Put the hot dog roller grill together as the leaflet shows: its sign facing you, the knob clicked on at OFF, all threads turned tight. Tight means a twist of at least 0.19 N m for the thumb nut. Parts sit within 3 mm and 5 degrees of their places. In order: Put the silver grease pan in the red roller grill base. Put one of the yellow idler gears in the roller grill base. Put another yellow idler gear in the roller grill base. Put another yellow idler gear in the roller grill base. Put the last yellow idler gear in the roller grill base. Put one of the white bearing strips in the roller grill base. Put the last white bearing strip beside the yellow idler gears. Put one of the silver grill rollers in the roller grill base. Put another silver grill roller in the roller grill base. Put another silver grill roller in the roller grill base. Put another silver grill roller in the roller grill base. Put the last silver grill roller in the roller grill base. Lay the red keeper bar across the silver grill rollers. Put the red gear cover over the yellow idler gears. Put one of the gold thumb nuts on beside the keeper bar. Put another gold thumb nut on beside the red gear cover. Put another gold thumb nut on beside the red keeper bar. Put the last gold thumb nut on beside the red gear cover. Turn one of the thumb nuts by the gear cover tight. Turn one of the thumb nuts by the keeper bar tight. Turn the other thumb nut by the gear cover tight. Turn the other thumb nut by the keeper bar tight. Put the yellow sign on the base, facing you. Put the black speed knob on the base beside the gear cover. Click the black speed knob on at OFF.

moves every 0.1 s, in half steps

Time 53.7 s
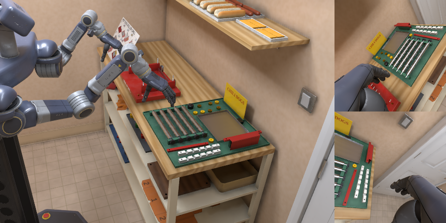C534 R502677537500600500600500496096t515488623i521606624m504606625r487607622l472604602e423681529 L443679633500600500400500504096t515512623i521394624m504394625r487393622l472396602e368685652

R497498498 L497498498
R498498496
R500496493501500498500
R504490486502500497500
R508484479503500495500e514502485
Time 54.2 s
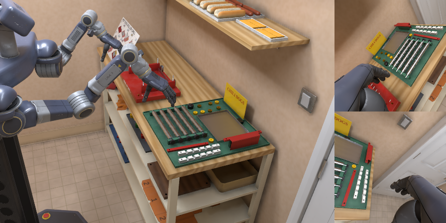C534 R503677536501600500600499496096t515488623i521606624m504606625r487607622l472604602e423681528 L443679634500600499400500504096t515512623i521394624m504394625r487393622l472396602e368685652

R513478472504500490500e521506478
R517476466503500488500e523506474
R518470460503500488500e527504468
R517464454504498486500e532504461
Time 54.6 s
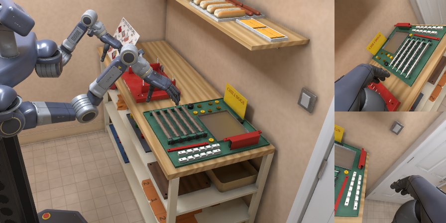C534 R507671530509600503600491496096t515488623i521606624m504606625r487607622l472604602e428682522 L443679633500600499400500504096t515512623i521394624m504394625r487393622l472396602e368684652

R517460450503496483500e532508456
R518456445501496479500e534508450
R514452443499494478500e534510441
R509450440498492477500e534510434
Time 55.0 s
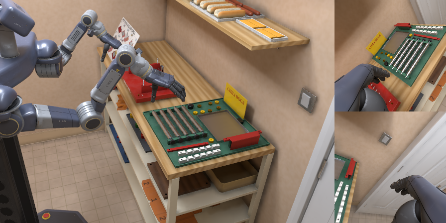C534 R512662518523597504597477499096t515488623i521606624m504606625r487607622l472604602e436684511 L443679633500600499400500504096t515512623i521394624m504394625r487393622l472396602e368685652

R504452441496492476500e531512428
R500454443492488476500e528512421
R496458446489486476500e525510414
R490466449485486479500e522510405
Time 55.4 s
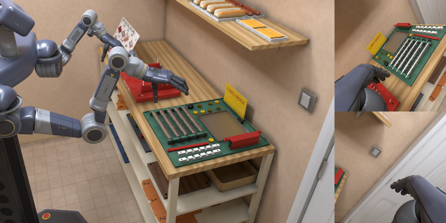C534 R513651506540592500591460509096t515488623i521606624m504606625r487607622l472604602e442686494 L443679633500600499400500504096t515512623i521394624m504394625r487393622l472396602e368685652

R484474450482484479500e516510404
R484482450481484481500e508510401
R484490447481484486500e499508396
R483500444481484488500e491506393
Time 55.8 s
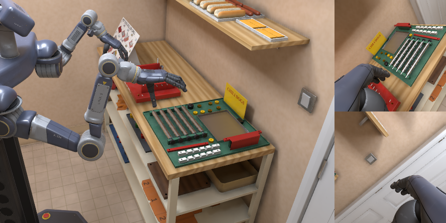C534 R511647495553585493583451527096t515488623i521606624m504606625r487607622l472604602e444688472 L443679633500600499400500504096t515512623i521394624m504394625r487393622l472396602e368685652

R483508440482486491500e483506392
R484514438483488494500e474504394
R481520436485490498500e464502395
R477528436486492500500e456502397
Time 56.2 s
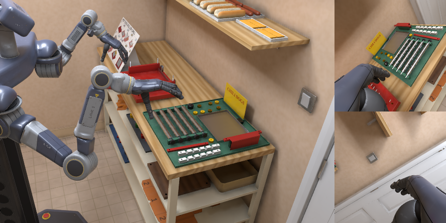C534 R508650482558580486577451541096t515488623i521606624m504606625r487607622l472604602e438689448 L443679633500600499400500504096t515512623i521394624m504394625r487393622l472396602e368685652

R472534435489490503500e447502401
R469540436491490506500e438504407
R464546440492492509500e430500412
R458554443494492510500e422500418
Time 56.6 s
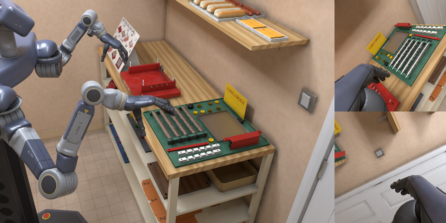C534 R501659469556581484576458550096t515488623i521606624m504606625r487607622l472604602e425690427 L443678633500600499400500504096t515512623i521394624m504394625r487393622l472396602e368685652

R451558446497492512500e415502425
R448558451500492514500e414502437
R444558453504492517500e411502446
R441558458508494517500e408500454
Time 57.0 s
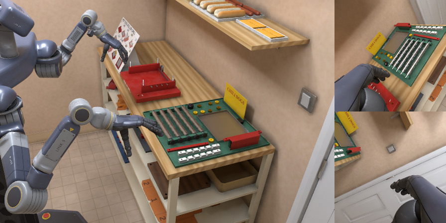C534 R490673458548587486577466555096t515488623i521606624m504606625r487607622l472604602e406691413 L443678633500600499400500504096t515512623i521394624m504394625r487393622l472396602e368685652

R437558465510496518500e408500462
R435554471513496517500e410498470
R437550477515496517500e411498477
R437544480517498515500e412500485
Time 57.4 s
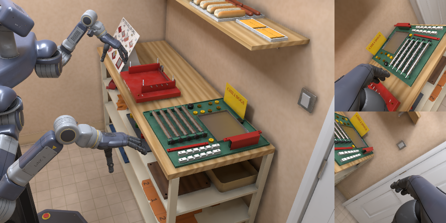C534 R476685452537593496579471554096t515488623i521606624m504606625r487607622l472604602e385691406 L443679633500600500400500504096t515512623i521394624m504394625r487393622l472396602e368685652

R439540485518500513500e417500493
R440534491519502514500e419502497
R442530494520502513500e428498502
R447524498520502510500e433498505
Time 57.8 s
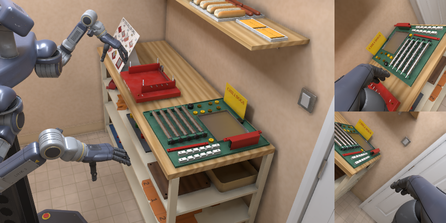C534 R463693450528596509582471549096t515488623i521606624m504606625r487607622l472604602e367691405 L443679633500600500400500504096t515512623i521394624m504394625r487393622l472396602e368685652

R453520499518502509500e438498508
R457516501519502507500e448498512
R463512503517504506500e450500511
R467510503516504505500e458500511
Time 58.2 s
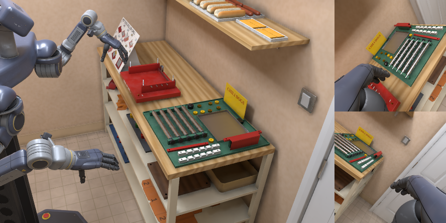C534 R454697451523595522585469543096t515488623i521606624m504606625r487607622l472604602e354691407 L443679633500600500400500504096t515512623i521394624m504394625r487393622l472396602e368685652

R472506504514502504500e463498510
R477504502512502503500e470500510
R481502500508502503500e476500508
R486502500506502501500e483500508
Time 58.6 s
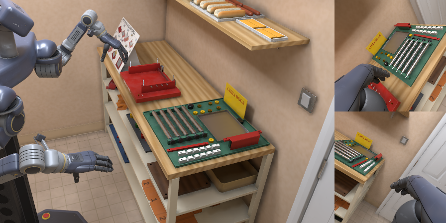C534 R449698452521593530586468539096t515488623i521606624m504606625r487607622l472604602e347691410 L443678633500600500400500504096t515512623i521394624m504394625r487393622l472396602e368685652

R492500502504502500500e488500504
R494500501
hold
hold
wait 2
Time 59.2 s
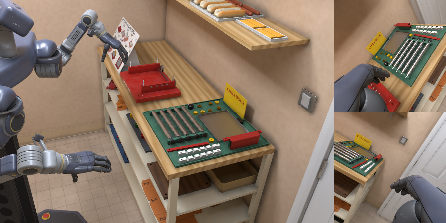C534 R448698452521592532587467538096t515488623i521606624m504606625r487607622l472604602e346691410 L443679633500600500400500504096t515512623i521394624m504394625r487393622l472396602e368685652

hold
R496498500
hold
hold
R498500499
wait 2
Lr500502500
Li501500500m501500500r500520501l501508504
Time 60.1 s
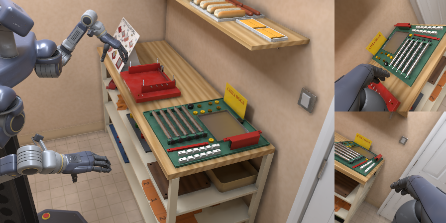C534 R447698452521592532587467538096t515488623i521606624m504606625r487607622l472604602e346691410 L443679633500600500400500504096t515512623i521394624m504394625r488394622l472396602e368685652

Li502500500r501552487l503537506
Li502500500m502500500r502562457l507561486
Lr502541447l506553460
Lr502514461l505526456
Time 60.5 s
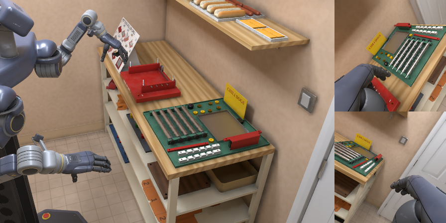C534 R447698452521592532587467538096t515488623i521606624m504606625r487607622l472604602e346691410 L443679633500600500400500504096t515512623i523394624m506394625r489459583l478457589e368685652

Lr501501487l501504474
Lr500500498l500500492
L498500499500502500500t500496501i501507501m500504500r500500497l500500495
L501510503500510500500t500488501i501515501m500512500
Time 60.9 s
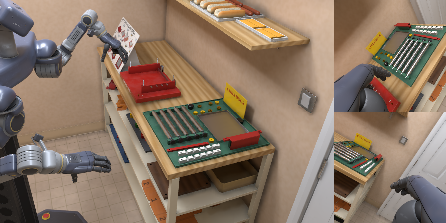C534 R447698452521592532587467538096t515488623i521606624m504606625r487607622l472604602e346691410 L443679633500600500400500505096t515511623i523396625m506395625r490460568l479461563e368685652

L501520506500520500500i500514501m500512500
L504528509501528498500t500487500i500511500m500512500
L505534510501534498500t500488500i500511500m500512500
L505536510498536499500t500487500i500511500m500512500
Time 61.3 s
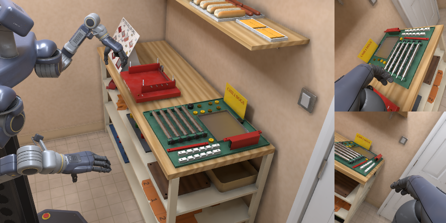C534 R447698452521592532587467538096t515488623i521606624m504606625r487607622l472604602e346691410 L444685635500600500403500524068t515495624i524414626m506411625r490460566l479461560e369691650

L505536510498536499500t500487500i500511500m500512500
L505536510500536500500t500488500i500512500m500512500
L505536510501538498500t500490500i500512500m500512500e506514494
L505536510501538498500t500491500i500513500m500512500
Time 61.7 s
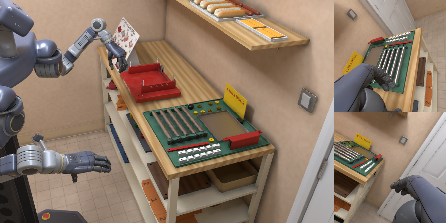C534 R447698452521592532587467538096t515488623i521606624m504606625r487607622l472604602e346691410 L446693637501600499414501551038t515480624i524429626m506426625r490460566l479461560e371696648

L504536509501536498500t500491500i500506500m500511500
L504536509500536500500t500491500i500505500m500505500
L505536510500536500500t500497500m500504500
L505534510500536500500t500496500
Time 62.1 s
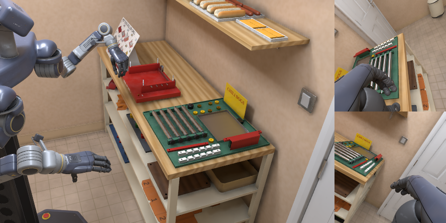C534 R447698452521592532587467538096t515488623i521606624m504606625r487607622l472604602e346691410 L447701640501600499431501572019t515471624i524437626m506436625r490460566l479461560e374698647

L505534510500536500500t500493498i499504498m500505498r500500499l500499499e510488506
L505536510501536498500t500498500i500500499m500501500r500499500e499472513
L504536512501536498500i500499500e498466515
L503534511501536498500r500500501e506470513
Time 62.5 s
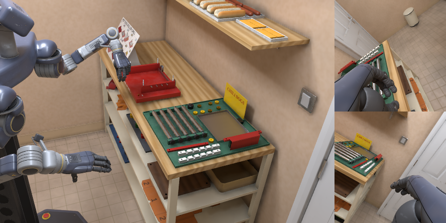C534 R447698452521592532587467538096t515488623i521606624m504606625r487607622l472604602e345691410 L449709642501600499454501589015t515468624i524438625m506438625r490459566l478460559e375694649

L505534510500538500500e513468513
L506536509500538500500e515462514
L506536509501536498500e518460513
L505536510501536498500e521460511
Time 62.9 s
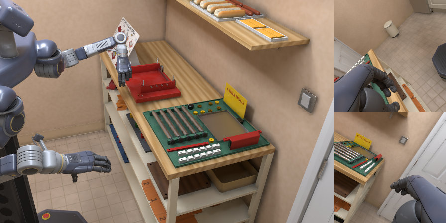C534 R448698452521592532587467538096t515488623i521606624m504606625r487607622l472604602e346691410 L450718644500600499480501598016t515469624i524437625m506438625r490460566l478460559e379686652

L505534510500536500500e528462508
L505534510500536500500e535470505
L505536510503536499500e538474503
L505536510503536499500e540482499
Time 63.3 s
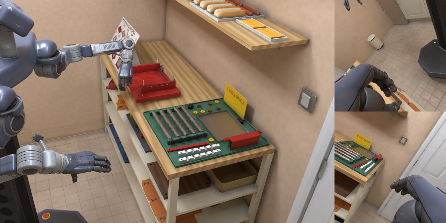C534 R447698452521592532587467538096t515488623i521606624m504606625r487607622l472604602e345691411 L452726647500600499508501600016t515469624i524437625m506438625r490460566l478460559e386679653

L505534510500536500500
L505534508500538500500e545496493
L505536508502538501500e543486492
L505534510503536499500e543488492
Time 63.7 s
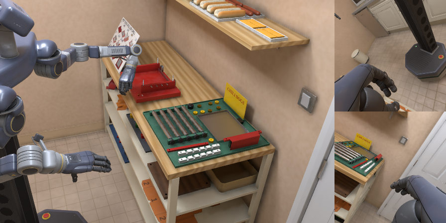C534 R447698452521592532587467538096t515488623i521606624m504606625r487607622l472604602e345691411 L453734649499600499536501593016t515469624i524437625m506438625r490460566l478460559e395677652

L505532510501532498500e541496491
L503524507500526500500e532504490
L501516503500518500500e521504492
L500508500
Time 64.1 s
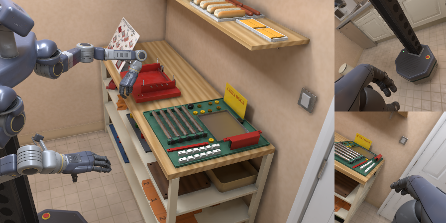C534 R448698452521592532587467538096t515488623i521606624m504606625r487607622l472604602e345691411 L455740651500600499553501585016t515469624i524437625m506438625r490460566l478460559e402677650

hold
L498498499
hold
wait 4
L496498500
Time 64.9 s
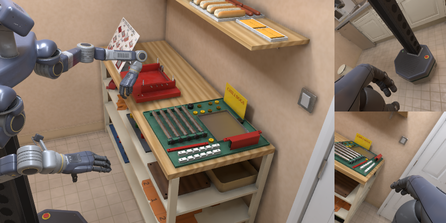C534 R447698452521592532587467538096t515488623i521606624m504606625r487607622l472604602e345691411 L455740651500600500554501584016t515469624i524437625m506438625r490460566l478460559e402677650

hold
L498498499
hold
B502502497
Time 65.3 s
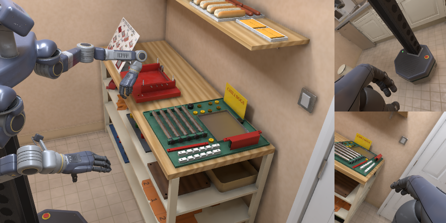C534 R447698452521592532587467537096t515488623i521606624m504606625r487607622l472604602e345691411 L455740651500600500554500584016t515469624i524437625m506438625r490460566l478460559e402677650

B507507488
L500500500500502500500 B514515474
B521523461
L504504505 B528530450
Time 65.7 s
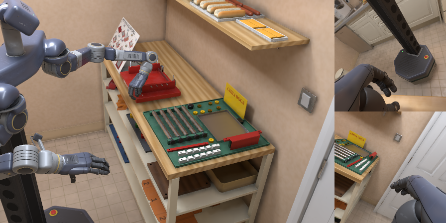C534 R447698450524592530590467529096t515488623i521606624m504606625r487607622l472604602e343691417 L472739648500600500562500578016t515469624i524437625m506438625r490460566l479460559e417677651

B534535440
B539538433
B542541428
B542542426
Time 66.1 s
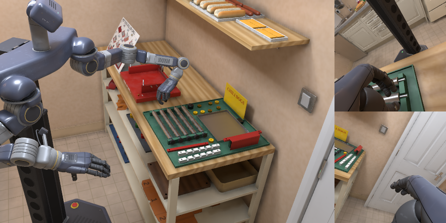C534 R448698450530592524594467510096t515488623i521606624m504606625r487607622l472604602e339691437 L514740637500600500577501564016t515469624i524437625m506438625r490460566l479460559e458677652

B542541427
B540539430
B537536435
B532532443
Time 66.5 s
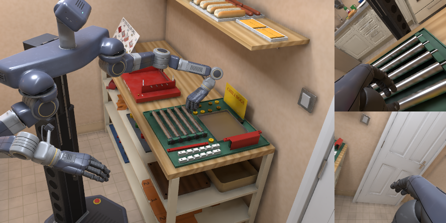C534 R449698447534593517594467490096t515488623i521606624m504606625r487607622l472604602e339691459 L552740617499600500589501546016t515469624i524437625m506438625r490460566l479460559e501677643

B526527454
B519520465
B512513478
B504505491
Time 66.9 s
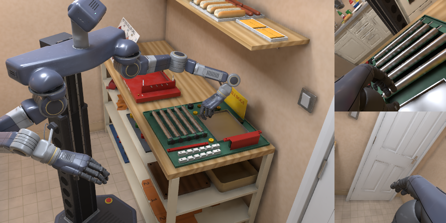C534 R449698446535593514593467482096t515488623i521606624m504606625r487607622l472604602e340691470 L568740605499600500593501538016t515469624i524437625m506438625r490460566l478460559e523677635

hold
hold
hold
hold
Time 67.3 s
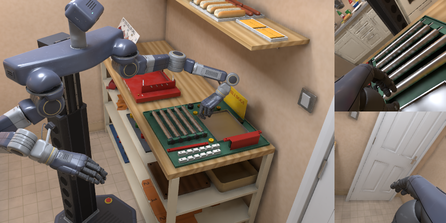C534 R447698446536592514593467482096t515488623i521606624m504606625r487607622l472604602e340691470 L566740606500600500592500538016t515469624i524437625m506438625r490460566l479460559e523677635

hold
hold
hold
hold
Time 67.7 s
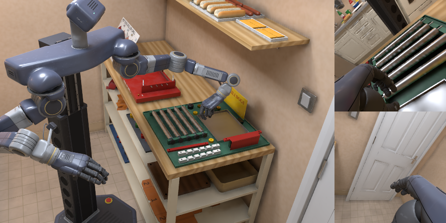C534 R448698446535592514593467482096t515488623i521606624m504606625r487607622l472604602e340691470 L567740606499600500592501538016t515469624i524437625m506438625r490460566l478460559e523677635

hold
L502510492
L505522486500502500500
L505524486
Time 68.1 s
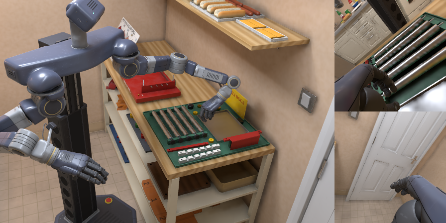C534 R448698446535592514593467482096t515488623i521606624m504606625r487607622l472604602e340691470 L567743604499600500593501537016t515469624i524437625m506438625r490460566l479460559e524678633

L504518490
L500508494
hold
hold
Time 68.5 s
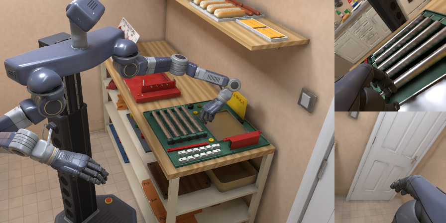C534 R448698446535592514593467482096t515488623i521606624m504606625r487607622l472604602e340691470 L568745602499600500593501537016t515469624i524437625m506438625r490460566l479460559e525679631

hold
L498500500
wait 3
L498518502
L498536504
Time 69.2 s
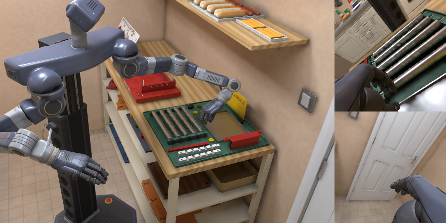C534 R448698446535592514593467482096t515488623i521606624m504606625r487607622l472604602e340691470 L568747603500600500593500537016t515469624i524437625m506438625r490460566l478460559e525680631

L498540504
L500536502
L498530502
L498522502
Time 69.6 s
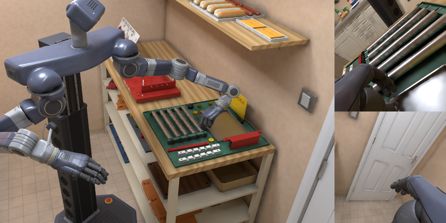C534 R448698446535592514593467482096t515488623i521606624m504606625r487607622l472604602e340691470 L568755603499600500593501537015t515469624i524437625m506440625r490460566l478460559e525684628

L496512500
Lm501496501
Lm501495501
Lt500495500i500504500m501501501
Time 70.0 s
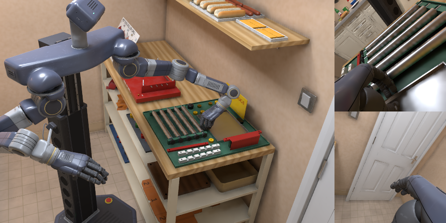C534 R448698446535592514593467482096t515488623i521606624m504606625r487607622l472604602e340691470 L568756603499600500593501538014t515469624i524438625m506442624r490460566l479460559e525685628

Li500505500m500502501
Lt500494500i500505500m500503501
Lt500494500i500505500m500499501
Lt500494500i500505500m500499500
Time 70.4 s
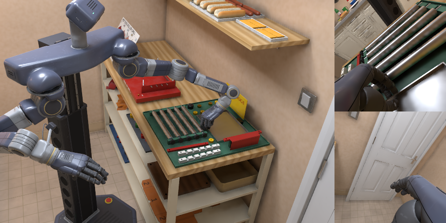C534 R448698446536592514593467482096t515488623i521606624m504606625r487607622l472604602e340691470 L568756603500600500593500537005t515463625i524443626m506443625r490460566l478460559e525685628

Lt500494500i500506500
L498504500t500497499i500502499m500501500
Lt502478490i497511494m499510495r500500498l500500499
Lt506461476i495521489m498519489r500500497l500500497
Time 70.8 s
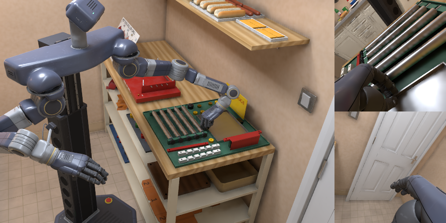C534 R448698446535592514593467482096t515488623i521606624m504606625r487607622l472604602e340691470 L568756603499600500593501537000t515458624i524445625m506445624r490460565l478460559e525685628

Lt509452464i493527485m498525484l501500497
Lt509454465i494527485r500500497
Lr500500497l501499498
Lt508455466r500500497l500500498
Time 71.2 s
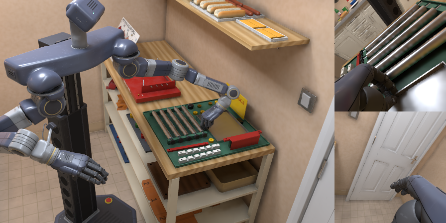C534 R448698446535592514593467482096t515488623i521606624m504606625r487607622l472604602e340691470 L568756603499600500593501537000t515457623i524446625m506446624r490460562l479460555e525685628

Lr500500497l500500498
Lr500500497l500500498
L498498500500500498500
L498490500504500492500i493526485m498524484r500499498l500499498e491484520
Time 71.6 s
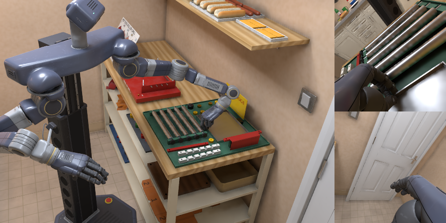C534 R448698446535592514593467482096t515488623i521606624m504606625r487607622l472604602e340691470 L568756603500600500593500537000t515457623i524446625m506446624r491460559l479460553e525685628

L496478500505500486500
L492468500507500482500
L492466498507500480500r499499499l500499499
L492464494507500480500
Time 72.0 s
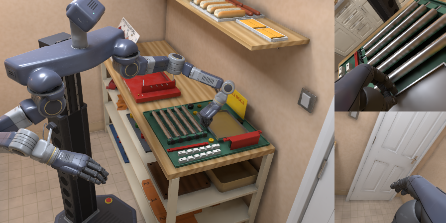C534 R448698446535592514593467482096t515488623i521606624m504606625r487607622l472604602e340691470 L568750603514599505592485537000t515458624i524447625m506446624r490459557l478459551e521681636

L494462490507498480500
L487454473505492486500t508453464i494524486r500499499
L478446453504484492500
L473438435502480494500e502476504
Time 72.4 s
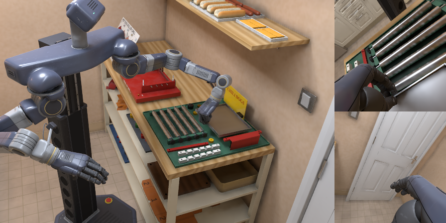C534 R448698446535592514593467482096t515488623i521606624m504606625r487607622l472604602e340691470 L565740595521597510587476543000t515459623i523447624m506446624r490458556l478458551e518677641

L471430425500476496500e506472500
L469428421498476498500e510476494
L469430421498474500500e515476487
L472436419498472500500e517476483
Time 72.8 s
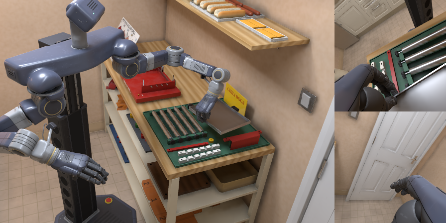C534 R448699446535592514593467482096t515488623i521606624m504606625r487607622l472604602e340691470 L558725578519597513577477559000t515459623i523447624m506446624r490458556l478458551e520671640

L478442419498468498500e519480479
L485456425498464498500e519484477
L491470430498462500500e521486473
L495480438500462500500e517488477
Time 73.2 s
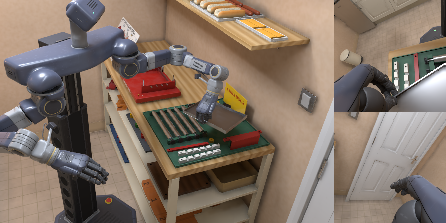C534 R448698446535592514593467482096t515488623i521606624m504606625r487607622l472604602e340691470 L556717562514598517558478578000t515459623i523447624m506446624r490458556l478458551e524668635

L502488444500464498500e515490479
L506494448500464498500e515494477
L506496452500462500500i495523487r500499499e513494479
L508496456500462498500e513488479
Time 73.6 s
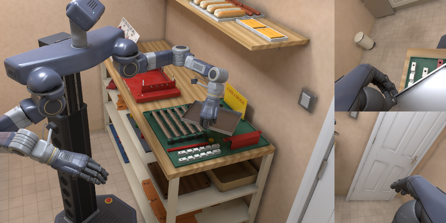C534 R448698446535592514593467482096t515488623i521606624m504606625r487607622l472604602e340691470 L557716550509598519534479592000t515458623i523447624m506446624r490457556l478458551e527666630

L508496458500462498500e511488481
L508496460500462500500e511492479
L510496464500464500500e513488477
L512498465502464498500e511486479
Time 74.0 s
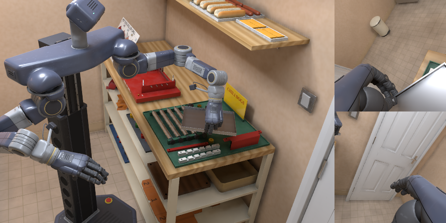C534 R448698446535592514593467482096t515488623i521606624m504606625r487607622l472604602e340691470 L560716541503598521507479598000t515459623i523447624m506446624r490457556l478458551e529664626

L511498468502462500500e511482477
L509498470500462500500e509482480
L511496473502464500500e509484480
L509496474502464500500e511482473
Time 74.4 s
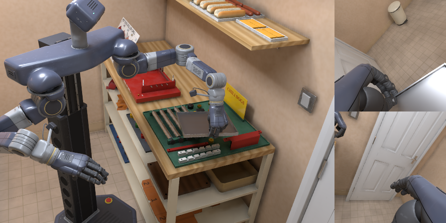C534 R448698446535592514593467482096t515488623i521606624m504606625r487607622l472604602e340691470 L562716535497598521480479596000t515458623i523447624m506446624r490457556l478458551e531661622

L509498476502462500500e511480471
L505500476502462500500e509478474
L501498474502462502500
L495498468502462502500
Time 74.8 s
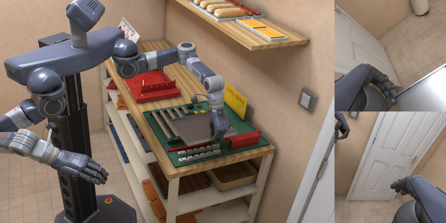C534 R448698446535592514593467482096t515488623i521606624m504606625r487607622l472604602e340691470 L563716528490598519453478586000t515459623i523447624m506446624r490457556l478458551e533657617

L490498464502462502500
L480498455502464502500
L470498447504464502500e511474439
L466500447504466502500e509474438
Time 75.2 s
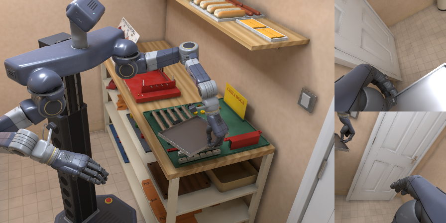C534 R448699446535592514593467482096t515488623i521606624m504606625r487607622l472604602e340691470 L558717518484597517432477570000t515459623i523447624m506446624r490457556l478458551e535653607

L468498451502470502500e507484442
L476498465502478502500t508453465i495522488e504488456
L485498481502486502500
L492498492502492502500
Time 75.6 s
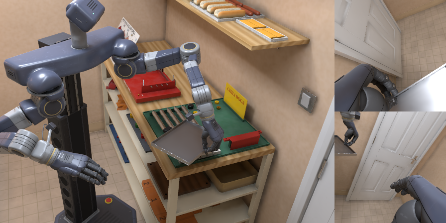C534 R448699446535592514593467482096t515488623i521606624m504606625r487607622l472604602e340691470 L554717511481597515423476559000t515459623i524447624m506446624r490457556l478458551e536650598

hold
hold
hold
hold
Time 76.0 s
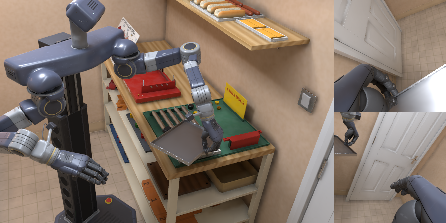C534 R448698446535592514593467482096t515488623i521606624m504606625r487607622l472604602e340691470 L554717511481597515422476558000t515459623i524447624m506446624r490457556l478458551e536650597

hold
L498498504i494521489m498524483
hold
hold
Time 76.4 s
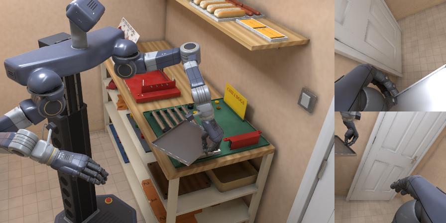C534 R448698446535592514593467482096t515488623i521606624m504606625r487607622l472604602e340691470 L554717511481597515422476558000t515459623i524447625m506446624r490457556l478458551e536650597

hold
B498501504
B493506517
L498496504500500504500 B486511534
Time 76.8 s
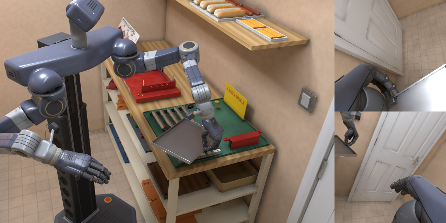C534 R451699448535592516593467485096t515488623i521606624m504606625r487607622l472604602e342691470 L555717517480597515421475555000t515459623i524447625m506446624r490457556l478458551e535650601

B480516549
L500496514500500502500 B475519559
B473521564
B473521564
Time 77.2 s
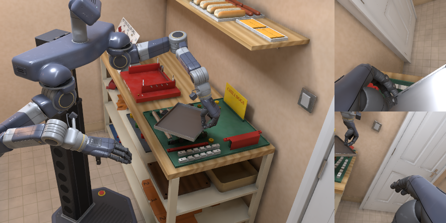C534 R467698472532592521594467502096t515488623i521606624m504606625r487607622l472604602e354691472 L556717558477597510412475540000t515459623i524447625m506446624r490457556l478458551e523650634

B476519558
B480515547
B487510533
B494504516
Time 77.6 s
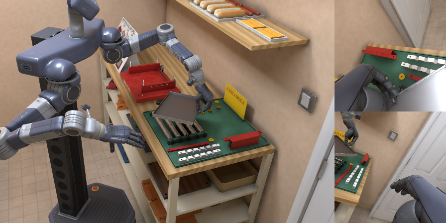C534 R475698489529593525593467514096t515488623i521606624m504606625r487607622l472604602e365691474 L552717586476597507408475529000t515459623i524447625m506446624r490457556l478458551e508650659

B497504510
B495509520
B490517538
B486524552
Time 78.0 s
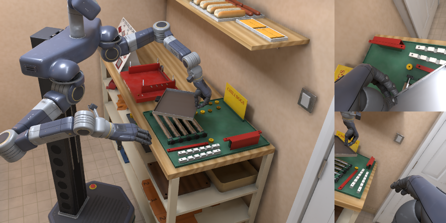C534 R482699498526592528592467521096t515488623i521606624m504606625r487607622l472604602e371691476 L551717600475597506406475521000t515459623i524447625m506446624r490457556l478458551e501650670

B483529561
B481530565
B482528563
L496496491502500501500 B484524555
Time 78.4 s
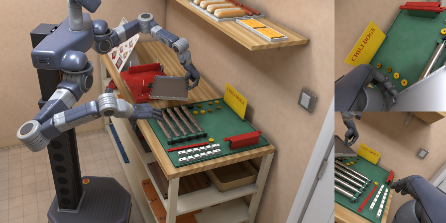C534 R492698531521593532586467539096t515488623i521606624m504606625r487607622l472604602e388691486 L540717645475597500403475503000t515459623i524447625m506446624r490457556l478458551e479650702

B488519543
B493512527
B498505512
B499505512
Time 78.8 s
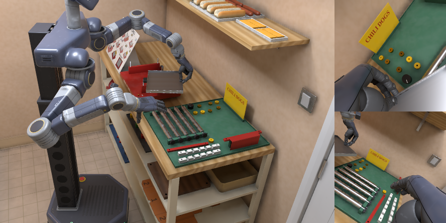C534 R494698542518593533583467545096t515488623i521606624m504606625r487607622l472604602e396691491 L534717660475597499403475495000t515459623i524447625m506446624r490457556l478458551e466650714

L502498494 B498513525
B495523543
B493530556
B492534563
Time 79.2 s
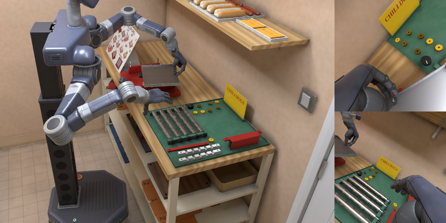C534 R500699566513592536576467556096t515488623i521606624m504606625r487607622l472604602e408691501 L523717688475597496405475481000t515459623i524447625m506446624r490457556l478458551e451650731

B493535564
B493532560
B494526550
B496518537
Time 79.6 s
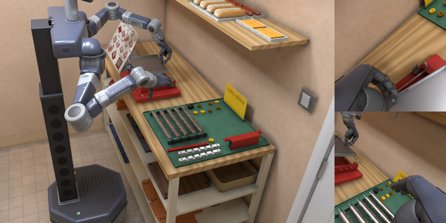C534 R502698599507593537565468569096t515488623i521606624m504606625r487607622l472604602e423691518 L504717723477597491409475466000t515459623i524447625m506446624r490457556l478458551e424650752

B498510520
hold
hold
hold
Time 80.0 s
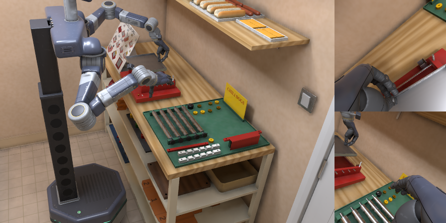C534 R502699601506592538564467570096t515488623i521606624m504606625r487607622l472604602e425691522 L502717725477597491410475464000t515459623i524447625m506446624r490457556l478458551e419650755

hold
hold
hold
hold
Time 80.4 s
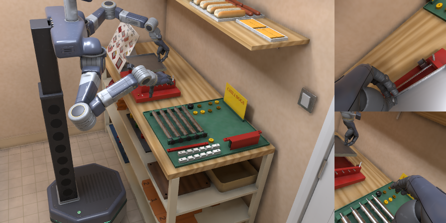C534 R502698601506592538564467570096t515488623i521606624m504606625r487607622l472604602e425691522 L501717726477597491410475464000t515459623i524447625m506446624r490457556l478458551e419650755

hold
hold
L498510501498498504500
L498526504497496507500
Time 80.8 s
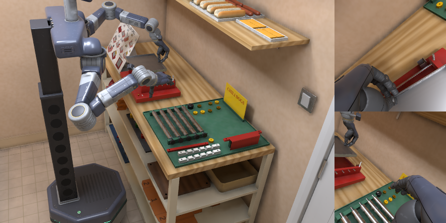C534 R502699601506592538564467570096t515488623i521606624m504606625r487607622l472604602e425691522 L501719726476597490411474463000t515459623i524447625m506446624r490457556l478458551e419651755

L497538507498496508500
L497542507498496508500
L498534504497496507500
L497520499499498506500
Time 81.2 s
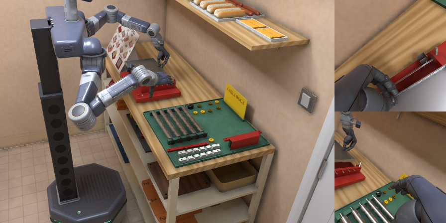C534 R502699601506592538564467570096t515488623i521606624m504606625r487607622l472604602e425691522 L501727727472595488413469461000t515459624i524447625m506446624r490457556l478458551e421656755

L497508499
hold
hold
hold
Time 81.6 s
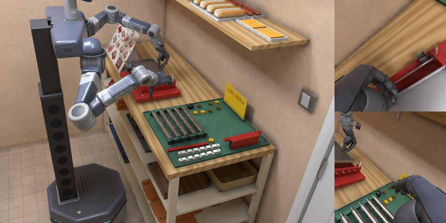C534 R502698601506592538564467570096t515488623i521606624m504606625r487607622l472604602e425691522 L501728727471595489413469461000t515459623i524447625m506446624r490457556l478458551e422657755

L498510501e502500499
L501522502499500498500e502506499
L503530501501500497500
L501536502
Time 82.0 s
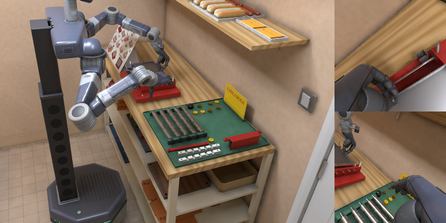C534 R502699601506592538564467570096t515488623i521606624m504606625r487607622l472604602e425692522 L502734727473596489413471461000t515459623i524447625m506446624r490457556l478458551e422658755

L500542500500500500500
L497548499500500500500
L497544499
L497536499e506518494
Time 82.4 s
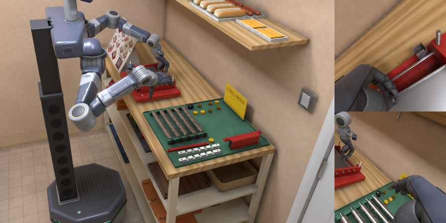C534 R502698601506592538564467570096t515488623i521606624m504606625r487607622l472604602e425691522 L502744727474596490412472461000t515459623i524447625m506446624r490457556l478458551e423664755

L497528499t508452464i494520490m498525483e507510496
L497520499
L497510499
hold
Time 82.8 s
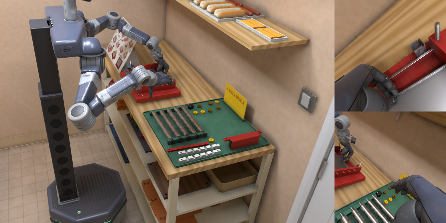C534 R501698601506592538564467570096t515488623i521606624m504606625r487607622l472604602e425691522 L502747727474596490412473461000t515459624i524448625m506446624r490457556l478458551e424666754

hold
hold
L498504501498500501500t505461477i495515493m499519488
Lt501485494i498505498m500507496
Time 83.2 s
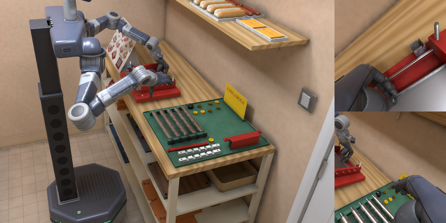C534 R502698601506592538564467570096t515488623i521606624m504606625r487607622l472604602e425691522 L502747727476596490412474461000t514459624i520447625m506447624r490457556l478458551e423666754

Lt500501500i502500500m500499500
Lt501502499i504498500m500497500
Lt500502499i502496500m500495500
Lt500502499i501495500m500493501
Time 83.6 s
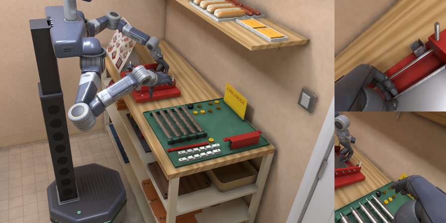C534 R502698601506592538564467570096t515488623i521606624m504606625r487607622l472604602e425691522 L502747727475596490412473461003t514464624i524445625m506448622r490457556l478458551e424666754

Lt501506500i501494501m501487503r500502504l501502502
Lm501484504l501503503
L499502503t500503500m501482504r500502507l500501504
L502490503t500500501i499499500m501481505l500501503
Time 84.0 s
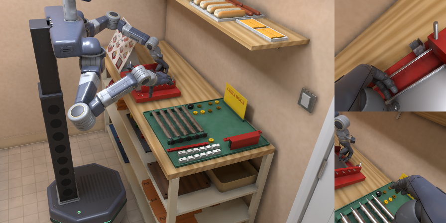C534 R501698601506592538564467570096t515488623i521606624m504606625r487607622l472604602e425691522 L501747726474596490412473460012t515469624i524440626m506443622r490460561l478460555e423666754

L503476505m501480505r500500504
L503472505m501482504r500500502l500500502
L501474502t500499500r500500502l500500502
L497484499m500499501r500500502
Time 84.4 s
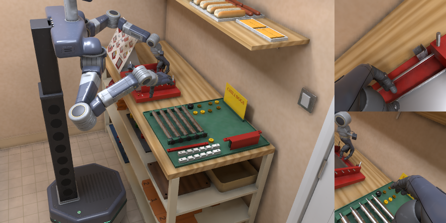C534 R502699601506592538564467570096t515488623i521606624m504606625r487607622l472604602e425691522 L503742727474596490412472461021t515468625i523439625m507424627r490460565l478461557e423664755

Lm500509499l500500502
Lm499513499
Lm500511498l501500502
L498496501m500506499
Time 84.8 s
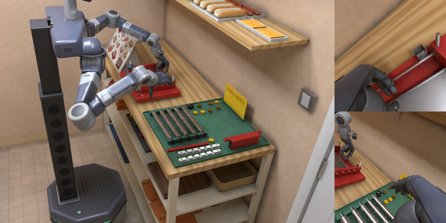C534 R502698601506592538564467570096t515488623i521606624m504606625r487607622l472604602e425691522 L502741727474596490412472461014t515468624i523439625m507437626r490460566l479461559e423663755

L496480501502500496500
L492468498505500489500e487474506
L488476496508502480500
L483490497513502472500
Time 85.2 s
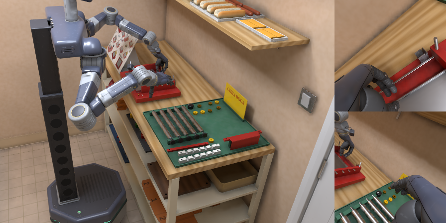C534 R502699601506592538564467570096t515488623i521606624m504606625r487607622l472604602e425691522 L501737727485599495410484460014t515468624i523439625m507438625r490460566l479461560e420659756

L481500496514502467500
L482502495513502465500
L481504493512502468500e468522514
L483504492512502468500e472532512
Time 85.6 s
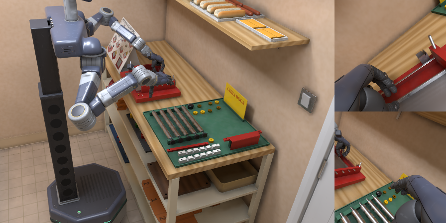C534 R502698601506592538564467570096t515488623i521606624m504606625r487607622l472604602e425691522 L499737726510599505408511461014t515468624i523439625m507438625r490460566l479461560e412662760

Re503502501 L484504494514502467500e466550511
L482504495514500467500e464564507
L485506496513500465500e463568503
L491514497514502467500e467570498
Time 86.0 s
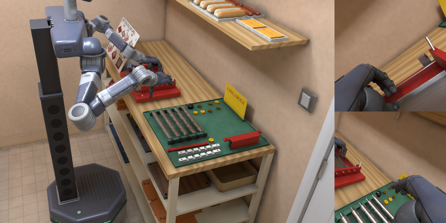C534 R502698601506592538564467570096t515488623i521606624m504606625r487607622l472604602e425691522 L496739725534593514414537464014t515468624i523439625m507438625r490460566l479461560e404674762

L508526504510502476500e486558493
L527536511505502489500
L540526517502500496500
L544508519
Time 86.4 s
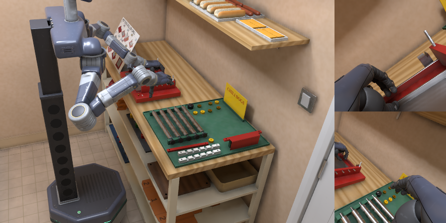C534 R502698601506592538564467570096t515488623i521606624m504606625r487607622l472604602e426692522 L503745728542589517418545466014t515468625i523439625m507438625r490460566l479461560e403684760

L534498515
L525496512
L518496509e515492497
L516498509e513490498
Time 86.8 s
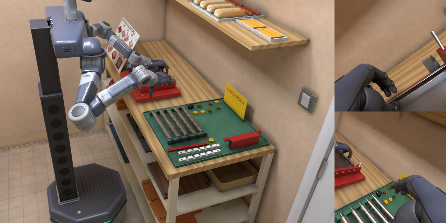C534 R502698601506592538564467570096t515488623i521606624m504606625r487607622l472604602e425691522 L509744730542589517418545466015t515469625i523439625m507438625r490460566l479461560e407683759

hold
L500498500
L491484497t500498499
L482468495
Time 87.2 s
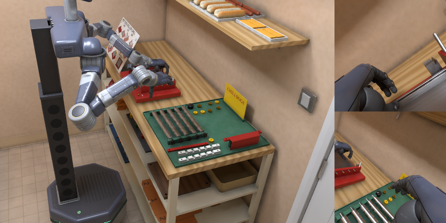C534 R502699601506592538564467570096t515488623i521606624m504606625r487607622l472604602e425691522 L509742730542589517418545466013t515467624i523439625m507438625r490460566l479461560e408682759

L478452493t500499500
L480444492t500501500e493456512
L487452494e497458509
L492468496t500501500e496478505
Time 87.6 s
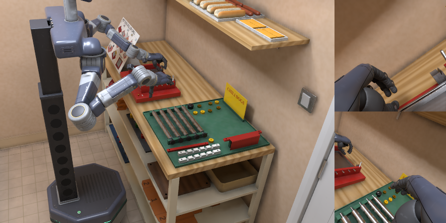C534 R502698601506592538564467570096t515488623i521606624m504606625r487607622l472604602e425692522 L505732729542589517418545466013t515468624i523439625m507438625r490460566l479461560e406674761

L494484499
hold
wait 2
Rm500499500
Ri498500500m500485500r500492501l500499501
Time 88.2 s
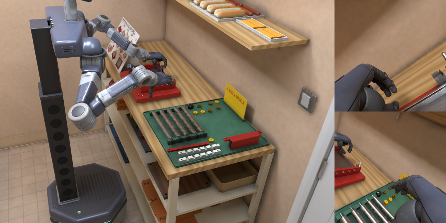C534 R502698601506592538564467570096t515488623i521606624m504606625r487607622l472604602e425691522 L505731729542589517418545466014t515468624i523439625m507438625r490460566l479461560e405673761

Ri496500500m500453485r500462496l502480507
Ri495500500m501445465r502437471l505448498
Rm502459453r502447450l507438471
Ri498500500m502483465r502474452l505459452
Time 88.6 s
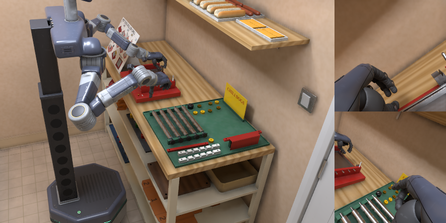C534 R502698601506592538564467570074t515488623i516605624m505548592r489544594l477552599e425691522 L505731729542589517418545466014t515468624i523439625m507438625r490460566l479461560e405673761

Rm501495483r501496473l502486462
Rl500500483
hold
Rm500500499r500500499l500501498 Le493516500
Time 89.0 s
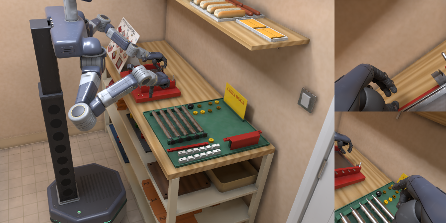C534 R502698601506592538564467570072t515488623i515605624m506544575r490540567l478538561e425691522 L505731729542589517418545466014t515468624i523439625m507438625r490460566l479461560e405673761

Rr500500499l501501499 Le479550497
Rl501501499 Le470576491
L497498499e467586483
Le470584477
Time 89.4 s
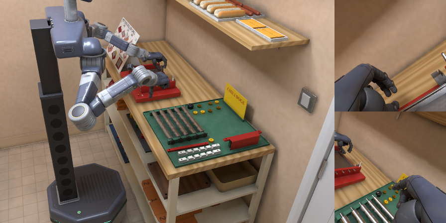C534 R502698601506592538564467570072t515488623i515606624m506544574r490540566l479539560e425691522 L505731729542589517418545466014t515468624i523439625m507438625r490460566l479461560e399688759

Le473582470
Le476582463
Le478578457
Le482574452
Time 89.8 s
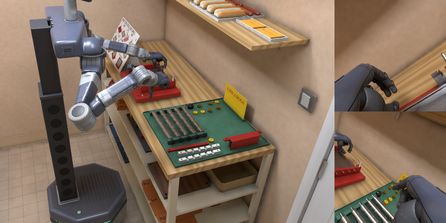C534 R502698601506592538564467570072t515488623i515606624m506544574r490540566l479539560e425691522 L505731728542589517418545466014t515468624i523439625m507438625r490460566l479461560e394705752

L498498501e486572447
Le490568442
Le492562438
Le495556436
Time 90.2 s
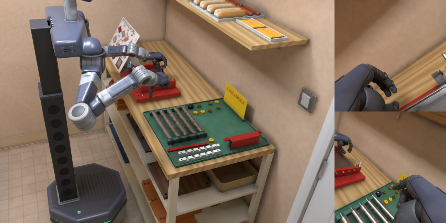C534 R502698601506592538564467570072t515488623i515606624m506544574r490540566l479539560e425691522 L505730729542589517418545466014t515468624i523439625m507438625r490460566l479461560e391720739

Le500552435
Le503546433
L499498498e504538435
R500500500t500504501i500496501 L496496501500502500500e504530442
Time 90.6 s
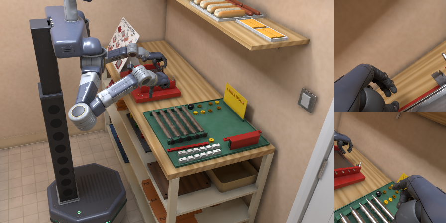C534 R502698601506592538564467570072t515488623i515606624m506544574r490540566l479539560e425691522 L505730728542589517417545466014t515468624i523439625m507438625r490460566l479461560e392730725

R514510496498506501500t500512501i500489501 L479490504498506501500e491520465
R533522488495512503500i500488501 L458478506496510501500e473508489
R554538483492516506500t500513500i500487500 L434462513492516503500
R571548477489522505500t500512500i500487500 L415452513491522504500
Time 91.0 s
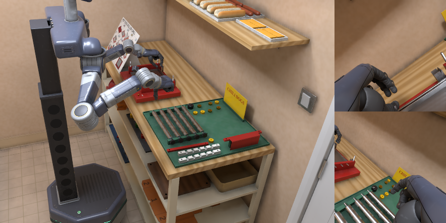C534 R509704599507594534570471566052t515501624i516592625m506544574r490540566l479539560e429690522 L497726730542590511414543471014t515468624i523439625m507438625r490460566l479461560e387733720

R579552474487524506500t500514500i500487500e547480498 L408448513489526505500
R580554473487526506500t500514500i500487500 L405448513490526507500
R580554473487526506500t500512500i500489500 L405448513490526507500
R581554474487526506500t500509500i500495500 L407448512489526505500
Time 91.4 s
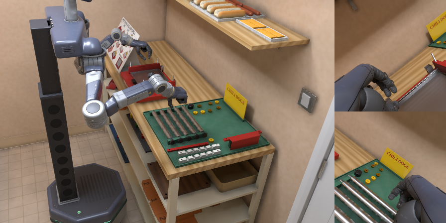C534 R527716592507597524582481554027t515517624i516575625m506544574r490540566l479539560e440687522 L477715732539592497409538485014t515468624i523439625m507438625r490460566l479461560e377730724

R581554474486526504500t500501500i500496500 L405448513489526505500
R580554473486526504500t500502500e559490516 L405448513488526508500
R582554472489526505500t500503499i500495499l500500499e562490521 L414452512490524507500
R583554473489526505500t501518496i502482496m500500497r500500497l500500498 L426458511492522506500
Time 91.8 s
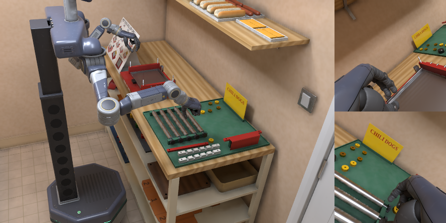C534 R546728586505599514592490538021t515521624i516571625m506544574r490540566l479539560e453686526 L457704734534592484406535499014t515468624i523439625m507438625r490460566l479461560e368724731

R583554473487526506500t500504499i500496499m500500499r500500499l500500499 L443468509492516506500
R580554473487526506500t501513497i501488497m500500498r500500498l500500498 L463480506493510504500
R574550474489524505500t499491502i498510502m500500502r500500502l500500501 L481490503
R565542478489520502500
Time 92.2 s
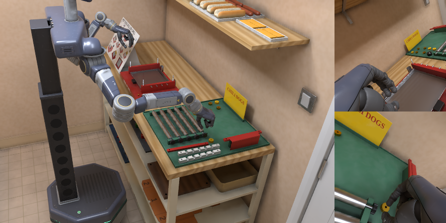C534 R563740580501600505598498521005t516532622i516561623m506544572r490540565l479539558e468686535 L449699735531592477406533506014t515468624i523439625m507438625r490460566l479461560e365721734

R547530483491516501500
R529518490494510502500e528496524
R514508496e516494513
hold
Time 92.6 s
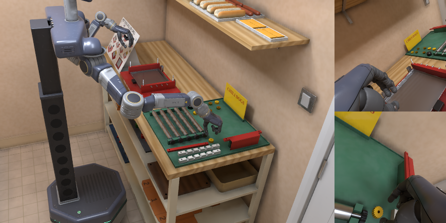C534 R571745577500600500599500514020t515522624i515570625m506544574r490540566l479539559e474686540 L449699735530592477406532506014t515468624i523439625m507438625r490460566l479461560e365721734

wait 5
R498498501
hold
hold
hold
E492500
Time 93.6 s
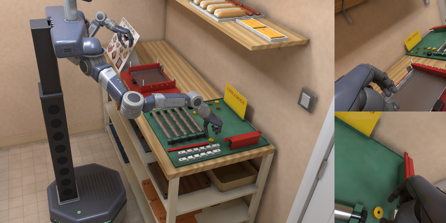C534 R571745577500600500599500514020t515522624i515571625m506544574r490540566l479539559e474686540 L449699735530592477406532506014t515468624i523439625m507438625r490460566l479461560e365721734

E470499
E437497
E404496
E379494
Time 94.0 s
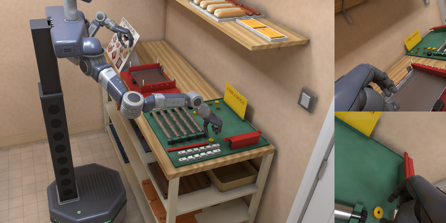C534 R571745577500600500599500514020t515522624i515571625m506544574r490540566l479539559e474686540 L449699735530592477406532506014t515468624i523439625m507438625r490460566l479461560e365721734

R497498500 E368494
E372494
E391495
E423497
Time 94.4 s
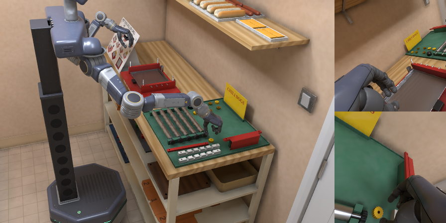C534 R571745577500600500599500514020t515522624i515571625m506544574r490540566l479539559e474686540 L449699735530592477406532506014t515468624i523439625m507438625r490460566l479461560e365721734

hold
hold
hold
hold
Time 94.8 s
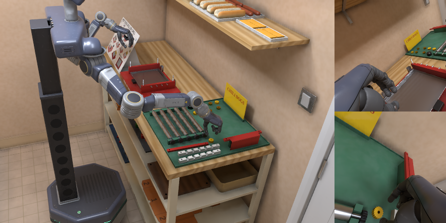C534 R571745577500600500599500514020t515522624i515571625m506544574r490540566l479539559e474686540 L449699735530592477406532506014t515468624i523439625m507438625r490460566l479461560e365721734

hold
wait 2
R498516500
R498534502
R498540502
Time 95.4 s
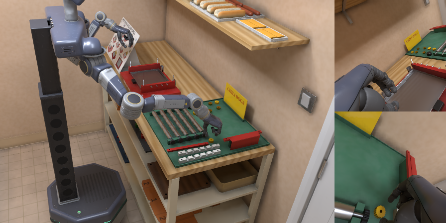C534 R571749577500600500599500514020t515522624i515571625m506544574r490540566l479539559e474688541 L449699735530592477406532506014t515468624i523439625m507438625r490460566l479461560e365721734

R498536502
R498528500
R498522500
R498510500
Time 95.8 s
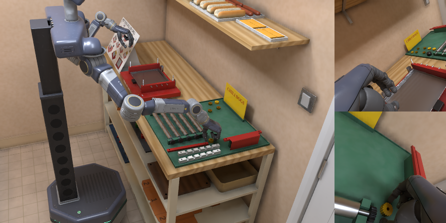C534 R571756578500600500599500514020t515522624i515571625m506544574r490540566l479539559e474691543 L449699735530592477406532506014t515468624i523439625m507438625r490460566l479461560e365721734

R496502500500502500500
hold
Rt500504500i500497500
Rt500505500
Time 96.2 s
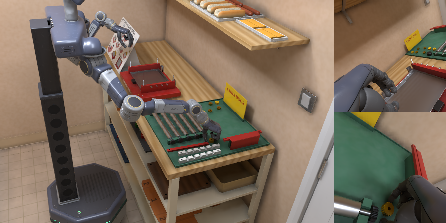C534 R571757578500600500599500513019t515523624i515570625m506544574r490540566l479539559e474692543 L449699735530592477406532506014t515468624i523439625m507438625r490460566l479461560e365721734

Ri500496500
Rt500504500i500496500
Rt500504500i500496500
Ri500496500
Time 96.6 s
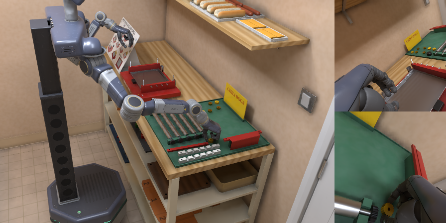C534 R571756578500600500599500513012t515528624i515566625m506544574r490540566l479539559e474692543 L449699735530592477406532506014t515468624i523439625m507438625r490460566l479461560e365721734

Rt500504500i500496500
R498500500t500502499i500497499r500500499
Rt501507498i501492498m500500498r500500497l500500498
Rt502512496i502488496m500500497
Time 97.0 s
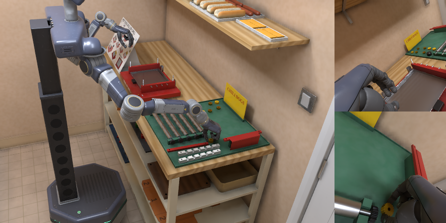C534 R571756578500600500599500513010t515530624i515565625m506544573r490540565l478539558e474692543 L449699735530592477406532506014t515468624i523439625m507438625r490460566l479461560e365721734

Rt501512497m500500497r500500497l501500497
Rt501512497i502488496m500500497r500500497
Rm500500497r500500497l501501498
Rm500500497r500500497l501501498
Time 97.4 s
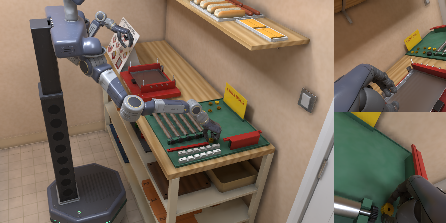C534 R571757578500600500599500513009t515530624i516564625m506544569r490540561l479540556e474692543 L449699735530592477406532506014t515468624i523439625m507438625r490460566l479461560e365721734

Ri501489497m500500497r500500497l500500498
R498496500m500500497l500500498
R498480500m500500497r500501497l500500498e504486496
R498464500e504478492
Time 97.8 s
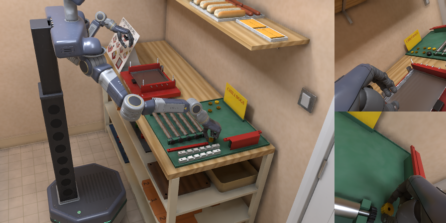C534 R571754578500600500599500513009t515530624i515564625m507544566r490540558l479540553e474690542 L449699735530592477406532506014t515468624i523439625m507438625r490460566l479461560e365721734

R496454504502500500500i502488497m500500497l500501498e503478490
R491452515506500502500e502480492
R480456539511502509500m500501498r499501499
R466462562519504515500
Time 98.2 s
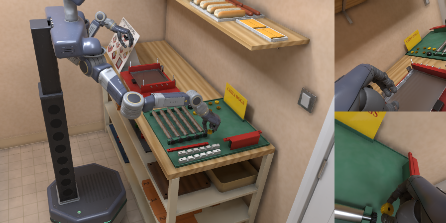C534 R568745584496600507599504512009t515530624i515564625m507544563r490541557l478541551e474686540 L449699735530592477406532506014t515468624i523439625m507438625r490460566l479461560e365721734

R459466578523506517500
R457466583527508520500r500502499l500501499e509496509
R455470583527506520500e509496509
R457474581527506520500e509502511
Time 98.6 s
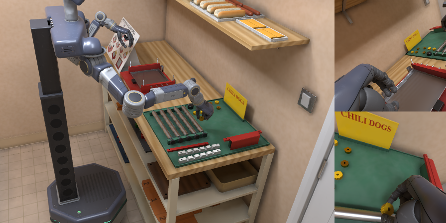C534 R558738603483595526598516509009t515530624i515564625m507545563r490543556l478542551e476686541 L449699735530592477406532506014t515468624i523439625m507438625r490460566l479461560e365721734

R459482578529508522500e509512515
R461488574529508522500e507518516
R464494568529508522500e503524516
R464498564529508522500e501528516
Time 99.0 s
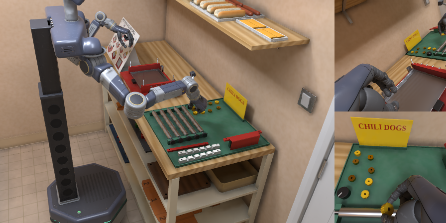C534 R549735619470583547595530507009t515530624i515564625m507545563r490543556l478542550e477689544 L449699735530592477406532506014t515468624i523439625m507438625r490460566l479461560e365721734

R466500562529508522500e499528516
R466502560529508522500e499528516
R468502560529508520500
R466502562529510520500
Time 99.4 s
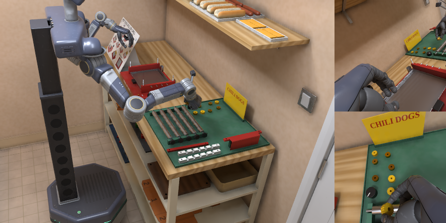C534 R542735634462565566590543510009t515530624i515564625m507545563r490543556l478542550e476696548 L449699735530592477406532506014t515468624i523439625m507438625r490460566l479461560e365721734

R464504562527510522500
R464504562527508522500
R464504566529508522500e491536523
R462508570529510522500e491536523
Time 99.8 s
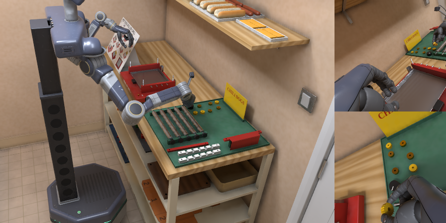C534 R534736649457542580582556514009t515530624i515564625m507545563r490543556l478542550e474704552 L449699735530592477406532506014t515468624i523439625m507438625r490460566l479461560e365721734

R457512575527510522500
R455514579527510522500
R453514585527510522500
R450518587525508522500e483540541
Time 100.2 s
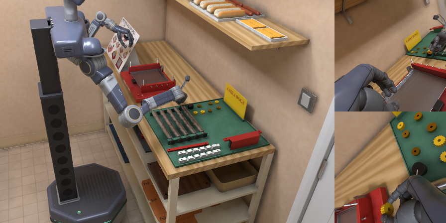C534 R525738668459518589573565521009t515530624i515564625m507545563r490543556l478542550e470714560 L449699735530592477406532506014t515468624i523439625m507438625r490460566l479461560e365721734

R453518581523508519500e486534539
R460514570519508517500
R471510552515506513500
R482506533510504507500
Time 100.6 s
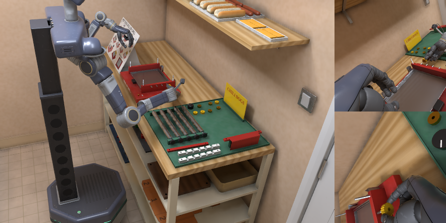C534 R517740682462501592566570526009t515530624i515564625m507545563r490543556l478542550e467721568 L449699736530592477406532506014t515468624i523439625m507438625r490460566l479461560e365721734

R491502513
R496500502502502500500
hold
R498498496500500500500
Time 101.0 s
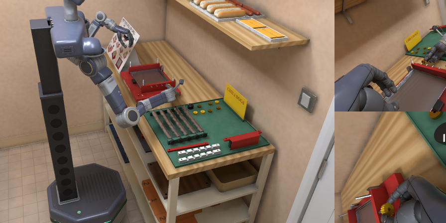C534 R517741683463500593566570526009t515530624i515564625m507545563r490543556l478542550e466722569 L449699735530592477406532506014t515468624i523439625m507438625r490460566l479461560e365721734

R500498498
R498498502498500500500
R498498506
R496500508
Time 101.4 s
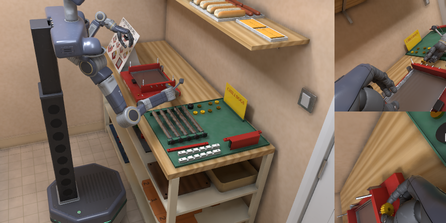C534 R516741684463501593566571526009t515530624i515564625m507545563r490543556l478542550e467722569 L449699735530592477406532506014t515468624i523439625m507438625r490460566l479461560e365721734

R496500506
R496498506
R496498506
R496498508
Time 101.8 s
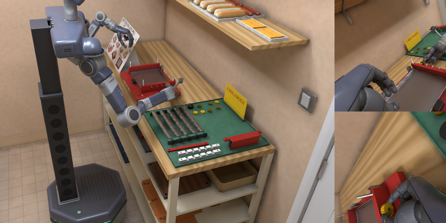C534 R516741686463501593566571526009t515530624i515564625m507545563r490543556l478542550e467722570 L449699735530592477406532506014t515468624i523439625m507438625r490460566l479461560e365721734

R496498508500502500500
R496498504
hold
hold
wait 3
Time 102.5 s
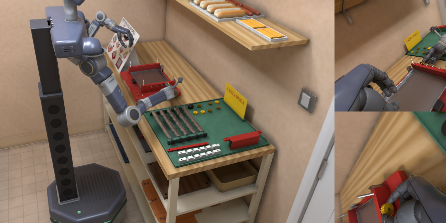C534 R515741687464501593566571525009t515530624i515564625m507545563r490543556l478542550e467722571 L449699735530592477406532506014t515468624i523439625m507438625r490460566l479461560e365721734

hold
R498500496
hold
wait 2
R496498504
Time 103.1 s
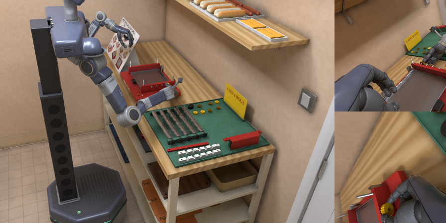C534 R515741687464501593566571525009t515530624i515564625m507545563r490543556l478542550e467722570 L449699735530592477406532506014t515468624i523439625m507438625r490460566l479461560e365721734

R493498510
R493498512
R493498510
R496498506
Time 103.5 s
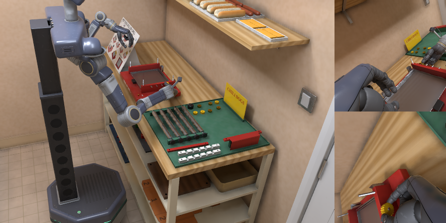C534 R514741689464501593566571525009t515530624i515564625m507545563r490543556l478542550e468722572 L449699736530592477406532506014t515468624i523439625m507438625r490460566l479461560e365721734

hold
hold
hold
Rt501506499i501494499
Rt500501500i500499500
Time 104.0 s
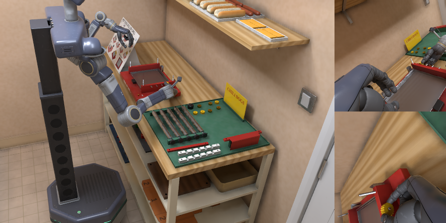C534 R514741689464501593566571525010t515530624i515564625m507545563r490543556l478542550e468722572 L449699735530592477406532506014t515468624i523439625m507438625r490460566l479461560e365721734

Rt500499500i500501500
Rt500497500i500503500
Rt500496500i500504500
Rt500495500i500504500m500499503r500499502l500499501
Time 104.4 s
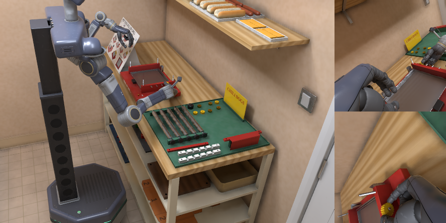C534 R514741689464501593566571525014t514527624i515568626m507545563r490543556l478542550e468722572 L449699735530592477406532506014t515468624i523439625m507438625r490460566l479461560e365721734

Rm500499507r500496504l501497503
Rm500498507r500499505l500498504
Rm500500506r500499503l501499506
Rm500500502r500501505l501499505
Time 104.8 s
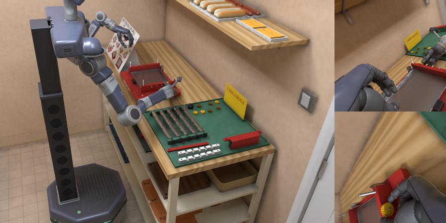C534 R514741689464501593566571525018t514524624i515570626m507543570r490541560l478540555e468722572 L449699735530592477406532506014t515468624i523439625m507438625r490460566l479461560e365721734

R501498490m500500502
R507494478t501499500m500500502l500500502e503494488
R510492473r500500503l500500502
R508492474m500500502
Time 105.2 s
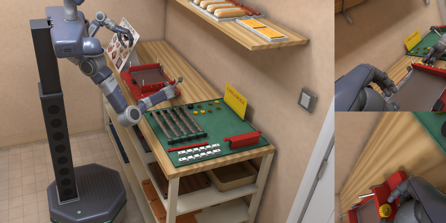C534 R516740686464501593566571525019t515523624i515571626m507543573r490541564l478539559e468721569 L449699736530592477406533506014t515468624i523439625m507438625r490460566l479461560e365721734

R505494482
Rr500499501
Rm500501501
hold
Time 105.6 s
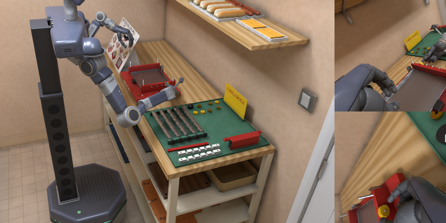C534 R517739684463501593566571525019t515523624i515571626m507543574r490540566l479539560e467721569 L449699735530592477406532506014t515468624i523439625m507438625r490460566l479461560e365721734

R498498498
R502498492496498498500i500501500
R511498483487498491500
R522498473477498487500
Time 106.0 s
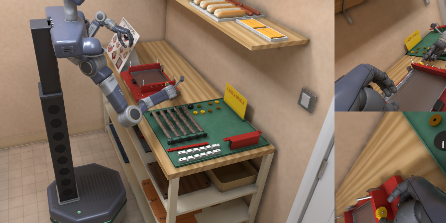C534 R519739682463509592569569521020t515523624i515571626m507544574r490540566l479539560e469720567 L449699736530592477406532506014t515468624i523439625m507438625r490460566l479461560e365721734

R528498468473496484500
R530498466469494482500
R530498466467494482500e541446485
R528498466467494480500e539446488
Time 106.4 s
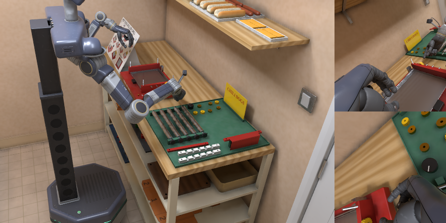C534 R526740674462535586577563508020t515523624i515571626m507544574r490540566l479539560e477710564 L449699735530592477406533506014t515468624i523439625m507438625r490460566l479461560e365721734

R528498466467496480500e535450492
R528498466469496482500e532452496
R530500466469496482500
R530500466467496482500
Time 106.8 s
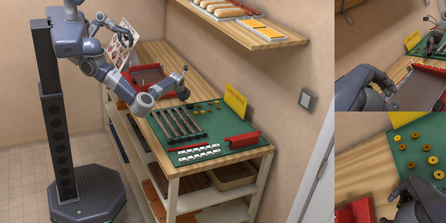C534 R533741666467560573585552497020t515523624i515571626m507544574r490540566l479539560e484699562 L449699735530592477406533506014t515468624i523439625m507438625r490460566l479461560e365721734

R528500466467496482500
R528500468467496482500
R528500468467498484500e525454512
R528500466467498484500
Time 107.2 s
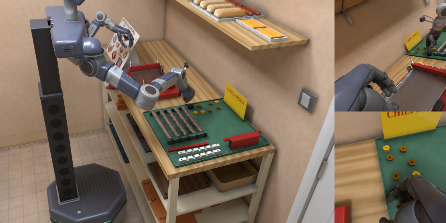C534 R539742658474580554591538487020t515523624i515571626m507544574r490540566l479539560e489690564 L449699735530592477406532506014t515468624i523439625m507438625r490460566l479461560e365721734

R528500466467498482500
R528500468467498482500
R528502470467498484500
R528502468467498484500e517466523
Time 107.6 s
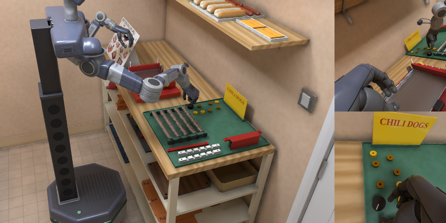C534 R546744650484593532596522481020t515523624i515571626m507544574r490540566l479539560e493683567 L449699735530592477406532506014t515468624i523439625m507438625r490460566l479461560e365721734

R528502468465498482500
R526504468467500482500
R526506470469500484500
R524502473473498486500
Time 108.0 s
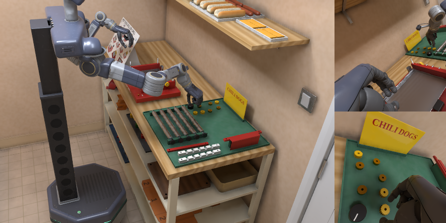C534 R553745643497600508598505479020t515523624i515571626m507544574r490540566l479539560e496677573 L449699735530592477406532506014t515468624i523439625m507438625r490460566l479461560e365721734

R515500481479498491500
R507500486486500493500
R502500494
hold
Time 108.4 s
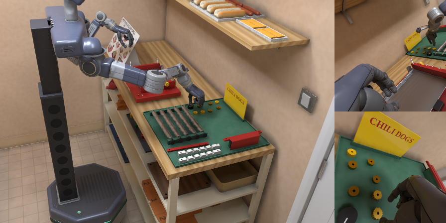C534 R555745640501600500598499479020t515523624i515571626m507544574r490540566l479539560e497676575 L449699735530592477406532506014t515468624i523439625m507438625r490460566l479461560e365721734

hold
R496518500e501504508
R496536500
R498540498
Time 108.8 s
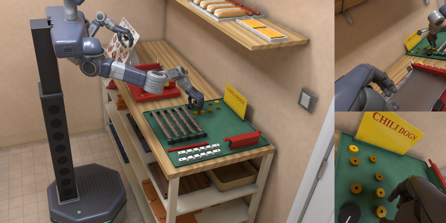C534 R555750641501600500598499479020t515523624i515571626m507544574r490540566l479539560e497677576 L449699735530592477406532506014t515468624i523439625m507438625r490460566l479461560e365721734

R498536498
R498528498500500500500
R496522500
R498512500
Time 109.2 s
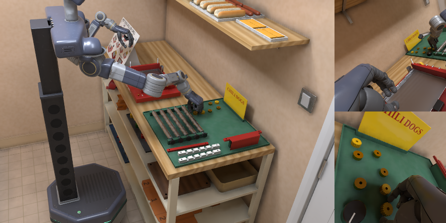C534 R555756641500600500598500479020t515523624i515571626m507544574r490540566l479539560e496681577 L449699735530592477406532506014t515468624i523439625m507438625r490460566l479461560e365721734

hold
hold
Rt500504500i500495500
hold
Rt500504500i500494500
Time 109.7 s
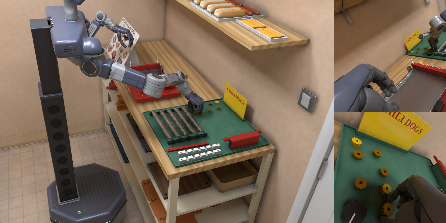C534 R555756641500600500598500479015t515526624i515568626m507544574r490540566l479539560e496682578 L449699735530592477406532506014t515468624i523439625m507438625r490460566l479461560e365721734

Rt500504500i500494500
Ri500494500
Rt499504500i500493499
Rt500501500i501495499
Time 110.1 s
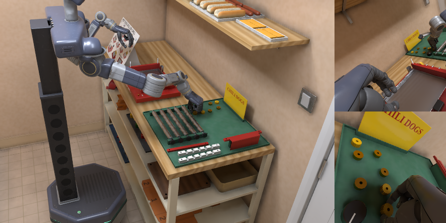C534 R555756641500600500598500479011t515528625i515564626m507544574r490540566l479539560e496682578 L449699735530592477406532506014t515468624i523439625m507438625r490460566l479461560e365721734

Rt500506498i501492497m500500498r500500498l500500499
Rt501511497i502488496m500500497r500500497l501500497
Rt502514496i502487496m500500497r500500497
Rm500500497r500500497l501501497
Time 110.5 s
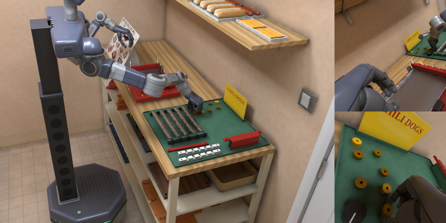C534 R555756641500600500598500479010t515528624i516562625m507544572r490540564l479539557e496682578 L449699735530592477406532506014t515468624i523439625m507438625r490460566l479461560e365721734

Rm500500497r500500497l501501497
Rm500500497r500500497
Rm500500497r500500497l500500498
hold
R498496498m500500497r500501497l500500498
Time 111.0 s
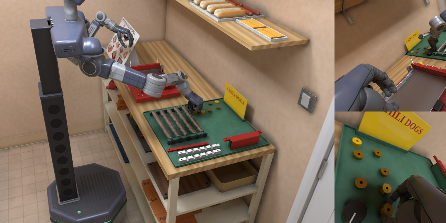C534 R555756641500600500598500479010t516529624i516562625m507544568r490540560l479540554e496682578 L449699735530592477406532506014t515468624i523439625m507438625r490460566l479461560e365721734

R498482498
R498466498m500500497l500501498e504478496
R494456502504500502500e503476490
R488456507510500507500m500501498r499501499e501480486
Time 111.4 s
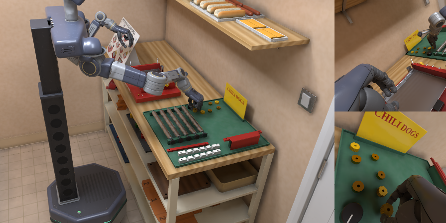C534 R555750641500600501598500479010t516529624i516562625m507544564r490541557l479540552e496678576 L449699735530592477406532506014t515468624i523439625m507438625r490460566l479461560e365721734

R477468513519500511500
R471482520527502514500l500501499
R466492524531502516500r500501499
R464494524533500516500
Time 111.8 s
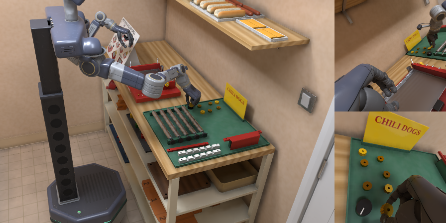C534 R549746646490598519597514479010t516529624i516562625m507545563r490542557l478541551e495679570 L449699735530592477406533506014t515468624i523439625m507438625r490460566l479461560e365721734

R464494524533500516500e484522469
R464496526531502516500e485522477
R464496526531502516500e483528479
R464498524533502516500e479534477
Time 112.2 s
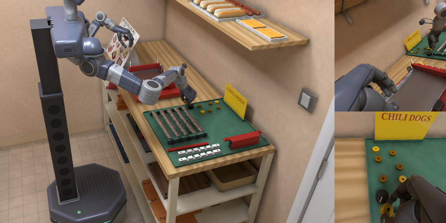C534 R541745653479588542594530484010t516529624i516562625m507545563r490542556l478542551e491685564 L449699735530592477406532506014t515468624i523439625m507438625r490460566l479461560e365721734

R464496524533502516500
R464496524531502516500
R464498526531502516500
R464500526531502516500
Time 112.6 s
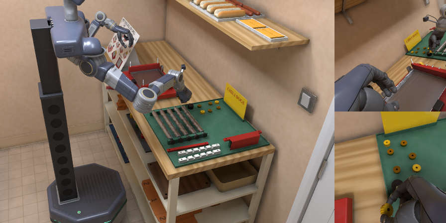C534 R533744659470572562589545491010t516529624i516562625m507545563r490542556l478542551e486693560 L449699735530592477406532506014t515468624i523439625m507438625r490460566l479461560e365721734

R464498526531502516500
R462498528531502518500e474538492
R462498528531504518500e472538496
R464498526531504518500e468544498
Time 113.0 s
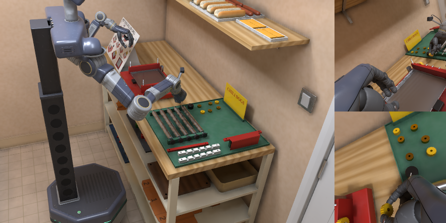C534 R525743666463551578582557501010t516529624i516562625m507545563r490542556l478542551e480702558 L449699735530592477406532506014t515468624i523439625m507438625r490460566l479461560e365721734

R464498526531504518500e464546502
R462500528531504518500e464548506
R462500528531504516500e461548508
R462500528531504516500e459548511
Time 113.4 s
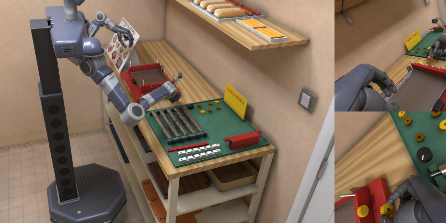C534 R517742673461527588574566513010t516529624i516562625m507545563r490542556l478542551e471713559 L449699735530592477406532506014t515468624i523439625m507438625r490460566l479461560e365721734

R462498526529504518500
R466500524527504518500
R475500520521504511500
R481500513514502507500
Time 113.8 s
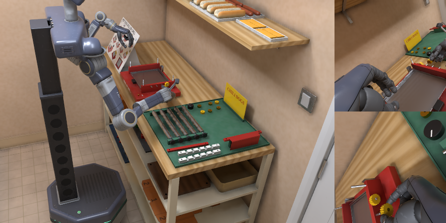C534 R510741679462504592567570525010t516529624i516562625m507545563r490542556l478542551e463722563 L449699735530592477406532506014t515468624i523439625m507438625r490460566l479461560e365721734

R490498505508500504500
hold
R498500498500500500500
hold
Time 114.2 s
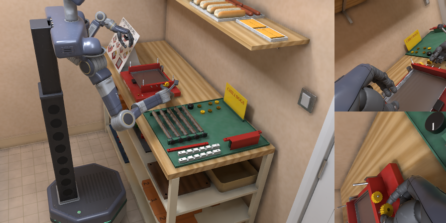C534 R509741679462500593565571527010t516529624i516562625m507545563r490542556l478542551e461723564 L449699735530592477406532506014t515468624i523439625m507438625r490460566l479461560e365721734

hold
R498500504
R497502510
R497502510
R496502506
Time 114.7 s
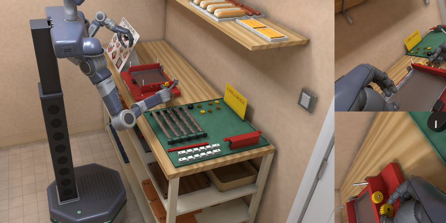C534 R509741681462500592566571527010t516529624i516562625m507545563r490542556l478542551e462723565 L449699735530592477406532506014t515468624i523439625m507438625r490460566l479461560e365721734

R496500504
R496498504
R496498504
R496498504
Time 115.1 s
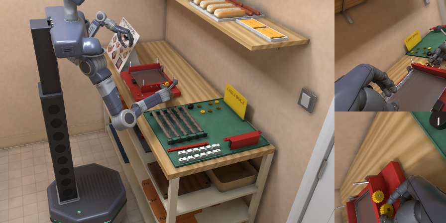C534 R508741682462500593566571527010t516529624i516562625m507545563r490542556l478542551e462724565 L449699735530592477406532506014t515468624i523439625m507438625r490460566l479461560e365721734

R496498506
R496498508
R496500504
hold
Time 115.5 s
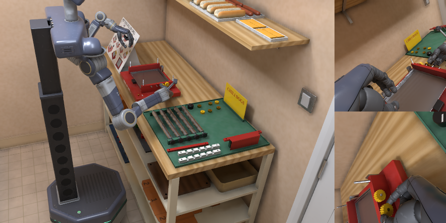C534 R508741684462500592565571527010t516529624i516562625m507545563r490542556l478542551e462724566 L449699736530592477406532506014t515468624i523439625m507438625r490460566l479461560e365721734

hold
R496498504
R496498508
R493500510
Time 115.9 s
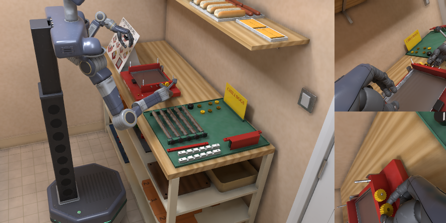C534 R507741685462500592566571527010t516529624i516562625m507545563r490542556l478542551e463724566 L449699735530592477406532506014t515468624i523439625m507438625r490460566l479461560e365721734

R494500508
hold
hold
R498498500
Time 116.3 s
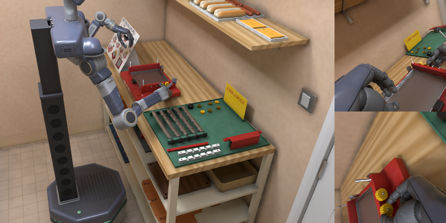C534 R507741686462500593565571527010t516529624i516562625m507545563r490542556l478542551e463724567 L449699735530592477406532506014t515468624i523439625m507438625r490460566l479461560e365721734

hold
Rt500510498i501491498r500501500
Rt500503499i500497499r500501500
Rt500499500i500501500r500499500
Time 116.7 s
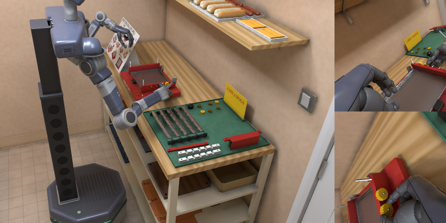C534 R507741686462500592565571527011t516528624i515563626m507545563r490543556l478542551e463724567 L449699735530592477406532506014t515468624i523439625m507438625r490460566l479461560e365721734

Rt500498500i500502500r500499500
Rt500497500i500503500
Rt500496500i500504500
Rt500495500i500506500m500498503r500500503l500499504
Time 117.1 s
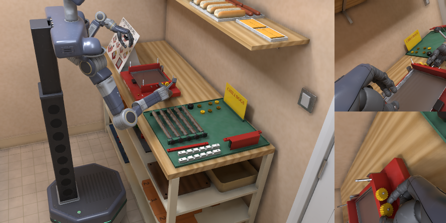C534 R507741686462500592565571527017t516524624i515567626m507545563r490542556l478542551e463724567 L449699735530592477406532506014t515468624i523439625m507438625r490460566l479461560e365721734

Rt499498500m499500506r500499504l500499503
Rm499500506r500499507l501498505
Rm500500506r500499507l500500503
R500502496m500499504r500500506l500500503
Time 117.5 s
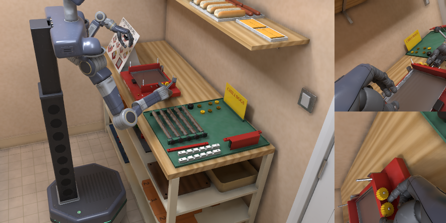C534 R506741686462500593566571527020t515523624i515571626m506544571r490539563l478540556e463723567 L448699735530592477406533506014t515468624i523439625m507438625r490460566l479461560e365721734

R505500486m500499504r499501506l500500503e501494490
R510498475m500500502r500500505l500500502
R512496471500500500500m500500502r500501505
R507492476r500501501l501500501
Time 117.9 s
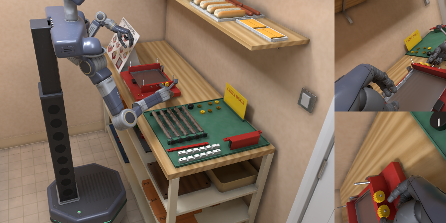C534 R509740682462501593566571526019t515523624i515571626m506543574r490540569l478540558e463723565 L449699735530592477406532506014t515468624i523439625m507438625r490460566l479461560e365721734

R503494486r500501498l501499501
Rr500500498
Rr500500498
hold
R500498498498500498500t500499500
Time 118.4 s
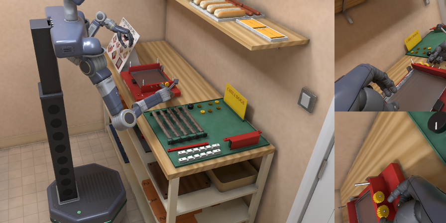C534 R509740681462500593566571526019t515523624i515571626m506543574r490541566l479539559e462723564 L449699736530592477406532506014t515468624i523439625m507438625r490460566l479461560e365721734

R511498491492498494500
R521498483485496489500
R532498476479494485500
R540498472475494482500
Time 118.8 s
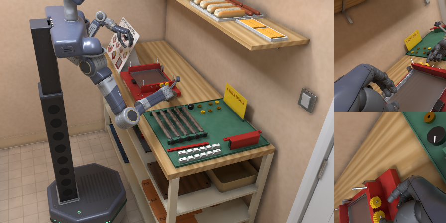C534 R513740678460513591570568521020t515522624i515571626m506543574r490541566l479539559e467718562 L449699735530592477406533506014t515468624i523439625m507438625r490460566l479461560e365721734

R544498473473494480500
R542498473471494480500e549448493
R542498473471494480500e546446495
R540498472471492480500
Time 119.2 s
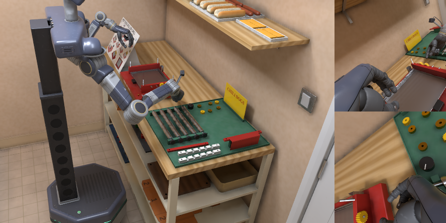C534 R523741671460538583579560511020t515522624i515571626m506543574r490541566l479539559e477707561 L449699735530592477406532506014t515468624i523439625m507438625r490460566l479461560e365721734

R540498472471492480500
R540498472471494480500
R542500473473494480500
R540498474473494480500
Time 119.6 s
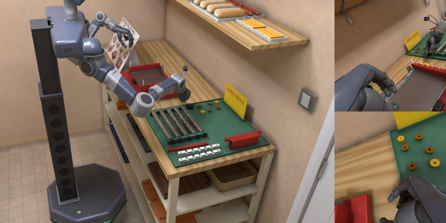C534 R533742665463560571587549504020t515522624i515571626m506543574r490541566l479539559e484698562 L449699735530592477406532506014t515468624i523439625m507438625r490460566l479461560e365721734

R540500474471496482500e529454514
R540500474471496482500
R540500474471494480500
R540500474471494480500
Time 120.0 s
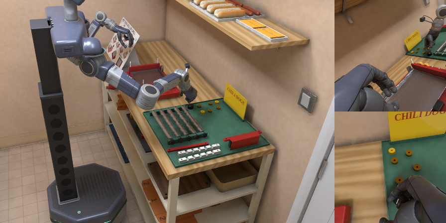C534 R542743659470579554593537498020t515522624i515571626m506543574r490541566l479539559e490689565 L449699735530592477406532506014t515468624i523439625m507438625r490460566l479461560e365721734

R540500474469496482500
R540500476471496482500
R538502476471496480500e517466523
R538502474471496480500
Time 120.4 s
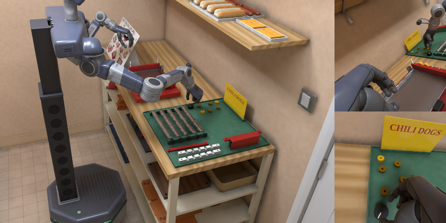C534 R552744653481592533597522494020t515522624i515571626m506543574r490541566l479539559e494682570 L449699735530592477406532506014t515468624i523439625m507438625r490460566l479461560e365721734

R540502474471496482500
R538502474471496482500
R538502476471496482500
R533502478473496482500
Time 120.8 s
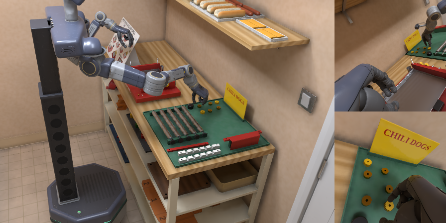C534 R561745647493599512600508494020t515522624i515571626m506543574r490541566l479539559e497677576 L449699735530592477406532506014t515468624i523439625m507438625r490460566l479461560e365721734

R525502482479496487500
R517500487487498491500
R508498493492500496500
hold
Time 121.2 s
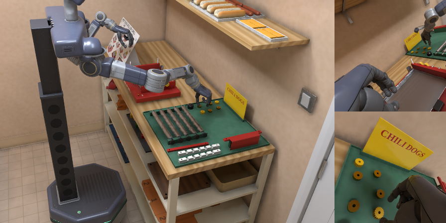C534 R566745644500600500600500496020t515522624i515571626m506543574r490541566l479539559e497676579 L449699735530592477406532506014t515468624i523439625m507438625r490460566l479461560e365721734

hold
hold
R496518500e500506506
R496536498e499516510
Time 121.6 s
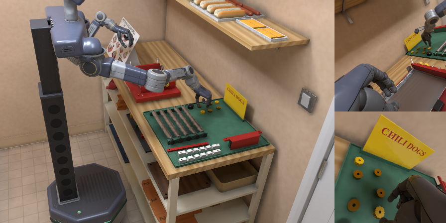C534 R566748644500600500600500495020t515522624i515571626m506543574r490541566l479539559e497676579 L449699735530592477406533506014t515468624i523439625m507438625r490460566l479461560e365721734

R498540498e497522510
R498536498502498500500e498516506
R498530498e498514506
R498522500
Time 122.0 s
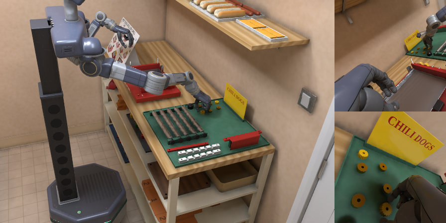C534 R566756643500600500600500496020t515522624i515571626m506543574r490541566l479539559e497680581 L449699735530592477406532506014t515468624i523439625m507438625r490460566l479461560e365721734

R498512500
hold
hold
Rt500504500i500495499
Ri500494499
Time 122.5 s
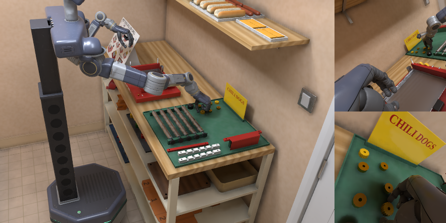C534 R566756644500600500600500496018t515524624i515570625m506543574r490541566l479539559e497681581 L449699735530592477406532506014t515468624i523439625m507438625r490460566l479461560e365721734

Rt500504500i500494500
Rt500504500
Ri500496500
Rt500503500i500494499
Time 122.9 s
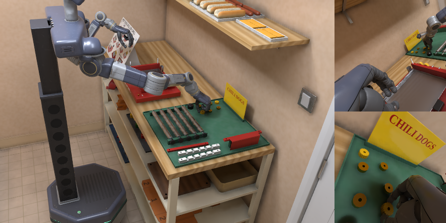C534 R566756644500600500600500496012t515528624i515567626m506543574r490541566l479539559e497681581 L449699735530592477406533506014t515468624i523439625m507438625r490460566l479461560e365721734

Rt500503500i500493499
Rt500499500i500498499
Rt500504499i501494499m500500499r500500499
Rt500509497i501490497m500500497r500500497l500500498
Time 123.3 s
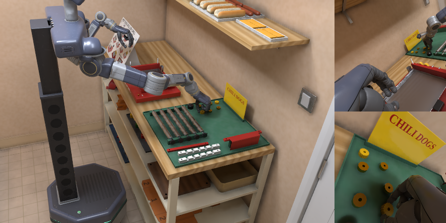C534 R566756643500600500600500496011t515529624i515565626m506543574r490541566l479539559e497681581 L449699735530592477406532506014t515468624i523439625m507438625r490460566l479461560e365721734

Rt501513496i502487496l501500497
Rt501512497m500500497r500500497
Rm500500497r500500497l501501497
Rm500500497r500500497
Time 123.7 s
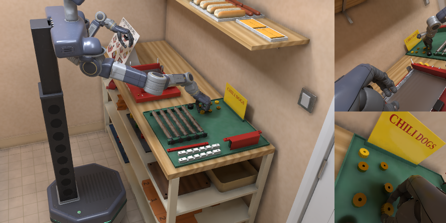C534 R566757643500600500600500496009t515530624i515564625m507544570r490540562l479540555e497681581 L449699735530592477406532506014t515468624i523439625m507438625r490460566l479461560e365721734

Ri502488497m500500497r500500497l500500498
R498496500m500500497r500500497l500500498
R498482500
R498464498m500500497r500501497l500501498
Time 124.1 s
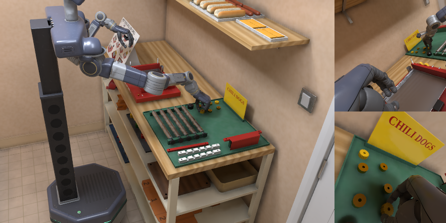C534 R566754644500600500600500496009t515530624i516564625m507544566r490540559l479540553e497681581 L449699735530592477406532506014t515468624i523439625m507438625r490460566l479461560e365721734

R492454500504502502500t501510498i501490497m500500497l500501498
R484456505510502505500t500506499i500494498
R471468510517502511500t500505499i500495499m500501499r499502500l500501500
R459482515525504516500m500501501r499501501l500500501e494500472
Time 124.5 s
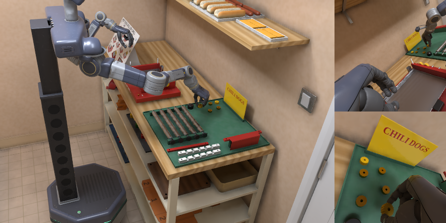C534 R561746646494599510600506495010t515529624i515564625m507544564r490542557l478541552e497678576 L449699735530592477406533506014t515468624i523439625m507438625r490460566l479461560e365721734

R453492519529504518500
R451494521531504520500t501505499m500500502r500500501
R449496521531504520500
R449496519531504520500
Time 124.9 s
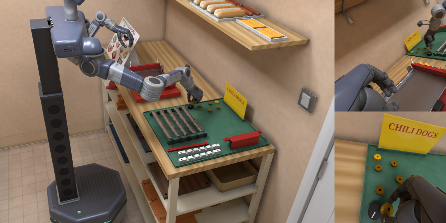C534 R550745652481593533597522495010t516529624i515565626m507544566r490542558l478541553e494682569 L449699735530592477406532506014t515468624i523439625m507438625r490460566l479461560e365721734

R451496519531504520500e482526471
R451496521531504518500
R451496521531506518500
R451498521531506520500
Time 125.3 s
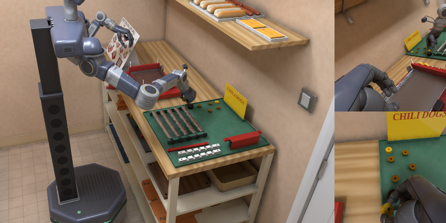C534 R539744657471579554593536498010t516529624i515564626m507544566r490542558l478541553e489689562 L449699735530592477406532506014t515468624i523439625m507438625r490460566l479461560e365721734

R449498521531506520500
R449498521529506520500e473538482
R449498521529506520500e471538484
R449500521529504520500e467542486
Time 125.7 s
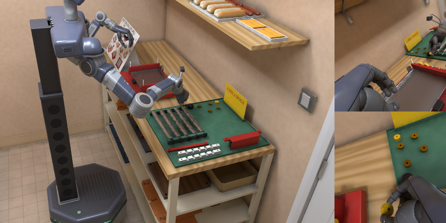C534 R527743663463559571587550503010t516529624i515564626m507544566r490542558l478541553e482697558 L449699735530592477406532506014t515468624i523439625m507438625r490460566l479461560e365721734

R449500521531506520500e463546490
R449498521531506520500
R448498523529506520500
R448500523529506520500
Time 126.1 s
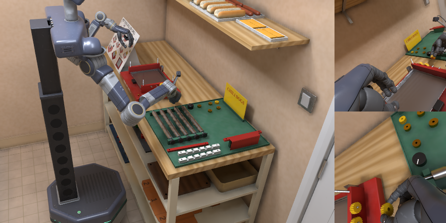C534 R516742669459536584578561512010t516529624i515564626m507544566r490542558l478541553e474708556 L449699735530592477406532506014t515468624i523439625m507438625r490460566l479461560e365721734

R448500523529506520500
R446500523529508520500
R448500523527508520500e447546507
R451502521525506520500e451540509
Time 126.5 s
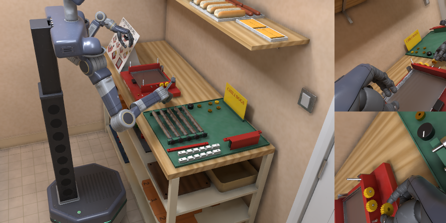C534 R505741674461511591569569522010t516529624i515564626m507544566r490542558l478541553e462719557 L449699735530592477406532506014t515468624i523439625m507438625r490460566l479461560e365721734

R463500516521504515500e459532509
R475500510515502509500t499505499l501500501
R486498503
R494500500
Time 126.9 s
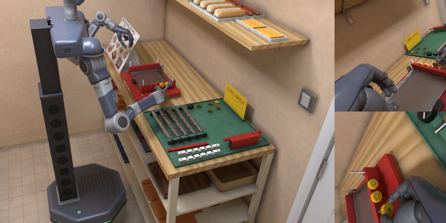C534 R501741676462500592566570527010t515529624i515564626m507544566r490542558l479541553e455724559 L449699735530592477406532506014t515468624i523439625m507438625r490460566l479461560e365721734

R498500498500500500500
hold
R498498500
R500498504500502500500
R500498508502504500500
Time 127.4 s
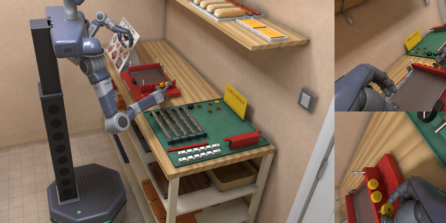C534 R501741677462500593566571527010t514529624i515564626m507544566r490542559l479541553e455724559 L449699735530592477406532506014t515468624i523439625m507438625r490460566l479461560e365721734

R498498508
R498498506
R498498504
R496498504
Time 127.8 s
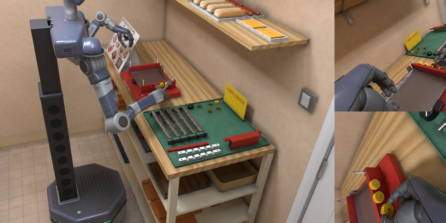C534 R501741678464499593566570526010t514529624i515564626m507544566r490542559l479541553e455725560 L449699735530592477406532506014t515468624i523439625m507438625r490460566l479461560e365721734

R496498504
R496500506
R496500506
R496498506t501505499
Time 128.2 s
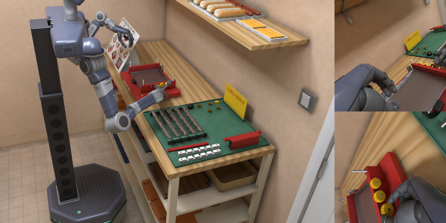C534 R500741680464499593566570526010t514529624i515564626m507544566r490542559l479541553e455725561 L449699735530592477406532506014t515468624i523439625m507438625r490460566l479461560e365721734

R496498504
hold
hold
hold
R498498502
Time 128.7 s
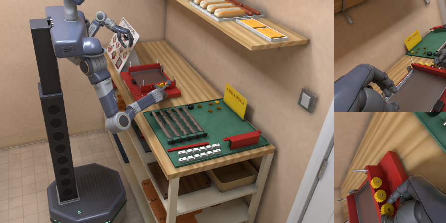C534 R500741681464499593566570526010t515529624i515564626m507544566r490542559l479541553e456725561 L449699735530592477406532506014t515468624i523439625m507438625r490460566l479461560e365721734

R496498508
R493500510
R494500508
hold
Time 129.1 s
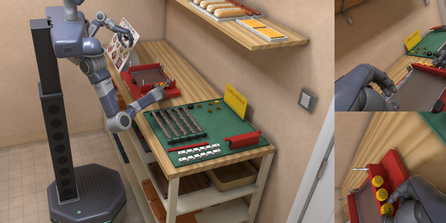C534 R499741683464499593566570526010t515529624i515564626m507544566r490542559l479541553e456725562 L449699736530592477406532506014t515468624i523439625m507438625r490460566l479461560e365721734

R498498500
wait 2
Rt501504499i501496499
Rt500501500i500499500
Rt500499500i500501500
Rt500498500i500502500
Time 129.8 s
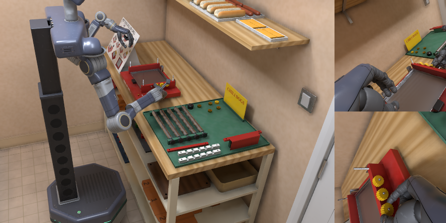C534 R499741683464499593566570526012t515528625i515565626m507544566r490542559l479541553e456725562 L449699735530592477406532506014t515468624i523439625m507438625r490460566l479461560e365721734

Rt500496500i500503500
Rt500495500i500504500
Ri500504500m500500502r500500502l500499502
Rm500500506r500501503l500500503
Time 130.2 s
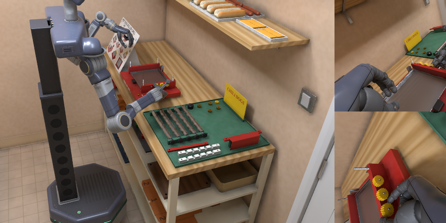C534 R499741683464499593566570526018t515524625i515570626m507544566r490542559l479541554e456725562 L449699735530592477406532506014t515468624i523439625m507438625r490460566l479461560e365721734

Rr500498506l500500503
Rm500500505l500500503
R500502496m499499503r500498505
R505498486m499500502r500500504l500500502
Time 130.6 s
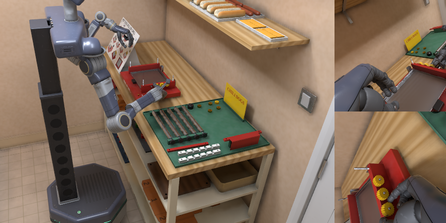C534 R499740683464499593566570526020t515523624i515571626m507544573r490539564l478540557e456725562 L449699735530592477406533506014t515468624i523439625m507438625r490460566l479461560e365721734

R510496475r500500504l500499502e499494486
R510494473m500500501r500501503
R505492476r500501500
R503494486l501500500
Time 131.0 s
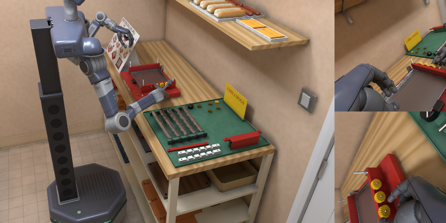C534 R501739678464499593566570526020t515523624i515571626m506543574r490540568l478539559e455724559 L449699735530592477406532506014t515468624i523439625m507438625r490460566l479461560e365721734

Rr500500498l501500500
hold
hold
R511494479494498496500t500501500i500499500
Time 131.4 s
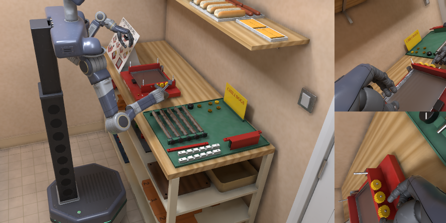C534 R501739677463500593566570526019t515523624i515571626m506543574r490540566l479539559e455724559 L449699736530592477406532506014t515468624i523439625m507438625r490460566l479461560e365721734

R525490457487496491500
R540484434481494485500
R551480419475494482500e531448456
R556480411473492480500e533440454
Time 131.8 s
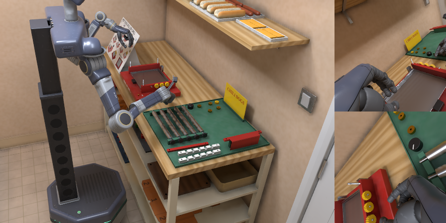C534 R511737662461519590573566518018t515524624i515571626m506543574r490540566l479539559e460716552 L449699735530592477406533506014t515468624i523439625m507438625r490460566l479461560e365721734

R556480411471492480500e529442460
R553482415471492480500e526444466
R551484421471492478500e524446471
R547488427471492478500e521450477
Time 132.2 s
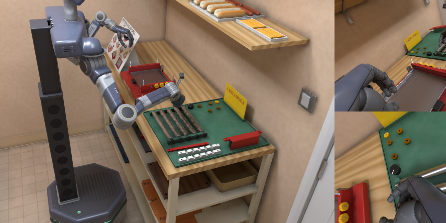C534 R523734643461545580582556509018t515524624i515570626m506543574r490540566l479539559e466704543 L449699735530592477406532506014t515468624i523439625m507438625r490460566l479461560e365721734

R545490429469494480500e517452479
R542494431469494480500e517452483
R542494435469494480500e517452485
R542496436469494480500e515458489
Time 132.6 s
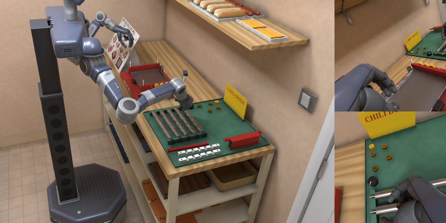C534 R533734628466568565590545501018t515524624i515570626m506543574r490540566l479539559e469693539 L449699735530592477406532506014t515468624i523439625m507438625r490460566l479461560e365721734

R540496436469494480500e513460491
R540496434469494480500e511460491
R540496434469494480500e508464493
R540496434469494480500e508466495
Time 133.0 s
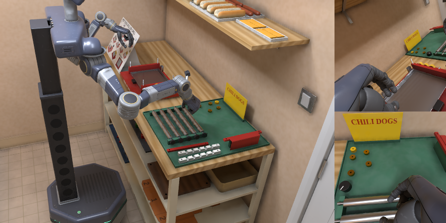C534 R543734613474585546595530497018t515524624i515570626m506543574r490540566l479539559e471685537 L449699735530592477406532506014t515468624i523439625m507438625r490460566l479461560e365721734

R544500431469496480500e506470494
R547506425469496480500e504476496
R549508421469496480500e502480496
R551512417469496480500e502486498
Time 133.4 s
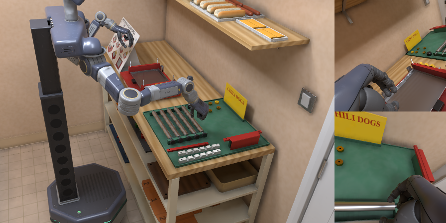C534 R554736595487596524599515495018t515524624i515570626m506543574r490540566l479539559e472679536 L449699735530592477406532506014t515468624i523439625m507438625r490460566l479461560e365721734

R551514417469496482500e504488500
R547514423473496484500e506490502
R540514434475498484500
R529508452481498487500
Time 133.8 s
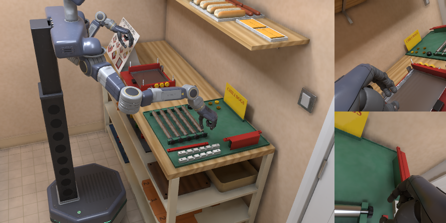C534 R565739578498600504600502495018t515524624i515570626m506543574r490540566l479539559e473677536 L449699735530592477406532506014t515468624i523439625m507438625r490460566l479461560e365721734

R518504469489498491500
R509502485
hold
hold
hold
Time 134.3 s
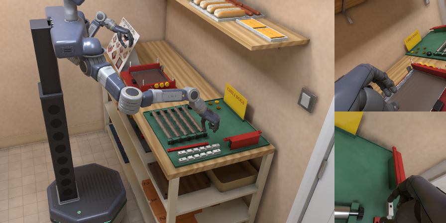C534 R567740575501600500600499496018t515524624i515570626m506543574r490540566l479539559e473678536 L449699735530592477406532506014t515468624i523439625m507438625r490460566l479461560e365721734

hold
hold
R496498502
hold
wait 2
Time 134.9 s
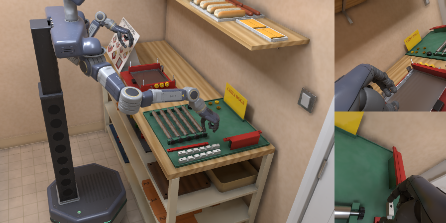C534 R567740575501600500600499496018t515524624i515570626m506543574r490540566l479539559e473678536 L449699735530592477406532506014t515468624i523439625m507438625r490460566l479461560e365721734

B500500503
B500499513
B499497528
B498495542
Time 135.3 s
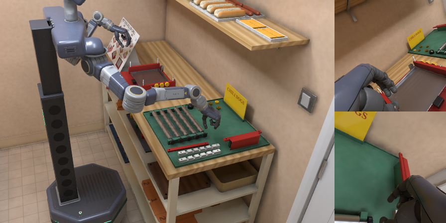C534 R570740585501600500600499502018t515524624i515570626m506543574r490540566l479539559e477678539 L443699738532593479405532500014t515468624i523439625m507438625r490460566l479461560e361721733

B498494553
B498493562
B498493569
B498492572
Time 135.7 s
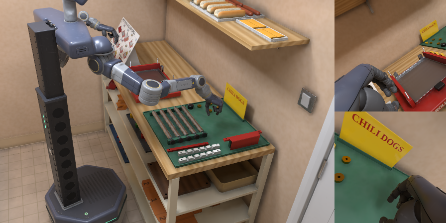C534 R576740619500600501598499521018t515524624i515570626m506543574r490540566l479539559e493678554 L422699744535592486407532482014t515468624i523439625m507438625r490460566l479461560e343721723

B498492572
R498498499 B498493568
B498494562
B499494554
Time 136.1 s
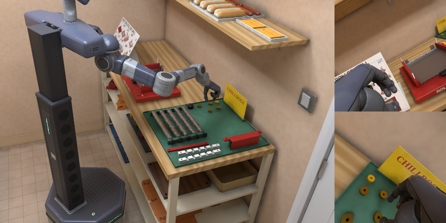C534 R576740654500600501591500540018t515524624i515570626m506543574r490540566l479539559e507678575 L399699745537592493413533464014t515468624i523439625m507438625r490460566l479461560e326721709

B499495543
B499497529
B499499515
hold
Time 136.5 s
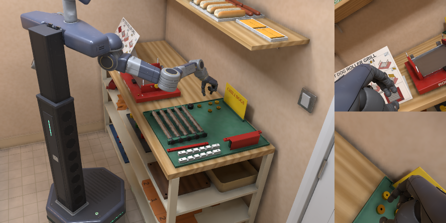C534 R574740667500600500588500547018t515524624i515570626m506543574r490540566l479539559e513678586 L391699745538592496416533457014t515468624i523439625m507438625r490460566l479461560e319721701

hold
hold
hold
R518504505
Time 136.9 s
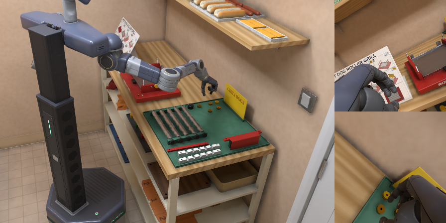C534 R574740667500600501588499547018t515524624i515570626m506543574r490540566l479539559e513678585 L391699745538592496416532457014t515468624i523439625m507438625r490460566l479461560e319721701

R540510512
R555516518
R563518521498502499500
R552514516
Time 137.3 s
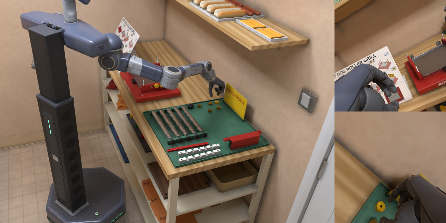C534 R587744671500600500588500547018t515524624i515570626m506543574r490540566l479539559e515680596 L391699745538593496416532457014t515468624i523439625m507438625r490460566l479461560e319721701

R532510510
R515502503
hold
hold
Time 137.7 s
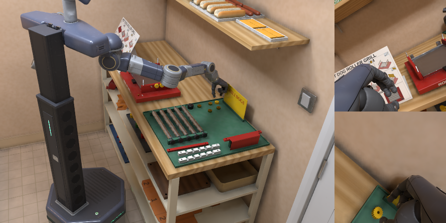C534 R590745672500600500589500546018t515524624i515570626m506543574r490540566l479539559e515681601 L391699745538592496416532457014t515468624i523439625m507438625r490460566l479461560e319721701

hold
R498518499
R500536500e498512513
R498540499
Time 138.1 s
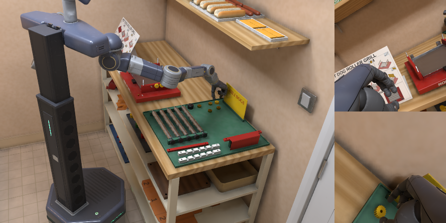C534 R590750672501600500588500547018t515524624i515570626m506543574r490540566l479539559e515683602 L391699745538592496416532457014t515468624i523439625m507438625r490460566l479461560e319721701

R498534499
R497528498
R498520499
R498512499
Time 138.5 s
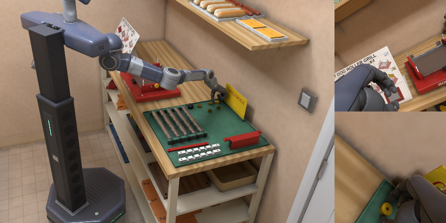C534 R590756672500600500589500546018t515524624i515570626m506543574r490540566l479539559e514686604 L391699745538592496416532457014t515468624i523439625m507438625r490460566l479461560e319721701

hold
hold
Rt500504500i500494500
Rt500505500
Rt500505500i500493500
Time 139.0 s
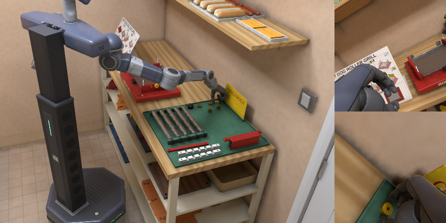C534 R590756672500600500589500546013t515527624i516566626m506543574r490540566l479539559e514686604 L391699745538592496416532457014t515468624i523439625m507438625r490460566l479461560e319721701

Rt500505500i500493500
Rt500502500i500496499
Rt500507498i501492497m500500499r500500499l500500499
Rt501512496i502488495m500500497r500500497l500500497
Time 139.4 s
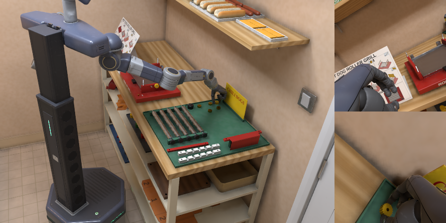C534 R590756672501600500589500546011t515528625i515563626m506543574r490540566l479539559e514686604 L391699745538592496416532457014t515468624i523439625m507438625r490460566l479461560e319721701

Rt501514496i502487496
Rt501514496m500500497r500500497l501500497
Rm500500497r500500497l501501498
Rm500500497r500500497l501501498
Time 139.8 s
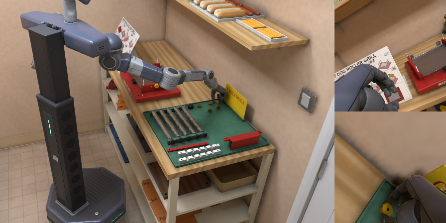C534 R590756672501600500589500546009t515529624i516563625m506544570r490540562l479540555e514686604 L391699745538592496416532457014t515468624i523439625m507438625r490460566l479461560e319721701

Rm500500497r500500497l500500498
hold
R497496501i502487496m500500497r500501497l500500498
R497482501
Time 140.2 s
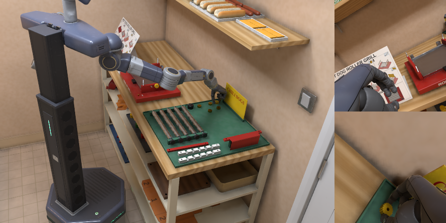C534 R590756672500600500589500546009t515529624i516563626m506544566r490540558l479540553e514686604 L391699745538592496416532457014t515468624i523439625m507438625r490460566l479461560e319721701

R497466498m500500497l500501498
R494456498501500503500m500500497r500501499
R484458502503502507500
R464466507508502513500
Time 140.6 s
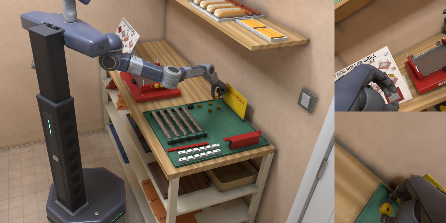C534 R588747673497600502589502546009t515529624i516563626m506544563r490541557l478541551e515683602 L391699745538592496416532457014t515468624i523439625m507438625r490460566l479461560e319721701

R443478510511502522500m500501499r499501499l500501499e498492474
R431484513515504527500e498494474
R425488514516504530500
R425492514516504530500
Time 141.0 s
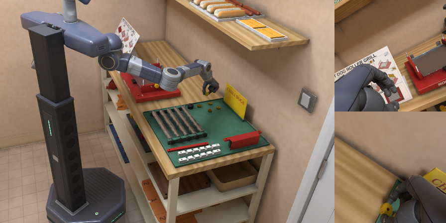C534 R572744676477597513588515544010t515529624i516563626m506545563r490542556l478542551e514682595 L391699745538592496416532457014t515468624i523439625m507438625r490460566l479461560e319721701

R425492514516504530500
R422492515516504530500
R422492515516504530500e489518481
R424494516516504530500e490518483
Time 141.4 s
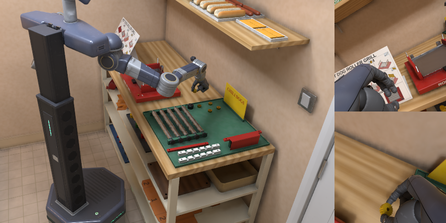C534 R555742681457587525585529544010t515529624i516563626m506545562r490542556l478542551e512687590 L391699745538592496416532457014t515468624i523439625m507438625r490460566l479461560e319721701

R425494514516502530500e488522485
R428494514514502529500
R435494514514502526500
R450496510511502519500
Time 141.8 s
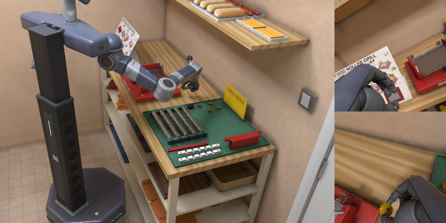C534 R539741684442573535579541546010t515529624i516563626m506545562r490542556l478542551e509692586 L391699745538592496416532457014t515468624i523439625m507438625r490460566l479461560e319721701

R468496505507502512500
R484496502503502507500
hold
R498500499
hold
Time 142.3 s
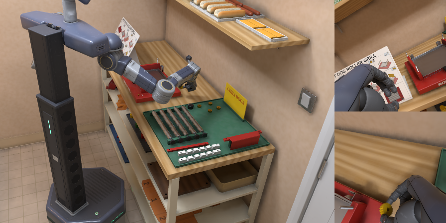C534 R536740685439570537577543546010t515529624i516563626m506545562r490542556l478542551e507694585 L391699745538592496416532457014t515468624i523439625m507438625r490460566l479461560e319721701

hold
hold
B500502497
B502506487
B504512472
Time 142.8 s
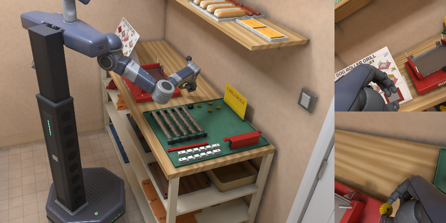C534 R537741683439570538578543545010t515529624i516563626m506545562r490542556l478542551e506694584 L392699745538593495415532459014t515468624i523439625m507438625r490460566l479461560e320721703

B506519458
B508525447
B509529438
B510531432
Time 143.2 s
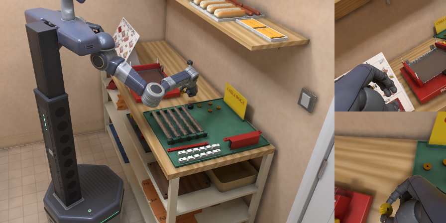C534 R538741669446570547584543532010t515529624i516563626m506545562r490542556l478542551e493694576 L405699753537592489410532472014t515468624i523439625m507438625r490460566l479461560e327721722

B511532429
B511532429
B511530432
B510527438
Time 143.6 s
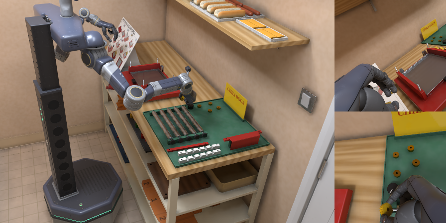C534 R536740648457570557589543513010t515529624i516563626m506545562r490542556l478542551e472694567 L424699759533592482406532492014t515468624i523439625m507438625r490460566l479461560e342721746

B508524447
B505519459
B503512472
B502506486
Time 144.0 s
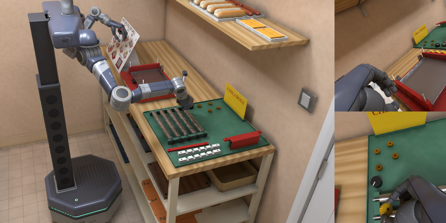C534 R533740637465570562590543501010t515529624i516563626m506545562r490542556l478542551e458694564 L436699761531592477406532505014t515468624i523439625m507438625r490460566l479461560e353721758

hold
hold
hold
hold
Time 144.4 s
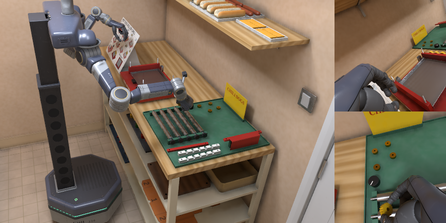C534 R533741636466570563590543501010t515529624i516563626m506545562r490542556l478542551e458694564 L437699760530593477406532505014t515468624i523439625m507438625r490460566l479461560e353721759

hold
R483492513506502504500
R468488528515504509500
R451486541523504514500
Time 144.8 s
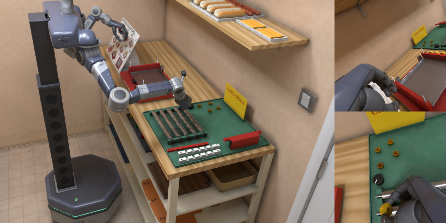C534 R530739639464565567589546502010t515529624i516563626m506545562r490542556l478542551e456696564 L437699761530592477406532505014t515468624i523439625m507438625r490460566l479461560e353721759

R440484550527506518500e474528498
R436488556529508520500e470532500
R436494558529508520500e466542506
R436498558529506520500e463548509
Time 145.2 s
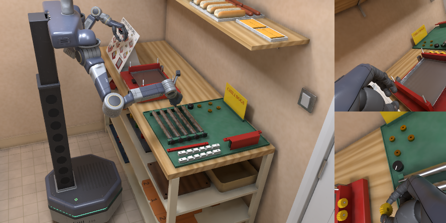C534 R517736651461545580582557508010t515529624i516563626m506545562r490542556l478542551e449704564 L437699761531592477406532505014t515468624i523439625m507438625r490460566l479461560e353721759

R436504558529506520500e459550513
R436512556529508520500e453552519
R436516556529508520500e448554524
R438520554527506520500e448552528
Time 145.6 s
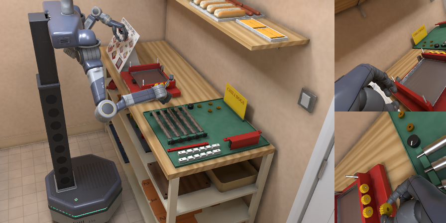C534 R503738664461520590573566517010t515529624i516563626m506545562r490542556l478542551e439715568 L437699761530592477406532505014t515468624i523439625m507438625r490460566l479461560e353721759

R443522548525506518500e450548531
R457518537519506513500
R472512524512504507500
R485506511
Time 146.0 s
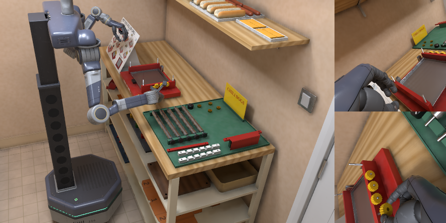C534 R494741673463502593567570525010t515529624i516563626m506545562r490542556l478542551e430723574 L437699761531592477406532505014t515468624i523439625m507438625r490460566l479461560e353721759

hold
hold
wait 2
R498500498
R500502496
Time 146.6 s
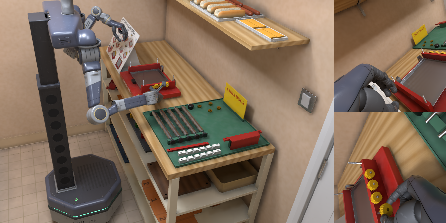C534 R493741673463502593567570525010t515529624i516563626m506545562r490542556l478542551e429724574 L437699761531592477406532505014t515468624i523439625m507438625r490460566l479461560e353721759

hold
hold
hold
R496498502502498502500
R495496508
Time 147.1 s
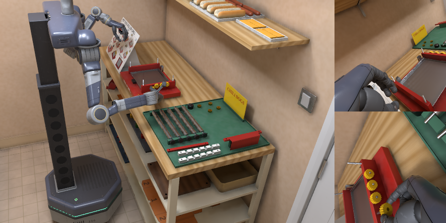C534 R493741673463502593566571525010t515529624i516563626m506545562r490542556l478542551e429724574 L437699761531592477406532505014t515468624i523439625m507438625r490460566l479461560e353721759

R495498510502498500500
R495498508
R496498506
R495498508
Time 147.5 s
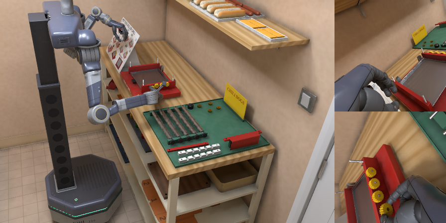C534 R492741675462501592566571527010t515529624i516563626m506545562r490542556l478542551e430724575 L437699761531592477406532505014t515468624i523439625m507438625r490460566l479461560e353721759

R493500510
R493500508
R496498504
hold
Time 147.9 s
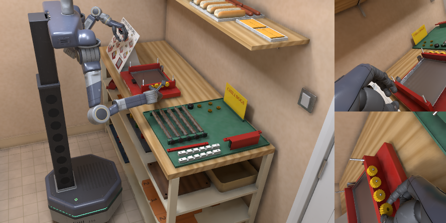C534 R492741677462501592566571527010t515529624i516563626m506545562r490542556l478542551e430724575 L437699761531592477406532505014t515468624i523439625m507438625r490460566l479461560e353721759

hold
hold
R496500504
R493500510
R493500512
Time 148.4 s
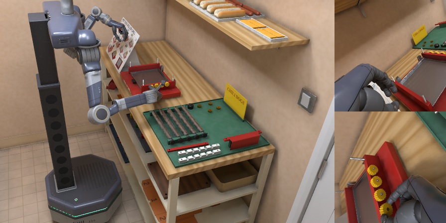C534 R491741678462501592566571527010t515529624i516563626m506545562r490542556l478542551e430725576 L437699761531592477406532505014t515468624i523439625m507438625r490460566l479461560e353721759

R495500510
R496498504
R498498500
hold
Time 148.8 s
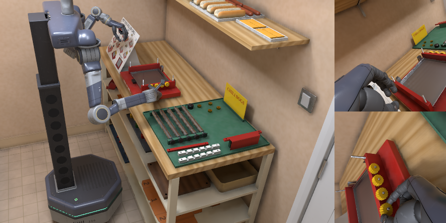C534 R491741680462501592566571527010t515529624i516563626m506545562r490542556l478542551e430725576 L437699761531592477406532505014t515468624i523439625m507438625r490460566l479461560e353721759

hold
Rt500509498i501490497r500501500
Rt500503499i500497499
Rt500499500i500501500r500499500
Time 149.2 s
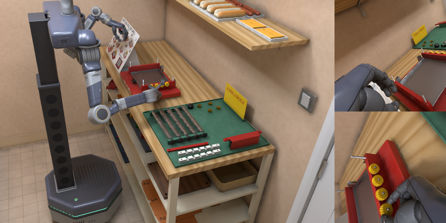C534 R491741680462501592566571527011t515528624i515564626m506545562r490543556l478542551e430725576 L437699761531592477406532505014t515468624i523439625m507438625r490460566l479461560e353721759

Rt500498500i500502500r500499500
Rt500497500i500503500
Rt500496500i500504500
Rt500496500i500505500m500499505r500500503l500498503
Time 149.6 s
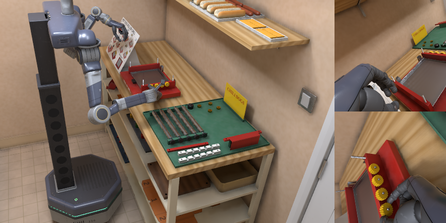C534 R491741680462501592566571527017t515525624i515568626m506545563r490542556l478542551e430725576 L437699761531592477406532505014t515468624i523439625m507438625r490460566l479461560e353721759

Rm500499506r500499504l500499503
Rm500501507r500499508l501498506
Rm500500506l501499503
R498500498m500500505r500500505
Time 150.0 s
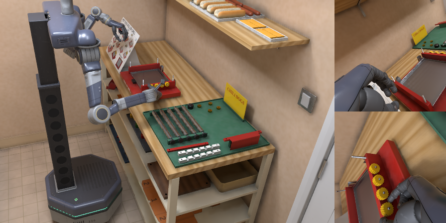C534 R491741680462501592566571526020t515523624i515571626m506544571r490540563l479539556e430725576 L437699761531592477406533505014t515468624i523439625m507438625r490460566l479461560e353721759

R505500486m500499504r500501505l500500502
R510496475m500500502r500500504
R510494471r500501504
R508494476r500500501l500500502e501490488
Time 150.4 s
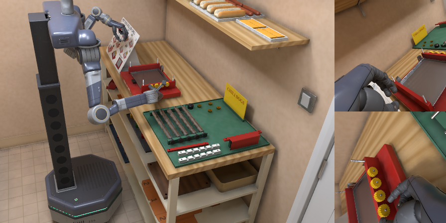C534 R493740675462501592566571526020t515523624i515571626m506544574r490540568l478539558e430724575 L437699761530592477406532505014t515468624i523439625m507438625r490460566l479461560e353721759

R503496486r500500499e503492492
hold
Rl501500501
hold
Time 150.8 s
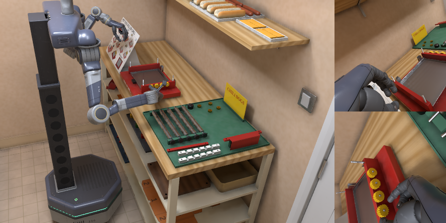C534 R493740674462501592566571527020t515523624i515571626m506544574r490540566l479539560e430723574 L437699761531592477406532505014t515468624i523439625m507438625r490460566l479461560e353721759

hold
hold
hold
hold
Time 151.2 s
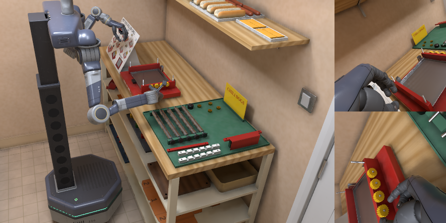C534 R493740674462501592566571527020t515523624i515571626m506544574r490540566l479539560e430723574 L437699761531592477406532505014t515468624i523439625m507438625r490460566l479461560e353721759

Rt500499500i500502500m500500501
Rt500492502i501510502m499501512
Rt500480502i502520502m498512533
Rt500471499i505528499m498539546
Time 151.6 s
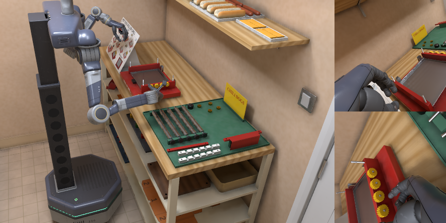C534 R493740674462501592566571527043t515509626i517587628m505548598r490540566l479539560e430723574 L437699761531592477406532505014t515468624i523439625m507438625r490460566l479461560e353721759

Rt500474497i506524497m500558537
Ri506514497m502546517
Rm502527502
Rm500523498
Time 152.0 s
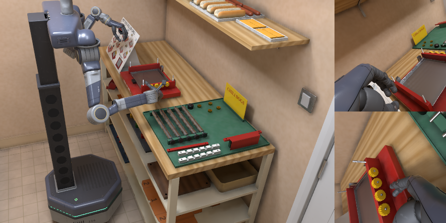C534 R492739674462501592566570527096t515488623i523605624m508593626r490540566l479539560e430723574 L437699761531592477406533505014t515468624i523439625m507438625r490460566l479461560e353721759

Rm499523497
Rm498523496
Rm497522495
Rm496521494
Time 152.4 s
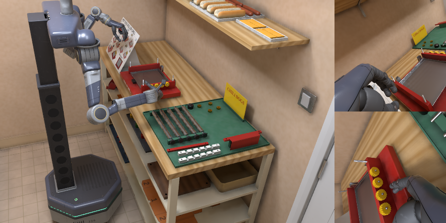C534 R492738674462501592566570527096t515488623i524606624m509602627r490540566l479539560e430723574 L437699761531592477406533505014t515468624i523439625m507438625r490460566l479461560e353721759

R504510496t500506501i500496501m496513495
R513508481492502501500t500515501i500487501m497496498
R523504459484504501500t500515501i500487501m497493499
R533498432476506500500t500512500i500489499m497490499
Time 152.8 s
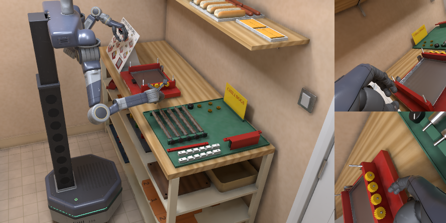C534 R496739669464508593567571520077t515503624i524592626m507597626r490540566l479539560e431721571 L437699761530592477406532505014t515468624i523439625m507438625r490460566l479461560e353721759

R538484414472508498500t500513500i500490500m499488500
R541478405466510494500t500514500i500489500m500488500e520438447
R541480405466510494500t500513500i500487500m500488500e522434449
R540482409466510496500t500511500i500489500m500488500e521436457
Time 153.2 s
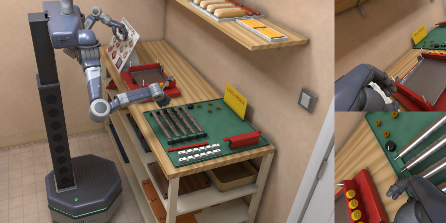C534 R505736648471532590570571497047t515518624i524578625m506582625r490540566l479539560e435709560 L437699761531592477406533505014t515468624i523439625m507438625r490460566l479461560e353721759

R540484411466510496500t500509500i500488500m500488500e518440465
R540486417464510496500t500507500i500495500m500488500e518442471
R538490420464512498500t500502500i500494500m500495500e520444477
R535492424466512498500t500499500i500499500m500498500e519446481
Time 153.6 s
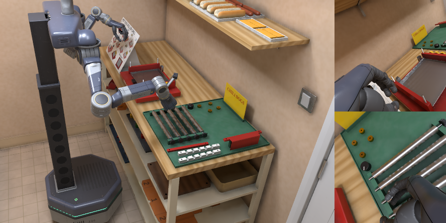C534 R515734629480556580570565472030t515525624i524569626m506570625r490540566l479539560e439696554 L437699761531592477406532505014t515468624i523439625m507438625r490460566l479461560e353721759

R533494426466512498500t500503499i500496499m500498499r500500499l500500499e517448483
R531496430466514498500t500501500i500499500m500498500l500499500e519450487
R531496430466514498500t500503500i500498500m500498500e521450491
R533496430466514498500t501507498i500496499m500497499r500501498l500500498
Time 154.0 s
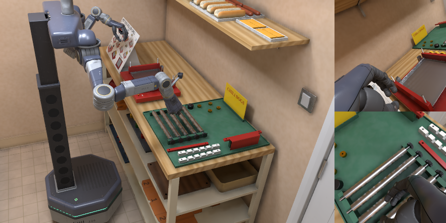C534 R523734613488575565568554450026t515527624i524567625m506568625r490540566l479539560e443685551 L437699761531592477406532505014t515468624i523439625m507438625r490460566l479461560e353721759

R533496430466514500500t500501500i501500500m500499500r500501500l500501500
R533498428468516500500t500498500i500501500r500500501
R533500428468518500500l500500501e528462506
R535502426466518500500e530460508
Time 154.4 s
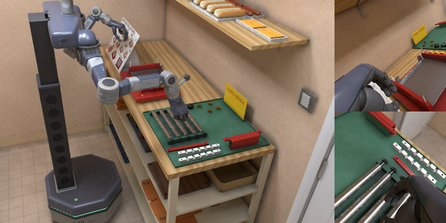C534 R531735596495589546560539430025t515527624i524567625m506567625r490540566l479539559e448676551 L437699761531592477406532505014t515468624i523439625m507438625r490460566l479461560e353721759

R537506422466518500500e533474514
R540512419468518500500e531484516
R540520417470518502500e535488520
R542522415470518502500e538492525
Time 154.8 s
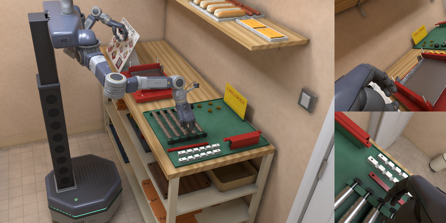C534 R540739577499597524549521415026t515526624i524567625m506567625r490540566l478539559e455672555 L437699761531592477406532505014t515468624i523439625m507438625r490460566l479461560e353721759

R542524413470520500500e540498529
R540522419472518500500e538502531
R535520428476516500500
R526516446482512499500
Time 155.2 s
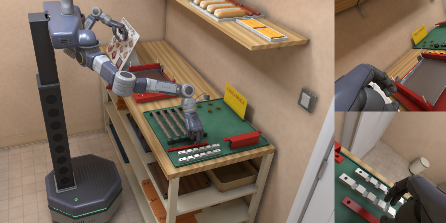C534 R549744559500600505537504407026t515526624i524567625m506567625r490540566l478539559e464672561 L437699761531592477406532505014t515468624i523439625m507438625r490460566l479461560e353721759

R516510465486508499500
R507506482
hold
R496498500
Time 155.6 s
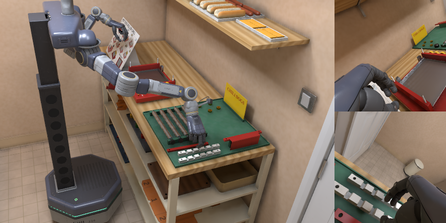C534 R551745556500600500535500406026t515526624i524567625m506567625r490540566l478539559e466674564 L437699761531592477406532505014t515468624i523439625m507438625r490460566l479461560e353721759

hold
hold
R498498500
hold
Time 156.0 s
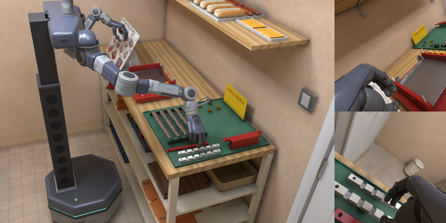C534 R551745555500600500535500406026t515526624i524567625m506567625r490540566l478539559e466674564 L437699761530592477406532505014t515468624i523439625m507438625r490460566l479461560e353721759

R498498502
hold
hold
hold
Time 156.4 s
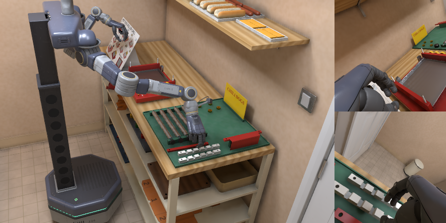C534 R551745556500600500535500406026t515526624i524567625m506567625r490540566l478539559e466674564 L437699761530592477406532505014t515468624i523439625m507438625r490460566l479461560e353721759

hold
hold
hold
R498516502
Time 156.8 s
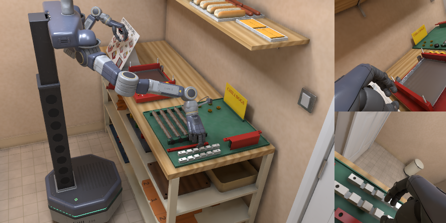C534 R551745556500600500535500406026t515526624i524567625m506567625r490540566l478539559e466674564 L437699761531592477406532505014t515468624i523439625m507438625r490460566l479461560e353721759

R496532502
R496538502
R498536502
R498528502e507510511
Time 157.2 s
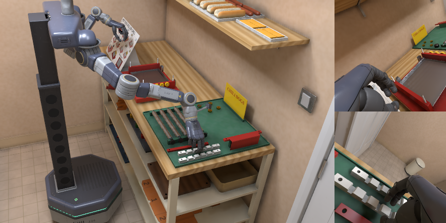C534 R551754556500600500535500406026t515526624i524567625m506567625r490540566l478539559e467678565 L437699761530592477406532505014t515468624i523439625m507438625r490460566l479461560e353721759

R496522500
hold
R496506502
Rt500504500i500496500m500496500
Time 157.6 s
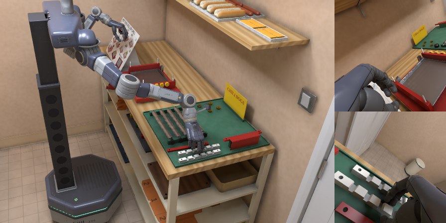C534 R551755556501600500535499406026t515526624i524567625m506567625r490540566l478539559e467679566 L437699761531592477406533505014t515468624i523439625m507438625r490460566l479461560e353721759

hold
Ri500496500m500496500
Rt500503500i500496500m500497500
Rt500503500i500496500m500497501
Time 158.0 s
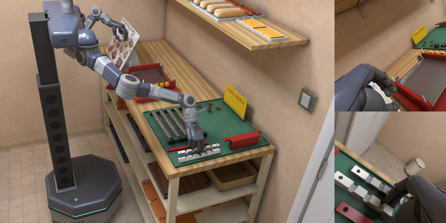C534 R550755556500600499535499406015t515531624i524561625m506560624r490540566l478539559e467679566 L437699761531592477406532505014t515468624i523439625m507438625r490460566l479461560e353721759

Ri500496500m500500501
Rt500498500i500496500m500503501
Rt499500500i500499500m500501500
Rt501508498i499497499m500497499r500500499l500500499
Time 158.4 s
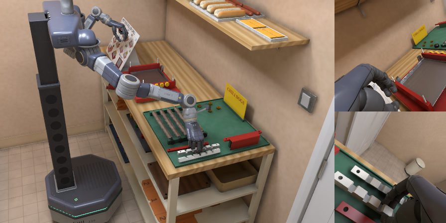C534 R550755556500600500535500406015t515529624i524559625m506559624r490540566l478539559e467679566 L437699761531592477406532505014t515468624i523439625m507438625r490460566l479461560e353721759

Rt502518495i499495498m500494498r500500497l501500497
Rt502522493i498491497m500492497
Rr500500497l501501497
Ri498490497m500491497r500500497l501500498
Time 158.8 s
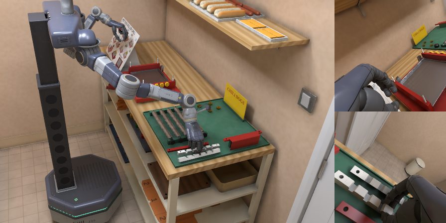C534 R550755556500600500535500406011t515532624i523558625m506558624r490540563l479540556e467679566 L437699761531592477406533505014t515468624i523439625m507438625r490460566l479461560e353721759

Rt502520493i499490496r500500497l500500498
Rr500500497l500500498
hold
Rm499492496r500501497l500501498
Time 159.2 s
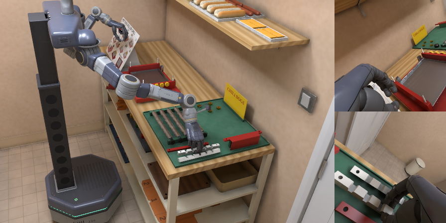C534 R550755556500600500535500406011t515532624i524558625m507557625r490540559l479540554e467679566 L437699761531592477406532505014t515468624i523439625m507438625r490460566l479461560e353721759

hold
R498492498
R498476498i498491497r499501498l500501498
R496458502
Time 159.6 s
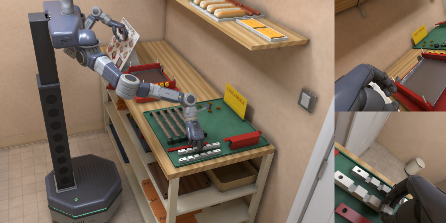C534 R551752556500600500535500406011t515532624i524558625m506558625r490541557l478541552e467678566 L438699760530593477406532505014t515468624i523439625m507438625r490460566l479461560e353721759

R493450508500498500500
R488450525500490500500r500502499
R478454553500480500500e483470479
R471458574500474500500e481466479
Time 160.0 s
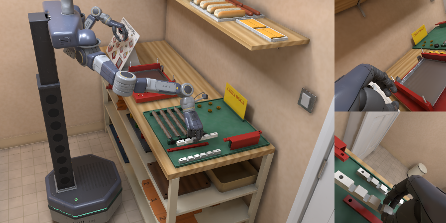C534 R547742564500600500545500410011t515532624i524558625m506558625r490543556l478541551e464672562 L437699760530592477406532505014t515468624i523439625m507438625r490460566l479461560e353721759

R466460586500470498500e485472483
R464462592500468498500e485474485
R463462594500466500500e491476491
R463462594500466500500e496478496
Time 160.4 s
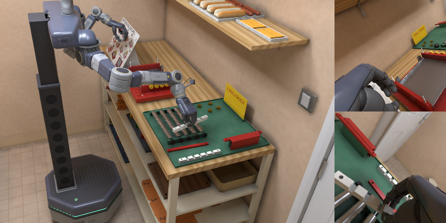C534 R540734584501600499565499424011t515532624i524558625m506558625r490543556l478541551e460666558 L437699761530592477406532505014t515468624i523439625m507438625r490460566l479461560e353721759

R463462594500466498500e502476502
R463464594500466500500e504482502
R465462594500464500500e508480507 Le500500502
R466470590502464500500e508482507
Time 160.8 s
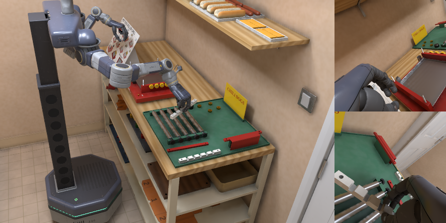C534 R533726605502600499583498444011t515532624i524558625m506558625r490543556l478541551e461661559 L437699761530592477406532505014t515468624i523439625m507438625r490460566l479461560e353721758

R466476584500464500500e511486511
R469478578500464498500e509488509
R471484574502464498500e508494507
R473488568502464500500e509496509
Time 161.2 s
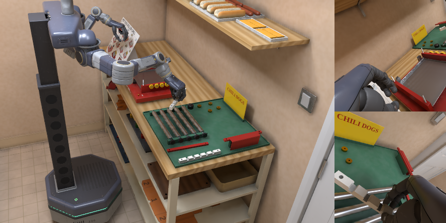C534 R526722622503600500595497469011t515532624i524558625m506558625r490543556l478541551e463658560 L437699761530592477406532505014t515468624i523439625m507438625r490460566l479461560e353721759

R474492564500464500500e511496511
R476496562500464500500e513500513
R476498562500462500500e513502513
R476498560500462500500e513502513
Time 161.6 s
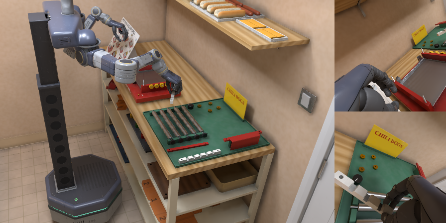C534 R521722636503600501600497497011t515532624i524558625m506558625r490543556l478541551e465658563 L437699761531592477406532505014t515468624i523439625m507438625r490460566l479461560e353721759

R474500558500464500500e513502513
R476500558500464498500e513500513
R476498558500464498500
R476498558500464500500
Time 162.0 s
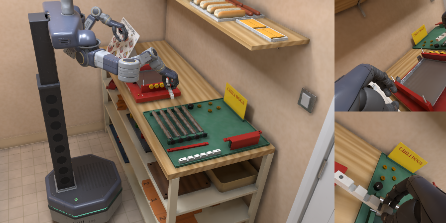C534 R516722649503600501597496524011t515532624i524558625m506558625r490543556l478541551e468658566 L437699761531592477406532505014t515468624i523439625m507438625r490460566l479461560e353721759

R476498558502464500500
R478498559502464500500e518496523
R478498559500464500500
R476498558500464500500
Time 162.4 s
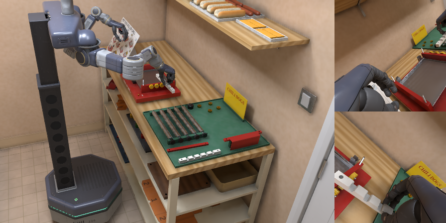C534 R511722663503600502587497550011t515532624i524558625m506558625r490543556l478541551e473658571 L437699761531592477406532505014t515468624i523439625m507438625r490460566l479461560e353721759

R476498558500464500500
R476498558500462500500
R476498558500462500500e522498534
R476498558500464500500e522494534
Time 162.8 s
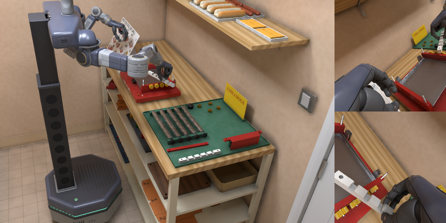C534 R506722676502600502569497572011t515532624i524558625m506558625r490543556l478541551e477658577 L437699761531592477406532505014t515468624i523439625m507438625r490460566l479461560e353721759

R478498559500464500500e523502542
R476500562500464500500e523508540
R474500564500464500500e523504546
R473498568500464500500e524508554
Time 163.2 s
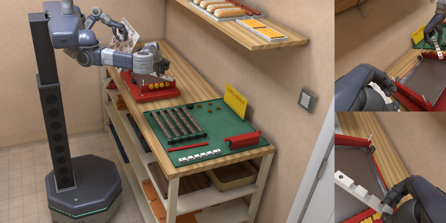C534 R501722690502600501546498589011t515532624i524558625m506558625r490543556l478541551e482659587 L437699761531592477406532505014t515468624i523439625m507438625r490460566l479461560e353721759

R473496570500464500500e522512556
R471498576500464500500e522514564
R468500582500464500500e521518576
R466496588500464500500e518522585
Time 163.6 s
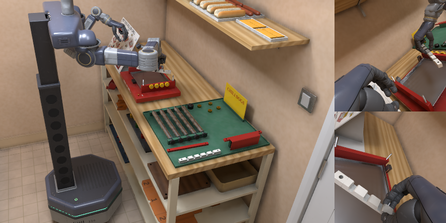C534 R495722708501600501520499598011t515532624i524558625m506558625r490543556l478541551e487661601 L437699761531592477406532505014t515468624i523439625m507438625r490460566l479461560e353721760

R464498592500464500500e514524591
R461500596500464500500e507522599
R461498598500464500500e499522604
R463498598500464500500e489528603
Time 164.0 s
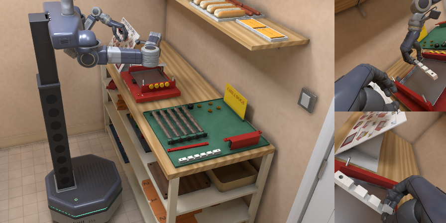C534 R487722730500600500493500600011t515532624i524558625m506558625r490543556l478541551e489666623 L437699761531592477406532505014t515468624i523439625m507438625r490460566l479461560e353721760

R463498598500464500500e478526611
R464500590500466500500e470518608 Le502502500
R468500582500468498500e465510604
R475496566500474498500
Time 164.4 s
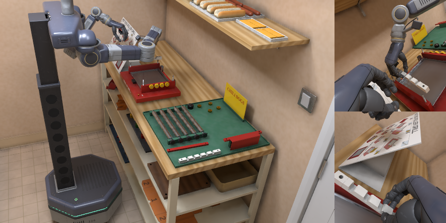C534 R480722750500600499468500595011t515532624i524558625m506558625r490543556l478541551e483670647 L437699761531592477406532505014t515468624i523439625m507438625r490460566l479461560e353721759

R483494545502484500500
R491498521502492500500
R496498504
hold
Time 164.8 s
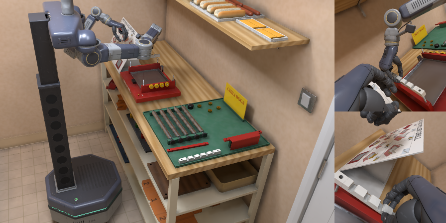C534 R478722755500600500462500593011t515532624i524558625m506558625r490543556l478541551e478671655 L437699761531592477406532505014t515468624i523439625m507438625r490460566l479461560e353721760

hold
hold
hold
hold
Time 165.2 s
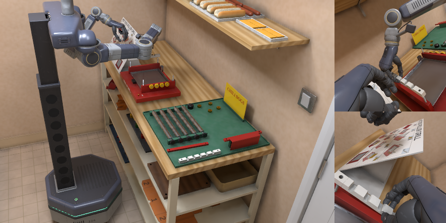C534 R478722755500600500462500593011t515532624i524558625m506558625r490543556l478541551e478671655 L437699761531592477406533505014t515468624i523439625m507438625r490460566l479461560e353721760

R500498496
hold
hold
R498498496
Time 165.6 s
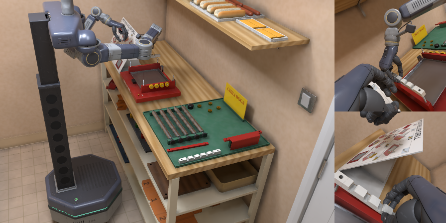C534 R478722754500600500463500593011t515532624i524558625m506558625r490543556l478541551e479671655 L437699761531592477406533505014t515468624i523439625m507438625r490460566l479461560e353721760

hold
hold
hold
hold
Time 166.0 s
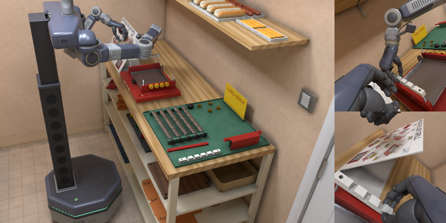C534 R478722754500600500463500593011t515532624i524558625m506558625r490543556l478541551e479671655 L437699761531592477406533505014t515468624i523439625m507438625r490460566l479461560e353721760

hold
hold
hold
hold
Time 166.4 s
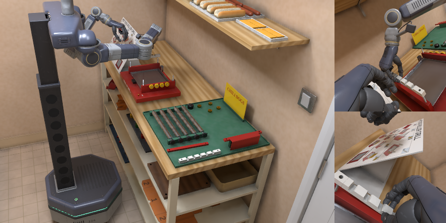C534 R478722754500600500463500593011t515532624i524558625m506558625r490543556l478541551e479671655 L437699761531592477406533505014t515468624i523439625m507438625r490460566l479461560e353721760

R498504498500496502500
R498508498502494504500
R498506498
R498502498
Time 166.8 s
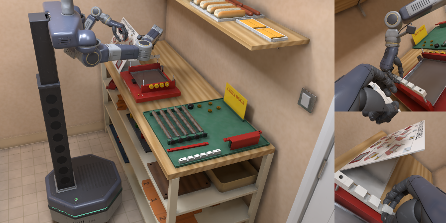C534 R478723755498600501460499592011t515532624i524558625m506558625r490543556l478541551e478672655 L437699761531592477406532505014t515468624i523439625m507438625r490460566l479461560e353721760

hold
R498500498
R498502498
R498502496500498500500
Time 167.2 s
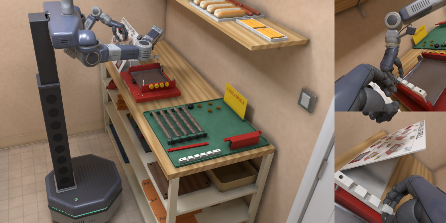C534 R478724755498600501460499592011t515532624i524558625m506558625r490543556l478541551e478673656 L437699761531592477406533505014t515468624i523439625m507438625r490460566l479461560e353721760

R498500496
hold
R498500498
R498502496
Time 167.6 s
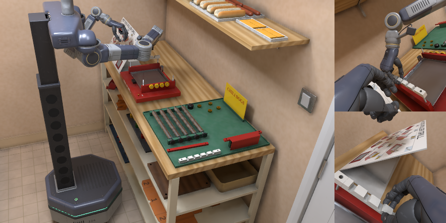C534 R478724755498600501459499591011t515532624i524558625m506558625r490543556l478541551e478673656 L437699761531592477406533505014t515468624i523439625m507438625r490460566l479461560e353721760

R498504496
R500506496
R498504498
R498500498
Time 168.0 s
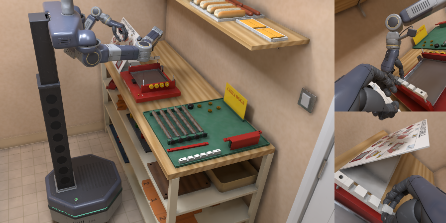C534 R478726755498600501459499591011t515532624i524558625m506558625r490543556l478541551e478674656 L437699761531592477406533505014t515468624i523439625m507438625r490460566l479461560e353721760

hold
hold
R498508496
R498520496
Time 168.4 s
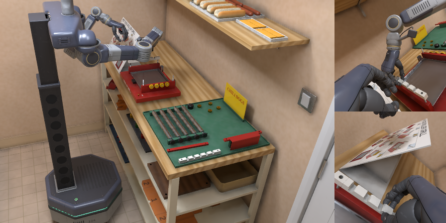C534 R478727755498600501459499591011t515532624i524558625m506558625r490543556l478541551e478674656 L437699761531592477406533505014t515468624i523439625m507438625r490460566l479461560e353721760

R500526496
R500526498
R498522498
R498518498
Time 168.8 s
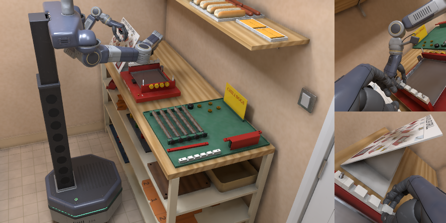C534 R478733755498600500459499591011t515532624i524558625m506558625r490543556l478541551e477678656 L437699761531592477406533505014t515468624i523439625m507438625r490460566l479461560e353721760

R498510496502502500500
hold
hold
hold
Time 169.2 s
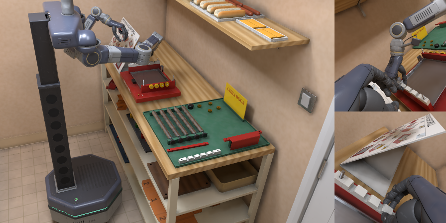C534 R478734755498600501460498592011t515532624i524558625m506558625r490543556l478541551e477679656 L437699761531592477406533505014t515468624i523439625m507438625r490460566l479461560e353721760

hold
hold
hold
hold
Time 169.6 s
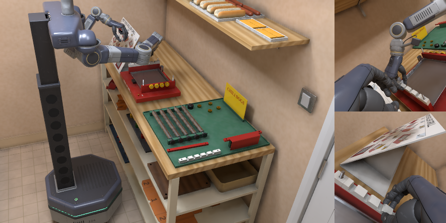C534 R478734755498600501460498592011t515532624i524558625m506558625r490543556l478541551e477679656 L437699761531592477406533505014t515468624i523439625m507438625r490460566l479461560e353721760

hold
hold
hold
hold
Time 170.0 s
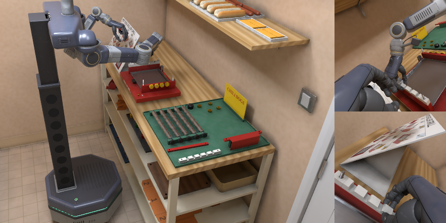C534 R478734755498600501460498592011t515532624i524558625m506558625r490543556l478541551e477679656 L437699761531592477406533505014t515468624i523439625m507438625r490460566l479461560e353721760

hold
Rt500513496i499494498m499495498
Rt500503499i500499499m500499499
Rt500499500i500501500m500501500
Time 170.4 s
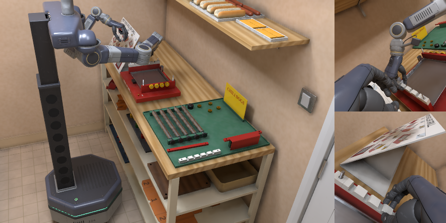C534 R478734755498600501460498592013t515531624i524559625m506559625r490543556l478541551e477679656 L437699761531592477406533505014t515468624i523439625m507438625r490460566l479461560e353721760

Rt500498500i500502500m500502500
Rt500497500i500503500m500503500
Rt500496500i500504500m500504500
Rt500497500i500504500m500504500
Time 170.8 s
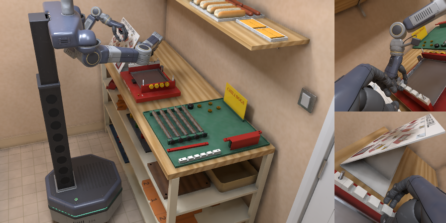C534 R478734755498600501460498592020t515528624i524563625m506563625r490543556l478541551e477679656 L437699761531592477406533505014t515468624i523439625m507438625r490460566l479461560e353721760

Rt500499500i500504500m500503500r500499502l501498503
R498494498t500501500i500502500m500502500r500498506l500498505
R498478498r500498505l500499504e500484502
R498464498r500497504l500499505e502478502
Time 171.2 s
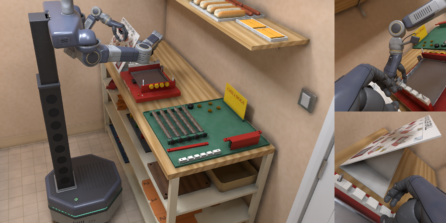C534 R478731755498600501460498592023t515528624i524566625m506565625r490541561l478540555e477677656 L437699761531592477406532505014t515468624i523439625m507438625r490460566l479461560e353721759

R500464496r500498503e504476502
R498474496r500499503l501500504e502486502
R498484498l501500502
Rr500500502
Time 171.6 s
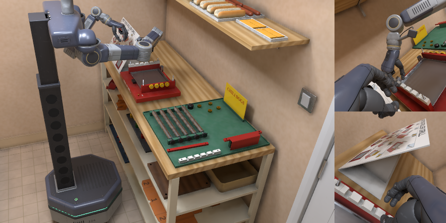C534 R478726755498600501460498592023t515528624i524566625m506565625r490539564l479539559e478674655 L437699761531592477406533505014t515468624i523439625m507438625r490460566l479461560e353721759

Rr500501501
R498498496r500501501
Rr500501501
hold
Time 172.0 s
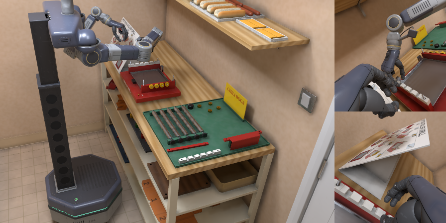C534 R478726755498600501460498592023t515528624i524566625m506565625r490540566l479539560e478674655 L437699761531592477406533505014t515468624i523439625m507438625r490460566l479461560e353721759

hold
hold
hold
hold
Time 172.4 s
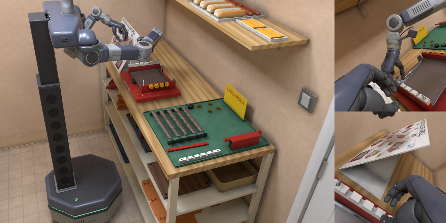C534 R478726755498600501460498592023t515528624i524566625m506565625r490540566l479539560e478674655 L437699761531592477406533505014t515468624i523439625m507438625r490460566l479461560e353721759

hold
hold
hold
R506498476500506500500
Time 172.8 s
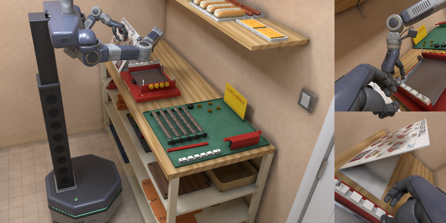C534 R478726754498600501461498592023t515528624i524566625m506565625r490540566l479539560e478674655 L437699761531592477406533505014t515468624i523439625m507438625r490460566l479461560e353721759

R515498451500516500500
R527500424500526500500
R531500404502532500500e542488393
R531498394502536500500
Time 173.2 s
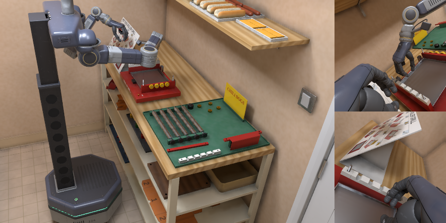C534 R485726737498600502480497598023t515528624i524566625m506565625r490540566l479539560e486673637 L437699761531592477406533505014t515468624i523439625m507438625r490460566l479461560e353721759

R531498394500536500500
R531498398500536500500e511478397
R531500398500536500500e501478394
R531500396500536500500e493480397
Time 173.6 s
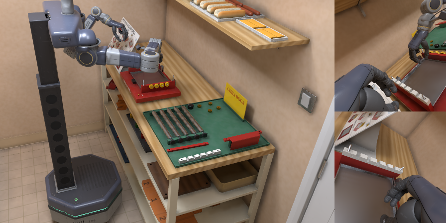C534 R492726715500600503508497600023t515528624i524566625m506565625r490540566l479539560e489668612 L437699761531592477406533505014t515468624i523439625m507438625r490460566l479461560e353721759

R531500398500536500500e487480403
R531500400500536500500e482478415
R531498406500536500500e477480420
R528498414500536502500e475486430
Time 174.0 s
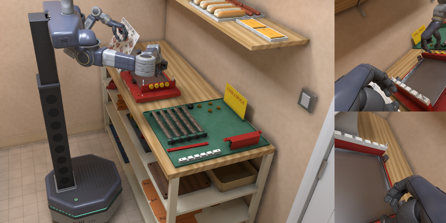C534 R499726693501600504535496593023t515528624i524566625m506565625r490540566l479539560e484664591 L437699761531592477406532505014t515468624i523439625m507438625r490460566l479461560e353721759

R526500418500536502500e472488436
R523500421500538500500e472490444
R523500425500538500500e471496450
R523500429500536500500e471494452
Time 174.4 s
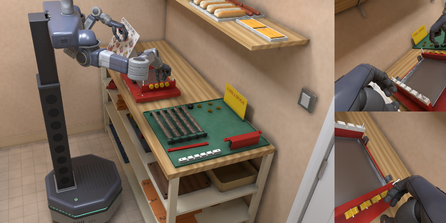C534 R505727677501600504560496580023t515528624i524566625m506565625r490540566l479539560e478662578 L437699761531592477406532505014t515468624i523439625m507438625r490460566l479461560e353721759

R523500431500536500500
R521498431500538500500
R521500431500538500500
R521500431498536500500e472502466
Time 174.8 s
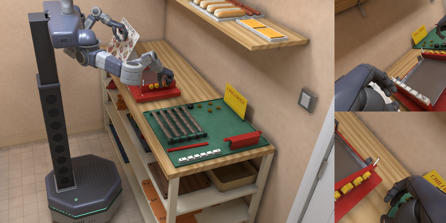C534 R510727662502600504580495559023t515528624i524566625m506565625r490540566l479539560e471663568 L437699761531592477406532505014t515468624i523439625m507438625r490460566l479461560e353721759

R521500431498536500500e474496470
R521498433500536502500e474502474
R523500433500536502500e476502476
R523500431500538500500e476500476
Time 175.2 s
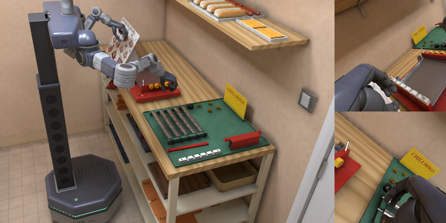C534 R515727647502600503594496535023t515528624i524566625m506565625r490540566l479539560e465663562 L437699761531592477406532505014t515468624i523439625m507438625r490460566l479461560e353721759

R521498431500538500500
R521500431500536500500
R523500433500536500500
R523498433498538500500e487496489
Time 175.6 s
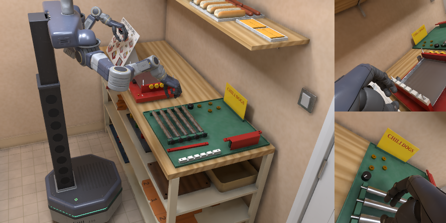C534 R520727632503600503600497507023t515528624i524566625m506565625r490540566l479539560e459664557 L437699761531592477406532505014t515468624i523439625m507438625r490460566l479461560e353721759

R521498431498538502500e487492489
R521500431500536502500e487498491
R523500431500536500500e489504491
R523502427500536500500e488502493
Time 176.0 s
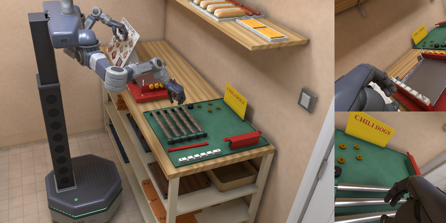C534 R526727616503600502598497479023t515528624i524566625m506565625r490540566l479539560e456664555 L437699761531592477406532505014t515468624i523439625m507438625r490460566l479461560e354721759

R525506424500538500500e490502493
R526510420500538502500e492506495
R528512418500536502500e492506495
R530516412498536500500e496510498
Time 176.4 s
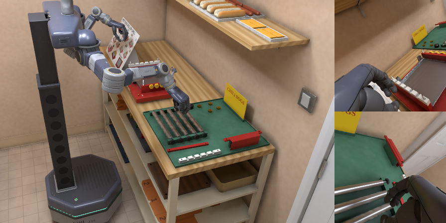C534 R532729598502600502588499452023t515528624i524566625m506565625r490540566l479539560e454664553 L437699761531592477406532505014t515468624i523439625m507438625r490460566l479461560e354721759

R531520406498536500500e498514500
R531524402500536502500e496514498
R533526402500534502500e506514504
R533526402500534500500e510516507
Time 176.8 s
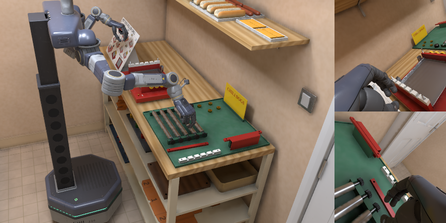C534 R539735577501600501572500431023t515528624i524566625m506565625r490540566l479539560e453668553 L437699761531592477406532505014t515468624i523439625m507438625r490460566l479461560e354721759

R533526404498534500500e515520511
R531526404498536500500e521520515
R531524406500534500500e527518520
R530522412500532500500e530518524
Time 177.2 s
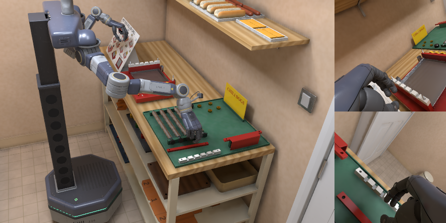C534 R547741556500600501551501414023t515528624i524566625m506565625r490540566l479539560e457672556 L437699761531592477406532505014t515468624i523439625m507438625r490460566l479461560e354721759

R525518422498528500500e530516526
R518514443498520500500
R510508465500514500500
R505502484
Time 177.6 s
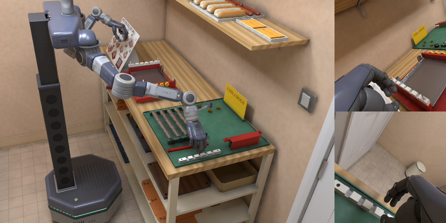C534 R551744544500600501538501408023t515528624i524566625m506565625r490540566l479539560e463675561 L437699761530593477406532505014t515468624i523439625m507438625r490460566l479461560e353721759

hold
hold
hold
R498498500
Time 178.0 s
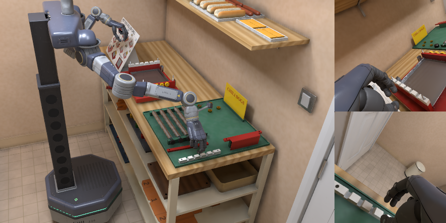C534 R551744544500600501539501408023t515528624i524566625m506565625r490540566l479539560e463675561 L437699761531592477406532505014t515468624i523439625m507438625r490460566l479461560e353721759

hold
hold
R496514502
R496532502
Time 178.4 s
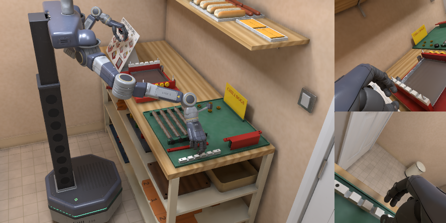C534 R551747544500600501539501408023t515528624i524566625m506565625r490540566l479539560e463676562 L437699761531592477406532505014t515468624i523439625m507438625r490460566l479461560e353721759

R498538500498500500500
R498532500
R498526500
R498520500
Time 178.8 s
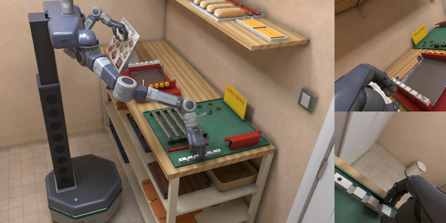C534 R551754544500600500539500408023t515528624i524566625m506565625r490540566l479539560e464680563 L437699761530592477406532505014t515468624i523439625m507438625r490460566l479461560e353721759

R496512502
hold
hold
R498496500t500504500i500496500m500497500
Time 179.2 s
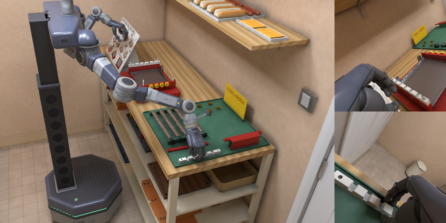C534 R551755544500600500539500408022t515528624i524565625m506565625r490540566l479539560e464681564 L437699761531592477406532505014t515468624i523439625m507438625r490460566l479461560e353721759

Rt500505500i500495500m500496500
Ri500495500
Rt500504500i500495500m500496500
Rt500499500i500499500m500496500
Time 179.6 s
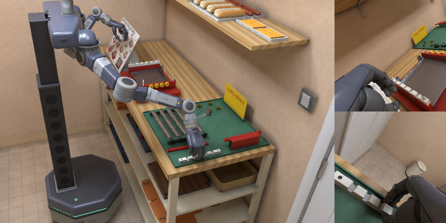C534 R551755544500600500539500408014t515532625i524560626m506561625r490540566l479539560e464681564 L437699761530592477406532505014t515468624i523439625m507438625r490460566l479461560e353721759

Rt500501500i500499500m500501500
Rt501509498i499496499m500498499r500500499l500500499
Rt502518494i498492497m500495497r500500497l500500498
Rt502522492i498489496m499491496l501500497
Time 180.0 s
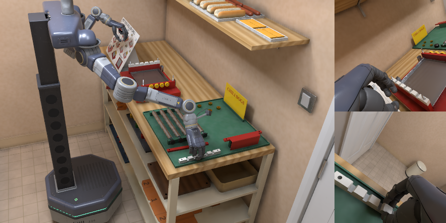C534 R551755544500600500539500408011t515534624i523560626m507561625r490540564l479539558e464681564 L437699761530592477406532505014t515468624i523439625m507438625r490460566l479461560e353721759

Rm499491496r500500497
R498498500i498488496m499490496r500500497l501501497
Rr500500497
Rr500500497l500500498
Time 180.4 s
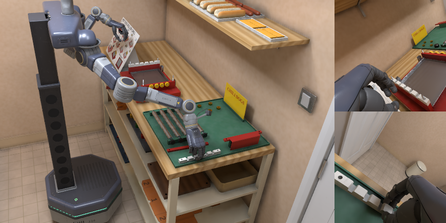C534 R551755544500600500539500408011t515534624i523560626m506560625r490540560l479540555e464681564 L437699761530592477406532505014t515468624i523439625m507438625r490460566l479461560e353721759

Rr500500497l500500498
hold
R498498502r500501498l500501498
hold
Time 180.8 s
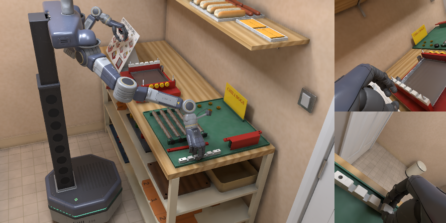C534 R551755544500600500539500408011t515534624i523560626m506560625r491540558l479540552e464681564 L437699761530592477406532505014t515468624i523439625m507438625r490460566l479461560e353721759

R498498502
Rr499501499l500501499
hold
hold
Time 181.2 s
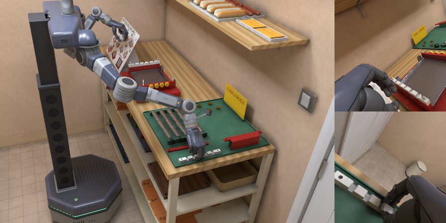C534 R551755544500600500539500408011t515534624i523560626m506560625r490541557l478541551e464681564 L437699761530592477406532505014t515468624i523439625m507438625r490460566l479461560e353721759

Rr500502499l500501499
hold
hold
hold
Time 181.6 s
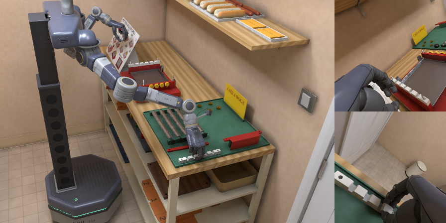C534 R551755544500600500539500408011t515534624i523560626m506560625r490543556l478542551e464681564 L437699761530592477406532505014t515468624i523439625m507438625r490460566l479461560e353721759

R496480502e502486496
R496462502e495472490
R496452504500498500500
R493450512500494500500
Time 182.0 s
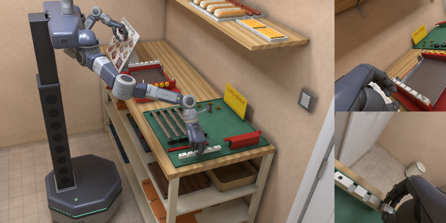C534 R550747545500600500540500408011t515534624i523560626m506560625r490543556l478542551e463677562 L437699761530592477406532505014t515468624i523439625m507438625r490460566l479461560e353721759

R488448535500488498500
R480450559500480498500
R473452576500474500500e474470476
R470452586500470500500e477470480
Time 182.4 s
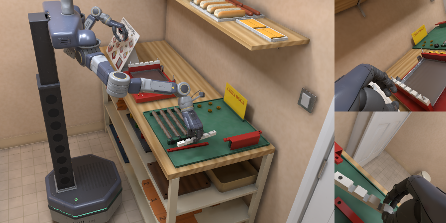C534 R546737559501600499554499416011t515534624i523560626m506560625r490543556l478542551e458671557 L437699760530593477406532505014t515468624i523439625m507438625r490460566l479461560e353721759

R468450590500468500500e477472482
R470450590500468500500e483468487
R470456588500468500500t501520493e489472491
R472460582502466498500e488478493
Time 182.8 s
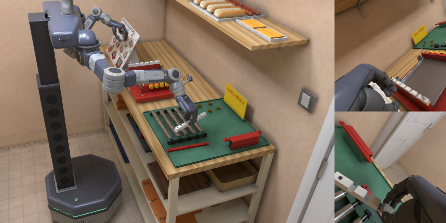C534 R540727578502600499573498432011t515534624i523560626m506560625r490543556l478542551e454664554 L437699761530592477406532505014t515468624i523439625m507438625r490460566l479461560e353721759

R475468574502464498500e488486493
R475476564500464500500e488488493
R480482557500464500500e488490493
R482486551500464500500e488494493
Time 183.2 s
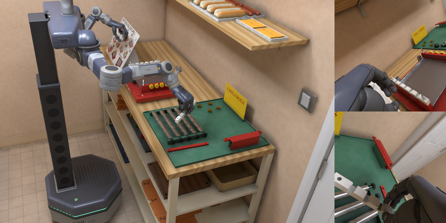C534 R535722592503600500589498455011t514534624i523559626m506560625r490543556l478542551e451661552 L437699761530592477406532505014t515468624i523439625m507438625r490460566l479461560e353721759

R483490545500464500500e488496493
R485492541500464500500e488494493
R485494541502464498500
R485496539500464498500
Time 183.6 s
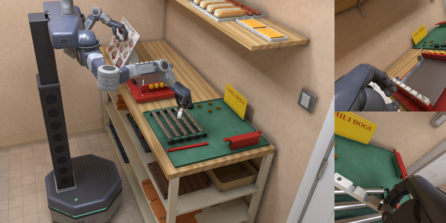C534 R532721601503600500598497481011t514534624i523559626m506560625r490543556l478542551e449660551 L437699761530592477406532505014t515468624i523439625m507438625r490460566l479461560e354721759

R486498535500464500500
R486500535500464500500
R486498535500464498500e494496498
R485498537500464500500
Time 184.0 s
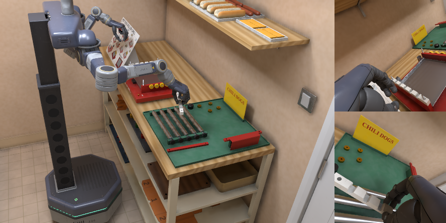C534 R530721609503600501600497508011t514534624i523559626m506560625r490543556l478542551e447661550 L437699761530592477406532505014t515468624i523439625m507438625r490460566l479461560e354721759

R486498535500464500500
R488498535500464498500
R488498535500464500500
R485498537500462500500
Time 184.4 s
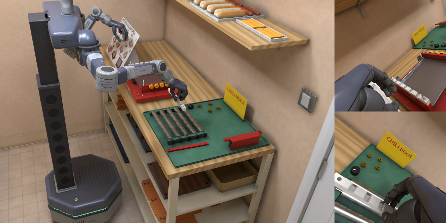C534 R527721617503600501593497536011t514534624i523559626m506560625r490543556l478542551e447661550 L437699761531592477406532505014t515468624i523439625m507438625r490460566l479461560e354721759

R485498537500462500500e506506502
R486498535500464500500e510504505
R488498535500464500500e515508509
R488500535500464500500e516514505
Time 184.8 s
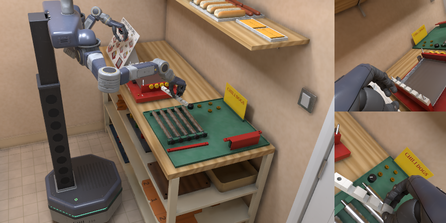C534 R525721626503600502580497560011t514534624i523559626m506560625r490543556l478542551e449663551 L437699761531592477406532505014t515468624i523439625m507438625r490460566l479461560e354721759

R486500535500464500500e517516509
R485498537500464500500
R488498535500464500500
R486498535500464500500
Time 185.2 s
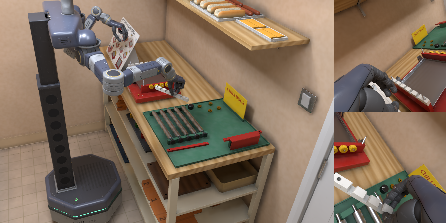C534 R522721634502600502560497580011t514534624i523559626m506560625r490543556l478542551e453667553 L437699761531592477406532505014t515468624i523439625m507438625r490460566l479461560e354721759

R485498537500464500500
R485498539500464500500e532512524
R485498541500464500500e532506524
R483498545498464500500e534512528
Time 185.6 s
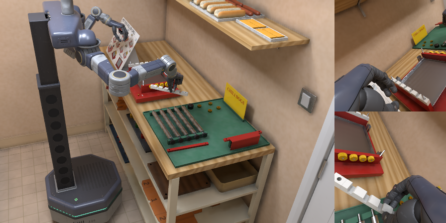C534 R519721643501600502536497593011t514534624i523559626m506560625r490543556l478542551e459670557 L437699761531592477406532505014t515468624i523439625m507438625r490460566l479461560e354721759

R482500551498464500500e538512533
R482500555500464500500e540512537
R478498561500464500500e541508541
R475498568500464500500e545506549
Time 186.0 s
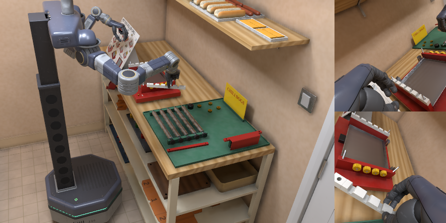C534 R515721655501600502509498600011t514534624i523559626m506560625r490543556l478542551e468672565 L437699761531592477406532505014t515468624i523439625m507438625r490460566l479461560e353721759

R473498578498464500500e550502560
R470498588498464500500e551498568
R469498596500466500500e551500578
R467498598500466500500e546502583
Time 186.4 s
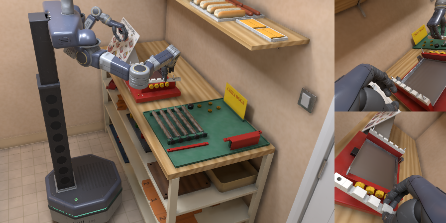C534 R509721676500600501482499598011t514534624i523559626m506560625r490543556l478542551e479672580 L437699761531592477406532505014t515468624i523439625m507438625r490460566l479461560e353721759

R470498590500468500500e540502585
R473498578500472500500e531498576
R480498557500480500500e520502560
R486498533500488498500e511504539
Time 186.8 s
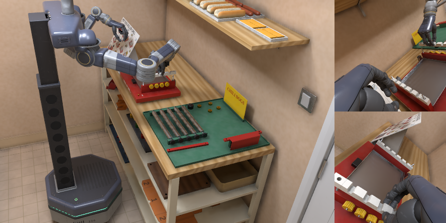C534 R504721691500600500464500593011t514534624i523559626m506560625r490543556l478542551e486672596 L437699761531592477406532505014t515468624i523439625m507438625r490460566l479461560e353721759

R493498514500494498500e505502518
R498498502e503498510
hold
hold
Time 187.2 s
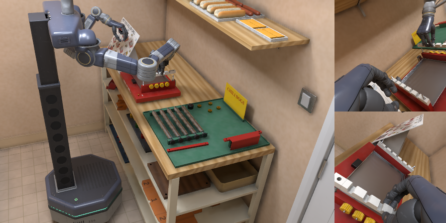C534 R504721692500600500462500593011t514534624i523559626m506560625r490543556l478542551e486672599 L437699761531592477406532505014t515468624i523439625m507438625r490460566l479461560e353721759

hold
hold
hold
R498500496
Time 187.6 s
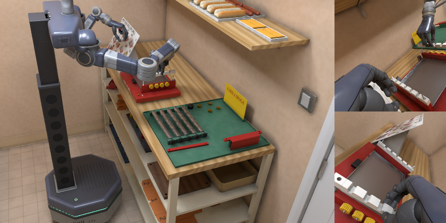C534 R504721692500600500462500593011t514534624i523559626m506560625r490543556l478542551e486672598 L437699761531592477406532505014t515468624i523439625m507438625r490460566l479461560e353721759

hold
hold
hold
R500504498502502504500
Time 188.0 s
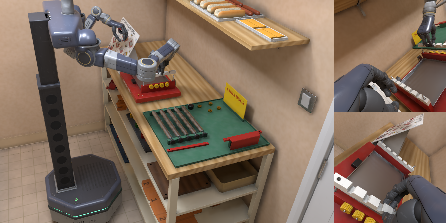C534 R504721692500600500462500593011t514534624i523559626m506560625r490543556l478542551e486672598 L437699761531592477406532505014t515468624i523439625m507438625r490460566l479461560e353721759

R500510498501504508500
R500508496
R498504498500502502500
R498502498
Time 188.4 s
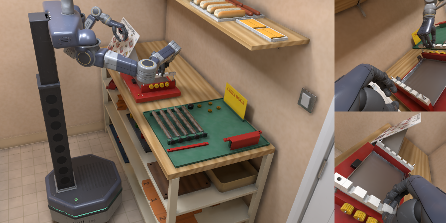C534 R504723692497600501465498594011t514534624i523559626m506560625r490543556l478542551e486674598 L437699761531592477406532505014t515468624i523439625m507438625r490460566l479461560e353721759

R498502498
R498502498
R498502498
R498502498
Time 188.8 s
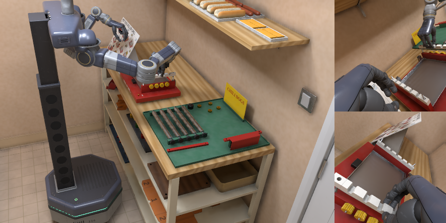C534 R504724692497600501465498594011t514534624i523559626m506560625r490543556l478542551e486675598 L437699761531592477406532505014t515468624i523439625m507438625r490460566l479461560e353721759

R498502500
R498506500
R498508498
hold
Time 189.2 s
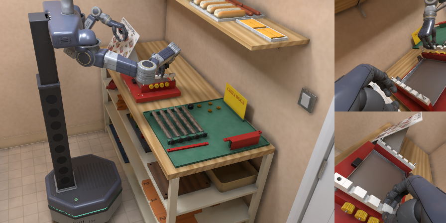C534 R504725692497600501465498593011t514534624i523559626m506560625r490543556l478542551e486676598 L437699761531592477406532505014t515468624i523439625m507438625r490460566l479461560e353721759

R498500498
hold
hold
R498510498
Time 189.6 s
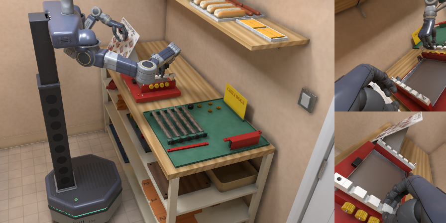C534 R504726692497600501465498594011t514534624i523559626m506560625r490543556l478542551e486676598 L437699761531592477406532505014t515468624i523439625m507438625r490460566l479461560e353721759

R498520500
R498526500
R498526500
R498524498502500498500
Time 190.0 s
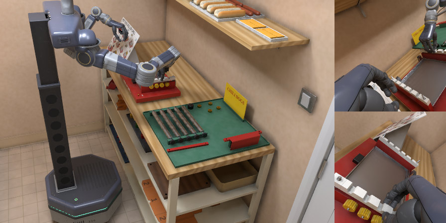C534 R504732692497600501465498594011t514534624i523559626m506560625r490543556l478542551e485679599 L437699761531592477406532505014t515468624i523439625m507438625r490460566l479461560e353721759

R498518498e498506498
R498510500
hold
hold
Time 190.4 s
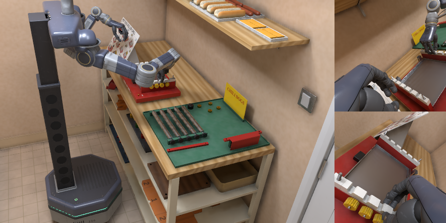C534 R504734692497600501465498594011t514534624i523559626m506560625r490543556l478542551e485680598 L437699761531592477406532505014t515468624i523439625m507438625r490460566l479461560e353721759

hold
hold
hold
R496496500t503520493
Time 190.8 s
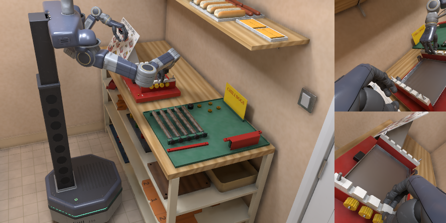C534 R504734692497600501465498594011t514534624i523559625m506560625r490543556l478542551e485680598 L437699761531592477406532505014t515468624i523439625m507438625r490460566l479461560e353721759

hold
hold
hold
hold
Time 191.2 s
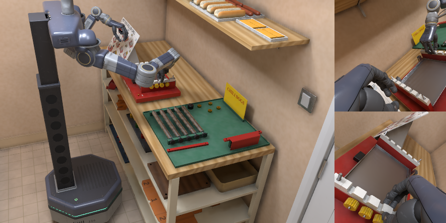C534 R504734692497600501465498594011t514534624i523559625m506560625r490543556l478542551e485680598 L437699761531592477406532505014t515468624i523439625m507438625r490460566l479461560e353721759

hold
hold
hold
hold
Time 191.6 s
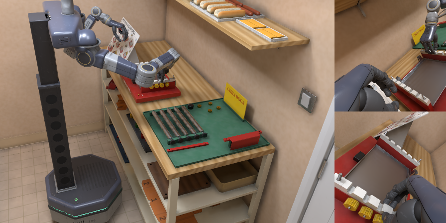C534 R504734692497600501465498594011t514534624i523559625m506560625r490543556l478542551e485680598 L437699761531592477406532505014t515468624i523439625m507438625r490460566l479461560e353721759

hold
Rt502517494i499491497m500493497
Rt501506498i500497499m500497499
Rt500499500i500501500m500501500
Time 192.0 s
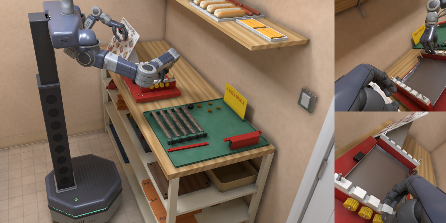C534 R504734692497600502465498594012t514532624i523559626m506560625r490543556l478542551e485680598 L437699761531592477406532505014t515468624i523439625m507438625r490460566l479461560e353721759

Rt500498500i500502500m500502500
Rt500498500i499503500m500504500
Rt500497500i500504500m500504500
Rt501497500i500505500r500499502l500499501
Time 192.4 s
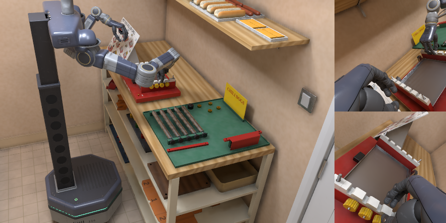C534 R503733692497600502465498593020t514529625i523563626m506564625r490543556l478542551e485680599 L437699761531592477406532505014t515468624i523439625m507438625r490460566l479461560e353721759

Rm500502500r500498506l501498505
Rr500498504l500498504
Rr500497504l501498506
Rr500498504
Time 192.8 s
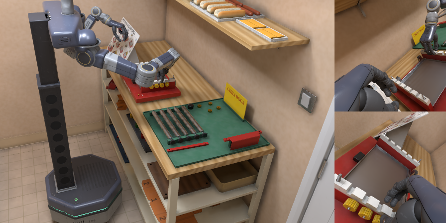C534 R504733692497600502465498594023t515527625i523566626m506565625r490540562l478539557e485680599 L437699761531592477406532505014t515468624i523439625m507438625r490460566l479461560e353721759

R498484498i501500500l501499504
R498468498
R498464498r500501501l500500501
R498468498t500501500r500501501
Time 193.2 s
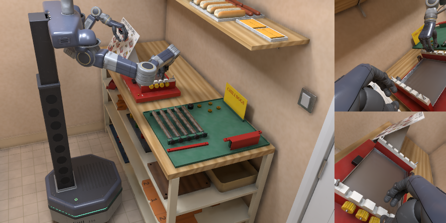C534 R504728692497600502465498594023t515527625i524566626m506565625r490540565l479539559e485678598 L437699761531592477406532505014t515468624i523439625m507438625r490460566l479461560e353721759

R498480498r500501501
Rr500500501
Rr500500501
hold
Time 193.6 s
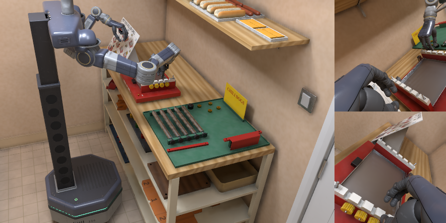C534 R504726692497600502465498594022t515528625i524566626m506565625r490540566l479539559e485677598 L437699761531592477406532505014t515468624i523439625m507438625r490460566l479461560e353721759

hold
hold
hold
hold
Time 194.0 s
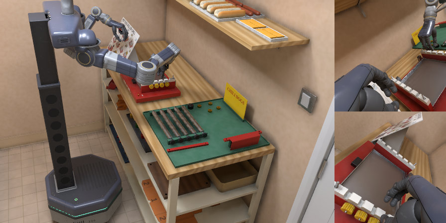C534 R504726692497600502465498594022t515528625i524566626m506565625r490540566l479539559e485677598 L437699761531592477406532505014t515468624i523439625m507438625r490460566l479461560e353721759

R496490478502508502500 L513504485502496500500t500508500i500492500m500492500
R491482457506520502500e482494441 L530512472504490502500t500510500i500489500m500490500
R488474437510528503500e468494414 L549520453506484504500i500491500
R487470427512532505500e456500407 L562526440508478505500
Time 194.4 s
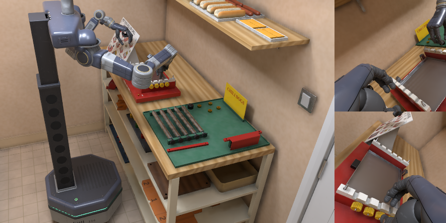C534 R502722683496600507480492598022t515528625i524566626m506565625r490540566l479539559e481676586 L446703754530594483405530498033t515477624i523429625m507429625r490460566l479461560e357722759

R487468425512534505500e446504406 L569530435510476503500
R485468425512534505500e438502410 L571530437510476503500
R485470427512534505500e432500415 L573530437510476505500
R485470427512534505500 L573530437510476505500
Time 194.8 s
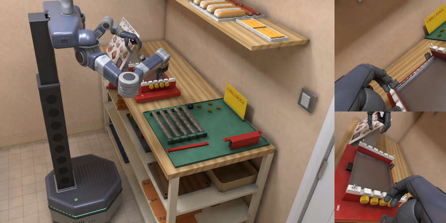C534 R499715667496598517507483598022t515528625i524566626m506565625r490540566l479539559e468676566 L462710741528596495405527483034t515478624i523429625m507429625r490460566l479461560e369723760

R485470427512532505500 L570530439510474503500
R485468427512532505500 L570530439510476503500
R483468427512534505500e412500446 L564526442510478503500
R483468427512534505500e407494451 L555522452508480503500
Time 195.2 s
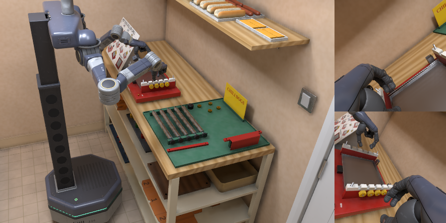C534 R496708651499596527532474591022t515528625i524566626m506565625r490540566l479539559e448677552 L476716728525597506409526468034t515478624i523429625m507429625r490460566l479461560e391721761

R483468429512534505500 L538516467506486500500
R483468429510534505500 L523508480504492500500
R483470431510532505500 L509504491
R484472437510530505500
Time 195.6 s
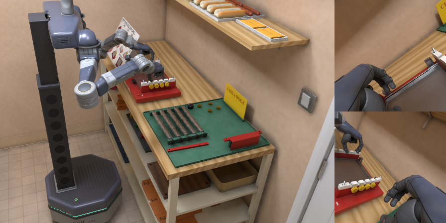C534 R493701635504594535555469578022t515528625i524566626m506565625r490540566l479539559e426678544 L481718724524597510411526464034t515478624i523429625m507429625r490460566l479461560e401719758

R487476451508524505500
R490484467506516502500e460534505
R495492484e485542509
R498498496500502500500e500520506
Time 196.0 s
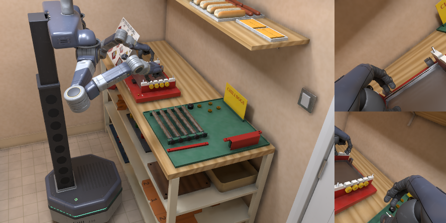C534 R492698629506592538563467570022t515528625i524566626m506565625r490540566l479539559e416684545 L481718724524597510411526464034t515478624i523429625m507429625r490460566l479461560e401719758

hold
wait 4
R496500502
hold
hold
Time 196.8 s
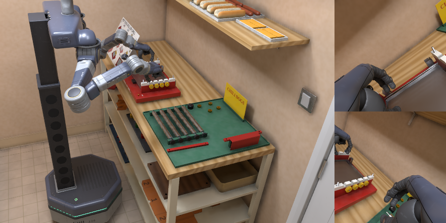C534 R492699629506592538563467570022t515528625i524566626m506565625r490540566l479539559e416685545 L481718724524597510410526464034t515478624i523429625m507429625r490460566l479461560e401719758

hold
B500498500
B499493500
B497486500
B496478500
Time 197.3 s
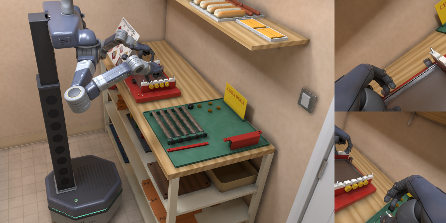C534 R492699627506592538563467570022t515528625i524566626m506565625r490540566l479539559e416685542 L482718722524597509411526464034t515478624i523429625m507429625r490460566l479461560e401719755

B494471500
B493465499
B492459499
B492453500
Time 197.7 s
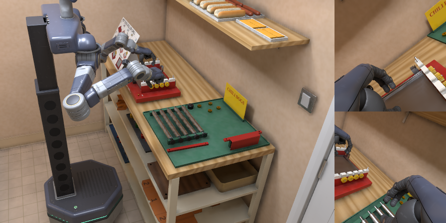C534 R495699611506592538563467570022t515528625i524566626m506565625r490540566l479539559e419684527 L485718706524597510410526464034t515478624i523429625m507429625r490460566l479461560e404719740

B490449500
B489445499
B489441499
B489438500
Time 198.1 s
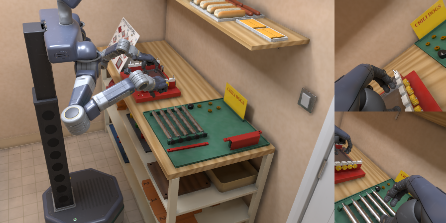C534 R500699587506592538563467570022t515528625i524566626m506565625r490540566l479539559e424684503 L490718682524597510410526464034t515478624i523429625m507429625r490460566l479461560e409719716

B488436500
B488435499
L498498500 B488435499
B488436499
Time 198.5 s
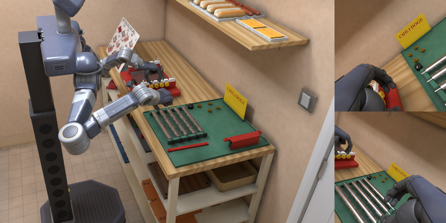C534 R506699558506592538563467570022t515528625i524566626m506565625r490540566l479539559e429684474 L496718653524597510410526464034t515478624i523429625m507429625r490460566l479461560e415719687

R498498502 B488437500
B488440500
B489443499
B490447499
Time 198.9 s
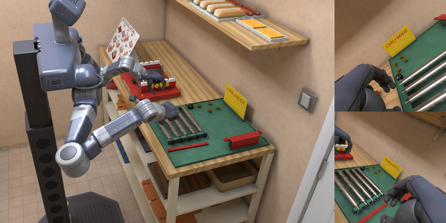C534 R511699531506592538563467570022t515528625i524566626m506565625r490540566l479539559e435684447 L501718626524597510410526464034t515478624i523429625m507429625r490460566l479461560e421719661

B491451500
B492456500
B493462499
B494469499
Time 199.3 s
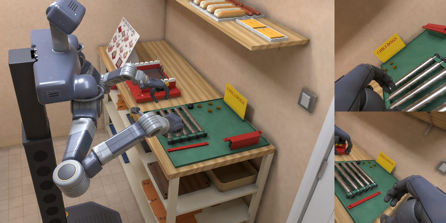C534 R515699511506592538563467570022t515528625i524566626m506565625r490540566l479539559e439684428 L505718606524597510410526464034t515478624i523429625m507429625r490460566l479461560e425719641

B495476500
B496482500
B498489500
hold
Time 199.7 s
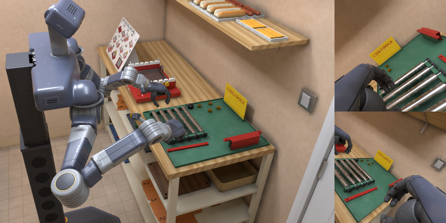C534 R516699502506592538563467570022t515528625i524566626m506565625r490540566l479539559e440684419 L507718598524597510410526465034t515478624i523429625m507429625r490460566l479461560e426719633

hold
hold
hold
hold
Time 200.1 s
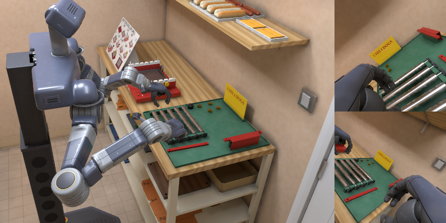C534 R517699503506592538563467570022t515528625i524566626m506565625r490540566l479539559e440684419 L507718599524597509410526464034t515478624i523429625m507429625r490460566l479461560e426719633

L496516500
L496538504
L495564510
L495580512e437534480
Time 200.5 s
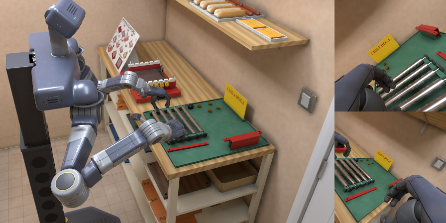C534 R517699503506592538564467570022t515528625i524566626m506565625r490540566l479539559e440684419 L507726599524597510410526464034t515478624i523429625m507429625r490460566l479461560e420723630

L495578510e441528480
L496568508500498500500e451522479
L496550504e465514484
L496530502e479508491
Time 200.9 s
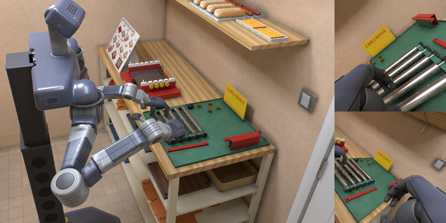C534 R517699503506592538563467570022t515528625i524566626m506565625r490540566l479539559e440684419 L506741600524597510410526464034t515478624i523429625m507429625r490460566l479461560e409728626

L496514502
hold
hold
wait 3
L500498504
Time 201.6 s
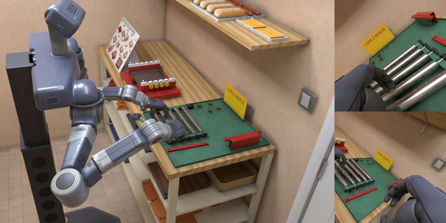C534 R517699503506592538564467570022t515528625i524566626m506565625r490540566l479539559e440684419 L506743601524597510410526464034t515478624i523429625m507429625r490460566l479461560e407729625

hold
L498500502
hold
hold
L500518502
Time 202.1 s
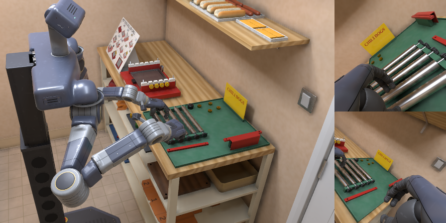C534 R517699503506592538564467570022t515528625i524566626m506565625r490540566l479539559e440684419 L506743601524597510410526464034t515478624i523429625m507429625r490460566l479461560e407729626

L502536502
L502538500
L500534500
L500530502
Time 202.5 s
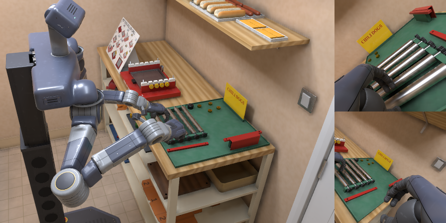C534 R517699503506592538564467570022t515528625i524566626m506565625r490540566l479539559e440684419 L507751601524597510410526464034t515478624i523429625m507429625r490460566l479461560e404730623

L500524502
L500512500
hold
L498498502
Lt500496500i500504500m500504500
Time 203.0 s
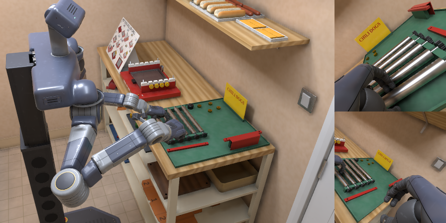C534 R517699503506592538564467570022t515528625i524566626m506565625r490540566l479539559e440684419 L507754601524597510410526464034t515478624i523429625m507429625r490460566l479461560e403731622

Li500505500m500505500
Lt500496500i500505500m500505500
Lt500497500i500505500m500505500
Lt500497500i500505500m500505500
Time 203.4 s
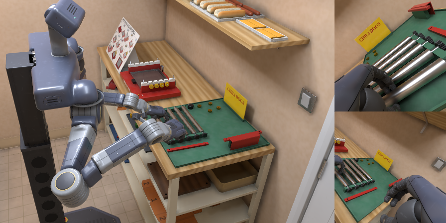C534 R517699503506592538564467570022t515528625i524566626m506565625r490540566l479539559e440684419 L507754601524597510410526464024t515473624i524434626m507434625r490460566l479461560e403731622

Lt500497500i500503500m500505500
Lt500498500m500502499
Lt501491498i499506498m499505498r500500498l500500498
Lt501483495i499509497m499508496r500500497
Lt502481494i499510497m499510496l501500497
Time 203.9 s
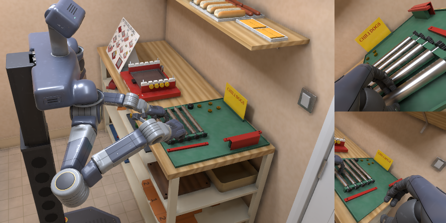C534 R517699503506592538564467570022t515528625i524566626m506565625r490540566l479539559e440684419 L507754601524597510410526464020t515471624i524436626m506436626r490460564l479461558e403731622

Lt502481494i499511497m500511496r500500497
Lr500500497l501500497
hold
Li498511496r500500497l500500498
Ll500500498
L496496500r500499497l500500498
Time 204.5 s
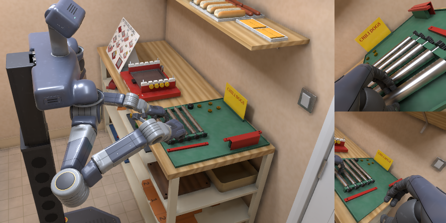C534 R517699503506592538564467570022t515528625i524566626m506565625r490540566l479539559e440684419 L507754601524597510411526464019t515471624i524437625m507436625r491460559l479461554e403731622

L496482500
L498464500l500499498e517492515
L496452502i498511497r499499498l500499499e523490519
L498450508e521490517
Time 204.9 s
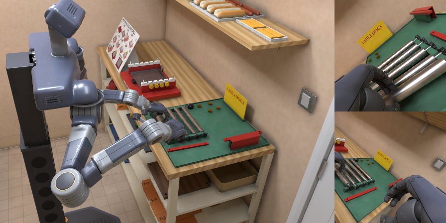C534 R517699503506592538564467570022t515528625i524566626m506565625r490540566l479539559e440685419 L507748601524597510410526464019t515471624i524437625m507437626r490459557l479460552e406730625

L497450522e513486521
L498450540r500498499l500499499e504484526
L496452564500500498500e492480534
L493452584e483476541
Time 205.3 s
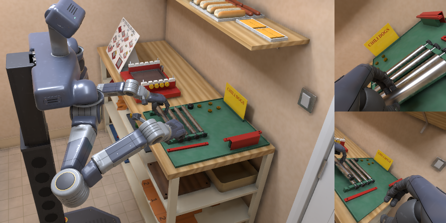C534 R517699503506592538564467570022t515528625i524566626m506565625r490540566l479539559e440684419 L507738610524597510411526464019t515471624i524437626m507437626r490457556l478459551e407726630

R496498502 L492452592500500498500e479474541
L494452592500500498500e479472541
L494456594500500498500e480470539
L494462596e476470537
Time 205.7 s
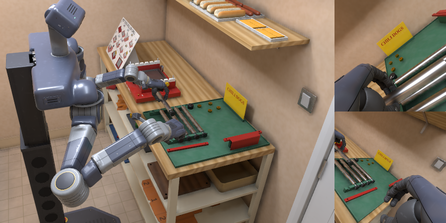C534 R517699503506592538564467570022t515528625i524566626m506565625r490540566l479539559e440684419 L506728630525596510411527464019t515471624i524437626m507437625r490457556l478459551e402720639

L492470598502500498500e474470530
L492478600502498496500e474472526
L494486602
L494492602
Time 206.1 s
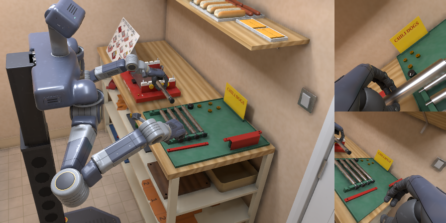C534 R516699503506592538564467570022t515528625i524566626m506565625r490540566l479539559e440685419 L505723652527596511411529464019t515471624i524437626m507437625r490457556l478459551e397714645

L494496600502500498500
L494496600502500496500e485474519
L494498602
L492500602
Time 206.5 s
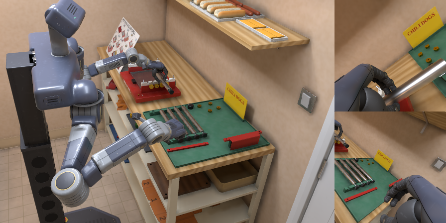C534 R517699503506592538563467570022t515528625i524566626m506565625r490540566l479539559e440684419 L505723675528595511412530464019t515471624i524437626m507437625r490457556l478459551e394708649

L494502600500500498500
L494502600502500496500
L494504600e515472519
L494506600502500498500e521470519
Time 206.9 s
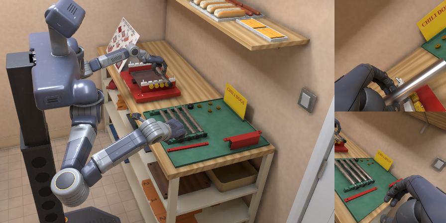C534 R516699503506592538563467570022t515528625i524566626m506565625r490540566l479539559e440684419 L504724697530595512412532464019t515471624i524437626m507437625r490457556l478459551e396703653

L494508600e531472518
L494510596502500498500e541474515
L495510588e545474511
L495508576502498498500e548474509
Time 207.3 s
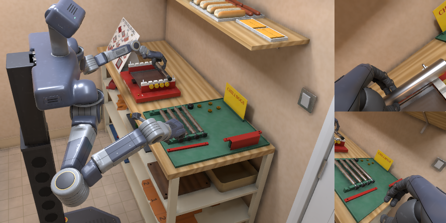C534 R516699503506592538563467570022t515528625i524566626m506565625r490540566l479539559e440684419 L503727719531594512413533465019t515471624i524437626m507437625r490457556l478459551e404697657

L495506556
L496502534502500498500
L497500514
hold
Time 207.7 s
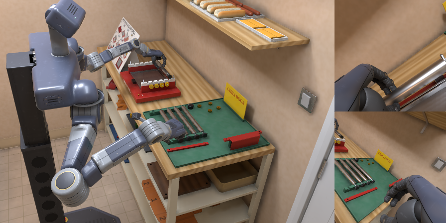C534 R516699503506592538563467570022t515528625i524566626m506565625r490540566l479539559e440685419 L503728728532594513413534464019t515471624i524437626m507437625r490457556l478459551e411693657

L498496498
hold
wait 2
L498496496
hold
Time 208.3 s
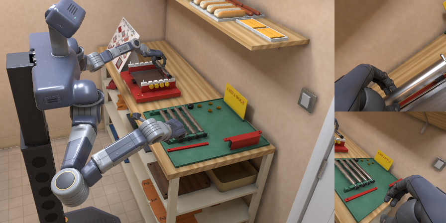C534 R516699503506592538563467570022t515528625i524566626m506565625r490540566l479539559e440685419 L503728728532594513413534465019t515471624i524437626m507437625r490457556l478459551e411693657

hold
hold
E508498
E532495
E565490
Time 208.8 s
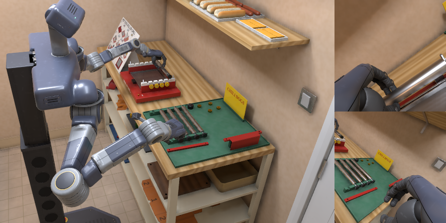C534 R516699503506592538563467570022t515528625i524566626m506565625r490540566l479539559e440685419 L503728727532594513413534464019t515471624i524437626m507437625r490457556l478459551e411693657

E595485
E610482
E607483
E584487
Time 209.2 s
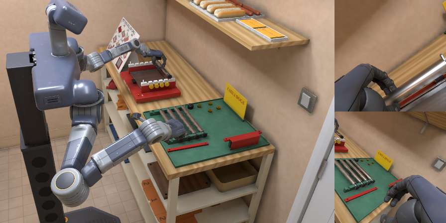C534 R516699503506592538563467570022t515528625i524566626m506565625r490540566l479539559e440685419 L503728727532594513413534464019t515471624i524437626m507437625r490457556l478459551e411693657

hold
hold
hold
hold
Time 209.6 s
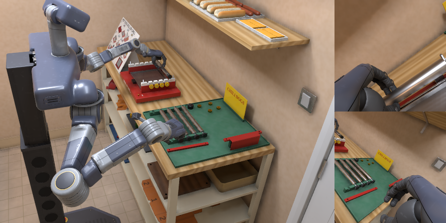C534 R516699503506592538563467570022t515528625i524566626m506565625r490540566l479539559e440685419 L503728727532594513413534464019t515471624i524437626m507437625r490457556l478459551e411693657

hold
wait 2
L498502496
L498508496
L498512499
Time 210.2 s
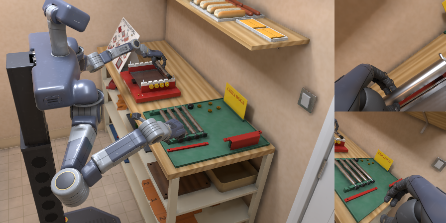C534 R516699503506592538563467570022t515528625i524566626m506565625r490540566l479539559e440685419 L503729727532594513413534464019t515471624i524437626m507437625r490457556l478459551e411694657

L498512499
L500512497
L498514499500498500500
L497514497
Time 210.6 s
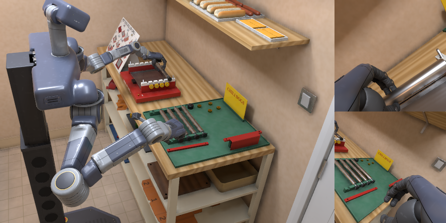C534 R516699503506592538563467570022t515528625i524566626m506565625r490540566l479539559e440685419 L503733727532594513413534464019t515471624i524437626m507437625r490457556l478459551e411695656

L497514497
L498508499
hold
hold
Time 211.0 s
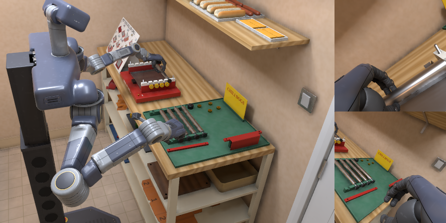C534 R516699503506592538563467570022t515528625i524566626m506565625r490540566l479539559e440685419 L503735727531594513413534464019t515471624i524437626m507437625r490457556l478459551e412696656

hold
Lt500490498i500505499m499505498
Lt499500500i500501500m500501500
Lt500501500i500498500m500498500
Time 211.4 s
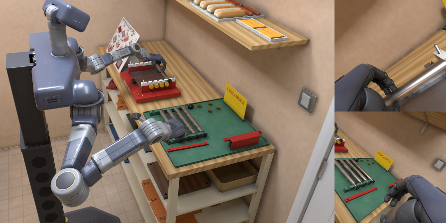C534 R516699503506592538563467570022t515528625i524566626m506565625r490540566l479539559e440685419 L503735727532594513413534464021t515473625i524437626m507437626r490457556l478459551e412696656

Lt500502500i499497500m500497500
Lt500503500i500496500m500496500
Lt500504500i500495500m500495500r500501502l500501501
Lt500502500r500504504l500502505
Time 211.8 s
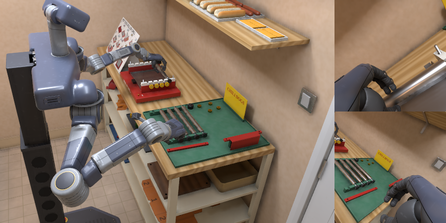C534 R516699503506592538563467570022t515528625i524566626m506565625r490540566l479539559e440685419 L503735727532594513413534464029t515476625i524432626m507432626r490457556l478459551e412696656

Lr500501505
Lt500499500r500501503
Lr500499505l501500502
L497490497l501500502
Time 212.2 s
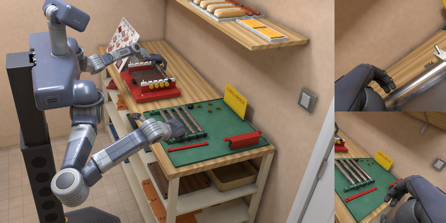C534 R516699503506592538563467570022t515528625i524566626m506565625r490540566l479539559e440685419 L503735727532594513413534464031t515476624i524430626m507430626r490459561l478461556e412696656

L494474495
L491464495r500500502l500500502
L491466498l500500502
L494476498r500501501
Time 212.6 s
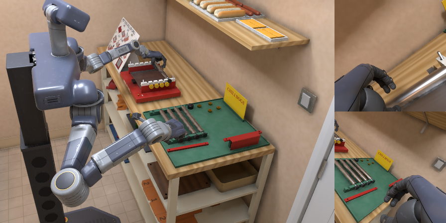C534 R516699503506592538563467570022t515528625i524566626m506565625r490540566l479539559e440685419 L502729727532594513413534464031t515476624i524430626m507430626r490459565l479461558e409695657

L497488497m499500500r500501501
hold
hold
L501494480t500502500i500498500m500499500e486500501
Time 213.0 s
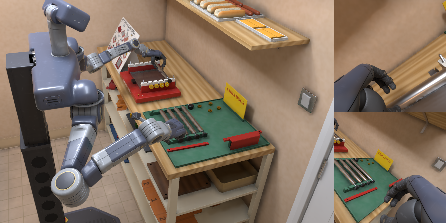C534 R516699503506592538563467570022t515528625i524566626m506565625r490540566l479539559e440685419 L502728727531594513413534464031t515476624i524430626m506430626r490460566l479461559e409695657

L503492456
L506490429499500502500
L508486410
L510484401500502503500
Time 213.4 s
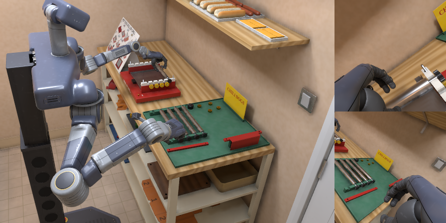C534 R516699503506592538563467570022t515528625i524566626m506565625r490540566l479539559e440684419 L503726713531594513413533464034t515478625i524428626m506429626r490460566l479461559e401699656

L512486400e472516492
L513488398497500503500e480514493
L511490397e488516490
L510492398
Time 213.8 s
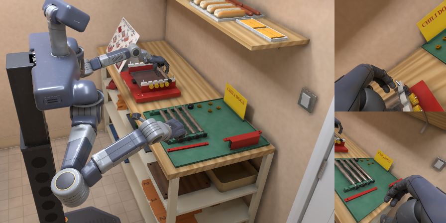C534 R516699503506592538564467570022t515528625i524566626m506565625r490540566l479539559e440684419 L506723691529595513412532464034t515478625i524428626m506429626r490460566l479461559e396703653

L510494398499502502500
L512496400497502503500
L512498400e515518489
L512500400499500502500e516516490
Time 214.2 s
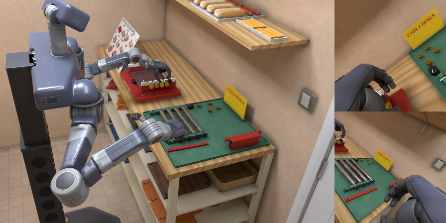C534 R516699503506592538564467570022t515528625i524566626m506565625r490540566l479539559e440684419 L509722669528595512412530464034t515478625i524428626m506429626r490460566l479461559e397708650

L510500398499500502500e523516488
L510504398
L510510401497500503500
L512518403
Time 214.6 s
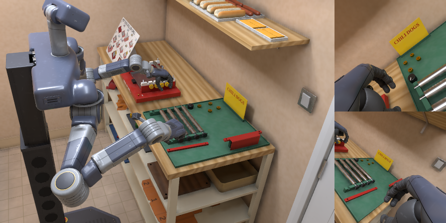C534 R516699503506592538563467570022t515528625i524566626m506565625r490540566l479539559e440684419 L511724646527596511411529463034t515478625i524428626m506429626r490460566l479461559e403712646

L511526404e534520479
L508534407499502502500
L508540410
L510546411500500503500
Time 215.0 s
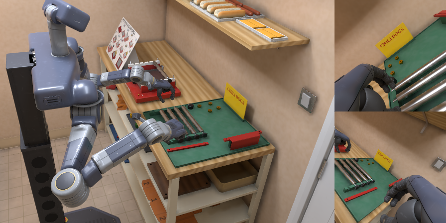C534 R517699503506592538564467570022t515528625i524566626m506565625r490540566l479539559e440684419 L514731626526596510411527464034t515478625i524428626m506429626r490460566l479461559e409718640

L510546414500500503500e532522469
L508544423e526516472
L506538434499500502500
L503526453
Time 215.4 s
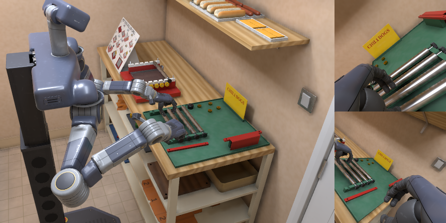C534 R517699503506592538563467570022t515528625i524566626m506565625r490540566l479539559e440684419 L516741609524597510411526464034t515478625i524428626m506429626r490460566l479461559e416722633

L500516469
L499508486
L498502496
hold
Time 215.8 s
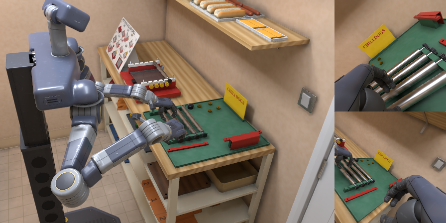C534 R517699503506592538563467570022t515528625i524566626m506565625r490540566l479539559e440684419 L517743604524597510410526464034t515478625i524428626m506429626r490460566l479461559e417723631

hold
hold
hold
L497498503
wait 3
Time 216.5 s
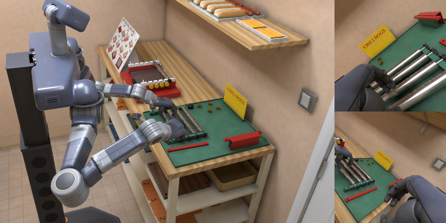C534 R517699503506592538564467570022t515528625i524566626m506565625r490540566l479539559e440684419 L517743605524597510410526464034t515478625i524428626m506429626r490460566l479461559e417723631

L500518503
L502536504
L502540504
L502534504e493504496
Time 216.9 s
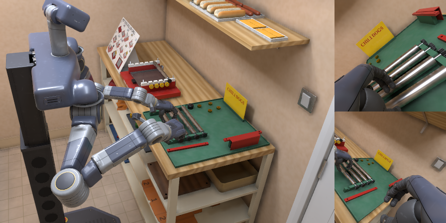C534 R517699503506592538564467570022t515528625i524566626m506565625r490540566l479539559e440684419 L517749605524597510410526464034t515478625i524428626m506429626r490460566l479461559e415725630

L502528504e496502499
L502522501
L498514499
L497504500
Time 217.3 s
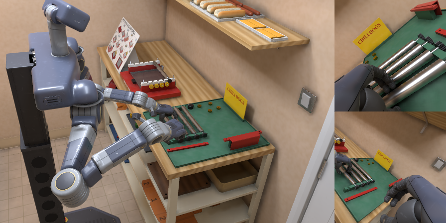C534 R517699503506592538564467570022t515528625i524566626m506565625r490540566l479539559e440684419 L518754605524597510410526464034t515478625i524428626m506429626r490460566l479461559e414726629

hold
Lt500495500i500506500m500505500
Lt500494500m500506500
Lt500494500i500507500m500506500
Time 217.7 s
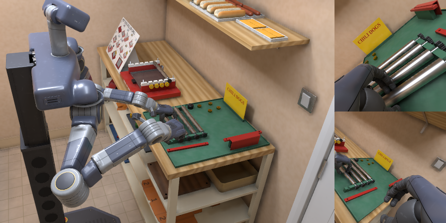C534 R517699503506592538563467570022t515528625i524566626m506565625r490540566l479539559e440684419 L518754605524597510410526464026t515474625i524433626m506433626r490460566l479461559e414726629

Lt500495500i500507500m500506500
Lt500495500i500507500m500504500
Lt501495499i499503499m500503499
Lt501487496i499506497m500506496r500500498l500500498
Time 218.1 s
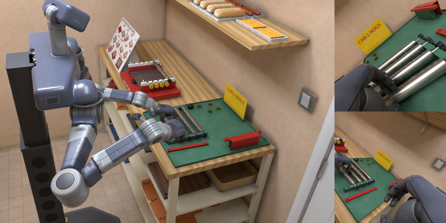C534 R517699503506592538564467570022t515528625i524566626m506565625r490540566l479539559e440684419 L518754605524597510410526464021t515472625i524436627m506436627r490460566l479461559e414726629

Lt502480493i498510496m500509495r500500497l501500497
Lt502480493m499510495
Lt502480493i498511496m499511496r500500497l501499497
Lr500500497
Li499511497l500500498
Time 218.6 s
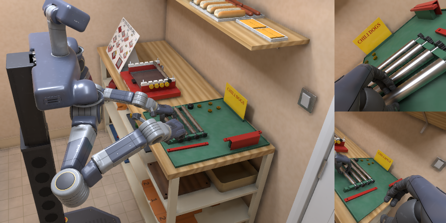C534 R517699503506592538564467570022t515528625i524566626m506565625r490540566l479539559e440684419 L518754605524597510410526464019t515471624i523437625m506436625r490460561l479460555e414726629

Lr500500497l500500498
L497494500
L497480500
L497462500t502480494r500499498l500499498
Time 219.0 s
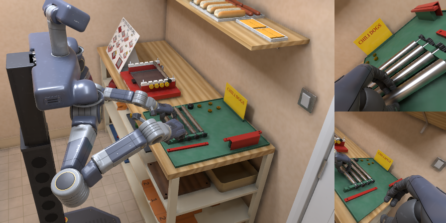C534 R517699503506592538564467570022t515528625i524566626m506565625r490540566l479539559e440684419 L518752605524597510410526464019t515471624i524437626m506437625r491460559l479460553e414726629

L497452503
L496448507
L492448525500500497500m500510496r499499499l500499499e502484523
L487450546502500494500e484484528
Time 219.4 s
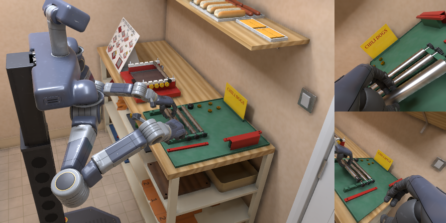C534 R517699503506592538564467570022t515528625i524566626m506565625r490540566l479539559e440684419 L517741609525596510411527464019t515471624i524437626m506437625r490459557l478459551e416723632

L483450569505500491500e465486528
L480450585505500488500r500499499e453486528
L476450593503500490500e447484528
L476452593503500490500e448482527
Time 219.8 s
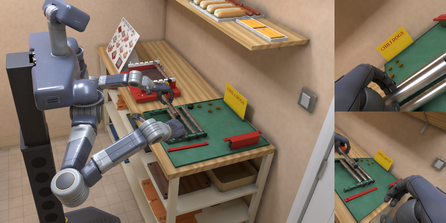C534 R516699503506592538563467570022t515528625i524566626m506565625r490540566l479539559e440684419 L513730628532594513413535465019t515471624i524437626m507437625r490458556l478458551e406720639

L478458594505500488500e447482523
L478466597506500487500e443482520
L477474601506500487500e443482515
L476484603505500488500e446482512
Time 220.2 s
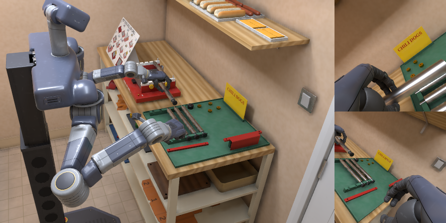C534 R517699503506592538564467570022t515528625i524566626m506565625r490540566l479539559e440684419 L509724650541590517417544467019t515471624i524437626m507437625r490458556l478458551e394716643

L476492603505500488500e448480511
L476496603504500485500e453476512
L477498601504500485500e456468515
L477500601506500487500e463458521
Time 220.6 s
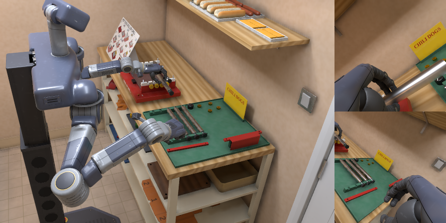C534 R516699503506592538563467570022t515528625i524566626m506565625r490540566l479539559e440684419 L505723673550585520422553469019t515471624i524437626m507437625r490458556l478458551e383710646

L476502600506500487500e468446528
L476504600506498487500e473430538
L477506601505500488500e486396551
L477510601503500487500e506356560
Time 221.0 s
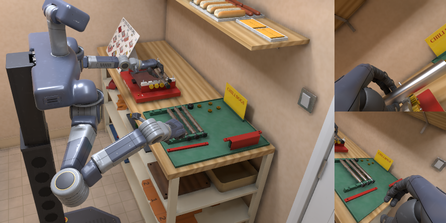C534 R516698503506592538563467570022t515528625i524566626m506565625r490540566l479539559e440684419 L501725695557579523427561471019t515471624i524437626m507437625r490458556l478458551e377693655

L476508606504496485500e540354555
L476508603506498487500e555402534
L479506593506500487500t503479493m499509497r500499500e554460517
L482508577505502488500e552492510
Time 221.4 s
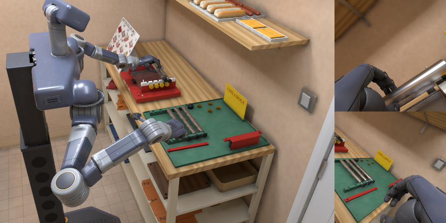C534 R517699503506592538564467570022t515528625i524566626m506565625r490540566l479539559e440685419 L496728717564572526433569472019t515471624i524437626m506437625r490457556l478458551e387671663

L486504556504500493500
L490502536502500494500
L494500516
hold
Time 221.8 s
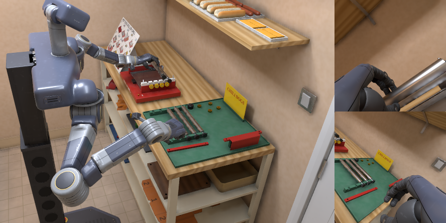C534 R516699503506592538563467570022t515528625i524566626m506565625r490540566l479539559e440684419 L495728724567570526436572474019t515471624i524437626m506437626r490457556l478458551e393672663

hold
hold
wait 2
L498498496
hold
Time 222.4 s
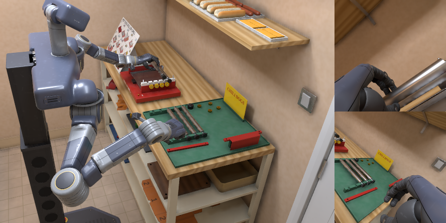C534 R516699503506592538563467570022t515528625i524566626m506565625r490540566l479539559e440684419 L495728724567570527436572474019t515471624i524437626m506437626r490457556l478458551e393672663

hold
hold
L498502499502498501500
L498508499502496501500
L498510499
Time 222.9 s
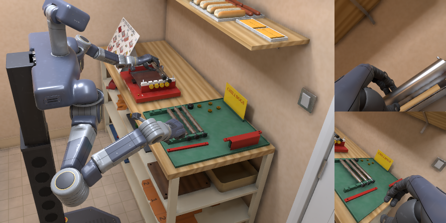C534 R516699503506592538563467570022t515528625i524566626m506565625r490540566l479539559e440684419 L495730724566570528436572473019t515471624i524437626m506437626r490457556l478458551e393673663

L498506499
L500504497
L498506496
L497508497
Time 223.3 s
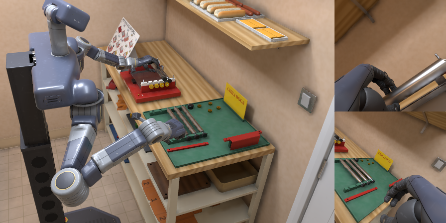C534 R516699503506592538563467570022t515528625i524566626m506565625r490540566l479539559e440684419 L495732724566570528436572473019t515471624i524437626m506437626r490457556l478458551e393675663

L498510499
L498514499
L498514499
hold
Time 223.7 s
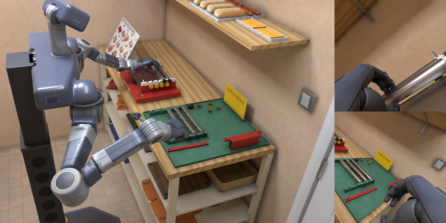C534 R516699503506592538563467570022t515528625i524566626m506565625r490540566l479539559e440684419 L495735724566570528436572473019t515471624i524437626m506437626r490457556l478458551e394677663

hold
hold
hold
hold
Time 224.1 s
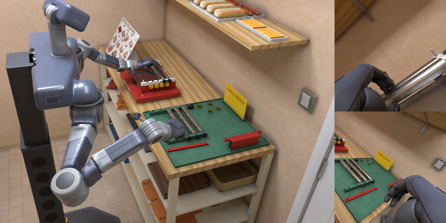C534 R516699503506592538563467570022t515528625i524566626m506565625r490540566l479539559e440684419 L495735724566570528436572473019t515471624i524437626m506437626r490457556l478458551e395678663

L498498499
hold
Lt502484496i499508498m500507498
Lt501495499i499503499m500502499
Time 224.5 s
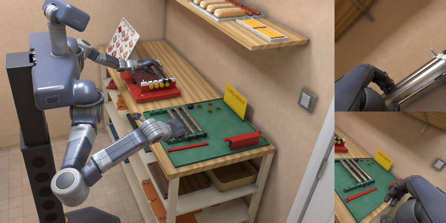C534 R516699503506592538563467570022t515528625i524566626m506565625r490540566l479539559e440684419 L495735724566570528436572473019t515471624i524437626m506437626r490457556l478458551e395678663

Lt500501500i500499500m500499500
Lt500502500i500498500m500498500
Lt500502500i500496500m500497500
Lt500503500i500496500m500496500
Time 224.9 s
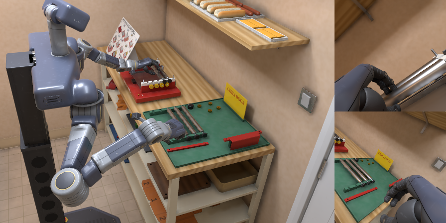C534 R516699503506592538563467570022t515528625i524566626m506565625r490540566l479539559e440684419 L495735724566570528436572473024t515474625i524435626m506435626r490457556l478458551e395678663

Lt500504500i500495500m500495500r500502503l500501504
Lt500502500r500503504l500501503
Lt500500499r500502507l501502506
Lt500499500l500500503
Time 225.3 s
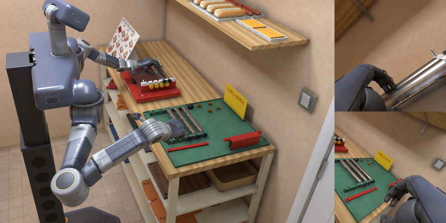C534 R516699503506592538563467570022t515528625i524566626m506565625r490540566l479539559e440684419 L495735724566570528436572473032t515477624i524430626m506430626r490460561l478460555e395678663

L497496497r500500504l500500503
L491484495l500500502
L487470494r500500502
L485466493
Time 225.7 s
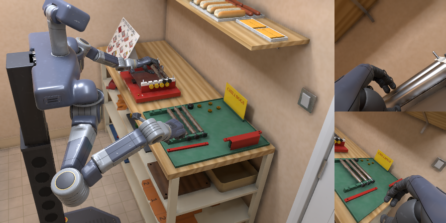C534 R516699503506592538563467570022t515528625i524566626m506565625r490540566l479539559e440684419 L494732724566570528436572473031t515476625i524430626m506430626r490460565l478460558e392675663

L488470492l500500501
L493484496r500500501
L497494497
Ll501501501
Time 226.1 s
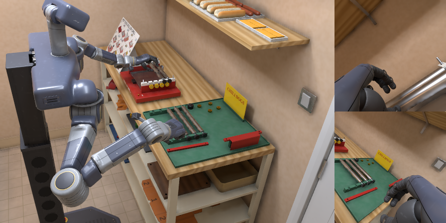C534 R516699503506592538563467570022t515528625i524566626m506565625r490540566l479539559e440684419 L492728723566570528436572473031t515476625i524430626m506430626r490460566l478460559e389673663

hold
L500498494t500501500i500499500m500499500
L505494478499500502500
L513492456498500506500e481492497
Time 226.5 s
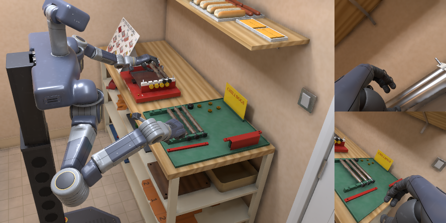C534 R516699503506592538563467570022t515528625i524566626m506565625r490540566l479539559e440684419 L493728721565570528435571473032t515477625i524429626m506429626r490460566l479461560e388673663

L521488429495500509500t500501500e474494496
L527486410495500512500e458520488
L528484406495500512500e454568477
L529486407495502509500e465626457
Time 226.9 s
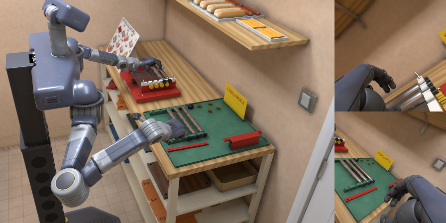C534 R516699503506592538563467570022t515528625i524566626m506565625r490540566l479539559e440685419 L498726703559576525430565470033t515478625i524429626m506429626r490460566l479461560e380679660

L529486407497504510500e492658438
L528488408497500513500
L528490403496500515500
L529492401494500513500
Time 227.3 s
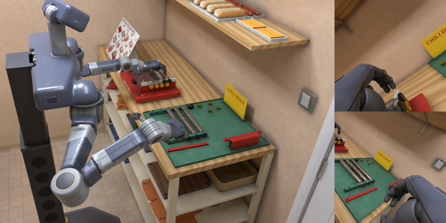C534 R516699503506592538564467570022t515528625i524566626m506565625r490540566l479539559e440684419 L505724682553582522424557469033t515478625i524429626m506429626r490460566l479461560e382709647

L530494400495500512500
L530498400495500512500
L530500400494500513500e550518490
L530502400494500513500e554508496
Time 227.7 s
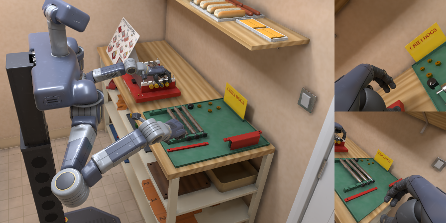C534 R516699503506592538563467570022t515528625i524566626m506565625r490540566l479539559e440684419 L511723660545588519419548466033t515478625i524429626m506429626r490460566l479461560e393717642

L530508400494502513500e558510494
L530518400494502513500e560510491
L530526402495500512500e560510488
L528534406495500512500e558508484
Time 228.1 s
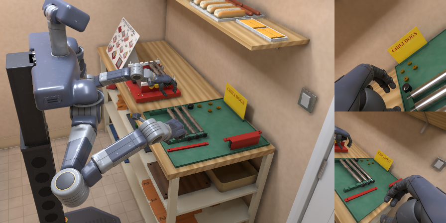C534 R517699503506592538564467570022t515528625i524566626m506565625r490540566l479539559e440684419 L518727638536592515415539465033t515478625i524429626m506429626r490460566l479461560e406719640

L528542408495500512500e557508480
L527546413495500512500e555508476
L525546419495502509500e552506476
L522542424495502509500e546504476
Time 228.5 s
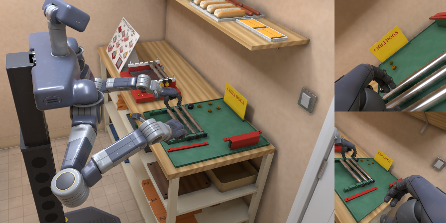C534 R517699503506592538564467570022t515528625i524566626m506565625r490540566l479539559e440684419 L524737619528595511412530464033t515478625i524429626m506429626r490460566l479461560e417721635

L516532440496500507500e540502481
L511522459e527500486
L504512480499500502500
hold
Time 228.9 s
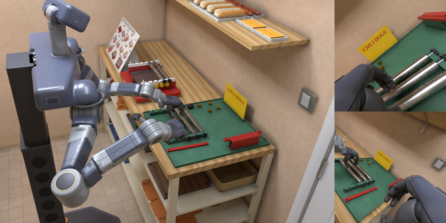C534 R517699503506592538564467570022t515528625i524566626m506565625r490540566l479539559e440684419 L527743609524597510411526463033t515478625i524429626m506429626r490460566l479461560e424721632

L497498500
hold
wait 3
L497500503
hold
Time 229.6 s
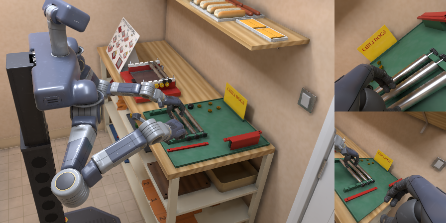C534 R517699503506592538564467570022t515528625i524566626m506565625r490540566l479539559e440685419 L527743609524597509411526464033t515478625i524429626m506429626r490460566l479461560e424721632

hold
L497502500
L499516502
L502532504
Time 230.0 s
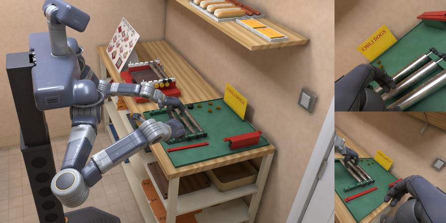C534 R517699503506592538564467570022t515528625i524566626m506565625r490540566l479539559e440685419 L527745609524597509410526464033t515478625i524429626m506429626r490460566l479461560e423721631

L505538504
L503536503
L502530501
L500522503
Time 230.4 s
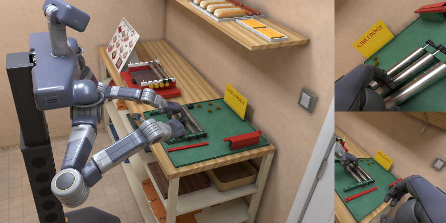C534 R517699503506592538564467570022t515528625i524566626m506565625r490540566l479539559e440685419 L528753610524597509410526464033t515478625i524429626m506429626r490460566l479461560e422724629

L497512500
hold
hold
L499498502t500495500i500506500m500506500
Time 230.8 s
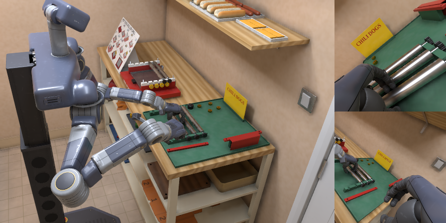C534 R517699503506592538563467570022t515528625i524566626m506565625r490540566l479539559e440684419 L528754609524597509410526464033t515478625i524429626m506429626r490460566l479461560e421724628

Lt500494500
Lt500494500i500507500m500506500
Lt500495500i500507500m500507500
Lt500500499i499502499m500507499
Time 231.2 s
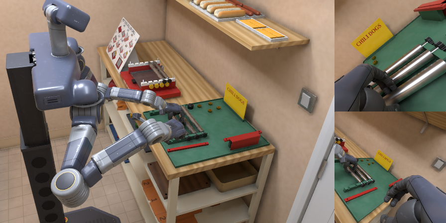C534 R517699503506592538564467570022t515528625i524566626m506565625r490540566l479539559e440685419 L528754610524597509411526464021t515473625i525436626m507436627r490460566l479461560e421724628

Lt501493498i499504498m500504498r500500499l500500499
Lt501484495i498507497m499506496r500500497l500500497
Lt502478493i498510497m499509495
Lr500500497l501500497
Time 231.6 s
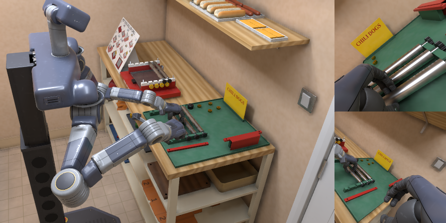C534 R517699503506592538564467570022t515528625i524566626m506565625r490540566l479539559e440685419 L528754610524597509410526464019t515471624i523436625m506436625r490460564l479461557e421724628

Lt502481494i499510497r500500497l501499497
Lr500500497
Lr500500497l500500498
Lr500500497l500500498
L497494500
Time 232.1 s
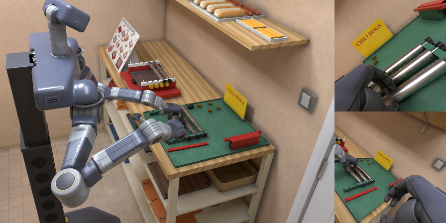C534 R517699503506592538564467570022t515528625i524566626m506565625r490540566l479539559e440685419 L528754610524597509410526464019t515471624i524436625m506436625r491460560l479460554e421724628

L497480500r500499497l500499498
L497464500
L496452502e516482519
L495448506r499499499l500499499
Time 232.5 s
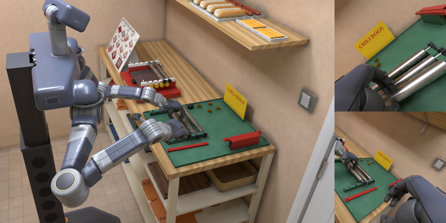C534 R517699503506592538563467570022t515528625i524566626m506565625r490540566l479539559e440685419 L528748610524597509410526464019t515471624i524437625m506437625r491459557l479460552e423722630

L489448522501500498500
L482450543504500495500
L473450563504500493500r500498499
L467448579503500490500e447494526
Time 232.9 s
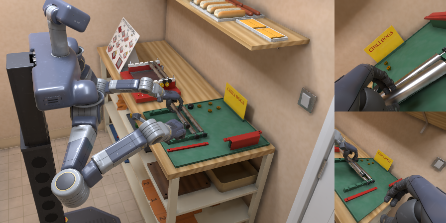C534 R517699503506592538564467570022t515528625i524566626m506565625r490540566l479539559e440685419 L525737618527596511411529464019t515471624i524437625m506437625r490458556l478459551e419720635

L463450587505500488500e441492526
L462454588505500488500e441492523
L463460590505500488500e441494520
L462464591505500488500e439492516
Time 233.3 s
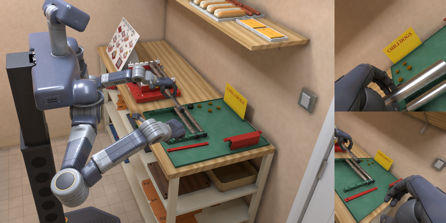C534 R516699503506592538563467570022t515528625i524566626m506565625r490540566l479539559e440685419 L518727638535592515414538465019t515471624i524437625m506437625r490457556l478459551e406719640

L461472593505500488500e436492511
L461482595506500487500e437492507
L460492597506500487500e438490505
L458496596505500488500e441484508
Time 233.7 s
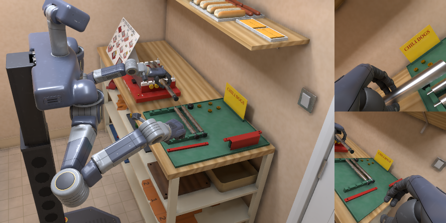C534 R516699503506592538563467570022t515528625i524566626m506565625r490540566l479539559e440685419 L510723659544588518418548467019t515471624i524437625m506437625r490457556l478459551e392717641

L460498597503500487500e444478510
L460500597504500485500e447468516
L461502595506500487500e451456524
L462504591505500488500e457440532
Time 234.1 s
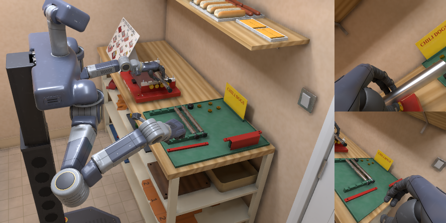C534 R516699503506592538563467570022t515528625i524566626m506565625r490540566l479539559e440685419 L502723680553582521423557469019t515471624i524437625m506437625r490457556l478459551e380710645

L469504573503500490500e467436532
L476502553504498493500e476434532
L481502541502500494500e485416540
L482504543501500493500e499368554
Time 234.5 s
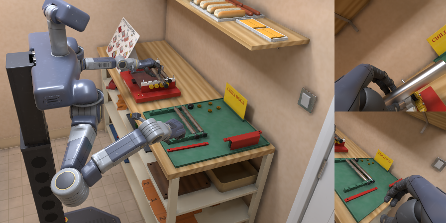C534 R516699503506592538563467570022t515528625i524566626m506565625r490540566l479539559e440685419 L497725694557579523427562471019t515471624i524437625m506437625r490457556l478459551e374694653

L475506563502498491500e527338557
L464506582505498488500e547370540
L462506588506500487500e546432520
L468508578505502488500
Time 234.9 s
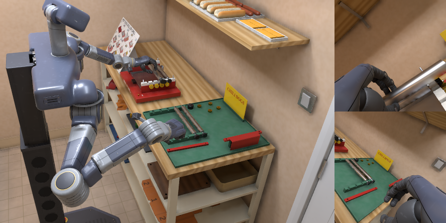C534 R517699503506592538564467570022t515528625i524566626m506565625r490540566l479539559e440685419 L490727711563573526432568472019t515471624i524437625m506437625r490457556l478459551e381667662

L475508557504500493500
L482504537502500494500
L490500518
L496498505
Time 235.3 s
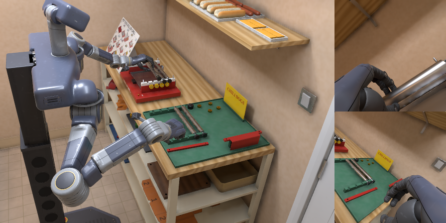C534 R516699503506592538563467570022t515528625i524566626m506565625r490540566l479539559e440685419 L486728721566570527435572474019t515471624i524437625m506437625r490457556l478459551e385668663

hold
hold
hold
hold
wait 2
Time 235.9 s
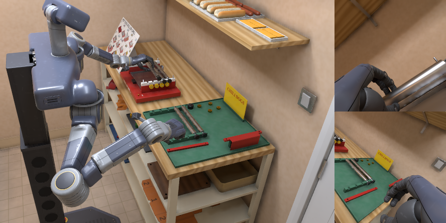C534 R516699503506592538563467570022t515528625i524566626m506565625r490540566l479539559e440685419 L487728721566570527435572474019t515471624i524437625m506437625r490457556l478459551e385669663

L498496496
hold
hold
L500504500498500499500
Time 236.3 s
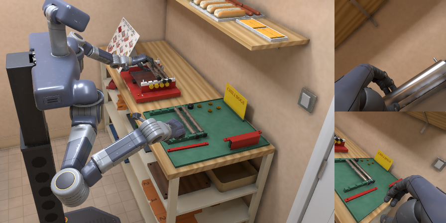C534 R516699503506592538563467570022t515528625i524566626m506565625r490540566l479539559e440685419 L487728721566570527435572474019t515471624i524437625m506437625r490457556l478459551e385669663

L502510501495502496500
L501510498e506518500
L498506499e498516499
L496504499e500512500
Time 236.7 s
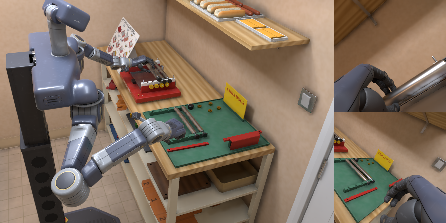C534 R516699503506592538563467570022t515528625i524566626m506565625r490540566l479539559e440685419 L487731721568569525436572473019t515471624i524437625m506437625r490457556l478459551e386672663

L498504499e501506498
L498504499e503506500
L500506497
L500506497
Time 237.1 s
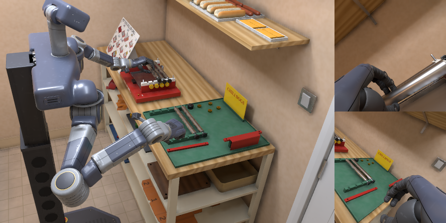C534 R516699503506592538563467570022t515528625i524566626m506565625r490540566l479539559e440685419 L487732721568569525436572473019t515471624i524437625m506437625r490457556l478459551e387673662

L497508497
L497510497
L498512499
L498508499
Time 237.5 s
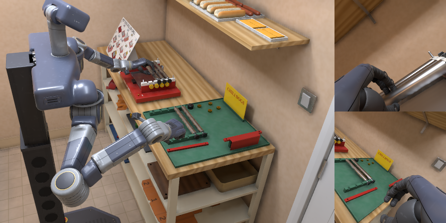C534 R516699503506592538563467570022t515528625i524566626m506565625r490540566l479539559e440685419 L487735721568569525436572473019t515471624i524437625m506437625r490457556l478459551e387675662

hold
hold
hold
Lt500490498i499505499m500504499
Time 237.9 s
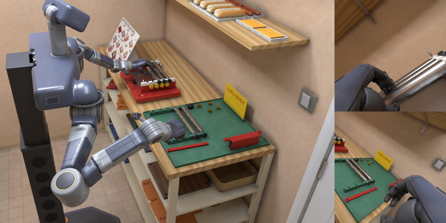C534 R516699503506592538563467570022t515528625i524566626m506565625r490540566l479539559e440685419 L487736721568569525436572473019t515471624i524437625m506437625r490457556l478459551e387676662

Lt501500500i500501500m500501500
Lt500501500i500498500m500499500
Lt500502500i500497500m500497500
Lt500503500i500496500m500496500
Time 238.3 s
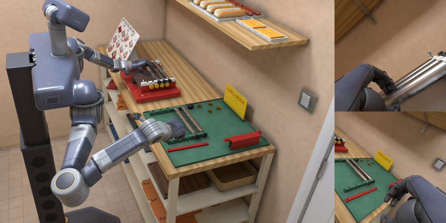C534 R516699503506592538563467570022t515528625i524566626m506565625r490540566l479539559e440685419 L487735721568569525436572473025t515474624i524434625m506434625r490457556l478459551e387676662

Li500496500m500496500
hold
Li500498500m500498500r500501502l501502502
Lr500502506l500502505
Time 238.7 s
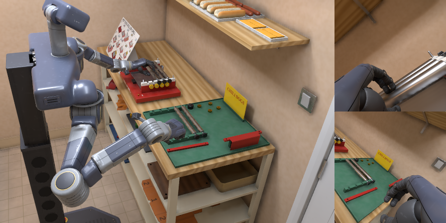C534 R516699503506592538563467570022t515528625i524566626m506565625r490540566l479539559e440685419 L487735721568569525436572473030t515476624i524431625m506431626r490458557l479460552e387676662

Lr500502504l500502505
L495490496r500503504
L490474494r500502503
L484466494r500501503l501500502
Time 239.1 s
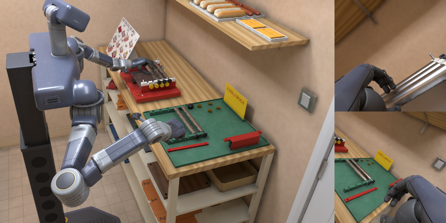C534 R516699503506592538563467570022t515528625i524566626m506565625r490540566l479539559e440685419 L486732720568569525436572473031t515477624i524431625m506431626r490461563l478461556e385674662

L487468494r500500502
L491478495r500500502
Ll500500502
Lr500499501
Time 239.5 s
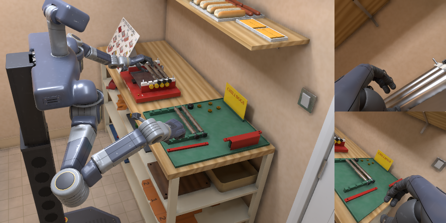C534 R516699503506592538563467570022t515528625i524566626m506565625r490540566l479539559e440685419 L484728720568569525436572473031t515477624i524431625m506430626r490461565l479461559e382671662

L498498499r500499501
hold
hold
L508490478497500503500t500501500i500498500m500498500
L521482457498500506500
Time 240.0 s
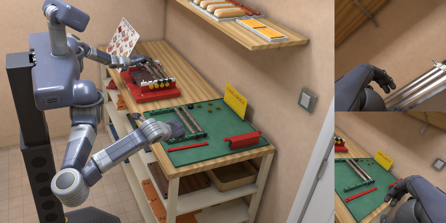C534 R516699503506592538563467570022t515528625i524566626m506565625r490540566l479539559e440685419 L485728718567570524436571472031t515477624i524430625m506430626r490460566l479461559e382670662

L533478433498500509500e478492495
L541478414497500513500e475508492
L544484411495500512500e470544485
L541490417497500510500
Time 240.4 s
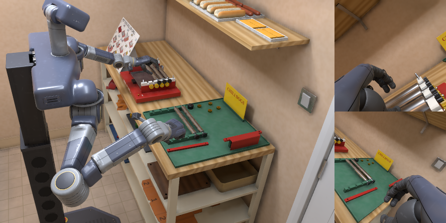C534 R516699503506592538563467570022t515528625i524566626m506565625r490540566l479539559e440684419 L494724702561576522430565470034t514477624i524429625m506429626r490460566l479461559e376673660

L541494414497502510500e494652455
L542494410495502512500e522662440
L545496410497500513500
L546498405496498515500
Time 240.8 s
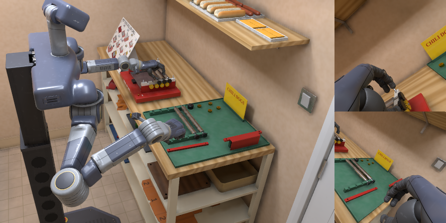C534 R516698503506592538564467570022t515528625i524566626m506565625r490540566l479539559e440684419 L503723682554582520424558469034t514477624i524429625m506429626r490460566l479461559e380705648

L547498404496498515500
L547498404497500513500
L548498404495500512500e568518494
L548498404494500513500e572506501
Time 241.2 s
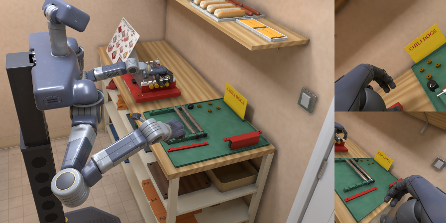C534 R517699503506592538563467570022t515528625i524566626m506565625r490540566l479539559e440684419 L514723661545587517419548467034t514477624i524429625m506429626r490460566l479461559e394714644

L549498402496500515500e580498502
L549498402497500513500e585492502
L548502404495500512500e585488499
L548512404495500512500e586488492
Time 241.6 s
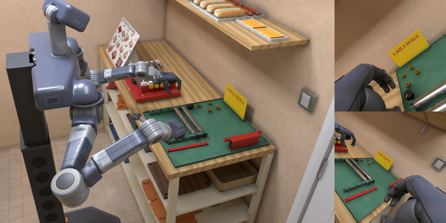C534 R517699503506592538564467570022t515528625i524566626m506565625r490540566l479539559e440685419 L524724640536592514415538465034t514477624i524429625m506429626r490460566l479461559e412713644

L546524408495500512500
L543544416495500512500
L537556426497500510500
L529564438498500509500
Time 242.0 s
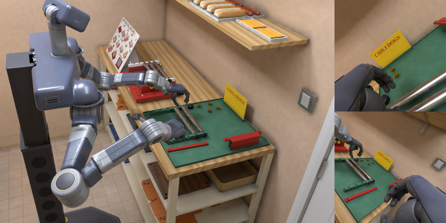C534 R517699503506592538564467570022t515528625i524566626m506565625r490540566l479539559e440685419 L534733621527596511412529463034t514477624i524429625m506429626r490460566l479461559e427713638

L520558454498502506500e528506476
L513542472e517502486
L506524487499500502500
L501510493
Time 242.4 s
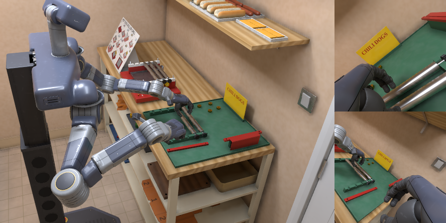C534 R517699503506592538563467570022t515528625i524566626m506565625r490540566l479539559e440685419 L538743613524597510410526464034t514477624i524429625m506429626r490460566l479461559e432714634

hold
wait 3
L496498502
L495500503
hold
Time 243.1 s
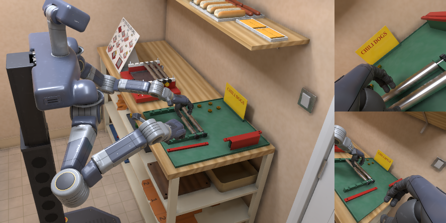C534 R517699503506592538564467570022t515528625i524566626m506565625r490540566l479539559e440685419 L538743613524597509410526464034t514477624i524429625m506429626r490460566l479461559e432715634

L499498502
hold
hold
L499518502
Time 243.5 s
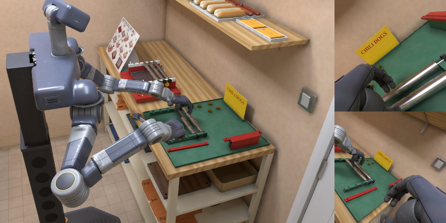C534 R517699503506592538564467570022t515528625i524566626m506565625r490540566l479539559e440685419 L538743613524597509410526464034t514477624i524429625m506429626r490460566l479461559e432714634

L500534503
L502538504
L503534503
L502530501
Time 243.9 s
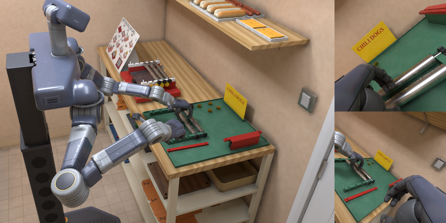C534 R517699503506592538564467570022t515528625i524566626m506565625r490540566l479539559e440685419 L539751614524597509410525464034t514477624i524429625m506429626r490460566l479461559e431717632

L499522502
L499512502
hold
hold
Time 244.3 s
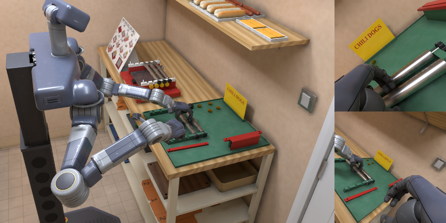C534 R517699503506592538563467570022t515528625i524566626m506565625r490540566l479539559e440685419 L539754614524597509410526464033t514477624i524429625m506429625r490460566l479461559e430718631

Lt501495500i500504500m500505500
Lt501494500i500505500
Li500505500m500506500
Lt500496500i500505500m500506500
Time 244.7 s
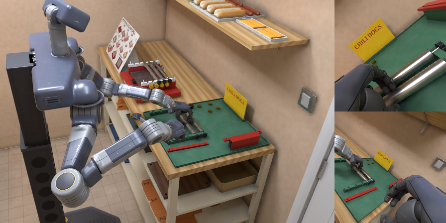C534 R517699503506592538564467570022t515528625i524566626m506565625r490540566l479539559e440685419 L539754614524597509410526464024t515473624i524433625m506434626r490460566l479461559e430718631

Lt500501500i500505500m500506500
Li500505500m500500499
Lt500494498i500502499m500503498
Lt501485496i499504498m500505497r500500498l500499498
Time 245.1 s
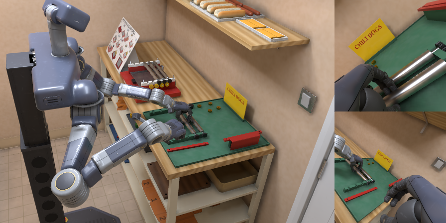C534 R517699503506592538564467570022t515528625i524566626m506565625r490540566l479539559e440685419 L539754614524597509410526464022t515474624i524437626m506436625r490460566l479461559e430718631

Lt502478494i498507497m500509497r500500497l501500497
Lt502479494i498509498m499510497l501499497
Li499509497r500500497l501499498
Lt502481494m499510496r500500497l500500498
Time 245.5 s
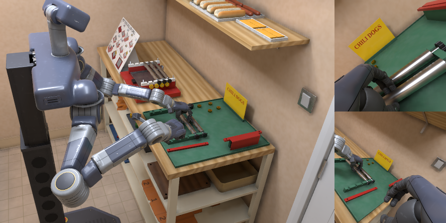C534 R517699503506592538563467570022t515528625i524566626m506565625r490540566l479539559e440685419 L539754614524597509410526464019t515471624i523436625m506436626r490460562l479460556e430718631

Ll500500498
Lr500500497l500500498
hold
L497494500r500499497l500499498
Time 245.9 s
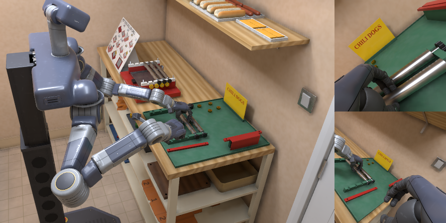C534 R517699503506592538564467570022t515528625i524566626m506565625r490540566l479539559e440685419 L539754614524597509410526464019t515471624i524436625m506436625r491460559l479460554e430718631

L497480500e506490508
L497462500e510484513
L496452502r499499499l500499498
L494448508
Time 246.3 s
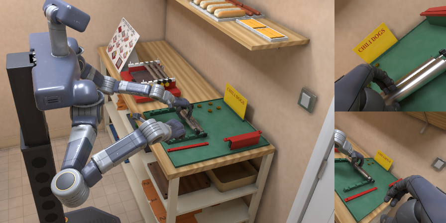C534 R517699503506592538564467570022t515528625i524566626m506565625r490540566l479539559e440685419 L539746614524597509410526464019t515471624i524436625m506436625r490459557l478459551e431716634

L485448521503500497500
L475450539502500494500r500498499
L462450560502500491500e454498529
L452450575503500490500e439498532
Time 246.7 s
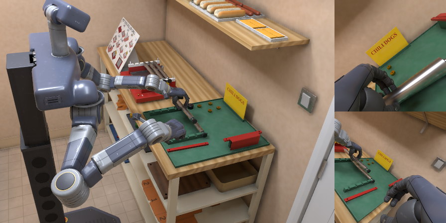C534 R517699503506592538563467570022t515528625i524566626m506565625r490540566l479539559e440685419 L533735624529595512412531464019t515471624i524436625m506436625r490457556l478458551e426715638

L448450579505500488500e433498530
L448452579505500488500e431498525
L447460584505500488500e429500519
L446466585505500488500e426498513
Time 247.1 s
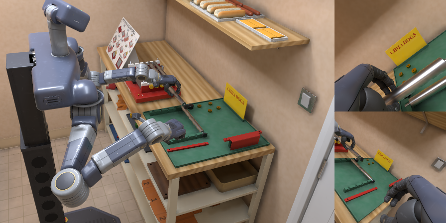C534 R516699503506592538564467570022t515528625i524566626m506565625r490540566l479539559e440685419 L522726643537592515415540465019t515471624i524436625m506436625r490457556l478458551e410715644

L445474587505500488500e424498509
L445482590505500488500e425496505
L445490590505500488500e425494502
L445496590505500488500e426488500
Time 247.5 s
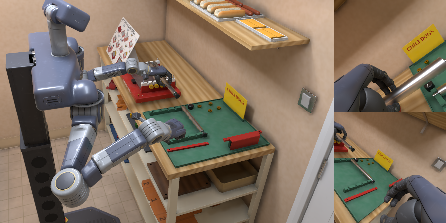C534 R516699503506592538563467570022t515528625i524566626m506565625r490540566l479539559e440685419 L511723663545587518419549467019t515471624i524436625m506436625r490457556l478458551e393714645

L443500588506500487500e429482503
L442500590506500487500e433470508
L443502588505500488500e436452517
L446504588505500488500
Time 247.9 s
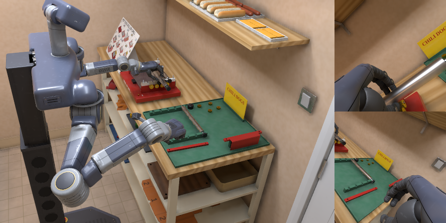C534 R516699503506592538563467570022t515528625i524566626m506565625r490540566l479539559e440685419 L499723682553582522424558470019t515471624i524436625m506437625r490457556l478458551e377707646

L450506581505500488500
L454506576505500488500
L450508581505498488500e493332557
L445508590503498487500e518362541
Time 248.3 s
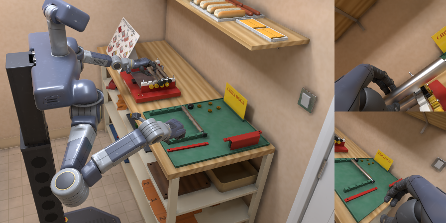C534 R516699503506592538564467570022t515528625i524566626m506565625r490540566l479539559e440685419 L488726701560576525430565471019t515471624i524436625m506437625r490457556l478458551e371679657

L449508582503500487500e526422522
L455508572505500488500e522470511
L463506555505500491500e516492506
L475504536502500494500
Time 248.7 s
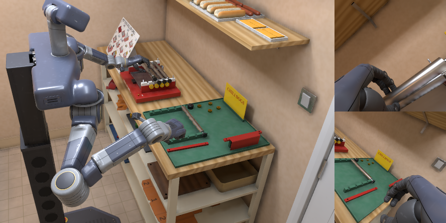C534 R516699503506592538563467570022t515528625i524566626m506565625r490540566l479539559e440685419 L480728716566570527435571473019t515471624i524436625m506437625r490457556l478458551e375669660

L486500520
L495498506501500498500
hold
Lt500481494
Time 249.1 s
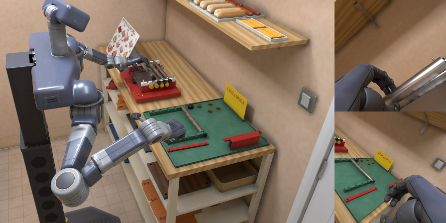C534 R516699503506592538563467570022t515528625i524566626m506565625r490540566l479539559e440685419 L479728718566570527436572474019t515471624i524436625m506437625r490457556l478458551e376669660

hold
hold
hold
L498498496
hold
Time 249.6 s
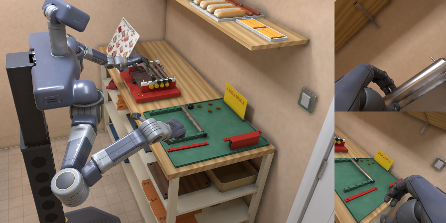C534 R516699503506592538563467570022t515528625i524566626m506565625r490540566l479539559e440685419 L479728718566570527436572474019t515471624i524436625m506436625r490457556l478458551e376669660

hold
hold
L500504497500498500500
L500510497502496501500
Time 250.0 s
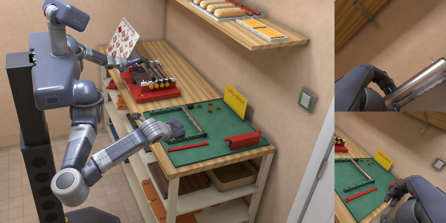C534 R516699503506592538563467570022t515528625i524566626m506565625r490540566l479539559e440685419 L479729717566570528436572473019t515471624i524436625m506436625r490457556l478458551e376670660

L500510497503496500500
L500506497
L498504499
L498504499
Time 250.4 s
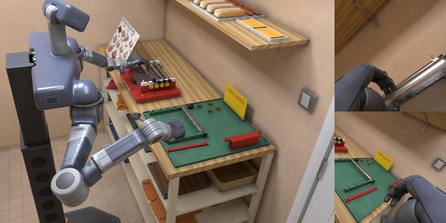C534 R516699503506592538563467570022t515528625i524566626m506565625r490540566l479539559e440685419 L479731718566569530436572473019t515471624i524436625m506436625r490457556l478458551e376673660

L497504497t502480494
L497504497
L498506499
L498508499
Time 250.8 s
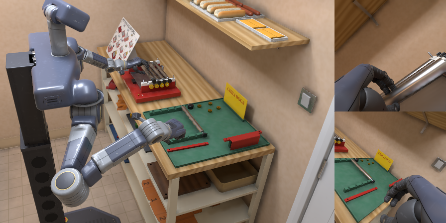C534 R516699503506592538563467570022t515528625i524566626m506565625r490540566l479539559e440685419 L479733718566569530436572473019t515471624i524436625m506437625r490457556l478458551e376674660

L500510497
L500512497
hold
L497500497
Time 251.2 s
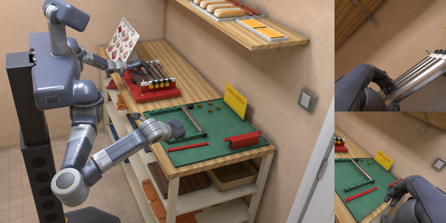C534 R516699503506592538563467570022t515528625i524566626m506565625r490540566l479539559e440685419 L479735717566569530436572473019t515471624i524437625m506437625r490457556l478458551e377676660

hold
hold
L498498499t502485495i499506498m500507497
Lt500495499i500502499m500502499
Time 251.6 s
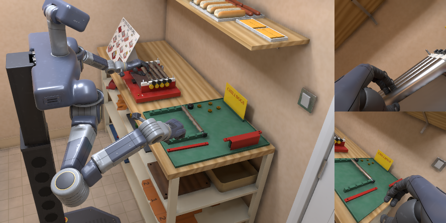C534 R516699503506592538563467570022t515528625i524566626m506565625r490540566l479539559e440685419 L479735717566569530436572473020t515471624i524436625m506436625r490457556l478458551e377676660

Lt500501500i500499500m500499500
Lt500502500i500498500m500498500
Lt500503500i500496500m500497500
Lt500503500i500496500m500496500
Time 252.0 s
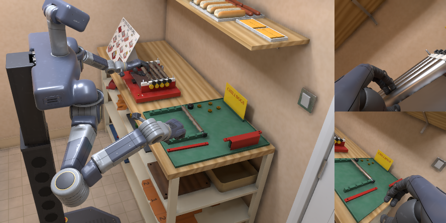C534 R516699503506592538563467570022t515528625i524566626m506565625r490540566l479539559e440685419 L479735717566569530436572473026t515475624i524433625m506434625r490457556l478458551e377676660

Li500498500
Li500499500m500497500r500501502l500501501
L498496499i500499501r500502506l500502505
L493482496r500502504l500502504
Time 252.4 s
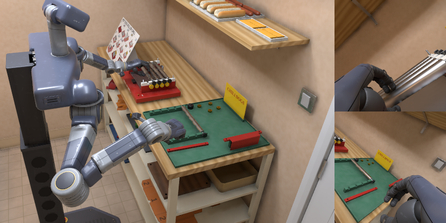C534 R516699503506592538563467570022t515528625i524566626m506565625r490540566l479539559e440685419 L479735717566569530436572473030t515476624i524431625m506430625r490459560l478460554e377676660

L487468494i500499500r500503504l501501506
L485466493r500502504
L488472492l501500504e490474499
L494486495e497482500
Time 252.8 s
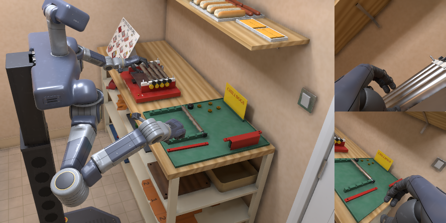C534 R516698503506592538563467570022t515528625i524566626m506565625r490540566l479539559e440684419 L476728716566569530436572473031t515476624i524430625m506430625r490461564l479461559e373671659

L497496497r500499501e502496501
Lr500499501e500500500
Lr500499501
Lr500500501
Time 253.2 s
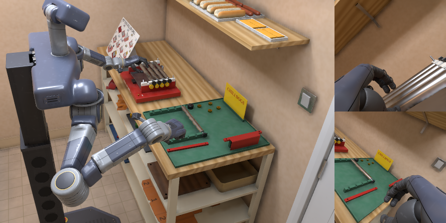C534 R516699503506592538564467570022t515528625i524566626m506565625r490540566l479539559e440684419 L476728716566569530436572473031t515476624i524430625m506430625r490460565l479461559e373670659

L500494497t500501500i500498500m500499500r500500501
L509484484499500502500
L522472468498500506500m500499500
L538460446496500507500
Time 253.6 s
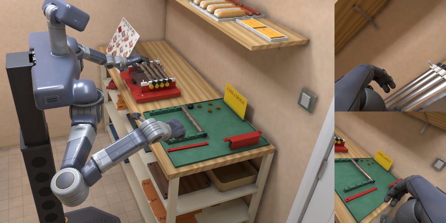C534 R516699503506592538563467570022t515528625i524566626m506565625r490540566l479539559e440684419 L480724712564572529434570472033t514477624i524429625m506429625r490460566l479461559e372669659

L550454429495500509500
L555464423497502510500
L555474423497502510500
L555482423495502512500e521664457
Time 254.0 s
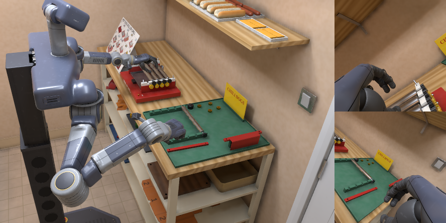C534 R516699503506592538564467570022t515528625i524566626m506565625r490540566l479539559e440684419 L492718695558577525429564470033t514477624i524429625m506429625r490460566l479461559e368685654

L555488420495502512500e551632462
L560494417495500512500e567592473
L561498416495498512500e574562484
L563498414495500512500
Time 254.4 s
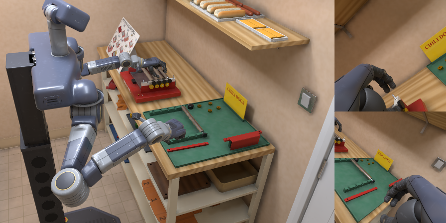C534 R517699503506592538564467570022t515528625i524566626m506565625r490540566l479539559e440684419 L505717677551583522423555468033t514477624i524429625m506429625r490460566l479461559e381707648

L561498413494500513500
L561498413494500513500
L563498414495500512500e584498509
L563496414495502512500e586488510
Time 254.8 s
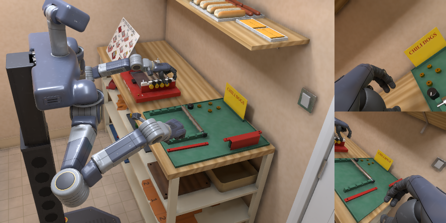C534 R516699503506592538563467570022t515528625i524566626m506565625r490540566l479539559e440685419 L519717657542589518418546466033t514477624i524429625m506429625r490460566l479461559e399710648

L563496414495502512500e590482505
L563500414495500512500e593480498
L561502413495500512500e594478491
L558514416494502510500e589482481
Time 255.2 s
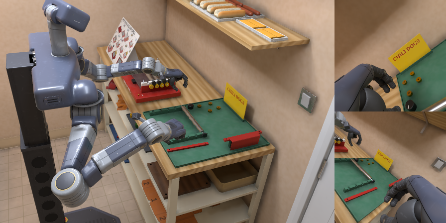C534 R517699503506592538563467570022t515528625i524566626m506565625r490540566l479539559e440685419 L533718638534593514414537465033t514477624i524429625m506429625r490460566l479461559e420706648

L557530420494502510500e580488474
L552550429495500509500e568498466
L545568438496500507500e552508463
L534576450496500507500e538514464
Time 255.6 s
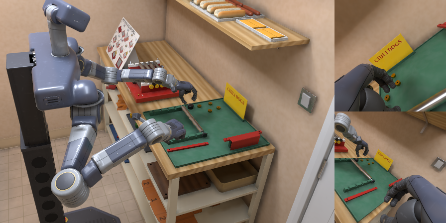C534 R517699503506592538564467570022t515528625i524566626m506565625r490540566l479539559e440685419 L544730623527596511411529464033t514477624i524429625m506429625r490460566l479461559e435705641

L525576461498500506500e528516466
L519560471
L513540482499502502500
L505522491
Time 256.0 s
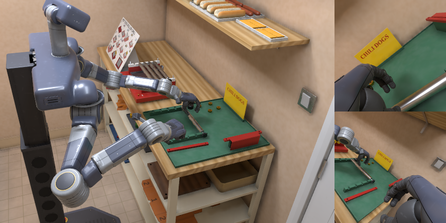C534 R517699503506592538564467570022t515528625i524566626m506565625r490540566l479539559e440685419 L548742617524597510410526464033t514477624i524429625m506429625r490460566l479461559e439708635

L500508497
hold
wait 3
L497498503
L496498505
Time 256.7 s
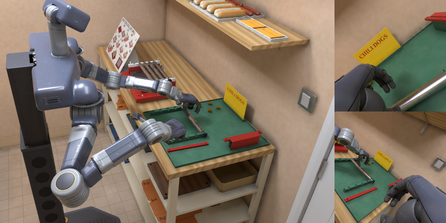C534 R517699503506592538564467570022t515528625i524566626m506565625r490540566l479539559e440685419 L548743617524597510410526464033t514477624i524429625m506429625r490460566l479461559e439708635

hold
hold
L497502500
L499518502
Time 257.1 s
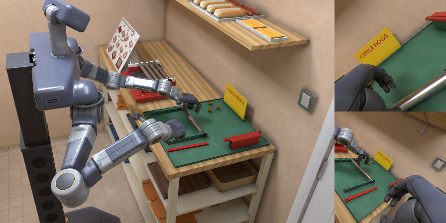C534 R517699503506592538564467570022t515528625i524566626m506565625r490540566l479539559e440685419 L548743618524597510410526464033t514477624i524429625m506429625r490460566l479461559e439708635

L502534501
L502538501
L500536503
L500528503500500500500
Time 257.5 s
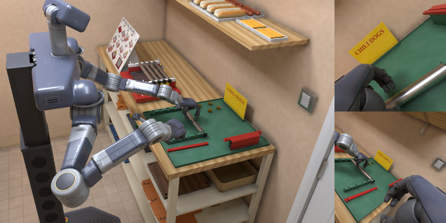C534 R517699503506592538564467570022t515528625i524566626m506565625r490540566l479539559e440685419 L549751618524597510410526464033t514477624i524429625m506429625r490460566l479461559e438711633

L500522500e505498497
L500512500
hold
hold
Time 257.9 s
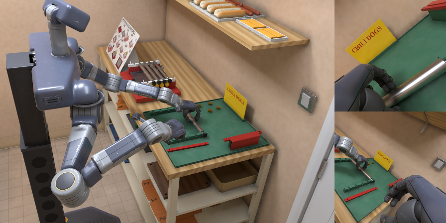C534 R517699503506592538563467570022t515528625i524566626m506565625r490540566l479539559e440685419 L549754618524597510410526464033t514477624i524429625m506429625r490460566l479461559e439711633

Lt501495500i500503500m500505500
Lt501494500i500504500
Li500504500m500505500
Lt500495500i500504500m500506500
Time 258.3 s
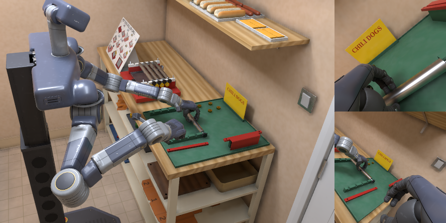C534 R517699503506592538564467570022t515528625i524566626m506565625r490540566l479539559e440685419 L549754618524597510410526464024t515472625i524433625m506434626r490460566l479461559e439711633

Lt500501500i500504500m500505500
Li500504500m500500499
Li500505500
Lt500497499i499500500m500503499
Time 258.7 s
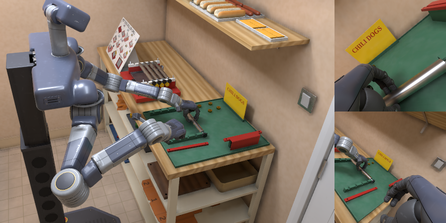C534 R517699503506592538564467570022t515528625i524566626m506565625r490540566l479539559e440685419 L549754618524597510410526464023t515474625i524436626m506435625r490460566l479461559e439711633

Lt501490498i499503499m500507499r500500499l500500499
Lt501483495i498507497m499510497r500500497l500500497
Lt502479494i499510497m499511496
Lr500500497
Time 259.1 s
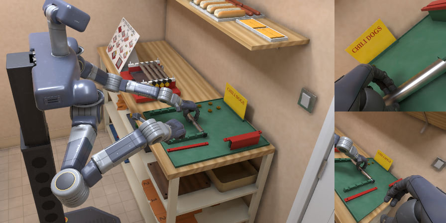C534 R517699503506592538564467570022t515528625i524566626m506565625r490540566l479539559e440685419 L549754618524597510410526464019t515471624i524436625m506437625r490460563l479460557e439711633

Lr500500497l501499498
Ll501499498
Lr500500497l501499498
L497496500r500500497l500500498
L497480500
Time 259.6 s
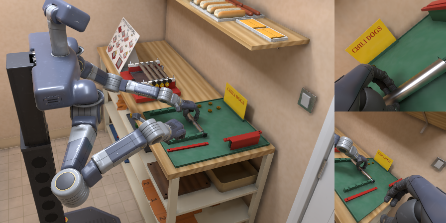C534 R517699503506592538564467570022t515528625i524566626m506565625r490540566l479539559e440685419 L549754618524597510410526464019t515471624i524436625m506437626r490460559l479459554e439711633

L497462500t501481494m500511495r500499498l500500498
L495450503
L491446508
L481446523500500497500r499499499l500499499
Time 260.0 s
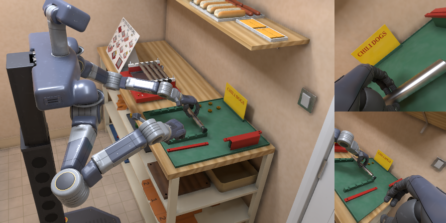C534 R517699503506592538563467570022t515528625i524566626m506565625r490540566l479539559e440685419 L548745619524597510410526464019t515471624i524437625m507437625r491459558l479459552e439709635

L466448540502500494500e466496531
L449450557505500491500e445502537
L439450569503500490500i499508497r500499499e429506537
L434452575503500490500e423506535
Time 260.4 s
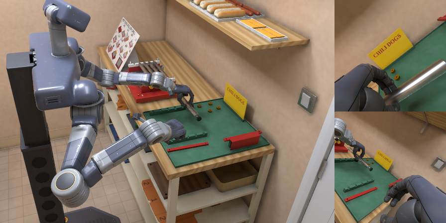C534 R517699503506592538563467570022t515528625i524566626m506565625r490540566l479539559e440685419 L539734630530595512412532465019t515471624i524437625m507437625r490458557l478458552e427709642

L434454575505500488500e420504529
L435460576505500488500e418504522
L433466579505500488500e416504515
L430476579505500488500e411506509
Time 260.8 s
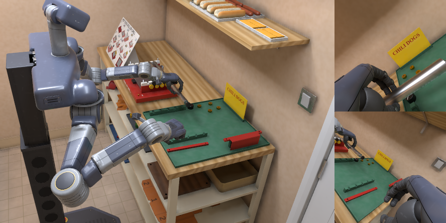C534 R517699503506592538563467570022t515528625i524566626m506565625r490540566l479539559e440685419 L525725647538591515415541466019t515471624i524437625m507437625r490458556l478458551e409710647

L429484581505500488500e411504503
L429490581505500488500e412500499
L427496583505500488500e415492496
L429500584505500488500e416482497
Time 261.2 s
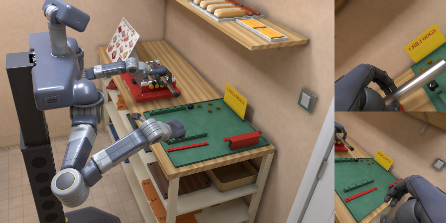C534 R516699503506592538563467570022t515528625i524566626m506565625r490540566l479539559e440685419 L510723666547586519420550468019t515471624i524437625m507437625r490458556l478458551e389711647

L430502582505500488500e421470501
L430502582505500488500e423452508
L429504581503500487500e428428517
L430506580503500487500e436392532
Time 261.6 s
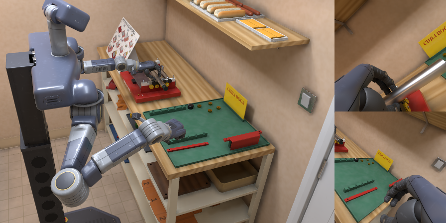C534 R516699503506592538563467570022t515528625i524566626m506565625r490540566l479539559e440684419 L495724684555581521425559470019t515471624i524437625m507437625r490458556l478458551e371700648

L430508582505498488500e460354544
L429510587506498487500e491352542
L430510582504498485500e505392525
L436508572505500488500e510440513
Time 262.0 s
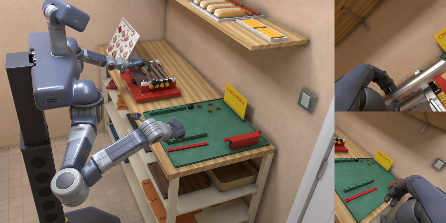C534 R516699503506592538563467570022t515528625i524566626m506565625r490540566l479539559e440685419 L480726703562574525431567471019t515471624i524437625m507437625r490458556l478458551e367672656

L444508563503500490500i499507498m499512495r500499499e513472509
L460506544502500491500
L475504526502500494500
L488502511
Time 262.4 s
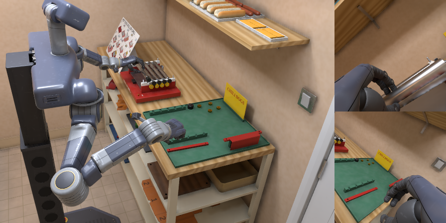C534 R516699503506592538563467570022t515528625i524566626m506565625r490540566l479539559e440684419 L471728714566570527435571473019t515471624i524437625m507437625r490457556l478458551e369669657

L496496502
hold
hold
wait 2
L498496496
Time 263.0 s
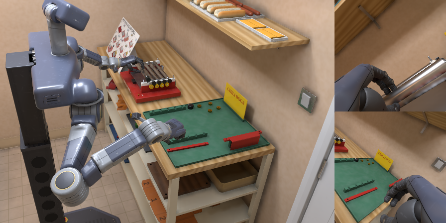C534 R516699503506592538563467570022t515528625i524566626m506565625r490540566l479539559e440684419 L471728714566570527436572473019t515471624i524437625m507437625r490457556l478458551e369669657

hold
hold
hold
L500504497501500498500
L500510500503498500500
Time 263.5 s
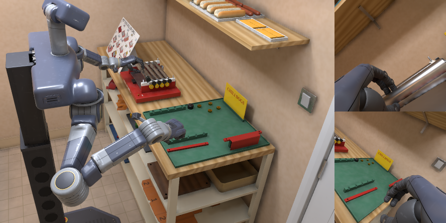C534 R516699503506592538563467570022t515528625i524566626m506565625r490540566l479539559e440684419 L471728714566570527436572473019t515471624i524437625m507437625r490457556l478458551e368669657

L500510500
L498506499
L498504499
L498504499
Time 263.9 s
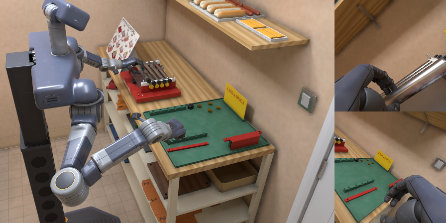C534 R516699503506592538563467570022t515528625i524566626m506565625r490540566l479539559e440684419 L471731714566569529436572473019t515471624i524437625m507437625r490457556l478458551e369672657

L498504496
L498506496
L498508499
L498510499t502480494i499506499m499512494
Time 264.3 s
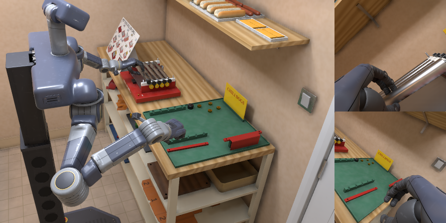C534 R516699503506592538563467570022t515528625i524566626m506565625r490540566l479539559e440684419 L471733714566570528436572473019t515471624i524437625m507437625r490457556l478458551e369673657

L498510499
L498510499
L500506497
hold
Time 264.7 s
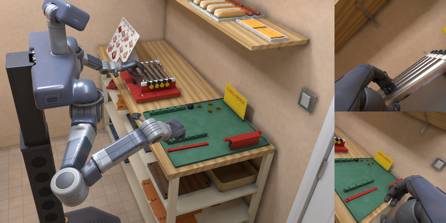C534 R516699503506592538563467570022t515528625i524566626m506565625r490540566l479539559e440684419 L471735714566570528436572473019t515471624i524437625m507437625r490457556l478458551e370675657

hold
hold
hold
hold
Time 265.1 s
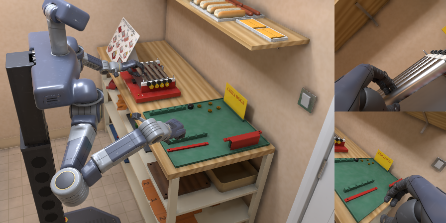C534 R516699503506592538563467570022t515528625i524566626m506565625r490540566l479539559e440684419 L471735714566570528436572473019t515471624i524437625m507437625r490457556l478458551e370675657

L497498497t501485496i499504499m499509496
Lt500495499i500502500m500503499
L498498499t500501500i500499500m500499500
L498498499t500502500i500498500m500498500
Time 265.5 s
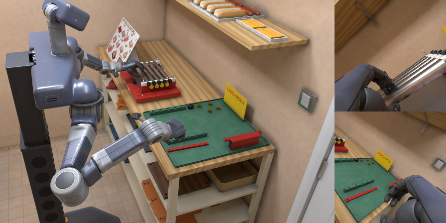C534 R516699503506592538563467570022t515528625i524566626m506565625r490540566l479539559e440684419 L471735714566569528436572473021t515473625i524436626m507436625r490457556l478458551e370675657

Lt500503500i500496500m500497500
Lt500503500i500495500m500496500
Lt500503500m500496500r500502504l500501502
Lt500501500m500497500r500501504l500502505
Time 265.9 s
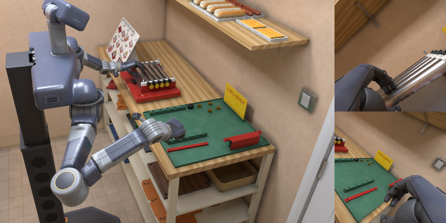C534 R516699503506592538563467570022t515528625i524566626m506565625r490540566l479539559e440684419 L471735714566569528436572473029t515476625i524431625m507432625r490458556l478459552e370675657

Lr500502507l500501504
hold
L497496497r500500504l500500502
L493482496r500500502
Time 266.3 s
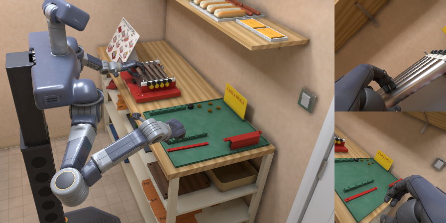C534 R516699503506592538563467570022t515528625i524566626m506565625r490540566l479539559e440684419 L471735714566570528436572473031t515476625i524431625m507431625r490460563l478460556e370675657

L487468494r500500502
L485466493r500500502l500500502
L488472492
L494484495r500500501l501500501
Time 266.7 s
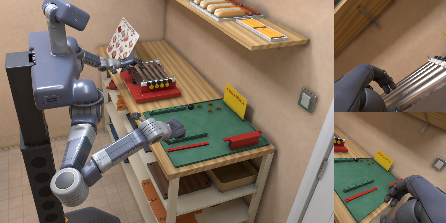C534 R516699503506592538563467570022t515528625i524566626m506565625r490540566l479539559e440684419 L469729713566570528436572473031t515477625i524431625m507431625r490459566l478460558e366670656

Ll501501501
hold
hold
hold
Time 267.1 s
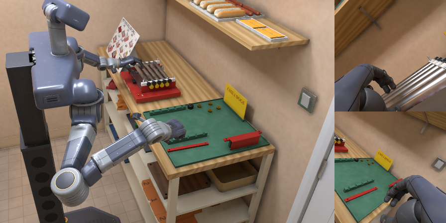C534 R517699503506592538564467570022t515528625i524566626m506565625r490540566l479539559e440684419 L469728713566570528436572473031t515477625i524431625m507431625r490460566l479461559e366670656

Le490516494
Le480534486
Le481548482
Le484546481
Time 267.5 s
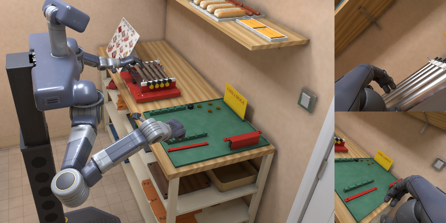C534 R516698503506592538563467570022t515528625i524566626m506565625r490540566l479539559e440684419 L469728713566570528436572473031t515477625i524431625m507431625r490460566l479461559e363676653

Le489544482
Le491544482
Le494542482
Le496540483
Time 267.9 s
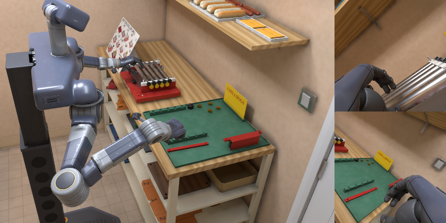C534 R516699503506592538563467570022t515528625i524566626m506565625r490540566l479539559e440684419 L469728713566569528436572473031t515476625i524431625m507431625r490460566l479461559e360686649

Le499536486
Le499536483
Le501538483
Le504538483
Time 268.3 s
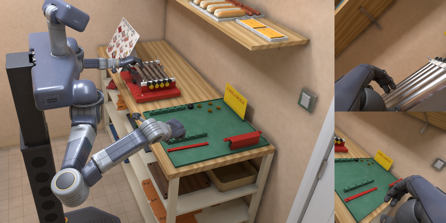C534 R516699503506592538563467570022t515528625i524566626m506565625r490540566l479539559e440685419 L469728713566569528436572473031t515476625i524431625m507431625r490460566l479461559e360694645

Le506538481
Le507536482
Le510536482
Le513538482
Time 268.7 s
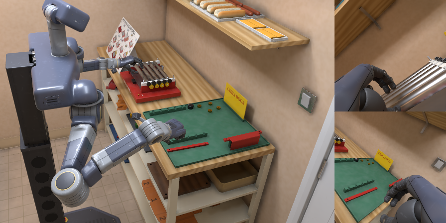C534 R516699503506592538563467570022t515528625i524566626m506565625r490540566l479539559e440684419 L469728713566569528436572473031t515476625i524431625m507431625r490460566l479461559e362702642

Le514538480
Le518540479
Le522540480
Le527540478
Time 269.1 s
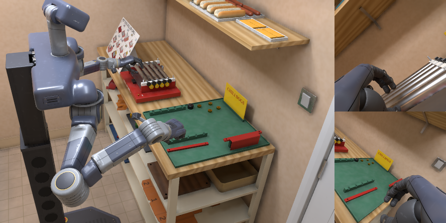C534 R516699503506592538563467570022t515528625i524566626m506565625r490540566l479539559e440684419 L469728713566569528436572473031t515476625i524431625m507431625r490460566l479461559e366711637

L498498499e529542478
Le534540476
Le538540477
R499500502t500498500i500501500m500502501 L497498497e538536477
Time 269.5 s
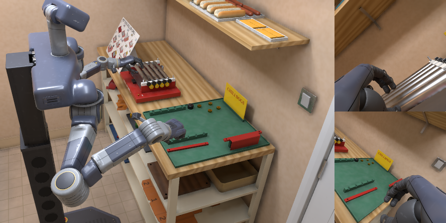C534 R516699503506592538563467570022t515528625i524566626m506565625r490540566l479539559e440684419 L469728713566569528436572473031t515476625i524431625m507431625r490460566l479461559e373719632

R505510515498492499500 L497494482499504502500e517520483
R513524532494484498500 L495484462498508506500e488502490
R524538549490476497500 L495474438494514510500e468492491
R531548563488470495500 L493466418491518513500e468492488
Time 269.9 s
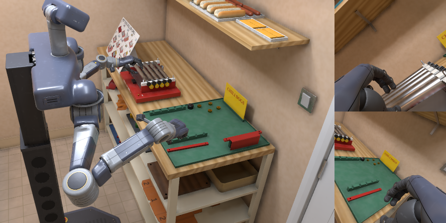C534 R520704510503594534555469578026t515526625i524567626m506567626r490540566l479539559e451685420 L468725705565573523431569475031t515476625i524431625m507431625r490460566l479461559e372721629

R531552571487466494500 L494462408491520516500e486504483
R530552573487466494500 L495462407491520516500e506516481
R531552571487466494500 L495462407490520515500e518520481
R531552571488466495500 L494462405490522515500e526520488
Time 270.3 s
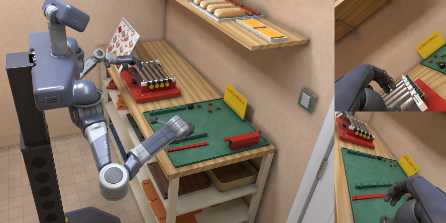C534 R527716525499597525531477592026t515526625i524567626m506567626r490540566l479539559e474685429 L467717684558581509421558482031t515476625i524431625m507431625r490460566l479461559e372724624

R530554573488468495500 L494462405490522515500e532516493
R530552573487468494500 L494462405490522515500e535514499
R531552571487466494500 L494462405490522515500e536510507
R531552571488466492500 L495462407490522515500e523500517
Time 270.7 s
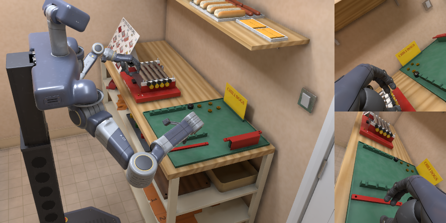C534 R534728541497599514506486599026t515526625i524567626m506567626r490540566l479539559e493686445 L465710663548587495413548491031t515476625i524431625m507431625r490460566l479461559e379727623

R530552573490466494500 L497462405490522515500
R529550571488468495500 L494462405490522515500
R528548569487468494500 L496466412491520513500
R526546562490470494500 L497470424492518512500
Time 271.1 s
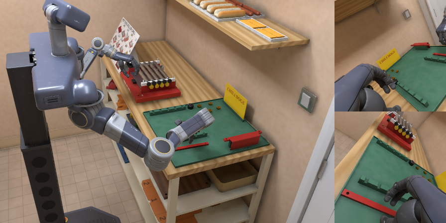C534 R541740557498600504480495598026t515526625i524567626m506567626r490540566l479539559e506687467 L464702643536592482407537502031t515476625i524431625m507431625r490460566l479461559e380724630

R520534548493478496500 L495478444492514509500
R513522532494486498500 L497484463495508506500
R504510514 L498490480
R499502502500498497500
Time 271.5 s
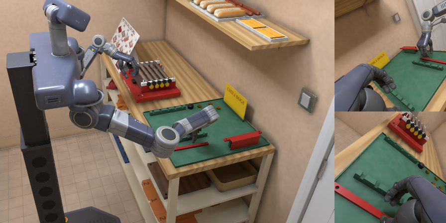C534 R545745565499600500468500595026t515526625i524567626m506567626r490540566l479539559e509687481 L464699634530593477406532507031t515476625i524431625m507431625r490460566l479461559e380721634

L498498496
R500498497
L498500499
hold
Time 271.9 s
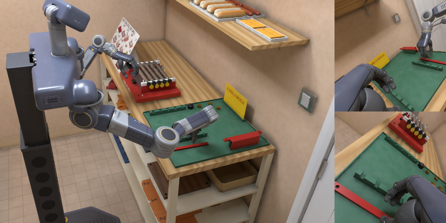C534 R545745564500600500468500595026t515526625i524567626m506567626r490540566l479539559e509687481 L464699634530592477406533507031t515476625i524431625m507431625r490460566l479461559e380721634

R500498497
R501498496 L498500499
hold
L498500499
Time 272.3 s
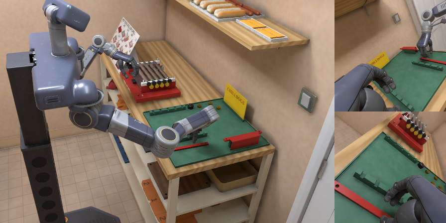C534 R545745564500600500468500595026t515526625i524567626m506567626r490540566l479539559e509687481 L464699634530592477406533507031t515476625i524431625m507431625r490460566l479461559e380721634

hold
hold
R497518500e500502506
R497536500
R498540499
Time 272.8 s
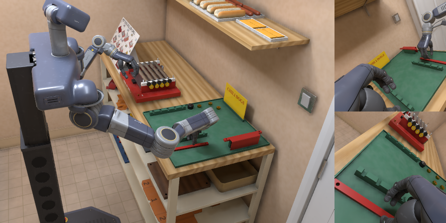C534 R545749564500600500468500595026t515526625i524567626m506567626r490540566l479539559e509688482 L464699634530592477406533507031t515476625i524431625m507431625r490460566l479461559e380721634

R498534499
R497528500
R498522499
R498512499
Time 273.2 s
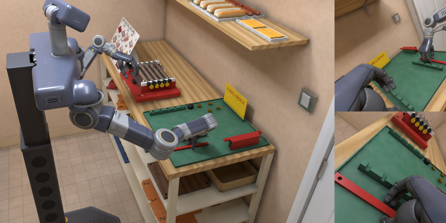C534 R545756564500600500468500595026t515526625i524567626m506567626r490540566l479539559e508692483 L464699634530592477406533507031t515476625i524431625m507431625r490460566l479461559e380721634

hold
hold
Rt500506500i500495500m500495500
Ri500494500
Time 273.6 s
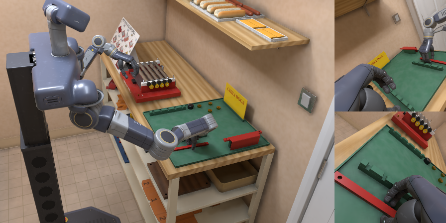C534 R545756565500600500468500595022t515528625i524564626m506565626r490540566l479539559e508692483 L464699634530592477406533507031t515476625i524431625m507431625r490460566l479461559e380721634

Rt500507500i500494500m500494500
Rt500507500i500494500m500494500
Rt500508499i500494499m500494499
Rt500509499i499498500m500494500
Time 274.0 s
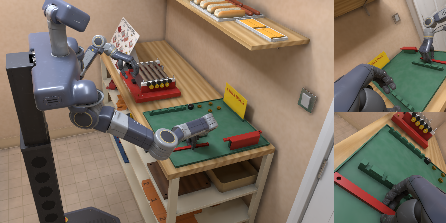C534 R545756564500600499468501595014t515530626i524558626m506558626r490540566l479539559e508692483 L464699634530592477406533507031t515476625i524431625m507431625r490460566l479461559e380721634

Rt500506498i499498499m500499499
Rt501517495i498494498m500495497r500500499l500501499
Rt502527490i498488495m500490494r500500497l501500497
Rt503533486i497485494m499486493l501500497
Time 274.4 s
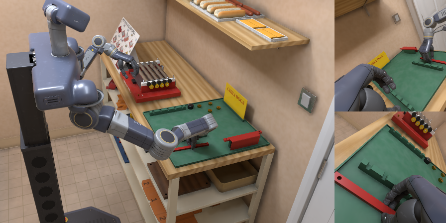C534 R545756564500600499468501595011t515532625i524558625m507558625r490540564l479539558e508692483 L464699634530592477406533507031t515476625i524431625m507431625r490460566l479461559e380721634

Rr500500497l501501497
Rt503531487r500500497l501500497
Rr500500497l500500498
Rr500500497l500500498
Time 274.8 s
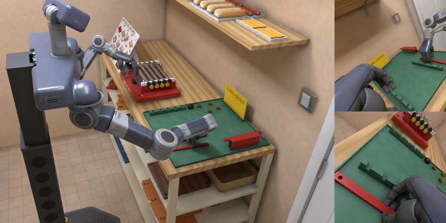C534 R545756564500600499468501595010t515533625i523558625m505558625r491540560l479539554e508692483 L464699634530592477406533507031t515476625i524431625m507431625r490460566l479461559e380721634

hold
R498498499r500501497l500501498
R498482499
R497464500
R499452504500502500500r499501499l500501499e508474496
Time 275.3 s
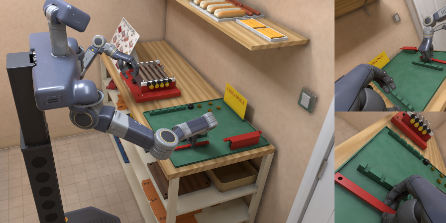C534 R545753565500600500467500595010t514533625i523558625m505558625r491541557l479540552e508691483 L464699634530592477406533507031t515476625i524431625m507431625r490460566l479461559e380721634

R500448513500504500500e509470502
R499448538500510500500e510472519
R498450564502518501500r500501499l500501499e513472537
R500448584500522500500
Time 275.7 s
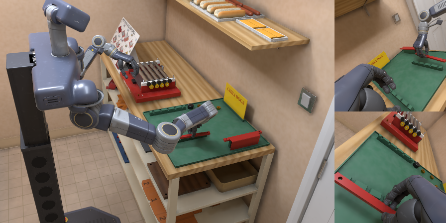C534 R545742573500600500475500597010t514533625i523558625m505558625r490541557l478541551e511684486 L464699634530592477406533507031t515476625i524431625m507431625r490460566l479461559e380721634

R500446589500524500500
R499446591501524498500
R500446589501524498500e502462572
R500446589501526498500e498458577
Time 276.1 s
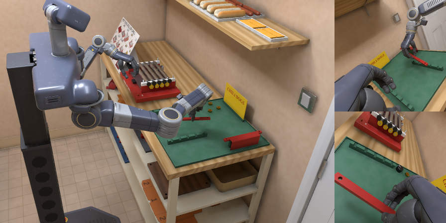C534 R546731593500600500493500600010t514533625i523558625m505558625r490542556l478542551e512676501 L464699634530592477406533507031t515476625i524431625m507431625r490460566l479461559e380721634

R499448588501526498500e491460579
R499452581500522500500
R500456571500518500500
R498468551501514498500
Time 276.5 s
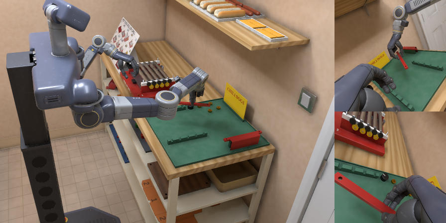C534 R546721612499600499510501599010t514533625i523558625m505558625r490542556l478542551e509669518 L464699635530592477406533507031t515476625i524431625m507431625r490460566l479461559e380721633

R498478530501510498500
R501488511
Rt502530487r500501500
hold
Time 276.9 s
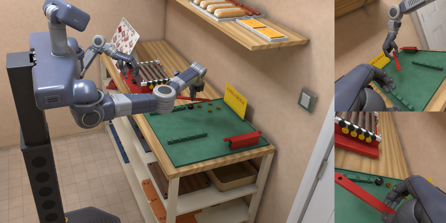C534 R546718616500600500515500599010t514533625i523558625m505558625r490542556l478542551e507667523 L464699634530592477406533507031t515476625i524431625m507431625r490460566l479461559e380721633

hold
hold
hold
R497498495
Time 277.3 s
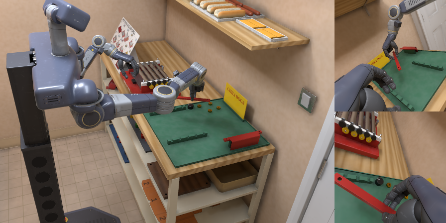C534 R546718616500600500514500599010t514533625i523558625m505558625r490543556l478542551e507667523 L464699634530592477406533507031t515476625i524431625m507431625r490460566l479461559e380721633

R495498493
hold
hold
hold
B500501501
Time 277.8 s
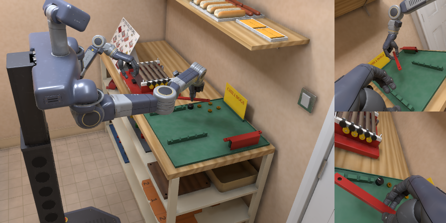C534 R546718616500600500515500599010t514533625i523558625m505558625r490543556l478542551e507667522 L464699634530592477406533507031t515476625i524431625m507431625r490460566l479461559e380721633

B503505506
B509514516
B515524527
B520534538
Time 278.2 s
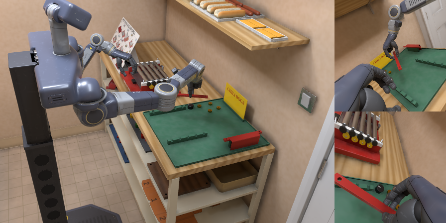C534 R543717627500600501510499599010t514533625i523558625m505558625r490543556l478542551e509667533 L460698642531593479405533503031t515476625i524431625m507431625r490460566l479461559e377721639

B525542547
B528548554
B530552559
B532555562
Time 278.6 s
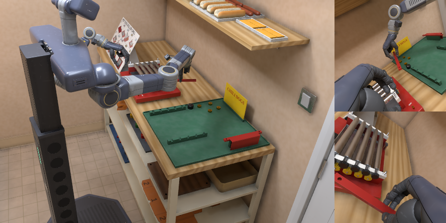C534 R529718674500600500494500600010t514533625i523558625m505558625r490543556l478542551e510667574 L445699676534593484406532488031t515476625i524431625m507431625r490460566l479461559e363721657

B532556563
B531555562
B530552559
B528548553
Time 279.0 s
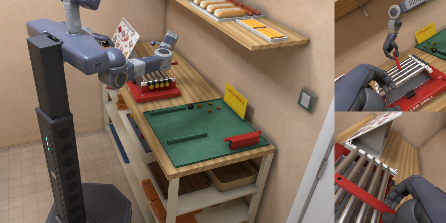C534 R502718724500600499475501597010t514533625i523558625m505558625r490543556l478542551e503667622 L420699709537592490410533470031t515476625i524431625m507431625r490460566l479461559e343721676

B524541546
B519533537
B514523527
B508514516
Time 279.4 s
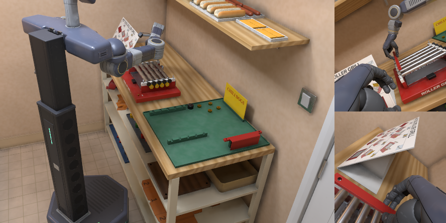C534 R481718752500600499464501593010t514533625i523558625m505558625r490543556l478542551e495667650 L401699728538592494415533460031t515476625i524431625m507431625r490460566l479461559e329721685

Rt503529488
hold
hold
hold
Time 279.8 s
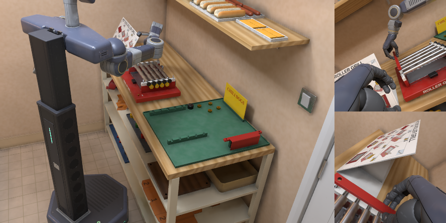C534 R480718753500600500463500593010t514533625i523558625m505558625r490543556l478542551e494667652 L400699728538593495415533459031t515476625i524431625m507431625r490460566l479461559e327721686

hold
hold
hold
hold
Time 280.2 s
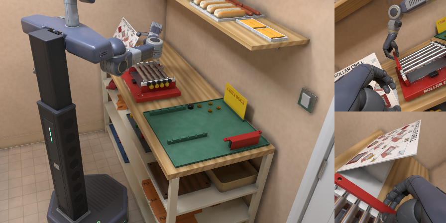C534 R479718754500600500463500593010t514533625i523558625m505558625r490543556l478542551e493667653 L399699729538592495415533459031t515476625i524431625m507431625r490460566l479461559e327721686

hold
hold
R497510499501500502500
R494520500500498506500
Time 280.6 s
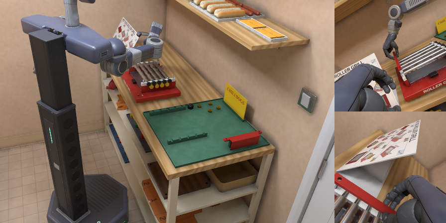C534 R479719754500600500463500593010t514533625i523558625m505558625r490543556l478542551e493668653 L399699729538592495415533459031t515476625i524431625m507431625r490460566l479461559e327721686

R494520500500498506500
R496516499500498506500
hold
R501500496
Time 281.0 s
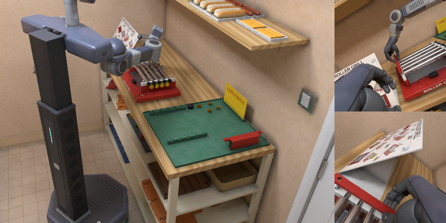C534 R478723755495600499462499592010t514533625i523558625m505558625r490543556l478542551e491671654 L399699729538592495415533459031t515476625i524431625m507431625r490460566l479461559e327721686

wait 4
R501496496
hold
hold
hold
R499502496
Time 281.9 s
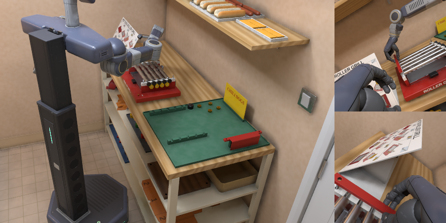C534 R479723754495600500462499592010t514533625i523558625m505558625r490543556l478542551e491671654 L399699729538592495415533459031t515476625i524431625m507431625r490460566l479461559e327721686

R499506496499500498500
R499508496
R499508496
R499508496
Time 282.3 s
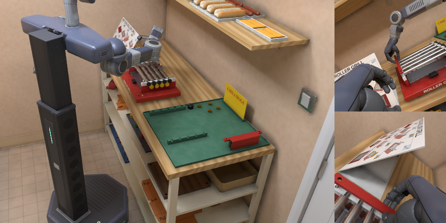C534 R478725755496600499462499592010t514533625i523558625m505558625r490543556l478542551e490671654 L399699729538592495415533459031t515476625i524431625m507431625r490460566l479461559e327721686

R499508496
R501508496
R501506496
hold
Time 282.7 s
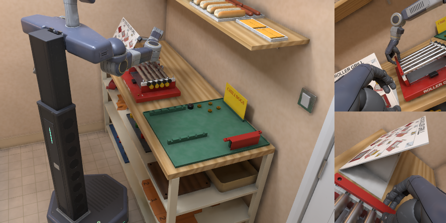C534 R478727755496600499462499592010t514533625i523558625m505558625r490543556l478542551e490673654 L399699729538592495415533459031t515476625i524431625m507431625r490460566l479461559e327721686

R499500496
hold
hold
R501504496502500499500t502529488
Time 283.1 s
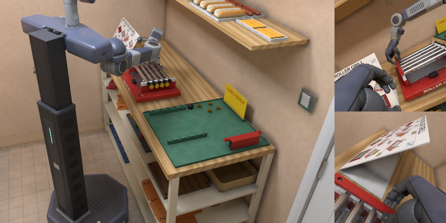C534 R478727755496600499462499592010t514533625i523558625m505558625r490543556l478542551e490673655 L399699729538592495415533459031t515476625i524431625m507431625r490460566l479461559e327721686

R501512496
R501514496
R499512496
hold
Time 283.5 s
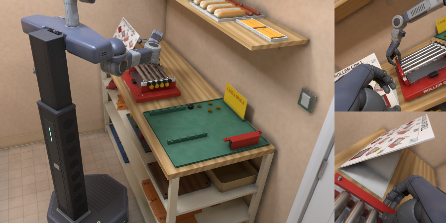C534 R478730755496600500462499592010t514533625i523558625m505558625r490543556l478542551e490674654 L399699729538592495415533459031t515476625i524431625m507431625r490460566l479461559e327721686

hold
R501498496
hold
hold
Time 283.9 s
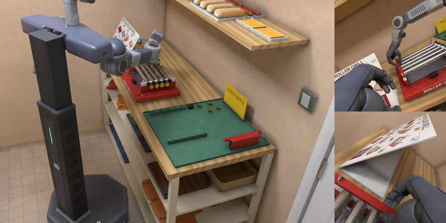C534 R478731755496600500462499592010t514533625i523558625m505558625r490543556l478542551e490675654 L399699729538592495415533459031t515476625i524431625m507431625r490460566l479461559e327721686

hold
hold
Rt501522492i499489496m500490495
Rt500508498i500496499m500496499
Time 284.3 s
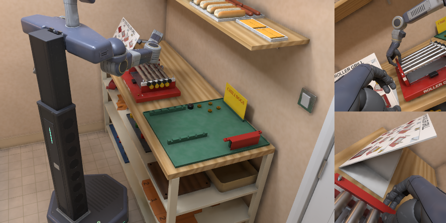C534 R478731755496600500462499592010t514533625i523558625m505558625r490543556l478542551e490675654 L399699729538592495415533459031t515476625i524431625m507431625r490460566l479461559e327721686

Rt500499500i500501500m500501500
Rt500498500i499502500m500502500
Rt500497500i499503500m500503500
Rt500497500i500504500m500504500
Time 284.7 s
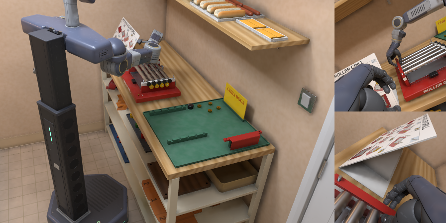C534 R478731755496600500462499592016t514530625i522561626m505561626r490543556l478542551e490675654 L399699729538592495415533459031t515476625i524431625m507431625r490460566l479461559e327721686

Rt501496500i500505500m500505500r500499502l500498504
Rt501498500i501504500m501504500r500498506l500499503
Rr500499504l501498506
Rr500499503l500500503
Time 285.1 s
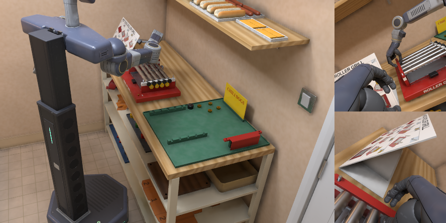C534 R478731755496600500462499592024t514527625i523565626m506566626r490541561l478540555e490675654 L399699729538592495415533459031t515476625i524431625m507431625r490460566l479461559e327721686

R501496496t501501500r500500502l500500503
R501480496l500500502
R501466496r500500502
R498464494r500500502
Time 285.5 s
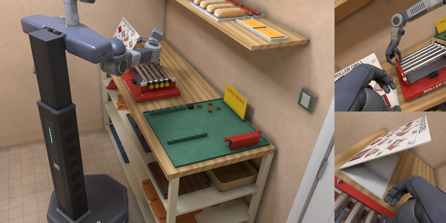C534 R478727755496600500462499592023t515528625i523566626m506566626r490541563l478540558e490673654 L399699729538592495415533459031t515476625i524431625m507431625r490460566l479461559e327721686

R498470494r500500502l501500501
R501482496r500500502
Rl500499501
Rr500499501l500499501
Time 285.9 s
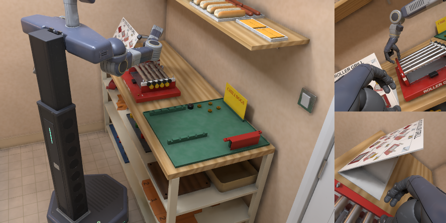C534 R478723755497600500462499592023t515528625i523566626m506566626r490541565l478539559e491671654 L399699729538592495415533459031t515476625i524431625m507431625r490460566l479461559e327721686

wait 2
R501498496
L505494496502502499500
L509490495506504498500e491490505
L513486493510504499500e485486505
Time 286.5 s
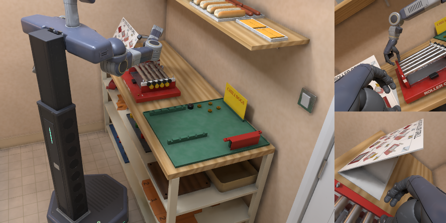C534 R478723755496600500462499592023t515528625i523566626m506566626r490540566l479539560e491671654 L401698728538592497414534461031t515476625i524431625m507431625r490460566l479461559e327720686

L516482492512506498500e482482509
L520478491511508496500e479478512
L525476487513510495500e477474512
L528474484515512495500e472468512
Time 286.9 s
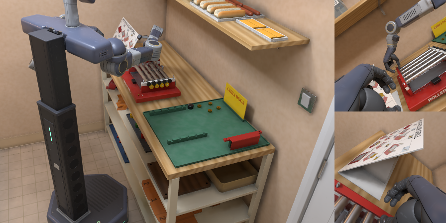C534 R478723755496600500462499592023t515528625i523566626m506566626r490540566l479539560e491671654 L406693727541591503413540471031t515476625i524431625m507431625r490460566l479461559e322715688

L531472478517514494500e470464511
L533472473516514492500e468458511
L535474468514514493500e464452511
L536478464513516493500e462446512
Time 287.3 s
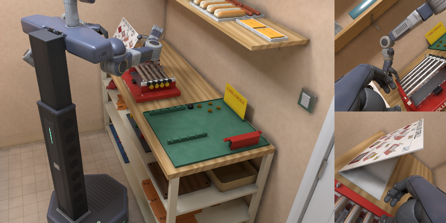C534 R478723755496600500462499592023t515528625i523566626m506566626r490540566l479539560e491671654 L413687722546588509413547485031t515476625i524431625m507431625r490460566l479461559e314706691

L536482459512516492500e462440507
L535486456509514490500e463436503
L533490454505514490500e464430500
L528494454503512490500e468422499
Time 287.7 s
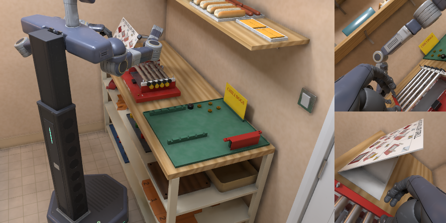C534 R478723755496600500462499592023t515528625i523566626m506566626r490540566l479539560e491671654 L421685713552585509415553498031t515476625i524431625m507431625r490460566l479461559e306691692

L524498455499508492500e469416496
L519502459495502491500e471412491
L515508465492498490500e476408485
L510506475492492488500e483406483
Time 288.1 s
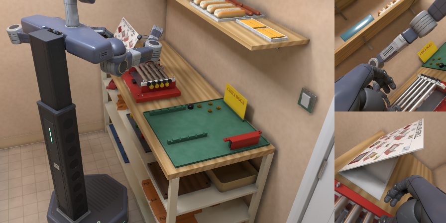C534 R478723755496600500462499592023t515528625i523566626m506566626r490540566l479539560e491671654 L425686705558582505419558496031t515476625i524431625m507431625r490460566l479461559e299671689

Re499494503 L511492490494486483500e489418487
L515462507500482470500e499450490
L517428530506478457500e499496496
Re497502503 L511406549512472451500e499536504
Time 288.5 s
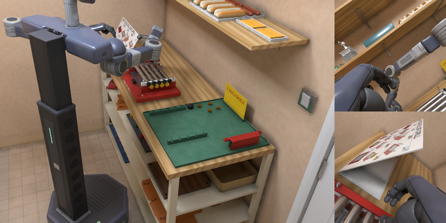C534 R478723754496600500462499592023t515528625i523566626m506566626r490540566l479539560e491671654 L429675709574565516437576486031t515476625i524431625m507431625r490460566l479461559e297659686

L501402561515466452500e506558511
L486412569512462457500e510568511
L474432575508458468500e510572511
L464454577503456478500e514572510
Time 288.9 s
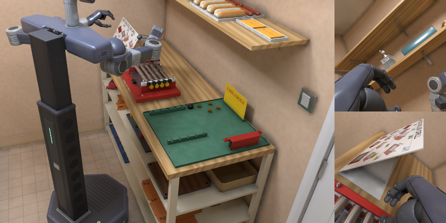C534 R478723755496600500462499592023t515528625i523566626m506566626r490540566l479539560e491671654 L425657727580541543466591477031t515476625i524431625m507431625r490460566l479461559e298672687

L457478575495454487500e513570508
L452502568489458498500e518566502
L454526557483464506500e521566499
L460546544479470514500e523562500
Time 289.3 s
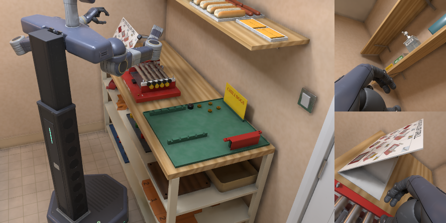C534 R478723755496600500462499592023t515528625i523566626m506566626r490540566l479539560e491671654 L414660742565546561475588459031t515476625i524431625m507431625r490460566l479461559e302687687

L470560528476478521500e527558503
L477570512473488526500e528554501
L483574495473498531500e527552499
L490574478473508533500e528548496
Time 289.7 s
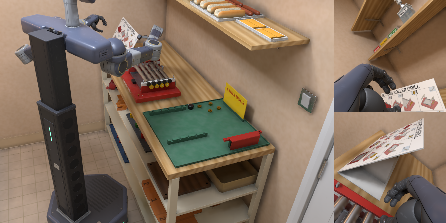C534 R478723755496600500462499592023t515528625i523566626m506566626r490540566l479539560e491671654 L409677744549570552462571441031t515476625i524431625m507431625r490460566l479461559e307699686

L498572465475516532500e528544496
L504566452477524530500e529540498
L506558445480530528500e527536499
L504550446483534525500e527534497
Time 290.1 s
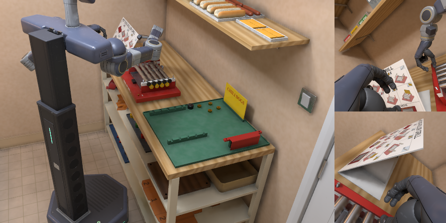C534 R478723755496600500462499592023t515528625i523566626m506566626r490540566l479539560e491671654 L409692733540586531437550441031t515476625i524431625m507431625r490460566l479461559e313709685

L500540451484534521500e529532498
L495530462485532516500e529528503
L487522475487530511500e529524503
L478514493486524507500e525522506
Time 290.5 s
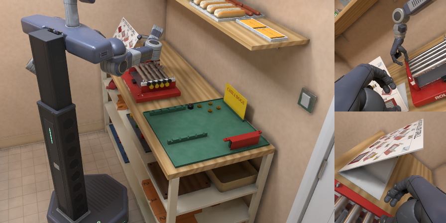C534 R478723755496600500462499592023t515528625i523566626m506566626r490540566l479539560e491671654 L407698726536593512420537453031t515476625i524431625m507431625r490460566l479461559e319716683

L474506505486516503500e525516510
L474502511487512500500e520512510
L476500511489508500500e516508509
L479498507491506499500e513506508
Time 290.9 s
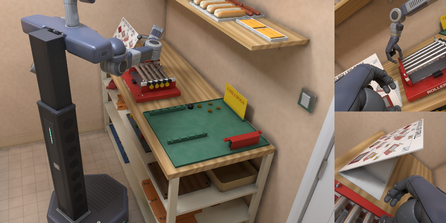C534 R478723755496600500462499592023t515528625i523566626m506566626r490540566l479539560e491671654 L401699728536593500416533457031t515476625i524431625m507431625r490460566l479461559e324719685

L483498506492506496500e511504507
L487498505495506498500e508504506
L490498501496504499500e506502506
L493496498497502499500e504502505
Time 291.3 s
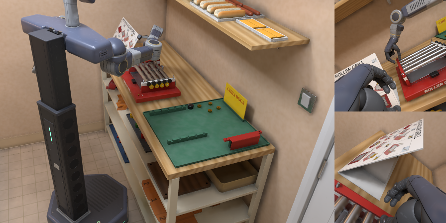C534 R478723755496600500462499592023t515528625i523566626m506566626r490540566l479539560e491671654 L399699729538592495415533459031t515476625i524431625m507431625r490460566l479461559e326720686

L497498499
hold
hold
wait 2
L501498496
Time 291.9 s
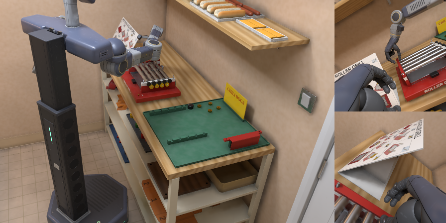C534 R478723755496600500462499592023t515528625i523566626m506566626r490540566l479539560e491671654 L399699729538592495415533459031t515476625i524431625m507431625r490460566l479461559e326720686

L502498493
hold
L501498496
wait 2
R506492476503502501500 L505508515501502504500t500504500i500495500m500495500
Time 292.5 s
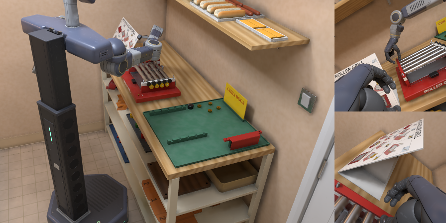C534 R478723755496600500462499592023t515528625i523566626m506566626r490540566l479539560e491671654 L399699729538592495415533459031t515476625i524431625m507431625r490460566l479461559e326721686

R513488453505506502500 L513518536502504506500t500509500i500490500m500490500
R521484429506510504500 L521528554501508510500
R525482410506512506500e585492410 L526538567503510514500
R528480401506514506500 L528542577505510515500
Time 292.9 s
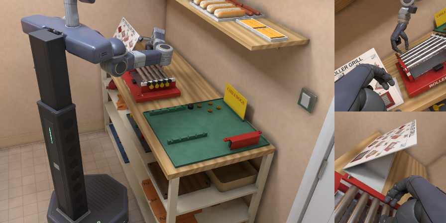C534 R483720741494600505468494595023t515528625i523566626m506566626r490540566l479539560e508670638 L403705741531595494411527464048t515485625i524421626m507421625r490460566l479461559e328717694

R524478396506514506500 L526544580505510515500
R523478396506512506500e553490392 L522540575505510515500e515466554
R525478398506512506500 L521534565505508513500e515468548
R527478397506514506500 L515526548505504509500e517478534
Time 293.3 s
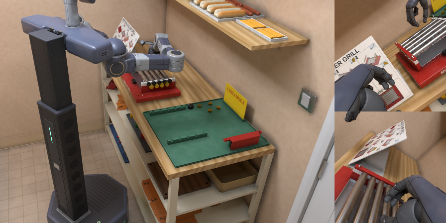C534 R488716719491599511479487597023t515528625i523566626m506566626r490540566l479539560e521668613 L407715757520598494406517472049t515485625i524421626m507421625r490460566l479461559e331710705

R527478397506514504500 L511516530504504505500e514486521
R527478397506514504500 L505506513
R527478397506512506500 L501500502
R527478397506512506500
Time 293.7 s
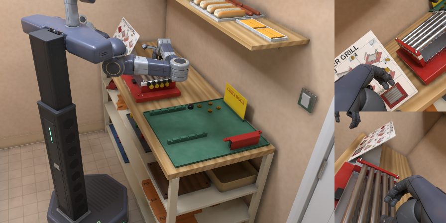C534 R494711697488598518490481598023t515528625i523566626m506566626r490540566l479539560e524667587 L409717762517598495405516474049t515485625i524421626m507421625r490460566l479461559e333708708

R528478399508514504500e479508382
R528480401506514504500e469506384
R528480399506514506500e455514386
R526478400506512506500e444522384
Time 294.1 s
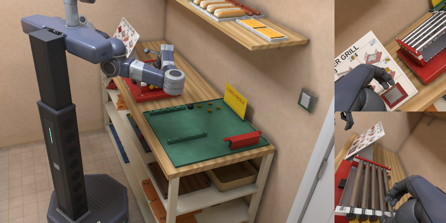C534 R501706675487596525502475597023t515528625i523566626m506566626r490540566l479539560e517670560 L409717762517598496405516474049t515485625i524421626m507421625r490460566l479461559e333708708

R528478399506512506500e432524393
R528480399506514506500
R528480401506514504500
R525480408506512504500
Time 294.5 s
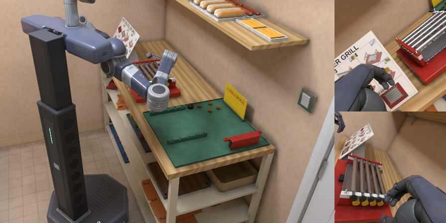C534 R507702654487594532513470594023t515528625i523566626m506566626r490540566l479539560e499676538 L409717762517598496405516474049t515485625i524421626m507421625r490460566l479461559e333708708

R522482420506510504500
R516488439503508503500e446532473
R511492460501504502500e467574503
R506496481501502502500e485576518
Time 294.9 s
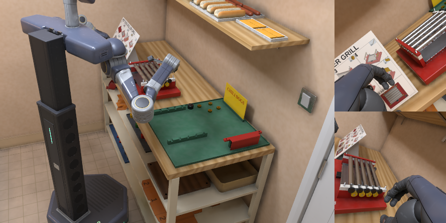C534 R510699640487593536520467592023t515528625i523566626m506566626r490540566l479539560e486688531 L409717762517598496405516474049t515485625i524421626m507421625r490460566l479461559e333708708

R504500492
hold
hold
R497498499
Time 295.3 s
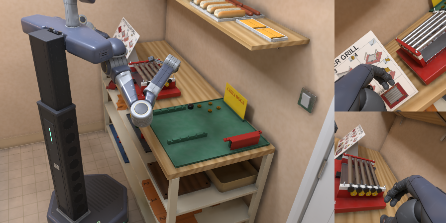C534 R511699640486592536520467592023t515528625i523566626m506566626r490540566l479539560e485692533 L409717762517598496405516474049t515485625i524421626m507421625r490460566l479461559e333708708

hold
hold
L498500501
hold
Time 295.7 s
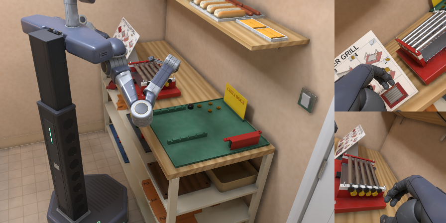C534 R511699640486592536520467592023t515528625i523566626m506566626r490540566l479539560e485692533 L409717762517598496405516474049t515485625i524421626m507421625r490460566l479461559e333708708

L497498499
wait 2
B500499497
B499495487
B496490471
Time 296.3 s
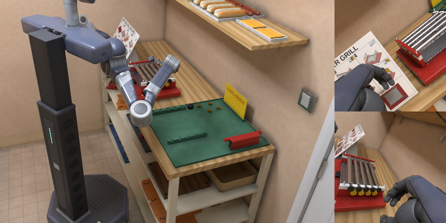C534 R511699638487593536522468592023t515528625i523566626m506566626r490540566l479539560e485692531 L411717762518598495404516475049t515485625i524421626m507421625r490460566l479461559e335708708

B494484456
B493480444
B492477437
B491476432
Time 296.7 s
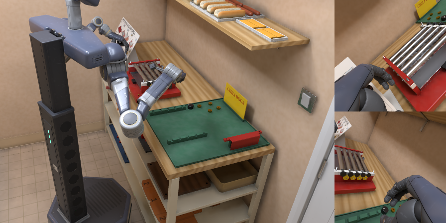C534 R519699611493592537536468587023t515528625i523566626m506566626r490540566l479539560e475692510 L440717749516598493402516491049t515485625i524421626m507421625r490460566l479461559e356708709

B491476432
B491478436
B493480444
B494484455
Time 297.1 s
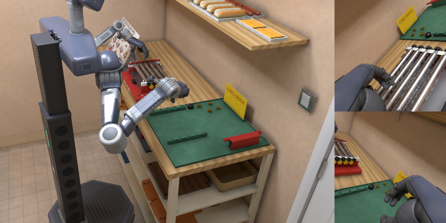C534 R522699577500592538553467578023t515528625i523566626m506566626r490540566l479539560e459692487 L472717728514598490402516510049t515485625i524421626m507421625r490460566l479461559e381708705

B496489469
B498495485
B500497491
B501494483
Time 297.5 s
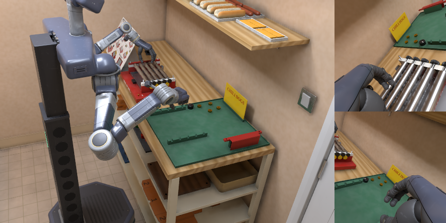C534 R522699566503592538558467575023t515528625i523566626m506566626r490540566l479539560e454692480 L481717720514598489403515517049t515485625i524421626m507421625r490460566l479461559e390708703

B502488467
B502482452
L504494487501500501500 B502477441
L501496490 B502474434
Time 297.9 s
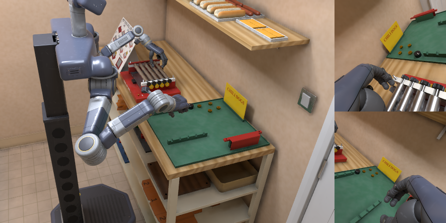C534 R522699545508593537567468567023t515528625i523566626m506566626r490540566l479539560e442692468 L502717703512598487406516529049t515485625i524421626m507421625r490460566l479461559e409708698

B502474431
B502475432
B502477438
B502480447
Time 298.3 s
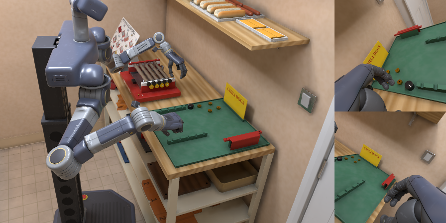C534 R516699511515592535579467551023t515528625i523566626m506566626r490540566l479539560e422692453 L529717670509598485414515548049t515485625i524421626m507421625r490460566l479461559e437708685

B502485459
B501490473
B500496488
B502497490
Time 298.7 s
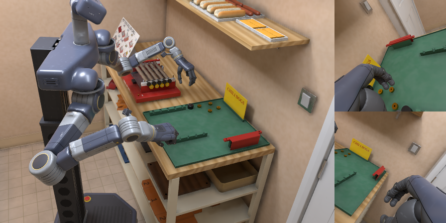C534 R511699497518592534584467544023t515528625i523566626m506566626r490540566l479539560e413692448 L539717654507599485418515556049t515485625i524421626m507421625r490460566l479461559e448708677

B505494479
B507488462
B510483448
B512479438
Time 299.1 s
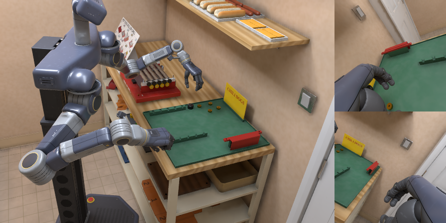C534 R507698485522593531588468535023t515528625i523566626m506566626r490540566l479539560e404692444 L550717638506598483425516564049t515485625i524421626m507421625r490460566l479461559e463708669

B513478433
B513477431
B512478433
L496498504 B511481439
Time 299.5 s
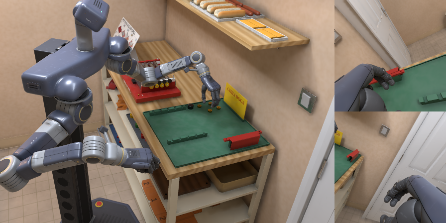C534 R493699456528592526593468516023t515528625i523566626m506566626r490540566l479539560e384692439 L568717597502598483439515578049t515485625i524421626m507421625r490460566l479461559e488708646

B509484449
B507488462
B504493477
hold
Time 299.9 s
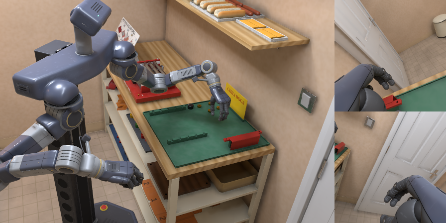C534 R482699441531592523594467505023t515528625i523566626m506566626r490540566l479539560e372692438 L573717572500599483449515585049t515485625i524421626m507421625r490460566l479461559e501708631

hold
hold
hold
hold
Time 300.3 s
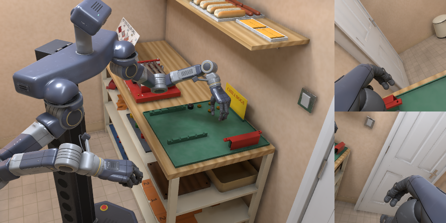C534 R482699442531592523594467505023t515528625i523566626m506566626r490540566l479539560e372692438 L573717573500598482449515585049t515485625i524421626m507421625r490460566l479461559e501708631

hold
hold
hold
hold
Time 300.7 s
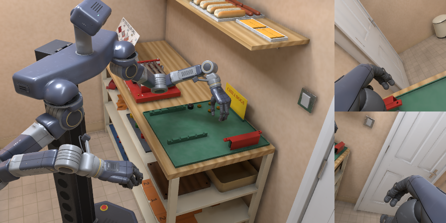C534 R482699442531592523594467505023t515528625i523566626m506566626r490540566l479539560e372692438 L573717572500598482449515585049t515485625i524421626m507421625r490460566l479461559e501708631

L516508501504502500500
L538518497506504500500
L560530494510508501500
L576538494514510501500
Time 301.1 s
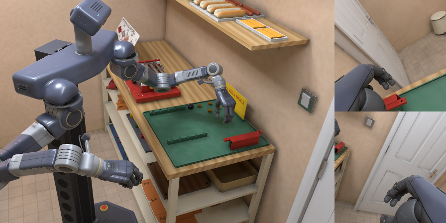C534 R482699442531592523594467505023t515528625i523566626m506566626r490540566l479539560e372692438 L581721572499599487452511587049t515485625i524421626m507421625r490460566l479461559e507705629

L586542496516510499500
L586542496516510499500
L576536494516510499500
L566530495514508497500
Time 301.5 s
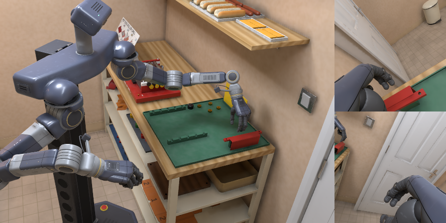C534 R482699442531592523594468505023t515528625i523566626m506566626r490540566l479539560e372692438 L600731571497600499460500591049t515485625i524421626m507421625r490460566l479461559e521695618

L548522498510506497500
L528514500506504500500
L512506501
hold
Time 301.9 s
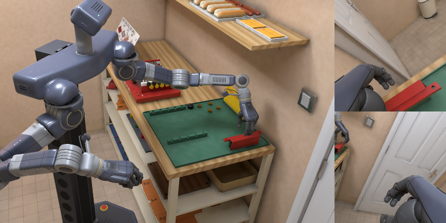C534 R482699442531592523594467505023t515528625i523566626m506566626r490540566l479539560e372692438 L607734571498600504463495593049t515485625i524421626m507421625r490460566l479461559e527689610

hold
hold
L498518500
L498536498502500500500
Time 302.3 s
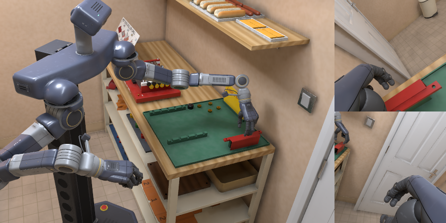C534 R482699442531592523594467505023t515528625i523566626m506566626r490540566l479539560e372692438 L607736571498600504462496593049t515485625i524421626m507421625r490460566l479461559e527690610

L498542498e498508494
L498536500
L496530502
L496524500
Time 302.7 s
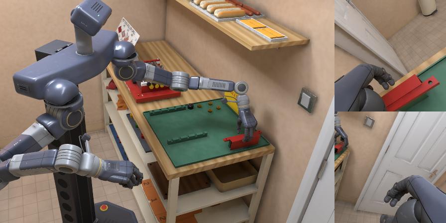C534 R482699442531592523594467505023t515528625i523566626m506566626r490540566l479539560e372692438 L607744571498600505462495593049t515485625i524421626m507421625r490460566l479461559e527692609

L496512500
L498502500
hold
Lt500494500i499505500m500504500
Lt500493500m500505500
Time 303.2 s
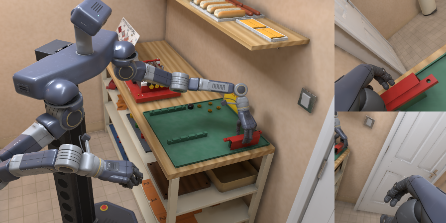C534 R482699442531592523594467505023t515528625i523566626m506566626r490540566l479539560e372692438 L607746571498600505463495593048t515484625i524422626m507421625r490460566l479461559e526693609

Li500505500m500505500
Lt500495500i500505500m500505500
Lt500495500i500506500m500505500
Lt500500499i500501500m500505500
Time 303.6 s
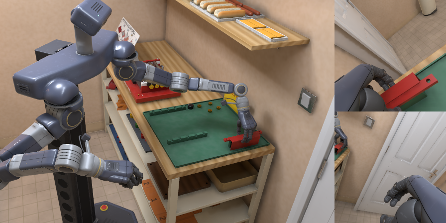C534 R482699442531592523594467505023t515528625i523566626m506566626r490540566l479539560e372692438 L607746571498600505463495593036t515479625i524428626m507428626r490460566l479461559e526693609

Lt501487497i499506499m499505498r500500499l500500499
Lt502473492i499512497m499510496r500500497l500500498
Lt504463487i498517495m499515494l501500497
Lt503466487r500500497
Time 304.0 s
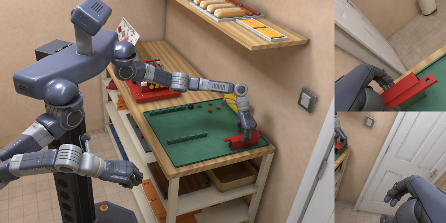C534 R482699442531592523594467505023t515528625i523566626m506566626r490540566l479539560e372692438 L607746571498600505463495593033t515476624i523428625m506428625r490460563l479461557e526693609

Lt503465488i498519495m499517494r500500497l501499497
Lr500500497
Lr500500497l500500498
L498494500t504465487r500500497l500500498
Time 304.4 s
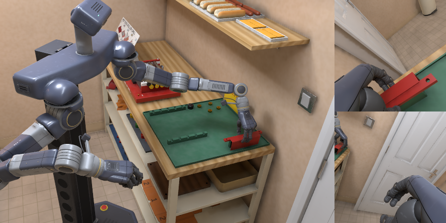C534 R482699442531592523594467505023t515528625i523566626m506566626r490540566l479539560e372692438 L607746571498600505463495593033t515476624i523429626m506428625r491460560l479460554e526693609

L498480500
L498462502r500499497l500499498
L496450502
L494446500
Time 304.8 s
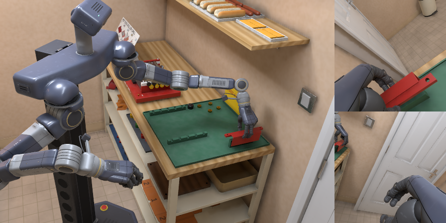C534 R482699442531592523594467505023t515528625i523566626m506566626r490540566l479539560e372692438 L607738571498600505463495593033t515476624i523428626m506428625r491459557l479460552e527691610

L488446499500502500500r499499499l500499499
L476450500500506498500
L446454502498514500500
L418458502498520500500r500498499e468518551
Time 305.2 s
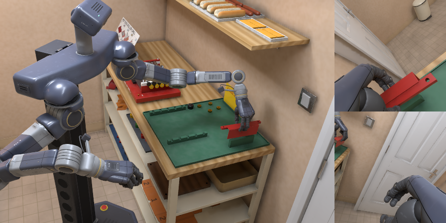C534 R482699442531592523594468505023t515528625i523566626m506566626r490540566l479539560e372692438 L599728571499600504469496595033t515476624i523428626m506428625r490458556l478459551e524691615

L404458501498524500500e460520553
L398460502498526500500
L398460502496526500500
L398458500496526502500
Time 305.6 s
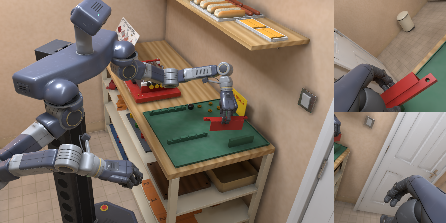C534 R482699442531592523594467505023t515528625i523566626m506566626r490540566l479539560e372692438 L577719571501600502488498599033t515476624i523428626m506428625r490457556l478459551e515696626

L398458500498526502500e468514528
L398460500498526500500e470510526
L406464501496524502500e473510520
L418466502496522502500e478498524
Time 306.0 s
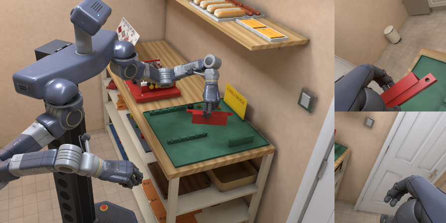C534 R482699442531592523594467505023t515528625i523566626m506566626r490540566l479539560e372692438 L557711571501600501506499600033t515476624i523428626m506428625r490457556l478459551e508699632

L438474501498516502500e484486527
L460484499500510502500e489488519
L480492499e496494506
hold
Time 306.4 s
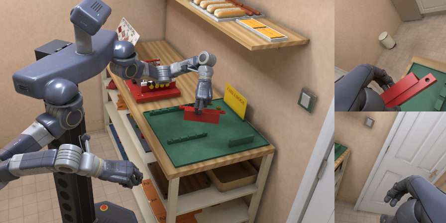C534 R482699442531592523594467505023t515528625i523566626m506566626r490540566l479539560e372692438 L550708571500600501512499599033t515476624i523428626m506428625r490457556l478459551e506697636

L498498500498502500500
hold
L498498500500500500500
Lt503466487 B499501501
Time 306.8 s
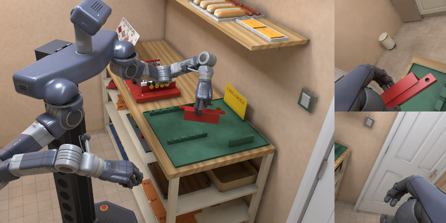C534 R482699442531592523594467505023t515528625i523566626m506566626r490540566l479539560e372692438 L550708571500600500513500599033t515476624i523428626m506428625r490457556l478459551e506697636

B494507510
B486517527
B476527545
L495498518 B469534556
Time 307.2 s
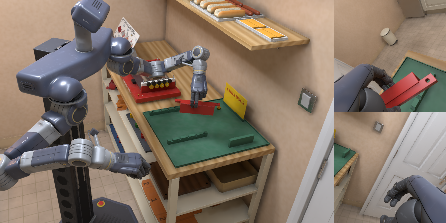C534 R489699458528592526594468514023t515528625i523566626m506566626r490540566l479539560e378692443 L543708593500600501503499600033t514476624i523428626m506428625r490457556l478459551e496697650

B467537559
B470535555
B477527544
B486515526
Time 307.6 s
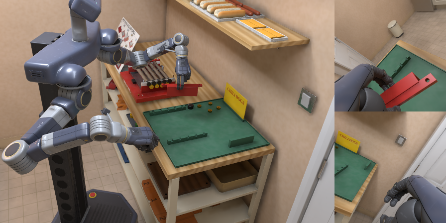C534 R494698489524593529590468528023t515528625i523566626m506566626r490540566l479539560e388692456 L527708631500600499488501599033t514476624i523429626m506428625r490457556l478459551e471697679

B494506512
B495510515
B490523531
B483536547
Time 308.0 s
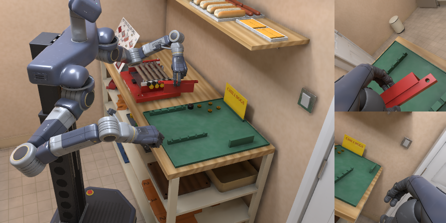C534 R499700497522592533588467534023t515528625i523566626m506566626r490540566l479539560e393692461 L522708641500600502481498598033t514476624i523428626m506428625r490457556l478459551e462697689

B479544557
L490500522 B478545559
B480539552
B485528538
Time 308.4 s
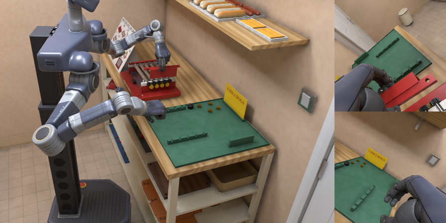C534 R500698538517593533581468549023t515528625i523566626m506566626r490540566l479539560e405692479 L499708684500600499465501594033t514476624i523428626m506428625r490457556l478459551e433697715

B493514520
hold
hold
hold
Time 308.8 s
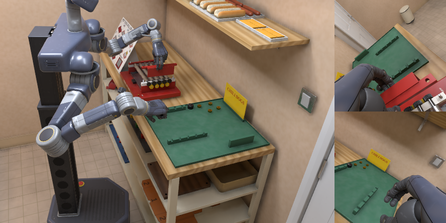C534 R502699538516592535580467550023t515528625i523566626m506566626r490540566l479539560e407692483 L498708684500600501463499593033t514476624i523428626m506428625r490457556l478459551e428697720

hold
hold
hold
hold
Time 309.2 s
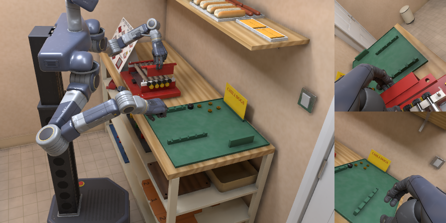C534 R501698540516592535580467550023t515528625i523566626m506566626r490540566l479539560e407692482 L497708685500600500463500593033t514476624i523428626m506428625r490457556l478459551e427697720

hold
hold
L498500499
L495510502
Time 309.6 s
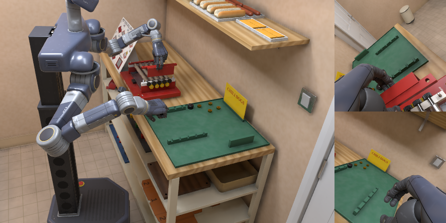C534 R502699539516592535580468550023t515528625i523566626m506566626r490540566l479539560e407692482 L498708685500600500463500593033t514476624i523428626m506428625r490457556l478459551e428697720

L495524502
L497536503
L498540504501500498500
L499532502
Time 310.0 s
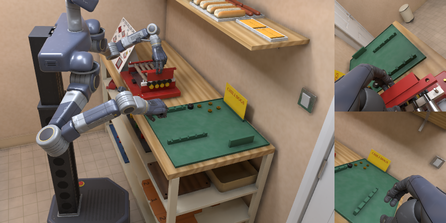C534 R502699539516592535580467550023t515528625i523566626m506566626r490540566l479539560e407692482 L497717686500600500463500593033t514476624i523428626m506428625r490457556l478459551e425702718

L497520501
L497508501
L497502501
hold
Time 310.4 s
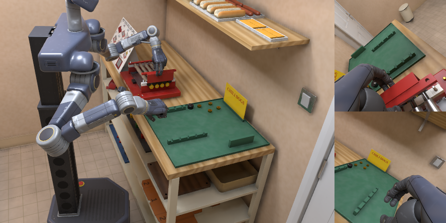C534 R502699539516592535580467550023t515528625i523566626m506566626r490540566l479539560e407692482 L497719686501600500463500593033t514476624i523428626m506428625r490457556l478459551e424704717

hold
L496510500499500497500
L496520500498498495500
L496520500
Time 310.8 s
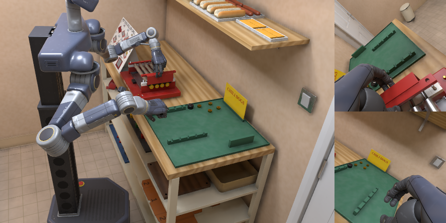C534 R502699539516592535580467550023t515528625i523566626m506566626r490540566l479539560e407692482 L497722686503600499462502593033t514476624i523428626m506428625r490457556l478459551e422706716

L496516500
L497514501
L498512499
L498510499e496502500
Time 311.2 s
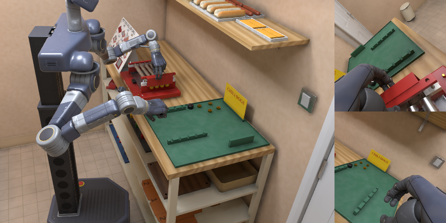C534 R502699539516592535580467550023t515528625i523566626m506566626r490540566l479539560e407692482 L497725686503600499462502593033t514476624i523428626m506428625r490457556l478459551e421708714

L498510499e496500500
L497510501e496502498
L498510499
L498506499
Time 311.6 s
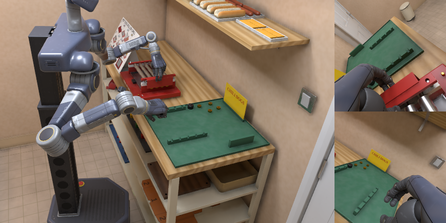C534 R502699539516592535580467550023t515528625i523566626m506566626r490540566l479539560e407692482 L497728686503600499462502593033t514476624i523428626m506428625r490457556l478459551e420709714

hold
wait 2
L498506499
L498514499
L497514501498500499500
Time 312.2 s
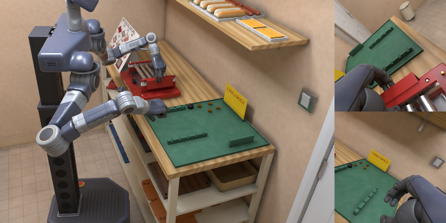C534 R502699539516592535580467550023t515528625i523566626m506566626r490540566l479539560e407692482 L497730686503600499462501593033t514476624i523428626m506428625r490457556l478459551e420710713

L497510501
L498506499
hold
hold
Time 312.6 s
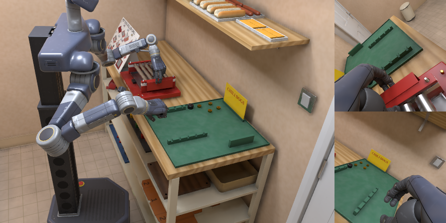C534 R502699539516592535580467550023t515528625i523566626m506566626r490540566l479539560e407692482 L497731686503600499462502593033t514476624i523428626m506428625r490457556l478459551e419711712

Lt504466488i498520494m500518493
L497498501t503474492i498515496m500514495
Lt501491498i499505499m500505499
Lt500501500i500499500m499499500
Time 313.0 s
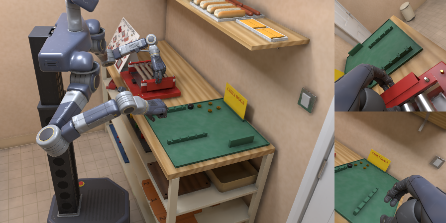C534 R502699539516592535580467550023t515528625i523566626m506566626r490540566l479539560e407692482 L497731686503600499462502593033t515477624i523428625m506428625r490457556l478459551e419711712

Lt500502500i500498500m499498500
Lt500502500i500496500m500496500
Lt500503500i500496500m500496500
Lt500506500i500495500m500495500r500502504l500500503
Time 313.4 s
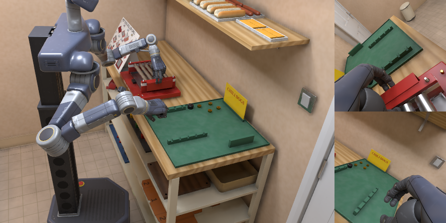C534 R502699539516592535580467550023t515528625i523566626m506566626r490540566l479539560e407692482 L497731686503600499462502593040t514480624i523424626m506424626r490457556l478459551e419711712

Lt500504500i500498500m500498500r500501503l500501503
Lm501500500r500502507l501502506
Lt501500500r500501504
L498496499r500500504l500500503
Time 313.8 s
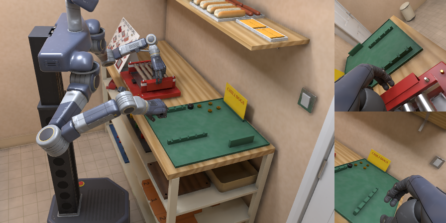C534 R502699539516592535580467550023t515528625i523566626m506566626r490540566l479539560e407692482 L497731686503600499462502593046t514484624i523422626m506422626r490459562l479461557e419711712

L498482499i501501500r500500502l500500502
L498468499r500500502l500500502
L498466499
L498470499r500501502
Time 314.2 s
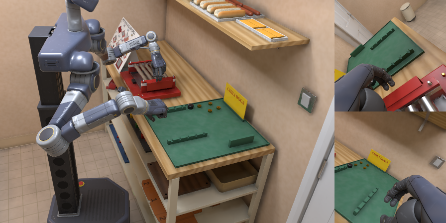C534 R502699539516592535580467550023t515528625i523566626m506566626r490540566l479539560e407692482 L497726686503600499462502593046t515484624i524423626m507423626r490459565l478461559e421709714

L497482501
L497494501
hold
hold
hold
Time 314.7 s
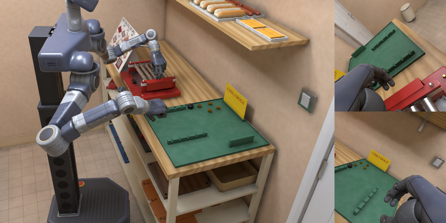C534 R502699539516592535580467550023t515528625i523566626m506566626r490540566l479539560e407692482 L497724686503600499462502593046t515484624i524423626m507423626r490460566l479461559e421708714

L518498491500492500500t500496500i500505500m500505500
L541498479500484500500t500495500e523492502
L563498468500474500500t500495500i500505500m500505500
L578500461500468500500t500496499m500502499
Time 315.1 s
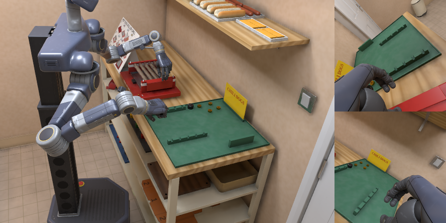C534 R502699539516592535580467550023t515528625i523566626m506566626r490540566l479539560e407692482 L507724681502600499449502586036t515479624i524428626m506428626r490460566l479461559e426706714

L586500458500464500500t501486497i499508498m500507498r500500498l500500498
L588498457500462500500t500499500i499500500m500501500r499500500l501500500
L586496456499464497500i500498500m500499501l500500501e561484487
L586498456499464497500r500500501e562482485
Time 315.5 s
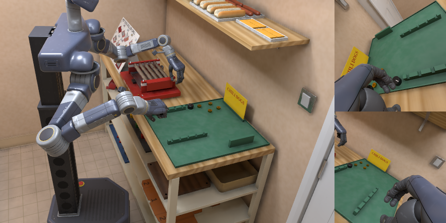C534 R502699539516592535580467550023t515528625i523566626m506566626r490540566l479539560e407692482 L527724671502600499428502569031t515476624i524429625m507429625r490460566l479461559e440704712

L586498456501462498500e566480477
L586500456500462500500e568478472
L588506457498464499500
L588516457501464498500
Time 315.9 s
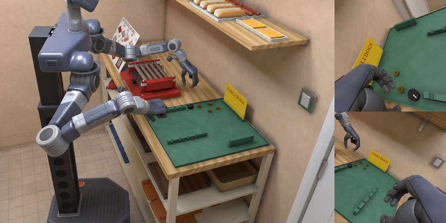C534 R502699539516592535580467550023t515528625i523566626m506566626r490540566l479539560e407692482 L547725662501600499412501547033t515477624i524429625m507429626r490460566l478461560e454699706

L586526458501464498500
L584536457500464500500
L580548460500466500500
L574556464501468498500
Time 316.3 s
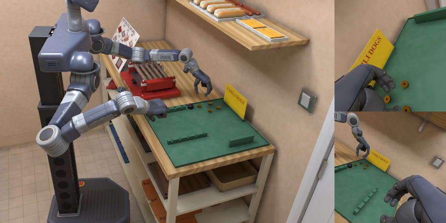C534 R502699539516592535580467550023t515528625i523566626m506566626r490540566l479539560e407692482 L565734653500600500403500522033t515477624i524428625m507429626r490460566l478461560e468697693

L567556469501470498500e545488437
L556550473499474497500e542486438
L542536482499482497500
L525524489501488498500
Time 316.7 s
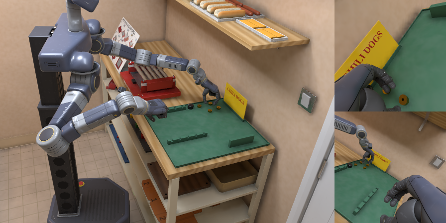C534 R502699539516592535580467550023t515528625i523566626m506566626r490540566l479539560e407692482 L576744647500600500400500506033t515477624i524428625m507429626r490460566l478461560e476694680

L511510496
hold
hold
hold
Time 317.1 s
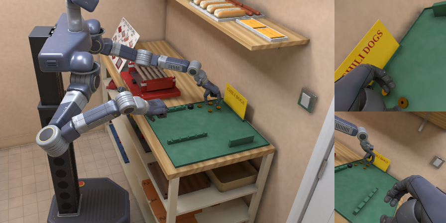C534 R502699539516592535580467550023t515528625i523566626m506566626r490540566l479539560e407692483 L577745647501600500400501505033t515477624i524428625m507429626r490460566l478461560e478694678

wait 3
L498500504
hold
L497498501
hold
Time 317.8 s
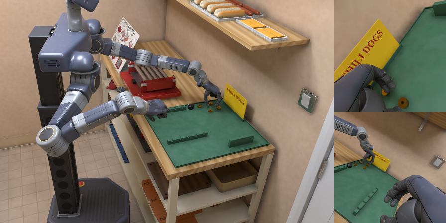C534 R502699539516592535580467550023t515528625i523566626m506566626r490540566l479539560e407692483 L577745647501600500400501505033t515477624i524428625m507429626r490460566l478461560e478694678

hold
L497518503499500502500
L495536502
L496540500
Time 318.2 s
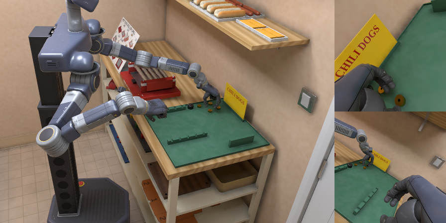C534 R502699539516592535580467550023t515528625i523566626m506566626r490540566l479539560e407692483 L577750647500600500400500505033t515477624i524428625m507429626r490460566l478461560e477695677

L496536500
L495532502
L497522501
L497512501
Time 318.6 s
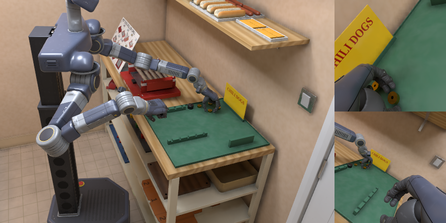C534 R502699539516592535580467550023t515528625i523566626m506566626r490540566l479539560e407692483 L577757647500600500400500505033t515477624i524428625m507429626r490460566l478461560e477697675

hold
hold
Lt500496500i500504500m500505500
Lt500495500
Lt500495500i500504500m500506500
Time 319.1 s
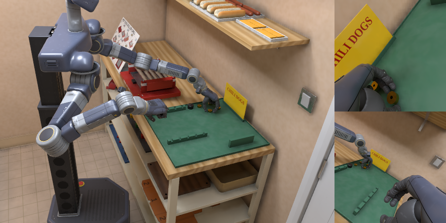C534 R502699539516592535580467550023t515528625i523566626m506566626r490540566l479539560e407692483 L577757647500600500400500505027t515474624i524431625m506432626r490460566l478461560e477698675

Lt500496500i500504500m500506500
Lt500496500i500504500m500506500
Lt500496500i500505500m500506499
Lt500501500i500505500m500500499
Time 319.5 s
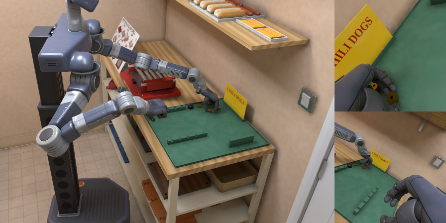C534 R502699539516592535580467550023t515528625i523566626m506566626r490540566l479539560e407692483 L577757647500600500400500505020t515472625i524436625m507437626r490460566l478461560e477698675

Li500505500
Lt500497499i499500500m500502499
Lt501489498i499501499m500506499r500500499l501500499
Lt501485496i499503498m499507498r500500497l501500497
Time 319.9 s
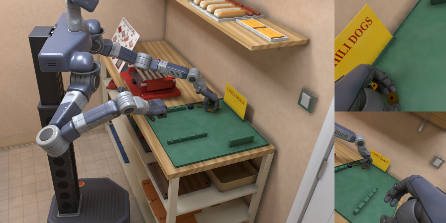C534 R502699539516592535580467550023t515528625i523566626m506566626r490540566l479539560e407692483 L577757647500600500400500505019t515472624i523438625m507438625r490460566l478461560e477698675

Li500505499
Li499505499r500500497l501500497
Li499506498m500507497r500500497l501500498
Lm500508497l500500498
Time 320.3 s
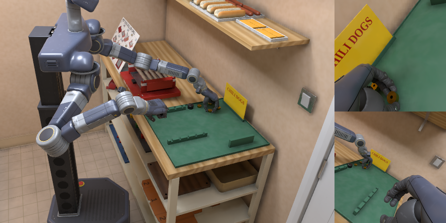C534 R502699539516592535580467550023t515528625i523566626m506566626r490540566l479539560e407692483 L577757647500600500400500505017t516470624i523438625m506438626r490460562l479460556e477698675

Lt500488497r500500497l500500498
Lt500487497l500500498
L497496501r500499497l500499498
L497482501t500486496l500499498
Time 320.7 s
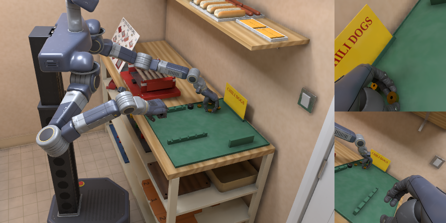C534 R502699539516592535580467550023t515528625i523566626m506566626r490540566l479539560e407692483 L577757647500600500400500505017t515471624i523438625m506438625r490460559l479460553e477698675

L497466503r500499498l500499498
L492456503t501485496m500508497r500499498
L484452501500502500500i499506499l500499499
L462448500500508500500e485496542
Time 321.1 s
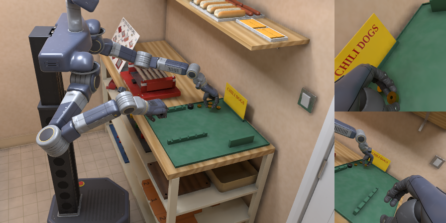C534 R502699539516592535580467550023t515528625i523566626m506566626r490540566l479539560e407692483 L575748647500600500400500505017t515470624i524438625m506438626r490459556l478459551e476696678

L440448501500514500500i499507498m500509496r499498499
L425448500500518500500t501484495
L416448501499520502500
L412448499499520502500e459510551
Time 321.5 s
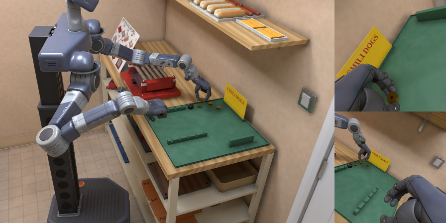C534 R502699539516592535580467550023t515528625i523566626m506566626r490540566l479539560e407692483 L561737647501600500402501517017t515470624i524438625m507438626r490457556l478458551e468699691

L413448497499520502500e461506546
L412446499499520502500e464504540
L412448499499520502500e465502537
L421452499499518502500
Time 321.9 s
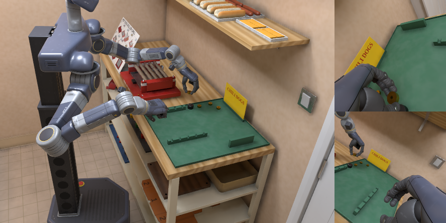C534 R502699539516592535580467550023t515528625i523566626m506566626r490540566l479539560e407692483 L542725646501600500405501532017t515470624i524438625m507438626r490457556l478458551e459700701

L433458498499516502500
L450470499499512502500
L469482501
L485490500499504502500
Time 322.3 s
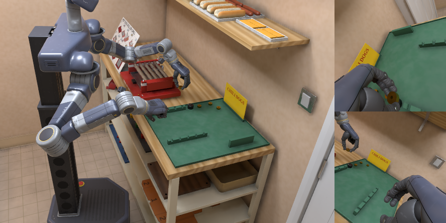C534 R502699539516592535580467550023t515528625i523566626m506566626r490540566l479539560e407692482 L531719646500600499408500539017t515470624i524438625m507438626r490457556l478458551e455701704

hold
hold
hold
B500501504
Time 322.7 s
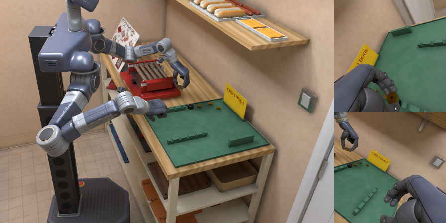C534 R502699539516592535580467550023t515528625i523566626m506566626r490540566l479539560e407692482 L531718646500600499409500540017t515470624i524438625m507438626r490457556l478458551e455701704

Lm499510495 B500502515
B500505531
B499507546
B499509557
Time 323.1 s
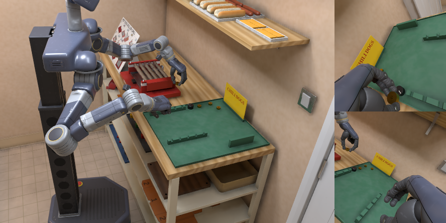C534 R506699549513592536576467557023t515528625i523566626m506566626r490540566l479539560e417692486 L526718658500600500405500532017t515470624i524438625m507439625r490457556l478458551e445700711

B499510565
B499510568
B499510566
B499509560
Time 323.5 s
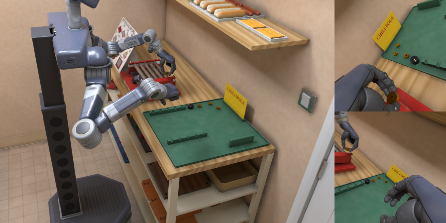C534 R513699577505592538563468571023t515528625i523566626m506566626r490540566l479539560e438692496 L510718688500600499401500513017t515470624i524438625m507439625r490457556l478458551e421701722

B499508550
B499506537
B500503522
B500501510
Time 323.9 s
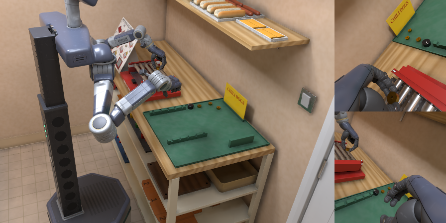C534 R514699594501593538554468578023t515528625i523566626m506566626r490540566l479539560e450692504 L498718703500600499400500501017t515470624i524438625m507439625r490457556l478458551e406701727

B501502513
B501504527
B502506543
B503508556
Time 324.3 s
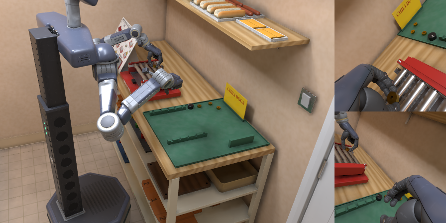C534 R515699603498592538548467582023t515528625i523566626m506566626r490540566l479539560e458692510 L491718711500600500400500493017t515470624i524438625m507439625r490457556l478458551e396700728

B503510564
B503511567
L496498498 B503510566
B503509560
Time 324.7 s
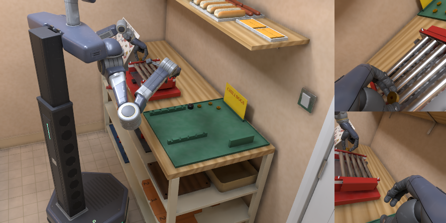C534 R512699633490592537530468590023t515528625i523566626m506566626r490540566l479539560e475692529 L467718734500600499404500473017t515470624i524438625m507439625r490457556l478458551e371701731

B502508551
B502506538
B501503522
hold
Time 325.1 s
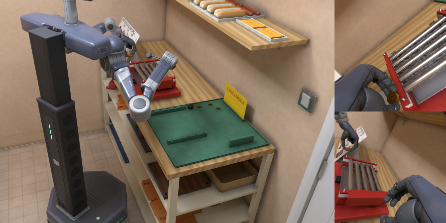C534 R507699649486593535519468593023t515528625i523566626m506566626r490540566l479539560e483692542 L450718744501600499408500462017t515470624i524438625m507439625r490457556l478458551e356701729

hold
L504508494504500501500 B500500500
L507520496506500500500
L508524497504502501500
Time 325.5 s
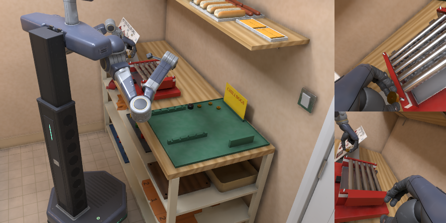C534 R508699649486592535519467593023t515528625i523566626m506566626r490540566l479539560e483692542 L451720743500600502408501462017t515470624i524438625m507439625r490457556l478458551e356702729

L506518498504502501500
L502508499
hold
hold
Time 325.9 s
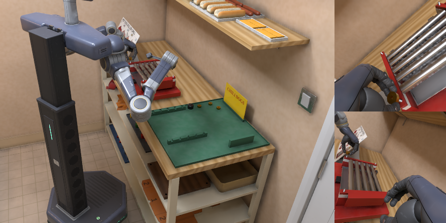C534 R507699649486592535519467593023t515528625i523566626m506566626r490540566l479539560e483692542 L452723743500600503407501463017t515470624i524438625m507439625r490457556l478458551e356703728

hold
L496502501496500499500
L496506501491500499500
L498508501
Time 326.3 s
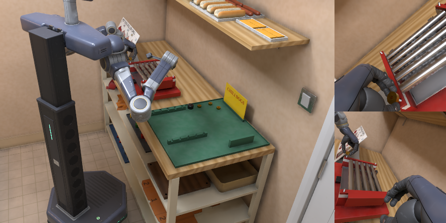C534 R507699649486592535519467593023t515528625i523566626m506566626r490540566l479539560e483692542 L452724743500600500407500463017t515470624i524438625m507439625r490457556l478458551e356703728

L497510499
L497512499
L497512499
L499512498
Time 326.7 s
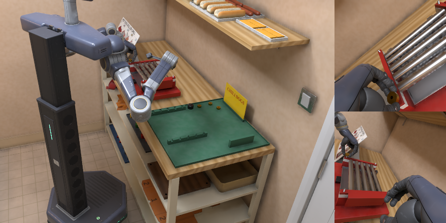C534 R507699649486592535519467593023t515528625i523566626m506566626r490540566l479539560e483692542 L452726743500600500407500463017t515470624i524438625m507439625r490457556l478458551e356705727

L497510499
hold
L497502499
hold
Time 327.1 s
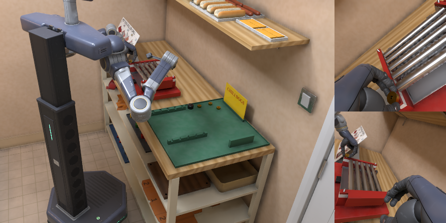C534 R507699649486592535519467593023t515528625i523566626m506566626r490540566l479539560e483692542 L452728743500600500407500463016t515470624i524438625m507439625r490457556l478458551e356706726

hold
hold
Lt500488497i499504499m499507498
Lt500496499i500501499m500502499
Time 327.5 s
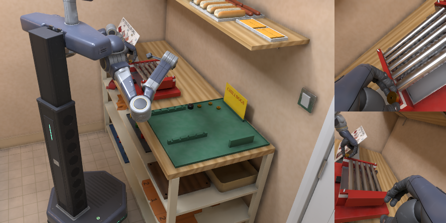C534 R507699649486592535519467593023t515528625i523566626m506566626r490540566l479539560e483692542 L452728743500600500407500463017t515470624i524438625m506439625r490457556l478458551e356706726

Lt500501500i500499500m500499500
Lt500502500i500498500m500498500
Lt500503500i500497500m500497500
Lt500504500i500496500m500496500
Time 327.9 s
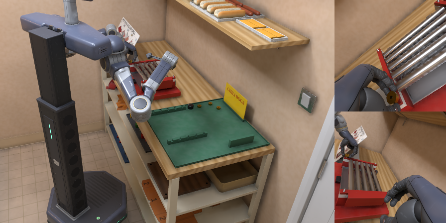C534 R507699649486592535519467593023t515528625i523566626m506566626r490540566l479539560e483692542 L452728743500600500407500463022t515473625i524436625m506436625r490457556l478458551e356706726

Lt500505500i500494500m500494500r500502504l501502502
Lt500503500m500495500r500501504l501503503
Lr500502507l500501504
Ll500501503
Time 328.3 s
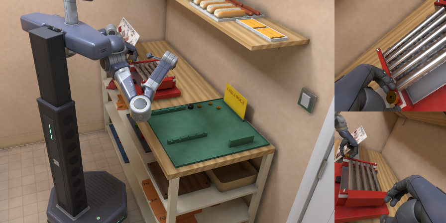C534 R507699649486592535519467593023t515528625i523566626m506566626r490540566l479539560e483692542 L452728743500600500407500463031t515477625i524430625m506430625r490459560l478461554e355706726

L497496499r500500504
L497484499r500500502l501500502
L497472499r500500502l501500502
L499470498r500500502
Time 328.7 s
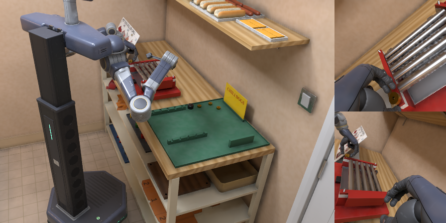C534 R507699649486592535519467593023t515528625i523566626m506566626r490540566l479539560e483692542 L452725743500600500407500463032t515477625i524430625m506430625r490460564l479461557e356704727

L499474498l500500502
Lr500500501
L497496499
hold
hold
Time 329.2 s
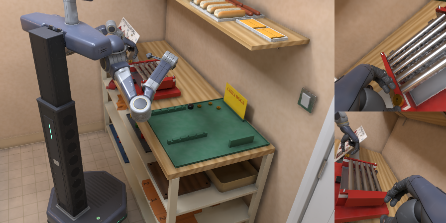C534 R507699649486592535519467593023t515528625i523566626m506566626r490540566l479539560e483692542 L452722743500600500407500463032t515477625i524430625m506430625r490460566l478461559e357703728

R515508501497502499500t500495500i500506500m500506500 L478492497499498496500e478500497
R537520502496506499500 L454482495499498492500
R558534503491508499500 L429472490498500488500
R574542507489510498500 L411466488497500484500
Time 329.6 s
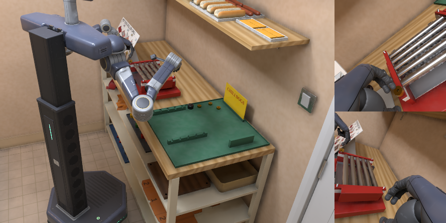C534 R515703650487594532522471593033t515523625i523571626m506571626r490540566l479539560e486691544 L444718742506600499408505462032t515477625i524430625m506430625r490460566l478461559e348705725

R583546508488512496500e537490523 L403464487498498482500
R587546506488514496500e538488525 L401462487498498482500
R587548506489512498500e539490529 L400462485496498482500
R587548508489512498500e539492533 L401462487496498482500
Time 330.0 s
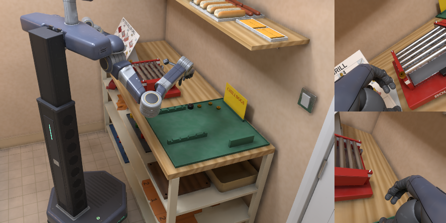C534 R535714651491596525530479593034t515523625i523572626m506572626r490540566l479539560e495689549 L423710739520598498410518460032t515477625i524430625m506430625r490460566l478461559e332713712

R587546508488514496500e538494536 L401462487496498482500
R587546506488512496500e536494538 L401464487497500484500
R587548506490512495500e538494542 L409468487497500486500
R587548506488514496500 L422470488497500486500
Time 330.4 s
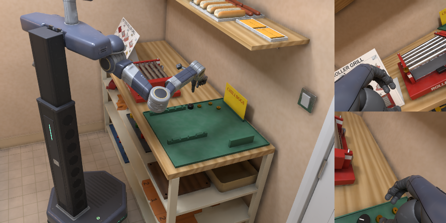C534 R554725653495598517538486591034t515523625i523572626m506572626r490540566l479539560e503688558 L403702737533594497414528459032t515477625i524430625m506430625r490460566l478461559e323718697

R587546508488514496500 L442478492497500491500
R587546508489512498500 L463486496498500494500
R587548508489512498500 L480494498
R585546507488512496500
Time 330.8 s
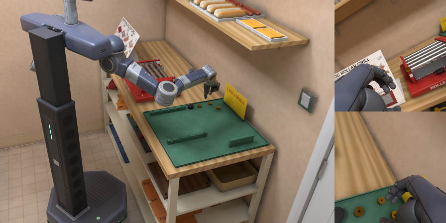C534 R574736654497600508547495588034t515523625i523572626m506572626r490540566l479539560e511687571 L395699736538592496415533458032t515477625i524430625m506430625r490460566l478461559e321720692

R578542507490512495500e527492567
R566536507492510496500e523492566
R548524505494508496500
R530514502497506497500
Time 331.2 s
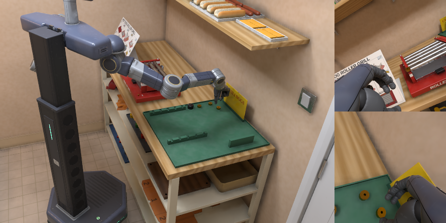C534 R589744656499600501553499585034t515523625i523572626m506572626r490540566l479539560e516686585 L395699736537593496415532458032t515477625i524430625m506430625r490460566l478461559e321719692

R515506499
hold
hold
hold
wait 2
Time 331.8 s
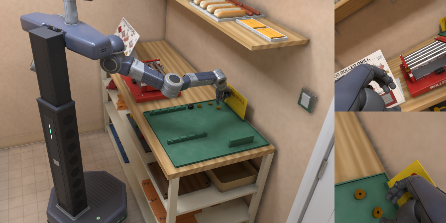C534 R591745656500600501554499584034t515523625i523572626m506572626r490540566l479539560e516686587 L395699736537593496415532458032t515477625i524430625m506430625r490460566l478461559e321719692

R496498501
R494498502
R496498501
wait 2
E499500
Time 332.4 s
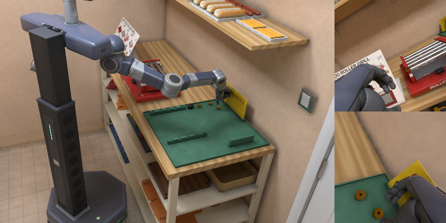C534 R591745656500600501554499584034t515523625i523572626m506572626r490540566l479539560e516686587 L395699736537593496415532458032t515477625i524430625m506430625r490460566l478461559e321719692

E482502
E453507
E419512
E394516
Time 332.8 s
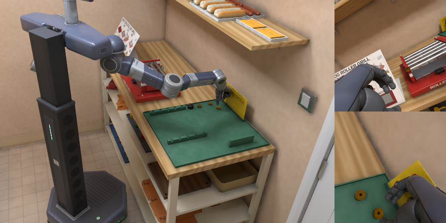C534 R591745656500600501554499584034t515523625i523572626m506572626r490540566l479539560e516686587 L395699736537593496415532458032t515477625i524430625m506430625r490460566l478461559e321719692

E386517
E396516
E423512
hold
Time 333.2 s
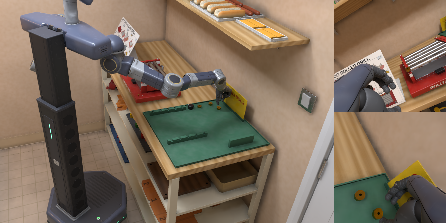C534 R591745656500600501554499584034t515523625i523572626m506572626r490540566l479539560e516686587 L395699736537593496415532458032t515477625i524430625m506430625r490460566l478461559e321719692

hold
hold
hold
hold
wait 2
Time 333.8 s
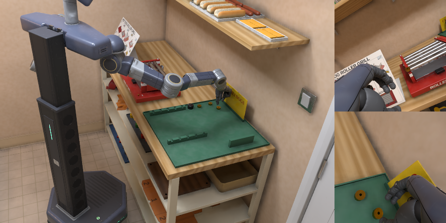C534 R591745656500600501554499584034t515523625i523572626m506572626r490540566l479539560e516686587 L395699736537593496415532458032t515477625i524430625m506430625r490460566l478461559e321719692

R497516498
R497534498498500499500
R498540499
R498534499
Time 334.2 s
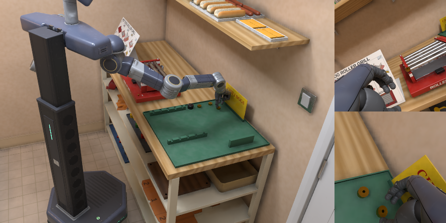C534 R591751656500600500554500584034t515523625i523572626m506572626r490540566l479539560e516689589 L395699736537593496415532458032t515477625i524430625m506430625r490460566l478461559e321719692

R498528499
R497522498
R497512498
hold
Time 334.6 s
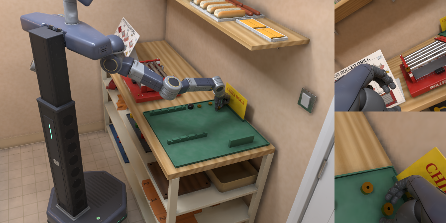C534 R591756656500600500554500584034t515523625i523572626m506572626r490540566l479539560e515692591 L395699736537593496415532458032t515477625i524430625m506430625r490460566l478461559e321719692

hold
Rt500508500i500495500m500495500
Ri500494500m500494500
Rt500509499i500494499m500494499
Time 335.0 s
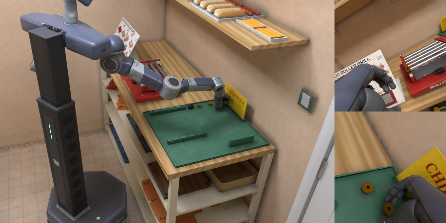C534 R591756656500600500554500584025t515527625i523567626m506567626r490540566l479539560e515692591 L395699736538593496415532458032t515477625i524430625m506430625r490460566l478461559e321719692

Rt500508499i500494500m500494500
Rt500507499i500495500m500494500
Rt500501499i500495500m501500500
Rt500503499i500499499m500498499
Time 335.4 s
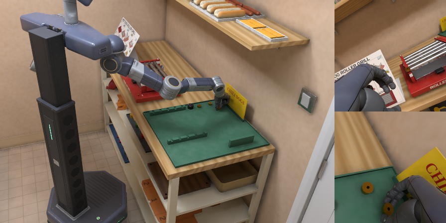C534 R591756656500600500554500584019t515529625i524562626m507564626r490540566l479539560e515692591 L395699736538593496415532458032t515477625i524430625m506430625r490460566l478461559e321719692

Rt501509498i500497499m500495498r500500499l500500499
Rt502515496i499495498m499492497r500500497l501500497
Rt502518495i499493498
Rt502518495i499493498m500492497r500500497l501501497
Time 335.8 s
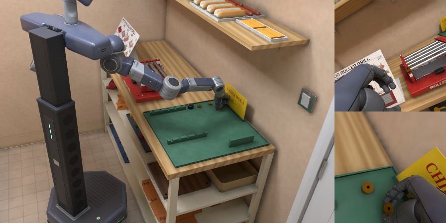C534 R591756656500600500554500584017t515531625i524562625m506563625r490540563l479539557e515692591 L395699736538593496415532458032t515477625i524430625m506430625r490460566l478461559e321719692

Rm500492497r500500497l501500497
Rl500500498
Rr500500497l500500498
hold
R498496499i498492498r500501497l500501498
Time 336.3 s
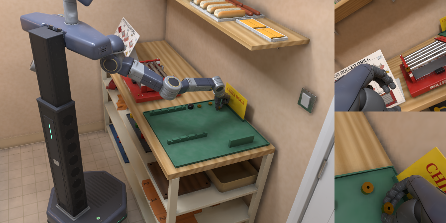C534 R591756656500600500554500584016t515531625i524562625m506563625r491540559l479540554e515692591 L395699736537593496415532458032t515477625i524430625m506430625r490460566l478461559e321719692

R498482499
R498464499
R493454500500498500500r499501499l500501499e507476485
R485450502e507474478
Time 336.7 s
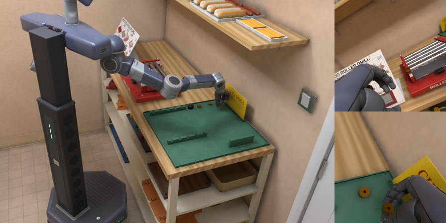C534 R590749656500600500553500585016t515532625i524562626m506563626r490541557l478541552e516689588 L395699736537593496415532458032t515477625i524430625m506430625r490460566l478461559e321719692

R464448505500496500500e501480465
R441446511500494500500r500501499l500501499e495482455
R427442515500492500500e491478450
R418440517500492500500e493476455
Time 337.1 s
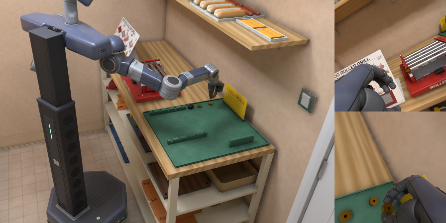C534 R577737659501600500549500587016t515532625i524562626m506563626r490542556l478542551e515684578 L395699736537593496415532458032t515477625i524430625m506430625r490460566l478461559e321719692

R414442517499490502500e493476462
R414446517501490503500e494474468
R410454519502490501500
R407462520500490500500
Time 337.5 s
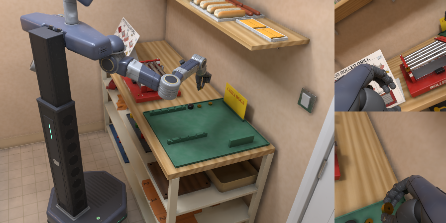C534 R558727663501600500543499590016t515532625i524562626m506563626r490542556l478542551e513679570 L395699736537593496415532458032t515477625i524430625m506430625r490460566l478461559e321720692

R405470520500490500500
R402480521499488502500e497488489
R402490521501488503500t501516495r500501500e498490492
R400496520502490501500e499492497
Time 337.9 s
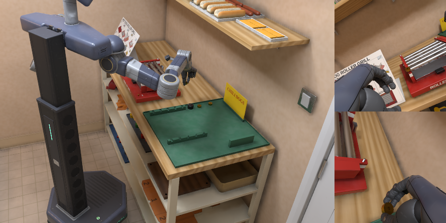C534 R537723668500600500535500594016t515531625i524562626m506563626r490542556l478542551e512676567 L395699736537593496415532458032t515477625i524430625m506430625r490460566l478461559e321719692

R399498522500490500500e502498504
R400498520500488500500e505500510
R400498520499488502500
R400498520499490502500
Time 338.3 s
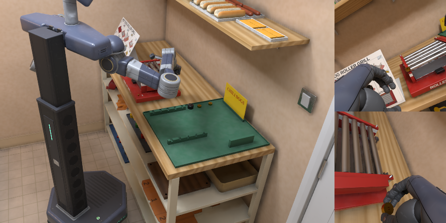C534 R515723673500600500528500596016t515531625i524562626m506563626r490543556l478542551e513676569 L395699736537593496415532458032t515477625i524430625m506430625r490460566l478461559e321720692

R399500522500490500500
R399500522500488500500e516504538
R400500520500488500500e518500547
R403500519502490501500e515506555
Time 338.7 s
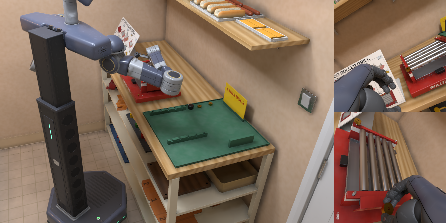C534 R493723677501600500520500598016t515531625i524562626m506563626r490543556l478542551e516677577 L395699736538593496415532458032t515477625i524430625m506430625r490460566l478461559e321719692

R411498518501490503500e513510558
R422498515499490502500e513506558
R444500510e508504547
R464500505500496500500e504504531
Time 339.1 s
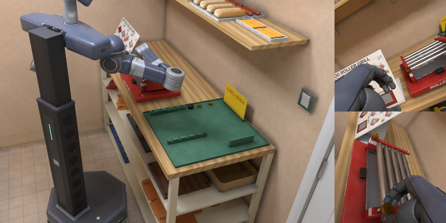C534 R478723681500600500514500599016t515531625i524562626m506563626r490543556l478542551e519679589 L394699736538593496415532458032t515477625i524430625m506430625r490460566l478461559e321719692

R483498501e502500515
hold
R499498497
hold
hold
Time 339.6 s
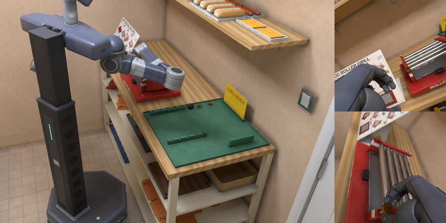C534 R477723681500600500513500599016t515531625i524562626m506563626r490543556l478542551e519679591 L394699736538593496415532458032t515477625i524430625m506430625r490460566l478461559e321720692

R501504498503500502500
R504506498506500501500
R505506496
R500506496
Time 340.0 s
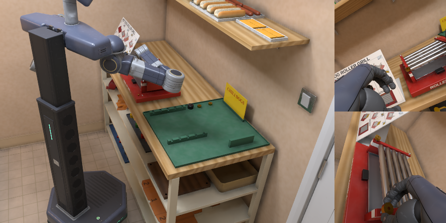C534 R478724681499600502513498599016t515531625i524562626m506563626r490543556l478542551e518680588 L394699736538593496415532458032t515477625i524430625m506430625r490460566l478461559e321720692

R499508497
R498508499
R498508499
R499508497
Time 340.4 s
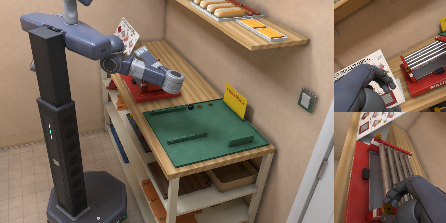C534 R477726681499600502513498599016t515531625i524562626m506563626r490543556l478542551e518682588 L394699736538593496415532458032t515477625i524430625m506430625r490460566l478461559e321720692

R501508498
R499508497t500516495i499492497
R498504499
hold
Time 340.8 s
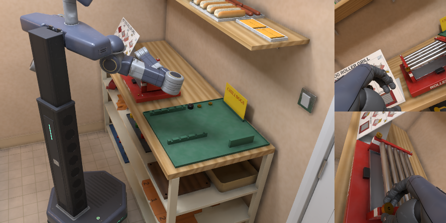C534 R478728681499600502513498599016t515531625i524562625m506563625r490543556l478542551e518683587 L394699736538593496415532458032t515477625i524430625m506430625r490460566l478461559e321720692

hold
R499502497t500512496i499494498m500494497
Rt500504499i499498499m500498499
Rt500499500i500501500m500501500
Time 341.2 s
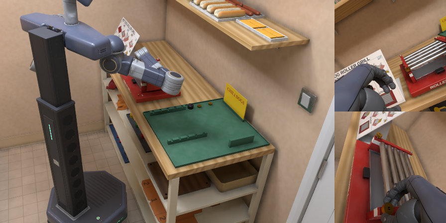C534 R478728681499600502513498599017t515531625i524562625m506564625r490543556l478542551e518683587 L394699736538593496415532458032t515477625i524430625m506430625r490460566l478461559e321720692

Rt500498500i500502500m500502500
Rt500497500i500503500m500503500
Rt500496500i500504500m500504500
Rt500494500i500507500m500506500r500499502l501498502
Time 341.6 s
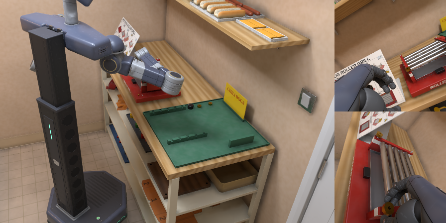C534 R478728681499600502513498599025t515527625i524566625m506568625r490543556l478542551e518683587 L395699736538593496415532458032t515477625i524430625m506430625r490460566l478461559e321720692

Ri500505500m500504500r500498506l500499503
Rr500499504l501498506
Rr500499503l500499503
R498496499r500500502
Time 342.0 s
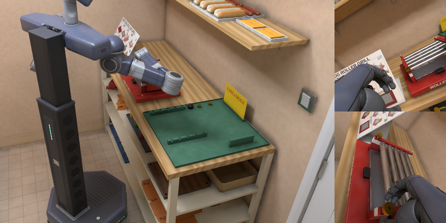C534 R478728681499600502513498599033t515523625i524570625m506571625r490541561l478540556e518683587 L394699736538593496415532458032t515477625i524430625m506430625r490460566l478461559e321720692

R498484499l500500502
R498472499r500500502
R499472497r500500502
R499476497r500500502l500500502
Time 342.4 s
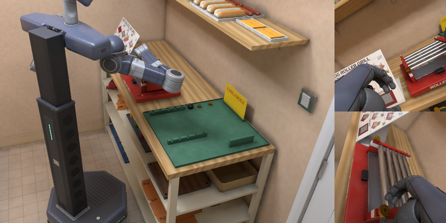C534 R478723681499600502513498599033t515523625i524570625m506571625r490541564l478540558e518681588 L394699736538593496415532458032t515477625i524430625m506430625r490460566l478461559e321720692

Rr500500502
R498496499
Rr500499501
R499498497
R502498497t500499500i499501500
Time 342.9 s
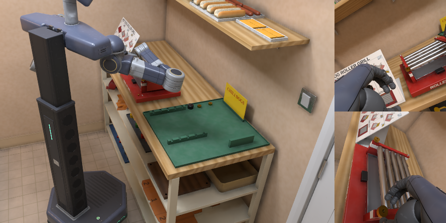C534 R478722681499600502513498599033t515523625i524570625m506571625r490540566l478540559e519680588 L394699736538593496415532458032t515477625i524430625m506430625r490460566l478461559e321720692

R522498495500502500500e499490483
R545500493i500501500e495488466
R571500488e490488449
R592498485500502500500
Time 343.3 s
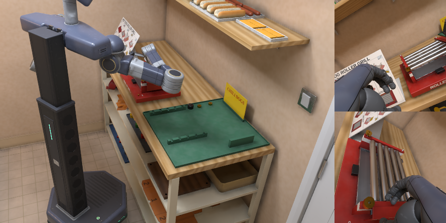C534 R490722679499600502514498599034t515522625i524571625m506571625r490540566l478540559e517678581 L394699736538593496415532458032t515477625i524430625m506430625r490460566l478461559e321719692

R602498484
R602498484500502500500
R602498484498502499500
R601498485498502499500e495494482
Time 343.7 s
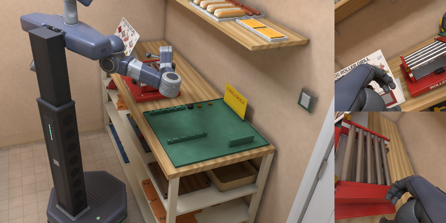C534 R512721676499600501516499599034t515522625i524572625m506571625r490540566l478540559e514677572 L395699736538593496415532458032t515477625i524430625m506430625r490460566l478461559e321720692

R601500485e496496491
R602500484501504498500e498500496
R602500484e501502503
R602504484498502499500
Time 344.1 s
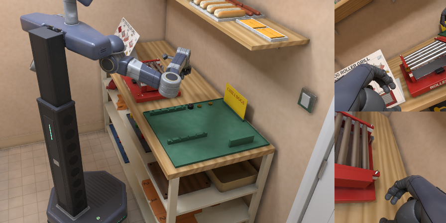C534 R535722673499600501518499598034t515522625i524572625m506571625r490540566l478540559e514676571 L395699736538593496415532458032t515477625i524430625m506430625r490460566l478461559e321720692

R599514484498502499500
R596524487
R593536487499502497500
R591544486499502497500e508516536
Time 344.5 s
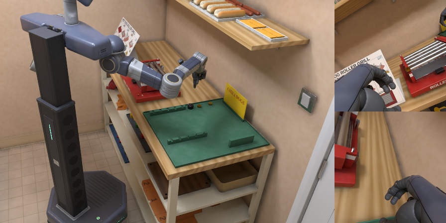C534 R557728670500600500519500598034t515522625i524572625m506571625r490540566l478540559e515681576 L395699736538593496415532458032t515477625i524430625m506430625r490460566l478461559e321720692

R586554488e508518540
R581558487499502497500e506522546
R573554489499504497500e506522551
R563548490e506516551
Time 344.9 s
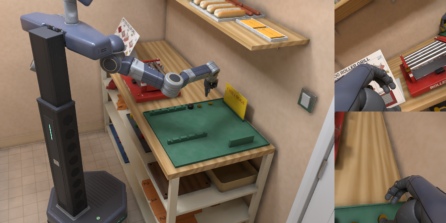C534 R574741668500600500521500598034t515522625i524572625m506571625r490540566l478540559e517685586 L395699736537593496415532458032t515477625i524430625m506430625r490460566l478461559e321719692

R546536491
R529522492
R512508496
hold
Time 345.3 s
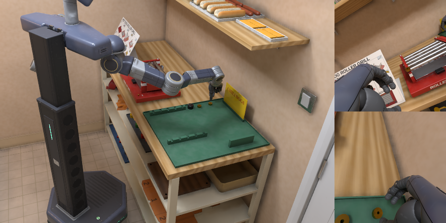C534 R580745667500600500521500598034t515522625i524572625m506571625r490540566l478540559e517686593 L395699736537593496415532458032t515477625i524430625m506430625r490460566l478461559e321720692

hold
R498516499
R498534499
R498540499
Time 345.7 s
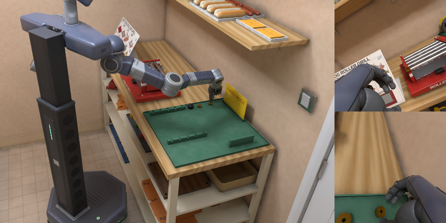C534 R580750667501600500521500598034t515522625i524572625m506571625r490540566l478540559e517688594 L395699736537593496415532458032t515477625i524430625m506430625r490460566l478461559e321720692

R498536499500502500500
R498528499
R497520498
R497510498
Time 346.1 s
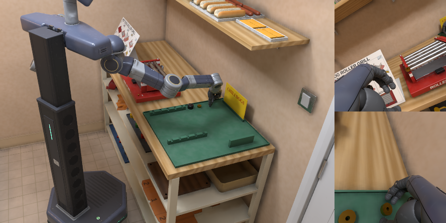C534 R580756667500600500522500598034t515522625i524572625m506571625r490540566l478540559e516691596 L395699736537593496415532458032t515477625i524430625m506430625r490460566l478461559e321720692

hold
hold
Rt500505500i500496500m500496500
Rt500506500m500495500
Rt500506500i500496500m500495500
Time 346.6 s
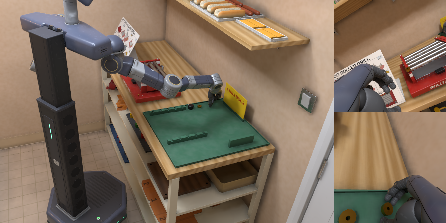C534 R580756667500600500522500598028t515526625i524569625m506568625r490540566l478540559e516692596 L395699736537593496415532458032t515477625i524430625m506430625r490460566l478461559e321720692

Rt500505500i500495500m500495500
Rt500505500m500495500
Rt500505500i500495500m500495500
Rt500500499i500495500m500500499
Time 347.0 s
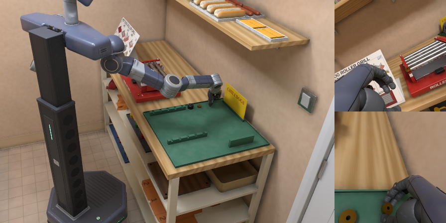C534 R580756667500600500522500598019t515529625i524564625m506563626r490540566l478540559e516692596 L395699736537593496415532458032t515477625i524430625m506430625r490460566l478461559e321720692

Rt500503499i499500500m500498499
Rt501510497i499498499m500495498l501500499
Rt502516496i499496498m500493498r500500497l501500497
Rt501514497
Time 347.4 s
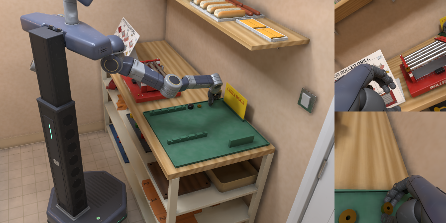C534 R580756667500600500522500598018t515531624i524563625m506563626r490540565l479540558e516692596 L395699736537593496415532458032t515477625i524430625m506430625r490460566l478461559e321720692

Rt501512497r500500497
Rr500500497l500500498
Rl500500498
Rr500500497l501501498
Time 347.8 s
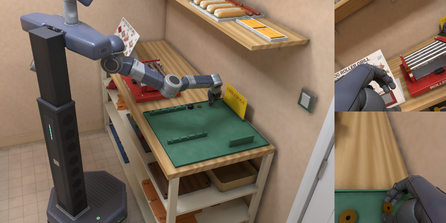C534 R580756667500600500522500598017t515531625i524563625m507563626r490540561l479540555e516692596 L395699736537593496415532458032t515477625i524430625m506430625r490460566l478461559e321720692

R498496499r500500497l501501498
R498482499
R497464501r500501498l500500498
R492454505e508474486
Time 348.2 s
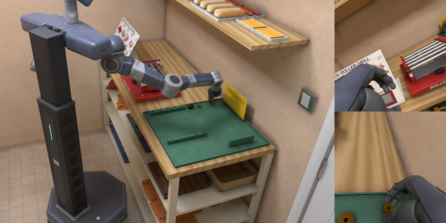C534 R580751667500600500522500598017t515531625i524563625m507563626r491540558l479541553e516690595 L395699736537593496415532458032t515477625i524430625m506430625r490460566l478461559e321720692

R483454515500502500500
R465462537500506500500t500512497r499501499l500501499
R447472559500508500500
R435478570500508500500
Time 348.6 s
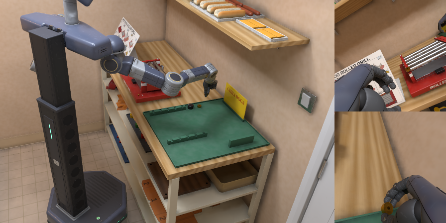C534 R571744677500600500526500596017t515531625i524563625m507564626r490541557l479541552e517687592 L395699736537593496415532458032t515477625i524430625m506430625r490460566l478461559e321719692

R431478577500510500500m499492497r500501499l500501499e508480514
R431478577500510500500e510474522
R432478575502510501500r500502499e509478531
R431478577502512501500e506482539
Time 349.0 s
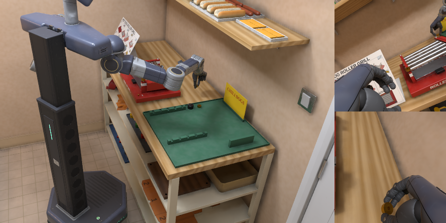C534 R556740694500600500534500594017t515531625i524563625m506563626r490543556l478542551e519682596 L395699736537593496415532458032t515477625i524430625m506430625r490460566l478461559e321720692

R431480577500512500500m500493497e505478548
R432480575500510500500e504476557
R432478575502510501500e501478562
R432478575502510501500e497476564
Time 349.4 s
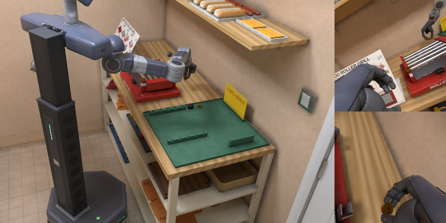C534 R542736711500600500541500591017t515531625i524563625m506563626r490543556l478542551e520677608 L395699736537593496415532458032t515477625i524430625m506430625r490460566l478461559e321719692

R432478575500512500500e492480573
R432478575500512500500e486484579
R430478574500510500500e481484580
R433478573500510500500e474486583
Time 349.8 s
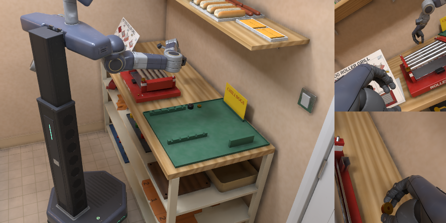C534 R527731728500600500548500588017t515531625i524563625m506563626r490543556l478542551e517673624 L394699736537593496415532458032t515477625i524430625m506430625r490460566l478461559e321719692

R432480575501510498500e467488583
R432480575503510499500e461484584
R433480573500510500500
R433478573500512500500
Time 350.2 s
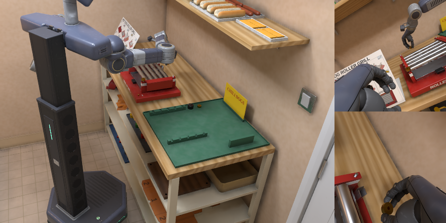C534 R512727745500600500555500584017t515531625i524563625m506563626r490543556l478542551e509669642 L394699736537593496415532458032t515477625i524430625m506430625r490460566l478461559e321720692

R433478573500510500500
R438480565501508498500
R446482556503508499500e436490561
R463488540502506501500e445490550
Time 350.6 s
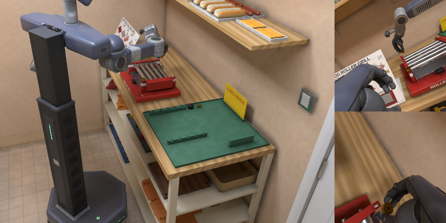C534 R499723760500600500560500580017t515531625i524563625m506563626r490543556l478542551e495668658 L394699736538593496415532458032t515477625i524430625m506430625r490460566l478461559e321719692

R478492524500504500500
R490494508
R497496501
hold
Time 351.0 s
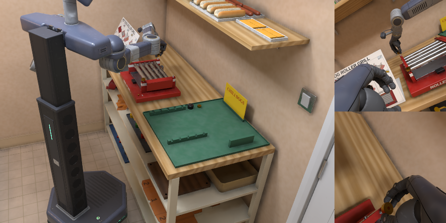C534 R497723762500600500561500579017t515531625i524563625m506563626r490543556l478542551e489667662 L394699736538593496415532458032t515477625i524430625m506430625r490460566l478461559e321720692

R500498496
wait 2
R500498496
R501498494
hold
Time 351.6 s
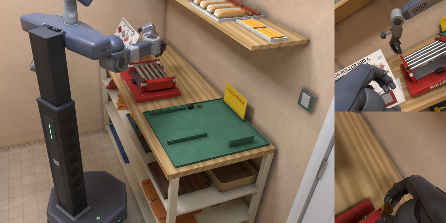C534 R497723762500600500561500579017t515531625i524563625m506563626r490543556l478542551e490667662 L394699736538593496415532458032t515477625i524430625m506430625r490460566l478461559e321720692

hold
hold
R500502496501500498500
R499506494499500497500
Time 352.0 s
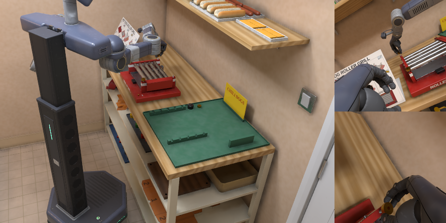C534 R497723762501600500561499579017t515531625i524563625m506563626r490543556l478542551e490667662 L394699736538593496415532458032t515477625i524430625m506430625r490460566l478461559e321720692

R499506494
R499506497
R500506496
R500506496
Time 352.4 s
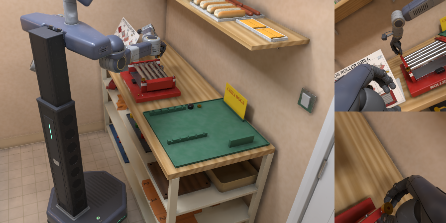C534 R497725762502600499561499579017t515531625i524563625m506563626r490543556l478542551e490668662 L394699736538593496415532458032t515477625i524430625m506430625r490460566l478461559e321720692

R502506497
R500508496
R500508496
R500508496
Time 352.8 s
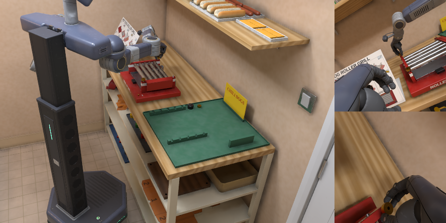C534 R497727762502600499561500579017t515531625i524563625m506563626r490543556l478542551e490669662 L394699736538593496415532458032t515477625i524430625m506430625r490460566l478461559e321720692

hold
hold
Rt500513496i499495499
hold
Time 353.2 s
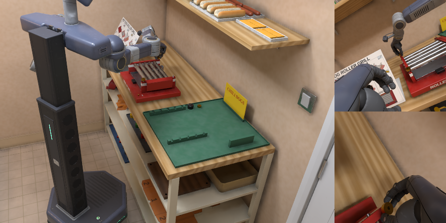C534 R497727762502600499561499579017t515531625i524563625m506563625r490543556l478542551e489669662 L394699736538593496415532458032t515477625i524430625m506430625r490460566l478461559e321720692

hold
Rt500509497i499496499m500494498
Rt500503499i500499499m500498499
Rt500499500i500501500m500501500
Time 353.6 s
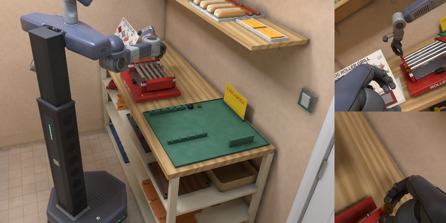C534 R497727762502600499561499579019t515530624i524564625m506564626r490543556l478542551e489669662 L394699736538593496415532458032t515477625i524430625m506430625r490460566l478461559e321720692

Rt500498500i500502500m500502500
Rt500497500i500503500m500503500
Rt500496500i500504500m500504500
Rt500494500i500506500m500505500r500498504l500498503
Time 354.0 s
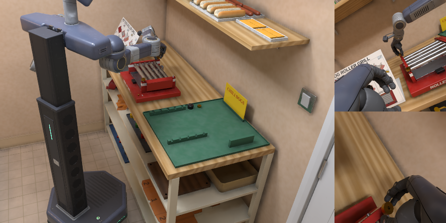C534 R497728762502600499561500579026t514526625i524568625m506568626r490543556l478542551e490669662 L394699736538593496415532458032t515477625i524430625m506430625r490460566l478461559e321720692

R499498497i500503500r500499504l500499503
Rr500498507l501498505
Rt501500500r500500504l500499502
R500496496r500500503l501498504
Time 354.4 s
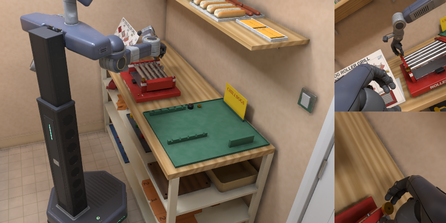C534 R497728762502600499561500579032t515523625i524570625m506571626r490541563l478540555e489669662 L394699736538593496415532458032t515477625i524430625m506430625r490460566l478461559e321720692

R500484496r500500502
R501470498r500500502
R499468497r500500502l500500502
R498476496r500500502
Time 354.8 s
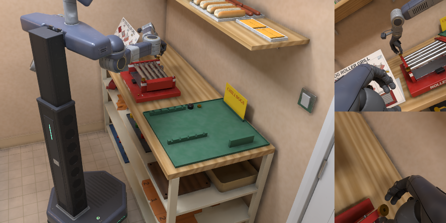C534 R497722762502600499561499579032t515524625i524570625m506571626r490541565l479539559e490667662 L394699736538593496415532458032t515477625i524430625m506430625r490460566l478461559e321720692

R500486496r500499501
hold
hold
hold
R511496479t500499500i500501501m500501500
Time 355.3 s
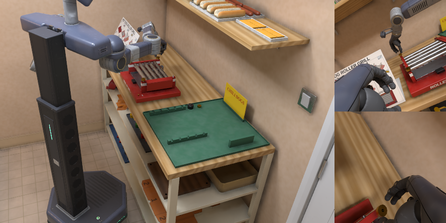C534 R497721762502600499561500579032t515524625i524570625m506571626r490540566l479539559e490666662 L394699736538593496415532458032t515477625i524430625m506430625r490460566l478461559e321720692

R524492458
R540488436i500501500e562490447
R551486419500498500500e572486427
R556486410e569490420
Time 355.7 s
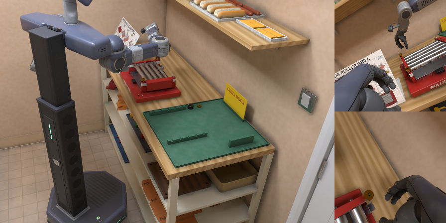C534 R505719749502600500561499579034t515523625i524571625m506571626r490540566l479539559e503664650 L394699736538593496415532458032t515477625i524430625m506430625r490460566l478461559e321720692

R554486411499498502500e562492416
R552486412501496503500e553494415
R555490412e545498413
R556494410500498500500e536498412
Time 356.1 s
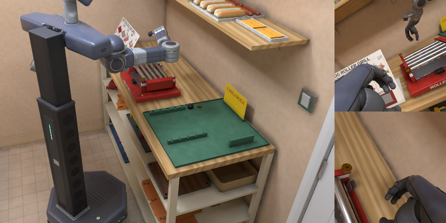C534 R517717730501600500559499581034t515523625i524571625m506572626r490540566l479539559e515663630 L394699736538593496415532458032t515477625i524430625m506430625r490460566l478461559e321719692

R555496412
R555496412499498502500
R554498411499496502500e517504412
R554500411e511500410
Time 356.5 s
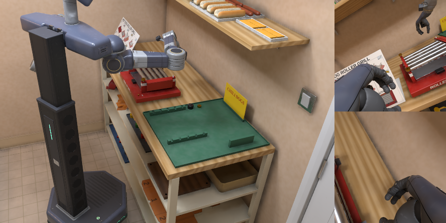C534 R529716711501600500558499582034t515523625i524571625m506572626r490540566l479539559e521664610 L394699736538593496415532458032t515477625i524430625m506430625r490460566l478461559e321720692

R555502412500498500500e504506418
R554510414e499514419
R551520414499498502500e494520423
R550530416499498502500e490522430
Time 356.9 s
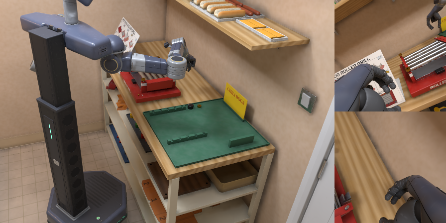C534 R541719692501600500557499582034t515523625i524571625m506572626r490540566l479539559e521666591 L395699736538593496415532458032t515477625i524430625m506430625r490460566l478461559e321719692

R550540420500498500500e486524432
R548550424500498500500
R546558427500498500500
R542560429500498500500
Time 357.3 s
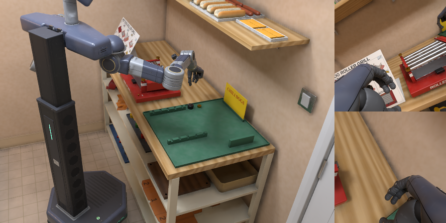C534 R552730675500600500555499583034t515523625i524571625m506572626r490540566l479539559e517673577 L395699736538593496415532458032t515477625i524430625m506430625r490460566l478461559e321719692

R541560431e479534461
R538556439500498500500e481528469
R533548447
R523534460
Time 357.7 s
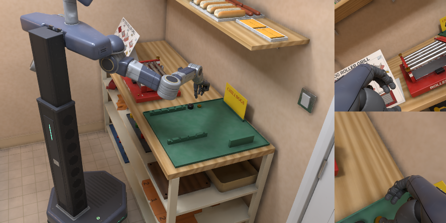C534 R561742662500600501554499584034t515523625i524571625m506572626r490540566l479539559e513680570 L395699736537593496415532458032t515477625i524430625m506430625r490460566l478461559e321719692

R514522474
R506510487
hold
hold
hold
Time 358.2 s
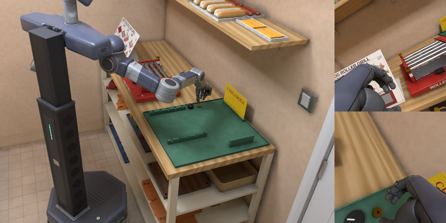C534 R563745658500600500554500584034t515523625i524571625m506572626r490540566l479539559e511683569 L395699736537593496415532458032t515477625i524430625m506430625r490460566l478461559e321719692

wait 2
R497498501
hold
R497498501
hold
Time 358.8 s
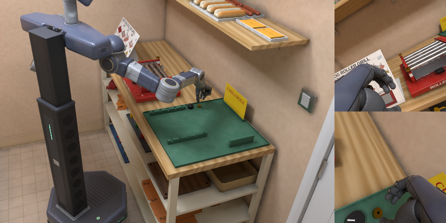C534 R563745659500600500554500584034t515523625i524571625m506572626r490540566l479539559e511683569 L395699736537593496415532458032t515477625i524430625m506430625r490460566l478461559e321719692

hold
R498518499
R498536499
R496540500500498500500
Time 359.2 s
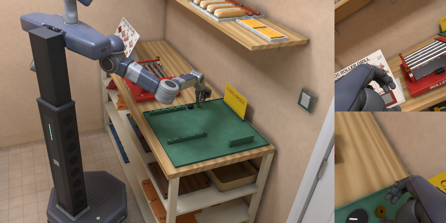C534 R563750659500600500554500584034t515523625i524571625m506572626r490540566l479539559e511685569 L395699736538593496415532458032t515477625i524430625m506430625r490460566l478461559e321719692

R496534500e501514510
R498528499500500500500
R498522499
R498512499
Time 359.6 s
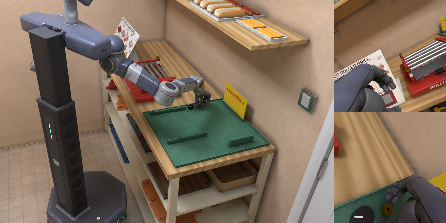C534 R562756659500600500554500584034t515523625i524571625m506572626r490540566l479539559e511688571 L395699736537593496415532458032t515477625i524430625m506430625r490460566l478461559e321719692

hold
hold
Rt500505500i500496500m500495500
Rt500506500i500495500m500494500
Ri500495500m500494500
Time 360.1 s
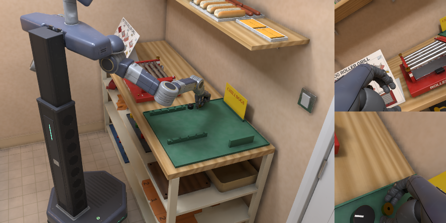C534 R562756659500600500554500584025t515527625i524567625m506567626r490540566l479539559e510688571 L395699736537593496415532458032t515477625i524430625m506430625r490460566l478461559e321719692

Rt500505500i500495500m500494500
Rt500505500i500495500m500494500
Rt500505500i500495500m500494500
Rt500501499m500499499
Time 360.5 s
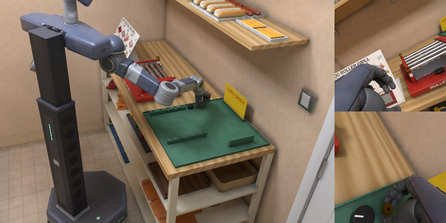C534 R563756659500600500554500584019t515529625i524563626m506562626r490540566l479539559e510688571 L395699736538593496415532458032t515477625i524430625m506430625r490460566l478461559e321719692

Rt500508498i499497499m500497498
Rt501514496i499495498m500494497r500500497l501501498
Rt502519495i499493498m500492497
Rt502517495i499493498r500500497l501500497
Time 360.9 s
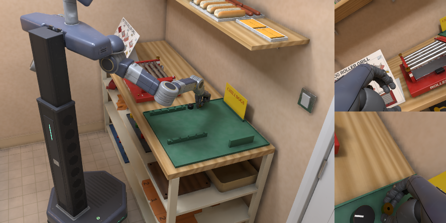C534 R563756659500600500554500584016t515531625i524563626m506561625r490540563l479540557e510688571 L395699736537593496415532458032t515477625i524430625m506430625r490460566l478461559e321719692

Rt501517495i498492498m500492497r500500497l500500498
Ri498492497l500500498
Rt501516495r500500497l500500498
hold
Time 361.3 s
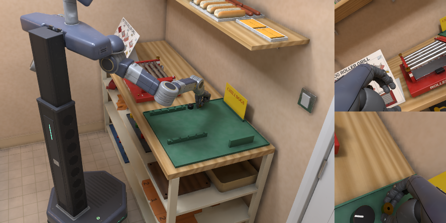C534 R563756659500600500554500584016t515531625i524563625m506561625r490540560l479539555e510688571 L395699736537593496415532458032t515477625i524430625m506430625r490460566l478461559e321719692

R498496499r500501497l500501498
R498480499
R497462501r500501498l500501498
R492454505
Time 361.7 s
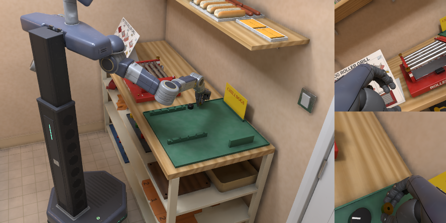C534 R562751659500600500554500584016t515531625i524563625m506561625r490541558l479541553e511687570 L395699736537593496415532458032t515477625i524430625m506430625r490460566l478461559e321719692

R482450514r499501498l500501498e510470499
R463452536500502500500e514468508
R444456555500504500500e518470523
R433456566500504500500r500502499
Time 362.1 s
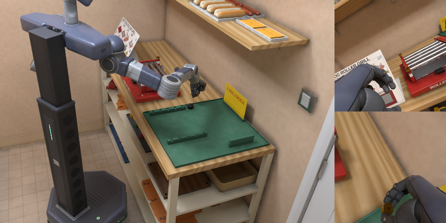C534 R553741668500600500555500583016t515531625i524563625m506561625r490542556l478542551e513680572 L395699736537593496415532458032t515477625i524430625m506430625r490460566l478461559e321719692

R429456569500504500500
R429456569500506500500
R429456569e522478556
R429458569500504500500e521476565
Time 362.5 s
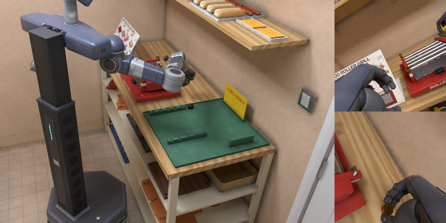C534 R538732684500600500558500582016t515531625i524563625m506561625r490543555l478542551e518676581 L395699736537593496415532458032t515477625i524430625m506430625r490460566l478461559e321720692

R429458569500506500500e518480570
R435460563e513482570
R442466555502504501500e509480565
R457474539e504488550
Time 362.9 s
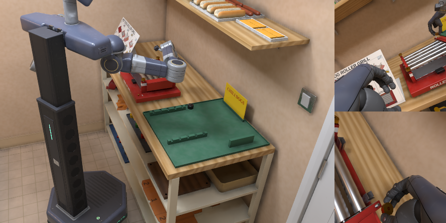C534 R524724697500600500561500579016t515531625i524563625m506561625r490543555l478542551e521671596 L394699736538593496415532458032t515477625i524430625m506430625r490460566l478461559e321720692

R473482524
R486490510
R496496502500500500500
hold
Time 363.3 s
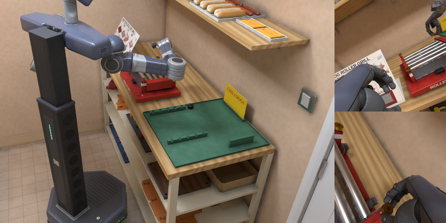C534 R522723700500600500561500579016t515531625i524563625m506561625r490543555l478542551e521671600 L394699736538593496415532458032t515477625i524430625m506430625r490460566l478461559e321719692

R499500497
hold
hold
R499500497
hold
R499500497
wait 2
R499498497
R499500497
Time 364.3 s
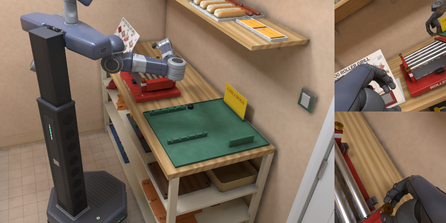C534 R522723699500600500561500579016t515531625i524563625m506561625r490543555l478542551e521671600 L394699736538593496415532458032t515477625i524430625m506430625r490460566l478461559e321719692

R499506497
R502510497
R502510497
R499508497
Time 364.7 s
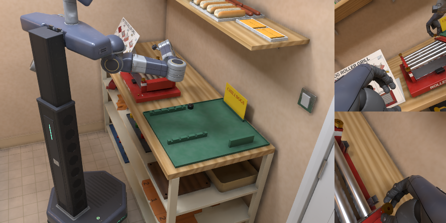C534 R523725699500600500561500579016t515531625i524563625m506561625r490543555l478542551e521672600 L395699736538593496415532458032t515477625i524430625m506430625r490460566l478461559e321719692

R498510499
R498510499
R499510497
R499506497
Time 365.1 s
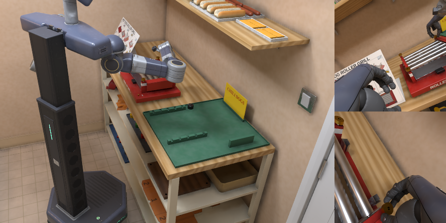C534 R523728699500600500561500579016t515531624i524563625m506561626r490543555l478542551e521674600 L395699736538593496415532458032t515477625i524430625m506430625r490460566l478461559e321719692

hold
hold
hold
R499502497t500508498i499496499m500496499
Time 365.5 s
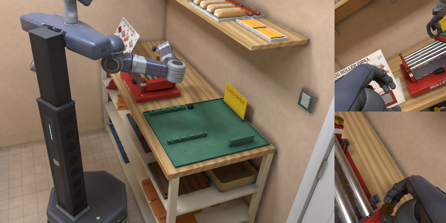C534 R523728699500600500561500579016t515531624i524563625m506562626r490543555l478542551e521674600 L394699736538593496415532458032t515477625i524430625m506430625r490460566l478461559e321719692

Rt500501500i500500501m500499500
Rt500499500i500502500m500502500
Rt500497500i500503500m500503500
Rt500496499i500503499m500504499
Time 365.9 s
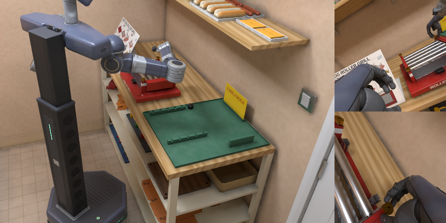C534 R523728699500600500561500579021t516529624i524566626m506564626r490543555l478542551e521674600 L394699736538593496415532458032t515477625i524430625m506430625r490460566l478461559e321719692

Rt500493500i500506500m500508500r500499502l500499501
R498500499t500492500i500504500m500506500r500496504l501497503
Rr500499505l501498505
Rt500495500r500499503
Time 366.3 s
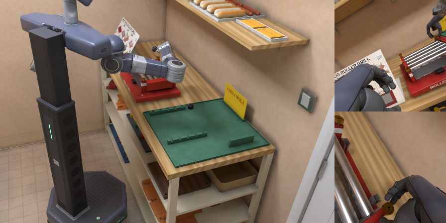C534 R523728699500600500561500579033t515522624i524570625m506571626r490541560l479539555e521674600 L394699736538593496415532458032t515477625i524430625m506430625r490460566l478461559e321719692

Rr500500506l500500502
R499492497l500500502
R499478497t499499501r500500504
R499468497t500502501r500500502l500500502e502478504
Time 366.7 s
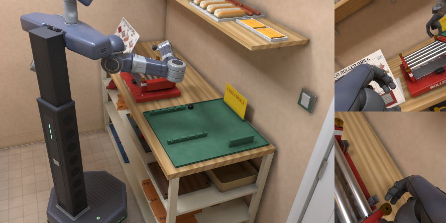C534 R523725699500600500561500579036t515520625i524570625m506571626r490541565l478539557e521673600 L395699736538593496415532458032t515477625i524430625m506430625r490460566l478461559e321719692

R498470499t500503500
R498480499l501500502
hold
R499498497
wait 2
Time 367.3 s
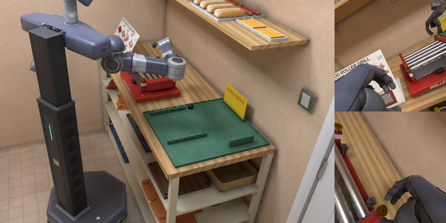C534 R522722699500600500561500579032t515523624i524570625m506571626r490540566l479539559e521670600 L395699736538593496415532458032t515477625i524430625m506430625r490460566l478461559e321719692

R498498499e502484501
Re503454507
Re501440510
Re498438511
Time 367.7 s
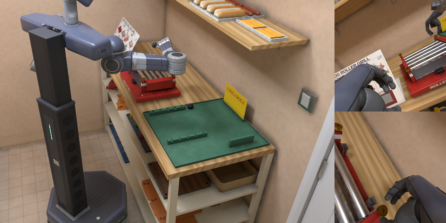C534 R522722699500600500561500579032t515523624i524570625m506571626r490540566l479539559e521662600 L395699736538593496415532458032t515477625i524430625m506430625r490460566l478461559e321720692

Re495434511
Re494442510
hold
hold
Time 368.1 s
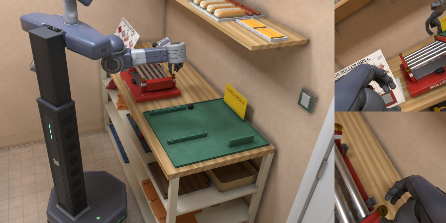C534 R522722699500600500561500579032t515523624i524570625m506571626r490540566l479539559e520651602 L394699736538593496415532458032t515477625i524430625m506430625r490460566l478461559e321720692

hold
R499498497501492498500 L508502498497490501500i500499500m500499500
R499498497501482498500 L517504499496478502500
R499498497500472500500 L526506500496470502500
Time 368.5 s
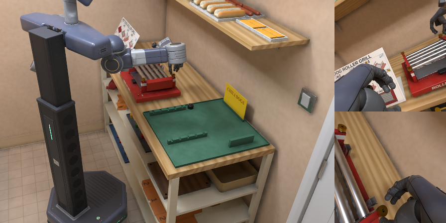C534 R522722699501600501556499583032t515523624i524570625m506571626r490540566l479539559e520652601 L396699736537593497419531451033t515477625i524429625m506429625r490460566l478461559e322720692

R499496497500466500500e501506484 L531510500495466504500
R501496498500464500500 L532510501494464506500
R501496498500464500500 L532510501494464506500e507492526
R499496497500464500500 L532510501495464504500e510490532
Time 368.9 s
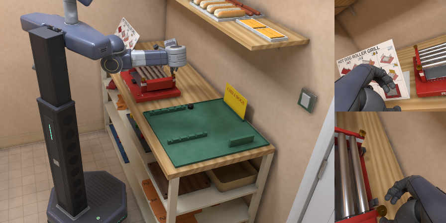C534 R523721699500600500532500595032t515523624i524570625m506571626r490540566l479539559e521654597 L403702737533594502433525430033t515477625i524429625m506429625r490460566l478461559e324720695

R498496499500464500500 L532510501495464504500
R498496499500464500500 L532510501494464506500
R499496497500464500500e501528494 L531510503492464505500
R499496497501464498500 L533510504493464503500
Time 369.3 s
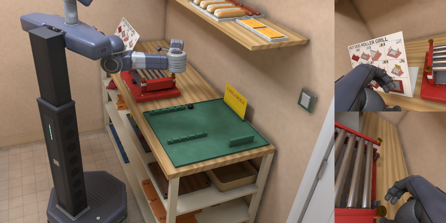C534 R523720699500600500505500600032t515523624i524570625m506571626r490540566l479539559e521660595 L411705738529596506454519413033t515477625i524429625m506429625r490460566l478461559e329717705

R498496499501464498500 L534508502495462504500
R497496498500464500500 L532508501495462504500
R498496499500464500500 L531510503495462504500
R498496499500464500500e501518522 L531510503494464506500e567474551
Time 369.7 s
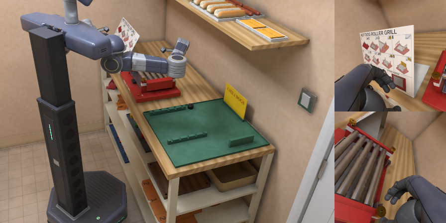C534 R523720699500600501478499598032t515523624i524570625m506571626r490540566l479539559e521666597 L418707739524597509480514403033t515477625i524429625m506429625r490460566l478461559e342713717

R498496499498464499500 L532510501492464505500e566468549
R499496497498466499500 L532510501493464503500e545428564
R497496498500466500500 L531510503493466503500e524378579
R497496498500466500500 L528510504492464505500e530358573
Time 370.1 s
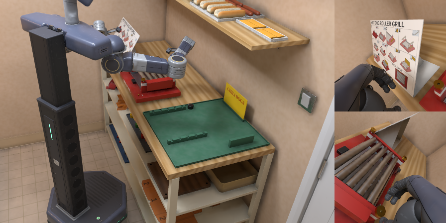C534 R523719699500600500453500588032t515523624i524570625m506571626r490540566l479539559e521669602 L425710740517598510506509401033t515477625i524429625m506429625r490460566l478461559e352697731

R498496499500468500500 L528510504493464503500e546372550
R498498499498474499500 L531510503493464503500e559398530
R498498499500482500500 L533508504493462503500e568418516
R498496499500492500500 L531508503493462503500e563432509
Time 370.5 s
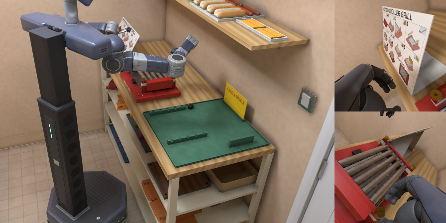C534 R523719699500600500437500577032t515523624i524570625m506571626r490540566l479539559e521670607 L432712741511599509533505406033t515477625i524429625m506429625r490460566l478461559e364673739

R499498497 L531508503493464503500e567446499
L531508503494464501500e561456496
L531510503494464501500e562468492
Re500500504 L531510503493464503500e560474488
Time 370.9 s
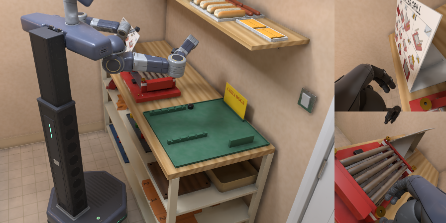C534 R523719699500600500436500577032t515523624i524570625m506571626r490540566l479539559e521670607 L439714742507599507558502419033t515477625i524429625m506429625r490460566l478461559e378663738

L530510505493464503500e560474483
L530512505493464503500e557480481
L531510503492464502500e558490480
L531510503493464503500e555490476
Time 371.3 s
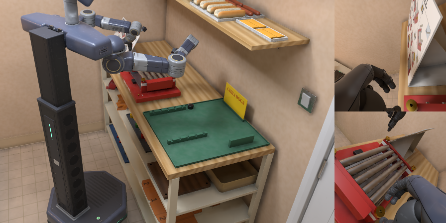C534 R523719699500600500436500577032t515523624i524570625m506571626r490540566l479539559e521669607 L447717743503600503578500438033t515477625i524429625m506429625r490460566l478461559e391659734

L526512504493466503500e554492475
L521506504496474502500e540496478
L513502501497482501500e529494483
L504502500
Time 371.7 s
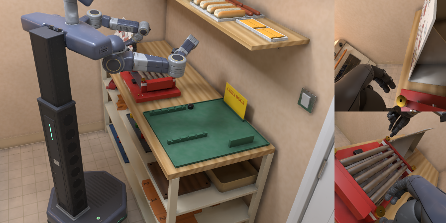C534 R523719699500600500436500577032t515523624i524570625m506571626r490540566l479539559e521670607 L452719743500600500590500456033t515477625i524429625m506429625r490460566l478461559e400657730

hold
hold
hold
hold
hold
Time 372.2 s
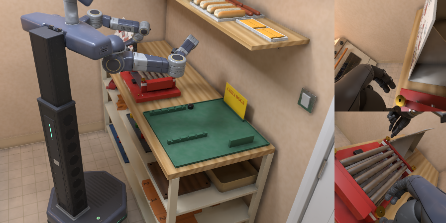C534 R523719699500600500436500577032t515523624i524570625m506571626r490540566l479539559e521670607 L452719743500600500590500456033t515477625i524429625m506429625r490460566l478461559e400657729

R496498500
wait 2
R497498501
hold
Rt500501500m500499500 Lt500497499m500501500
Lt500492499i500502500m500503500r500500499l501500499
Lt500498500i500501500m500501500r500501500l500500501
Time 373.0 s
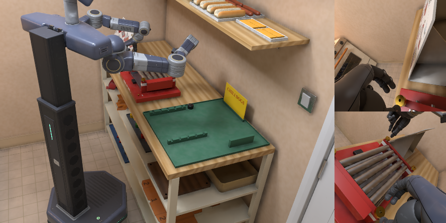C534 R523719699500600500436500577032t515524624i524570625m506570626r490540566l479539559e521670607 L452719743500600500590500456029t515474624i524429625m506430625r490460566l479461559e400657729

Lt500502500
R497504498 L498504499l500500501
R497516498501498498500 L498516499500498500500e509496494
R497524501 L498526499r500499500e513490491
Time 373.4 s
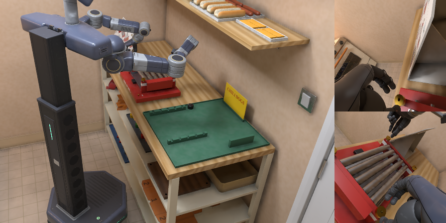C534 R523720699500600500436500577031t515524624i524570625m506570626r490540566l479539559e521671607 L452721743500600500590500456030t515476624i524430625m506430625r490460566l478461560e401656729

R497526501 L498526499e511496493
R498524499 L497524498e510500495
R497520498 L497522498
R496514500t500504500i500495500m500494500 L498514499t500496500i500504500m500505500
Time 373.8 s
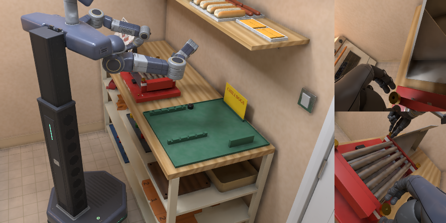C534 R523726699501600500435500576031t515524624i524570625m506570626r490540566l479539559e520673607 L452727743500600500590500457031t515476624i524430625m506430625r490460566l478461560e402656728

hold
Rt500504500i500494500m500494500 L496500500i500504500m500505500
Rt500504500i500494500m500494500 Lt500497500i500504500m500505500
Rt500504500i500494500m500494500 Lt500497500i500504500m500505500
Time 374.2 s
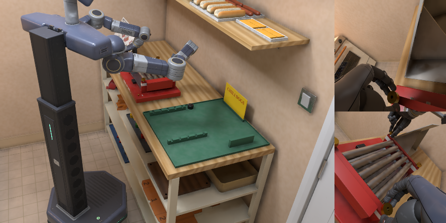C534 R523727699501600500436500576020t515528624i524564626m506563626r490540566l479539559e520674608 L452727743500600500590500457021t515472624i524435625m506436625r490460566l478461560e402656728

Rt500499500i500496500m500499499 Li500504500m500505500
Rt500509497i499496498m500495497r500500499 Lt500501500i499500500m500501499
Rt501519494i498492497m499492496r500500497l500500498 Lt501492498i499503499m500504498r500500499l501500499
Rt503527490i498489495m499488494 Lt502482494i499508497m499508496r500500497l501500497
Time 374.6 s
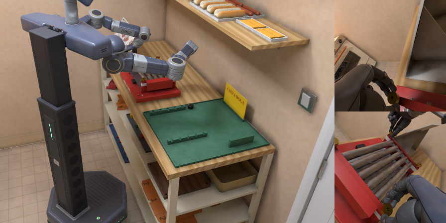C534 R523727699501600500435500576017t515529624i524562625m506561625r490540565l479539559e520674608 L452727743500600500590500457019t515472624i523437625m506438625r490460566l479461560e402656728

Rt503525491i498488496m499488495r500500497l501500497 Lt502475491i499512496m499512495
R498496499500518500500i498487496r500500497 L498498499500518500500t502477492r500500497l501500497
R498496499500556500500r500500497l501501498e505482458 L497498501502556501500i498512496m500512495r500500497l501500497
R498496499500582500500r500500497l500500498e506458445 L496498500501582498500e463466517
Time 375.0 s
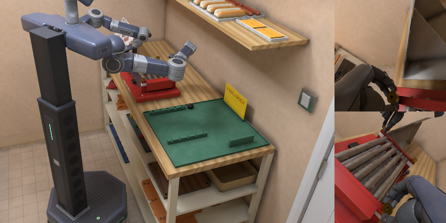C534 R523727699500600500451500587016t515530624i524561626m506561625r490540561l479539556e521672603 L452728743500600500580500440015t515469623i524437625m506439625r490460562l479461556e400655729

R497498498500580500500 L496498500500580500500t503480493i498511496m500511495r500500497l500500498
R498498499500572500500i497487495r500500497l500500498e501442479 L498498499500570500500t502485496i499508498m500508497r500500497l500500498
R498498499500566500500 L498498499500566500500t501483495i499509498l500500498
R497498498501564498500 L498498499500564500500r500499497l500499498e454480514
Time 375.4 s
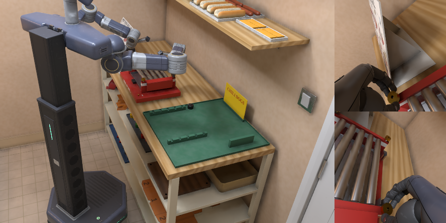C534 R523727699500600500505500600016t515530624i523562625m506561625r491540558l479540553e521660597 L452727743500600500535500407016t516470624i524437625m506439625r490460559l479461553e390648733

R497498498500564500500r499501498l500501498e497454517 L498498499500562500500
R498498499500564500500 L498498499500562500500
R497498498500568500500 L498498499500566500500e443484512
R498498499500578500500r500502499l500501499 L498500499501576498500t501484495i498508497r499499499l500499499e435480509
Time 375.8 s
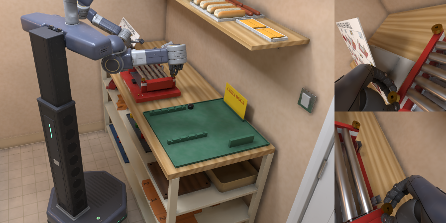C534 R523727699501600500551500586016t515531624i523562625m506561625r490541557l478541551e520651602 L452727743499600500487500401016t515470624i524438626m506439625r490459557l479460552e379644735

R498498499502586501500 L498500499499584497500
R498496499502584501500 L498498499498582499500
R497496501500580500500 L498498499500576500500i499509497r500498499l500499500e440498502
R498498499500576500500 L499500497500574500500t501481494i499510497m499509496
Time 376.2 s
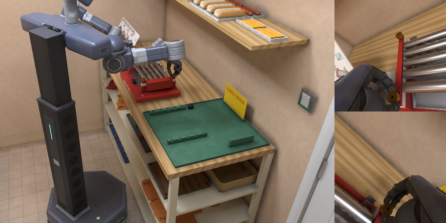C534 R523727699500600500592500540016t515530624i523562625m506561625r490542556l478541551e519652615 L452727744500600500433500426016t516470624i523437625m506439625r490458556l478459551e363642737

R498498499500568500500 L498500496500570500500e450522504
R498496499500562500500 L498498496500562500500t501479492i498511496m499510495
R498496499500558500500 L498500499500558500500t500484495i499509497m500508497
R498498499500556500500e479514556 L499500497500556500500t500483494i498510496m500509496
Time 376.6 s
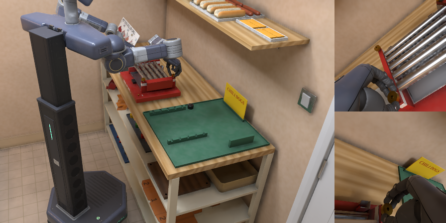C534 R523727699501600500600499493016t515530624i523562625m506561625r490543556l478541551e516656628 L452728744499600500406499466015t516469624i524437625m505439625r490457556l478458551e355646737

R498496499500558500500 L499498497500558500500t500484495i499510497m500508497e475584510
R498496499500562500500 L499498497500562500500t500485495i499509497m500507497e478618510
R498498499500562500500 L498498499501566498500e498616503
R498496499502568501500t502515496i499492497m500493497 L499498497501572498500t500490497i499505498m500504498e523608498
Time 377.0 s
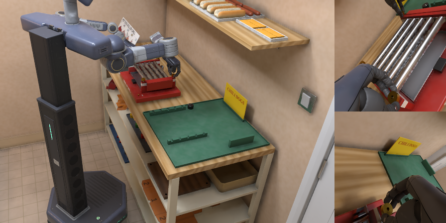C534 R523727699501600500586499449016t515530624i523562625m506561625r490543556l478541551e511659638 L452727744500600500401500511016t516469624i524437625m506439625r490457556l478458551e350667739

R499496497502584501500t500502500i500499500m500499500 L499498497502584501500t500498500i499501500m500501500e550586496
R498498499502576501500t500499500i500501500m500501500 L498498496500578500500t500501500i499499500m500499500
R498498499500508500500t500498500i500503500m500502500 L498498496500510500500t500502500i500498500m500498500
R498498496500438500500t501497499i500504499m500502499e522482469 L498500496502440501500t500503500i500497500m500496500e461486499
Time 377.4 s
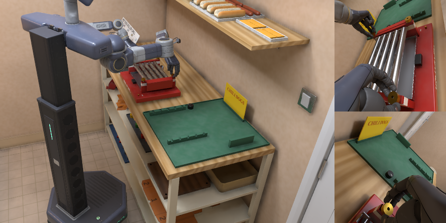C534 R523727700500600500560500420020t514529624i523564626m506564626r490543556l478541551e507663645 L453728744500600499412500548020t516472624i523436625m506438625r490457556l478458551e357678738

R499496494500416500500t501494500i500506500m500506499r500499501l500499501 L495498497503418499500t500505500i500495500m500492500r500501501l500501501
R498498496500422500500t501496500m500507499r500497503l501497503 L498496496501424498500t499504500r500501502l500500503
R499500497500428500500m500505500r500498506l500499504e523480456 L501498498500428500500r500502506l500501504
R503502499500430500500m500501500l500499503 L501502498500428500500i500499500m501499500r500501504l501502506e498464503
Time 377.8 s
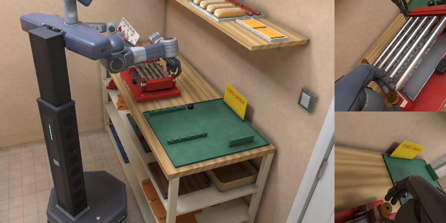C534 R522727699501600500595499468031t515524624i523570626m506570625r490540559l478539553e513657634 L452727744500600500400500492030t515476624i523431625m506430625r490458558l478459553e348671738

R501500498500430500500r500500503l500501504 L501500498500428500500r500501507
R499498497500430500500r500500502e520480442 L499498497500428500500r500501505l500500502
R498498496500424500500r500500502l500500503 L499498497500422500500r500501503l500500502
R498498496500416500500r500500502e519492425 L499498497501414498500r500500502
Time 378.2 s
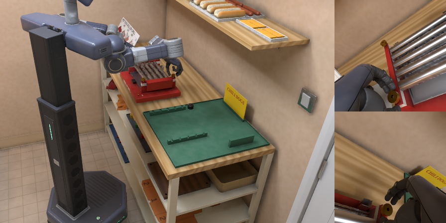C534 R522727699501600500597499523031t515524624i523570626m506570625r490540563l478540557e518653621 L452728743499600500420499440031t515476624i524431625m506430625r490460565l478460558e353667739

R499498497502410501500r500500502e515494420 L501498498501408498500
R501500498502410501500r500500502l501500501 L501498498500408500500
R499502497499412502500r500500502e504490437 L501498498500410500500l501501501
R498500499500420500500l501500501 L498500499500420500500
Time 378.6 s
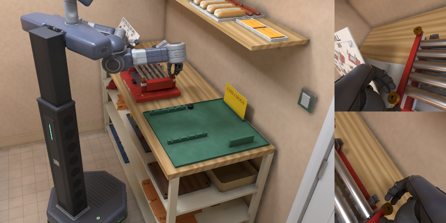C534 R522727699500600499561501579031t515524624i523570626m506570625r490540565l479539559e520651604 L452727743501600500475500403031t515476624i524431625m507430625r490460566l478461559e369669739

R500496500502432501500e501504468 L497500498500430500500
R500496500502438501500 L497500498499436502500
R500496500500440500500 L498500499499438502500e562508484
R498500499500438500500e506572487 L498500499500438500500e557498484
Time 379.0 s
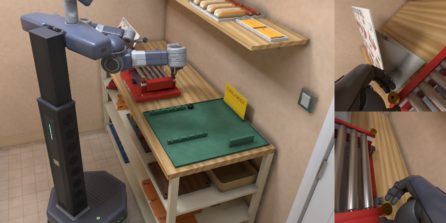C534 R523727699500600500517500599031t515524624i523570626m506570625r490540566l479539559e521655598 L452727743500600500525500403031t515476624i524431625m507430625r490460566l479461560e383672736

R497498501501434498500e503598499 L498500499500436500500e556482483
R498498499501432498500i500498499m500499500e497606512 L498500499500434500500t500499500i500501500m500502500e555466480
R497500498500424500500t500504500i500494499m500496500e491598541 L498498499500426500500t500495500i500504500m500505500e560458476
R497500498498410499500i500495500 L497498501500412500500m500505500e563458471
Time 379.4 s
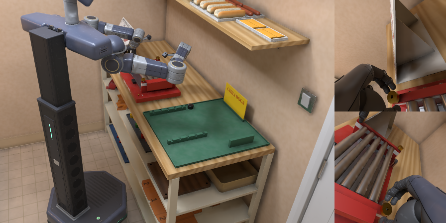C534 R523727699500600500466500594029t515524624i523567625m506568625r490540566l479539559e520676600 L452728743500600500570500429028t515475624i524432625m506432625r490460566l479461560e395666732

R496500500500422500500m500496500 L497496501500424500500t500496500i500504500m500505500
R496498500501460498500t500503500i500497500m500496500e497502538 L497498501500462500500t500496500i500504500m500505500e526486485
R497498498499512497500t500503500i500495500m500496500 L497500498498514499500i500504500m500501500e501468498
R497496498499560497500t500503500m500496500 L497496498499562497500t500501500i500505500e476452511
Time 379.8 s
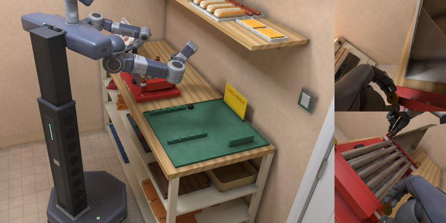C534 R523727700500600500440500580020t515528624i524563625m506563625r490540566l479539559e520678606 L452728744500600500587500451019t515471624i524436626m506436626r490460566l479461560e401660729

R498498496500584500500t500499500i500501500m500496500 L497498498501584498500t500495499i500503499m500504498l500500499
R497498498502584501500t500502500i500498500m500499500 L497498498500584500500t501486496i499506497m499510496r500500497l500500498
R500500500501576498500t501511497i499494498m500494497r500501498l500500499 L498498499499576502500t502477492i498510496m499513495l501500497e454472516
R500500500501572498500t502521494i498488497m500489495r500500497l500500497e506450487 L497500501500572500500t501481494i498509497m499511496r500500497e452484517
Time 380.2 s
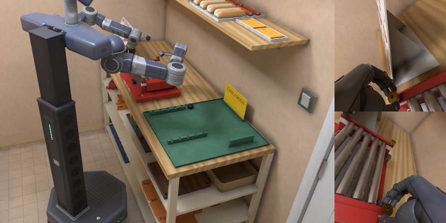C534 R522727699500600500496500600018t515529624i524562626m506563626r490540566l479539559e520674596 L452727743500600500544500410016t516469624i524438625m506438625r490460564l479461558e391652733

R499498497500572500500t502521493i498489496 L497498501501570498500t500484495i499507498m500509497r500500497l501499497
R499498497499572502500t502516495i498491497m500493497r500500497l501500497 L497498501500570500500r500500497
R498500499500574500500t502517494i498489496m500491496r500500497e501476532 L498498499500572500500r500500497l500500498e440486512
R498498499500582500500t501515495i498490496m500492496r500500497l501501498 L498498499500578500500t500481494i498508498m500509496r500500497l500500498
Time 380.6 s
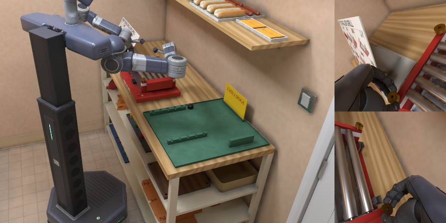C534 R522727699500600500548500588016t515531624i524561626m506562625r490540562l479540556e521666598 L452727743500600500490500400016t516469624i524438625m506438625r490460561l479460555e378649737

R498498499500588500500t502516495r500500497l500500498 L498498499500586500500t500484495i498507498m500508496l500500498e418490510
R500498500501590498500l500500498 L498498499501590498500r500499497l500499498e417488505
R498498499501590498500t502519493i498489496m499490496r500501497l500500498 L498500499501590498500t500481494i499508498m500510496l500499498
R499498497502588501500t502517495i498491497m499492497l500501498e485506585 L497500498500586500500t500479493i499510497e440496498
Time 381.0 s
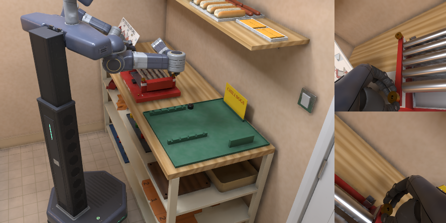C534 R522727699501600500592499539016t515531624i524561625m506562625r490540559l479540553e520666613 L452727743500600501431500428016t516469624i523438625m506438625r490459558l479460552e361647738

R499498497502576501500t502515495 L498500499498574499500t500477491i499511496m500512495r499499499l500499499
R499496497500564500500m500493497r499501499l500501499 L499500497498562499500
R499498497500558500500l500501499 L499498497500558500500i498511496r500499499l500499499
R499498497500558500500e477508559 L501498498500558500500t501480493i498510497r500499499
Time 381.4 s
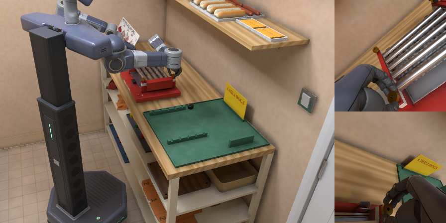C534 R523727700500600501599500488016t515531624i524561625m506562625r490541557l478541552e516669627 L452727743500600500404500471015t514468624i524438625m506438625r490458557l478459551e353649738

R499496497500560500500r500501499 L501498498500560500500t501485495i498507498m500509496e479594508
R499498497500562500500 L499498497500564500500t501484495r500499499e490618505
R498498496500564500500t501513496i498492498m500494498e472492553 L499498497500566500500t501484495e507614500
R498498496499576502500t501506499i499497499m500498499e466470561 L499498497500578500500t500493498i499503499m500504499e538602496
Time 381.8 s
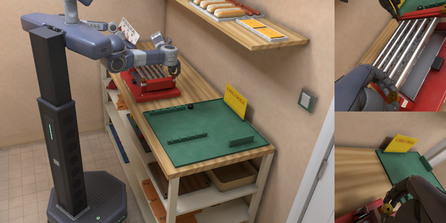C534 R523727700501600500583500444016t515531624i524561625m506562625r490542556l478542551e511669638 L452727744500600500401500517016t515469624i524438625m506438625r490457556l478458551e350670738

R499498497500588500500t500499500i500501500m500501500r500499500e458472568 L499498497502592501500t499500500i501500500m500499500r500501500
R498498499500546500500t500498500i500502500m500502500 L499498497501548498500t499502500i501498500m500498500
R499498497500468500500t500497500i500503500m500503500 L499500497501470498500t499503500i500497500m500497500
R499496494500422500500t500496500i500503500m500503500e530476455 L495500497502424501500t499503500i500496500m500496500e472500499
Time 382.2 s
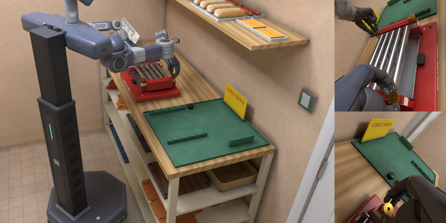C534 R523727700500600500566500425021t515528624i524564625m506565625r490541556l478542551e508664643 L452728744500600500409500541021t515472624i525436625m506436626r490458556l478458551e355677738

R498496496500420500500t500496500i500505500m500505500r500500503l500499503 L496496495500420500500t500505500i499494500m500494500r500501504l501502502e461474499
R499498497500428500500r500499504 L499498497501426498500t500504500r500501503l501502505
R501500498500430500500r500499507l501498506 L500500500500430500500i499498500r500501507l500501504e492442505
R501502498500430500500i500502500 L501500498500432500500l500501503
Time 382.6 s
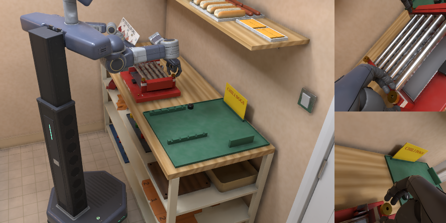C534 R522727699500600500596499473029t515525624i524569625m506570625r490540561l478540555e514659632 L452728744500600500401500486031t514476624i524430625m506430626r490459560l479460555e348669738

R501500498502432501500t500499501r500500504l500500503 L500498496500432500500t501500500r500500503e518468504
R499498497502432501500r500500502l500500502e511498467 L499498494498428499500r500500502l500500502e530480505
R499496497500424500500r500500502l500500502 L499498497500420500500r500500502l500500502
R499498497502414501500 L500498500501412498500
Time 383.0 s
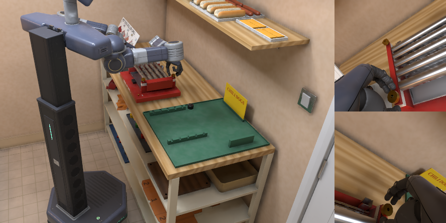C534 R522727700500600499596500528031t515524625i524570626m506570625r490540565l478539559e519657619 L452728743499600500423499436031t515476624i523431625m506430626r490460564l478461557e354664739

R499500497502410501500e515500415 L501498498501410498500r500500502l500500502e578508507
R499500497500410500500 L501498498500410500500
R499500497500412500500e504500437 L500498500500410500500l501500502e592508496
R498498499502422501500 L498500499500418500500
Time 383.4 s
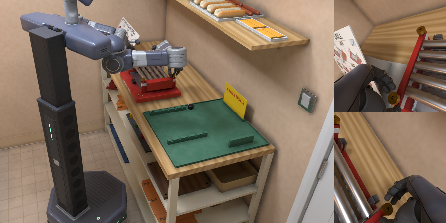C534 R522727699500600499557500582031t515524625i524570626m506570625r490540566l479539559e521657602 L452727744501600500480500402031t515476624i523431625m506430626r490460566l478461559e371666739

R500496500502430501500 L498500499499428502500
R498498499500434500500 L497500498499432502500e563514485
R498500499500434500500 L497500498500434500500
R500498500500432500500 L497500498500434500500e559502481
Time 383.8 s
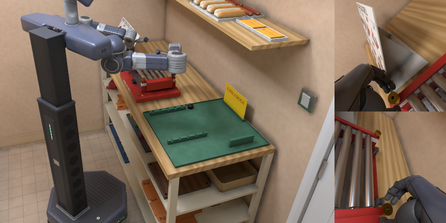C534 R523727699500600500510500600031t515524625i524570626m506570625r490540566l479539559e521662596 L452727744500600500532500405031t515476624i523431625m506430626r490460566l479461560e385669736

R498498499501432498500e497576512 L499500497500434500500e558478480
R496498500501426498500e491594532 L498500499500428500500i500499500e560462476
R497500498500412500500 L497500501498414499500
R497500498500414500500 L497496501498416499500
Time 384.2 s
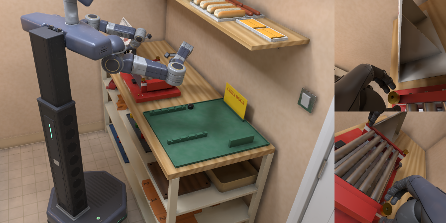C534 R523727699500600500454500589031t515524625i524570626m506570625r490540566l479539559e520678602 L452727743500600500578500438031t515476624i524430625m506430626r490460566l479461560e397665731

R494498501500448500500 L497500498500450500500
Re498500522 Le522446488
hold
L496494500
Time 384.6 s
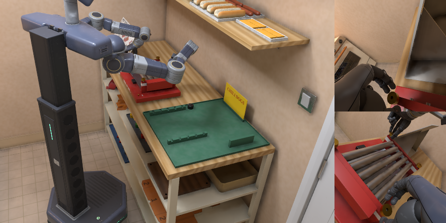C534 R522727700500600500435500576031t515524625i524570626m506570625r490540566l479539559e519679608 L452727743500600501590500457031t515476624i524430625m506430626r490460566l479461560e402660729

hold
hold
hold
R499500502 L497500501
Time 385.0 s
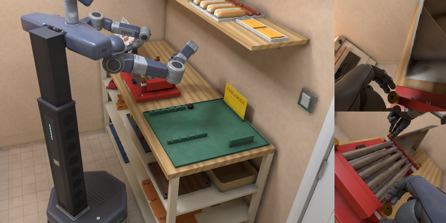C534 R523727700500600500435500576031t515524625i524570626m506570625r490540566l479539559e519679608 L452727743500600500590500457031t515476624i524430625m506430626r490460566l479461560e402660729

L497500501
hold
hold
R497500498 L496500500
R497500498501500498500t500506500i499495500m500496500 Lt500496500i500504500m500505500e507494497
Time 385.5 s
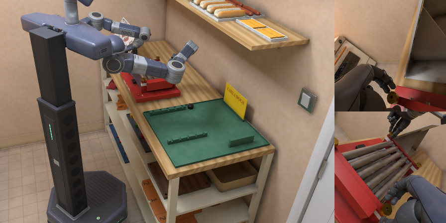C534 R523727700500600500435500576031t515524625i524570626m506570625r490540566l479539559e519679609 L452728744500600500590500456031t515476624i524430625m506430626r490460566l479461560e402660729

R497500498t500507500i499494500m500495500 L496500500t500495500
Ri500494500m501495500 Li500505500m500506500
Rt500506500i500494500m501495500 Lt500496500i500505500m500506500
Rt500501500i500496500m500495500 Lt500496500i500505500m500506500
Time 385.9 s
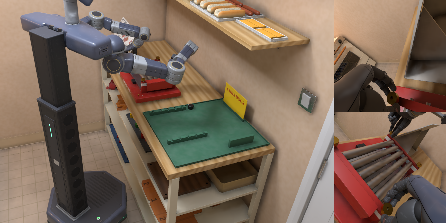C534 R523727699501600501435500576020t515530625i524564626m507564626r490540566l479539559e519679608 L452728744500600501590500456021t515472624i524435625m506436626r490460566l479461560e402659729

Ri500500499m500497500 Lt500499500i500505500m500501499
Rt501512496i499494498m499496498r500500499l500500499 Lt500501500i500505500
Rt502523492i498490497m500493496r500500497l500500497 Lt500498500i500501500m500503499
Rl501500497 Lt501488497i499504498m500508498r500500499l500500499
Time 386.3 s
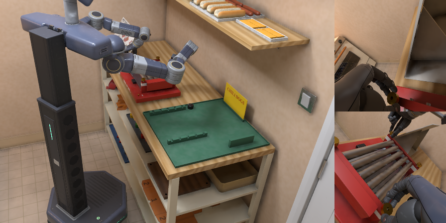C534 R523727699501600500435500576017t515531625i524563625m506562625r490540565l478539558e519679608 L452728744500600500590500456019t515472625i524439626m506437626r490460566l479461560e402659729

Rt502520493m500493497r500500497 Lt502480494i499507497m500511496r500500497l500500497
R496498500500506500500i498490497r500500497l501501498 L498500499500506500500i499508497m500511496
R496498500500540500500m499492497l500501498 L498498499500540500500t501482494i498508497m499512495r500500497l501500497
R497498501500578500500t503522492i498489496m499491496r500500497l500500498 L497498501500576500500t501481494i498509497r500500497l501499498e463470517
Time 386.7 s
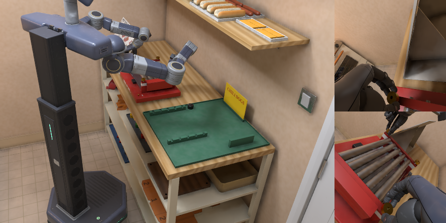C534 R523727699500600500445500584016t514532624i524563626m506562625r490540561l479540555e519680605 L452728744500600500584500445015t516469624i524439625m506438626r491460563l479461557e400658729

R497498501500588500500t503523492i498488496r500500497l500500498 L496498500500588500500t501479493i498510497m499513495l501499498
R497496501500582500500t503524491m500491496l500501498e504468463 L496498500500582500500t501478492m500513494r499500497l500500498
R497498501500578500500t504526490i498487495m500490495r500501498l500501498 L497500501500576500500t500475491i498512496m500513494l500500498
R497498501502576501500l500501498e503478495 L497500501500574500500r500500497l500500498e447476516
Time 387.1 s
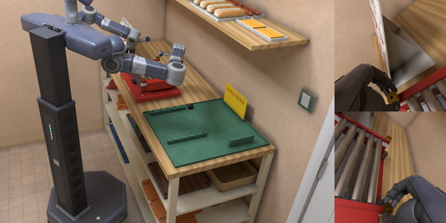C534 R523727699501600500505500600015t514532624i524562625m506562625r490540558l479541553e520674595 L452728744500600500535500406015t517469624i524440625m505439626r490460560l479460554e390651734

R497498501502574501500m500490496r500501499 L496498500500574500500r500499497l500499498
R497498501500576500500r499501499 L496498500500574500500e438480513
R497498501500582500500 L497500501500580500500
R498496499500592500500 L496500500498588499500r500499499l500499499e418486510
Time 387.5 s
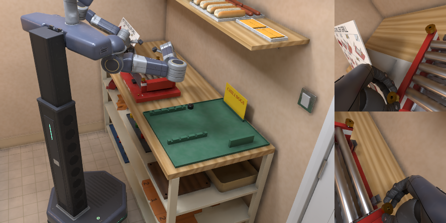C534 R522727699500600500559500581015t514532624i524562625m506562625r490541557l478541551e521672600 L452728744499600501478500403015t517469624i524440625m505439625r490459557l479459552e376647737

R500496500500594500500r500502499 L496500500498592499500
R499498502501592498500e491504586 L496500500500588500500e426492501
R500496500500588500500 L496500500500584500500t499476491r499499499e447480495
R500496500498576499500 L496500500498574499500
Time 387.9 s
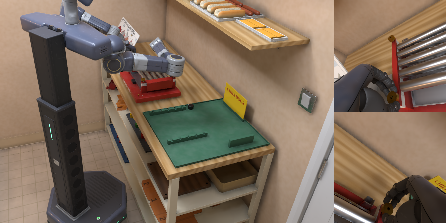C534 R522727699500600501597500526015t513532624i524562625m506562625r490543556l478541551e519673616 L452728743499600500422500438014t517469624i524439625m505439626r490458556l478458551e360643737

R501498498498564499500 L496500502498562499500e464514501
R499496497500560500500 L496500502500556500500
R499496497499560502500 L496500502500556500500
R501498498499560502500e477504556 L499500502500558500500e471590512
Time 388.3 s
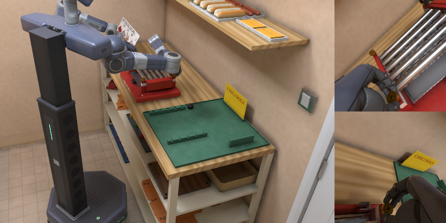C534 R522727699500600501598500480015t513532624i524562625m506562625r490543556l478541551e515675629 L452728743500600501402500479014t516469624i524439625m505439626r490458556l478458551e353649738

R499498497500562500500e476496553 L499498502499560502500e480620509
R499498497500564500500e476482553 L498498503497562501500e499622502
R499498497499572502500t503513496i499493498m500495498e470466559 L499498502497572501500t499488496i499506498m500507497e525614497
R499498497499590502500t500499500i500499500m500499500e461462565 L499500502499588502500t499500500i500501500m500501500
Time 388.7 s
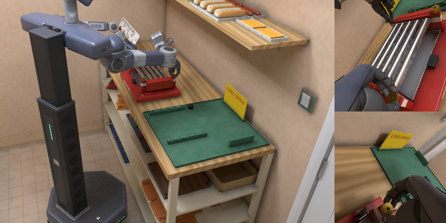C534 R522727700501600500576500436015t514532624i524562625m506562625r490543556l478541551e510672640 L452728744500600501404499528015t516469624i524439625m505439626r490458556l478458551e352673738

R499496497500564500500t500498500i500501500m500502500e471468546 L497500501498562499500t500502500i500499500m500498500e552540500
R498496499500486500500t500498500i500503500m500503500e504462498 L497500501498488499500t499503500i500498500m500497500
R497496498500428500500t500497500i500504500m500504500e529458461 L497500498499430502500t499503500i499497500m500496500
R496496495500418500500t501494500i500507500m500506500r500499502l500499501 L495496497500418500500t499506500i499494499m500493500r500501502l500501501
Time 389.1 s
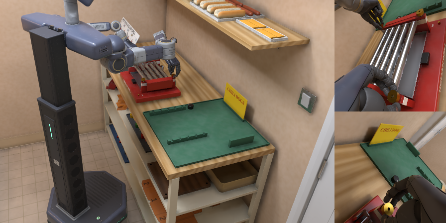C534 R523727700501600500575500434022t513529624i525565625m506566625r490543556l478541551e510663641 L452728744499600501404499529022t516472624i525435626m505435626r490458556l478458551e352676738

R498500496500424500500i499504500r500500504l501497503e527476449 L498496496498424499500t499504500i499494499r501503503l500500503
R501502498500428500500m500502500r500499504l501498505 L502500497498428499500i499495499m501497500r500501506l500501503
R503500499500428500500t501499500i499501500r500497504 L503500499500428500500i500499500r500500504l501502506
R501498498500430500500r500498504 L501498498500428500500r500500503e517480503
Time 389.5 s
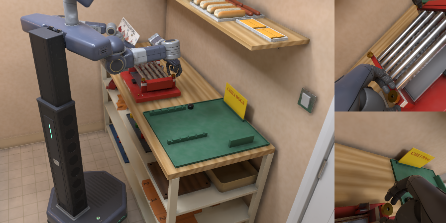C534 R523727700501600500599499485031t514524624i524569625m506570625r490541561l479539555e515659629 L452728744499600501403500475031t515476624i523429625m506430626r490460561l478460555e348668738

R498498496500430500500r500499505l500500502e522496438 L499500494498426499500r500500502l500500503
R498498496500422500500 L499498497498420499500r500500502l500500502
R499500497500414500500l500500502e518496419 L500500500500412500500r500500502e562506506
R501498498500410500500r500500501 L501498498503408499500r500500502
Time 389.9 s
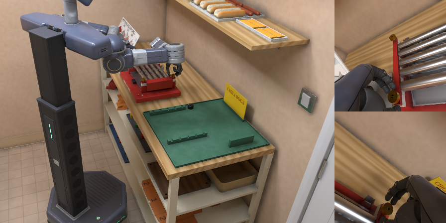C534 R522727699501600500590500543031t515523624i523570625m506569625r490540565l478539558e520657614 L452728744500600499435499424031t515476624i524430625m506430626r490460564l478461559e357668739

R499500497500410500500l500500502e507496424 L501498498502408501500r500500502e587506500
R498500499500414500500 L500498500500412500500
R500498500502422501500 L498498499500420500500e582510490
R500496500502430501500 L497500498499430502500
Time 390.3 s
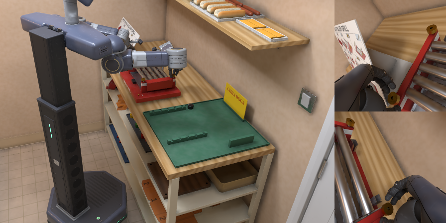C534 R522727699501600500546500589031t515523624i523570625m506569625r490540566l478539559e521657600 L452728744501600500494500400031t515476624i524430625m506430626r490460566l478461559e374670739

R498496499500436500500 L498500499499434502500
R498498499500436500500 L498500499500434500500e563508483
R500498500500434500500 L498500499500434500500e560484483
R498498499500432500500e498580511 L498498499500434500500e559468481
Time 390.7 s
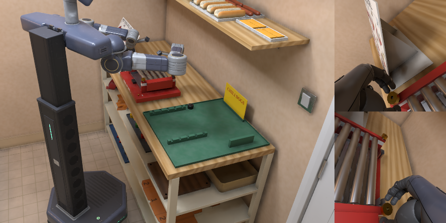C534 R523727699500600500499500600031t515523624i523570625m506569625r490540566l478539560e521664596 L452728744500600500543500410031t515476624i524430625m506430626r490460566l478461559e388671735

R496498500500426500500t500505500i500496500m501495500e493598531 L498498499500428500500t500495500i500504500m500506499e558462475
R497500498498414499500 L496500500500416500500
R497502498501412498500t500505500i500496500m500495500 L497498501500414500500t500495500i500504500m500506500
R496498502503444499500t500505500i500495500m500495500e493510541 L497498501500448500500t500496500i500504500m500505500e540456478
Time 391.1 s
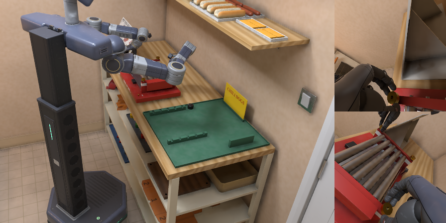C534 R523727699500600500442500581022t515528624i523566625m507565625r490540566l478539560e520679606 L452728744500600500587500450022t515472624i524434625m506436625r490460566l478461559e399668730

R496498500500490500500t500504500m500495500 L497498501500492500500t500496500i500504500m500499500
R498496496498542499500t500499500i500495500m500495500 L496494500501542498500t500501500i500504500m500500499e488444504
R498498496499578497500t500504499i500499500m500498499 L495498497500580500500i500504500
R497498498501586498500t502514496i499495498m499494497r500500498l501500499 L494498499500586500500i500505500
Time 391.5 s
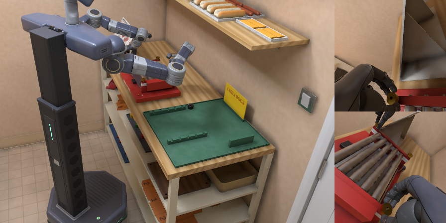C534 R523727699500600500461500592019t514528625i524563626m507562626r490540566l478539560e520678601 L452728744500600501572501431020t516472625i524438625m506436625r490460566l478461559e398655731

R497498498500580500500t503523492i498491496m499489494r500500497l501500497 L496500500500578500500t499496499i500501500e453470518
R497498501500574500500t504526490i498488495m499486493 L498500499500572500500t500485496i499505498m500505498r500500499l501500499
R497498501501572498500r500500497l501500497e507448497 L498500499500570500500t502476492i498510496m500509496r500500497l501500497e445490520
R496496500501572498500t504524491r500500497 L496498500500570500500t502474490i498512495m499511495
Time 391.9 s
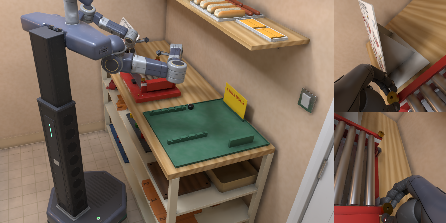C534 R523727699500600500518500598015t514532624i523563625m506561625r490540563l479539557e521670595 L452728743500600500523500403016t516469624i524439625m506437624r490460565l479461558e387651735

R496496500500572500500i498488496l501501498 L494498501500570500500t502476491r500500497
R497498501502576501500i498487496r500500497l500500498e502488539 L496498502500576500500r500500497l501500498e430486513
R497496501503586499500 L496498502500584500500l501499498e421480509
R497496501501592498500m500488495r500501497l500500498 L496498502498588499500t501476491m501510496r500500497l500500498
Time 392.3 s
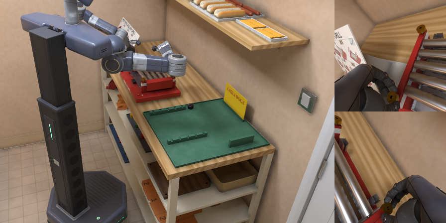C534 R523727699500600500569500572015t515532624i523563625m506561625r490540559l479539554e521666603 L452728743499600500465500406014t517468624i525440625m505438624r490460561l479460555e372648738

R497496501500592500500e492504585 L496498502498590499500i497512496l500500498e418492503
R499496502500590500500 L496498502498588499500t500477492r500499497l500500498
R499496502500580500500r499501498l500501499 L497498501500578500500e450494497
R497496501500566500500 L497498501501564498500
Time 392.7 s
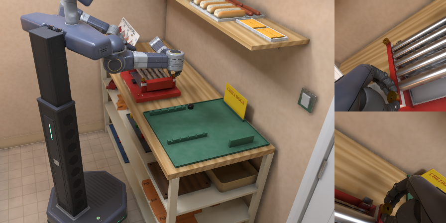C534 R523727699500600500599500515016t514531624i523562625m507561625r490541557l479540552e519668620 L452728743499600500415499447015t517468624i524439625m507437624r490459558l479460553e357646737

R498496499500560500500e481502561 L496498502499558497500r500499498l500499499
R498496499500558500500i499489496r500502499l500501499 L498498503498556499500
R500496500500560500500 L499498502500558500500e476576508
R500496500500562500500 L499498502500560500500r499498499l500499499e480608509
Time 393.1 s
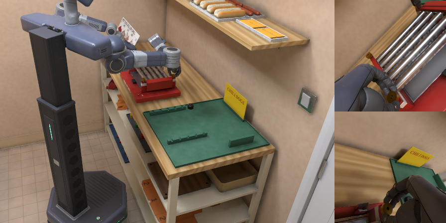C534 R522727699501600501596499471016t514531624i524562625m507561625r490543556l478541551e515670631 L452728743499600501401500488015t517468624i524439625m507437624r490459556l478459552e351654738

R498498499499562502500e473502554 L499498502498562499500e499620502
R498498499499570502500t503515496i498493498m499492497e469482556 L499498502498568499500t500486496i498508498m499507498r500499500e521612497
R500498500502584501500t501502500i500499500m500498500e462468564 L499498502499582502500t500498500i500501500m500501500r501501500l500501501e554586496
R500496500502578501500t500499500i500501500m500501500e464480553 L499498502499576502500t500501500i500499500m500499500
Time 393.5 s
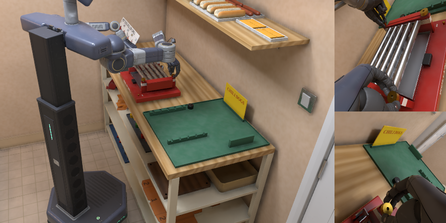C534 R522727699501600500567500426017t514530624i524563625m507562626r490543556l478541551e508667643 L452728744500600501409499540016t518469624i524438626m506436625r490457556l478459551e355677738

R498496499500510500500t500498500i500502500m500502500 L500500500498510499500t499503500i500498500m501497500r500501500
R499498497500440500500t501497500i500504500m500503499e523480467 L498500499500440500500t499503499i500498499m500496499e463488498
R498498496499416502500t501494500i500506500m500506499r500499501l500499501 L495498497500418500500t498506499i500494499m500494500r500501502l501500501
R496498495499420502500t501495500m500506499r500499502 L496496495498422499500t498505500i499495499m500497500r500502503e467462500
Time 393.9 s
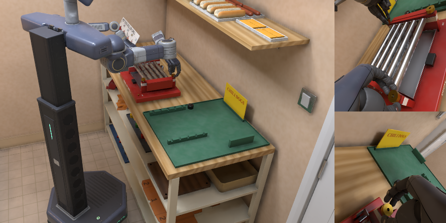C534 R523727700501600500582499443025t514526624i524567625m507566625r490543556l478541551e511662639 L452728744500600501402500519025t517473624i525433625m507432624r490459557l478459552e350676738

R498500496500426500500t501497500r500498506l501498505e527480449 L499500497498424499500r500501505l501501505e485466502
R501500498500428500500m500501500r500499504l501499504 L501500498500426500500i499499500
R501500498499428502500r500497504 L502500497500428500500r500500503l500501503
R499500497499430502500r500499505l500501503 L502498497500428500500r500500502l500500502
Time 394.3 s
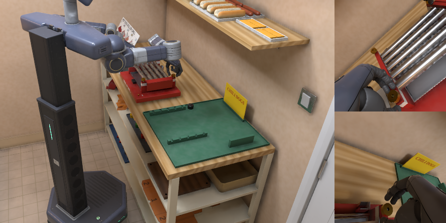C534 R523727700501600500600499496032t514523624i524570625m507570625r490541561l478539555e517659627 L452728744499600500407500464031t516476624i523430625m507431625r491460562l479461557e349669738

R499498497500424500500 L499498497500422500500r500500502l500500502
R499498497502414501500l500500502 L499498497501412498500m500499501r500500502
R499500497502410501500l500500501e513492419 L500498500501408498500r500500502l500500502e575510505
R499500497500412500500r500500501 L501498498500410500500r500500502
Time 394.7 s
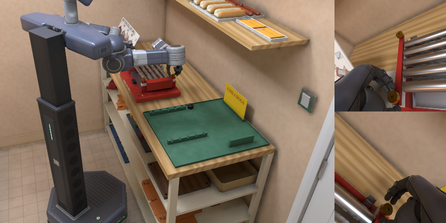C534 R522727699500600500583500556032t514523624i524570625m507570625r490540565l478540558e521657610 L452728744500600500446500416031t515476624i523430625m507430625r491460564l479461559e360670739

R499500497500412500500l501500501 L500498500500410500500e592506496
R498498499502420501500 L498500499500418500500
R500496500502430501500l500499501 L498498499499428502500
R498498499500434500500l500499501e500516477 L497500498499432502500
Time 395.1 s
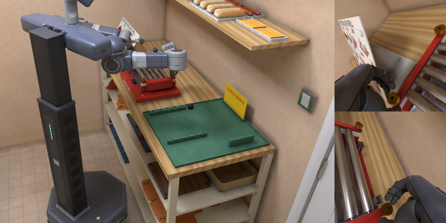C534 R522727699500600500537500593032t514523624i524570625m507570625r490540566l479540559e521659598 L452728744500600500504500400031t515476624i523430625m507430626r491460565l478461560e377672738

R500498500500436500500 L498500499500434500500e563508483
R500498500500434500500 L498500499500434500500e560488483
R497500501501432498500e497576508 L497500498499434502500e557470484
R496498500501428498500e494592525 L498498499500432500500e557464477
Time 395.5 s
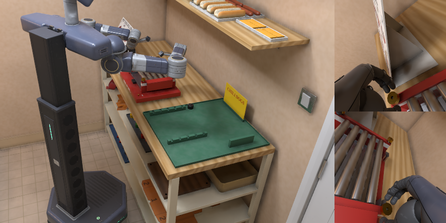C534 R523727700500600500488500599032t514523624i524570625m507570625r490540566l479539560e521669597 L452728744500600500552500414031t515476624i523430625m507430626r491460565l478461560e390670734

R497498498498418499500e489582552 L498498499500418500500e562460473
R497500498498410499500 L497500501500410500500e561462470
R496500500500436500500 L497498501500440500500e539478479
L497496501500478500500
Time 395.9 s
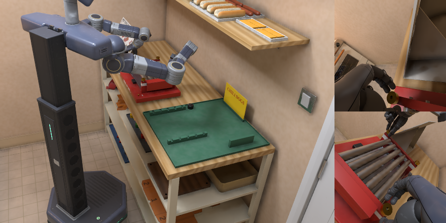C534 R523727700500600500437500577032t514523624i524570625m507570625r490540566l479539560e519679608 L453728744499600500589501455031t515476624i523430625m507430626r491460565l478461560e401663729

R495496497501496498500
R495496497 L495498497
hold
hold
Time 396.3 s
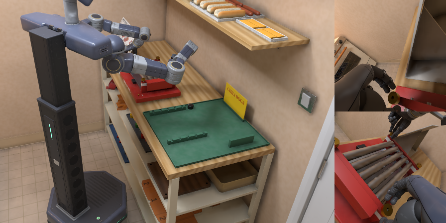C534 R522727699500600501435500576032t514523624i524570625m507570625r490540566l479539560e519679608 L452728743499600500590501456031t515476624i523430625m507430626r491460565l478461560e401663729

R500502500 Le501492498
Rt501505500i499496500m500496500 L497502501t500496500i500503501m500505500e502490497
R498500499498500499500i499495500m500495500 L496500500501500498500t500495500m500506500e506494499
Rt500505500m500495500 L497498498i500505500m500506500e501496498
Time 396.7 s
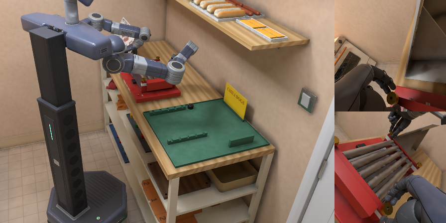C534 R523728699500600500435500576025t515527624i524567625m507567625r490540566l479539560e519679608 L452728744500600500590500456026t516474624i523432626m507434626r491460565l478461560e402662729

R496498500500500500500t500505500i500495500m500495500 Lt499496500i500507500m500506500
Rt500504500i500496500m500495500 Lt499496500i500507500m500506500
Rt500499500i500495500m500495500 Lt500501500i500506500m500501500
Rt500505498i500498499m499498499 Li500505500
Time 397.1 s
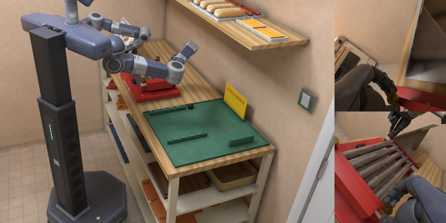C534 R523727700500600500435500576019t515528625i524563626m507562626r490540566l479539560e519679608 L452728744500600500590500456019t515472625i524439626m507437627r491460565l478461560e402661729

Rt501515495i499494498m499495497r500501498l500500498 Lt501489497i499505498m499507497l500500499
Rt503525491i498491496m499491495r500500497l501500497 Lt501480494i499509496m499512495r499500497l501500497
Rt503527490i498488496m500490495r500500497 Lt501480494i498509496
R498496499500506500500t503525491r500500497l501501497 L497498498500506500500t501482495r500500497
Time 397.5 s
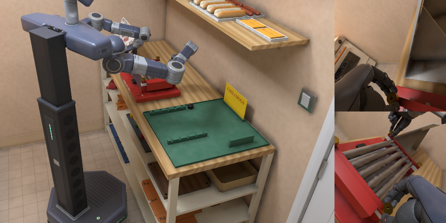C534 R523728699500600500435500576016t514531624i523562625m506561624r490540564l479539557e519679608 L452728744500600500590500456016t515470624i524440625m506438626r490460563l479461557e402661729

R498496499500540500500r500500497 L497498498500540500500t501481494i498510497m499512495r500500497l501500498e487472506
R497498498500578500500m499490496r500500497l500500498 L497498498500576500500t502478493i498511496m499513494l501500498e467456515
R497496498501588498500r500500497l500500498 L497498498500586500500t502477492i498512496m499514494r500500497l500500498
R497496498501582498500 L497498498500582500500t500482494i499509496m500511495r500499497l500500498e453468518
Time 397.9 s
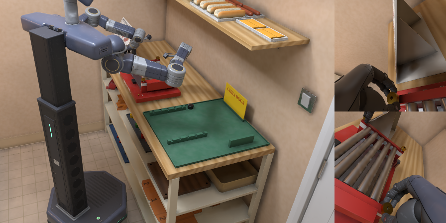C534 R523728699501600500476500597016t514532624i524563625m506562625r490540560l479540554e520678598 L452728744500600500561500421015t517470624i523440625m506439626r490460560l479460555e395654732

R497498501502578501500r500501497l500501498e504472479 L496500500500578500500t499479493i499511496m500512495l500500498
R497498501502576501500e502480497 L496498500500576500500t499477491i498512495m500513494r500499498l500499498e443488519
R497498501500574500500 L496498500500574500500t499475491r500499498l500499498
R497498501500576500500t504524491r499501499l500501498 L496500500500572500500
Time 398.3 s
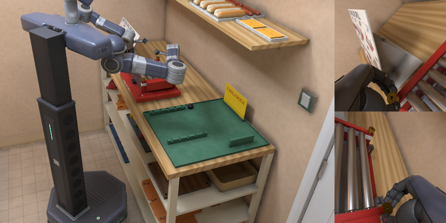C534 R523728699500600500532500595016t514531624i524562625m506561625r490541558l479541552e521672596 L452728744500600500507500400015t517470624i524440625m507439626r490459557l479460552e383650736

R497498501500584500500 L496498500500580500500r499499499l500499499e429486512
R497498501500592500500 L496498500500590500500e416482509
R499496502500594500500r500501499 L494500501500592500500
R499496502500592500500e490504588 L494500501500590500500t498476491r500498499e423494502
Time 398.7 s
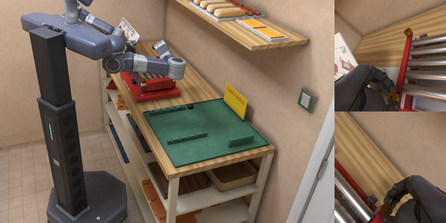C534 R523728699500600500583500555016t514531624i524562625m506561625r490542557l478541551e521673607 L453728743499600500445500416015t517469624i524440625m507439626r490458556l478459551e366647738

R500496500498590499500 L494500501498586499500
R500496500498578499500 L494500501498574499500e453494496
R500496500498564499500 L494500501500562500500
R500496500500558500500e481504557 L496498502500556500500
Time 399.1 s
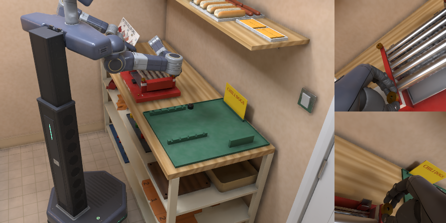C534 R523728699501600500600499501016t513531624i524562625m506561625r490542556l478541551e517675623 L452728743499600500409500460015t516469624i524440625m507438626r490457556l478459551e356646737

R500496500500560500500 L495498504500556500500
R500496500500562500500 L495500504500560500500e469590509
R498498499499564502500e475498555 L497498505498562499500e479620503
R498498499499564502500t506524492r500501499e475478555 L497498505498562499500t499478492i498512496e502620501
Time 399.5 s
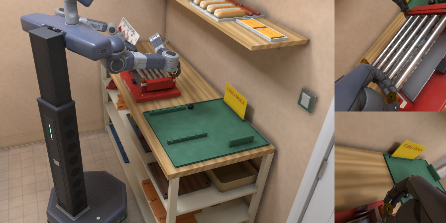C534 R522728699501600501590500457016t513531624i524562625m506561625r490542556l478541551e512675634 L452728743500600501400500503015t516469624i524440625m507438626r490457556l478459551e350662739

R499498497497574501500t503511497i499494498m500495498e469462561 L498498503500572500500t499489497i499506498m500507497e528608496
R499498497499590502500t500499500i500499500m500499500r500499500e461462570 L498498503500588500500t499500500i499500500m500499500
R500496500500562500500t499499500i500502500m500502500r500499500e471472546 L498498503497560501500t500502500i500499500m500498500e550536499
R498496499500486500500t500498500i500503500m500503500 L498500503497484501500t499503500i500498500m500498500
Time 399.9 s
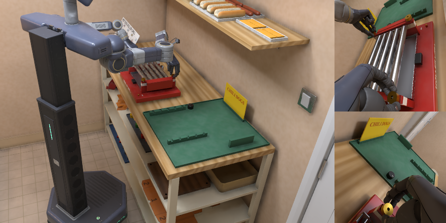C534 R523728700501600500556499417019t512529624i524563625m506563625r490542556l478541551e506668645 L452728744500600500415500553019t517471624i524437626m507436626r490457556l478459551e358678738

R498498496499430502500t501497500i500504500m500503500e528478459 L497500501500428500500t499503500i500497500m500497500e454488497
R496498495499418502500t501494500i500505500m500505500r500499502l500499502 L495498497500418500500t499506500i499494500m500494500r500502502l500501502
R496498495499424502500t501496500i500504500m500505500r500499506l500498505 L497498498500424500500t499504500i499494499r500501503l501503503
R497500498499428502500t502498500i500503500r500499505l500499504e525484452 L499500497498428499500m500497499r500502506l501502505
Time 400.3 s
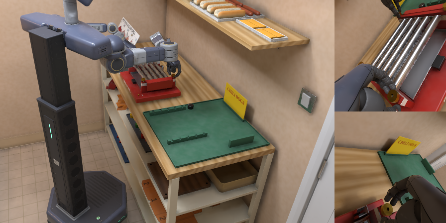C534 R522727699501600500591499459030t513524624i524568625m506569625r490541558l478540553e513664635 L452728744500600501400500501030t515476624i523431626m507431626r490458558l478460553e349673738

R500500500499430502500m500501500l501499506 L501500498498428499500i500499499r500501504e501474503
R501500498500430500500r500500502 L501498498500428500500i501501500
R499500497500428500500r500500502l501499504 L500498496500426500500r500500502l500500502
R498498496500422500500r500500502l500500502 L499496497500420500500r500500502
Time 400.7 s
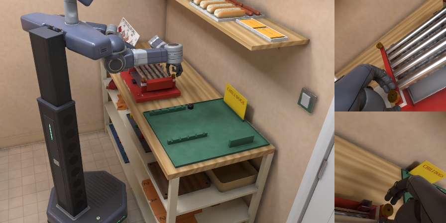C534 R523728700500600500599500513031t515524624i524569625m506570625r490541563l479539559e518661622 L452728744500600500414500449031t515476624i524430625m507430625r490459562l479461557e351668739

R499498497500414500500r500500502 L501498498500412500500r500500502l500500502e564504507
R499498497500412500500r500500502 L503498499501408498500r500500502
R499498497500412500500r500500502e508498423 L500498500501408498500r500500502l501500502e587506500
R499500497501412503500 L498500499500412500500
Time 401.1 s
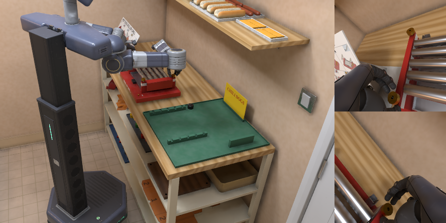C534 R522727699501600499570500571031t515524624i524570625m506570625r490541565l478539560e521660605 L452728744501600500464500407031t515476624i524430625m507430625r490459565l478461559e365670739

R499500497501420503500 L498500499499420502500r500501501
R500498500502430501500e499506468 L498500499499428502500r500501501e575516486
R500498500500434500500 L498500499500432500500
R500498500500434500500 L497500498500432500500e566504482
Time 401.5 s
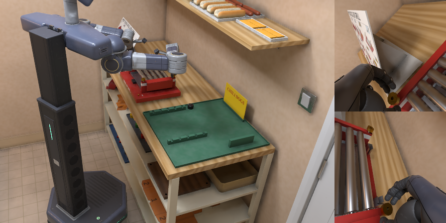C534 R523728699500600499522501598031t515524624i524570625m506570625r490541566l478539560e521662597 L452728744501600500519500402031t515476624i524430625m507430625r490460566l479461560e381673737

R498498499500432500500 L497500498499432502500e563482483
R498498499501430498500e495566516 L498498499499432502500e562466484
R497498501501422498500t500505500i500495500m500495500e491586537 L498500499500424500500t500495500i500504500m499505500e562460477
R497500498500410500500 L497500501500412500500e565456472
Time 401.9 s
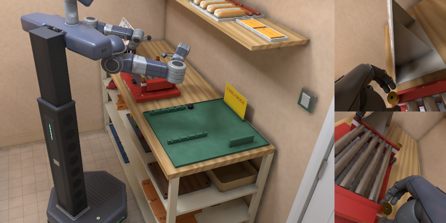C534 R523727699501600500469500595029t515525624i524569625m506569625r490541566l478539560e520676599 L452728744500600500567500426029t515476624i524431625m507431625r490460566l479461560e394667733

R494500499500416500500i500495500m500495500 L497498501500418500500t500495500i500504500m500505500e555466473
R494498501500454500500t500504500i500495500m500495500e494510548 L497496501501454498500t500495500i500504500m500505500
R496498500500502500500t500504500i500495500m500495500 L496496500501502498500i500504500m500505500
R497498498499550497500t500499500i500499500m500495500e503502462 L495498497500552500500t500501500i500505500m500500499e480460509
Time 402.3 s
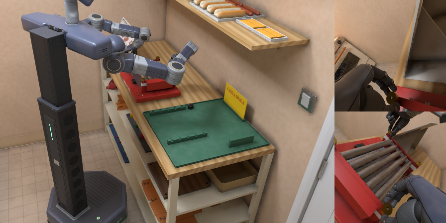C534 R523728700499600500439500579019t514528625i524563626m506562626r490541566l478539560e519680607 L452728744500600500588500453019t515471625i524437625m506436626r490460566l479461560e401663730

R498498496499582497500 L497498498500582500500i500505500m500499499
R498498496501584498500t502510497i499494498m500496497r500500499l501500499e504478448 L495498497499584502500i500505500m500499500e456460517
R498498499500576500500t502521494i498489497m500491495r500500497l501500497 L497500498499578502500t500491498i499502499m500503499l500500499
R498498499500574500500t503527491i498486495m499486493e507450485 L497500501500572500500t501482495i498507497m500508498r500500497l500500498
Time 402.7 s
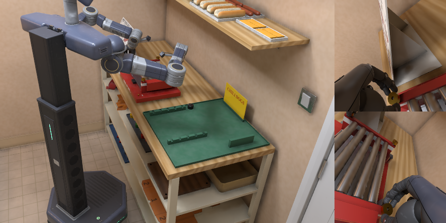C534 R523728699500600499493501600017t515530624i524561625m506562626r490541565l479539559e520676596 L452728744500600500546500411019t516472625i525439626m506436625r490460566l479461560e392653733

R498498499501572498500t503522492i498489496m499487494r500500497l501500497 L497500501500570500500t502474491i497511495m499512495l501500497
R498498499501572498500t502518494i498491497m499489495r500500497l501500497e504460512 L496498500500570500500t502474490i498512495r500500497
R498498499500572500500t502516495m500490496 L497498501500572500500r500500497l501500497
R498498499500578500500r500500497l500500498e502484542 L496498502501578498500t500476491r500500497
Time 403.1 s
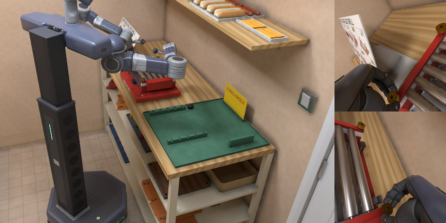C534 R523728699500600499546500589016t515531624i524561625m506562625r490540561l480539555e521667598 L452728743499600500493500400014t517469624i524439625m505438624r490460562l479461557e379649737

R498498499502588501500l500500498 L496498502499586497500i497512496r500500497l500500498
R498498499501592498500r500501497l500500498 L496498502500588500500r500500497l500500498
R500498500501592498500l500501498e491504586 L496498502500588500500e423494502
R500498500500588500500 L496500502498588499500r500499498l500499498
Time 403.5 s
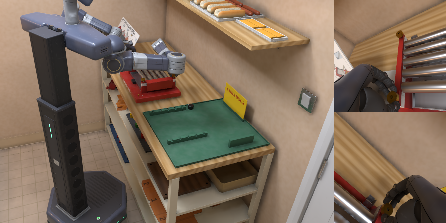C534 R523728699501600500591499541016t515530624i524561625m506562626r490541558l479540552e520667612 L452728743499600500433499426015t517468624i524439625m505438624r490460559l479461554e362648738

R498498499500576500500t502520494m500489496r499501499 L497500501498576499500e453494496
R498498499500566500500t503523492i498490496m500489495r499501499l500501499 L497498501501562498500
R499498497500560500500t503525491i498488496m500487494e480508558 L499498502501556498500i498514495m501511496r499499498l500499499
R499498497500556500500m499487494r500501499l500501499 L499498502500556500500
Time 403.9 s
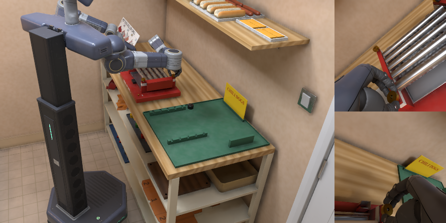C534 R523728700501600500600500490016t514530624i523560625m507562626r490542557l478541551e516670627 L452728743499600500405500468014t517468624i524439625m505438624r490459558l479460552e354648738

R498498499500558500500t503522493i499490497m499489495 L499498502500558500500e474584507
R498498499500562500500t503518494i499493497m499491496r500501499e474508552 L499498502500562500500t499480493i497512496m500510496r500498499l500499499e482616505
R497498498500562500500e474492552 L499498502498564499500t500477491i497513495m500511495e504618500
R499498497500570500500t502509498i499496499m500495498e469474556 L499498502500572500500t500488497i498507498m500506498r500499500e531608496
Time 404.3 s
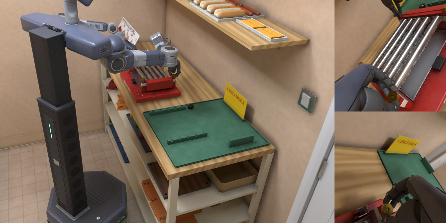C534 R523728700501600500585500447015t513531624i525561625m506562626r490543556l478541551e511671637 L452728744500600500401500514015t516468624i525439625m506438625r490457556l478458551e350669738

R499498497500586500500t500499500i499499500m500499500e461468563 L497498501502586501500t500499500i500501500m500501500r500501500l500501501
R499498497500566500500t500498500i499501500m500501500 L498498499500566500500t500501500i500499500m500499500
R498498499500492500500t500497500i499502500m500503500e500486500 L498500499500494500500t500503500i500498500m500498500r500501500
R498498496502430501500t500497500i500504500m500503500e529478461 L497500498500434500500t499503499i500497499m500496499
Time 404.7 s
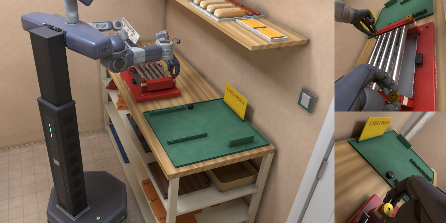C534 R523728700500600499562499422020t513528624i524562625m506565626r490543556l478541551e507666644 L452728744500600500411500546019t517471624i525436626m506436625r490459556l478459552e356677738

R498496496501416498500t501494500i500508500m500506499r500498502l500499501 L495496497500418500500t499506500i500494500m500494500r500501502l501500502e454480497
R498498496500422500500t501496500i500507500r500499504l500499503 L499496497500422500500t499505500i499494499r500501506
R501500498500426500500i500504500r500497505l501497504 L501500498500424500500l501501505e487472501
R503500499500426500500t501500500m501501500r500499506l501499505 L501502498500426500500t499501500i499499500l500501503
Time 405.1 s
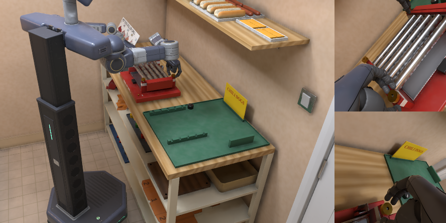C534 R522727699501600500596499472031t514524624i524570625m506570625r490541559l478540554e514661633 L452728744500600500401500488031t516476624i524430625m506431625r490460561l479460555e348672738

R501498498500426500500 L502500497500426500500r500500502l500500503
R499498497500426500500r500500504l500500503 L500498496500424500500r500500502l500500502
R498498496500418500500 L499498497500416500500r500500502
R499498497500410500500r500500502l500500502e518490415 L500496500501408498500r500500502l500500502
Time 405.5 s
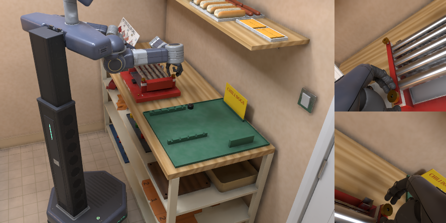C534 R522727700501600500595500530031t515524624i524570625m507570625r490540565l478539558e519659617 L452728744499600500424499435031t516476624i524430625m506431625r490460564l478460558e353669739

R499498497500408500500 L500496500501406498500r500500502
R499500497500410500500r500500501e508498427 L501498498500408500500l501500501e590510500
R498500499501414503500 L501500498500412500500
R501500498501424503500 L500500500500420500500l501501500
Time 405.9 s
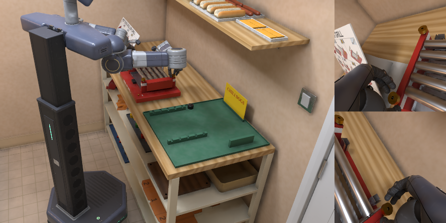C534 R522728699501600499555500584031t515524624i524570625m507570625r490540566l478539559e521658601 L452728744501600500482500402031t515476624i524430625m506431625r490460566l479460559e371672739

R500498500502432501500 L497500498499428502500e572512486
R500498500500434500500 L497500498499432502500
R498498499500434500500 L498500499500434500500e563500483
R498498499500432500500 L498500499500434500500e560480483
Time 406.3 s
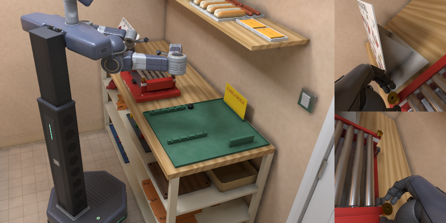C534 R523727699500600500508500600031t515524624i524570625m507570625r490540566l478539559e521664596 L452728744501600500534500406031t515476624i524430625m506431625r490460566l479461559e385674736

R497498501501432498500e497578517 L498498499500434500500e557466481
R497498501501422498500e490594539 L497500498500426500500e560460476
R498500496498410499500 L496500500500412500500e562456473
R495500497500420500500 L497496501500422500500e552466474
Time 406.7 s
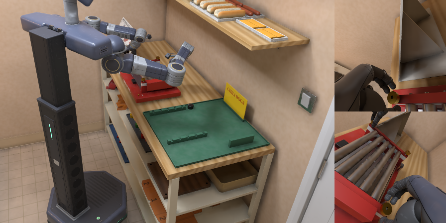C534 R523727699500600500451500587031t515524624i524570625m507570625r490540566l478539559e520679604 L452728743500600500580500441031t515476624i524430625m506431625r490460566l479461559e398666731

R494498501500458500500 L499496502500458500500
R496498500500488500500
hold
hold
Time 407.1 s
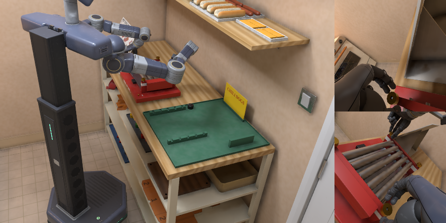C534 R523727699500600500435500576031t515524624i524570625m507570625r490540566l478539559e519679608 L452728744500600500590501457031t515476624i524430625m506431625r490460566l479461559e401664729

hold
hold
R498500499
hold
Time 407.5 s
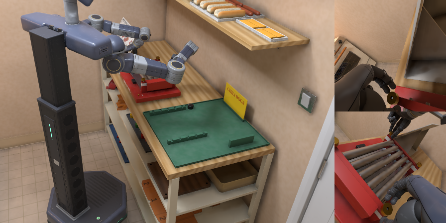C534 R523728699500600500435500576031t515524624i524570625m507570625r490540566l478539559e519679608 L452728744500600500590501456031t515476624i524430625m506431625r490460566l479461559e401664729

hold
hold
L497498498e503492499
Rt500503500i500495500m500496500e499506506 Lt500496500i500504500m500504500e504488498
Rt500504500m500495500 Li500505500m500505500
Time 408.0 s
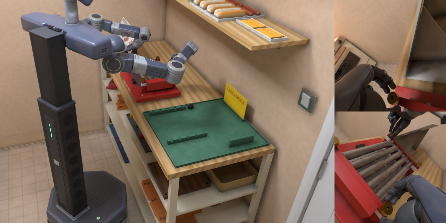C534 R523728699500600500436500576030t515524624i524569626m507570625r490540566l478539559e519679608 L452728744500600500590500456029t516476624i524431625m506431625r490460566l479461559e401662729

Rt500504500i500494500m500495500 Lt499496500i500505500m500505500
R496496500501500498500t500504500i500494500m500495500 Lt499496500i500505500m500505500
Rt500503500i500494500m500495500 Li500505500m500505500
Rt500503501i500494500m500494500 Lt500496500i500505500m500500499
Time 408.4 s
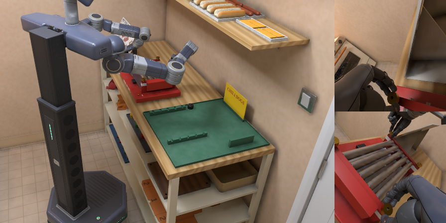C534 R523727699500600501435500576019t515529624i524562626m507564626r490540566l478539559e519680608 L452728744500600500590501456019t515472624i524437626m506437626r490460566l479461559e401662729

Rt501504499i499497499m500497499 L497500498t500501500i500506500m500499500
Rt502514495i498493497m499493496r500501498l501500499 Lt500496499i499502499m500503499
R499500497t503523491i497490495m499490494r500500497l501500497 Lt501486496i498506497m500508497r500500498l500499498
Rt503524491i498488495m499488494 Lt502484495m500509497r500500497l500500497
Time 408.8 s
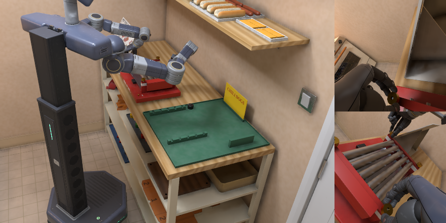C534 R522728699500600500435500576016t515531624i524561625m506563625r490540564l479539558e519680608 L452728744500600500590500456017t515471624i524439625m506437625r490460565l479461559e401662729

R498498499500506500500i498487496m500488495r500500497 L497500498500506500500t502483495i499508497r500500497
R498498499500540500500t502523492i498487496r500500497l501500498 L497498498500540500500t502483495m499509497r500500497l501500498e487468506
R498498499498576499500l501501498 L496498500500576500500t501483495r500500497l501499498e464448515
R499498497501588498500m499488495r500500497l500501498 L496498500500586500500r500500497l501499498
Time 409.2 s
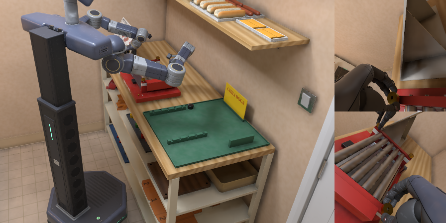C534 R523728699500600499460501592015t514531624i525560625m507563625r490540561l479540555e520679601 L452728744500600500573500432016t516470624i524440625m506438625r490460561l479460556e398656731

R498498499503582499500 L496498500500582500500t500482494i498509497r500500497l500500498
R498498499500578500500i497487495r500501497l500500498 L496500500500578500500t499479493i498510497m500509496l500500498
R498498499500576500500e503480495 L496500500500574500500t499477491i498511496m500511495r500499497l500500498
R498498499500576500500l500501498 L496498500500574500500t499476491i497512496l500499498
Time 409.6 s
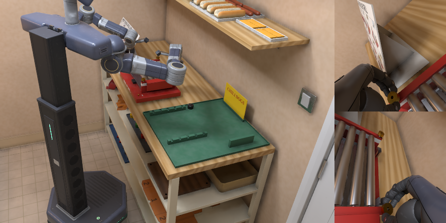C534 R522728699500600500519500598015t514532624i525560625m506563625r490541558l479540553e520674595 L452728744500600500522500402015t517470624i524440625m506439625r490460558l479460553e386652735

R499498497500576500500r499501498 L496498500500574500500
R499498497500582500500 L496500500500580500500r499499499e426484513
R499498497500592500500 L496500500500590500500
R499498497501594498500t504522492r500502499l500501499e495500579 L496500500500592500500r499499499l500499499e414488505
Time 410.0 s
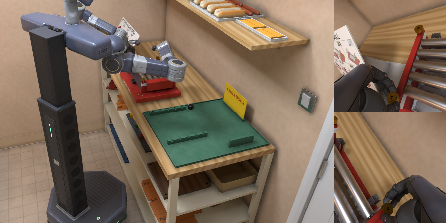C534 R522728699500600500572500569015t514532624i525560625m506562625r490542556l478541551e521674603 L452728743500600500461500408015t517469624i523439625m506438625r490459557l479459552e370648738

R500498500501592498500 L496500500500590500500
R501498498500588500500e485504588 L496500500500588500500e434496499
R499496497500576500500 L496500500498576499500t498478492m499512495r500498499
R499496497500564500500 L494500501498562499500
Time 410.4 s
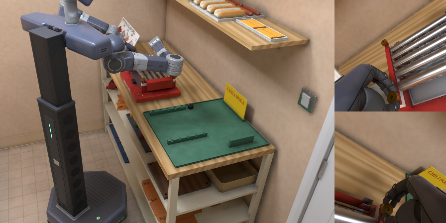C534 R522728699501600500599499512015t515531624i525560625m506562625r490543555l478542551e518674620 L452728743500600500413500450015t516468624i523439625m506437625r490458556l478458551e356647738

R499498497500558500500 L494500501500556500500
R499498497500558500500e478504557 L496500502500556500500
R499496497500560500500 L496500502500558500500e474586507
R498498496500562500500e476496553 L498498503500562500500e484614507
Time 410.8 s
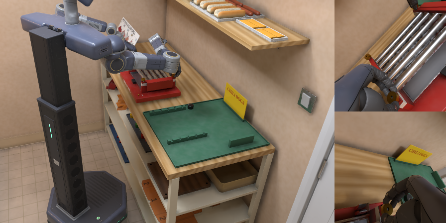C534 R523728699501600501594500467015t515531624i525560625m506562625r490543555l478542551e513676632 L452728743500600501400500491015t515468624i523439625m505437625r490457555l478458551e350656738

R498498496500562500500m500489496e477482552 L498498503500562500500t499479493e503616499
R498498496499572502500t501511497i498494498m500495498e471464557 L499498502500572500500t499490497i499506498m500506498e531610496
R498498496499586502500t500499500i499500500m499500500e463462567 L496500502499588502500t500500499i500499500m500499500
R498498496500558500500t500498500i500502500m500502500e474466545 L496500502497560501500t500501500i500498500m500498500
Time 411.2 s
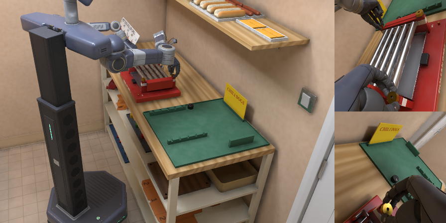C534 R523728699500600500562500422017t515530624i525561625m506562625r490543555l478542551e507670644 L452728743500600501411500546017t516469624i523438626m505437626r490457555l478458551e356677738

R498496499501484498500t500498500i500503500m500503500e505456496 L497498501498486499500t500503500i500498500m500497500
R498496496500428500500t500497500i500504500m500504500e529456461 L498498499500428500500t499503500i500497500m500496500
R496498495499418502500t500494500i500507500m500506499r500498502l500498502 L497496498500418500500t499505500i500494500m500495500r500502502l500501502e457482497
R498500496500424500500t500495500m500505500r500499504l500499503 L499498497500424500500i499494499m501496500r500501504l500501503
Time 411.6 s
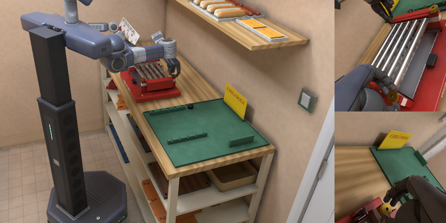C534 R522727699501600500585499447026t515526624i525566626m506567625r490543556l478542551e511662638 L452728744500600501401500515025t515473624i524433626m505432625r490457556l478458551e350674738

R501502498500428500500t500498500i499504500m500503500r500498507l501498506e526480448 L501502498500428500500i500496499r500502507l501503504
R503500499500430500500r500499506l500500504 L501500498500428500500i500499500l501501505e501476503
R500498500500430500500r500499503l500500502e524492439 L499498497498428499500r500501503
R498498499500428500500r500500502l500500502 L499498497498426499500r500500502l500500503
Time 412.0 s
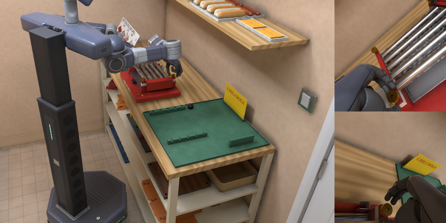C534 R523727699501600500600499498031t515524624i524570626m506570625r490541563l478540556e517658626 L452728744500600500408500462031t515476624i523429625m506430625r490459563l479460557e349670738

R498498496499420502500r500500502 L499498497500418500500i500501500r500500502
R499498497500410500500e519490417 L501498498501410498500r500500502l500500502e568500507
R499500497502408501500r500500502l500500501 L503498499501406498500r500500502
R499500497500410500500e508496423 L500498500500408500500
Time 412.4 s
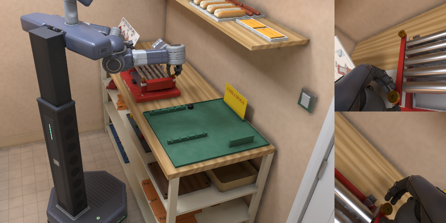C534 R522728699501600500580500560031t515524624i524570626m506570625r490541565l478540558e521657609 L452728744501600500450500414031t515476624i523430625m506430625r490459565l478461559e361670739

R499500497499414502500 L498500499500412500500
R498498499499424502500 L498500499501420503500e585512489
R500498500502432501500l501499501 L498500499499430502500
R500498500502434501500 L498500499500434500500
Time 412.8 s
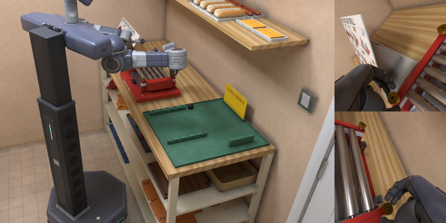C534 R522728699500600499533501594031t515524624i524570626m506570625r490541566l478540559e521658598 L452728744500600500507500400031t515476624i523430625m506430625r490459566l478460559e378673738

R500498500500434500500 L497500498500434500500e562502484
R500498500501434498500 L497500498499434502500e562478484
R497498501501432498500e497576512 L498498499499434502500e558468482
R496498500500426500500t500504500i500495500m500495500e491594532 L498498499500428500500t500496501i500505500m500505500e559462478
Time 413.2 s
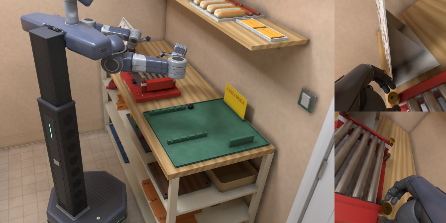C534 R523727699501600500484500599031t515524624i524570626m506570625r490541566l479539559e521670597 L452728743500600500555500416031t515476624i523430625m506430625r490459566l478460559e391670734

R497500498498412499500 L497500501500414500500e562458473
R497500498500414500500t500504500i500494500m500495500e492532573 L497498501500416500500t500496500i500505500m500505500e557464472
R496498500500450500500t500504500i500494500m500495500 L498496499501450498500t500494500i500506500m500506500
R494500499500496500500i500499500m500495500e500504519 L497498498501496498500i500505500m500505500e507484497
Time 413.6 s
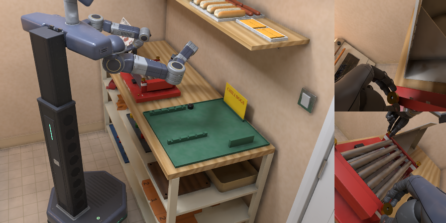C534 R523728699499600500436500577020t515528624i524563626m506564625r490541566l479539559e519679608 L452728744500600501590501456020t515471625i524436626m506436626r490459566l478460559e401664729

R497496498499546497500t500504500m500498500e502498463 L496498500498548499500t500498500i500506500m500501500e483462508
R498498496499580497500t501506499i499495499m500498499 L496498500500582500500t501493498i500503499m500504498
R498498496501586498500t502514496i498489497m500495497r500500497l500500498e505480447 L495498497500586500500t501483494i499506497m500508496r500500498l501500498e454468521
R498496499503578499500t503521492i498485495m500489494 L497498498500578500500t501475491i498510496m500511495r500500497
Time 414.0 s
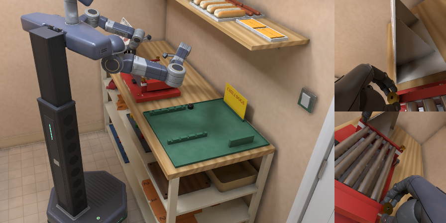C534 R523728699500600500478501598017t514531624i524563626m506563625r490541565l479539559e520677598 L452728744500600500559500419016t517470625i524438626m506438625r490459565l478460559e394656733

R498496499503572499500t504522491i498485494m500488494r500500497l501500497e506452483 L496498500500572500500t500474490i498513495m499512494l501500497
R498496499500572500500t504521493i497484495m500488496r500500497 L494498501500570500500m499513495r500500497
R497496498500572500500t503516495i497488496m499492497r500500497l501501498e505452515 L494498501500572500500t499475491r500500497l501500498
R496496500500572500500m499492497r500500497l500501498 L493498500502572501500m500512495l500500498
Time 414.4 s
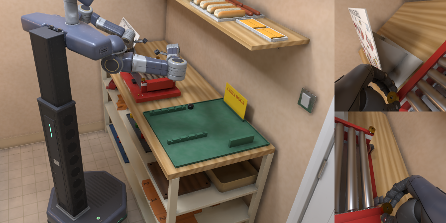C534 R523728699500600500532500595016t514531624i524563626m506562625r490540561l479539556e521667596 L452728743500600500509500400015t517469624i524440625m506438625r490459561l479460556e382651736

R497498498500578500500t503518494i498487495m499491496r500500497l500500498 L494498501502578501500t499475490r500500497l500500498
R498496499500588500500t503519493i498486495l500500498 L494498501500586500500e417494512
R498496499501592498500t503516495i498488496m500493497r500501497l500501498 L494498501500590500500t498475490r500499497l500499498e416490506
R498496499501592498500l500501498 L494498501500590500500
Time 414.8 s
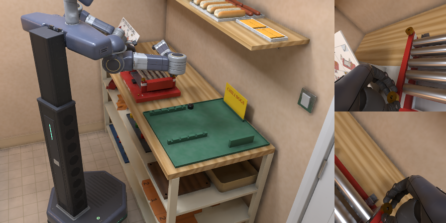C534 R523728699500600500582500558016t514531624i524562626m506561625r490541558l479540553e521666607 L452728743499600500448500414014t517468624i525439625m506438625r490459559l479460553e366649738

R498496499500590500500e485508588 L494498501498588499500e433496498
R498496499500578500500t503517495r499501499l500501499 L494498501499578497500i497512496r500499498l500499498
R498496499500566500500t503519494i498488496m500493497l500501499 L494498501501566498500
R498496499500560500500t504521493i498487496m500492497r500501499e481508557 L496498502501560498500
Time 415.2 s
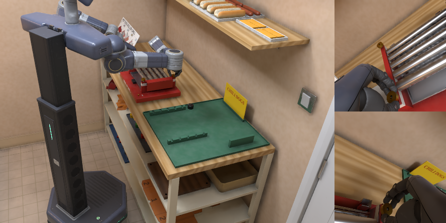C534 R523728699500600500600500502016t514530624i524562626m506561625r490542557l478542551e518669623 L452728743499600500409499458015t516468624i524439625m506437626r490458556l478459551e355648738

R499496497500558500500t504524491i497486495m500491496r500501499 L496498502500558500500
R498496499500560500500t504521493i497487496m500492497 L498498503500558500500
R498496499498560499500t504518494i497489496m499494497e474508552 L498498503500560500500e486598508
R497496498498560499500t505519494m499493497e475494551 L498498503501562498500e496616500
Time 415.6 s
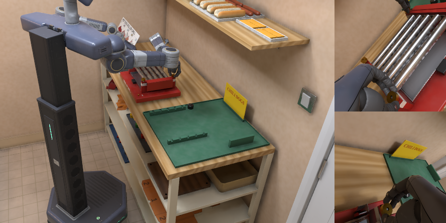C534 R523728699500600500591500458016t514530624i524561626m506561625r490543556l478542551e513671634 L452728743499600500400499501015t516468624i524439625m506437626r490458556l478459551e350661739

R498498499500568500500t502511497i499493498m500496498e470476555 L498496503501570498500t499487496i499507498m500508497e521612497
R499498497500584500500t500501500i500499500m501500500e463466559 L498498503500584500500t500499500i500501500m500501500
R499496497500570500500t499499500i500501500m501502500 L499498502498572499500t500501500i500499500m500499500e559542499
R498496499500500500500t500498500i500502500m500503500e497486505 L499498502500502500500t500502500i500498500m500498500
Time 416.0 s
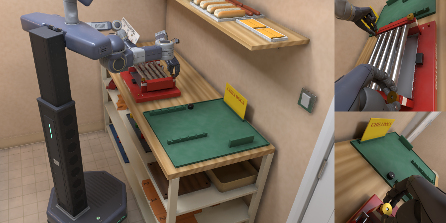C534 R523728699500600500556499417019t513529624i524563626m507563625r490543556l478542551e506666646 L452728744500600500415500553018t517470625i525437626m507436626r490458556l478459551e357677738

R499498497500436500500t501497500i500504500m500503500e525478464 L497498501500436500500t499503499i499497499m500496499
R499496494500416500500t501494500i500507500m500506500r500499502l500499501 L497496498500418500500t498506500i499494500m500493500r500501502l500501501
R498496496500422500500t501496500i500506499r500499504l500498504 L498496496500424500500i499494500m500495500r500501504l500501504
R498502499500428500500l501497504e526482450 L499500497498428499500i499495499m500498500r500501507l500501503e486476500
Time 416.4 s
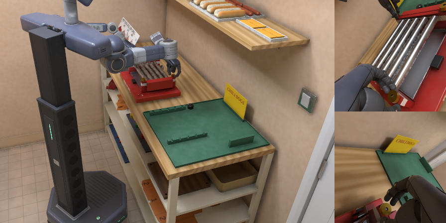C534 R522727699501600500590499457030t514524624i524569626m507569625r490542558l478541552e513662636 L451728744500600501400499504030t516475624i524431626m507430626r490459558l478459552e349673738

R500502500500430500500r500499506l501499505 L501500498498428499500i500499500r500501506l501501505
R501500498500430500500i499500500 L501500498500428500500l500500503
R499500497500430500500r500500503l500500503 L502498497500428500500r500500502l500500503
R499498497502424501500r500500502 L499498497500420500500r500500502l500500502
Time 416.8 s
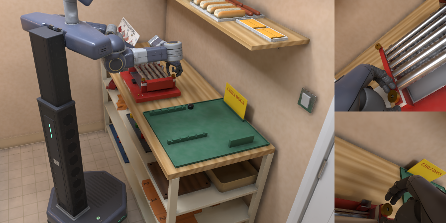C534 R522728699501600500600499509032t515524624i524570625m507570625r490541563l479539557e518659623 L452728744499600500412499452032t515477625i524430626m507430625r490460564l478460557e350668739

R499498497502414501500r500500502l500500502 L499498497501412498500e560506507
R499498497500410500500e514492417 L501498498501408498500r500500502
R499498497500408500500r500500502 L500498500500408500500l501500501
R499500497499410502500e505498432 L500498500500408500500e592508496
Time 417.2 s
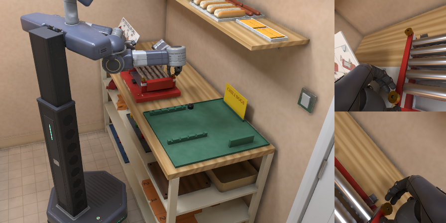C534 R522728699501600500572500569032t515524624i523570625m507570625r490541565l478539559e521658606 L452728744501600500461500408031t515477625i524430626m507430625r490460566l478460558e365670739

R499500497500420500500 L498500499500416500500
R500498500502430501500 L498500499499428502500l500501501
R499496502502434501500 L497500498499434502500e566512485
R500496500500434500500 L497500498499434502500
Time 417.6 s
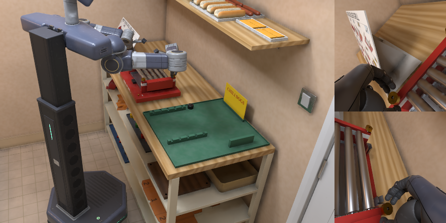C534 R522728699500600500524500597032t515524624i523570625m507570625r490541566l478539559e521660597 L452728744500600500517500401031t515477625i524430626m507430625r490460566l479461560e381673737

R499498497500434500500 L498500499500434500500e560488483
R498500499500432500500e497574512 L498500499500434500500e560470483
R497498501501428498500e492590528 L497498501500428500500e559462481
R496500500501416498500e489578555 L497500498500416500500e564458474
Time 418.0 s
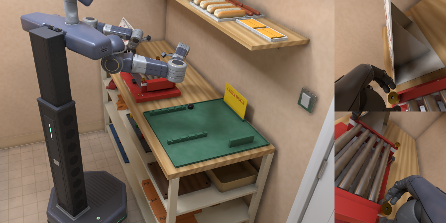C534 R523727699500600500473500596032t515524624i523570625m507570625r490541566l478539559e520674598 L452728743500600500564500423031t515477625i524430626m507430625r490460566l479461560e393668733

R497500498498410499500 L497498501500412500500e563462471
R496498500500440500500 L497496501500444500500
Le514492492
L495498497500498500500
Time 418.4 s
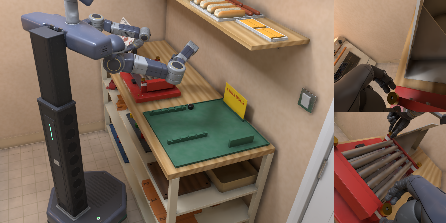C534 R523728700499600500435499576032t515524624i523570625m507570625r490541566l478539559e519679608 L452728744499600500590501456031t515477625i524430626m507430625r490460566l479461560e401663729

hold
hold
L499500502
hold
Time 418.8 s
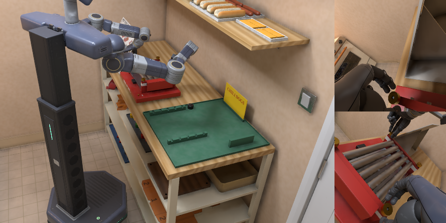C534 R523727699500600500436500577032t515524624i523570625m507570625r490541566l478539559e519679608 L452728743499600500590501456031t515477625i524430626m507430625r490460566l479461560e402662729

L497500501
R497500498 L497500501499500497500
R498500499t500505500i500496500m500495500e500504504 L497500501t500494500i500506500m500505500e504492498
Re500504507
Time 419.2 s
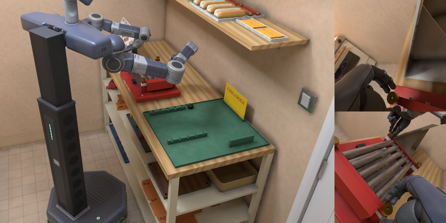C534 R523728699500600500436500577030t515524624i523569625m507569625r490541566l478539559e519679608 L452729744500600500590500456029t515476625i524431626m507431625r490460566l479461560e401662729

R497498501498498499500t500505500i500496500m500495500 Li500506500m500505500
Rt500504500i500496500m500495500 Lt500495500i500506500m500506500
R497500498t500504500i500496500m500495500 Lt500495500i500506500m500505500
Rt500499500i500495500m500495500 Lt499500500i500506500m500501500
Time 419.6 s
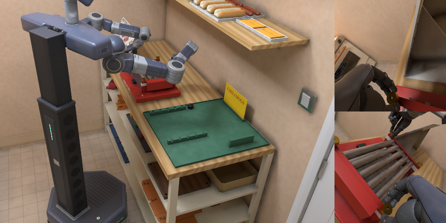C534 R523728699500600500435501576019t515529625i523564625m507563626r490541566l478539559e519679609 L452728744500600500590500456018t515471625i524439626m507437626r490460566l479461560e401661729

Rt501504499i500498500m500497499 Lt500494498i499503498m499503498
Rt502514496i499495498m499493497r500500498l501500498 Lt501483495i499507497m499508497r500500497l500499498
Rt503524492i499491497m499490495r500500497 Lt502475491i498510496m499511495l501500497
Rt503526490i499489496m499488494l501500497 Lt502480493i499508497m500509496l501500497
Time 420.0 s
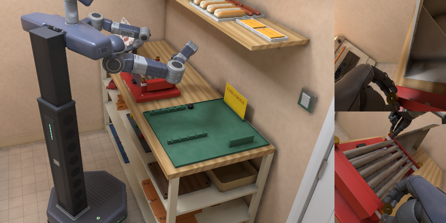C534 R523728699500600500435501576016t515531624i523563625m506561625r490541565l479539558e519679608 L452729744500600500590500456015t515469624i524440625m506438625r491460564l479461558e401661729

R497498498500520500500t503525491i498488496r500500497 L498498499500522500500t501481494i498509497r500500497l501499497e497482501
R497498498501556498500m499487494r500500497l500500498 L497498498500562500500t501482494l501500497e478458510
R497498498501578498500r500500497l500500498 L496498500500586500500t501481494m499510496r499500497l500500498
R497498498503582499500m500488495r500500497l500500498 L496498500502590501500t502479493i498510497m499511496r499500497l500500498e450466520
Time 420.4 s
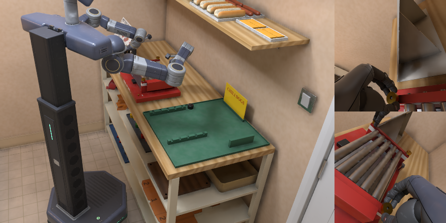C534 R523728699501600500465501594015t515532624i523563625m505561625r490540561l479540555e520678600 L453729744500600500567500425015t516469624i524440625m506438625r490460561l479461555e396655731

R497498501502580501500 L496500500502588501500t501475491i498512496m499512495l500500498
R497498501500578500500i499487496r500501497l500501498e500494488 L494498501500586500500t501474490i498513495m500512495r500499497l500499498
R496498500500578500500e493534503 L494498501500586500500l500499498
R496498500500582500500e489556521 L494500501500590500500
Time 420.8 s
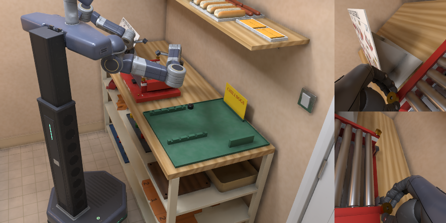C534 R523728699500600500523500597015t514532624i524563625m507561625r490541558l479540553e520679595 L453729744500600500506500400014t517469624i524441625m506438625r490459558l479460552e383649735

R497498501500588500500r499501498l500501498 L494498501500594500500
R497498501501590498500 L494498501500596500500t500474490i498512496r500499499l500499499
R497498501501588498500t503518494i498491497m499490496r500501499 L493500503500594500500t500480493i498509497m500509496e413498507
R499498502500578500500t501506498i499497499m500497499r500500501l500500501 L495500504501584498500t500493498i499503499m500503499
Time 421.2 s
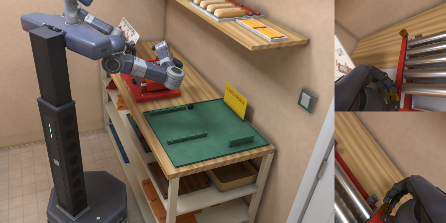C534 R523728699500600500578499563016t514531624i524562625m507561626r490542556l478541551e518684605 L453729743499600500439499421015t517469624i524440625m506438625r490459557l478459551e365646738

R499498502500568500500t500499500i500501500m500501500r501499501 L496500502500574500500t500501500i499500500m500499500r500501501l500501501e454482495
R498498499498548499500t500499500i500503500m500502500 L496500502500552500500t500502500i500499500m500498500
R498498499498498499500t501498500i500504500m500503500l501499501e501494503 L498500503499496497500t499504500i500498500m500497500e493518503
R498500499498452499500t501497500i500505500m500504500e509492456 L498500503499444497500t499504500i500497500m500496500
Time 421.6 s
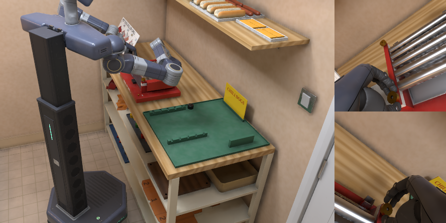C534 R523728699501600500592499539021t513528624i524565625m507564626r491541557l478541552e517685612 L452729744500600500418500443020t518472625i524437626m507436625r490460557l478459552e358646737

R499500497499426502500t502495500i500505500m500507500r499500503l500500502 L497498501500418500500t498506500i500492499m500495500r500500502l501501503
R499500497499416502500m500505500r499499504l500499502e505496435 L501498498500408500500t498504500i499491499r500499505
R499500497500414500500l500499505 L503498499500402500500t498502500i499494499r500500505
R499500497500412500500 L500498500500400500500t499500500i500499500m500499500l500500502e596518490
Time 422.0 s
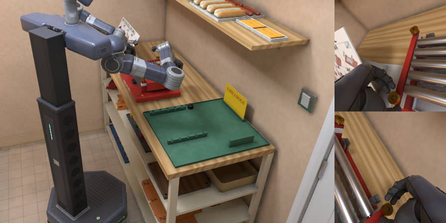C534 R522728699501600500554500584031t515524624i524570625m507570626r490540561l478540555e519683599 L452728744500600500471500404032t515477624i523429625m507431625r490459562l479460555e372650738

R501500498500414500500r500500502l501499504e503486473 L498500499500404500500r500500502
R501498498500418500500r500500502l500500502 L501500498500408500500r500500502l500500502
R498498499500418500500r500500502 L501498498500410500500r500500502e577530480
R497500501501416503500r500500502l500500501 L498498499499410502500r500500502l500500502
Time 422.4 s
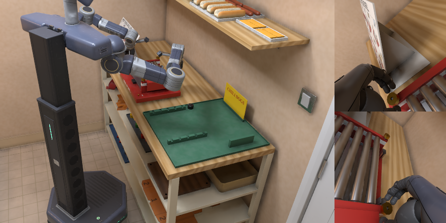C534 R523728699501600499494501600032t515523624i524570625m507570626r490540564l478539559e519682596 L452728744501600500540500408031t515477624i524430625m507430625r490460564l478461557e389655734

R497498501502416501500t500505500i500495500m500494499r500500503 L497500498499408502500t500495500i500504500m500505500l500500503e564528474
R497498501500414500500r500500502 L497502498500406500500e560528472
R497496501500428500500i500495500m500494500 L497498498500422500500t500495500i500504500m500505500e549512474
R496496500501462498500t500504500i500495500m500495500 L498498499500460500500t500495500i500504500m500506500
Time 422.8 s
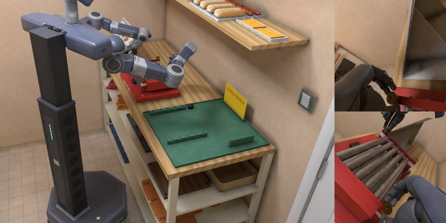C534 R523728699500600500439500579022t515528624i524565625m507564625r490540566l478539560e518683608 L452729744500600500588500452023t515472625i524434625m507435626r490459566l478461560e401659729

R495498497501506498500t500504500i500495500m500495500 L497498501500508500500m500506500
R498498496500552500500i499500500m500495500 L496498500500558500500t500500499i500504500m500501499e476474511
R498500496500578500500t501507498i499496499m499496498r500500499l501500499 L496498500501586498500t500501499i500504500
R497500498501584498500t503516495i498492497m499492496r500500497l501500497e504488448 L498498499501594498500i500504500
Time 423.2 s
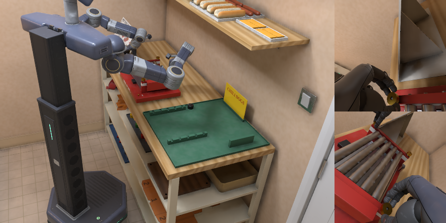C534 R523728699500600500464500593018t514530624i524564626m507562626r490540566l478539560e519684601 L452728744500600500568500427020t515472624i524438625m507436625r490459566l478461560e397655731

R497500498500586500500t504524491i498487495m499487493e502490463 L498500499500594500500i500504500
R496498500500586500500r500500497l501500497e493522484 L496500500500592500500i500501500
R496498500501586498500i498486495m499487494r500500497l501501497e489536503 L496500500500592500500t500491498i499503499m500504499l501500499
R497498501501588498500t505523492i498487496 L496498500500594500500t501481495i498507497m499508497r500500497l501500497e417488519
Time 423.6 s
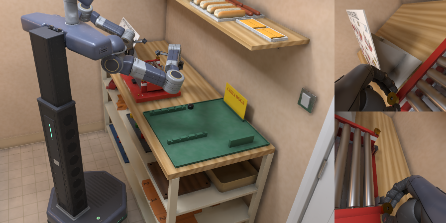C534 R523728699500600499526501597015t514532624i524562625m506561625r490540562l479539556e518686596 L453729744500600500504500400019t516472624i524440625m507437625r490459566l478461560e382648736

R497498501501588498500r500500497l500500498 L496498500500596500500t502474491i498511495m499511495
R497496501501588498500r500501497l500500498 L496498500500596500500t501476492i498512496r500500497e408496511
R498498499501586498500t507515496i499492498m500491497r500500499 L496498502501592498500t500485495i499508497m500507497r500500499e418490503
R497498501501576498500t503503499i499498499m500499499r500500501l500500501 L496498502501582498500t499498500i499502500m500502500r500500501l500500501
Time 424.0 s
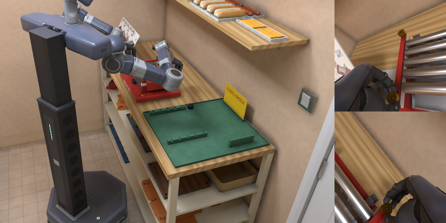C534 R523728699501600500579500561014t509532623i525561625m505560625r490540559l479540553e517688606 L452729743499600500437500423015t518469624i524440625m506438624r490460562l479461557e364646738

R497498501500568500500t502499500i499501500m500502500 L496498502498574499500t499502500i500499500m500499500r500500502e457480494
R497498501500540500500t503497500i499503500m500504500 L497498501498542499500t498504500i499498500m500497500e478496498
R498498499500486500500t503497500i500503500m500504500r500500501 L497498501501482498500t498504500i500497500m500496500e501522506
R499498497500444500500t502495500i500505500m500506500r500500501 L500498500500436500500t499504500i500497500m500495500
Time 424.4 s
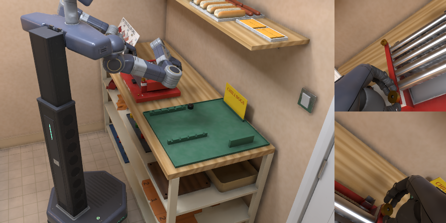C534 R522728700500600500591500541021t511528624i524564625m506564625r490540560l479540555e516688612 L452729744500600500419500441022t517473624i524436626m506435625r491460564l479460558e358646738

R500498496500424500500t503495500i500505500m500506500r500500502l500500502e509496437 L501498498500414500500t500502500e565516505
R499500497500416500500t503497501m501504500r500501504l500500503 L501498498501406498500
R499498497500412500500 L502498501501402498500t499500500i500496499m500498500r500500501l500500501e591512494
R498498499500412500500r500500502 L500500500500402500500t499501500
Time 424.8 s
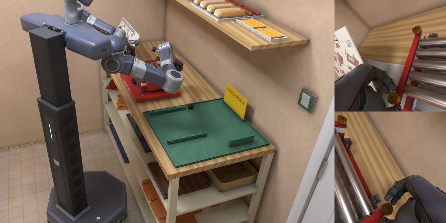C534 R522728699501600499552500586030t514524624i524569625m506570625r490540564l478540557e517687599 L452728744501600500474500403027t517475624i524433625m506432625r491460564l479461558e373649738

R500498500502414501500r500500502l500500502 L498500499500404500500i500497500e591522484
R500498500502414501500 L498500499500404500500r500500501
R500498500500414500500t500499500 L499498497499404502500l500500501e579528476
R497500501500414500500 L499500497497404501500
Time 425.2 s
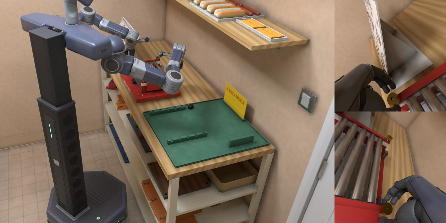C534 R523728699501600499489501599031t515524624i524569625m507570625r490540566l478539559e518687598 L452728744500600500545500411030t516476624i524430625m506430625r491460566l479461559e391655734

R497498501500412500500 L498500499500404500500
R496498500500414500500e501486567 L496500500500406500500e559520473
R496496500502440501500 L497498498500438500500
L498496499500476500500e519498488
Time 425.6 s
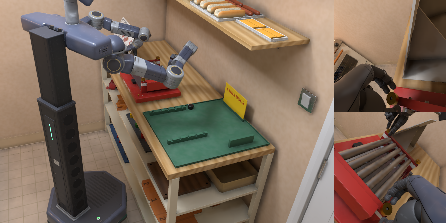C534 R523728700500600500437500577031t515523624i524569625m507570625r490540566l478540559e518685609 L453728744500600500589500455030t516476624i524430625m506430625r491460566l478461560e402659729

R495498497501496498500
hold
hold
L497500501
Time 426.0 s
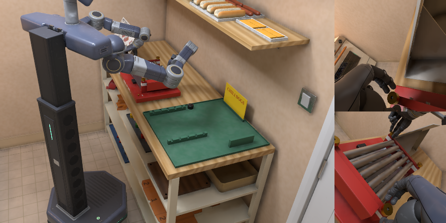C534 R523728699501600500435500576031t515523624i524569625m507570625r490540566l478540559e518685609 L452728744500600500590500456030t516476624i524430625m506430625r491460566l478461560e402659728

L496500500
Rt500505500i500496500m500496500 Lt499497500i499504500m500503500
R498498499 Lt499496500i499505500m500504500
Rt500505500i500495500m500496500 Li500505500
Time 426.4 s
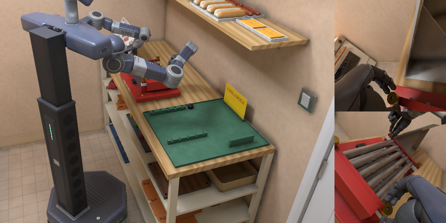C534 R523728699501600500435500576025t515527624i524566625m507567625r490540566l478540559e518685609 L452728744500600500590500456025t515474624i523433625m506433625r491460566l478461560e402659729

Rt500505500i500495500m500496500 Lt500497500i500505500m500504500
Rt500504500i500495500m500496500 Lt500497500i500505500m500504500
Rt500502500i499500500m500495500 Lt500502500i500505500m500504500
Rt501508498i499496499m500497499 Lt500502500i500500499m500504500
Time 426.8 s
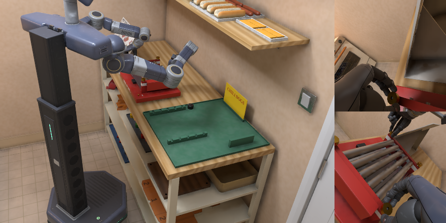C534 R523728699501600500435500576019t515529625i524563626m507564626r490540566l478540559e518685609 L452728744500600500590500456020t515472624i524438626m506437625r491460566l478461560e402659729

Rt503525491i498488496m499490495r500500498l501500498 Li500499499m500504500
Rt505538482i497481493m499484491r500500497 Lt500499500i500502500m500499500
Rt503530487i498485495m499487494l501501497 Lt501484496i499510498m500506497r500500499l500500499
Rt503530487i497484494m499486494r500500497 Lt503474492i498515496m500511495r500500497l501500497
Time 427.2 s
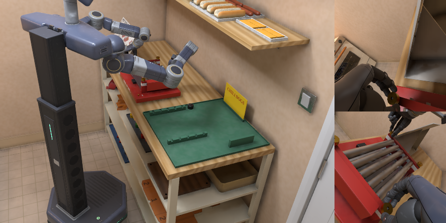C534 R523728699501600500435500576015t516532624i524562625m506563625r491540563l479540557e518685609 L452728744500600500590500456018t515472624i524439626m506438625r491460566l478461560e402659729

Rr500500497l500500498 Lt502478493i498512496m500510496
R496498500500506500500l500500498 L498500499501506498500t503476491i497514495m500511495r500500497
R497498501500534500500r499500497l500500498 L498500499501534498500t504472489i496516494m499513494r499500497l500500498
R497498501500562500500t503532486i498483494m500485494l500501498 L497498501500564500500t504472488i496516493m499514493l500500498e470474514
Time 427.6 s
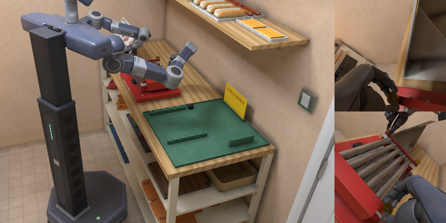C534 R523728699500600500444500583015t514532624i524562625m505562625r490540560l479540554e518686606 L452729744500600500585500447015t515469624i524440626m506439625r490460562l479460556e401658729

R497498501500574500500t505535483i497481492m500483492r500501497l500501498 L497498501500574500500t504468486i496519492m499516492r500500497l500500498
R499498502500574500500t508539480i496480491m500481490l500501498e502494459 L497500501500570500500r500499497l501499498
R499498502501562498500t510535483i496483493m500483491r500501498l500501498 L497500501500562500500t501467485i497520491l500499498
R502496501501550498500t513538480i496482492m499481490 L497498501500550500500r500499497l500499498
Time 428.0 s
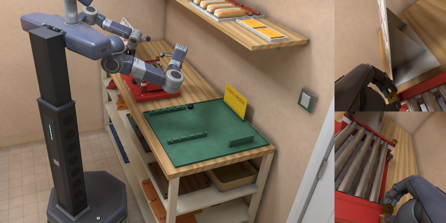C534 R522728699500600500492500600013t508533623i525559624m507563625r490541557l478542552e518686597 L452729743500600500546500411013t519469624i524440625m505441624r490459559l479460554e392652733

R502496501500534500500t515540478i496482492m498479489r499501499 L497498501500532500500t499466484i496520491l500500498e480486506
R502496501500520500500t512531486i496487495m498484493r500501499 L497498501500518500500t499473489i496515494m500511495l500500499
R502496501501510498500t504511497i498496499m499494498r501500500 Lt499491497i498505498m500504498r500500501
Rt500499500i499501500m499500500r500499501 Lt500501500i500499500m500499500l500500501
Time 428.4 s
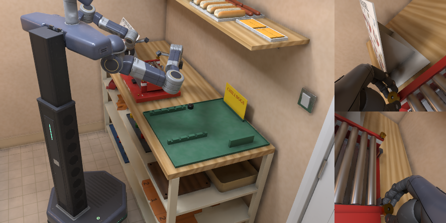C534 R522728699500600500510500600013t507533623i526559625m507563625r490542556l478542551e518686596 L452728744500600500531500405013t519469624i526441625m504441624r490459557l478459552e389650734

Rt500498500i500502500m500502500 Lt500502500i500497500m500498500
Rt501497500i500504500m500503500 Lt500503500i500497500m500497500
Rt501497500i500504500m500505500 Lt499503500i500496500m500496500
Rt505493500i500508500m500506500r500500502l500500503 Lt497506500i499492500m501491500r500501504l501501502
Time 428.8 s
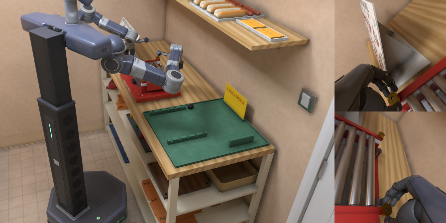C534 R523728700501600501510499599021t507529623i526563625m507566625r490541557l478542551e518686596 L452728744500600500531500405021t519473624i526437625m504438624r490459558l478459553e389650734

Rt506494501i499507500m499503500r500501505l501498505 Lt497504500m502492501l501502503
Rt506497501r500499505l501498506 Lt497502500i498496500m502495501l501502503
Ri498501500 Lr500500502l500501503
R497500498500494500500r500500502l500500502 L498500499500494500500r500500502
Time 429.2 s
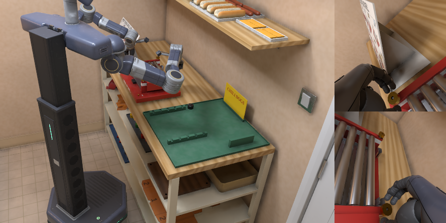C534 R523728700501600500510500599031t514524624i524570625m506570625r490540562l479540557e518686596 L452728744500600500531500405031t516477624i524431625m506430625r490460562l479462556e389650734

R497500498497466501500t501500500i499500501r500500502l500500502 L498500499500466500500r500500502l500500502
R498498499497434501500t501500500r500500502 L498500499500434500500r500500502e546524484
R500498500500416500500r500500502 L500500500500416500500r500500502l500500501
R500500500500408500500r500500502l500499501 L500498500500410500500l500499501
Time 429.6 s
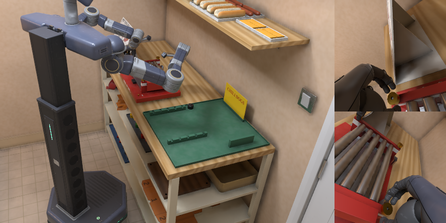C534 R523728699500600499469501595031t515524624i523570626m506570625r490540565l479540559e518686601 L452728744500600500568500426031t516477624i524431625m506430625r490460565l479462558e397655731

R496498500502426501500e501488559 L497500498500430500500e539526482
R496496500503456499500 L494500499500458500500
R495498497501482498500 L494498499501482498500
hold
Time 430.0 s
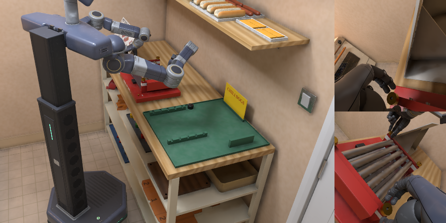C534 R523728699500600500436500577031t515524624i523570626m506570625r490540566l478539560e518685609 L452729744500600500590500456031t516477624i524431625m506430625r490460566l479461559e402659729

L498498499500500500500
R500498500498500499500
hold
hold
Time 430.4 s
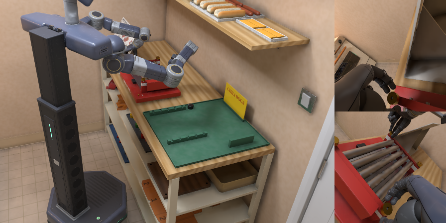C534 R523728699500600500436500576031t515524624i523570626m506570625r490540566l478539560e518684609 L452728744500600500590500456031t516477624i524431625m506430625r490460566l479461559e402659728

hold
R495498497 L497498498
R495498497 L495496497
hold
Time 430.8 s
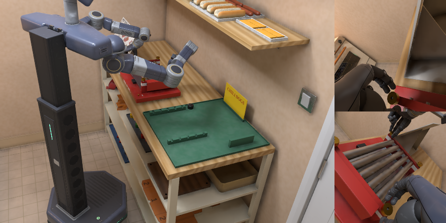C534 R523728699500600500436501576031t515524624i523570626m506570625r490540566l478539560e518684609 L452728744500600500590500456031t516477624i524431625m506430625r490460566l479461559e402659729

R496498500 L497498498
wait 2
R498498499 L498500499
Rt500504500i500495500m500496500 Lt499497500i500503500m500504500
R498498499502500501500t500505500i500494500m500495500 Li500504500m500505500
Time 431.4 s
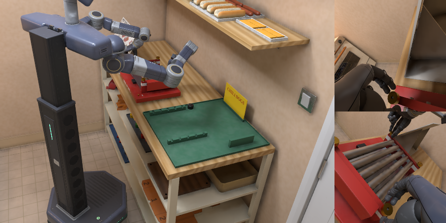C534 R523728699500600500436500576027t515526624i523567626m506567625r490540566l478539560e518684609 L452728743500600500590500456028t515475624i524432625m506432625r490460566l479461559e402659729

Rt500505500i500494500m500495500 Lt499497500i500504500m500505500
Rt500505500i500494500m500495500 Lt500497500i500504500m500505500
Rt500504500i500494500m500495500 Li500504500m500505500
Rt500499500i500498499m500498500 Lt500497500i500504500m500502500
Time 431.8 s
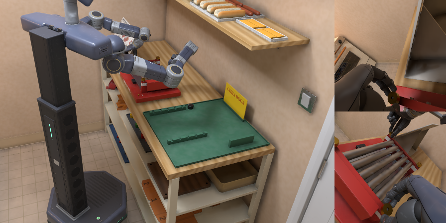C534 R522728699500600500436500577019t515528625i524562626m506563626r490540566l478539560e518685609 L452728743500600500590500456020t515472624i524437625m506437626r490460566l479461559e402659729

Rt502516495i499491497m500493497r500500499l501500499 Lt500497501i500504501m500499500
Rt504533486i497484493m499487493r500500497l501500497 Lt500502500i500505500
R498498499t506543477i496478490m499481489 Lt501486496i499507497m499509496r500500499l500500499
Rt506541478m499481490r500500497l501500497 L498500499t503473489i497513494m499515493r500500497l501500497
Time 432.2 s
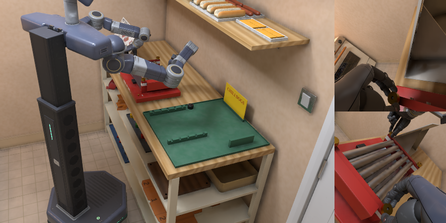C534 R523728699500600500436500577016t515531624i523562625m508562625r490540563l479539557e518685609 L452728744500600500590500456016t515471624i524439625m506438625r490460565l478461559e402659729

R496496500500502500500t505541479i497477490r500500497l501500497 L498500499498502499500t503475491m499514494
R494496499500516500500t506541479r500500497 L498498499500518500500t503472489i497514495m500514494r500500497
R495496497500532500500m496480490r500500497l500500498 L497496498500534500500m500515494r500500497l500500498
R493496496500538500500t509540479r500500497l500500498 L497498498501538498500t503469486i498516493m500517492l500500498
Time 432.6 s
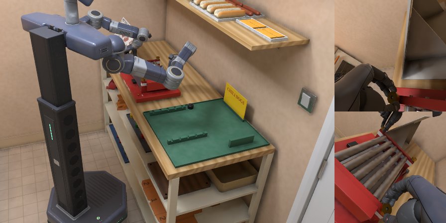C534 R523728700500600501449499586013t510532623i527559625m511562625r490540560l479539554e518686606 L452728744500600500581500442015t517469623i523439625m506439625r491460561l479461555e400658730

R493496496500538500500e503498473 L497498501501538498500t502467485i498518492m499518491r500500497l500499498e484482507
R495496497500532500500t514540479i493481491m494479488r500501498l500501498 L497498501500532500500t500471488i498516494m499515493r500500497l500499498
R495496497500526500500 L498498499500526500500t500467485i497517493m499517492l500499498
R497496498500518500500t518539479i493481491 L498498499500518500500t500463482i496519492m500518491r499499498l500499498
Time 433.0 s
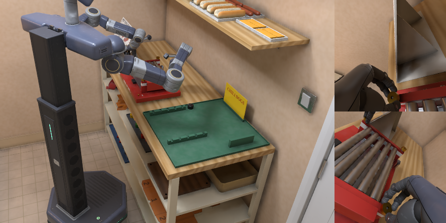C534 R523728699500600501469499595008t508535622i528559625m502556622r491541558l479540552e518686600 L452728743500600500567500426014t519469623i524439625m506439625r491460558l479459553e397655731

R493496500500510500500t514529487i493483493m503489495 L498498499500510500500t499471487i497515494m500515493
Rt505510497i496494498m503499500 Lt499490497i500505498m499506498r500500501l500500501
Rt499496501i498499500m500510505 L498498499t500501500i501499500m497500500
Rt498493501i499498499m499511504 Lt500502500i501498500m499499499
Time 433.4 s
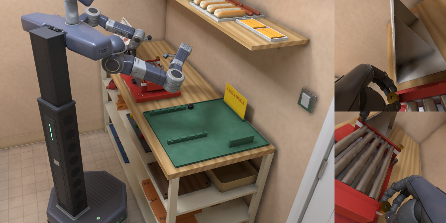C534 R524727699501600501472500596006t508536622i529564626m504551620r491541557l479540552e518686599 L452728744499600500565500424018t518470624i524438625m506437626r490460559l478459553e396654731

Rt499493501i499499499m499512504 Lt500503500i500497500m499498499
Rt499494500i499500498m499514504 Lt500504500i500496500m499497499
Rt503491501i498506499m500522506r500499503l500499504 Lt499505500i500494500m500494500r500500502l501501502
Rt505493501i495506499m502525506r500499506l500499503 Lt498504500m500494500r500500504l501502503
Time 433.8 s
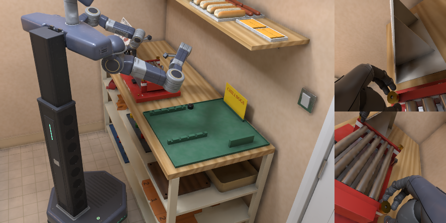C534 R523727699500600501472499596025t509527623i528568625m503565624r491540559l479539554e518686599 L453728743500600500565500424027t518475624i524432625m506432625r491460560l479460554e396654731

Rt506495502i495505500m503525506l499501504 Lr500501504l500502503
Rt504498501i497501500m502502501l500500504 Lt498501500m500499500r500500502l500501503
R498498499500494500500m501493500r500500502 L497498498500496500500r500500502
R499498497500468500500m500491499r499501503l501499503 L497498498501468498500
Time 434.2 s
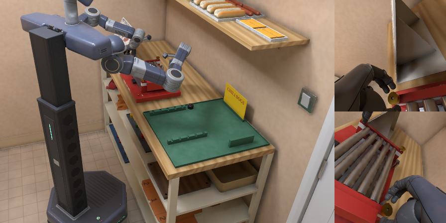C534 R522728699500600500467500594033t514524624i524571625m506572626r491540564l478539558e518686600 L452728744500600500568500427031t516476624i524430625m506430625r491460564l479461558e396654731

R498498499500442500500t501500500r500500502 L498500499501442498500r500500502l500500502
R497498501500444500500 L500500500500444500500t499500500e534522484
R497498501500460500500 L497500501499460502500t499500500r499500502
R496498500500480500500 L496498500500480500500t499500500
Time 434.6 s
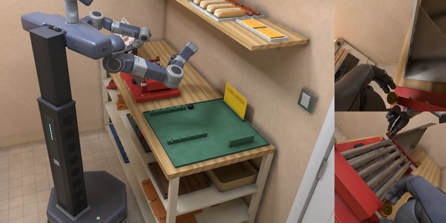C534 R523728700500600500436499577032t515524624i524570625m506570625r491540566l479539560e518685608 L452728744499600500590500456031t515476624i524430625m506430625r490460566l478461560e402659729

Lt500500501r500499501
hold
hold
L498500499
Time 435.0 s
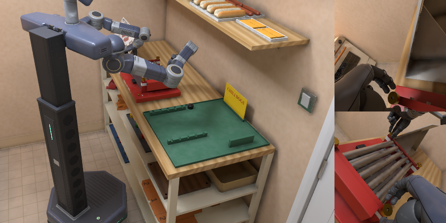C534 R522727699500600501436499576032t515524624i524570625m506570625r491540566l479539560e518685609 L452728744500600500590500456031t515476625i524430625m506430625r490460566l478461560e402659729

hold
R498500499 L498500499
R498500499 L498500499
hold
R498498499
hold
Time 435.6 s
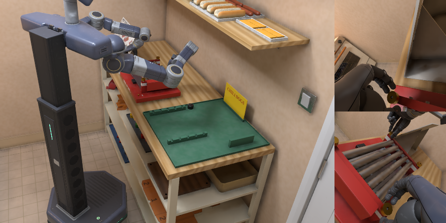C534 R523728699500600500436499577032t515524624i524570625m506570625r491540566l479539560e518685609 L452728743500600500590500456031t515476625i524430625m506430625r490460566l478461560e402659728

hold
hold
R497498498498498499500t500503500i500498500m500496500 Lt500495500i500503501m501503501
Rt500504500i500497500m500495500 L496498500t500494500i500504501m501504501
R496498500501500498500t500504500i500497500m500495500 Li500505500m500505500
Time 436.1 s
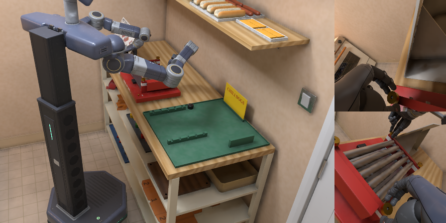C534 R523728699500600500435500576026t515526624i524568625m506566625r491540566l479539560e518685610 L452728744500600500590500456023t515472625i524433626m507433626r490460566l478461560e402659728

Rt500504500i500497500m500495500 Lt500495500i500507500m500506500
Rt500504500i500497500m500495500 Lt500495500i500507500m500506500
Rt500504500i500497501m500495500 Lt500500499i500507500m500503500
Rt500499500i500497501m500500499 Lt501490497i499505498m500504498r500500499
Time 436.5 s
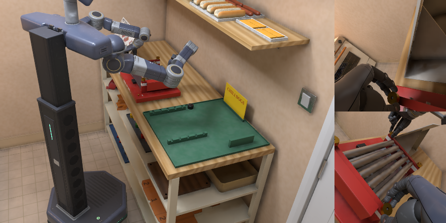C534 R523728699501600500435500576020t515529625i524565626m506562626r491540566l479539560e518685609 L452728744500600500590500456018t515471625i525439627m506437626r490460566l478461560e402659729

Ri500496500m500500499 Lt503473490i497512495m499512494r500500497l501499498
Ri500494500 L498500499t505459480i496518491m499518490
Ri500494500 Lt506457477i496521490m499520489r500500497l501499497
Rt502517495i498492497m500493497r499501499l500500499 Lt506458478r500500497
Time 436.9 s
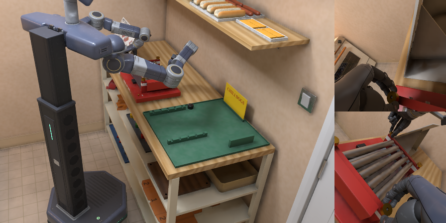C534 R523728700500600500435500576020t515527624i525561626m506563625r491540566l479539560e518685609 L452729744500600500590500456014t515468624i524439625m507438625r490459563l479460557e402659728

Rt503531489i497486494m499487494r500500497l500500497 Li496522491m498521490l500500498
R498498499500506500500t505539482i496481491m499482492l501500497 L497498501500504500500r500500497l500500498
R498498499500534500500t504531487i497483493m499486494r500500497e504498474 L496498500500532500500m500520490l500500498
R498498499500564500500r500500497l501501497 L495498497500564500500i499524489m505516491r499500497l500499498e470472514
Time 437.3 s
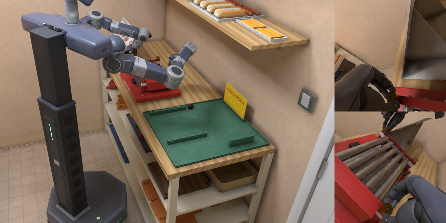C534 R523728699500600500449500586015t512531624i524561625m506562625r490540562l479539557e518685606 L452729743499600500581500442014t519468624i520437626m505440625r491460560l479460554e401658729

R498498499500576500500t507534484i497482492m500484492 L494498499500574500500
R500498500500574500500t510538481i496480491m500480490r500500497l500500498 L500498504500572500500t499459478r500499497l500499498
R502498501501562498500t510539480m499478488r500500497l500500498 L501498506500562500500e463478514
R502498501501550498500t511538480m496476488l500500498 L502498504501550498500t496459478i495523490m499515492l500499498
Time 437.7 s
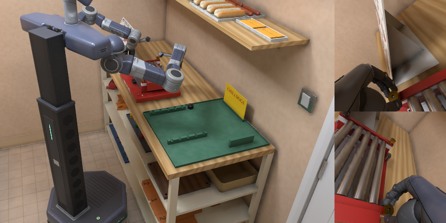C534 R522728699500600500496500600014t508532623i523558624m507564625r491540559l479540553e518685597 L452729743500600500544500410012t522468624i525439626m506442624r490459557l478459552e392652733

R504498500500534500500t514539480i497484493r499501498l500501498 L501498503501534498500r499499499
R504496500500520500500t512530487i498487495m500482492r500501499 L502498504500520500500t497468485i496517493m499511494
Rt505510498i499496499m502494498r500500501l500500501 L503498502500510500500t498488496i497506498m499504498r500500501
R503496502501504498500t500498500i499501500m502502500 Lt501501500i499499500m500499500r501501501l500501501
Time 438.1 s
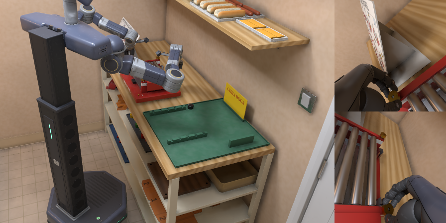C534 R522728699500600500509500600014t508532623i525558625m506563625r491540558l479540553e518684596 L452729743500600500531500405014t521469624i525438626m506441624r490458557l478458551e389651734

Rt500497500i499502500m501503500 Lt501502500i500498500m501498500
R503498499t501497500i499503500m501505500 Lt500503500i500497500m501497500
Rt501497500i499503500m501505500 Lt500503500i500496500m500496500
Rt504493501i499508500m500505500r500500502l500499502 Lt496507500i499493500m500492500r500501502l501501503
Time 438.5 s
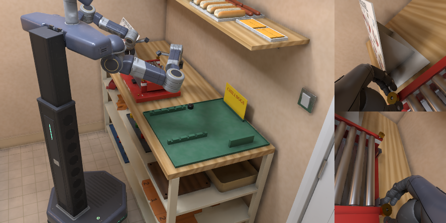C534 R523728700501600501510499599023t508527623i524563625m507568625r491540559l479540554e518684596 L453729744500600500531500405022t522473624i525434626m506436624r491459557l478459552e389651734

Rt505495501i499509500m500502500l500499504 Lt495505500i499495500m500491500r499501506
Rt505497501i500506500m499501500r500501504 Lt495503500m500495501
Rt503500500r500500504l501500504 L496498500t496500500l500500502
R496498500500494500500t502501500r499501503l501500502 L496498500500494500500r500500502
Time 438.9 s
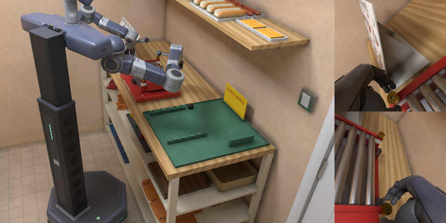C534 R523728699501600500509499600032t514523624i524570625m506570625r491540564l479539558e518684595 L452728744500600500532500405032t516477624i524430626m506430625r490460563l478460556e389651734

R498500499499466502500r499500502l500500502 L497500501500464500500r500500502l500500502e528506489
R498500499497434501500r500500502l500500501 L500500500500434500500r500500502
R498500499500416500500 L500500500500416500500l500500502
R498500499500408500500r500500501e498498563 L498500499500410500500r500499501
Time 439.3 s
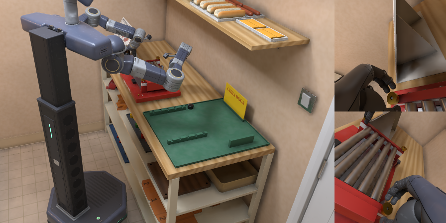C534 R523728699500600500460500592031t514524624i524570625m506570625r490540566l479539560e518685601 L452729744500600500574500433031t515476624i524430626m506430625r490460565l478460558e397655731

R497498501500426500500 L497500498500428500500
R494494501503456499500 L497498498500458500500l501500501
R494496499501480498500 L494498499500482500500
hold
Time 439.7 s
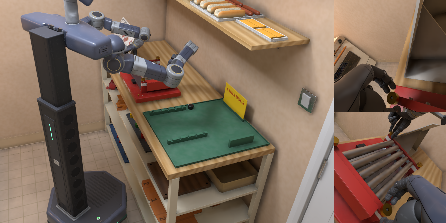C534 R523728699500600500435500576031t514524624i524570625m506570625r490540566l479539560e518684609 L452728744500600500590500457031t515476624i524430626m506430625r490459566l479460559e402659729

Ll500501501
hold
hold
hold
Lt500498500i500503500m500502500
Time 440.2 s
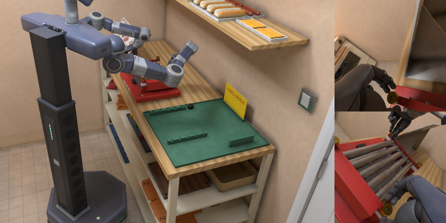C534 R523728699500600500435500576031t514524624i524570625m506570625r490540566l479539560e518684609 L452729744500600500590500456031t515476624i524430626m506430625r490459566l478461560e402659729

L497498501t500495500i500506500m500505500
Li500506500m500505500
Lt500495500i500507500m500505500
Lt500496500i500507500m500505500
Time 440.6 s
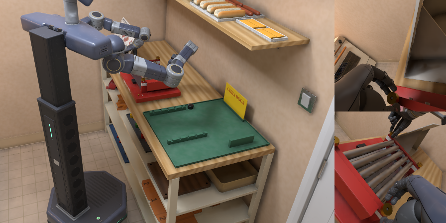C534 R523728699500600500435500576031t514524624i524570625m506570625r490540566l479539560e518684609 L452728744500600500590500456021t515472624i524437626m506435625r490459566l478461560e402659728

Lt500496500i500507500m500505500
Lt500498499i499503499m500502499
Lt502480494i498510496m499509496r500500498l501499498
Lt504465484i496517492m499516491r500500497
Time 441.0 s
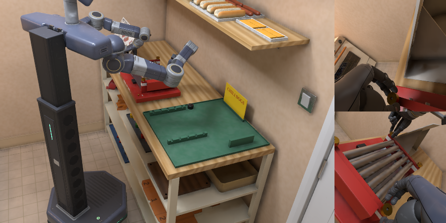C534 R523728699500600500435500576031t514524624i524570625m506570625r490540566l479539560e518684609 L452728744500600500590500456016t516470624i524440626m506438625r490459565l479461559e402659729

Lt505458478i496521490m499520489l501500497
Lr500500497l500500497
R497498498 L497498498500512500500i495521490m498521489r500500497
L497498498500530500500i493520491r500500497l501500498e488482504
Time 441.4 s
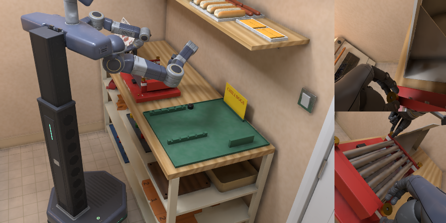C534 R523728699500600500435500576031t514524624i524570625m506570625r490540566l479539560e518684609 L453729744500600500588500453011t517467624i527444624m509437625r490460561l479460556e402659729

L496498500500538500500i493517493m496523489r500500497l501499498
L496498500501540498500
L496498500500534500500r500499497l500500498
L492498497500528500500i493513494l500500498
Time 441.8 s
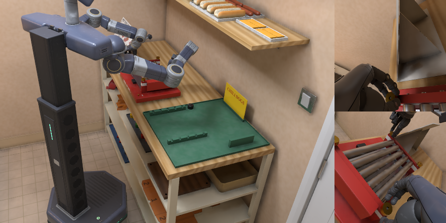C534 R523728699500600500435500576031t514524624i524570625m506570625r490540566l479539560e518684609 L453729744500600500572500431005t520464622i527449623m502438625r490459559l479460553e398655730

L490498496500520500500t499465481i494511494m503523488
L488498497500510500500t498470484i495509495m504524487
L488498497499504502500t498487495i499505498m502511495
Lt499501500i500501499m499502499r500500501l500500501
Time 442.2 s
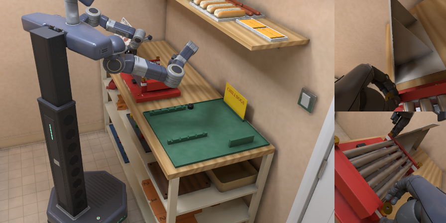C534 R523728699500600500435500576031t514524624i524570625m506570625r490540566l479539560e518684609 L454729744500600500564500423004t522462622i525449623m503436626r490459557l479460552e397654731

Lt499503500i501500499m499500499
Lt499503500i501498500m499498500
Lt499504500i501497500m498497500
L489498498500498500500t497510501i502486501m500492500r500500502l500500502
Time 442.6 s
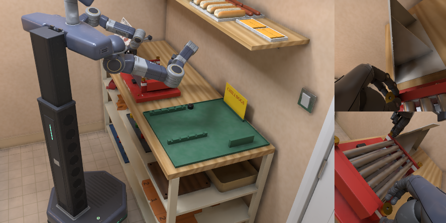C534 R523728699500600500435500576031t514524624i524570625m506570625r490540566l479539560e518684609 L453729744500600500564500423010t522466622i527447623m501434626r490459558l479460553e396654731

Lt494512502i500482502m503493500r500502503l501502503
Li497483501m504497500r500501506l501502503
Lt496504501i497494501m504501500l501502503
Lt498500500i497500500l500500502
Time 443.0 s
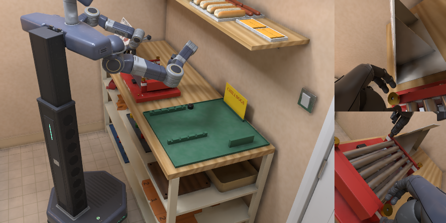C534 R522728699501600500435500576031t514524624i524570625m506570625r490540566l479539560e518684609 L452728744500600500564500423034t516477624i525428625m504429626r491460563l479462556e396654731

L498500499500476500500t499499500r500500502
L498500499500446500500i499501500m501501500l500500501e534516484
L498500499500440500500l500500501
L497498498500454500500l500500501
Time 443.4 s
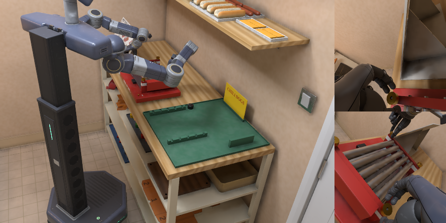C534 R523728699500600500435500576031t514524624i524570625m506570625r490540566l479539560e518684609 L453729744500600500584500446031t515476624i524430625m506430625r491460565l479462558e401657729

L497498498500474500500l500499501
L496498500
Lr499500501
hold
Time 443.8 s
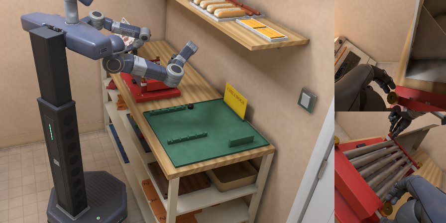C534 R523728699500600500435500576031t514524624i524570625m506570625r490540566l479539560e518684609 L452729744499600500590500457031t515476624i524430625m506430625r490460566l479461559e402659728

hold
hold
R498482499 L498482499e500480496
R498464499 L498464499e501466494
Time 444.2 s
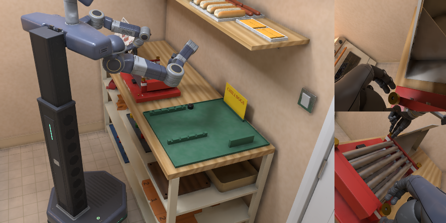C534 R523725699500600500435500576031t514524624i524570625m506570625r490540566l479539560e518683609 L452726744500600500590500456031t515476624i524430625m506430625r490460566l479461559e403657728

R497462498 L497462498e501466494
R496470500 L496470500e501474494
R496482500 L497482501e503486495
hold
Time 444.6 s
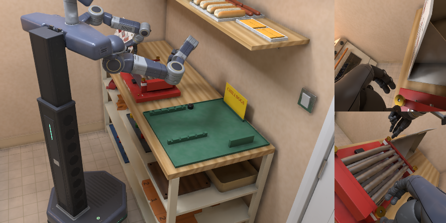C534 R523720699500600500435500576031t514524624i524570625m506570625r490540566l479539560e519681609 L452721744500600500590500456031t515476624i524430625m506430625r490460566l479461559e403651727

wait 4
R497498498 L496498500
L496498500
hold
hold
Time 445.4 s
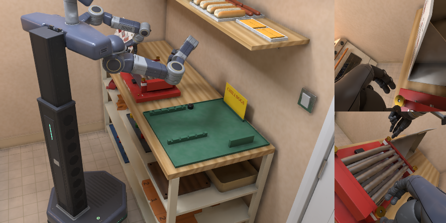C534 R523720699500600500435500576031t514524624i524570625m506570625r490540566l479539560e519680609 L452721744499600500590500456031t515476624i524430625m506430625r490460566l479461559e402651727

Re504480500
R496496500e508462495
Re508452498
R497498498e507446500
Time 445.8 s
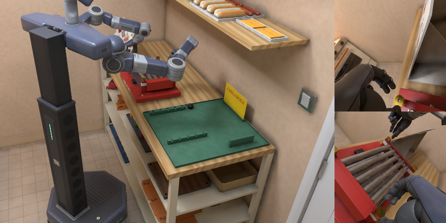C534 R522720699500600500435500576031t514524624i524570625m506570625r490540566l479539560e520674608 L452721744499600500590500456031t515476624i524430625m506430625r490460566l479461559e402651727

Re505444503
Re504444505
Re499444509 Le501506498
Re497448512
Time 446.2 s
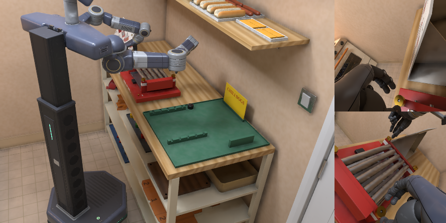C534 R523720699500600500435500576031t514524624i524570625m506570625r490540566l479539560e521661608 L452721744499600500590500456031t515476624i524430625m506430625r490460566l479461559e402651727

Re496456514
hold
hold
hold
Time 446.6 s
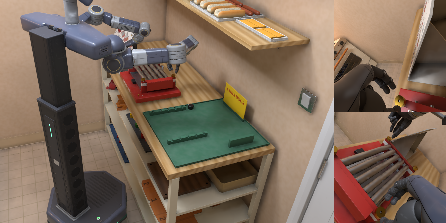C534 R522720699501600500435500576031t514524624i524570625m506570625r490540566l479539560e520655609 L452721744499600500590500456031t515476624i524430625m506430625r490460566l479461559e402651727

hold
R479498496500494500500t501499500i500501500m500501500 L497484498t500501500i500499500m500499500e503486495
R457496494500486500500 L496470495e501470491
R427490492500478500500t500499500e500490504 L496468495e501474491
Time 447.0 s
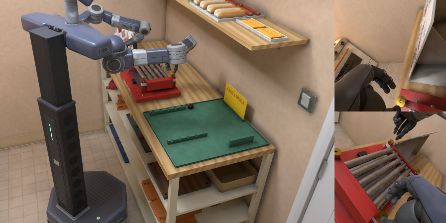C534 R518720699500600500431500573032t515523624i524571625m506571625r490540566l479539560e520655608 L452718744500600500590500456032t515477624i524429625m506430626r490460566l479461559e402647726

R408488489500470500500e497488508 L495474497e500486496
R398488490500466500500e497490512 L497484498
R395488491500464500500e497496520
R398488490499464502500e496494526
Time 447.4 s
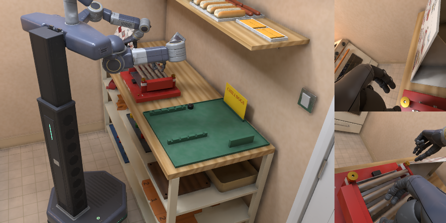C534 R497718697501600500416500554033t515523624i524571625m506571625r490540566l479539560e520652610 L452714743500600500590500456033t515477624i524429625m506429626r490460566l479461559e402645726

R398488490499464502500e494494532
R396488489500466500500e493494533
R398488490500466500500e491496541
R408490489500468500500e490498543
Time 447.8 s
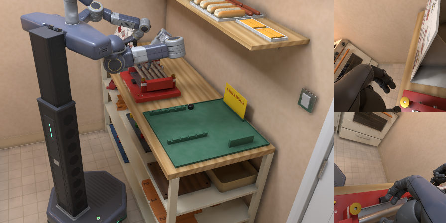C534 R475715695500600500404500529033t515523624i524571625m506571625r490540566l479539560e518650617 L452714743499600500590500456033t515477624i524429625m506429626r490460566l479461559e402645726

R421490491500472500500e490498539
R440492493500480500500e492498528
R463496496499488502500e493502522
R480498497
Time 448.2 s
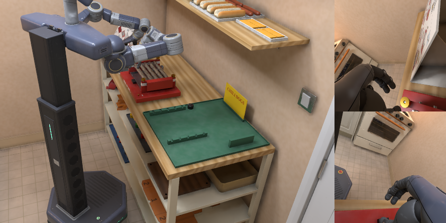C534 R462714693500600500401500514033t515523624i524571625m506571625r490540566l479539560e516649623 L452714743499600500590500456033t515477624i524429625m506429626r490460566l479461559e402645726

hold
hold
hold
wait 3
R501500498
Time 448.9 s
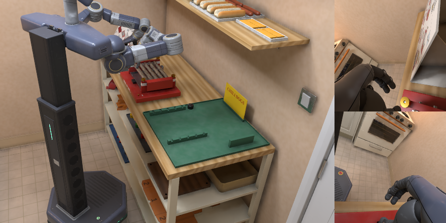C534 R461714693500600500401500514033t515523624i524571625m506571625r490540566l479539560e516649624 L452714743499600500590500456033t515477624i524429625m506429626r490460566l479461559e402645726

hold
R498498499
hold
hold
B501503493
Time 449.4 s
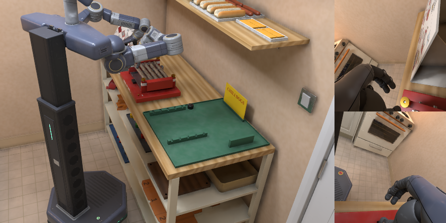C534 R462714693500600500401500514033t515523624i524571625m506571625r490540566l479539560e516649624 L452714743499600500590500456033t515477624i524429625m506429626r490460566l479461559e402645726

B503509480
B505516465
B507522452
B509527442
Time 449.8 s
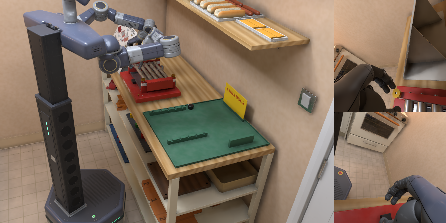C534 R466714691500600500403500525033t515523624i524571625m506571625r490540566l479539560e513649617 L463714742499600500584500446033t515477624i524429625m506429626r490460566l479461559e409645730

B510530435
B511532430
B511532428
B511531429
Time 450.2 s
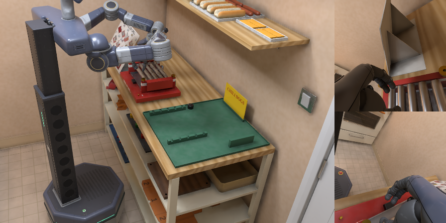C534 R472714687500600500411500545033t515523624i524571625m506571625r490540566l479539560e503649604 L480714737499600500570500429033t515477624i524429625m506429626r490460566l479461559e425645736

B510529434
B509526442
B507522452
B505517464
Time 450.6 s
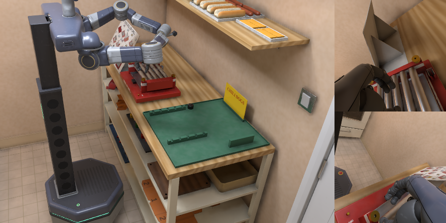C534 R477714682500600500420500560033t515523624i524571625m506571625r490540566l479539560e492649595 L493714730499600500558500418033t515477624i524429625m506429626r490460566l479461559e439645739

B503510478
hold
hold
R498500496 L498498498 B500500500
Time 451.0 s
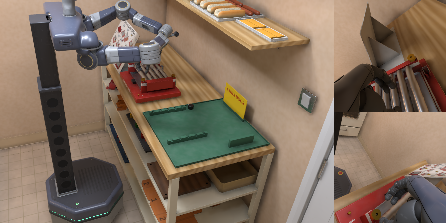C534 R477714681500600500421500562033t515523624i524571625m506571625r490540566l479539560e489649593 L494714729499600500556500417033t515477624i524429625m506429626r490460566l479461559e443645739

R498510498 L500502514500504500500
R498522502 L501506538500510500500
R498524504 L502510562500516500500
R498518502 L502510578500520500500
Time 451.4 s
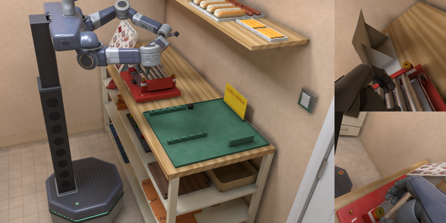C534 R478718681499600500421500562033t515523624i524571625m506571625r490540566l479539560e490652593 L495716739499600500548501412033t515477624i524429625m506429626r490460566l479461559e441645743

R498510500 L503510586500522498500e473494539
L504510584500524498500e473492535
L502510574500522500500
L502508562500518500500
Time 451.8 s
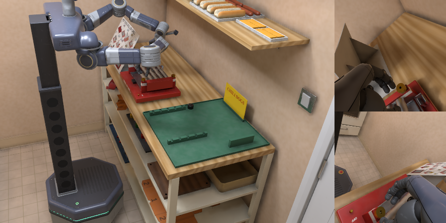C534 R478719681500600500421500562033t515523624i524571625m506571625r490540566l479539560e490652593 L496719756499600500532500405033t515477624i524429625m506429626r490460566l479461559e434644751

L501506546500512498500
L499502528500506498500
L500500512502504500500
hold
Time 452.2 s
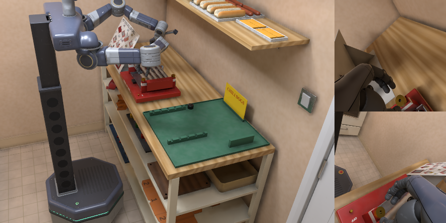C534 R478719681500600500421500562033t515523624i524571625m506571625r490540566l479539560e490652593 L497719762499600500527500404033t515477624i524429625m506429626r490460566l479461559e432644755

L498500498500500500500
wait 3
L498498498
hold
L498498496
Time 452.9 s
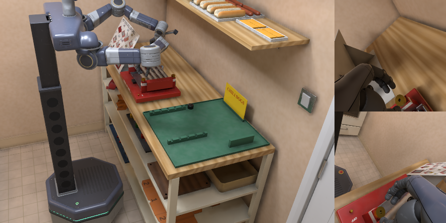C534 R478719681500600500421500562033t515523624i524571625m506571625r490540566l479539560e490652593 L497720762500600500528500404033t515477624i524429625m506429626r490460566l479461559e432644754

L498498498
hold
hold
Rt500502500m500499500 Lt500497500m500502499
Rt501509499i499497500m500496499r500500499l500500498 Lt500492499i500503500m500504499r500499498l500500499
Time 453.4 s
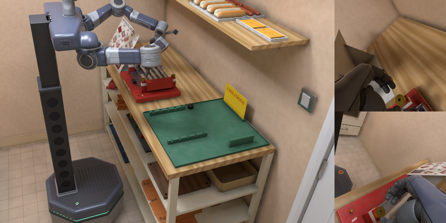C534 R478719681500600500421500562032t515524624i524571625m506570625r490540566l479539560e490652593 L497719761500600500528500404031t515476624i524429625m506430625r490460566l479461559e432644754

Rt500503500i500499500m500498500r500500501l501500500 Lt500497500i500501500m500502500r500499500l501500500
Rt500498500m500501500r500500501l500500501 Lt500502500m500499500l500500501
R498506498m500502501r500500501l500500501 L498506500
R498516498 L498516500
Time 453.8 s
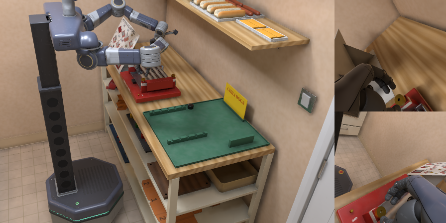C534 R478720681500600500421500562031t515524624i524570625m506570625r490540566l479539560e490653593 L497721762499600500528500404030t515476624i524430625m506431625r490459566l478461560e432645754

R498524498502498498500e502510502 L498524500
R498528500 L498528500
R498524500 L498524500
R498520500 L498520500e508510494
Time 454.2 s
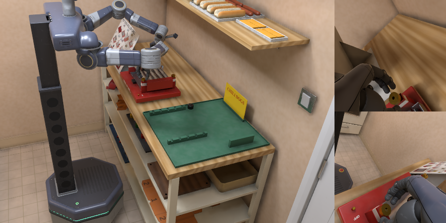C534 R478726681500600500421500561031t515524624i524570625m506570626r490540566l478539560e491655594 L497726762499600500528500404031t515476624i524430625m506430625r490459566l478461560e433648755

R498512498t500504500i500496500m500494499 L498512500t500496500i500504500m500504500
R498504498
Rt500504500i500496500 Lt500496500i500504500m500504500
Rt500504500i500496500m500496500 Lt500496500i500504500m500504500
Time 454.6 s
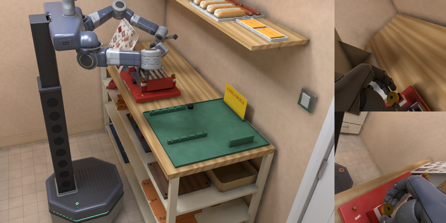C534 R478727681500600501421500561022t515528624i524566625m506565625r490540566l478539560e491656594 L497728762500600500528500404023t515472624i524434625m506435625r490459566l478461560e434648754

Ri500496500m500496500 Li500504500m500504500
Rt500503500i500496500m500499500 Lt500501500i500504500m500504500
Rt500498500i500496500m500501500 Li500504500m500499500
Rt500501500i499500500m500499500 Lt500499500i499500500m501500500
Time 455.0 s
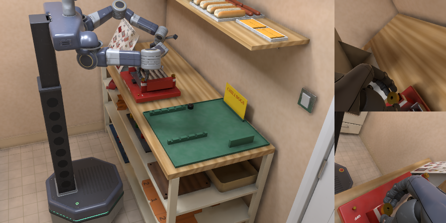C534 R478727681500600501421500561020t515528624i524562626m506564625r490540566l478539560e491656594 L497727762500600500528500404020t515473624i524438626m506436625r490459566l478461560e434648754

Rt501511497i499497499m500494498r500500498l500500499 Lt501489498i499504499m500504499r500500499l501500499
Rt501519494i498493497m500491496r500500497l501500497 Lt501481495i499507497m500508497r500500497l501500497
Rt501515496m500492497r500500497e500514498 Lt501484495
Rt501516495i499492497m500491496r500500497l501501497e502538498 Lt501484495i499508497m499508496r500500497l501500497
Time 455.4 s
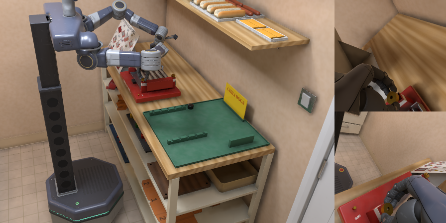C534 R478727681500600501421500561017t516531624i523562625m506563625r490540563l479539557e491657594 L497728762500600500528500404016t516470624i524439625m507438625r490460564l479461557e434649754

Rr500500497l501501497e500558492 Lr500500497l501499497e504498496
Rt501517495i499492498r500500497e498568496
Rr500500497l500500498e496568500 Lr500500497l500500498
R496498500500508500500t500518494i499491497m499490496r500501497l500500498e492562496 L496498500500508500500t500484495m500508497r500499497l500500498
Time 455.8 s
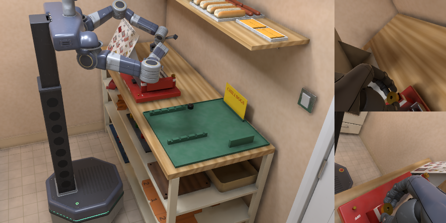C534 R478727681500600500421500562016t516531624i524562625m507563625r490540560l479540554e490671592 L497728762499600500527500404016t516470624i524439625m506438624r490460560l479460554e434648754

R498498500500548500500l500500498 L496498500500546500500l500500498
R498498500500586500500 L496498500500584500500r500499497l500499498
R498498500500592500500t501519493i498491497r500501498l500501498e484472439 L496498500500592498500t501483495l500499498e441470544
R498498500500584500500t502521492i498490497m499488495 L496498500500584498500t501480493i498509497m500510496r500499498
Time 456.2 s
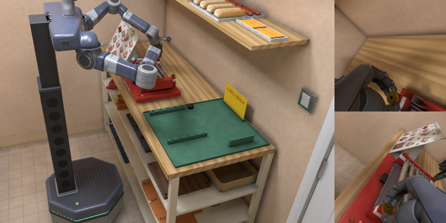C534 R478727681500600500468500595016t515531624i524561625m506563625r490541557l479541552e487672581 L497728762500600500471500404016t516470624i524439625m506438625r490459557l478459552e424643761

R500498500500578500500t502523492m499487495 L496498500500578500500t501478492i498510496m500511495l500499499
R500500500500572500500t502522492r499501499l500501499e498466490 L498498502500572500500t501477491i498511496r500499499e467498523
R498500498500570500500 L498498502500570500500r500499499e443512538
R498500498500570500500e506504512 L496498502500570498500t500477492e437538546
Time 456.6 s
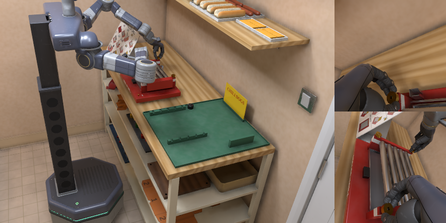C534 R477727681500600500521500598016t515532624i524561625m506563625r490542556l478542551e486665578 L497728761499600500425500434015t516469624i523439625m507438625r490457556l478458551e412642769

R500500500500570500500 L498498502500568498500e437544542
R500498498500568500500 L498498502500568500500
R500498498500568500500 L498498502500566500500
R500498498500568498500 L498498502500566500500
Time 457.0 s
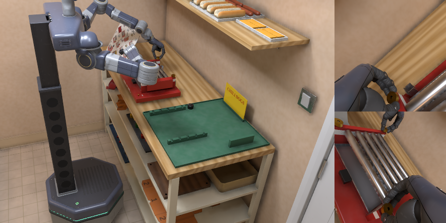C534 R477727681500600500566500575016t515531624i524561625m506563625r490542556l478542551e488670585 L497728761499600501402499479016t516469624i523439625m507438625r490457556l478458551e401649776

R500498498500566498500e518516569 L498498502500564500500
R500498498500564500500 L500498502498562500500
R500498498500566500500t501516495i498493497m500491496r500501500 L500498502498564500500t500484495i499508498m499508497e490598508
R500498498500572500500t500505499i499498499m500497499r500501500e505518586 L500496502500572498500t500495498i500502499m500502499e506618496
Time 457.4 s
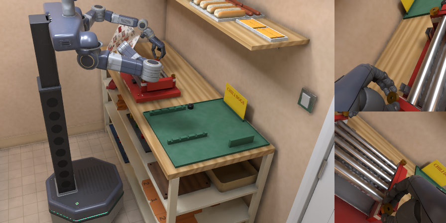C534 R477727681500600501594499534016t515531624i524561625m506563625r490543556l478542551e491675601 L497728762499600501404499528016t516470624i524439625m507438625r490457556l478458551e396663779

R500498498498578500500t500499500i500501500m500501500r500499500e501508590 L500496502500580498500t500501500i500499500m500499500e531610483
R500498496498550500500t500498500i501502500m500502500r500499500 L500498500498552500500t499502500i500498500m500498500e531574479
R498498496500486500500t501498500i501504500m500503500 L498500498498486500500t499502500i499497500m500496500
R498500494500438500500t501497500i500505500m500505500l500500501e504476428 L498500496500436500500t499504500i499496500m500495500r500500501
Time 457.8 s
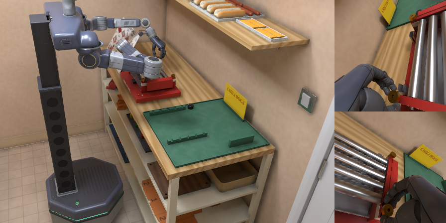C534 R478727682500600500598500520023t515528624i525564625m506566626r490542556l478542551e491676611 L497728762500600500409500541022t516472624i524435625m507434625r490457556l478458551e398679777

R498498492500422500500t500495500i500506501m500505500r500498503l500499503 L496496494500422500500t500504500i500495500m500495500r500503503l500501501
R496498494500420500500t499495500r500499506e491472408 L498496494500422500500r500502506l501502505
R498500498500420500500t499498500i499502500r500499505l501498505 L500500498500422500500t500502500r500501504l500501504e504480502
R500502500500420500500i499501500l501499503 L500502498498422500500r500500503l500500504
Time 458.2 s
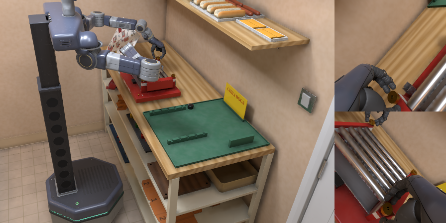C534 R477727681500600499570500571031t515523624i524569625m506570626r490540561l478540555e490669592 L497728762499600500401499484030t515476624i524431625m507430625r490459561l478460555e395673779

R498500500500418500500t500501500r500500502l501498503e480468425 L500500498498420498500r500500502l500501504
R498498496500418500500r500500502l501499503 L500496500500418498500
R498498496502424500500r500500502 L500496498502424500500r500500502l501501503e559490482
R500498498502432502500r500500502 L500498498500432500500r500500502
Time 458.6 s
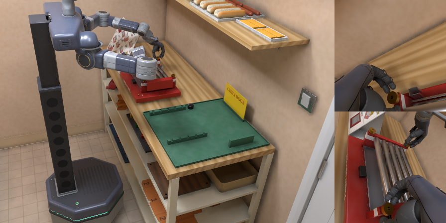C534 R477727681501600499519501598031t515524624i524570626m506570626r490540564l479539558e487662580 L497727762500600500426500432031t515476624i524431625m507430625r490460563l479461559e403671776

R502498500502436500500r500500502l500500501 L500498500500434500500r500500502
R500498502502434500500e500538498 L498500500500432500500r500500502e563500470
R498498500502430500500r500500501e500582508 L498498500500430500500
R496498500502426500500t500501500i500498500m500499500e499602522 L498498498500430500500
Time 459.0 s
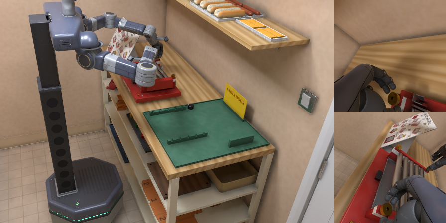C534 R478727681500600500469500595031t515524624i524570626m506570626r490540566l479539559e486669579 L497727762500600500470500405031t515476624i524431625m507430625r490460566l479461560e416671771

R496498498500416500500t500505500i500494500m500495500e507580548 L498498498500420500500t500496500i500504500m499504500
R498500498498402500500 L498500500500404500500
R498500500500422500500t500504500i500494500m500494500 L498500498500422500500t500496500i500504500m500504500
R498498502502464500500t500504500i500494500m500494500 L498500498500464500500t500496500i500504500m500504500
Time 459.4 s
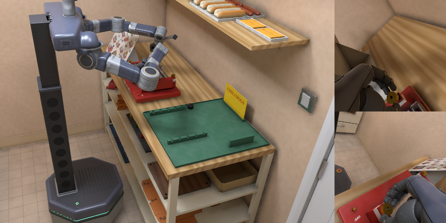C534 R478727681499600501422499562020t515528624i524563626m506564626r490540566l479539559e488680591 L498728762500600500527500404022t516472624i524435625m506435625r490460566l479461560e429674760

R496498498500520498500t500504500i500494500m500494500e496496484 L496498500500520500500i500504500m500504500
R496500496498574498500t500501499i500498499m500499499 L494496500500574500500t499499500i500504500m500504500e453490545
R498500496500596498500t501511497i499494498m500495497r500500499l500501499 L496496498502596500500t499501500i500504500m500499500
R500500498500592500500t503520493i498491496m499490494r500500497l501501498e486474446 L496498498502592500500i500505500e428488550
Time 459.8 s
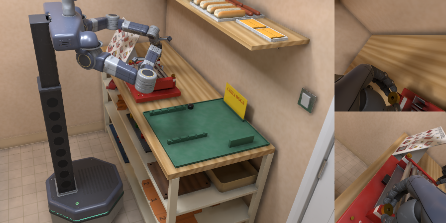C534 R477727681500600500463500593017t515530624i524561626m506564626r490540565l479539559e486679582 L497727762500600501475501403020t515472624i524438626m506436625r490460566l479461560e421672767

R502500500500584500500t503524491i498488495m499486493l501500497e491476466 L498500498500584500500t500492498i499502499m500503499
R500498498500580500500i498489496r500500497l501500497 L500502498498580500500t501482495i498507497m500509497r500500498l500500498
R500498498502578498500t502521493m500488495r500500497 L500500498498576500500t502474491i498512495m499513495r500500497
R500498500500578498500t503522492i497488496m500486495r500500497l500500498 L498498500500576500500t502475491i498513495l501500497e439502524
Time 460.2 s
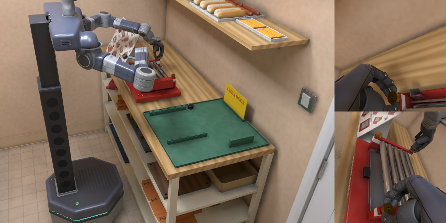C534 R477727681500600500521500598015t515532624i524561625m506563625r490540561l479539555e485674577 L497728762499600500425500434016t515470624i524438625m506439624r490460563l479461558e406672775

R500498498500580500500r500500497l500500498e509522532 L498498498500578500500t501483495i498509497m500506498r500500497e443490522
R500498498502582500500l500501498 L498500498500580500500t501483495i498510497r500500497l501499497e458484515
R500498498502582500500i498487495r500501497l500501498 L498500498500580500500t502479493i498512496m500508497
R500498498500578500500 L498498498500578500500t502476491i498513495m500509495r500500497l500500498
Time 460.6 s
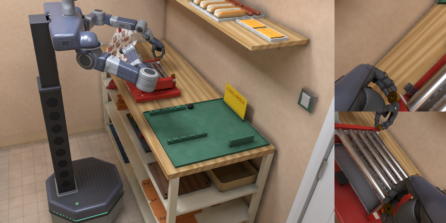C534 R477727681500600500573500568015t516531624i525560625m506562625r490540558l479540553e487680587 L497728762499600500401499488016t515469624i524438625m506439625r491460560l479460555e396670779

R500498498500576500500t501518494i498490496m500490495l500501498e515518586 L500498498500576500500l500500498
R500498498500576500500t500510498i498495499m500494498l500500499 L500498498500576500500t501486496i499508498m500506498l500500499
R498498496500578500500t500502500i499499500m500499500r500500501l500500501e505504598 L498498498500578500500t500498499i500501500m500501500r500500501l500500501
R498498496498580500500t500499500i500502500m500501500e507480596 L498498498500580500500t500501500i500499500m500498501
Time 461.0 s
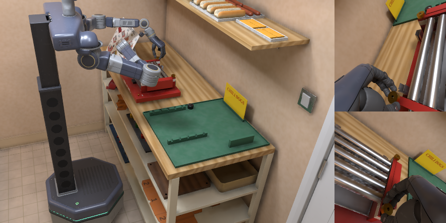C534 R477727681500600501599500517017t515530624i525561626m506564626r490541558l478540552e490684606 L497728762499600500410499544018t516470624i524437626m506439625r491460559l479460554e397676778

R498498496498538500500t501498500i500502500m500502500 L498498498500540498500t499502500i500498500m500497500
R500498496500472498500t501497499i500503499m500503499e507472468 L498498496500474498500t499503500i500497500m500496500
R498498494500432500500t501495500i500507500m500506500r500499501l500499501 L496498496502432500500t499505500i500494500m500494500r500500501l501500501
R496498494500422500500t500494500m500505500r500499504l500500503e499472408 L496496494502424500500t500504500m500494500r500500503l500500502
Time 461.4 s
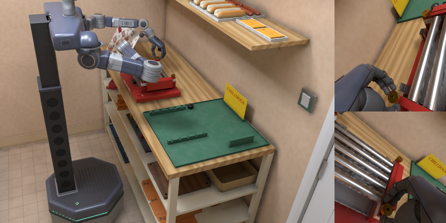C534 R477727681500600500593500537027t516526624i525567625m506568626r490540559l478540553e491678605 L497728762500600500403499524027t515475624i524432626m506433625r491460561l479460555e396676778

R498500496500424500500t499497500i499505500m500503500l500500503 L498498496500426500500r499499503e494470506
R500500498500424500500i499502500r500499503l500500503 L500500498500426500500t500501500r499499503l500500502
R500500500500422500500r500500502e482474415 L500500498500422500500r500500502l500500502
R498498498502422500500r500500502l500500502 L500498498500420498500r500500502
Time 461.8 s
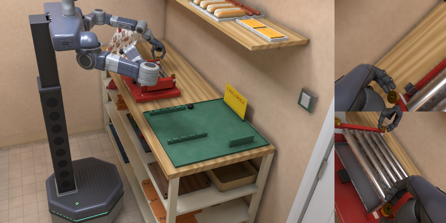C534 R477727681501600499557501582031t515523624i524570625m506570625r490539563l478540557e489672587 L497728762499600500405499468031t515476624i524430626m506430625r490459564l479460558e396669779

R498498496502422502500 L500496498500422498500r500500502l500500502
R498498498502424500500r500501503l501499502 L500496498500426498500
R500498500502428500500l501499502 L500498498500428500500e559498478
R502498500500432500500 L498500500500428500500
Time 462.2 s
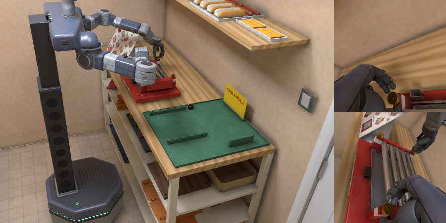C534 R477727681500600499505501600032t515523624i524570625m506570625r490540566l479539559e486666578 L497727762500600500437500423031t515476624i524430626m506430625r490459566l478460560e407668775

R502498500500430500500 L498498500500428500500e565500468
R498498500502424500500e501564520 L498498498500426500500
R496498500502420500500e503582534 L500498498500422500500
R496500498500408500500 L500500498500410500500
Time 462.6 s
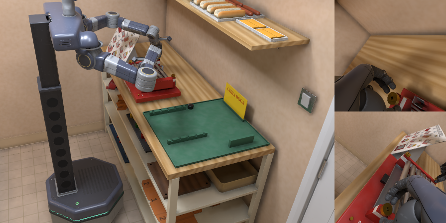C534 R478727681500600500450500586032t515523624i524570625m506570625r490540566l479539560e486676582 L497727762500600500490500400031t515476624i524430626m506430625r490459566l478460560e421669768

R498500498500404500500 L498500498500404500500
R498498502500436500500 L496500498500438500500e547504457
R496498502500476500500 L496498500500478500500
R496498498 L494496500
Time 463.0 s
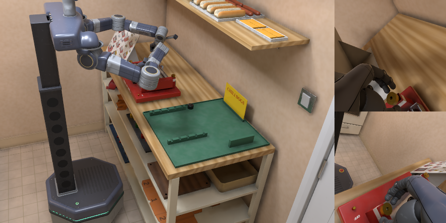C534 R478727681500600500421500561032t515523624i524570625m506570625r490540566l479539560e489680592 L497728762500600500528500404031t515476624i524430626m506430625r490459566l478460560e430671759

hold
hold
hold
R500502500 L502500500
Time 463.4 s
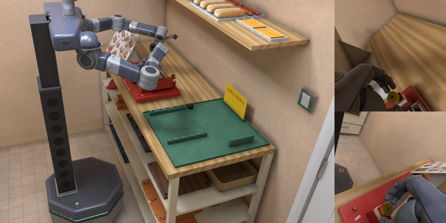C534 R478727681500600500421500561032t515523624i524570625m506570625r490540566l479539560e489680592 L497728762500600500528500404031t515476624i524430626m506430625r490459566l478460560e430671759

R500502498 L500500502
hold
hold
L498498498
hold
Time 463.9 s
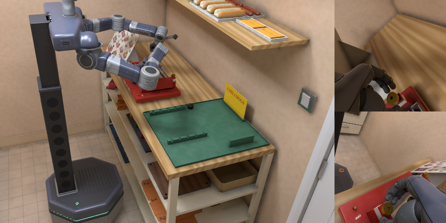C534 R478727681500600500421500561032t515523624i524570625m506570625r490540566l479539560e489680592 L497728762500600500528500404031t515476624i524430626m506430625r490459566l478460560e430671759

hold
R498498500
R496498502t500504500i500495500m500495500 L496500500t500496501i500506500m500504501
hold
Ri500495500m500495500 Lt500495500i500506500m500505500
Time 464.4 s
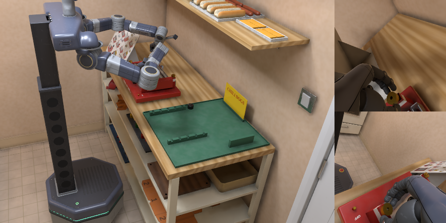C534 R478727681500600500421500561024t516527624i524566625m506566625r490540566l479539560e489680592 L497728762500600500528500404024t515473625i524435626m506434626r490459566l478460560e430671759

R498500498t499503501i500495500m500495500 L498498498t500494500i500506500m500506500
Rt499503500i500495500m500495500 Lt500494500i500506500m500506500
Rt500504500i500495500m500499500 Lt500500499i500504500m500501500
Ri500501500 Lt501490497i499505498m500504498r500500499l501500499
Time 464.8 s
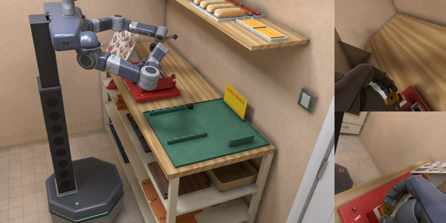C534 R478727681500600500421500561019t515529625i524562626m506563626r490540566l479539560e489680592 L497728762500600500528500404019t515472625i524438626m506437626r490459566l478460560e430671759

Rt501509498i499495499m500494498r500500499l500500499 Lt502480493i498509496m499508495r500500497l501500497
Rt502517495i498492497m500490496r500500497l500500497 Lt502476492i498510496m499510495
Rt502517495i498490497m500489496l501500497 Lt502481494i498508497m500508497r500500497
R498498498500526498500t501517495i498489497r500500497e497492480 L496496500502526500500i498508497m500508497r500500497l500500498
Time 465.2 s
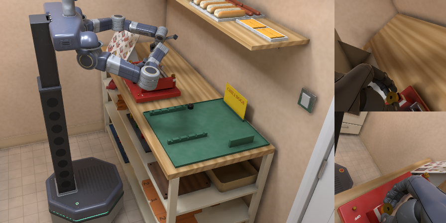C534 R478727681500600500422500563016t515531624i524562626m506562626r491540564l479539557e489680592 L497728762500600500525500403016t515469624i524439625m506437625r490459562l479460557e430671759

R498498498500570498500r500500497l501501497 L498496500500570500500i498509497l500500498
R498500498500594500500t501519494m499489496e480486429 L498498500500592500500t501481494r500500497l500499498
R500500498502592500500t502521493i498488496m499488495r499500497l500500498 L496498500500590500500t501479493i499510497m500509496l501499498
R500500498500584500500t504525491i498487495m499486494r499500497l500500498 L498498500500584500500t501475491i498512496m500511496r500499497l500499498e431490544
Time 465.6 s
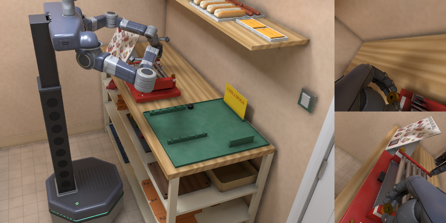C534 R478727681500600500476500597015t514531624i524561626m506562626r490540560l479540554e485676580 L497728762500600500462500407015t517469624i524439625m506438625r490459559l479459554e418670770

R500500498500580500500l500500498e495480480 L498498500500582500500m500511495l500499498
R500500498500578500500r500501497l500501498 L498498500500578500500r500499498l500500498
R498500498500578500500 L498498502500576500500r500499498l500499498e437500526
R498500498500578500500 L498498502500578500500e445488520
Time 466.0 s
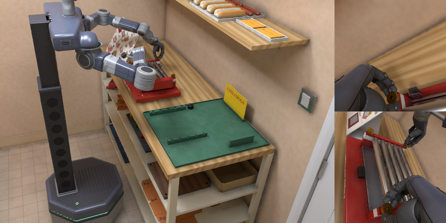C534 R478727681500600500534500594015t515532624i525561626m506561626r490541557l479541552e485674578 L497728762499600500417499445015t517469624i523439625m506439625r490458557l478458551e404668777

R498498498500580500500r500501499l500501499 L498498500500578500500e451486517
R500498500500580498500 L498498500498578500500
R500498500500576498500 L498498502498576500500t499476491r499499499
R500498498502574500500t502520493i497488496m500489495r500501499 L500498502500572498500
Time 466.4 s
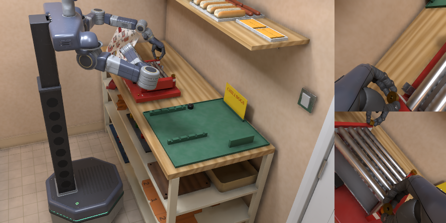C534 R478727681500600500580500560015t515531624i525561626m505561626r490542557l478542551e489679591 L497728762499600500400499499015t517469624i523439625m506438625r490457556l478458551e395669779

R500498498502572500500t502517495i498491497m500492497 L500498502500572498500t499482494i499510497m500508497r500499500
R500498498500574500500t500506499i499497499m500497499 L500498502500574500500t499494498i500503499m500503499r501500500e520534491
R498500498498578500500t500499500i500501500m500501500r500499500e503502596 L500496500500578500500t500501500i500499500m500499500
R498500498498560500500t500498500i500502500m500502500e508462572 L500496500498560500500t500502500i499498500m500498500r500501500e539538483
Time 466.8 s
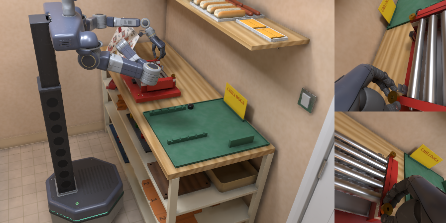C534 R478727681500600501600500509018t515529625i525562626m506563626r490542556l478542551e490683610 L497728762500600501414499552018t518471624i524437626m506437625r491457556l478458551e398676778

R498498498498498500500t500497500i500503500m500503500e512446504 L500498498498498500500t499503500i499497500m500497500
R498498496500444500500t501497500i500504500m500504500e508462436 L498500498500442500500t499504500i499497500m500495500
R498498494500422500500t501494499i500507499m500508499r500499502l500499504 L496496496500422500500t499505500i500494499m500494500r500500503l500502504
R498498494500420500500t500496499m500505499r500499506l500499503 L498496492500422500500t499504500r500501504l500501503e488486506
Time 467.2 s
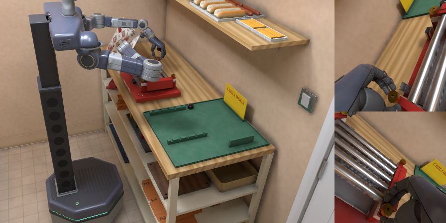C534 R478727681501600500589500546029t515524624i524568625m506569625r490541558l478541553e491675602 L497728762499600501401499515028t517475624i523432625m506432625r490458558l478459553e395675778

R498500496500422500500t500498500i499503500r500499505l501498506 L500498496500424500500t499502500i500497500r500502507l501502506e500488502
R500500500502422500500m501500500 L500502498500422500500t499500500l500500503
R500500500500418502500r500501504l500500503 L500500500500418498500t499500500r499500504l500500503
R498498498500418500500l500500502 L500498498500418498500r500500502l500500502e546492487
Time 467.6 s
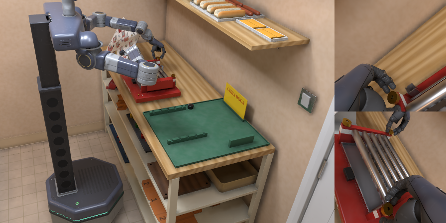C534 R478727681500600499548501588032t515523625i524570625m506570625r490540563l479540558e488670584 L497728762500600500410500457031t516476624i523430626m506430625r490460564l478460557e397673778

R498498498502422500500l500500502 L500498498500422498500r500500502
R500498498502428500500r500500502 L500496498500428500500r500500502e557496480
R502498498502430500500 L498498500500430500500l500500501
R500498500502430500500 L498500500500428500500
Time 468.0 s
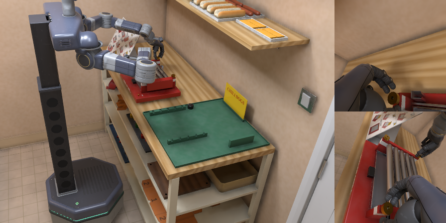C534 R478727681501600499495501600032t515523625i524570625m507570625r490541566l479539559e486665578 L497728762500600500445500416031t515476624i523430626m506430625r490460566l478460559e409672774

R498496502502428500500e502562512 L498500498500428500500e565502464
R498498500500426500500t500502500i500498500m500498500e503580530 L498498498500426500500t500498500i500503500m500501500l501501501
R498500498500414500500t500506500i500495500m500495500 L500498498500416500500t500495500i500506500m500505500
R496500498500400500500i500495500 L500500498500402500500i500506500e580510434
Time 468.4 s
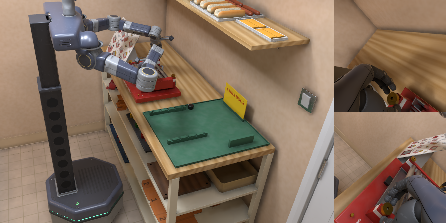C534 R478727681500600500438500579025t515527625i524567626m507567625r490541566l479539559e487678584 L497728762500600500504500400025t516473624i523434626m506433625r490460566l479461560e423674765

R496498500500424500500t500505500i500494500m500495500 L498500498500426500500t499495500i500506500m500505500
R498498502500468500500t500505500i500494500m500495500 L496498500502470500500t499496500i500506500m500505500
R498498500500526498500t500505500i500499500m500498500 L494498500500526500500t500496500i500506500m501500500
R498500496500578498500t500506498i499496499m500498499e484492439 L496498500500578500500t500501500i500506500m500499500e447492548
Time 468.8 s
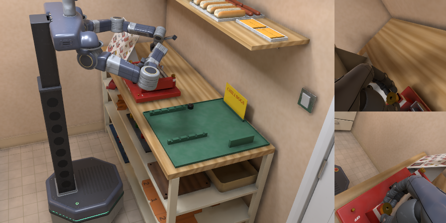C534 R478727681501600500433500574019t515530625i524564626m507563626r490541566l479539559e488679590 L498728762500600500510500401018t516471625i524440626m506436626r490460566l479461560e428674761

R496500496500596500500t501515495i498491497m499494497r500500497l500500498 L496498498500596500500t500493498i500504498m500504498l500500499
R496498498500590500500t504522491i498487495m499489495l501500497 L494498498500592500500t500483495i499508497m499509497r500500497l500500498e431490550
R496498500500584500500t505523491i498486495m499488495 L496500500500586500500t501474490i498512494m499512495l501500497
R496498500502580500500r499500497l501501498e495482482 L496498500500580500500t501474491i497513495m500511496r500500497
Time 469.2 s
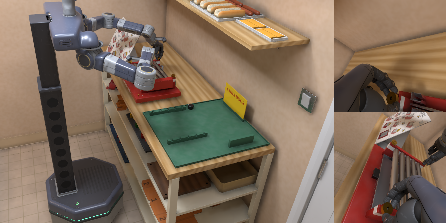C534 R478727681500600499494501600015t513532624i524563625m506562625r491541563l479539557e485673578 L498728761500600500446500416014t517469624i525441625m506438624r490460564l479461557e413672772

R496498500502576500500l500500498 L496498502500576500500i497513495m500511496r500500497l501500497
R496498500500574500500r500500497l500500498 L496498502500576500500r500500497e441496524
R496498500500576498500i498486495r500500497l500500498 L496498502500578500500t500475490r500500497l500500498e445488520
R498498500500580498500 L496498502500582500500r500500497l500500498e456490515
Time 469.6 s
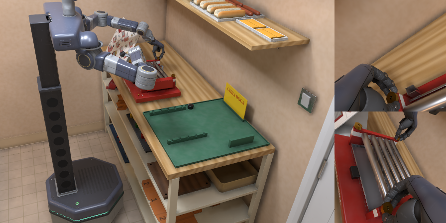C534 R478727681500600500549500587015t514532624i524563625m506562625r490540559l479540554e486673580 L497728761499600500409499459014t517468624i524440625m506438625r490460560l479461555e400671777

R498498502500582500500t506522491r500501497l500501498 L498498504500582500500
R498496502500580500500 L498498504500578498500r500499497l500499498
R498496502500576498500 L498498504500574498500
R498498502500576498500t503514496i498492498m500495498l500500499 L500498504500576498500t499485495i498508497m500507497r500500499e506528494
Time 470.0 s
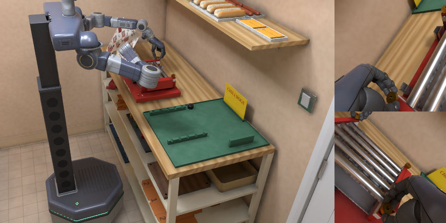C534 R478727681500600501589500545015t514532624i524563625m506561625r490541557l478541552e489680596 L497728761499600501401499516014t517468624i524440625m506438625r490459557l479460552e395674779

R498498502500578500500t500503500i500499500m500499500r500500501l500500501e503522596 L500498504498580498500t500497500i500502500m500501500r500501501l500501501
R498498500498580500500t500499500i500501500m500502500e505492596 L500498504498582498500t500501500i500499500m500499500
R500498500498538500500t500498500i500503500m500503500e511452550 L500498502500540498500t500502500i500498500m500497500r500500501
R500498500498472498500t501497500i500504500m500503500 L500498502500474498500t499503499i500497499m500496500
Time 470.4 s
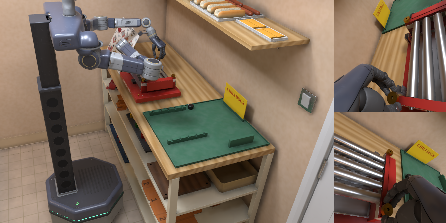C534 R478727682500600501599500510022t513528624i524565626m506564625r490541558l478541553e491678612 L497728762500600500414500551020t518472625i524437626m506436625r491460559l478461553e400678777

R498498496498432500500t501496500i500506500m500505500r500499501l500499501 L498496500502432500500t498505499i500492499m500494500r500500502l500500501
R496498494500424500500t502496500i500504500m500505500r500500502l500500502 L498496496500422500500t498505500i499492499r500500503l500500502
R498498496500424500500r500500502l500500502 L500496496500424498500t498503500r500500504
R500498498500424500500t501499500r500500502l500500502 L500500496500424500500i499498500r500499503l501500502
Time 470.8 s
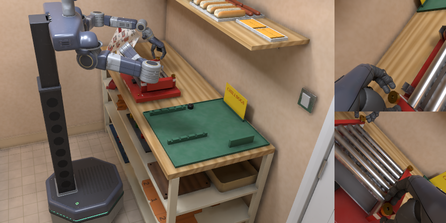C534 R478727681500600500578500562031t515524624i524570626m506569625r490541560l478541555e491673595 L497728762499600501400500496031t516476624i524429625m506431625r491460562l478461555e394673779

R500500498500422500500r500500502e480476417 L500500498500422500500i500501500r499499503
R498502498500420500500m501501500r500500502l500500502 L500498498500420498500r500500502l500500502
R498500498500420500500r500500502 L498498498500420498500r500500502l500500502
R500498498500424500500r500500502e489462468 L498496498500424498500r500500502
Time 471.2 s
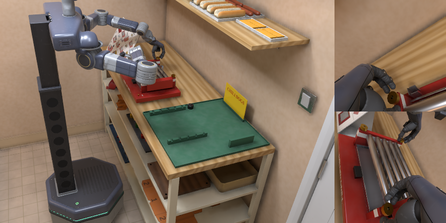C534 R477727681501600499530501596031t515524624i524570626m507570625r490541563l478540557e487667581 L497728762500600500419500441031t515476624i524430625m506431625r490460565l479461558e401669777

R500498498502430502500r500500502l501500501 L500498500500428500500l500500502
R500498500502432502500r500499503l501499502 L500500500500428500500e565500472
R502498500500430500500r500500502 L498500498500428500500
R500498500500426500500e502574516 L498498498500428500500
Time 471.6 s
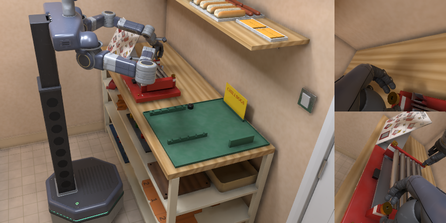C534 R478727681501600499478501598031t515524624i524570626m507570625r490540566l479539559e486666579 L497728762500600500461500408031t515476624i524430625m506431625r490460566l478461559e414670772

R496498500502422500500t500504500i500495500m500496500e503588534 L498498498500424500500t500497500i500502500m500504500
R496500500500410500500t500505500i500494500 L498500498500410500500t500496500i500503500
R496500500500404498500i500494500m500496500 L498500498500406500500t500496500i500503500m500505500e576512436
R496498500500436500500t500504500i500494500m500495500 L498498500500438500500t500496500i500503500m500505500
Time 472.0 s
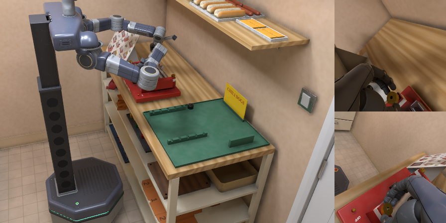C534 R478727681500600501424500565022t515528624i524564626m507566625r490541566l479539559e488679589 L498728762500600500524500403023t515472624i524433625m506435625r490460566l478461559e428672761

R498498500500484500500t500504500i500494500 L498498500500486500500i500503500m500505500
R498500498500542498500t500499500i500499499m500495500e493492468 L496498500500544500500t500497500i500503500m500499500
R498500498500586498500m500495500 L496498498500586500500t500502500i500503500e440490552
R498498498500594500500t501505499i499495499m500498500e484466435 L494498498500592500500i500503501
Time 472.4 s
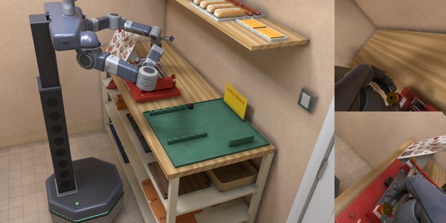C534 R477727681500600500453500588020t515528624i524562625m507563626r490541566l479539559e487677584 L497728762500600500486500401021t516472624i524436625m506435625r490460566l478461559e424671765

R500498498500584500500t502516496i498490498m499493497r500500498l500500499 L496498500500584500500i500503501
R502502498500578498500t502524492i498486496m499489494r500500497l500500497e495450474 L500500500500578500500t500494499i500501499m500503499e437494538
R500502498500576498500t503525491i497486495m499486493l501500497e496476484 L500500500500574500500t501483496i499505497m500508497r500500497l501499498
R500500498502574500500t502525491i497486495r500500497e498508498 L498498498500572500500t502475492i498509496m499511495
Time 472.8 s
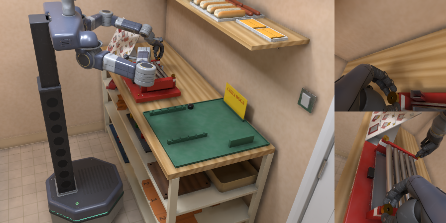C534 R477727681500600500509500600015t515531624i524560626m507563626r490540563l479539557e486669578 L497728762499600500434500425017t516470624i524438625m506438624r490460565l479461558e409669774

R500500498502572500500r500500497l501501498 L498498500500572500500t501475491i498510497m499510496r500500497l501499497
R500500498500574500500l500500498 L500498502500574500500i498511497m499511496r500500497e445492520
R502500498500578500500r500500497l500500498 L498498502498576500500r500500497l500500498e456488515
R502500498500580500500t502523491m499487494l500500498 L498498502498576500500i499511496m500510496r500500497l500500498
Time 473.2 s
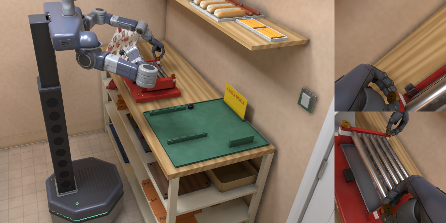C534 R477727681500600500561500579015t515531624i524560626m507563626r491540560l479540554e487673583 L497728761499600500404499473015t517469624i523438625m505438625r490460561l479460555e398668778

R502500496500576498500t502523492i498487495m499488495r499501497l500501498 L500498502500574498500r500500497l500500498
R500498496500574498500t502524491i498486495m499487494l500501498 L500498502500572498500
R500500496500574500500t501517494i498490496m499491496r500500499e511522586 L500498502500572500500t499484495i499507498m500507497l500500499
R500500496498576500500t500505499i499497499m500497499r501499501l500499501 L500498502500574500500t500495499i499502500m500502500r500500501l500500501
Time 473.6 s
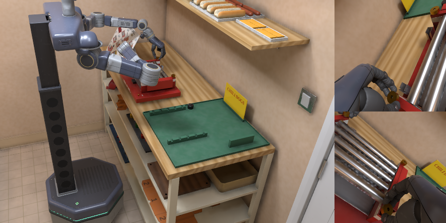C534 R478727681500600501594499534015t514531624i525559625m506563625r490541557l479541552e490680600 L497728762500600501404499528016t517469624i524438625m506438625r490460559l479460553e395674779

R500498496498578500500t500499500i499501500m500501500l500499501e501510594 L502498502500578500500t500501500i500499500m500499500
R500500496498552500500t501498500i499503500m500502500r500500501 L502498500498554500500t499502500i500498500m500498500
R500500496500490500500t501497500i499503500m500503500 L500498498498492500500t498502500i500497500m500496500
R498500496500440500500t501497500i499505500m500504500r500500501l501500501e506474432 L496498494500440502500t499504500i499496500m500495500
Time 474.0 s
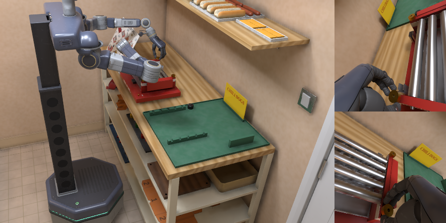C534 R478727682500600500598500519022t515527624i524563626m507566626r491540559l478540553e490681611 L498728763500600500409500542022t517472624i524434625m506435625r490460560l478460555e398678777

R496498494500422498500t500494500i500508500m500505500r500500502l500500502 L496496492500422500500t499504500i500496500m500495500r500500502l500500502
R496498494500422500500e493472410 L498496494500424498500r500499503l500501504
R498498498500424500500t500498500r499500502l500500502 L498498498500426500500t499502500i500498500r500500504
R500498500500424500500r499500502 L500500498498424500500r500500503
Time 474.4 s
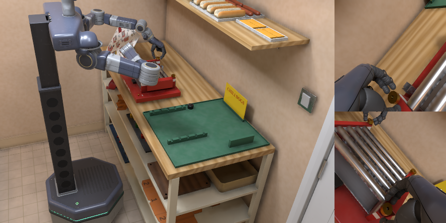C534 R478727681501600499572500569033t515523624i524570626m507570626r490540561l478540555e490675592 L497728762499600501401499487030t516476624i524431625m506431625r490460564l478461558e395669779

R500500500500422502500l500500502e482470421 L500502498498422500500m501499500l501500501
R498500498502420502500t500501500r500500502 L500498500500420500500r500500502l501500501
R498498496502424500500r500500502l500500502 L500496498502424498500
R500496498502428500500r500500502 L500496498502428498500
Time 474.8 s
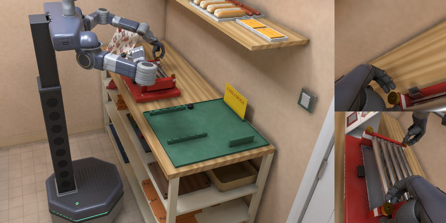C534 R478727681500600499522501597032t515524624i524570626m507570626r490540564l478540558e486668579 L497728762500600501424501435031t516476624i523430625m507430625r490460566l479461559e403667777

R500496500502430500500r500500502l501500502 L498498498500430500500e563498474
R500498500502430500500r500500502 L498500500498428500500
R500498500502426500500e502550516 L498500500500426500500
R498498500502422500500l500499501e503574532 L498498498500424500500
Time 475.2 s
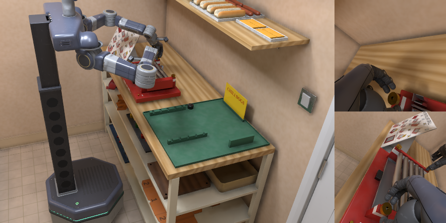C534 R478727681500600500469500595032t515524624i524570626m507570626r490540566l479540559e486671579 L497728762500600500470500405031t516476624i523430625m507430625r490460566l479461559e416667771

R496500500500412500500 L500498498500414500500
R496500498500400500500 L498500498500400500500
R496498500500424500500 L498500498500424500500e558510448
R496498500500468498500 L496500498500468500500
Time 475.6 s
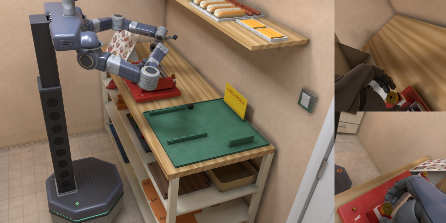C534 R478727681500600500422499562032t515524624i524570626m507570626r490540566l478539560e489680591 L498728762500600500527500404031t516476624i523430625m507430625r490460566l479461559e430670760

R496498500500494498500
hold
R498500498500500500500
hold
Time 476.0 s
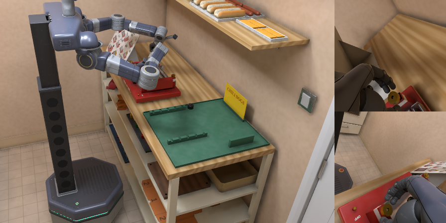C534 R478727681500600500421500561032t515524624i524570626m507570626r490540566l478539560e489679592 L497728762500600500528500404031t516476624i523430625m507430625r490460566l479461559e430670759

hold
R498502500 L500502500
R498502500t500505500i500494500m500494500 Lt499495500i500505500m500504500
hold
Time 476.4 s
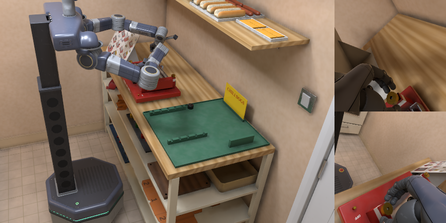C534 R478727681500600500421500561026t515526624i524567626m507567626r490540566l478539560e489680592 L497728762500600500528500404026t515474624i523433625m507432625r490460566l479461559e431670759

Rt500505500i500494500m500494500 Lt500495500i500505500m500504500
Rt500504500i500494500m500494500 Lt500496500i500505500m500504500
Rt500504500i500494500m500494500 Lt500501500i500505500m500504500
Rt500501500i499498500m500498499 Lt500501500i500505500m500504500
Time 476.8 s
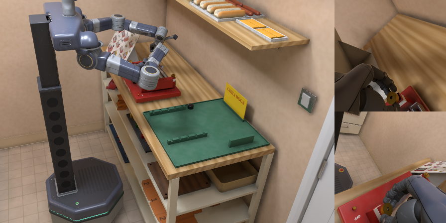C534 R478727681500600500421500561018t515529625i525562626m507563627r490540566l478539560e489680592 L497728762500600500528500404020t515472625i524438626m507436625r490460566l479461559e431670759

Rt501511497i498495498m499494497r500500499l501501498 L498500500t501493498i500503499m499502499
Rt502521493i498491496m499490495r500500497 Lt502482495i499506498m499505498r500500497l500500498
Rt503525490i498488495m499488494l501500497 Lt503473491i498509496m499508496
Rt502516494i499491497m500492496r500500497l501500497 Lt503474491i498511496m500509496l501500497
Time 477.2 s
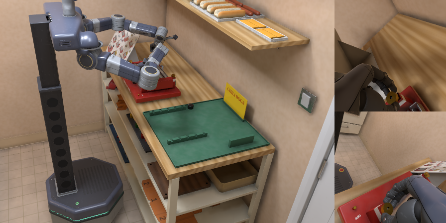C534 R478728681500600500421500561015t515532624i524562625m506562625r490540563l479539557e489680592 L498728762500600500528500404016t515469624i524438625m506437625r491460564l479461558e431670759

R498498498500514500500t501515495r500500497 L496498500500514500500i498512496m500511496r500500497
R498498498500556498500r500500497l500500498e489492458 L496498502500556500500m500510496l501500497
R498498498500590498500t502516495r500500497l500500498 L498498502500590500500t502478492i498511496m500509496r499500497
R498498498500594500500t502518494i497490496m499490496l500500498 L498498502500594500500t502475491i498511496m500510496r499500497l500500498e432488552
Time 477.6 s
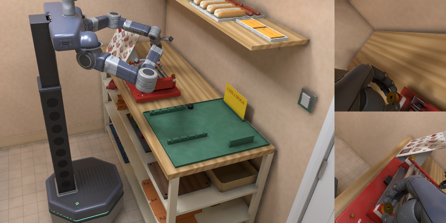C534 R478728681501600500456500590016t514532624i525562625m506563625r490540560l479539554e486678584 L497728762500600500482500402015t517469624i524439625m506438624r490460560l479461555e423669766

R498498500500586500500t503521493i497488496m499488495r500501497l500501498 L498498502502586500500t501475491l500500498
R500498500500582500500t504522492l500501498e493480474 L498498502500582500500t500475491m500509496r500499497l500500498e433490540
R500498498500580500500i498487496l500501498 L498498502500580500500l500499498
R498498498500578500500r500501499 L498498502500578500500e435500528
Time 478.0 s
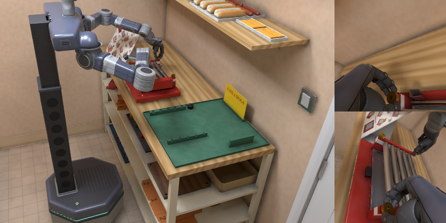C534 R478728681500600499516501599015t515532624i524562626m505562625r490541557l478541552e485674577 L497728762499600500429500430015t517469624i524439625m506438624r490459557l479460552e408667775

R498498500500578500500l500501499 L500498502500578500500e443492522
R498498500500578498500 L500500502500578500500t499475491r500499499l500499499e453486517
R500498500502580498500t502522492i497487495r499501499e514538556 L498500502500578500500
R500498500502578500500 L500498502500576498500
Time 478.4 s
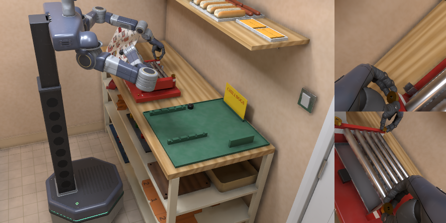C534 R477728681500600500568500573015t515532624i524562625m505561625r490542556l478542551e487678585 L497728762498600501402499481015t517469624i524439625m506438624r490458556l478459551e398665779

R500498500500574500500 L500498504498574498500r499498499l500499500
R500498500500572500500t502517495i498490497m500492497r500501499e513516586 L500498504498572498500t498478492i498511496m500508497r500499500
R502498498500574500500t501508498i499495499m500496499 L500498502500574498500t499490497i499505498m500504498
R500498498498576500500t501500500i500501500m500501500r500499500e503508594 L502498502500578500500t500501500i499500500m500499500r500501500l500501500
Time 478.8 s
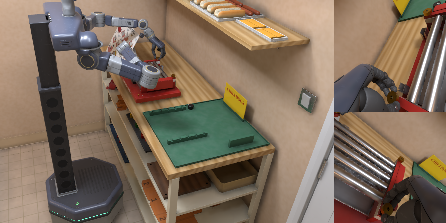C534 R478728681500600501597500526016t515530624i524562626m505562625r490543556l478542551e489684603 L497728762499600501407499536016t517469624i524438625m506438624r490458556l478458551e396673779

R500498498498572500500t500499500i500502500m500502500r500499500e506478584 L502498502500572500500t500502500i500499500m500498500r500501500e545540481
R500498498500518498500t500498500i500503500m500503500e511450524 L500498500500520498500t499503500i500498500m500497500
R500498498500456498500t501497500i500504500m500504500 L498498498500456500500t499503500i500497500m500496500
R498500494498426500500t501496500i500506500m500506500r500500503l500499501 L498496496500426500500t499505500i500494500m500495501r500501502l501501502
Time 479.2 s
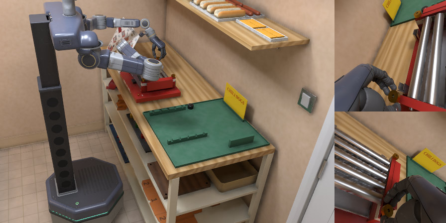C534 R478727682501600500596499527025t515526624i524566626m505566625r490542556l478542551e491677609 L497728763499600500406499534024t517473624i524434626m506434624r490459556l478459551e397677777

R496500492500422500500t501496500m501505500r500499503l501498505 L498496494500424498500t499504500i499495500r500501506l501501505e480480509
R498498496500422502500t500498500r500499507l500499504 L498498496500426498500l501501505e496484504
R500498498500422502500l500499503 L500500498500424500500t499501500i500499500m500499500
R498500498500420500500r500500503l500500502 L500500498500420500500m500499500r500500502l500500502
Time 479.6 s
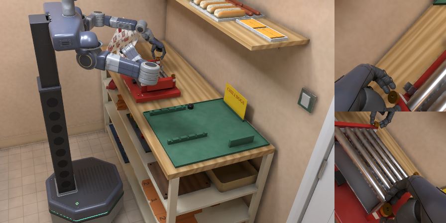C534 R478728681500600499565501576031t515524624i524570626m506570625r490540563l478540556e489673589 L497728762499600500402499478031t516476624i524430626m506431625r490460562l479461556e395672779

R496500498500418500500r500500502 L500498498500418500500r500500502l500500502
R498498498502420500500r500500502l501500502e483464451 L500496498500420498500r500500502
R500498498502426502500r500500502 L500496498502426498500r500500502l500500502
R500498498502430502500r500500502l500500502 L498500498502430500500r500500502e561500476
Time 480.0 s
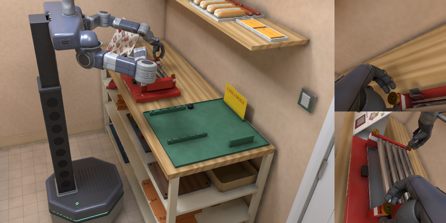C534 R478728681500600498513502599031t515524624i524570626m506570625r490540565l479540558e486665579 L497728762500600501430500428031t515477624i524430626m506431625r490460565l478461559e405671776

R500498500502430500500l500500502 L498500500500430500500
R500496500502428500500e500546506 L500498500500428500500l501500501e567502466
R498498500502426500500e499584520 L500498498500426500500
R496500500502420500500t500505500i500494500m500495500 L498498498500420500500t500495500i500506500m500505500
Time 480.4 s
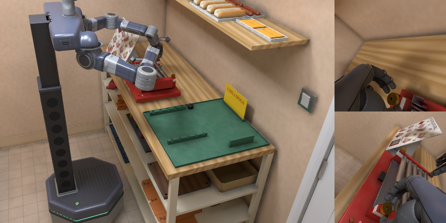C534 R478727681500600500460500592031t515524624i524570626m506570625r490540566l478540559e486674580 L498728762500600501479500402031t515476624i524430626m506431625r490460566l479461560e418672769

R496500498500406500500 L498500498500406500500e576510440
R498498500500410500500t500505500i500494500m500495500 L498500498500412500500t500495500i500506500m500505500
R498498502500448500500t500505500i500494500m500495500 L498498500500452500500t500496500i500506500m500505500
R498500500500502498500t500504500i500499500m500495500 L496500500500504500500t499496500i500506500m500501500
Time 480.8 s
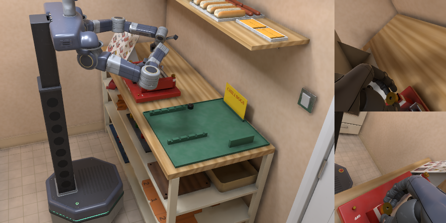C534 R478727681500600500422500562019t515529625i524564626m506563626r490540566l478540559e489679592 L498728762499600500526500403019t515471625i524438626m506436626r490460566l479461560e430674759

R498500496500560498500t500499500m500495500e487496452 L496498500500560500500t500501500i500506500e461492537
R498500496500592500500t500503499i499495499m500499499 L496498500500592500500i500506500
R496498498500594500500t502513496i498490497m500494497r500500498l501500499 L494498498500594500500t500491498i499504499m500504499l500500499e428492554
R498500498500588500500t503522493i498487496m499489495r500500497l501500497 L496500498500586500500t500480494i498508496m500509496r500500497l500500497
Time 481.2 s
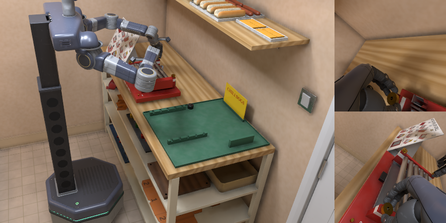C534 R478728681500600499473501596017t514530624i524562626m506563626r490540565l479540559e486676581 L498728762499600500465500406017t517471625i525440627m506438625r490460566l479461559e418672769

R500500498500582500500t504527490i498486495m499486493e493478476 L496500500500582500500t501472490i497513494m500512495e435492538
R498498498500576498500r500500497l501500497 L496498502500578500500t501473490i497514494r500500497
R498498498500574498500t503523492m500488495r500500497 L496498502500576500500r500500497l501500498
R498498500500576500500t504524491i497485495m500487494l500500498 L496498502500576500500l501499498e441498522
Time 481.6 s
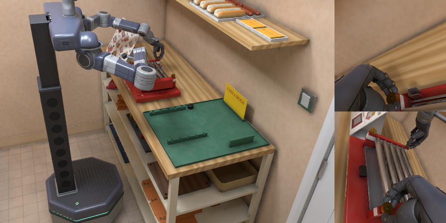C534 R478728681500600499530501595016t514531624i525562626m506562625r490540561l479540555e485673578 L498728761499600500419499441014t517469624i525441625m507438625r490460562l479460556e404672776

R498498500500580500500r500500497l500500498 L496498502500580500500r500500497l501499498e447488518
R498498500502582498500t504525491l500500498 L496498504500582500500r500500497l500500498
R498498500502580498500r500501497l500501498 L498498504500580500500e470510507
R498498500500576500500 L498498504500576498500t500475491m499511495r500499497l500500498
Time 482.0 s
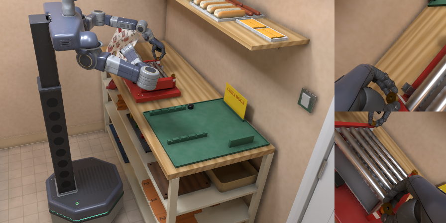C534 R478728681500600500579500562016t514531624i525562626m507562625r490541558l479540553e488679590 L497728761498600501400498497014t517469624i525441625m507438625r491460559l479460554e396671779

R500498500500574500500t503521493i497489496m499490496l500500499 L498498506500574498500t500480493i497510496m499509496r500499498
R500498500500578500500t501508498i499496499m500496499r500499500 L500498506500578500500t500492498i499504499m500503499r499500500l500499500
R500498500498580500500t500499500i500501500m500501500r500499501l500499501e505504598 L500498506500582500500t500501500i500499500m500499500r500501502l500500501e537528483
R500498500498562500500t500498500i501502500m500502500e510462576 L500498504498562498500t499502500i500499500m501498500
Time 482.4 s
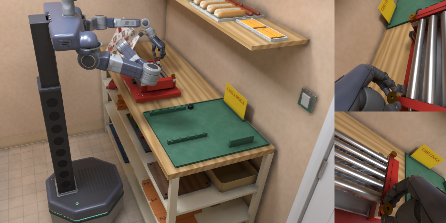C534 R478728681500600500600500510019t514529625i525563626m507563626r490540558l478540553e490683609 L497728762499600501414499551018t519471625i525438626m506437625r490460559l479460553e399678777

R500498500500500498500t500498500i500503500m500503500r500500501e512444506 L500498502500500498500t498503500i500498500m500497500
R498498498500444500500t501498500i500505500m500504500 L500498500500444498500t498503499i500497499m500496500
R496498492498422500500t501495500i499507500m500506500r500500503l501500502 L498496498500424498500t498505499i499492499m500494500r500500502l501501502e474466513
R498498492500422500500t501496499r500500504l501500504e491488404 L498496494500424500500t499503500i499492499l500501504e484470510
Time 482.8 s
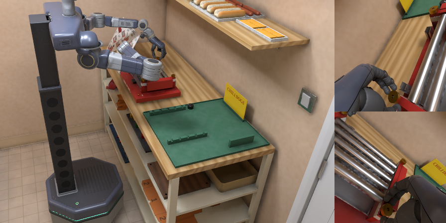C534 R478727681500600499589500545029t515524625i524569626m507568626r490540561l479539554e491674602 L497728762499600501401499516028t516476624i525432625m507432625r491460560l479460555e395674779

R500500496500424500500t501498500i499502500e485492406 L498498496500426500500i499495500e500498502
R500500500500422500500r500500502l500500504 L500500498500424500500i499499500r500500502l500500503
R498500500500420500500t500501500r500500502l500500502e482468421 L500498498500420500500t499500500i499501500
R496500498502418502500r500500502l500500502 L500496500502418498500r500500502l500500502
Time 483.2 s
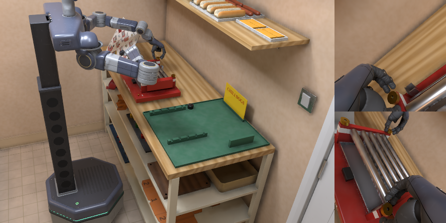C534 R478728681501600499549501587031t515523624i524570626m507570626r490540564l479539559e488670585 L497728762499600500409499459031t516476624i524430625m507430625r491460563l479461558e397673778

R498498496502420502500 L500498498502422498500r499500502
R500496498502426500500r500500502 L500498498500426498500
R500498498502430500500 L498498500500428500500r500500502
R500498500502430500500 L498500500500430500500e563498470
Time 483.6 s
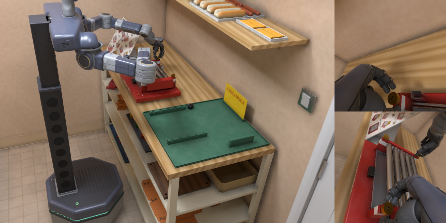C534 R478728681500600499496501600031t515524624i524570626m507570626r490540566l479539559e486665578 L497728762500600500444500417031t515476624i523430625m507430625r490460565l478461559e409674774

R500498502502428500500e502552512 L498500498500428500500l501500500
R498498500502426500500i500498500m500498500e501582524 L498498498500426500500
R496500498500416500500t500505500i500494500m500494500 L500500498500416500500t500496500i500504500m499504500
R496500498498402500500i500494500 L500498500500402500500
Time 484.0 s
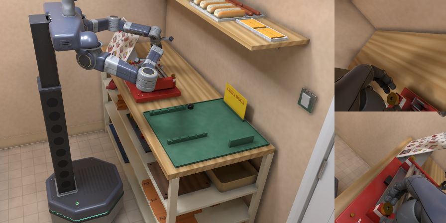C534 R478727681500600500440500580025t515526624i524566626m507566626r490540566l479539559e487677584 L498728762500600500502500400027t515474624i523432625m506432625r490460566l479461560e423674765

R498498500500420500500i500493500m500494500 L498498498500422500500t500496500i500504500m500504500e562502446
R498498500502462500500t500504500i500493499m500499499 L496500498500466500500t500496500i500504500m500504500
R496498498500520498500t500504500i500498499 L496498500502522500500t500496500i500504500m500504500
R498500498498574498500t500504499i499495499m499496499e486488442 L494498500500574500500t500501500i500504500m500504500
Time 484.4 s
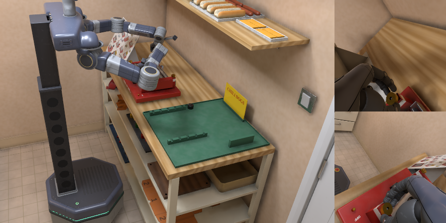C534 R478728681500600500432500573019t515529625i524563626m507565625r490540566l479539559e488679590 L498728762499600501512501401020t516472625i523437625m506436625r490460566l479461559e429675760

R498500498500594500500t501514496i498491498m499491498r500501498l500500498e484470433 L494498500500594500500i500504500m500499500
R498498500502588500500t502521492i498486496m499486495r500500497e488456448 L496498500500588500500i500504500
R500500500500580498500t503523491i498486495m499486494l501500497 L500500500500580500500t500493498i500502499m500502499
R500500498500576500500t503524491i498486495m500486494r500500497e495476482 L500500498500576500500t501483496i499506498m500508498r500499498l500500498e437498534
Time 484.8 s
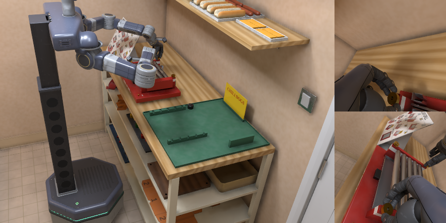C534 R478728681501600499490501599015t515531624i525560626m505562625r491540563l479539557e486671579 L497728762499600501449500414019t516472624i524439625m506437625r490460565l479461559e414673771

R500498498500574500500t503521493i497488496m500488495r500500497l501500498e496506490 L498500498500574500500t502474492i498510496m500512496r500500497
R500498498500574500500t503520494l500500498 L498498502500572500500t501475491i498511496m499511496l501500497
R498500498500576500500t504522492i496487495m499487494r500500497l500500498 L498498502498576500500t501475491i498512496m499511495r500500497e447496520
R500500498500580500500t504524491i497485494m499486494l500500498 L498498502498580500500m499511495r500500497l501500498e449488519
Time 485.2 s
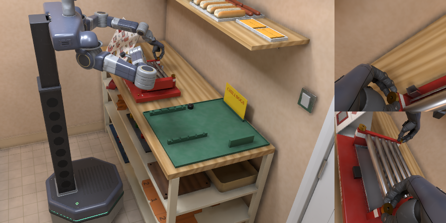C534 R477728681500600500545500589015t515532624i524561626m506562625r491540560l479540554e486673580 L497728762499600500410499456015t517469624i523439625m506439625r491460562l479461556e401672777

R500498498500584498500r499500497l500501498 L498498502500580500500t500476491l500500498
R500498498500580498500l500501498 L498498502500576500500r499500497l500500498
R500498498500576500500t502521492i496487495m501489495r500501498l500501498e518520581 L500498504498574500500
R500498498500576500500t502517494i497490496m500491496r500501499 L500498504498574500500t500482494i499509497m500509497r500500498l500500499
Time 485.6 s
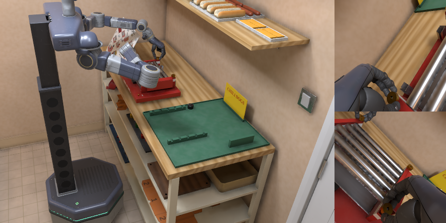C534 R478728681500600500587500549015t515531624i525560626m506561625r490540557l479541552e489679595 L497728762499600501401499512015t517470624i524439625m506439625r490460559l479461554e395674779

R500498498500578500500t501506499i499496499m500497499r500500501l500500501 L500498504500578500500t500494498i500503499m500503499r500500501
R500498498500580500500t500499500i501501500m499501500e501510594 L500498502500580500500t500501500i500499500m500499500l500500501e539526483
R500498498498556500500t500498500i500502500m500502500 L500498502498556498500t499502500i499498500m500498500
R498498498498494498500t500498500i500504500m500503500 L500498500498494498500t498503500i499497500m500496500r500500501e498494502
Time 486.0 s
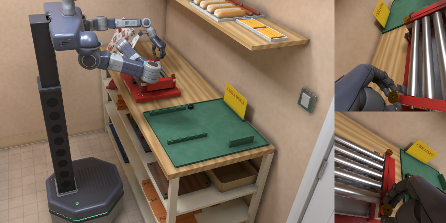C534 R478727681500600500600500507019t515528624i525562626m505563625r490540559l478541553e490682613 L498728762500600501415500553020t518472624i524436626m506437625r490460560l479461555e400679776

R498500498500440500500t501498500i500505500m500504500e506474432 L498498498500440500500t499503500i499497500m500495500
R498498494500422500500t501494500i500508500m500507500r500500502l501499502 L496496494500422500500t499504500i500494500m500494500r500500502l501500502
R498498494500422500500t500494500i499506500m501505500l501499504 L498496494500424500500t499503500i500494499l500500503e490478506
R498498496500424500500t500497500r500501504l500499504 L498500496500426500500t498502500i500496500r500500502
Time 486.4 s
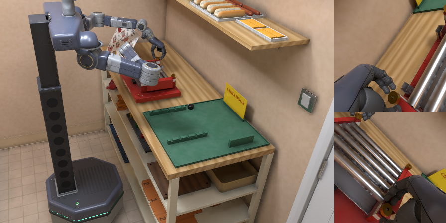C534 R478727681500600500581500559032t515522624i525570626m506569625r490540561l479540556e490677596 L497728762499600501400499501030t516476624i523430625m506431625r490460562l479461557e395673779

R498500498500424500500t500501500r500500504l500499504e485472414 L500502498500424500500i500499500r500500502l500500502
R498500500500420500500r500500504l500500502 L500500498500420500500t499500500r500500502l500500502
R498500498500418502500l500500502 L500496500500418498500r500500502
R500500496502422502500r500500502 L500496498500420498500r500500502
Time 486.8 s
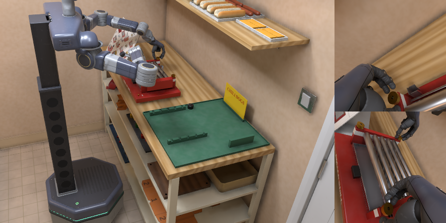C534 R478728681500600498534501594031t516524624i524570626m506569625r490540565l478539559e487670581 L497728762499600501417500445031t515476624i523430625m506431625r490460565l478461559e400670778

R500498498502426500500 L500498498500424498500e561496478
R500496500502428500500 L498498500500428500500r500499501
R500496500502428500500 L498498500500426500500
R500498502502424500500e502560516 L498500498500424500500l501500500e569506460
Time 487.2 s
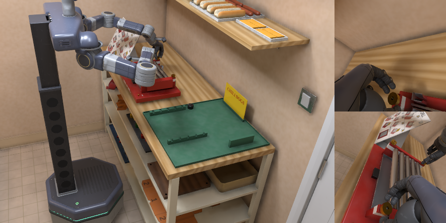C534 R478727681501600499480501598031t516524624i524570626m506569625r490540566l478539560e486669578 L497728762500600500459500409031t515476624i523430625m506431625r490460566l478461559e413671772

R498500500500420500500e503578532 L498500498500422500500
R496500498500410500500 L500498498500412500500
R496500498500402500500 L498500498500404500500
R498498500500432500500 L496500498500434500500e551508453
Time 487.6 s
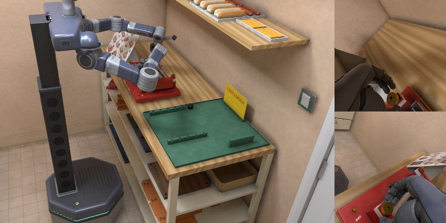C534 R478727681500600500424500565031t516524624i524570626m506569625r490540566l478539560e488680589 L498728762500600500523500403031t515476624i523430625m506431625r490460566l479461559e428673761

R498498502500474500500 L496500500500474500500
L496496500
hold
hold
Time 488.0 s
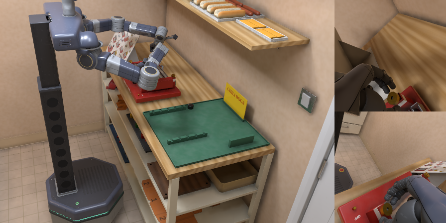C534 R478727681500600500421500561031t516524624i524570626m506569625r490540566l478539560e489680592 L497728762500600500528500404031t515476624i523430625m506431625r490460566l479461559e430673759

hold
R500502498 L500502500
Rt499504500i499494500m500496500 Lt500496500i500504500m500503500
Rt499505500m500495500 Lt500495500i500505500m500504500
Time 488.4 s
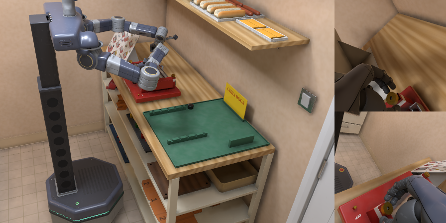C534 R478728681500600500421500561027t515526624i524567626m506567625r490540566l478539560e489680592 L498728762500600500528500404027t515475624i523432625m506432625r490460566l479461559e430673759

Rt500505500i500493500m500495500 Li500505500m500504500
Rt500505500i500493500m500495500 Lt500496500i500505500m500504500
Rt500504500i500495500m500499500 Lt500499500i500505500m500504500
Rt500502500i500499499 Lt500501500i500505500m500504500
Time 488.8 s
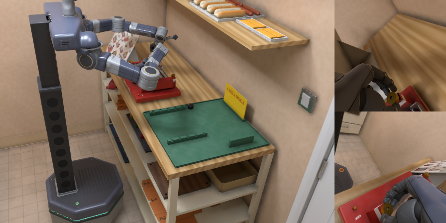C534 R478728681500600500421500561019t515530625i524562626m506564626r490540566l478539560e489680592 L497728762500600500528500404020t515472625i524438626m506437625r490460566l479461559e430673759

Rt501509498i499493498m500495498r500500499l501500499 Li500505500m501500500
Rt502516494i498490496m500491496r500500497l501500497 Lt500493498i500502499m500501499
Rt502517494i498489496m500490496 Lt501483495i499505497m500505497r500500498l500500498
Rt501518494i498488496m500490496r500500497l501500497 Lt502476492i498509496m499509496r500500497
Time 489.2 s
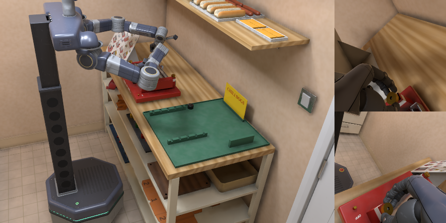C534 R478728681500600500421500561016t515532624i524562625m506563625r490540563l479539557e489680592 L498728762500600500528500404017t516470624i524439625m506437624r490460565l479461558e430673759

R498498498500508500500t501517495r500500497l501500498e500494496 L498498498502508500500t501482495i499508497m500507497l501500497
R498498498500546500500t501518494m499490496r500500497l500500498e491492462 L496498500502548500500r500500497
R498500498500586498500t502520493i497487496m499489496r500500497l500500498 L496498500500586500500t501484496r500500497l501500498
R498498498500596498500t503523492i497486496m499488496r500500497l500500498e482482435 L496498500500594502500t501483495m500508497l500500498e430488554
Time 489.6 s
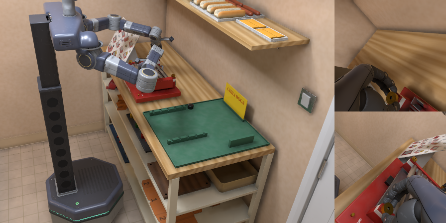C534 R478728681501600500454501589015t514532624i525561626m506563625r491540560l479539554e487679584 L498728762500600501485500401016t516469624i524439625m506437624r491460561l480461555e424672765

R500498500502588500500t504524491i497485495m500487495l500501498 L496498502500588502500t501480493i498509497m499510496r500500497l500500498
R500500500502582500500r500501498l500501498e491482470 L498498502500582500500t501477491i497511496m499511495l500500498e429490542
R500500498500580500500 L498498502500580500500r499500497l500499498
R498500498500578500500l500501499 L496498504500578500500m500511496r499499498l500499498
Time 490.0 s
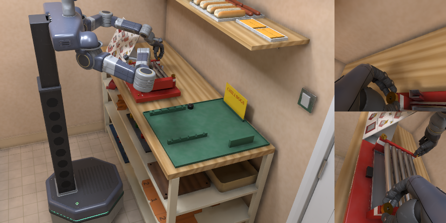C534 R478728681500600500513500599015t515532624i525561626m506562625r491540557l479540552e485675577 L497728761499600501430500428015t517469624i523439625m505438624r490460558l479460553e409670774

R498500498500576500500r499501499l500501499 L496498504500576500500e439496524
R498500498500578500500 L498498504500578500500e449486519
R500498500500580500500 L498500504500580500500t499477492r500499499l500499499
R500498500500578500500t504524491r500502499 L498498504500576500500e466506509
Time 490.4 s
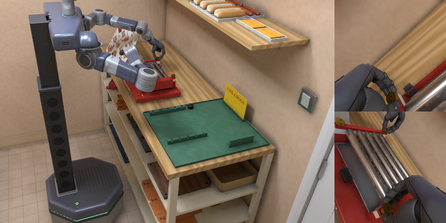C534 R478728681500600500566500575015t515532624i525561626m507562625r490541557l478541551e487678584 L497728761499600501402499479015t517469624i523439625m506438625r490459557l478459552e397669779

R500498500500576500500 L498498506500574500500
R500498498500572500500 L500498506498572500500r500499499
R500498498500574500500t502513496i498493497m500494497 L500498504498574500500t499488496i499506498m500505498
R500500498498578500500t499500500i500499500m500500501r500499500e503514596 L500498504500578498500t500499500i500500501m500499500r500501500
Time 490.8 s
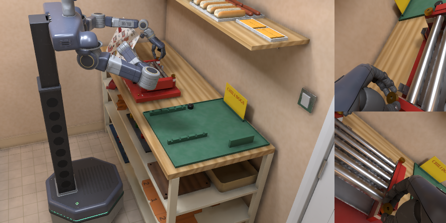C534 R478728681500600501596500529016t515531624i525561626m507562625r490543556l478541551e489685602 L497728761499600501406499534016t517470624i523439625m506438625r490458556l478458551e396675778

R500500498498576500500t500499500i500502500m500502500e507478592 L500498504500576498500t500501500i500498500m500498500r500501501
R500498498498526498500t500498500i500503500m500503500e513450536 L500498502500528500500t499502500i500498500m500497500
R500498498500462500500t501497500i500504500m500504500e511450460 L500500500500462500500t499503500i500498499m500496500
R498498494500428502500t501494500i500509500m500507500r500499502l500499501e503476414 L498498498500428500500t499505499i500496499m500495500r500500502l500501501
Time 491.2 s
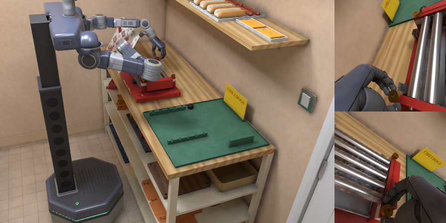C534 R478728682500600500597500526024t515526625i526565626m507566626r490542556l478541551e491678609 L497729763499600501407499536023t517473624i524435625m506434625r490459557l478459551e398677777

R496498492500422500500i499507500m500505500r500499504l501497503 L496496494500424498500t498504500i500495500r500502503l501503503
R496500496500422500500l500498505 L498496494500424498500m500497500r500501505l500502505e492486504
R498500500500424500500t500500499i499501500r500499506 L500498496500424500500l500501503e512504496
R500500500500422500500t500501500l501500503 L502500498500422500500r500500503l500500502
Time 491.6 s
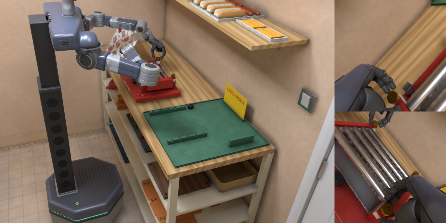C534 R478728681500600499567501574032t515523624i525571626m507570626r490540562l478539556e489674590 L497728762499600501402499480031t516476624i524430625m506431625r490460562l478461556e395673779

R498500498500418500500r500500504l501500502e482464427 L500500500500418498500r500500502l501500502
R498498496502418502500i499499499r500500502 L500498500500420498500r500500502
R498496498502424502500r500500502l500500502 L500496498502424500500r500500502e559496480
R500498500502430500500 L498496498502428500500r500500502l500500502
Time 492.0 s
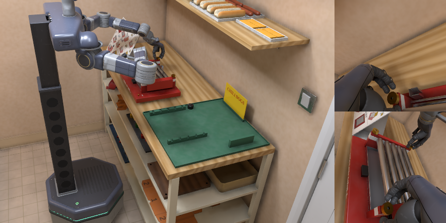C534 R478728681500600499514501599031t515524625i524569625m507570626r490540565l479539558e486666579 L497728762499600501430500429031t515476624i524430625m506430625r490460564l479461558e405672776

R500498500502432500500 L498498500500430500500e563496472
R500498500502430500500l500500501e500540506 L500500500500428500500
R498498500502426500500e499578518 L500498500500428500500l500500501
R496500498502420500500t500505500i500497501m500494500 L498498498500422498500t500495500i500505500m500504500
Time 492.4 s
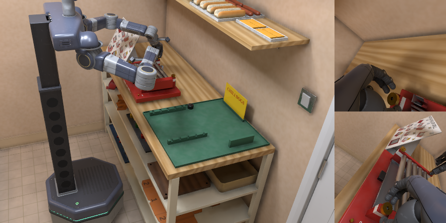C534 R478728681500600500461500592031t515524625i523569625m507570626r490540566l479539559e486674580 L498728762500600500477500403031t515476624i524430625m506430625r490460566l478461559e418672769

R498500498500406500500 L498500498500408498500
R498498500500408500500t500505500i500496500m500494500 L498500498500410500500i500505500e572510438
R496498502500444500500t500505500i500493500 L496500498500446502500t499496500i500505500m500504500
R496498500500496498500t500504500m500500499 L496498500502498500500t499496500i500505500
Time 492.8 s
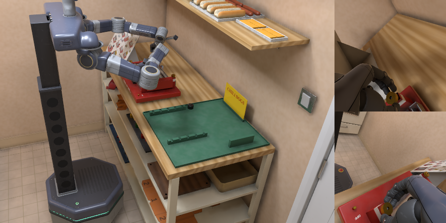C534 R478728681500600500422500562020t515530625i524564626m507564626r490540566l479539559e489679592 L498729762499600500526500404020t515471624i524437625m506435625r490460566l478461560e430674759

R496498498500554498500t500501499i500499499m500498499 L496496500500554500500t500501500i500505500m501504500
R498500496500590500500t501510497i499495498m499494498r500501499l500501499e480490433 L496496500500590500500i500505500m501499500e436490556
R498500498500594500500t503520493i498491496m499489496r500500497l501500497 L496498500500594500500
R498498500500586500500t504525491i498488496m499487495l501501497 L496500498500586500500t500489498i499503499m500503499r500499500e431492546
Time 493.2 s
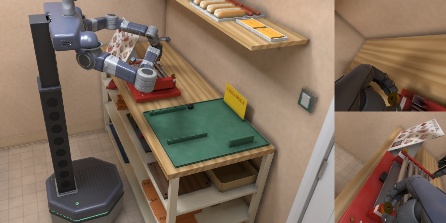C534 R478728681500600500472501596016t514532624i523563625m506563625r490540564l479539558e486677581 L497728762499600501466500406021t516473625i524440626m507435625r490460566l478461560e419673769

R498498500500582500500i498487496r500500497e493482474 L498502498500582500500t501479494i498507497m499508497r500499498l501499498
R498498498500580500500r500500497l501500498 L498500498500580500500t502471490i498512495m499512495r500500497
R498498500500578500500t503521493i499489497m500490496l500500498 L498500500498578500500t502473490i498513495m499510496r500500497l501500497e439500526
R498500500500578500500t504523491i498487496m500488495r500500497l500500498 L498500502498578500500i498514495r500500497l500500498
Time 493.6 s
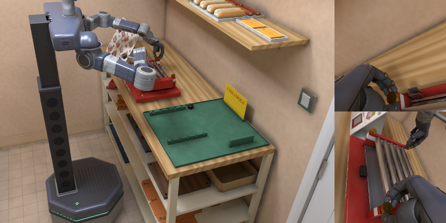C534 R478728681500600499530501595016t515532624i524563625m506562625r491540561l479540555e485673578 L497728762499600501419499441015t516469624i524440626m506438624r490460563l479461557e404672776

R498498500500580498500l500500498 L498500502500580500500r500500497l500500498e453488517
R498498500502582498500r499500497l500501498 L498500502500580500500r500500497l500500498
R500498500502580500500t503523491r499501497l500501498 L500498502498578500500
R500498500500576500500 L500498502498576500500t501475491r500500497l500499498
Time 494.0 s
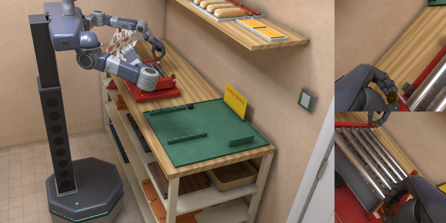C534 R478728681500600501579500562016t515532624i523563625m506562625r490540557l478541552e488680589 L497728761499600501400499497015t516469624i525440626m506438624r491460560l479460555e395672779

R500498500498576500500t502519493i499490496m499491496r500501499 L500498504498574500500t501480493i497511496m500508497l500500498
R500498500498578500500t501508498i500496499m500497499r500500501e507522598 L500498502500576500500t500492498i499504499m500503499r500499500l501500500e518530491
R500498500498580500500t500499500i500501500m500501500r500499501l500500501e505500600 L500498502500580500500t500501500i500499500m500499500r500500502l500500501
R500498500500562500500t500499500i499503500m500502500e508466576 L500498502498562500500t500502500i501498500m500498500l500500502
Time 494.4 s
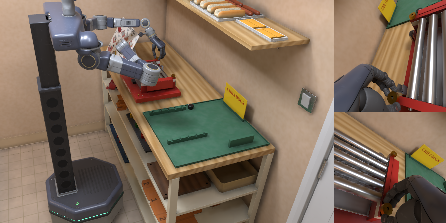C534 R478728681500600501600500510019t514529624i524564625m506563625r490540558l478541552e490684609 L497728762499600501414499551019t517471625i525437626m506437625r491460560l479460554e398677777

R500498500500502498500t501498500i499504500m500503500e512448508 L500500500498502498500t499502500i500498500m500497500
R500498498498444500500t501498500i500505500m500504500 L498500498500444500500t499503500i500497500m500495500
R498500494498422500500t501496499i500504500m500506500r500500503l500500502 L496496496500422500500t499505499i499492499m500495500r500500502l500500502
R498500492500422500500r500500504l500500503 L498496494500424498500t499504500i499493499l501501502
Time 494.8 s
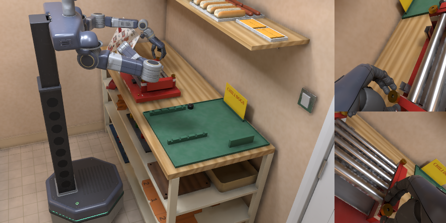C534 R478728681501600500589499545029t515525624i523569625m506568625r490540560l478541554e491676602 L497728762499600501401499516028t515475624i524432625m506432624r491460561l478460556e395675778

R498500496500424500500t500497500i500501500r500499503l500500503 L500498496500426498500i499496500m500498501l501501503e500500500
R500500498498424500500t500499500r500500502 L500500498500424500500r500500502
R498500498498420502500r500500502l500500502 L500500498500420500500i500501500l500500502
R498500498500418502500t500501500r500500502e482462437 L500498500500418498500t500499500r499500502
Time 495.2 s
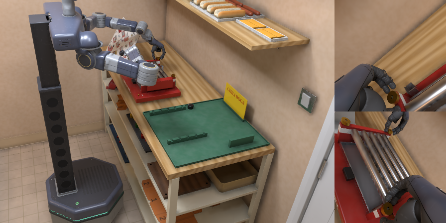C534 R477728681500600499549501587031t515523624i523569625m506570625r490539563l478540557e488671584 L497729762499600500409499459032t515477624i524430626m506431625r491460564l479461559e397674778

R500498498502422500500r500500502 L500496498500422498500r499500502l500500501
R500498498502428500500r500500502l501500501 L500496498502426500500
R500498500502430500500r500501502l501499502 L500498500502428500500r500500502e565496474
R502498500500430500500 L500500500500430500500
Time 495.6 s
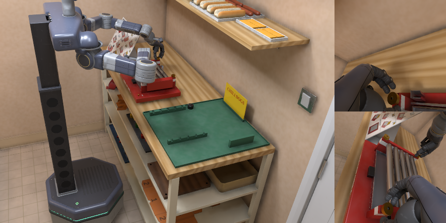C534 R478728681501600500496501600031t515524624i523569625m506570625r490540565l479540559e486664578 L497728762500600501444501417031t515476624i524430625m506431625r490460566l479461559e409674774

R502498500500428500500e502558512 L498500500500428500500
R498498500502426502500m500499500e501586526 L498500498500426500500t500499500i500501500m500501500
R496500498500416502500t500504500i500496500m500495500 L498498498500416500500t500495500i500505500m500505500
R496500498500402500500 L498498498500402500500t500495500m500505500e578506436
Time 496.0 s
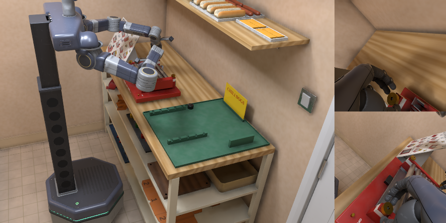C534 R478728681500600500440500580026t515526624i523567625m506567625r490540566l479540559e487677584 L497728762499600500502500400025t515474624i524433625m506433626r490460566l479461559e423675765

R496498502502420498500i500496500m500495500 L498500498502422500500t500495500i500505500m500505500
R498498502500462500500t500503500i500496500m500495500 L498498498502466500500t500500499i500505500m500505500
R498500498498520500500t500503500i500496500m500495500 L496498500500522500500t500501500i500505500m500506500
R496498498500574498500i500495500m500498500 L496498500498574500500i500505500m500500499e447494548
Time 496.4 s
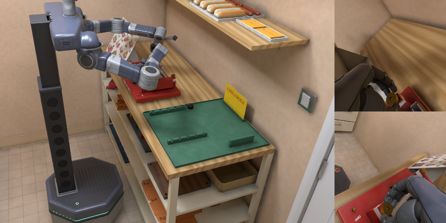C534 R478728681500600500432500573020t514529624i524563626m506563626r490540566l479540559e488679590 L498728762499600500512500401020t515473624i524439625m506438626r490460566l479461559e429675760

R496498496500596498500t501504499i500498499m500497498 L494498498500596500500i500505500
R498498496500592500500t502514496i499495498m500493497r500500498l500500498e486468446 L496498496500592500500i500505500e428492552
R502500498500584500500t503522493i498491497m499487494r500500497e491468464 L500500498500584500500t500492498i499503498m500505499r500500499
R502500498500580498500t503522492i498490496m499485493r500500497l501500497e495480480 L500500498500578500500t501483495i498508496m500510497r500500497l500499498
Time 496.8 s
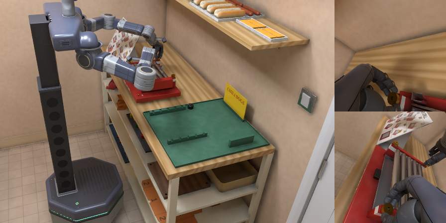C534 R477728681500600499492501600016t516532624i523562625m506564625r490540564l479540558e485674578 L497728762499600501446501416018t515472624i524440626m506439625r490460566l479461559e413674772

R500500498502578498500t502519494i499490497m499485494r500500497 L498500498498574500500t502474491i497512495m500513495l501500497
R500500498502576498500t500515495i499492497m500487495r500500497l501501498 L498498500498574500500t502475491i498513495m499512495r500500497l501500497
R500498498500576500500t500517494i499491497r500500497l500500498 L498498500500576500500r500500497l501499498e445496520
R500498498500580500500t500520493i498490497m499485494r500500497l500500498 L498498500500580500500r500500497l501500498e453486517
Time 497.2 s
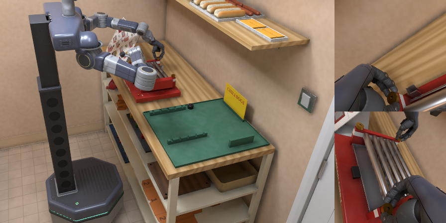C534 R477728681500600500548500588016t517532624i524562625m507563626r490540560l479540555e486675580 L497728762499600501409500458015t516470624i525440625m505439625r490460562l479460556e400673777

R500498498502582498500t500521492i498489497m499485493l500500498 L498498500498580502500r500500497l500500498
R500498498502580498500r500501497l500501498 L498498502498576500500t501477492m500512495r500500497l500500498
R502498498500576500500t499517494i499492497m499487494l500501498e516524584 L498498502498574500500
R502498498500576500500t499510497i499496498m499492497r500500499l500500499 L498498502500574500500t500484496i498508498m500508497
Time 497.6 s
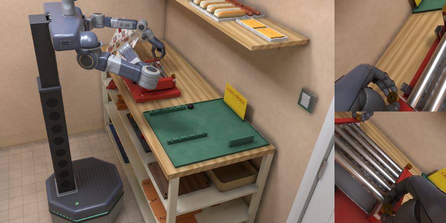C534 R478728681500600501589500546016t516531624i524561625m506562625r490541557l478541552e489681596 L497728762499600501401499515015t516470624i525440625m506440625r490460559l479460554e395675778

R500498496498578500500t500503500i500499500m500498500r500499501l500499501e503520596 L500498502500578500500t500496499i499502499m500502499r500500501l500500501
R500498496498580500500t501500500i500502500m500502500e499510594 L500498502498580500500t500501500i500499500m500499500
Rt500499500i500503501m500503500r500500501 Lt499502500i500498500m499497500
R498500496500480500500t500498499i500504500m500504499 L498498500500480500500t499503500i500498500m499496500
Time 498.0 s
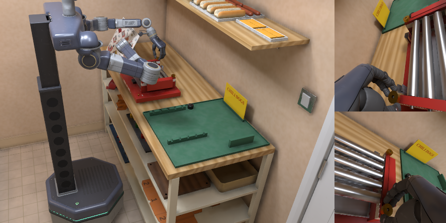C534 R478728682500600500600500508021t516528624i524563625m506565626r490540559l478540553e490684613 L498729762500600501415499552020t516473624i525437626m505438625r490460560l478460554e400679776

R498500496500434500500t500496500i500506500m500506500r500500501l500500501e506472424 L496498496500434500500t499505499i500494499m500494500r500500501e470474515
R498498494500422498500t500495500i500505500r500500502l501499502 L496496494500422500500t499503500i499493499m501494500r500500502l501501502
R498498494500422500500t499496500m500503500r500501504l501498503e493472406 L498496496500424500500l501501503e492476506
R498500498500422500500t499499500i500502500r500500505 L500500498500426500500i499498500r500500502
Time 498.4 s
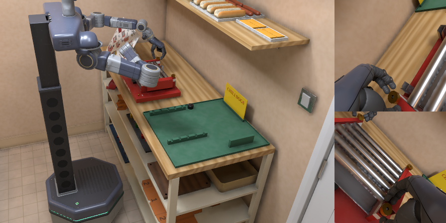C534 R478728681500600500579500561031t516523624i524569625m506570626r491540562l479538556e490678595 L497728762499600501400499498031t516476624i524430625m506431625r490460562l479461557e395674779

R498500500500422500500r499501503l500500502e485472414 L500502498500422500500r500500502l500500502
R498500498500420502500r500500502l500500502 L500498498500420498500r500500502l500500502
R498498496500418502500r500500502 L500496498500418498500r500500502
R498498498502422500500r500500502 L500496498500422498500e555498482
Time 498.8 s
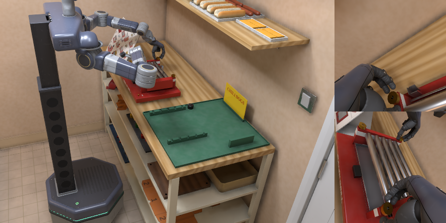C534 R478728681500600499531501595031t515524624i524570625m506570625r490540565l479538558e486672580 L497728762499600500418500442030t516476624i524430625m506431625r490461565l479461559e401671777

R498498498502426500500l500501501 L500498498500426498500r500499501l500500501
R500498500502428500500 L498500500502426500500r500499501e565498472
R500498500502426500500l500501501 L498500500500426500500
R498498500502424500500e503550522 L500498500500426500500
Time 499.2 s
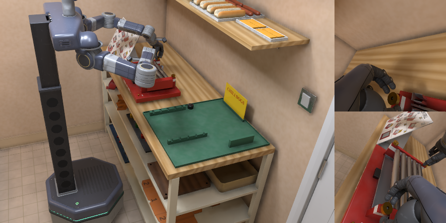C534 R478728681501600499477501597031t515524624i524570625m506570625r490540566l478539559e486670578 L497728762500600500461500408030t516476624i524430625m506431625r491460566l479461560e414671772

R498498500502420500500e503574538 L498498498500420500500e571506454
R496498500500408500500 L498498498500408500500
R496500498500406500500 L498500498500408500500
R498500500500440500500 L496502498500442500500e547506457
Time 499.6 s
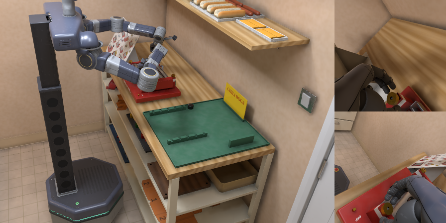C534 R478728681500600501423500564031t515524624i524570625m506570625r490540566l478539559e488681590 L498729762499600500524500403030t516476624i524430625m506431625r491460566l479461560e429674761

R498498500500478500500
L496496500502498500500
hold
hold
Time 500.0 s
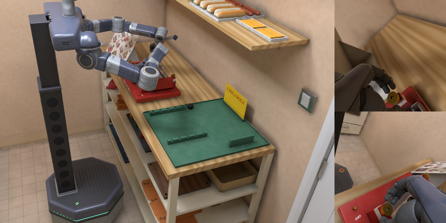C534 R478727681500600500421500561031t515524624i524570625m506570625r490540566l478539559e489681592 L497728762499600501527501404030t516476624i524430625m506431625r491460566l479461560e430673759

hold
R500502500 L500500500498500500500
R498502500t500504500i500496500m500496500 Lt499496500i500503500m500503500
Rm500495500 Lt499495500m500504500
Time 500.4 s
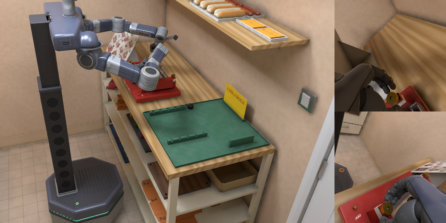C534 R478728681500600500421500561028t515525624i524568625m506568625r490540566l478539559e489681592 L498728762499600500528500404027t515474624i524432625m506432625r491460566l479461560e431673759

Rt500504500i500495500m500495500 Li500503500m500504500
R498500500t500504500i500495500m500495500 Lt500496500i500503500m500504500
Rt500504500i500495500m500495500 Lt500501500i500503500m500504500
Rt500504500i500495500m500499500 Lt500501500i500503500m500504500
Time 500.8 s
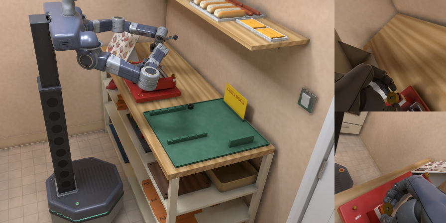C534 R478728681500600500421500561019t515529624i524563626m507564626r490540566l478539559e489681592 L497728762499600500527500404021t515473625i524436625m506437625r491460566l479461560e430673759

Rt500501500i499499500m500498499 Li500503500m500499500
Rt501510497i499496498m499494497r500500499l500500499 Li500503501
Rt501518494i498492497m499490496r500500497l501500497 Li500504501
Li500505500
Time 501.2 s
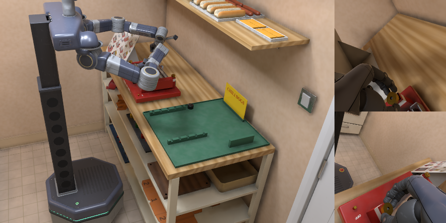C534 R478728681500600500421500561016t515531624i524562625m506563625r490540564l479539557e489681592 L497728762499600500527500404021t515473624i524438626m506435625r491460566l479461560e430673759

Ri498491498r500500497l501501497 Lt500495499i500503499m500502500
Ri498491497m500490496r500500497l501501498 Lt501487497i499506497m500505498r499500498l500499498
R498498500500506498500t501517495i498490497l500500498 L498498498500508500500m500505498r500500497l501500497
R498498500500528498500t501517494r500500497l500500498 L498498500500546500500t501487497i498507498m500505498l501499497
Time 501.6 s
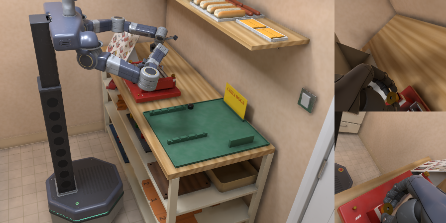C534 R478728681501600500424500564016t515531624i524562625m506562625r490540561l479540555e488681592 L498729762499600500521500402017t515470624i524439625m506437625r490460563l479461557e430673759

R498498498500552500500t501518494l500500498e489496458 L498498500500588500500t501486496i498509497m500506498r500500497l501499497e436490556
R498500498500564500500t501521493i498489496m500489496r500501497l500501498 L496498500500606500500t501483495i498509497m500507497r500500497
R500500500500566500500t502523491i498488495m500488495l500501498 L496498500500610500500t502481494i498510497m500508497l500500498e410488559
R500498500500566500500r500501498 L496500500500612500500t502478492i498511496m500508496r500500497l500500498
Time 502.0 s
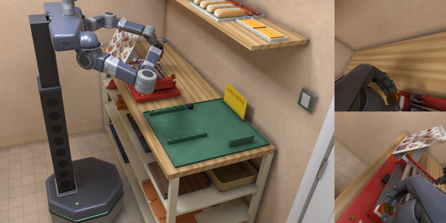C534 R478728681500600500461500592015t514532624i524562625m506563625r490541558l479541552e486680582 L498728761499600500445500417016t516470624i524440625m506438624r490460560l479460555e414671772

R500498500500566500500t503523491i498488496l500501499e493476470 L496498502498610500500t502476491i498512495m499510496l500500498e411500539
R500498500502560500500r499501499l500501499 L498498502498598500500r500499497l500499498e429490528
R500498500502552500500 L498500504500588500500t501477492l500499498e447486518
R500498500500548500500 L498498504500582500500i498512496
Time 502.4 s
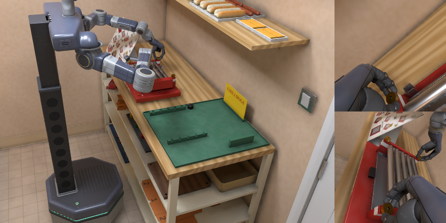C534 R478728681500600500503500600015t515532624i524562625m506563625r490542557l478542551e484675577 L497729761498600501403499475015t516469624i524440625m505438624r491459557l479459552e398669778

R500500500498546500500r500501499 L500498506498576498500t500478492r499499499l500499499
R500500500500544500500 L500498506498574498500
R500498500500544500500t502514496i499492498m499492497 L500498506500574498500t500486496i498506498m500506498
R500500500500548500500t500503500i500499500m500499500r500499500 L502498506500578500500t499498500i499501500m500501500r501500500l500501500e526532487
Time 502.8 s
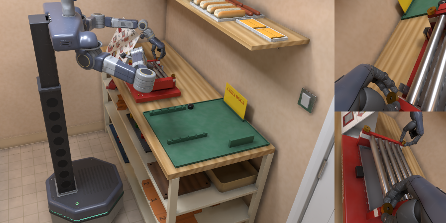C534 R478728681500600500536500593016t515531624i525562625m506563625r490543556l478542551e485676579 L497729761499600501405499531015t517470624i524440625m505438624r490458557l478458551e395675778

R500500500500548500500t500499500i500501500m500501500 L502498504500580500500t499501500i500499500m500499500
R500498500500524500500t500498500i499503500m501503500 L502498502498540498500t499502500i500498500m500497500
R500500498498484500500t500497500i499504500m500504500e500484492 L500500500498474500500t499503499i500498499m500495500r500501500e486490508
R498500498498458500500t501496500i500506500m500506500r500500502l500499501 L498498500500430500500t499504499i500493499m500494500r500501502l501500501
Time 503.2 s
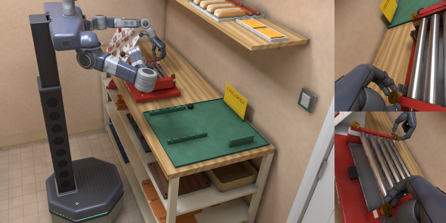C534 R478728681500600499541501591024t514527624i524565626m507566625r490541556l478542551e486677581 L498729762499600500408499538023t517473624i525436625m505434625r491459557l478459551e398677777

R496498498500454500500t500496500i500505500r500499504 L496496498500422500500t499504500i499492500r500502503l501501503
R496498498502456500500r500499503l501498505 L496496496500424498500t499502500i499494500m501497500r499501506l500501503e494486504
R500500498502456500500r500499506l501499503 L498500496500426500500i499498501m501498501r499500504l500501506e506502498
R500498498500454500500l501498504 L500500498500424500500t499500500r499500503
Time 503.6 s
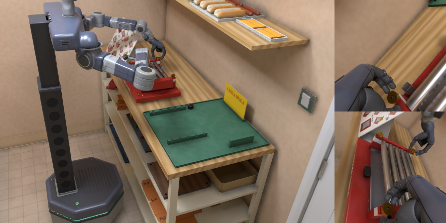C534 R478728681500600500508500600031t515524624i524569625m506570625r490540562l479540555e485673577 L497729762499600500402499483031t516476624i524430626m506430625r490460562l478461557e395674779

R500498500500452500500r500500504l500499504 L502498500500418500500i500501500r500500502
R498498500500450500500r500500502 L500498500500412498500r500500502l500500502
R496500498500442500500r500500502 L498498498500402498500r500500502e571502474
R498500498500436500500l500500501 L500498498502394500500r500500502
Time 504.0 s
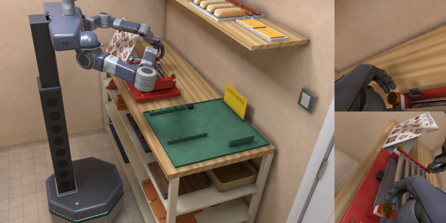C534 R478728681500600500468501595031t515524624i524569626m506570625r490540565l478539559e485675579 L497728762500600500435500424031t515477624i524431625m506430625r490460565l478461559e405673776

R498500498500434500500e511518536 L500498500502390500500e599498451
R498500498500434500500t500505500i500495500m500495500 L500500498500388500500t500496500i500504500m500505500
R498498500500434498500l501500501 L498498498500388500500
R498498500500442498500t500505500i500494500m500495500e513502548 L496500496500402502500t500496500i500505500m500505500e578506434
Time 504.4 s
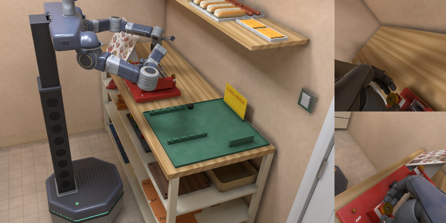C534 R478728681500600500427500568023t515528624i524565626m506565625r490540566l479539559e488679589 L498728762500600500512500401024t515473624i524434625m506434625r490460566l478461559e425675764

R498498500500468500500t500505500i500494500m500495500 L494500498500444502500t500497500i500505500m500505500
R498500498500498500500t500504500i500499500m500495500 L496498498500496500500t500497500i500505500m500505500
R498500498500532500500t500499500m500494500 L496498498500554500500t500499500i500505500m500500499
R498500498500556498500t501506498i499494498m500497498l500500499e487494454 L496500500500594502500t500502500i500505500e436496556
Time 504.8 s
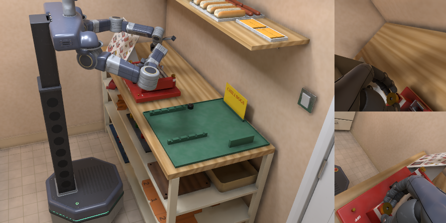C534 R478728681500600500432500573019t514529625i524564626m507562626r490540566l479539560e488679590 L498728762500600500500500400019t516472624i524440625m506436625r490460566l478461559e426674762

R498500498500566498500t502516495i498489497m499493496r500500497l500500498 L496500500500608502500i500505500
R498500498500566500500t504526491i498486496m499489494l501500497 L496498498498610500500t500493499i499502499m500504499e410488557
R498498498502566500500t504526491m499488495r500500497 L496500498498612500500t500481495i498506497m500509497r500499498l501500498
R498498498502564500500t505521493i498489496m500491496r500500497l501501497e493468472 L498500498498608500500t502473491i498511495m499512496r500500497
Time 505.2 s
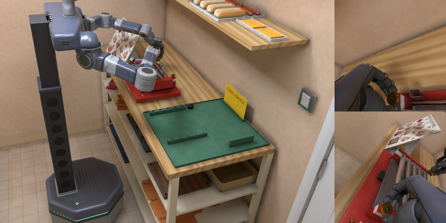C534 R478728681501600500475500597015t513532624i524562626m506562625r490540563l479539557e486675580 L497729762499600500426499433016t516470624i523440625m506438624r490460565l479461558e407673775

R498498498502558500500t504518494m500492496r500500497 L498498500500596500500i498513495m499511496r500500497l501500497e431492526
R498498500500552500500t505520493i498488496m500491496r500500497l500500498 L498498500500586500500r500500497e451488517
R498498500500548500500t505523491i498486495m499489495r500500497l500500498 L498498500498580500500t500477492r500500497l501500498
R498500498500546500500t504517495i498490497m499492497l500500498 L500498502498576498500r500500497l500500498
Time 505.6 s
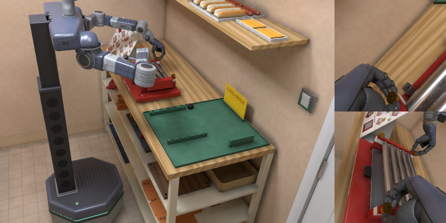C534 R478728681501600500514500599015t514532624i525562625m506561625r490540559l479539554e485669578 L497729762498600501400499491015t517470624i524440625m505439624r490460561l479461556e396672779

R496498500500544500500t504518494i497489497r500501497l500501498 L500498502498574498500r500500497l500500498
R496498500500544500500t502509497i499494498m500496498r500500499l500500499 L500498502498576500500t500488496i499506498m500505498r500500499l500500499
R498500500500548500500t499500500i501499500m501500500r500500501l500500501 L500498502500580500500t500499500i500499500m500499500r500500502l500500501e530526487
R498498500500546500500t500499500i501501500m501501500 L500496502498576500500t500501500i500498500m500498500r500500502
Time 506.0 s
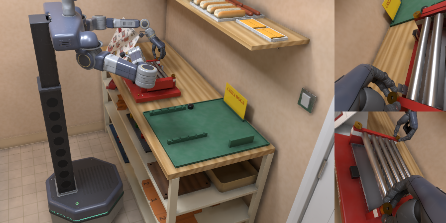C534 R478728681501600500546500589018t513530624i525563626m506563625r491540559l479540553e486672581 L497728762499600501412499547017t518471624i524439626m505438625r490460561l479460555e397678777

R498498500500516500500t501498500i500503500m500502500 L500498502498526500500t499502500i500498500m500497500
R498500500500478500500t502497500i500504500m500503500e496484488 L498498500500462500500t499503500i500498500m500496500e482486509
R496500498500456500500t502495500i500507500m500506500r500500502l500500502 L496498498500428498500t498505500i500492500m500494501r500500501l501500501
R496498498500454500500t502495500i499505500r500500503l500499504 L496498496500422498500i499492500r500500502l500500502
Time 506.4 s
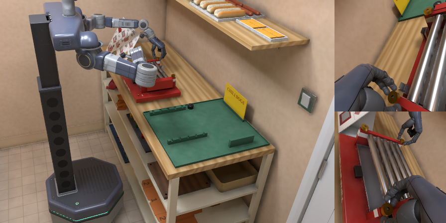C534 R478728681501600500531500595028t514525624i525568626m507567625r491540560l478540555e486670580 L497729762499600500402499522027t517475624i525433626m505433625r490460562l479461556e396676778

R500498498500456500500t501497500m500504500r500500504 L498498498500424500500t498502500m501497500r500499503l500501502e500474504
R502500498500456500500r500501503l501500503 L502498498500426500500i499499500r500499503l500500502
R502500498500454500500t500501500r500501503 L502500496500422500500m501499500r500500502l500500502
R500498498502452500500r500500502l500500502 L500500498500418500500r500500502
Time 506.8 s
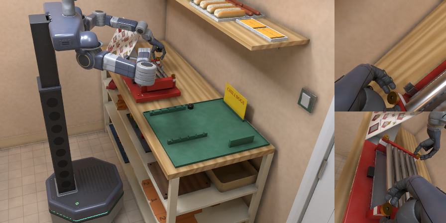C534 R478728681501600500497500600032t515523624i524570626m506570625r491541564l479539558e486668578 L497729762499600500406499465031t515476624i523430626m506431625r490460565l479461559e397671778

R498498498500448500500r499500502 L498496500500412498500e555490484
R496500498500442500500 L498496500500400498500
R496500500500436500500r500500501 L500498498502392500500e593498459
R498500500500434500500 L500500498500388500500
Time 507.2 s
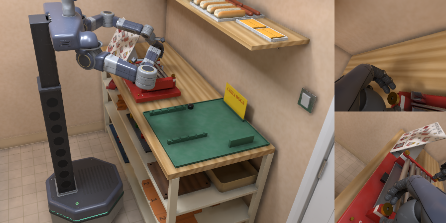C534 R478728681500600500454500589031t515524624i524570626m506570625r490540566l478539560e487674581 L498728762500600500456500410031t515476624i523430626m506431625r490460566l478461559e412670773

R500500498500434500500t500505500i500494500m500495500e515514548 L500498500500388500500t500495500i500506500m500505500
R498498498500434500500 L498500498500388500500
R496498500500446500500t500505500i500493500m500495500 L496500496500410502500i500506500m500505500e570506438
R496500500500472500500t500504500i500493500m500494500 L494500496500454502500t500502500i500506500m500505500
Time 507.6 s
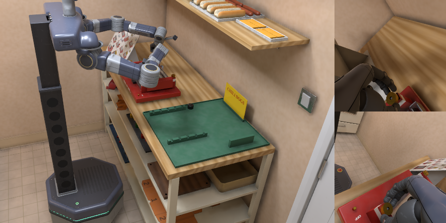C534 R478728681500600500422500562020t515529624i524564626m506565626r490540566l478539560e489676591 L498728762500600500526500403021t515472624i523436626m506435625r490460566l478461559e429672760

R498500500500506498500t500504500i500493500m500494500 L496498500500508500500t500503500i500506500m500505500
R498500498500538498500t500502499i499497499m500498499 L496500500500564500500i500506500m500500499
R498500498500560498500t501512496i498493497m499495497r500500498l501500498e487490454 L496500498500600500500i500507499m500499499e430490560
R500500498500566500500t503522493i497490496m499490495r500500497 L498498496500610502500t500495499i500503499m500503499
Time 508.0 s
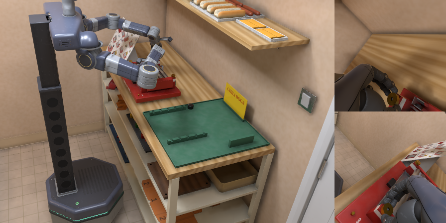C534 R478728681501600500444501583017t514530624i524561626m506563625r490540565l479539559e488675586 L497728762500600501475500403021t515475624i524441626m506436625r490460566l478461559e421671767

R500498498502566500500t504525491i498488496m499488495l501500497 L498498496498610502500t501485497i498508497m500508498r500500498l501500498e412492553
R500498500502566500500i498488495r500500497e491468466 L498500498498610500500t502477493i497512495m499512496r500500497
R500498500500562500500t504524491i497486495m500488495r500500497l501500497 L496500498498606500500t502476492i497513495m499512495l501500497e417496536
R500498500500554500500i497486495r500500497 L496500500500594500500t501476492i498514495m499513495r500500497e435488524
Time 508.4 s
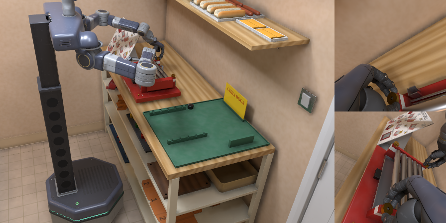C534 R478728681500600500488500599015t514532624i524561625m506562625r491540561l479539555e486668579 L498728762499600500413499451015t517470624i523441626m506439625r491460563l479461557e403670777

R500498500500550500500r500500497l500500498 L496500500498582500500i498515494r500500497l500500498
R500498498500548500500r500500497l500500498 L498498502498576500500l500500498
R500498498500544500500 L498498502498574498500t500477492m500513494r499500497l500499498
R500498498500544500500r499501498l500501498 L498498502498572498500e496530498
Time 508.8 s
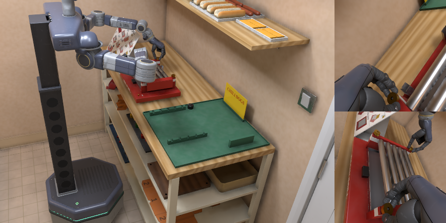C534 R477728681500600500522500598014t513532624i525560625m506562625r491540558l479539553e486664579 L497728762499600500400499506014t517470624i525442626m506440625r490460560l479460554e395671779

R500498498500546498500t503512497i498493498m500494498r500500499l500501500 L498498502500572500500t500488497i498507498m500507498r500500499l500500499
R502498498500548498500t501500500i500501500m500499500r500500501l500500501 L498498502500578500500t500500499i499500500m499500500r501500501l500501501
R502498498500546500500t501498500i500502500m500501500e509516528 L498498502498576500500t500501500i500499500m500499500
R502500498500516500500t502497500i500503500m500502499 L500500502498526500500t499503500i500498500m500497500
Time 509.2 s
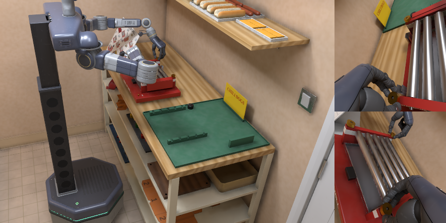C534 R478728681501600500551499586019t512529624i526563626m506563625r491540559l479539554e488667582 L498728762500600500416499555019t518473624i525439626m505438625r491460560l479461555e400678777

R498500500500476500500t501497500i500503500m500504500 L500500502500462500500t499503500i500498499m500496500r500500501
R496500498498458500500t502494500i500508500m500506500r500500502l500500502 L496498500500428500500t498506500i500490499m500492500r500500502l500500502
R496498498498454500500t502495500i499506500r500500503 L496496498500422500500t498505500i499490499r499500503l500500503
R498498498500456500500t502497500r500500504 L498498498500424498500t498501500m501496500r499500503
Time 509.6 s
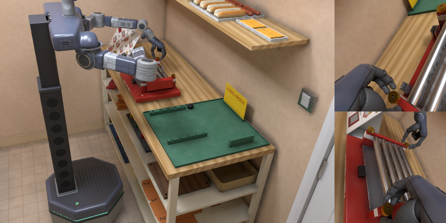C534 R478728681501600499523501597031t514523624i525569626m506569625r491540561l478539555e487664580 L497728762499600501400499507033t516478624i524429625m505431625r490460563l478461557e395674779

R500500498502456500500i499501500r499501503l500500502e496484494 L500500496500426500500i499498500e502480502
R500500498500454500500r499501503 L500500496498424500500i500501500r500500502l500500502e528474495
R500498498500454500500i499500500r500500502l500500502 L500498498500420500500i500502500r500500502
R498498500502450500500r500500502 L500496500502414498500
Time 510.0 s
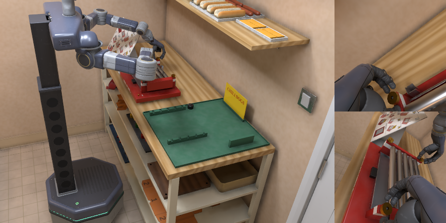C534 R478728681501600500489500599031t515523624i524570626m506569625r490540565l478539558e486662579 L497729762499600500413499451031t515477624i524430625m506430625r490460565l478461559e399668778

R496500498500442500500l500500502 L500498500500404498500e575498472
R496500498500436500500r500500501 L500498498500394500500
R498500500500434500500l501500501 L500498500500388500500e598504449
R500500500500434500500l501500501 L498500498500388500500l501500500
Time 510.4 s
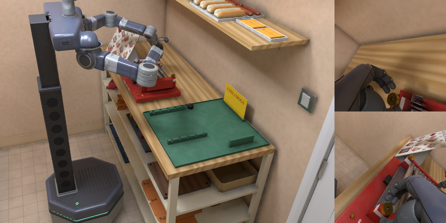C534 R478728681500600500444500583031t515523624i524570626m506569625r490540566l479539559e488671583 L498728762500600500474500404031t515476624i524430625m506430625r490460566l478461559e416669771

R498498500500434500500 L498498498500388500500e592514431
R496498498500444500500 L496500496500406502500
R498498500500470498500 L494500496500448502500
hold
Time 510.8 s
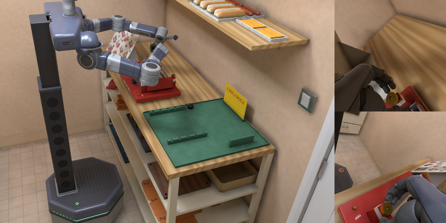C534 R478728681500600500421500561031t515523624i524570626m506569625r490540566l479539560e490674592 L498728762500600501528501404031t515476624i524430625m506430625r490460566l479461559e430671759

hold
hold
hold
R500500498
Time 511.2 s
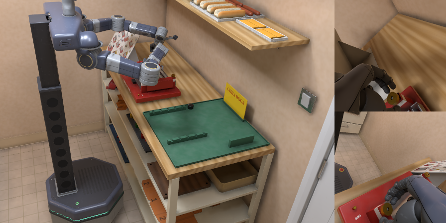C534 R478728681500600500421500561031t515523624i524570626m506569625r490540566l479539560e490674592 L497728762500600500527500404031t515476624i524430625m506430625r490460566l479461559e431671759

hold
hold
Rt500502500i500497500m500498500 Lt500498500i500502500m500503500
Rt500504500i500494500m500495500 Lt500496500i500504500m500505500
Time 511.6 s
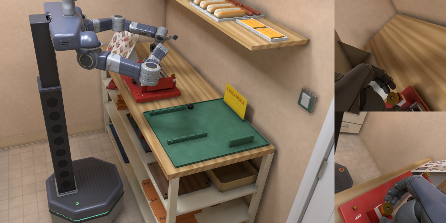C534 R478728681500600500421500562029t515524624i524568626m506568625r490540566l479539560e490674592 L497728762499600500527500404029t515476624i524431625m506432626r490460566l479461559e431671759

Ri500494500 Lt500496500i500504500m500505500
Rt500504500i500494500m500495500 Lt500496500i500504500m500506500
Rt500503500i500494500m500495500 Lt500496500i500504500m500506500
Rt500503500i500499499m500495500 Li500504500m500506499
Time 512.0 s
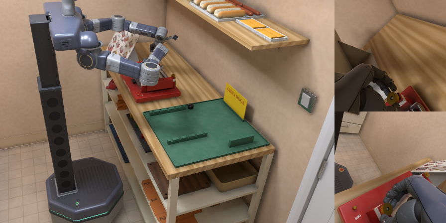C534 R478728681500600500421500561020t515528624i524562626m506563626r490540566l479539560e490674592 L497728762499600500527500404020t515472624i524436625m506437626r490460566l479461559e431671759

Rt500499500i500497499m500499499 Lt500501500i500505500m500500499
Rt501513496i499491497m499494497r500500499l500500499 Li500505500
Rt503529489i497483494m499486493r500500497l500500497 Li500505500
Rt505541479i496477490m499479489 Lt500494499i499502499m500504499
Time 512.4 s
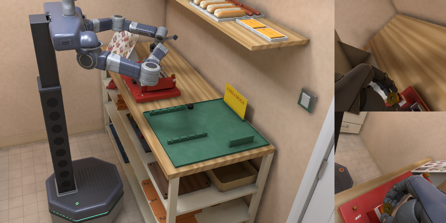C534 R478728681500600500421500561016t516531623i524561625m506562625r490540564l479539558e490674592 L497728762499600500527500404019t515473624i524440626m506437625r490460566l479461559e431671759

Rt504539480r500500497l501500497 Lt501482495i498507497m499509497r500499498l500500498
Rt504539480i495477490m497479489r500500497l501501498 Lt502476493i498510496m499512496r500500497
R498498496500502500500i493479491l501501498 L498498498500502500500t502474490i498512495m499513494r500500497l501500497
R498498496500526500500r500500497l500500498e497492482 L498498498500526500500t503470488i498514494m500515493r500500497
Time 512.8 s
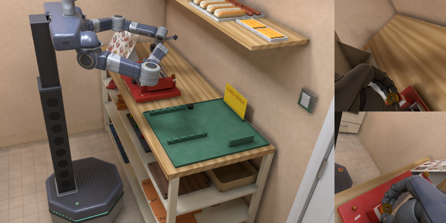C534 R478728681500600500423500564015t515531624i525559625m511562625r490540561l479540555e490674592 L498729762499600500524500403014t516469624i524441625m506439625r490460563l479461557e430671759

R498498496500558500500 L498498498500558500500r500500497l501499498e461488537
R502498498500574498500t508540480r500501497l500500498 L498498498500574500500r500500497l500500498
R504498500500576498500t512540479m494477488l500501498e487468456 L498500498498574500500r500500497l500500498
R506498502502566500500 L498500500498564500500t502467485i496515493m498517491l500500498
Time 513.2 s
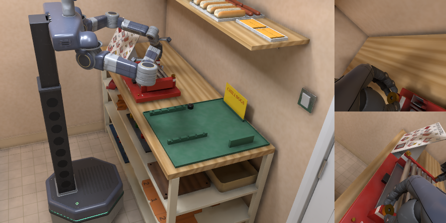C534 R477728681500600499465501594014t509532623i522558625m508563625r490541558l479540553e487669582 L497728762499600500472500404014t517469624i525441625m507439625r490460559l479461554e420669768

R508498500502554500500t515540479r500501498l500501498e494460484 L498498500500552500500t503464482i496517492m498519490r500499497l500499498e455492529
R508498500502538498500 L498498500500536500500t503460479i496520491m498521489l500499498
R508498500500524498500t513534484i499482493m498479490 L498498500500520500500t502466484i496517493m499518491
R508498500500514498500t505516495i500493497m499491496r500500501l500500501 L500498500500510500500t500485495i497507498m499508497r500500501l500501500
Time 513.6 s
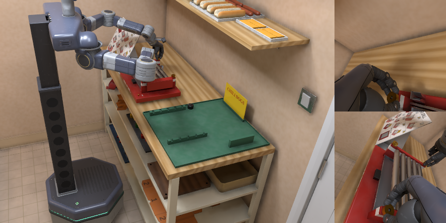C534 R477728681500600500487500599015t511531623i523558625m506563625r490542556l478541551e486663579 L498728761499600500450500413012t517468624i526443624m507438625r490459557l479460552e413668772

Rt499500500i499501500m501500500 Lt500501500i498497501m499501500l500501501
Rt498498500i499502500m501502500 Lt500502500i499496500m499499500r500501501
Rt498497500i499502500m501503500 Lt500503500i500496500m499497500
Rt499497499i499502499m500504499 Lt500503500i499496500m500496500
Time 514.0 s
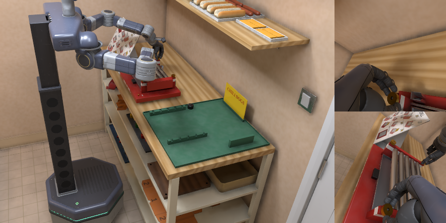C534 R478728681500600500489500599022t510528624i522563626m507566625r490542558l478541552e486663579 L497728762499600500450499414020t517472624i525438625m506436625r491460558l478461553e413668773

Rt501494500i499507499m500506500r500499502l501499502 Lt499505500i499493500m500494500r500500502l501500502
Rt503495500i500507499m500503500r500497503l501499504 Lt498505500l501501503
Rt504497501i502506500r500499506l500499503 Lt498503500i499495500r500499504l500500504
Ri502502501l500499502 Lt499500501r500500504l500500503
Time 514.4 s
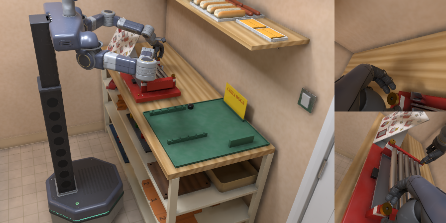C534 R478728681500600500489500599032t513523624i523570625m507570625r491540562l478540556e486662579 L498728762499600500450499414031t515477624i524431625m506431625r491460562l479461556e413668773

R496498498500498500500t502500501m499500500l500500502 L498498498500498500500r499500504l500500503
R498500498500476500500r500500502l500500502e500536500 L498500500500474500500t500499500
R500500500500446500500t501501500i500499500r500500502e504566516 L498500500500446500500r500500502l500500502
R500500500500428500500l500500502 L500498498500428500500
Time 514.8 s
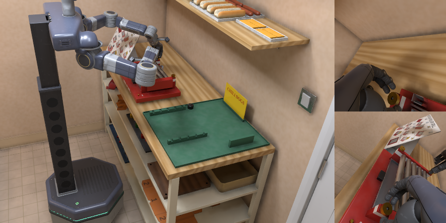C534 R478728681500600500463500593032t514523624i524570626m506570625r491540565l478540558e486669580 L497729762499600499475499403030t515476624i523430625m506431625r490460565l478461559e418669770

R498500498500416500500 L500498496502416500500r500500501e570508448
R498498498500416500500 L498498498502418500500
R496498500500440500500l501499501 L498498500502444500500
R498498502500470498500 L496500500500470500500
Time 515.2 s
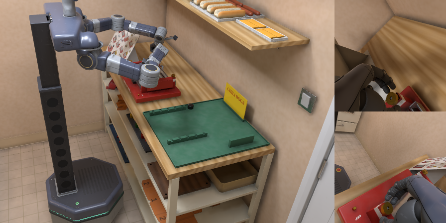C534 R478728681500600500423500563031t515524624i524570626m506570625r491540566l479539559e489676591 L498729762499600500525500403030t515476624i523430625m506431625r490460566l478461560e430671760

R496500500500488498500
hold
hold
L498498498
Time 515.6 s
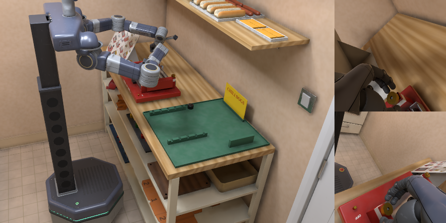C534 R478728681500600500421500561031t515524624i524570626m506570625r491540566l479539560e489676592 L497729762499600500527500404030t515476624i523430625m506431625r490460566l478461560e431671759

hold
hold
L498498500
hold
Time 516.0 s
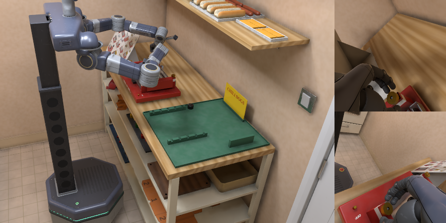C534 R478728681501600500421500561031t515524624i524570626m506570625r491540566l479539560e489676592 L497728762499600500527500404030t515476624i523430625m506431625r490460566l478461560e431671759

R498498500t500499500
Rt500504500i500494500m500495500 L496498500t500495500i500503501m500505500
hold
Rt500504500i500494500m500495500 L498498500500498500500i500504500m500505500
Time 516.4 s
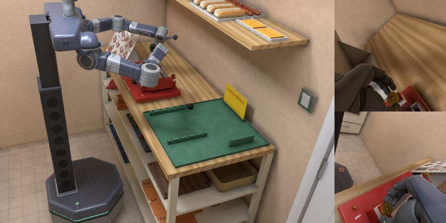C534 R478728681501600500421500561023t515527624i524565626m506566625r491540566l479539560e490676592 L497728762499600500527500404023t516472624i523433626m506435625r490460566l478461560e430671759

Rt500504500i500494500m500495500 Lt499496500i500506500m500505500
R498498498t500504500i500499499m500495500 Lt500501500i500506500m500505500
Rt500504500m500495500 Li500506500m500503500
Rt501510498i499492498m500495498l500500499 Li500506500m500500499
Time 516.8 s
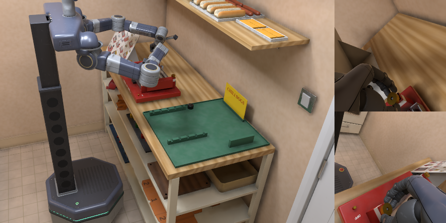C534 R478728681501600500421500561019t515530625i524564625m506562626r491540566l479539560e490676592 L497728762499600500528500404019t515473625i524439626m506438626r490460566l478461560e431671759

Rt503524491i498484495m500489494r499500497l500500498 Li500506499
Rt503530487i497481494m499486492l501500497 Lt501487497i499506498m500507497r500500499l501500499
Rr500500497 Lt502473491i498512495m499514495r500500497l501500497
Rt504529488i496482494m499485493r500500497l501501497 Lt504461483i496519491m499519491
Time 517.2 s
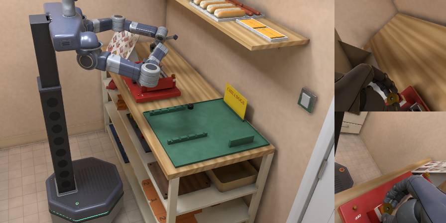C534 R478728681500600500421500561014t514532624i524562626m505561625r490540563l479539557e489676592 L497728762499600500528500404015t516470624i524441626m506439625r490460564l479461558e431671759

Lt503466485i497518492r500500497l501500497
R498498500500506500500t504530487i497481493m501485493r500500497l500500498 L496498498500506500500t503468486i497517492m499517491r500500497l501499497
R498498500500522500500t505534484i497479492m501483492r500500497l500500498e496494484 L496498498500522500500t503466485i497518492m499518491
R498498500500536500500t506537482i496478491m500482491l500500498 L496498498500536500500t502468486i495516493m499517492r500500497l500500498
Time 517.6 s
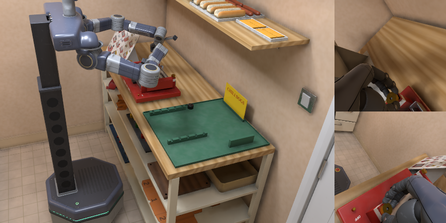C534 R478728681500600500428500569014t514532624i526560626m507561625r490540559l479539554e489676590 L498728762499600500517500402012t517469624i526444624m505439625r490460561l479460554e429671760

R498500498500540500500t505533484i495481492m499483491r500501497l500501498 L494498498500538500500t502465484i495516493m500520490r500499497l500500498
R498500498500536500500t507531486i494484493m499484492l500501498e493492472 L496498500500536500500t502464482i495516492m500521489l500500498
R500498500500530498500t510534484i494482492m499482491 L494498500500532500500t501463480i495520490m502522488r500499498l500499498
R500498500500524498500t512538481i494480491m498479489r499501499l500501499 L494498500500524500500t499464481i495519491r500499498e484492514
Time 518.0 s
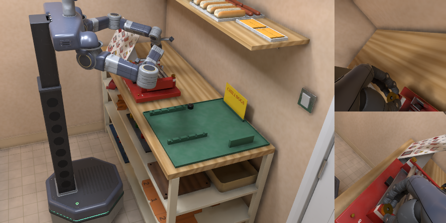C534 R478728681500600500447500585014t509532623i524560626m504561625r490541557l479541551e488674584 L497728762499600500492500400009t521467623i528445624m507439625r490459558l479460552e424670765

R500498500500518500500t513540478i496477489m499478488r499502499 L496498500498516500500i493517492l500499499
R500498500500510500500t509528489i498484494m502486493r500501500 L498498500498508500500t497474490i493509496m498515493
Rt502507498i503494498m503500500r501499500 L496498500500504500500t500493498i499502499m499504499r500500501
Rt498497500i505498500m500508503l500499500 Lt502501500i504500500m499500500l500501501
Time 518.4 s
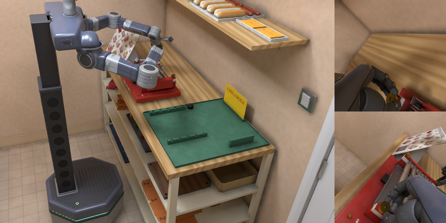C534 R479728682500600501453499588011t512533623i523565626m505554622r491541556l478541551e487673583 L498728762499600500486500401011t520468624i526445624m506438626r490459557l478459551e422669767

Rt497495500i501499499m500511504r500499500 Lt501502500i503497500m500498500
Rt499495500i500500499m500510502 Lt500503500i502496500m500497500
Rt501495500i500504499m500508500r500500501l501500501 Lt499504499i502493499m500496499r500501501
Rt503493501i501507500m501508500r500499502 Lt496508500i499488500m500493499r500500502l501501504
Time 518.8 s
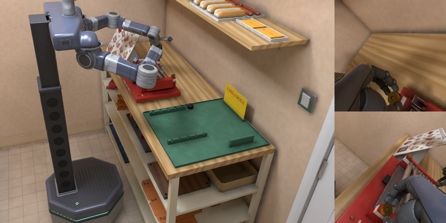C534 R478728681500600500453500588025t510527623i523566625m505567625r491540557l478540552e487673582 L497728762499600500486500401021t521472623i529439624m506434625r491459558l478460552e422669767

Rt504495501i501505500m501504500r500500505l501499505 Lt495506501i497488501m500495500r500500502l501501503
Rt504498501r500500504l500499504 Lt495503501i497494501r500501505
Rm501500500r500500503 Li497499501l500500502
R498500498500490500500r499501504l500500504 L498498498500490500500r499500504
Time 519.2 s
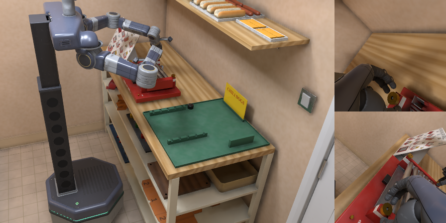C534 R478728681500600500452500588031t514524624i524570625m506570625r491540562l478539556e487673583 L497728762499600500487500401032t516477624i525430625m506430625r491460563l479461556e422669767

R498500498500462500500t501500500 L498498498500460500500r499500503l500500502
R498498500500442500500r500501503l501499502 L500498498500440500500i499500500r500500502l500500502
R498498500500446500500r500500502l500500501e515506546 L500500498500446500500e541504461
R498500500500464500500 L498500500502464500500r500500501l500500502
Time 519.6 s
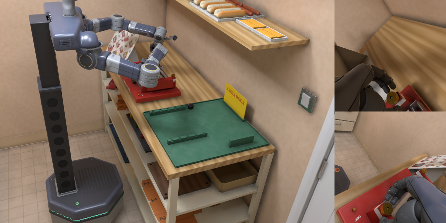C534 R478728681500600500424500565031t515524624i524570625m506570625r490541565l479539559e489675590 L498729762499600499524500403031t516477624i524430625m506430625r490460565l478461558e429671761

R498498500500482500500 L496496500502484500500
hold
hold
hold
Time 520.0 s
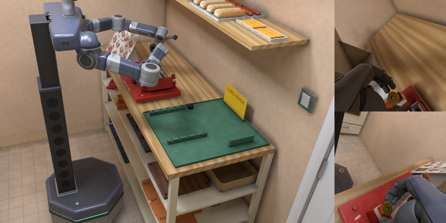C534 R478727681500600500421500561031t515524624i524570625m506570625r490541566l478539559e490676592 L497728762499600500528500404031t516477624i524430625m506430625r490460566l478461560e431671759

hold
R498500498
Rt500504500i500496500m500496500 Lt499495500i500504500m500505500
R498500498500502498500t500505500i500495500m500495500 L498498500i500505500
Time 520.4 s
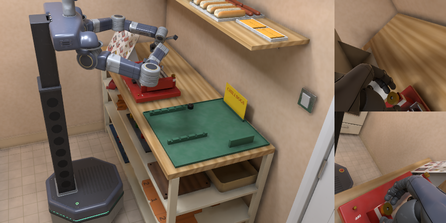C534 R478728681500600500421500561028t515525624i524568625m506568625r490541566l478539559e490676592 L497728762499600500527500404027t515474624i524432625m506432626r490460566l478461560e431671759

Ri500495500 Lt500495500i500505500m500505500
Rt500504500i500495500m500495500 Lt500495500i500505500m500505500
Rt500504500i500495500m500495500 Lt500495500i500505500m500505500
Rt500504500i499499500m500498500 Lt500501500i500505500m500501500
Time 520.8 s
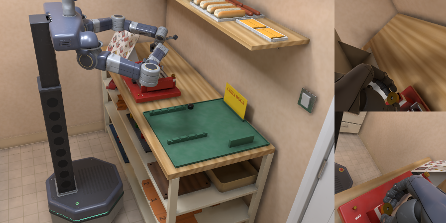C534 R478728681500600500421500562019t515530625i524563626m506563626r490541566l478539559e489675592 L497728762499600500527500404018t515471625i524438626m506437626r490460566l478461560e431671759

Rt500501500i499498500 Li500505500
Rt502516495i498491497m500492497r500500499l501500499 Lt501490498i499503499m500505498
Rt504532486i497482493m499484492r500500497l501500497 Lt503473491i498510496m499513495r500500498l501499498
Rt505541478i496477490m499479489 Lt503471490i498512495m499514494r500500497
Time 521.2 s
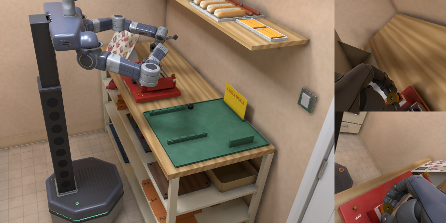C534 R478728681500600500421500562015t515532624i524562625m506562625r490541564l479539557e489675592 L497728762499600500527500404015t515469625i524440625m506438626r490460565l479461559e431671759

R498500500500504500500r500500497 L498500498500504500500t503470488i498514494m499515493l501499497
R498498500500534500500i497477490m499479489r500500497l501500498 L498498500500532500500t503469487i497515494m500517492r500500497
R496498498500564500500i499475490l501501498e487486450 L498498500500564498500r500500497l501500498
R496498498500574500500t506536482i499478491m496480490r500500497l500501498 L496498500500576498500t503467485m500517492r500500497l500500498
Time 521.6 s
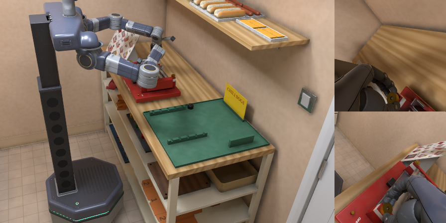C534 R478728681501600500445500583014t511533623i526560625m511563625r490541561l479540555e488674586 L498728762500600500496500400014t518469625i523441625m506439625r490460562l479460556e426670764

R496498498500572500500t509540479i496479491m494478488l500500498 L496498500500572500500t502463482i497517492m499518491r500500497l500500498e447490540
R496498498500562500500r500501497l500500498 L498498500500560500500t499467485i498516493m499515492l500500498
R498498498502550500500t515539479m496477488l500501498 L498498500500550500500t498464483i498519492m500516492r500499497l500499498
R498496498500534500500t517539479i494483492m493476487r500501498l500501498e498476490 L498498500500534500500t497461480i498522491m501517491l500499498
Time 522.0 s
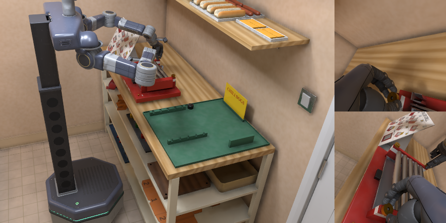C534 R478728681500600500484500599010t505535622i527558624m505561625r490541558l479541552e486668579 L497728762499600500455500411012t521468624i524440625m504441625r490460558l478459553e415669771

R500496498500518500500t515530487i495488495m496481491 L498498500500518500500t498468485i497517493m501514493l500500499e488494508
R498496500500508500500t506509498i498495499m503495498r500500501l500499500 Lt498489497i498505498m501505498r500501501l500501500
Rt500497501i500499500m504503501l500499501 L498498504500502500500t500502501i498496501m501500500l500501501
Rt500496500i500500499m503505500 L496498504t500504500i499495500m500499499
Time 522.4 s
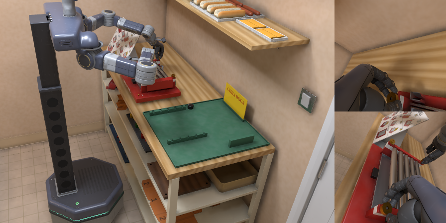C534 R478728681500600500490500599013t505534622i528561625m509563625r490541558l478540552e486666578 L498728762499600500449500414015t521469625i524440625m504439625r490460559l478460553e413668773

Rt500495500i499501499m503505500 Lt500504500i500494501m500498500
Rt501495500i500502499m502505500 Lt500504499i499495500m500496499
Rt506490501i500508500m500507500r500499503l501499502 Lt497507499i500493500m501493500r500500503l501500503
Rt507493502i497508501m497505500r500498503l501499505 Lt495506500i500495500l501501504
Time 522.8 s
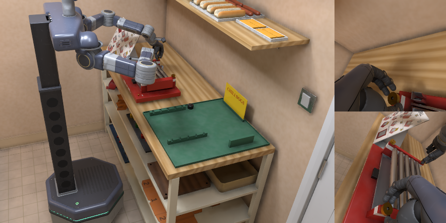C534 R478728681500600500489500599028t508526623i528566625m511571625r490541560l479539554e486666578 L497728762499600500450500413028t519476624i523432625m504433624r490461560l479460555e413668773

Rt507496502m496501500r500498503 Lt495503500m502496501r500500503
R498500500i497502500r500499503l500500503 Lt497500501r500500502l500500503
R498500500500494500500t503500500i499500500l500500503 L498498498500494498500r500500502l500500502
R498500500500468498500m499499500r500500502l500500502e502536510 L498498498500468498500r500500502l500500502
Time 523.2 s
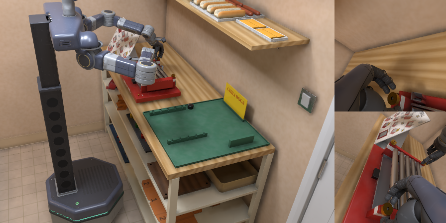C534 R478728681500600500485500599032t514524624i524570625m507570625r490539564l479539559e486666578 L497728762500600500454500411031t516477625i524431625m506431625r490461564l479461558e413668772

R498498498500440498500t501500500r500500502 L498498498500440500500r500500502
R500500498500422500500 L500498498500422500500e571508452
R500500500500412500500r500501501 L500498498500412500500r500499501
R498500500500422500500 L498500498500424500500r500499501
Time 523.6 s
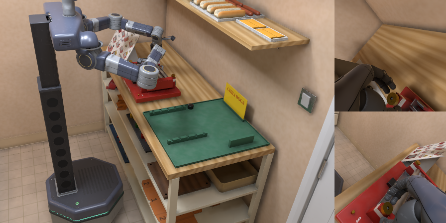C534 R478728681500600500432500574031t515524624i524570625m506570625r490540565l479539559e488675586 L498728762500600500512500401031t516477625i524431625m506431625r490460565l479461559e426670764

R496498500500450500500r500501501 L496500498500452502500
R496498500500476500500 L496498500500476500500
hold
hold
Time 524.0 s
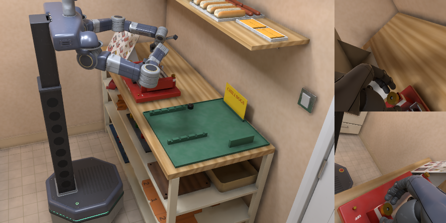C534 R478728681500600500421500561031t515524624i524570625m506570625r490540566l479539559e489677592 L497728762500600500528500404031t516477625i524431625m506431625r490460566l479461559e430672759

hold
hold
hold
hold
R496498498 L496496498
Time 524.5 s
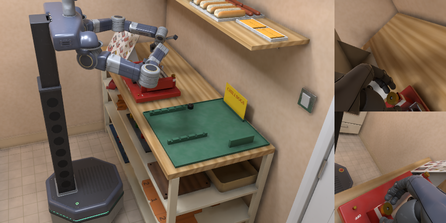C534 R478728681500600500421500562031t515524624i524570625m506570625r490540566l479539559e489677592 L498729762500600500528500404031t516477625i524431625m506431625r490460566l479461559e430672759

hold
L496498500
Le504492498
hold
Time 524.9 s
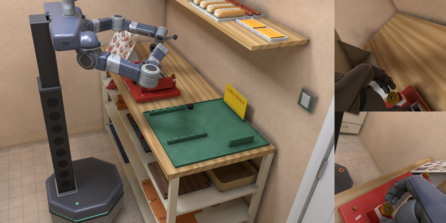C534 R478728681500600500421500562031t515524624i524570625m506570625r490540566l479539559e489677592 L497728762500600500528500404031t516477625i524431625m506431625r490460566l479461559e430671759

hold
hold
Lt499494500i500504500m500504500
Lm500505500
Lt500493500i500505500m500505500
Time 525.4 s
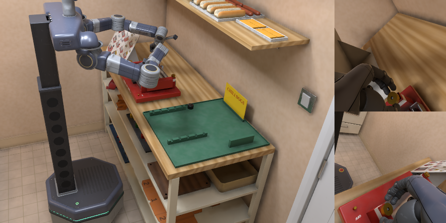C534 R478728681500600500421500562031t515524624i524570625m506570625r490540566l479539559e489677592 L497728762500600500528500404023t515472625i524434625m506435625r490460566l479461559e430671759

Lt500494499i500505500m500505500
Lt500499499i500505500m500505500
Li500505500m500501500
Lt501489497i499504499m500504498
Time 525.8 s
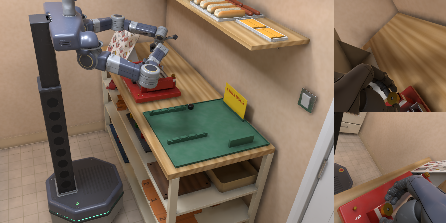C534 R478728681500600500421500562031t515524624i524570625m506570625r490540566l479539559e489677592 L497728762500600500528500404019t515472624i524438626m506437626r490460566l479461559e430671759

L498498498t503471490i498510496m500511494r500500498l500500498
Lt505458480i497517492m499518491r500500497l501500497
Lt506456478i497520491m499519490
L498498500502502500500t507458478i497521491m499520490r500500497l501499497
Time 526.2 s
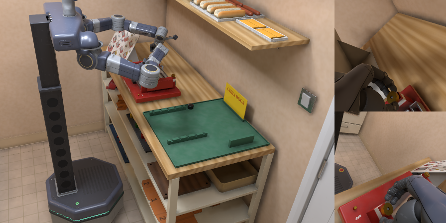C534 R478728681500600500421500562031t515524624i524570625m506570625r490540566l479539559e489677592 L497728762500600500527500404014t513468624i524438625m505438625r490460563l479461557e430671759

L496496500502518500500r500500497
L496496502500534500500l500500498
L494498504500538500500t506461479m504520490r500500497l500500498
L494496504500536500500
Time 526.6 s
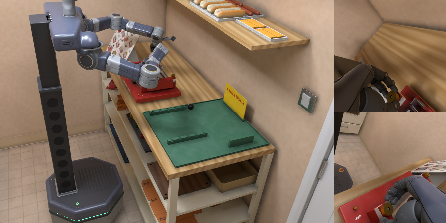C534 R478728681500600500421500562031t515524624i524570625m506570625r490540566l479539559e489677592 L497728761499600500504500400012t518467624i525440625m505439625r491460560l479460554e427671763

L496496504500532500500t503461479r500499497l500499498
L500498502500526500500
L502498502500518500500
L502498502500512498500t498468486i495515494m498514493e494492506
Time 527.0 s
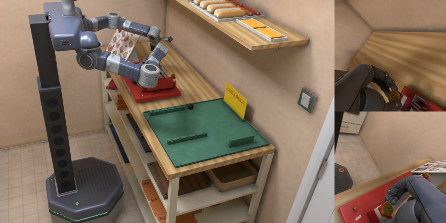C534 R478728681500600500421500562031t515524624i524570625m506570625r490540566l479539559e489677592 L497728762499600500488500401012t521467624i526439625m507440625r491459557l479459552e422670766

Lt499489497i498505499m499505498
Lt500501500i500499500m501499500r500500501
Lt500502500i501498500m502497500
Lt500503500i501497500m501496500
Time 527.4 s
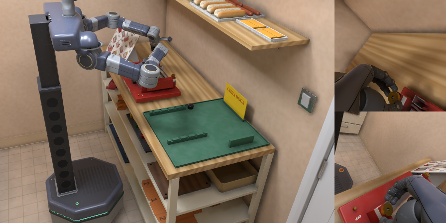C534 R478728681500600500421500562031t515524624i524570625m506570625r490540566l479539559e489677592 L497728762500600500486500401018t521471625i526438625m507437625r491459558l479459552e422669767

Lt499503500i501496500m501496500
Lt497507500i499494500m500492500r500500502l500501502
Lt495506500i498495500m500494500r500501504l500501505
Lt495503500l500501505
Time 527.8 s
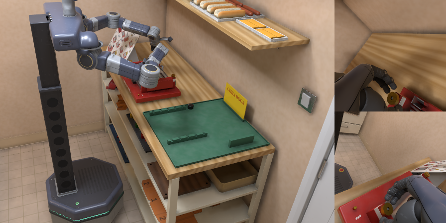C534 R478728681500600500421500562031t515524624i524570625m506570625r490540566l479539559e489677592 L497728762500600500486500401031t518477625i525431625m507430625r491460561l479460555e422669767

Lr500502503
L498498498500494500500i499499500r499500502l500501502
L498498498500468500500r499500502l500500502
L498498498500442500500
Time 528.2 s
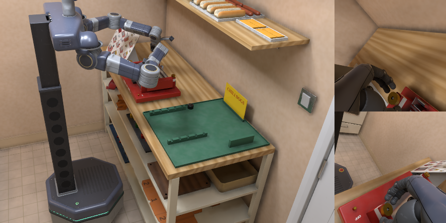C534 R478728681500600500421500562031t515524624i524570625m506570625r490540566l479539559e489677592 L497728762500600500503500400032t515477625i524430625m507430625r490460564l478461559e424670765

L500500498500444500500r500500502
L498500498500460500500
L496498498500480500500r500499501
Lr500499501e510492492
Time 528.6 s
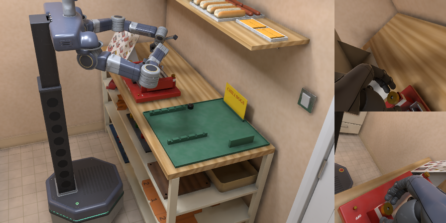C534 R478728681500600500421500562031t515524624i524570625m506570625r490540566l479539559e489677592 L497728762499600500528500404032t515477625i524430625m507430625r490460565l478461559e430672759

hold
L498498500502500500500
hold
hold
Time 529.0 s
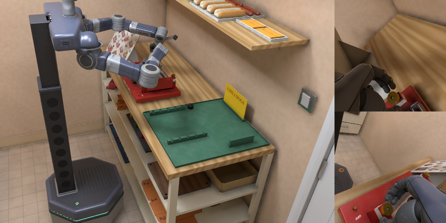C534 R478728681500600500421500562031t515524624i524570625m506570625r490540566l479539559e489677592 L497728762499600500528501404032t515477625i524430625m507430625r490460566l478461559e431671759

L498498500
Lt500495500i500503500m499504500
L498498500i500504500
Lt500495500i500504500m500504500
Lt499495500i500504500m500504500
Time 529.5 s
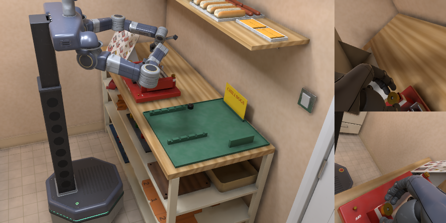C534 R478728681500600500421500562031t515524624i524570625m506570625r490540566l479539559e489677592 L497728762499600500528501404024t516473625i524434625m506434625r490460566l478461559e431671759

Lt499498500i500504500m500504500
Lt500501499i500504500m500504500
Li500504500m500499500
Lt500497500i499500500m500500499
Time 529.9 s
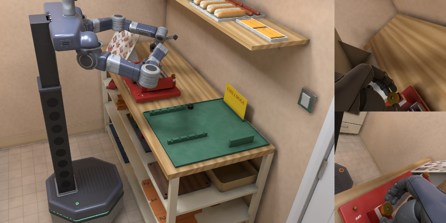C534 R478728681500600500421500562031t515524624i524570625m506570625r490540566l479539559e489677592 L497728762499600500528501404020t515473624i524438625m506437625r490460566l478461559e431671759

Lt501480495i499506498m500507497r500500498l501500499
Lt503468489i498513495m499514494r500500497l501500497
L498500500500506500500t503472489m499512495
L496500502500534500500t503470487i497515494m499514494r500500497
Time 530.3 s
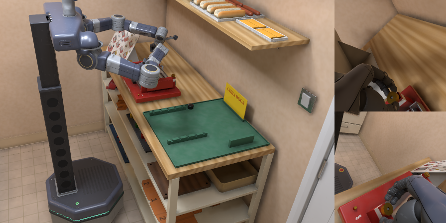C534 R478728681500600500421500562031t515524624i524570625m506570625r490540566l479539559e489677592 L498728762499600500526500403016t515469624i524438625m505437624r490460563l479461557e430671759

L496498502500562500500r500500497l501500498
L496498502500574500500t504467485i497517494m500516493l501499498e447492544
L498498502500572500500t503464482i497519492m501517492r500500497l500499498
L500498502500562500500t500461480i497521491m501517491l500500498e453490533
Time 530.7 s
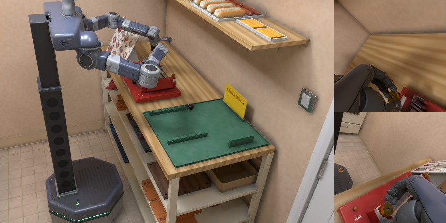C534 R477728681500600500421500562031t515524624i524570625m506570625r490540566l479539559e489677592 L497728762499600500477500403013t521467624i524438625m505440624r490460560l479460554e420670768

L502498502500552500500r500499497l500500498
L502498500500536498500t495461480l500499498
L502498500500520498500t497470487i496516494m499512494l500500499
Lt498489496i498505498m500504498r500501501l500500501
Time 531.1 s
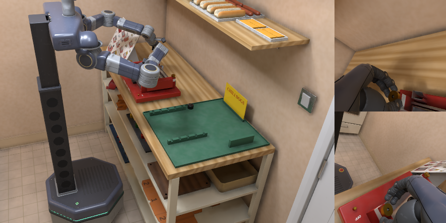C534 R477728681500600500421500562031t515524624i524570625m506570625r490540566l479539559e489677592 L497729762499600500452500413013t523468624i525439625m506441624r490459558l479459552e413669772

L502498498500504500500t500501500i500499500m500499500
Lt500502500i501498500m501497500
L502498498t499503500i500497500m501496500
Lt499503500i500496500m500495500
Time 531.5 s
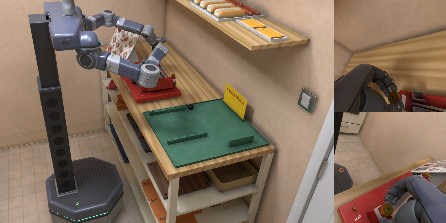C534 R478728681500600500421500562031t515524624i524570625m506570625r490540566l479539559e489677592 L497728762499600500450500413019t524471624i525436625m507438624r490460559l478460553e413669773

Lt495506500i499495500m500492500r500500503l501501502
Lt494505500i499496500m500494501r500500504l500501504
Lt494503500l500501504
Lt496501500m500499501r500500502l500500504
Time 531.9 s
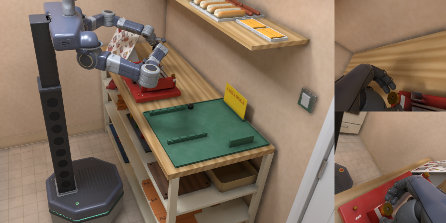C534 R478728681500600500421500562031t515524624i524570625m506570625r490540566l479539559e489677592 L497728762499600500450500413030t518476624i524431625m507431625r490460563l478461557e413669773

L498498498500494500500r500500502l500500502
L500498498500460500500r500500502e537500479
L500498500500424498500l500500501
L500498498502408498500r500500502e576510446
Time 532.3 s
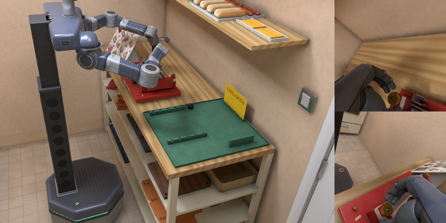C534 R478728681500600500421500562031t515524624i524570625m506570625r490540566l479539559e489677592 L497728762500600500477500403031t516477624i524431625m507430625r490460565l478461559e420669768

L498498496502410500500
L498498496500436500500
R496498500 L496500498500466500500
L496498502500486500500
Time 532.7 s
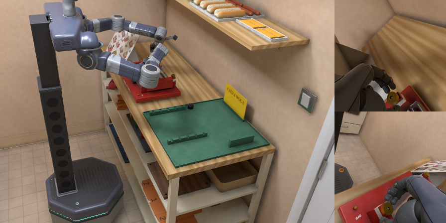C534 R478728681500600500421500562031t515524624i524570625m506570625r490540566l479539559e489677592 L497728762499600500526500403031t516477624i524431625m507430625r490460566l478461560e430672760

L496498500500496500500
L498498500
hold
hold
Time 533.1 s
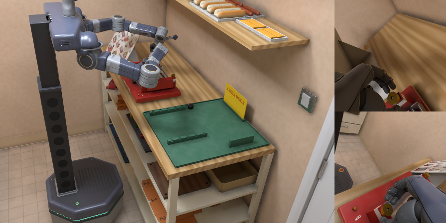C534 R478728681500600500421500562031t515524624i524570625m506570625r490540566l479539559e489677592 L497728762499600500528500404031t516477624i524431625m507430625r490460566l478461560e430672759

hold
Lt499497500i500503500m500504500
Lt499496500i500504500m500505500
Lm500505500
Lt500496500i500504500m500505500
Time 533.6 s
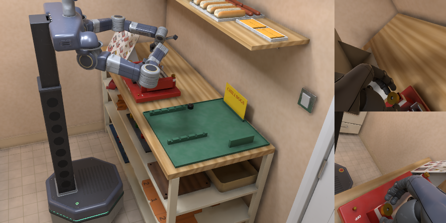C534 R478728681500600500421500562031t515524624i524570625m506570625r490540566l479539559e489677592 L497728762499600500528500404023t515473624i524434625m506435625r490460566l478461560e430672759

L498500498i500504500m500505500
Lt500497501m500505500
Lt500501500i500504500m500500499
Li500504500
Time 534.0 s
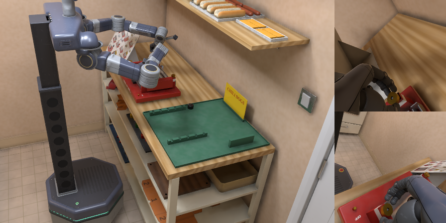C534 R477728681500600500421500562031t515524624i524570625m506570625r490540566l479539559e489677592 L497728762499600500528500404019t515472625i524438625m507437626r490460566l478461560e431672759

Li500504500
Lt501483496i499505498m499509497r500499499l501500499
Lt503473491i498510496m499514495r500500497l501500497
L498498498t502476492m499512495
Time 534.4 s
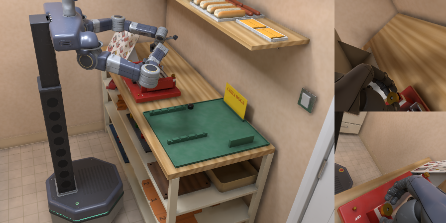C534 R478728681500600500421500562031t515524624i524570625m506570625r490540566l479539559e489677592 L497729762499600500528500404015t515469624i524440625m506438625r491460565l479461559e431672759

L498498500500504500500t502474490i498512495m499514494r500500497l501500497
L498498500500518500500t503470488i497514495m499517493r500500497l501500498
L496498500500532500500l500500498e481488519
L496498500500538500500m500516493r499500497l500500498
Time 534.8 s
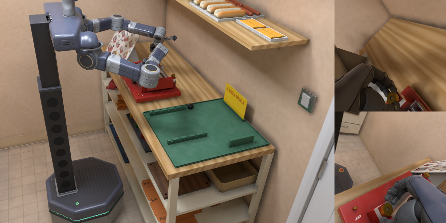C534 R478728681500600500421500562031t515524624i524570625m506570625r490540566l479539559e489677592 L497728762499600500515500401014t517469624i523440625m505439625r491460561l479461555e428671762

L496498500500538500500t501470487i498514494l500500498
L498498498500532500500t498470487m501514493r500500497l500499498
L498498498500526500500t497467485i498517493m500515492r500499498l500499498
L500498500500518500500t497463482i497520492m500517491r500499498l500499498
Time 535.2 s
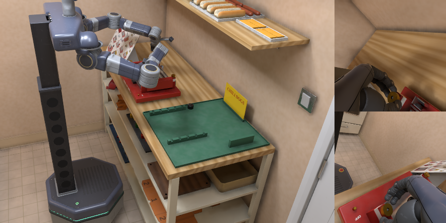C534 R477728681500600500421500562031t515524624i524570625m506570625r490540566l479539559e489677592 L497728762499600500491500400014t521468624i523439625m506440625r490460558l479460553e423670766

L500498500500510500500t497470487i498516494m499514493
Lt498489497i499505498m500504498r500501500l500500501
Lt499501500i501499500m500499500r500501501
Lt499502500i500497500m501497500
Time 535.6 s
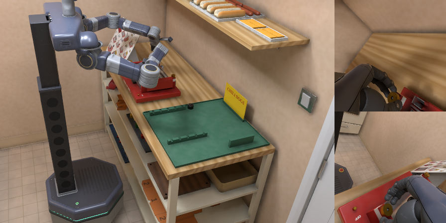C534 R477728681500600500421500562031t515524624i524570625m506570625r490540566l479539559e489677592 L497728762499600500486500401015t522470624i523438625m506440625r490460558l478459553e422670767

Lt499503500i500497500m500496500
Lt499503500i500496500m500496500
Lt496506500i500495500m500492500r500500503l501501502
Lt495504500i500495500m500494500l500501504
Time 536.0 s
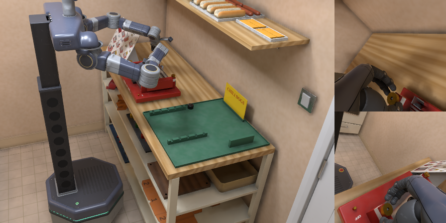C534 R478728681500600500421500562031t515524624i524570625m506570625r490540566l479539559e489677592 L498728762499600500486500401025t520474624i523433625m506434625r490461559l478460553e422670767

Lr500500503
Lt497501500r500499504l500500503
L498500498500496500500r500499504
L498500498500468500500t499500500l500500502
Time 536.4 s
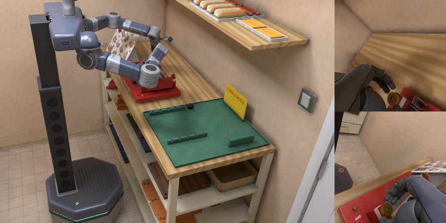C534 R478728681500600500421500562031t515524624i524570625m506570625r490540566l479539559e489677592 L497728762499600500487500401031t516476624i523430625m506430625r490460564l478460558e422670766

L498498498500442498500r500500502e547506461
L498498498500444500500
L498498498500460500500l501500501
L496500498500480500500
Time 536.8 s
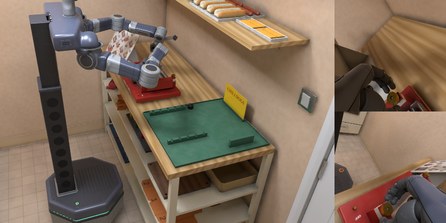C534 R478728681500600500421500562031t515524624i524570625m506570625r490540566l479539559e489677592 L497729762499600500525500403031t515476624i523430625m506430625r490460566l478461559e430671760

hold
hold
L498498500
hold
hold
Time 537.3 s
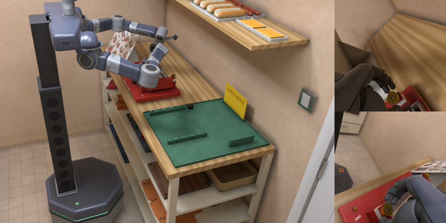C534 R478728681500600500421500562031t515524624i524570625m506570625r490540566l479539559e489677592 L497729762499600500527500404031t515476624i523430625m506430625r490460566l479461560e431671759

L498496500t500496500i500503500m500503500
Lt500495500i500504500m500504500
Li500504500m500504500
Lt499496500i500504500m500504500
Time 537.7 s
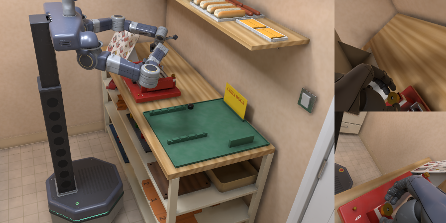C534 R478728681500600500421500562031t515524624i524570625m506570625r490540566l479539559e489677592 L497728762499600500527500404023t516472624i523434625m506434625r490460566l479461560e431671759

Lt499496500i500504500m500504500
Lt500501500i500504500m500504500
Li500504500m501502500
Li500505500m500499500
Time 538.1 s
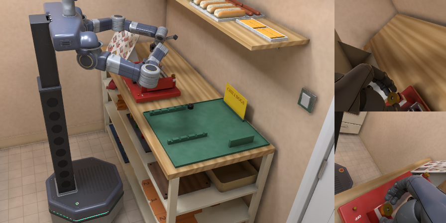C534 R478728681500600500421500562031t515524624i524570625m506570625r490540566l479539559e489677592 L497728762499600500527500404020t515473625i523438625m506437625r490460566l479461560e430671759

Lt500499500i500501500m500501500
Lt501483495i499506497m500507497r500500499l500500499
Lt502473491i498511496m500513495r500500497l500500497
Lt502477492m499511495
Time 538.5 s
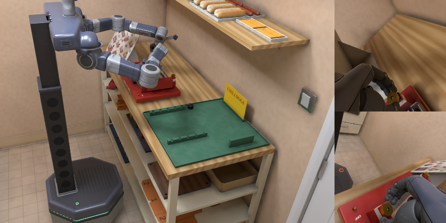C534 R478728681500600500421500562031t515524624i524570625m506570625r490540566l479539559e489677592 L497728762499600500527500404015t516469624i523440625m507438625r490460564l479460558e431671759

L498498500500504500500t502475491i498512496m499513495r500500497l501500497
L498498500500532500500t503471488i498514494m499515493r500500497
L496498500500564498500i498515494l501500498e457490541
L496498500500576498500t502468487i498516494m499515493r500500497l500500498
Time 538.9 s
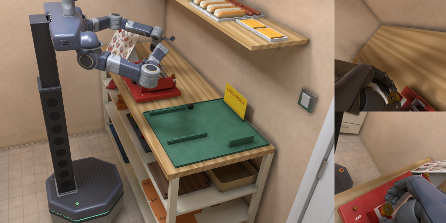C534 R478728681500600500421500562031t515524624i524570625m506570625r490540566l479539559e489677592 L497728762499600500496500400014t521469624i524440625m506440624r491460561l479460555e425670764

L498498500500572500500t499465484i497519493m499516493l500500498
L500498498500562500500t497461481i496521491m500516492r500500497l500500498e455494531
L500498500500550500500t495461479i495522490m501517491l500499498
L500498500500532500500t492463480r499499498
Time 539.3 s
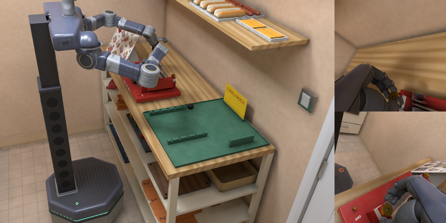C534 R477728681500600500421500562031t515524624i524570625m506570625r490540566l479539559e489677592 L497728762499600501455500411009t527465623i522439625m505443624r491460558l479460552e415669771

L500498498498518498500t496472487i498518492m500512493
L502498498498508498500t495490497i500507498m500504498r500500501
Lt498502501i501500500m500498500l500501501
Lt497505501i500497500m501496501
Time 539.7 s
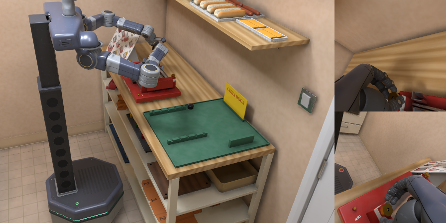C534 R477728681500600500421500562031t515524624i524570625m506570625r490540566l479539559e489677592 L497728762499600500450500413010t529466623i524439625m504442624r491460558l479460553e413669773

Lt497505501i500496500m501495501
Lt498505500i500495500m500495500
Lt492509501i500493500m501491500r500500502l500500502
Lt490508501l501502503
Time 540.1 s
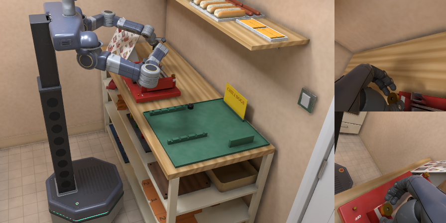C534 R478728681500600500421500562031t515524624i524570625m506570625r490540566l479539559e489677592 L498728762500600500450500413026t523474624i524432625m505433625r491460560l478460554e413669773

Lt491505501r500499504l500501505
Lt495501500r500500504
L498500500500494500500t497500500m501500501r499499503l500499503
L498500500500460500500r499500502e537500479
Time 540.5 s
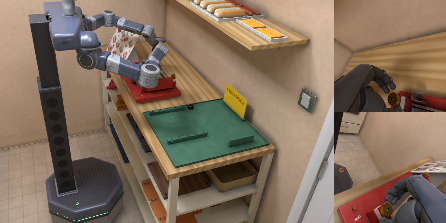C534 R477728681500600500421500562031t515524624i524570625m506570625r490540566l479539559e489677592 L497728762500600500455500410031t516477624i524430625m506430625r490460564l478461559e413669772

L498498498500424500500r500500502
L500496496502408500500r500500502e578510444
L498498496502410500500
L498498498500436500500
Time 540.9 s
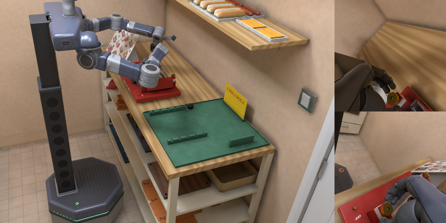C534 R478728681500600500421500562031t515524624i524570625m506570625r490540566l479539559e489677592 L498728762500600500518500402031t515477624i524430625m506430626r490460566l479461559e427671762

L496500500500466500500
L496498500500486500500
hold
L498498500
hold
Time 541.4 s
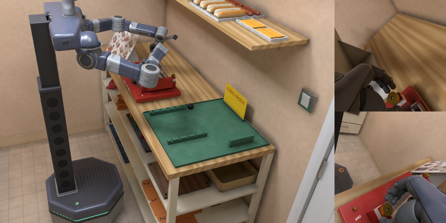C534 R478728681500600500421500562031t515524624i524570625m506570625r490540566l479539559e489677592 L497728762500600500528500404031t515477624i524430625m506430626r490460566l479461559e430672759

R498496498t500499500i500501500m500501500 L498496500t500501500i500498500m500498500
R498482500 L498480500e506482498
R498466500 L496464500i500499500
R498462500t500499500 L496460500
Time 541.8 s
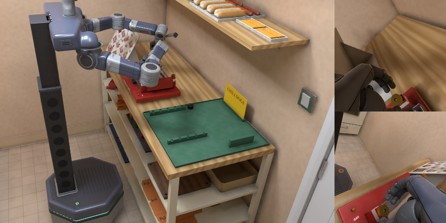C534 R478723681500600500421500562033t515523624i524571625m506571625r490540566l479539559e490675592 L497723762500600500528500404034t515477624i524429625m506429626r490460566l479461559e430669760

R498468498 L498468498
R498482498 L498482498
hold
R498498500
hold
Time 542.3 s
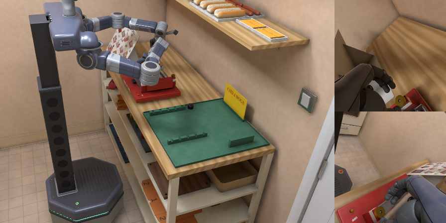C534 R478720681500600500421500562034t515522624i524571625m506571625r490540566l479539559e490674592 L497720762500600500527500404034t515477624i524429625m506428626r490460566l479461559e430667760

hold
hold
R500496486502508500500e495498478 L504496514502508500500t500494500i500504500m500506500
R505490472504520502500e487498454 L509494532504516500500
R509486462506528504500e480500437 L513490548506524498500i500504500m500506500
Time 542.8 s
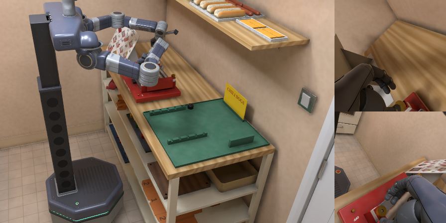C534 R478719678499600502426499567034t515522624i524571625m506571625r490540566l479539559e489673587 L499720766499600501522501402026t515473625i524432625m506433626r490460566l479461559e429666761

R511484454506532504500 L516488557506530498500t500495500i500504500m500505500
R511484452508534504500 L518488563506532498500i500504500
R509484452508534506500 L518490563506532498500t500499500i500501500m500502499
R511484454508534506500 L518488561506530498500t500492498i499504499m500505498r500500499l500500499
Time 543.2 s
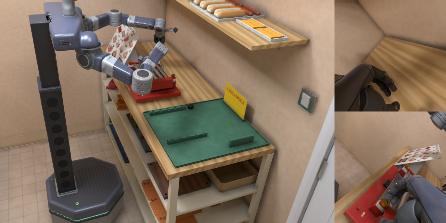C534 R481715668497600508445492583034t515522624i524571625m506571625r490540566l479539559e481675571 L503718779501600505498505400017t516469625i524436625m506438626r490460566l479461559e424664765

R511482454506534504500e456502437 L516488555506526498500t499500500i500502500m500500499r500501500l500500501
R511482452506534504500e452498439 L511492542504520498500m500499500r500500501
R509484452508534506500e448504442 L507494526502514498500m500498501r500500501
R509484452508534506500e445508448 L502496512502508498500
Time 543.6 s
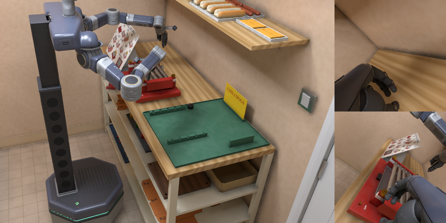C534 R484712659496599514469485594034t515522624i524571625m506571625r490540566l479539559e470676556 L506716789503600508482508402015t515468624i524438625m506438625r490460566l478461560e421664768

R511484452508534506500e441506450
R511484452508534504500 L498498500500500500500
R509484452508534506500
R509482454508534506500 L498500498
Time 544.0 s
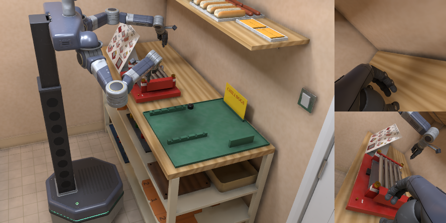C534 R487708648496598522496478598034t515522624i524571625m506571625r490540566l479539559e455678546 L507716789503600508481509402016t515469625i524438625m506438625r490460567l478461560e421664768

R509484454508534506500
R511484454506534506500e441500472
R509484452506534506500e439496474
R509482452508534504500e435500478
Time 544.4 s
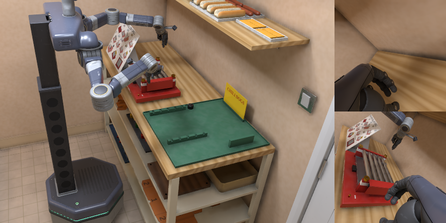C534 R489705638498596528522473594034t515522624i524571625m506571625r490540566l479539559e441678539 L507716789503600508481509402016t515469625i524438625m506438625r490460567l478461560e421664768

R509482454510534504500e434500482
R509484454508534506500
R509486454508532506500
R509484456508532506500
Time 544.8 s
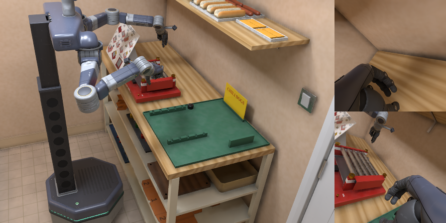C534 R492701628502594534546469583034t515522624i524571625m506571625r490540566l479539559e426679536 L507716789503600508481509402016t515469625i524438625m506438625r490460567l478461560e421664768

R507484460508530506500
R505486470506522502500e476548511
R505492478504516502500e497594528
R502498488502510502500e507570524
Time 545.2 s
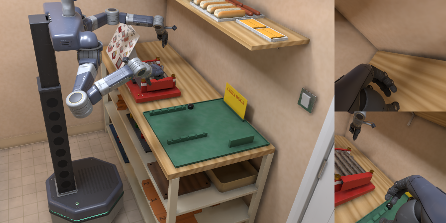C534 R494698621506592538562467571034t515522624i524571625m506571625r490540566l479539559e419689538 L507716789503600508481509402016t515469625i524438625m506438625r490460567l478461560e421664768

R500500496e506524510
R496498500498500500500
R496498500
hold
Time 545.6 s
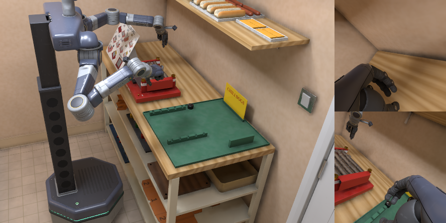C534 R494698621506592538563467570034t515522624i524571625m506571625r490540566l479539559e420692540 L507716789503600508481509402016t515469625i524438625m506438625r490460567l478461560e421664768

hold
B500496497
B502486487
B503472474
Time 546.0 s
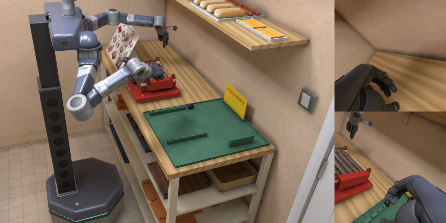C534 R494698618507593537564467570034t515522624i524571625m506571625r490540566l479539559e419692537 L509716786503600508480508402016t515469625i524438625m506438625r490460567l478461560e424664765

B504459462
B504450454
L502494488 B505446450
B504447451
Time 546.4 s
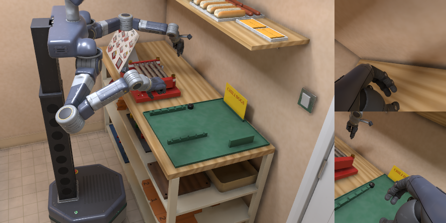C534 R499699582511592536573467560034t515522624i524571625m506571625r490540566l479539559e413692514 L536716747504600508467509406016t515469625i524438625m506438625r490460567l478461560e448664739

B504453456
B503463464
B502475476
B501489489
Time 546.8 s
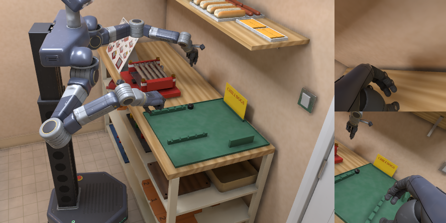C534 R498699554515592535579467552034t515522624i524571625m506571625r490540566l479539559e405692495 L553716713505600508457509410016t515469625i524438625m506438625r490460567l478461560e465664716

B503492491
B508482481
B513467467
B516455455
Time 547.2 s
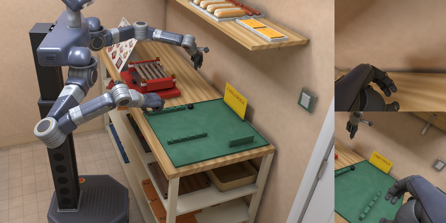C534 R497697545518593533582468548034t515522624i524571625m506571625r490540566l479539559e402692487 L562717701506600505452508413016t515469625i524438625m506438625r490460567l478461560e475664704

B518448448
B519447447
B518451452
B514461461
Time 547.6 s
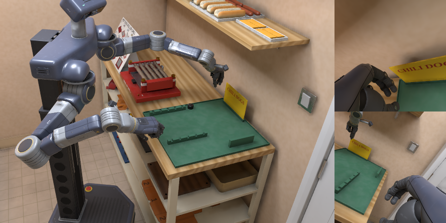C534 R496699502522592531588467534034t515522624i524571625m506571625r490540566l479539559e392692466 L584716646506600507438509422016t515469625i524438625m506438625r490460567l478461560e498664669

B509474473
B504488487
hold
hold
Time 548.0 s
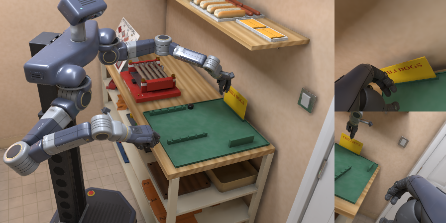C534 R493698492524592530590467529034t515522624i524571625m506571625r490540566l479539559e388692459 L589716631507600506435509425016t515469625i524438625m506438625r490460567l478461560e504664657

hold
hold
hold
hold
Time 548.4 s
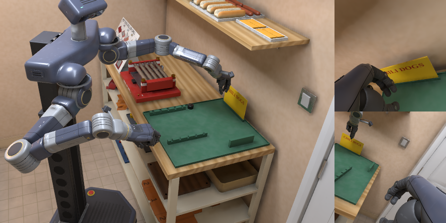C534 R494698493524592530590467529034t515522624i524571625m506571625r490540566l479539559e389692460 L589716632507600506435509425016t515469625i524438625m506438625r490460567l478461560e504664657

hold
hold
hold
E501500
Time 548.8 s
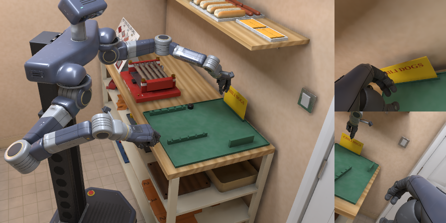C534 R494698493524592530590467529034t515522624i524571625m506571625r490540566l479539559e388692460 L589716632507600506435509425016t515469625i524438625m506438625r490460567l478461560e504664657

E514497
E541490
E570483
E588479
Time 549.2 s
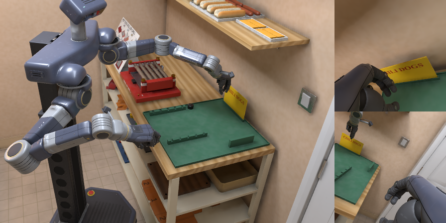C534 R494698492524592530590467529034t515522624i524571625m506571625r490540566l479539559e389692460 L589716632507600506435509425016t515469625i524438625m506438625r490460567l478461560e504664657

E584481
E559486
hold
hold
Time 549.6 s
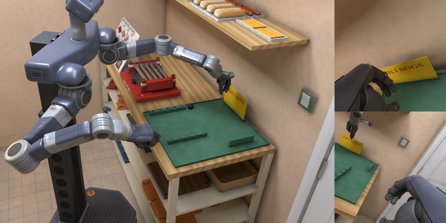C534 R494698493524592530590467529034t515522624i524571625m506571625r490540566l479539559e388692460 L589716632507600506435509425016t515469625i524438625m506438625r490460567l478461560e504664657

hold
hold
hold
hold
L511498512502508498500
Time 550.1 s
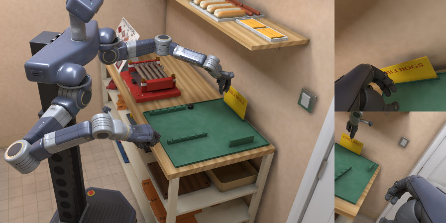C534 R494698493524592530590467529034t515522624i524571625m506571625r490540566l479539559e388692460 L589716632507600506434509425016t515469625i524438625m506438625r490460567l478461560e504664657

L525500523502516498500
L536500536502524498500
L542500544504530496500
L546498546504532494500
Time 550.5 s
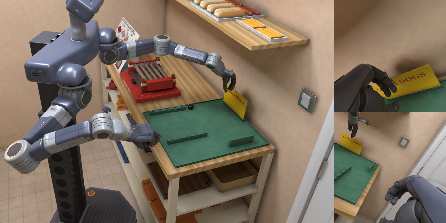C534 R494698493524592530590467529034t515522624i524571625m506571625r490540566l479539559e388692460 L598716640510599507421512440016t515469625i524438625m506438625r490460567l478461560e503665660

L548498544504532494500
L546500544504530494500
L540500540504528496500
L531498529502520496500
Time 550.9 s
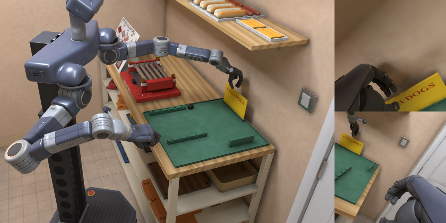C534 R494698493524592530590467529034t515522624i524571625m506571625r490540566l479539559e388692460 L608716649514599507410516458016t515469625i524438625m506438625r490460567l478461560e502667661

L521498519502514496500e504498494
Le504498496
hold
hold
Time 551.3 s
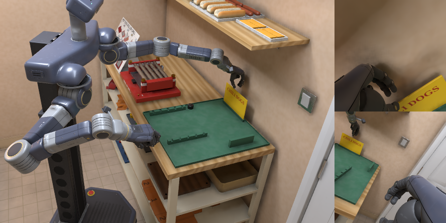C534 R494698493524592530590467529034t515522624i524571625m506571625r490540566l479539559e388692460 L610716650516599506409517463016t515469625i524438625m506438625r490460567l478461560e502667660

hold
L498500502
L498502502
L500518502
L500534502500502502500
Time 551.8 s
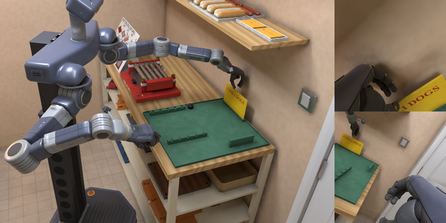C534 R494698493524592530590467529034t515522624i524571625m506571625r490540566l479539559e388692460 L611718651516599506409517462016t515469625i524438625m506438625r490460567l478461560e502668660

L502540502
L502534502498500502500
L500530500
L498522502
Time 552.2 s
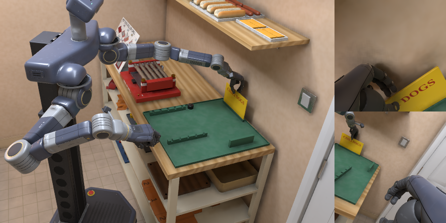C534 R494698493524592530590467529034t515522624i524571625m506571625r490540566l479539559e388692460 L611726651514599505408515463016t515469625i524438625m506438625r490460567l478461560e503673657

L498512502
hold
hold
Lt500495500i500504500m500504500
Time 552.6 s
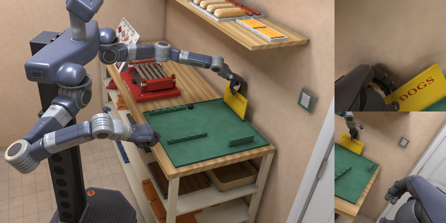C534 R494698493524592530590467529034t515522624i524571625m506571625r490540566l479539559e388692460 L612728651514599506408515463016t515469625i524438625m506438625r490460567l478461560e503674657

Lt500494500m500505500
Lt500494500i500505500m500505500
Lt500495500i500505500m500505500
L496498500t500495500i500505500m500505500
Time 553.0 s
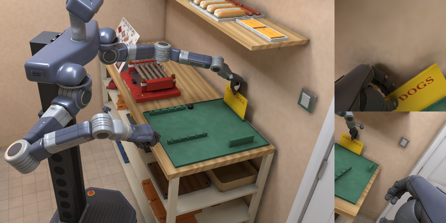C534 R494698493524592530590467529034t515522624i524571625m506571625r490540566l479539559e388692460 L612728651514599506408515463003t515462625i524444625m506444626r490460567l478461560e503674657

Lt500495500i500505500m500505500
Lt500497499i500503500m500501499
Lt501487495i499505498m499505497r500500498l501500498
Lt503477490i497509495m499510494r500500497
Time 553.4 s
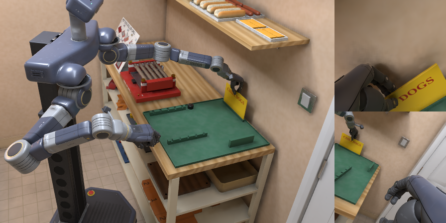C534 R494698493524592530590467529034t515522624i524571625m506571625r490540566l479539559e388692460 L611728651514599506408515463000t515460625i524446626m506446625r490460565l479461559e503673657

Lt504471486i496513494m499513493r500500497l501500497
Li497513494r500500497
Lt504473487m499514492r500500497l501500497
Li498514494r500500497
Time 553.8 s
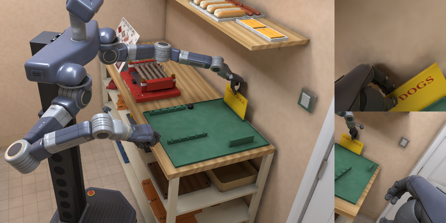C534 R494698493524592530590467529034t515522624i524571625m506571625r490540566l479539559e388692460 L611728651514599506408515463000t516459624i524446625m509446625r490460562l479461556e503674657

Lr500500497l500500498
Lt502473487i496513494r500500497l500500498
hold
Lr500499498l500499498
L498496500
hold
Lt503473487r500499499l500499499
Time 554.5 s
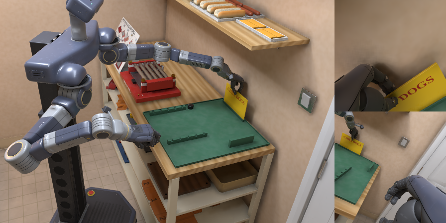C534 R494698493524592530590467529034t515522624i524571625m506571625r490540566l479539559e388692460 L612728651514599506408515463000t516459624i523446625m509446625r490459557l478459552e503673657

hold
hold
L496478500m496514492r499499499l500499499
L496460500
L494450500e500472506
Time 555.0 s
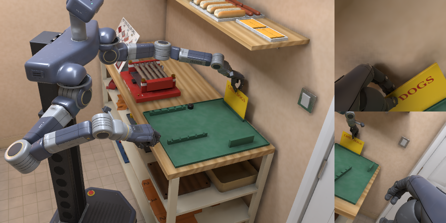C534 R494698493524592530590467529034t515522624i524571625m506571625r490540566l479539559e388692460 L611723651514599505408515463000t516459624i523446625m509446625r490458556l478458551e503672658

L488448501500504500500
L470444501500512500500
L450442502500520500500
L430438503500526500500
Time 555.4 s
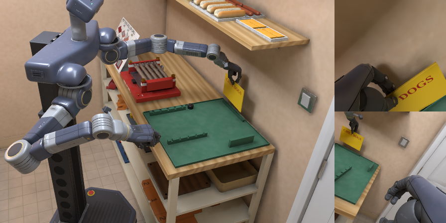C534 R494698493524592530590467529034t515522624i524571625m506571625r490540566l479539559e388692460 L604711651515599504405516473000t516459624i523446625m509446625r490458556l478458551e498666667

L416434502500532500500e436476581
Re504500498 L410434502500536500500e431476573
L412434502500536500500e435484561
Re502498498 L420438500498534502500e440488549
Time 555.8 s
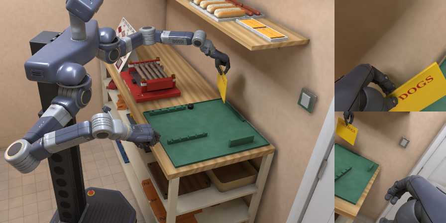C534 R494698493524592530590467530034t515522624i524571625m506571625r490540566l479539559e388692460 L586696651516599501401516498000t516459624i523446625m509446625r490458556l478458551e483662684

L430446499498530502500e448486537
L448460501500522502500e463494524
L466472500500514500500i498512495m496515492r500499499e479500513
L482486499e488498507
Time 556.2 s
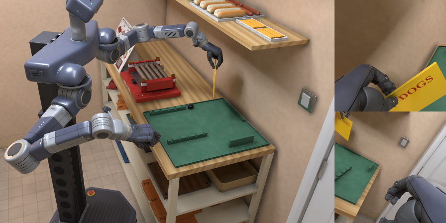C534 R494698493524592530590467529034t515522624i524571625m506571625r490540566l479539559e389692460 L576689651516599499402516512000t515459624i524446625m506446625r490458556l478458551e474660690

hold
Lm500513493
hold
hold
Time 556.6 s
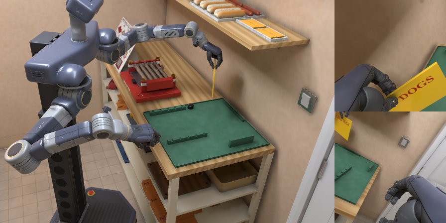C534 R494698493524592530590467529034t515522624i524571625m506571625r490540566l479539559e389692459 L576689651516599498402516512000t516459624i525446625m509446625r490457556l478458551e473660690

Lm496515491
B500500503
B500501513
B499503528
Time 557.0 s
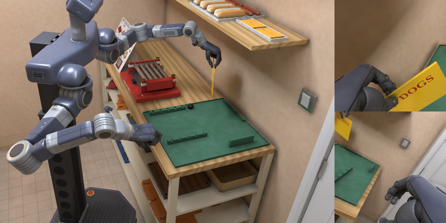C534 R496698495523592530589467532034t515522624i524571625m506571625r490540566l479539559e390692459 L574689656516599499402516510000t516459624i525446625m509447625r490457556l478458551e472660691

B498505542
B498507554
B498508563
B498508569
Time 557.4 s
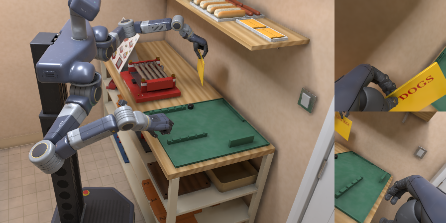C534 R508698515518592534582467547034t515522624i524571625m506571625r490540566l479539559e408692461 L557689687516599502402516493000t516459624i525446625m509447625r490457556l478458551e452660702

B497508571
B497508571
B497507567
B498507560
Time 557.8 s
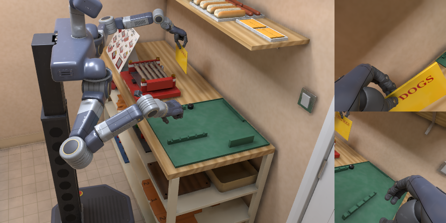C534 R518698540510593537570467563034t515522624i524571625m506571625r490540566l479539559e432692467 L529689719515599505405516472000t516459624i525446625m509447625r490457556l478458551e423660712

Li497511495 B498506551
B499504539
B499503525
B500501511
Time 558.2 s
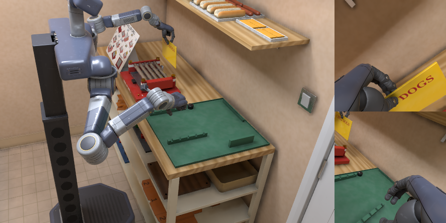C534 R520698554506593537563467570034t515522624i524571625m506571625r490540566l479539559e445692473 L513689733515599506409516462000t516459624i525446625m509447625r490457556l478458551e406660715

hold
hold
hold
hold
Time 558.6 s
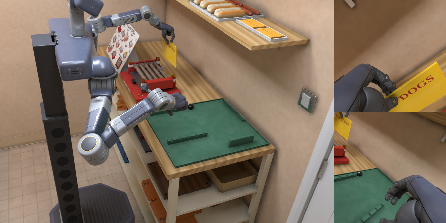C534 R521698553506592538564467570034t515522624i524571625m506571625r490540566l479539559e446692473 L514689732514599506409516462000t516459624i525446625m509447625r490457556l478458551e405660715

hold
L497518501
L498542499499500502500
L500562500498500504500t503473487i496510496m496516491
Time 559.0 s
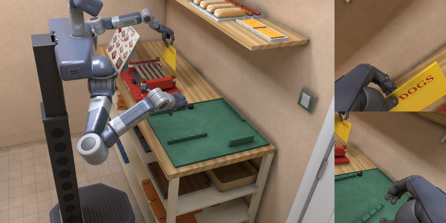C534 R521698554506592538563467570034t515522624i524571625m506571625r490540566l479539559e446692473 L514695732513599506409515462000t516459624i525446625m509447625r490457556l478458551e405662715

L500568500500500504500e504526500
L499554502m497515491
L498534499499500502500i497513495m500511494
L496516498
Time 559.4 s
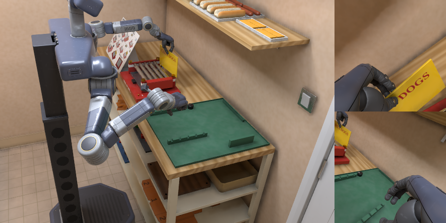C534 R521698554506592538563467570034t515522624i524571625m506571625r490540566l479539559e446692473 L514706733511599505408512462000t516459624i524445626m506447625r490457556l478458551e406668715

hold
Lt503473487m498513492
hold
L498496499500502500500
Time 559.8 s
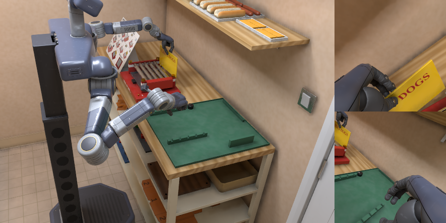C534 R521698554506592538563467570034t515522624i524571625m506571625r490540566l479539559e446692473 L514707732511599505408512462000t516459624i524445626m504447624r490457556l478458551e406668715

L500502500498510499500t503473487m500510494
L500508500498516499500
L500508500497516501500
L498506499497512501500
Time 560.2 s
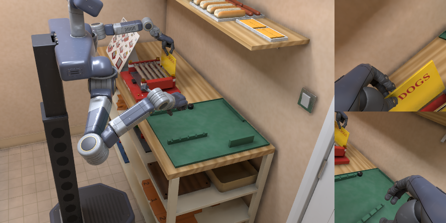C534 R521698554506592538563467570034t515522624i524571625m506571625r490540566l479539559e446692473 L514708733511599502405511472000t516459624i524445626m504447625r490457556l478458551e406671715

Lt502474488i497514494m501510495
L498500499500502500500
hold
hold
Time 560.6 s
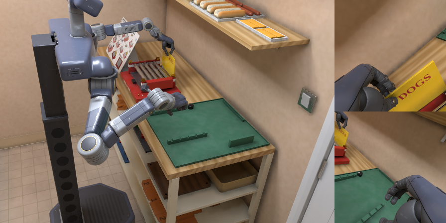C534 R521698554506592538563467570034t515522624i524571625m506571625r490540566l479539559e446692473 L514709733511599502404511474000t515459624i523445626m505447625r490457556l478458551e406672715

L496500498
hold
L498500499
hold
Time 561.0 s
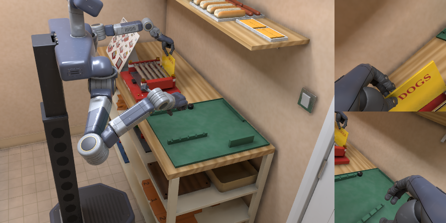C534 R521698554506592538563467570034t515522624i524571625m506571625r490540566l479539559e446692473 L514709733511599502404511473000t515459624i523445626m505447625r490457556l478458551e406672715

L499500497
Lt501474488m500511494
L498500499
L498502499
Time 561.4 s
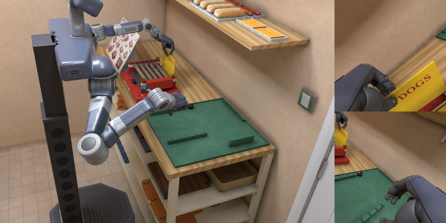C534 R521698554506592538563467570034t515522624i524571625m506571625r490540566l479539559e446692473 L514710733511599502404511473000t515459624i523445626m505447625r490457556l478458551e406672715

L496510498
L496520498e498506499
L498526499e503508499
L498528499e501512498
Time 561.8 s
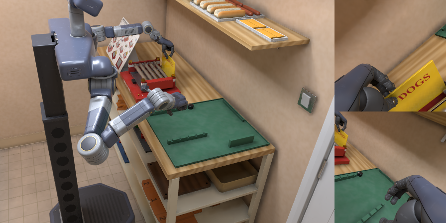C534 R521698554506592538563467570034t515522624i524571625m506571625r490540566l479539559e446692473 L514715732511599502404511473000t515459624i523445626m505447625r490457556l478458551e406674715

L498526499
L498522499
hold
L496502498
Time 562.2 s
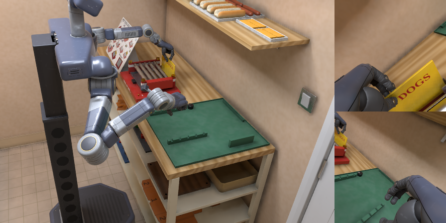C534 R521698554506592538563467570034t515522624i524571625m506571625r490540566l479539559e446692473 L514719733511599502404511473000t515459624i523445626m505447625r490457556l478458551e406676714

Lt500474488m501511495
hold
Lt500480491i498511495m500508496
Lt500493498i500504499m499503499
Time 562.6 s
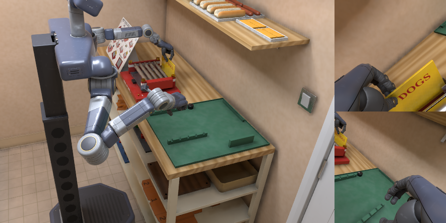C534 R521698554506592538563467570034t515522624i524571625m506571625r490540566l479539559e446692473 L514719733511599502404511473000t515459624i523445625m506447625r490457556l478458551e406676714

Lt500501500i500499500m499499500
Lt500502500i500498500m499498500
Lt499503500i499497500m499497500
L498498499t500503500i500496500m499496500
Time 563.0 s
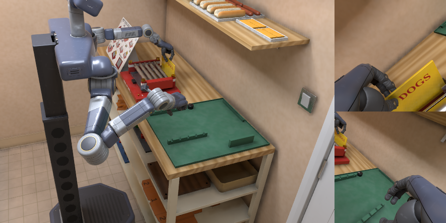C534 R521698554506592538563467570034t515522624i524571625m506571625r490540566l479539559e446692473 L514719732511599502404511473005t515463625i523442626m505444625r490457556l478458551e406676714

Lt500506500i500494500m500494500r500501504l500502503
Li500496500m501495500r500501503l500501503
Lr500502507l501502506
Lr500501504l501501504
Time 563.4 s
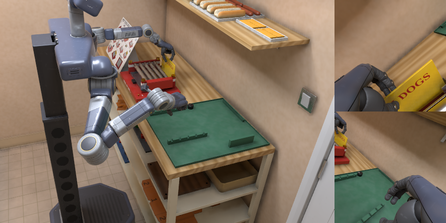C534 R521698554506592538563467570034t515522624i524571625m506571625r490540566l479539559e446692473 L514719733511599502404511473015t515468625i523438626m506438626r490459561l478460556e406676714

L498496499t500501500l500500503
L498478499r500500502l500500502
L498460499r500500502
L499458497m500499500r500500502
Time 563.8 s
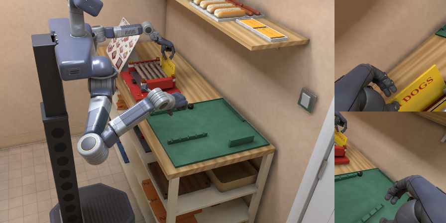C534 R521698554506592538563467570034t515522624i524571625m506571625r490540566l479539559e446692473 L514714733511599502404511473015t515469625i523438626m506438626r490459564l478460558e406674715

L499464497r500500502l501500501
L498480499
hold
Ll500501501
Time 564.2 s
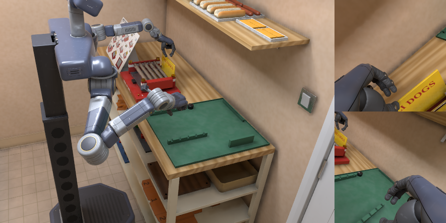C534 R521698554506592538563467570034t515522624i524571625m506571625r490540566l479539559e446692473 L514710733511599502404511473016t515469625i523438626m506437626r490459566l479460559e406672715

hold
hold
hold
hold
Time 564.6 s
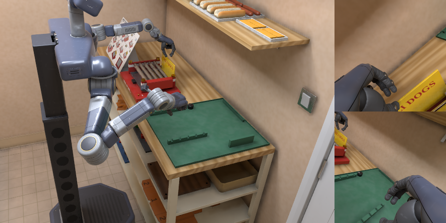C534 R521698554506592538563467570034t515522624i524571625m506571625r490540566l479539559e446692473 L514710733511599502404511473016t515469625i523438626m506437626r490460566l478461560e406672715

L506498479500494500500t500508500i501492500m500492500e506488501
L518498455499486502500t500513500i501487500m500487500e515480501
L531498430499476502500e536474500
L539498414498470504500e555472497
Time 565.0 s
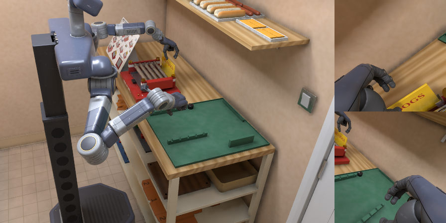C534 R521698554506592538563467570034t515522624i524571625m506571625r490540566l479539559e446692473 L519710722509600502408510461040t515480625i524426626m506425626r490460566l478461560e410669715

L542498404496468503500e569472492
L542498403496466503500e582476483
L542500404496464503500e592480477
L543498405498464504500e599484467
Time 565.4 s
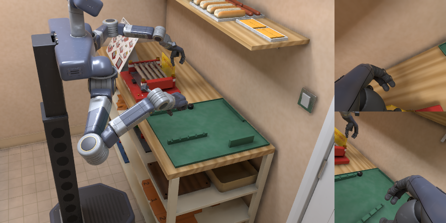C534 R521698554506592538564467570034t515522624i524571625m506571625r490540566l479539559e446692473 L529710701506600502421506439042t515482624i524425626m506424626r490460566l478461560e427663712

L543502405498466504500e602490458
L543510405496466503500e600494448
L539524410496468503500e595504441
L537538413496470503500e592518434
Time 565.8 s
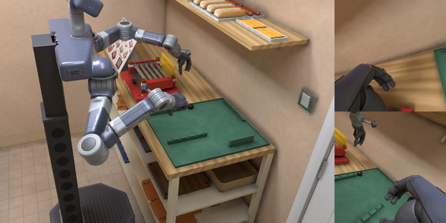C534 R521698553506592538563467570034t515522624i524571625m506571625r490540566l479539559e446692473 L538714680503600501439503421042t515482624i524425626m506424626r490460566l478461560e449662701

L534556423498472504500e581526429
L530568432499476502500e566532432
L526576439499478502500e555542431
L524578445497480501500e549542430
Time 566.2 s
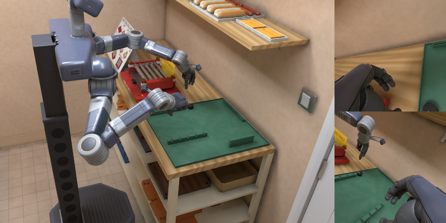C534 R521698553506592538563467570034t515522624i524571625m506571625r490540566l479539559e446692473 L545730665501600501454501411042t515482624i524425626m506424626r490460566l478461560e464669685

L521574450497482501500
L517566457499484502500
L512546468500488500500
L508528479498494499500
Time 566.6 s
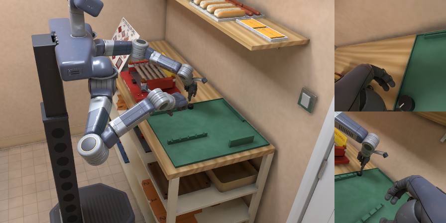C534 R521699553506592538564467570034t515522624i524571625m506571625r490540566l479539559e446692473 L549742657500600500464500407042t515482624i524425626m506424626r490460566l478461560e472677672

L503512490498498499500
hold
L496498503
hold
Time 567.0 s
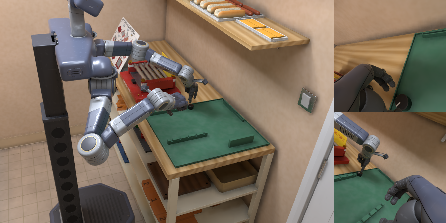C534 R521698553506592538563467570034t515522624i524571625m506571625r490540566l479539559e446692473 L549744656500600500465500406042t515482624i524425626m506424626r490460566l478461560e472678670

hold
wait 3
L496500503
hold
hold
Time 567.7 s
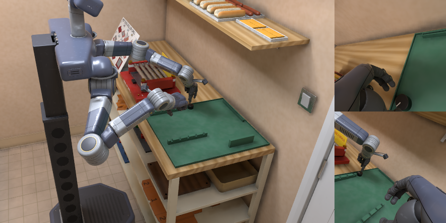C534 R521698553506592538563467570034t515522624i524571625m506571625r490540566l479539559e446692473 L550744656500600500464500407042t515482624i524425626m506424626r490460566l478461560e472678670

L497498501
L497508501
L497526501
L497536501
L497536501500498500500
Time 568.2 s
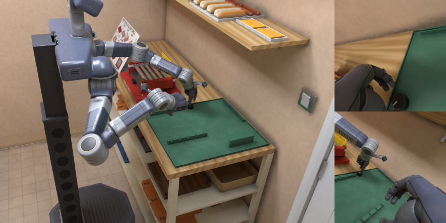C534 R521698553506592538563467570034t515522624i524571625m506571625r490540566l479539559e446692473 L550749656500600500464500407042t515482624i524425626m506424626r490460566l478461560e472681669

L496532500
L496526500
L497518501
hold
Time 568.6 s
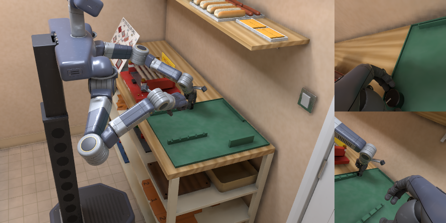C534 R521698553506592538563467570034t515522624i524571625m506571625r490540566l479539559e446692473 L549755656500600500465500406042t515482624i524425626m506424626r490460566l478461560e472684667

hold
Lt500495500i499506500m500505500
Lt500494500
Lt500494500i500506500m500506500
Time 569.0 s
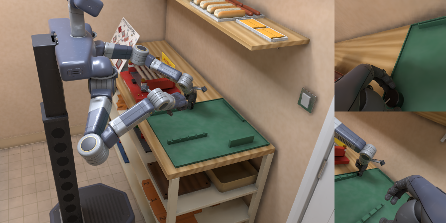C534 R521698553506592538563467570034t515522624i524571625m506571625r490540566l479539559e446692473 L549755656500600500465500406034t515478625i523429626m506428626r490460566l478461560e472684667

Lt500495500i500507500m500506500
Lt500501500i500507500m500503500
Lt500495499i500503499m500502499
Lt501487497i499504498m500504498r500500498l501499498
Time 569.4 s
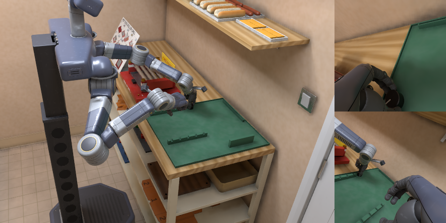C534 R521698553506592538563467570034t515522624i524571625m506571625r490540566l479539559e446692473 L549755656500600500465500406031t515479625i524434626m506431626r490460566l478461560e472684667

Lt502480495i499506498m500506498r500500497
Lt502481495i499508498m500507497l501500497
Lt502482495i499510497m500509497r500500497l501500497
Lr500500497
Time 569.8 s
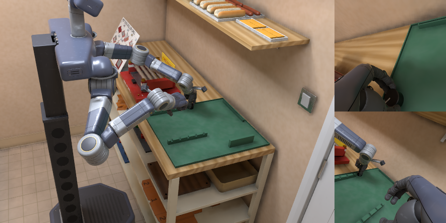C534 R521698553506592538563467570034t515522624i524571625m506571625r490540566l479539559e446692473 L549755656500600500465500406028t515475624i524432626m506431625r490460563l479461557e472684667

Ll500500498
Li498509498r500500497l500500498
L497496501
L497482501r500499497l500499498e504486502
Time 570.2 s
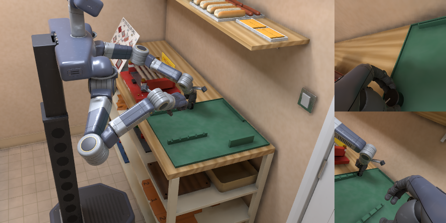C534 R521698553506592538563467570034t515522624i524571625m506571625r490540566l479539559e446692473 L549755656500600500465500406028t515475624i524432626m506431625r490460559l479461554e472684667

L495466502e502478510
L489456504503506499500e495478522
L483458503500512500500r500499498l500499498e490480533
L471468503500520500500e481484546
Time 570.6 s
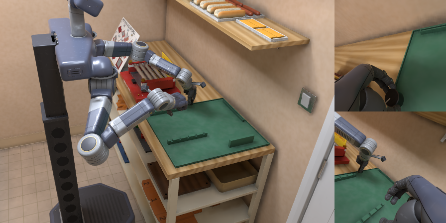C534 R521698553506592538563467570034t515522624i524571625m506571625r490540566l479539559e446692473 L548747656500600500461500408028t515475624i524432626m506431625r490459557l478459552e471679672

L460482504500528500500e467490562
L453490505500534500500r499498499l500499500e460494565
L452494507500536500500e458496562
L453496505500536500500e459492555
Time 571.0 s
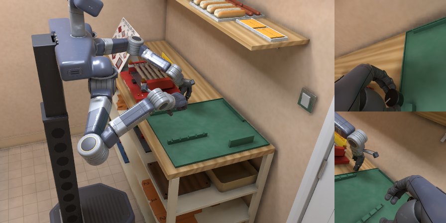C534 R521698553506592538563467570034t515522624i524571625m506571625r490540566l479539559e446692473 L539744657500600501440501420028t515475624i524432626m506431625r490457556l478458551e463677686

L451496504500534500500
L451496504500534500500
L453494505500534500500
L453494505500534500500
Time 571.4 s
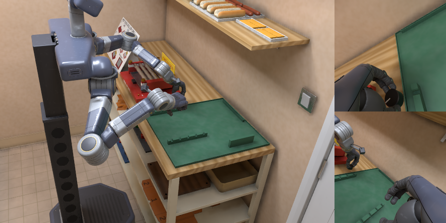C534 R521698553506592538563467570034t515522624i524571625m506571625r490540566l479539559e446692473 L529743658501600501421501439028t515475624i524432626m506431625r490457556l478458551e453676697

L453496505500534500500e451484540
L453496505500536500500e451482536
L453496505500536500500e446482536
L451496504500534500500
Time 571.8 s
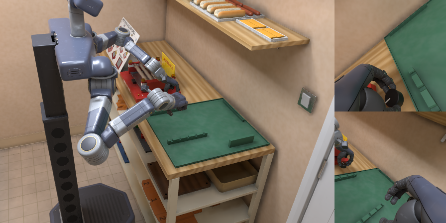C534 R521698553506592538563467570034t515522624i524571625m506571625r490540566l479539559e446692473 L519742659501600501408502462028t515475624i524432626m506431625r490457556l478458551e441672705

L451496504500534500500
L453496503500534500500
L458496503500532500500
L467496503500524500500e461480516
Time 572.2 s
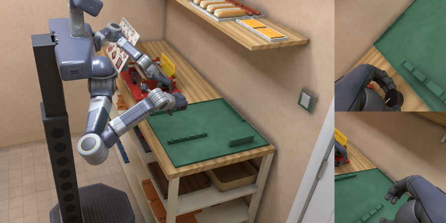C534 R521698553506592538563467570034t515522624i524571625m506571625r490540566l479539559e446692473 L509741660502600501401502487028t515475624i524432626m506431625r490457556l478458551e429669711

L477498502498516499500e476482508
L488498501
L496498500500502500500
hold
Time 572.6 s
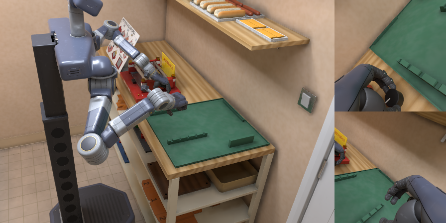C534 R521698553506592538563467570034t515522624i524571625m506571625r490540566l479539559e446692473 L506741660502600500400502494028t515475624i524432626m506431625r490457556l478458551e425666712

hold
hold
B500501499
B499507490
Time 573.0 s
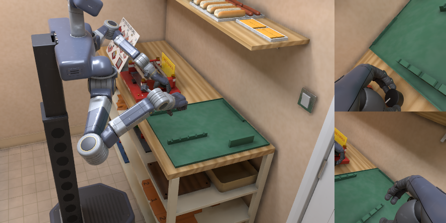C534 R520698553506592538564467570034t515522624i524571625m506571625r490540566l479539559e446692473 L506741660502600501400502495028t515475624i524432626m506431625r490457556l478458551e426666712

B498518473
B497531456
B497539445
B497542441
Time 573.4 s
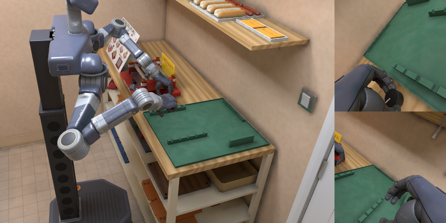C534 R509698550512592536573467560034t515522624i524571625m506571625r490540566l479539559e427692479 L510741658502600500400502509028t515475624i524432626m506431625r490457556l478458551e435666720

B497540444
B497533453
B498521468
B499508487
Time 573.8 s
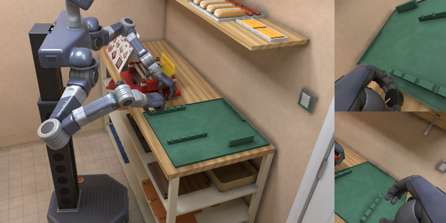C534 R499698550516593534580467551034t515522624i524571625m506571625r490540566l479539559e406692491 L513741657502600500402502521028t515475624i524432626m506431625r490457556l478458551e449666727

Lt500483495i499510497
hold
hold
hold
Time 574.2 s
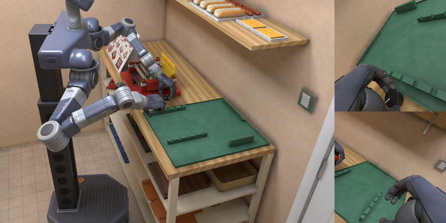C534 R499699548516592535580467551034t515522624i524571625m506571625r490540566l479539559e405692491 L513741655502600500402502521028t514476624i524433625m506431625r490457556l478458551e449666727

Lt502482496
hold
hold
hold
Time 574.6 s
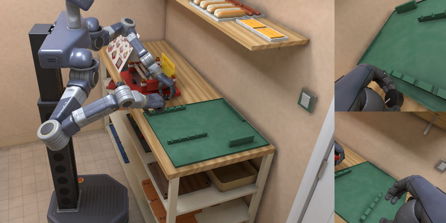C534 R499698549516592535580467551034t515522624i524571625m506571625r490540566l479539559e405692491 L513741656502600500402502521028t514476624i524433625m506431625r490457556l478458551e449666727

E501503
E510519
E525545
E538569
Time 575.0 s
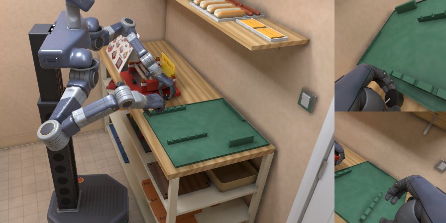C534 R499698549516592535580467551034t515522624i524571625m506571625r490540566l479539559e405692491 L513741655502600500402502521028t514476624i524433625m506431625r490457556l478458551e449666727

Lt503482495 E542574
E532557
hold
hold
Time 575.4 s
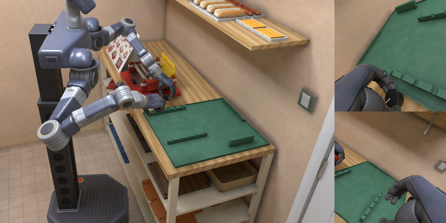C534 R499698549516592535580467551034t515522624i524571625m506571625r490540566l479539559e405692491 L513741655502600500402502521028t515476624i524433625m506432625r490457556l478458551e449666727

hold
hold
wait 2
L497478501
L493454501500504500500
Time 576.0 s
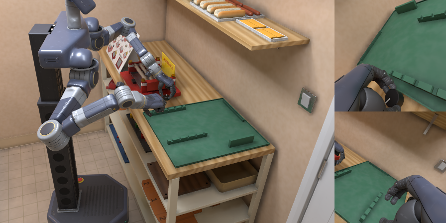C534 R499698549516592535580467551034t515522624i524571625m506571625r490540566l479539559e405692491 L513740656502600500402502521028t515475624i524433625m506432625r490457556l478458551e449665727

L480436507500514500500
L468430510500524500500e459424515
L459444515500530500500
L454466517499534502500e439460520
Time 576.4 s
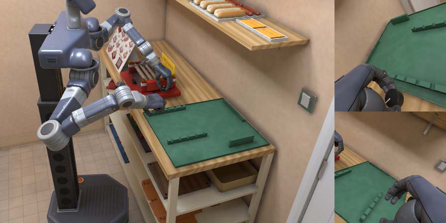C534 R499698549516592535580467551034t515522624i524571625m506571625r490540566l479539559e405692491 L507726658502600500407502536028t515475624i524433625m506432625r490457556l478458551e440651731

L454482517499536502500e439488522
L454490517500536500500
L454496517500536500500
L452500517500536500500
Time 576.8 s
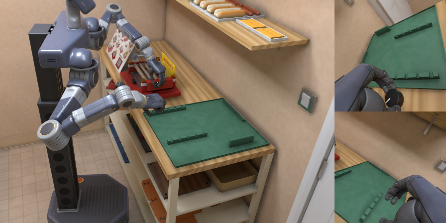C534 R499698549516592535580467551034t515522624i524571625m506571625r490540566l479539559e405692491 L497724661502600499420502559028t515475624i524433625m506432625r490457556l478458551e427648735

L452500517500536500500
L452500517500536500500
L452500517501538503500
L453500515501538503500e463534506
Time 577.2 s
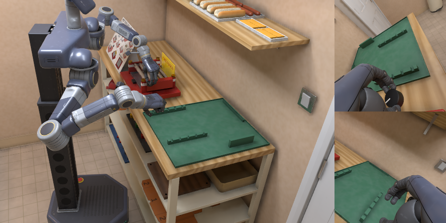C534 R499698549516592535580467551034t515522624i524571625m506571625r490540566l479539559e405692491 L486724665501600499439501579028t515475624i524433625m506432625r490457556l478458551e415655737

L454506516500536500500e464532502
L454512517500536500500e464534502
L452522517500538500500e469540502
L454536516500536500500e478536500
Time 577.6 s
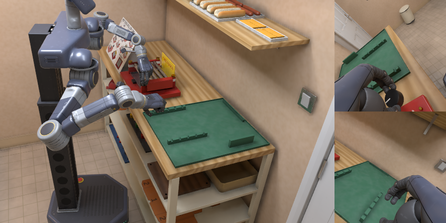C534 R499698549516592535580467551034t515522624i524571625m506571625r490540566l479539559e405692491 L477726668501600499463502593028t515475624i524433625m506432625r490457556l478458551e407663738

L464556513502528501500
L476564510502518501500
L487554505500510500500
L493536501
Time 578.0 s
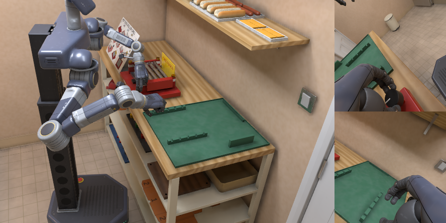C534 R499698549516593535580467551034t515522624i524571625m506571625r490540566l479539559e406692491 L471739671500600499477502597028t515475624i524433625m506432625r490457556l478458551e405671738

L496518500
L498504499
hold
hold
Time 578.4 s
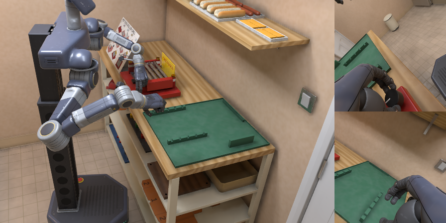C534 R499698549516592535580467551034t515522624i524571625m506571625r490540566l479539559e406692491 L471741671500600499477501597028t515475624i524433625m506432625r490457556l478458551e405673738

L498502499503502499500
L499506497505504498500e513490501
L499506497
L498504499
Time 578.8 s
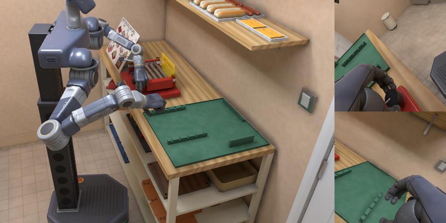C534 R499698549516592535580467551034t515522624i524571625m506571625r490540566l479539559e405692491 L471743670501600501479499598028t515475624i524433625m506432625r490457556l478458551e407671738

L497504501
L499504502
hold
L498502499
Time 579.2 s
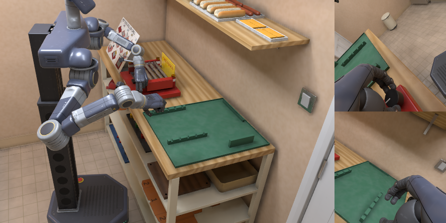C534 R499698549516592535580467551034t515522624i524571625m506571625r490540566l479539559e405692491 L471743670501600501479499598028t515475624i524433625m506432625r490457556l478458551e406672738

L498504499
L498508499
L497510501
L497510501
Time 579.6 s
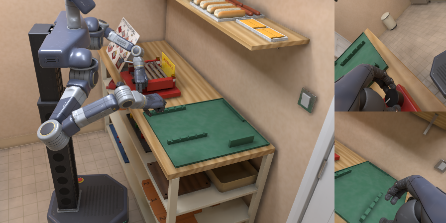C534 R499698549516592535580467551034t515522624i524571625m506571625r490540566l479539559e405692491 L471745670501600501479499598028t515475624i524433625m506432625r490457556l478458551e407673737

hold
hold
L500500500
hold
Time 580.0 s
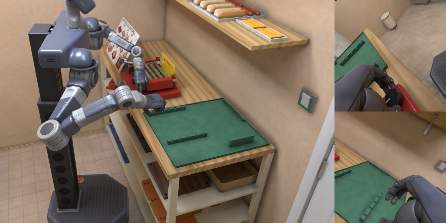C534 R499698549516592535580467551034t515522624i524571625m506571625r490540566l479539559e405692491 L471746670501600501479499598028t516475624i524433625m506432625r490457556l478458551e407674737

Lt502486497i499507498m500506498
Lt500495499i499502499m500502499
Lt500501500i500499500m500499500
Lt499502500i500498500m500498500
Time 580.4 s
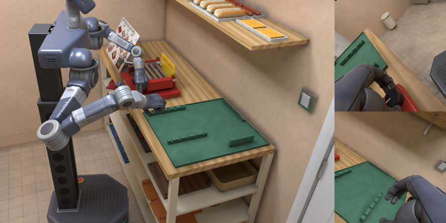C534 R499698549516592535580467551034t515522624i524571625m506571625r490540566l479539559e405692491 L471746670501600501479499598031t516477624i524431625m506430625r490457556l478458551e407674737

Lt500503500i500497500m500497500
Lt500504500i500496500m500496500
Lt500505500i500494500m500495500r500502504l501502503
Lt499503500l500501503
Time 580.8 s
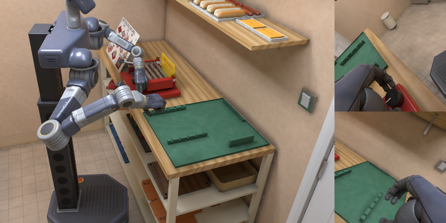C534 R499698549516592535580467551034t515522624i524571625m506571625r490540566l479539559e405692491 L471746670501600501479499598041t516481624i524426625m506425625r490458558l478459553e407674737

Lr500502507l500501504
Lr500500504
L497496501r500500504l501502504
L497488501
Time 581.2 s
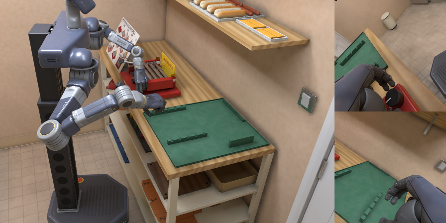C534 R499698549516592535580467551034t515522624i524571625m506571625r490540566l479539559e405692491 L471745670501600501479499598043t515482624i524424625m506424625r490459563l478461557e407674737

L498478499r500500502l501501503
L498476499499500502500r500500502
L498480499498500504500
Lr500501501
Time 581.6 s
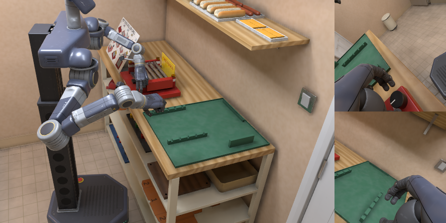C534 R499698549516592535580467551034t515522624i524571625m506571625r490540566l479539559e405692491 L471741670500600500479500598043t515482624i524424625m506424625r490459566l479461559e407672738

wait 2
L498498499
Lt500496500i499504500m500504500
Lt500495500i499505500m500505500
Lt500495500i500505500m500505500
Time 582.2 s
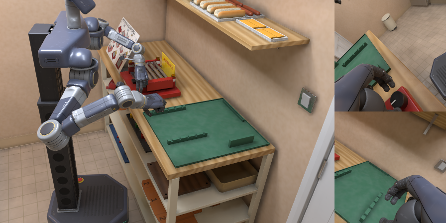C534 R499698549516592535580467551034t515522624i524571625m506571625r490540566l479539559e405692491 L471741670500600500479500598037t515479624i524427625m506427625r490460566l479461559e407672738

Lt500496500i500505500m500505500
L497500501t500496500i500505500m500505500
Lt500496500i500505500m500505500
Lt500496500i500505500m500505500
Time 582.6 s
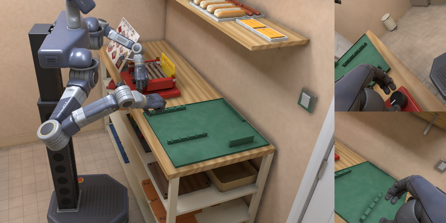C534 R499698549516592535580467551034t515522624i524571625m506571625r490540566l479539559e405692491 L471741670500600500479500598026t515475624i524433625m506433625r490460566l479461559e407672738

Lt500496500i500505500m500505500
Lt500496500i500505500m500505500
Lt500495500i500505500m500505500
Lt500495500i500505500m500505500
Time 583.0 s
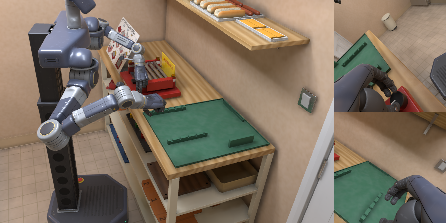C534 R499698549516592535580467551034t515522624i524571625m506571625r490540566l479539559e405692491 L471741670500600500479500598015t515470624i524439625m506440625r490460566l479461559e407672738

Lt500495500i500505500m500505500
Lt500495500i500505500m500505500
Lt500495500i500505500m500505500
Lt500495500i500506500m500505500
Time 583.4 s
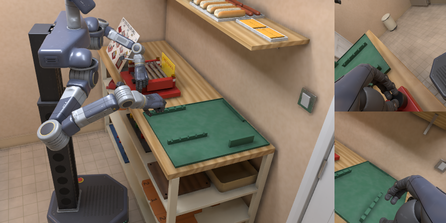C534 R499698549516592535580467551034t515522624i524571625m506571625r490540566l479539559e405692491 L471741670500600500479500598003t515464625i524445626m506446626r490460566l479461559e407672738

Lt500495500
Lt500495500
Lt500496499i499503499m500503499
L498500499t501488496i498506498m500506497r500500498l500500499
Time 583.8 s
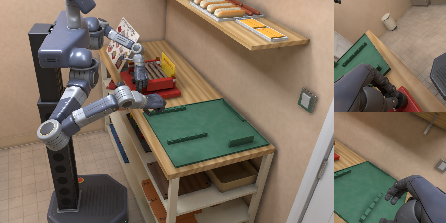C534 R499698549516592535580467551034t515522624i524571625m506571625r490540566l479539559e405692491 L471741670500600500479500598000t515459625i524449626m506449626r490460566l479461559e407672738

L498506499t502481492i497510496m499509495r500500497l501500497
L498512499t501488495i498506497m499506497r500500497e506498500
L498516499t500497499i500502499m500501499r500500497l501499497e506500500
L497516501t500498499r500500497l501500498e503506499
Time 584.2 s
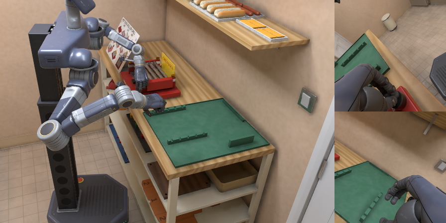C534 R499698549516592535580467551034t515522624i524571625m506571625r490540566l479539559e405692491 L471742670500600500479500598000t515457624i523450625m506451625r490460563l479461556e407672738

L499522502t501488495i499506497m500505497l500499498e503512499
L498530504t503478490i497511495m499510494r500499498
L498536504t503473487i496512494m498512493r500499498l500499498
L498540504m498511494r500499497l500499498
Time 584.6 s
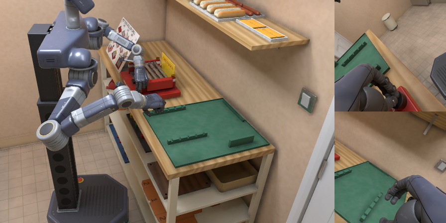C534 R498698549516592535580467551034t515522624i524571625m506571625r490540566l479539559e406692491 L471743670500600500479500598000t515458624i524451625m508452624r490459560l479460554e408672738

L498542504
L504502502r500499498l500499498
hold
Li498513494r500499499
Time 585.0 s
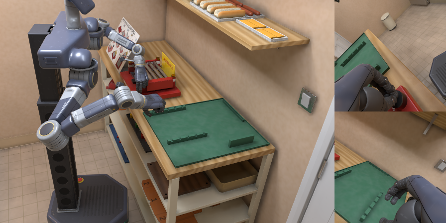C534 R499699549516592535580467551034t515522624i524571625m506571625r490540566l479539559e405692491 L472743670499600501479499598000t514456623i522451625m506452624r490458557l478458551e408672738

Lr499499499
hold
L496500500
Lt502483492i498508497m499506496r500499498l500499498
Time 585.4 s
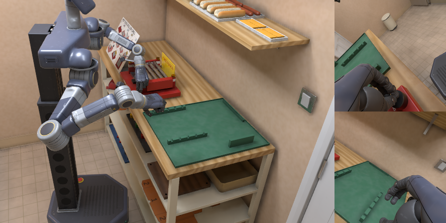C534 R499698549516592535580467551034t515522624i524571625m506571625r490540566l479539559e406692491 L472743670500600500479500598000t515455623i523451625m506452624r490458556l478458551e408673738

L495500502t501492496i499504499m499502499
L492496503t500501499i500499500m500498501r500499498
L493488501i500499500r500500501l500501501
L496484500t499501500i501498500m500498501
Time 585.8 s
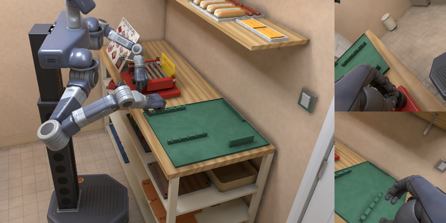C534 R499698549516592535580467551034t515522624i524571625m506571625r490540566l479539559e405692491 L471742670500600500479500598000t515458623i524450625m505451624r490457555l478458549e407672738

Lt499509501i502491502m500490502r500501504l501502505
Lt499520502i502480502m500478502r500502507l501502507
Lt499524501i501478501m501475501r500502509l501502505
Lt500517500i500483499
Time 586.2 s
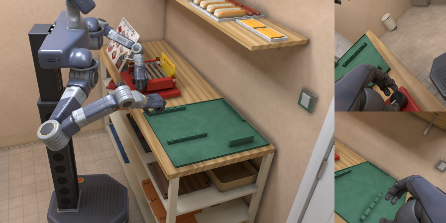C534 R499698549516592535580467551034t515522624i524571625m506571625r490540566l479539559e405692491 L471741670500600500479500598028t514475624i526432627m505431627r490459562l478460556e406671738

Li498491499m501492499r500501503l500500502
Lr500500502
Lr500500501
Lt501499500i499501499m500501499l501500502
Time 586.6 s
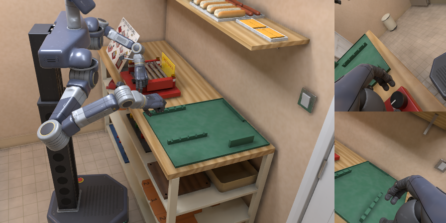C534 R499698549516592535580467551034t515522624i524571625m506571625r490540566l479539559e405692491 L471741670500600500479500598043t514483624i524424626m506424625r490460566l479461559e406671738

Lm500501500
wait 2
L500500500t500496501i500504500m500505500
hold
Lt500496500i500504500m500505500
L498502499t500495500i500504500m500505500
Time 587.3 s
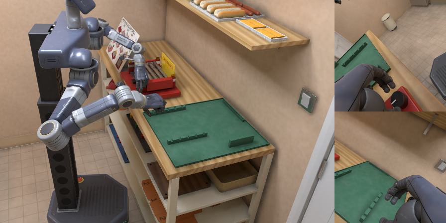C534 R499698549516592535580467551034t515522624i524571625m506571625r490540566l479539559e405692491 L471741670500600500479500598034t515478625i524429625m506429625r490460566l479461559e407672738

L498508499t500495500i500504500m500505500e502500501
L498512499t500496500i500504500m500505500e502502501
L498514499t500495500i500504500m500505500e502504501
L498514499t500495500i500504500m500505500e503508499
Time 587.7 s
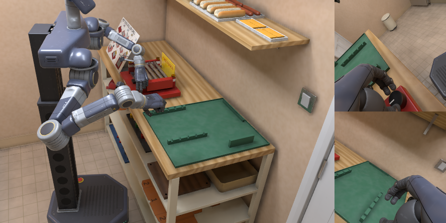C534 R499698549516592535580467551034t515522624i524571625m506571625r490540566l479539559e405692491 L471743670500600500479500598023t515473625i524433625m506435625r490460566l479461559e407672738

L497518503t500495500i500504500m500504500e500506500
L498524506t500498500i500504500m500504501
L497530507t500499499i500504500
L497536507i500504500
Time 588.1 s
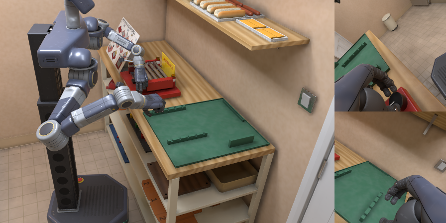C534 R498698549516592535580467551034t515522624i524571625m506571625r490540566l479539559e405692491 L471743669501600500479500598019t515473625i524438625m506439624r490460566l479461559e408673738

L498542510i500505500
L497544512t501499500i500502500
L496546514t501500500i500499500
Lt501495500i499502500m501498502
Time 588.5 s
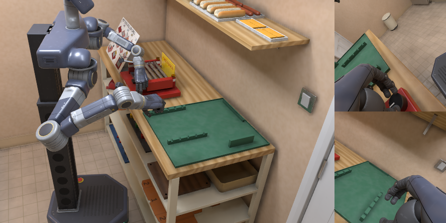C534 R498698548516592535580467551034t515522624i524571625m506571625r490540566l479539559e405692491 L471743668502600500479500598020t514476624i524441625m506441623r490460566l479461559e408673738

R504500506 L504502506500500500500t502484497i499508498m500502500r500500498l500500498
Lt503474493i498513495m500507498r500500497
L504506502l501500497
Lt501484495i498510496m500503499r500500497
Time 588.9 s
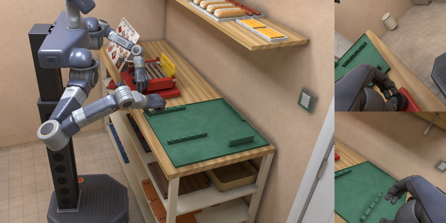C534 R499699549516592535580467551034t515522624i524571625m506571625r490540566l479539559e405692491 L472743668501600500479500598000t517456619i524444625m506446621r490460564l479460557e408673738

Lt500498500i498508497r500500497l501500498
L500504506i498508497r500500497l500500498
L498502506t500498499i498508497m500501499r500500497l500500498
L498500504500500500500t501496498i498509497m500502499l500500498
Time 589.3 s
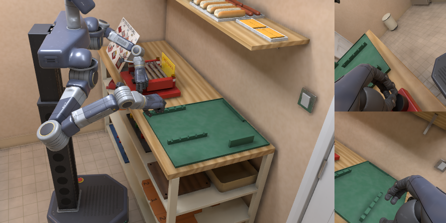C534 R499699549516592535580467551034t515522624i524571625m506571625r490540566l479539559e405692491 L472743668501600500479500598000t517454619i524445624m506446621r490460560l479460555e408673737

Lt500502500i498506497m500499500r500499497l500499498
Lt499510503i499502499m500495502l500499498
Lt499517505i500498500m500492503r500499497l500499498
Lt499512504i500500501m500494503r500499499l500499499
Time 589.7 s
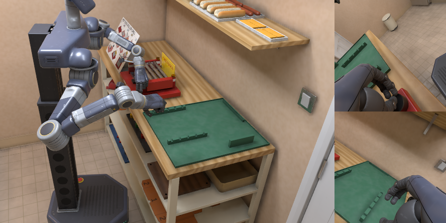C534 R499699549516592535580467551034t515522624i524571625m506571625r490540566l479539559e405692491 L472743668501600500479500598004t516462621i523445624m506442623r490459557l478459552e408673738

L499500508t500496499i499505498m500502499r500499501l500500501
L496498514501500503500t502481493i498513495m500512495r499499501
L495492517t502480492i497515494m500513495r499499500l501500500e497484501
L495486513m500508497r500499498l500499499e497482501
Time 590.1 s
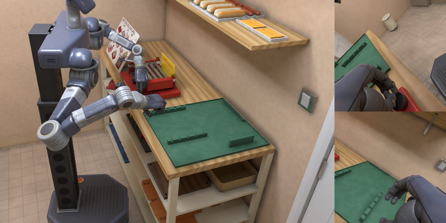C534 R499699549516592535580467551034t515522624i524571625m506571625r490540566l479539559e405692491 L472742670500600500479500598000t517452618i524446624m506448621r490458558l478459553e407672738

L495484507t500496498i498509496m500502499r500499499l500500499
Lt500509503i500496500m500491503r500501502l501501502
Lt499524506i501482501m501479504r500501504l501503504
Lt498528506i501479501m501477504r500502507l500501505
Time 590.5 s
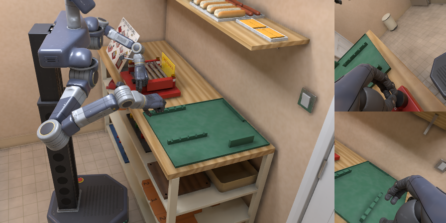C534 R499698549516592535580467551034t515522624i524571625m506571625r490540566l479539559e405692491 L471740671500600500479500598005t516461621i523442624m506440623r490458559l479460554e407670738

Li500482501m500484502r500501506l500501503
Lr500501505l500500502
Lt500504500i500497500r500500502l501500502
Lr500500501
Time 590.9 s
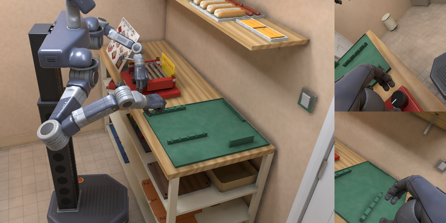C534 R499699549516592535580467551034t515522624i524571625m506571625r490540566l479539559e405692491 L471740671500600500479500598042t515481624i523425625m507424625r490460565l478461558e407670738

Ll500500502
hold
Ll500500501
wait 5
L500500500
hold
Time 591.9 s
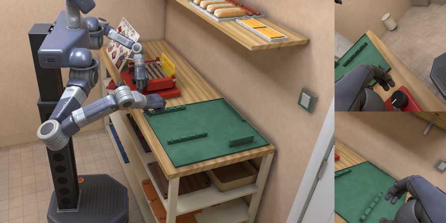C534 R499699549516592535580467551034t515522624i524571625m506571625r490540566l479539559e405692491 L472740671500600500479500598043t515482624i524424625m507424625r490460566l478461559e407671738

L498500499
hold
Lt500496500i500504500m500504500
L496500498t500495500m500505500
L496502498i500504500m500505500
L496502498t500496500i500504500m500505500
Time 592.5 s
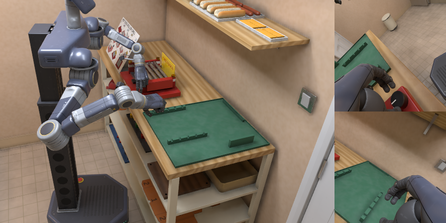C534 R499699549516592535580467551034t515522624i524571625m506571625r490540566l479539559e405692491 L471741670500600500479500598034t515478624i524428625m506429625r490460566l478461559e407671738

Lt500497500i500504500m500505500
L498506499t500496500i500504500m500505500
L497512501t500496500i500504500m500505500
L497516501t500496500i500504500m500505500
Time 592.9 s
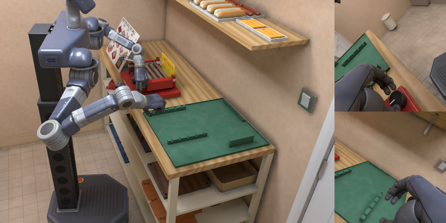C534 R499699549516592535580467551034t515522624i524571625m506571625r490540566l479539559e405692491 L471742670500600500479500598025t515474624i524433625m506435625r490460566l478461559e407672738

L498516499t500496500i500504500m500505500
L498520504t500496500i500504500m500504501
L498528506501500503500t500495500i500504500m500503501
L497536507i500505500
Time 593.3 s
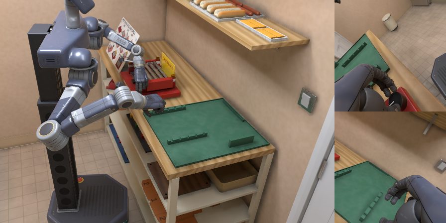C534 R498699549516592535580467551034t515522624i524571625m506571625r490540566l479539559e405692491 L471743669501600500479501598019t515474625i524438625m506440624r490460566l478461559e407673737

L498542510i500505500m500502501
L498548510t500493500i500505500
L498554510i500506500
L497554512i499506500
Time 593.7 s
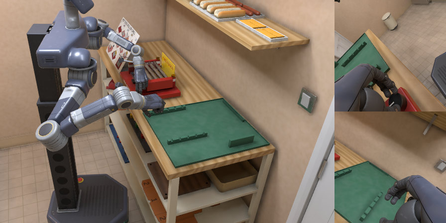C534 R498699548516592535579467551034t515522624i524571625m506571625r490540566l479539559e405692491 L471743669501600501478500598018t514475625i524442626m506441623r490460566l478461559e408673738

R506500507 L504504506499500502500t501497499i499507499m500497502
Lt501493499i499504499m500498502
Lt501492498i499506498m500501500r500500498l501500498
Lr500500497
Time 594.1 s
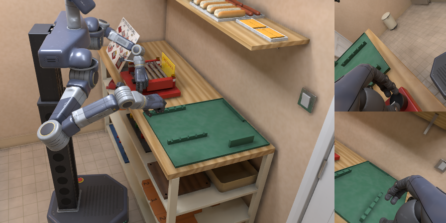C534 R499699549516592535580467551034t515522624i524571625m506571625r490540566l479539559e405692491 L472743669500600501478499598014t515471624i525443627m506440625r490460565l479461559e408673738

L501508503499500497500l501500497
L501506503r500500497
L501504503r500499498l500499498
L501502503r500499498
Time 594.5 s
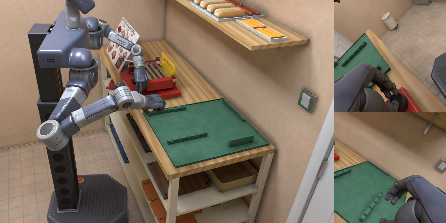C534 R499699549516592535580467551034t515522624i524571625m506571625r490540566l479539559e405692491 L472743669501600500479500598008t515466623i525444626m506442625r490460562l479461556e407673737

L498500504
L500500506500500500500t501490497i497509496m500505498e502492501
L498500510t501488497i497511496l500500499
L497494512500500500500t501489497m500505498r500499499
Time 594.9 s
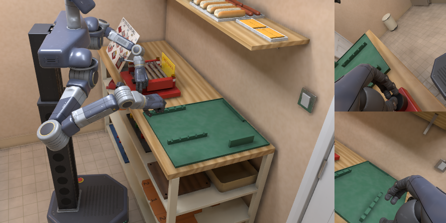C534 R499699549516592535580467551034t515522624i524571625m506571625r490540566l479539559e405692491 L471743669500600500479500598000t516458621i525444626m506445623r490459561l479460555e407673738

L497486512t501494498i497513496r500499498l500500499
L498484510t500499499i497511496m500501499r500500499
Lt500508502i500494500m500492502r500501502l500500502
L498498499t500521503i502480501m500482502r500500502l500500502
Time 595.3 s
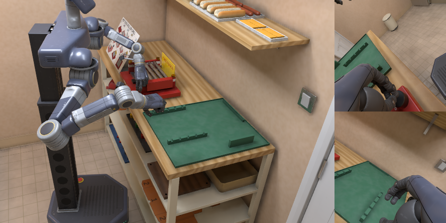C534 R499699549516592535580467551034t515522624i524571625m506571625r490540566l479539559e405692491 L471740671501600500479500598000t515457621i523449625m506445623r490459560l478460555e406671738

Lt500525504i501477501m500479503r500500502
Lt500519502i500482500m500486501r500500502l500500502
hold
Lt500503500m500498500r500500502
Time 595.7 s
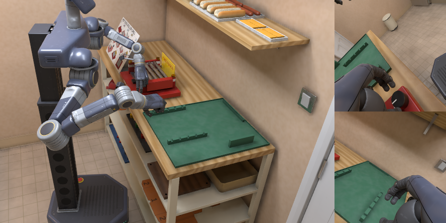C534 R499699549516592535580467551034t515522624i524571625m506571625r490540566l479539559e405692491 L471740671500600500479500598041t515481625i524426625m506425625r490459563l478460557e406671738

Lr500500502l500500501
hold
Lr500500502
Lr500501501l501500501
Ll501501501
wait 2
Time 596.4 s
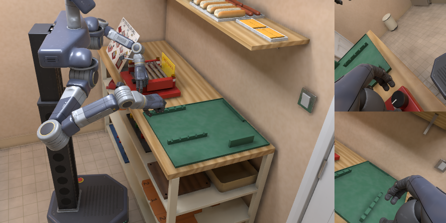C534 R499699549516592535580467551034t515522624i524571625m506571625r490540566l479539559e405692491 L471740671500600500479500598042t515482625i524425625m506424625r490460566l479461559e406671738

L498510499
L496520498501502503500
L496524498
L498522499500500500500
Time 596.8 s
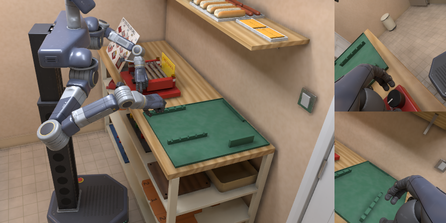C534 R499699549516592535580467551034t515522624i524571625m506571625r490540566l479539559e405692491 L471745670499600500480500598042t515482625i524425625m506424625r490460566l479461559e407673737

L498520499
L497516501
L497508501
hold
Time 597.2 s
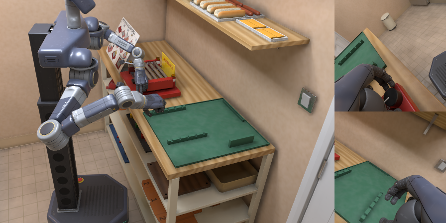C534 R499699549516592535580467551034t515522624i524571625m506571625r490540566l479539559e405692491 L471747670500600500479500598042t515482625i524425625m506424625r490460566l479461559e407676737

hold
Lt500494500i500505500m500505500
hold
Li500505500m500505500
Lt500495500i500505500m500505500
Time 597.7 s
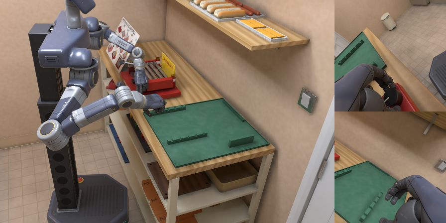C534 R499699549516592535580467551034t515522624i524571625m506571625r490540566l479539559e405692491 L471747670500600500479500598031t515477625i524430625m506430626r490460566l479461559e407676737

Lt500495500i500505500m500505500
Lt500499500i500501500m500501500
Lt500498499m500501499r500500499l500500499
Lr500499498l500500498
Lt500497499
Lr500500498
L498498499
L498494499
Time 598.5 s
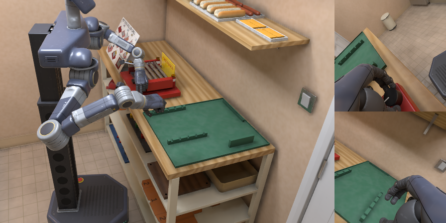C534 R499699549516592535580467551034t515522624i524571625m506571625r490540566l479539559e405692491 L471747670500600500479500598031t515476624i524430626m506430625r491460563l479461557e407676737

L498492499
L498492499
L498494499
hold
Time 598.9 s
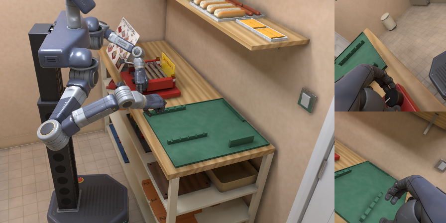C534 R499699549516592535580467551034t515522624i524571625m506571625r490540566l479539559e405692491 L471746670500600500479500598031t515476624i524430626m506430625r491460563l479461557e407675737

hold
Lt500498500l500500499
Lt500499500m500501500l500500499
Lt500501500i500499500m500499500l500500501
Lt500502500i500497500m500497500l500500501
Lt500503500i500496500m500496500
Lt500504500i500495500m500495500
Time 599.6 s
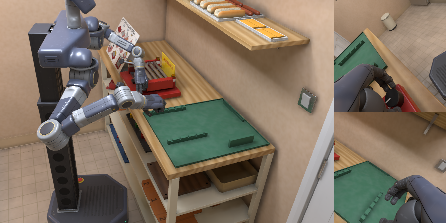C534 R499699549516592535580467551034t515522624i524571625m506571625r490540566l479539559e405692491 L471746670500600500479500598037t515479625i524427626m506426626r491460563l478461557e407675737

Lt500504500r500500502l500500501
hold
Ll500500502
Lr500500501
L497496501
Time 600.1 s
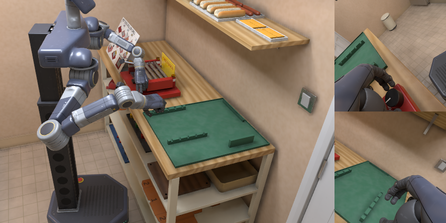C534 R499699549516592535580467551034t515522624i524571625m506571625r490540566l479539559e405692491 L471746670500600500479500598043t515482625i524424626m506424626r491460565l478461559e407675737

L497482501r500500501l501500500e501482503
L498466499
L500464500
L498472499
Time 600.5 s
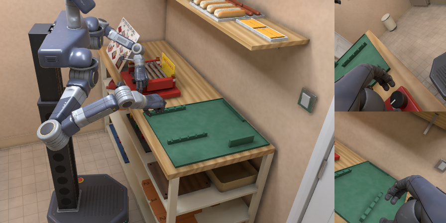C534 R499699549516592535580467551034t515522624i524571625m506571625r490540566l479539559e405692491 L471740670500600500479500598043t515482625i524424626m506424626r491460566l479461559e407671738

L497484501
hold
hold
L498500499
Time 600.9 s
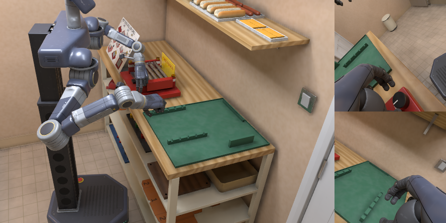C534 R499699549516592535580467551034t515522624i524571625m506571625r490540566l479539559e405692491 L471738671500600500479500598043t515482625i524424626m506424626r491460566l479461559e406670738

L498496499t500504500i500496500m500497500
L499476502498496499500t500508500i500492500m500492500
L501452507496490498500t500508500
L504426510496486500500e473468502
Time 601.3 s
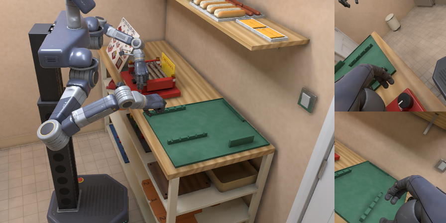C534 R499699549516592535580467551034t515522624i524571625m506571625r490540566l479539559e405692491 L472731671500600498474502597058t515490625i524417626m507417626r491460566l479461559e404669738

L505406513494482500500e472458499
L507396514492480499500e467454495
L507394514492480499500e467460495
L505396515492480499500e471464492
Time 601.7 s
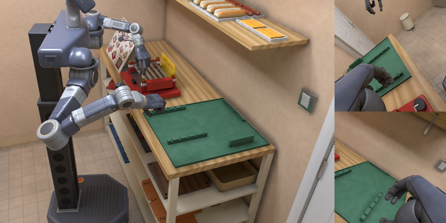C534 R499699549516592535580467551034t515522624i524571625m506571625r490540566l479539559e405692491 L474709674502600493461507592059t515491625i524416626m507416626r491460566l479461559e397659737

L506404516490478498500e472468490
L509426519488474497500e465474490
L510450524487468499500e463488489
L511474526486466498500e463504489
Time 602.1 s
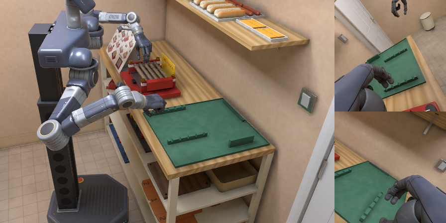C534 R499699549516592535580467551034t515522624i524571625m506571625r490540566l479539559e405692491 L476694679505599485442515580059t515491625i524416626m507416626r491460566l479461559e390654735

L513490527486466496500e459510489
L511500526486466496500e464512487
L510506524486466498500e462516488
L510510524486466498500e464514487
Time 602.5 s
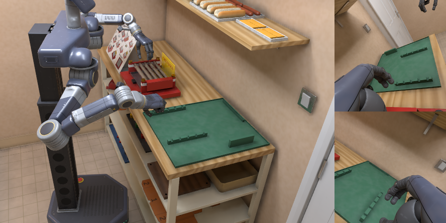C534 R499699549516592535580467551034t515522624i524571625m506571625r490540566l479539559e405692491 L479695684512596477424524560059t515491625i524416626m507416626r491460566l479461559e381657732

R498500499 L510512524486466496500
L509512521488470497500e472542490
L506512516490476498500e488602493
L506512516490480498500e504642486
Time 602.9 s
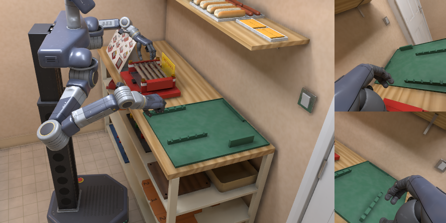C534 R499699549516592535580467551034t515522624i524571625m506571625r490540566l479539559e405692491 L482697688519594471414530541059t515491625i524416626m507416626r491460566l479461559e376668730

L506510516492482499500e506624481
L504508510496486498500e508578482
L501502503498492499500e504536491
L498500499500498500500
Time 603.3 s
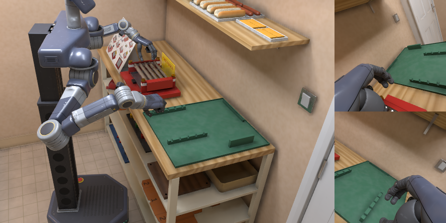C534 R499699549516592535580467551034t515522624i524571625m506571625r490540566l479539559e405692491 L483699690523592469411532532059t515491625i524416626m507416626r491460566l479461559e377687726

hold
hold
hold
hold
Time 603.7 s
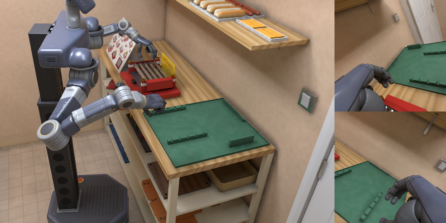C534 R499699549516592535580467551034t515522624i524571625m506571625r490540566l479539559e405692491 L483699690523593470411532532059t515491625i524416626m507416626r491460566l479461559e378687726

hold
hold
hold
hold
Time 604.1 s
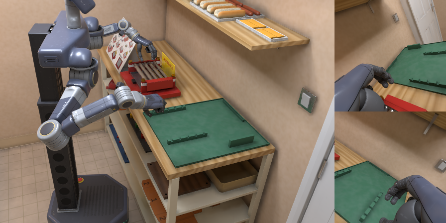C534 R499699549516592535580467551034t515522624i524571625m506571625r490540566l479539559e405692491 L483699690523593470411532532059t515491625i524416626m507416626r491460566l479461559e378687726

done
